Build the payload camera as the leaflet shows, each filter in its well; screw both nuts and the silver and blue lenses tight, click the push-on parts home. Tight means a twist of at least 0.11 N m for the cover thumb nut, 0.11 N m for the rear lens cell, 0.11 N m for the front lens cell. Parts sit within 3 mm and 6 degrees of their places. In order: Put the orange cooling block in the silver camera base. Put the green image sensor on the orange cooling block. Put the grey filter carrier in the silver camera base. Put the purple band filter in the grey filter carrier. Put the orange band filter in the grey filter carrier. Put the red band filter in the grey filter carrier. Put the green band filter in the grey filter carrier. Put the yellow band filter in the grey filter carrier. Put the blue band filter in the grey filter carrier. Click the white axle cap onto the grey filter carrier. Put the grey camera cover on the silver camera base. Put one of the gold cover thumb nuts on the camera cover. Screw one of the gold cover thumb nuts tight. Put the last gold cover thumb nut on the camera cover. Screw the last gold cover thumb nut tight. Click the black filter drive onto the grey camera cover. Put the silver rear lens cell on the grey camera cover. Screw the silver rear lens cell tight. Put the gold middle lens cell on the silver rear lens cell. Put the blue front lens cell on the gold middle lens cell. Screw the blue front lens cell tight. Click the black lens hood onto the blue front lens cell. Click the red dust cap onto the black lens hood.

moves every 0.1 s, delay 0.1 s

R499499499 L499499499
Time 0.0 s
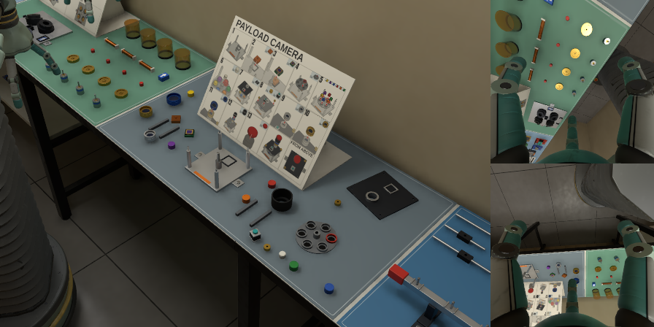C541 R371681524500600500484500599142t500418647i571541647m429541647e371644458 L390681624500600500516500401142t500582647i571459647m429459647e332639660

B501498501
B503494503
R499499499 B507488507
B511481510
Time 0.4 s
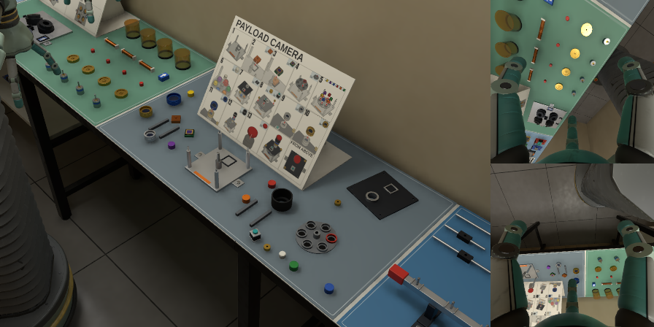C541 R372681524500600500483500599142t500418647i571541647m429541647e373644457 L391682623500600499517499401142t500582647i571459647m429459647e333639658

B515474514
B519468517
B522463520
B525458523
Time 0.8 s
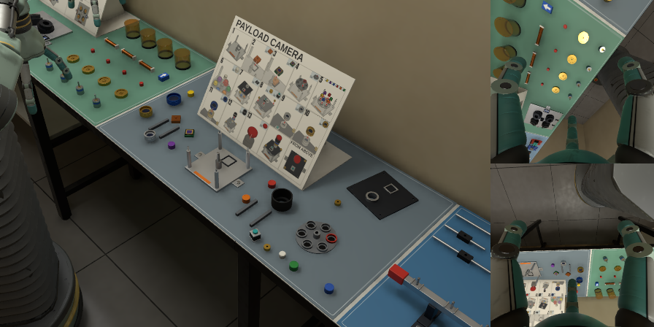C541 R383681517500600500479500598142t500418647i571541647m429541647e387645450 L397682617500600500521500402142t500582647i571459647m429459647e337639649

B528453526
B531448529
B533445530
B535442532
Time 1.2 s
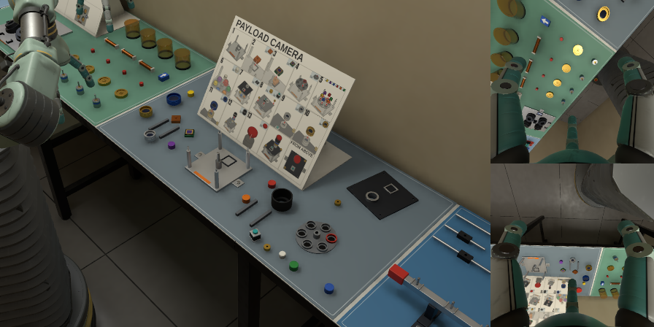C541 R400681507500600500471500596142t500418647i571541647m429541647e410645441 L406682608500600500529500404142t500582647i571459647m429459647e344639636

B537439533
B538436535
B539435535
B540435536
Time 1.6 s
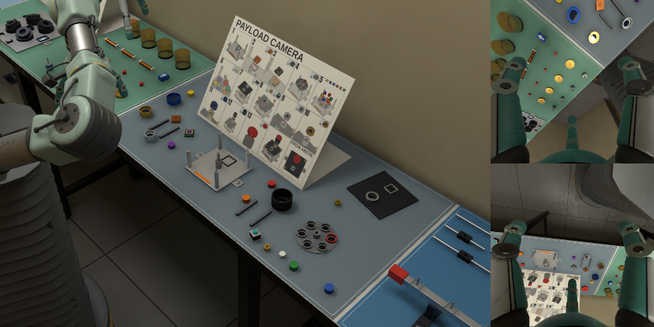C541 R423681496500600500462500592142t500418647i571541647m429541647e439644432 L419682598500600500538500408142t500582647i571459647m429459647e354639619

B540435536
B539436536
B538437535
B538439533
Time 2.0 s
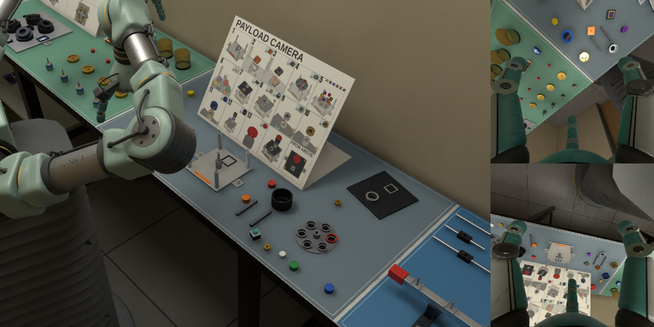C541 R449681488500600500453500588142t500418647i571541647m429541647e471644426 L434682588500600500548500412142t500582647i571459647m429459647e367639603

B536441532
B534444531
B531447529
B529452526
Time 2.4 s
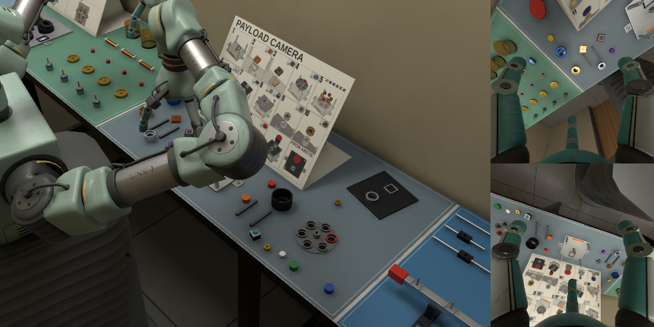C541 R471681483500600500445500583142t500418647i571541647m429541647e499644423 L448682582500600500555500417142t500582647i571459647m429459647e379639591

B526457524
B523462521
B519467518
B515473514
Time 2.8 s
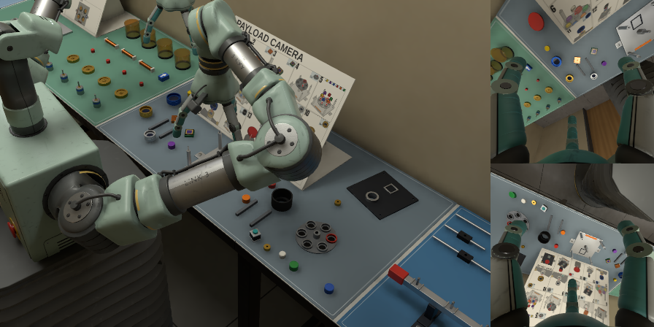C541 R487681481499600500440500580142t500418647i571541647m429541647e518644423 L458682578500600500560500420142t500582647i571459647m429459647e389639582

B512479511
B508485508
B504492505
L497499501
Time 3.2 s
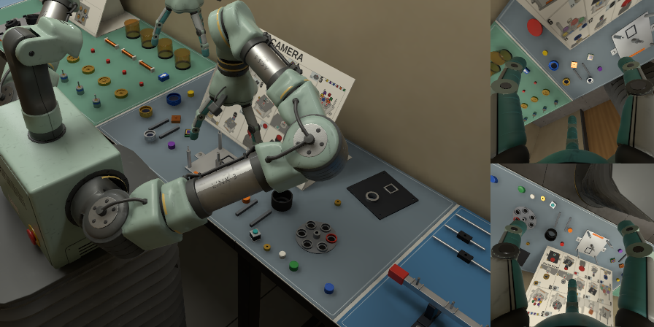C541 R493681480499600500438500578142t500418647i571541647m429541647e526644423 L462681576500600500562500422142t500582647i571459647m429459647e392639579

hold
hold
hold
hold
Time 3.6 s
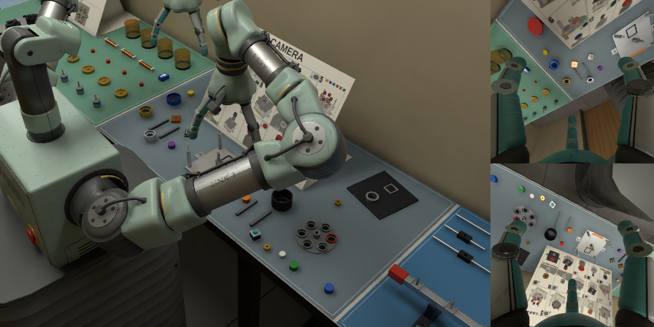C541 R492681480500600500438500578142t500418647i571541647m429541647e526644423 L460681577500600500562500422142t500582647i571459647m429459647e392639579

hold
hold
hold
hold
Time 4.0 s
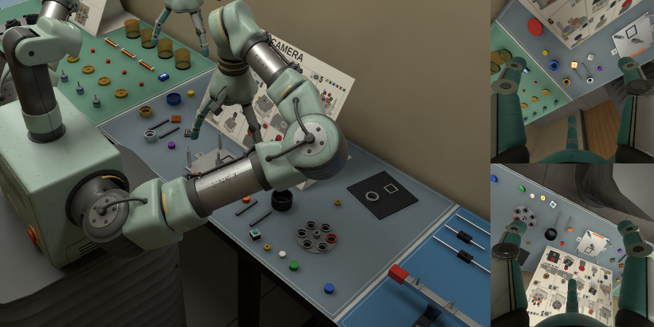C541 R493681480500600500438500578142t500418647i571541647m429541647e526644423 L461681576500600500562500422142t500582647i571459647m429459647e392639579

hold
hold
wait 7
L498506498500496500500t500492500i493504500m507504500
L496515498500492500500t500488500i489506500m511506500
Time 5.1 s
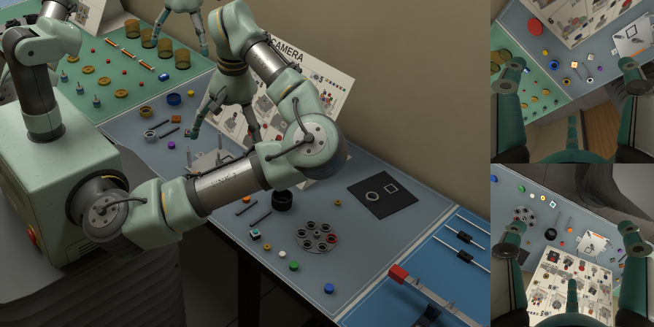C541 R493681480500600500438500578142t500418647i571541647m429541647e526644423 L461682576500600500563500422142t500580647i569460647m431460647e392639579

L493529497500486500500t500489500i490506500m510506500
L491540496500481500500t500492500i491505500m509505500
L489550495500476500500t500494500i490506500m510506500
L487556494500473500500t500495500i490506500m510506500
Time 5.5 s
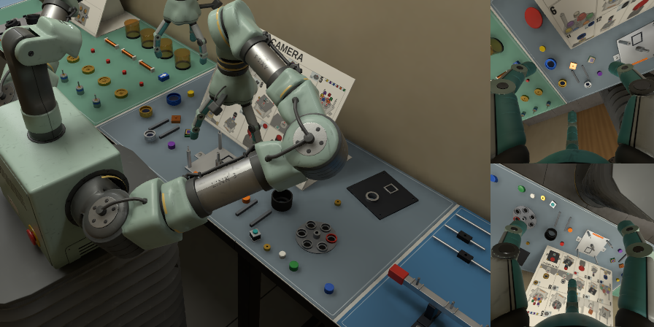C541 R493681480500600500438500578142t500418647i571541647m429541647e526644423 L459693576500600500576500435114t500567647i556468647m444468647e390647583

L487559494500471500500t500494500i491506500m509505500
L486560494500470500500t500493500i490506500m510506500
L487561494500470500500t500492500i490506500m510506500
L487560494500470500500t500492499i490505498m510506498
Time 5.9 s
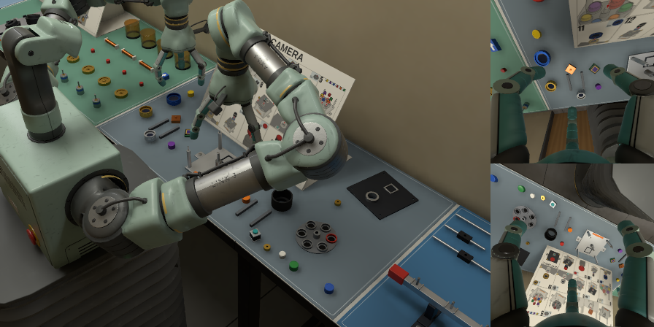C541 R493681480500600500438500578142t500418647i571541647m429541647e526644423 L455713574500600500593500463090t500558647i544475647m456475647e386660589

L488558494500472500500t500492500i490506494m510506494
L488555494500473500500t500491500i490506490m510506490
L491548495500478499500t500491500i490506488m510506488
L493539496500483499500t500488494i496502494m504502494
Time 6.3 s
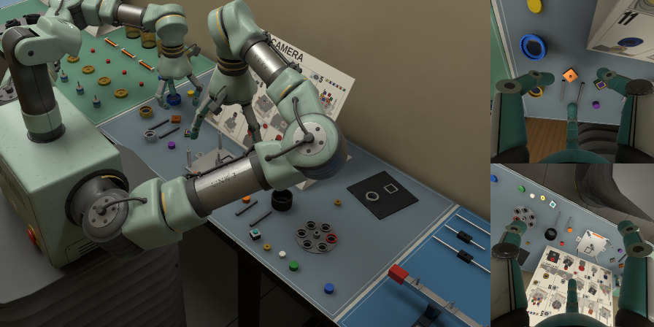C541 R493681480500600500438500578142t500418647i571541647m429541647e526644423 L451731573499600500600501492062t500547647i530483637m470483637e383672591

L497528498t500488490i497501496m503501496
L498518498500495500500t500488488
L499509499t500491496i496502497m504502497
Lt500491501i488507493m512507493
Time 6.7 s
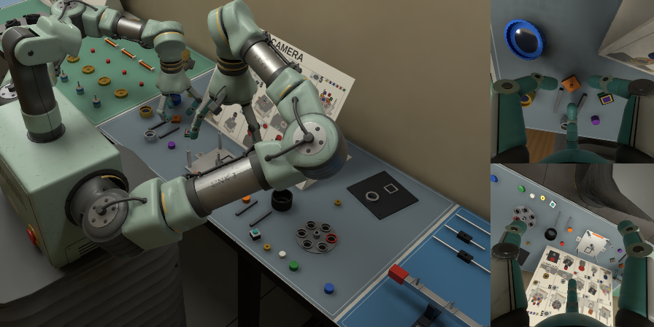C541 R493681480500600500438500578142t500418647i571541647m429541647e526644423 L450739572500600500600500501047t500532635i527484633m473484633e383677592

Lt500503503i501500500m499500500
Lt500502496
L500499499
Lt500500497
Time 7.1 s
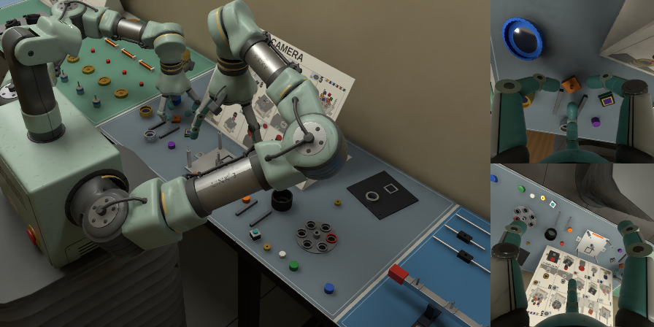C541 R493681480500600500438500578142t500418647i571541647m429541647e526644423 L450740572500600500600500501046t500532634i527485633m473485633e383677592

Lt500500498
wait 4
L499497498
hold
hold
hold
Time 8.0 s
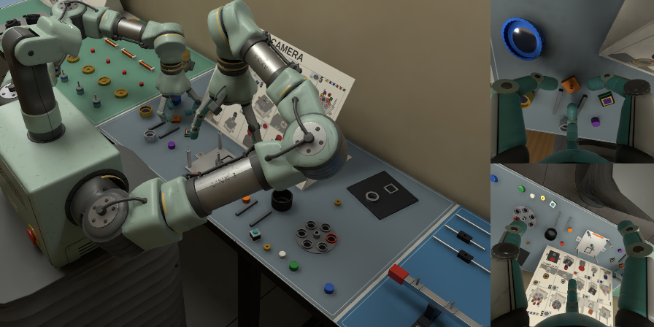C541 R493681480500600500438500578142t500418647i571541647m429541647e526644423 L450739572500600500600500501047t500532632i528484633m473484633e383677592

hold
L499503499t500496500i495502500m505502500
L498508499
L498512499i495503500m505503500
L498512499500499500500t500494500i496503500m504503500
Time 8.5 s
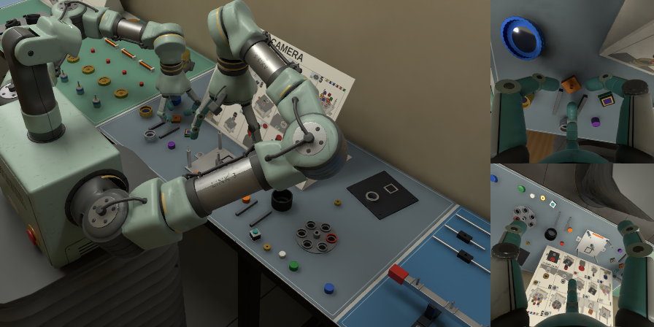C541 R493681480500600500438500578142t500418647i571541647m429541647e526644423 L450741572500600500600500501039t500528632i524486633m476486633e382678592

L499508500i496503500m504503500
L499505500i495503500m505503500
L500502499t500497500i495503500m505503500
Lt500497500i499500500m501500500
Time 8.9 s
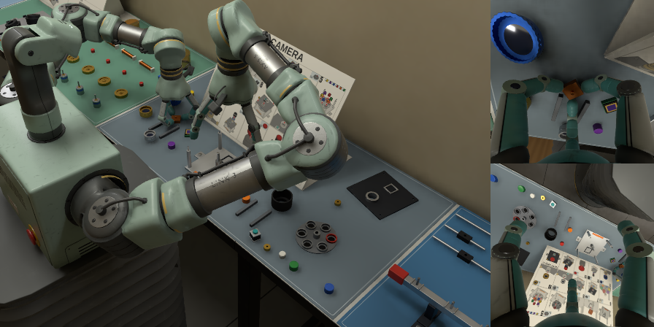C541 R493681480500600500438500578142t500418647i571541647m429541647e526644423 L450744572500600500600500502029t500523632i519489633m481489633e382680592

Lt500497500i500499499
L500500499t500496500i500499499
Lt500496500
Lt500500499i496502498m504502498
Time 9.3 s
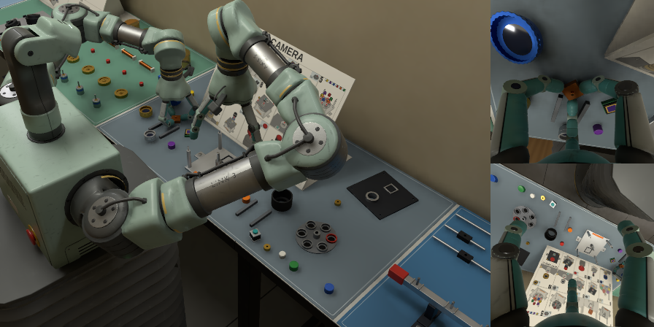C541 R493681480500600500438500578142t500418647i571541647m429541647e526644423 L450744572500600500600500502027t500519633i520489633m481489633e383680592

Lt500498497i492505496m508505495
Lt500495496i488507493m512507492
hold
R501500499t500504500i497498500m503498500 L500498499t500494497
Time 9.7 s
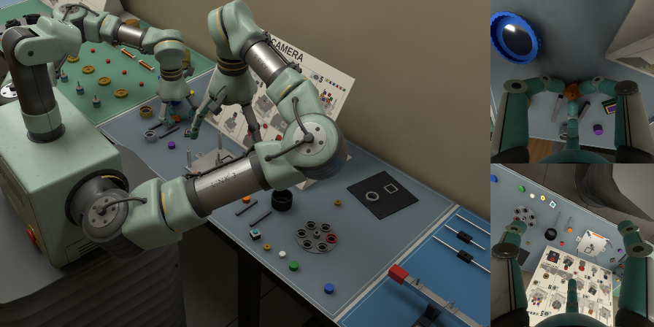C541 R493681480500600500438500578142t500418647i571541647m429541647e526644423 L450744572500600500600500502025t500519631i520490632m481491632e382680592

R506505497t500512500i490494500m510494500 L500493499i488504494
R512512494500499500500i490494500m510494500 L500486499m513504493
R521521490500498500500t500509499i491495499m509495499 L501474497500499500500i487504493
R529530487500497500500t500506500i491495500m509495500 L503464493500496500500
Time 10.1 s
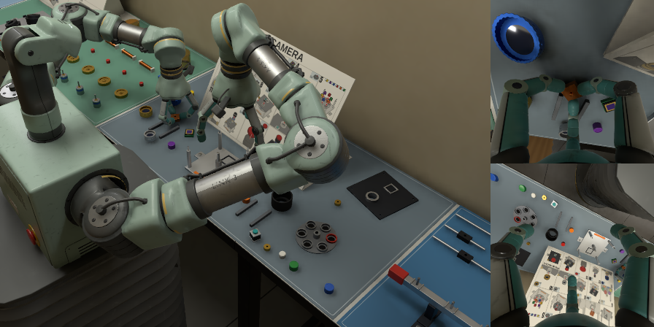C541 R496684479500600500437500578122t500431647i560534647m440534647e527647420 L450741572500600499600500502024t500517631i520491632m481491633e382678592

R537538485500497500500t500505500i490495500m510495500 L511458480500491500500t500498499i488503494m513503493
R542543483500496500500t500506500i490494500m510494500 L519458466500485501500t500497499i487503493m514503492
R545546482500496500500t500507500i490494500m510494500 L528467452500481501500
R546547482500496500500t500508500i490494500m510494500 L533477444501479501500
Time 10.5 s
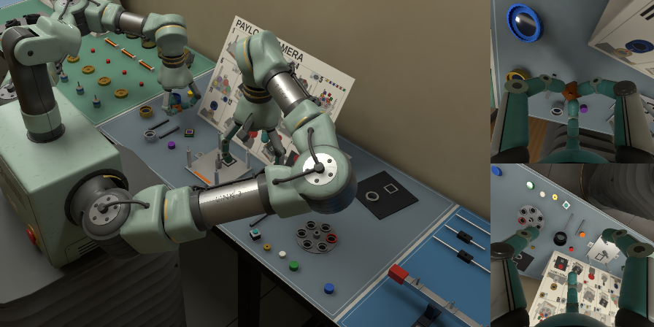C541 R509697474499600500434500575099t500438647i548528647m452528647e530656410 L455729564500600500599500516023t500517631i520491632m481491633e390672590

R546548482500496499500t500508500i490494500m510494500 L535487440501479501500
R545547482500496499500t500508500i490494500m510494500 L536492439500479500500i486503492
R545547482500496499500t500508500i490494500m510494500 L537495440500479500500t500498499
R544546483500496499500t500509500i489494500m511494500 L540496442500478500500m515503492
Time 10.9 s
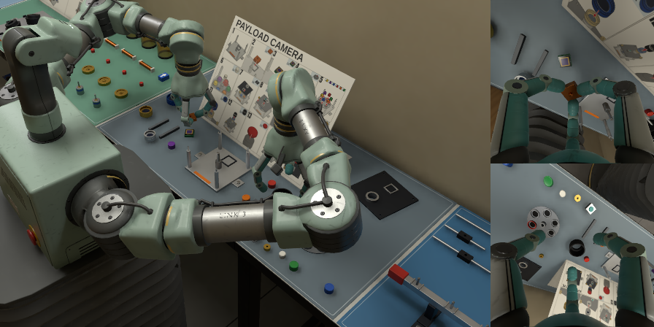C541 R524713469499600500431500572074t500449647i536521647m464521647e531666400 L467725545499600500592501538023t500517631i520491632m481491633e410671585

R542546484t500511500i489494500m511494500 L546497447500478500500
R539544485501497499500t500512500i490494500m510494500 L550499454500478500500
R531540488500497500500t500512500i495497500m505497500 L547511465500480500500i486502492m515502492
R522534491t500512500i496498500m504498500 L539525476500482500500
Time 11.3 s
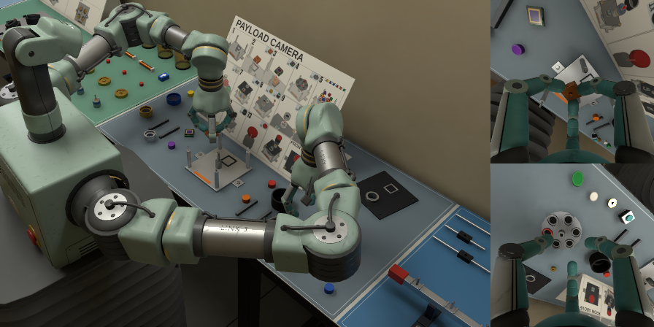C541 R537728464499600500428500569047t500463647i525514647m475514647e531674394 L482726529498600500580501559023t500517631i520491632m481491633e429672574

R511526495t500503499i498499499m502499499 L525534487500487500500t500499499
R504518499t500507497i488493495m512493495 L512536495500492499500
R499509500t500504500i499500500m501500500 L503529499
R498503501501500499500t500503501i502501501m498501501 L499520500t500499500
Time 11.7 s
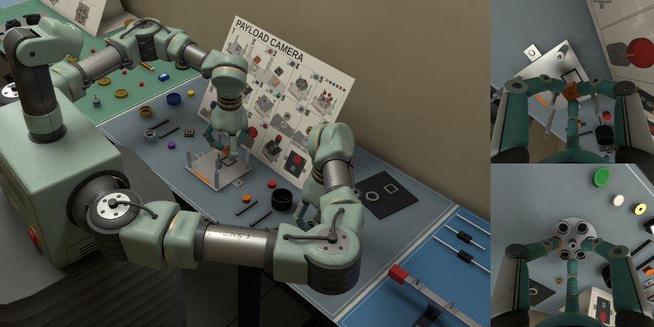C541 R540735463499600499427500569030t500471645i518510644m482510644e531677393 L489737526498600500573502568024t500517631i520491632m481491633e435680570

R498500500t500502501 L499511500
hold
hold
Rt500501500 Li485501492
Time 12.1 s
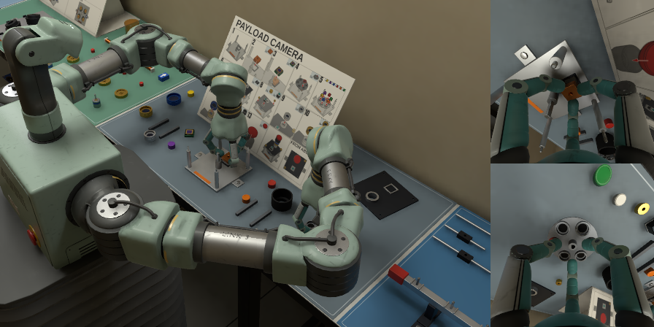C541 R540736462500600500427500569036t500473646i522513646m478513646e531678393 L489740526498600500573501569024t500517631i520491632m481491633e435683570

hold
Lt500499500m515501492
Lt500501500
hold
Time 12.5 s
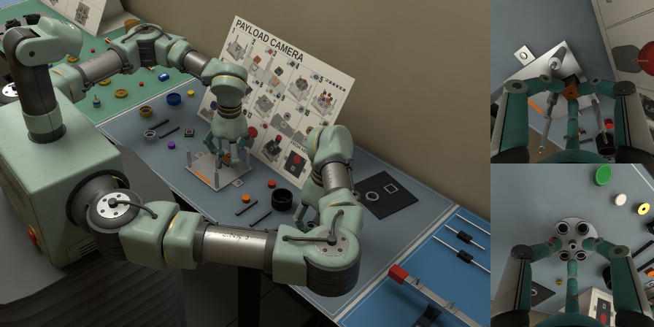C541 R540736463500600500427500569036t500474646i522513646m478513646e531678393 L489740526499600500573501569024t500517631i520490632m481491633e435683570

hold
Lt500496497i488505493m512505493
hold
R498497500 L497499501
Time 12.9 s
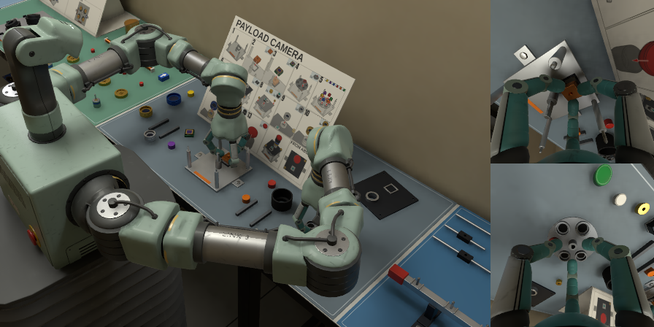C541 R540736463500600500427500569036t500474646i522513646m478513646e531678393 L489740526499600500573501569023t500517630i520491632m481491633e435683570

R497497500
hold
hold
hold
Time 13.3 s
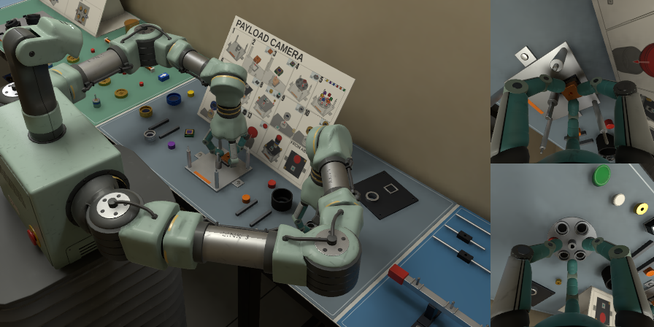C541 R540735463500600500427500569036t500474646i522513646m478513646e531678393 L488740526499600500573501569023t500517630i520491632m481491633e435683570

R499498500 L499500500490499502500
L499501500482498504500
L499503501482498504500
L499503501
L499502500
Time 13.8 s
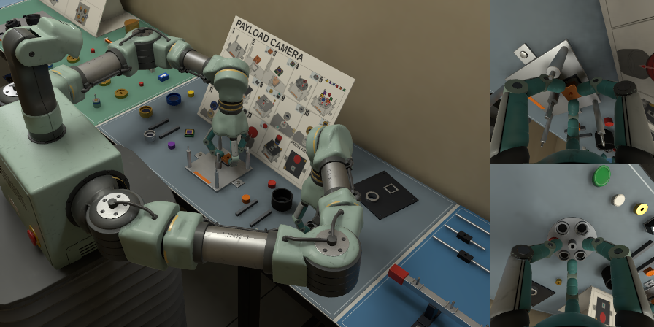C541 R540735463500600500427500569036t500474646i522513646m478513646e531678393 L489741526495599485571514569023t500517630i520491632m481491633e432688572

hold
L499500500
L498500502i488504493
L498500504
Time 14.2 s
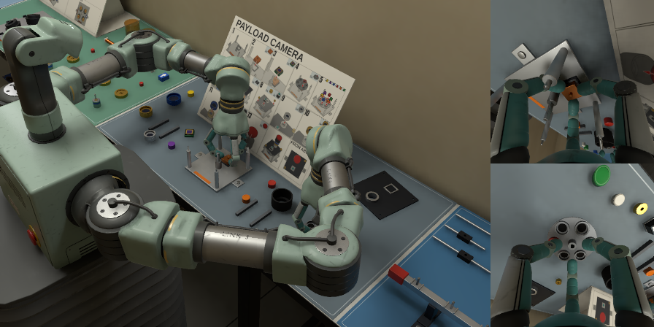C541 R540735462500600500427500569036t500474646i522513646m478513646e531678393 L489741526494598483571516568023t500517630i520491632m481491633e432688573

L498500505m513504492
L499500503504500499500
L499500501508500499500
L499500499511500499500
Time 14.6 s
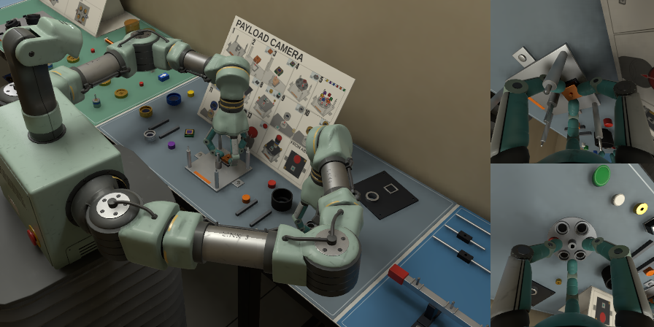C541 R540735463500600500427500569036t500474646i522513646m478513646e531678393 L489742527495599485571514569023t500517630i519491632m481491633e432687572

L498500499512500500500t500498499
L498500499510500500500
L498500498
hold
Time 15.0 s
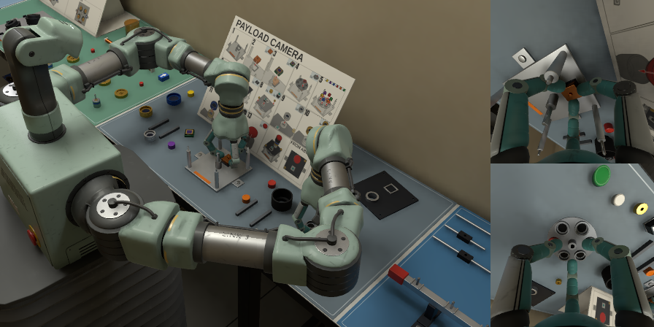C541 R540735462500600500427500569036t500474646i522513646m478513646e531678393 L489742527495600497571506570023t500517630i520492632m481492632e435684570

L498500499499500500500i487502493m513503493
hold
hold
hold
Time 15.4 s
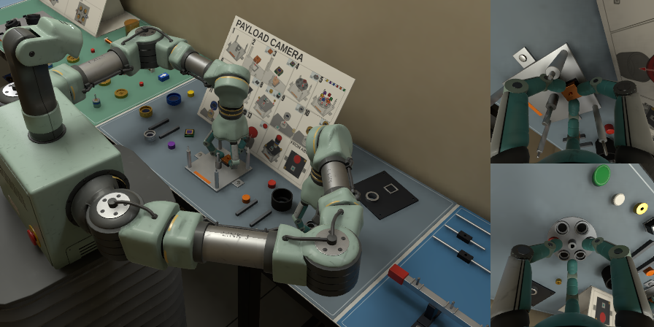C541 R540735463500600500427500569036t500474646i522513646m478513646e531678393 L488742526495600497571506570023t500517630i520492632m481492632e435684570

hold
Lm513502493
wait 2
Lt500499499i493501497m507501497
Lt500501500i499500500m501500500
Lt500502500i501499500m499499500
Lt500503500i503498500m497498500
Lt500504500i504498500m496498500
L499499500t500507501i505496500m495496500
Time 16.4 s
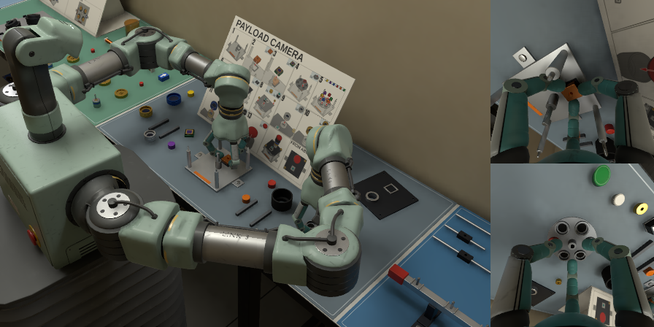C541 R540735463500600500427500569036t500474646i522513646m478513646e531678393 L488742526495600497571506570029t500520630i522491632m479491632e435685570

Li502497500m497497500
Lt500505502i500497501m499497501
hold
hold
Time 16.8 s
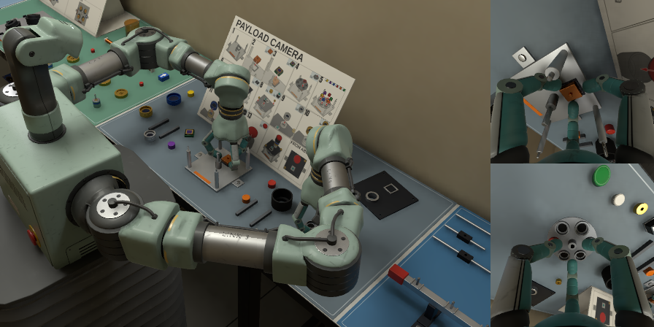C541 R540735463500600500427500569036t500474646i522513646m478513646e531678393 L488742526495600497571506570038t500526632i524487633m476487632e435685570

Li500499500m500499500
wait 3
L498490500t500504500i503498500m497498500
L498480500500501500500e500491500
L495465504500506499500e496480503
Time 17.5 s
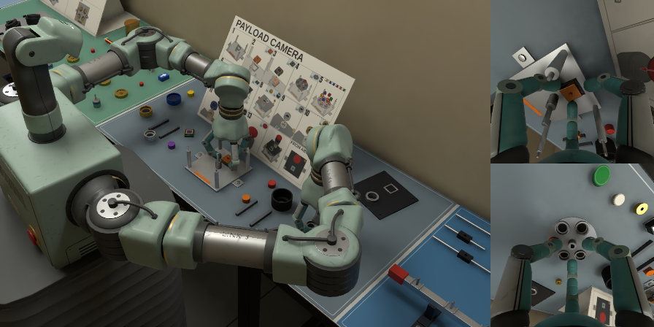C541 R540735463500600500427500569036t500474646i522513646m478513646e531678393 L488741526495600497571506570042t500529632i525485633m475485633e435683570

L490456509500512499500
L479455521500520498500
L468462532500526498500
L458474542500530498500
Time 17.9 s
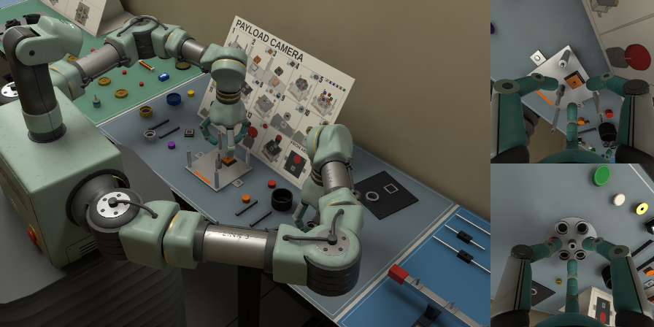C541 R540735462500600500427500569036t500474646i522513646m478513646e531677393 L485729530496600497581505559046t500531632i527484633m473484633e429674574

L453485548500532498500
L451496550500532498500
L452506549501532498500
L458519542501531498500
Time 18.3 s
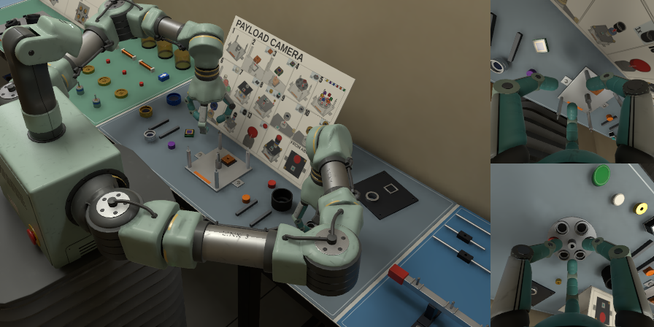C541 R540735463500600500427500569036t500474646i522513646m478513646e531678393 L471724545498600498596502528046t500531632i527484633m473484633e410669584

L466531533501529498500
L478537521501521499500
L488537511
L495529504500505500500
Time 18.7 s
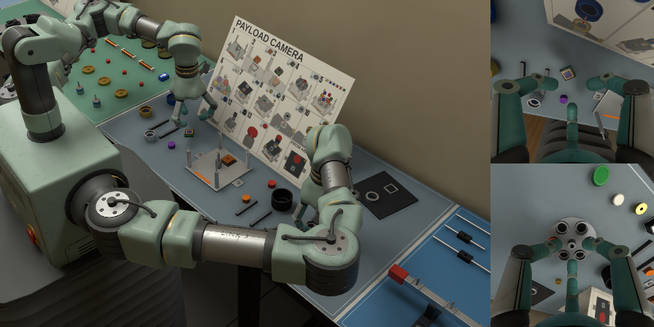C541 R540735463500600500427500569036t500474646i522513646m478513646e531678393 L461734556500600500600500498046t500531632i527484633m473484633e398674589

L498521500500502500500
L499511499
hold
hold
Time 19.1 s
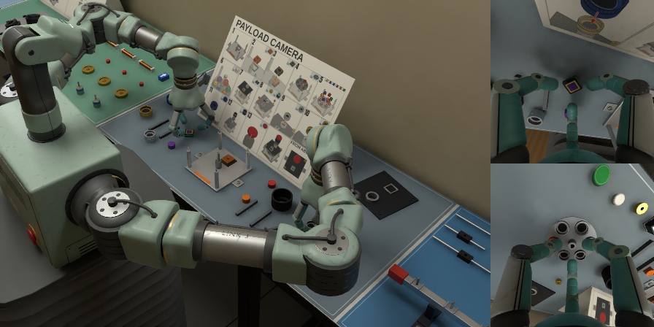C541 R540735463500600500427500569036t500474646i522513646m478513646e531678393 L460741556500600500600500496046t500531632i527484633m473484633e398678589

hold
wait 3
L499502500t500496500i495503500m505503500
L499505500
L500508500t500497500
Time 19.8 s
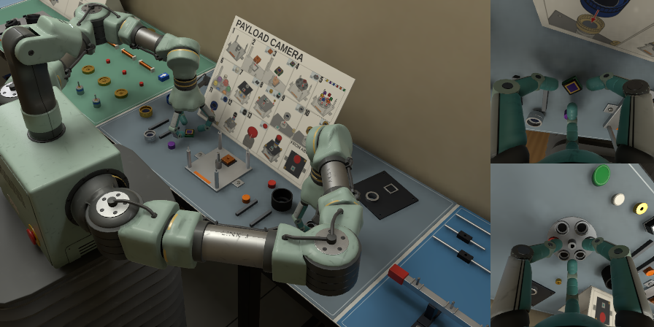C541 R540735463500600500427500569036t500474646i522513646m478513646e531678393 L460741556500600500600500496041t500529632i525486633m475486633e398678589

L500508500t500495500i495503500m505503500
L499506500t500495500i495503500m505503500
L499503500i495503500m505503500
L499501500t500497500i495503500m505503500
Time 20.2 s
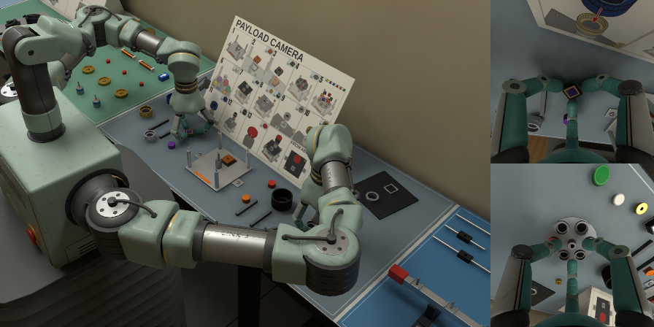C541 R540735463500600500427500569036t500474646i522513646m478513646e531678393 L461744556500600500600500496029t500523633i519489633m481489633e399680589

Lt500497500i499500499m501500499
Lt500496500
Lt500496500
Lt500496500
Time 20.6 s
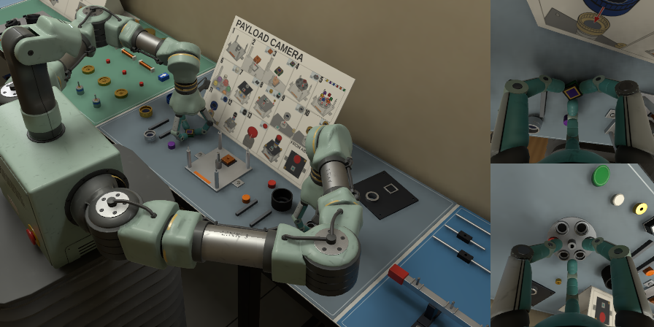C541 R540735463500600500427500569036t500474646i522513646m478513646e531678393 L461744557500600500600500496026t500520633i519489633m480489633e399680589

Lt500501499
Lt500499498i494503497m506503497
Lt500496496i490506494m510506494
L498496500t500494497
L499491500t500496498i491504495m509504495
L499480499500498500500
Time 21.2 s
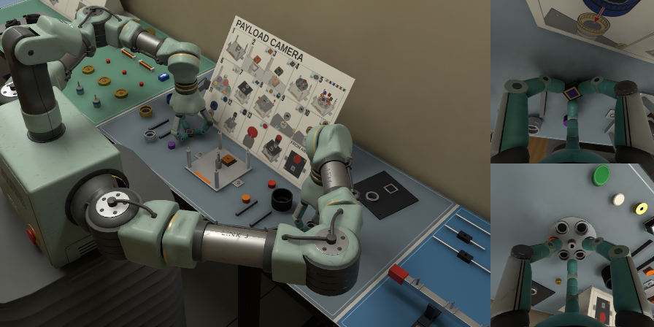C541 R540735463500600500427500569036t500474646i522513646m478513646e531678393 L461744557500600500600500496024t500518631i519490633m480490633e398679589

L500467498500495500500
L504457489500489500500
L510452475500480500500
L518458459500473500500i491502495
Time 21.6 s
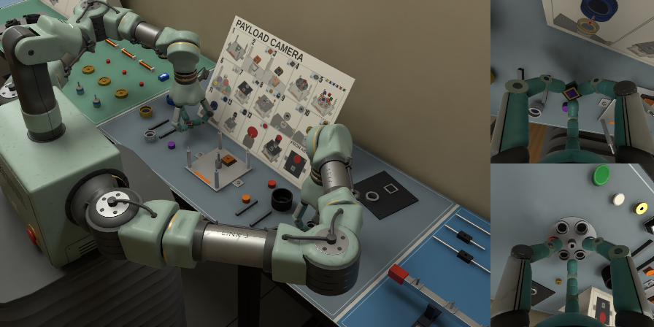C541 R540735463500600500427500569036t500474646i522513646m478513646e531678393 L462732554500600500600500506024t500518631i519491632m480490633e400673588

L527471447500468500500
L537483443500466500500i490502494m511504494
L547491446499466500500t500496498i489503494
L552499454499467500500t500495497i488503493m513505492
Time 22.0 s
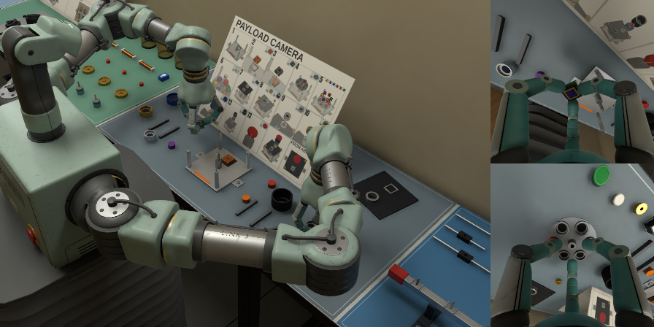C541 R540735463500600500427500569036t500474646i522513646m478513646e531678393 L473725537500600500591500541024t500517631i519491632m480490633e418671581

L552510463499468500500e555518467
L541521474500473500500e542524473
L526530484500482500500t500496498i489502494m512504493e526529483
L512531493500491499500t500497499i490502495m511503494
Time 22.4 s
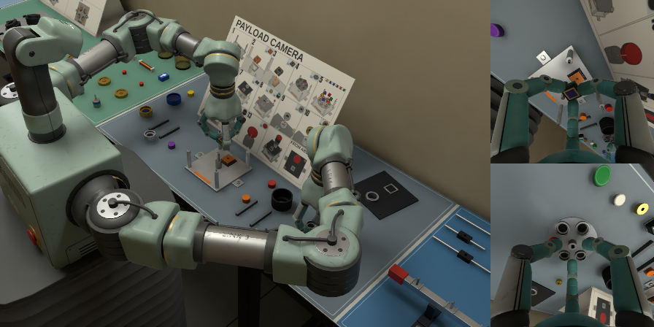C541 R540736462500600500427500569036t500474646i522513646m478513646e531678393 L487730527499600499574501567024t500517631i519491632m480490633e433677571

L503526498t500498499i490501496m510503495
L499516500500499499500
L498508500i490501495
hold
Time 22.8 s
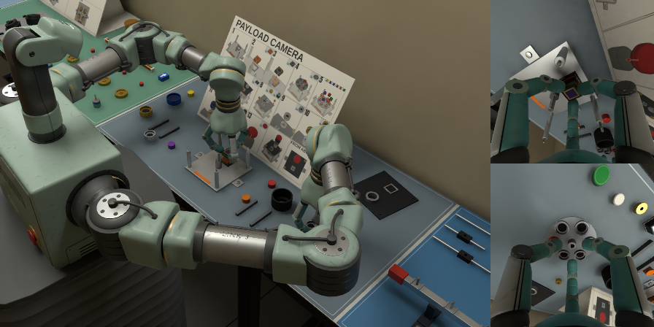C541 R540735463500600500427500569036t500474646i522513646m478513646e531678393 L488737526500600499572501569024t500517631i519491633m480490633e434682571

hold
hold
Lm511503494
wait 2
L498499500499502501500
L499500500499503502500
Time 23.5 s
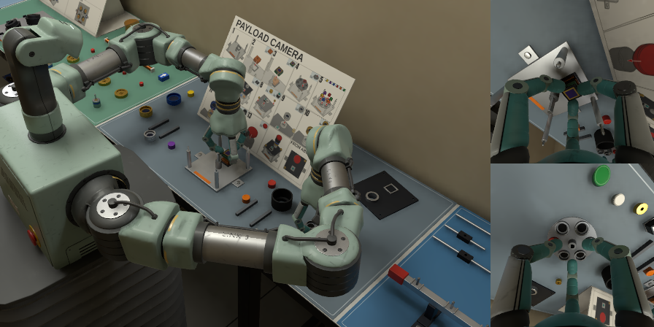C541 R540735463500600500427500569036t500474646i522513646m478513646e531678393 L489737526500600499572501569024t500517631i519491633m480490633e434682571

L499501500t500499500
L499501500i489501495
L498502500
L498503500
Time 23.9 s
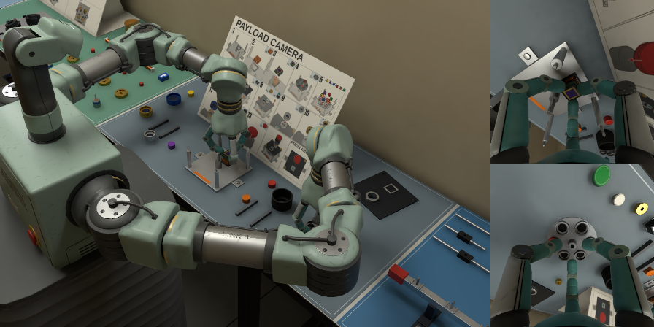C541 R540735463500600500427500569036t500474646i522513646m478513646e531678393 L489738526498600498574503567024t500517632i519491633m480490633e434682571

hold
L498502500
hold
L499500500i489501494m512502493
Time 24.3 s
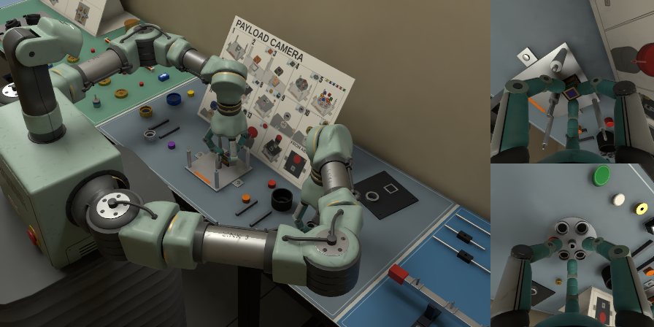C541 R540735463500600500427500569036t500474646i522513646m478513646e531678393 L488739526498600498574503567024t500517632i519491633m480490633e434683571

hold
hold
hold
L498501500t500496497i484503491m516504490
L498503500t500492495i480505487m520507486
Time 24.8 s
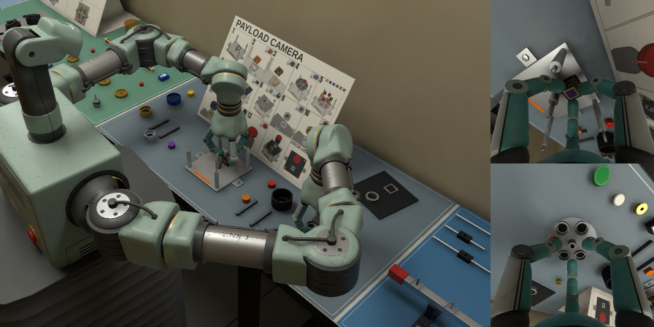C541 R540735463500600500427500569036t500474646i522513646m478513646e531678393 L488739526498600498574503567024t500517631i519490633m480490633e434683571

L498505500i479506486m521507485
L498507500t500491495i478507485m522508484
L498509500t500489494i476508483m524509482
L498510500500500501500t500488493i474509481m526511480
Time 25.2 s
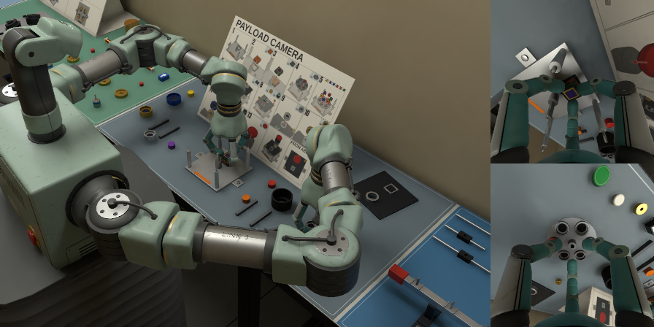C541 R540735462500600500427500569036t500474646i522513646m478513646e531678393 L489740526498600498574502567024t500517631i519490632m480490632e434684571

L498510500t500487493i473510479m527511478
Lt500486491i476513481m524513481
hold
hold
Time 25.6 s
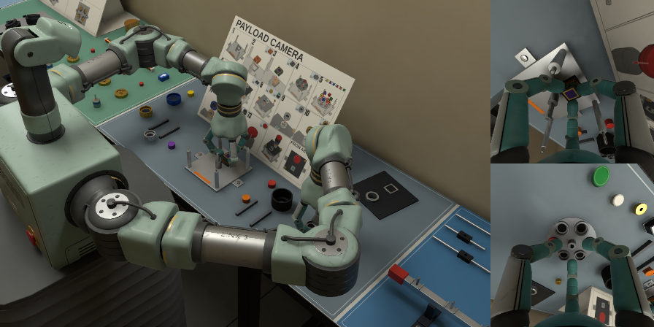C541 R540735462500600500427500569036t500474646i522513646m478513646e531678393 L489740526498600498574503567024t500516630i519491632m480490632e435684571

L497503499
L497499499
hold
L497499499
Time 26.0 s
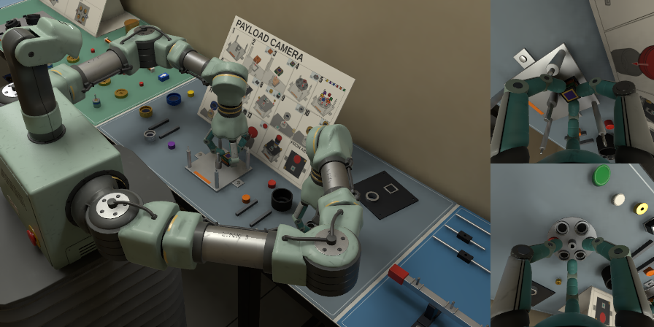C541 R540735463500600500427500569036t500474646i522513646m478513646e531678393 L489740527498600498574503567022t500515629i519492632m480492632e435684571

L497499499
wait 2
R498502500t500504500i496498500m504498500 Lt500493496i486506492m514506492
R498506500 Lt500500499i499500500m501500500
R498509499t500504500i496498500m504498500 Lt500502500i501499500m499499500
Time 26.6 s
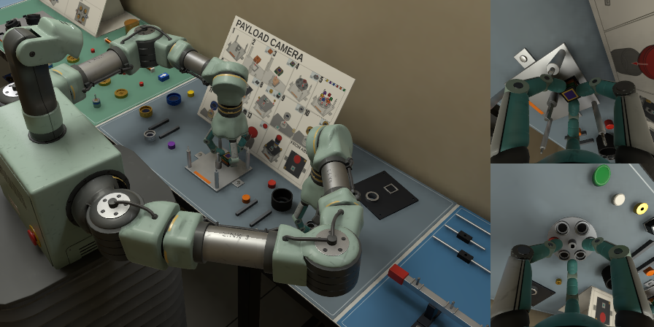C541 R540736463500600500427500569032t500476646i521512647m479512647e531678393 L489740527498600499574503567022t500516630i519492633m480492632e435683571

R498509499t500504500i496497500m504497500 Lt500503500i503498500m497498500
R498507500t500504500i496497500m504497500 Lt500504501i504497500m496497500
R499504500t500504500i496497500m504497500 Lt500508501i505496500m495496500
R499502500t500504500i496498500m504498500 Lt500508502i503497500m498497500
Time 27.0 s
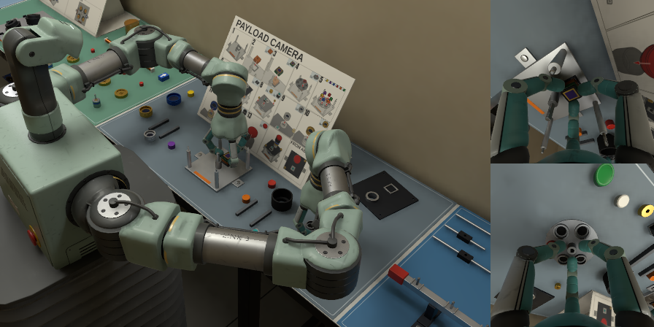C541 R540739462500600500427500569022t500481646i516509647m484509647e531680392 L488740526497600498574503567029t500519630i522490633m477490632e435684571

Rt500504500i496498500m505498500 Lt500506502i501497500m499497500
Rt500504500i495498500m505498500
Rt500504501i495498500m501500500 Lm500499500
Rt500502500i499500499
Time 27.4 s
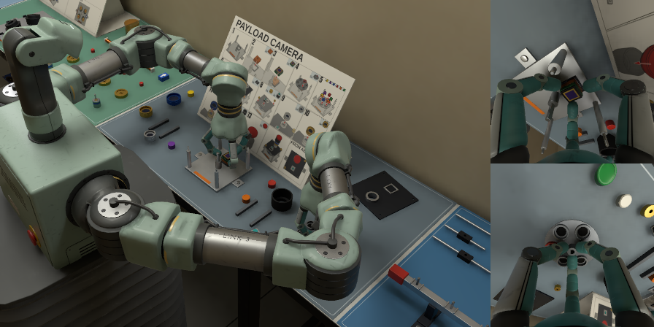C541 R540739462500600500427500569013t500485646i512507647m487508647e531680392 L488740526497600498574503567038t500527632i524487633m476487632e434684571

Rt500504498i494496496m508495496 Lt500501500
Rt500507495i489493493m513492492
Rt500508495i488493493m514492492
R498494501m512493494 L498494500
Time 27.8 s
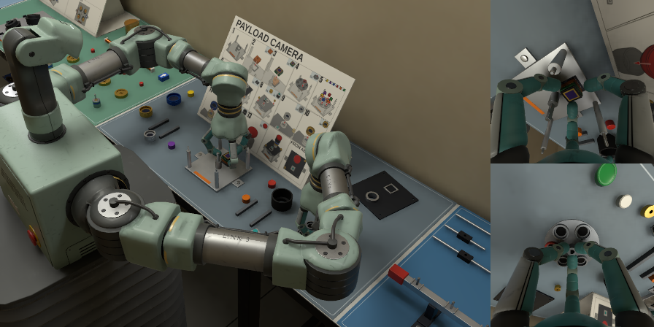C541 R540740462500600500427500569010t500486646i511506646m489507646e531680392 L488740526497600498574503567039t500528632i524487633m476487632e434684571

R498485501i489494494 L498485500
R495473503500497500500 L495472501
R489463506500494500500 L490460502
R478459514500489500500t500509496i488494494m512493493 L477457507
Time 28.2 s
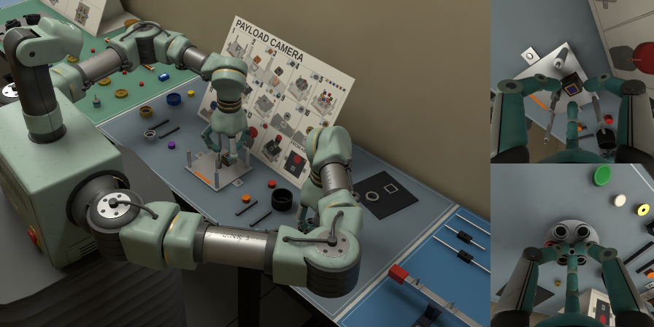C541 R539734463500600500426500567010t500486646i511506646m489507647e531677393 L488734527497600498574503567039t500528632i524487633m476486632e434679571

R465462523500484500500t500510495i487493492m514492491 L460462512500500499500
R454471530499480500500t500511494i485492491m515491490 L447472521
R447480535499478500500t500512494i485491491m516491490 L441480530
R444487538500477500500 L442486538
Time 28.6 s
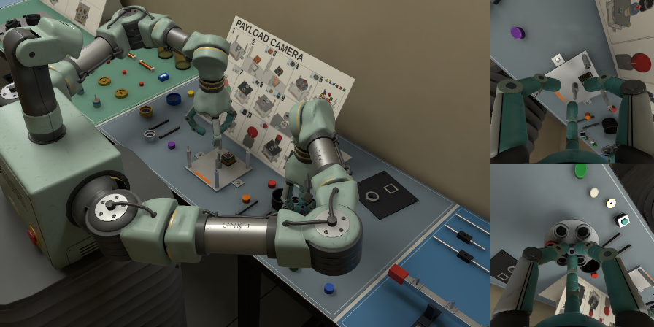C541 R527723471500600500414500551010t500486646i511506646m489506646e533671402 L474724532499600499574502567039t500528632i524487633m476486632e422673579

R444491540500477500500m515491491 L444488544500500500500
R446493541500477500500e500491557 L447488547501500500500
R448494543500477500500e497491561 L449488550
R450494546500477501500e493490564 L451489550501500500500
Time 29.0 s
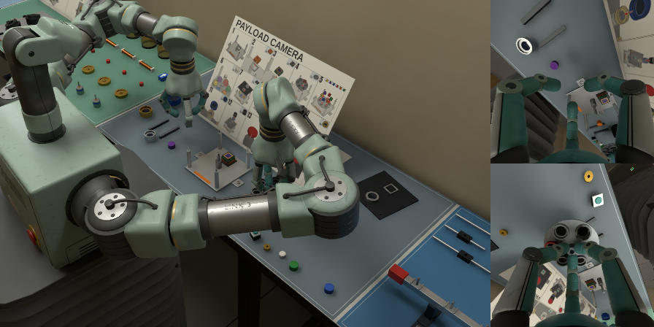C541 R510721485500600499404500528010t500486646i511506646m489507646e533668420 L457720547499600499574501567039t500528632i524487633m476486632e400670588

R452493549500477501500 L454489548
R455493551500478501500 L459491543
R457493552501478500500 L465492537
R459495552501478500500 L473494528501500500500
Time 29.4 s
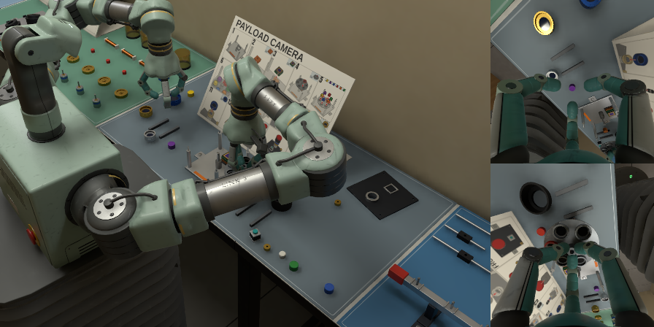C541 R495720501500600499400500503010t500486646i511506646m489507646e529665441 L443717562500600499574501567039t500528632i524487633m476486632e380669591

R462496550501478500500 L481495519
R467501544500481500500 L489497511
R474507534501485501500
R483512522501490501500
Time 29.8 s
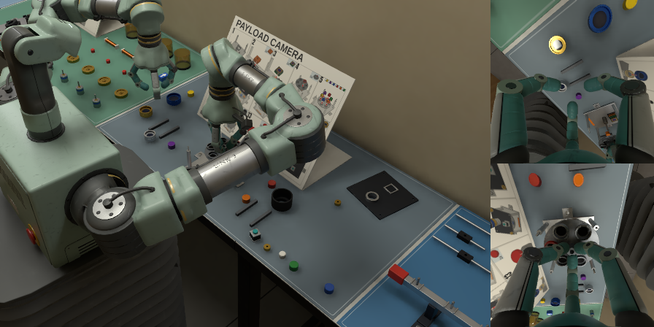C541 R484720517500600499402500481010t500486646i511506646m489507646e522663458 L438716568500600500574500567039t500528632i524487633m476486632e373668591

R491513511 L500498499500500500500
R497510503 L500498498
hold
R499502499
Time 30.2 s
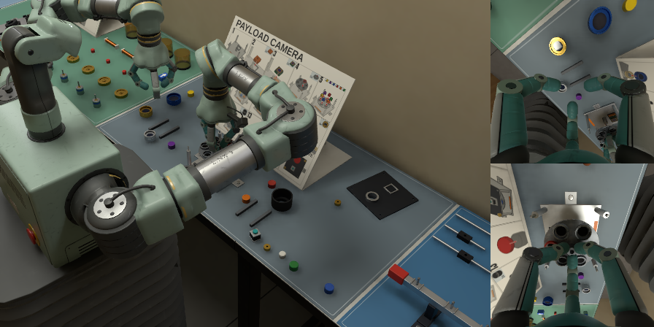C541 R482724520499600499403499476010t500486646i511506646m489507646e520666461 L438716568500600500574500567039t500528632i524487633m476486632e373668591

hold
Rm514490491
hold
hold
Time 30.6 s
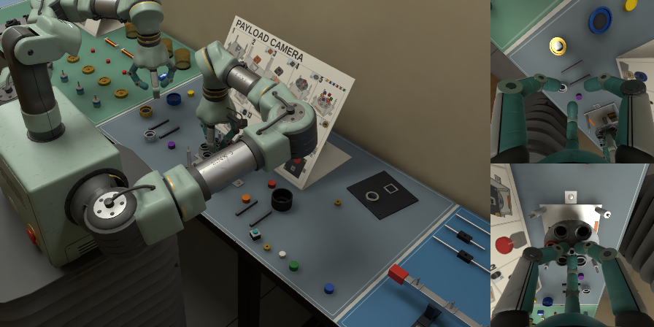C541 R482724520499600500403499476010t500486646i511506646m489506646e520666462 L438716568500600500574500567039t500528632i524487633m476486632e373668591

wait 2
R500498498
R501498497 L501498497
hold
R501499497
hold
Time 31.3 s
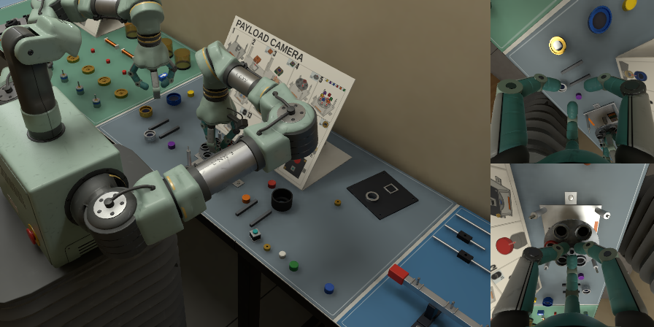C541 R482724520499600500403499476010t500486646i511506646m489506646e521666461 L439716568500600500574500567039t500528632i524487633m476486632e374668591

L500499498
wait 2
R500500499500498500500t500513493i486491491
R500501500501497500500
R500502500
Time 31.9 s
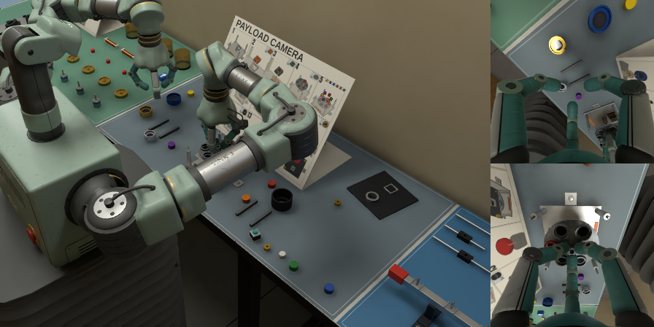C541 R482724520499600500403499475010t500486646i511506646m489506646e521666461 L439716567500600500574500567039t500528632i524487633m476486632e374668591

R500502499
R500503499500499500500
R500503498
R499503499
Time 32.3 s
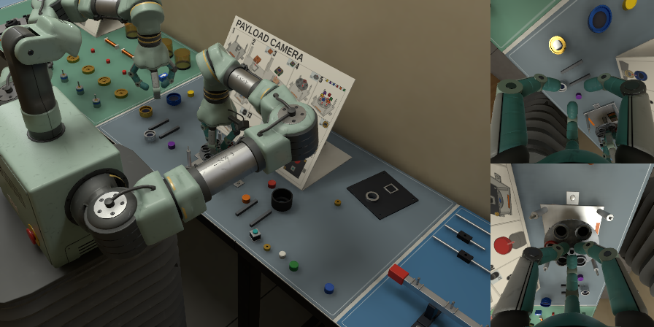C541 R482725520499600500404499473010t500486646i511506646m489506646e521667461 L439716567500600500574500567039t500528632i524487633m476486632e374668591

R499502499
R500502498
R500500498
hold
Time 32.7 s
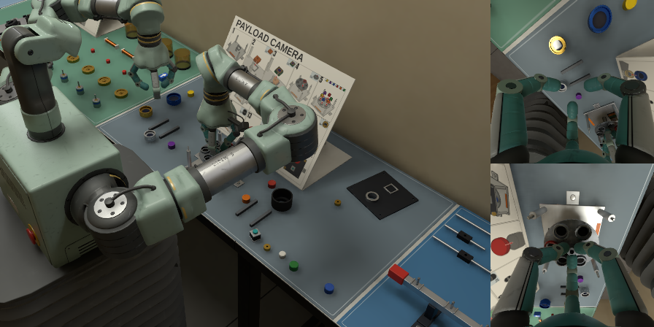C541 R482727520499600500404499473010t500486646i511506646m489506646e521668461 L439716567500600500574500567039t500528632i524487633m476486632e374668591

hold
hold
R500502498
R500505498
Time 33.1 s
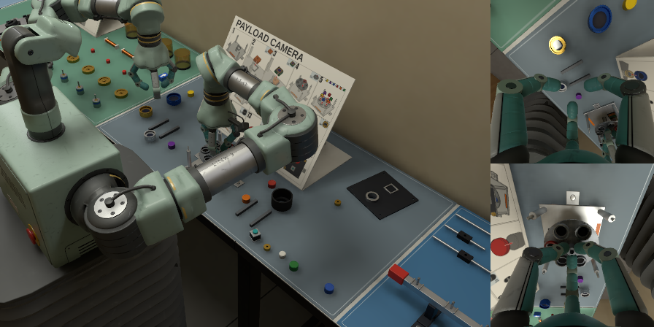C541 R482727520499600500404499473010t500486646i511506646m489506646e521668461 L439716567500600500574500567039t500528632i524487633m476486632e374668591

R500508498
R500508498
R500509498i487490492
R500508498
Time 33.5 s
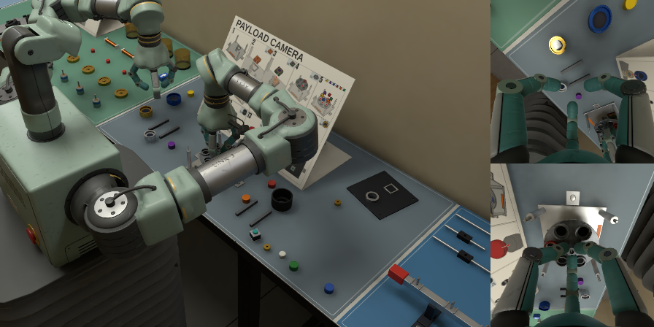C541 R482729520499600500404499473010t500486646i511506646m489506646e521670461 L439716568500600500574500567039t500528632i524487633m476486632e374668591

R500506498
R500504498
hold
hold
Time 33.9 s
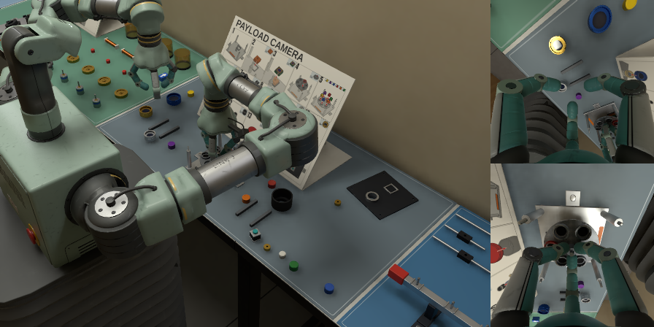C541 R482732520499600500404499473010t500486646i511506646m489506646e521671462 L439716568500600500574500567039t500528632i524487633m476486632e374668591

hold
hold
Lt500502502i502499502m498499502
Lt500513510i512493510m489493510
Lt500530516i529483516m471483516
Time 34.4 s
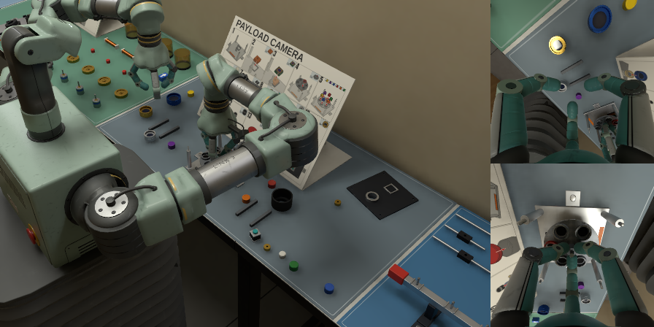C541 R482732520499600500404499473010t500486646i511506646m489506646e521671462 L439716567500600500574500567046t500531636i527485636m473485636e374668591

Lt500541512i538478512m462478512
Lt500536504i533480503m466480503
Lt500524499i520488498m479488498
Lt500513498
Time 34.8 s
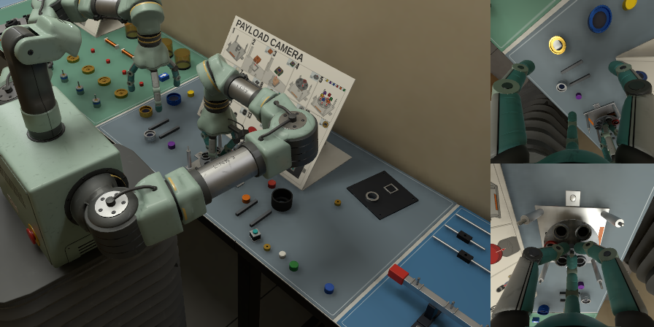C541 R482732520499600500404499473010t500486646i511506646m489506646e521671462 L439716567500600500574500567139t500576648i567461647m432461647e374668591

Li504498499m497498499
Lt500503499
Lt500500499
R500499498t500507497i493495496m508495496 L499495496t500488500i493504500m507504500
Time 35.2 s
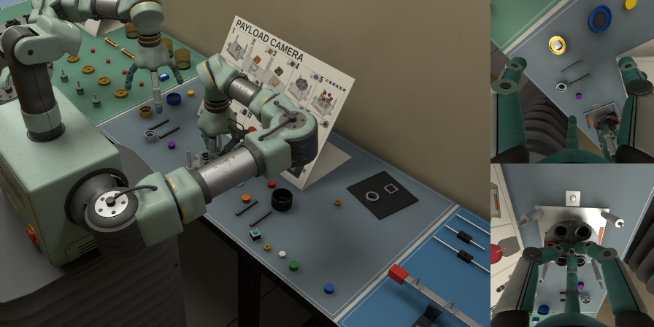C541 R482732520499600500404499473010t500486646i511506646m489506646e521671462 L439716567500600500574500567142t500582646i571459647m429459646e374668591

R500499498500501500500t500499500i499500500m501500500 L498489493t500487500i489506500m511506500
Rt500498500i501501500m499501500 L494487483t500489500i490506500m510506500
R500499499500500500500t500497500i502501500m498501500 L490491470500501500500t500493500i491505500m509505500
R500499499i503501499m498501499 L485498456t500494500i490505500m510506500
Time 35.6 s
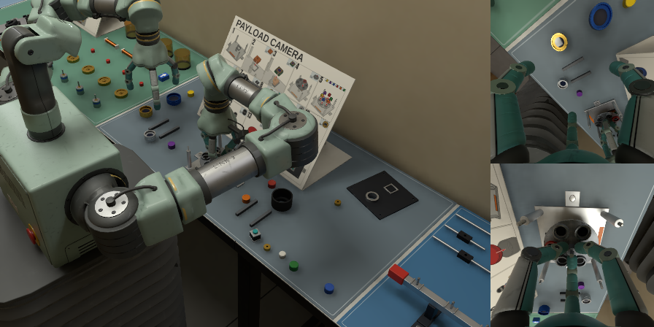C541 R482732520499600500403499474014t500484646i512507646m487507647e521671461 L437713564500600500574500567119t500568647i559466647m441466647e374667591

Rt500498500 L481505446500502500500t500495500i490505500m510506500
Rt500500499i502501500 L480509441500502500500t500495500i491506500m510506500
Rt500501500i502501501m498501500 L480512439500502500500t500494500i491506500m510506500
R499496499t500499500i502502500 L488515443t500492500i490506500m510506500
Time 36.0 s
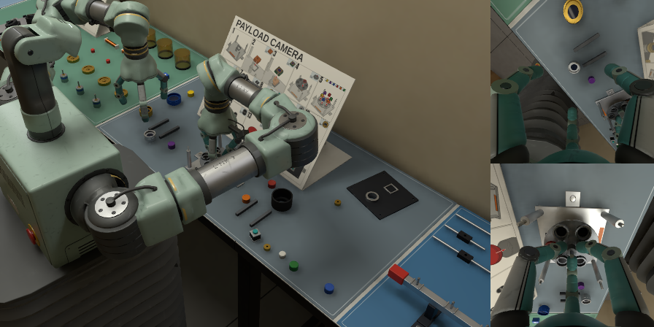C541 R482732520499600500404499473018t500483646i514508646m485508646e521671462 L431716546500600500575500566096t500561647i547473647m454473647e379669591

R499491498t500499501i502502501 L503519450499502500500t500492500i490506500m510506500
R502483495m499501500 L521521469t500491500i490506500m510506500
R507475488 L537520493499502500500t500492500i489506500m511506500
R516472476t500499500 L545519513t500492500i489506500m511506500
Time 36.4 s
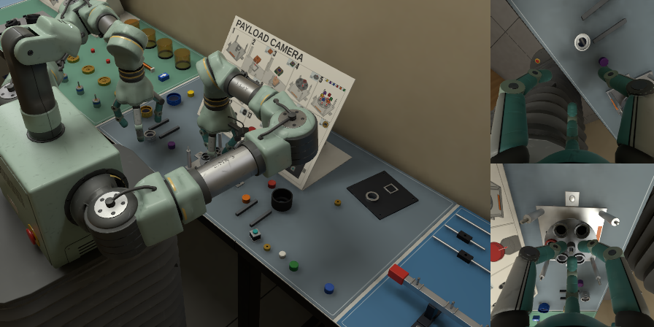C541 R483728519499600500404499473021t500482647i516510647m484509646e522669461 L435723535500600500577500564070t500550647i535480647m466480647e394673590

R525474462 L546521523500502500500t500489500i490506500m510505500
R532480451 L538524522t500488500i495503500m505503500
R537484444 L526528515t500488500i496502500m503502500
R539487441 L514526508t500494499i498501499m502501499
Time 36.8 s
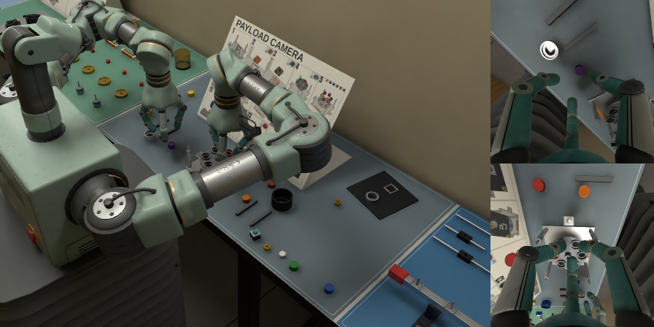C541 R492721506499600500404499473022t500481646i516510647m483509646e528664445 L448730541499600499578501563048t500536647i526485647m474485647e398677589

R539489441500500499500 L505521503t500496499i493504498m507504498
R537490442 L501513501t500496500i499500500m501500500
R535490445 Lt500497499i497502499m503502499
R532491450 Lt500492498i492505497m508505497
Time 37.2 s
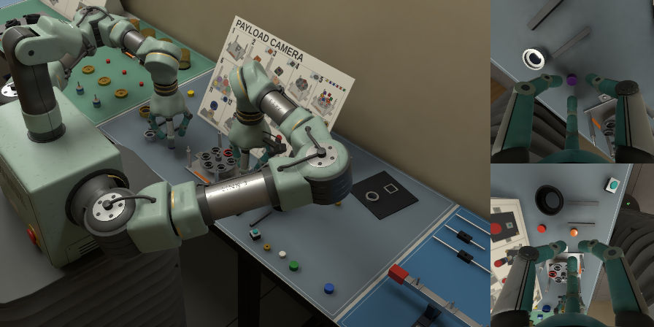C541 R504718487500600501404500473022t500481646i516510647m483509646e532662423 L450736542500600500578500563039t500531646i523487646m478487646e398680589

R527492458 L499500499t500499500i501500500m499500500
R521494468 Lt500496500i497502499m503502499
R514496478 Lt500501501i506496502m494496502
R508498486 Lt500501501
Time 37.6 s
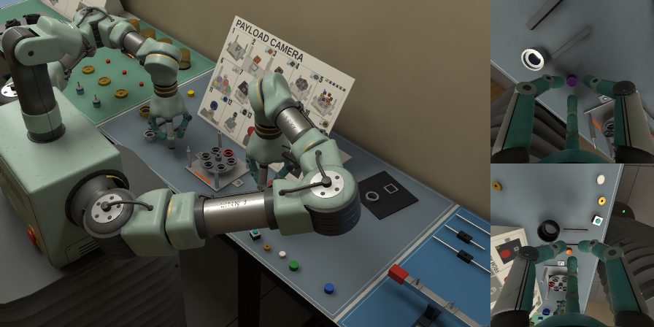C541 R512716476500600501404500473022t500481646i516510647m483509646e532662408 L450736542500600500578500563032t500527646i520489645m480489645e398680589

hold
hold
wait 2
Lm499500500
hold
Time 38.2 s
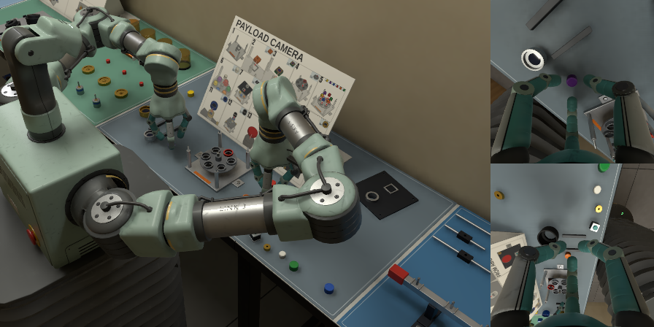C541 R513716474500600500404500473022t500481646i516510647m483509646e532662406 L450736542500600500578500563041t500529647i524486646m475486646e398680589

R499499501 L499499501
hold
R498499501
hold
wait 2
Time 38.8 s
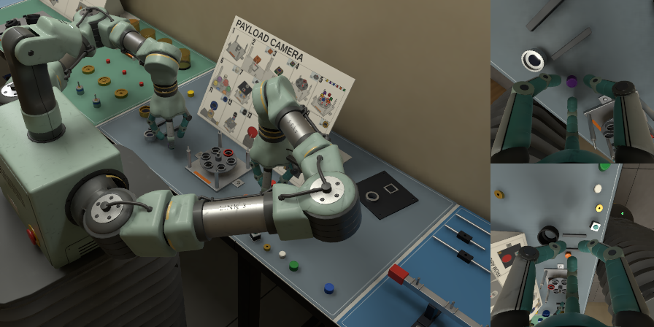C541 R513716474500600500404500473022t500481646i516510647m483509646e532662407 L450736543500600500578500563041t500529647i524486646m475486646e398680589

L499503499t500496500i497502500m503502500
L498507499t500495500i496502500m504502500
L498509499t500495500i496502500m504502500
L498509500t500495500i496503500m504502500
L499507500t500495500i496503500m504502500
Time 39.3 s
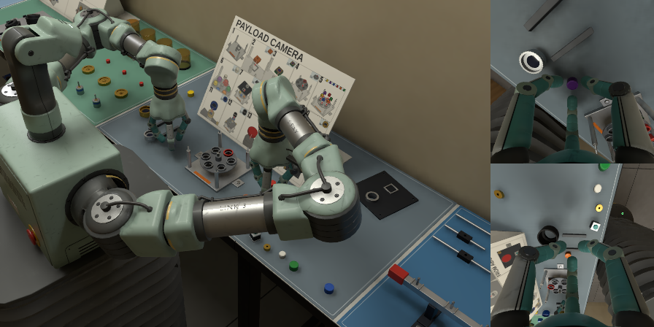C541 R513716474500600500404500473022t500481646i516510647m483509646e532662407 L449739543500600500578500563030t500523647i520488647m479488646e397682589

Lt500495500i496503500m504502500
Lt500495500i496502500m504502500
L499500499t500495500i496502500m504502500
Lt500495500i496502500m504502500
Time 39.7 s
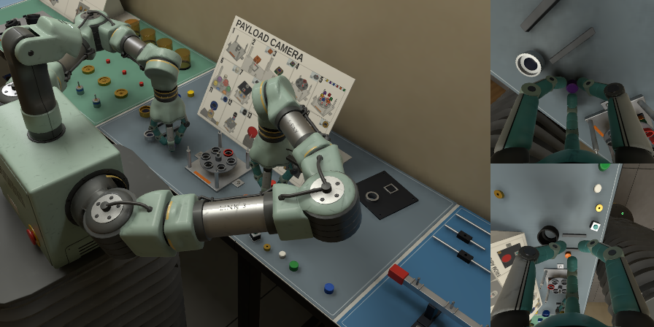C541 R513716474500600500404500473022t500481646i516510647m483509646e532662407 L449740543500600500578500563019t500516647i516491647m484490647e397683590

Lt500495500i496502500m504503500
Lt500498499i498501499m502501499
Lt500495497i494504496m506504496
Lt500492495i490506494m510506494
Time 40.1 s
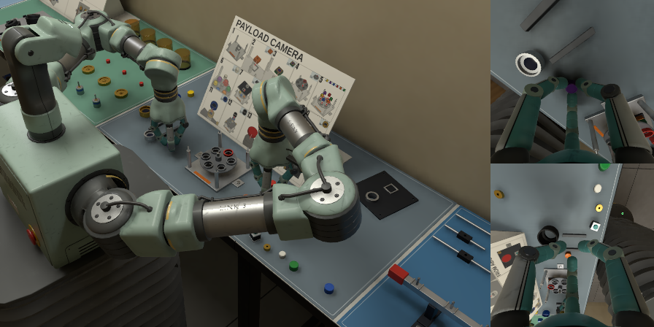C541 R513716474500600500404500473022t500481646i516510647m483509646e532662407 L449740543500600500578500563016t500515647i514492647m485491647e397683589

Lt500491495i489506494m511507494
L500494499t500492496m510506495
L501486499
L509477495500504500500
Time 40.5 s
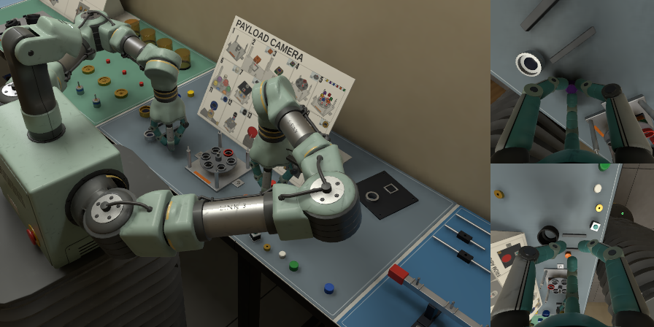C541 R513716474500600500404500473022t500481646i516510647m483509646e532662407 L449739542500600500578500563015t500514646i514492646m486491646e398682589

L522471490500510500500
L536471483500517500500
L549473478500522500500
R500499499 L555477474500524500500
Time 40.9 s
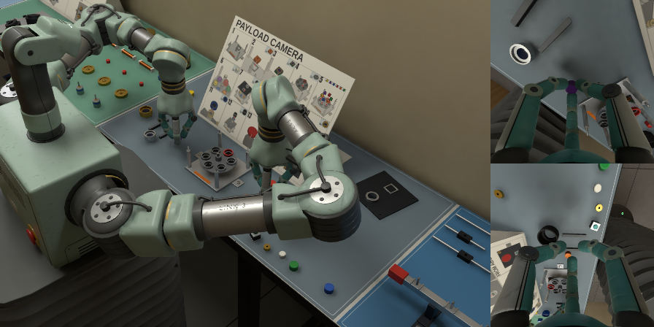C541 R513716474500600500404500473022t500481646i516510647m483509646e532662407 L459731538500600500586500551015t500514646i514492646m486491646e408676586

L557481473500524500500
L551488476500521499500
L541496480500517499500
L528504486500512499500
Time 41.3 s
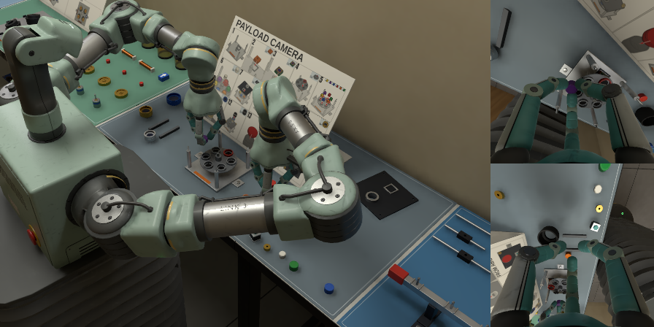C541 R513716474500600500404500473022t500481646i516510647m483509646e532662407 L476726530499600500596501528015t500514646i514492646m486491646e424670577

L515509493
L506509497
hold
hold
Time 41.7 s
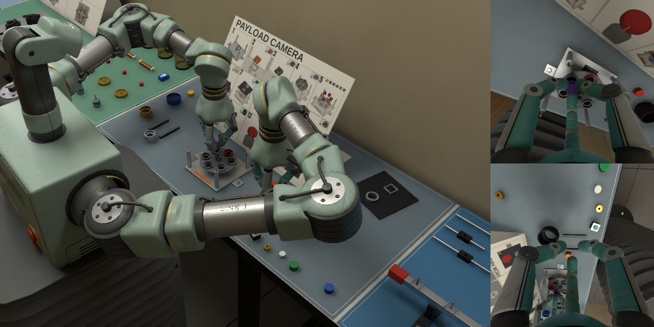C541 R513716474500600500404500473022t500481646i516510647m483509646e532662407 L481729528500600500597500523015t500514646i514492646m486491646e428672575

hold
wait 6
L498499501
hold
hold
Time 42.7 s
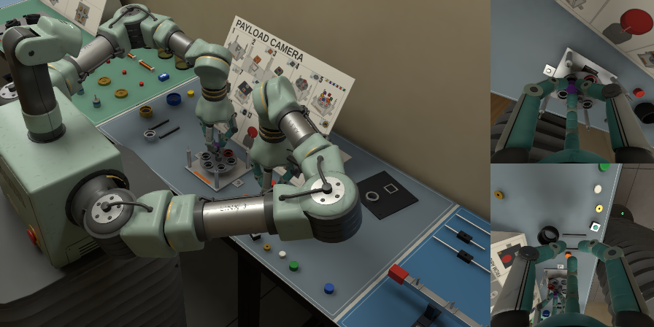C541 R513716474500600500404500473022t500481646i516510647m483509646e532662407 L480730529500600500597500523015t500514646i514492646m486491646e428672575

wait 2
L499499500
L499500501
L499501501
hold
L499502500
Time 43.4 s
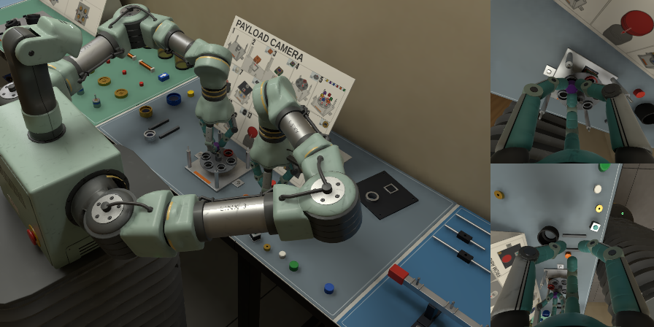C541 R513716474500600500404500473022t500481646i516510647m483509646e532662407 L480730529500600500597500523015t500514646i514492646m486491646e427672575

L499503500
L499504500
L498503500
L498502500
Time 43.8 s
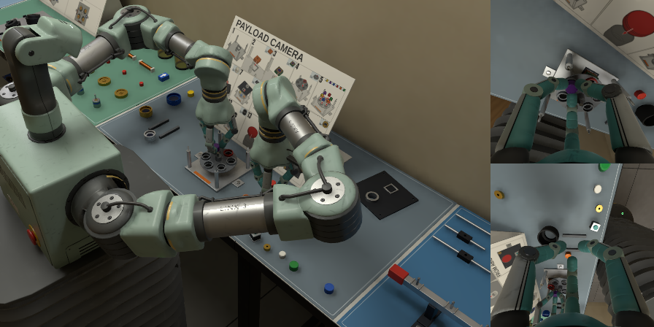C541 R513716474500600500404500473022t500481646i516510647m483509646e532662407 L481731529500600500597500523015t500514646i514492646m486491646e428673575

hold
hold
hold
hold
R494503506500501500500t500491500i508504500m493504500 Lt500496499i495503498m505504498
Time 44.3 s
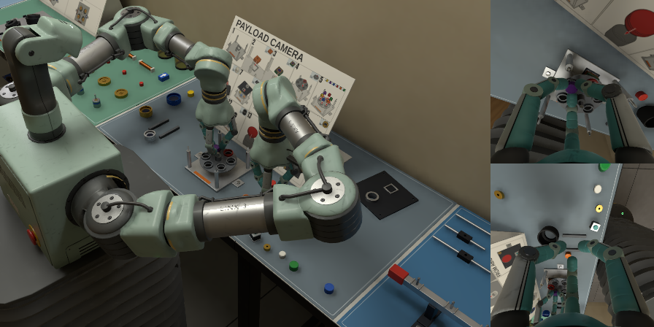C541 R513716474500600500404500473022t500481646i516510647m483509646e532662407 L480732529500600500597500523015t500514646i514492646m486491646e428673575

R489508512500502500500i508505500m492505500 L499499500500501500500t500499500i499500500m501500500
R481517522500504500500 Lt500501500i501499500m499499500
R476524530500505500500 L499499500500500500500t500503500i502499500m498499500
R472529535500506500500t500499500 Lt500504499i503498499m497498499
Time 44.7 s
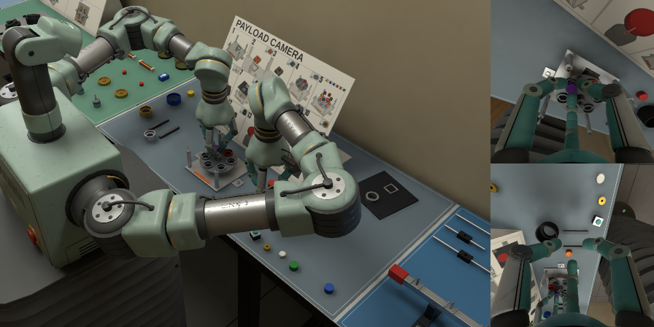C541 R509721480500600500403500477040t500472646i524514647m476514646e533664414 L480732529500600500598500522019t500516647i515491647m484490647e428673575

R471532536500506500500 L499498500
R475532531500506500500 L498494500t500503500i502499500m499500500
R481530523500505500500 L498488500
R488525513 L495480505t500502501m500500501
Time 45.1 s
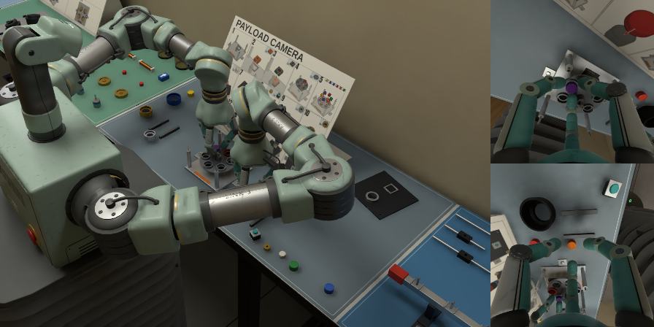C541 R501731490500600499401500483041t500472646i524514647m476514646e533671428 L480731529500600500597500523024t500520646i518490646m482489646e428672575

R493518505 L491474512m499500500
R497510501 L483473526
L475476538t500501500
L469481548i501500500
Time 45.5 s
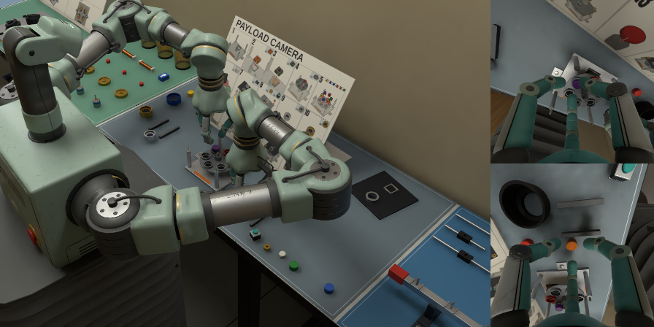C541 R500736492500600499401500484041t500472646i524514647m476514646e533675430 L477723536500600500597500523026t500521647i518490646m481489646e421667579

L466485552e451495522
L466488553
L466490552
L468490550
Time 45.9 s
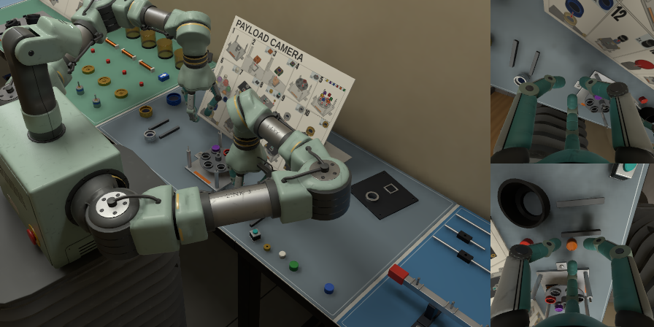C541 R500736492500600500401500484041t500472646i524514647m476514646e533675430 L466719553500600499597500523027t500522647i519490646m481489646e404665586

L469491547
L474492541
L478493533
L484495524
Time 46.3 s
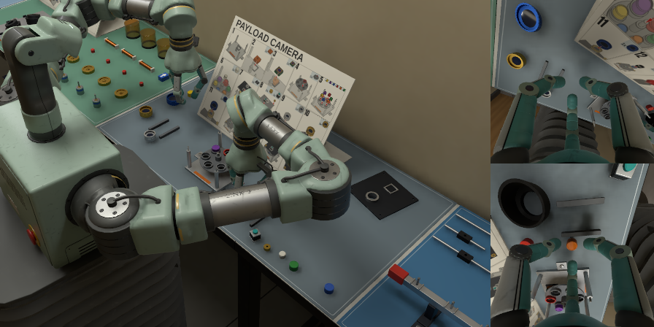C541 R500736492500600500401500484041t500472646i524514647m476514646e533675430 L457717567500600499597500523027t500522647i519490646m481489646e391664589

L489496515
L494498508
hold
hold
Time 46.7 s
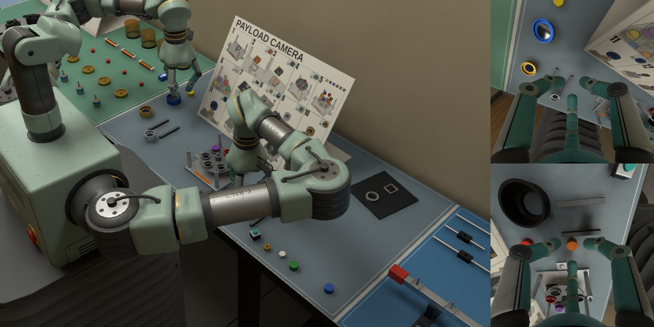C541 R500736492500600500401500484041t500472646i524514647m476514646e533675430 L455716571500600499597500522027t500522647i519490646m481489646e387664589

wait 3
L500499498
hold
hold
L500498498
hold
hold
R500503499t500505500i495497500m504498500
R500507498
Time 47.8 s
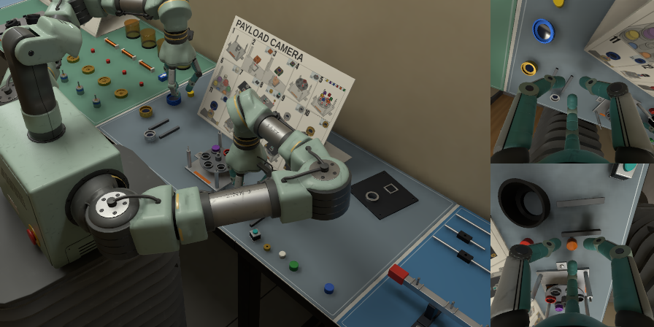C541 R500736492500600500401500484041t500472646i524514647m476514646e533675430 L455716571500600500597500523027t500522647i519490646m481489646e387664589

R500510498t500505500m504498500
R500510498t500505500i495497499m504498500
R500507499t500505500i495497499m504498500
R499504499t500505500i495497500m504497500
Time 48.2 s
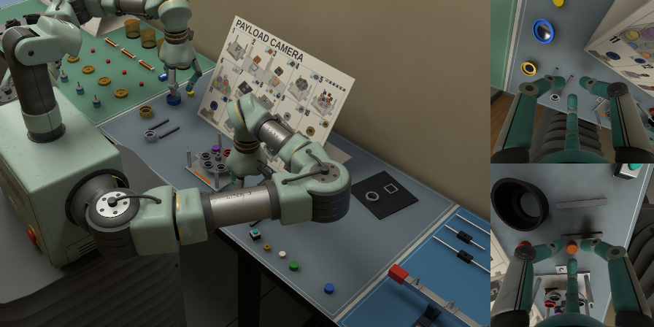C541 R500739492500600500401500484027t500479646i518511647m481512646e533677430 L455716571500600500597500523027t500522647i519490646m481489646e387664589

R499504499500500500500t500504500i496497500m504497500
Rt500504500i496497500m504497500
Rt500504500i496497500m504498500
Rt500504500i498499500m502499500
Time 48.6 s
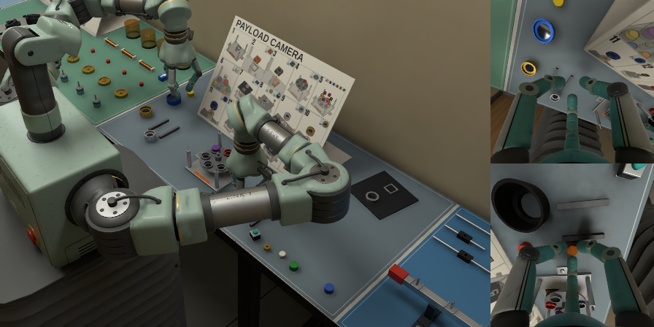C541 R500740492500600500401500484017t500484646i514508647m485509647e533677430 L455716571500600500597500523027t500522647i519490646m481489646e387664589

R499500498t500501499i496498498m503498498
Rt500504498i491496495m507496496
Rt500507496i488493493m511494494
Ri489494494
R499495499
R499487499
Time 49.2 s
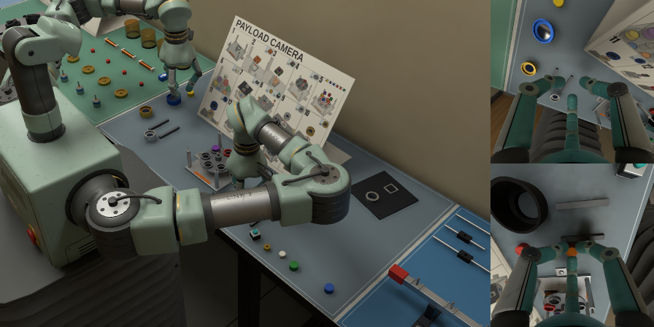C541 R500740492500600500401500484015t500485646i513507646m486508646e533677430 L455716571500600500597500523027t500522647i519490646m481489646e387664589

R498474501500494500500
R495462504500483500500
R488458514500466500500
R478461526500449500500
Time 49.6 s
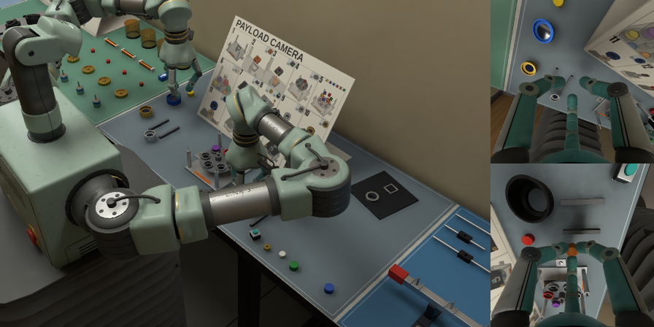C541 R499731493500600500405500470015t500485646i513507646m486508646e532670432 L455716571500600500597500523027t500522647i519490646m481489646e387664589

R469472537500439500500
R464485543500436500500
R466498541500442500500
R472507533501452500500
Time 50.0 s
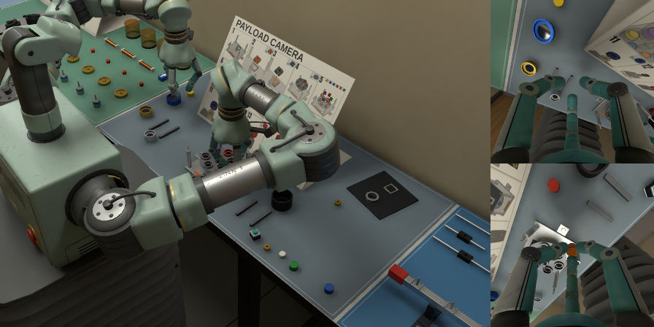C541 R489724506500600499444500417015t500485646i513507646m486508646e526662447 L455716571500600500597500523027t500522647i519490646m481489646e387664589

R481512522501467500500
R490513511501481500500
R496511503
hold
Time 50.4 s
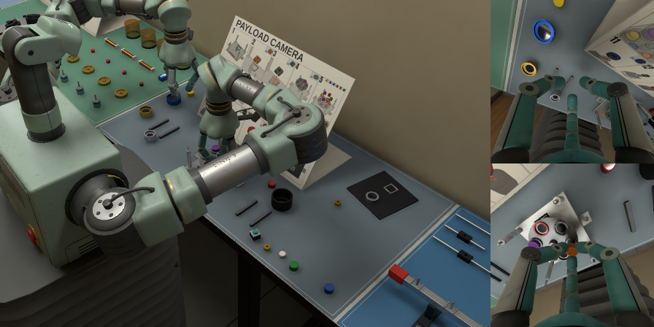C541 R484728512501600500471500404015t500485646i513507646m486508646e524663454 L455716571500600500597500523027t500522647i519490646m481489646e387664589

hold
hold
hold
hold
hold
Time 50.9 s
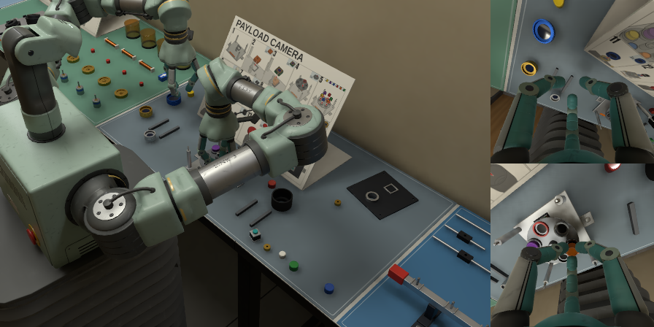C541 R484729512501600500471500404015t500485646i513507646m486508646e524664454 L455716571500600500597500523027t500522647i519490646m481489646e387664589

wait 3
R500499498
hold
hold
R501499499
R501500499500500501500
R501501499
R500502499
R500502499
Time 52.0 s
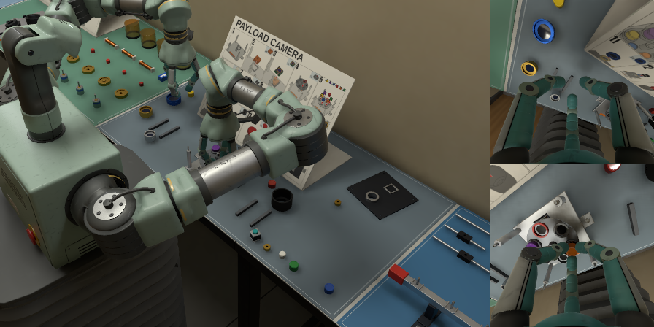C541 R484730512500600500471500404015t500485646i513507646m486508646e524664454 L455716571500600500597500523027t500522647i519490646m481489646e387664589

R500503499
R500503499
R499503499
hold
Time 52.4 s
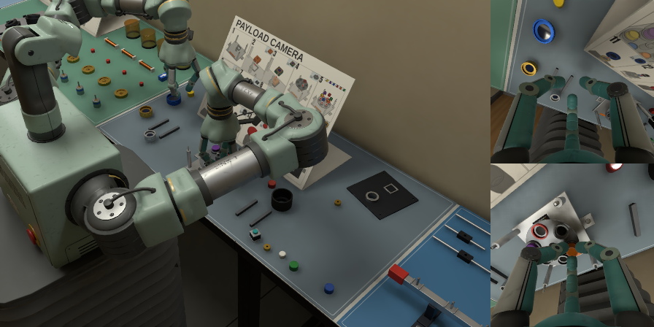C541 R485731512500600500471500404015t500485646i513507646m486508646e524665454 L455716571500600500597500523027t500522647i519490646m481489646e387664589

hold
R500499498
R500499498
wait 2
R500499498500501500500t500505498i491496496m508497497 Lt500504500i504497501m496498501
Rt500502499i497499499m503499499 Lt500507500i506496501m494496501
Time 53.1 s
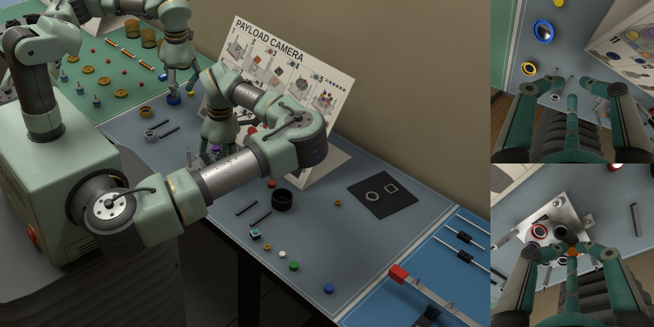C541 R484731512500600500471500404015t500485646i513507646m486508646e524665454 L455716571500600500597500523027t500522647i519490646m481489646e387664589

Rt500499500i501500500m499500500 Li505497500m495497500
Rt500498500i502501500m498501500 L501499497i503498500
Rt500497500i503501500m497501500 L506498492
R500498499500499500500t500497500m498501500 L514498484500499500500
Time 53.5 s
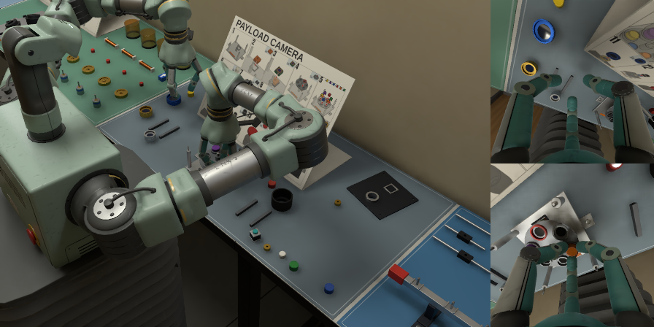C541 R485731512500600500471500404019t500483646i515508647m484509646e524666454 L455716571500600500597500523040t500528647i524486647m476486646e388664589

R500493499i503502500 L524498473
R500486498m499501500 L533498463500498500500
R502476493t500498501i502502500 L541499454500498500500
R507468485 L546498448
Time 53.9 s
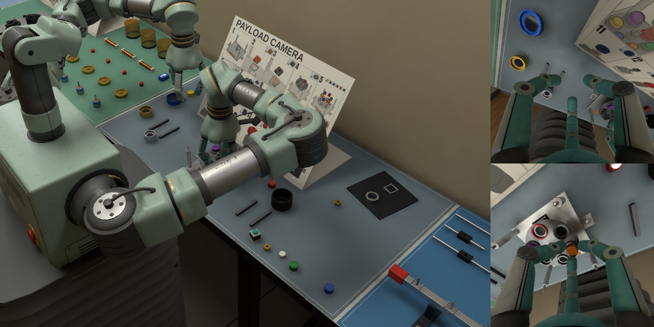C541 R485729512500600500471500404024t500480646i517510647m482510646e524663454 L463716563500600499597500524040t500528647i524486647m476486646e400663587

R515467469 L548499445500498500500
R523470454 L549498444500498500500
R529479442 L550499444500497500500
R532486436 L550499444
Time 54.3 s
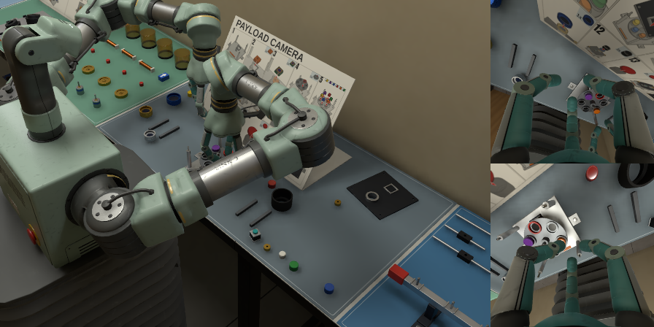C541 R490720502500600500471500404026t500479647i518511647m482510647e527657440 L478716546499600499597501526040t500528647i524486647m476486646e420662578

R533491434 L550499444500498499500
R533493433 L550499445500498499500
R533493434 L549499445500497499500
R532493434 L549500445
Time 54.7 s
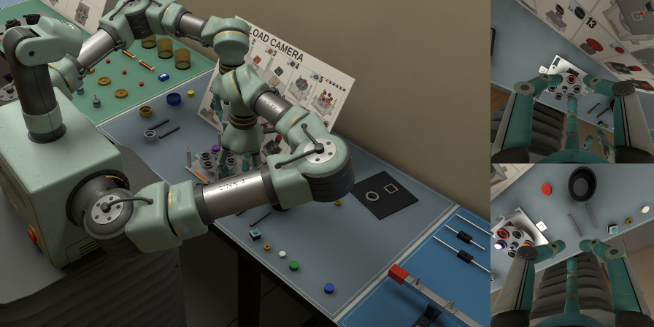C541 R500717481499600501471500404026t500479647i518511647m482510647e531657414 L495716528499600500596501529040t500528647i524486647m476486646e438662564

R532493434 L548506446500498499500
R532493435 L546514449500498499500
R531493437 L537528458500498499500e537526454
R528494442 L527539469500498499500e527532466
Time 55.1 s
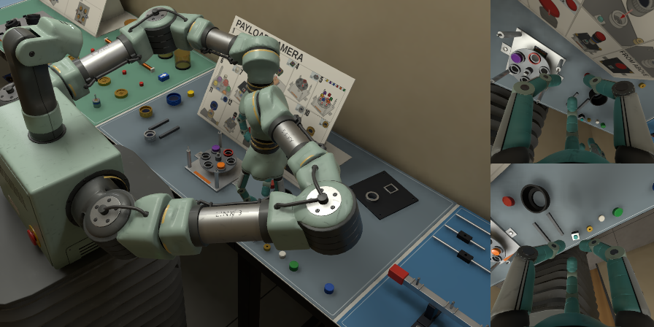C541 R511715460499600501471500404026t500479647i518511647m482510647e527660389 L511719511499600500595501531040t500528647i524486647m476486646e452665547

R524496450499500499500 L515543482500498499500e517535481
R519499460 L506541492
R512502473 L501531498
R506505485 L499522500
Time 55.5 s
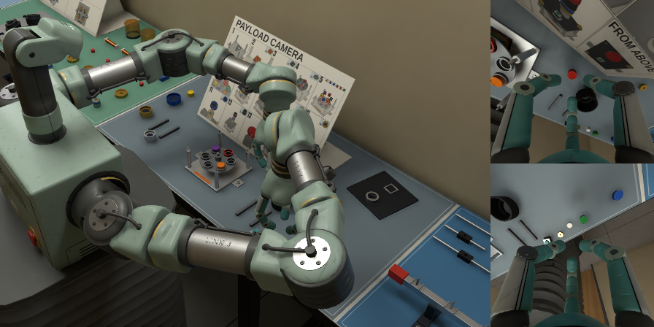C541 R519714444500600501471501404026t500479647i518511647m482510647e522664373 L516732505499600500594501533040t500528647i524486647m476486646e456675542

R502505493
hold
L498501500
hold
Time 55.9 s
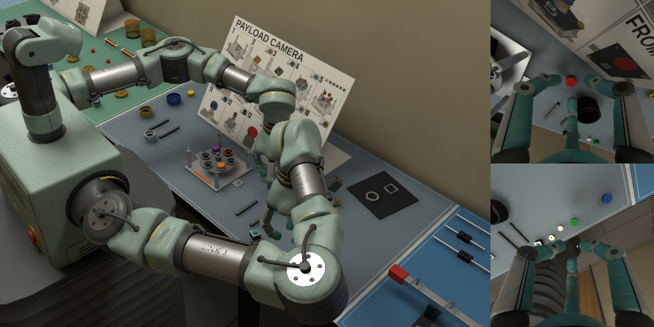C541 R521716441500600500471500404026t500479647i518511647m482510647e521665371 L516736505500600500594500533040t500528647i524486647m476486646e457677542

L498499500
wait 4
R498498502 L497498501
hold
hold
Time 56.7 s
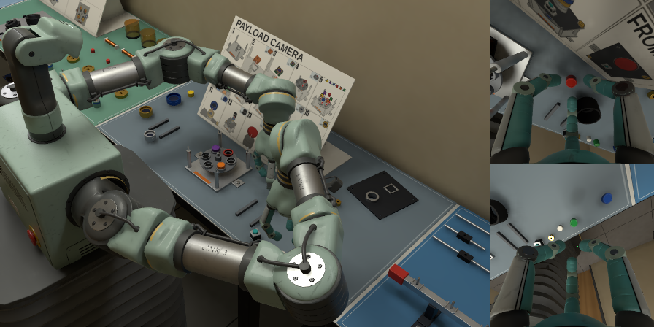C541 R521716441500600500471500404026t500479647i518511647m482510647e521665372 L516737505500600500594500533040t500528647i524486647m476486646e456677543

R498499501 L498499501
hold
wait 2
R498498500 L498502500t500494500i495503500m504502500
L498506500
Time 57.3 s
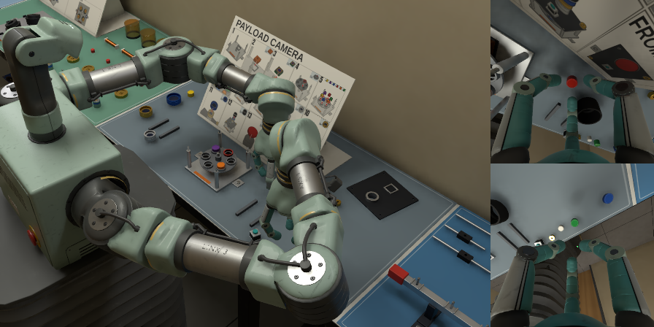C541 R521716441500600500471500404026t500479647i518511647m482510647e521665372 L516737505500600500594500533040t500528647i524486647m476486646e456677543

L498509500t500494500i495503500m504502500
L498509501t500494500i495503500m504502500
L499506501t500495500i495503500m504502500
L499504501t500494500i495503500m504502500
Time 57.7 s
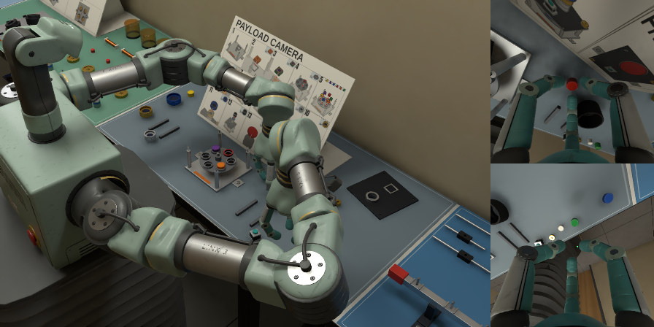C541 R521716441500600500471500404026t500479647i518511647m482510647e521665372 L516740505500600500594500533026t500520647i518490647m481489646e456679543

Lt500494500i495503500m504503500
Lt500494500i495503500m504503500
Lt500499500i497502500m504503500
Lt500497498i496503497m503502498
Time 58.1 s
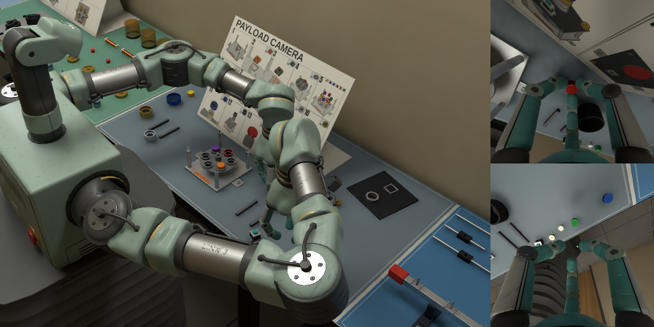C541 R520716441500600500471500404026t500479647i518511647m482510647e521665372 L516740505500600500594500533016t500515648i514492648m484491647e456679543

Lt500493496i492505495m507504496
Lt500490495i488507493m511506494
hold
hold
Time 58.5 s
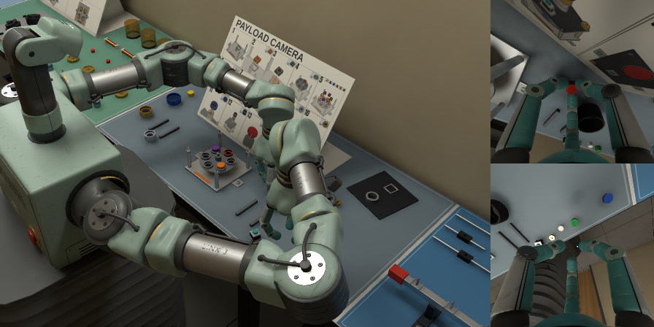C541 R521716441500600500471500404026t500479647i518511647m482510647e521665372 L516741505500600500594500533014t500514646i513493647m485491646e456679543

R501506500500501500500t500493500i506504500m494504500 L498489500i489506494
R505516500500503500500 L495478500500501500500
R509530500500504500500t500494500 L485467501
R512540500500505500500 L472462503500502500500
R511542499500505500500 L453466505500503500500
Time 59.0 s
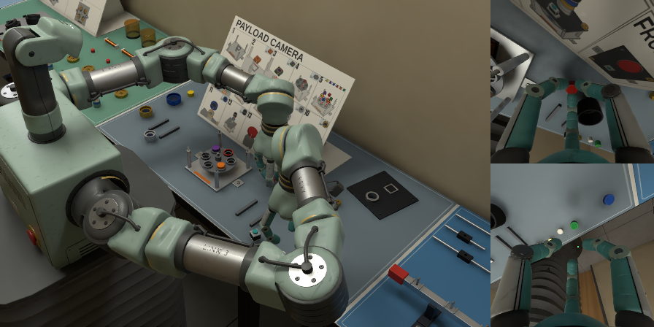C541 R523722441500600500469500405040t500472647i524514647m476514647e522668372 L514734505500600500595500532014t500514646i513493647m485491646e455674546

R508538500500505499500 L439474508500504500500
R504528500 L430482514500504500500
R500519500 L432488522500504500500
R499510500 L451491536500504501500e461499542
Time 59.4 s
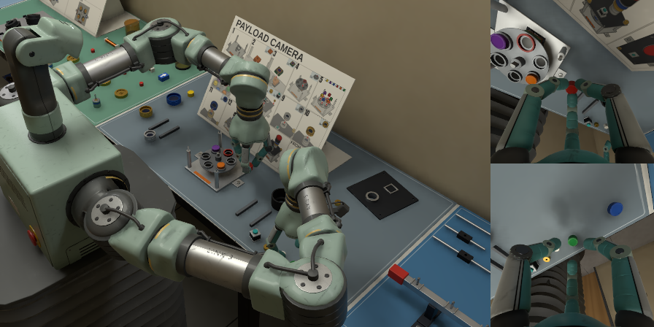C541 R526734441500600500464500407041t500471647i524514647m476514647e522673371 L496726508501600500596499528014t500514646i513493647m485491646e444670560

L473494547500504501500
L493501547
L502508539500503501500
R499499500 L504513525
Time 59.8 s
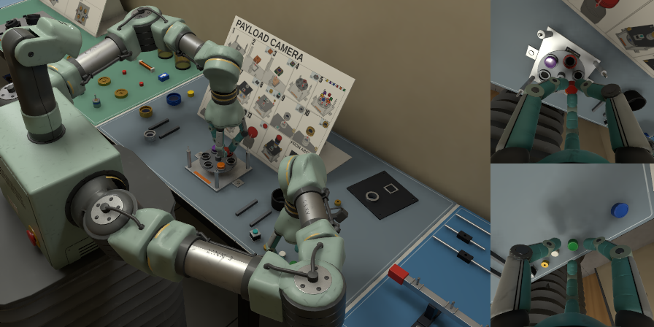C541 R526736441500600500464500407041t500471647i524515647m476514647e522674371 L487725522500600500597500525014t500514646i513493647m485491646e434670569

L502513512
L499509504
hold
hold
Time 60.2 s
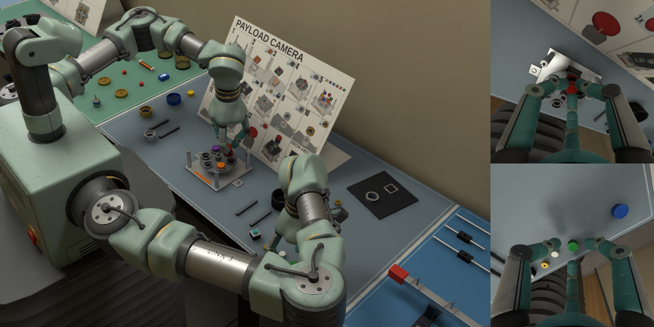C541 R526736441500600500464500407041t500471647i524515647m476514647e522674371 L488729526500600500597500523014t500514646i513493647m485491646e434672570

hold
L499499500
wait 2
L499500500
L500501501499500500500
L500502501
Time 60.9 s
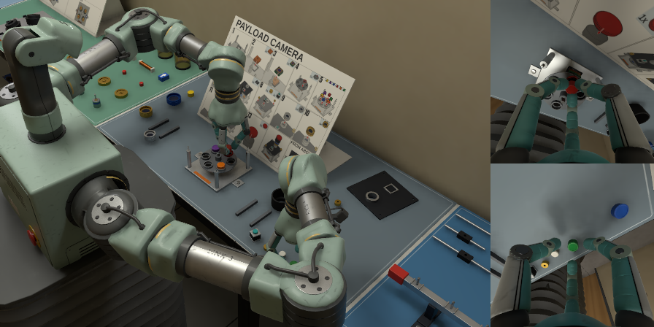C541 R526736441500600500464500407041t500471647i524515647m476514647e522674371 L488730526500600500597500523014t500514646i513493647m485491646e434672570

L499502501
L499502500
L498503500
L499503500
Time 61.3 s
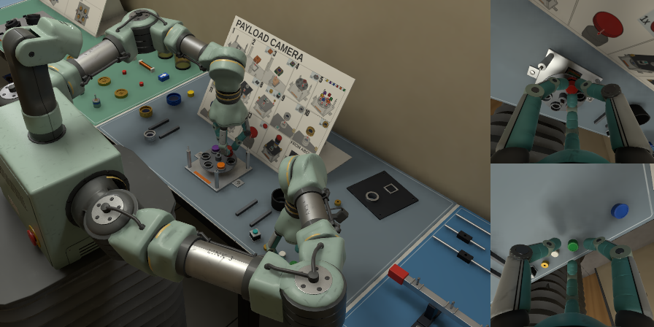C541 R526736441500600500464500407041t500471647i524515647m476514647e522674371 L489731527500600499597501523014t500514646i513493647m485491646e434673571

L498503500
L499502500
hold
hold
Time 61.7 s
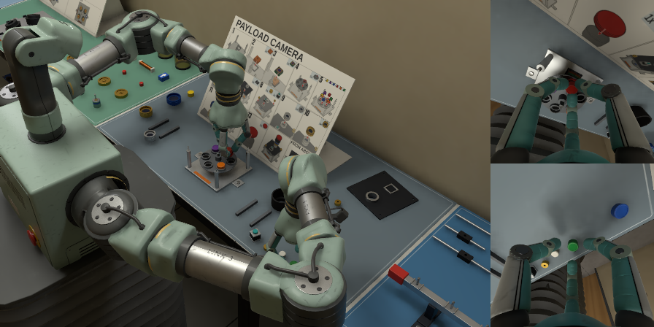C541 R526736441500600500464500407041t500471647i524515647m476514647e522674371 L489732527500600499597500523014t500514646i513493646m485491646e434674571

hold
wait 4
L498500500
hold
hold
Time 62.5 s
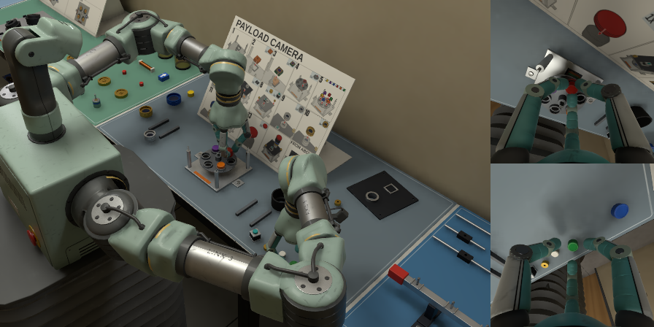C541 R526736441500600500464500407041t500471647i524515647m476514647e522674371 L489732526500600499597501523014t500514646i513493646m485491646e434674571

Lt500492496m511506494
hold
hold
R499502499t500506500i495497500m504498500 Lt500496498i494503497m506503497
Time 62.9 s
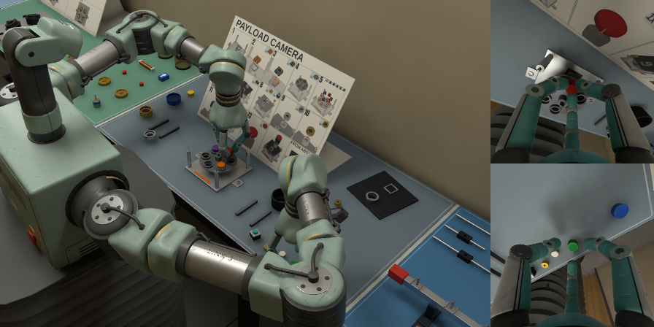C541 R526736441500600500464500407041t500471647i524515647m476514647e522674371 L489732526500600499597501523014t500514646i513493646m485492646e434674571

R499506499 Lt500499500i499500500m500500501
R499509499t500506500i495497500m504498500 Lt500501500i501499500m499499500
R498509499t500506500i495497500m504497500 Lt500503500i502499500m498499500
R498506499t500505500i495497500m504497500 L499499500t500504499i503498499m497498499
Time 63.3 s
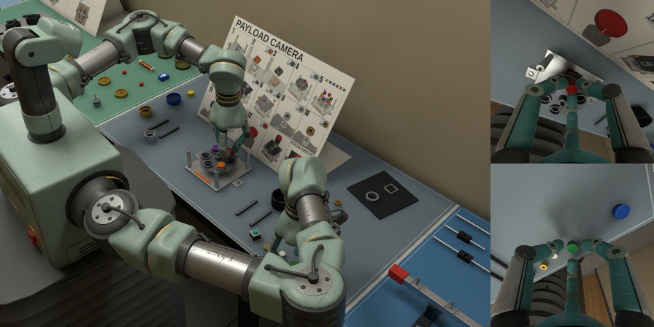C541 R526739441500600500464500407030t500478647i519512647m480512647e522675371 L489732526500600499597501523018t500515647i514492647m484491647e434674571

R499503500t500506500i495497500m504497500 Lt500504500i503498500m496498500
R499501500t500506500i495497500m505498500 Li503498500
Rt500506500i495497500m505498500
Rt500501500i495497500m502499500
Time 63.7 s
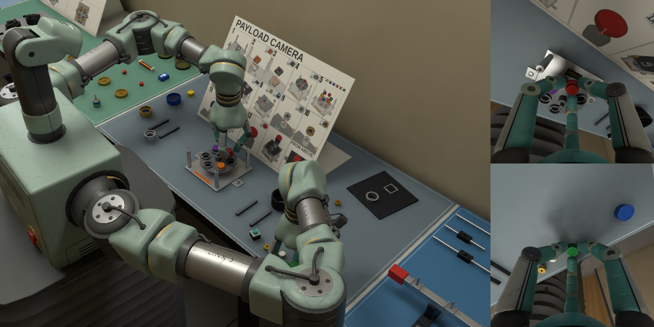C541 R526740441500600500464500407017t500485647i514509647m484509647e522675371 L489732527500600499597501523025t500519647i517490646m481489646e434674571

Rt500503498i495497497m504497498
Rt500507496i491495494m508495495
Rt500510495i488493492m512493493
Rt500508496i491494495m510495495
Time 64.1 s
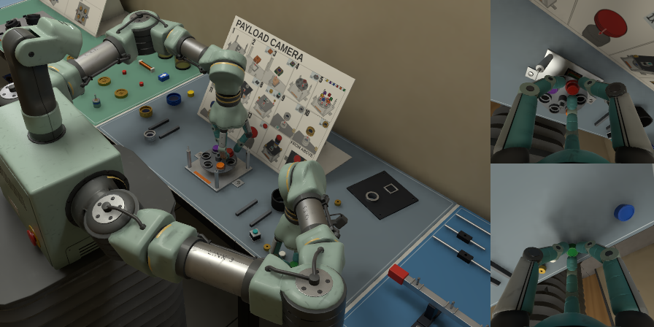C541 R526740441500600500464500407015t500486647i513508647m485508646e522675371 L489732526500600499597501523026t500520647i518490646m480488646e434674571

hold
R498493501i490494495 L498494500t500509500i506496500m492496500
R497485503 L498485501m491495500
R493477512500499500500m510494495e505485511 L493476507m490495500
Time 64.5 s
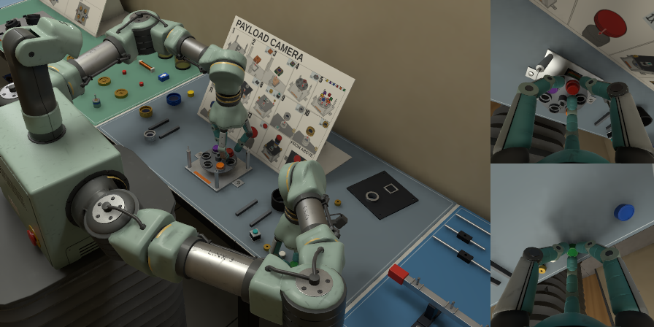C541 R526739441500600500464500407015t500486646i513508647m485508646e522675371 L489731526500600499597501523037t500526647i522487646m475486646e434673571

R487474525t500508496i489494494 L485469517500499500500i503499500m498499500
R479477541500498500500 L474471531m503502500
R473482555 L464479544500498500500m504502500
R469486563500498500500 L458489553500498500500
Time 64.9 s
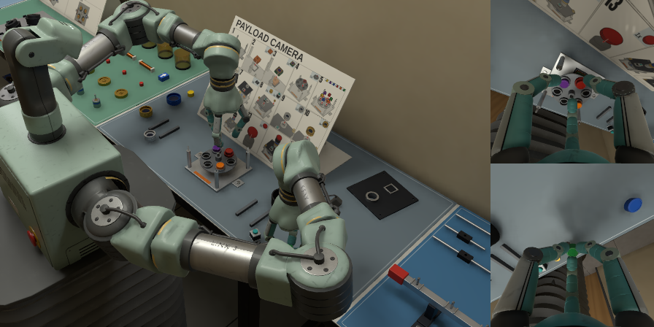C541 R521732452500600500465500406015t500486646i513508647m485508646e527669382 L483722534500600499597500524041t500528647i525486646m474485646e425667576

R468489566 L454495556500497500500
R467490566500498500500 L454498557
R467491566 L454500557500498500500
R467491566500498500500 L457500559500498500500
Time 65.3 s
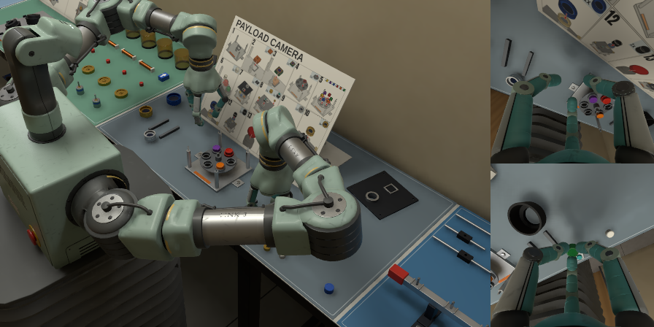C541 R511729473500600499467499406015t500486646i513508647m485508646e532665407 L469722553500600499596500527041t500528647i525486646m475486646e406666585

R467491567 L460500562500498500500
R467491567500498500500 L466500565501498500500
R467491566501498500500 L474500568501498500500
R468492564501498500500 L484501570501497500500
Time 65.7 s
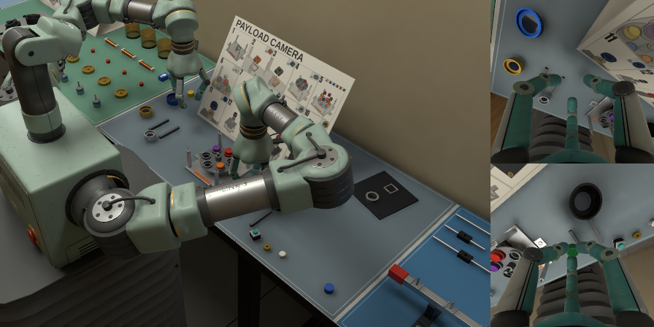C541 R501726495501600499469499405015t500486646i513508647m485508646e531662432 L457722574500600499596500529041t500528647i525486646m475486646e389667590

R469493561501498500500 L494502571
R473497554 L501507567501498500500
R478503544 L506516561501498500500
R485509530501499500500 L506525547
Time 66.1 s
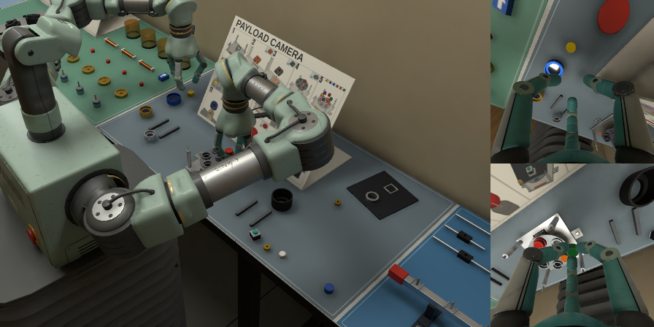C541 R492725514501600499471499404015t500486646i513508647m485508646e524662452 L457724596501600499595500531041t500528647i525486646m475486646e386668590

R492512516 L504532529
R497510505 L502530513501499500500
L500524503
L500515499
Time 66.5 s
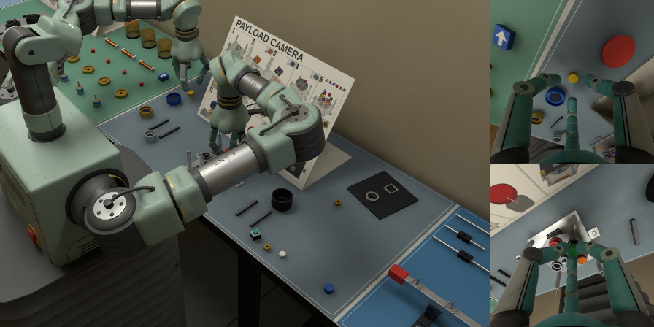C541 R490729518501600499471500404015t500486646i513508647m485508646e523664456 L458735604500600499595500532041t500528647i525486646m475486646e388673591

hold
R499499499
hold
hold
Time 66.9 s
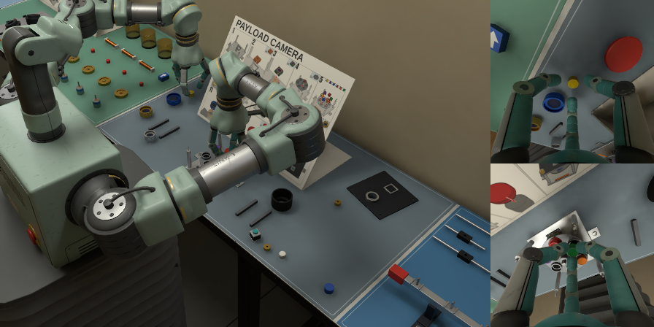C541 R490729518501600500471500404015t500486646i513508647m485508646e523664457 L458737604500600500595500533041t500528647i525486646m475486646e388674591

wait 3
R501499498 L500498498
R501499497 L501497497
hold
hold
R500499498
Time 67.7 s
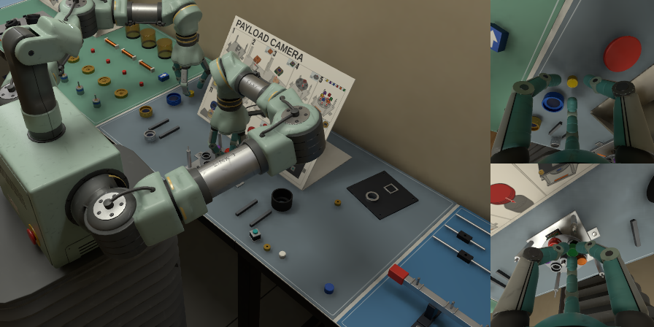C541 R490729518501600500471500404015t500486646i513508647m485508646e523664456 L458736604500600500594500533041t500528647i525486646m475486646e389674591

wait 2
R500500497
R500501496m511494494
R500502496
R500502497
R500503498
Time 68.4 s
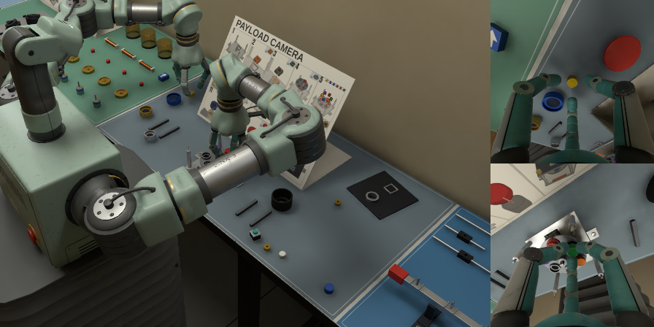C541 R491730517501600500471500404015t500486646i513508647m485508646e523665456 L458736604500600500594500533041t500528647i525486646m475486646e389674591

R500503499
R500503499
R500503499
hold
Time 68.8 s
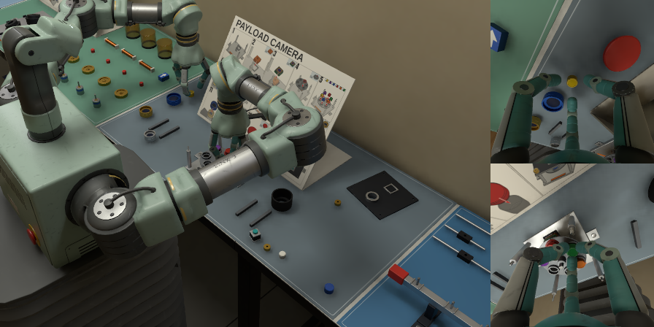C541 R491731517501600500471500404015t500486646i513508647m485508646e523666456 L458736604500600500595500533041t500528647i525486646m475486646e389674591

hold
hold
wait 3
R500499500
R500499501
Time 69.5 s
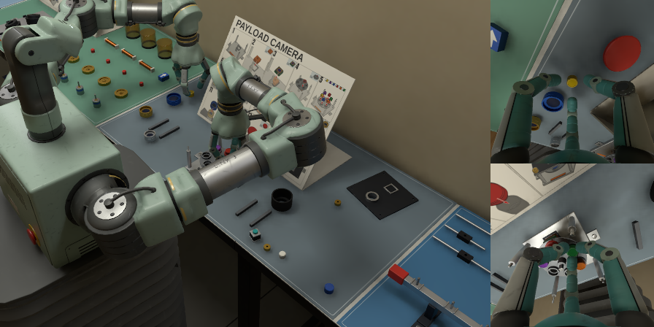C541 R491732517501600500471500404015t500486646i513508647m485508646e523666456 L458736604500600500595500533041t500528647i525486646m475486646e389674591

R501499502
hold
hold
hold
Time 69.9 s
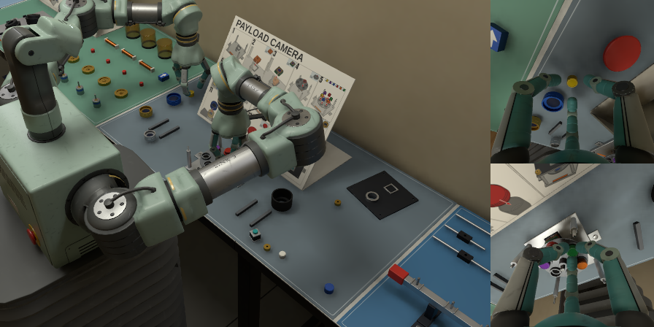C541 R491732518501600500471500404015t500486646i513508647m485508646e523666456 L458736604500600500595500533041t500528647i525486646m475486646e389674591

hold
Rt500504498i494497497m506497497 L500503498t500495500i496502500m504502500
Rt500501500i499500500m501500500 L500507498
Rt500499500i501501500m499501500 L500510498t500495500i496502500m504502500
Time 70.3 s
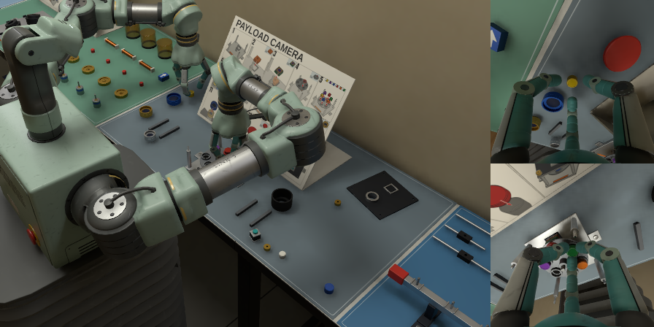C541 R491732518501600500471500404016t500485646i513508647m485509646e523666456 L458737604500600500594500533035t500525647i522487647m477487646e389675591

Rt500497500i502501500m498501500 L499509499t500495500i496502500m504502500
Rt500496500i503502500m497502500 L499506499t500495500i496502500m504502500
Rt500496500i503502500m497502500 L499504499t500495500i496502500m504502500
Rt500497500i503502500m498501500 Lt500495500i496502500m504503500
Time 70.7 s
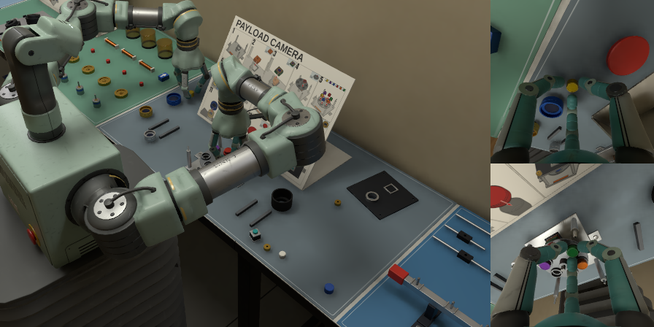C541 R491732518501600500471500404023t500481647i516510647m482510647e523666456 L458740604500600500595500533024t500519647i518490647m482489646e389676591

Rt500498500m500500499 Lt500495500i496502500m504503500
Rt500498500m501500500 Lt500495500i496502500m504503500
Lt500495500i496503500m504502500
Lt500498499i497502499m503501499
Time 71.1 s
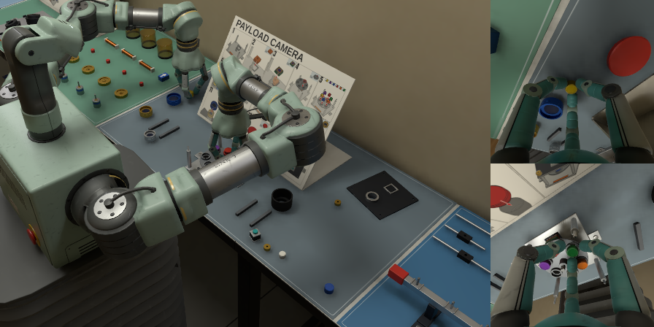C541 R491732518501600500471500404027t500479647i518511647m482511646e523666456 L458741604500600500595500533017t500514648i515491647m485491647e389676591

Lt500495497i493504496m507504496
Lt500492495i489506493m511506493
Lm511506494
R500493498t500493500i507503500m493503500 L500493497t500492496
R500485497 L500485496500499500500i490506495m510506495
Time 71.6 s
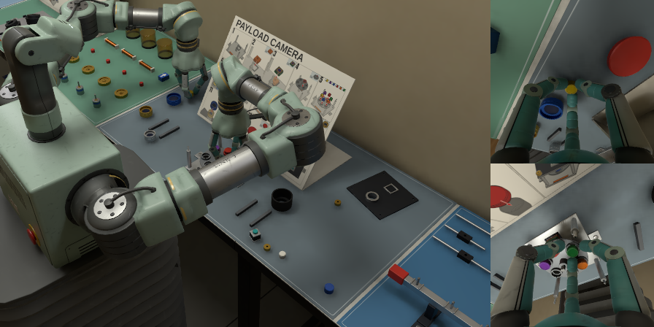C541 R491732518501600500471500404027t500478647i518511647m482511646e523666456 L458741604500600500594500533015t500514646i514492646m486492646e389676591

R504478488 L501477486500492500500
R510476473500501501500 L501474471500481500500
R517481457 L502476454500469500500
R522489443 L503481440500460500500
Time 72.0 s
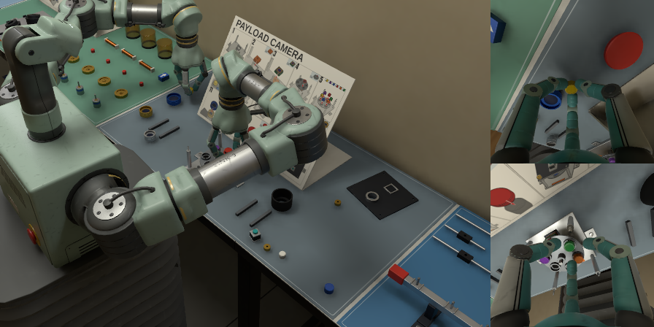C541 R493726514500600500471500404041t500472647i525514647m475514647e525662449 L459735599500600499590500543015t500514646i514492646m486492646e388673591

R525497436500501500500 L504486432500456500500
R527502432500502500500 L505490428500453501500
R528504432 L506491428500452501500
R529504432 L508491427500452500500
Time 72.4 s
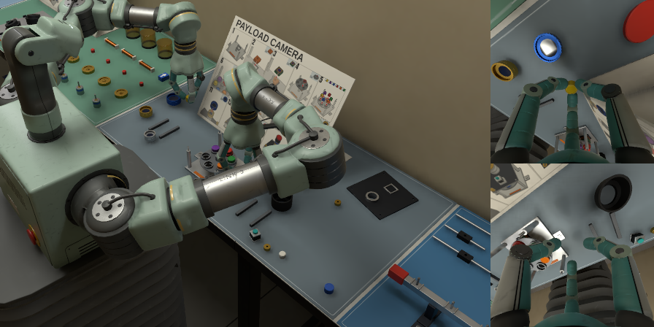C541 R501725494500600500470500405041t500472647i525514647m475514647e531662428 L460730578500600500560500580015t500514646i514492646m486492646e391674590

R530504433500501500500 L510491428500452500500
R532504434499502500500 L513491428499452500500
R534505435 L516491429499452500500e552516485
R536505437499502500500 L519491430499452500500
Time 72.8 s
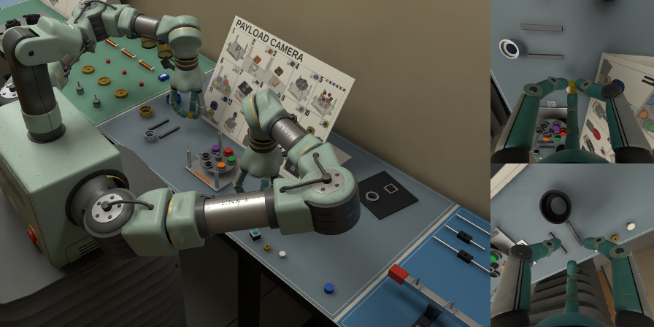C541 R511726473500600500468500405041t500472647i525514647m475514647e532664403 L463728555500600501511499599015t500514646i514492646m486492646e404677587

R537505438 L521492432500452499500
R539504439500501500500 L522493436500454499500
R541504440500502499500 L520497443500460499500
R542504441 L516503454499468500500
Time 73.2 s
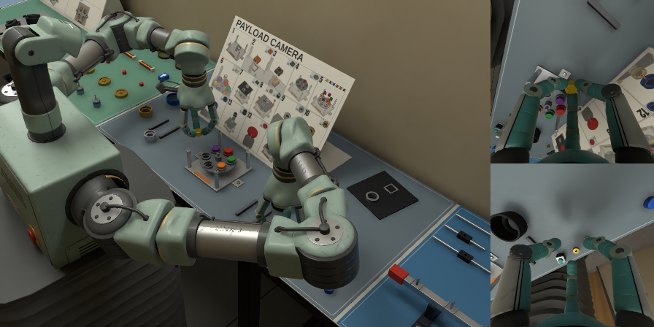C541 R523728453499600500467500406041t500472647i525514647m475514647e526668380 L470725533500600501460499592015t500514646i514492646m486492646e423682579

R542504444 L510509468499477500500
R540504447499501500500 L505512483
R535507454 L501510494
R527512462499501499500 L499506499
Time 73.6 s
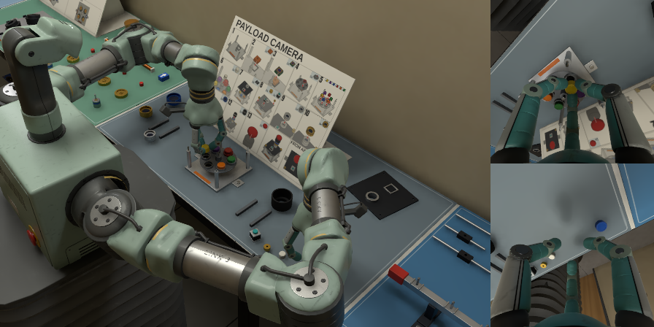C541 R537730434499600500465500406041t500472647i525514647m475514647e518673365 L474728523500600501439499579015t500514646i514492646m486492646e430686574

R518515474
R509515485500501499500
R503511494
hold
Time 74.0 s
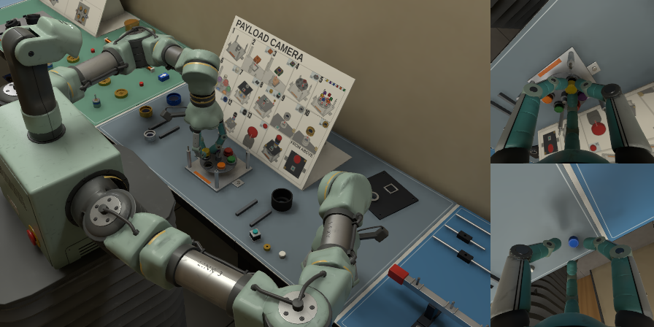C541 R543735426500600500464500407041t500472647i525514647m475514647e516676361 L474730523500600500438500579015t500514646i514492646m486492646e430687574

Lm511505495
hold
hold
hold
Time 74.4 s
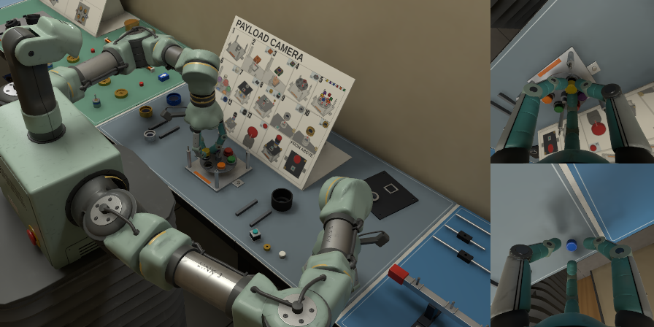C541 R543736426500600500464500407041t500472647i525514647m475514647e516676361 L474730523500600500438500579015t500514646i514492646m486492646e430687574

hold
R498498502 L498499501
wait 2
L498499501
hold
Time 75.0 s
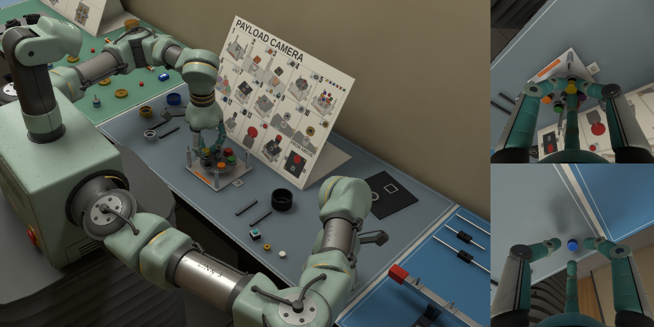C541 R543736426500600500464500407041t500472647i525514647m475514647e516676361 L474730523500600500438500579015t500514646i514492646m486492646e429687575

hold
L498500500
L497501500
L497502500
L498502500
L499503500
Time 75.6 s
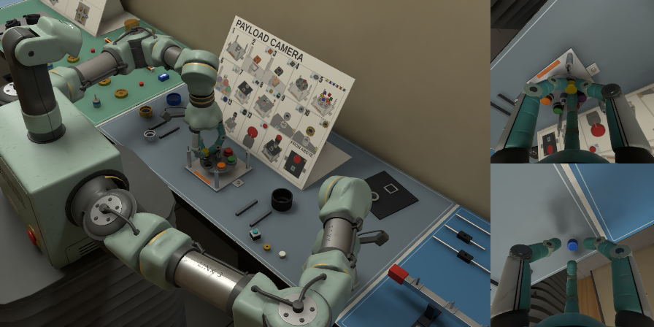C541 R543736426500600500464500407041t500472647i525514647m475514647e516676361 L473730523500600500438500579015t500514646i514492646m486492646e429688575

L499503500
L499504500
L498503500
L498502500
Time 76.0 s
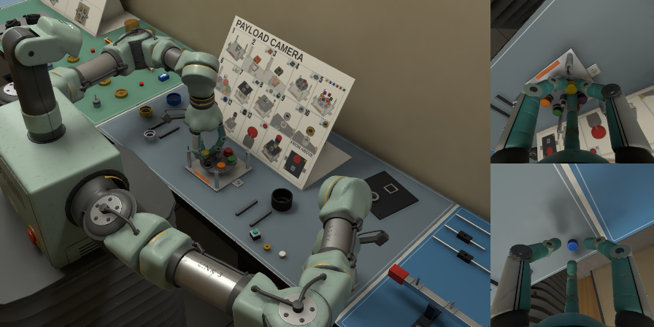C541 R543736426500600500464500407041t500472647i525514647m475514647e516676361 L474732523500600500438500579015t500514646i514492646m486492646e429689575

hold
hold
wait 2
R499502500t500505500i495497500m504498500 Lt500496498i495503497m506503497
R499506499 Lt500499500i499500500m501500500
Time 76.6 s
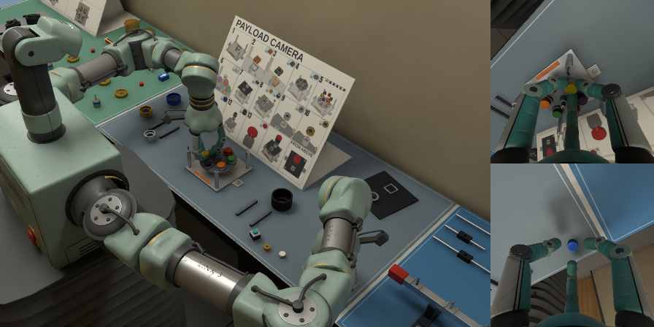C541 R543736426500600500464500407041t500472647i525514647m475514647e516676361 L474732523500600500438500579015t500514646i514492646m486492646e429689575

R499509499t500505500i495497500m504498500 Lt500502500i501499500m499499500
R498509499t500505500i494497500m505498500 Lt500503500i502499500m498499500
R498506500t500505500i495497500m504498500 Lt500504500i503498500m497498500
R498504500t500505500i494497499m504498500 Lt500503500m497498500
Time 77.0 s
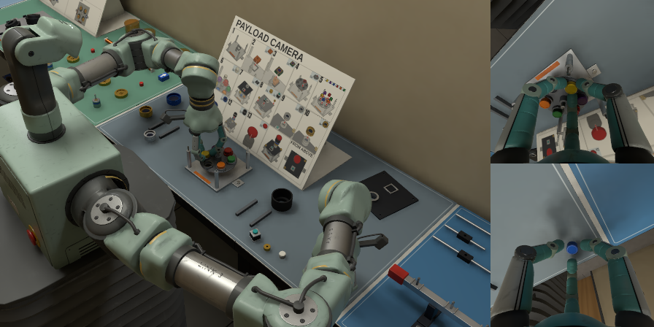C541 R543739426500600500464500407027t500479647i518510647m480511647e516677361 L473732523500600500438500579019t500516646i516490646m484491646e429689575

Rt500505500i494497499m504497500 Li502499500
Rt500505500i495497500m504498500 Lt500503500m499500500
Rt500505500i496498500m505498500
Rt500502499i498499499m502499499
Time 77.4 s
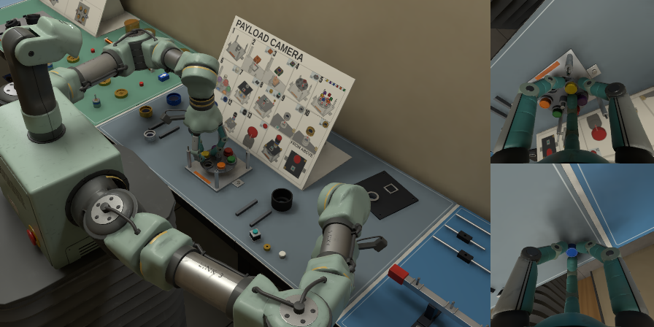C541 R543740426500600500464500407017t500484647i513508647m484509647e516677361 L473732523500600500438500579025t500520647i518489646m481489646e429689575

Rt500505497i494496496m506496496
Rt500508496i490494494m510494494
Rt500509496i489493494m511493494
Rt500508496
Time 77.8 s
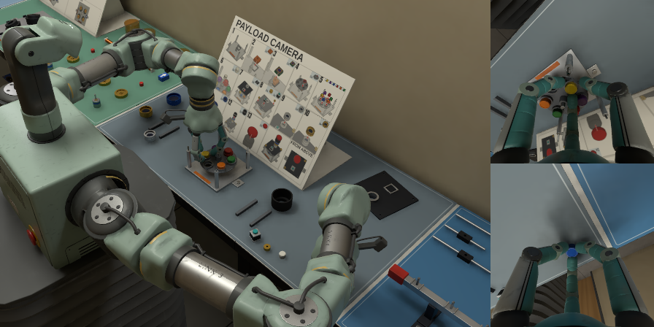C541 R543740426500600500464500407015t500485647i512507646m485509646e516678361 L473732523500600500438500579026t500521647i518489646m481490646e429689575

R499493500t500505497i493496496m507496497 L498494501
R499484500 L497485502
R497470502500501500500 L493476510
R494457506500504500500e503484507 L485471522
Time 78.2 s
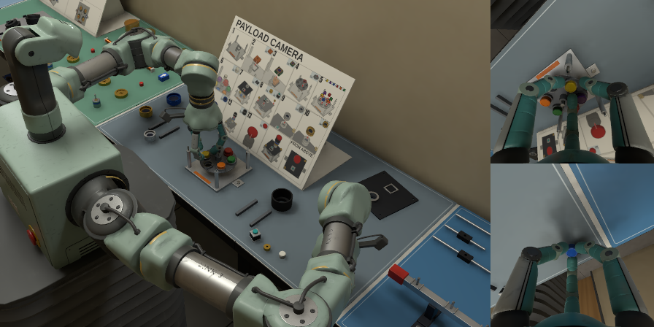C541 R543737426500600500464500407015t500485646i512507646m485509646e516677361 L473729524500600500439500579026t500521647i518489646m481490646e428686575

R486451516500508500500 L475473537
R475453531499512500500 L466479550
R465462544499514500500 L461484559
R458475553499515500500 L460488563
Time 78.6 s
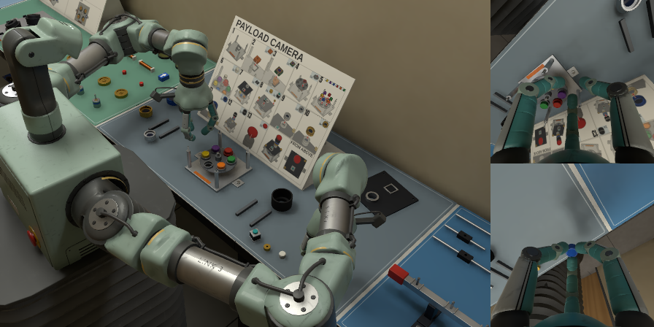C541 R537722434500600500454500411015t500485646i512507646m485509646e519670366 L464722538500600500438500579026t500521647i518489646m481490646e414681584

R455486557500516500500 L459489564
R453494558500516500500 L459490563
R453497558500516500500t500506498i492496496m508495496e522486561 L459490561
R452498559500516500500t500507497i491495495m509494495e520486568 L461491559
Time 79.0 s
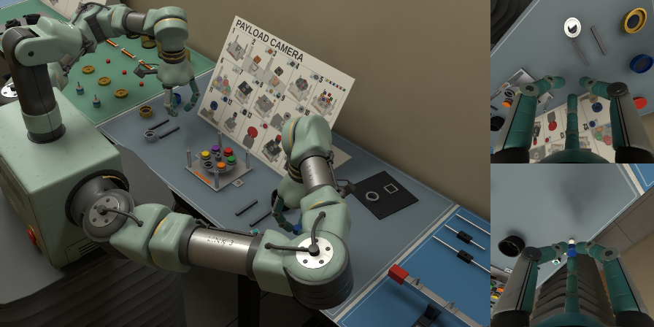C541 R523719453501600499439500421015t500485646i512507646m485509646e526664383 L452719558500600500438500579026t500521647i518489646m481490646e392677591

R452499559501516500500 L465492553
R452499560501517500500t500506497i493496496m507495496 L470493545
R453499559501517500500 L477495535
R453499559501516500500t500505498m507496497 L483496524
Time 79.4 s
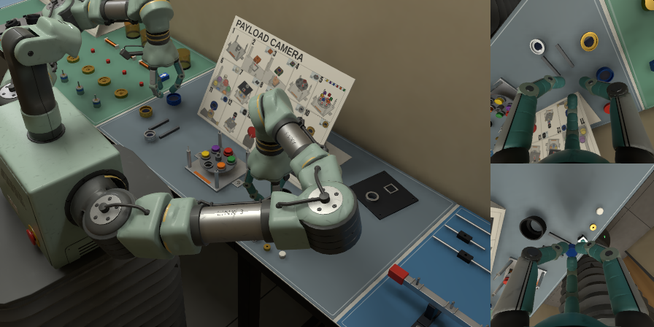C541 R508719472501600499426500433015t500485646i512507646m485508646e531661407 L442717574500600500438500579026t500521647i518489646m481490646e376675592

R453499558500516501500 L490498514
R453499558500516501500 L495498506
R453499558500517500500
R453499558501516500500
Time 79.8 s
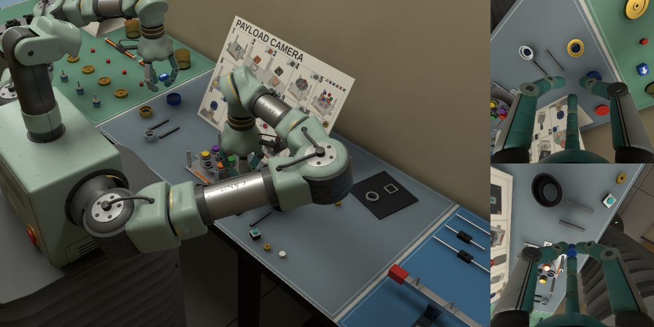C541 R494719492501600498415500447015t500484646i512507646m485508646e530661433 L439716578500600500438500579026t500521647i518489646m481490646e373675592

R454502557501516500500
R456506554501515500500
R464513545501513500500
R474521531501509500500
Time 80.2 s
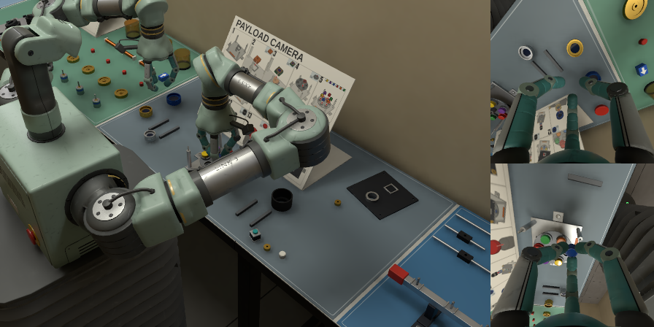C541 R480721510501600498407500462015t500484646i512507646m485508646e523662456 L439717578500600500438500579026t500521647i518489646m481490646e373675592

R486524517501505500500 L500498498
R494522506
R498515501501501500500
hold
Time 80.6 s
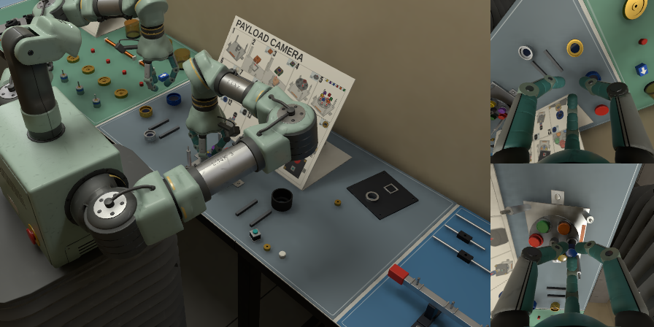C541 R476728514501600499406500467015t500484646i512507646m485508646e521668461 L439716578500600500438500579026t500521647i518489646m481490646e373675592

hold
Rt500506497m508496496
hold
hold
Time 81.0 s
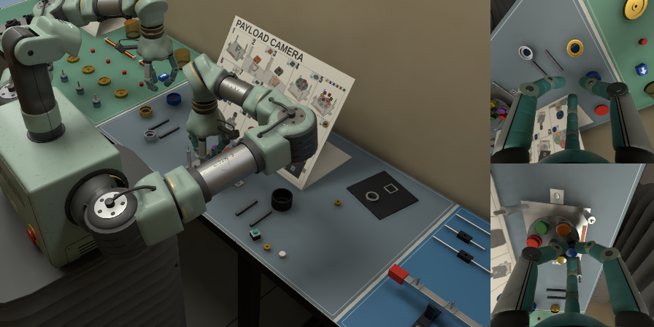C541 R476729515501600499406501467015t500485646i512507646m485508646e521668462 L439716578500600500438500579026t500521647i518489646m481490646e373675592

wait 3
R500499498
R501499497 L501498497
hold
hold
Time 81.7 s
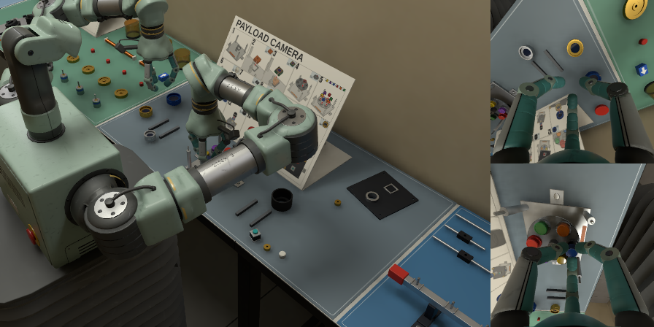C541 R476729514501600499406501467015t500485646i512507646m485508646e521668461 L440716578500600500438500579026t500521647i518489646m481490646e373675592

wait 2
R500500498
R500501497501500501500
R500502497
R500502498
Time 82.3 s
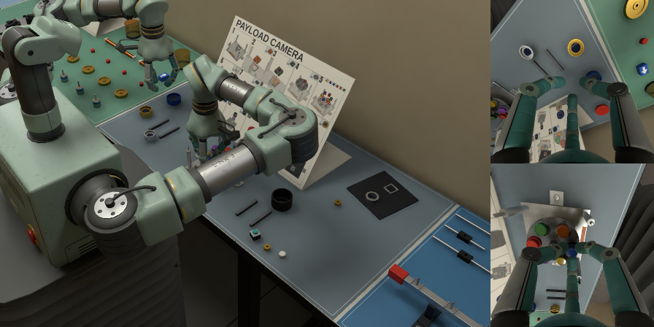C541 R476730514500600499406500467015t500485646i512507646m485508646e522669461 L440716578500600500438500579026t500521647i518489646m481490646e373675592

R500502499
R500503499
R500503499i494496497m507495497
R500503498
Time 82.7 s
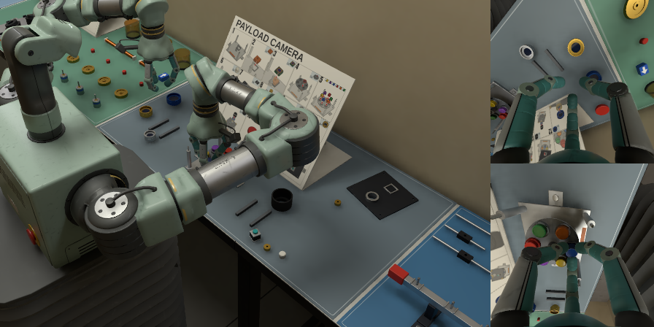C541 R477731514500600500406500467015t500485646i512507646m485508646e522670461 L440716578500600500438500579026t500521647i518489646m481490646e373675592

R500502498
hold
hold
hold
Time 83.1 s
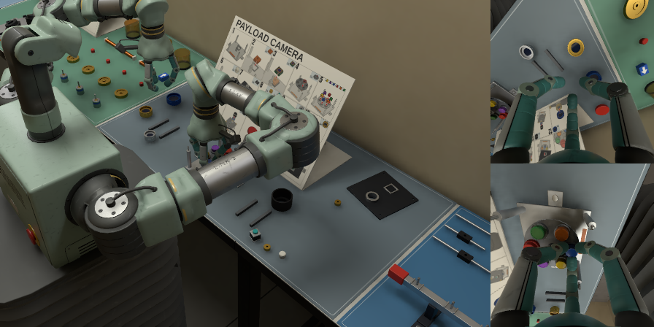C541 R477732514500600500406500467015t500485646i512507646m485508646e522671460 L440716578500600500438500579026t500521647i518489646m481490646e373675592

hold
Rt500503499i497498498m504498498
R500499499500501500500t500501500i499500500m501500500
Rt500498500i501501500m499501500
R500499499500500500500t500497500i502501500m497501500
Rt500496500i503502500m497501500
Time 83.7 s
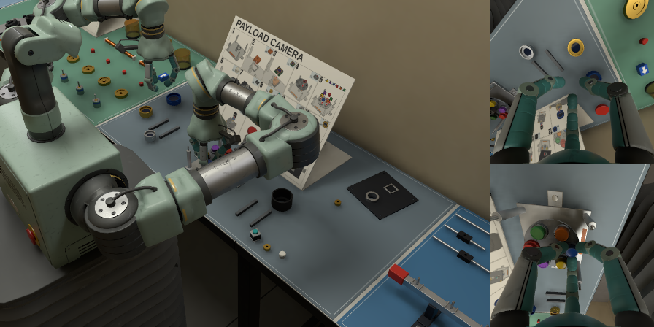C541 R477732514500600500405500468018t500483646i513508646m484509647e522671460 L440716578500600500438500579026t500521647i518489646m481490646e373675592

R499498499
R499495498i503502500m499501500
R499490498t500499500i503501500
R500482497i502501500
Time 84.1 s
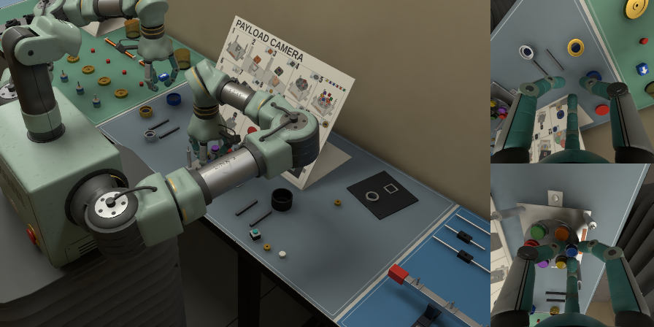C541 R476731514500600500406500467025t500480647i516510646m481510647e522670461 L440716578500600500438500579026t500521647i518489646m481490646e373675592

R502474495
R504469488
R505467481
R506471477
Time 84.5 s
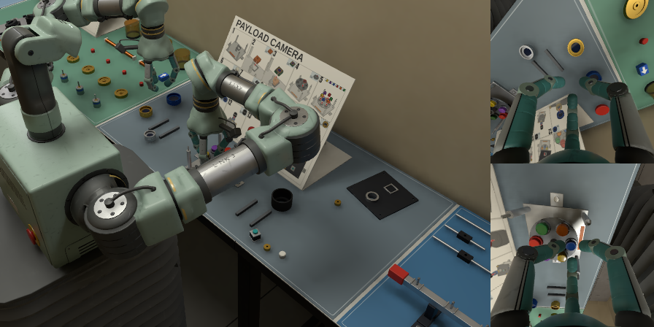C541 R477724512500600500406500467026t500479647i518510646m481511647e522664457 L440716578500600500438500579026t500521647i518489646m481490646e373675592

R506477476
R505485481
R504491486
hold
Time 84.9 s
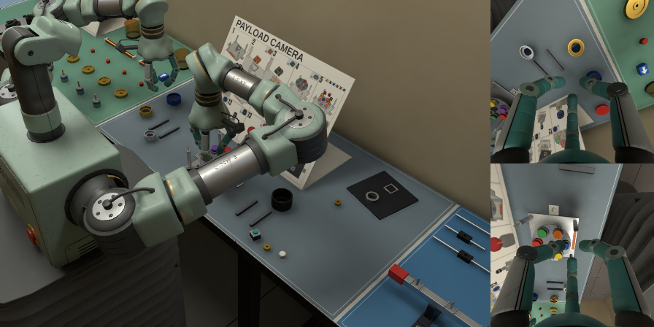C541 R479717505500600500406500467026t500479647i518510646m481511647e524661452 L440716578500600500438500579026t500521647i518489646m481490646e373675592

R501497496
hold
hold
hold
Rt500499500i501501500
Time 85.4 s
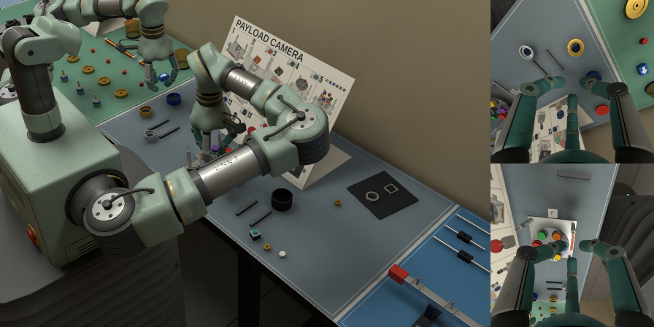C541 R479716504500600500406500467026t500479647i518510646m481511647e524660451 L440716578500600500438500579026t500521647i518489646m481490646e373675592

Rt500491503i508505503m493505503
Rt500471506i525514506m476514506
Rt500457504i541524503m459524503
Rt500454498i543525497m457525497
Rt500469495i530517494m469518494
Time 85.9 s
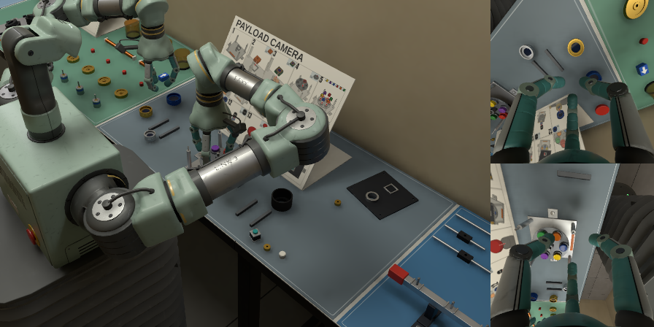C541 R480716504500600500406500467096t500443653i549528652m452528653e524660451 L440716578500600500438500579026t500521647i518489646m481490646e373675592

Rt500480495
Rt500491497
Rm498501499
R500499497t500505500i497498500m503498500
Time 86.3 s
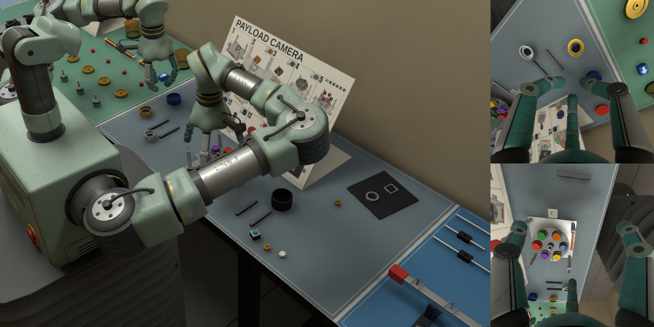C541 R479716504500600500406500467142t500417647i570540647m429541647e524660451 L440716578500600500438500579026t500521647i518489646m481490646e373675592

R504501492500497500500t500513500i490494500m510494500
R510503484500494500500t500512500i490494500
R519507473500489500500t500510499i491495499m509495499
R526510463500485500500t500506499i491495499m509495499
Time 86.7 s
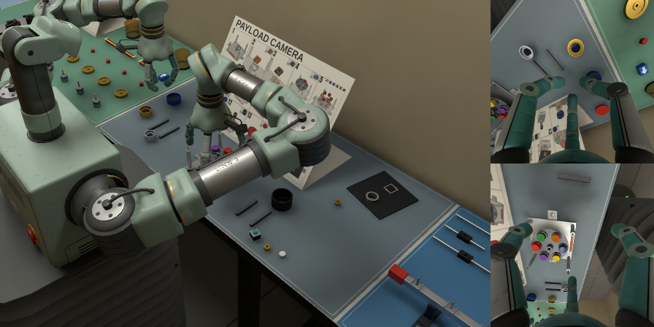C541 R481717502500600500407500463124t500430647i560534647m439535647e526661447 L440716578500600500438500579026t500521647i518489646m481490646e373675592

R532514455500481500500t500505500i490494500m509495500
R536516450500478500500t500505500i489494500m510494500
R538517447500477500500t500507500i489494500m510494500
R538517445500476500500t500508500i489494500m510494500
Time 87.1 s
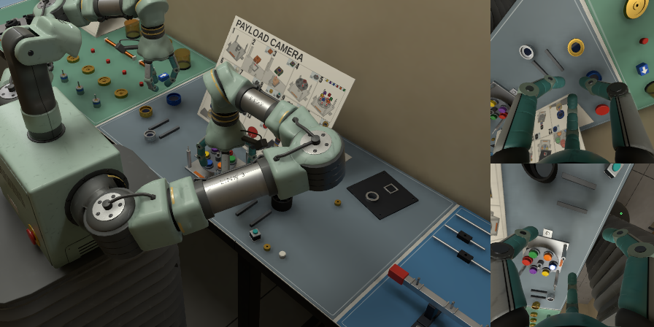C541 R491722488500600500417500445102t500437647i548528646m450529647e532663428 L440716578500600500438500579026t500521647i518489646m481490646e373675592

R538517445500476500500t500509500i489494497m510494500
R538517445500476500500t500508500i490494493m510494496
R539517445500476500500t500508500i489494489m510494492
R539517445500476500500t500508500i489494489m511494487
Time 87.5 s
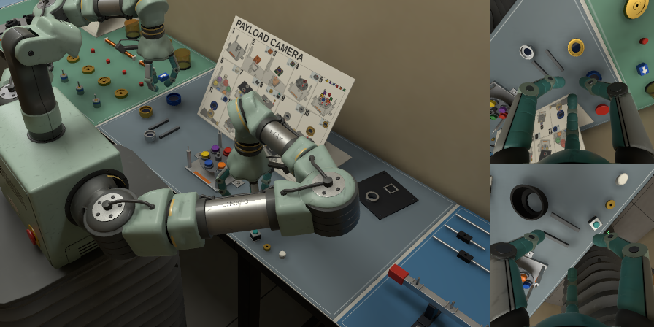C541 R504727471500600500434500425074t500447647i534520642m463521645e532667404 L440716578500600500438500579026t500521647i518489646m481490646e373675592

R537517448500477499500t500512495i490494493m510494490
R534518452500478499500t500512492i497498497m509495494 L499499499
R527520461500482499500t500511489i497498499m503498498
R520521470499486500500t500512490m503498499
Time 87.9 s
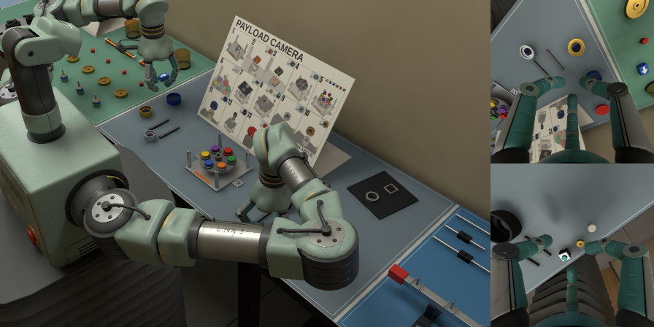C541 R516733454500600500455500411048t500462640i525514633m475514633e528671383 L440716578500600500438500579026t500521647i518489646m481490646e373675592

R511519482t500510494
R505515491t500504500i498499499m503499499
R501509497t500497504i495497498m506497498
Rt500497500i499500500m501500500
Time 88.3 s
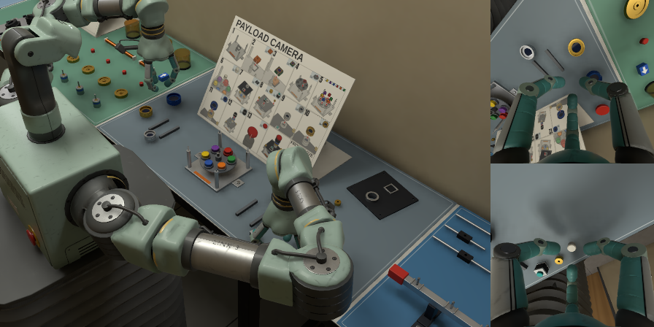C541 R520740448500600500464500407038t500471634i523513632m477513632e526674379 L440716578500600500438500579026t500521647i518489646m481490646e373675592

Rt500501498i501500501
R499499500t500506497i501501501m499501501
Rt500504498i501501500m499500500
Rm499500500
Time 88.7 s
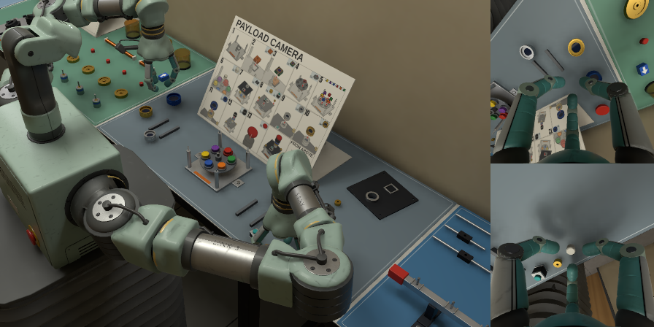C541 R520740448500600499464499407036t500473633i522513633m478513632e526674379 L440716578500600500438500579026t500521647i518489646m481490646e373675592

Ri501500500
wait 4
R499499500
hold
hold
R499502501501499500500t500505500i496498500m504498500
R499505501
R499507501i496498500m504498500
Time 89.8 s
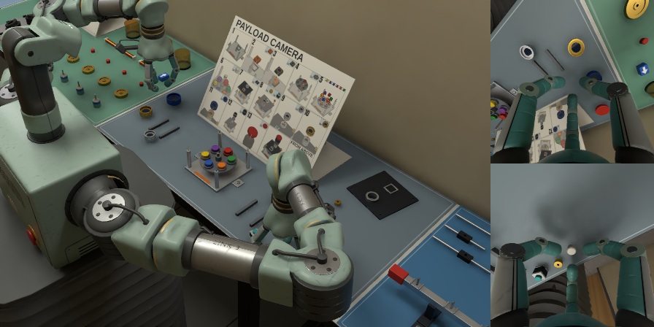C541 R520741449500600500464500407032t500476632i521512632m479512632e526675379 L440716578500600500438500579026t500521647i518489646m481490646e373675592

R499506500t500503500i496498500m504498500
R499505500i496498500m504498500
Rt500503500i496498500m504498500
Rt500503500i496497500m504497500
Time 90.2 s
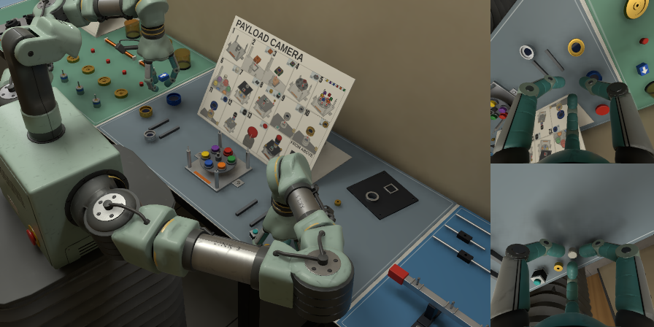C541 R520743449500600500464500407022t500480632i516510632m484510632e527676379 L440716578500600500438500579026t500521647i518489646m481490646e373675592

Rt500504500i496497500m504497500
Rt500504500i496497500m504497500
Rt500504500i496498500m504498500
Rt500504500i498499500m501500500
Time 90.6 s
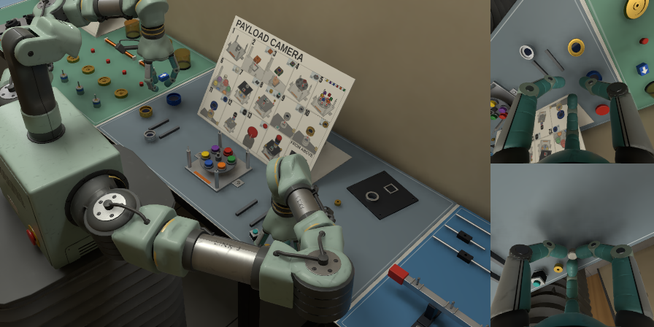C541 R520744449500600500465500407012t500485632i512506633m488506633e527676379 L440716578500600500438500579026t500521647i518489646m481490646e373675592

Rt500504500i500501500m500501500
Rt500499500i498500499m501500499
Rt500501499i495497497m505497497
R499497499t500502498i494496496m506496496
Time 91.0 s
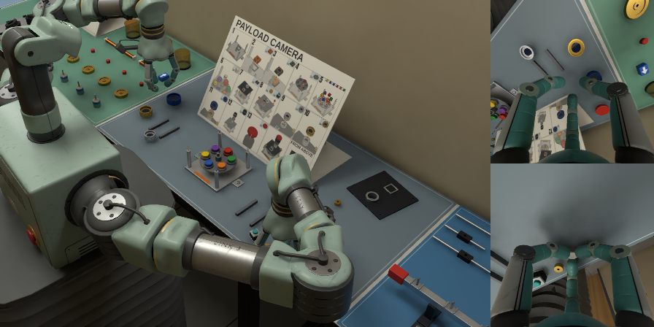C541 R520743449500600500464500407011t500487632i512507633m488507633e527676379 L440716578500600500438500579026t500521647i518489646m481490646e373675592

R499491499
R496484505i495498497m505498497
R492476515t500503498m506498497
R484474529i494497496m506497496e510480536
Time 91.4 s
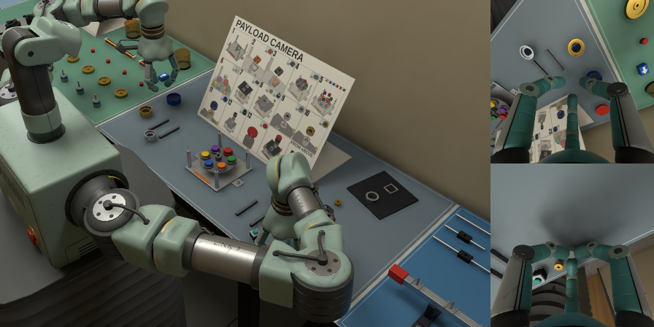C541 R519741450500600500464500407009t500487632i511506632m489506632e527674381 L440716578500600500438500579026t500521647i518489646m481490646e373675592

R476476544t500504498i493497496m507496496e514480555
R469480555t500505497i492496495m508496495
R465483562i492496494m508496494
R464485564t500506496i491496493m509495493
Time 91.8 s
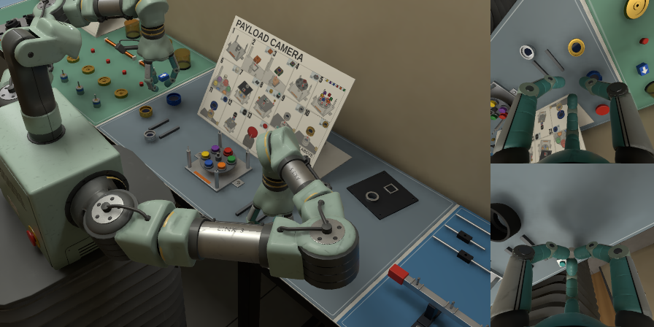C541 R512733464500600500465500407009t500487632i511506633m489506633e532668399 L440716578500600500438500579026t500521647i518489646m481490646e373675592

R463486564
R464487564
R464487564
R464487564
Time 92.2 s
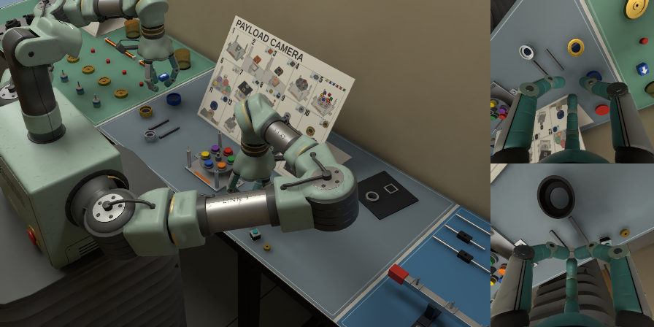C541 R501729485500600500464500407009t500487632i510506633m489506633e532665425 L440716578500600500438500579026t500521647i518489646m481490646e373675592

R464487564
R465487562
R466488560
R470492553
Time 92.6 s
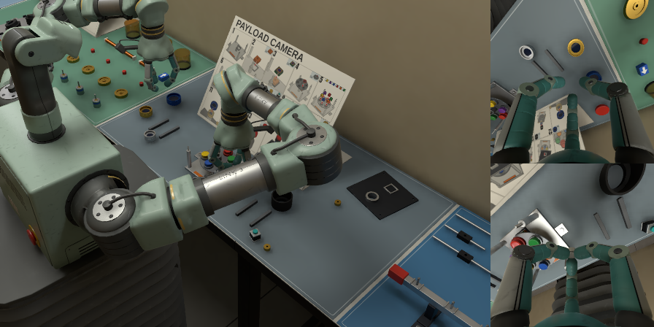C541 R490726506500600500465500407009t500487632i510506632m489506633e526662449 L440716578500600500438500579026t500521647i518489646m481490646e373675592

R475500543
R483507529
R490511515
R496510505
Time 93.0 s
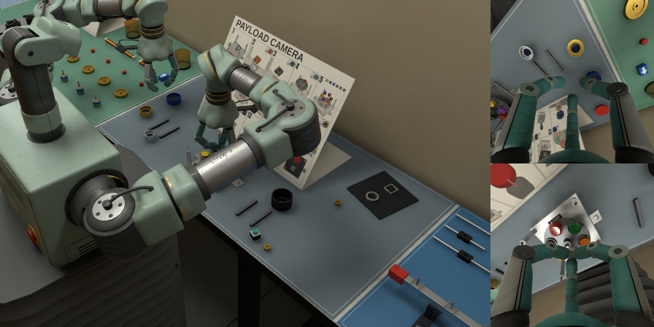C541 R483726520500600500464500407009t500487632i510506632m489506633e520663461 L439716578500600500438500579026t500521647i518489646m481490646e373675592

hold
hold
hold
hold
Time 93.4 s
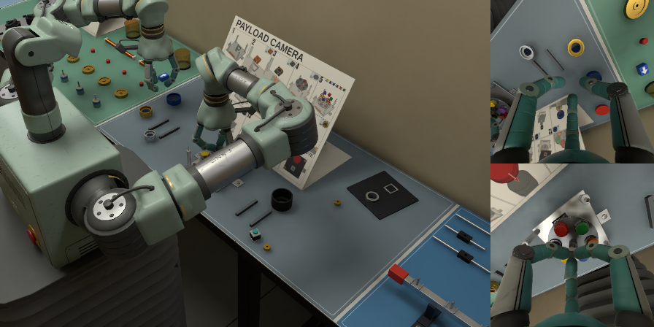C541 R482728521500600500464500407009t500487632i510506632m489506633e520664462 L440716578500600500438500579026t500521647i518489646m481490646e373675592

R500499499
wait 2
Ri491495494m510495493
hold
R500499498
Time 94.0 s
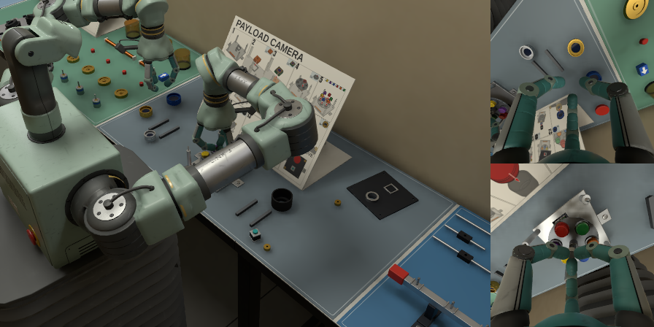C541 R482728521500600500465500407009t500487632i510506633m489506633e520664462 L440716578500600500438500579026t500521647i518489646m481490646e373675592

hold
hold
R501499496
R501500495
hold
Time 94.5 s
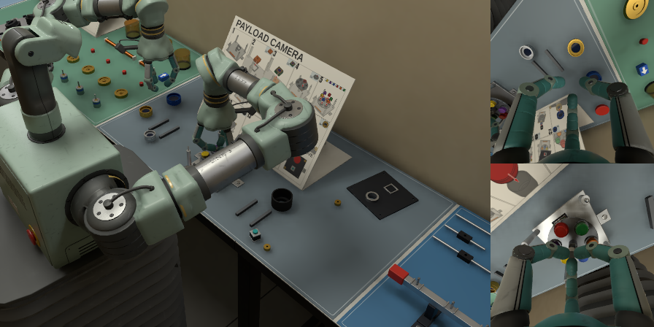C541 R482728520500600500464500407009t500487632i510506633m489506633e520664461 L440716578500600500438500579026t500521647i518489646m481490646e373675592

R500501497
R500502498
R500503499
R499504499
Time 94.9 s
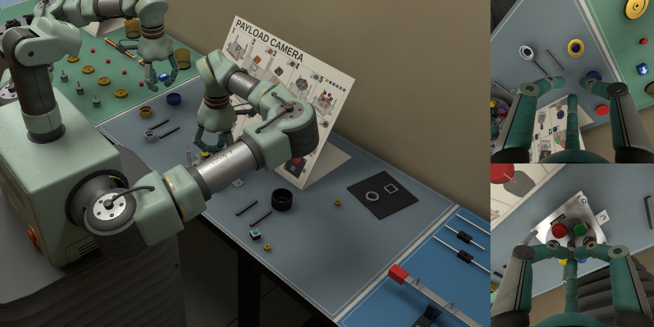C541 R482729520500600500465500407009t500487632i510506633m489506633e521665461 L440716578500600500438500579026t500521647i518489646m481490646e373675592

hold
R500503498
hold
hold
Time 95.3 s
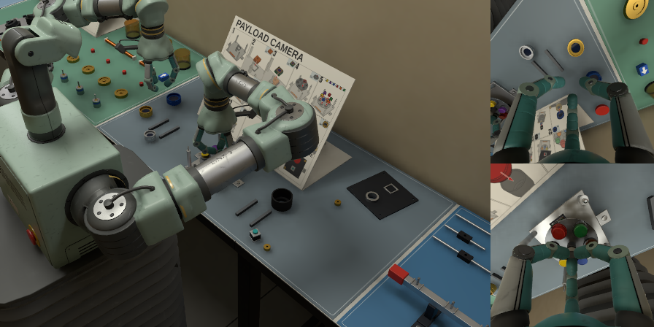C541 R482730520500600500465500406009t500487632i510505633m489506633e521666461 L440716578500600500438500579026t500521647i518489646m481490646e373675592

R500499498
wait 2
R500501498t500509494i487493489m515493488
R500503498t500512492i484491486m518491485
R500505498i483491485m518491484
R500506498
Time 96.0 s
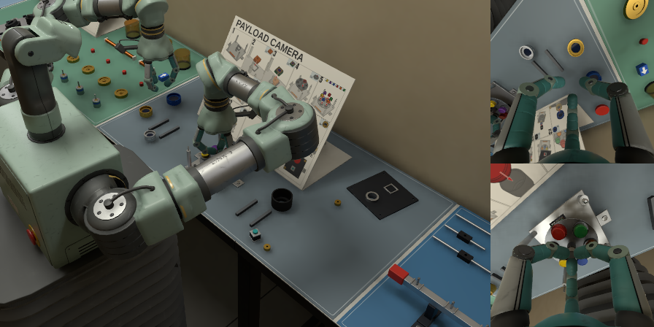C541 R482731520500600500464500407009t500487632i510506633m489506633e521666461 L440716578500600500438500579026t500521647i518489646m481490646e373675592

R500507498
R500509498
hold
hold
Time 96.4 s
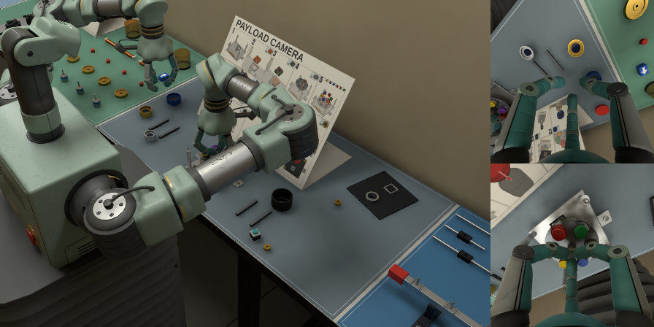C541 R482731520500600501464501407009t500487632i511506632m489506632e521667461 L439716578500600500438500579026t500521647i518489646m481490646e373675592

Rt500512492m518491486
hold
R500504498
R500501498
R500498498
R500496498
hold
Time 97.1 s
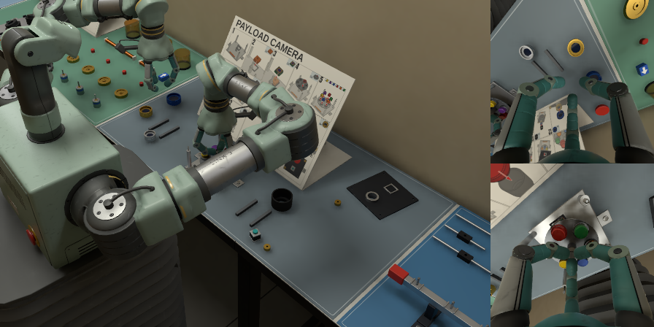C541 R482731520500600500465500407009t500487632i510506633m489506632e521666461 L440716578500600500438500579026t500521647i518489646m481490646e373675592

R500496498
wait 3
Rt500506496i491495493m510495493
R500496498501501500500t500500499i499500500m501500500
Rt500498500i501501500m499501500
R500496498t500497500i503502500m497502500
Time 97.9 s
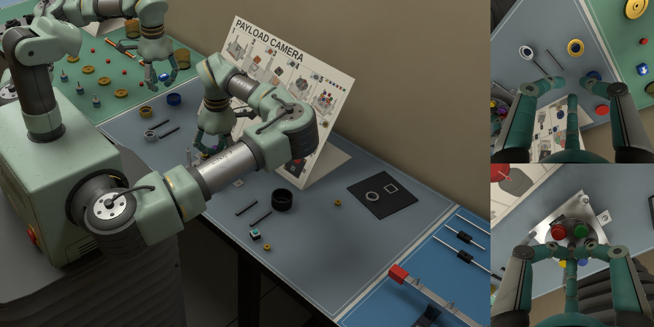C541 R482731520500600500464500407009t500486633i510506633m489505633e521666461 L440716578500600500438500579026t500521647i518489646m481490646e373675592

R500492499t500496499i504502500m496502500
R501487498t500492500i509505500m492505500
R507481492500504500500t500485501i514508500m486508500
R516478484500509500500t500487502i513508500m488508500
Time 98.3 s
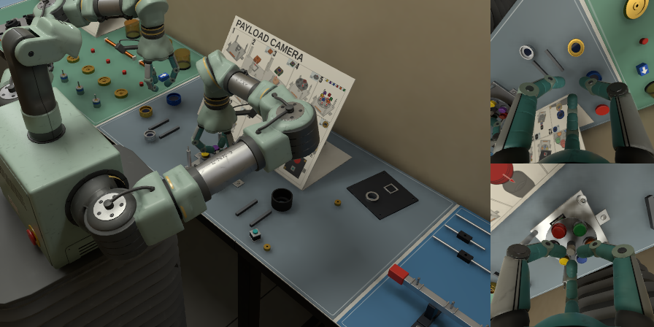C541 R483728520500600501463501407028t500477633i519510633m481510633e521664460 L440716578500600500438500579026t500521647i518489646m481490646e373675592

R530482472500517500500t500491501
R541490462500524500500t500497500
R548498456500529500500t500499499
R551504453499531500500t500500499
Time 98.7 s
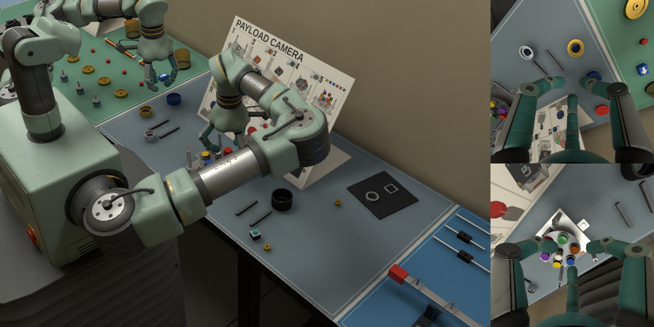C541 R494723510500600501443501418047t500468633i527516633m473516633e527662446 L440716578500600500438500579026t500521647i518489646m481490646e373675592

R552506453499531500500
R552507454499531500500
R554507456500531500500
R556507459500532500500
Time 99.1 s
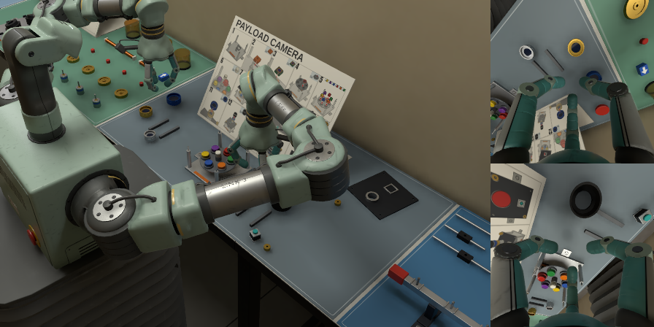C541 R511726495500600501418500442047t500468633i527516633m473516633e532665427 L440716578500600500438500579026t500521647i518489646m481490646e373675592

R559508464500532500500
R562508470499532500500
R564508479499531500500
R566508487499531499500
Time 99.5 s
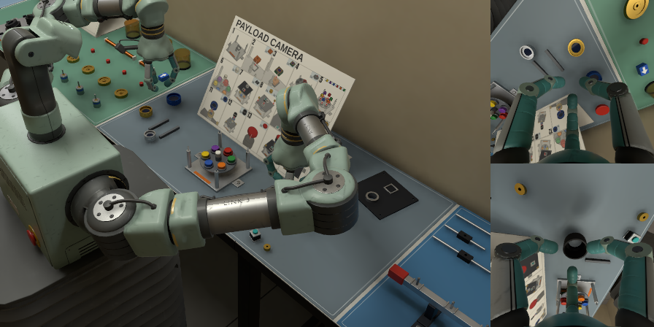C541 R531729485499600500403499474047t500468633i527516633m473516633e533669414 L440716578500600500438500579026t500521647i518489646m481490646e373675592

R567508496500531499500
R567507504500531499500
R567507512500531499500
R565507517500531499500
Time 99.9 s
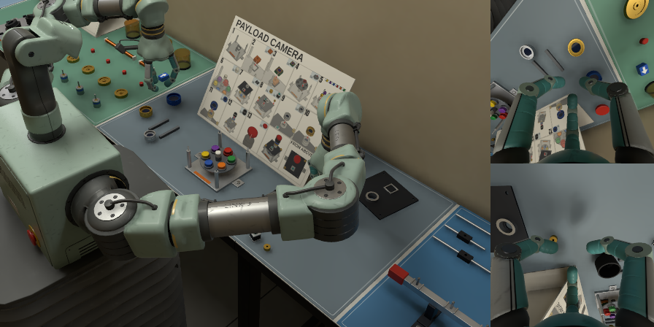C541 R553731485499600500400499509047t500468633i527516633m473516633e534671417 L440716578500600500438500579026t500521647i518489646m481490646e373675592

R562508520500530499500
R557508519500528499500
R547512516500523499500
R535515512500518499500
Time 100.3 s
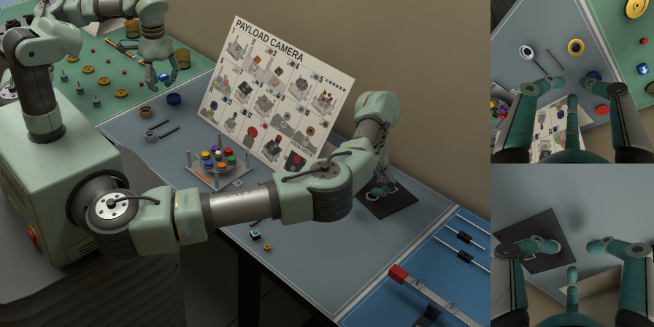C541 R572735491499600500408499540047t500468633i527516633m473516633e533674432 L440716578500600500438500579026t500521647i518489646m481490646e373675592

R520516507500511499500
R509514504
R502508501
hold
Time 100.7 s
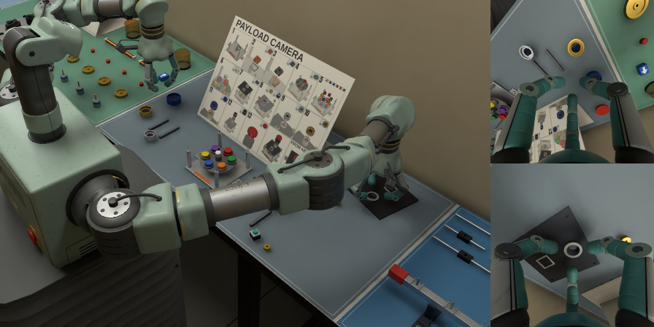C541 R577740493499600500413499549047t500468633i527516633m473516633e531678439 L440716578500600500438500579026t500521647i518489646m481490646e373675592

hold
R498499499
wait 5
R497499499
hold
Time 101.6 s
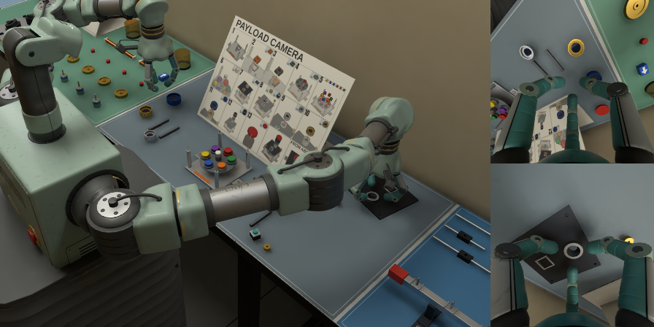C541 R577740493500600500413500548047t500468633i527516633m473516633e531678439 L440716578500600500438500579026t500521647i518489646m481490646e373675592

hold
hold
R498503498t500503500i496498500m504498500
R497507498t500504500i495497500m505497500
R497510498
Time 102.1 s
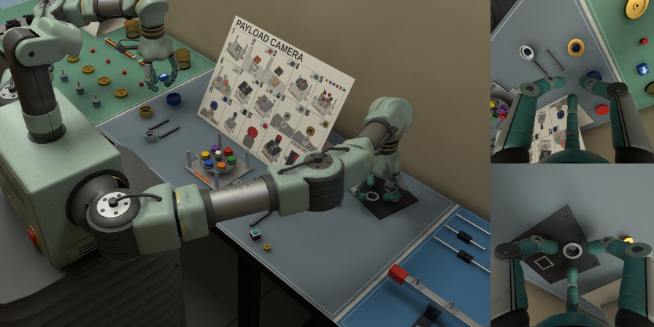C541 R577741493500600500413500548044t500470633i526515633m475515633e532679438 L440716578500600500438500579026t500521647i518489646m481490646e373675592

R498509498t500505500i495497500m505497500
R498507499t500506500i495497500m505497500
R498504499i495497500m505497500
Rt500504500i495497500m500500499
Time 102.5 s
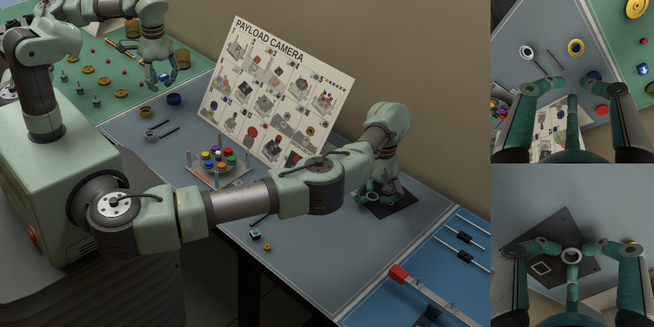C541 R577744493500600500412500548031t500476633i520511633m480512633e532680438 L440716578500600500438500579026t500521647i518489646m481490646e373675592

Rt500498500i498499500
R499500498t500504497i493496495m508495495
Rt500510493i487492490m516491490
Ri487492490m516491490
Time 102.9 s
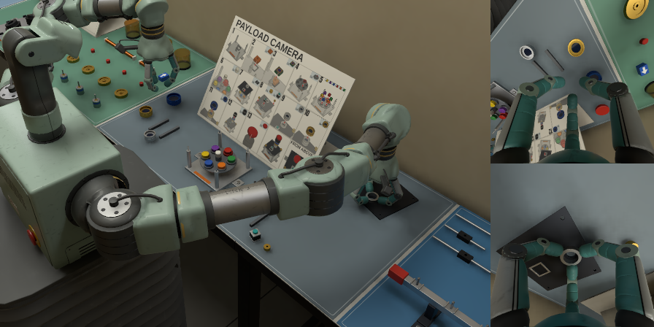C541 R576744493500600500413500548027t500477632i517510632m481510632e532680438 L440716578500600500438500579026t500521647i518489646m481490646e373675592

Rt500509495i488493492m514492492
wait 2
R499493498
R497487497500499500500
R491479491500491500500
R482474483500481500500
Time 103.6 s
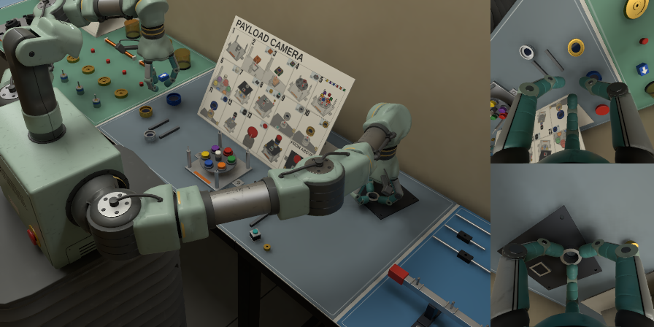C541 R576742492500600500412500548026t500477632i517510632m482510632e532679437 L440716578500600500438500579026t500521647i518489646m481490646e373675592

R470474471500467500500
R460478461501457500500t500511493i485492489m515491489
R453483454501450500500t500513492i483491488m517490488
R449486451500446500500i483490487m518489487
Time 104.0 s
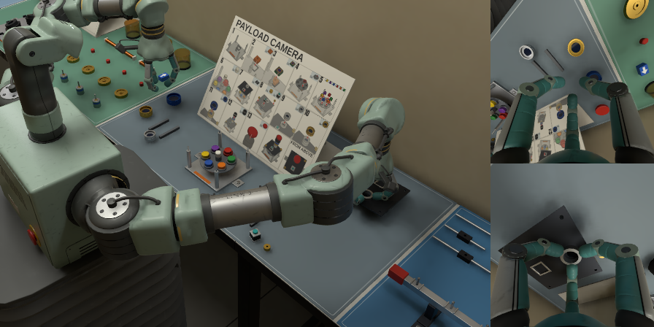C541 R567735484500600500401500514026t500477632i517510632m482510632e534673418 L440716578500600500438500579026t500521647i518489646m481490646e373675592

R444487455500445500500
R440486461500444500500
R435485477500444501500
R433485492500444501500
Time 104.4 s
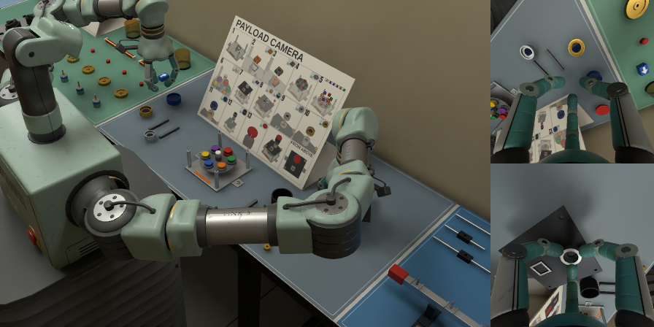C541 R550731470501600500411501455026t500477632i517509632m482510632e532669400 L440716578500600500438500579026t500521647i518489646m481490646e373675592

R433485512499444501500
R437485527500444501500
R443486540500444500500
R448486548500444500500
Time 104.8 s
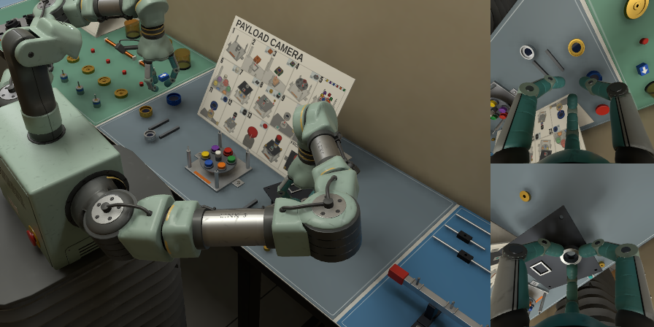C541 R529727474500600500454500411026t500477632i517509632m482510632e532664406 L440716578500600500438500579026t500521647i518489646m481490646e373675592

R452487553500445500500
R453487555500445501500
R455488556500445501500
R456488556500444501500
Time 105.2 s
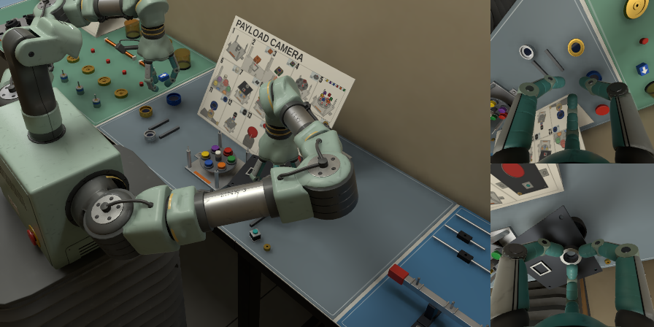C541 R514723491501600500514500401026t500477632i517509632m482510632e531659426 L440716578500600500438500579026t500521647i518489646m481490646e373675592

R456488556501444500500
R457488556501445500500
R458490554501447500500
R460492551501450500500
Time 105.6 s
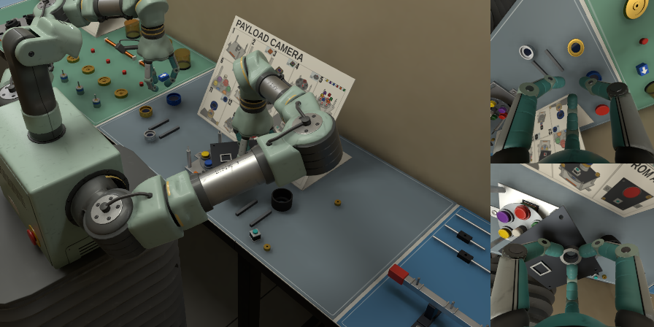C541 R500720510501600500569500427026t500477632i517509632m482510632e524654447 L440716578500600500438500579026t500521647i518489646m481490646e373675592

R466498542500457500500
R474504533501466501500
R484509520500479501500
R492511509
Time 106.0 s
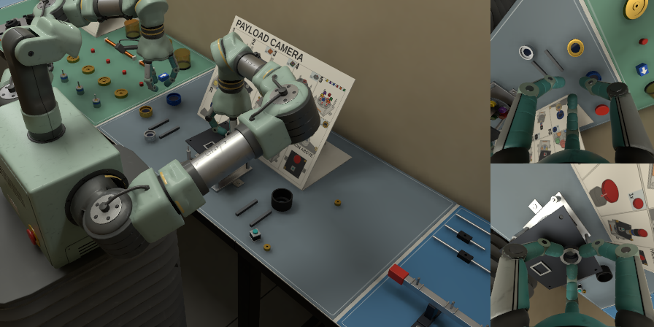C541 R490720524500600500594500466026t500477632i517509632m482510632e517654460 L439716578500600500438500579026t500521647i518489646m481490646e373675592

hold
R499503499501499500500
hold
hold
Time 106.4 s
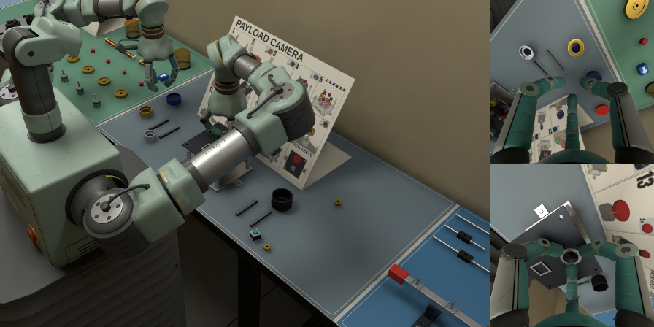C541 R488723526500600500596500472026t500477632i517509632m482510632e517655462 L440716578500600500438500579026t500521647i518489646m481490646e373675592

hold
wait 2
Rt500514491i483490488m517488488
hold
R501499498
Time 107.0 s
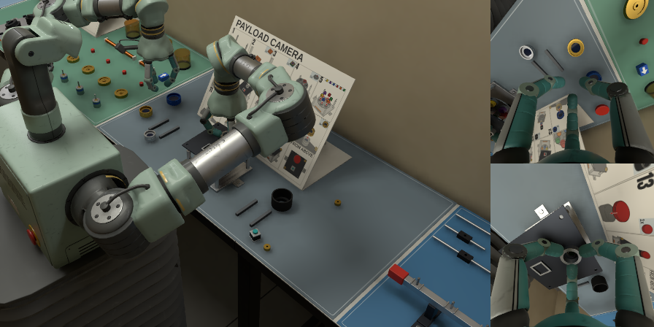C541 R488723526500600501596500472026t500477632i517509632m482510632e517655462 L440716578500600500438500579026t500521647i518489646m481490646e373675592

hold
hold
hold
R501500499498501501500
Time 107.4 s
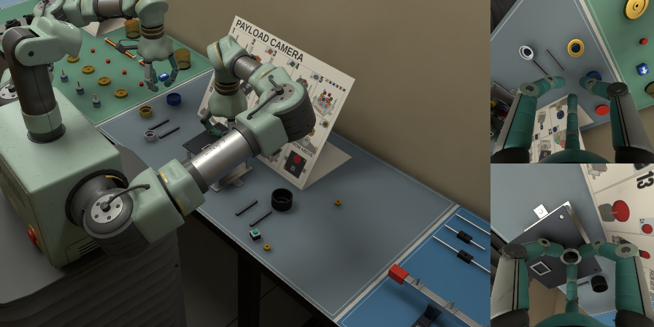C541 R489723526500600501596500472026t500477632i517509632m482510632e517655461 L440716578500600500438500579026t500521647i518489646m481490646e373675592

R502502500496502503500
R501503501
R501503500
R500502499499501500500
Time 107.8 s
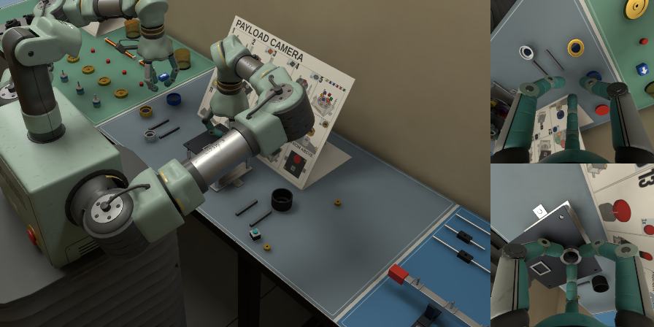C541 R489724526498600497595501470026t500477632i517509632m482510632e517656463 L440716578500600500438500579026t500521647i518489646m481490646e373675592

R501501498
R500500499
R499500499
hold
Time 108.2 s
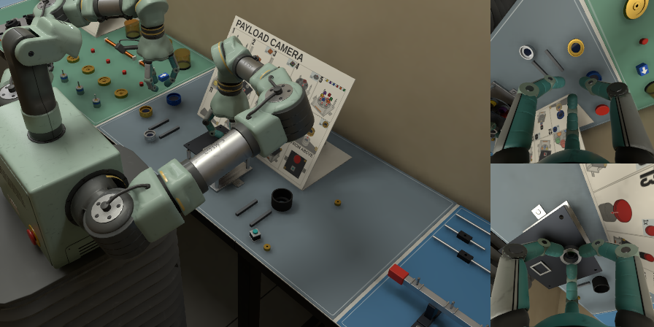C541 R489725526498600497595501469026t500477632i517509632m482510632e517657463 L440716578500600500438500579026t500521647i518489646m481490646e373675592

R498499498
R499499497
R500499497
R501500498
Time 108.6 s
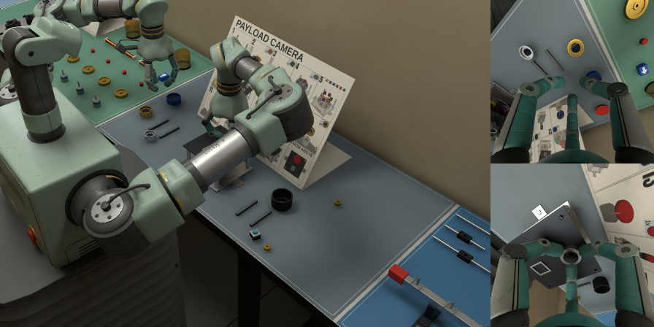C541 R489725526498600497595501469026t500477632i517509632m482509632e517657463 L440716578500600500438500579026t500521647i518489646m481490646e373675592

R501501499
hold
hold
hold
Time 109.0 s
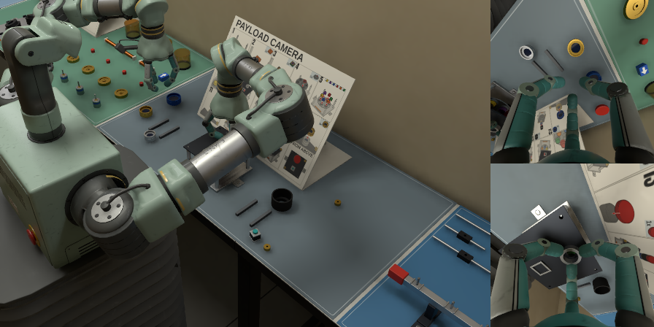C541 R489726526498600497595501469026t500477632i517509632m482509632e517657463 L440716578500600500438500579026t500521647i518489646m481490646e373675592

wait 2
R500500498
R500502498
R500504498
R500505498
R500504498
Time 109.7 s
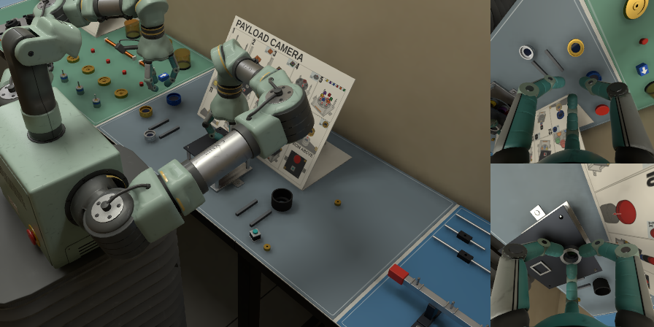C541 R489727526498600497595501470026t500477632i517509632m482509632e517658463 L440716578500600500438500579026t500521647i518489646m481490646e373675592

R500503499
hold
hold
hold
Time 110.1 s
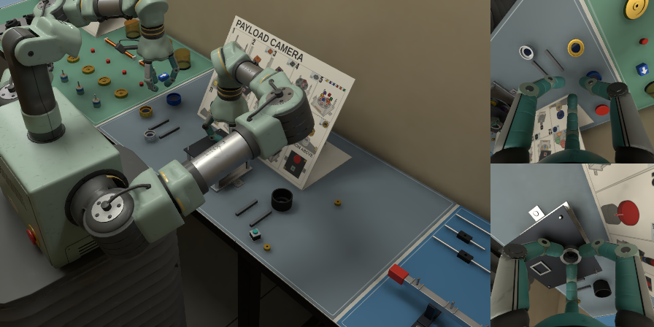C541 R489728526498600497595501469026t500477632i517509632m482509632e517659463 L440716578500600500438500579026t500521647i518489646m481490646e373675592

R500500498t500511493i487492492m513491491
R500499498500501500500t500504498i495497498m505497498
Rt500499500i501500500m499500500
R500499499500500500500t500498500i502501500m498501500
Rt500497500i503502500m497501500
Rt500496500i503503500m497502500
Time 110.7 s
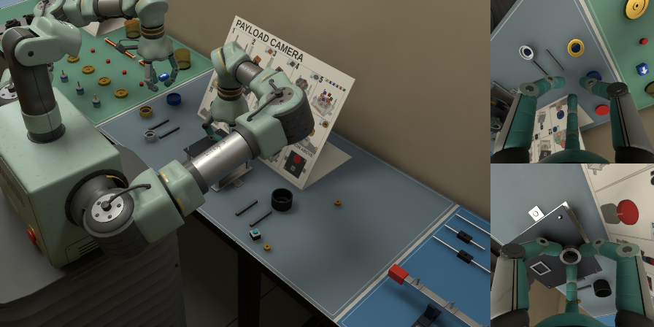C541 R489728526498600497595501469031t500474633i519510632m480510633e517659463 L440716578500600500438500579026t500521647i518489646m481490646e373675592

Rt500496500i506504500m495504499
Rt500498500i506504501m496504500
Ri505504501m498502500
Rt500497501i501501501
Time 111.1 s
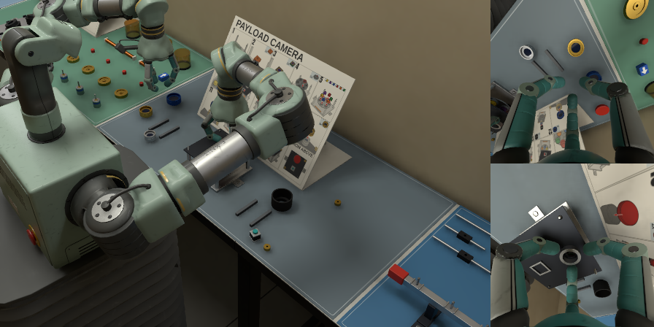C541 R489728526498600497595501469041t500471632i525514632m476514632e517659464 L440716578500600500438500579026t500521647i518489646m481490646e373675592

Rt500501500i495497498m506497497
R500499498t500506498i488494495m511493494
R500494498t500511495i485491491m515491491
R500488496t500500501i504503503m495503503
R502481489500497500500i508505504m491505504
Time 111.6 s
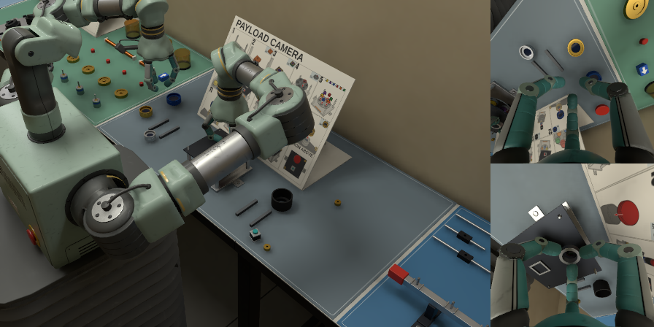C541 R489728526498600497595501469027t500474631i517509629m483510629e517658463 L440716578500600500438500579026t500521647i518489646m481490646e373675592

R506479477501494500500i510506505m490506505
R512485460501490500500t500499500i504502502m496502502
R517495445501487501500i501500500
R520504436501485500500m501499499
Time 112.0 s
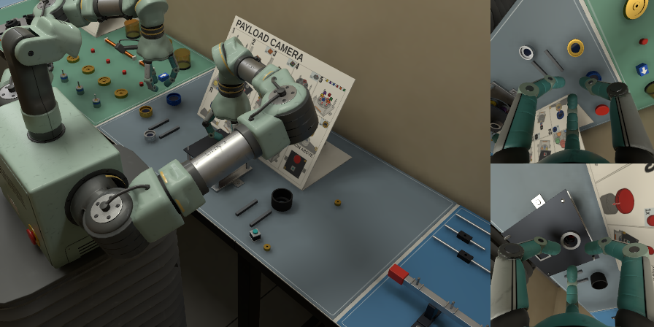C541 R492723519499600498597501476042t500472633i525515633m474515633e521654453 L439716578500600500438500579026t500521647i518489646m481490646e373675592

R521510433501484500500
R520512432500483500500
R520513433500483500500m501500500
R520513432500483500500
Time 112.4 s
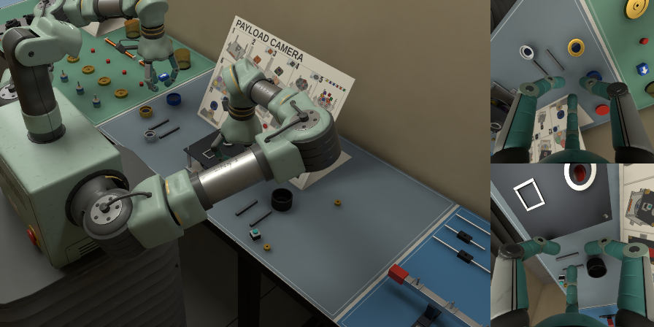C541 R498726498499600499600501494041t500472633i525514633m475514633e529656433 L440716578500600500438500579026t500521647i518489646m481490646e373675592

R521513432501483500500
R521513432501483500500
R520513433501483500500
R519514436500484499500
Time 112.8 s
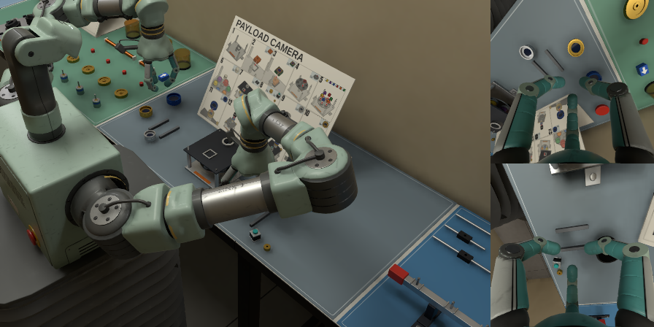C541 R505730476499600500599501513040t500472633i525514633m476514633e531659409 L440716578500600500438500579026t500521647i518489646m481490646e373675592

R517514440500485499500
R514517451500488499500
R510518463500491500500
R506518478500494500500
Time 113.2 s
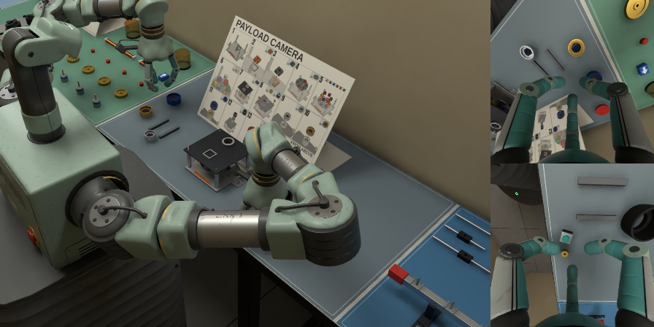C541 R510735458500600501596500529040t500472633i525514633m476514633e528664389 L440716578500600500438500579026t500521647i518489646m481490646e373675592

R503515489
hold
R499504499
hold
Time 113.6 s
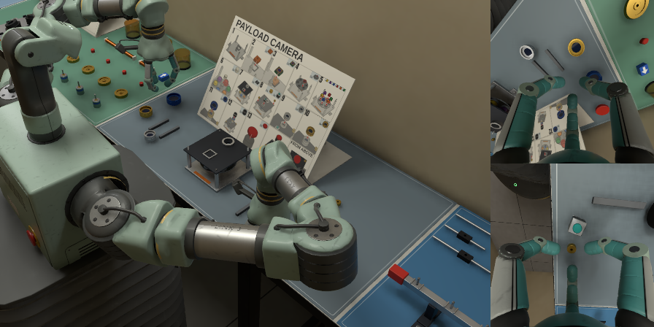C541 R512740454500600500595500533040t500472633i525514633m476514633e528666387 L440716578500600500438500579026t500521647i518489646m481490646e373675592

hold
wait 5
R499499501
hold
hold
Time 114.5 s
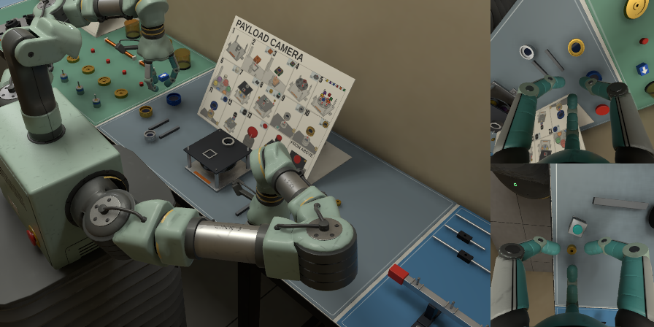C541 R512741454500600500595500532040t500472633i525514633m476514633e528666387 L440716578500600500438500579026t500521647i518489646m481490646e373675592

hold
hold
R498501499t500505500i495498500m504497500
R498503499
R498505499i495498500m504497500
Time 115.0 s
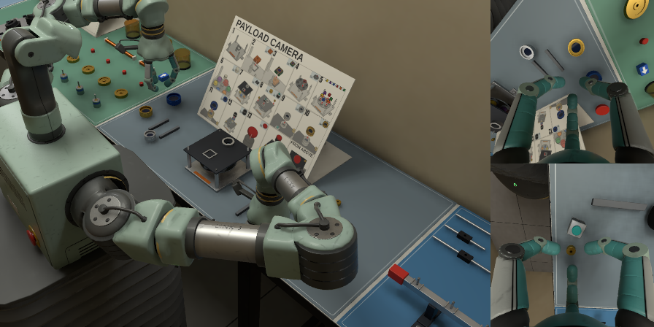C541 R511741454500600500595500532036t500475633i523513633m478513633e528667387 L440716578500600500438500579026t500521647i518489646m481490646e373675592

R498505499t500503500i496497500m505498500
R498504499t500503500i496497500m505498500
Rt500503500i496497500m505498500
Rt500503500i495498500m504497500
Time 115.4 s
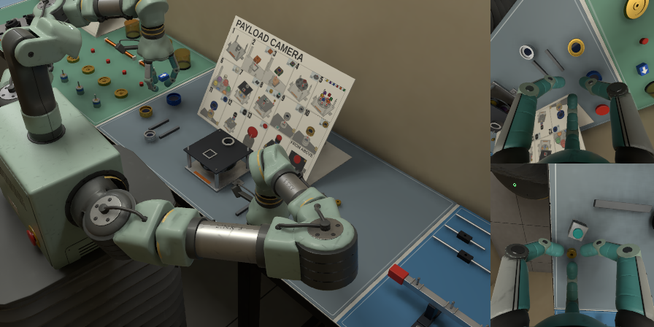C541 R511743454500600500595500532025t500479633i518510633m483510633e529668388 L440716578500600500438500579026t500521647i518489646m481490646e373675592

Rt500504500i495498500m504497500
Rt500504500i495497500m504497500
R500499500t500504500i496497500m505497500
Rt500504500i495497500m505498500
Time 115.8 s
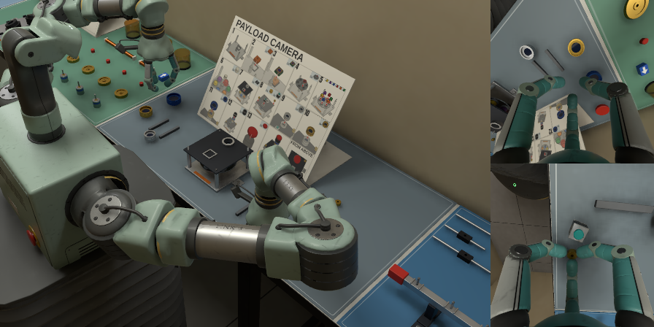C541 R511743454500600500595500532014t500483633i512507633m488507633e529668388 L440716578500600500438500579026t500521647i518489646m481490646e373675592

Rt500505500i495497500m500501500
Rt500505499i500500499m499501499
R499500499t500501499i497499498m504499498
R499497499t500503496i494496495m508495495
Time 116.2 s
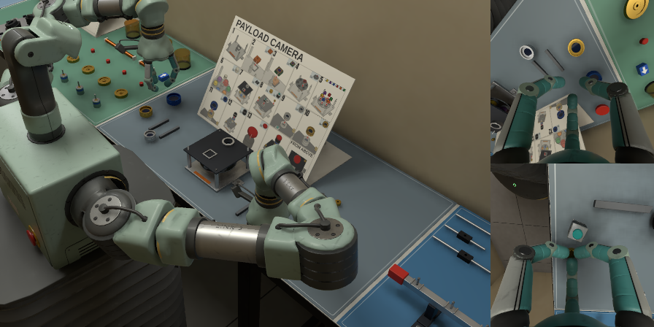C541 R511743454500600500595500532010t500487633i510506633m488507633e529668388 L440716578500600500438500579026t500521647i518489646m481490646e373675592

R499492499t500503497
R498482500500499500500t500504497i492496495m509495495
R496470503500497500500t500505497m509495494
R490462512500492500500t500506496i491496494m510495493
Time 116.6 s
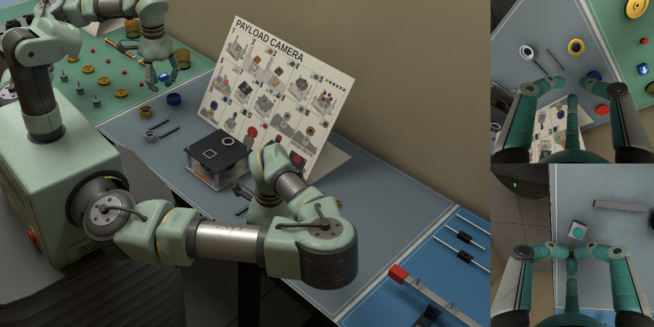C541 R511740454500600500594500533010t500486633i510505633m489506634e528666388 L440716578500600500438500579026t500521647i518489646m481490646e373675592

R481458525500486500500
R472462538500480500500e503467551
R464471548499477500500
R460480553500476500500
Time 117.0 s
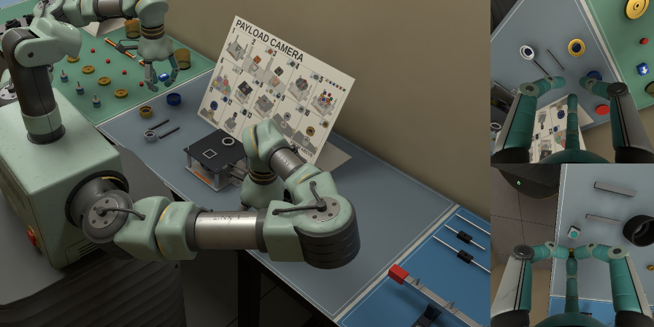C541 R505728463500600500588500547010t500486633i510506633m488506634e529656400 L440716578500600500438500579026t500521647i518489646m481490646e373675592

R458486555500475500500
R457489556501475500500
R457490556500475501500
R457490556501476501500m511495492
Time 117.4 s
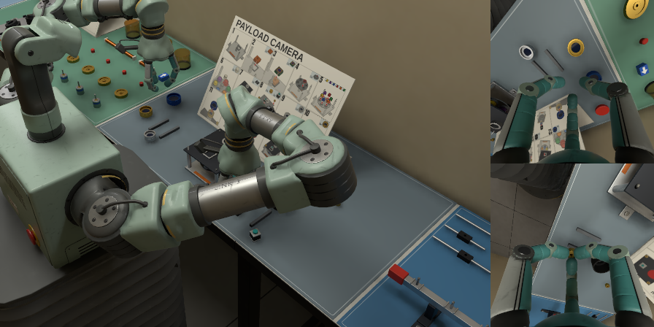C541 R492723481500600500572500569009t500486633i510506633m488506634e528650425 L440716578500600500438500579026t500521647i518489646m481490646e373675592

R457490556500476501500
R457490556501475500500
R457490555501475500500
R459490554501476500500
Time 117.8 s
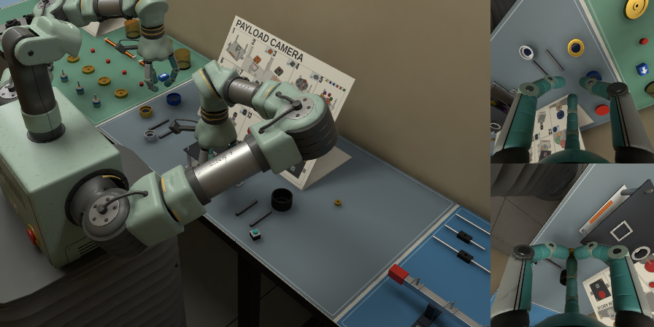C541 R479720499500600499550501586009t500486633i510506633m488506634e520647449 L440716578500600500438500579026t500521647i518489646m481490646e373675592

R461492552501477501500
R465496545501480501500
R471503537501483501500
R480508525501489500500
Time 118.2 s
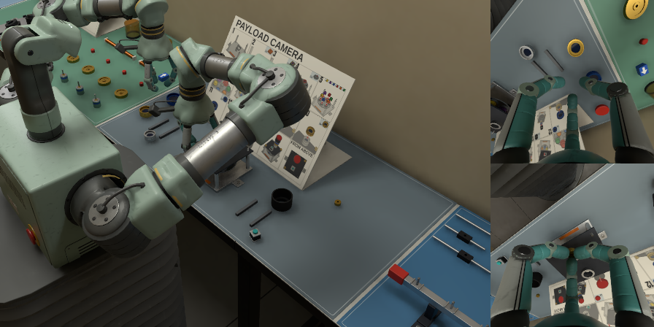C541 R467718516500600500528501596009t500486633i510506633m488506634e511646465 L439716578500600500438500579026t500521647i518489646m481490646e373675592

R489511513
R496510504
R499506500500499500500
hold
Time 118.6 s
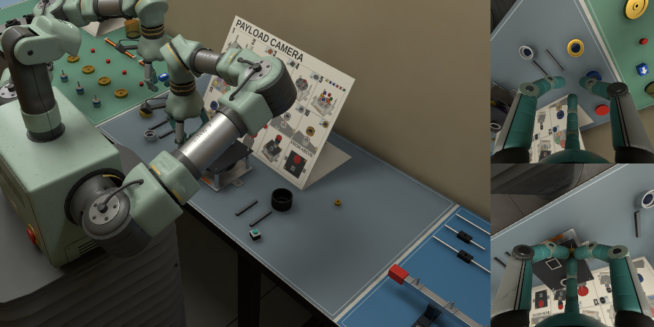C541 R463722521500600500520500598009t500486633i510506633m488506634e508648470 L440716578500600500438500579026t500521647i518489646m481490646e373675592

hold
hold
hold
hold
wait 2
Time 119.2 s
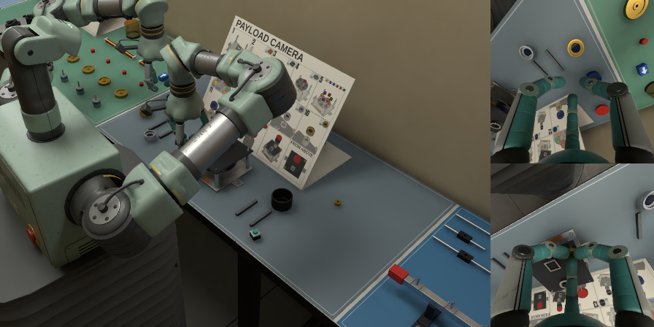C541 R463722521500600499520501598009t500486633i510506633m489506634e508648470 L440716578500600500438500579026t500521647i518489646m481490646e373675592

R500499498
R500499497
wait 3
R501499498501500500500
R501500497i492496495
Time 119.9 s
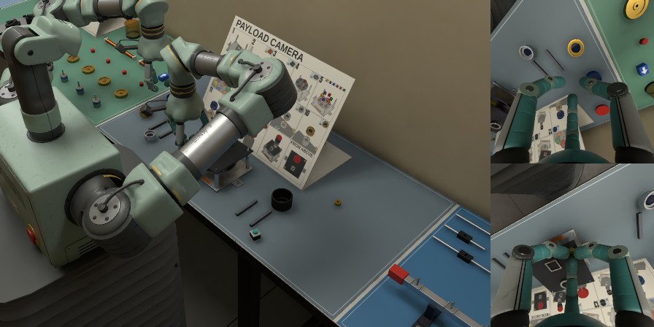C541 R463722521500600500520501598009t500486633i510506633m489506634e508648470 L440716578500600500438500579026t500521647i518489646m481490646e373675592

R501501497
R500502497
R500502498
R500503498
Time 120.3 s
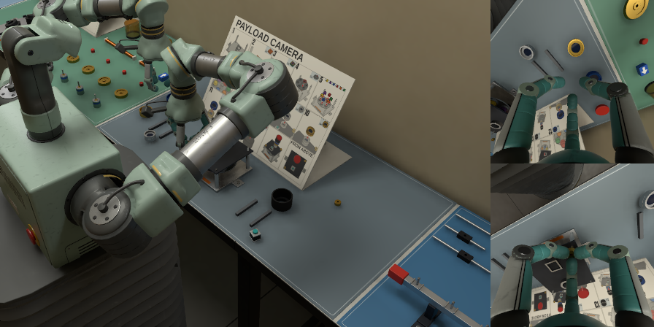C541 R463723521500600500520500598009t500486633i510506633m489506634e509649469 L440716578500600500438500579026t500521647i518489646m481490646e373675592

R500503499
R500503499
Ri491495494m512494491
R500503498t500507496i490494493m513493490
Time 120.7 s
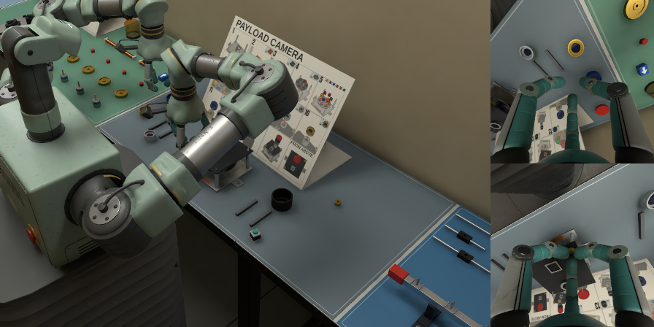C541 R463723521500600500520500598010t500486632i510506633m489506633e509649469 L440716578500600500438500579026t500521647i518489646m481490646e373675592

Rt500508495i489494492m514493489
hold
hold
R500500499
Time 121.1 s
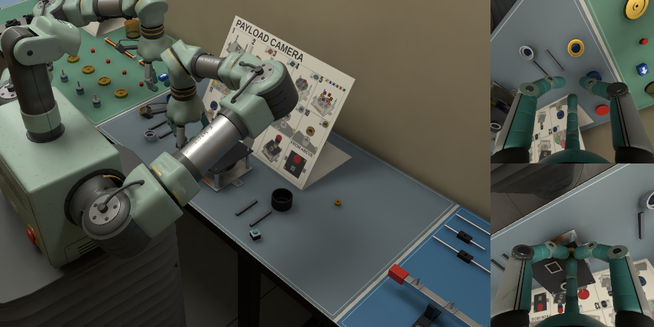C541 R463723521500600501520500598010t500486633i510505633m489505633e509649469 L440716578500600500438500579026t500521647i518489646m481490646e373675592

R500497499
R500495499
R500493498
Rt500506496i492496495m511495492
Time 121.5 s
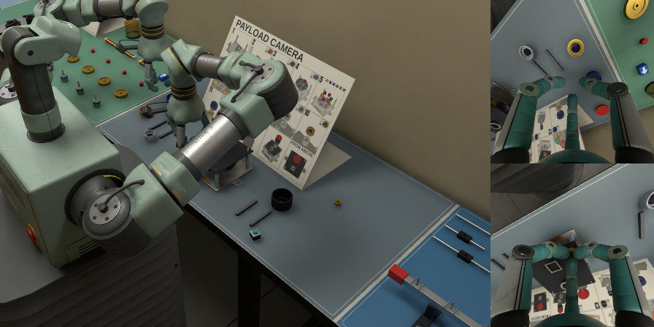C541 R464723521500600500520500598010t500486633i510505633m489506633e509649469 L440716578500600500438500579026t500521647i518489646m481490646e373675592

R499496498
hold
hold
hold
hold
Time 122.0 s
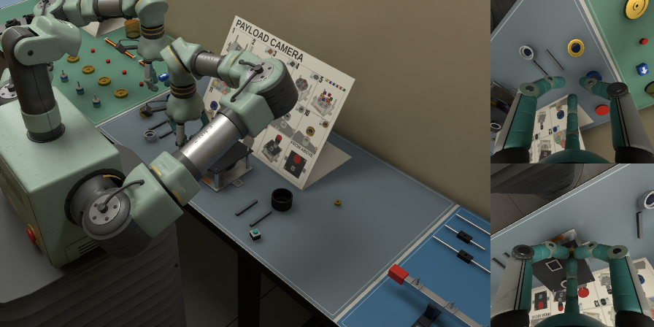C541 R463722521500600500520500598010t500486633i510505633m489506633e509648469 L440716578500600500438500579026t500521647i518489646m481490646e373675592

hold
R500499498
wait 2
R500500499
R500501499
R500502499
R500503499500501500500
R499503499500508500500
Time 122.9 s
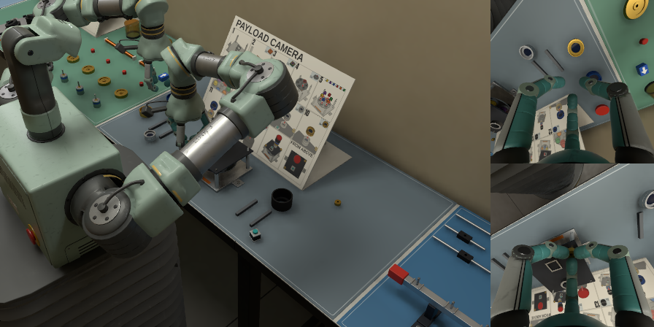C541 R464723521500600500520500598010t500486633i510505633m489506633e509649469 L440716578500600500438500579026t500521647i518489646m481490646e373675592

R499502500500515500500
R499500499500521500500
R499499498500524500500
R499499497500525500500
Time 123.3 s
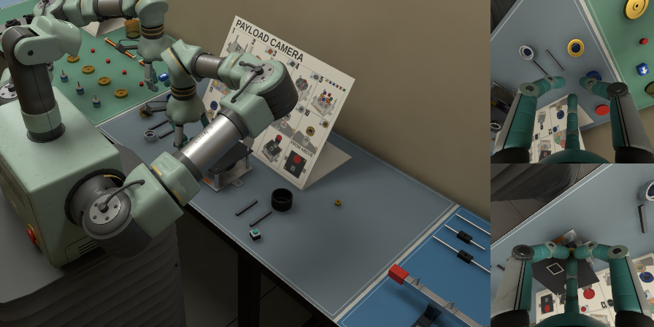C541 R463724521500600500535500594010t500486633i510505633m489506633e509649470 L440716578500600500438500579026t500521647i518489646m481490646e373675592

R500499497500525500500
R500499496500525500500i491496494m511494492
R501499496500525500500t500507496i490495493m512493491
R501499497500525500500t500507495i489494492m513493490
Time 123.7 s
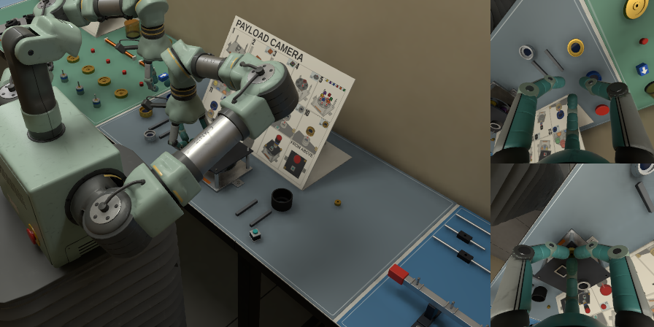C541 R463724521500600500560500580009t500486633i510506634m489506633e509650469 L440716578500600500438500579026t500521647i518489646m481490646e373675592

R502499498500525500500i488494491
R501499498500525500500t500508494
R501499499500525500500
R500501498500525500500
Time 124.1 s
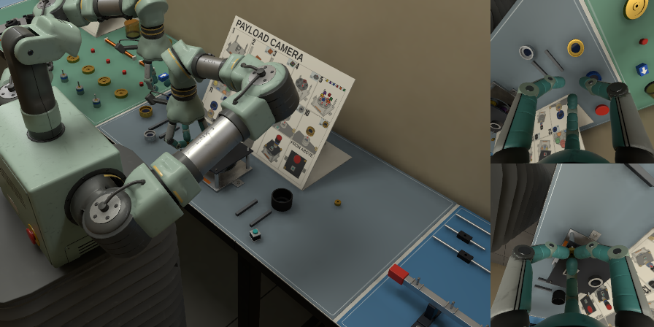C541 R464724521500600500579500561009t500486633i510506634m489506633e510651469 L440716578500600500438500579026t500521647i518489646m481490646e373675592

R500502498500524500500
R499502498500517500500
hold
hold
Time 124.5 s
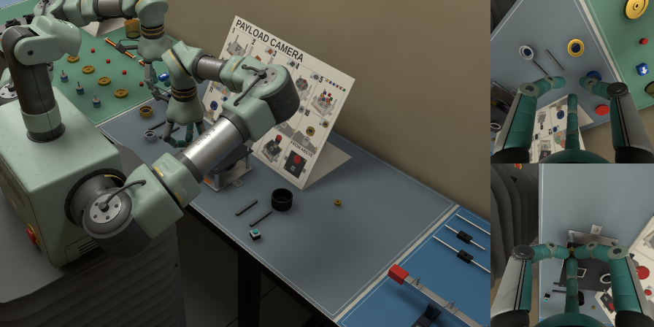C541 R464724521500600500592500540009t500487633i510506634m489506633e510652470 L440716578500600500438500579026t500521647i518489646m481490646e373675592

hold
hold
R500501498t500509494i486493490m515491488
R500503498500504500500t500510493i485492488m516491486
R500503498500524500500
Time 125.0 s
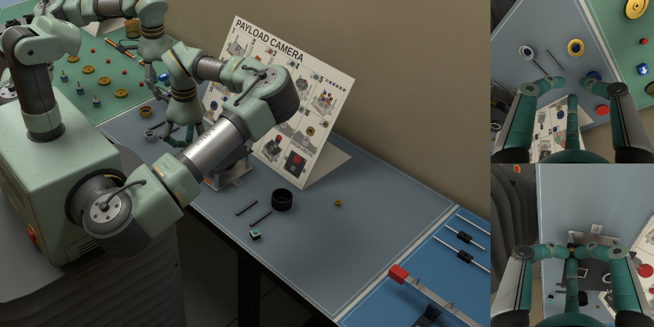C541 R464725521500600500592500538009t500486633i511506634m489506633e510652470 L440716578500600500438500579026t500521647i518489646m481490646e373675592

R500502497500547500500t500509493i486493489m515492487
R500501497500566500500t500510493i485492488m516491486
R500501496500574500500
R500501496500577500500
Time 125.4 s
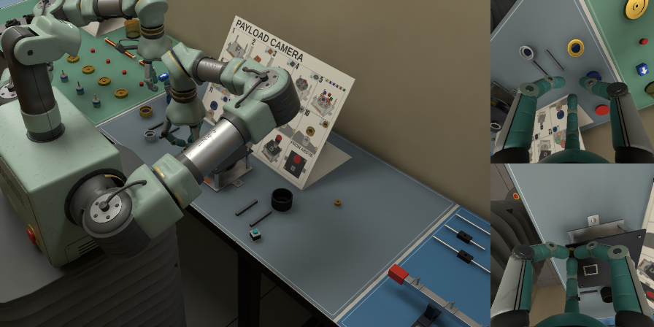C541 R464725521500600500598500480009t500486633i511506634m489506633e511654470 L440716578500600500438500579026t500521647i518489646m481490646e373675592

R499501496500578500500
R499501496500578500500
R499501496500578500500
R499501497500578500500
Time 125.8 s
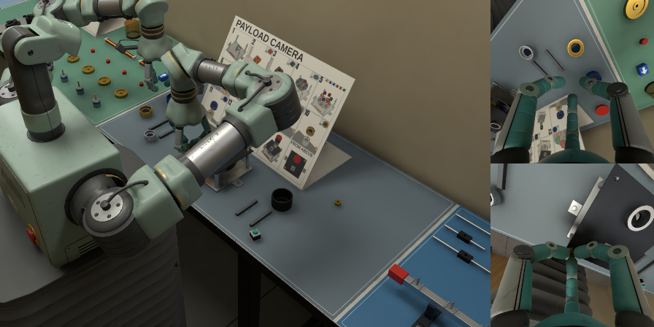C541 R464725521500600501549500413009t500486633i511505633m489506633e512657470 L440716578500600500438500579026t500521647i518489646m481490646e373675592

R498501497500578500500
R498501497500578500500
R498501497500578500500e503520504
R498501498499578500500
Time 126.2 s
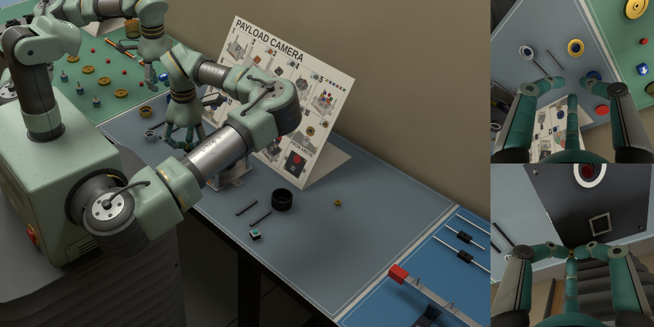C541 R464725521501600500466501406009t500486633i511505633m489505633e513661471 L440716578500600500438500579026t500521647i518489646m481490646e373675592

R498501498499578500500
R498501498500578500500
R499501498500578500500
R499501498500578500500
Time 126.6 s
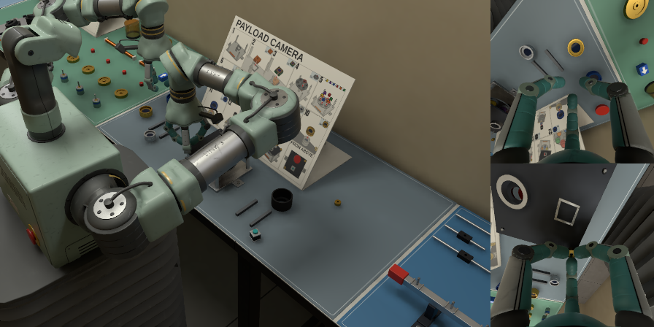C541 R463725521501600500407501464009t500486633i511505633m489505633e513667472 L440716578500600500438500579026t500521647i518489646m481490646e373675592

R499501498500578501500
R499501499500579500500
R499501499500579500500
R499501499500578500500e500525504
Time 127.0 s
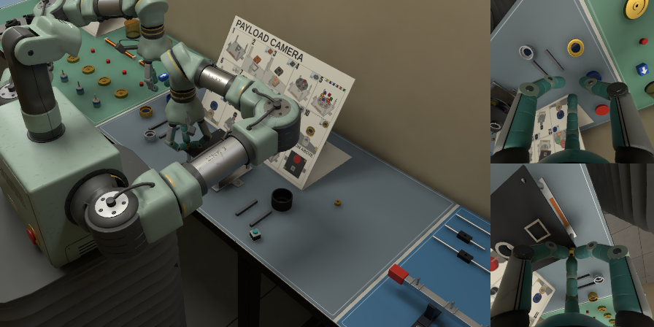C541 R463725521500600500412500548009t500486633i511505633m489505633e514673473 L440716578500600500438500579026t500521647i518489646m481490646e373675592

R500501498500574500500
R500501498500554500500
R500501498500531500500
hold
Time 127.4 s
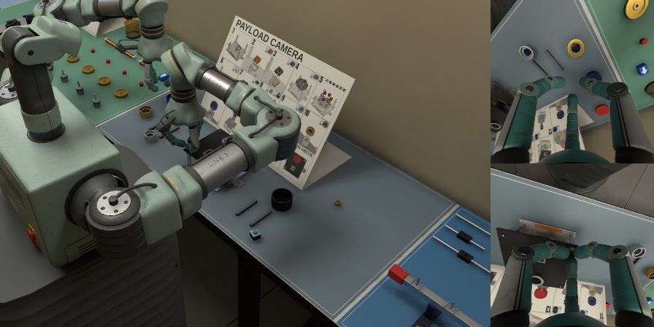C541 R463725521500600500460500591009t500486633i511506633m489506633e514678474 L440716578500600500438500579026t500521647i518489646m481490646e373675592

hold
hold
hold
R499500498500501500500t500506496i492496494m509495494
Rt500501500i499500500m501500500
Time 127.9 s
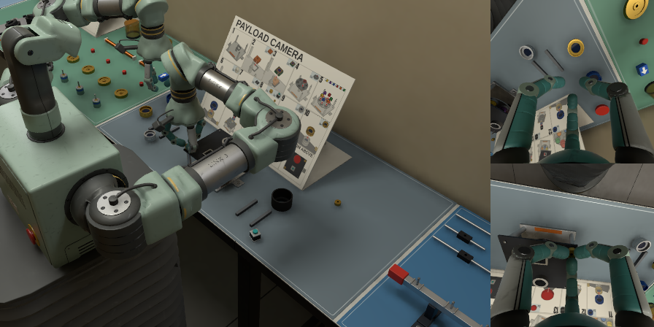C541 R463725521500600500463500593010t500486633i511506633m489506633e514679474 L440716578500600500438500579026t500521647i518489646m481490646e373675592

Rt500498500i501501500m499501500
R499501498500496500500t500497500i503502500m497502500
R500501498500475500500t500495500i504502500m496502500
R500501498500452501500t500496500i506503500m494503500
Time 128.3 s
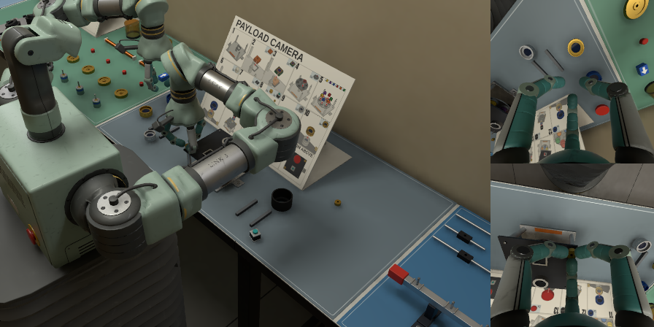C541 R463726521500600500458500591015t500483633i513507633m487507633e514678474 L440716578500600500438500579026t500521647i518489646m481490646e373675592

R500501498500434501500m496503500
R500501498500426501500
R500501498501424500500m500501500
R501500498501423500500e500484497
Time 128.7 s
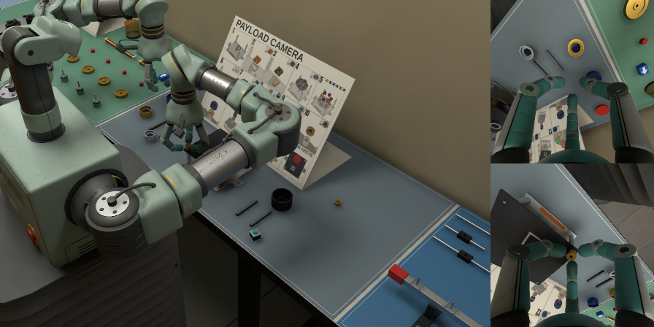C541 R463727521499600499407500536023t500481633i517509633m483510633e514672473 L440716578500600500438500579026t500521647i518489646m481490646e373675592

R500500498501422500500i500500499
R500500498500422500500
R500499499500422500500
R500499499500422500500
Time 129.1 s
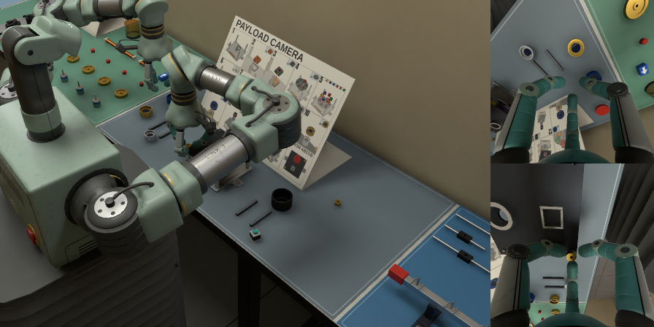C541 R463727521500600499412500453023t500481633i517509632m483510633e514667472 L440716578500600500438500579026t500521647i518489646m481490646e373675592

R500499499500422500500
R500499498500422501500
R500498498501423501500
R500498498501423501500
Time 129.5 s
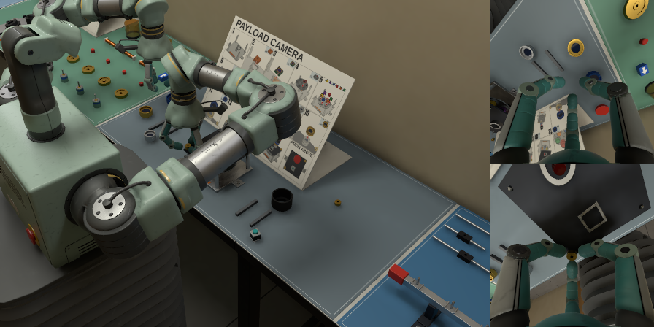C541 R463727521500600499479499402023t500481633i517509632m483510633e513661471 L440716578500600500438500579026t500521647i518489646m481490646e373675592

R500498499501422500500
R500499498500422500500
R499499499500422500500
R500499498500422500500e497493500
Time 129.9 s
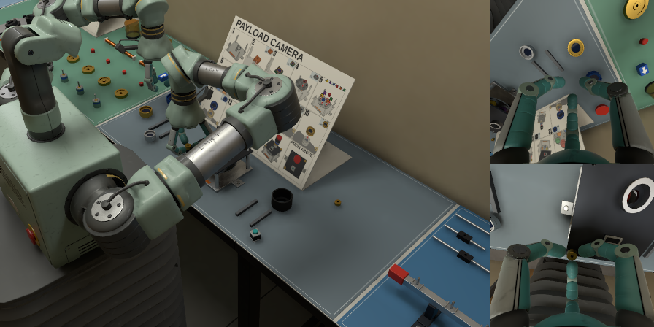C541 R463727521500600499560500420023t500481633i517509632m483510633e511657471 L440716578500600500438500579026t500521647i518489646m481490646e373675592

R500499499500422500500
R500499498500422500500
R500499499500422500500
R499498498500426501500
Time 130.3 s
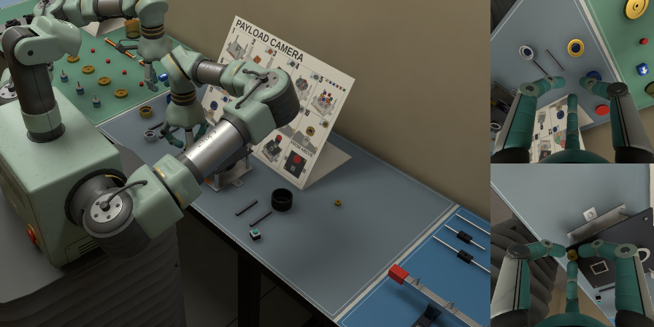C541 R464727520500600500600500494023t500481633i517509632m483510633e510654471 L440716578500600500438500579026t500521647i518489646m481490646e373675592

R500498499500446501500
hold
R500499499
R500499499501497500500
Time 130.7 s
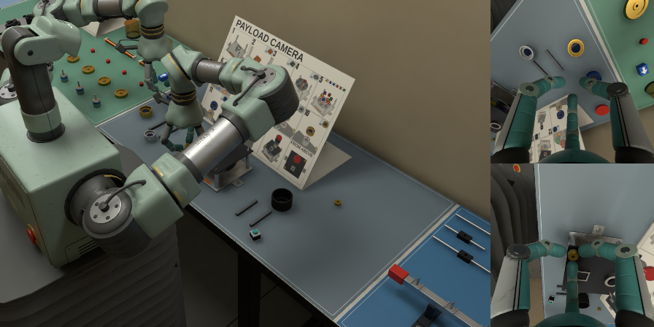C541 R464727521500600499592500540023t500481633i517509632m483510633e510652470 L440716578500600500438500579026t500521647i518489646m481490646e373675592

hold
hold
hold
Rt500505500i496498500m505497500
hold
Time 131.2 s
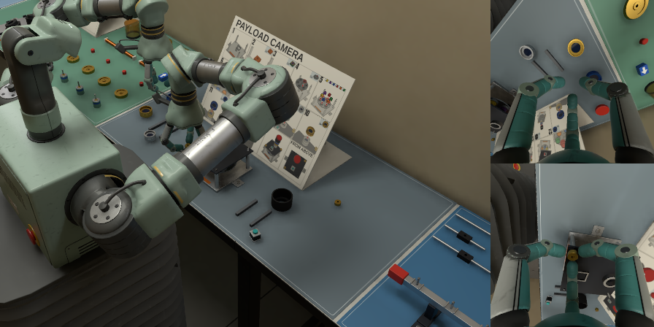C541 R463727521500600500591500540022t500481633i517509632m483510633e510652470 L440716578500600500438500579026t500521647i518489646m481490646e373675592

Rt500505500i496498500m505497500
Rt500504500i496498500m505497500
Rt500499500i499500500m501499499
Rt500503497i495497496m506497495
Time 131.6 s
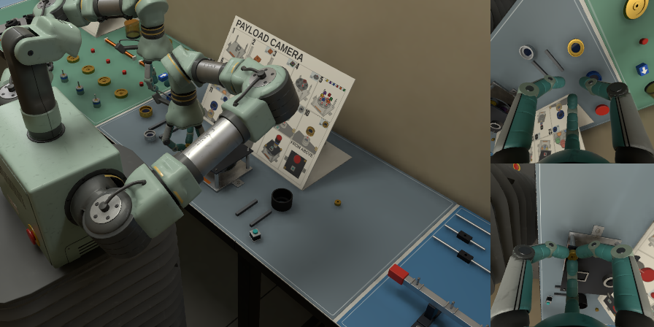C541 R464727521500600500592500540012t500486633i513507633m488507633e510652470 L440716578500600500438500579026t500521647i518489646m481490646e373675592

Rt500507494i489494492m511494491
Rt500510493i486492489m514492489
R499498498500513500500i487493490
R499498498500536500500
R499498498500557500500
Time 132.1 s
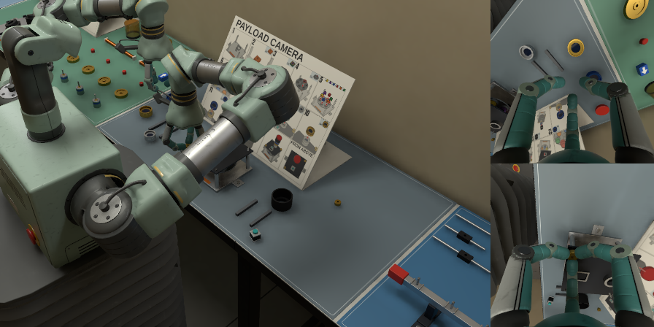C541 R464727521500600500596500529010t500487631i512506632m489506632e510653470 L440716578500600500438500579026t500521647i518489646m481490646e373675592

R499498498500571500500
R499498498500576500500
R500498498500578500500
R500498498500578500500e504514502
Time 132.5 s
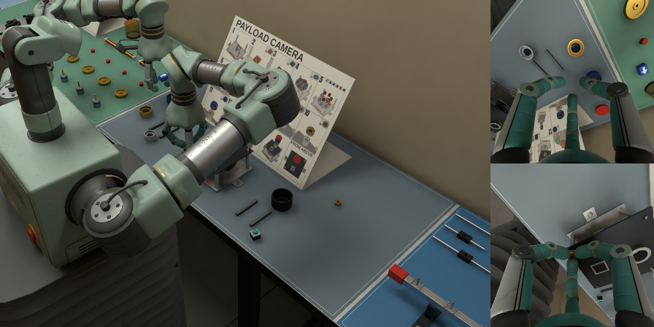C541 R463727521500600500587500451010t500487632i513506632m489506632e511655470 L440716578500600500438500579026t500521647i518489646m481490646e373675592

R500498498500578500500
R500498498500578500500
R500498498500578500500
R500498498500578500500
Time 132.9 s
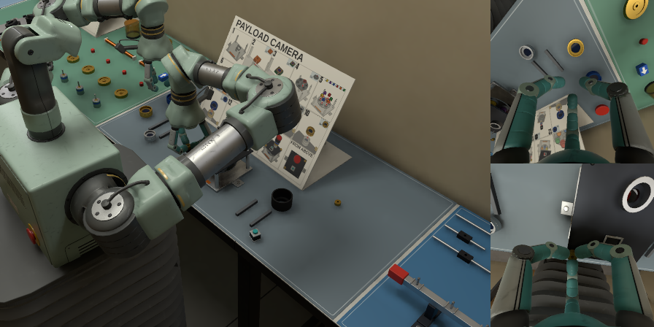C541 R463727521500600500520500402010t500487632i513506632m490506632e512659471 L440716578500600500438500579026t500521647i518489646m481490646e373674592

R500498498500578500500
R500498498500578500500
R500498497500578500500
R500498497500578500500e502519503
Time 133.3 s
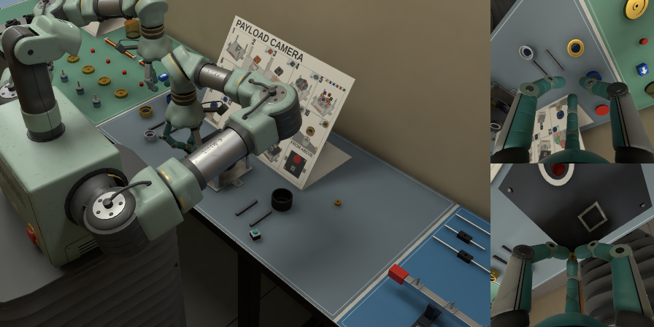C541 R463727521500600500438500421010t500487632i512506632m489506632e513664471 L440716578500600500438500579026t500521647i518489646m481490646e373674592

R500498497500578500500
R499498497500578500500
R499498497500578500500
R499498497499578500500
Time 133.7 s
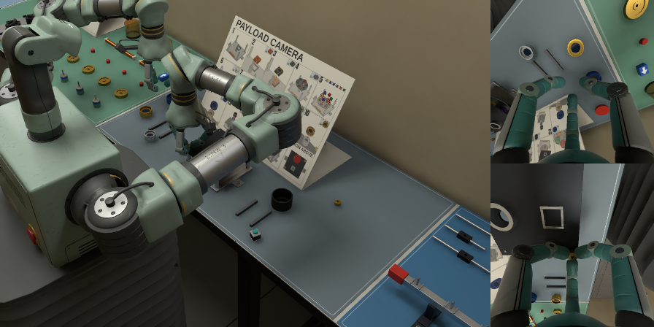C541 R464727521500600500400500496010t500487632i512506632m489506632e514670472 L440716578500600500438500579026t500521647i518489646m481490646e373675592

R499498497499577500500i486495490
R499498497500577500500
R499498497500578500500
R499498498500565500500e499523504
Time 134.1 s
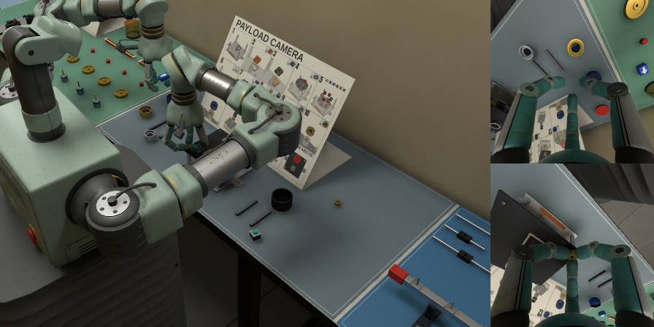C541 R464727521500600500432500573010t500487632i512506632m489506632e514676473 L440716578500600500438500579026t500521647i518489646m481490646e373675592

R499498498500542500500
R499498498500520500500
hold
hold
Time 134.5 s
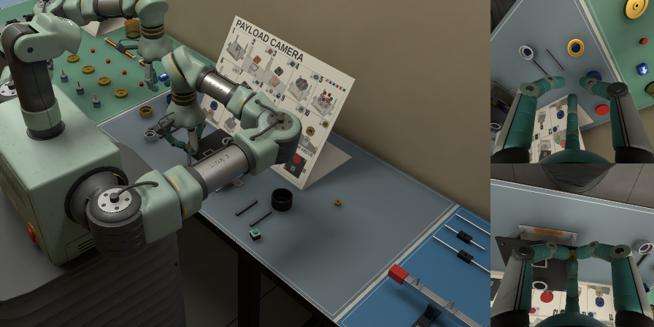C541 R464727521500600500463500593010t500487632i512507632m489507633e514680474 L440716578500600500438500579026t500521647i518489646m481490646e373674592

hold
R499498498500500500500t500506497i490495493m510493492
Rt500502499i496498498m504497498
Rt500499500i501500500m499500500
R499498498500495500500t500498500i502501500m498501500
R499499498500475500500t500497500i503502500m498502500
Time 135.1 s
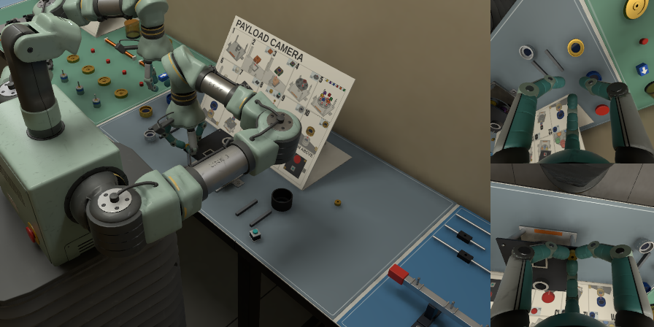C541 R463727521500600500463500593013t500486632i513507632m487507633e514680474 L440716578500600500438500579026t500521647i518489646m481490646e373674592

R499499499500452500500t500496500i503502500m498502499
R500499499500434500500
R500498500501426500500m499501499
R500498499500424500500m498501500
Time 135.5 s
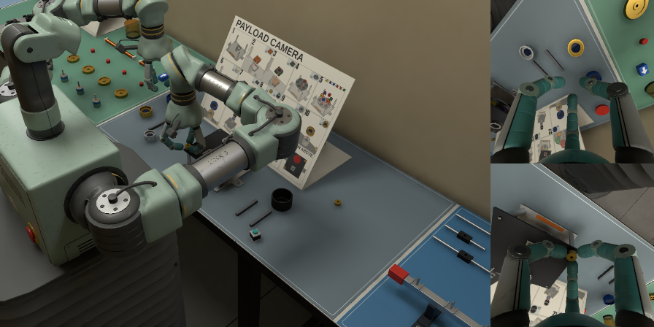C541 R463727521500600500417500555020t500482632i516509632m485509633e514675473 L440716578500600500438500579026t500521647i518489646m481490646e373674592

R500498499500423500500
R500498499500422500500t500499500m499500500
R500499499500422500500
R500499499500422501500
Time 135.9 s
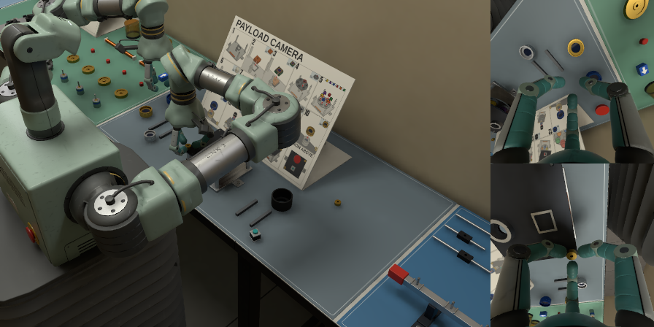C541 R463727521500600500404500473021t500481632i516509632m483510633e514667472 L440716578500600500438500579026t500521647i518489646m481490646e373674592

R500499499500422500500t500500501
R500499498500422501500e498486498
R500499498500422500500
R499499498500423500500i501501500
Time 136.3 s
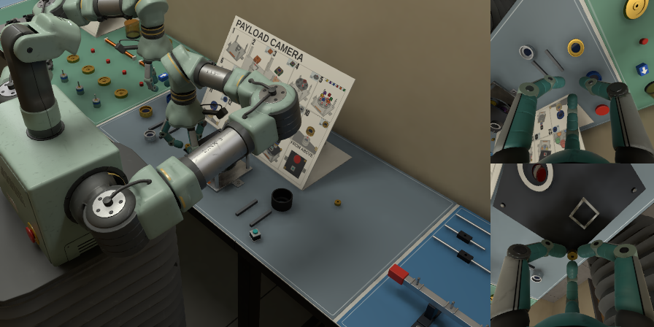C541 R463727521500600499458499409021t500481633i516509632m483510633e513662472 L440716578500600500438500579026t500521647i518489646m481490646e373674592

R500498499501423500500
R499498499500422500500
R500498498500422501500
R500499498500422500500
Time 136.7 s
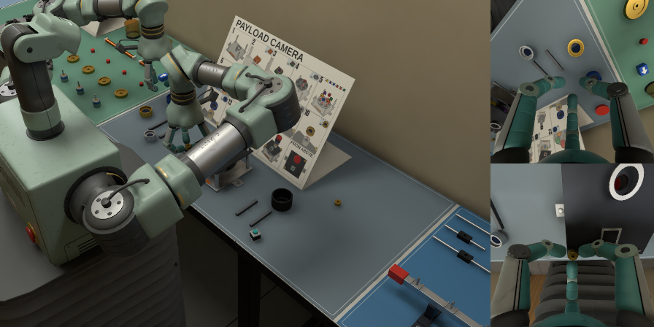C541 R463727521500600500542500409022t500481633i517510632m483510633e511657471 L440716578500600500438500579026t500521647i518489646m481490646e373674592

R500499498500422501500
R500499498500422500500
R500499499500422500500
R499499499500422500500e498495500
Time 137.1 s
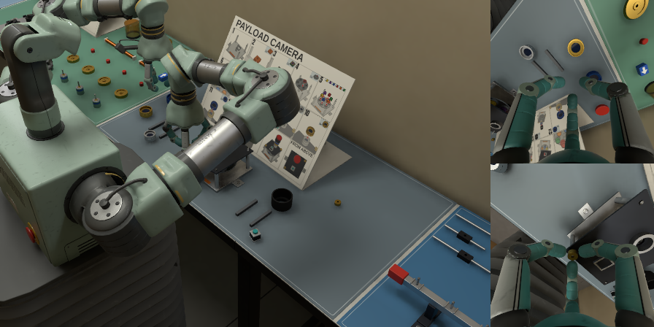C541 R463727521500600500596500473022t500481633i517510632m483510633e510653471 L440716578500600500438500579026t500521647i518489646m481490646e373674592

R500499499500426500500
R500498499500446501500
hold
hold
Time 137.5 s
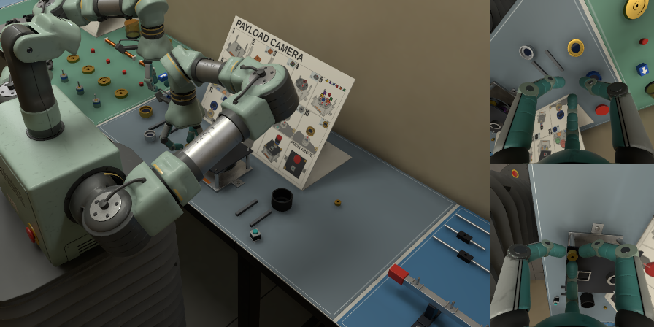C541 R463727521500600500593500538022t500481633i517510632m483510633e510652471 L440716578500600500438500579026t500521647i518489646m481490646e373674592

R500499498500497500500
hold
hold
Rt500505500i496498500m504498500
hold
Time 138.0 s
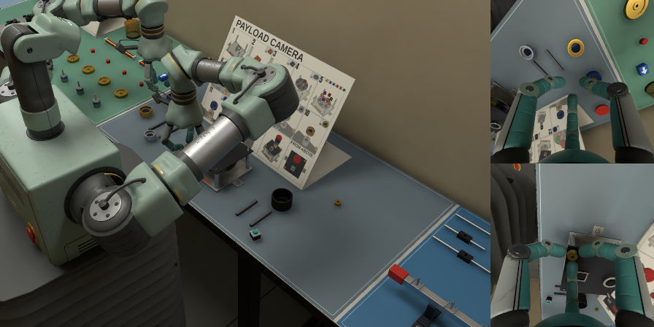C541 R463727521500600500591500540022t500481633i517510632m484509633e510652471 L440716578500600500438500579026t500521647i518489646m481490646e373674592

Rt500505500i496498500m504498500
R499499499t500505500i496497500m504497500
Rt500499499i496497500m504497500
Rt500502498i497498498m503498498
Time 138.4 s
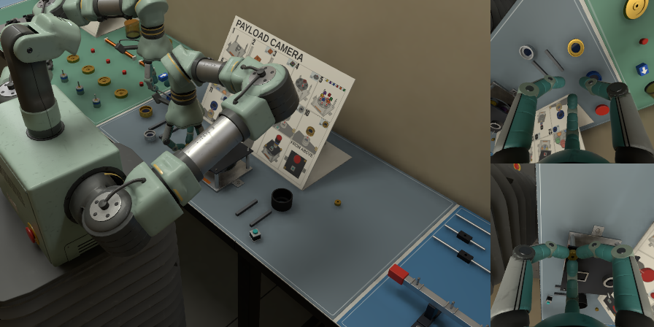C541 R463727521500600500592500540012t500487633i512507633m488507634e510652471 L440716578500600500438500579026t500521647i518489646m481490646e373674592

Rt500506495i493496494m508495493
Rt500510494i488493490m513493489
R499499498500513500500t500510493i487493490m514493489
R499499498500536500500
R500499498500558500500t500509494
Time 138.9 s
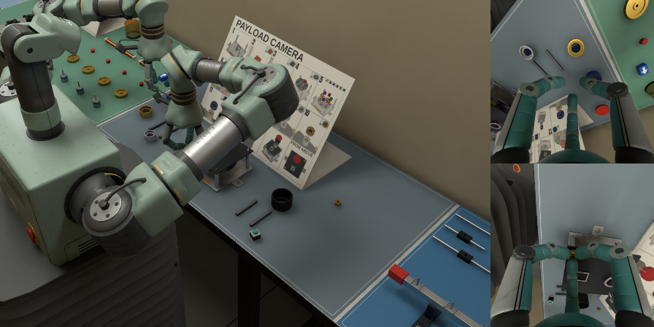C541 R463727521500600500596500529010t500488632i512507632m488507632e510652471 L440716578500600500438500579026t500521647i518489646m481490646e373674592

R500499498500571500500m513492489
R500499498500576500500i487493490
R500499498500577499500
R499499498500578499500
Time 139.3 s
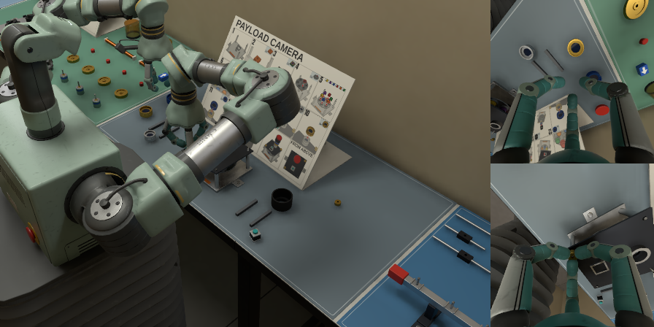C541 R463727521500600500587500451010t500488632i512506632m489507632e511655471 L440716578500600500438500579026t500521647i518489646m481490646e373674592

R499498498500578499500
R499498498500578500500
R499498498500578500500e505516501
R499499498500578500500
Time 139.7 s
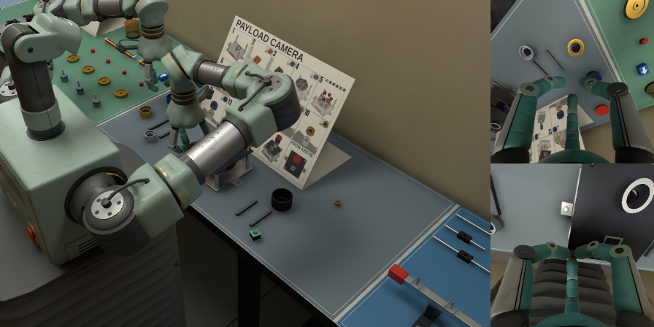C541 R464727521500600500520500402010t500488632i512506632m489507632e512658471 L440716578500600500438500579026t500521647i518489646m481490646e373674592

R499499498500578500500
R499499498500578500500
R499498498500578499500
R498498498500577500500
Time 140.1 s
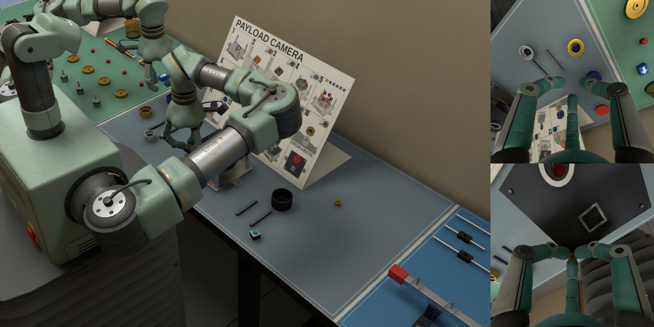C541 R464727521500600500438500422010t500488632i512506632m489507632e513663472 L440716578500600500438500579026t500521647i518489646m481490646e373674592

R498498498500577500500e502520503
R498498498500578500500
R498498498500578500500
R498498499500578500500
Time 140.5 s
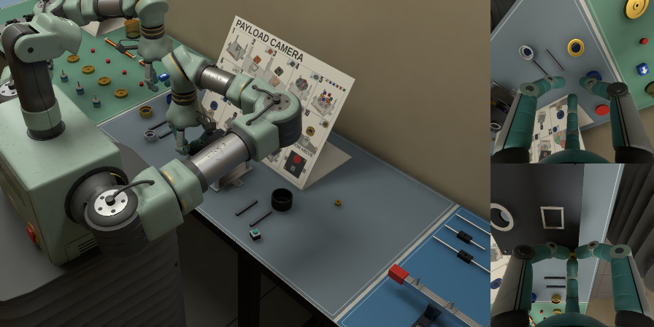C541 R464727521500600500400500496010t500487632i512506632m489507632e514669472 L440716578500600500438500579026t500521647i518489646m481490646e373674592

R498498499500578500500t500509494i486494489
R498498499500578500500
R498498499500578500500
R499498499500565500500
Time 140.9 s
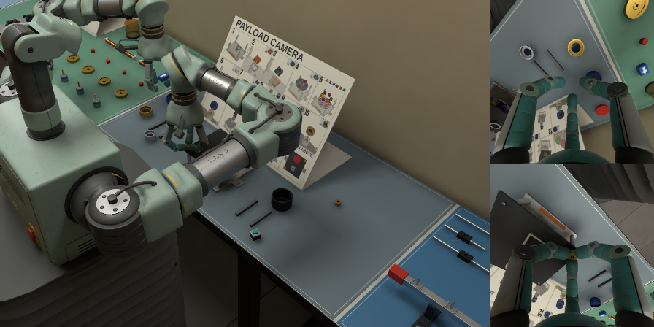C541 R464727521500600500432500573010t500487632i512506632m489506632e514676473 L440716578500600500438500579026t500521647i518489646m481490646e373674592

R499498499500542500500
hold
hold
hold
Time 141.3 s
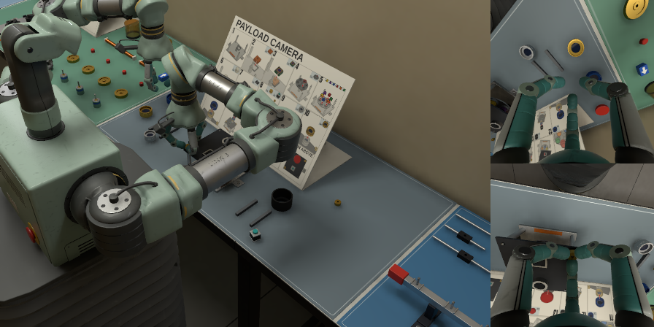C541 R464727521500600500463500593010t500487632i512506632m489506632e514679474 L440716578500600500438500579026t500521647i518489646m481490646e373674592

hold
Rt500507496i489496492m510494492
R499498499501500500500t500502499i496498498m504498498
Rt500499500i501500500m499500500
R499498499500496500500t500498500i502501500m498501500
R499499499500475500500t500497500i503502500m497502500
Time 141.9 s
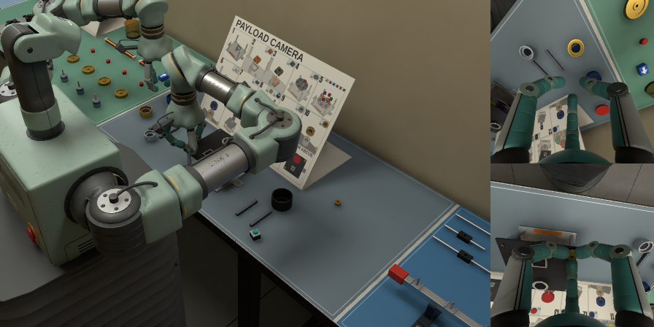C541 R463727521500600500463500593013t500485633i513506632m487507633e514679474 L440716578500600500438500579026t500521647i518489646m481490646e373674592

R500499499500452500500t500496499i504503500m497502499e500489499
R500499499500434500500i503502500
R500500498500426500500
R500499499500423500500t500499500m499501500
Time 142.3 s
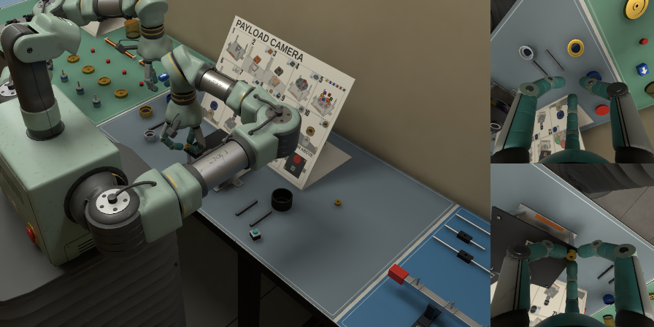C541 R463727521500600500417500555020t500482632i516509632m484509632e514674473 L440716578500600500438500579026t500521647i518489646m481490646e373674592

R500499498500422500500
R500499499501422500500m500501501
R500499499501423500500t500500501
R500499498500423500500
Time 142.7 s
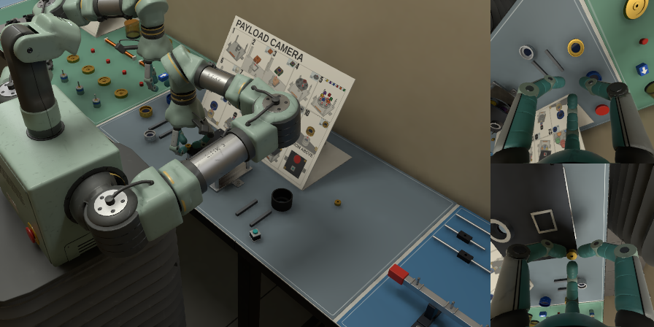C541 R463727521500600500404500473022t500481632i516509632m484510633e514667472 L440716578500600500438500579026t500521647i518489646m481490646e373674592

R500499498500422500500i500501500
R500498498500422500500
R499499499500422500500e498488499
R500498499500422500500
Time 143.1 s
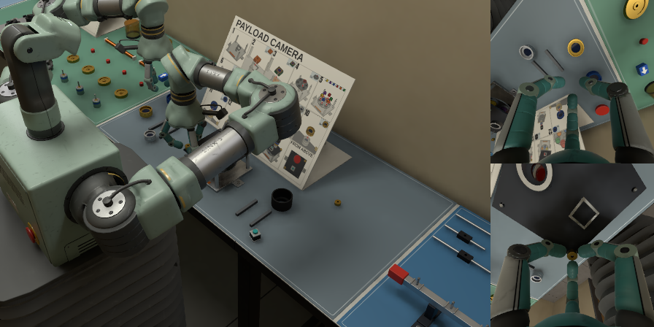C541 R463727521500600500458500409022t500481633i516509632m484510633e513661472 L440716578500600500438500579026t500521647i518489646m481490646e373674592

R499499499500422500500
R500499498500422500500
R500499498500422501500
R500499498500422501500
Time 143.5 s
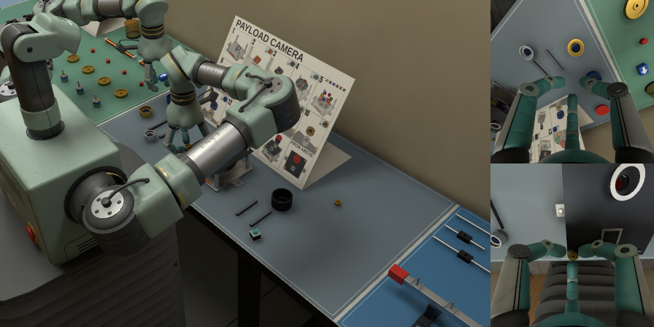C541 R463727521500600500542500409022t500481633i516510632m484510633e512657471 L440716578500600500438500579026t500521647i518489646m481490646e373674592

R500498499500423500500
R500499499500423500500
R500498499500422500500
R499499498500422500500
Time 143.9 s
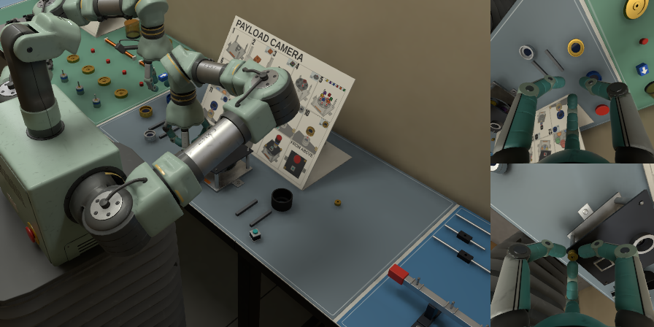C541 R463727521500600500596500472022t500481633i516510632m484510633e510653471 L440716578500600500438500579026t500521647i518489646m481490646e373674592

R500499498500426500500
R500499498500446501500
hold
R500499499500488500500
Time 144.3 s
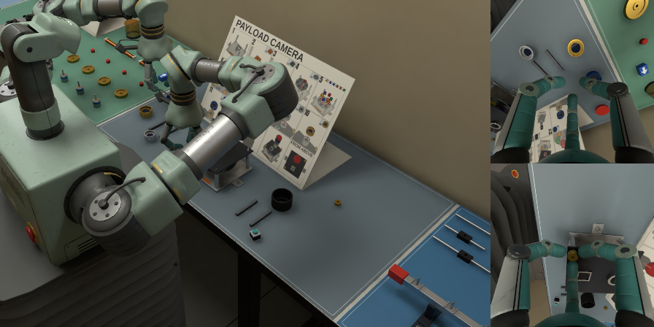C541 R463727521500600500593500538022t500481633i516510632m484510633e509651471 L440716578500600500438500579026t500521647i518489646m481490646e373674592

hold
hold
hold
Rt500505500i496498500m504497500
hold
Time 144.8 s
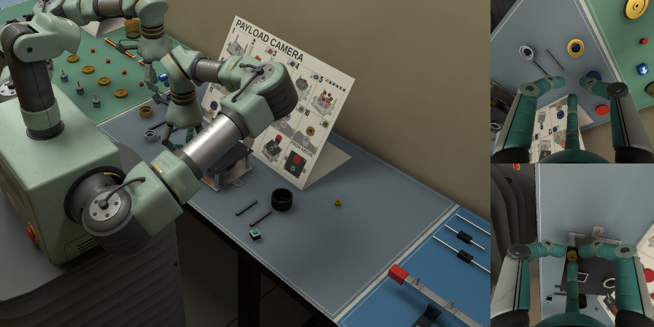C541 R463727521500600500591500541021t500481633i516510632m484510633e509651471 L440716578500600500438500579026t500521647i518489646m481490646e373674592

Rt500505500i496497500m504497500
Rt500504500i496497500m505497500
Rt500499499i496497500m500500499
Rt500502498i497498498m504498497
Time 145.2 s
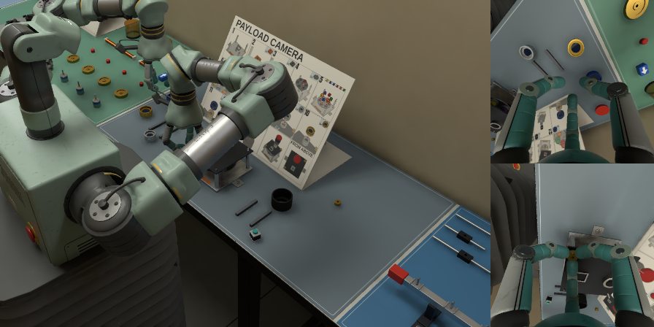C541 R463727521500600500591500540012t500486633i512507633m487507633e509651471 L440716578500600500438500579026t500521647i518489646m481490646e373674592

Rt500506495i492496493m509495492
Rt500508495i491495492m511494492
R499498498500513500500m510494493
R499498498501536500500
R499498498501558500500e504512501
R500498498501571500500
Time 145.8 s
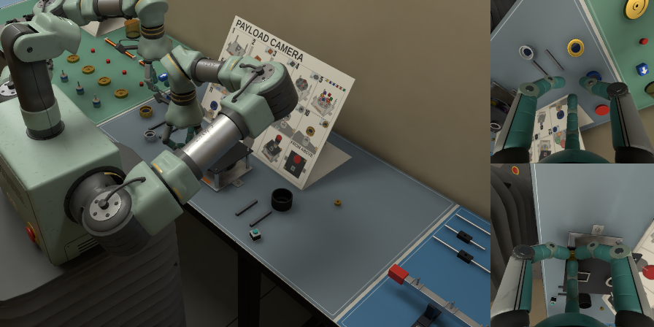C541 R463727521500600500598500521010t500487632i511506632m488507632e510652471 L440716578500600500438500579026t500521647i518489646m481490646e373674592

R499498498500576500500i489495492m511493492
R499498498500577500500t500508495i488494491m512492491
R499498498500578500500t500509494i486494489m513491490
R499498498500578500500
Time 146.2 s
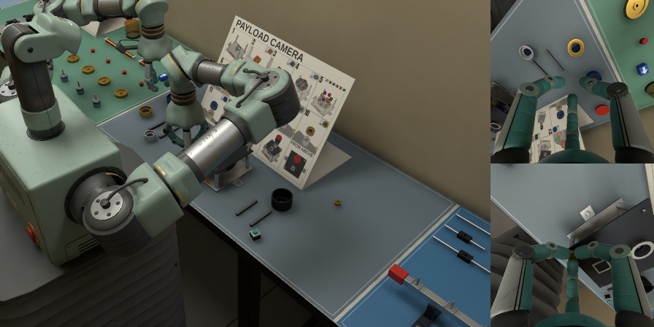C541 R463727521500600500582500442010t500488632i512506632m489507632e511656471 L440716578500600500438500579026t500521647i518489646m481490646e373674592

R499498498500578500500
R499498498500578500500
R499498498500578500500
R498498498500578500500
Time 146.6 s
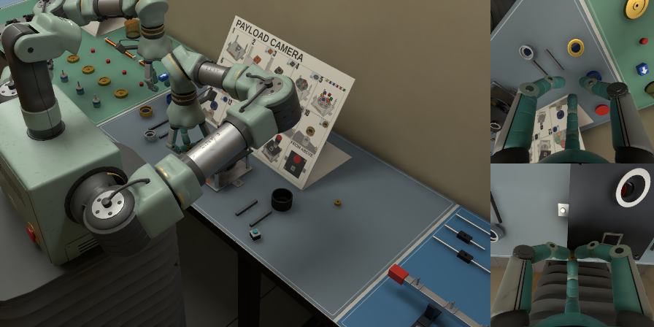C541 R464727521500600500509500400010t500488632i512506632m489507632e512660471 L440716578500600500438500579026t500521647i518489646m481490646e373674592

R498498498500578500500
R498498498500578500500
R498498499500578500500e503518502
R498498499500578500500
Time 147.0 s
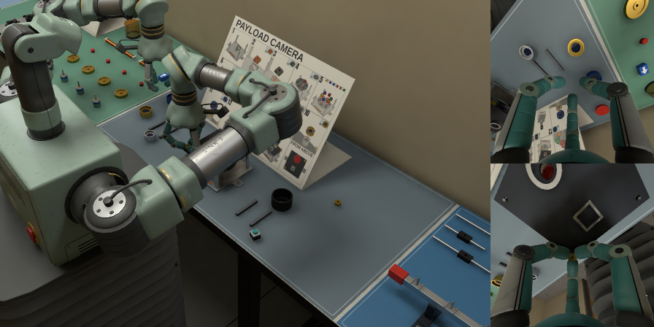C541 R464727521500600500430500429010t500487632i512506632m489507632e513664472 L440716578500600500438500579026t500521647i518489646m481490646e373674592

R498498499500578500500
R498498499500577500500
R498498499500577500500e500521504
R498498499500577500500i485495489m512491490
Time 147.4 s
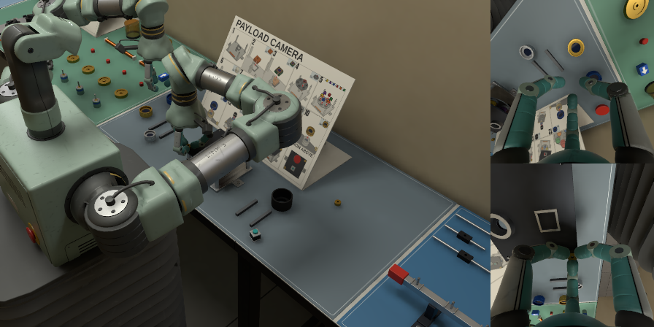C541 R464727521500600500400500507010t500487632i512506632m489507632e514670472 L440716578500600500438500579026t500521647i518489646m481490646e373674592

R499498499500578500500
R499498499500578500500
R499498500500565500500
R499498500500542500500
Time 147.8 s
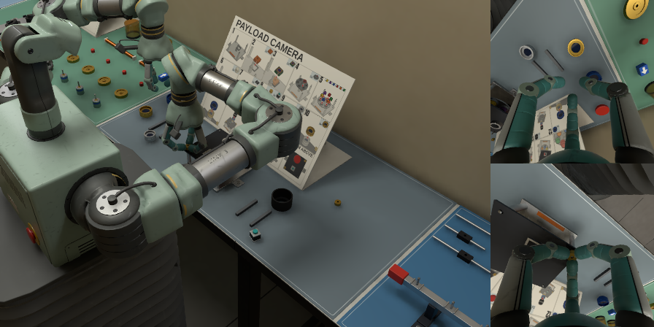C541 R463727521500600500440500580010t500487632i511506632m488507632e514677473 L440716578500600500438500579026t500521647i518489646m481490646e373674592

hold
hold
hold
hold
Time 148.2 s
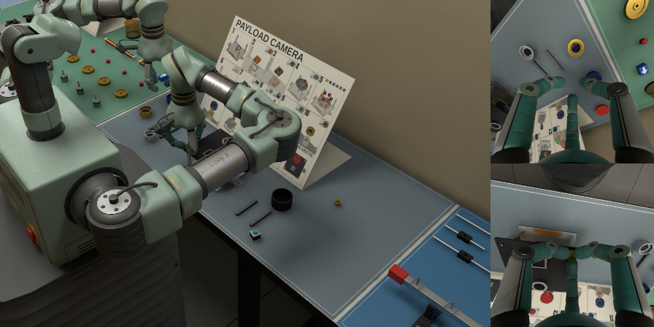C541 R463727521500600500463500593010t500487632i511506632m488507632e514678474 L440716578500600500438500579026t500521647i518489646m481490646e373674592

R499498499500500500500t500507496i489496492m510493493
R499498499500501500500t500502499i496499498m504497498
Rt500499500i501500500m499500500
R500498499501496500500t500498500i502501500m498501500
R500498499501475500500t500497499i503502500m498502499
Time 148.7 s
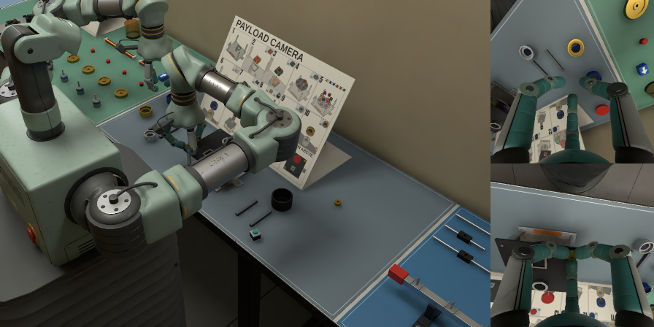C541 R463727521500600500464500593012t500485633i512506632m487507633e514678474 L440716578500600500438500579026t500521647i518489646m481490646e373674592

R500499499500452500500t500497499i504503500m497502499
R500499499500433500500t500497500i503502500
R500499499500426500500m498501500e500483498
R500499499500423500500i501501500
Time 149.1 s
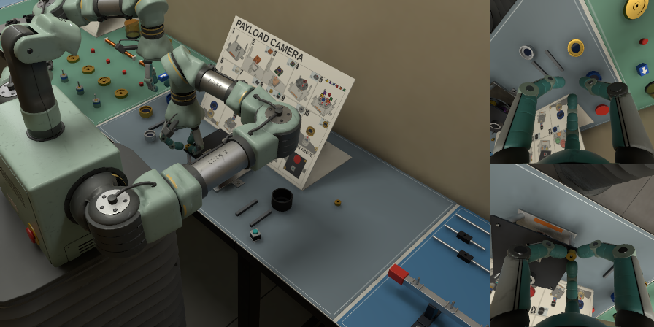C541 R463727521500600500423500564020t500482632i515508632m484509632e514673473 L440716578500600500438500579026t500521647i518489646m481490646e373674592

R500498498500423500500
R500499498500422500500
R499498498500422500500
R499499499500422500500
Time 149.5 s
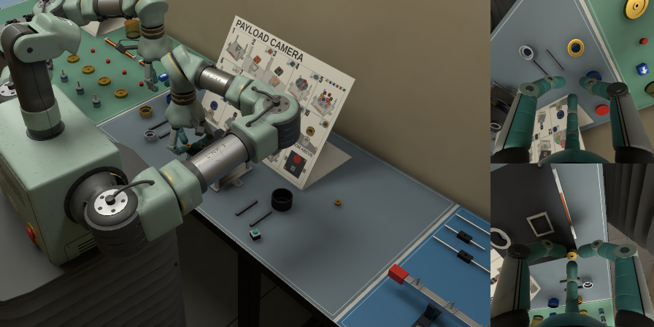C541 R463727521500600500401500483021t500481633i516509632m484509632e513667472 L440716578500600500438500579026t500521647i518489646m481490646e373674592

R499499499500422500500
R500499499500422501500
R500499498500422501500
R500498498500423501500
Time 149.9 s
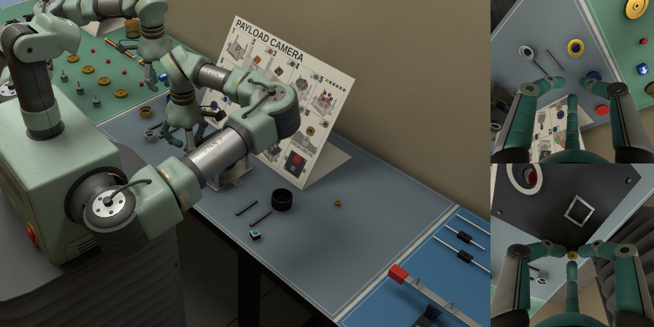C541 R463727521500600499449500414021t500481633i516509632m484509632e512661472 L440716578500600500438500579026t500521647i518489646m481490646e373674592

R500498498501423500500
R500498499501422500500
R500499499501422500500
R500499498500422500500
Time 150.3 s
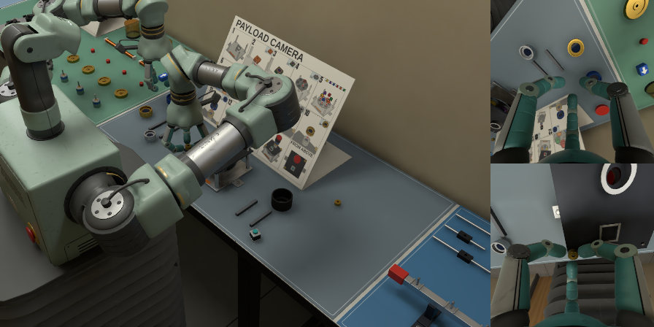C541 R463727521500600500532500405021t500481633i516509632m484509632e511656471 L440716578500600500438500579026t500521647i518489646m481490646e373674592

R500499498500422500500
R500499498500422500500e497493500
R500499499500422500500
R499499499500422500500
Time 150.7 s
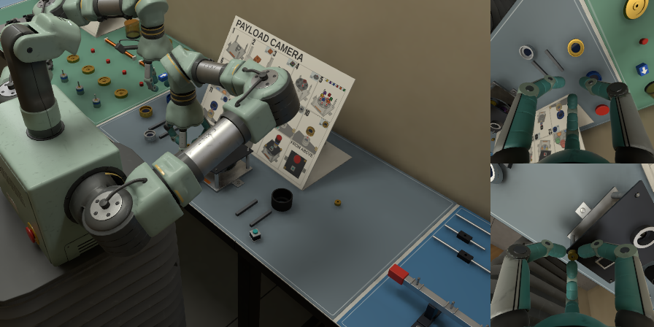C541 R463727521500600500593500463021t500481633i516509632m484509632e510653471 L440716578500600500438500579026t500521647i518489646m481490646e373674592

R500498499500426500500
R499498499500446500500
hold
R500499498
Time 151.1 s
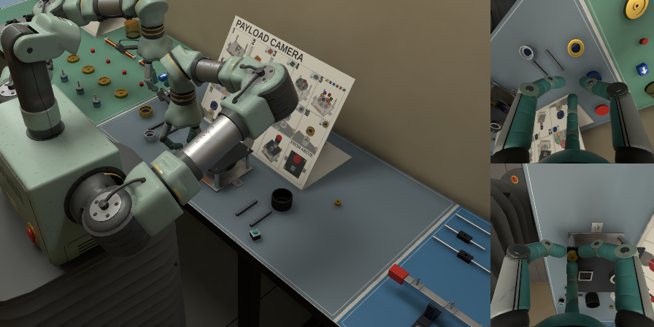C541 R463727521500600500594500535021t500481633i516509632m484509632e509651471 L440716578500600500438500579026t500521647i518489646m481490646e373674592

hold
hold
hold
Rt500505500i496498500m504498500
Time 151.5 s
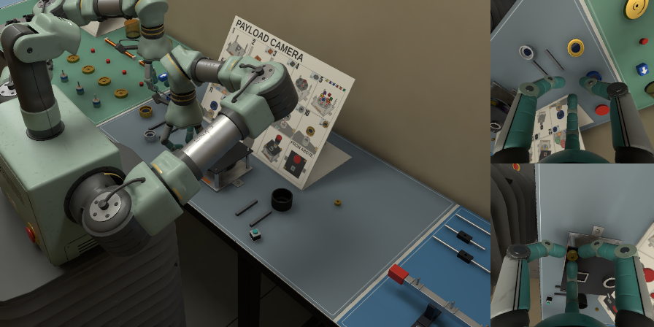C541 R463727521500600500592500540021t500481633i516509632m484509632e509651471 L440716578500600500438500579026t500521647i518489646m481490646e373674592

hold
Rt500505500m504498500
Rt500504500i496498500m504498500
Rt500502500i496498500m500501500
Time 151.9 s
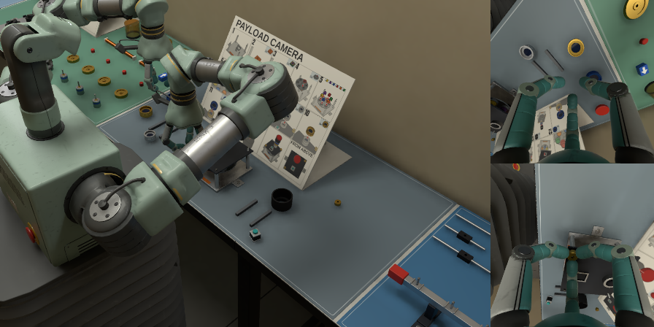C541 R463727521500600500592500540012t500487633i512507633m487507633e509651471 L440716578500600500438500579026t500521647i518489646m481490646e373674592

Rt500501499i498499499m502499499
Rt500504496i494496495m508496494
Rt500507495i491495492m511493492
R500499499500512500500m510494493
R499499499500535500500i491496494
R499499499500557500500
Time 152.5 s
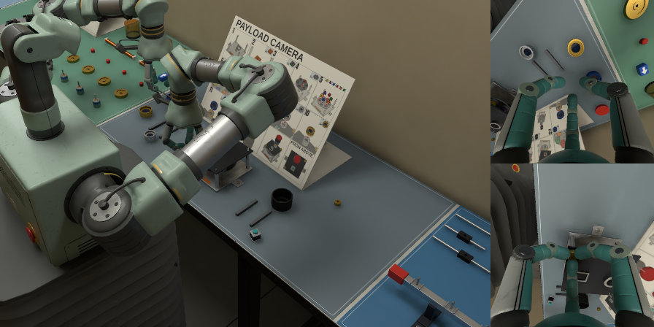C541 R463727521500600500596500529010t500488632i512506632m488507632e509651471 L440716578500600500438500579026t500521647i518489646m481490646e373674592

R499499499500571500500
R500499498500576500500i490495492m510493492
R499499498500578500500t500508495i488494491m512492491e505514501
R499499498500578500500t500508494i487493490m513492490
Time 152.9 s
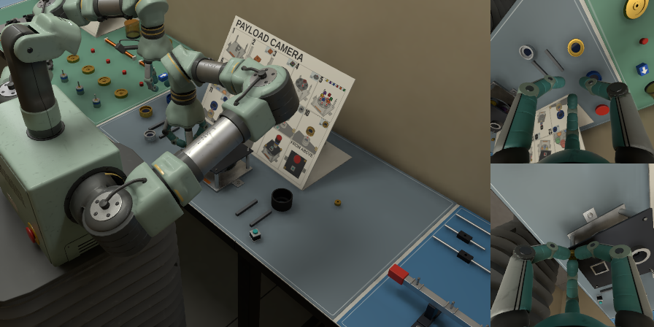C541 R463727521500600500587500451010t500488632i512506632m488507632e510654471 L440716578500600500438500579026t500521647i518489646m481490646e373674592

R499499498500578500500
R499499498500578500500
R499499498500578499500
R498499498500578499500
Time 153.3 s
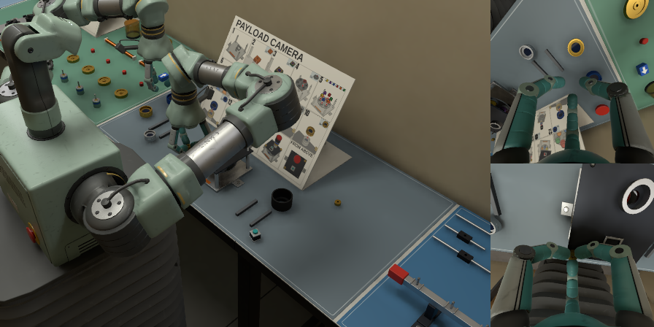C541 R464727521500600500520500402010t500488632i512506632m488507632e512658471 L440716578500600500438500579026t500521647i518489646m481490646e373674592

R498499498500578500500
R498499498500578500500e504519502
R498499498500578500500i486494489m512491490
R498499499500577500500
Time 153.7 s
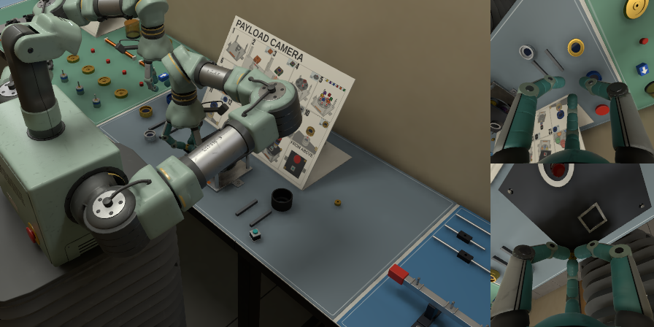C541 R464727521500600500438500422010t500487632i512505632m489507632e513663472 L440716578500600500438500579026t500521647i518489646m481490646e373674592

R498499499500577500500
R498499499500578500500
R498499499500578500500
R498499499500578500500
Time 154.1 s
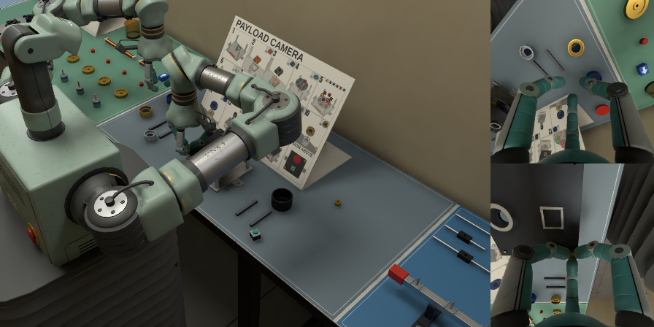C541 R464727521500600500400500496010t500487632i512505632m489506632e514668472 L440716578500600500438500579026t500521647i518489646m481490646e373674592

R498499499500578500500
R498499499500578500500i486496489e500525504
R499498500500578500500
R499498500500565500500
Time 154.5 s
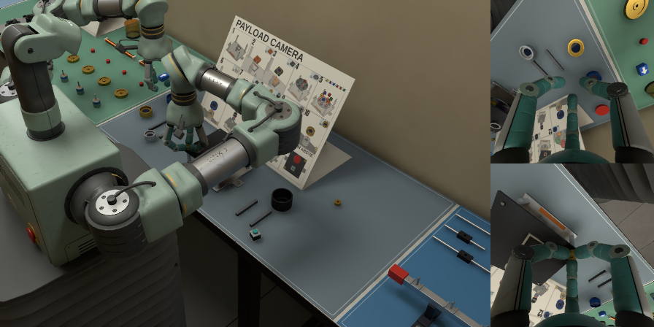C541 R463727521500600500432500573010t500487632i512505632m488506632e514675473 L440716578500600500438500579026t500521647i518489646m481490646e373674592

R499499500500542500500
hold
hold
hold
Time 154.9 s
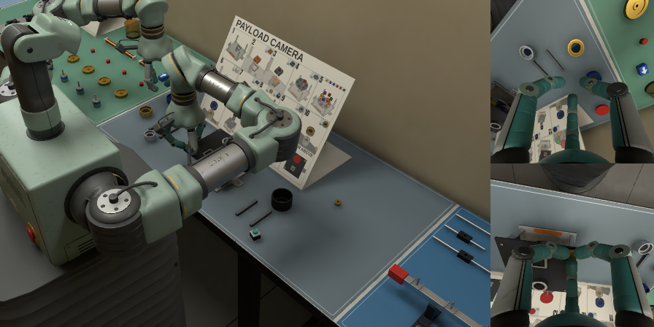C541 R463727521500600500463500593010t500487632i511505632m488506632e514678474 L440716578500600500438500579026t500521647i518489646m481490646e373674592

hold
R499498499t500507495i489497492m509494493
R499498499500500500500t500502499i496499498m503498498
Rt500499500i501500500m499500500
R499499499500495500500t500498500i502501500m498501500
R499499499501475500500t500497500i503502500m497502500
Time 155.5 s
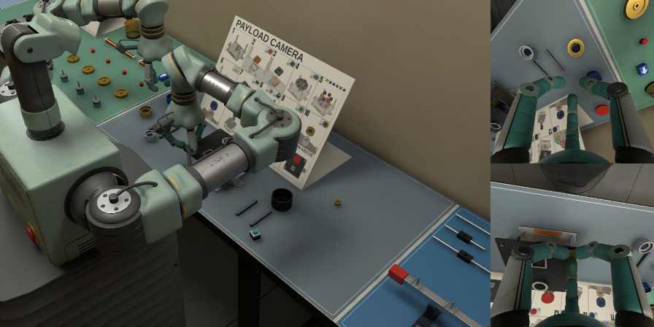C541 R463727521500600500464500593012t500486632i512505632m487506632e514678474 L440716578500600500438500579026t500521647i518489646m481490646e373674592

R500499499501452500500t500497500i504502500m497502500
R500499499501434500500t500497500i503502500
R500499498500426500500m499501500
R500499498500423500500
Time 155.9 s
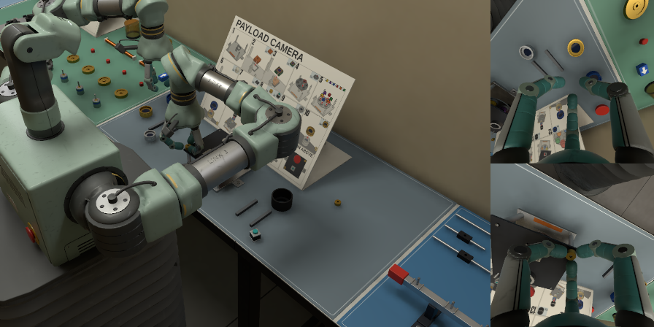C541 R463727521500600500423500564020t500482632i516508632m484508632e514673473 L440716578500600500438500579026t500521647i518489646m481490646e373674592

R500499498500423500500i501501501m500501500
R500499499500422500500
R500499499500422500500
R500499499500422500500i500501500
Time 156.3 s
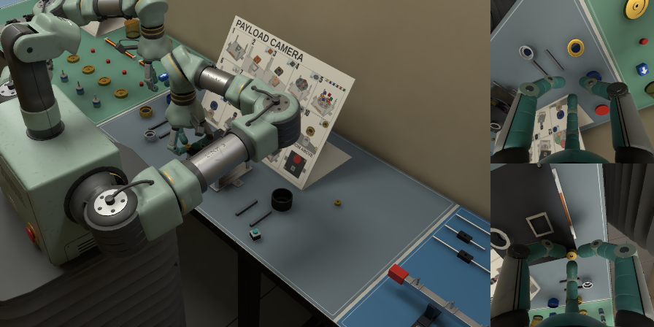C541 R463727521500600500401500483021t500481632i516508632m484509632e513666472 L440716578500600500438500579026t500521647i518489646m481490646e373674592

R500499498500422500500
R500499498501423500500
R500499498500422501500
R500498499500422501500
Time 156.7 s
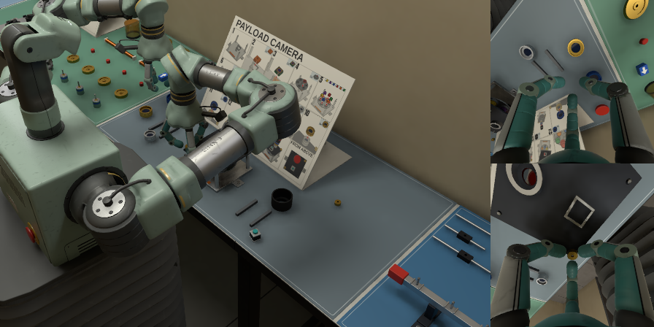C541 R463727521500600500449500414021t500481632i516509632m484509632e512661472 L440716578500600500438500579026t500521647i518489646m481490646e373674592

R500498499500422500500e497491500
R500498499501423500500
R500499498501423500500
R500499498500422500500
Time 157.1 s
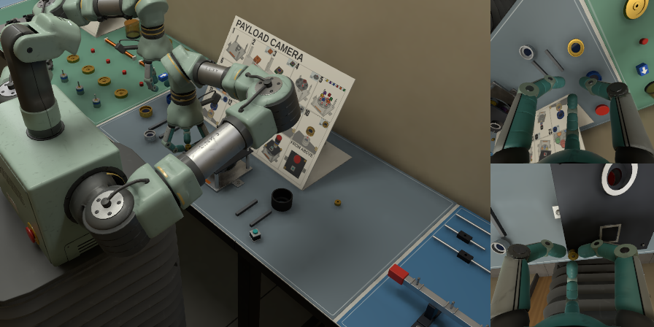C541 R463727521500600500532500405021t500481632i516509632m484509632e512657471 L440716578500600500438500579026t500521647i518489646m481490646e373674592

R500499498500422500500
R499499498500422500500
R500499499500422500500
R499499499500422500500
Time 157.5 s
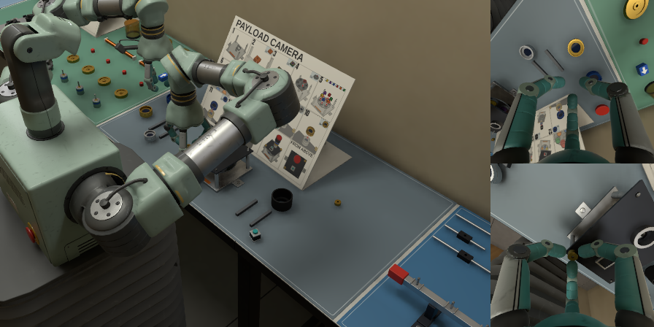C541 R463727521500600500593500462021t500481632i516509632m484509632e510653471 L440716578500600500438500579026t500521647i518489646m481490646e373674592

R500499499500426500500
R500498499500446500500
R500499498
R500499498500488500500
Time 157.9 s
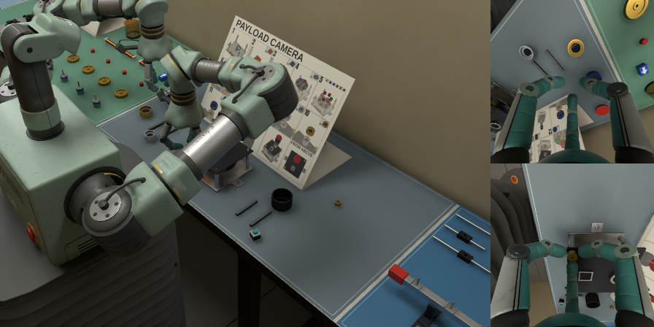C541 R463727521500600500594500535021t500481632i516509632m484509632e509651471 L440716578500600500438500579026t500521647i518489646m481490646e373674592

hold
hold
hold
Rt500505500i496498500m504498500
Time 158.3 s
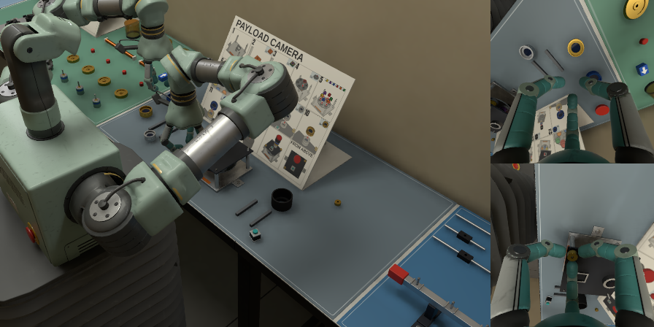C541 R463727521500600500591500541021t500481632i516509632m484509632e509651471 L440716578500600500438500579026t500521647i518489646m481490646e373674592

hold
Rt500505500i496498500m504498500
Rt500504500i496498500m504498500
Rt500499500i496498500m499500500
Rt500505496i492496494m508495494
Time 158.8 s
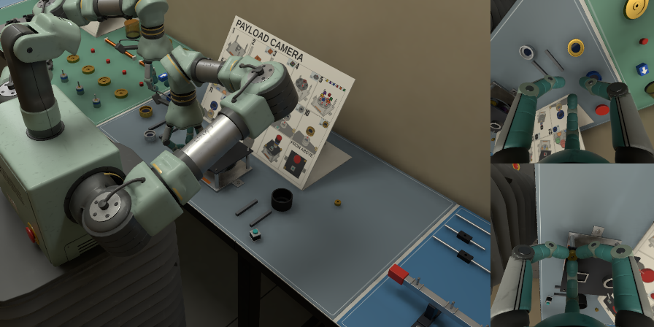C541 R463727521500600500591500540012t500486632i511507633m487507633e509651471 L440716578500600500438500579026t500521647i518489646m481490646e373674592

Rt500511492i485492487m516491487
Rt500511492i486492487m516491487
R499499499500512500500t500510493m515492488
R499498499500533500500
R499498499500553500500
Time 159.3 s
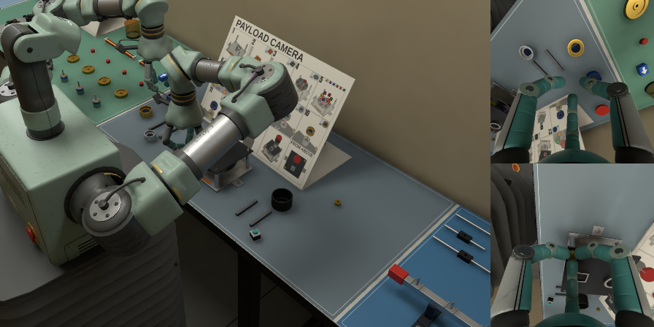C541 R463727521500600500595500530010t500487631i511506632m488507632e509651471 L440716578500600500438500579026t500521647i518489646m481490646e373674592

R499498499501565500500
R499498499501570500500t500511492i484491486m517490486
R499498498500571500500t500513491i482490484m519489484
R499498498500572500500t500514489i480489481m520488481
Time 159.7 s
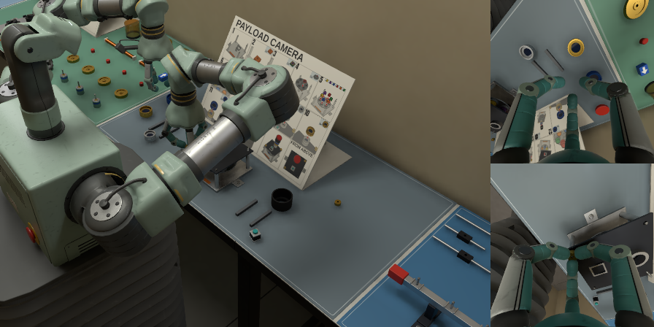C541 R463727521500600500591500458010t500488631i511506632m488507632e510653471 L440716578500600500438500579026t500521647i518489646m481490646e373674592

R499498498500572500500e505514501
R499498498500572500500
R499498498500572500500
R499498498500571500500
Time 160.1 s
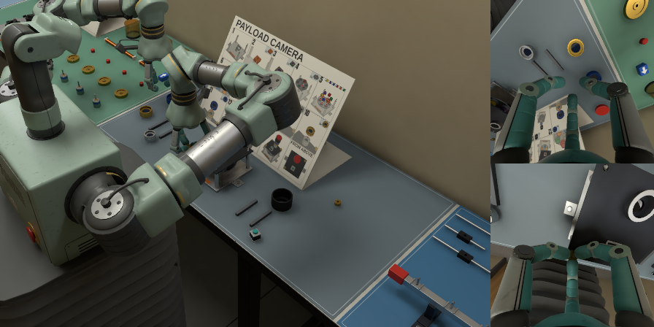C541 R464727521500600500533500406010t500488632i512506632m489507632e512657471 L440716578500600500438500579026t500521647i518489646m481490646e373674592

R499498498500571500500
R498498498500571500500
R498498499500572500500
R498498499500572500500
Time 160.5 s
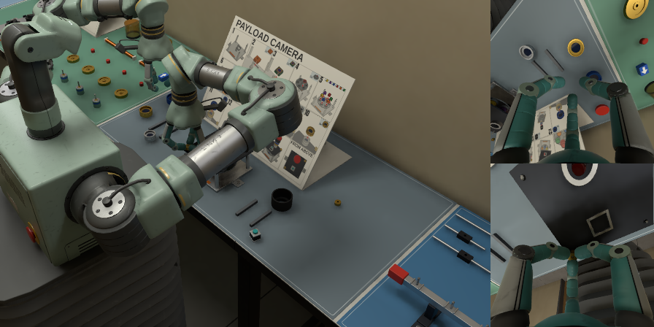C541 R464727521500600500456500410010t500487632i512506632m489507632e513661471 L440716578500600500438500579026t500521647i518489646m481490646e373674592

R498498499500572500500
R498498499500564500500
R498498499500551500500
R498498499500538500500
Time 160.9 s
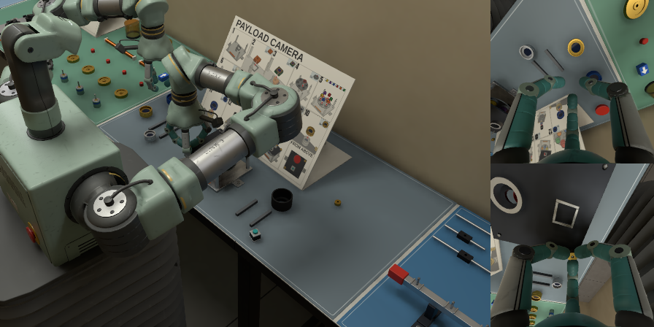C541 R464727521500600500408500462010t500487632i513505632m489507632e513665472 L440716578500600500438500579026t500521647i518489646m481490646e373674592

R499498499500531500500i478491480m518487482
R499498499500528500500
R499498498500527500500
R499498499500526500500
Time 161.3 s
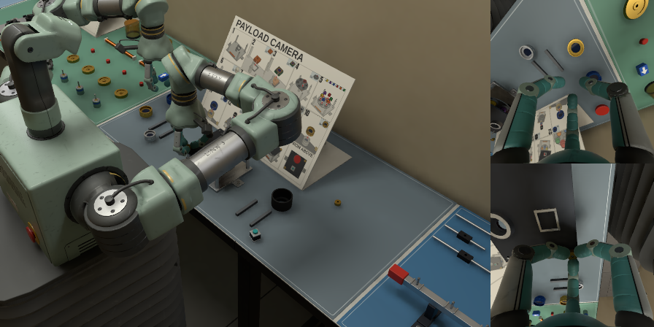C541 R464727521500600500400500494010t500487632i513504632m490508632e514667472 L440716578500600500438500579026t500521647i518489646m481490646e373674592

R499498498500526500500i476493480m517486482
R499498499500526500500e500510502
R499498498500527500500
R499498499500527500500
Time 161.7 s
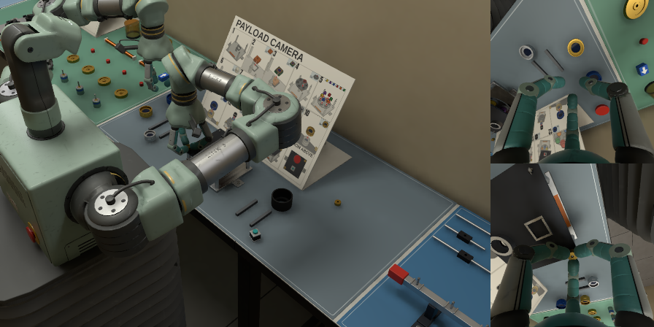C541 R464727521500600500403500523010t500487632i513504632m490508632e514670472 L440716578500600500438500579026t500521647i518489646m481490646e373674592

R499498499500527500500
R499498499500527499500t500514489i475494479m517484482
R499498499500527500500
R499498499500527500500
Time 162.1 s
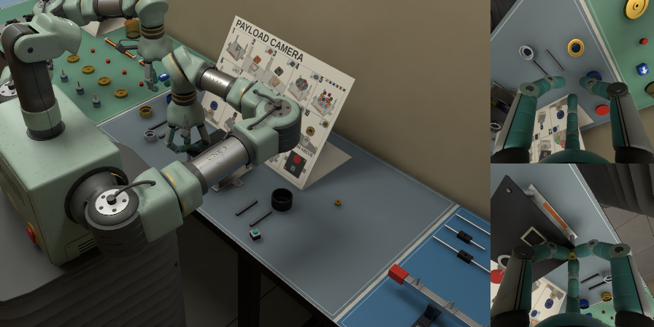C541 R464727521500600500414500550010t500487632i513504632m490508632e514672473 L440716578500600500438500579026t500521647i518489646m481490646e373674592

R499498499500526500500
R499498499500526500500i475495479m516484482
R498498499500527499500
R498498499501523500500
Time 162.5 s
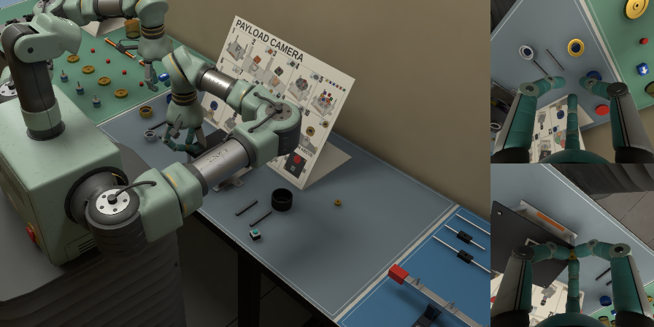C541 R464727521500600500431500573010t500487632i513504632m490509632e514674473 L440716578500600500438500579026t500521647i518489646m481490646e373674592

Ri474496479m515482482
hold
hold
R499498499500501500500i475497480m515481482
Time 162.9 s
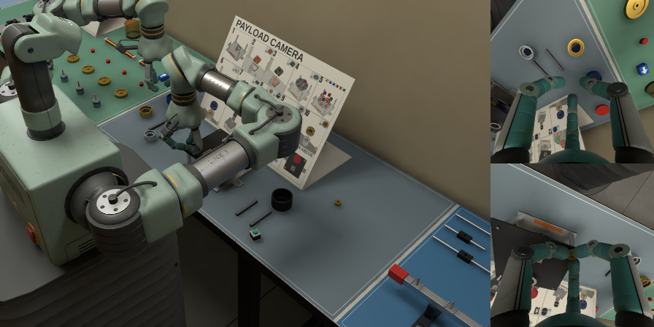C541 R464727521500600500441500581010t500486632i512504632m490509632e514675473 L440716578500600500438500579026t500521647i518489646m481490646e373674592

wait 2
R499499499500501500500t500508495i488496492m509491492
Rt500500499i500499500m501500500
Rt500498500i501500500m499501500
R499498498t500497500i503501500m497502500
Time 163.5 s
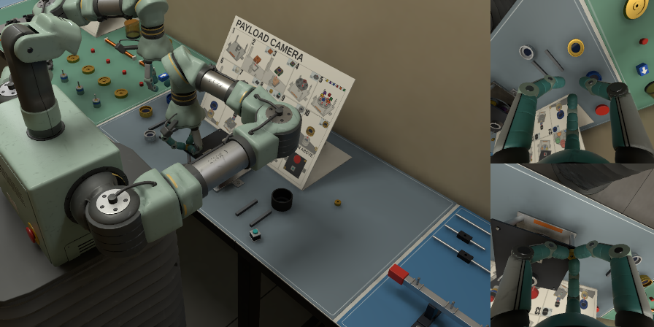C541 R463727521500600500442500581012t500485632i513504632m491509633e514675473 L440716578500600500438500579026t500521647i518489646m481490646e373674592

R499494498500499500500t500497500i503503500m496502500
R501488497500498500500t500492500i507505500m492503500
R510481494500493500500t500490500i508507500m490503500
R521479489500486500500t500493500
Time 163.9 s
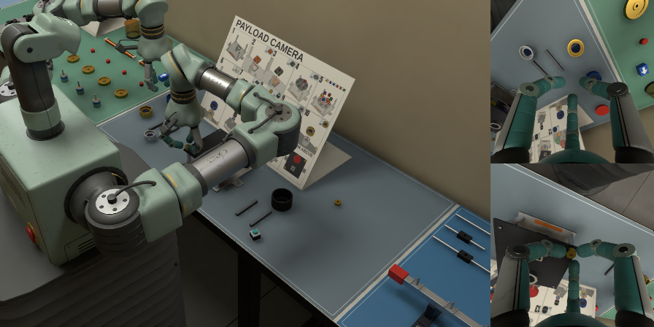C541 R464725521500600500440500580027t500477632i519509632m483512632e514673473 L440716578500600500438500579026t500521647i518489646m481490646e373674592

R537484482500476500500m495501500
R550493476500466500500m497500500
R559502472500460500500
R562507470500457500500
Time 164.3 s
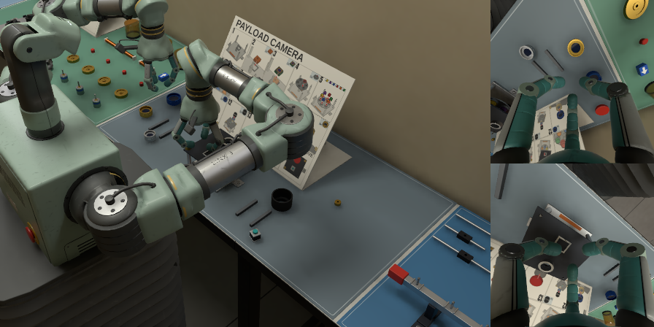C541 R478722514500600500418500557035t500474632i522512632m478513632e522668460 L440716578500600500438500579026t500521647i518489646m481490646e373674592

R563509470500456500500
R562510470500456500500
R563510470500456500500
R563510470500456500500
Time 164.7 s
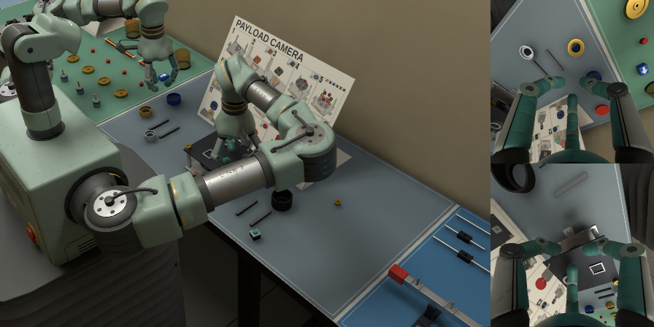C541 R498725505499600500401499512036t500474632i522512632m477513632e529666442 L440716578500600500438500579026t500521647i518489646m481490646e373674592

R564510471500456499500
R564511472501455499500
R565511475501455499500
R565510477500455500500
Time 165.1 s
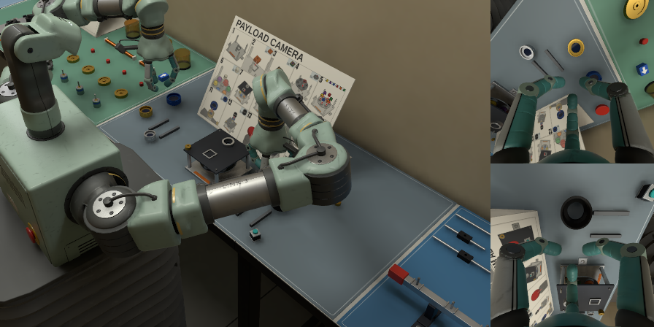C541 R519729496500600500407500464036t500474632i522512632m477513632e532666427 L440716578500600500438500579026t500521647i518489646m481490646e373674592

R566510480500456500500
R567510484500456500500
R565511488500457499500
R561512491500460499500
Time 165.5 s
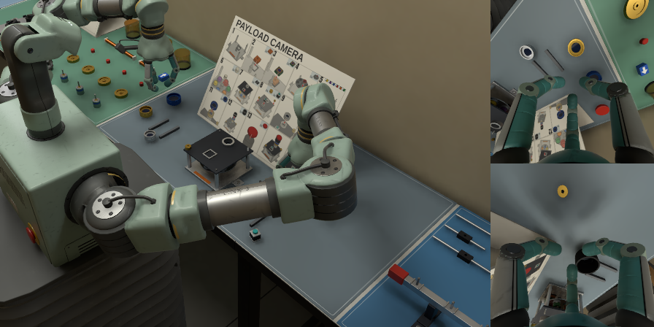C541 R540732491499600500434499425036t500474632i522512632m477513632e533666421 L440716578500600500438500579026t500521647i518489646m481490646e373674592

R549515493500467499500
R537517495501474499500
R522517497501484499500
R511514498
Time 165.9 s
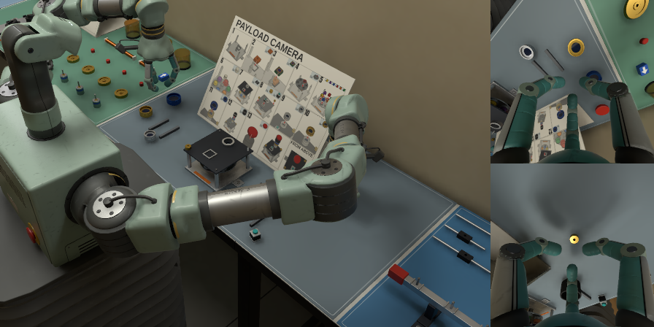C541 R554738489500600500462500408036t500474632i522512632m477513632e533668422 L440716578500600500438500579026t500521647i518489646m481490646e373674592

R503509498
hold
hold
R499499499500500500500
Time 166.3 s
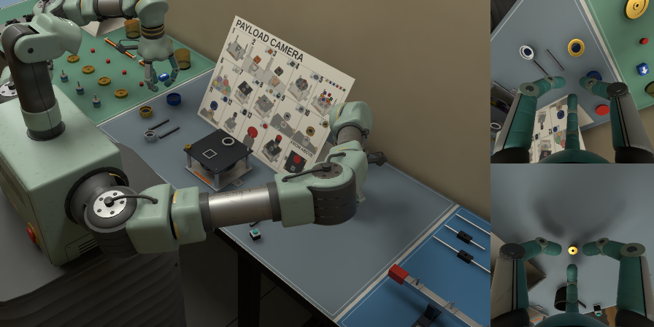C541 R555740489500600500464500407036t500474632i522512632m477513632e533670422 L440716578500600500438500579026t500521647i518489646m481490646e373674592

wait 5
R498499500
hold
hold
hold
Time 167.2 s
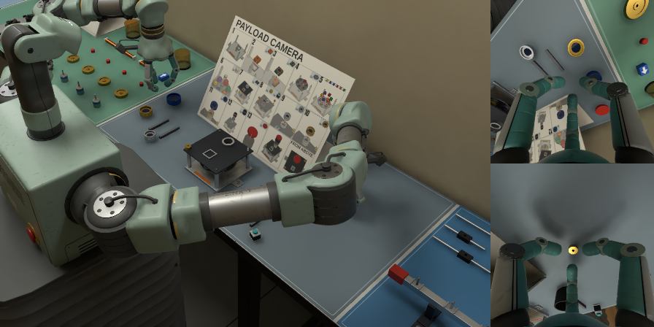C541 R555740489500600500464500407036t500474632i522512632m477513632e533670423 L440716578500600500438500579026t500521647i518489646m481490646e373674592

hold
R500501499t500506500i496498500m504498500
R501503498
R501505498m504498500
R501505498t500503500i496498500m504498500
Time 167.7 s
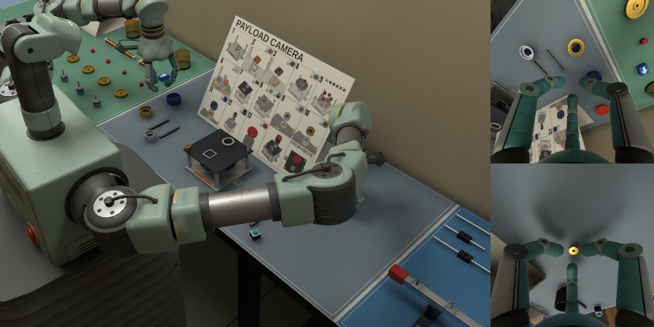C541 R555741489500600500464500407028t500479632i519511632m480511632e534670423 L440716578500600500438500579026t500521647i518489646m481490646e373674592

R500504499m504498500
Rt500503500i496498500m504498500
Rt500503500i496498500m504497500
Rt500504500m504497500
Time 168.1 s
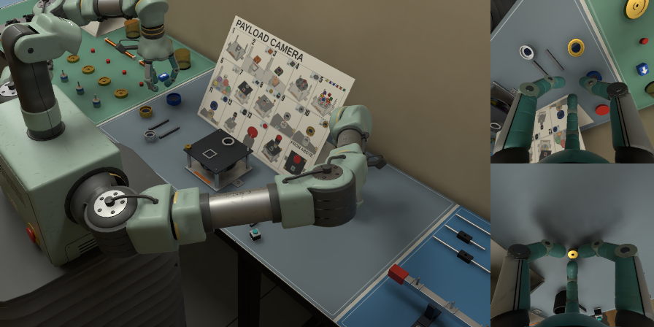C541 R555743489500600500464500407020t500482632i515509632m485509632e534671423 L440716578500600500438500579026t500521647i518489646m481490646e373674592

Rt500504500i496498500m504497500
Rt500504500i496498500m504498500
Rt500504500m504498500
Rt500504500i501500500m500501500
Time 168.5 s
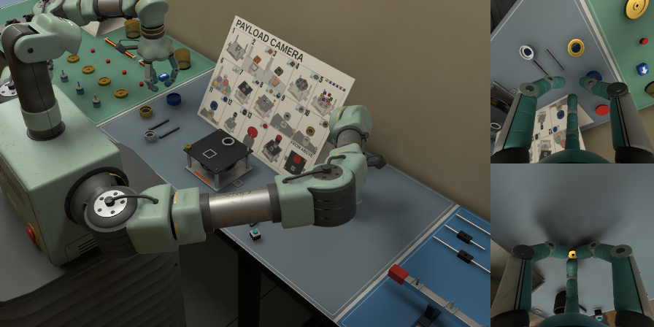C541 R555743489500600500464500407011t500487632i512507633m488506633e534671423 L440716578500600500438500579026t500521647i518489646m481490646e373674592

Rt500504500m500500499
Rt500501499i497499498m503499498
Rt500503498i493496496m507496496
Rt500505495i489494493m511493492
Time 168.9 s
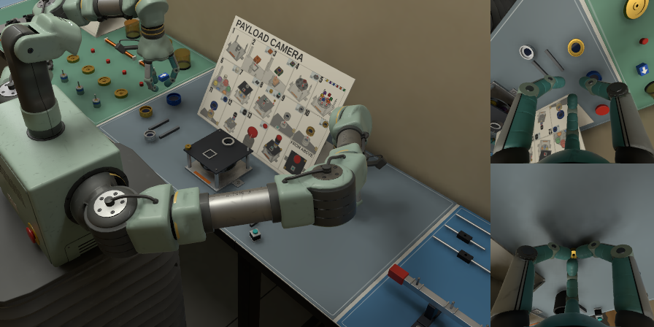C541 R555743489500600500464500407010t500489633i513507633m488506633e534671423 L440716578500600500438500579026t500521647i518489646m481490646e373674592

R499495498t500507495i488494492m513493492
R499489499500499500500
R498478499500497500500
R495468499500491500500t500507494m512493490
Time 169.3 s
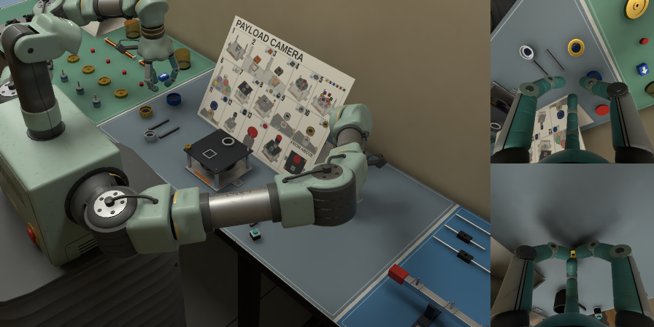C541 R555740489500600500465500406009t500489633i513506633m489506634e533670422 L440716578500600500438500579026t500521647i518489646m481490646e373674592

R485460497500473500500i487495491
R473458494500454500500
R459464492500439500500
R449473492500433500500
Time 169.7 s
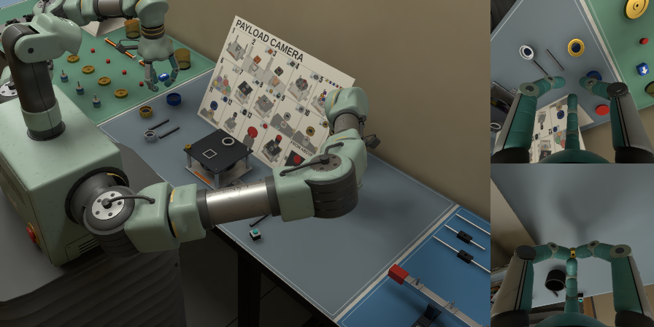C541 R549728488500600500504500400010t500489632i513506633m489506634e532661419 L440716578500600500438500579026t500521647i518489646m481490646e373674592

R443482498500431500500
R442486506500431501500
R444488517499430501500
R448489526499430501500
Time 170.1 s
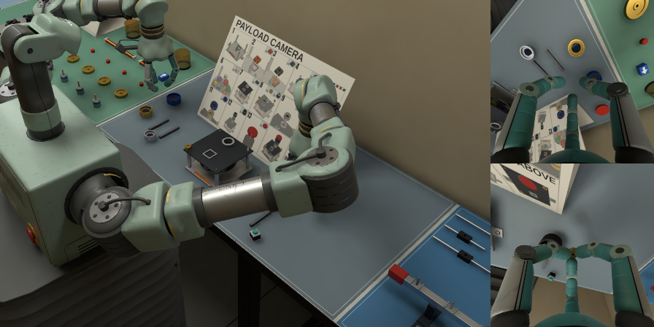C541 R531723489500600500573500431010t500489632i513506633m489506634e531655419 L440716578500600500438500579026t500521647i518489646m481490646e373674592

R451489535500430500500
R455489540500430500500
R457489543500430501500
R460490544500431501500
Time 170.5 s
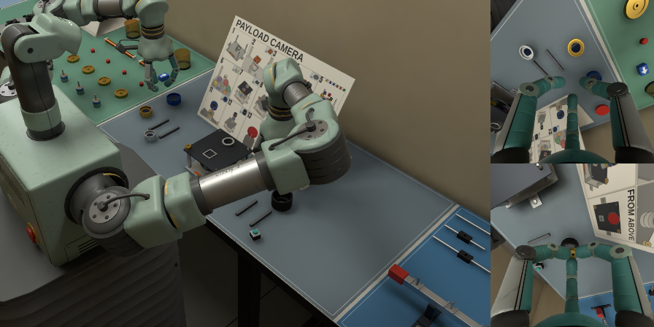C541 R516720502501600499600499502010t500489632i513506633m489506634e527651433 L440716578500600500438500579026t500521647i518489646m481490646e373674592

R462492544500433501500
R466494541501438501500
R471500534501449501500
R478507525501461500500
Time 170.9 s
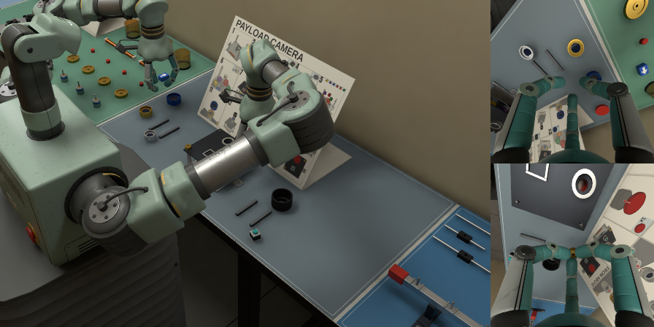C541 R505718516500600500575500566010t500489632i513506633m489506634e522648448 L440716578500600500438500579026t500521647i518489646m481490646e373674592

R487511514501476500500
R494511506
hold
hold
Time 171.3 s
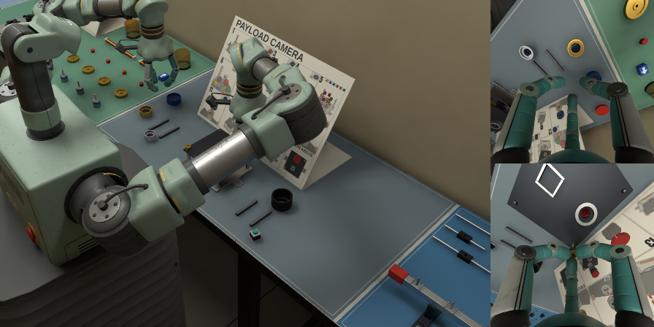C541 R501722520500600500559500580010t500489632i513506633m489506634e521650453 L440716578500600500438500579026t500521647i518489646m481490646e373674592

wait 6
R500499498
hold
hold
R500501497
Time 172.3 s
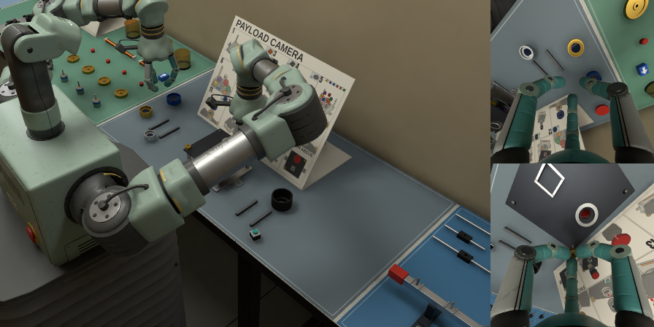C541 R501722520500600500559500580010t500489632i513506633m489506634e521650453 L440716578500600500438500579026t500521647i518489646m481490646e373674592

R499502497t500507495i487496492
R499503497499500500500
R499503498
R499503499
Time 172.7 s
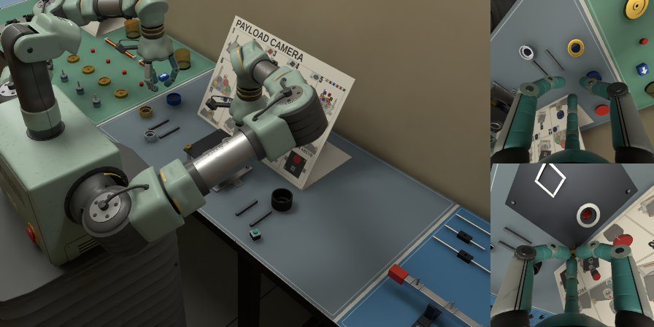C541 R501723519500600500559500580010t500489632i513506633m488506634e521651453 L440716578500600500438500579026t500521647i518489646m481490646e373674592

R499503499
R499503499
R500504498
R500503498
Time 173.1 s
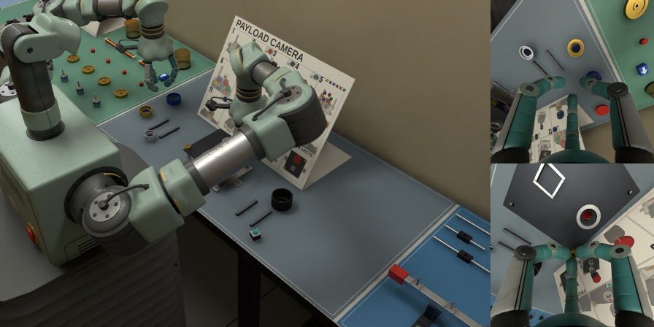C541 R501724519500600499559501580010t500489632i513507633m488506633e521652453 L440716578500600500438500579026t500521647i518489646m481490646e373674592

hold
hold
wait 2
R500501498t500509493i484494488m515492488
R500503498501504500500
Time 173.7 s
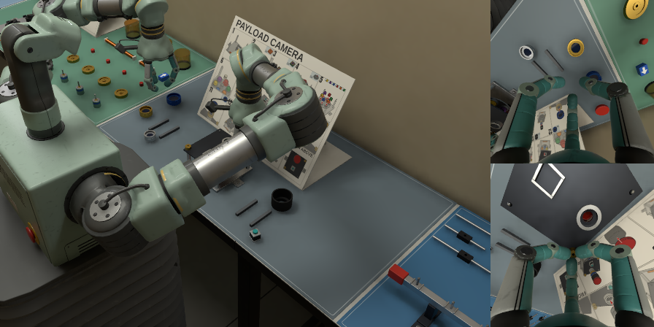C541 R501725519500600499559501580010t500489632i513507633m489506633e521652453 L440716578500600500438500579026t500521647i518489646m481490646e373674592

R500503498501525500500t500510493i483494488m516492487
R499502498500548500500m515492488
R499502498500567500500
R499502498500576500500
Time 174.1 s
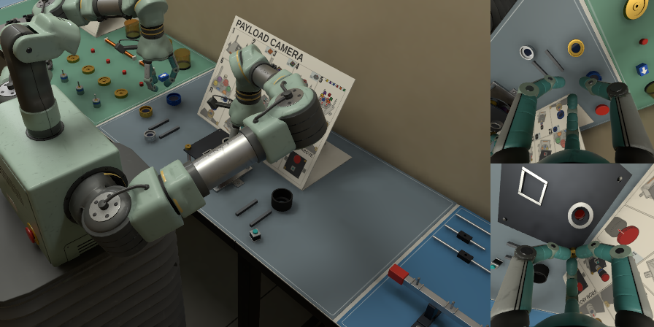C541 R501725519500600500586500551010t500489632i513507633m489506633e521653453 L439716578500600500438500579026t500521647i518489646m481490646e373674592

R499502498500579500500
R499502498500580500500
R499502498500580501500
R499502498500580500500
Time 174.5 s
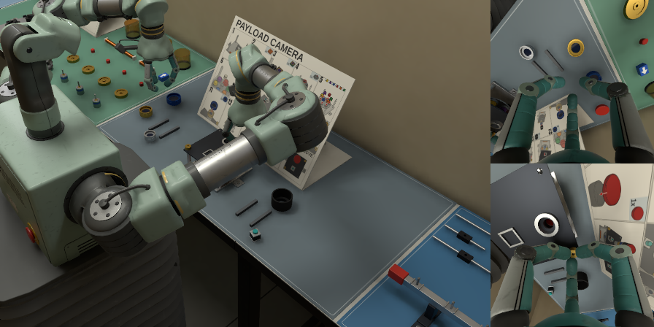C541 R501725520500600500595500468010t500489632i513507633m489506633e522655453 L440716578500600500438500579026t500521647i518489646m481490646e373674592

R499502498500580500500
R499502498500580500500
R499502498500580500500
R500502498500580500500
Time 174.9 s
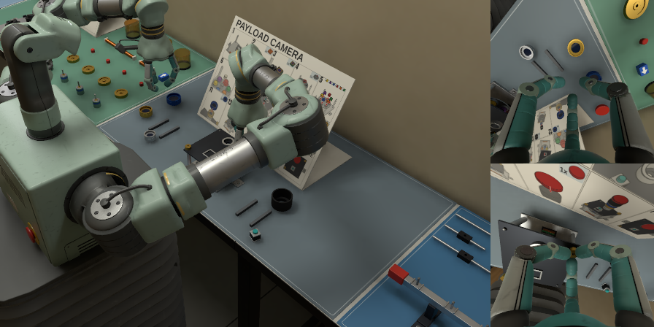C541 R501725520500600500536500407010t500489632i513507633m489506633e523658453 L440716578500600500438500579026t500521647i518489646m481490646e373674592

R500502498500580500500
R500502498500580500500
R500502498500580500500e504518501
R500502498500581501500
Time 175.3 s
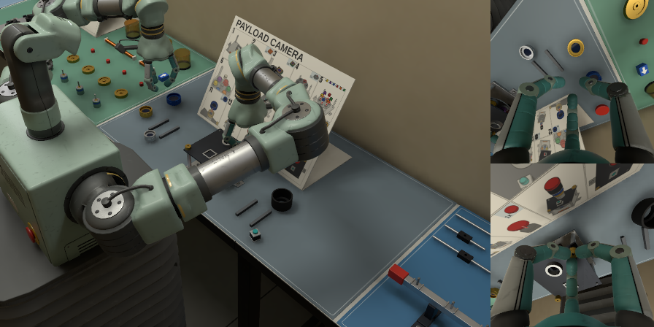C541 R501725520501600500451501413010t500489632i513507633m489506633e524661453 L440716578500600500438500579026t500521647i518489646m481490646e373674592

R500502498500581501500
R500502498500580500500
R500502498500580500500
R500502498500580500500
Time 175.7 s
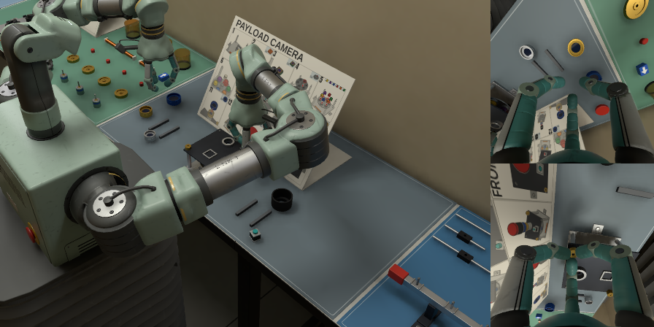C541 R501725520501600500401501483010t500489632i513507633m489506633e525666454 L440716578500600500438500579026t500521647i518489646m481490646e373674592

R500502498500580500500
R500502498500580500500
R500502498500580500500
R500501498500580501500
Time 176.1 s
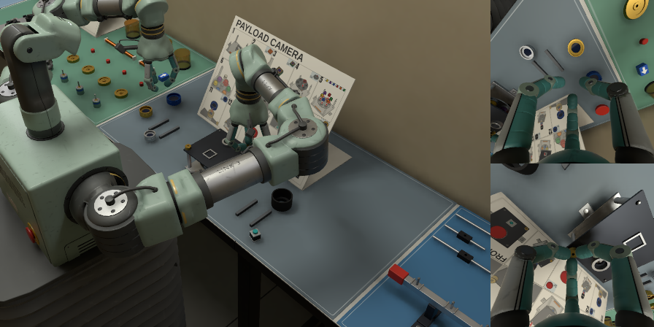C541 R501725520501600500424501565010t500489632i513507633m489506633e525671454 L440716578500600500438500579026t500521647i518489646m481490646e373674592

R500501498500580501500i483493487m515492489
R500501498500576501500
R500501498500556500500
R500501498500532500500
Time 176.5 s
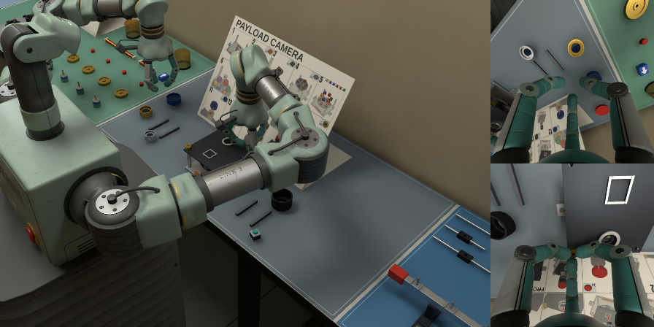C541 R501725520500600500496500600010t500489632i513507633m489506633e526676454 L440716578500600500438500579026t500521647i518489646m481490646e373674592

hold
hold
hold
hold
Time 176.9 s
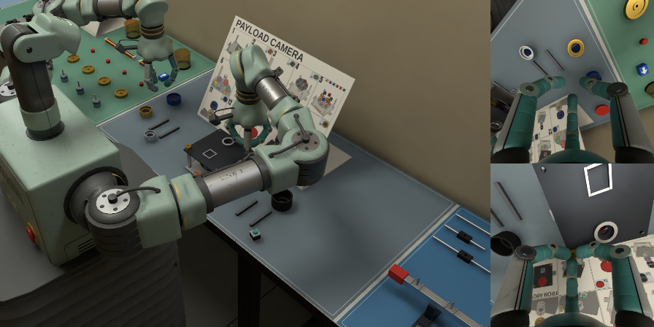C541 R501725520500600500507500600010t500489632i513507633m489506633e526677454 L440716578500600500438500579026t500521647i518489646m481490646e373674592

R500501499500501500500t500505497i490496494m508496495
Rt500499500i499500500m501500500
Rt500498500i501501500m499501500
R500502498500496500500t500497500i503502500m497502500
R500502498500475500500t500496500i504503500m496502500
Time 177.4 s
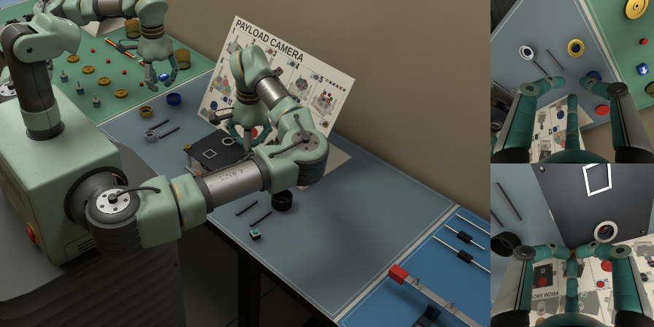C541 R501726520500600500507500600012t500487632i513507633m488506633e526677454 L440716578500600500438500579026t500521647i518489646m481490646e373674592

R499501498500452500500t500494500i505503500m495503500
R499500499500433500500
R498500499500425500500i501500500
R498501499500422500500i499500500
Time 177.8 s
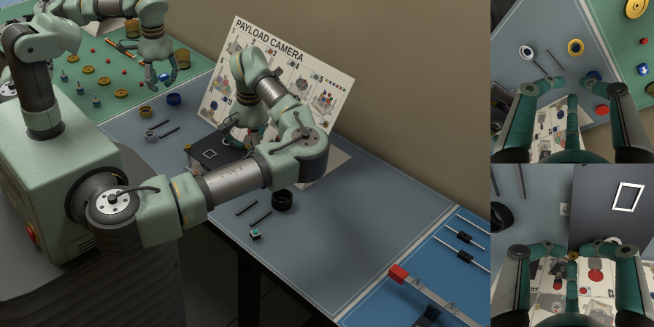C541 R501727520500600500448500586023t500481632i518510633m484509633e526673454 L440716578500600500438500579026t500521647i518489646m481490646e373674592

R499501499500421501500
R499500499500421501500e498489501
R500499499500421501500
R499499498500421500500
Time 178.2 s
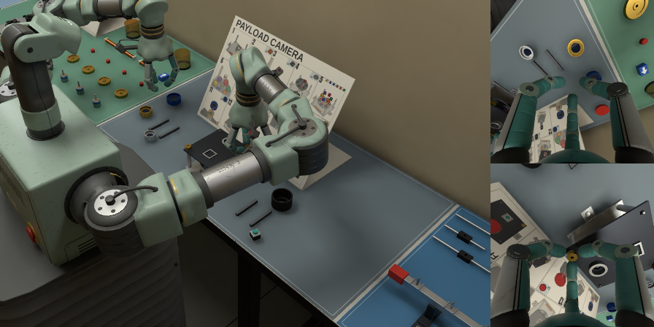C541 R501727520500600499401500515022t500481632i517510633m483509633e525669454 L440716578500600500438500579026t500521647i518489646m481490646e373674592

R500498498501421500500
R499499498501421500500
R500499499500422500500
R500499499500422500500
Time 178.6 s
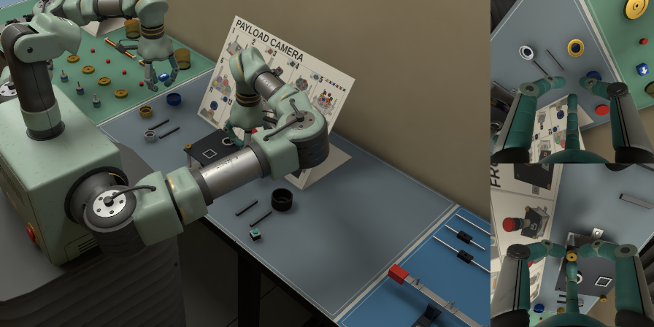C541 R501727520500600500425500434022t500481632i517510633m483509633e524664453 L440716578500600500438500579026t500521647i518489646m481490646e373674592

R500499499500421500500
R500499498500421501500
R499498498500421501500
R499498498500421501500
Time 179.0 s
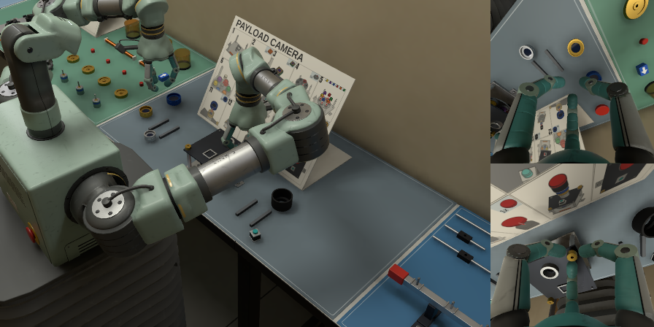C541 R501727520500600499502499400022t500481632i517510633m483509633e523660454 L440716578500600500438500579026t500521647i518489646m481490646e373674592

R500498499501421500500
R500499499501421500500
R500499498500421500500
R500499498500421500500
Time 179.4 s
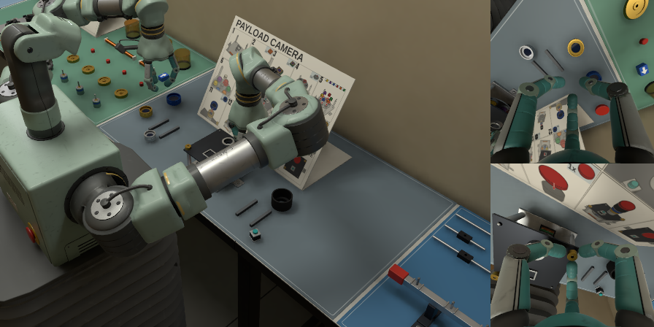C541 R501727520500600500578500438022t500481632i517510633m483509633e522657454 L440716578500600500438500579026t500521647i518489646m481490646e373674592

R500498498500421500500
R500499499500421501500
R500499499500421500500
R500499499500421500500
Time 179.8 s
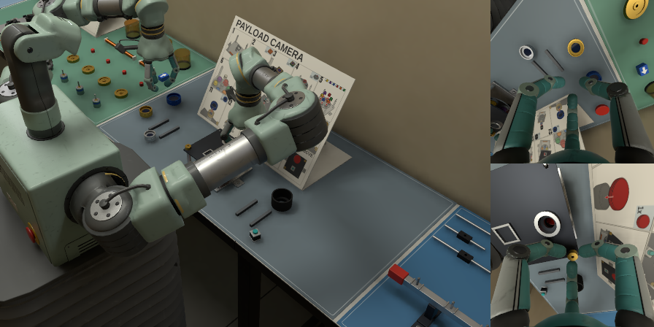C541 R501727520500600500598500520022t500481632i517510633m483509633e522654454 L440716578500600500438500579026t500521647i518489646m481490646e373674592

R500499498500425500500
R499499498500446500500
R499499498500469500500
hold
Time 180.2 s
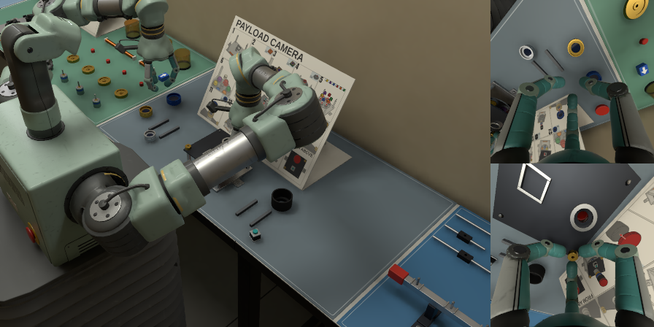C541 R501727520500600500564500577022t500481632i517510633m483509633e521652454 L440716578500600500438500579026t500521647i518489646m481490646e373674592

hold
hold
hold
Rt500505500i496497500m505498500
hold
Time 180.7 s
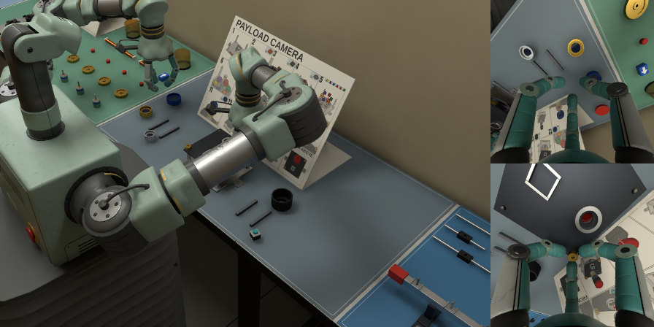C541 R501727520500600500561500579021t500482632i516509633m484509633e521652454 L440716578500600500438500579026t500521647i518489646m481490646e373674592

Rt500505500i496497500m505497500
Rt500504500i495497500m505497499
Rt500504500i500500499m501500499
Rt500502498i495497496m506497496
Rt500506494i489494491m511494491
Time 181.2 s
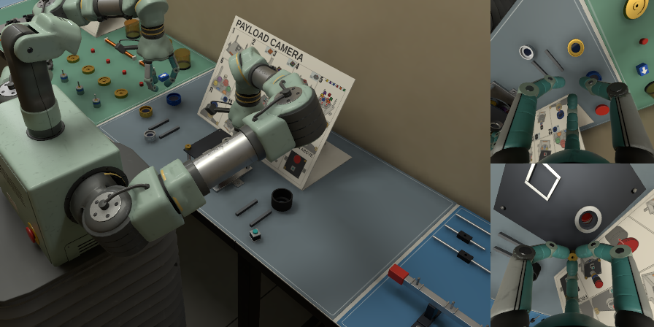C541 R501727520500600500562500579012t500487633i513507633m488508633e521652454 L440716578500600500438500579026t500521647i518489646m481490646e373674592

Rt500509493i485492489m515491488
R500498499500513500500t500508494
R500498498500536500500
R500498498500559500500
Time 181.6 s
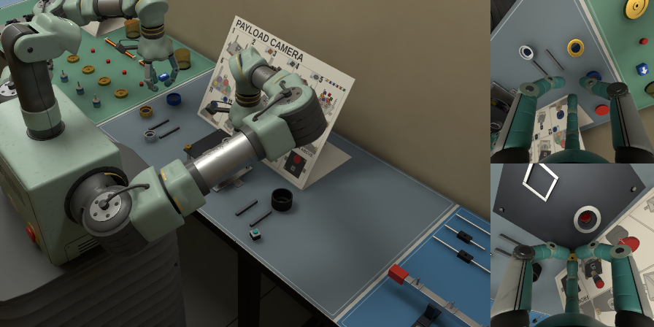C541 R501727520500600500571500571010t500488631i512506632m489507632e521653454 L440716578500600500438500579026t500521647i518489646m481490646e373674592

R500498498501572500500
R500498498501577500500
R500498498500578500500e504512500
R500498498500579500500
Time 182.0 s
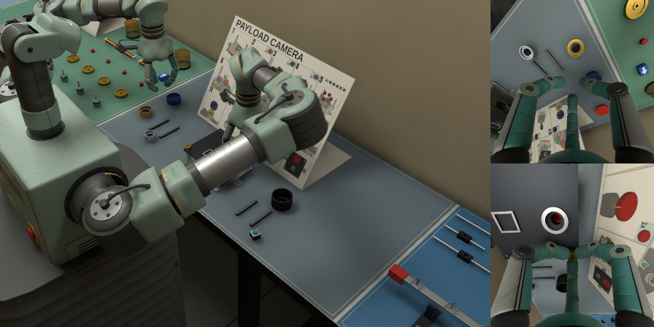C541 R501727520500600500600500497010t500487631i513506632m489507632e522655454 L440716578500600500438500579026t500521647i518489646m481490646e373674592

R500498498500579500500
R500498498500579500500
R500498498500579500500
R500498498500579500500
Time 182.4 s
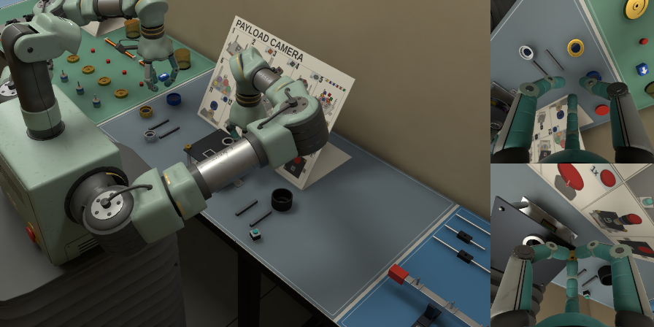C541 R501727520500600500562500422010t500487632i512506632m489506632e523658453 L440716578500600500438500579026t500521647i518489646m481490646e373674592

R500498498500579500500
R500498498500579500500
R499498498500579500500t500509494i486495490m513492490
R499498498500579500500
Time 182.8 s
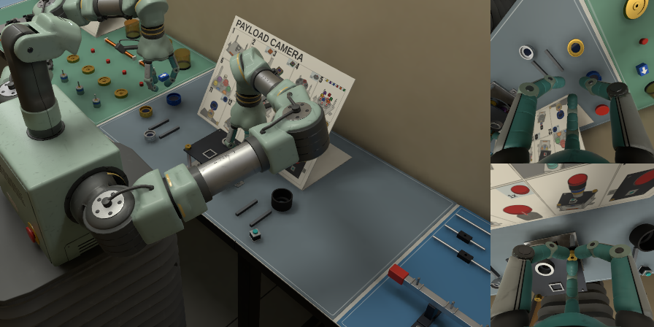C541 R501727520500600500479500402010t500487632i512506632m489506632e524661453 L440716578500600500438500579026t500521647i518489646m481490646e373674592

R499498498500579500500
R499498498500579500500
R499498498500579500500
R499498498500579500500
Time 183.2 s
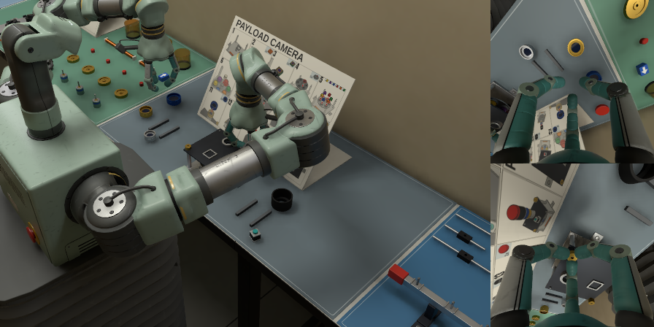C541 R501727520500600500412500453010t500487632i512506632m489506632e525665453 L440716578500600500438500579026t500521647i518489646m481490646e373674592

R499498498500579500500
R499498498500579500500e502518502
R499497498500579500500
R499498498500579500500
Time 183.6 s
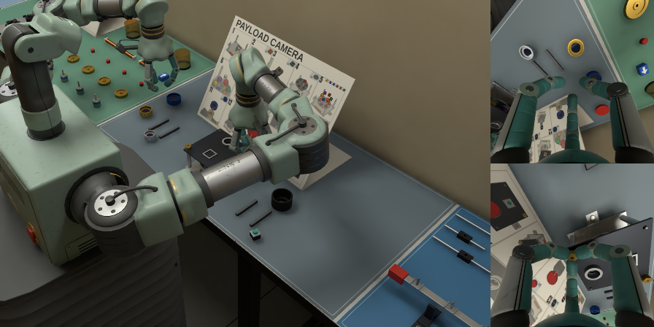C541 R501727520500600500407500538010t500487632i512506632m489506632e525670454 L440716578500600500438500579026t500521647i518489646m481490646e373674592

R499497498500579500500
R499497498500579500500
R500497498500579500500
R500497498501566500500
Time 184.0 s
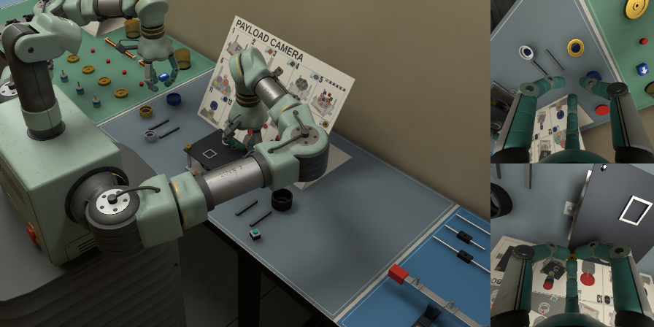C541 R501727520500600500470500595010t500487632i512506632m488506633e526675454 L440716578500600500438500579026t500521647i518489646m481490646e373674592

R500498499501543500500
hold
R500498499500507500500
hold
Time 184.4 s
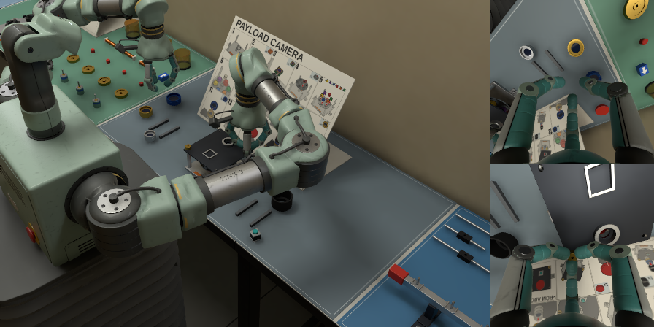C541 R501727520500600500507500600010t500487632i512506632m489506633e526678454 L440716578500600500438500579026t500521647i518489646m481490646e373674592

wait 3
R500497499
hold
hold
Rt500504497i493497496m508496495
Rt500501500i499500500m501500500
Rt500499500i501501500m499501500
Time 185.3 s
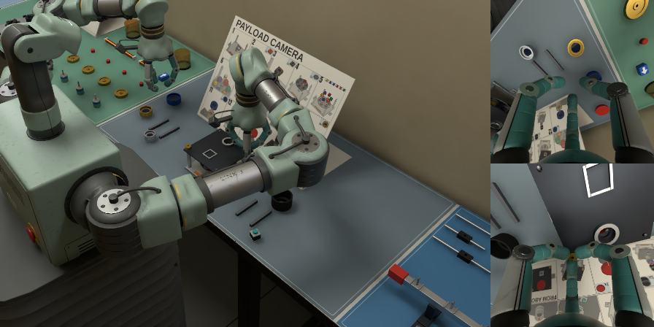C541 R501727520500600500507500600011t500487632i512506633m488506633e526678455 L440716578500600500438500579026t500521647i518489646m481490646e373674592

R499498499500496500500t500497500i502502500m498501500
R499498499500476500500t500496499i503502499m497502499
R499498499500452500500i503502499m497502499
R500498498500433500500m497502500
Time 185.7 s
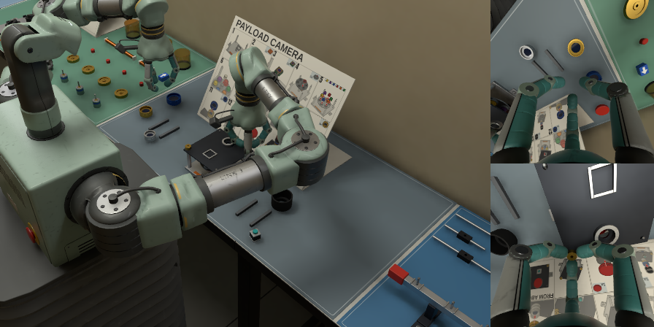C541 R501727520500600500487500599018t500483632i515508632m485508633e526676455 L440716578500600500438500579026t500521647i518489646m481490646e373674592

R500499498500425500500t500499500i501501500m498501500
R500499498500422500500t500499501
R499499499500421500500
R500498499500421500500
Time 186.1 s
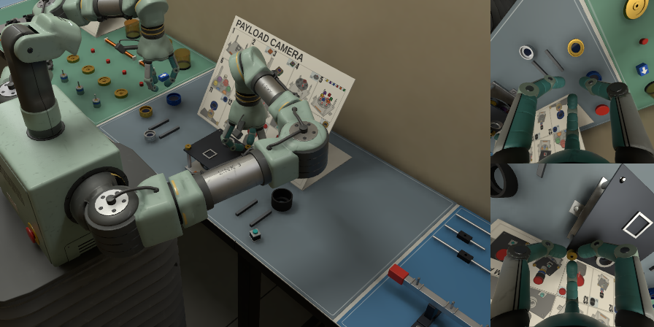C541 R501727520500600500417500556021t500481632i516509632m484509633e525670454 L440716578500600500438500579026t500521647i518489646m481490646e373674592

R499498499500421500500
R500498499500421500500
R500499498500421501500
R500499498500421501500
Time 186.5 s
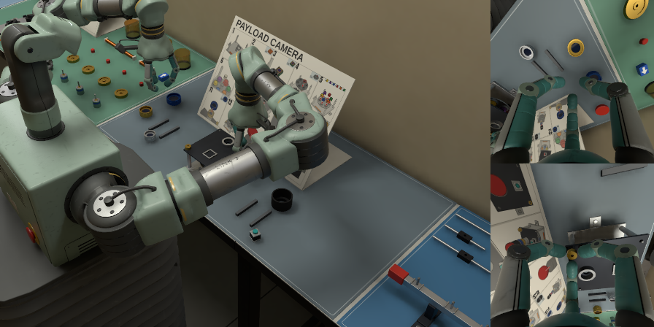C541 R501727520500600500404500472022t500481633i516509632m483509633e524665454 L440716578500600500438500579026t500521647i518489646m481490646e373674592

R500499498500422501500
R499499499501422500500
R500499499501421500500
R499498499501421500500e498494501
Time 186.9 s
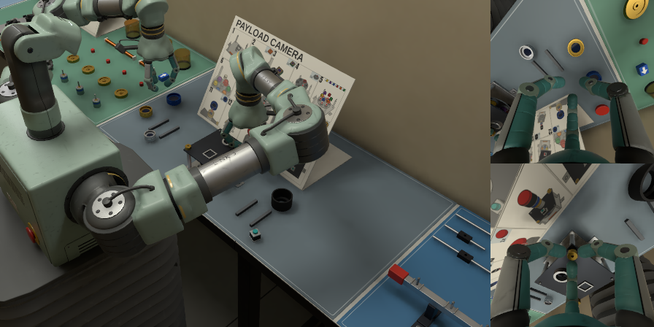C541 R501727520500600500460500408022t500481633i516509632m483509633e524661454 L440716578500600500438500579026t500521647i518489646m481490646e373674592

R500498498500421500500
R500499498500421500500
R500499498500421500500
R500499498500421500500
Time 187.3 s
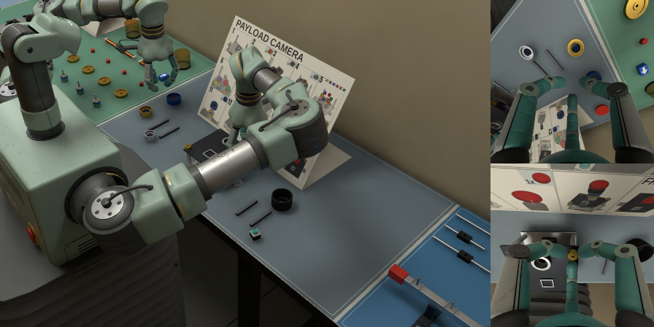C541 R501727520500600500545500410022t500481633i516509632m483509633e523658454 L440716578500600500438500579026t500521647i518489646m481490646e373674592

R500498499500421500500
R500499499500421500500
R500498499500421500500
R499499498500421501500
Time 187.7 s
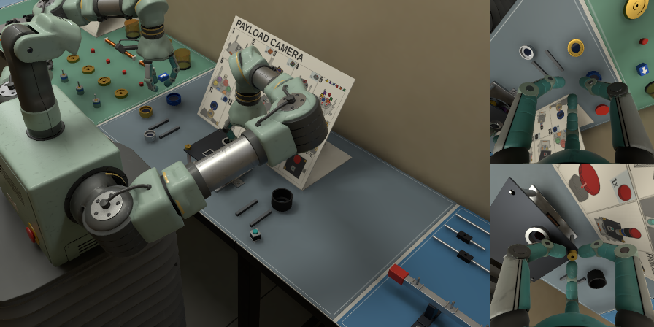C541 R501727520500600500597500477022t500481633i516509632m483509633e522655454 L440716578500600500438500579026t500521647i518489646m481490646e373674592

R499499498500421501500
R500499498500421501500
R500499499501425500500
R500499499501446500500
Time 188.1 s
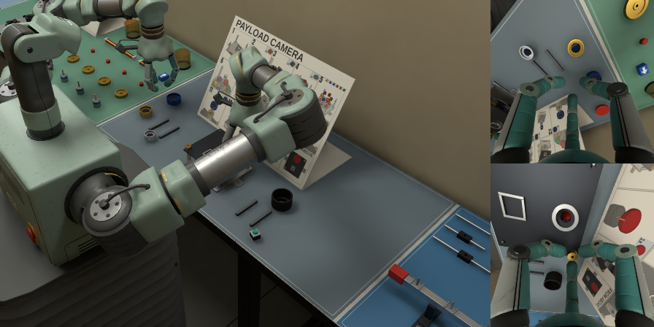C541 R501727520500600500580500559022t500481633i516509632m483509633e521653454 L440716578500600500438500579026t500521647i518489646m481490646e373674592

R499499499500469500500
hold
hold
hold
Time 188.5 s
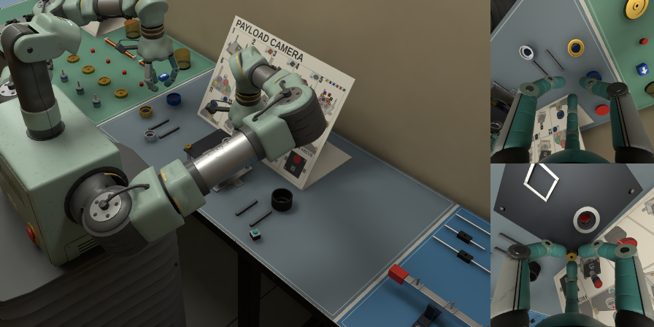C541 R501727520500600500561500579022t500481633i516509632m483509633e521652454 L440716578500600500438500579026t500521647i518489646m481490646e373674592

hold
Rt500505500i496498501m505498500
hold
Rt500505500i496498500m505498500
Rt500499500i495497500m501500500
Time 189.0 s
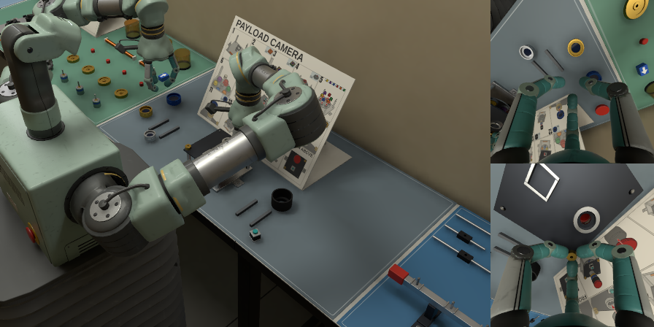C541 R501727520500600500562500579014t500485633i513507633m487508633e521652454 L440716578500600500438500579026t500521647i518489646m481490646e373674592

Rt500499500i495497500
Rt500500499i500500499m501499499
R500499498t500505498i495497496m506496496
Rt500507496i493496493m510494493
R500499498500513500500i493496495m509495495
R500499498500536500500i492496494m509495494
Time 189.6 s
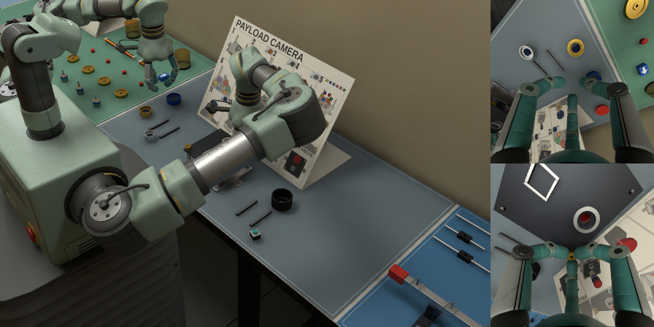C541 R501727520500600500562500579010t500486632i510506632m488507632e521652454 L440716578500600500438500579026t500521647i518489646m481490646e373674592

R500499498500559500500t500506496i491495493m510495493
R500499498500572500500i490496493
R499499498500577500500t500507495i489495492m511493492
R499499498500579500500t500508495i487495491m512492491
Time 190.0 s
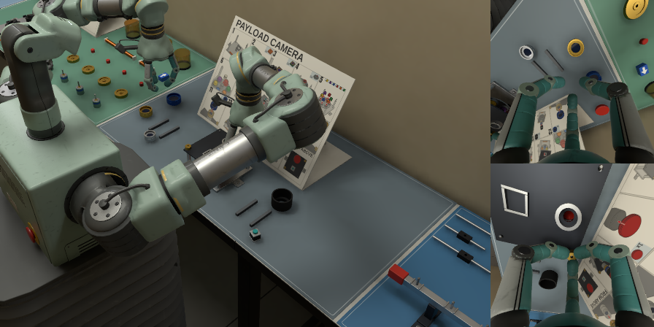C541 R501727520500600500596500529010t500487632i511505632m489508632e521654454 L440716578500600500438500579026t500521647i518489646m481490646e373674592

R499498498500579499500t500509494i486494490m513491490
R499498498500579499500
R499498498500579499500
R499499498500579500500i485494489e504513500
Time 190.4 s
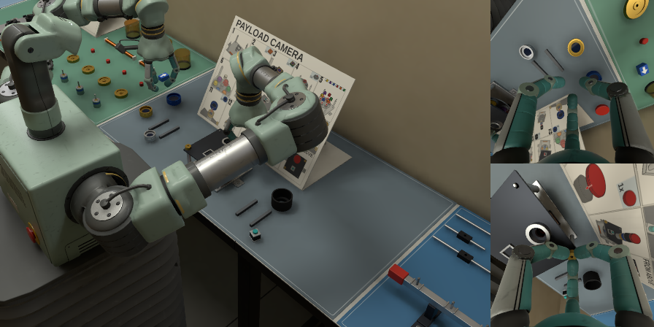C541 R501727520500600499584500445010t500487632i511505632m489508632e522656454 L440716578500600500438500579026t500521647i518489646m481490646e373674592

R498499498501579500500
R498499499500579500500
R498498499500579500500
R498498499500579500500
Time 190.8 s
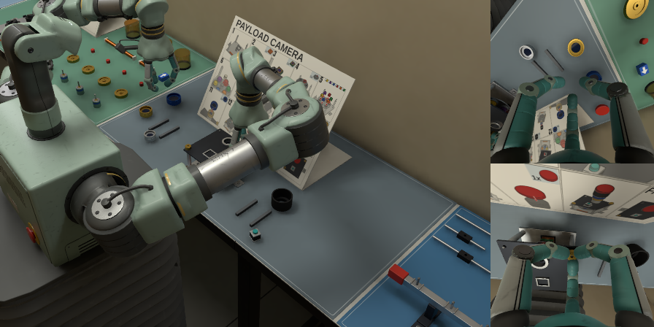C541 R501727520500600500511500401010t500487632i511505632m489508632e523659454 L440716578500600500438500579026t500521647i518489646m481490646e373674592

R498498499500579500500
R498498499500579500500
R498498500500578500500
R499498500500578500500
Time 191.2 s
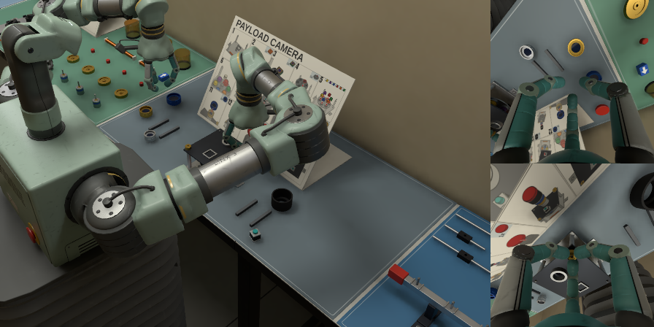C541 R501727520500600500431499428010t500487632i511505632m489508632e524663453 L440716578500600500438500579026t500521647i518489646m481490646e373674592

R499498500500579499500
R499498500500579499500e502518503
R499498500500579499500i485495489m513491489
R499498500501579500500
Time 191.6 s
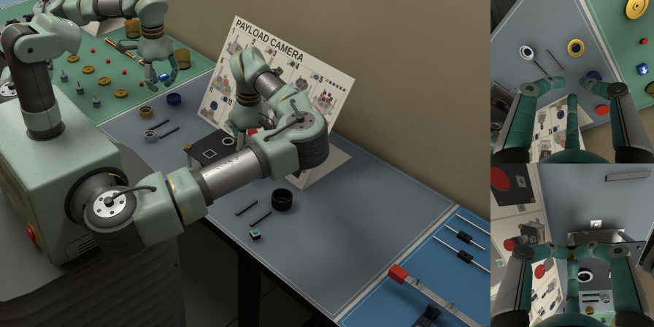C541 R501727520500600499400500506010t500487632i511505632m489508632e525668454 L440716578500600500438500579026t500521647i518489646m481490646e373674592

R499498500501579500500
R500498500501579500500
R500498500500579500500
R500498500500579500500
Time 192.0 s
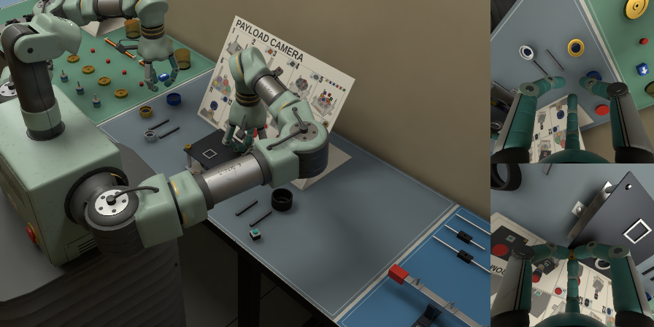C541 R501727520500600500441500581010t500487632i511505632m489508632e526673454 L440716578500600500438500579026t500521647i518489646m481490646e373674592

R500498500500566500500i484496489
R500498499500542500500
R500498499500520500500
hold
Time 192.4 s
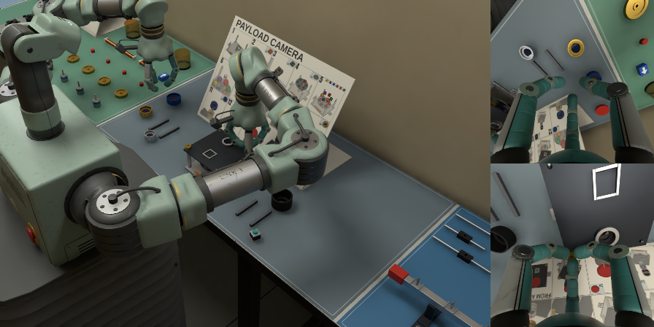C541 R501727520500600500504500600010t500487632i511505632m489507632e526677455 L440716578500600500438500579026t500521647i518489646m481490646e373674592

Rt500508494i486498491m511492491
Rt500506496i488499493m509494493
Rt500505496i491498494m508495494
Rt500502499i497499498m503498498
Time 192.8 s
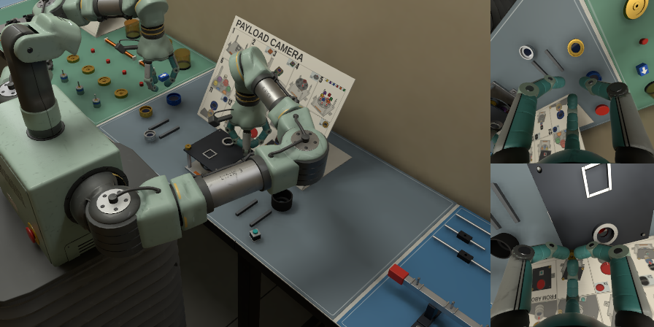C541 R501727520500600500507500600010t500487632i511506632m489507633e526677455 L440716578500600500438500579026t500521647i518489646m481490646e373674592

R500498499501501500500t500499500i501500500m499500500
Rt500498500i502501500m498501500
R500499499500496500500t500497500i503502500m497502500
R500500498500475500500t500496500i504502500m496502500
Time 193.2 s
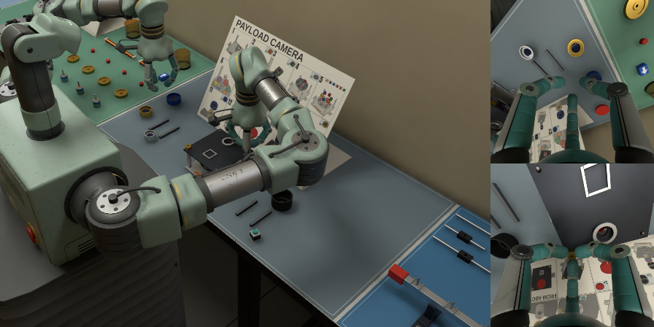C541 R501727520500600500507500600014t500484632i513506633m487508633e526677455 L440716578500600500438500579026t500521647i518489646m481490646e373674592

R500500498500451500500m497502500
R499499498500433500500i503502500m498501500
R499499498500425500500m499500500
R499499498500422500500
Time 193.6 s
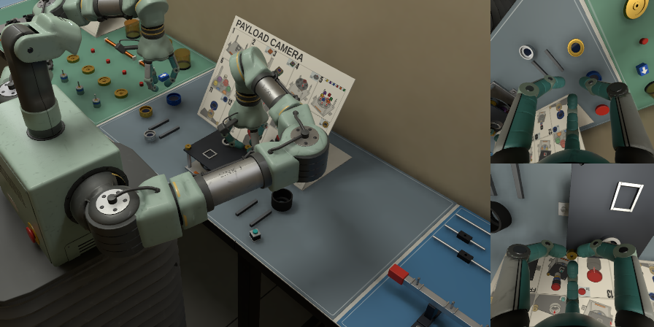C541 R501727520500600500448500586021t500481633i516508633m484510633e526673454 L440716578500600500438500579026t500521647i518489646m481490646e373674592

R500499498500421500500i500501500
R500499498501421500500
R500499498501422500500
R500499499500422500500
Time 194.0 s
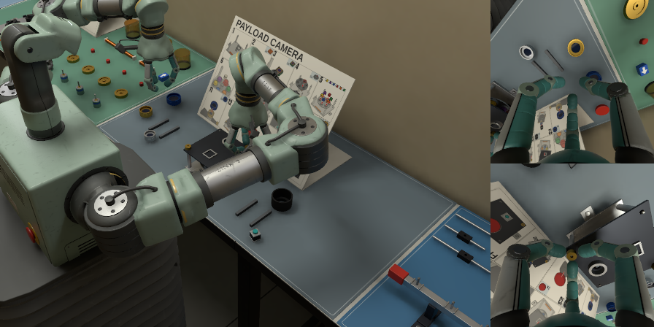C541 R501727520500600500401500515022t500481633i517509633m484510633e525667454 L440716578500600500438500579026t500521647i518489646m481490646e373674592

R500499499500421500500
R500499499500421500500
R499499499500421500500
R500498498500421500500
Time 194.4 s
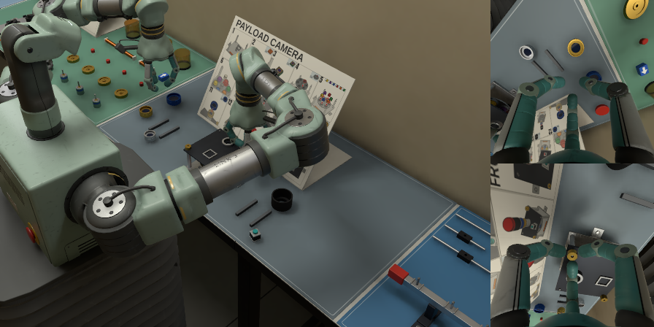C541 R501727520500600500425500434022t500481633i517509633m484510633e524663454 L440716578500600500438500579026t500521647i518489646m481490646e373674592

R500498498500421500500
R500498498500421500500
R499499498500421501500
R500499499500421500500
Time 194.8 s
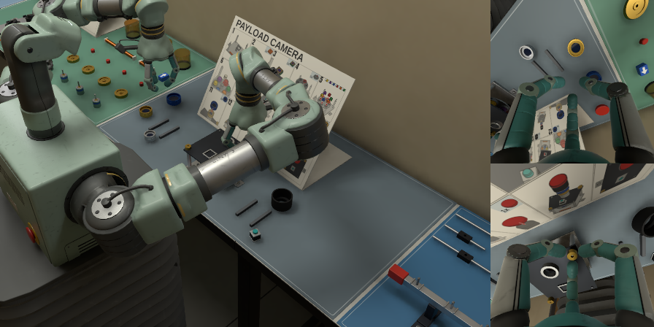C541 R501727520500600499502499400022t500481633i516509633m484510633e523659454 L440716578500600500438500579026t500521647i518489646m481490646e373674592

R500499499500421501500
R500499499500421500500
R500499498500421500500
R500498498501421500500
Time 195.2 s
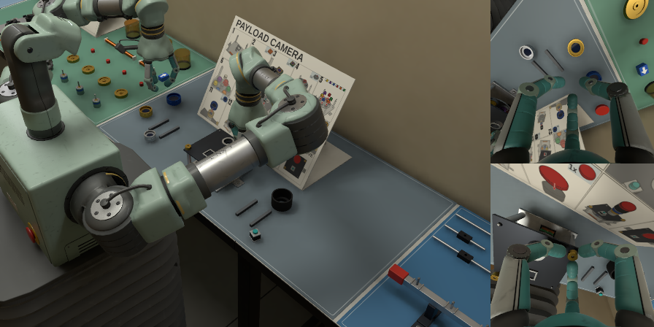C541 R501727520500600499578499438022t500481633i516509633m484510633e522656454 L440716578500600500438500579026t500521647i518489646m481490646e373674592

R500499498500421501500
R500498498500421501500
R500499499500421500500
R499499499500421500500
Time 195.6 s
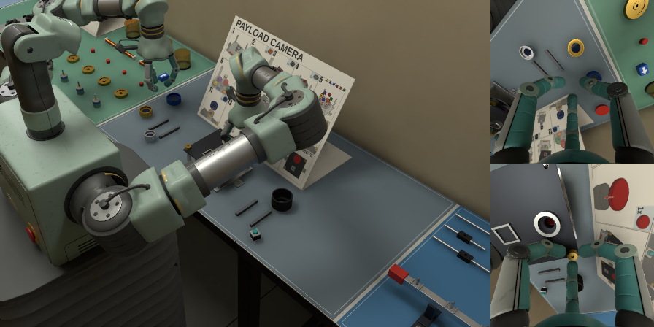C541 R501727520500600500598500520022t500481633i516509633m484510633e521653454 L440716578500600500438500579026t500521647i518489646m481490646e373674592

R499499499500425500500
R499499498500446500500
R500498498500469500500
hold
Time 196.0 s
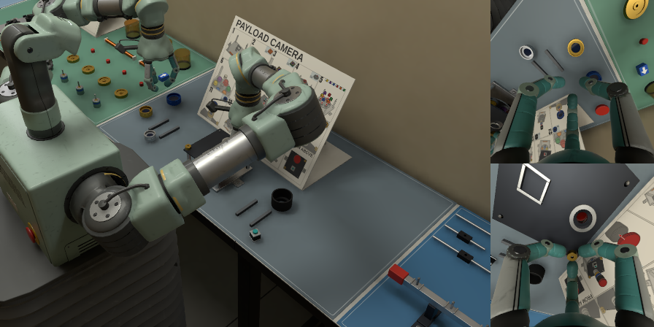C541 R501727520500600500564500577022t500481633i516509633m484510633e521652454 L440716578500600500438500579026t500521647i518489646m481490646e373674592

hold
R500499499
hold
Rt500505500i496498500m504497500
hold
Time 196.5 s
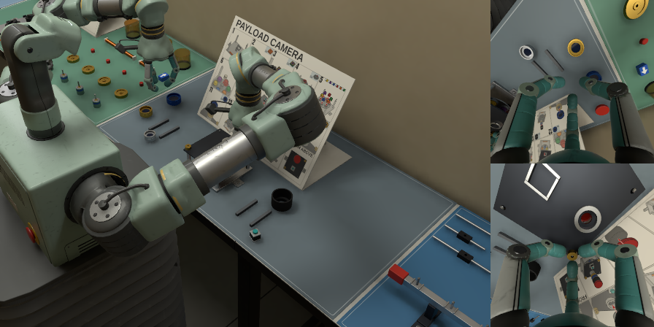C541 R501727520500600500561500579020t500482633i516509633m484509633e521652454 L440716578500600500438500579026t500521647i518489646m481490646e373674592

Rt500505500i496497500m505497500
Rt500504500i495497500m505497500
Rt500499500m500500499
Rt500501498i497499498m504498497
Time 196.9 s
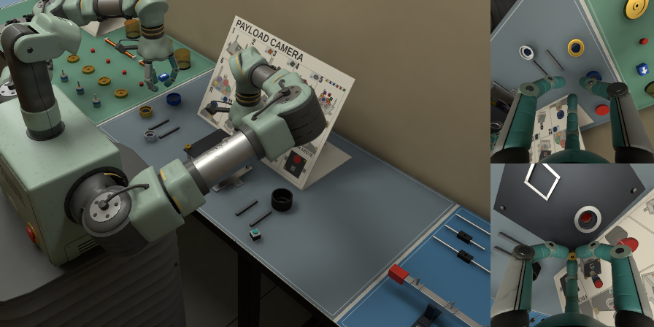C541 R501727520500600500561500579013t500485633i512507634m487507633e521652454 L440716578500600500438500579026t500521647i518489646m481490646e373674592

Rt500506495i492496493m509495493
Rt500508495i490495492m511494492
R499499498501513500500i491495493
R499498498501536500500
R499499498500559500500
R499499499500572500500
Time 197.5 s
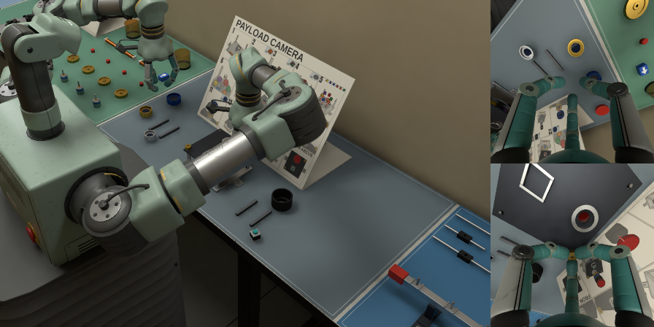C541 R501727520500600500576500565010t500487632i511506632m489507632e521652454 L440716578500600500438500579026t500521647i518489646m481490646e373674592

R499499499500577500500t500507496i490494492m511493492e503510501
R499499499500578500500t500508495i488493491m512492491
R500498498500579500500t500509494i487492489m514491489
R500498498500579500500
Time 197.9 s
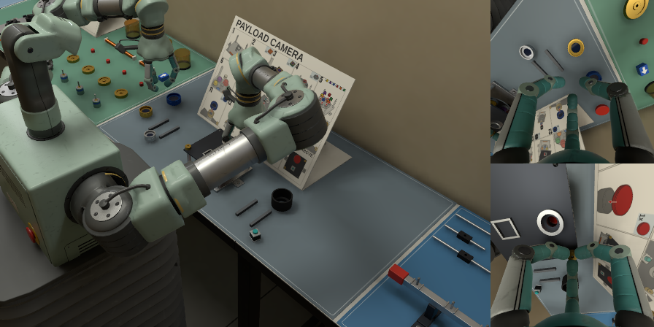C541 R501727520500600500599500486010t500487632i511506632m489507632e522655454 L440716578500600500438500579026t500521647i518489646m481490646e373674592

R499498498500579500500
R499498499500579500500
R499498499500579499500
R499498499500579499500
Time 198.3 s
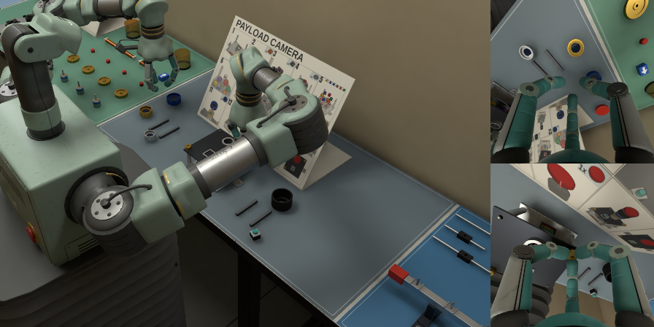C541 R501727520500600500553500415010t500487632i512506632m489507632e523657454 L440716578500600500438500579026t500521647i518489646m481490646e373674592

R499498499500579499500
R499498498501579500500e504515500
R499498498501579500500
R499498498500579500500
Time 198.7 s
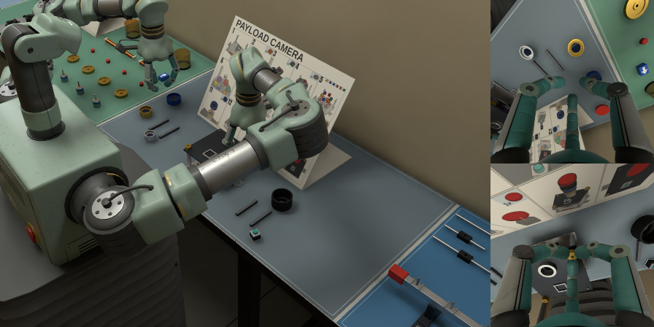C541 R501727520500600500469500405010t500487632i512506632m489507632e524661453 L440716578500600500438500579026t500521647i518489646m481490646e373674592

R499498499500579500500
R499498499500579500500
R499498499500579500500
R499498499500579500500
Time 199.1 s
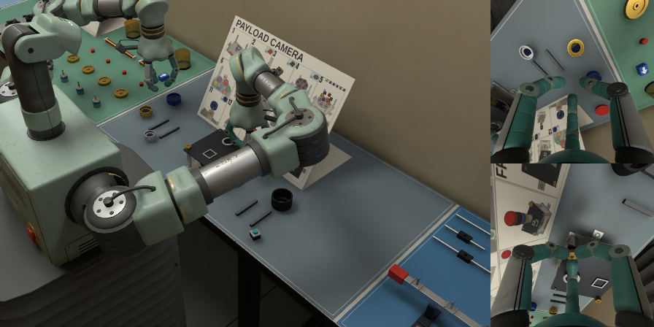C541 R501727520500600500407500463010t500487632i512506632m489507632e525665454 L440716578500600500438500579026t500521647i518489646m481490646e373674592

R500498499500579500500t500509494i486494488m512491489
R500498498500579500500
R499498498500579500500
R499498498500579500500
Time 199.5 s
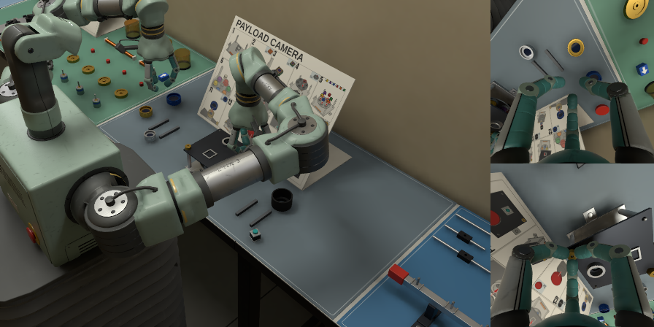C541 R501727520500600500412500548010t500487632i512506632m489506632e525670454 L440716578500600500438500579026t500521647i518489646m481490646e373674592

R499498498500579500500
R499498499500579500500
R499498499500566500500
R499498499500543500500
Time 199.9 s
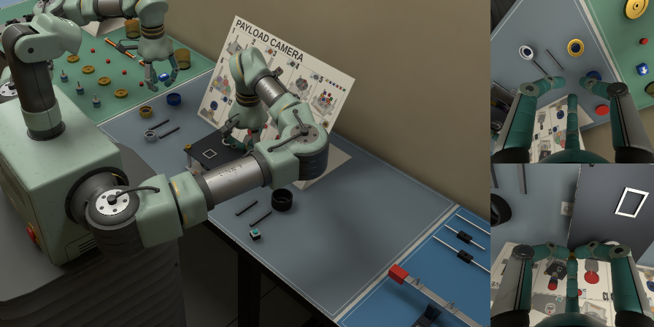C541 R501727520500600500480500598010t500487632i511506632m489506632e526675454 L440716578500600500438500579026t500521647i518489646m481490646e373674592

hold
Rt500508495i488495491m511492491
Rt500506496i489496492m509493492
Rt500508495i488495491m511492491
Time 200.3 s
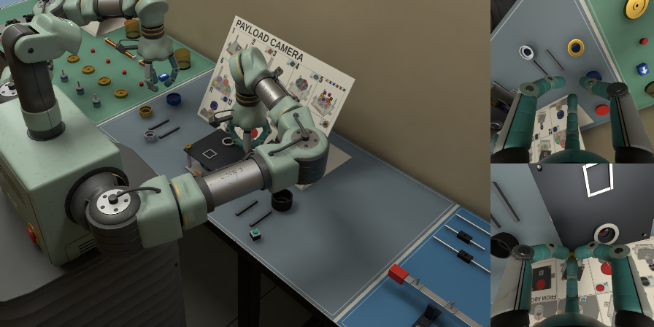C541 R501727520500600500507500600010t500487632i511506632m489506632e526676455 L440716578500600500438500579026t500521647i518489646m481490646e373674592

Rt500506496i490496493m509493493
Rt500502499i497498498m504498498
R500498498501501500500t500499500i501500500m500501500
Rt500498500i502501500m498501500
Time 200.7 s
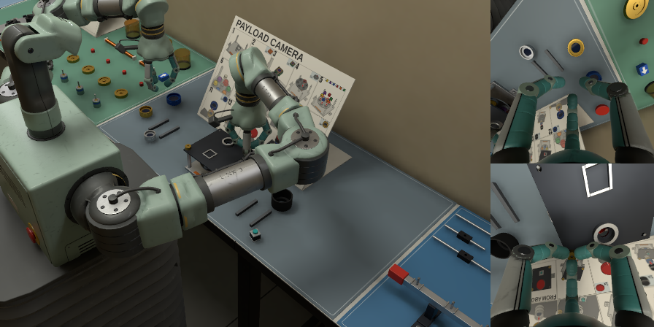C541 R501727520500600500507500600011t500486632i511506632m488506633e526676455 L440716578500600500438500579026t500521647i518489646m481490646e373674592

R500499498500496500500t500497500i504502500m498502500
R500499499500475500500t500496500i504502500m497502500
R500500499500451500500t500497500m498502500
R499500499500433500500i502501500m498501499
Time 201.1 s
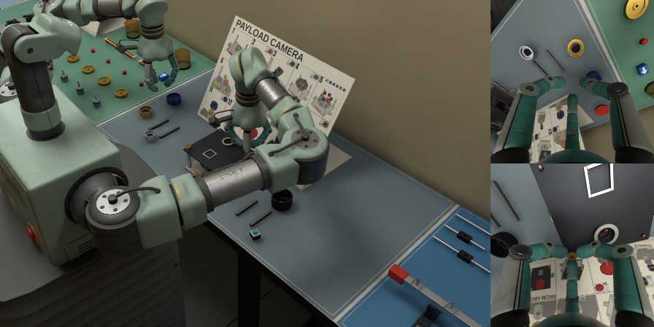C541 R501727520500600500495500600019t500482632i515508632m485508633e526675454 L440716578500600500438500579026t500521647i518489646m481490646e373674592

R499500498500425500500i501501500
R499499498500423500500
R499499499500422500500
R500499499500421500500m500501500
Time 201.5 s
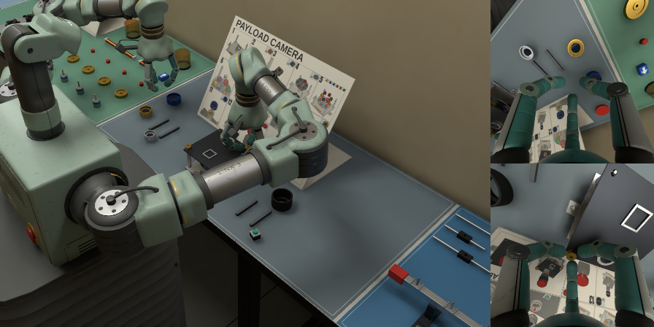C541 R501727520500600500424500565021t500481632i516509632m484509632e525669454 L440716578500600500438500579026t500521647i518489646m481490646e373674592

R500499499501421500500e498490501
R500499498500421500500
R500499498500421500500
R500498498500421500500
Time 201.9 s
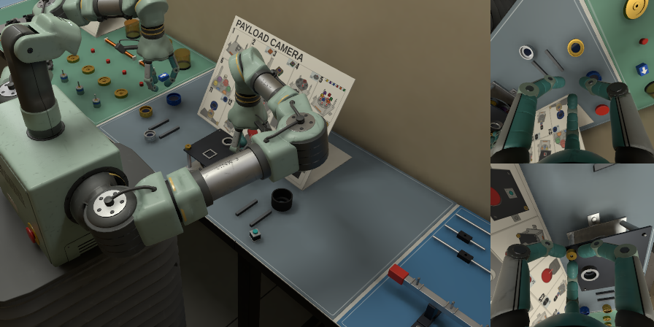C541 R501727520500600500401500483022t500481632i516509632m484510632e525665454 L440716578500600500438500579026t500521647i518489646m481490646e373674592

R499498499500421501500
R499498499500421501500
R500499499500421500500
R500499499501421500500
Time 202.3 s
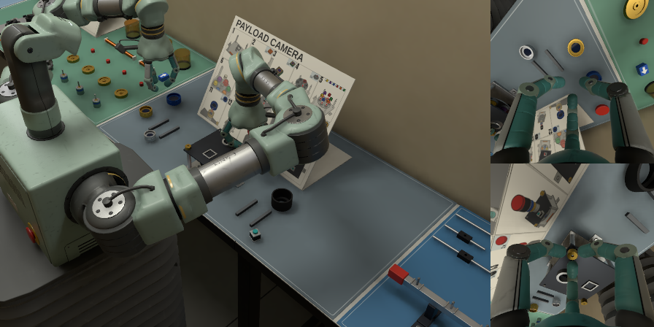C541 R501727520500600499450499413021t500481632i516509632m484510632e523661454 L440716578500600500438500579026t500521647i518489646m481490646e373674592

R500499498501421500500
R500499498500421500500
R500498498500421500500
R500499498500421500500
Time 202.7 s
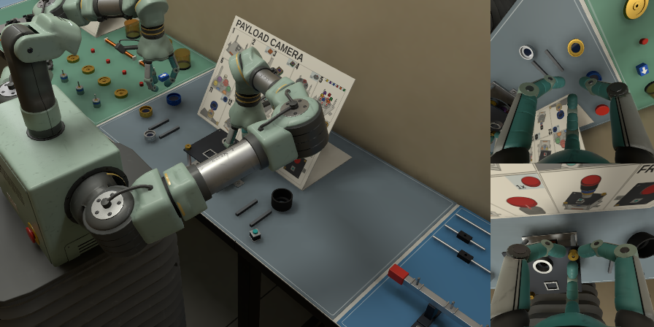C541 R501727520500600500535500406021t500481632i516509632m484510632e522657454 L440716578500600500438500579026t500521647i518489646m481490646e373674592

R500499499500421501500
R500499498500421500500
R500499498500422500500
R500499498500421500500
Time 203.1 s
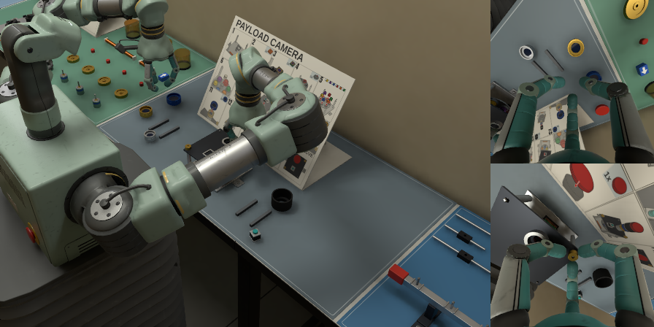C541 R501727520500600500594500467021t500481632i516509632m484510632e522655454 L440716578500600500438500579026t500521647i518489646m481490646e373674592

R499499499500421500500
R499498499500421501500
R499498499500425501500
R500499498500446500500
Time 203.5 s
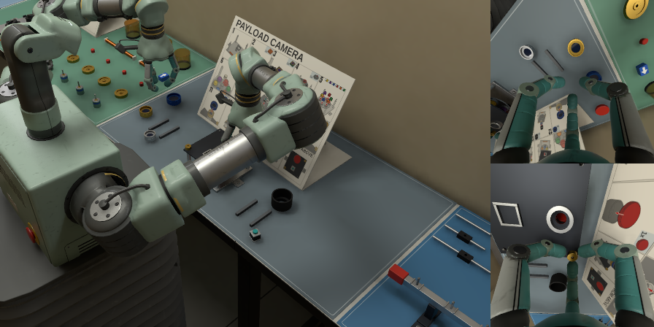C541 R501727520500600500586500551021t500481632i516509632m484510632e521653454 L440716578500600500438500579026t500521647i518489646m481490646e373674592

R500499499500469500500
hold
hold
hold
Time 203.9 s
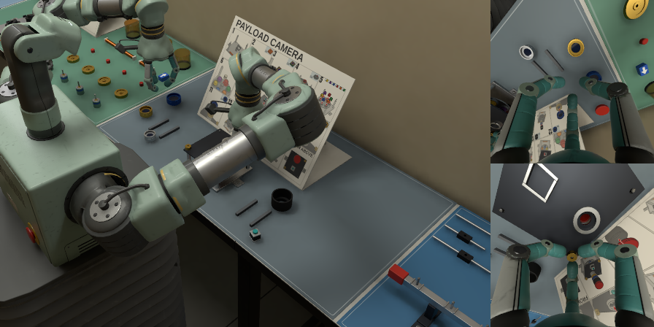C541 R501727520500600500562500579021t500481632i516509632m484510632e520652454 L440716578500600500438500579026t500521647i518489646m481490646e373674592

hold
Rt500505500i496498500m504497500
hold
Ri496498500
Rt500504500i496498500m499500500
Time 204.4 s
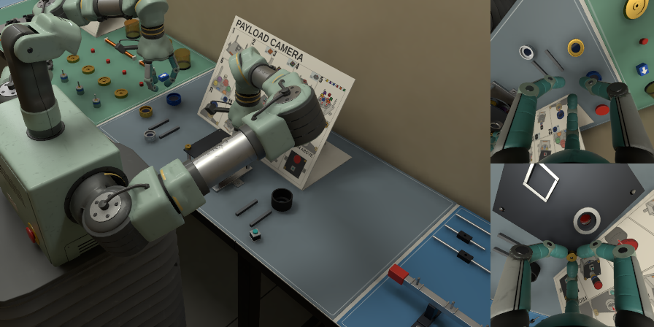C541 R501727520500600500562500579015t500485632i513507632m486508633e520652454 L440716578500600500438500579026t500521647i518489646m481490646e373674592

Rt500499500i496498500
Ri498499500
R500499498t500506496i493496494m510494494
Rt500512492i487492488m516491488
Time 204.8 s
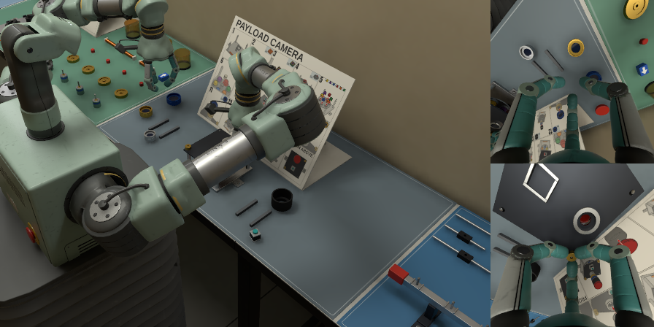C541 R501727520500600500562500579012t500486632i510506632m486508632e520652454 L440716578500600500438500579026t500521647i518489646m481490646e373674592

R500499498501512500500t500510494i488493490m514492490
R500499498501534500500t500511493i486492489m515491489
R500499498500555500500
R499499498500568500500
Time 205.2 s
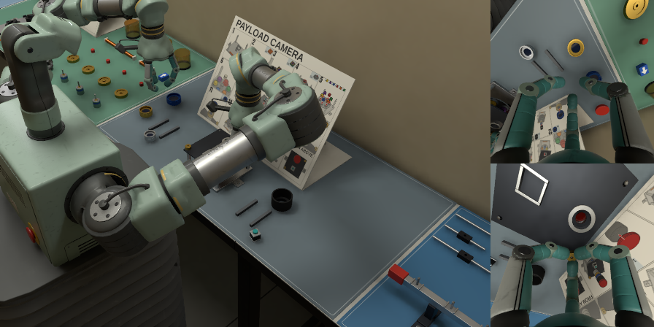C541 R501727520500600500581500559010t500487632i510506632m488508632e521653454 L440716578500600500438500579026t500521647i518489646m481490646e373674592

R499499498500572500500t500512491i484491486m516489486
R499499498500574500500t500514490i481490483m518488484
R499499498500574500500t500515489i480489481m519487482
R499499498500574500500
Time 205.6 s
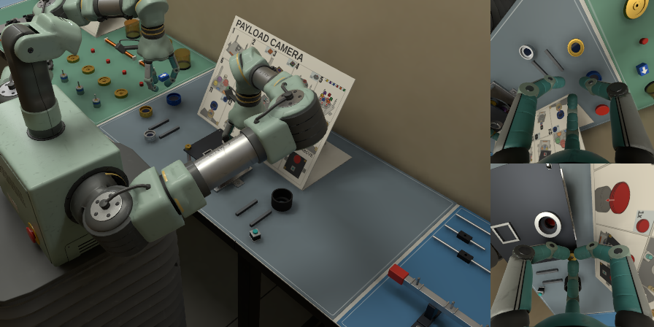C541 R501727520500600500598500482010t500487632i511506632m489509632e522654454 L440716578500600500438500579026t500521647i518489646m481490646e373674592

R499499498500574500500m519486482e503512502
R499499498500574500500
R498499498500575500500
R498499498500575500500
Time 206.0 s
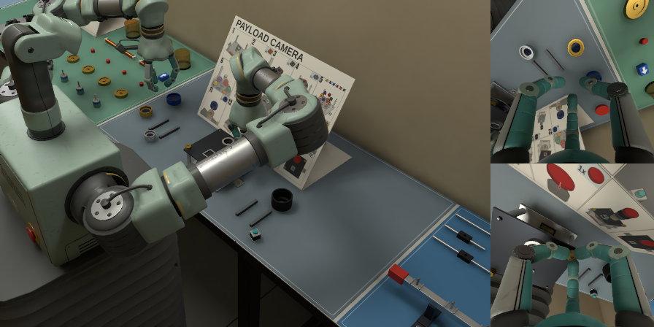C541 R501727520500600500554500416010t500487632i511506632m489509632e523657454 L440716578500600500438500579026t500521647i518489646m481490646e373674592

R498499498500574500500
R498499498500574500500
R498499499500574500500
R498499499500574500500
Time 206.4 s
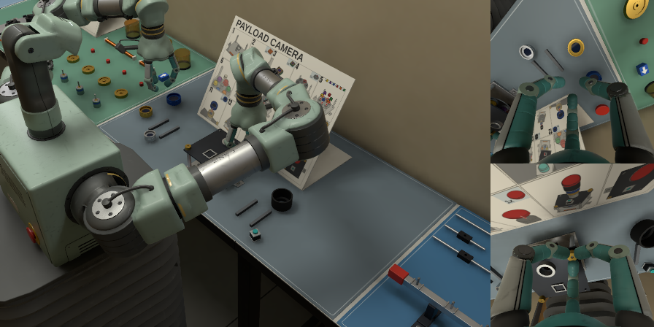C541 R501727520500600500474500403010t500487632i511505632m489508632e524660453 L440716578500600500438500579026t500521647i518489646m481490646e373674592

R498499499500574500500
R498499499500574500500i479490481
R498498499500574500500
R498498500500574500500
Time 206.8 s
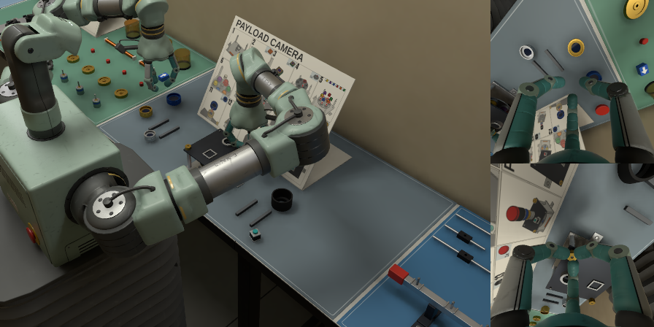C541 R501727520500600500412500453010t500487632i511505632m489508632e524663453 L440716578500600500438500579026t500521647i518489646m481490646e373674592

R498499500500567500500
R498498500500553500500
R498499500500539500500
R498499500500531500500
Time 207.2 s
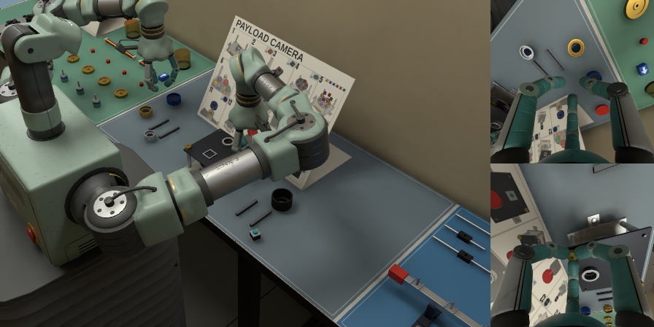C541 R501727520500600500401500516010t500487632i511505632m489508632e525666454 L440716578500600500438500579026t500521647i518489646m481490646e373674592

R499499500500527500500t500515488i478491481m518485481
R499498500500526500500
R499498500500526500500
R499498500501527500500e501509501
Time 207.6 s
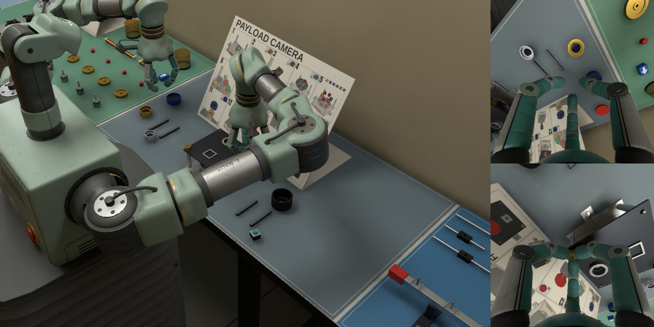C541 R501727520500600499410500544010t500487632i511505632m489508632e525668454 L440716578500600500438500579026t500521647i518489646m481490646e373674592

R499499500501527500500
R499499499501527500500
R499499500500526500500
R499499500500526500500t501516488i477493481m516484482
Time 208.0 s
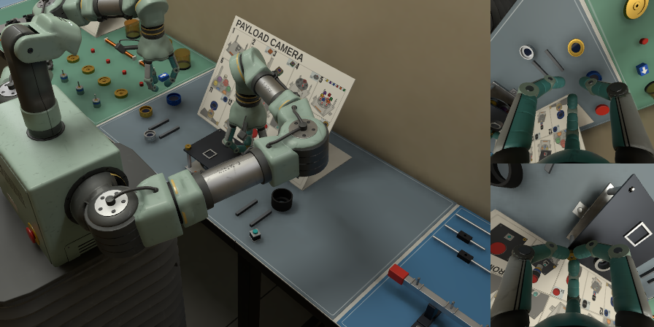C541 R501727520500600500427500568010t500487632i512504632m490509632e525670454 L440716578500600500438500579026t500521647i518489646m481490646e373674592

R499499500500527500500
R499499500500527500500
R499499499501527499500t501516488i476495481m516482482
R500499499500526499500
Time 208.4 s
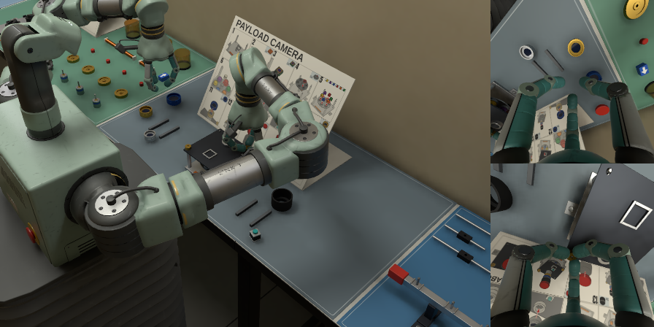C541 R501727520500600500450500587011t500487632i513502632m490510632e526672454 L440716578500600500438500579026t500521647i518489646m481490646e373674592

R500499499500527500500t501515488i475497481m515481482
R500499499500527500500
R500499499500523500500
Rt501515488i475498481m514479481
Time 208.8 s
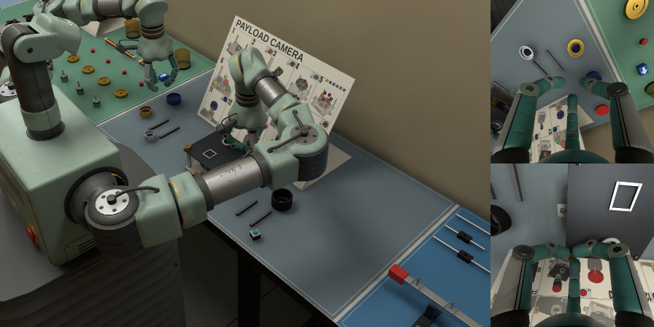C541 R501727520500600500477500597011t500487632i512502632m490510632e526674454 L440716578500600500438500579026t500521647i518489646m481490646e373674592

hold
Rt501515488i474499481
hold
Rt501516488i474500481m514478481
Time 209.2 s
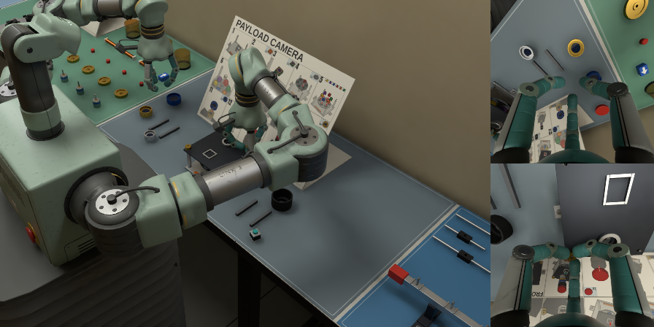C541 R501727520500600500482500598010t500487632i512503632m490510632e526674454 L440716578500600500438500579026t500521647i518489646m481490646e373674592

Rt501516488
Rt501515488m513478481
Rt501512491i480496485m513483485
R500499499500502500500t500504497i493499496m505494496
Rt500499500i501500500m499500500
Rt500498500i502501500m498501500
R500498499500500500500t500497500i503502500m496502500
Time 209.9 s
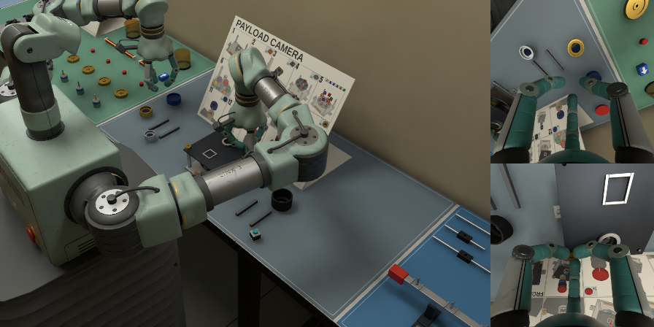C541 R501727520500600500483500599012t500486632i512503632m490511632e526674454 L440716578500600500438500579026t500521647i518489646m481490646e373674592

R500494499t500496500i503503500m496502500
R499489498500499500500t500496500i503502500
R499479496501495500500t500498500i503502500m498500500
R500472492501490500500i501503500m498498500
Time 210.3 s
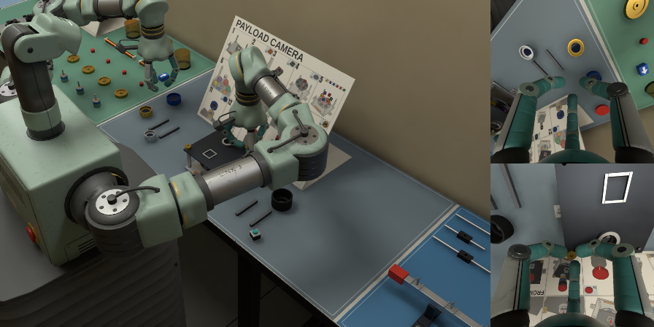C541 R501726520500600500482500598020t500481632i516506632m486513632e525672454 L440716578500600500438500579026t500521647i518489646m481490646e373674592

R501471485500484500500
R501476480500481500500m498498500
R501484480500484500500
R500491483500488500500
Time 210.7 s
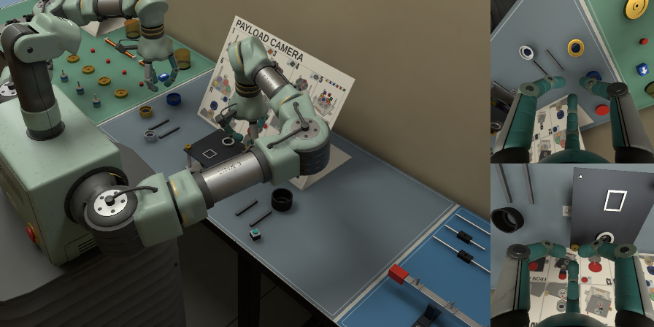C541 R501717516500600500466500594021t500481632i516509632m484510632e526666450 L440716578500600500438500579026t500521647i518489646m481490646e373674592

hold
hold
hold
R500498498
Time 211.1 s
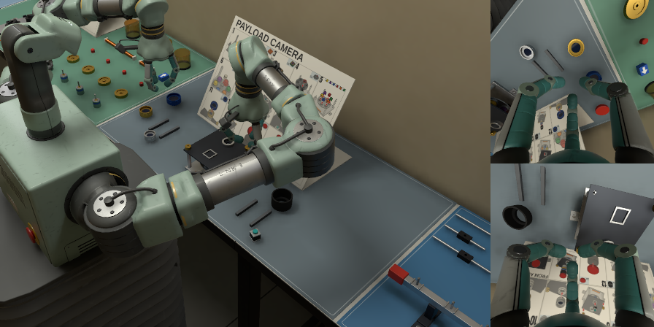C541 R501716513500600500459500591022t500481632i516509632m484510632e527665448 L440716578500600500438500579026t500521647i518489646m481490646e373674592

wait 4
R500500498
hold
hold
hold
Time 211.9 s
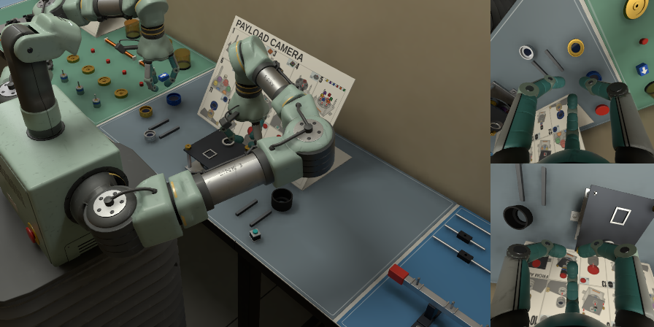C541 R501716513500600500459500591022t500481632i516509632m484510632e527665448 L440716578500600500438500579026t500521647i518489646m481490646e373674592

hold
Rt500497503i502502503m498501503
Rt500484511i514509511m486507511
Rt500462517i534520517m467519517
Rt500452512i547527512m453527512
Rt500459503i541523502m459524502
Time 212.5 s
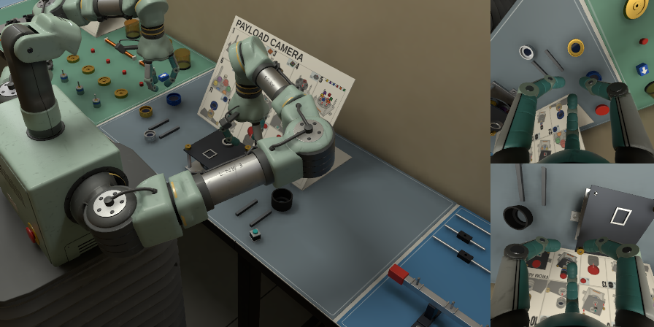C541 R501716513500600500459500591073t500455648i539522648m462522648e527665448 L440716578500600500438500579026t500521647i518489646m481490646e373674592

Rt500472497i524514497m476514497
Rt500486497
hold
hold
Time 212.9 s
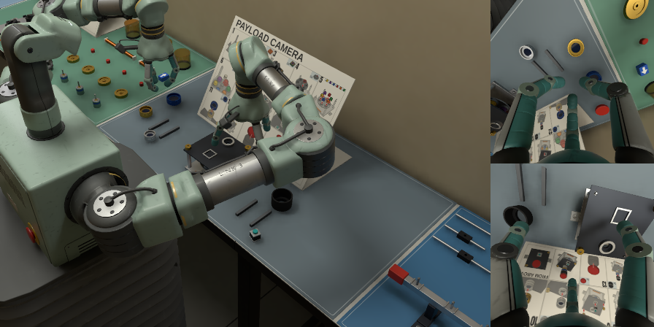C541 R501716513500600500459500591142t500419647i571541647m429541647e527665448 L440716578500600500438500579026t500521647i518489646m481490646e373674592

R500500490500499500500t500512500i492496500m507496500
R501502480t500514500i489494500m510494500
R502506464m509495499
R503510452500499500500t500507500i492495499m508495499
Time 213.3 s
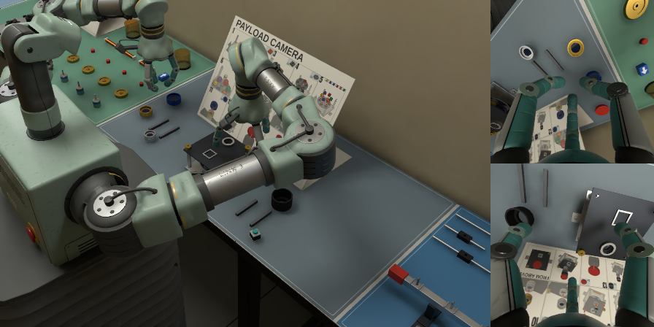C541 R501717510500600500458500591127t500430647i562536647m437536647e529666444 L440716578500600500438500579026t500521647i518489646m481490646e373674592

R505513440500498500500t500505500i491495500m509495500
R505515434t500505500i490494500m510494500
R505515430500498501500t500505500i490494500m510494500
R505515429500498501500t500506500i490494500m510494500
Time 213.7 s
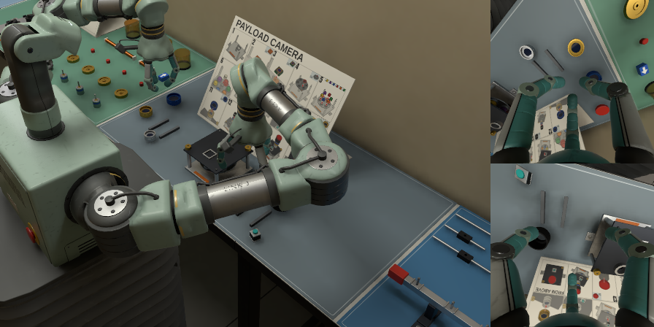C541 R503721491501600500457500590106t500437647i552530647m448530647e533670425 L440716578500600500438500579026t500521647i518489646m481490646e373674592

R505516431t500507500i490494500m510494500
R504517436499498500500t500508500i490494500m510494500
R503518447t500508500i490494500m510494500
R502520460t500508500i490494500m510494500
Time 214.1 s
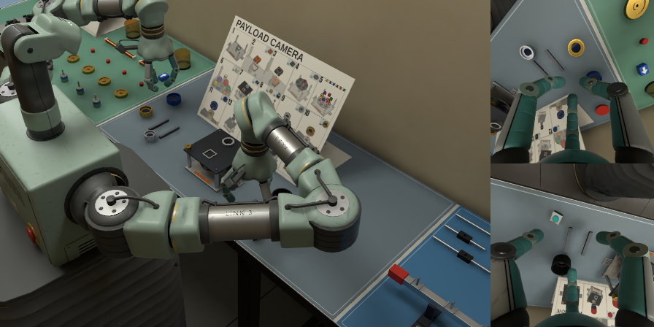C541 R504727470500600501455499589081t500446647i540523647m460523647e533675404 L440716578500600500438500579026t500521647i518489646m481490646e373674592

R501519476500499500500t500508500i489494500m511494500
R500516488t500511500i494497500m509495500
Rt500512500i495497500m505497500
Rt500512500i497498500m503498500
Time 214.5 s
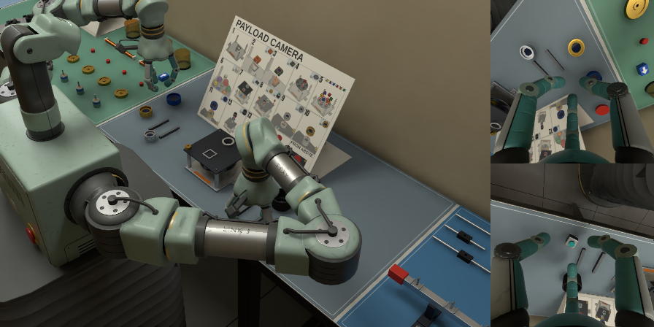C541 R505733462500600500454500589057t500458647i529517647m472516647e532679397 L440716578500600500438500579026t500521647i518489646m481490646e373674592

Rt500503499i495497499m505497499
Rt500510497i484491494m515491494
Rt500502499i498499499m502499499
Rt500510498i491495497m509495497
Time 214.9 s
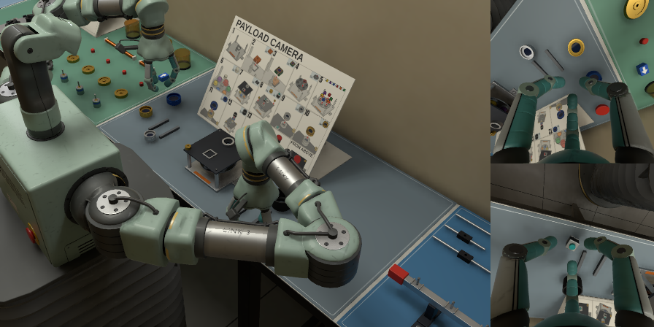C541 R505733462500600500454500589035t500469645i519511644m481511644e532679397 L440716578500600500438500579026t500521647i518489646m481490646e373674592

Rt500500502i508504503m492505503
hold
hold
hold
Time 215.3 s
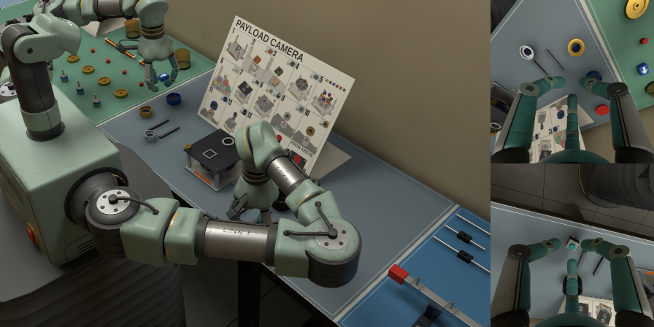C541 R505733462500600500454500589042t500470647i525514646m476514646e532679397 L440716578500600500438500579026t500521647i518489646m481490646e373674592

Ri501501500
R499499500
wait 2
R499506500t500506500i496498500m504497500
R499512499
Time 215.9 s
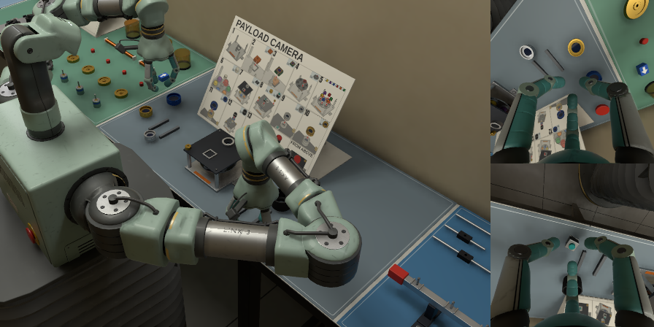C541 R505733462500600500454500589045t500470647i526515647m474515647e533679397 L440716578500600500438500579026t500521647i518489646m481490646e373674592

R499516499t500506500i496498500m504497500
R500515499t500506500i496497500m505498500
R500511499t500506500i496497500m505498500
R499508499t500506500i496497500m505498500
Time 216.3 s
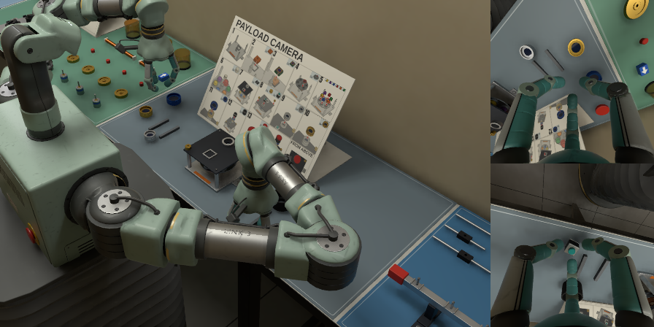C541 R505738462500600500454500589031t500478647i521512647m479512647e533682397 L440716578500600500438500579026t500521647i518489646m481490646e373674592

Rt500506500i496498500m505497500
Rt500506500i495498500m504497500
Rt500506500i495498500m505497500
Rt500503498i497499498m503498498
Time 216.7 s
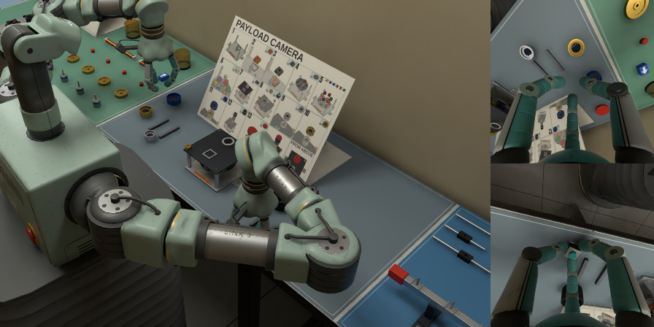C541 R505740462500600500454500589020t500484648i517510647m483509647e533683397 L440716578500600500438500579026t500521647i518489646m481490646e373674592

Rt500507495i491495495m510495494
Rt500512493i486491491m516491490
Rt500513494i484491491m517491490
Rm516491491
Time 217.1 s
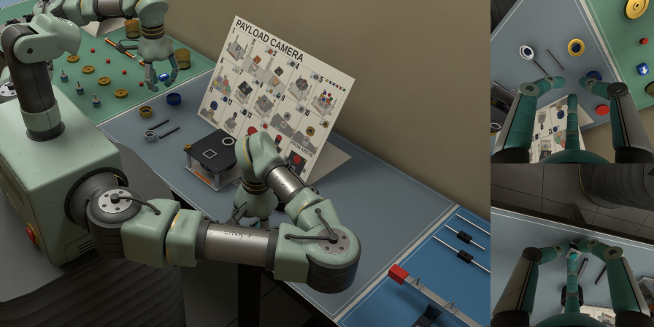C541 R505740462500600500454500589015t500488645i516507645m485508646e533683397 L440716578500600500438500579026t500521647i518489646m481490646e373674592

R500494499t500508496i484495492m517493491
R500486499
R498474503
R494464510500498500500i483496492
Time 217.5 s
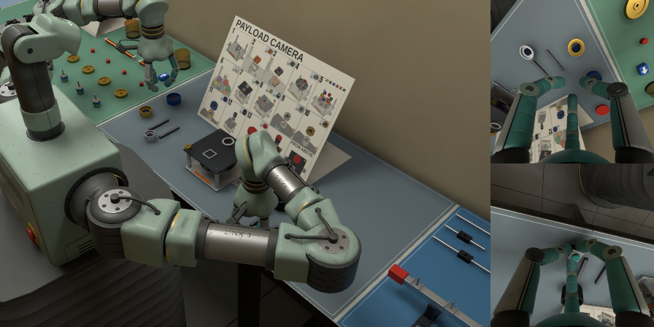C541 R505738462500600500454500589013t500490645i516506645m485507645e533681397 L440716578500600500438500579026t500521647i518489646m481490646e373674592

R488460522499496500500
R481462536500494500500
R475469547500493500500t500505498i485498494m516495493
R470477554500493500500t500502499i487500495m513496494
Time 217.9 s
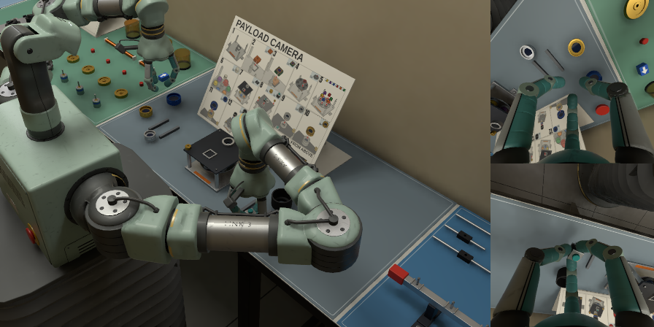C541 R501726469500600500450500587013t500490645i515507645m485507646e534674411 L440716578500600500438500579026t500521647i518489646m481490646e373674592

R468483557500493500500m514496494
R468486558500493501500
R468487558500492501500m515496493
R468488558500492501500
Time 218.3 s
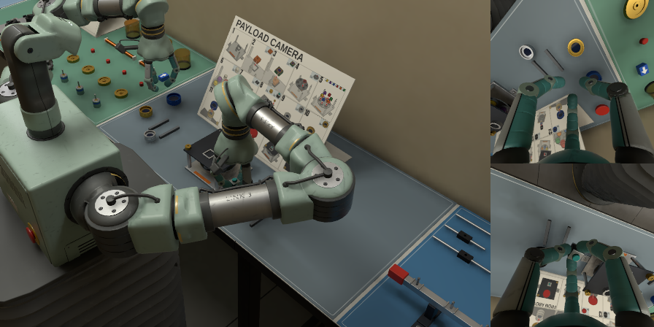C541 R492721488500600499444500583014t500489645i515508645m485508646e532670435 L440716578500600500438500579026t500521647i518489646m481490646e373674592

R469489557500492500500
R470491554501493500500t500502499m516496493
R474495548501494500500i486499494m517496492
R479502538501495500500m516496492
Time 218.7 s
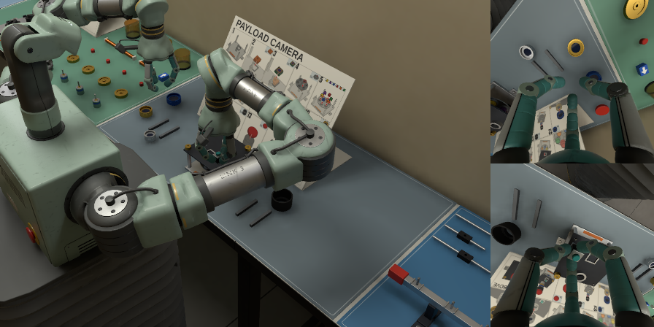C541 R482718507499600499437500577014t500489645i515508645m485508646e524667455 L440716578500600500438500579026t500521647i518489646m481490646e373674592

R486507526t500501499
R492511513501498500500
R496509505m517496492
R499506500
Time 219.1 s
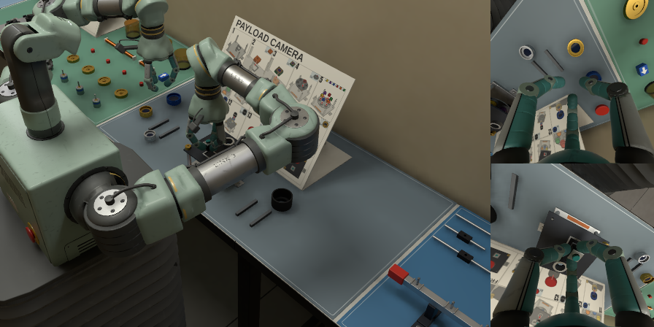C541 R477720516499600499434500575014t500489645i515508645m485508646e521669461 L440716578500600500438500579026t500521647i518489646m481490646e373674592

Rt500501500
hold
hold
Rm517497492
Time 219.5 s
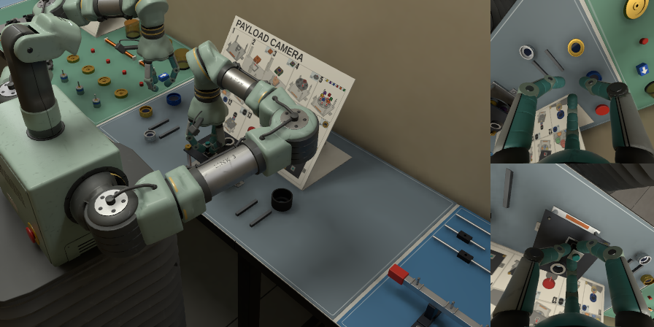C541 R477722516499600500434500575014t500489645i515508645m485508646e521669462 L440716578500600500438500579026t500521647i518489646m481490646e373674592

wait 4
R500498498
hold
hold
R501498496502499501500
R502498495503498501500
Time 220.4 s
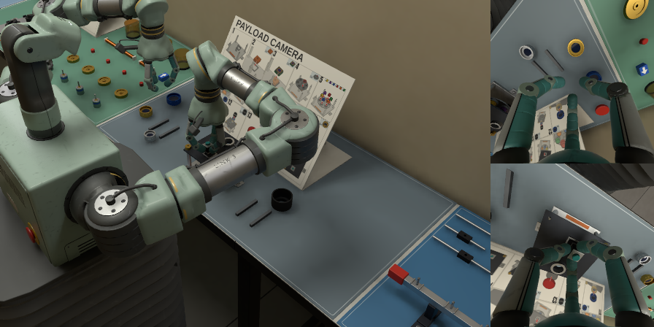C541 R477721516499600500434500575014t500489645i516508645m485508646e522669461 L440716578500600500438500579026t500521647i518489646m481490646e373674592

R503498494504497502500
R503499494504497502500
R502499495
R501500496
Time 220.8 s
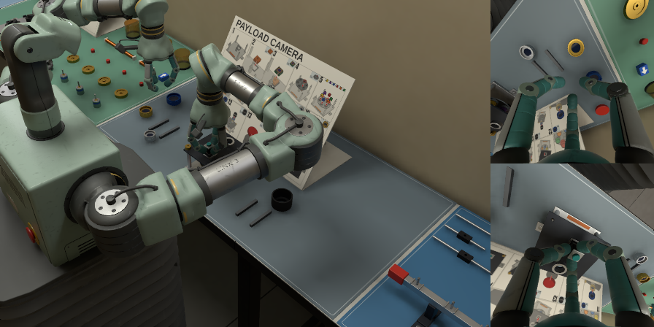C541 R478721514497600504431495573014t500489645i516508645m485508646e524671458 L440716578500600500438500579026t500521647i518489646m481490646e373674592

hold
hold
R500499499
hold
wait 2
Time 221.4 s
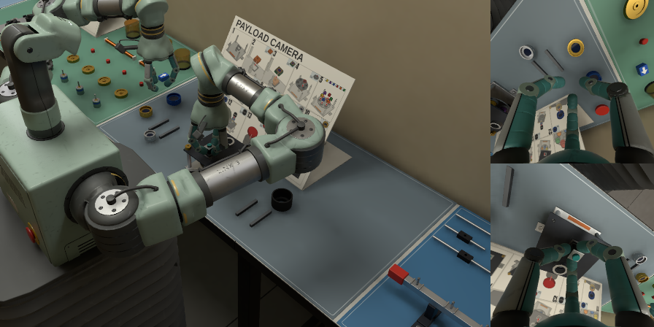C541 R479722514497600504431495572014t500489645i516508645m485508646e524671457 L440716578500600500438500579026t500521647i518489646m481490646e373674592

hold
R499499498509499500500
R499500498516499500500
R500501498516499500500
R500502498
hold
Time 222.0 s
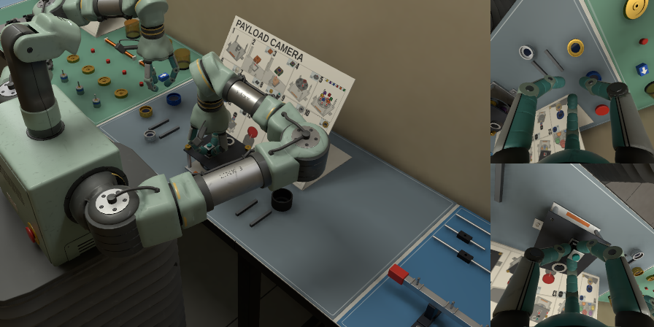C541 R479722514497598518430485570014t500489645i516508645m485508646e527675452 L440716578500600500438500579026t500521647i518489646m481490646e373674592

R499501499t499500500
R499500497
R500500495
R500499494
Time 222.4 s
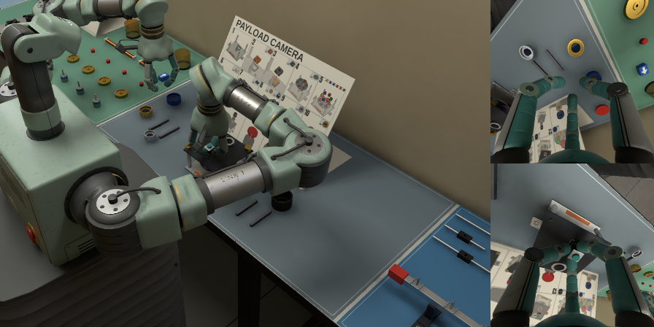C541 R478723514497598519430484570014t500489645i516508645m485508646e527676452 L440716578500600500438500579026t500521647i518489646m481490646e373674592

R500499495
R500499497496500500500
R500500499492500500500t500506497i490495496m511494495
R499500500489500500500i489495495m512494494
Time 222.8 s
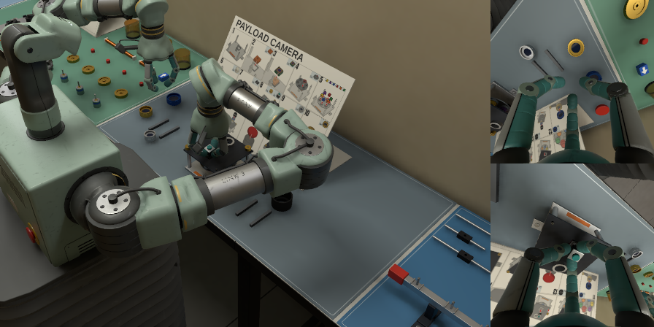C541 R479723513497598518430485570014t500489645i515508645m485508646e527675452 L440716578500600500438500579026t500521647i518489646m481490646e373674592

R499500501488500500500t500507497i487494494m514493493
R500500501490500500500t500507496i485493492m516492491
R500500501493500500500m517492491
R500499500498500500500
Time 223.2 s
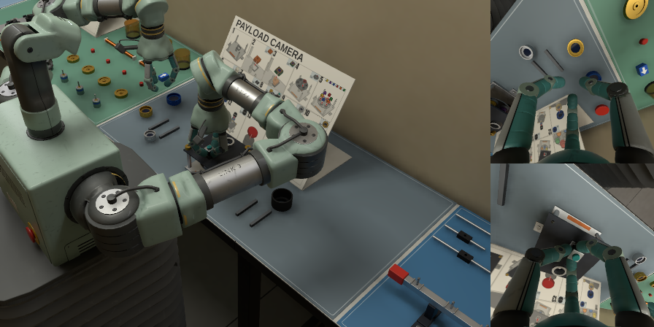C541 R478723514497600506430494572013t500491644i515507645m485507646e524673457 L440716578500600500438500579026t500521647i518489646m481490646e373674592

R500499499501500500500t500505498i487495494m515494493
Rt500503498i489497495m512495494
hold
hold
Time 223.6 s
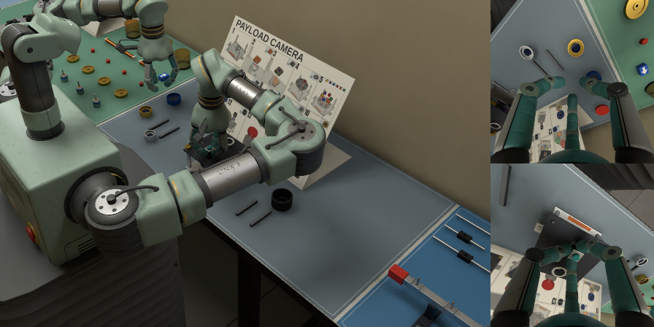C541 R479723514497600505430494572014t500490645i516507645m485507646e524673457 L440716578500600500438500579026t500521647i518489646m481490646e373674592

Rm512496494
hold
hold
R500501499t500508497i483495492m518493491
R499504499t500509495i481494490m519492489
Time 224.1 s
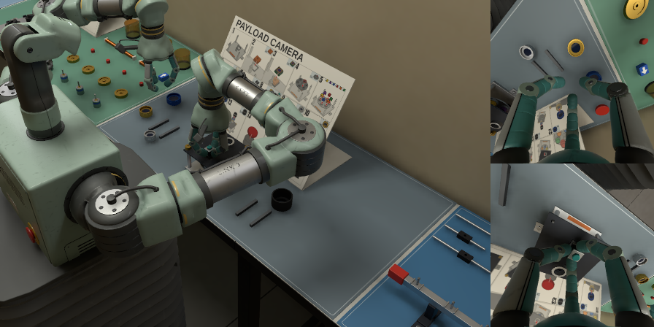C541 R479723514497600506431494572014t500490644i516507645m485507646e524673457 L440716578500600500438500579026t500521647i518489646m481490646e373674592

R499506499m520492489
R499509499t500510494i479492488m522490487
R500511499t500512493i476491486m524489485
R500512499t500514492i474490484m526488483
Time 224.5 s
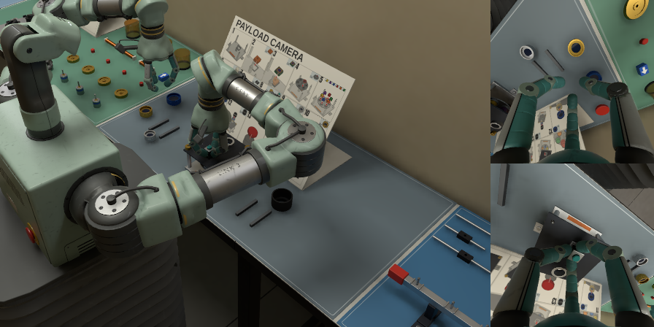C541 R478724514497600506431493572012t500491644i515507645m485507645e524674457 L440716578500600500438500579026t500521647i518489646m481490646e373674592

R500512499t500515491i476489485m525487484
hold
hold
R500510498
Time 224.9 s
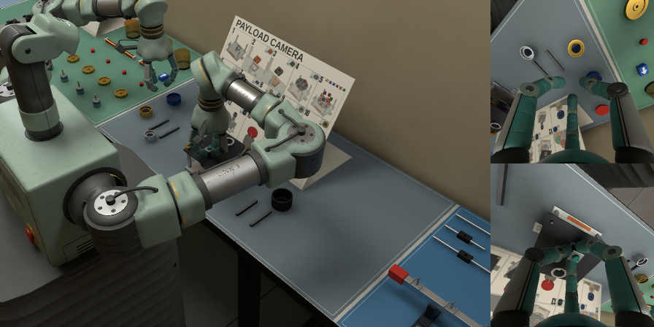C541 R478724514497600507431493572011t500491644i515506644m485506645e524674457 L439716578500600500438500579026t500521647i518489646m481490646e373674592

R500505498
R500499498
R500496499
R500494499
R500493499
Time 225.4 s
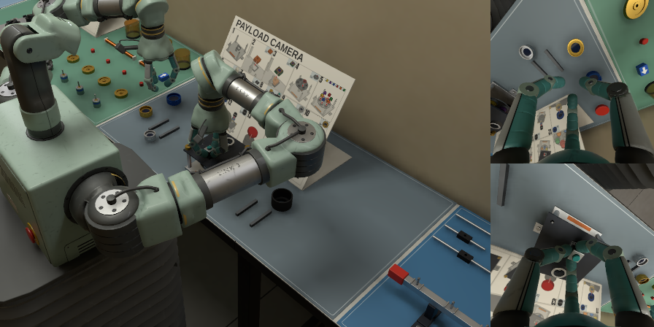C541 R478724514497600505431494572012t500491644i515506645m485506645e524673457 L440717578500600500438500579026t500521647i518489646m481490646e373674592

hold
hold
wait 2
L498501492500505500500t500509500i508496500m493495500
L497504484500512500500t500513500i512494500m489493500
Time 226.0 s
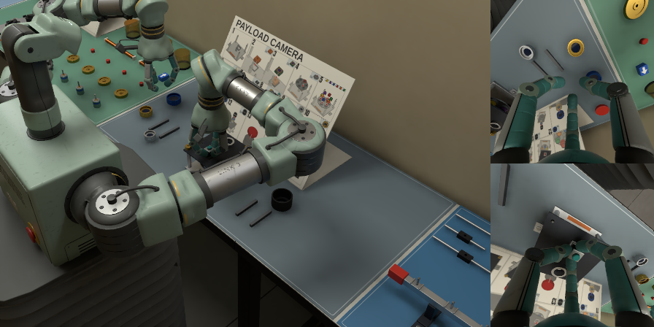C541 R479724514497600505431494572012t500491644i516506645m486506645e524673457 L440716578500600500439500579030t500523647i520488646m480489646e373674592

R500495498 L495510473500521500500
L494514465500529500500
L492518457500536500500
L491520452500540500500
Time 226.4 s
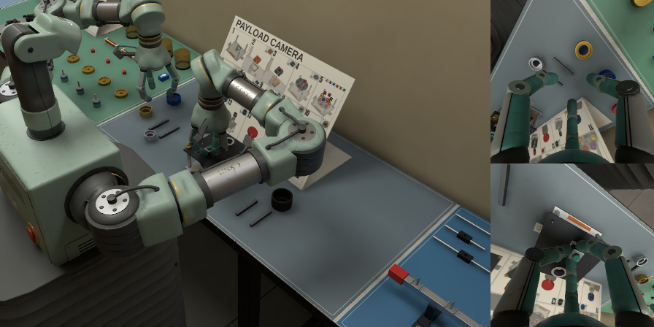C541 R479724514497600506430494572012t500491644i516506645m486506645e524673457 L438721568500600500463500593052t500534647i530483646m471483646e373676592

L491522451500541500500
L491524454500540500500
L492524463499533500500
L494523473499524500500
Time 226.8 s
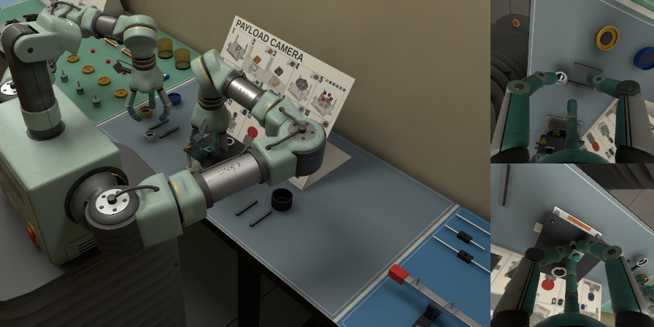C541 R479724514497600506431494572012t500491644i516506645m486506645e524673457 L435729554500600500507500600052t500534647i530483646m470483646e377679592

Rt500514491i475488484m525488483 L497519485499514500500
L498514492
hold
L500503498
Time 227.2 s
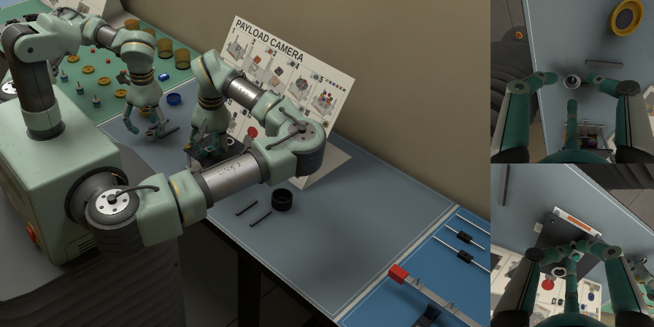C541 R479724514497600506431494572012t500491644i516506645m486506645e524673457 L434734551500600499519501598052t500534647i530483646m470483646e378683592

hold
hold
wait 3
Rt500507496i487494493m514494493 L499503499t500495500i496502500m504502500
Rt500499500i499500500m501500500 L499508499
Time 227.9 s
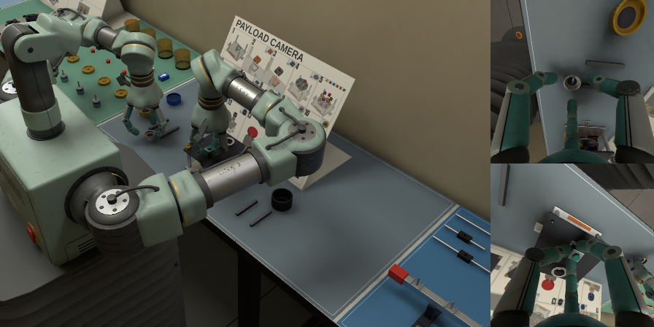C541 R479724514497600506431494572012t500491644i516506645m485506645e524673457 L434735551500600499519501598052t500534647i530483646m470483646e378683592

Rt500499500i501501500m499501500 L499512499t500495500i496502500m504502500
Rt500498500i502501500m498501500 L499512498t500495500i496502500m504503500
Rt500496500i502502499m497502499 L499509499t500495500i496502500m504503500
Rt500491501i504504500m495504500 L500505499t500495500i496502500m504502500
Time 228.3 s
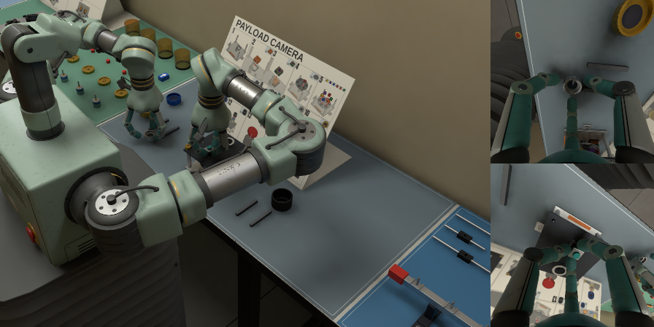C541 R479722514497600506431494572017t500489644i518507646m483507646e524672457 L434738551500600499519501598040t500527647i525486646m475486646e378685592

R499500499t500491501i504505500m496504500 L500502499t500495500i496502500m504502500
Rt500492502i502503501m498503501 Lt500495500i496502500m504502500
Ri500501501 Lt500495500i496502500m504502500
Rt500497501 Lt500499500i496502500m504503500
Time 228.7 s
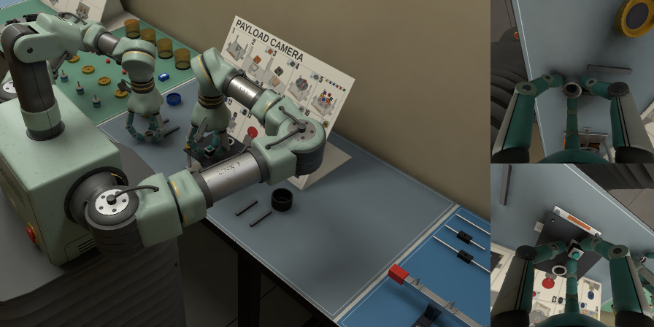C541 R479723514497600506431494572031t500478646i522512646m479511646e524672457 L434740551500600499519501598030t500521647i521488647m480488647e378686592

Ri499500500 Lt500498499i499501499m501501499
Lt500493497i492505496m508505496
Lt500487494i485508492m515509492
Lt500484492i481511490m519511489
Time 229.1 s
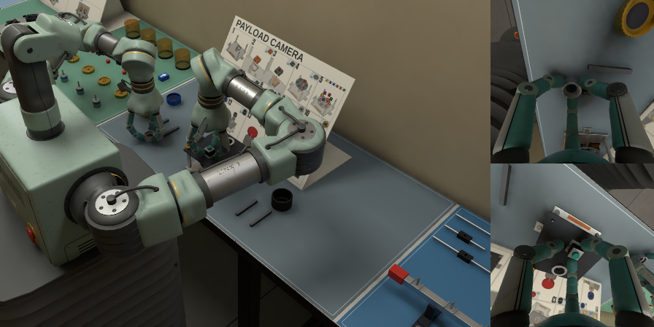C541 R478723514497600506431494572031t500476646i521512646m479511647e524672457 L434740551500600499519501598026t500520646i519489646m481489646e378686592

R500494498 L501493498t500485493i482510491m519511490
R501485497 L502485498501499500500
R508478491 L511475494501493500500
R519475481 L523469488500483500500
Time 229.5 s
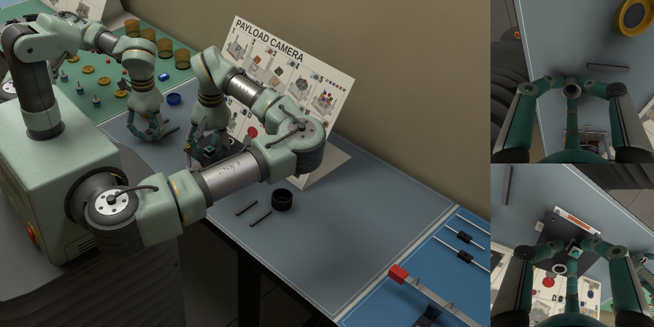C541 R479720514497600506430494572031t500476646i521512646m479511647e524670456 L435736550500600500517500599025t500519646i519489646m481489646e379684592

R532479469499500500500 L539468481500473500500
R543487460498500499500 L552470475500465500500
R549494454 L560473471500461500500
R551498452498500499500 L564476469500459500500
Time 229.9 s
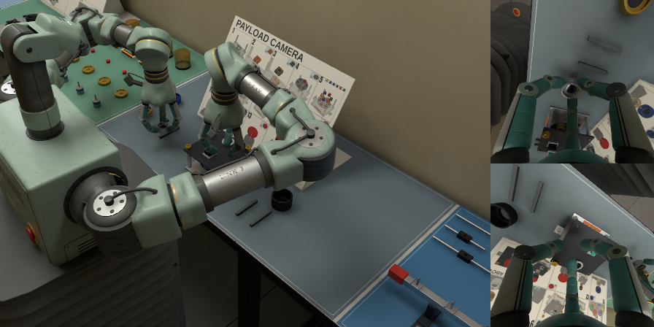C541 R491715503497600504430495572031t500476646i521512646m479511647e529666442 L449727544500600500483500599025t500519646i519489646m481489646e398681589

R551500451498500499500 L565476469500458499500
R551500451498500498500 L565477469500458499500
R550501451498500498500 L563477470500458499500
R548501453498500498500 L560479472500460500500
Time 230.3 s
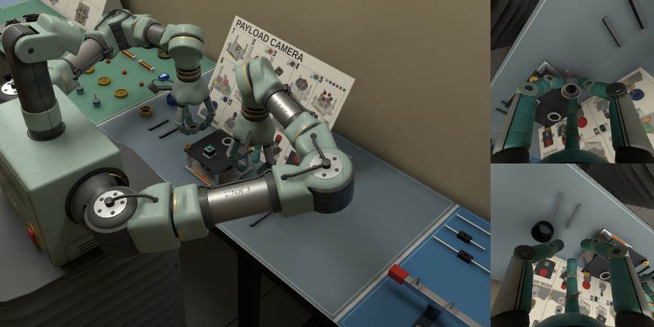C541 R508715487499600503430497572031t500476646i521512646m479511647e533666421 L471720534500600500441500581025t500519646i519489646m481489646e421678580

R543500458498500499500 L553485475500465500500
R537500465498500499500 L544493479501472499500
R528500474 L531502485500480499500
R519500483 L517508492
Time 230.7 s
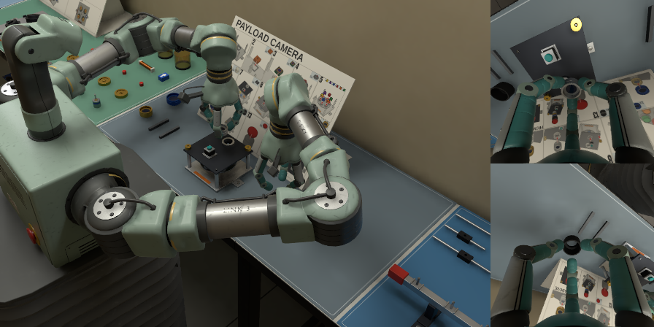C541 R521716475499600501430499572031t500476646i521512646m479511647e533666406 L487717527500600501417500556025t500519646i519489646m481489646e435677570

R510500490 L506509498
R504499495 L500505500500499499500
hold
hold
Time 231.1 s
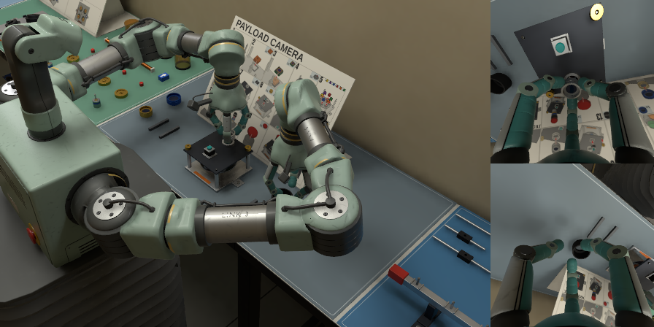C541 R524716472500600500430499572031t500476646i521512646m479511647e532666403 L488719526500600500414500552025t500519646i519489646m481489646e436679569

hold
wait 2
Lm519510490
hold
hold
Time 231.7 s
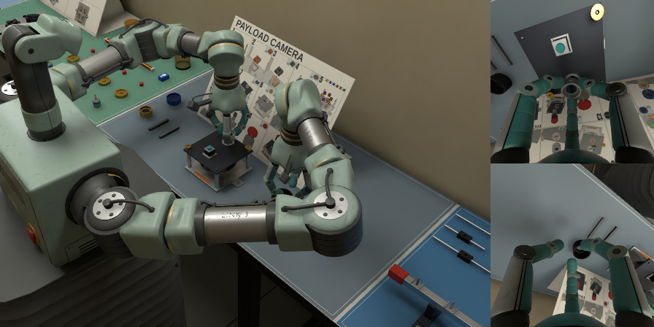C541 R524716472500600500430499572031t500476646i521512646m479511647e532666403 L488719526501600500415500552025t500519646i519489646m481489646e436679569

hold
hold
R497499502 L498499502
L497499502
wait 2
R498498500
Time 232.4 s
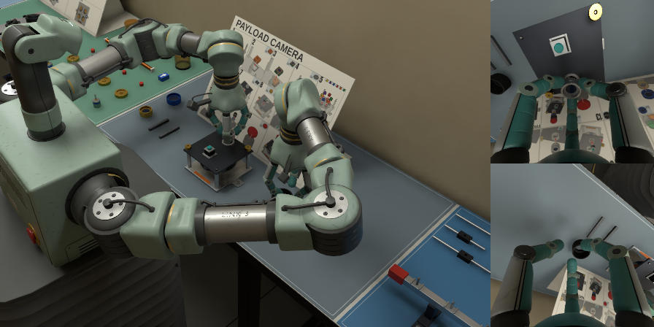C541 R524716473500600500430499572031t500476646i521512646m479511647e532666403 L488719526501600500415500552025t500519646i519489646m481489646e436679570

hold
L499499500
L499500500
L498501500
L498502500500502500500
L498503500500505500500
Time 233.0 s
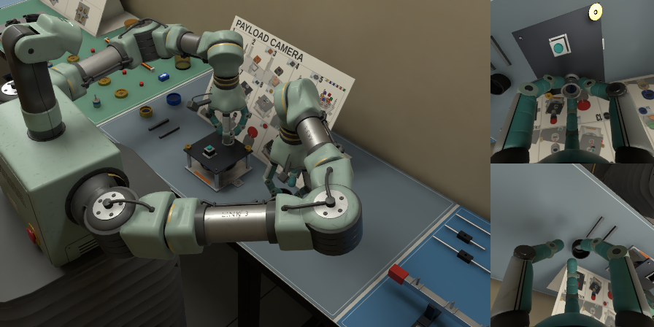C541 R523716473500600500430499572031t500476646i521512646m479511647e532666403 L488720526501600500415500552025t500519646i519489646m481489646e436679570

L498502500500511500500
L498502500500517500500
L499501500500521500500t500489495i484509492m517508492
L499500500500524500500t500491496i487507494m514507494
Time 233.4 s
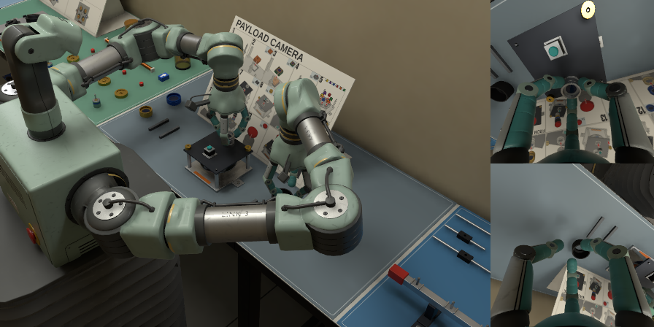C541 R523716473500600500430499572031t500476646i521512646m479511647e532666403 L488721526500600500424500565025t500519646i519489646m481489646e435679570

L499500500500524500500
L499499500500525500500
L499499501500521500500
L499499500500514499500
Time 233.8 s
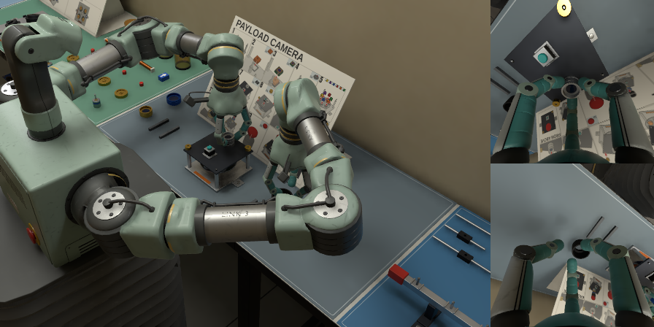C541 R523716473500600500430499572031t500476646i521512646m479511647e532666403 L488722526500600500444500583026t500519646i519489646m481489646e435677570

L499500500t500489495i485508493m516508492
Lt500491496i487507494m514506493
hold
Lm514506494
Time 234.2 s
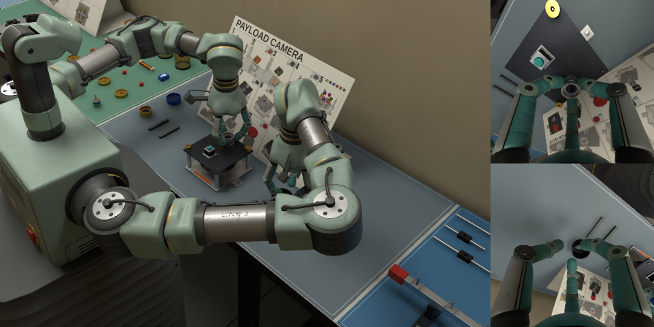C541 R523716473500600500430499572031t500476646i521512646m479511647e532666403 L488722526501600500449500586026t500519646i519489646m481489646e435677570

hold
Lt500490496i486507494m515507494
Lt500488495i484508492m516508492
Lt500487494i482509491m518509491
Lt500486494m519510490
hold
Lt500485493i480510489m520510489
Li479511489m521511489
L499500500500503500500t500484493m521511488
L499500500500522500500
L500500500500545500500
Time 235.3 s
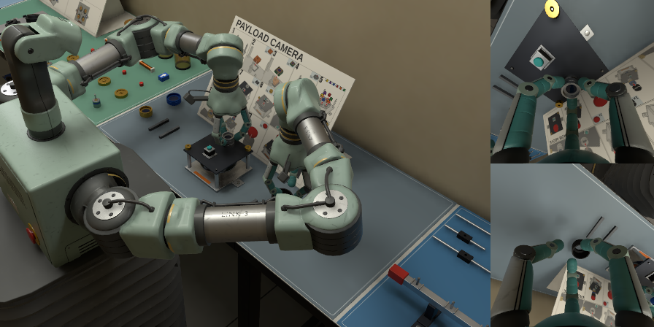C541 R523716473500600500430499572031t500476646i521512646m479511647e532666403 L488722526501600500453500588025t500519646i519489646m481489646e435676570

L500500500500564500500
L500500500500573500500
L500500500500576500500
L500500499500577500500
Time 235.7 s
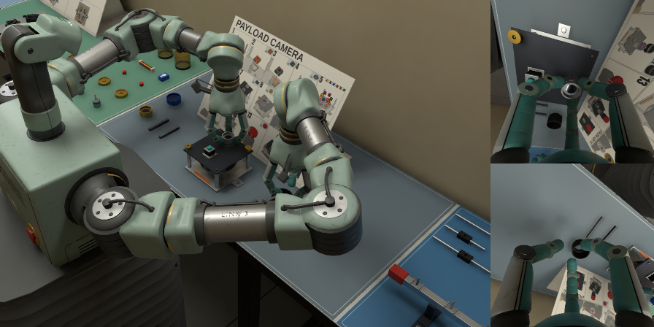C541 R523716473500600500430499572031t500476646i521512646m479511647e532666403 L488722527500600500525500597025t500519646i519489646m481489646e434671570

L500500499500577500500e501487497
L500500499500577500500
L499500498500577500500
L499500498500577500500
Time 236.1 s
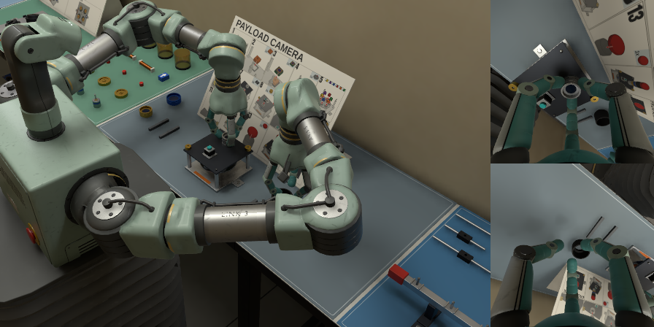C541 R523716473500600500430499572031t500476646i521512646m479511647e532666403 L489722526500600500589500545025t500518646i519489646m481489646e433666570

L498500498500577500500
L498500498500577500500
L498500499500577500500
L498500499500577500500
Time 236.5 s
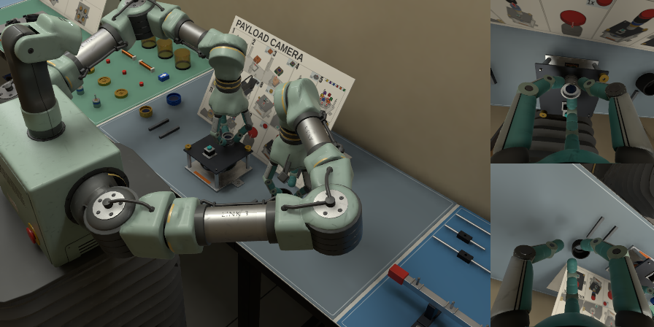C541 R523716473500600500430499572031t500476646i521512646m479511647e532666403 L489722526500600500593500463025t500518646i519489646m482489646e433661568

L497500499500577500500
L497500499500577500500e500492497
L497500500500577500500
L497500500500577500500
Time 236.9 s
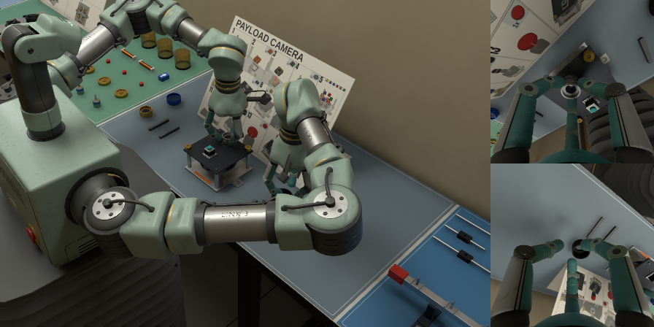C541 R523716473500600500430499572031t500476646i521512646m479511647e532666403 L489722525500600500533500406025t500518646i519489646m481489646e433657568

L497500500500577500500
L497500501500577500500
L497500501500577500500
L498500501500577500500
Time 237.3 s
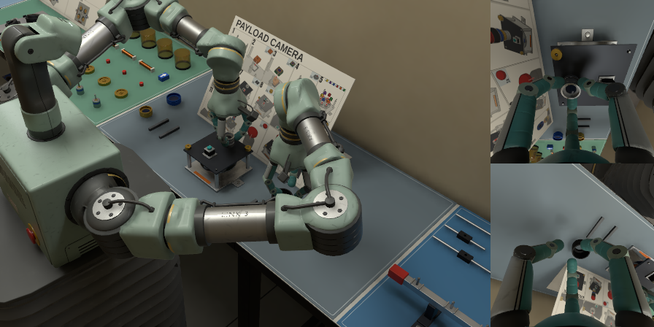C541 R523716473500600500430499572031t500476646i521512646m479511647e532666403 L488722526500600500450500413025t500518646i519489646m481489646e432654567

L498500501500577500500
L498500502500574500500
L498500501500556500500
hold
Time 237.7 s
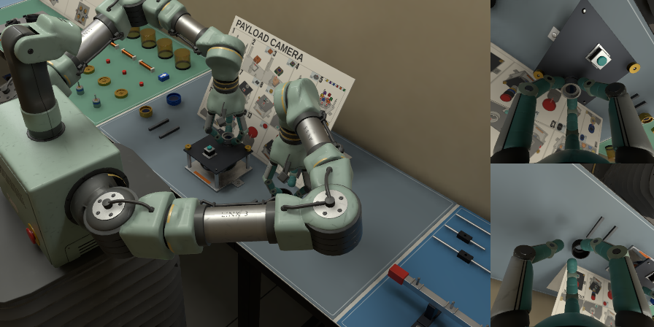C541 R523716473500600500430499572031t500476646i521512646m479511647e532666403 L488722526500600500403500475025t500518646i519489646m481489646e431651566

hold
hold
L499500500
Li479512488m522510488
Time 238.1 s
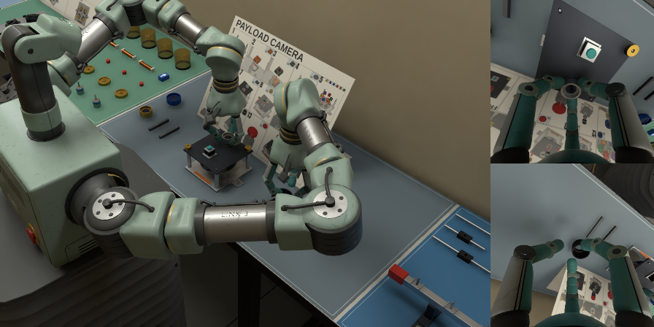C541 R523716473500600500430499572031t500476646i521512646m479511647e532666403 L488722526500600500401500487025t500518646i519489646m481489646e431651566

L499500500500500500500t500492496i488507494m513506494
L499500500500501500500t500499500i499501500m501501500
Lt500501500i501499500m499500500
Lt500502500i502499500m498499500
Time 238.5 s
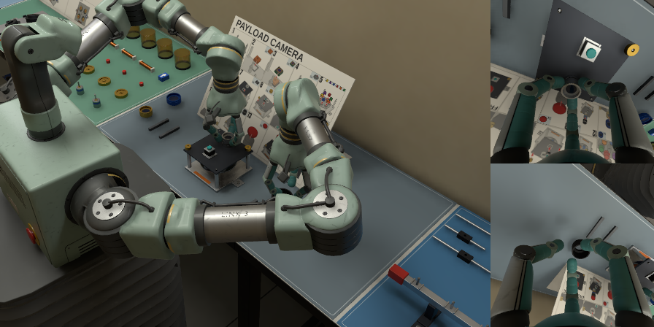C541 R523716473500600500430499572031t500476646i521512646m479511647e532666403 L488722526500600500401500488028t500520647i520488646m479489646e431651566

L499500500500488500500t500503500i503498500m498498500
L499499500500465500500t500507500i504497500m496497500
L499498500500443500500i504498500e502508502
L499498500500429499500i502500500m499499500
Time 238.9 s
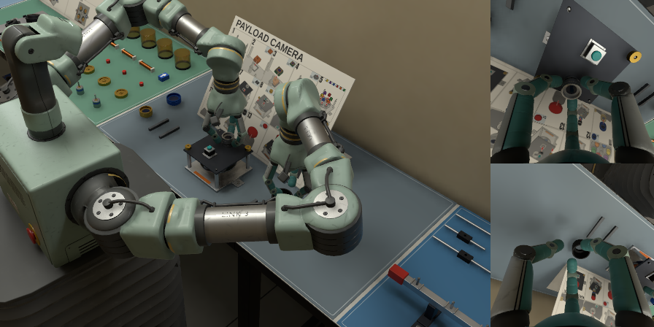C541 R524716473500600500430499572031t500476646i521512646m479511647e532666403 L488722526500600500408500460038t500526647i523486646m476486646e432652566

L500498501500424499500
L499498501500423500500
L500497501500423500500
L499498500500422500500e502512503
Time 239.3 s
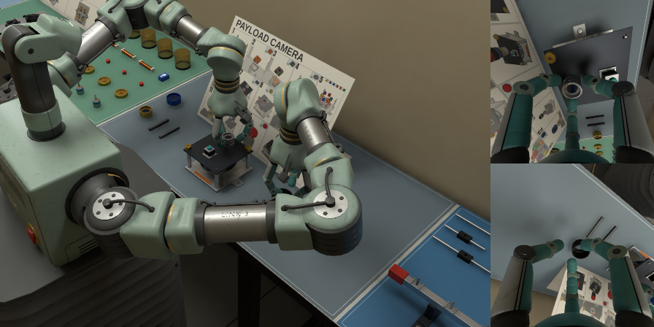C541 R523716473500600500430499572031t500476646i521512646m479511647e532666403 L488722526500600500469500405039t500528647i524486646m476486646e432654567

L499498500500422500500
L498499500500422500500m499500500
L498499500500422499500
L498499500500423499500
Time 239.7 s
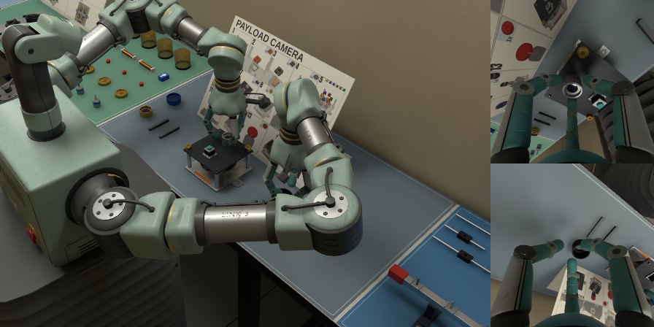C541 R523716473500600500430499572031t500476646i521512646m479511647e532666403 L488722526500600500552500414039t500528647i524486646m476486646e432658568

L498499500500423500500
L499498500500423500500
L499499500500422500500e504517502
L499499499500422500500
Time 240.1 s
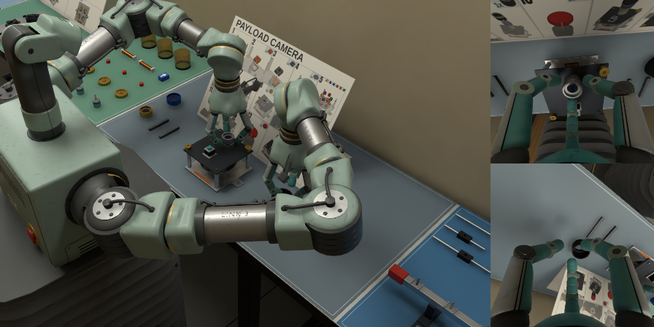C541 R523716473500600500430499572031t500476646i521512646m479511647e532666403 L488722526500600500599500483040t500528647i524486646m475486646e433661569

L498499500500422500500
L498499500500422500500
L498499500500422500500
L498499500500422500500
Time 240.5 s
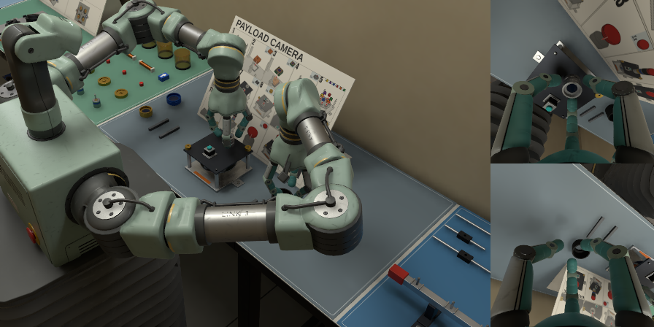C541 R523716473500600500430499572031t500476646i521512646m479511647e532666403 L488722526500600500577500564040t500528647i524486646m475486646e433667570

L499499500500422500500
L499499500500423500500e505520499
L499499499500433500500
L498499500500456500500
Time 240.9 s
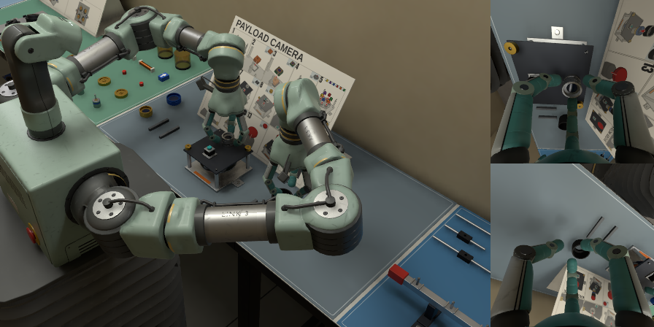C541 R523716473500600500430499572031t500476646i521512646m479511647e532666403 L488722526500600500503500600040t500528647i524486646m475486646e434672570

L498499500500478500500
hold
hold
hold
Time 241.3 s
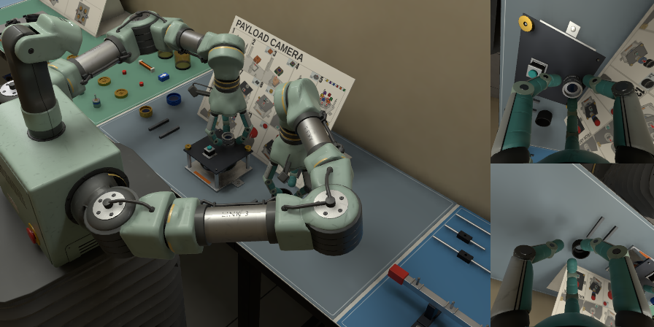C541 R523716473500600500430499572031t500476646i521512646m479511647e532666403 L488722526500600500484500599040t500528647i524486646m475486646e435674570

Lt500497500i498501500m502501500
Lt500495500i497502500m504502500
Li497502500
Lt500495500i497502500m504502500
Lt500495500i496502500m504502500
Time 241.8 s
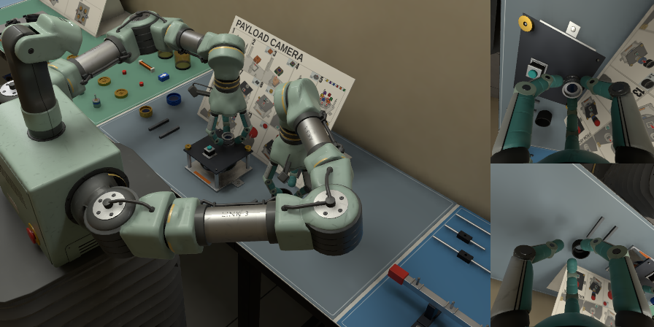C541 R523716473500600500430499572031t500476646i521512646m479511647e532666403 L488722526500600500484500599031t500523647i521488646m479488646e435674570

Lt500501500m504502500
Lt500499499i500499500m500501500
Lt500492497i493504497m507505497
Lt500485494i485509492m515509492
Lt500481491i479512488m521512487
L499499499500502500500m520511488
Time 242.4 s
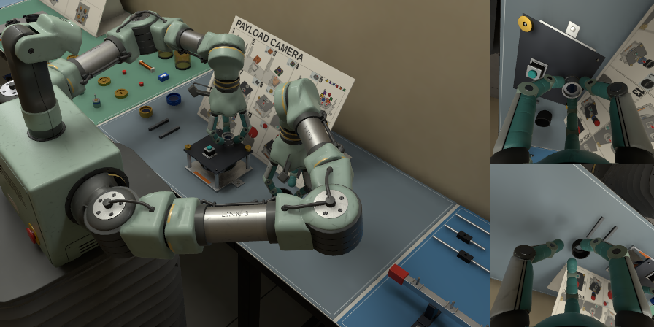C541 R523716473500600500430499572031t500476646i521512646m479511647e532666403 L488722526500600500484500599026t500520646i519490646m482490646e435674570

L499498499500521500500t500483492i480511489
L499498499500545500500
L498498499500565499500
L498498499500574499500
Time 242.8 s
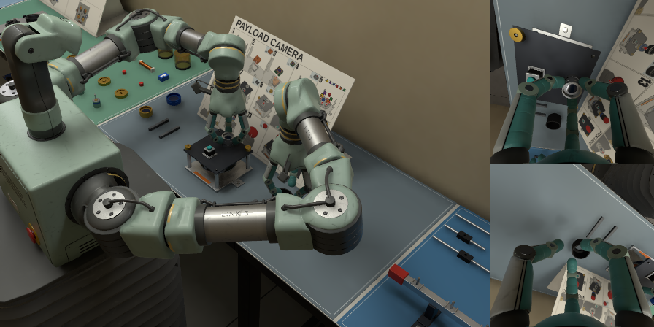C541 R523716473500600500430499572031t500476646i521512646m479511647e532666403 L488722526500600500521500598025t500520646i519490645m482490646e434671570

L498498499500577500500
L498498500500577500500
L498498500500578500500
L498498500500578500500e499489498
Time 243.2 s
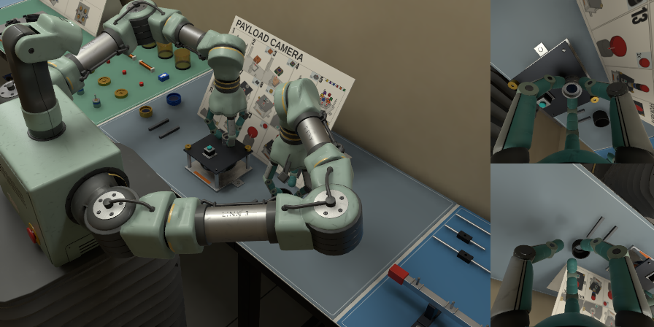C541 R524716473500600500430499572031t500476646i521512646m479511647e532666403 L488722526500600500587500549025t500520646i519490645m482490646e433665570

L498498500500578500500
L498498500500577500500
L498498500500577500500
L498498500500578500500
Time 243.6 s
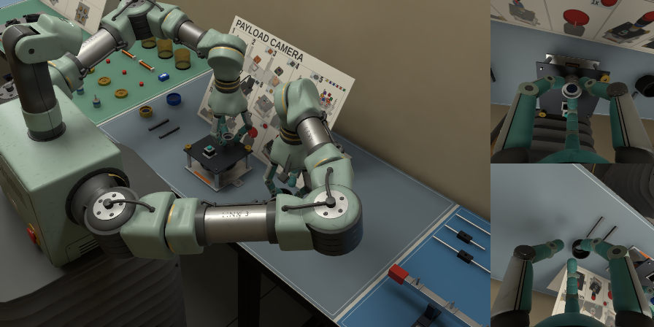C541 R524716473500600500430499572031t500476646i521512646m479511647e532666403 L488722526500600500594500466025t500520646i519490645m482490646e433661569

L498498500500578500500
L498499500500578500500
L499499500500578500500
L499499500500578500500
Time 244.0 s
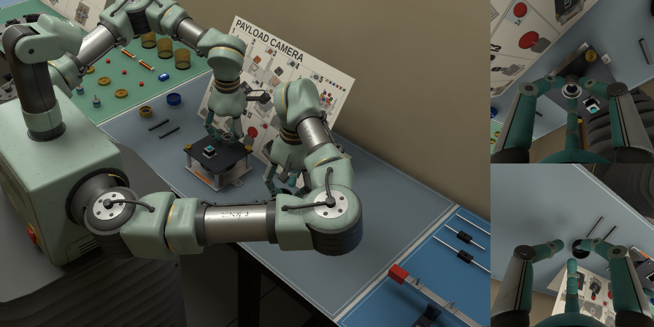C541 R523716473500600500430499572031t500476646i521512646m479511647e532666403 L488722526500600500535500406025t500520646i519490645m482490646e432657568

L499498501500578500500
L499498501500578500500
L499498501500578500500
L499499501500578500500
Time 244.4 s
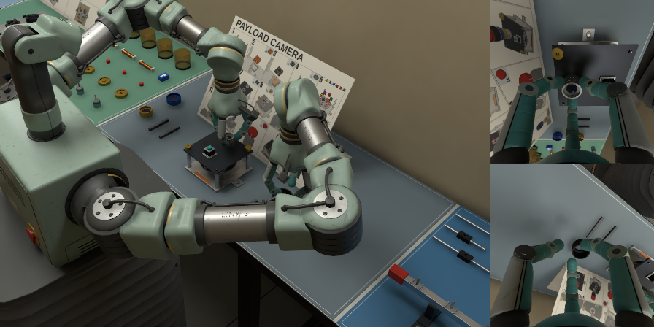C541 R523716473500600500430499572031t500476646i521512646m479511647e532666403 L488722526500600500451500413025t500520646i518489645m481490646e432653567

L499499500500577500500
L499499500500575500500i481512489m521510488
L499498500500556500500
L499498500500533500500
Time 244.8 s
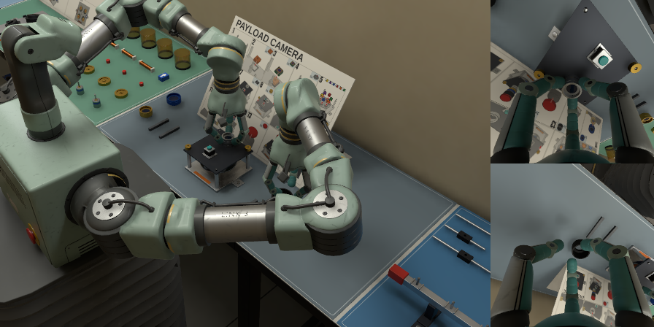C541 R523716473500600500430499572031t500476646i521512646m479511647e532666403 L488722526500600500403500475025t500520646i519490645m482490646e432651566

hold
hold
hold
hold
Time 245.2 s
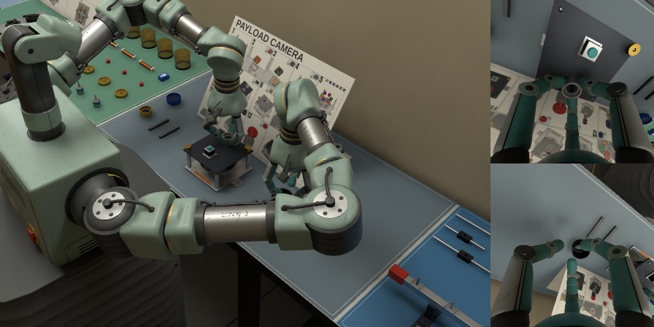C541 R523716473500600500430499572031t500476646i521512646m479511647e532666403 L488722526500600500401500487026t500521646i519490646m481490646e432651566

Lt500491496i489507495m512506495
L499498500500501500500t500499500i499501500m501501500
Lt500501500i501499500m499499500
L499499500500496500500t500502500i502499500m498499500
L499499500500475500500t500503499i503498499m498498499e502507502
L499499500500452499500i503498500m497498500
L498499500500434499500t500502500i501499500m498499500
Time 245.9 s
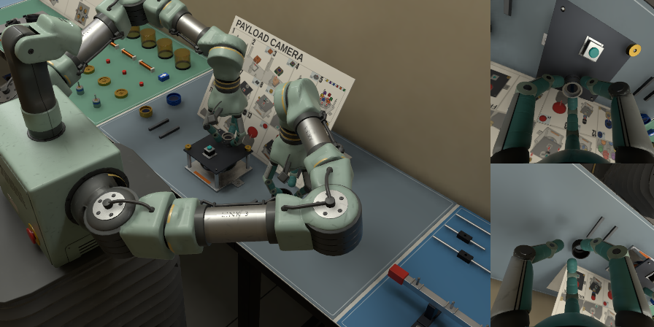C541 R523716473500600500430499572031t500476646i521512646m479511647e532666403 L488722526499600500403500475032t500524646i521488646m479488646e432652566

L498499500500426500500t500503500i501499500m498499500
L497499500500423500500i501499500m499499500
L498499501500423500500t500502500
L498499500500422500500i501499501m499499501
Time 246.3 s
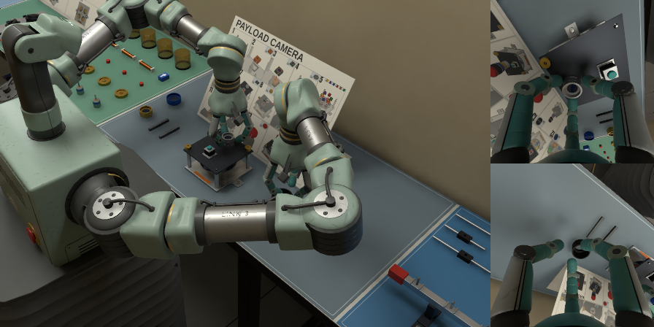C541 R523716473500600500430499572031t500476646i521512646m479511647e532666403 L488722526500600500451500413037t500527646i523487646m477487646e432654567

L499499500500422500500
L499499500500422500500
L498499500500422500500e502514503
L498499500500423500500
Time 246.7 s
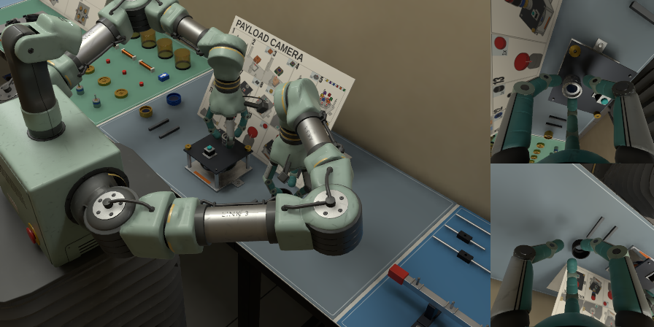C541 R523716473500600500430499572031t500476646i521512646m479511647e532666403 L488722526499600500534500406039t500528646i524486647m476486647e432657568

L498499500500422500500
L498498500501422500500
L499498500501422500500
L498499500500423500500e503518503
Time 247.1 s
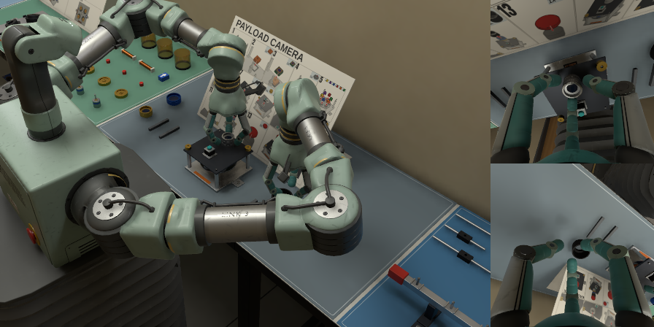C541 R523716473500600500430499572031t500476646i521512646m479511647e532666403 L488722526499600500594500465039t500528646i524486647m476486647e433661569

L499499500500423499500
L498500500500422499500
L499499500500422500500
L498499500500422500500
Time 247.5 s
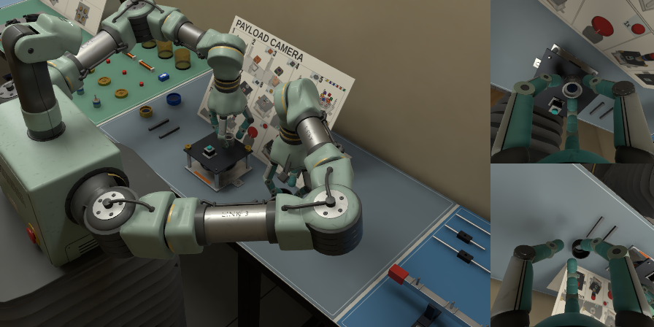C541 R523716473500600500430499572031t500476646i521512646m479511647e532666403 L488722526500600500588500548039t500528646i524486647m476486647e433666570

L499498500500422500500
L498499500500422500500
L499499500500426500500
L498499500500446500500
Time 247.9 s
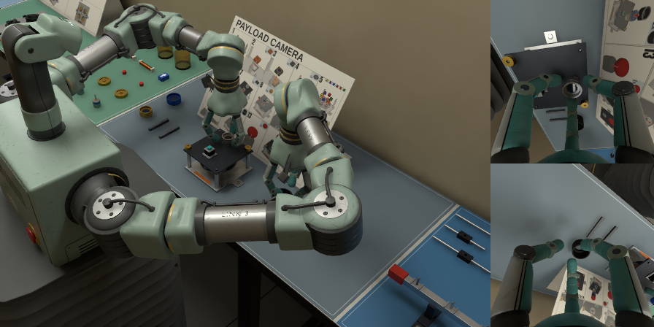C541 R523716473500600500430499572031t500476646i521512646m479511647e532666403 L488722526500600500520500598039t500528646i524486647m476486647e434671570

hold
hold
hold
L499499500
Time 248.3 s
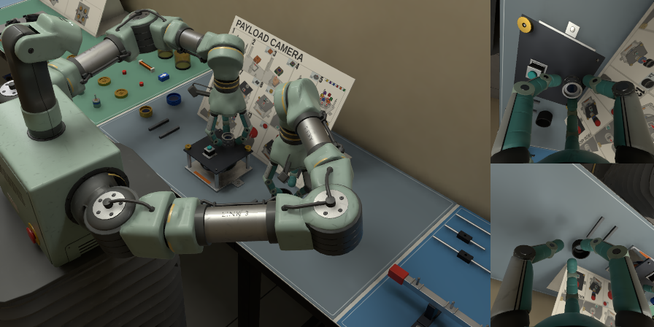C541 R523716473500600500430499572031t500476646i521512646m479511647e532666403 L488722526500600500484500599039t500528646i524486647m476486647e434673570

hold
L499499500t500496501i496503500m505503500
hold
Lt500495500i496503500m505503500
Lt500494500i495502500m505503500
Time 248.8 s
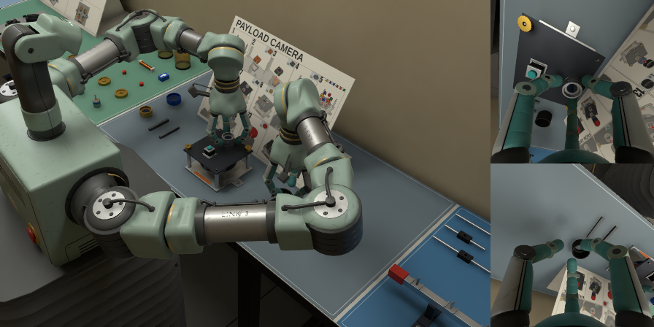C541 R523716473500600500430499572031t500476646i521512646m479511647e532666403 L488722526500600500484500599032t500524647i521488647m480488647e434673570

Lt500494500i495502500m505503500
Lt500497498i496502498m505503497
Lt500491495i488507493m513507493
Lt500484492i480512488m521512487
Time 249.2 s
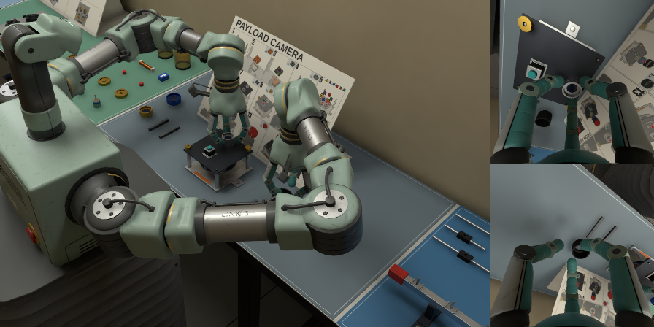C541 R523716473500600500430499572031t500476646i521512646m479511647e532666403 L488722526500600500484500599027t500522647i519489647m481489647e434673570

L498498500500512500500t500483492i478512488m523513487
L498498500500535500500m522512487
L498498500500558500500
L498498500500571500500i480512488e498486499
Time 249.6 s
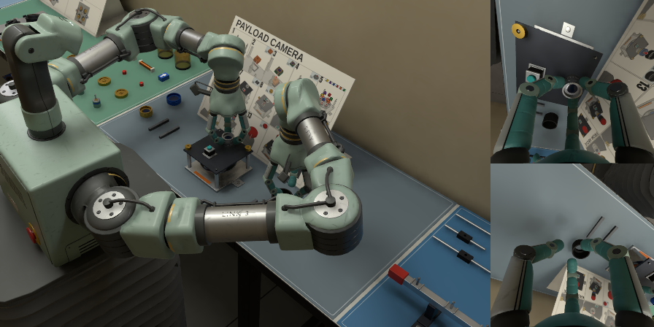C541 R523716473500600500430499572031t500476646i521512646m479511647e532666403 L488722526500600500523500597025t500521646i518490646m482490646e434671570

L499498500500576500500
L499498500500577500500
L498498500500578500500
L498498500500578500500
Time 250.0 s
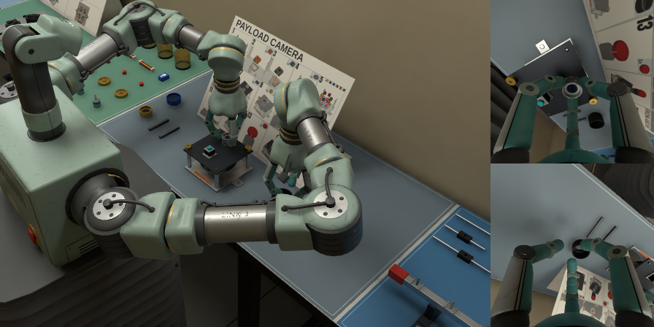C541 R523716473500600500430499572031t500476646i521512646m479511647e532666403 L488722526500600500583500556025t500521646i518490646m482490646e433666570

L498498500500578500500
L498498500500577500500
L498498500499577500500
L498498500499578500500
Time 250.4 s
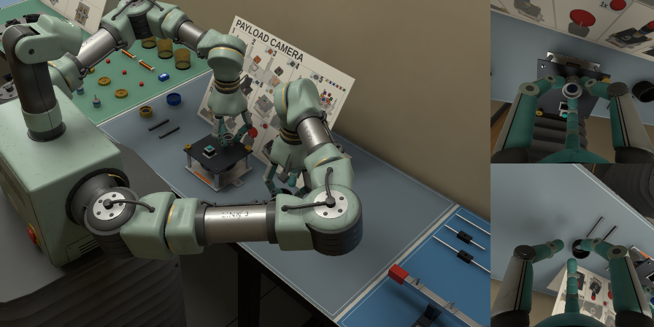C541 R524716473500600500430499572031t500476646i521512646m479511647e532666403 L488722526500600500597500474025t500521646i518490646m482490646e433660569

L499498500500578500500e500493498
L498498500500578500500
L498498500500578500500
L498498500500578500500
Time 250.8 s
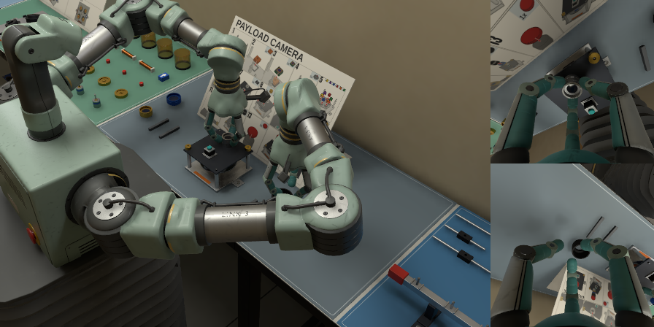C541 R523716473500600500430499572031t500476646i521512646m479511647e532666403 L488722526499600500543500410025t500521646i518490646m482490646e432658568

L499498500500578500500
L498498500500578500500
L498498500500578500500
L498498500500578500500m523510487
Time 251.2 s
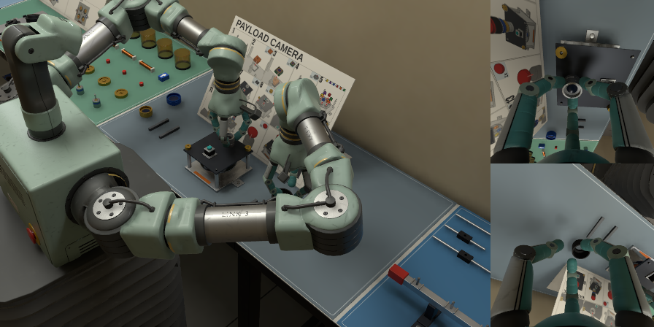C541 R523716473500600500430499572031t500476646i521512646m479511647e532666403 L488722526500600500459500409025t500521646i518490646m482490646e432654567

L499498500500578500500
L499498500500578500500
L499498500500565500500
L499498500500542500500
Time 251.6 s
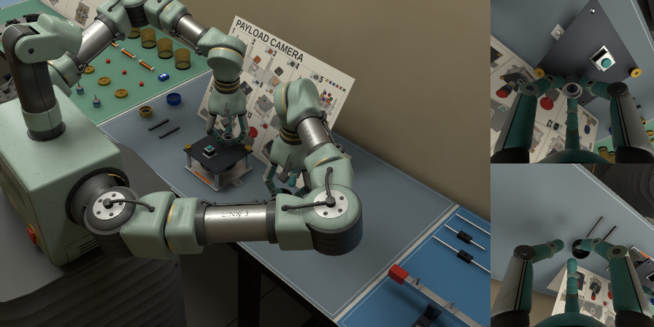C541 R523716473500600500430499572031t500476646i521512646m479511647e532666403 L488722526500600501405500470025t500521646i519490646m482490646e432651566

hold
hold
hold
hold
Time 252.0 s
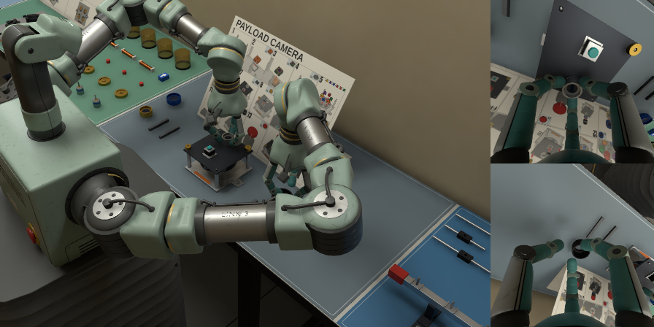C541 R523716473500600500430499572031t500476646i521512646m479511647e532666403 L488722526500600501401500487025t500521646i519490646m482490646e432651566

Lt500487495i484509492m517508492
L498498500500501500500t500496499i494503498m506503498
Lt500501500i501500500m499500500
L498499500500496500500t500502500i502499500m498499500
L498499500500475500500t500503499i503499499m498498499
L498499500500452500500t500504499i503498499m497498499
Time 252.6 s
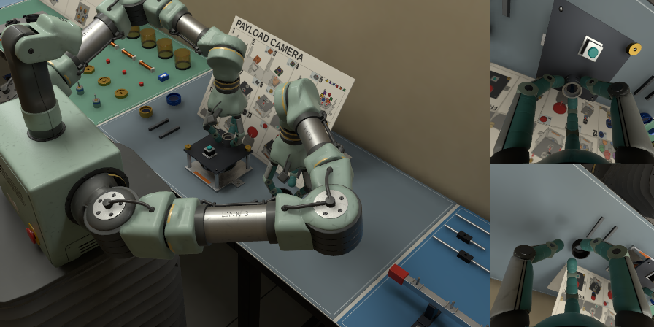C541 R523716473500600500430499572031t500476646i521512646m479511647e532666403 L488722526500600501402500481031t500524647i521489646m479489647e432651566

L499499500500434500500t500504500i503497500m496497500
L499499500500426499500
L499499500500423499500e502513504
L498499500500422499500
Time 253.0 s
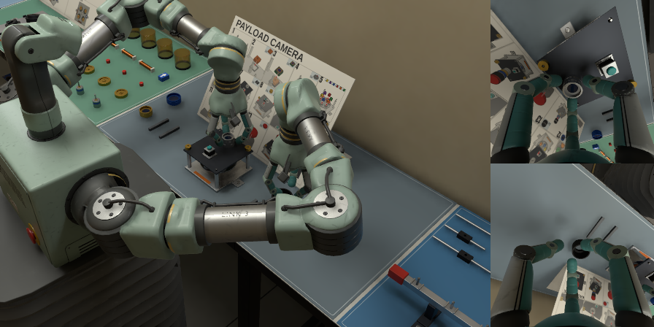C541 R523716473500600500430499572031t500476646i521512646m479511647e532666403 L488722526500600500442500419039t500527646i524486646m476486647e432653567

L498499500500422500500
L498498500500422500500
L498499500500423500500
L499499500500423499500
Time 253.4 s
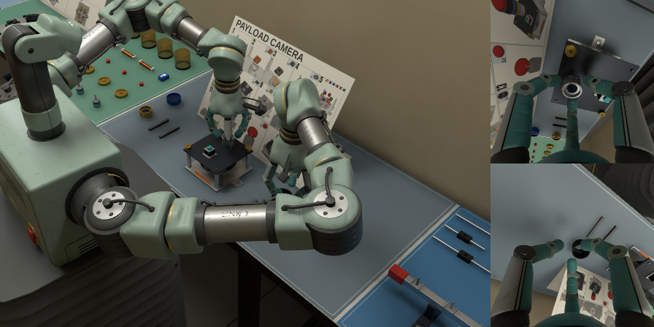C541 R523716473500600500430499572031t500476646i521512646m479511647e532666403 L488722526499600500524500403039t500527646i524486646m476486647e432656568

L499499501500422499500
L498499500500422500500
L498499500500422500500
L498499500500422500500
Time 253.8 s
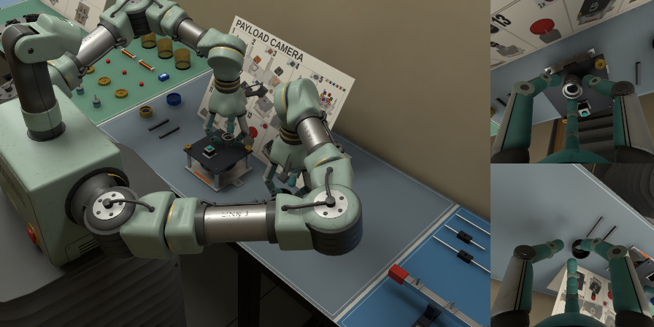C541 R523716473500600500430499572031t500476646i521512646m479511647e532666403 L488722526500600500589500455039t500527646i524486646m476486647e432660569

L499499500500422500500e502517503
L499498500500422500500
L498499500500423500500
L498499500500423500500
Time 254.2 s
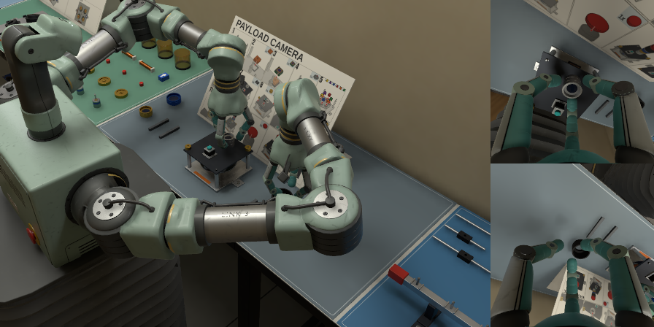C541 R523716473500600500430499572031t500476646i521512646m479511647e532666403 L488722526500600500592500539039t500527646i524486646m476486647e433664570

L498499500500423500500
L499499500500422500500
L499499500500422500500e503520501
L499499499500426500500
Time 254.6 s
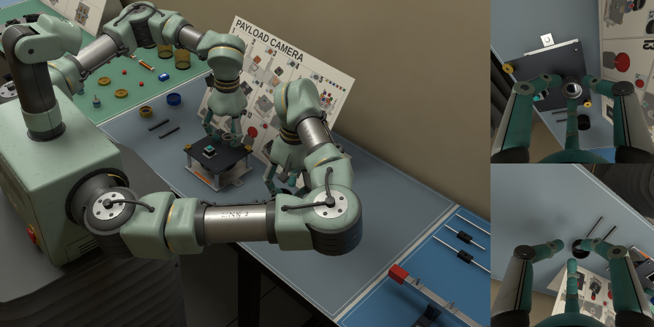C541 R523716473500600500430499572031t500476646i521512646m479511647e532666403 L488722526500600500531500595039t500527646i524486646m476486647e434669570

L498499500500446500500
hold
L498499500500488500500
hold
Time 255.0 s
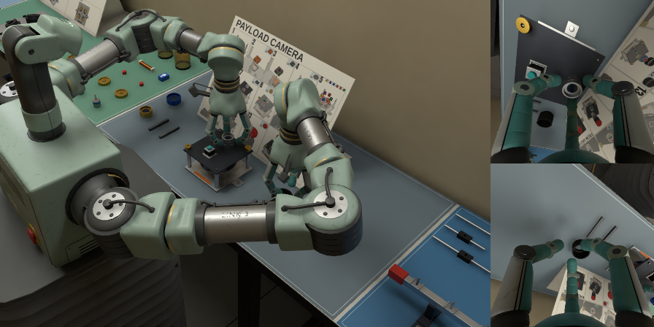C541 R523716473500600500430499572031t500476646i521512646m479511647e532666403 L488722526500600500485500599039t500527646i524486646m476486647e434673570

hold
hold
Lt500495500i496502500m504503500
hold
Lt500495500i496502500m504503500
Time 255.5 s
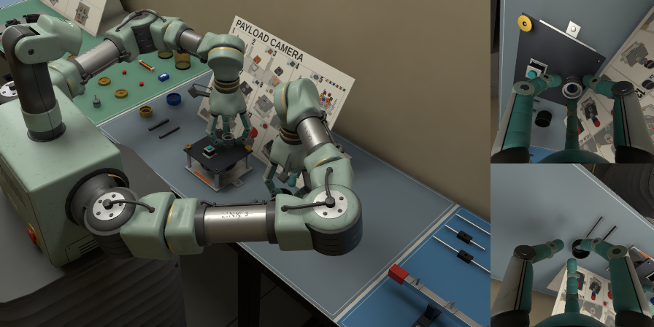C541 R523716473500600500430499572031t500476646i521512646m479511647e532666403 L488722526500600500484500599035t500525647i522487646m477487647e434673570

Lt500495500i496502500m505502500
Lt500501500i496502500m505502500
Lt500499500i500501500m501501500
Lt500490496i490507495m511507494
Lt500481491i480512488m521512487
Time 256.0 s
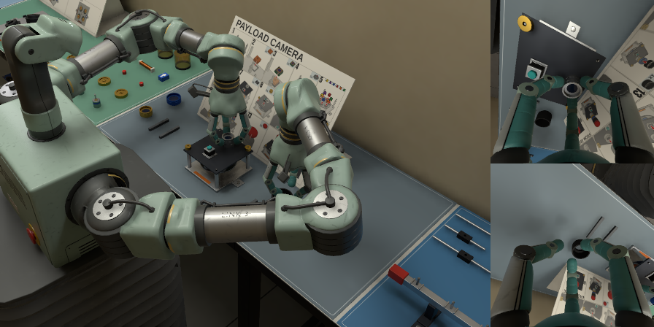C541 R523716473500600500430499572031t500476646i521512646m479511647e532666403 L488722526500600500484500599028t500522647i519489647m481490647e434673570

Lt500477487i473515482m527515481
Lt500478488m526515483
L499498500500512500500t500479489
L499498500500534500500
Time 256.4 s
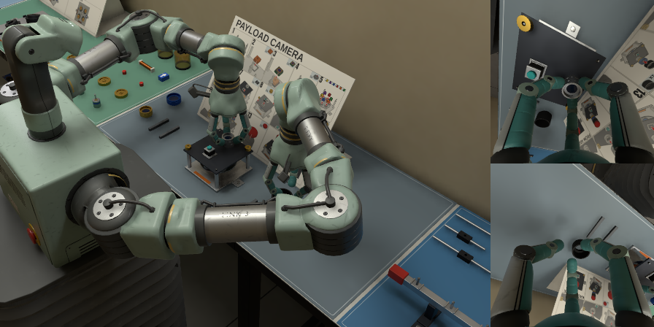C541 R523716473500600500430499572031t500476646i521512646m479511647e532666403 L488722526500600500486500599025t500520646i518489646m482490646e434673570

L499498500500554500500
L498498500500567499500
L498498500500571499500
L498498500500573499500
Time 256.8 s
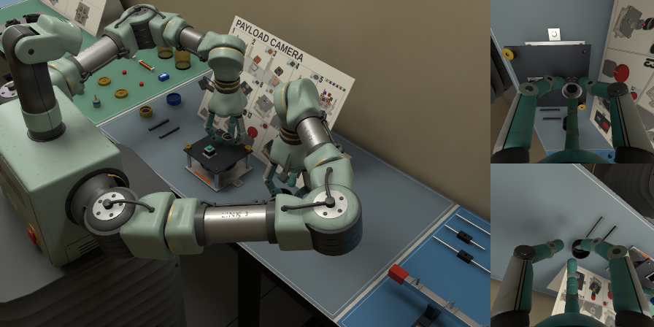C541 R523716473500600500430499572031t500476646i521512646m479511647e532666403 L488723526500600500548500588025t500520646i518489646m482490646e433668570

L499498500500573500500i475516483
L499498500500573500500
L499498500500573500500e501490497
L498498500500573500500
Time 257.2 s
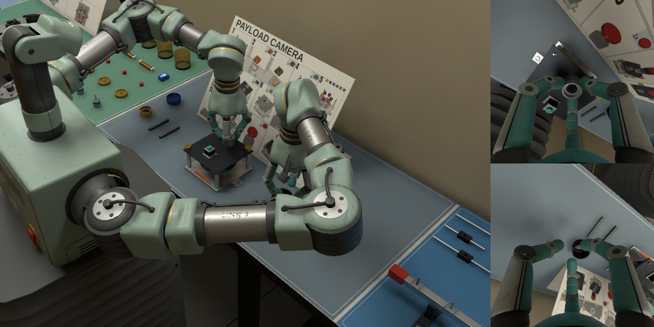C541 R523716473500600500430499572031t500476646i521512646m479511647e532666403 L488723526500600500597500525025t500520646i518489645m482490646e433663569

L498498500500574500500
L498498500500574500500
L498498500500573500500
L498498500500573499500
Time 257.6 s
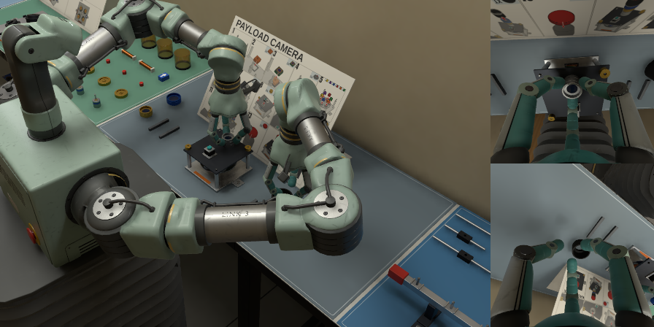C541 R523716473500600500430499572031t500476646i521512646m479511647e532666403 L488723526499600500585501447025t500520646i518489645m482490646e433660569

L498498500500573500500i475517483m527514483
L498498500500573500500
L499498500500573500500
L499498501500573500500
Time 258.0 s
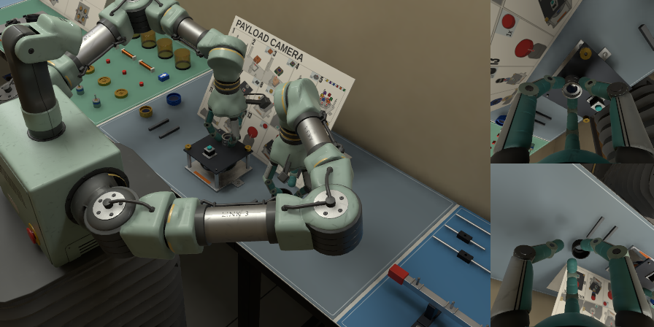C541 R523716473500600500430499572031t500476646i521512646m479511647e532666403 L488723526499600500520500402025t500520646i518489646m482490646e432656568

L499498501500574500500
L499498500500574500500
L499498500500566500500
L499498500500551500500
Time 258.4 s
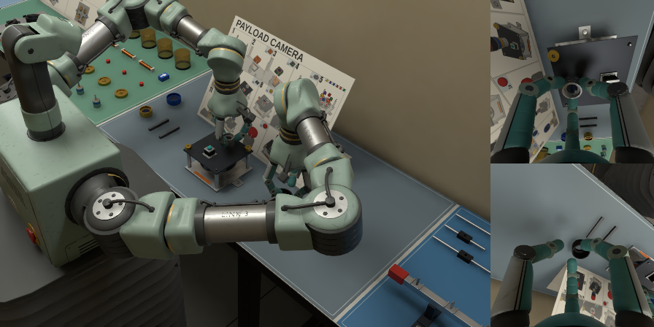C541 R523716473500600500430499572031t500476646i521512646m479511647e532666403 L488723526500600501444500417025t500520646i518489645m482491646e432653567

L499498500500538500500
L498498501500530500500
L498498501500528500500i477518484m529511483
L498498501500527500500
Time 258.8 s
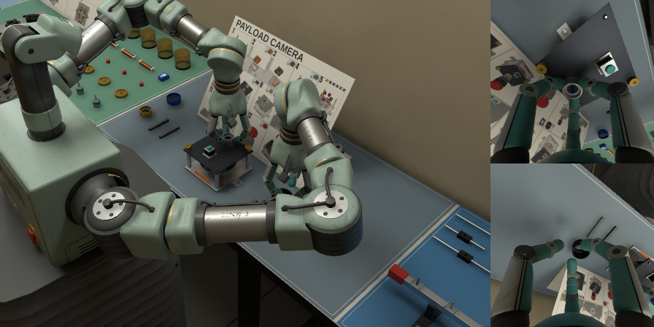C541 R524716473500600500430499572031t500476646i521512646m479511647e532666403 L488723526500600501416500445025t500520646i516488645m480492646e432652566

L498498501500522500500
L499498501500515500500i479521484m531508482
hold
Li481524484m531505483
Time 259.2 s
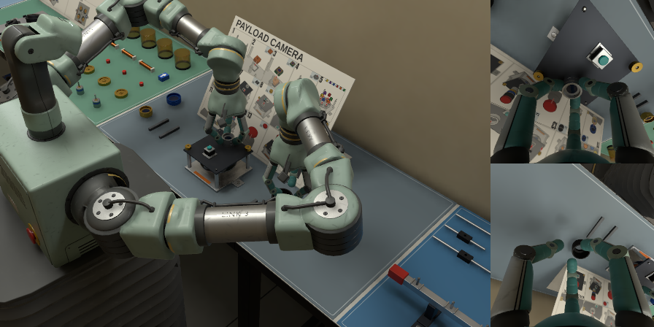C541 R523716473500600500430499572031t500476646i521512646m479511647e532666403 L488723526499600500407500462025t500520646i515486645m480495646e432651566

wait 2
Lt500484493i482517488m524507488
Lt500494498i495507497m509501497
Lt500501500i501500500m500499500
L499497500t500502500i502499500m499498500
L498493500t500502500i503499500m498498500
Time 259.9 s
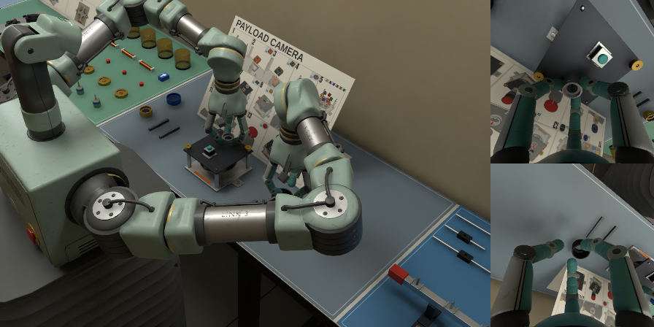C541 R523716473500600500430499572031t500476646i521512646m479511647e532666403 L488722526500600500407500463029t500523647i517485646m478495646e432651566

L497487500t500503500i503498500m497497500
L489480503500497500500t500512499i512496500m490491500
L479477507500495500500t500513500i513496501m490490501
L463482514500491500500i511498500m493491500
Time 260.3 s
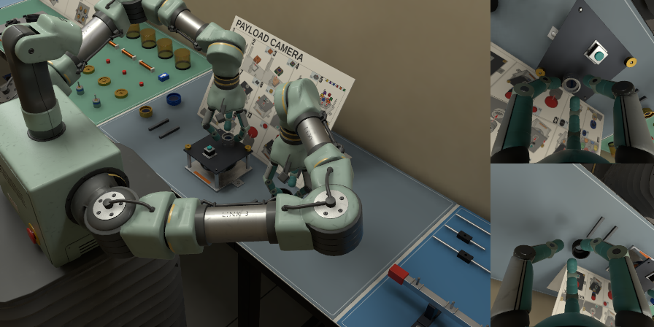C541 R524716473500600500430499572031t500476646i521512646m479511647e532666403 L486718527500600501408500461049t500533646i526481646m471487646e429648567

L449490521500488500500i506499500m497495500e457499529
L441498529499485500500i503500500
L440503536499484500500
L443505542500484500500
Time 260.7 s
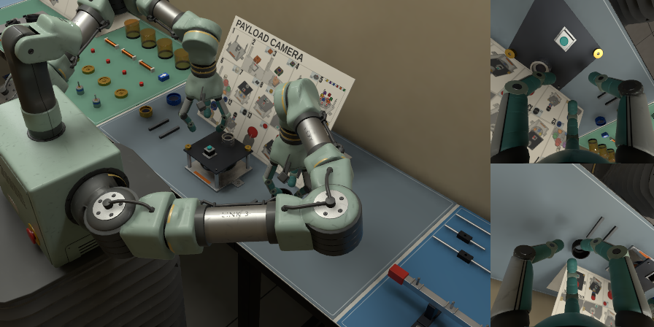C541 R523716473500600500430499572031t500476646i521512646m479511647e532666403 L470716535500600500414500448058t500537647i532481646m468482646e414648577

L446506545500484500500m500499500
L448506547500484500500
L450506549500484501500
L450507550500484501500
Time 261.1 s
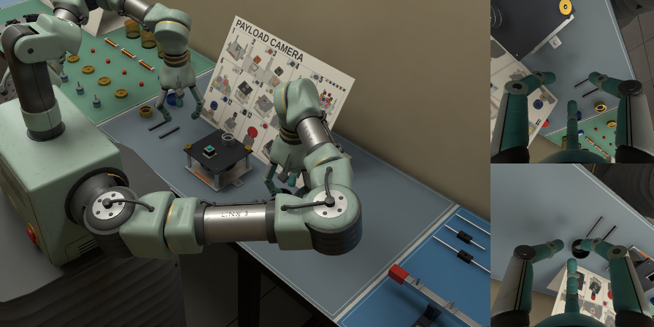C541 R523716473500600500430499572031t500476646i521512646m479511647e532666403 L453718550500600500425500434058t500537647i532481646m468481646e392651585

L451506551500484501500
L451507551500484500500
L453509550501485500500
L456516546501485500500
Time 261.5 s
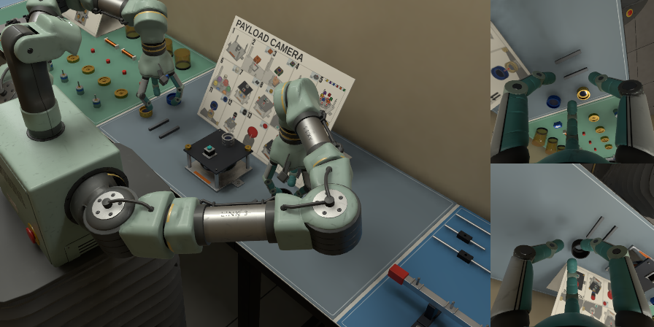C541 R523716473500600500430499572031t500476646i521512646m479511647e532666403 L438721567500600500438500422058t500537647i532481646m468481646e371656588

L462523540501486501500
L473529527500490501500
L484531516
L493527506
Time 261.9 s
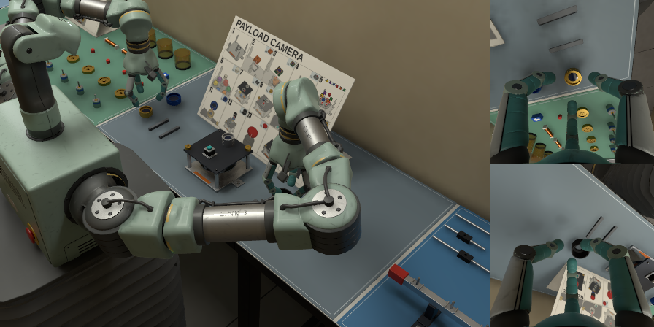C541 R523716473500600500430500572031t500476646i521512646m479511647e532666403 L428729578500600500448500415058t500537647i532481646m468481646e359663589

L498520501
hold
hold
L499500499
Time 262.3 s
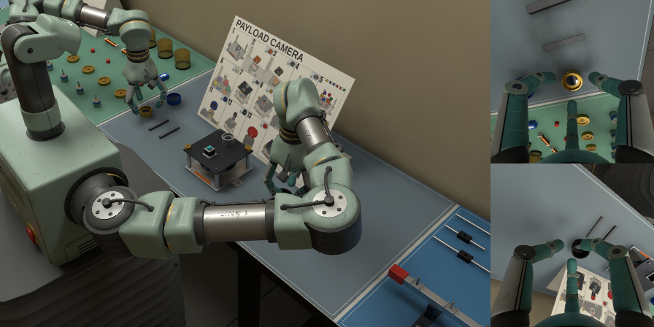C541 R523716473500600500430500572031t500476646i521512646m479511647e532666403 L428734579500600500448500414058t500537647i532481646m468481646e359666589

L499499499
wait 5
L501498498
hold
hold
hold
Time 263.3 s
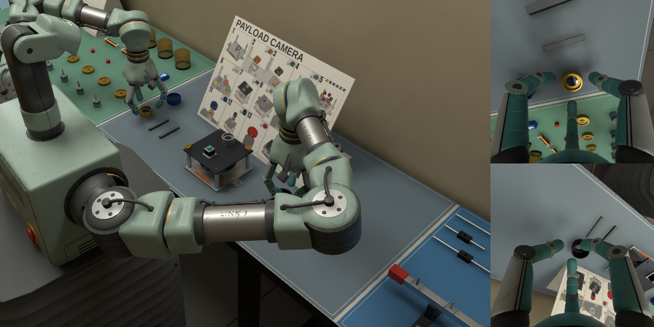C541 R523716473500600500430500572031t500476646i521512646m479511647e532666403 L428734578500600500448500414058t500537647i532481646m468481646e359666589

hold
L499504499t500496500i497502500m503502500
L499510499t500495500m504502500
L499514499500499500500t500495500i497503500m504502500
L499514499t500495500i497502500m504502500
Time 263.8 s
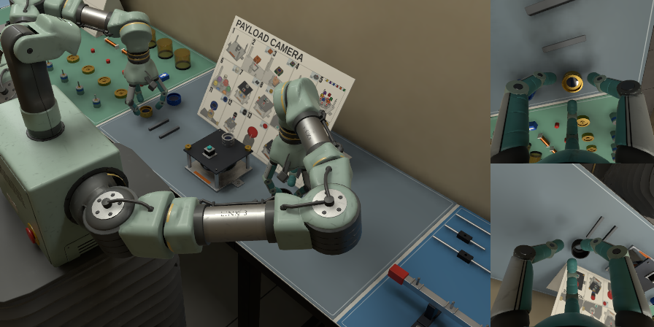C541 R523716473500600500430500572031t500476646i521512646m479511647e532666403 L428736578500600500448500414052t500533647i530482646m471483646e359667590

L500510499t500495500i496502500m504502500
L500506499t500495500i496502500m504503500
Lt500495500i496502500m504503500
Lt500495500i497502500m504503500
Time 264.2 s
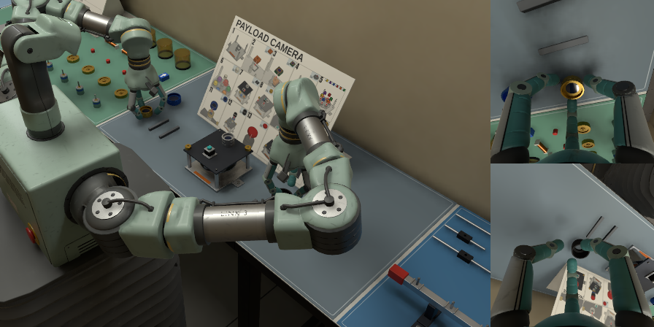C541 R523716473500600500430500572031t500476646i521512646m479511647e532666403 L428740578500600500449500414041t500527647i526485646m475485646e360668590

Lt500495500i497502500m504502500
Lt500501500i497502500m499500500
Lt500501500i497502501m499500500
Li496502501
Lt500498500i499500500m501501500
Lt500494498i494503497m507504498
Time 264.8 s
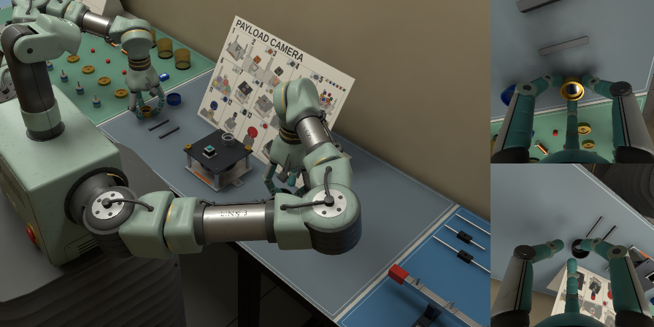C541 R523716473500600500430500572031t500476646i521512646m479511647e532666403 L428740578500600500449500414036t500526647i521488647m476486647e360668590

L499494498t500492497i492505495m510506496
L501486498t500491496i490506495m511506495
L508476492t500490496i489507495m513507494
L519471483t500490496i488507495m513507494e523480500
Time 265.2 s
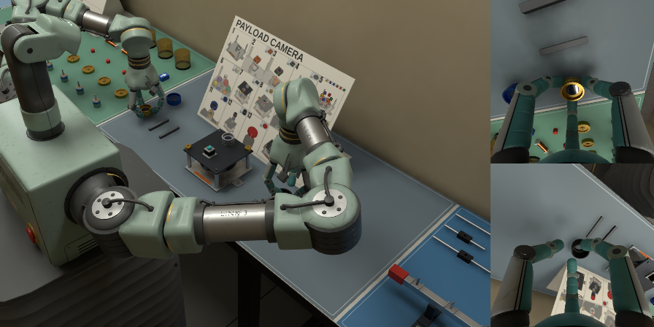C541 R523716473500600500430500572031t500476646i521512646m479511647e532666403 L429737578500600500449500414032t500524646i520488646m478487646e360667590

L531470472
L542472463
L548475457m512508495
L552478454
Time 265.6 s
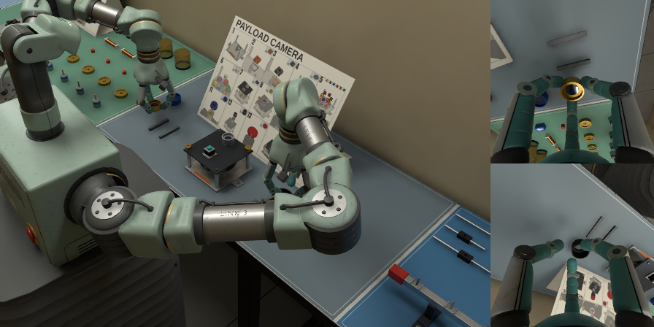C541 R523716473500600500430500572031t500476646i521512646m479511647e532666403 L440728568499600500449500414032t500524646i521488646m478487646e374660589

L552479453
L552480453
L552480453t500489496i487507494m514508494
L552480453
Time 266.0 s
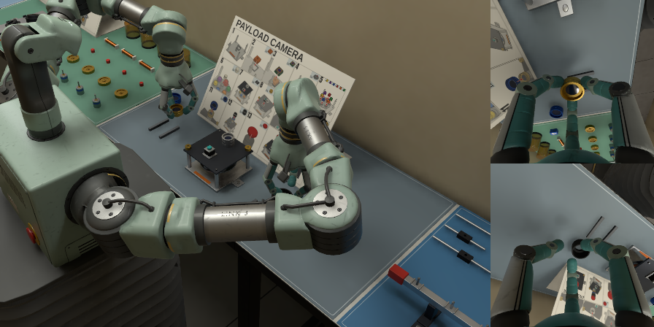C541 R523716473500600500430500572031t500476646i521512646m479511647e532666403 L457722553499600500449500414032t500524646i520488646m478487646e396654586

L552479453
L552479454
L551480455
L549482457
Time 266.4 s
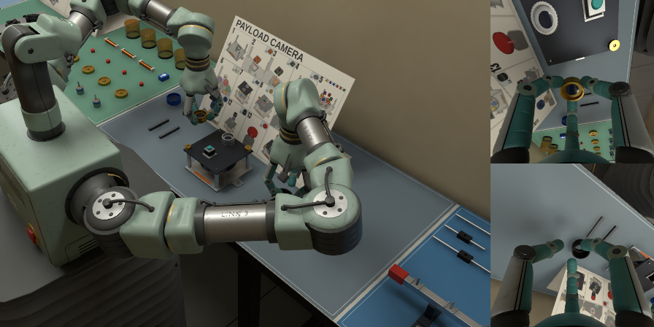C541 R523716473500600500430500572031t500476646i521512646m479511647e532666403 L474716538499600500449499414032t500523646i520488646m478487646e416650576

L543487461
L535495468
L524503477
L513509488
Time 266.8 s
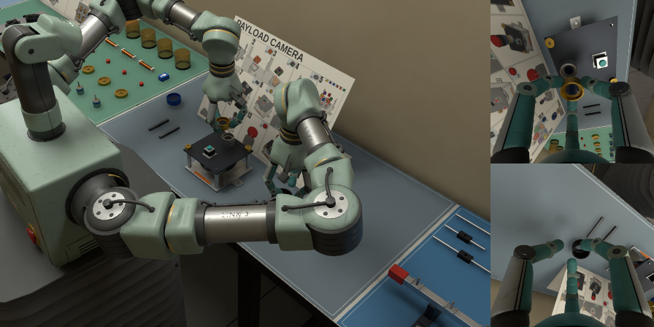C541 R524716473500600500430499572031t500476646i521512646m479511647e532666403 L487714527499600500449499414032t500523646i520488646m478487646e430648566

L505509495
hold
hold
hold
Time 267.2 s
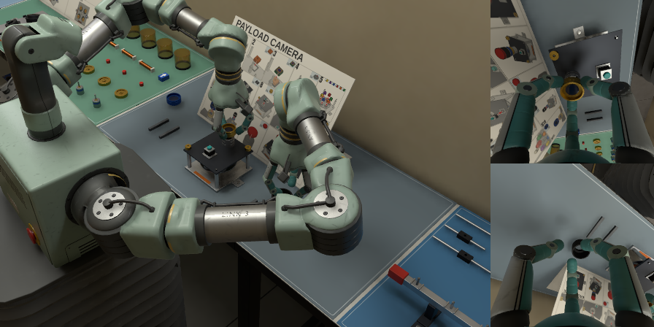C541 R523716473500600500430499572031t500476646i521512646m479511647e532666403 L489716526499600500449500414032t500523646i520488646m478487646e431650566

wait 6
L497499501
hold
Lt500489495i488507495
hold
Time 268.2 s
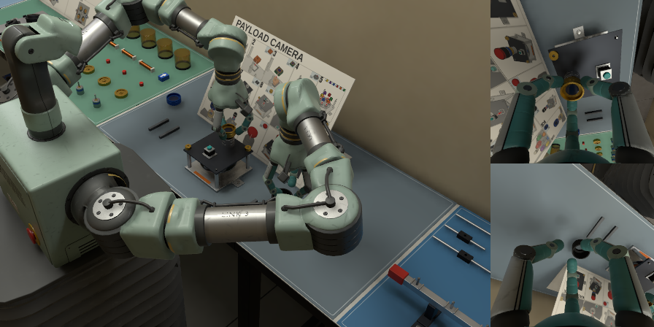C541 R523716473500600500430499572031t500476646i521512646m479511647e532666403 L489716526500600500449500414032t500523646i520488646m478487646e431650566

hold
L498499501
L498500501500501500500
L498501501500504500500
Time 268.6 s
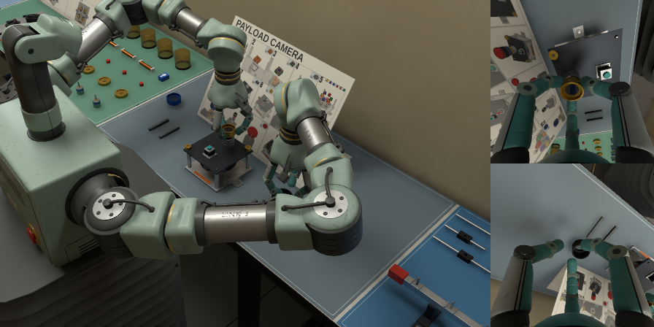C541 R523716473500600500430499572031t500476646i521512646m479511647e532666403 L488716526499600500449500414032t500523646i521488646m478487646e431650566

L498502500500509500500
L498502500500515500500
L498501500500520500500
L498501500500523499500i487506495m514510494
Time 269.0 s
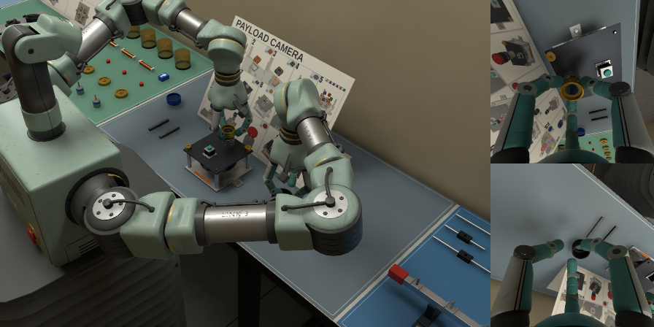C541 R523716473500600500430499572031t500476646i521512646m479511647e532666403 L488717526499600500438499422032t500523646i521488646m478487646e431650566

L498500500500524499500
L498500500500525499500
L498499500500524500500
L499500501500517500500
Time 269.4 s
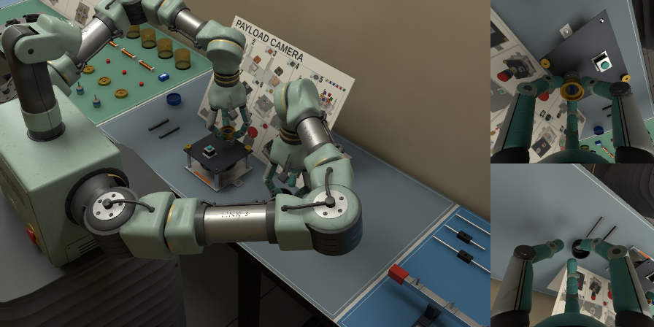C541 R523716473500600500430499572031t500476646i521512646m479511647e532666403 L488718526500600500419500441032t500523646i520488646m478487646e431650566

L499500500
hold
L498500500500501500500
Lt500490496i489506495m514508493
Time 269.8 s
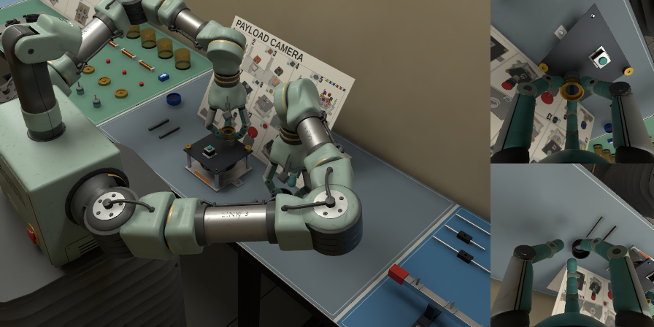C541 R523716473500600500430499572031t500476646i521512646m479511647e532666403 L488718526500600500414500448032t500523646i520488646m478487646e431650566

hold
hold
L499501500t501488495i486508494m515510492
L499503500t501486494i484509492m518511491
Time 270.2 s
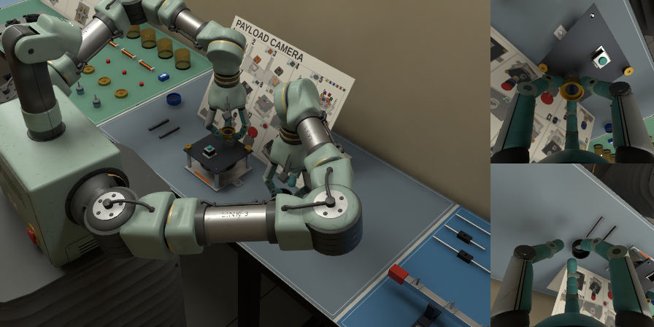C541 R523716473500600500430499572031t500476646i521512646m479511647e532666403 L488718526500600500414500448032t500523646i521488646m479487646e431650566

L499505500i483509492
L498506500m518512491
L498507500t501484493i481510491m521513489
L498509501t501482492i478512489m523515487
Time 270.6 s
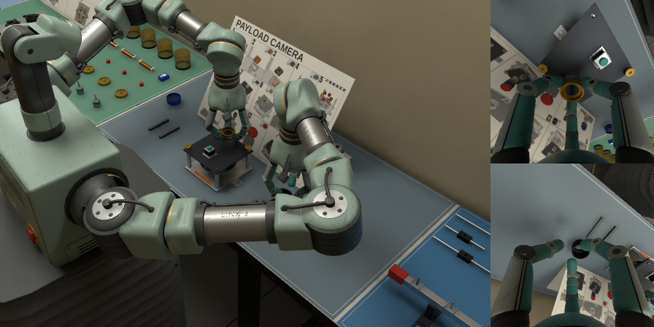C541 R523716473500600500430499572031t500476646i521512646m479511647e532666403 L488719526500600500414500448031t500523646i520488646m479487646e431651566

Lt501480490i476513486m525516484
Li476513487m525516485
Lt501480490
hold
L498503501
L498499501
L498496501
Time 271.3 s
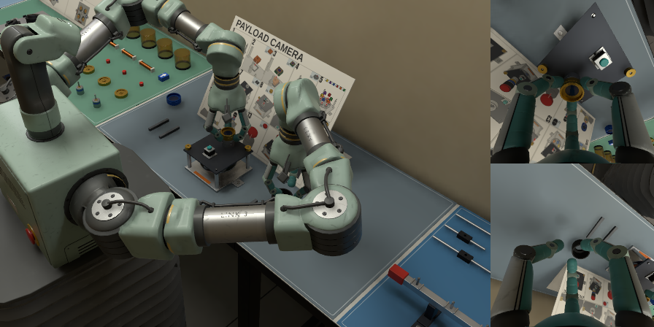C541 R523716473500600500430499572031t500476646i521512646m479511647e532666404 L488719526500600500414500448031t500523645i520488646m479487645e431651566

L498494501
L498494500
hold
hold
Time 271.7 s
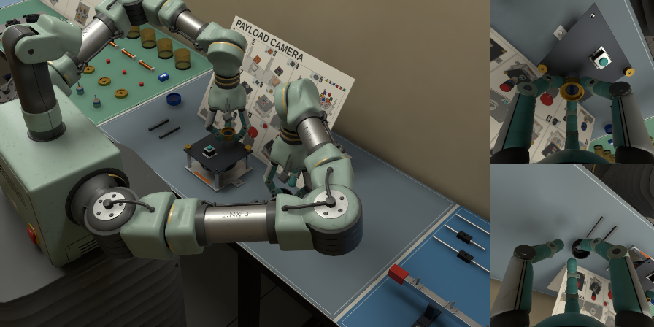C541 R524716473500600500430499572031t500476646i521512646m479511647e532666403 L488719526499600500414499448031t500523645i520488646m479487645e431650566

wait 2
Lt500490496i487507495m513509494
L499495501500501500500t500501500i499500500m501500500
Lt500501500i501499500m499499500
L498495500500500500500t500502499i502499499m498499499
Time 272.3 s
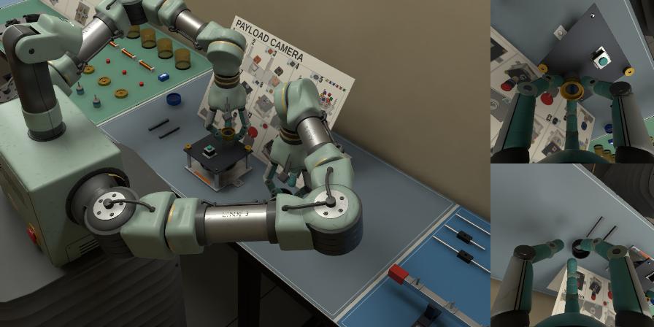C541 R523716473500600500430499572031t500476646i521512646m479511647e532666403 L488718526500600500414500449035t500525646i522487647m478486646e431650566

L498492500t500502499i503498499m497498499
L497488502500498500500t500508500i508496500m493496500
L492483510500491500500t500514501i512493500m489494501
L485481522500481500500
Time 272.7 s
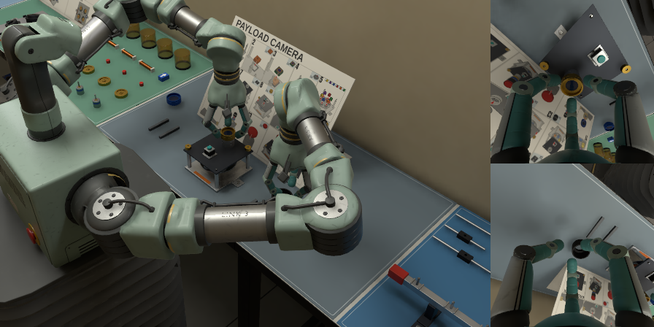C541 R524716473500600500430499572031t500476646i521512646m479511647e532666403 L488715527500600500415500447051t500533646i529483646m471482646e430648566

L475489537500466500500
L467499550500454500500m497499500
L462510559500446500500
L460514562500442500500
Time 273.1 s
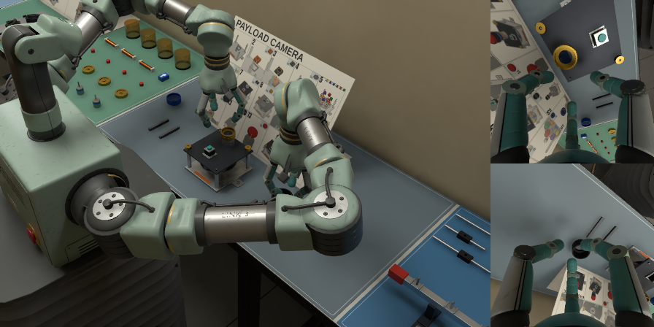C541 R523716473500600500430499572031t500476646i521512646m479511647e532666403 L479713541500600500446500416064t500540646i535480646m466480646e418648575

L460517562500441500500
L459517561500441500500
L459517561500441501500
L459517562500442501500
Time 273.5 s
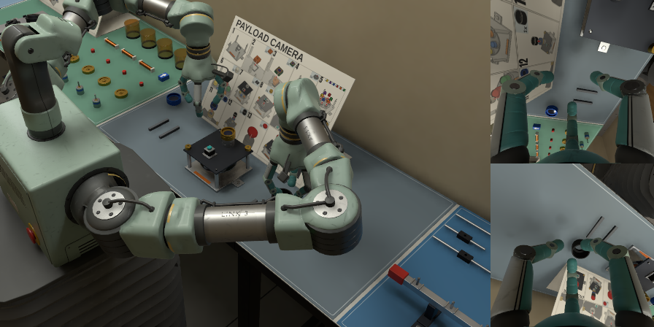C541 R523716473500600500430499572031t500476646i521512646m479511647e532666403 L467719561500600499509499400064t500540646i535480646m465480646e400654584

L460517562500442501500
L460518562501442500500
L462517558501444500500
L465517554501447500500
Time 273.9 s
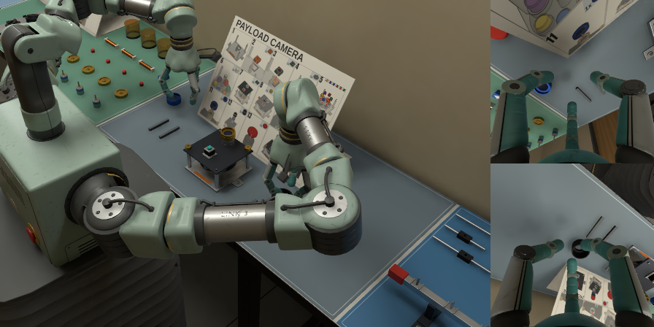C541 R523716473500600500430499572031t500476646i521512646m479511647e532666403 L455725581500600499567499426064t500540646i535480646m465480646e385661589

L471519544501456500500
L477521534500465501500
L486519520501479500500
L493516509
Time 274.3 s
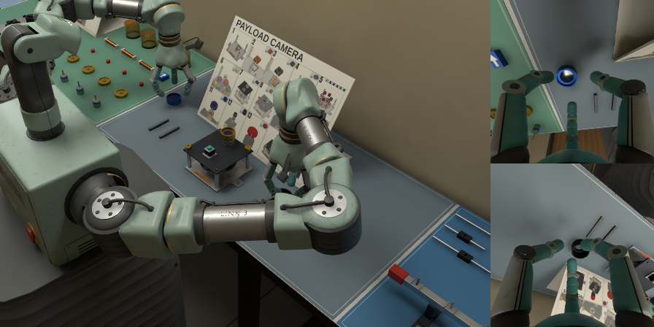C541 R523716473500600500430500572031t500476646i521512646m479511647e532666403 L447732594500600499592500461064t500540646i535480646m465480646e376666591

L498509502501497500500
hold
hold
L499499499500500500500
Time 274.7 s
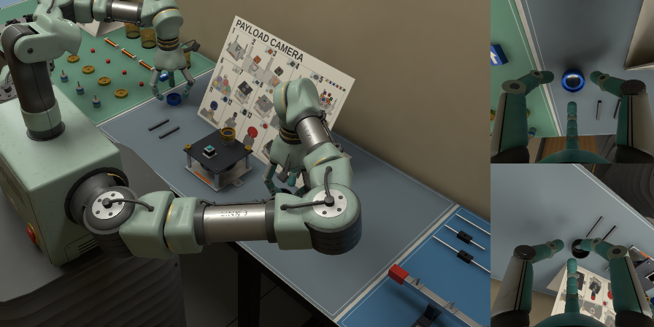C541 R523716473500600500430500572031t500476646i521512646m479511647e532666403 L446734594500600500593500464064t500540646i535480646m465480646e376668591

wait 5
L500498498
L501498498
hold
hold
hold
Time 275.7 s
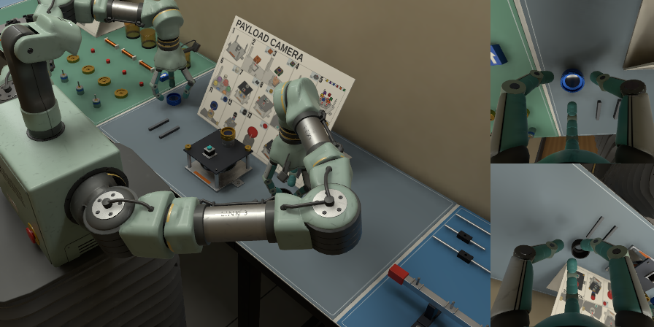C541 R523716473500600500430500572031t500476646i521512646m479511647e532666403 L447734594500600500593500464064t500540646i535480646m465480646e376668591

hold
L500504499t500495500i496502500m504503500
L500510499
L500513499i496502500
L500513499t500496500i496502500m504502500
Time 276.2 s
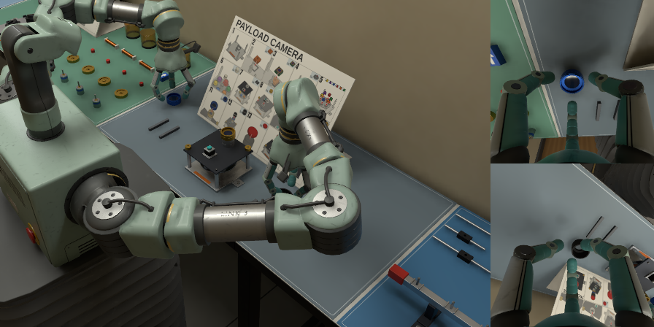C541 R523716473500600500430500572031t500476646i521512646m479511647e532666403 L447736594500600500593500464057t500536646i532481646m468482646e377669591

L499510499t500496500i496502500m504502500
L499506499t500496500i497502500m504502500
Lt500496500i497502500m504502500
Lt500496500i497502500m504502500
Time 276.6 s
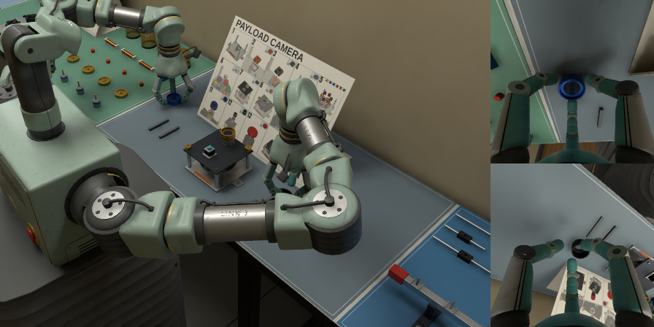C541 R523716473500600500430500572031t500476646i521512646m479511647e532666403 L447740594500600500593500464047t500531646i528483646m472484646e377670591

Lt500496500i497502500m504502500
Lt500496500i497502500m504502500
Lt500501500i497502500m499500500
Lt500499500i500501500m501501500
Lt500493498i493505498m509505497
Lt500487495i485509493m516509493
L500494498500499500500t500484494i481511491m520511491
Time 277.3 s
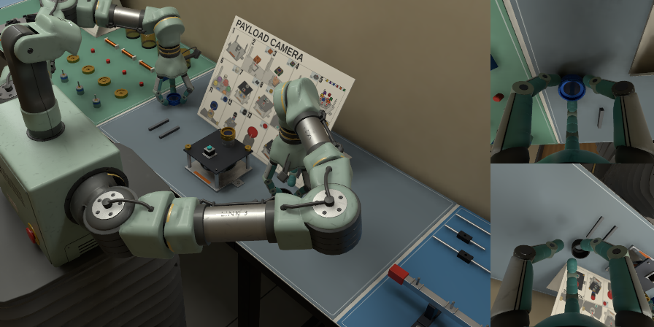C541 R523716473500600500430500572031t500476646i521512646m479511647e532666403 L447740594500600500593500464039t500527646i525486646m476486647e377671591

L501486497500498500500t500490496i487507494m513508494
L506476490500487500500t500490496i486507494m514508494
L513469478500470500500i487507495m513508495
L521468464500452500500t500489496i486508494m515509494
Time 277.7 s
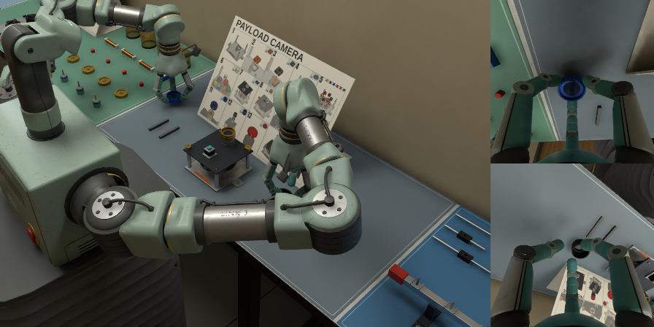C541 R523716473500600500430500572031t500476646i521512646m479511647e532666403 L448736593500600500596500470038t500526646i524486646m476486646e378668591

L527470454500440500500t500487495i484509493m517510493
L532473447500434500500t500486494i482510492m519511491
L533475444500431500500
L534476443500429500500e549502492
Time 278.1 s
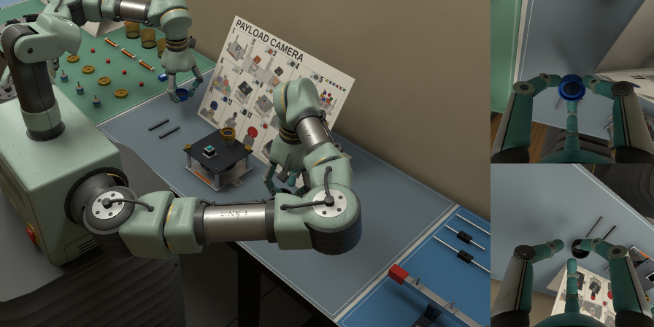C541 R523716473500600500430500572031t500476646i521512646m479511647e532666403 L456726579500600500594500533038t500526646i524486646m476486646e388666590

L534477443500429500500
L534477442500428500500
L535477442500428500500
L535476441500426499500
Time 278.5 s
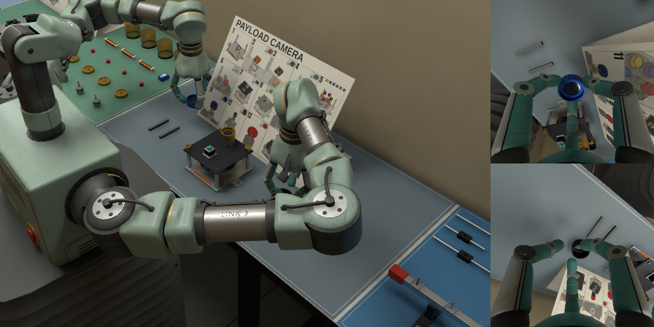C541 R523716473500600500430500572031t500476646i521512646m479511647e532666403 L468719560500600500543500590038t500526646i524486646m476486646e405666586

L536476441499426499500
L535477441499426499500
L534478443499429500500
L531482447500435500500
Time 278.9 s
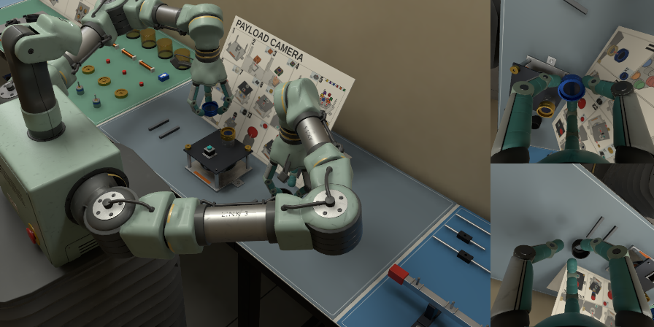C541 R523716473500600500430500572031t500476646i521512646m479511647e532666403 L479712542500600500464500593038t500526646i524486646m476486646e423666577

L526490456500446500500
L519499466500459499500
L510506480500476499500
L504508491500488499500
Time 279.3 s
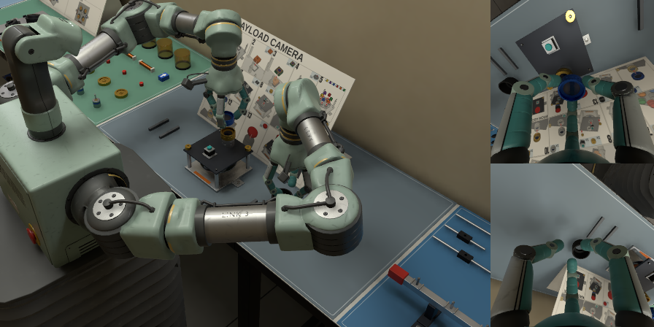C541 R524716472500600500430499572031t500476646i521512646m479511647e532666403 L488709527500600501418500558037t500526646i524486646m476486646e435668569

L500506498
hold
Lm519510491
hold
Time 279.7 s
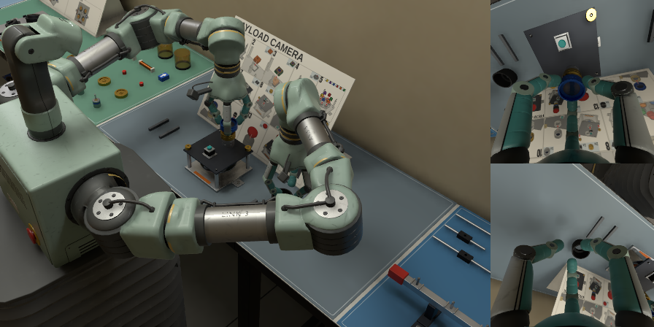C541 R523716473500600500430499572031t500476646i521512646m479511647e532666403 L489712526500600501415500552037t500526646i524486646m477486646e435669569

hold
hold
L498499500
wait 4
L498499501
hold
hold
hold
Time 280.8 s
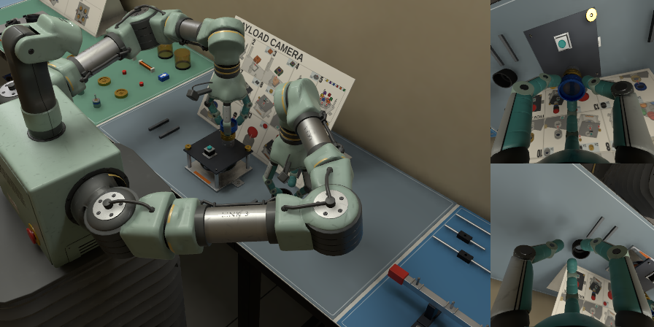C541 R523716473500600500430499572031t500476646i521512646m479511647e532666403 L489712526500600501415500552037t500526646i524486646m477486646e435670569

L497500500499500500500
L496501500499501500500
L496502500499504500500
L497502500500508500500
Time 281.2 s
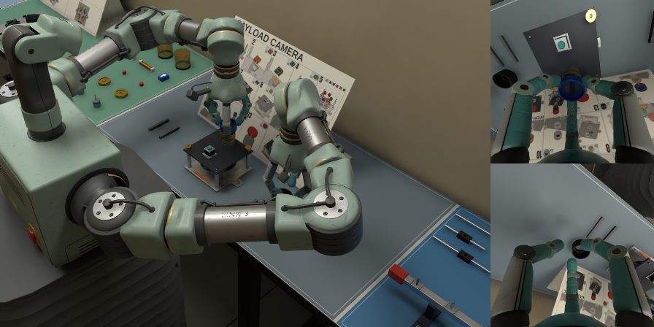C541 R523716473500600500430499572031t500476646i521512646m479511647e532666403 L488712526500600500415500553037t500526646i524486646m477486646e435670569

L498501500500514500500
L499501501500520500500
L499500501500523500500
L499500501500525500500
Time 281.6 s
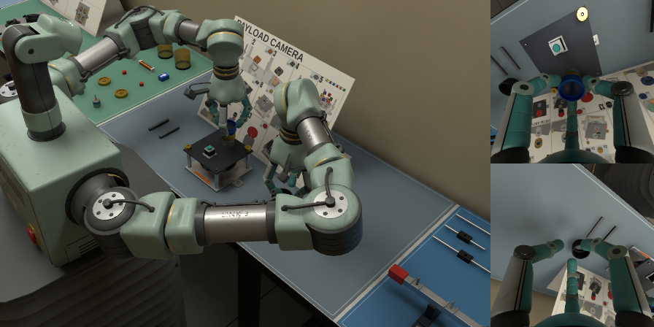C541 R523716473500600500430499572031t500476646i521512646m479511647e532666403 L488713526500600500427500568037t500526646i524486646m477486646e434670570

L499499500500525500500
L499499500500524500500
L498500500500517500500
hold
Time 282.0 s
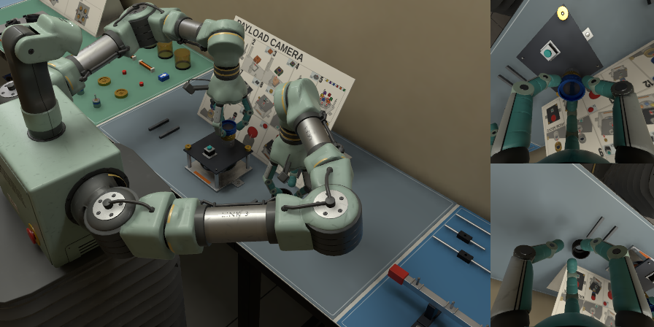C541 R523716473500600500430499572031t500476646i521512646m479511647e532666403 L488714526500600500447500585037t500526646i524486646m477486646e434668569

L498500500
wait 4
Lt500485494i479511490m522511489
L499500500500504500500
L499500500500523500500
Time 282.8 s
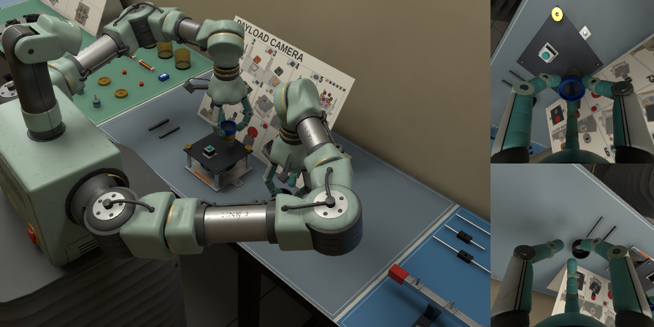C541 R523716473500600500430499572031t500476646i521512646m479511647e532666403 L488714526500600500449500586037t500525646i524486646m477486646e434668570

L499500500500546500500
L499500500500564500500e499491499
L499500500500572500500
L499500500500574500500
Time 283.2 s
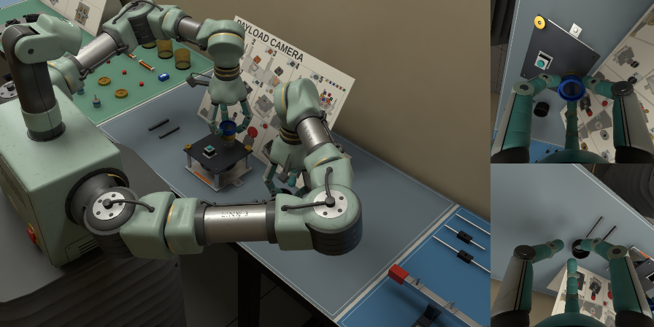C541 R523716473500600500430499572031t500476646i521512646m479511647e532666403 L488714526500600500495500600037t500525646i524486646m477486646e434665569

L499500499500575500500
L498500499500575500500
L498500499500576500500
L498500499500576500500
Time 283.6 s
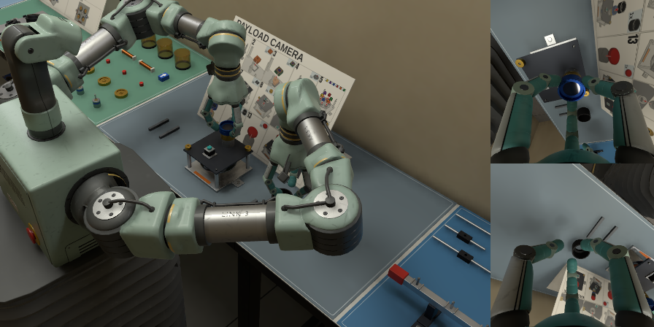C541 R523716473500600500430499572031t500476646i521512646m479511647e532666403 L489714526499600500570500571037t500526646i524486646m477486646e433660569

L498500499500576500500
L497500499500575500500
L497500499500575500500
L497500499500575500500
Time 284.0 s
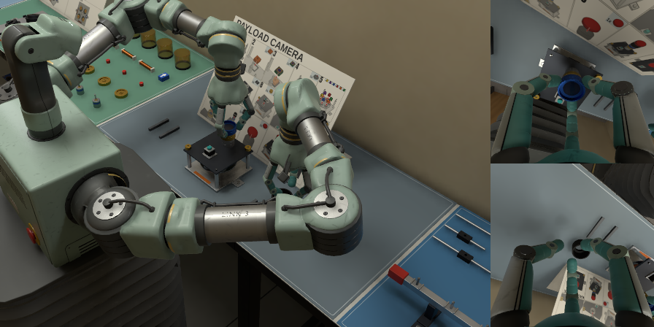C541 R523716473500600500430499572031t500476646i521512646m479511647e532666403 L489714526500600500600500496037t500526646i524486646m477486646e432655568

L497500500500575500500
L497500500500575500500
L497500500500575500500e499496499
L497500500500575500500
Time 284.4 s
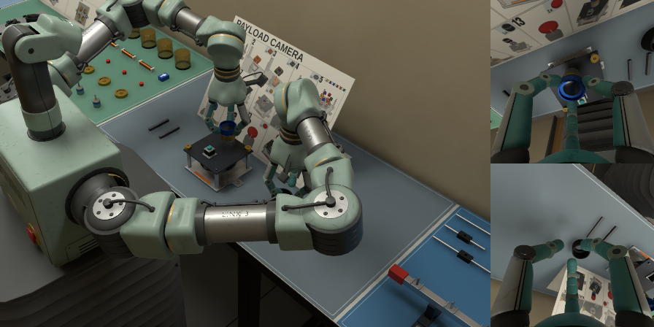C541 R523716473500600500430499572031t500476646i521512646m479511647e532666403 L488714526500600501564500423037t500526646i524486646m477486646e431652567

L497501501500575500500
L497501501500575500500
L497500501500575500500
L497500501500575500500
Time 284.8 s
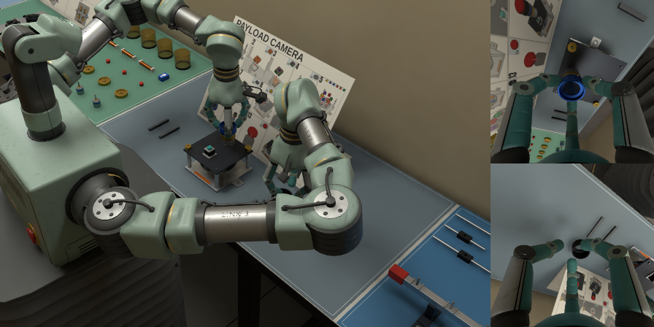C541 R523716473500600500430499572031t500476646i521512646m479511647e532666403 L488714526501600500487500401037t500526646i524486646m477486646e430650566

L497500502500575500500
L497501502500575500500
L498501502501572500500
L498500501501552500500
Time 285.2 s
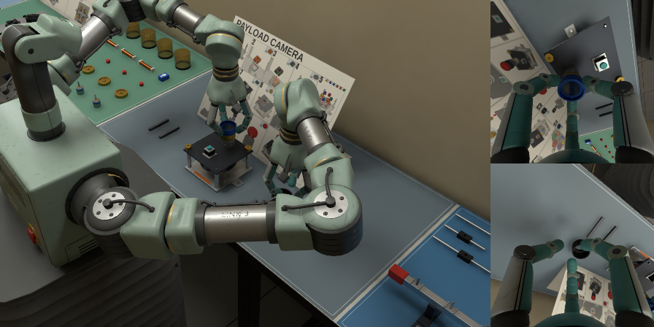C541 R523716473500600500430499572031t500476646i521512646m479511647e532666403 L488714526501600500418500443037t500525646i524486646m477486646e430648566

L498500501500530500500
hold
hold
hold
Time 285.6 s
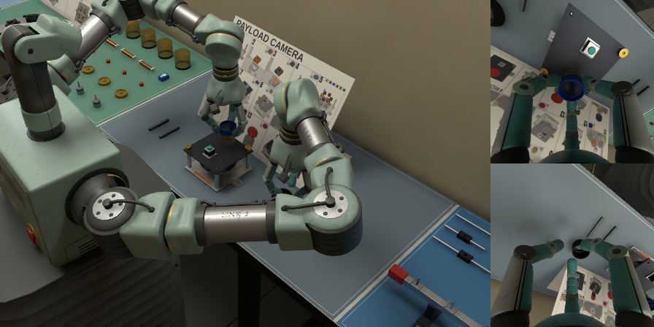C541 R523716473500600500430499572031t500476646i521512646m479511647e532666403 L488714526501600499403501476037t500525646i524486646m477486646e429647566

hold
L498501501501500500500t500492497i488505496m511506496
Lt500501500i499500500m501500500
Lt500502500i501499500m499499500
L498501501500495500500t500503500i502499500m498499500
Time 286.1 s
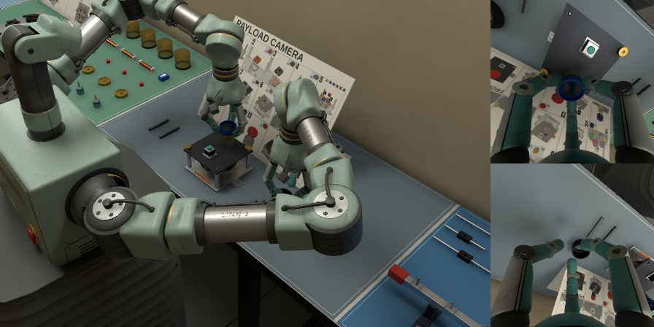C541 R523716473500600500430499572031t500476646i521512646m479511647e532666403 L488714526501600500403501477040t500527646i525485646m476485646e430647566

L498500500500475500500t500503500i503499500m497498500
L499498500500451500500t500503500
L499497500500433500500m498499500
L499497499499425500500t500502500m498500500
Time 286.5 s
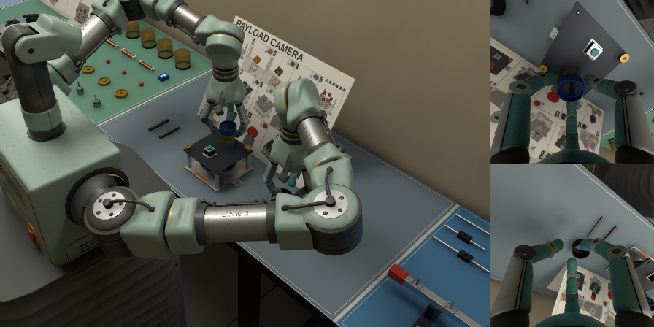C541 R523716473500600500430499572031t500476646i521512646m479511647e532666403 L488714526500600500414500448047t500530646i528484646m474483646e430648566

L499497499499423500500t500502500e503511503
L499497500499422500500
L499498501500422500500t500502500m499500500
L499499501500421500500
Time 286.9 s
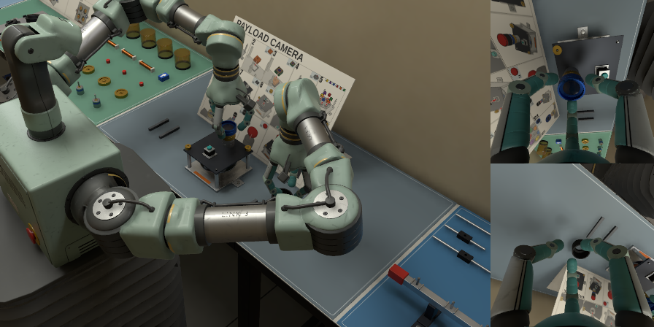C541 R523716473500600500430499572031t500476646i521512646m479511647e532666403 L488714526500600499482499402049t500532646i529484646m472484646e430650567

L499499500500421500500
L498499499500421500500
L498499500500422500500
L498499500500422500500
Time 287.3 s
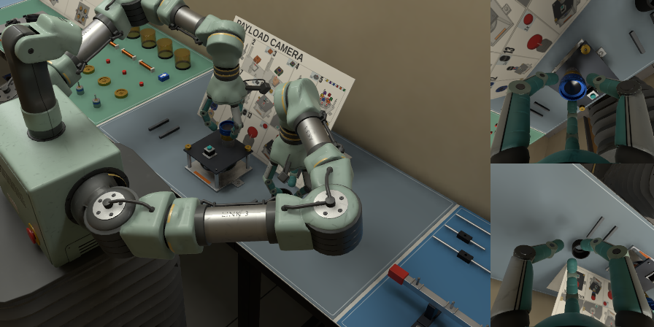C541 R523716473500600500430499572031t500476646i521512646m479511647e532666403 L488714526500600500564500423050t500533646i529484646m471484646e431653568

L499498500500422500500
L499499500500422500500
L499499500500422500500e503515503
L498499500500422500500
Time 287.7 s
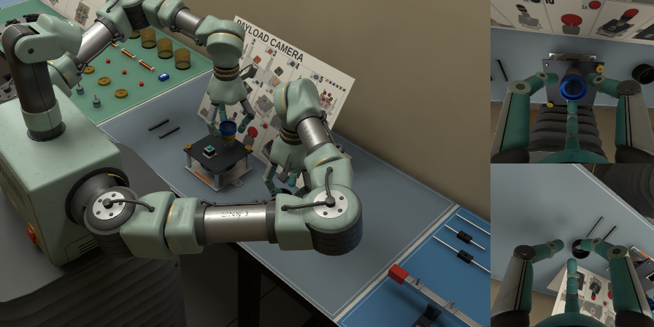C541 R523716473500600500430499572031t500476646i521512646m479511647e532666403 L488714526500600500600500499050t500534646i529484646m471484646e431656568

L498499500500421500500
L498499500500421500500
L498499500500421500500
L499499499500422500500
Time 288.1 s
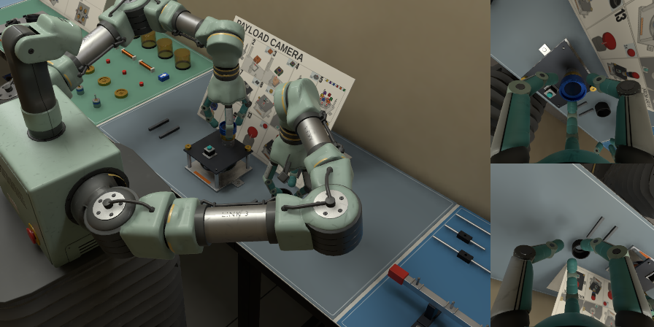C541 R523716473500600500430499572031t500476646i521512646m479511647e532666403 L488714526500600500565500576050t500534646i529484646m471484646e432660569

L499499500500422500500
L499499500500426500500e506519500
L498499500500446500500
L498499500500469500500
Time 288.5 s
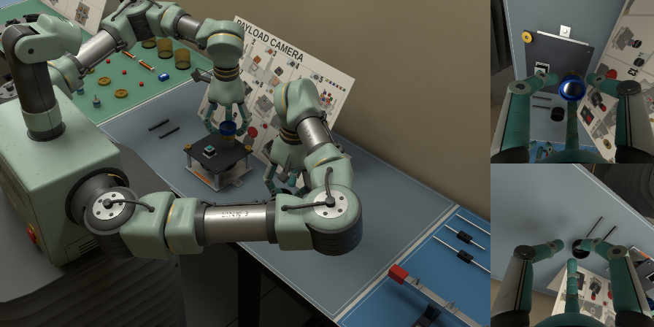C541 R523716473500600500430499572031t500476646i521512646m479511647e532666403 L488714526500600500486500599050t500534646i529484646m471484646e434665569

hold
hold
hold
hold
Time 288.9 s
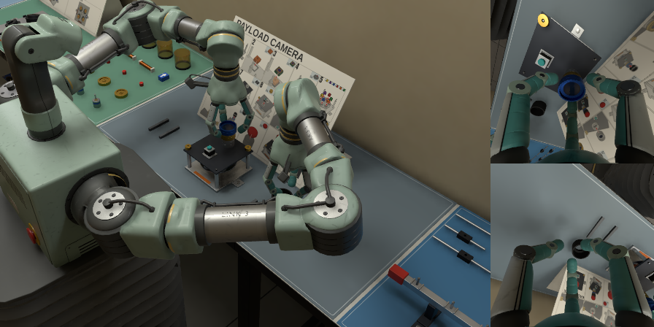C541 R523716473500600500430499572031t500476646i521512646m479511647e532666403 L488714526500600500469500595050t500534646i529484646m471484646e434666569

Lt500497500i496502500m504502500
hold
Lt500497500
Lt500497500i496502500m504502500
Lt500497501i496502500m499500500
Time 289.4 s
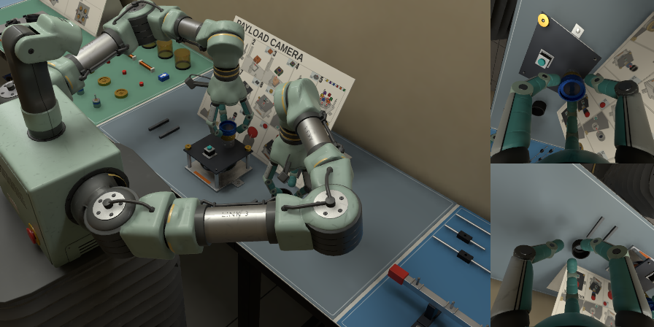C541 R523716473500600500430499572031t500476646i521512646m479511647e532666403 L488714526500600500469500595043t500530646i525486646m475485646e434666569

Lt500497501i500499500
Lt500496501i501499500
Lt500497498i495503498m506503498
Lt500491496i486508495m514508495
Lt500486494i480512491m520511492
L498499500500513500500t500485494i479512490m521512491
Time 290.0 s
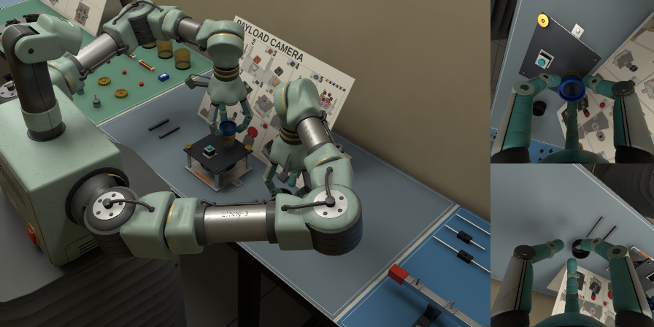C541 R523716473500600500430499572031t500476646i521512646m479511647e532666403 L488714526500600500469500595038t500526646i524486646m476486646e434666569

L498499500500536500500t500484493i478512489m521512490
L498498500500558500500
L498498500500571500500i479513489
L498498500500576500500
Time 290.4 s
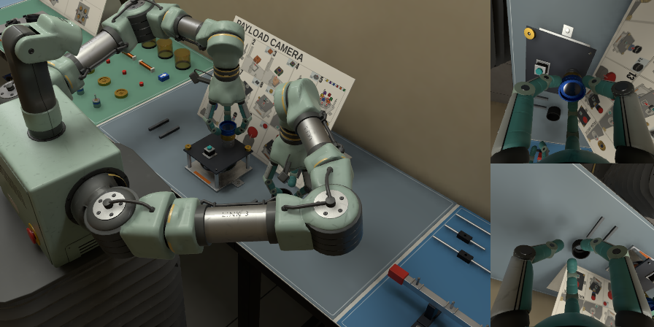C541 R523716473500600500430499572031t500476646i521512646m479511647e532666403 L488714526500600500519500598037t500526646i523486646m475487646e433663569

L498498500500578500500
L498499500500579500500
L498499500500579500500
L498499500500578500500i480513490m522510490
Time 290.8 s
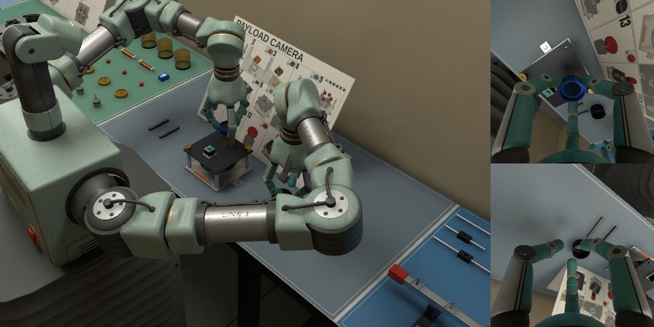C541 R524716473500600500430499572031t500476646i521512646m479511647e532666403 L488714526500600500587500549037t500527646i523487646m475488646e432658569

L498498500500578500500
L498499500500578500500
L498499500500579500500
L497499500500579500500e500494498
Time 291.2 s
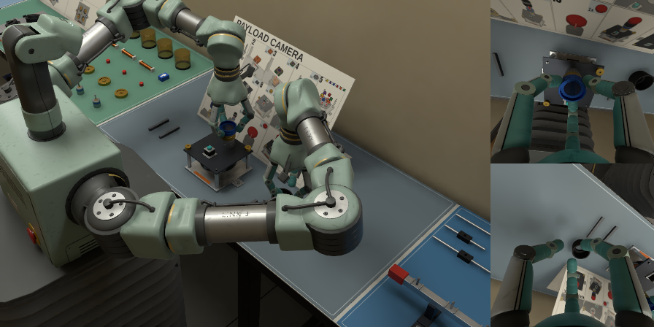C541 R524716473500600500430499572031t500476646i521512646m479511647e532666403 L488714526500600500594500466037t500527646i523487646m476487646e431654568

L497499500500578500500
L497499500500578500500
L498499500500578500500
L498499500500579500500
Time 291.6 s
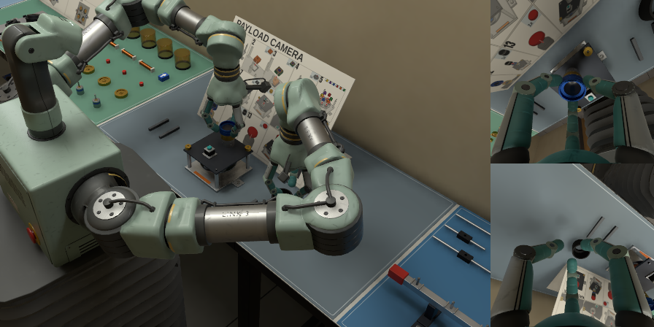C541 R524716473500600500430499572031t500476646i521512646m479511647e532666403 L488714526500600500535500406037t500527646i524487646m477487646e431651567

L498499501500579500500t500484494i479513489m520511491
L498499501500579500500
L498499501500578500500
L498499500500578500500
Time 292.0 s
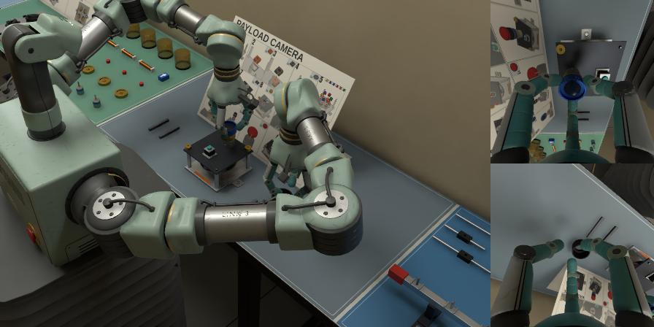C541 R523716473500600500430499572031t500476646i521512646m479511647e532666403 L488714526500600500450500413037t500527646i524488646m477487646e430648566

L498499500500578500500
L497499500501566500500
L498499500500543500500
hold
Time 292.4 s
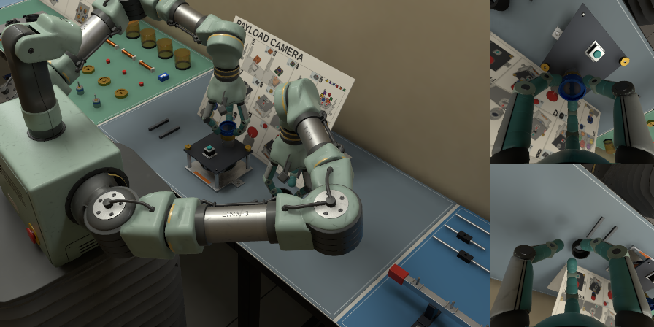C541 R524716473500600500430499572031t500476646i521512646m479511647e532666403 L488714526500600500405500470037t500527646i524488646m477487646e430646565

hold
Lt500487495i482512491m516510492
Lt500485494i480513490m518511491
Lt500488495i484510492m515509493
Lt500496499i494504498m505503498
Lt500501500i501500500m500499500
Lt500502500i502499500m498499500
L498499501500496500500t500503500i502499500m498499500
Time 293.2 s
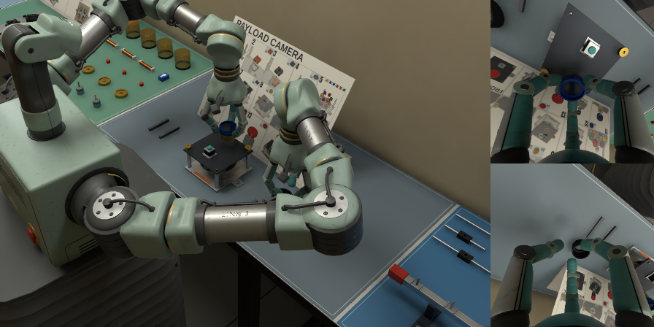C541 R523716473500600500430499572031t500476646i521512646m479511647e532666403 L488714526500600500403500476042t500529646i526486647m475486646e430647565

L498499500500476500500t500504500i503498500m497499500
L498499500500452500500t500502500
L499498500500434500500t500501500m498499500e503509502
L499498500500425500500t500501500i501499500m499499500
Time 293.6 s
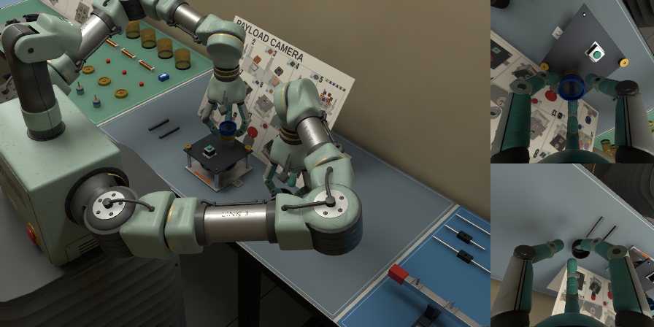C541 R523716473500600500430499572031t500476646i521512646m479511647e532666403 L488714526500600500420500440048t500532646i529485647m472485646e430647566

L499498500500423500500m499499500
L498499500501422500500i500499500m499499500
L498499500500422500500t500501500i500499500
L498499499500422500500
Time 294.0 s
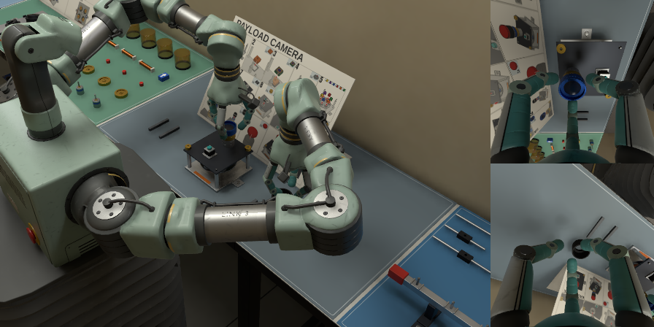C541 R523716473500600500430499572031t500476646i521512646m479511647e532666403 L488714526499600500493500400050t500533646i529484647m471484646e431650566

L499499500500422499500m500499500
L499499500500421500500
L498499500500421500500
L498499500500421500500
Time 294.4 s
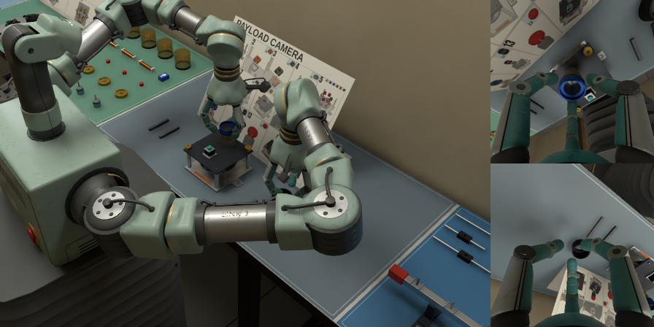C541 R523716473500600500430499572031t500476646i521512646m479511647e532666403 L488714526500600500572500430050t500533646i529484647m471483646e431652567

L498498500500422500500e503514503
L499498500500422500500
L498499500500422500500
L499499500500422500500
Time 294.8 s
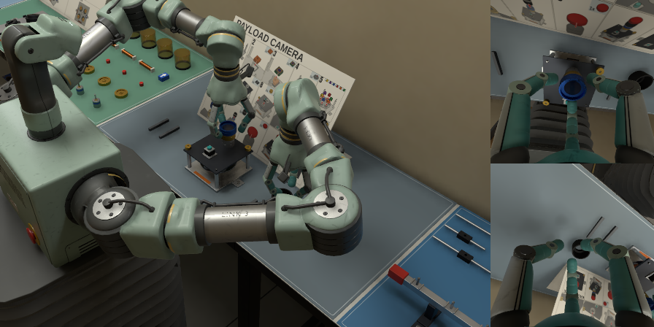C541 R523716473500600500430499572031t500476646i521512646m479511647e532666403 L488714526500600499600500510050t500533646i529484647m471483646e432656568

L498499500500422500500
L498499500500421500500
L498499500500421500500
L499499500500421500500
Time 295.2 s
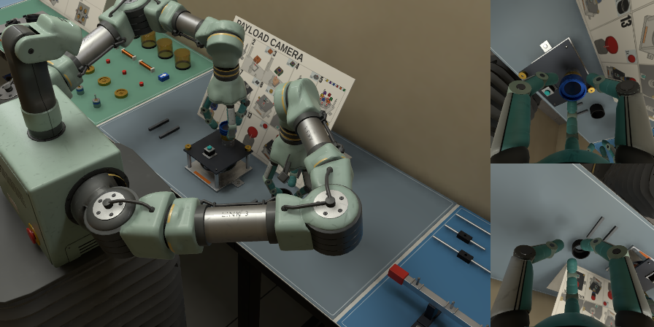C541 R523716473500600500430499572031t500476646i521512646m479511647e532666403 L488714526500600500557500582050t500533646i529484647m471483646e432660569

L499499500500422500500e506518500
L499499499500426500500
L498499500500446500500
L498499500500469500500
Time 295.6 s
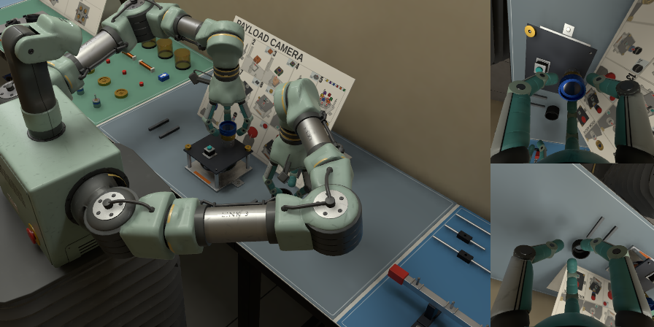C541 R523716473500600500430499572031t500476646i521512646m479511647e532666403 L488714526500600500479500598050t500533646i529484647m471483646e434665569

hold
hold
hold
hold
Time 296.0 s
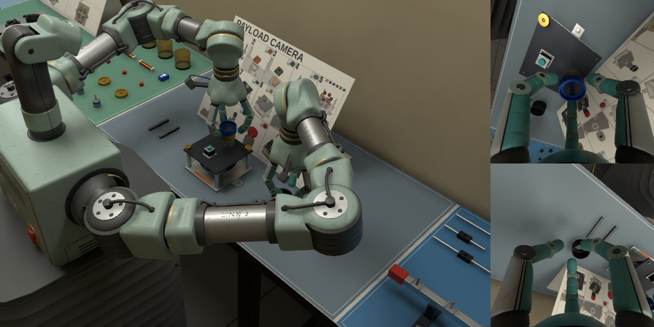C541 R523716473500600500430499572031t500476646i521512646m479511647e532666403 L488714526500600500469500595050t500533646i529484647m471483646e434666569

Lt500496500i495503500m504503500
hold
Lt500496500
Lt500496500i495503500m504502500
Lt500496500i499500500m500499500
Lt500500501i498501499m501500500
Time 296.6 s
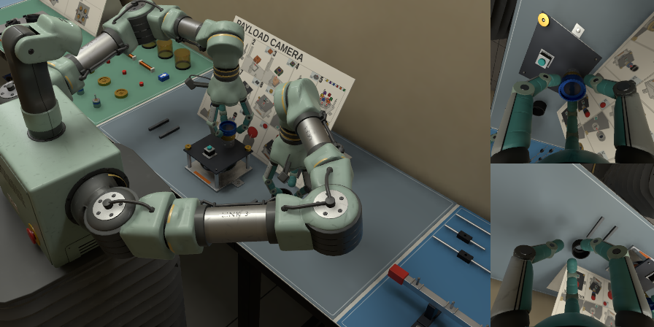C541 R523716473500600500430499572031t500476646i521512646m479511647e532666403 L488714526500600500469500595041t500528647i524486647m474485647e434666569

Lt500494498i490506496m509505497
Lt500487495i482510492m518511492
Lt500486494i480511491m520512491
Lt500486494m519511491
L499499500500513500500i481511490
L499498500500536500500t500486494i480511490m520511490
L499498500500558500500m520512490
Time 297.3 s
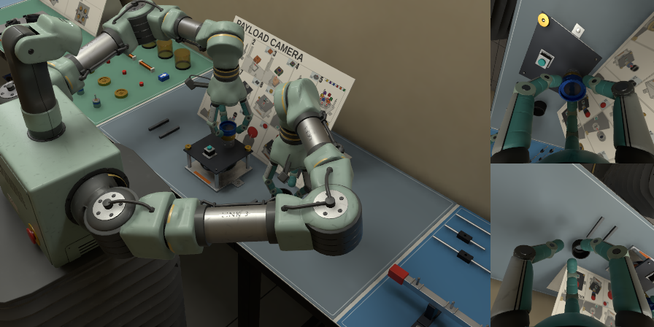C541 R523716473500600500430499572031t500476646i521512646m479511647e532666403 L488714526500600500475500597037t500527646i523487646m476486646e434665569

L499498500500571500500t500485494i480512490
L498499500500576500500t500484493i479512489m521512489
L498498500500578500500
L498498500500579500500
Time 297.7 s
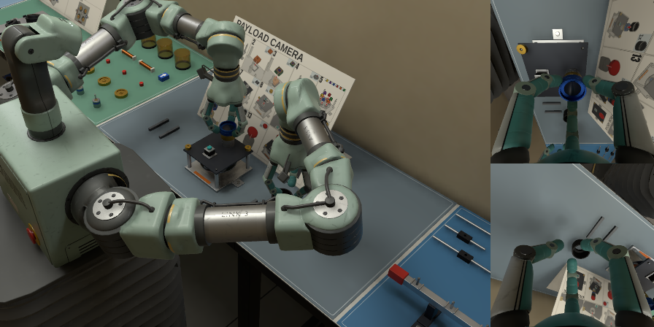C541 R523716473500600500430499572031t500476646i521512646m479511647e532666403 L488714526500600500549500587037t500527646i523487646m476486646e432660569

L498498500500579500500
L498499500500578500500
L498498500500578500500
L498498499500578500500
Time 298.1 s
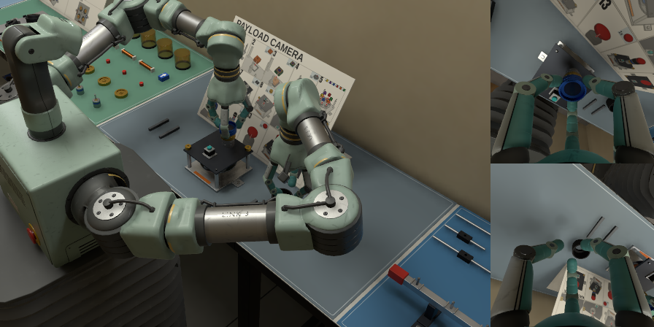C541 R524716473500600500430499572031t500476646i521512646m479511647e532666403 L488714526500600500598500519037t500527646i523487646m476487646e432655568

L498498499500579500500e500494498
L498498499500579500500
L498499500500579500500
L498498500500578500500
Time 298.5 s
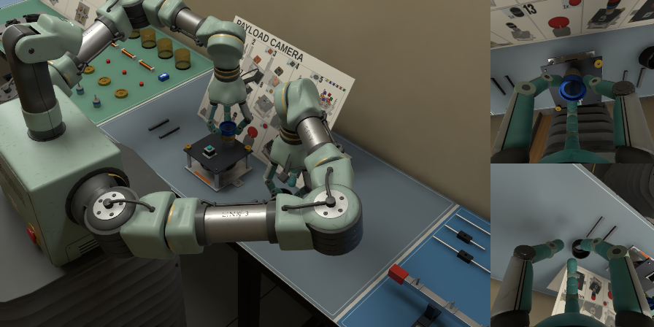C541 R524716473500600500430499572031t500476646i521512646m479511647e532666403 L488714526500600500578500437037t500527646i523488646m477486646e431653567

L498498500500578500500
L498498500500578500500
L498499500500578500500
L497499500500579500500
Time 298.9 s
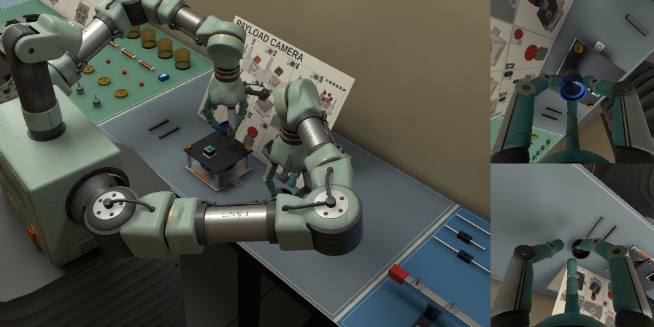C541 R524716473500600500430499572031t500476646i521512646m479511647e532666403 L488714526500600500503500400037t500527646i523487646m477486646e431650566

L497499500500579500500
L498498500500579501500
L498498500500578501500i478511489m520513490
L498498500500565500500
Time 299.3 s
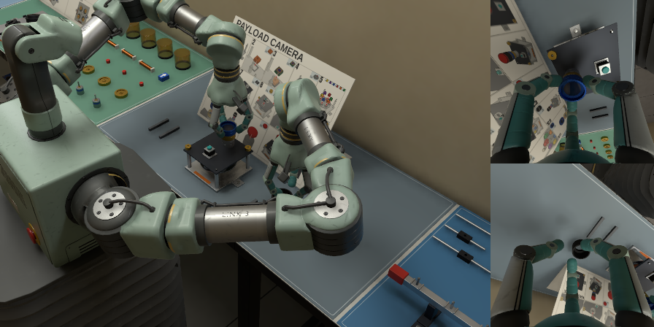C541 R524716473500600500430499572031t500476646i521512646m479511647e532666403 L488714526500600500425500434037t500527646i523487646m477486646e430647565

L498499500500542500500
hold
hold
L498498501
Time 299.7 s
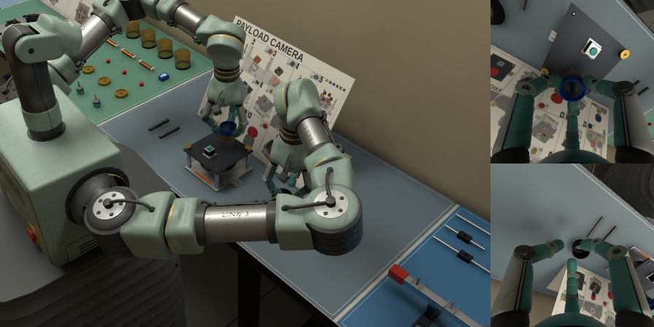C541 R523716473500600500430499572031t500476646i521512646m479511647e532666403 L488714526500600500403500475037t500527646i522487646m476487646e430646565

hold
hold
L498498501500501500500t500488496i484509493m516510493
Lt500496499i494503498m506503498
Lt500501500i501500500m499500500
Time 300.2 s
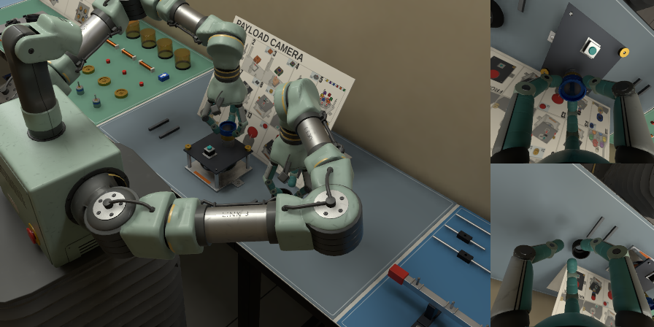C541 R524716473500600500430499572031t500476646i521512646m479511647e532666403 L488714526500600500403500476038t500527646i523487646m476487646e430646565

L498499501500495500500t500502500i502499500m498499500
L498499500500475500500t500503500i502499500m497499500
L498499500500452500500t500503500i502498500m497499500
L498499500500434500500t500502500m498499500
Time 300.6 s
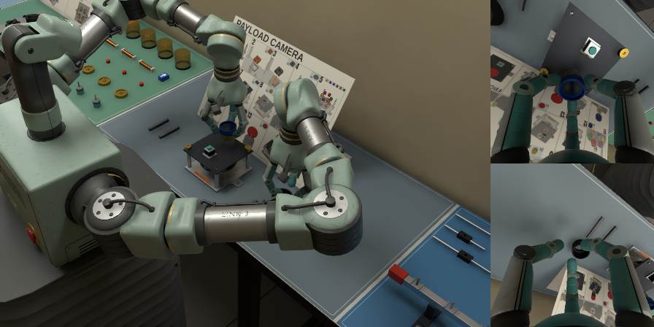C541 R523716473500600500430499572031t500476646i521512646m479511647e532666403 L488714526500600500407500464044t500530646i526485647m473485646e430647565

L499499500500425499500e502510503
L499499500500423499500i502499500m499499500
L499499500500422500500t500501500
L498499500500422500500
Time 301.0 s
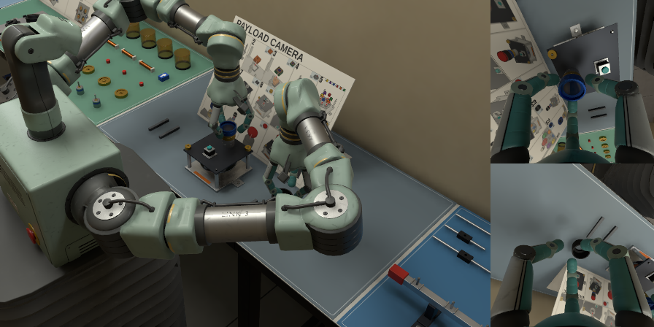C541 R523716473500600500430499572031t500476646i521512646m479511647e532666403 L488714526500600500461500408048t500532646i527484647m472484646e431649566

L498499500500421500500t500502500
L498499500500421500500i501500500
L499499500500421500500
L499498500500422500500
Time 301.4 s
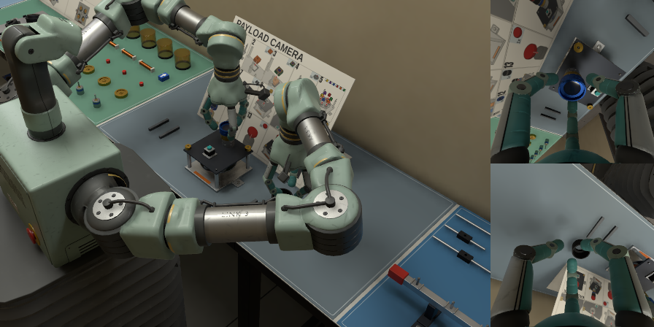C541 R523716473500600500430499572031t500476646i521512646m479511647e532666403 L488714526499600500546500411050t500533646i529483647m471484647e431652567

L498499500500422500500e503513503
L498499500500422500500
L498499500500422500500
L498499500500421500500
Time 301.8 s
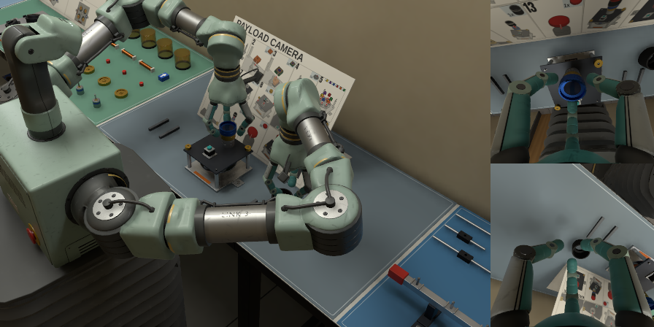C541 R523716473500600500430499572031t500476646i521512646m479511647e532666403 L488714526500600499597500477050t500534646i529484647m471484647e431655568

L499499500501421500500
L498499500500421500500
L499499500500422500500e505517502
L498499500500422500500
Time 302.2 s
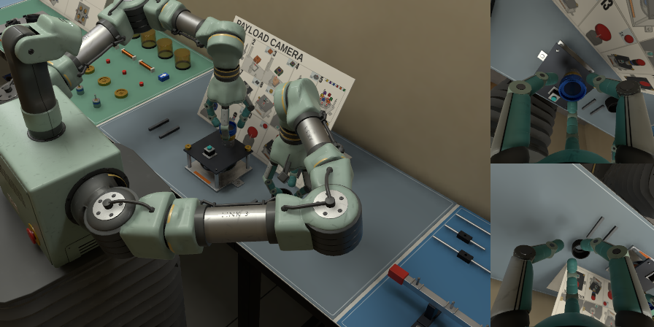C541 R523716473500600500430499572031t500476646i521512646m479511647e532666403 L488714526500600500580500560050t500534646i529484647m471484647e432659569

L498499500500422500500
L498499500500422500500
L499499499500426500500
L499498499500446500500
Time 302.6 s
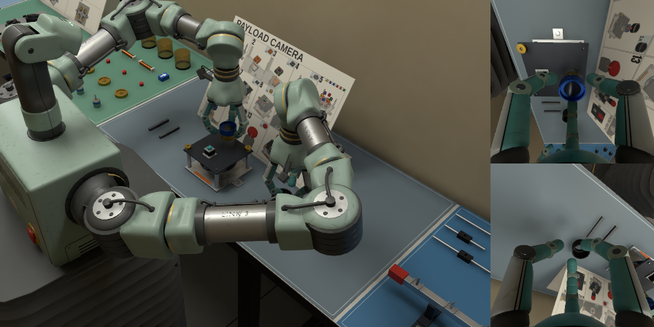C541 R523716473500600500430499572031t500476646i521512646m479511647e532666403 L488714526500600500506500600050t500534646i529484647m471484647e433664569

L499499500500469500500
hold
hold
hold
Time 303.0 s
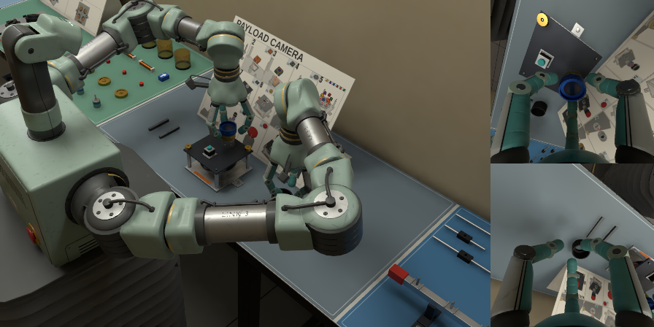C541 R523716473500600500430499572031t500476646i521512646m479511647e532666403 L488714526500600500469500595050t500534646i529484647m471484647e434665569

hold
Lt500496500i495503500m504502500
hold
Lt500496500i495503500m504502500
Lt500496500i495503499m504502500
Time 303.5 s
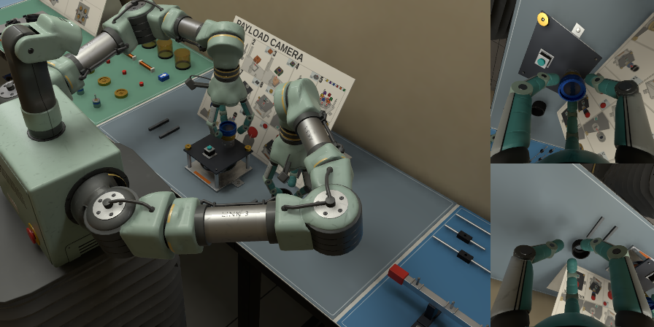C541 R523716473500600500430499572031t500476646i521512646m479511647e532666403 L488714526500600500469500595043t500530646i525486647m474485647e434665569

Lt500496500i499500499m501500500
Lt500499501
Lt500493497i488507495m511506495
Lt500485493i477513489m522513489
Lt500478489i470517483m529517483
Lt500479491m528516485
L498498500500512500500i472516484
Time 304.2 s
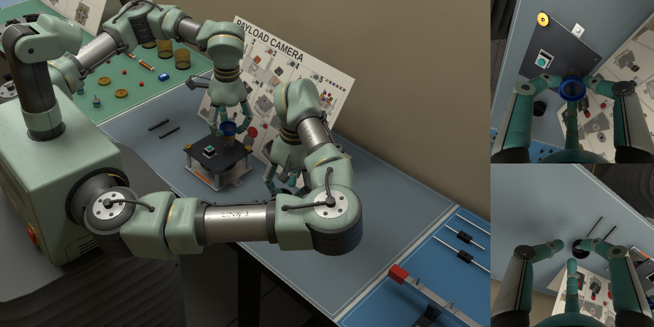C541 R523716473500600500430499572031t500476646i521512646m479511647e532666403 L488715526500600500469500595037t500526646i523487646m477486646e434665569

L498498500500534500500
L498498500500555500500
L499498500500567500500
L499498500500572500500
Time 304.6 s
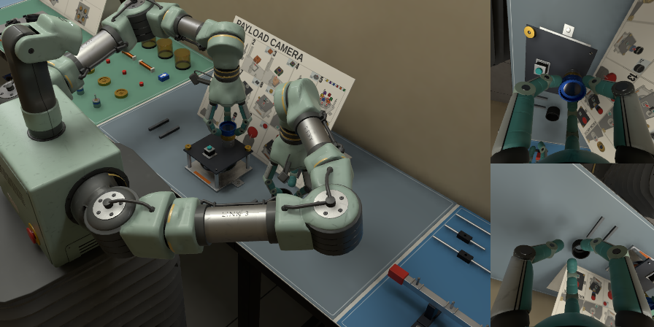C541 R523716473500600500430499572031t500476646i521512646m479511647e532666403 L488715526500600500516500599037t500527646i522487646m476487646e433662569

L499498500500573500500
L498498500500574499500
L498498500500574499500
L498498500500574500500
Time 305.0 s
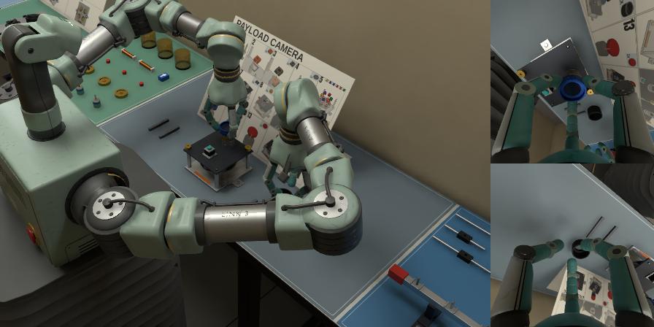C541 R523716473500600500430499572031t500476646i521512646m479511647e532666403 L488715526500600500583500556037t500527646i522487646m476487646e432658569

L499498500500574500500e500492497
L499498500500574500500
L498498500500574500500
L498498500500574500500
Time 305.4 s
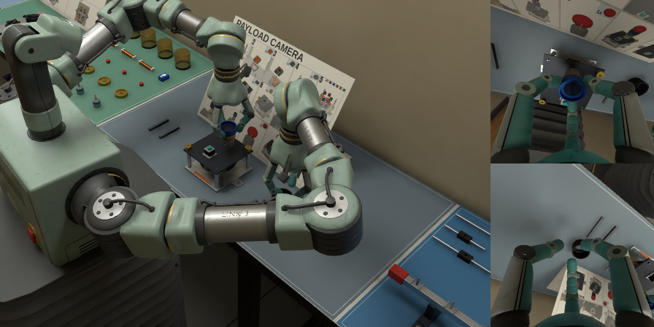C541 R523716473500600500430499572031t500476646i521512646m479511647e532666403 L488715526500600500597500478037t500527646i522487646m476487646e431655568

L498498500500574500500
L498498500500574500500
L498498500500574500500
L498498500500574500500
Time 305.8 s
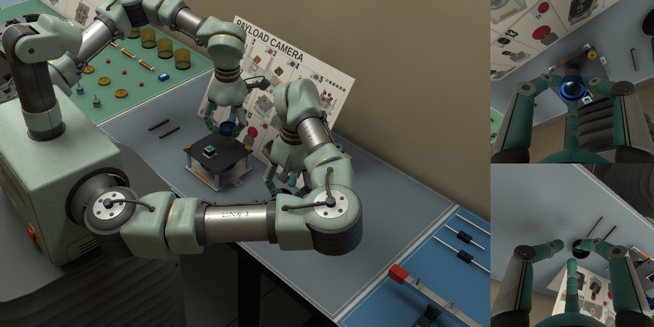C541 R524716473500600500430499572031t500476646i521512646m479511647e532666403 L488715526500600500550500413037t500527646i522487646m476487646e431651567

L498498500500574500500
L498498500500574500500
L498498500500574500500
L498498500500566500500
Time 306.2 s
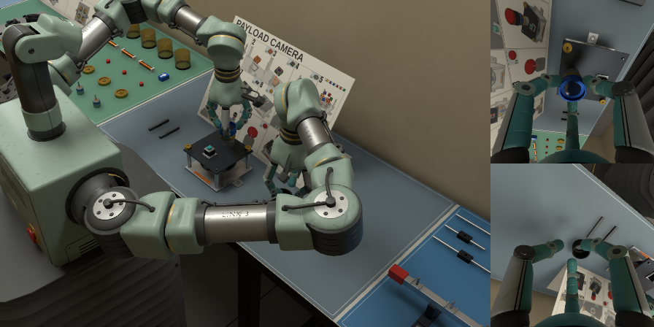C541 R524716473500600500430499572031t500476646i521512646m479511647e532666403 L488715526500600500471500404037t500527646i523487646m476487646e431649566

L498498500500552500500
L498498500500539500500
L498498500500530500500t500479490i474517485m529514484
L498498501500527500500
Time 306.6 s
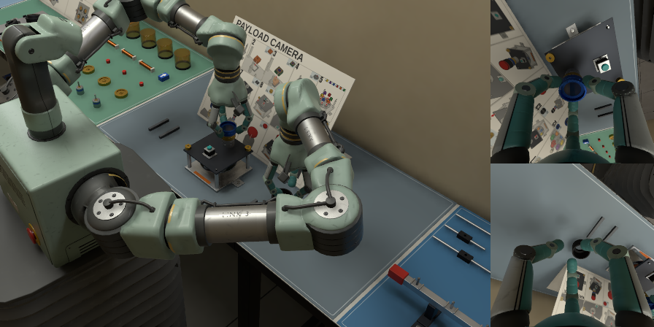C541 R524716473500600500430499572031t500476646i521512646m479511647e532666403 L488715526500600500428500431037t500527646i521486646m475488646e430647565

L497498501500526500500
L497498501500522500500
L497498501500515500500i477520485m531511484
hold
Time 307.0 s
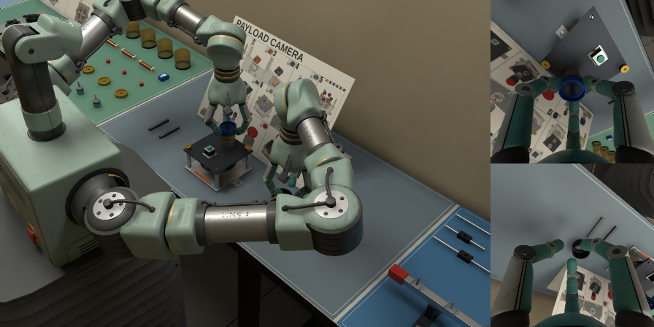C541 R523716473500600500430499572031t500476646i521512646m479511647e532666403 L488715526500600500413500451037t500526646i520483646m475490646e430647565

Li477523484m531509484
hold
Li478524484m532508484
hold
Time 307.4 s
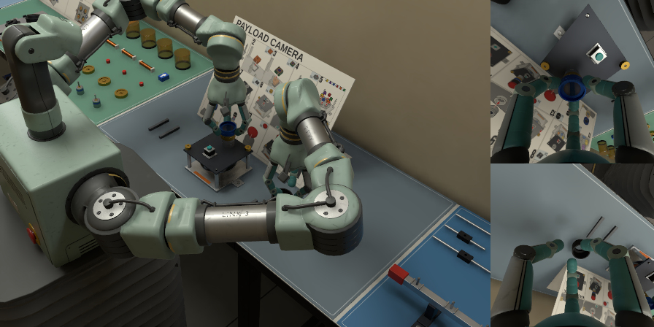C541 R523716473500600500430499572031t500476646i521512646m479511647e532666403 L488715526500600500412500453037t500526646i521484646m476489646e430647565

hold
hold
Li476523484m530508484
hold
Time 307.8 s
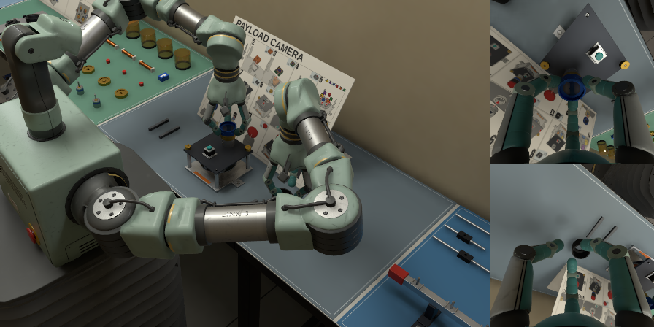C541 R523716473500600500430499572031t500476646i521512646m479511647e532666403 L488715526500600500412500452037t500526646i523485646m477488646e430647565

hold
L499498499
hold
hold
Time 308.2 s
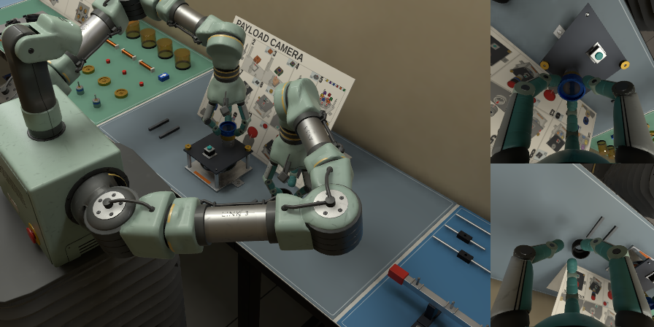C541 R523716473500600500430499572031t500476646i521512646m479511647e532666403 L488715526500600500412500453037t500526646i524486646m478487646e430647565

L499498499500507500500
L499498499500514500500
L499498499500520500500
L499498499500521500500
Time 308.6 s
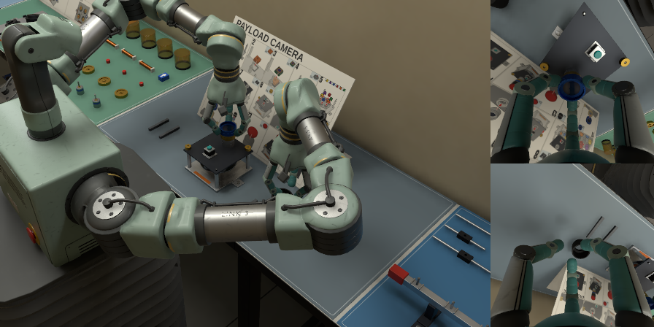C541 R523716473500600500430499572031t500476646i521512646m479511647e532666403 L488715526500600500407500462037t500526646i523485646m477488646e430647565

L498498499500516500500i476524483m529508485
hold
Li477527483m531505485
hold
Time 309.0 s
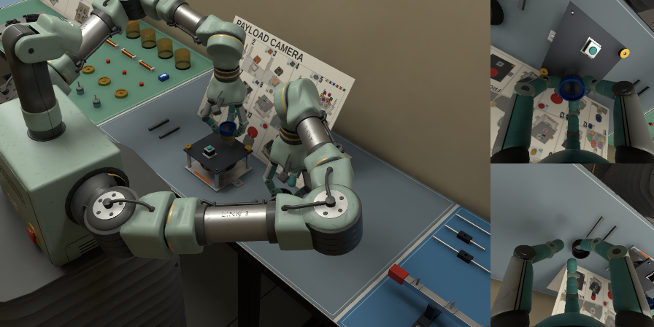C541 R523716473500600500430499572031t500476646i521512646m479511647e532666403 L488715526500600500403500474037t500526646i522484646m477489646e430646565

Li478527484
hold
hold
L498498499500507500500
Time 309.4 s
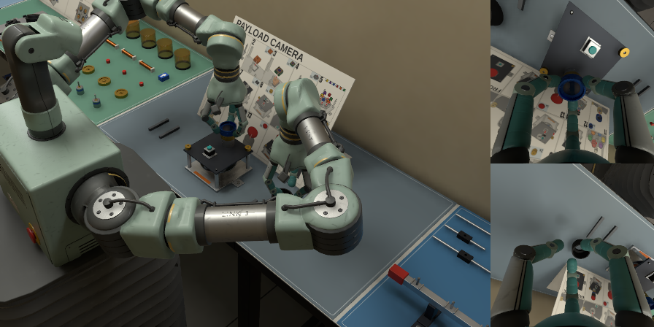C541 R523716473500600500430499572031t500476646i521512646m479511647e532666403 L488715526500600500403500474037t500526646i523486647m478488646e430646565

L499498499500512500500
L499498498500512500500
hold
Li477527483m530505486
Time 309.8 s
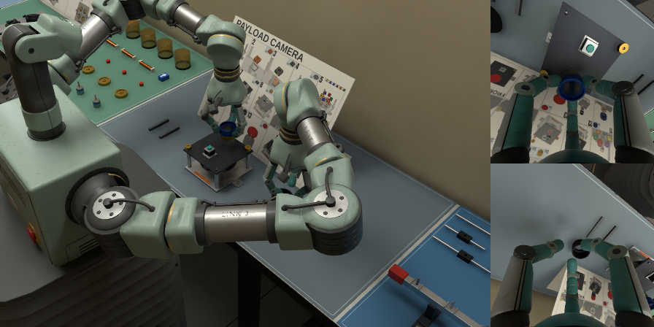C541 R523716473500600500430499572031t500476646i521512646m479511647e532666403 L488715526500600500401500484037t500526646i523485647m478488646e430646565

L498498499
hold
hold
L498498498500502500500t500489496i486512493m514505494
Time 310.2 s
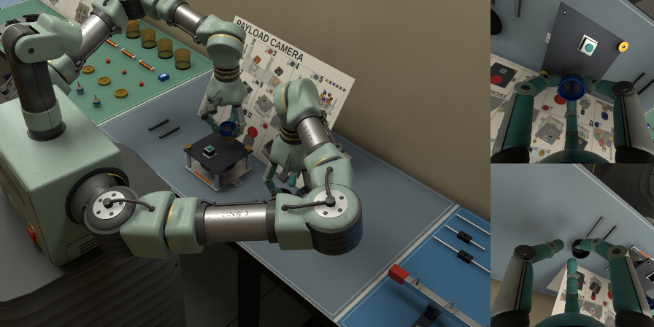C541 R523716473500600500430499572031t500476646i521512646m479511647e532666403 L488715526500600500401500485037t500526646i524486647m479486646e430646565

Lt500499500i499500500m499501500
Lt500501500i501499500m498500500
L498498499500497500500t500503500i502499500m498499500
L499498499500477500500t500503500i503499500m498499500
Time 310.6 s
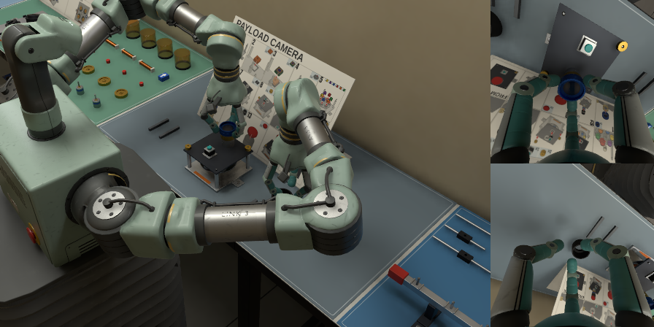C541 R523716473500600500430499572031t500476646i521512646m479511647e532666403 L488714526500600500401500486042t500529646i525484647m475485646e430646565

L499498500500455500500t500503500i503499500m499499500
L499499500500437500500t500501500e503509502
L498499501500429500500m499499500
L498499501500426500500
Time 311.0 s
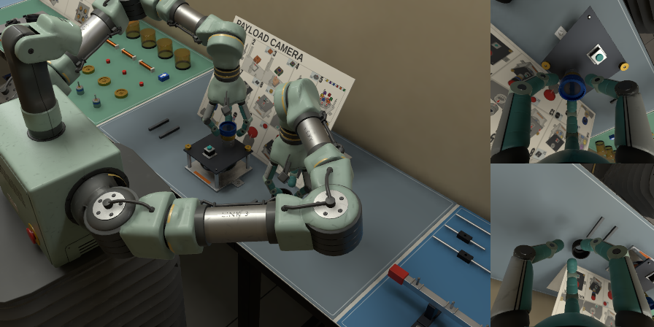C541 R523716473500600500430499572031t500476646i521512646m479511647e532666403 L488714526500600500425500434047t500531646i528483647m474484647e430648565

L498498501500425500500i501499500
L498498500500425500500t500501500i501500500m498500500
L498499500500429500500t500502501m498500500
L498499500500448500500
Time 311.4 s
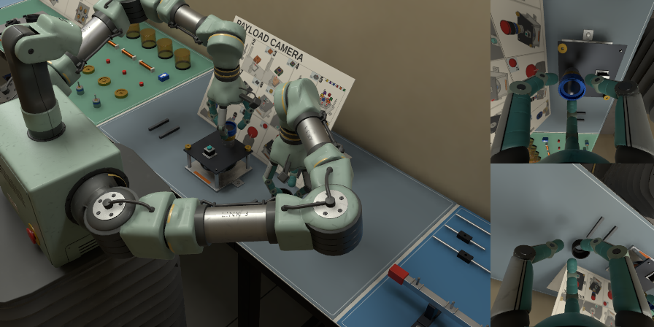C541 R523716473500600500430499572031t500476646i521512646m479511647e532666403 L488714526500600500497500400049t500532646i529483647m472484647e431649566

hold
Lt500501500
hold
hold
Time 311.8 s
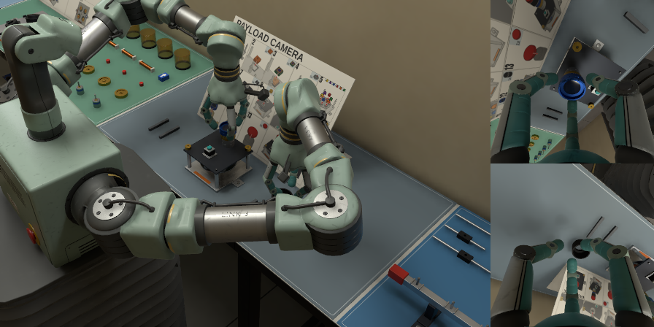C541 R523716473500600500430499572031t500476646i521512646m479511647e532666403 L488714526499600500522500403050t500533647i529483647m471484647e431650566

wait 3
L499499500
hold
hold
Lt500494500i495503500m504503500
hold
Lt500494500i495503500m504502500
Li495503500m505502500
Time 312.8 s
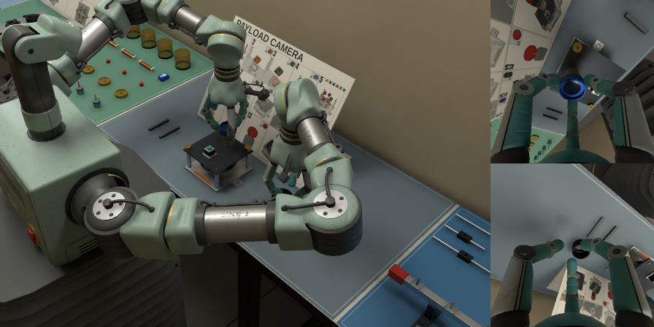C541 R523716473500600500430499572031t500476646i521512646m479511647e532666403 L488714526499600500522500402041t500528647i525486648m475486647e431650566

Lt500500499i499501499m505502500
Lt500491497i488507495m510506496
Lt500482493i478513489m520512490
Lt500481492i477513488m520512489
L498499500500503500500t500483493i479512489m519511490
L498499500500510500500
L498499500500517500500i480512490
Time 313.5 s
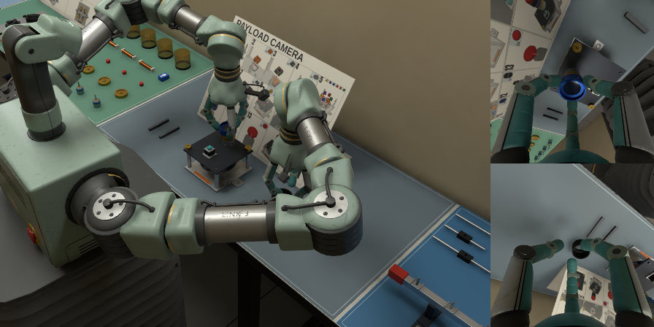C541 R523716473500600500430499572031t500476646i521512646m479511647e532666403 L488714526499600500519500402037t500527646i523486646m477487646e431650566

L498499500500522500500t500482493i479514489m521512489
L498499500500520500500t500480491i477516487m524512487
Lt500478490i476519485m527512485
Lt500477490i476521484m529511484
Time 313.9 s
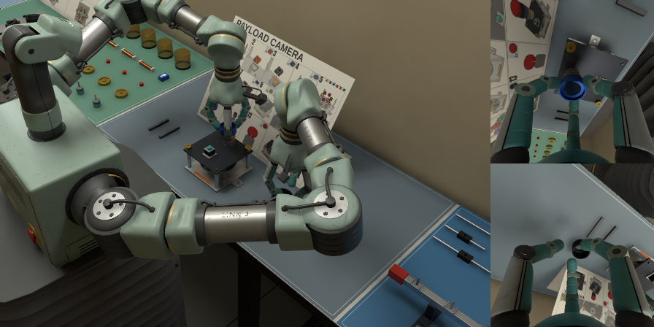C541 R523716473500600500430499572031t500476646i521512646m479511647e532666403 L488715526499600500499500400037t500527646i521484646m475490646e431649566

Li476522484m530510484
Li477522484
hold
L498498500
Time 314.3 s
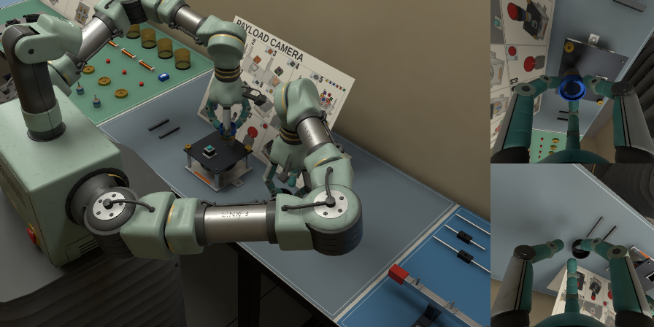C541 R523716473500600500430499572031t500476646i521512646m479511647e532666403 L488715526499600500497500400037t500527646i522485646m476489646e431649566

hold
Li476522484m529510485
hold
L498498500500503499500
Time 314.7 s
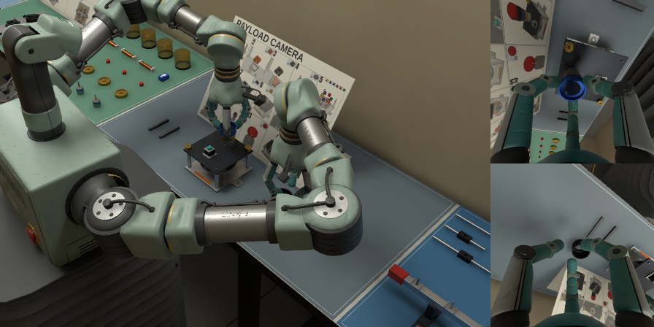C541 R523716473500600500430499572031t500476646i521512646m479511647e532666403 L488714526499600500497500400037t500527646i522485646m477488646e431649566

L498498500500508499500
L498498500500510500500
Li475523484
hold
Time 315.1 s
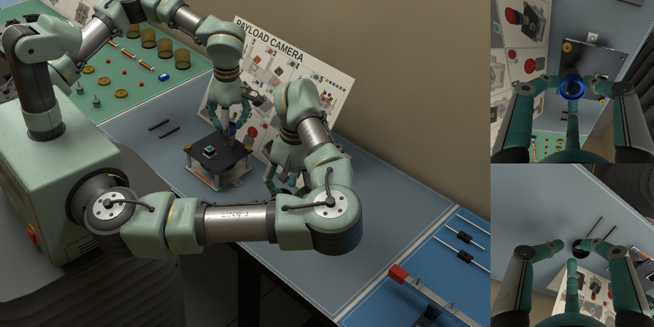C541 R523716473500600500430499572031t500476646i521512646m479511647e532666403 L488714526500600500489500401037t500527646i522485646m477488646e431649566

hold
hold
hold
Li475523483m528510485
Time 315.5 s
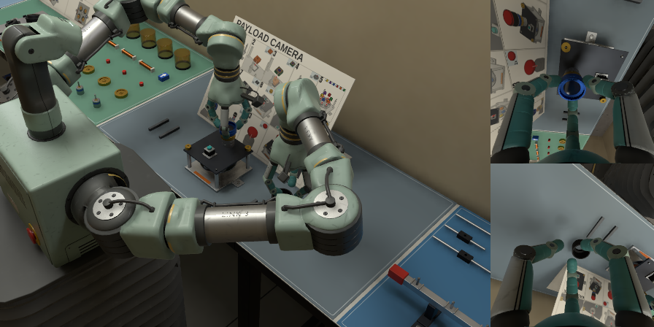C541 R523716473500600500430499572031t500476646i521512646m479511647e532666403 L488714526499600500488500401037t500527646i523486647m478488646e431649566

L499498500500505500500
L499499500500512500500
L499498500500519500500
L499498500500524500500
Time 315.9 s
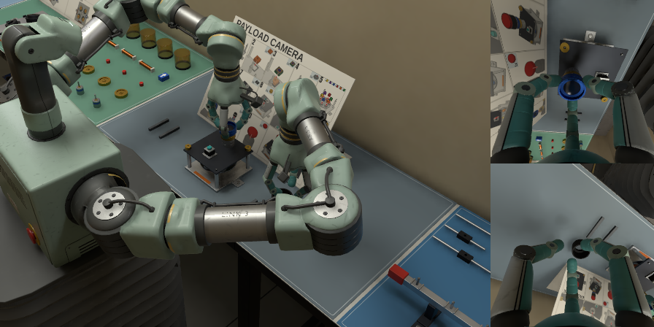C541 R523716473500600500430499572031t500476646i521512646m479511647e532666403 L488714526499600500479500402037t500527646i523485647m477488646e431649566

L499498500500521500500
L498498500500515500500i477526483m529508485
hold
Li479528483m531506485
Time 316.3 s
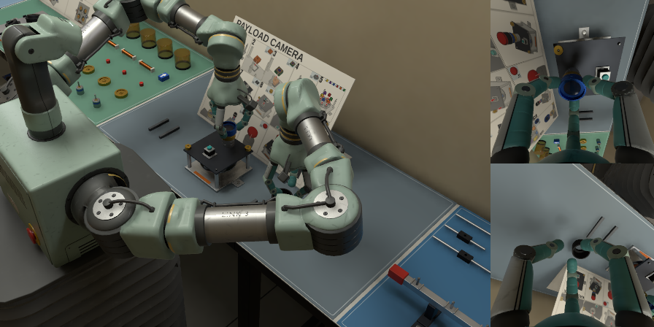C541 R523716473500600500430499572031t500476646i521512646m479511647e532666403 L488714526499600500462500407036t500527646i521484646m476490646e430648566

hold
hold
hold
Lm530506485
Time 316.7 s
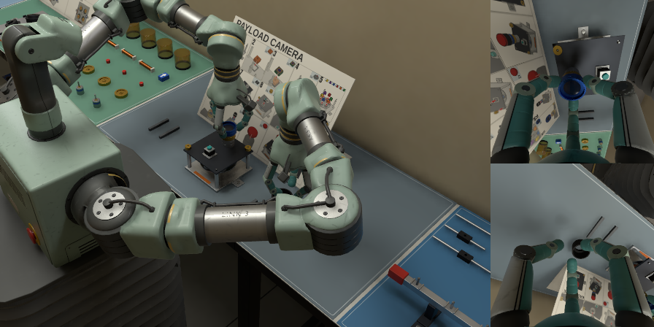C541 R523716473500600500430499572031t500476646i521512646m479511647e532666403 L488714526499600500462500408036t500527646i523485647m477489646e430648566

hold
hold
L499498499500508499500
L499498499500513499500
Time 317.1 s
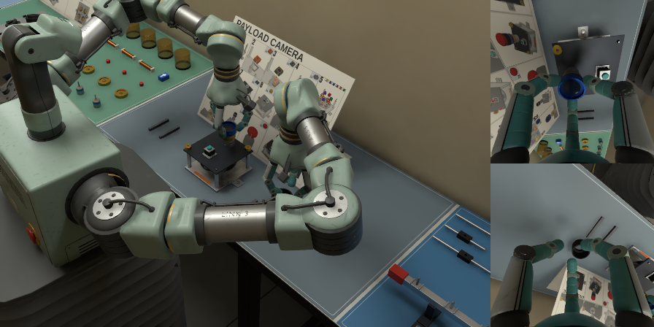C541 R523716473500600500430499572031t500476646i521512646m479511647e532666403 L488714526499600500460500408036t500527646i524486647m478488646e430648566

L499498499500513500500
hold
Lt500477489i477527482
Lm528506486
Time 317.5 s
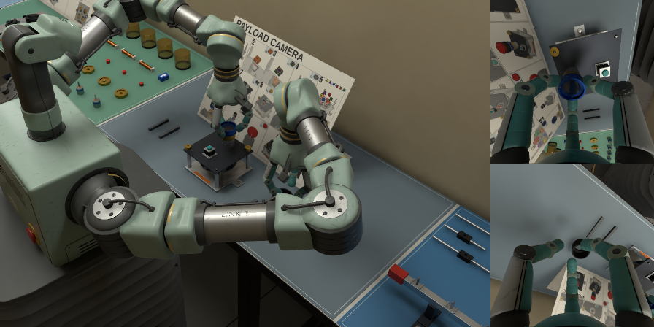C541 R523716473500600500430499572031t500476646i521512646m479511647e532666403 L488714526499600500452500413036t500527646i524486647m478488646e430648566

hold
hold
L499500499
L499502499
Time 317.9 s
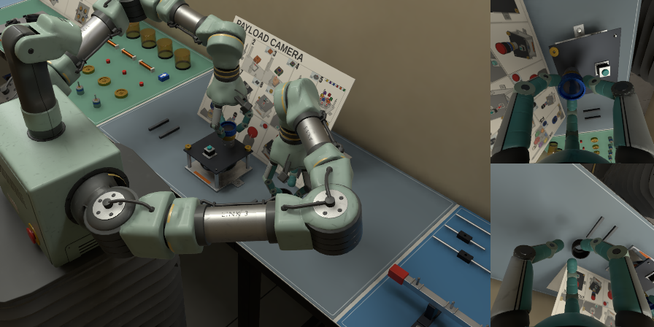C541 R523716473500600500430499572031t500476646i521512646m479511647e532666403 L488714526499600500451500413037t500527646i524487647m479487646e430648566

L499504499t500478490i477526483m526507487
L499506499
L499507499500501500500
L500508499m524508488
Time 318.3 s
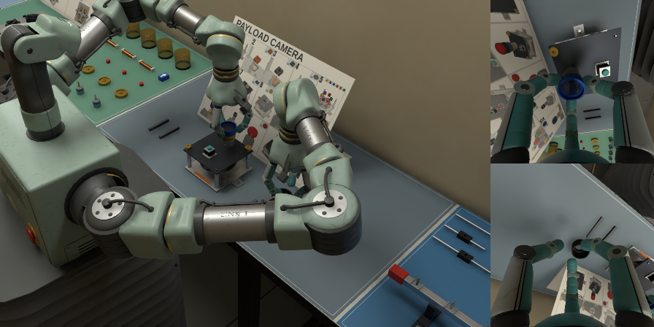C541 R523716473500600500430499572031t500476646i521512646m479511647e532666403 L488715526500600500451500413037t500526646i525487647m480486645e430648566

L500508499
L500508499t500479491i475524484
Li470515484m522515487
L500507499
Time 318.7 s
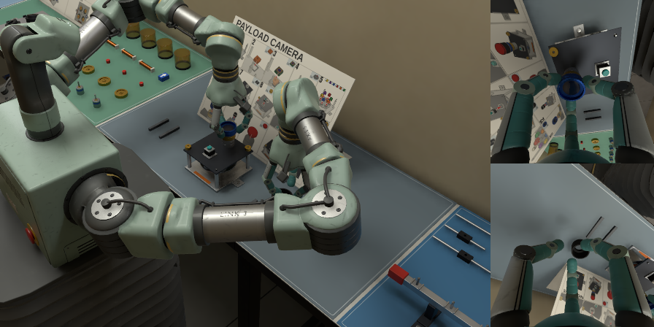C541 R523716473500600500430500572031t500476646i521512646m479511647e532666404 L488715526500600500451500413037t500526646i525487647m480486645e430649566

L500504499
L500500499
L499497499
L499495499
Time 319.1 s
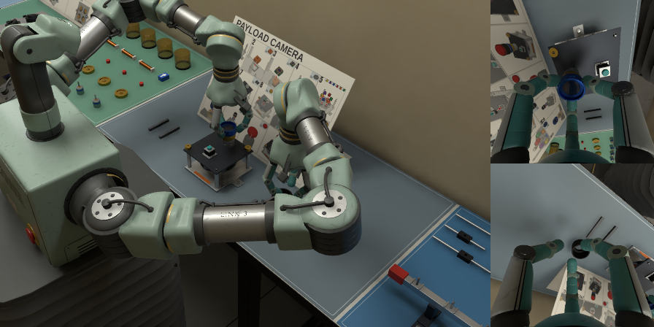C541 R523716473500600500430499572031t500476646i521512646m479511647e532666404 L488715526500600500450500414037t500526646i524486646m479487645e430648566

L499494499
hold
L499495499
hold
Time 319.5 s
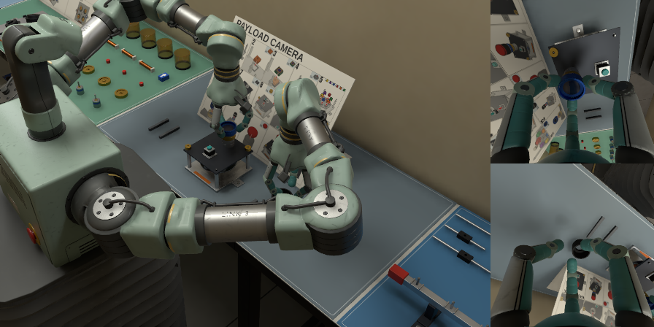C541 R523716473500600500430499572031t500476646i521512646m479511647e532666403 L488714526499600500450500414037t500526646i524485647m478487646e430648566

hold
R497503507500499500500t500491500i507505500m493505500 Lt500489496i485509494m513507494
R496508516500498500500t500483500i515509500m485509500 Lt500501500i500501500m501500500
R494517529500496500500t500481500i517510500m483510500 Lt500502500i501500500m499499500
R493524537500495499500i512507500 L499495500t500503500i502499500m498499500
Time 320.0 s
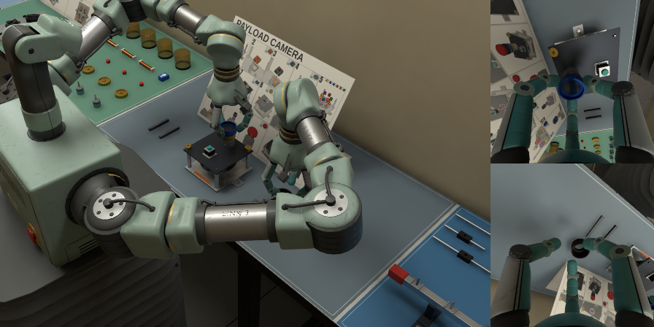C541 R523718475499600500429499571054t500464647i530517647m470517647e533667407 L488714526500600500450500413040t500528646i525485647m477487646e430648566

R492529535500494499500 L499492500t500503499i503498499m498499499
R493529528500495499500 L497488502500499500500t500507500i506497500m494496500
R495524517 L492482510500493500500t500514500i512494500m486492500
R497518508 L485480521500484500500m488493501
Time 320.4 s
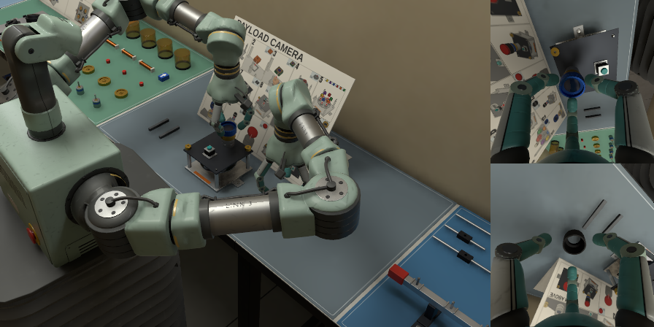C541 R521727486500600500425500567073t500455647i538522646m462522647e534672418 L488711526500600500450500413051t500534646i529482647m472484646e429646565

R498510502 L476487538500472500500
L468497551500463499500
L463507561500456499500
R499499501 L461511564499454499500
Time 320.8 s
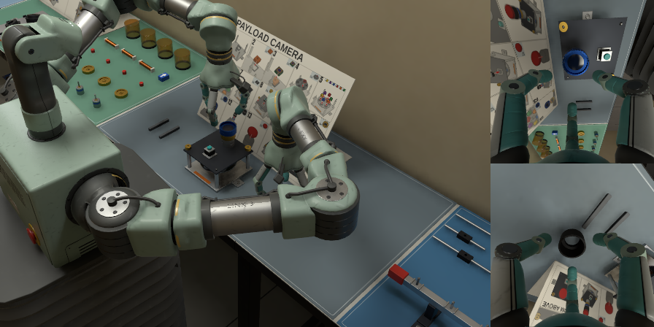C541 R521731487500600500425500566073t500455647i538522646m461522647e534674418 L481708538500600500479500402071t500544646i538478647m462478647e417646574

L461513564499453500500
L461514564499453500500
L461514563500453500500
L461514563500453500500
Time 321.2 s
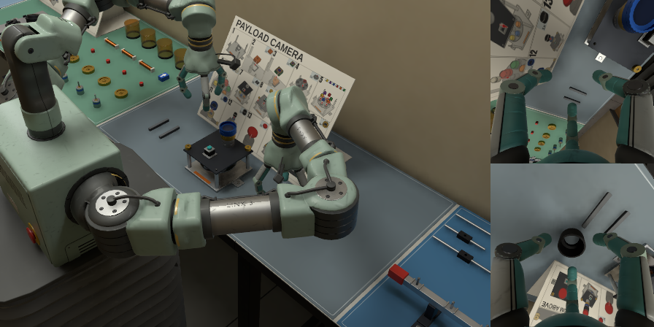C541 R521731487500600500425500566073t500455647i538522646m461522647e534674418 L469712559501600499531499405071t500544646i538478647m462478647e400651583

L461514563499453500500
L462514563499453500500
L464515564499453501500
L469515565499453501500
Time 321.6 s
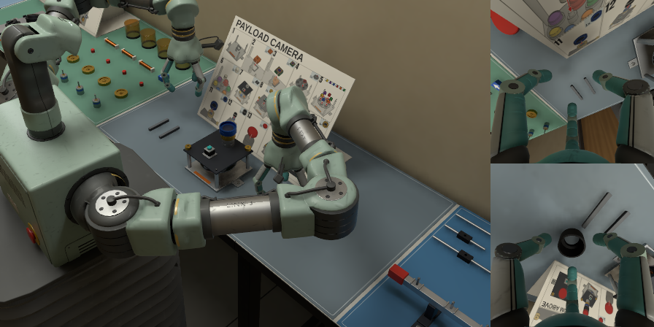C541 R521731487500600500425500566073t500455647i538522646m461522647e534674418 L457717580502600498574497433071t500544646i538478647m462478647e384657588

L482518566499453501500
L498519564500452500500
L523519553500453500500
L544518540500453500500
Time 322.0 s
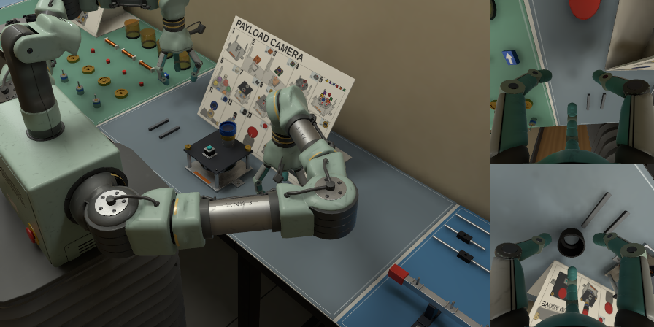C541 R521731488500600500425500566073t500455647i538522646m461522647e534674418 L452723601502600497598497481071t500544646i538478647m462478647e383663590

L559516526500455500500
L562516516500458500500
L554517509500465500500
L541519504500473500500
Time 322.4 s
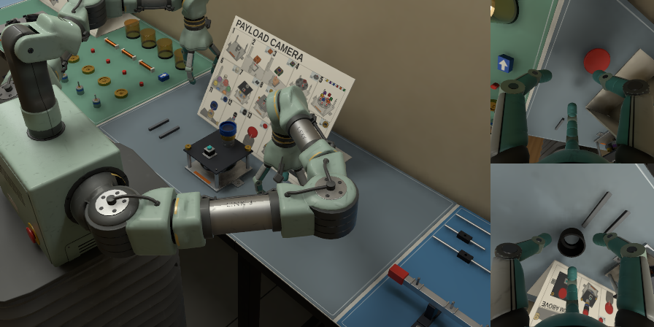C541 R521731488500600500425500566073t500455647i538522646m461522647e534674418 L470729611502600498595499530071t500544646i538478647m462478647e404668586

L525518501500483499500
L512515500
L504509499
hold
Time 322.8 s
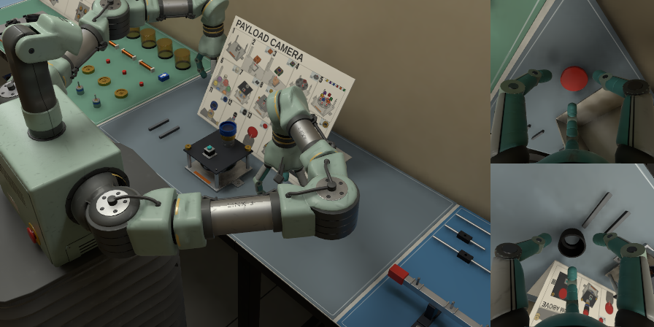C541 R521731487500600500425500566073t500455647i538522646m461522647e534674418 L478735612503600498588499548071t500544646i538478647m462478647e412672584

hold
hold
hold
hold
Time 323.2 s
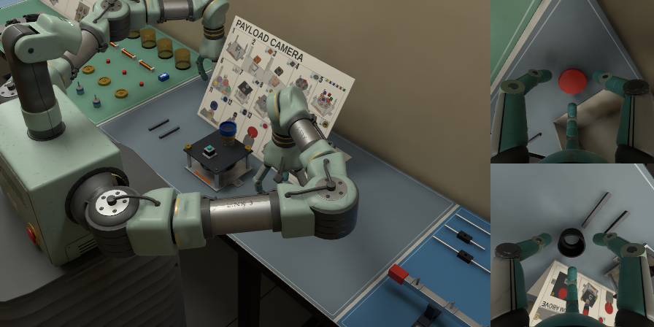C541 R521731487500600500425500566073t500455647i538522646m461522647e534674418 L478736612503600498588498548071t500544646i538478647m462478647e412672584

hold
hold
L499499498
R500499499
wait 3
R499504499t500504500i496498500m504498500
R499510498500499500500t500505500
R499514498t500505500i496498500m504497500
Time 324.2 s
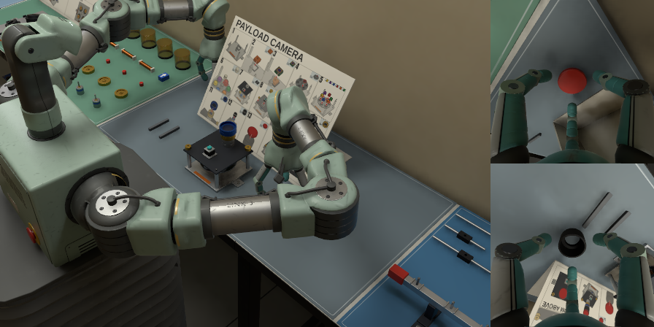C541 R521731487500600500425500566069t500457647i537521647m463521647e534674418 L478736612503600498588498548071t500544646i538478647m462478647e412672584

R500514498t500505500i496497500m505497500
R500510499t500505500i496497500
R500506500t500505500i496497500m505498500
Rt500505500i496498500m505497500
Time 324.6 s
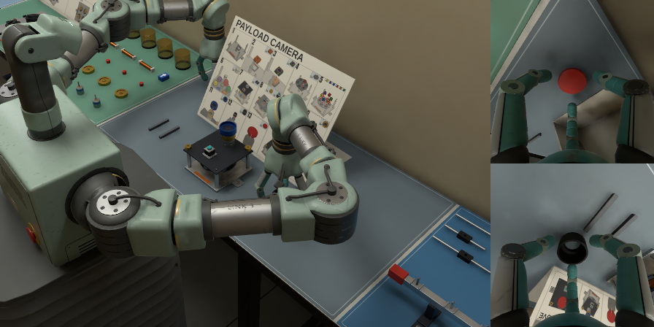C541 R521736487500600500424500565058t500464647i532518647m468518647e534677418 L478736612503600498588498548071t500544646i538478647m462478647e412672584

Rt500505500i496498500m505497500
Rt500505500i496498500m505497500
R499499499t500505500i496498500m505497500
Rt500502499i497498499m504498499
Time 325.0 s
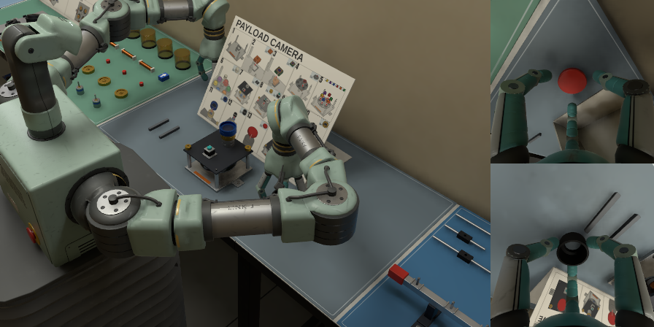C541 R521736487500600500424500565047t500469647i528516647m473516647e534677418 L478736612503600498588498548071t500544646i538478647m462478647e412672584

Rt500508497i489494496m511494495
Rt500514495i482490493m518490492
R499499499t500516494i480489492m520489491
R499494499m519489492
R499486499i481489492
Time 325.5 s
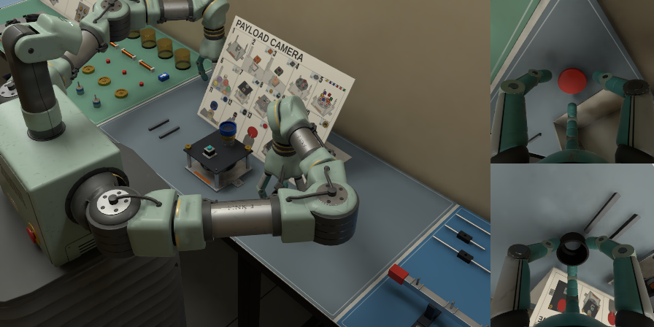C541 R521736487500600500424500565044t500471646i527516646m474515646e534677418 L478736612503600498588498548071t500544646i538478647m462478647e412672584

R498474500
R497461502
R492452508
R485447515 L499498499
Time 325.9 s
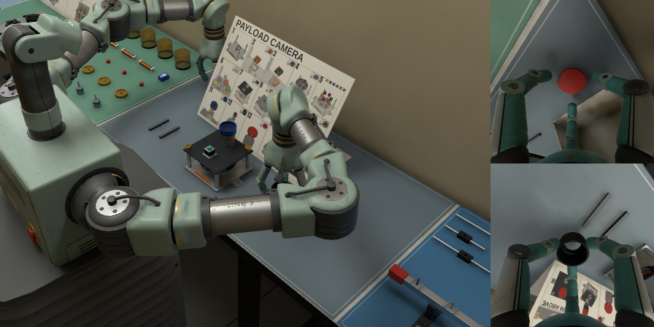C541 R521726488500600500424500565044t500471646i527516646m474515646e534671419 L478736612503600498588498548071t500544646i538478647m462478647e411672584

R477449525
R470454533
R465462540
R461469543
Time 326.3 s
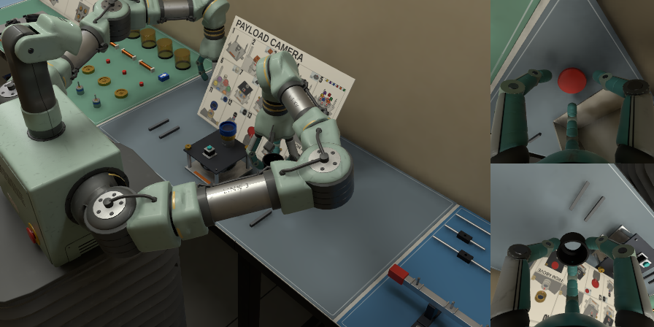C541 R511710499500600500424500565044t500471646i527516646m474515646e531661430 L479736612503600498588498548071t500544646i538478647m462478647e412672584

R459474546
R458478546
R458480546
R459482544
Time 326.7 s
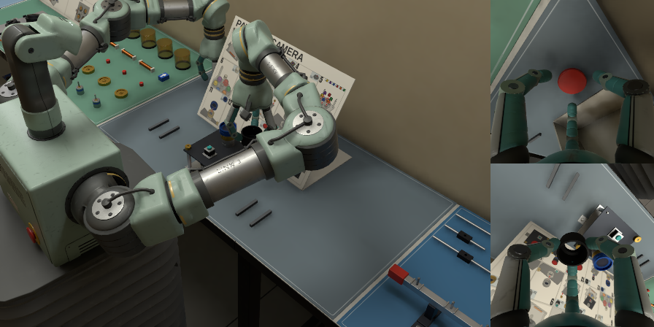C541 R500704513500600500424500565044t500471646i527516646m474515646e525656448 L478736612503600498588498548071t500544646i538478647m462478647e412672584

R464488539
R471496531
R480504521
R489509511
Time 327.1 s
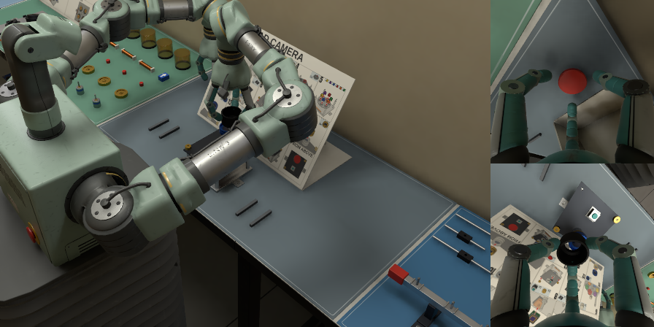C541 R490702525500600499424501565044t500471646i527516646m474515646e517654461 L478736612503600498588498548071t500544646i538478647m462478647e412672584

R496508504
R499505500
hold
hold
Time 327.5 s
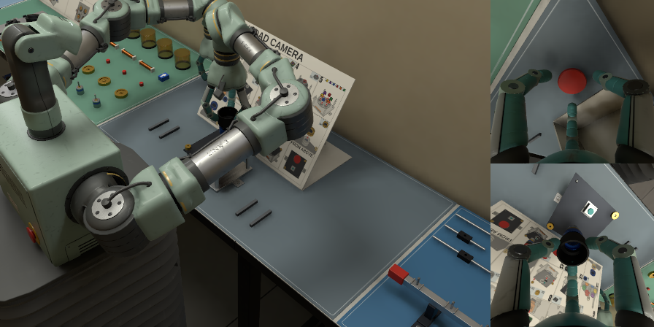C541 R489704526500600500424500565044t500471646i527516646m474515646e517655463 L479736612503600498588498548071t500544646i538478647m462478647e412672584

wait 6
R500499497
hold
hold
hold
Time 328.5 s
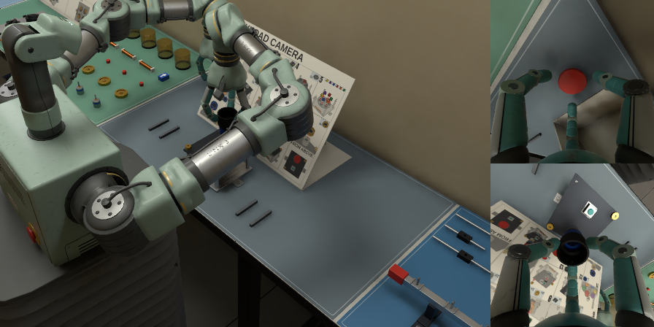C541 R489704526500600500424500565044t500471646i527516646m474515646e517656462 L478736612503600498588498548071t500544646i538478647m462478647e412672584

hold
R500500498
R501501498500501500500t500514495i482488492m518489492
R501502498500504500500
R500502499500509500500
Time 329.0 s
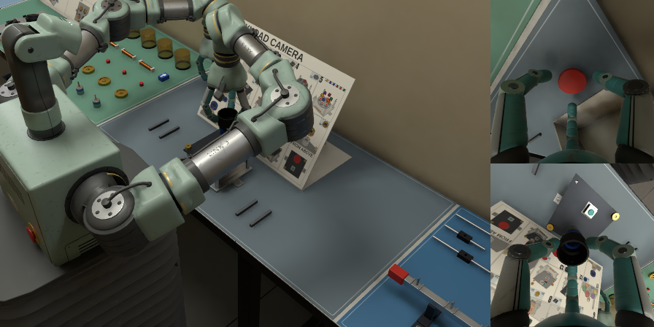C541 R489705526500600500425500566044t500470646i527515646m474515646e518656462 L478736612503600498588498548071t500544646i538478647m462478647e412672584

R500502499500515500500
R500501499500520500500
R500500498500523500500
R499500498500524500500
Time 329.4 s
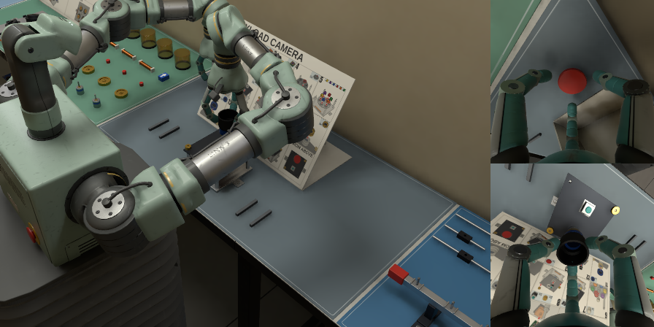C541 R489706526500600500439500579044t500470646i527515646m474515646e518657463 L478736612503600498588498548071t500544646i538478647m462478647e412672584

R499500498500525500500
R499501497500523500500
R500501498501517500500
R500502498
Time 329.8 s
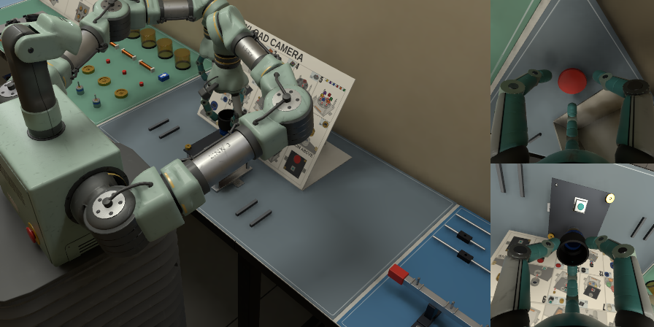C541 R489706526500600500461500592044t500470646i527515646m474515646e518659463 L478736612503600498588498548071t500544646i538478647m462478647e412672584

hold
R500502499500501500500
hold
hold
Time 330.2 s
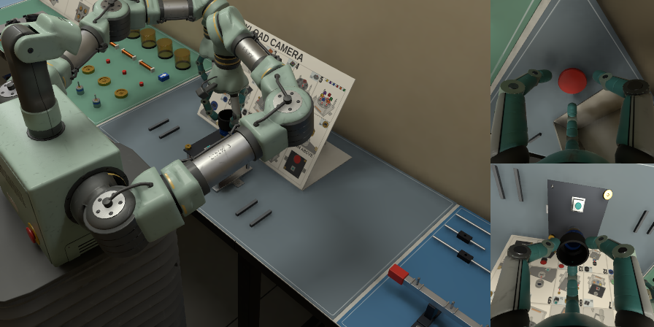C541 R489706526500600500464500593044t500470646i528515646m475515646e518659463 L478736612503600498588498548071t500544646i538478647m462478647e412672584

hold
R499499498
R499497498
R499495499
R500493499
hold
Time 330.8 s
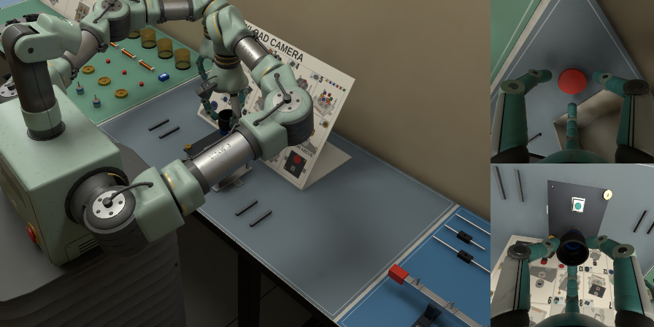C541 R489705526500600500464500593044t500470646i527515646m475515646e518658463 L479736612503600498588498548071t500544646i538478647m462478647e412672584

R500496498
hold
hold
hold
hold
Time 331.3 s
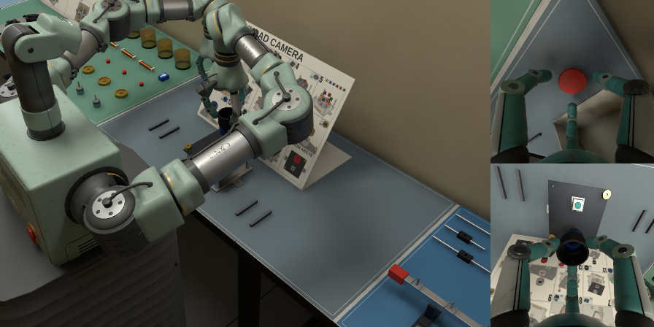C541 R489704526500600500464500593044t500470646i527515646m475515646e518658463 L478736612503600498588498548071t500544646i538478647m462478647e412672584

R499499498i481489492m517489493
hold
hold
hold
R499500499500481500500
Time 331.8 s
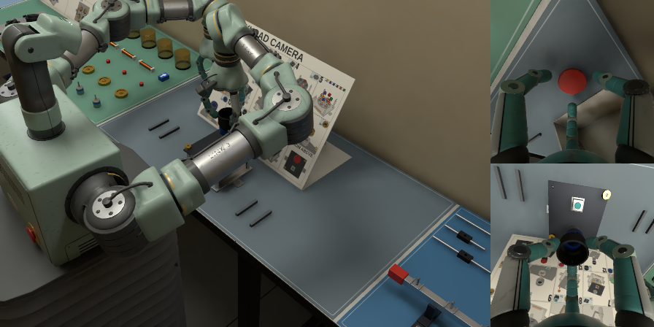C541 R489704526500600500464500593044t500470646i527515646m474515646e518658463 L478736612503600498588498548071t500544646i538478647m462478647e412672584

R498501500500462500500
R498501500500446500500
R498500500500441500500
R499499499500442500500
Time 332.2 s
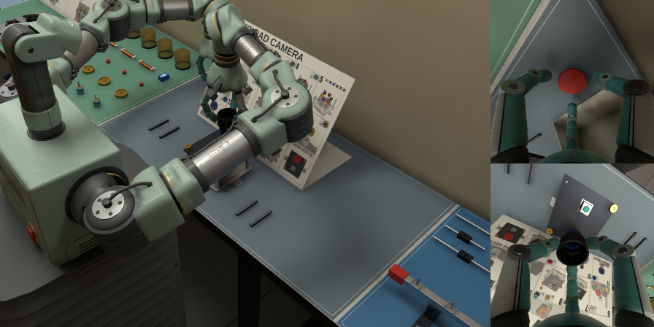C541 R489705526500600500425500566044t500470646i527515646m474515646e517656463 L478736612503600498588498548071t500544646i538478647m462478647e412672584

R499499499500447500500
R499500499500463500500
R500502499
R499502499500500500500
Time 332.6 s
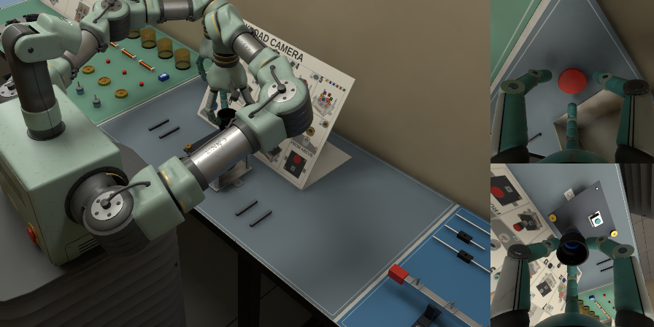C541 R488705526500600500403500525044t500470646i527515646m474515646e516653462 L478736612503600498588498548071t500544646i538478647m462478647e412672584

R499502499501513500500
R499500499501521500500
R499500498500524500500
R500500497500525500500
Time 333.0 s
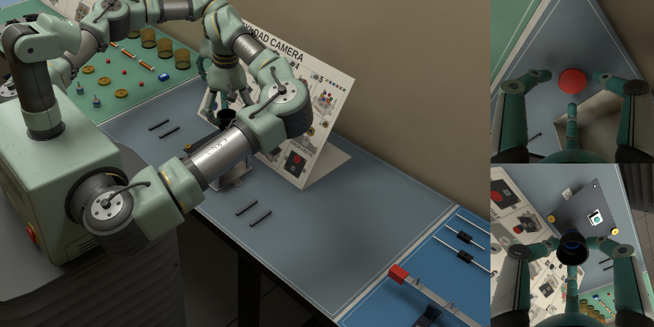C541 R488706526500600500409500540044t500470646i527515646m474515646e517654463 L478736612503600498588498548071t500544646i538478647m462478647e412672584

R500500497500526500500
R501500497500526500500
R501500497500526500500
R501500498500526500500
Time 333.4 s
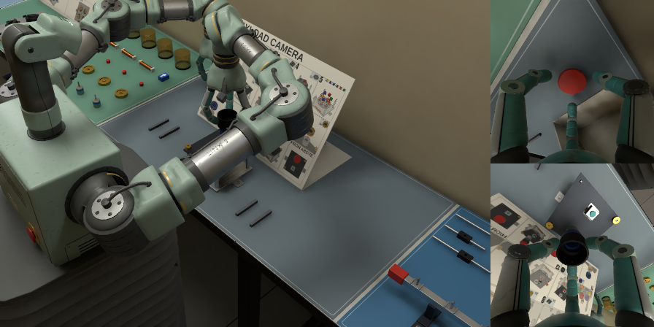C541 R489706526500600500423500564044t500470646i527515646m474515646e517655462 L478736612503600498588498548071t500544646i538478647m462478647e412672584

R501500499500526500500
R501499499500526500500
R500499499500525500500
R499500499501525500500
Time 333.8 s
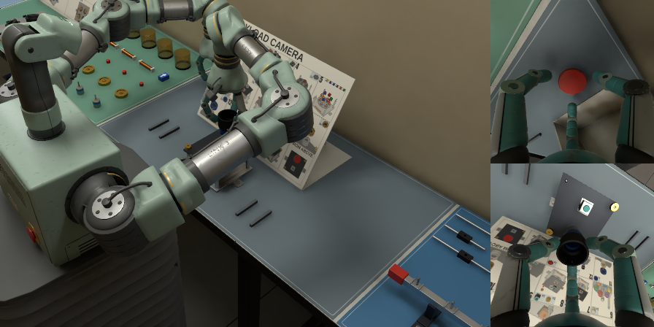C541 R489706526500600499445501583044t500470646i527515646m474515646e517657463 L478736612503600498588498548071t500544646i538478647m462478647e412672584

R499501498501523500500
R499501498501517500500
hold
hold
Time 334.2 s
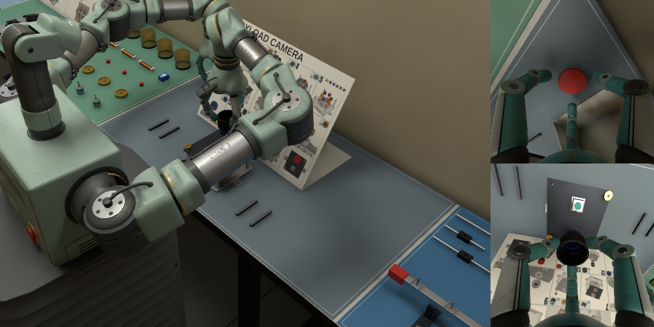C541 R489707526500600500463500593044t500470646i527515646m474515646e518659463 L478736612503600498588498548071t500544646i538478647m462478647e412672584

R500499498500501500500
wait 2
R500501498t500520492i476485488m524486489
R500503498t500521491i475484486m525485487
R499505499i474484486
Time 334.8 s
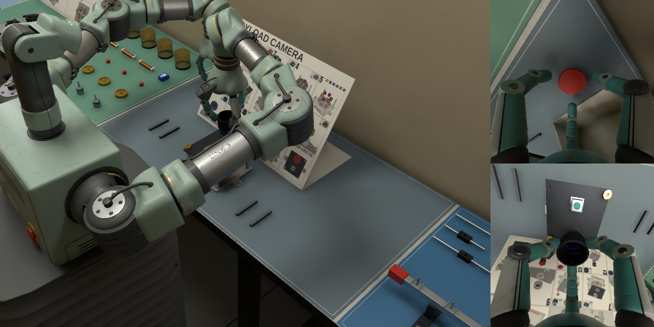C541 R489707526500600500464500593044t500471646i527515646m474514646e518659463 L478736612503600498588498548071t500544646i538478647m462478647e412672584

R499507499
R500509499
R500511499
hold
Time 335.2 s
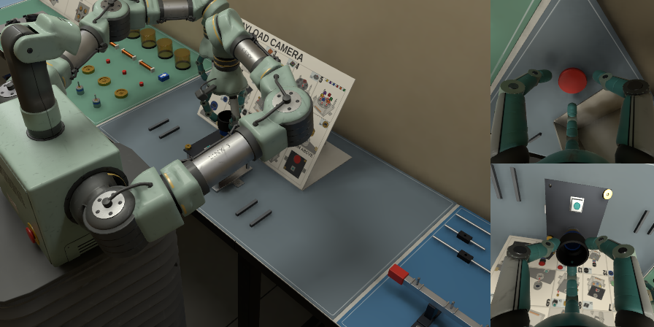C541 R489707526500600501464500593044t500470646i526515645m474514646e518660463 L478736612504600498588498548071t500544646i538478647m462478647e412672584

Ri475485488m526486487
R500510498
R500509498
R500505498
R500500498
R500497498
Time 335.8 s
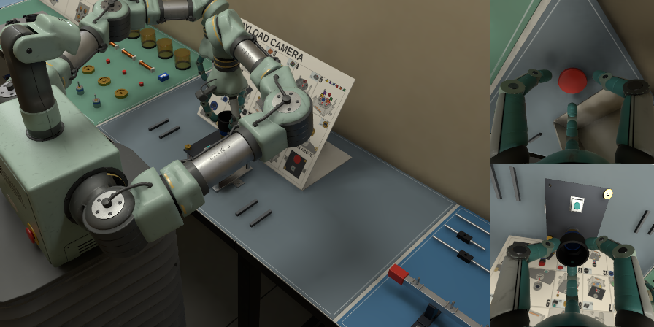C541 R489707526500600500464500593044t500471645i527515645m475514646e518660463 L478736612503600498588498548071t500544646i538478647m462478647e412672584

R499495498
R499495498
hold
hold
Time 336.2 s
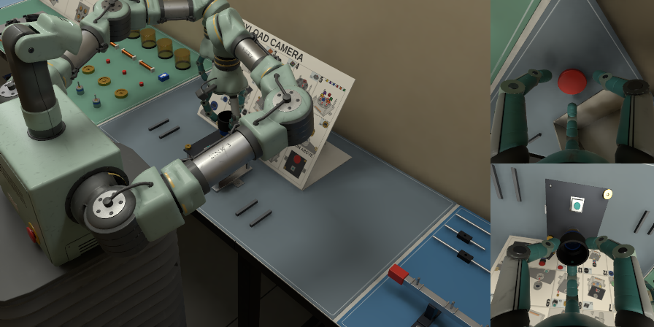C541 R489707526500600500464500593044t500471646i527515646m475515646e518659463 L478736612503600498588498548071t500544646i538478647m462478647e412672584

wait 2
Rt500511497i486492495m514492495 L499503498t500495501i495503500m505503500
Rt500501500i499500500m501500500 L500507497
Rt500499500i501501500m499501500 L500510497
Rt500498500i502501500m498501500 L500510498500499500500t500494500i495503500m505503500
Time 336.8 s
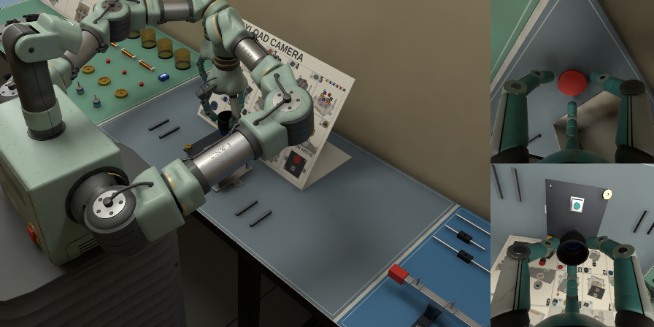C541 R489707526500600500464500593048t500469646i528517647m473516647e518659463 L479738612503600498588498548062t500539647i534480647m466480647e412673584

Rt500497499i503501499m498501499 L499508498t500494500i495503500m505503500
Rt500497499m498501499 L499505498t500494500i495503500m505503500
Ri502501500 Lt500494500i495503500m505503500
Rt500498500m497502500 Lt500494500i495503500m505503500
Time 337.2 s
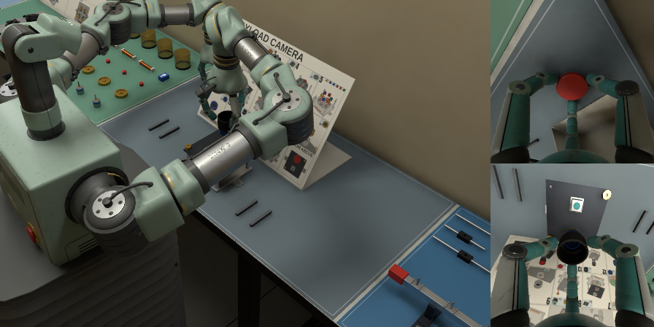C541 R489706526500600500464500593053t500466645i531518646m471517646e518658463 L479741612503600498587498549049t500532647i529483647m471483647e412675584

Rt500498501i501501501 Lt500498499i498501499m502501499
Rt500498501 Lt500493498i491505497m509505497
Lt500487495i484509493m516509493
Ri501500500 Lt500483494i479512491m520512491
hold
Rt500499500
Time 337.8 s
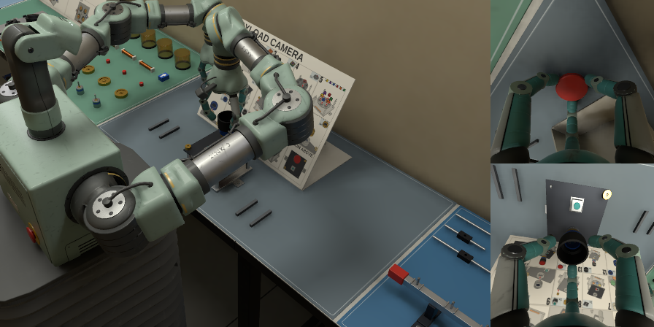C541 R489706526500600500464500593058t500463646i532518647m468518646e518659463 L479741612503600498587498549045t500530647i527484646m473484646e412675584

hold
hold
L500498498
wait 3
R500490498 L499489498
R501483495 L498479497
R504479484 L490466493
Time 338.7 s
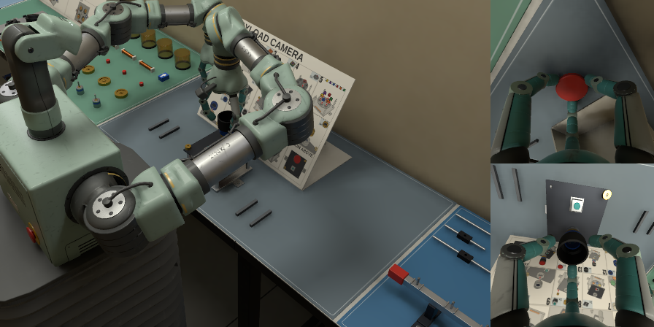C541 R489705526500600500464500593058t500462646i533518647m468518646e518657463 L479740612503600498587498549045t500530647i527484646m473485646e412673584

R508482470 L480459487
R515492456 L465458480
R522504448 L454461473
R530512446 L450466464
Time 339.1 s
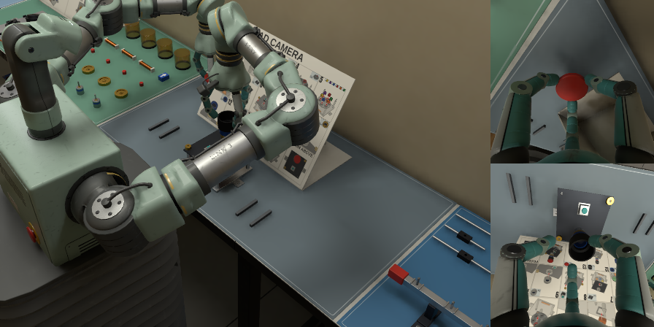C541 R492701517500600500464500593058t500462646i533518647m468518646e523655452 L472728608504600498587498549045t500530647i527484646m473485646e400665587

R536516448 L454469456
R542517451 L468470447
R545517454 L485470440
R547518456 L503471436i481511492m520510492
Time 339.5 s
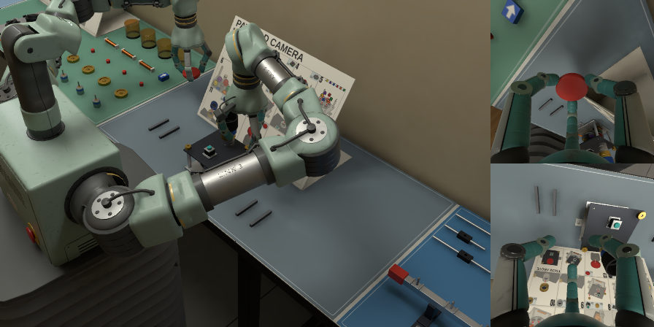C541 R503706501500600501464499593058t500462646i533518647m468518646e530660434 L458718595504600498587497549045t500530647i527484646m473485646e385660589

R548517457 L516472435
R547517458 L525473436
R544515461 L529475437
R537513466 L531476438
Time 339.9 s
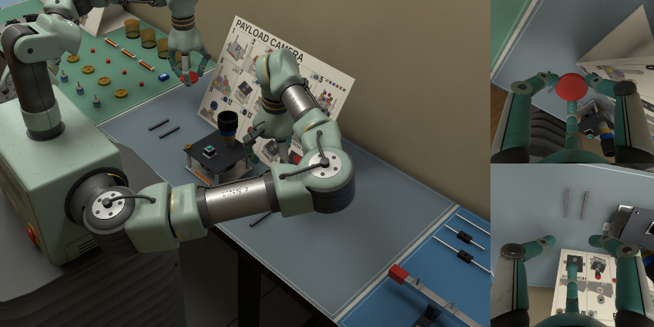C541 R519712487500600500464500593058t500462646i533518647m468518646e533664417 L463709574503600498587498549045t500530646i527484646m473484646e393655586

R530510472 L531476438499501500500
R521507480 L531476438
R514505487 L531476439
L532476439
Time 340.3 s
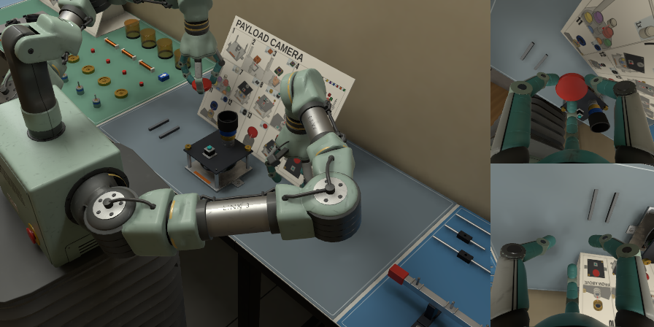C541 R528715478500600500464500593058t500462646i533518647m468518646e533666408 L473702555503600498588498548045t500530646i527484646m473484646e408649580

L532477439
L531480441
L528487445
L521501457
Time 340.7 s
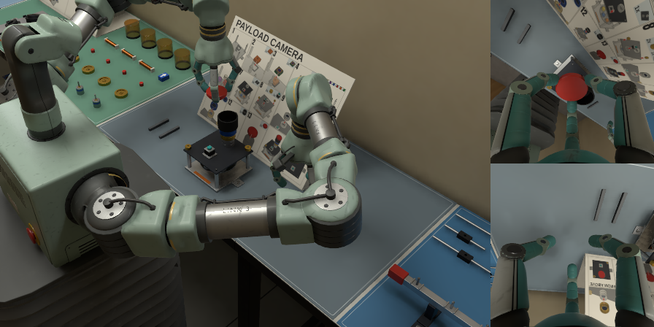C541 R530716477500600500464500593058t500462646i533518647m468518646e533666408 L484695535503600498588499548045t500530646i527484646m473484646e423644569

L513514472
L506519486
L501517495
L499510498
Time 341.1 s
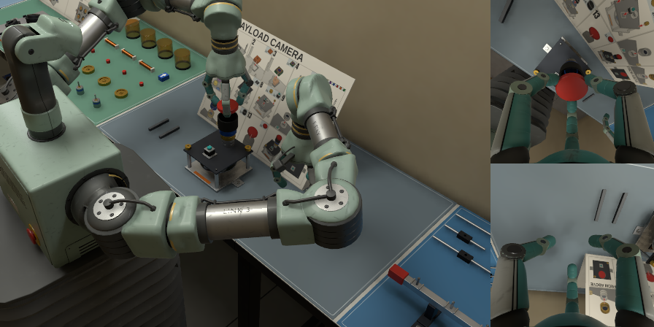C541 R530716477500600500464500593058t500462646i533518647m468518646e533666408 L489699526503600498588499548045t500530646i527484646m473484646e429647566

hold
L498500499500500499500
hold
hold
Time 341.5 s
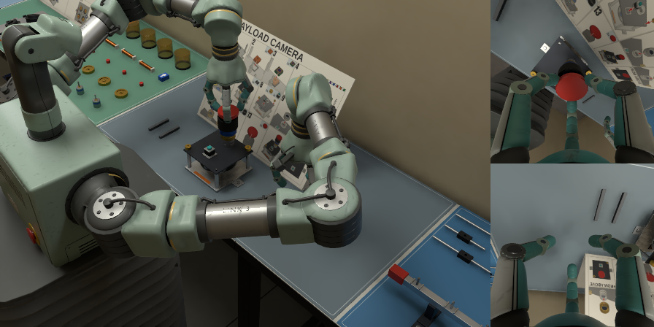C541 R530716477500600500464500593058t500462646i533518647m468518646e533666408 L489701525503600497588498548045t500530646i527484646m473484646e429648567

hold
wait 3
R498498501 L498500502
R497498502
Li480510492
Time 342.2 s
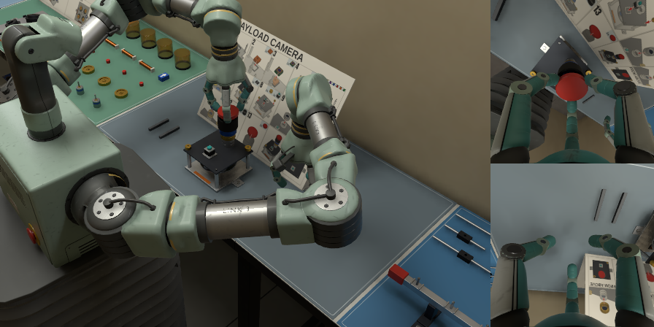C541 R530716477500600500464500593058t500462646i533518647m468518646e533666408 L489701526504600497588498548045t500530646i527484646m473484646e429648567

hold
R498499500
hold
hold
L498500501
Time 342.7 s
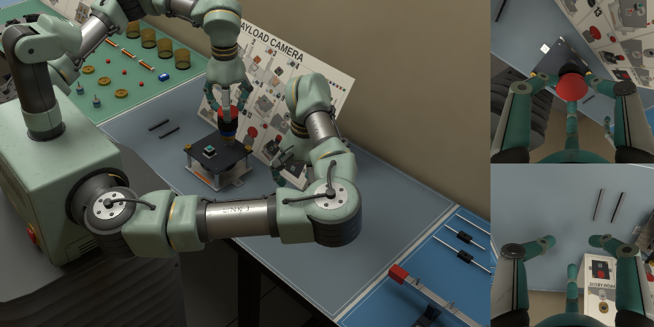C541 R529716478500600500464500593058t500462646i533518647m468518646e533666408 L489701526504600497588498548045t500530646i527484646m473484646e429648567

L497501501
L497501501500500501500
L498502501
L498502500
L499503500
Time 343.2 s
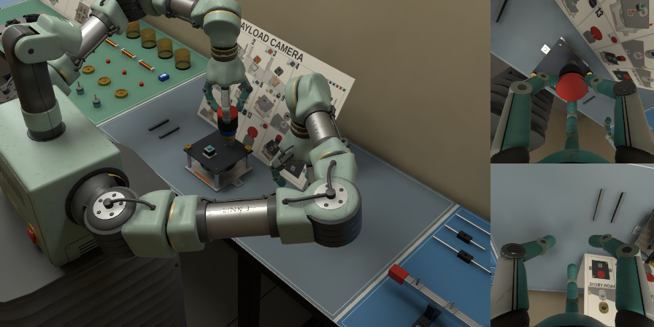C541 R529716478500600500464500593058t500462646i533518647m468518646e533666408 L488702526503600497588499548045t500530646i527484646m473484646e429649567

L498502500
L498502500
hold
hold
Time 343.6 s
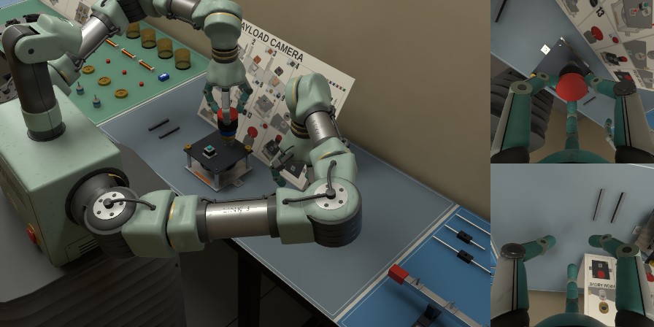C541 R529716478500600500464500593058t500462646i533518647m468518646e533666408 L488703526503600497588499548045t500530646i527484646m473484646e429649568

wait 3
L499501500t500480492i474514488m526514488
L499503500t500479491i473515487m527515487
L499505500i473515486m527515486
L498505500t500479491m528515486
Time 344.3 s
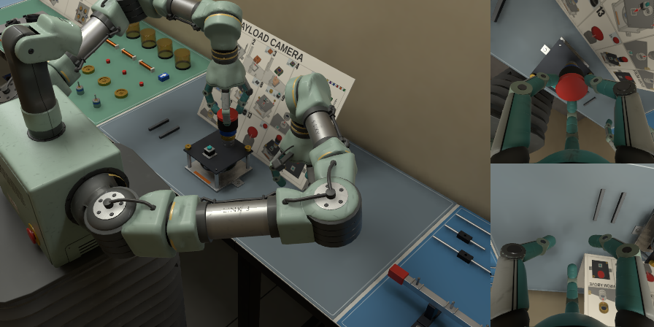C541 R529716478500600500464500593058t500462646i533518647m468518646e533666408 L488704526503600497588499548045t500529646i527484646m473484646e429650568

L498507500
L498508500
L498509500500500500500
hold
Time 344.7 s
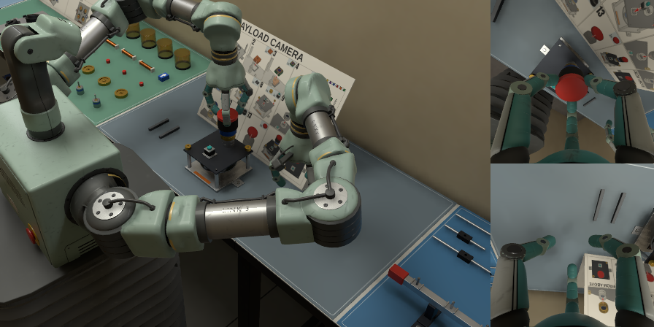C541 R529716478500600500464500593058t500462646i533518647m468518646e533666408 L488704526503600498588498548044t500529646i527484646m473484646e429650568

L498507500
hold
L498504500
L498500500
L498497500
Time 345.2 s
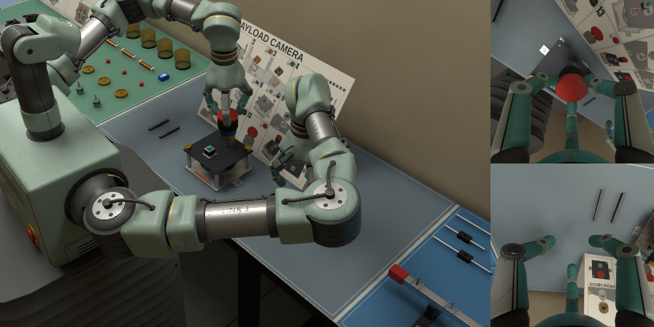C541 R529716478500600500464500593058t500462646i533518647m468518646e533666408 L488704526504600498588498548044t500529646i527484646m473484646e429650568

L498495500
L498495500
hold
hold
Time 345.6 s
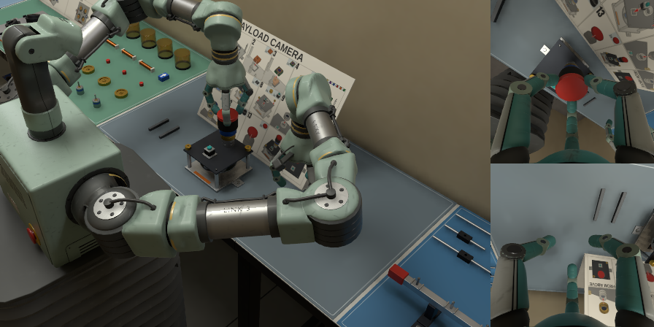C541 R529716478500600500464500593058t500462646i533518647m468518646e533666408 L488704526503600498588499548045t500529646i527484646m473484646e429650568

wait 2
Lt500489497i485508495m515508495
L498496500500501500500t500501500i499500500m501500500
Lt500501500i501499500m499499500
L498496500500500500500t500502499i502499499m498499499
L498493500t500503499i503499499m498499499
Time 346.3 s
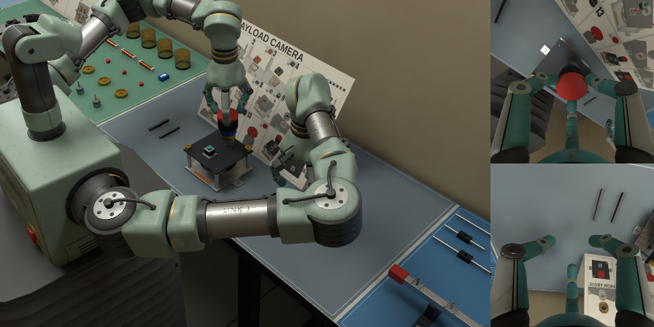C541 R529716478500600500464500593058t500462646i533518647m468518646e533666408 L488703526503600498588499548050t500532646i529483646m471483647e429649568

L497488500t500508500i507496500m494496500
L493479504t500515500i512493500m488493500
L485472508t500513501
L472469516
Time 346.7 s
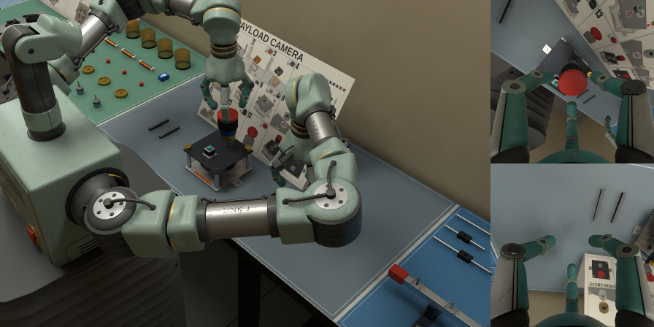C541 R530716478500600500464500593058t500462646i533518647m468518646e533666408 L487698527503600498588499548073t500545646i538477646m462477646e427646567

L460470523i503499500m497499500e463488518
L453474527
L451478528
L456482525
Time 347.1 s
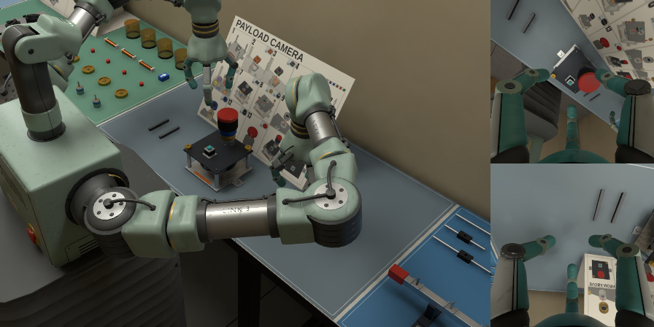C541 R529716478500600500464500593058t500462646i533518647m468518646e533666408 L474689535503600498588498548079t500548647i541476646m459476646e414642574

L463486521
L474490515
L482494510
hold
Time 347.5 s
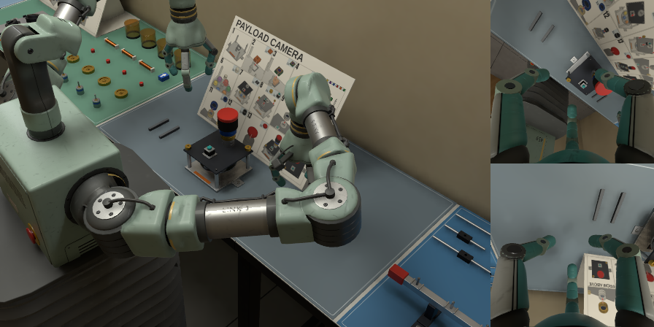C541 R529716478500600500464500593058t500462646i533518647m468518646e533666408 L464686541503600497588498548079t500548647i541476646m459476646e403641578

hold
hold
hold
hold
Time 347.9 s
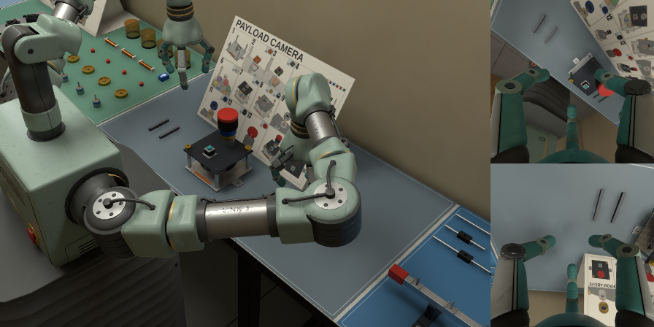C541 R529716478500600500464500593058t500462646i533518647m468518646e533666408 L463685542503600498588499548079t500548647i541476646m459476646e402641578

hold
hold
hold
hold
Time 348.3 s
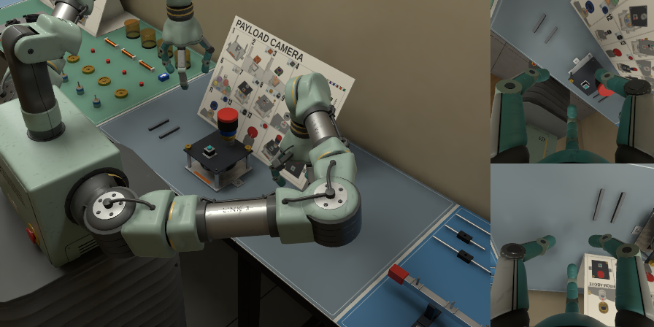C541 R529716478500600500464500593058t500462646i533518647m468518646e533666408 L463685542503600498588499548079t500548647i541476646m459476646e402641578

hold
hold
hold
hold
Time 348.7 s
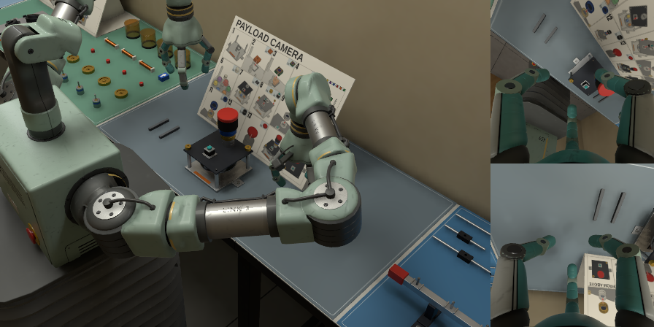C541 R529716478500600500464500593058t500462646i533518647m468518646e533666408 L463685542503600498588499548079t500548647i541476646m459476646e402641578

done
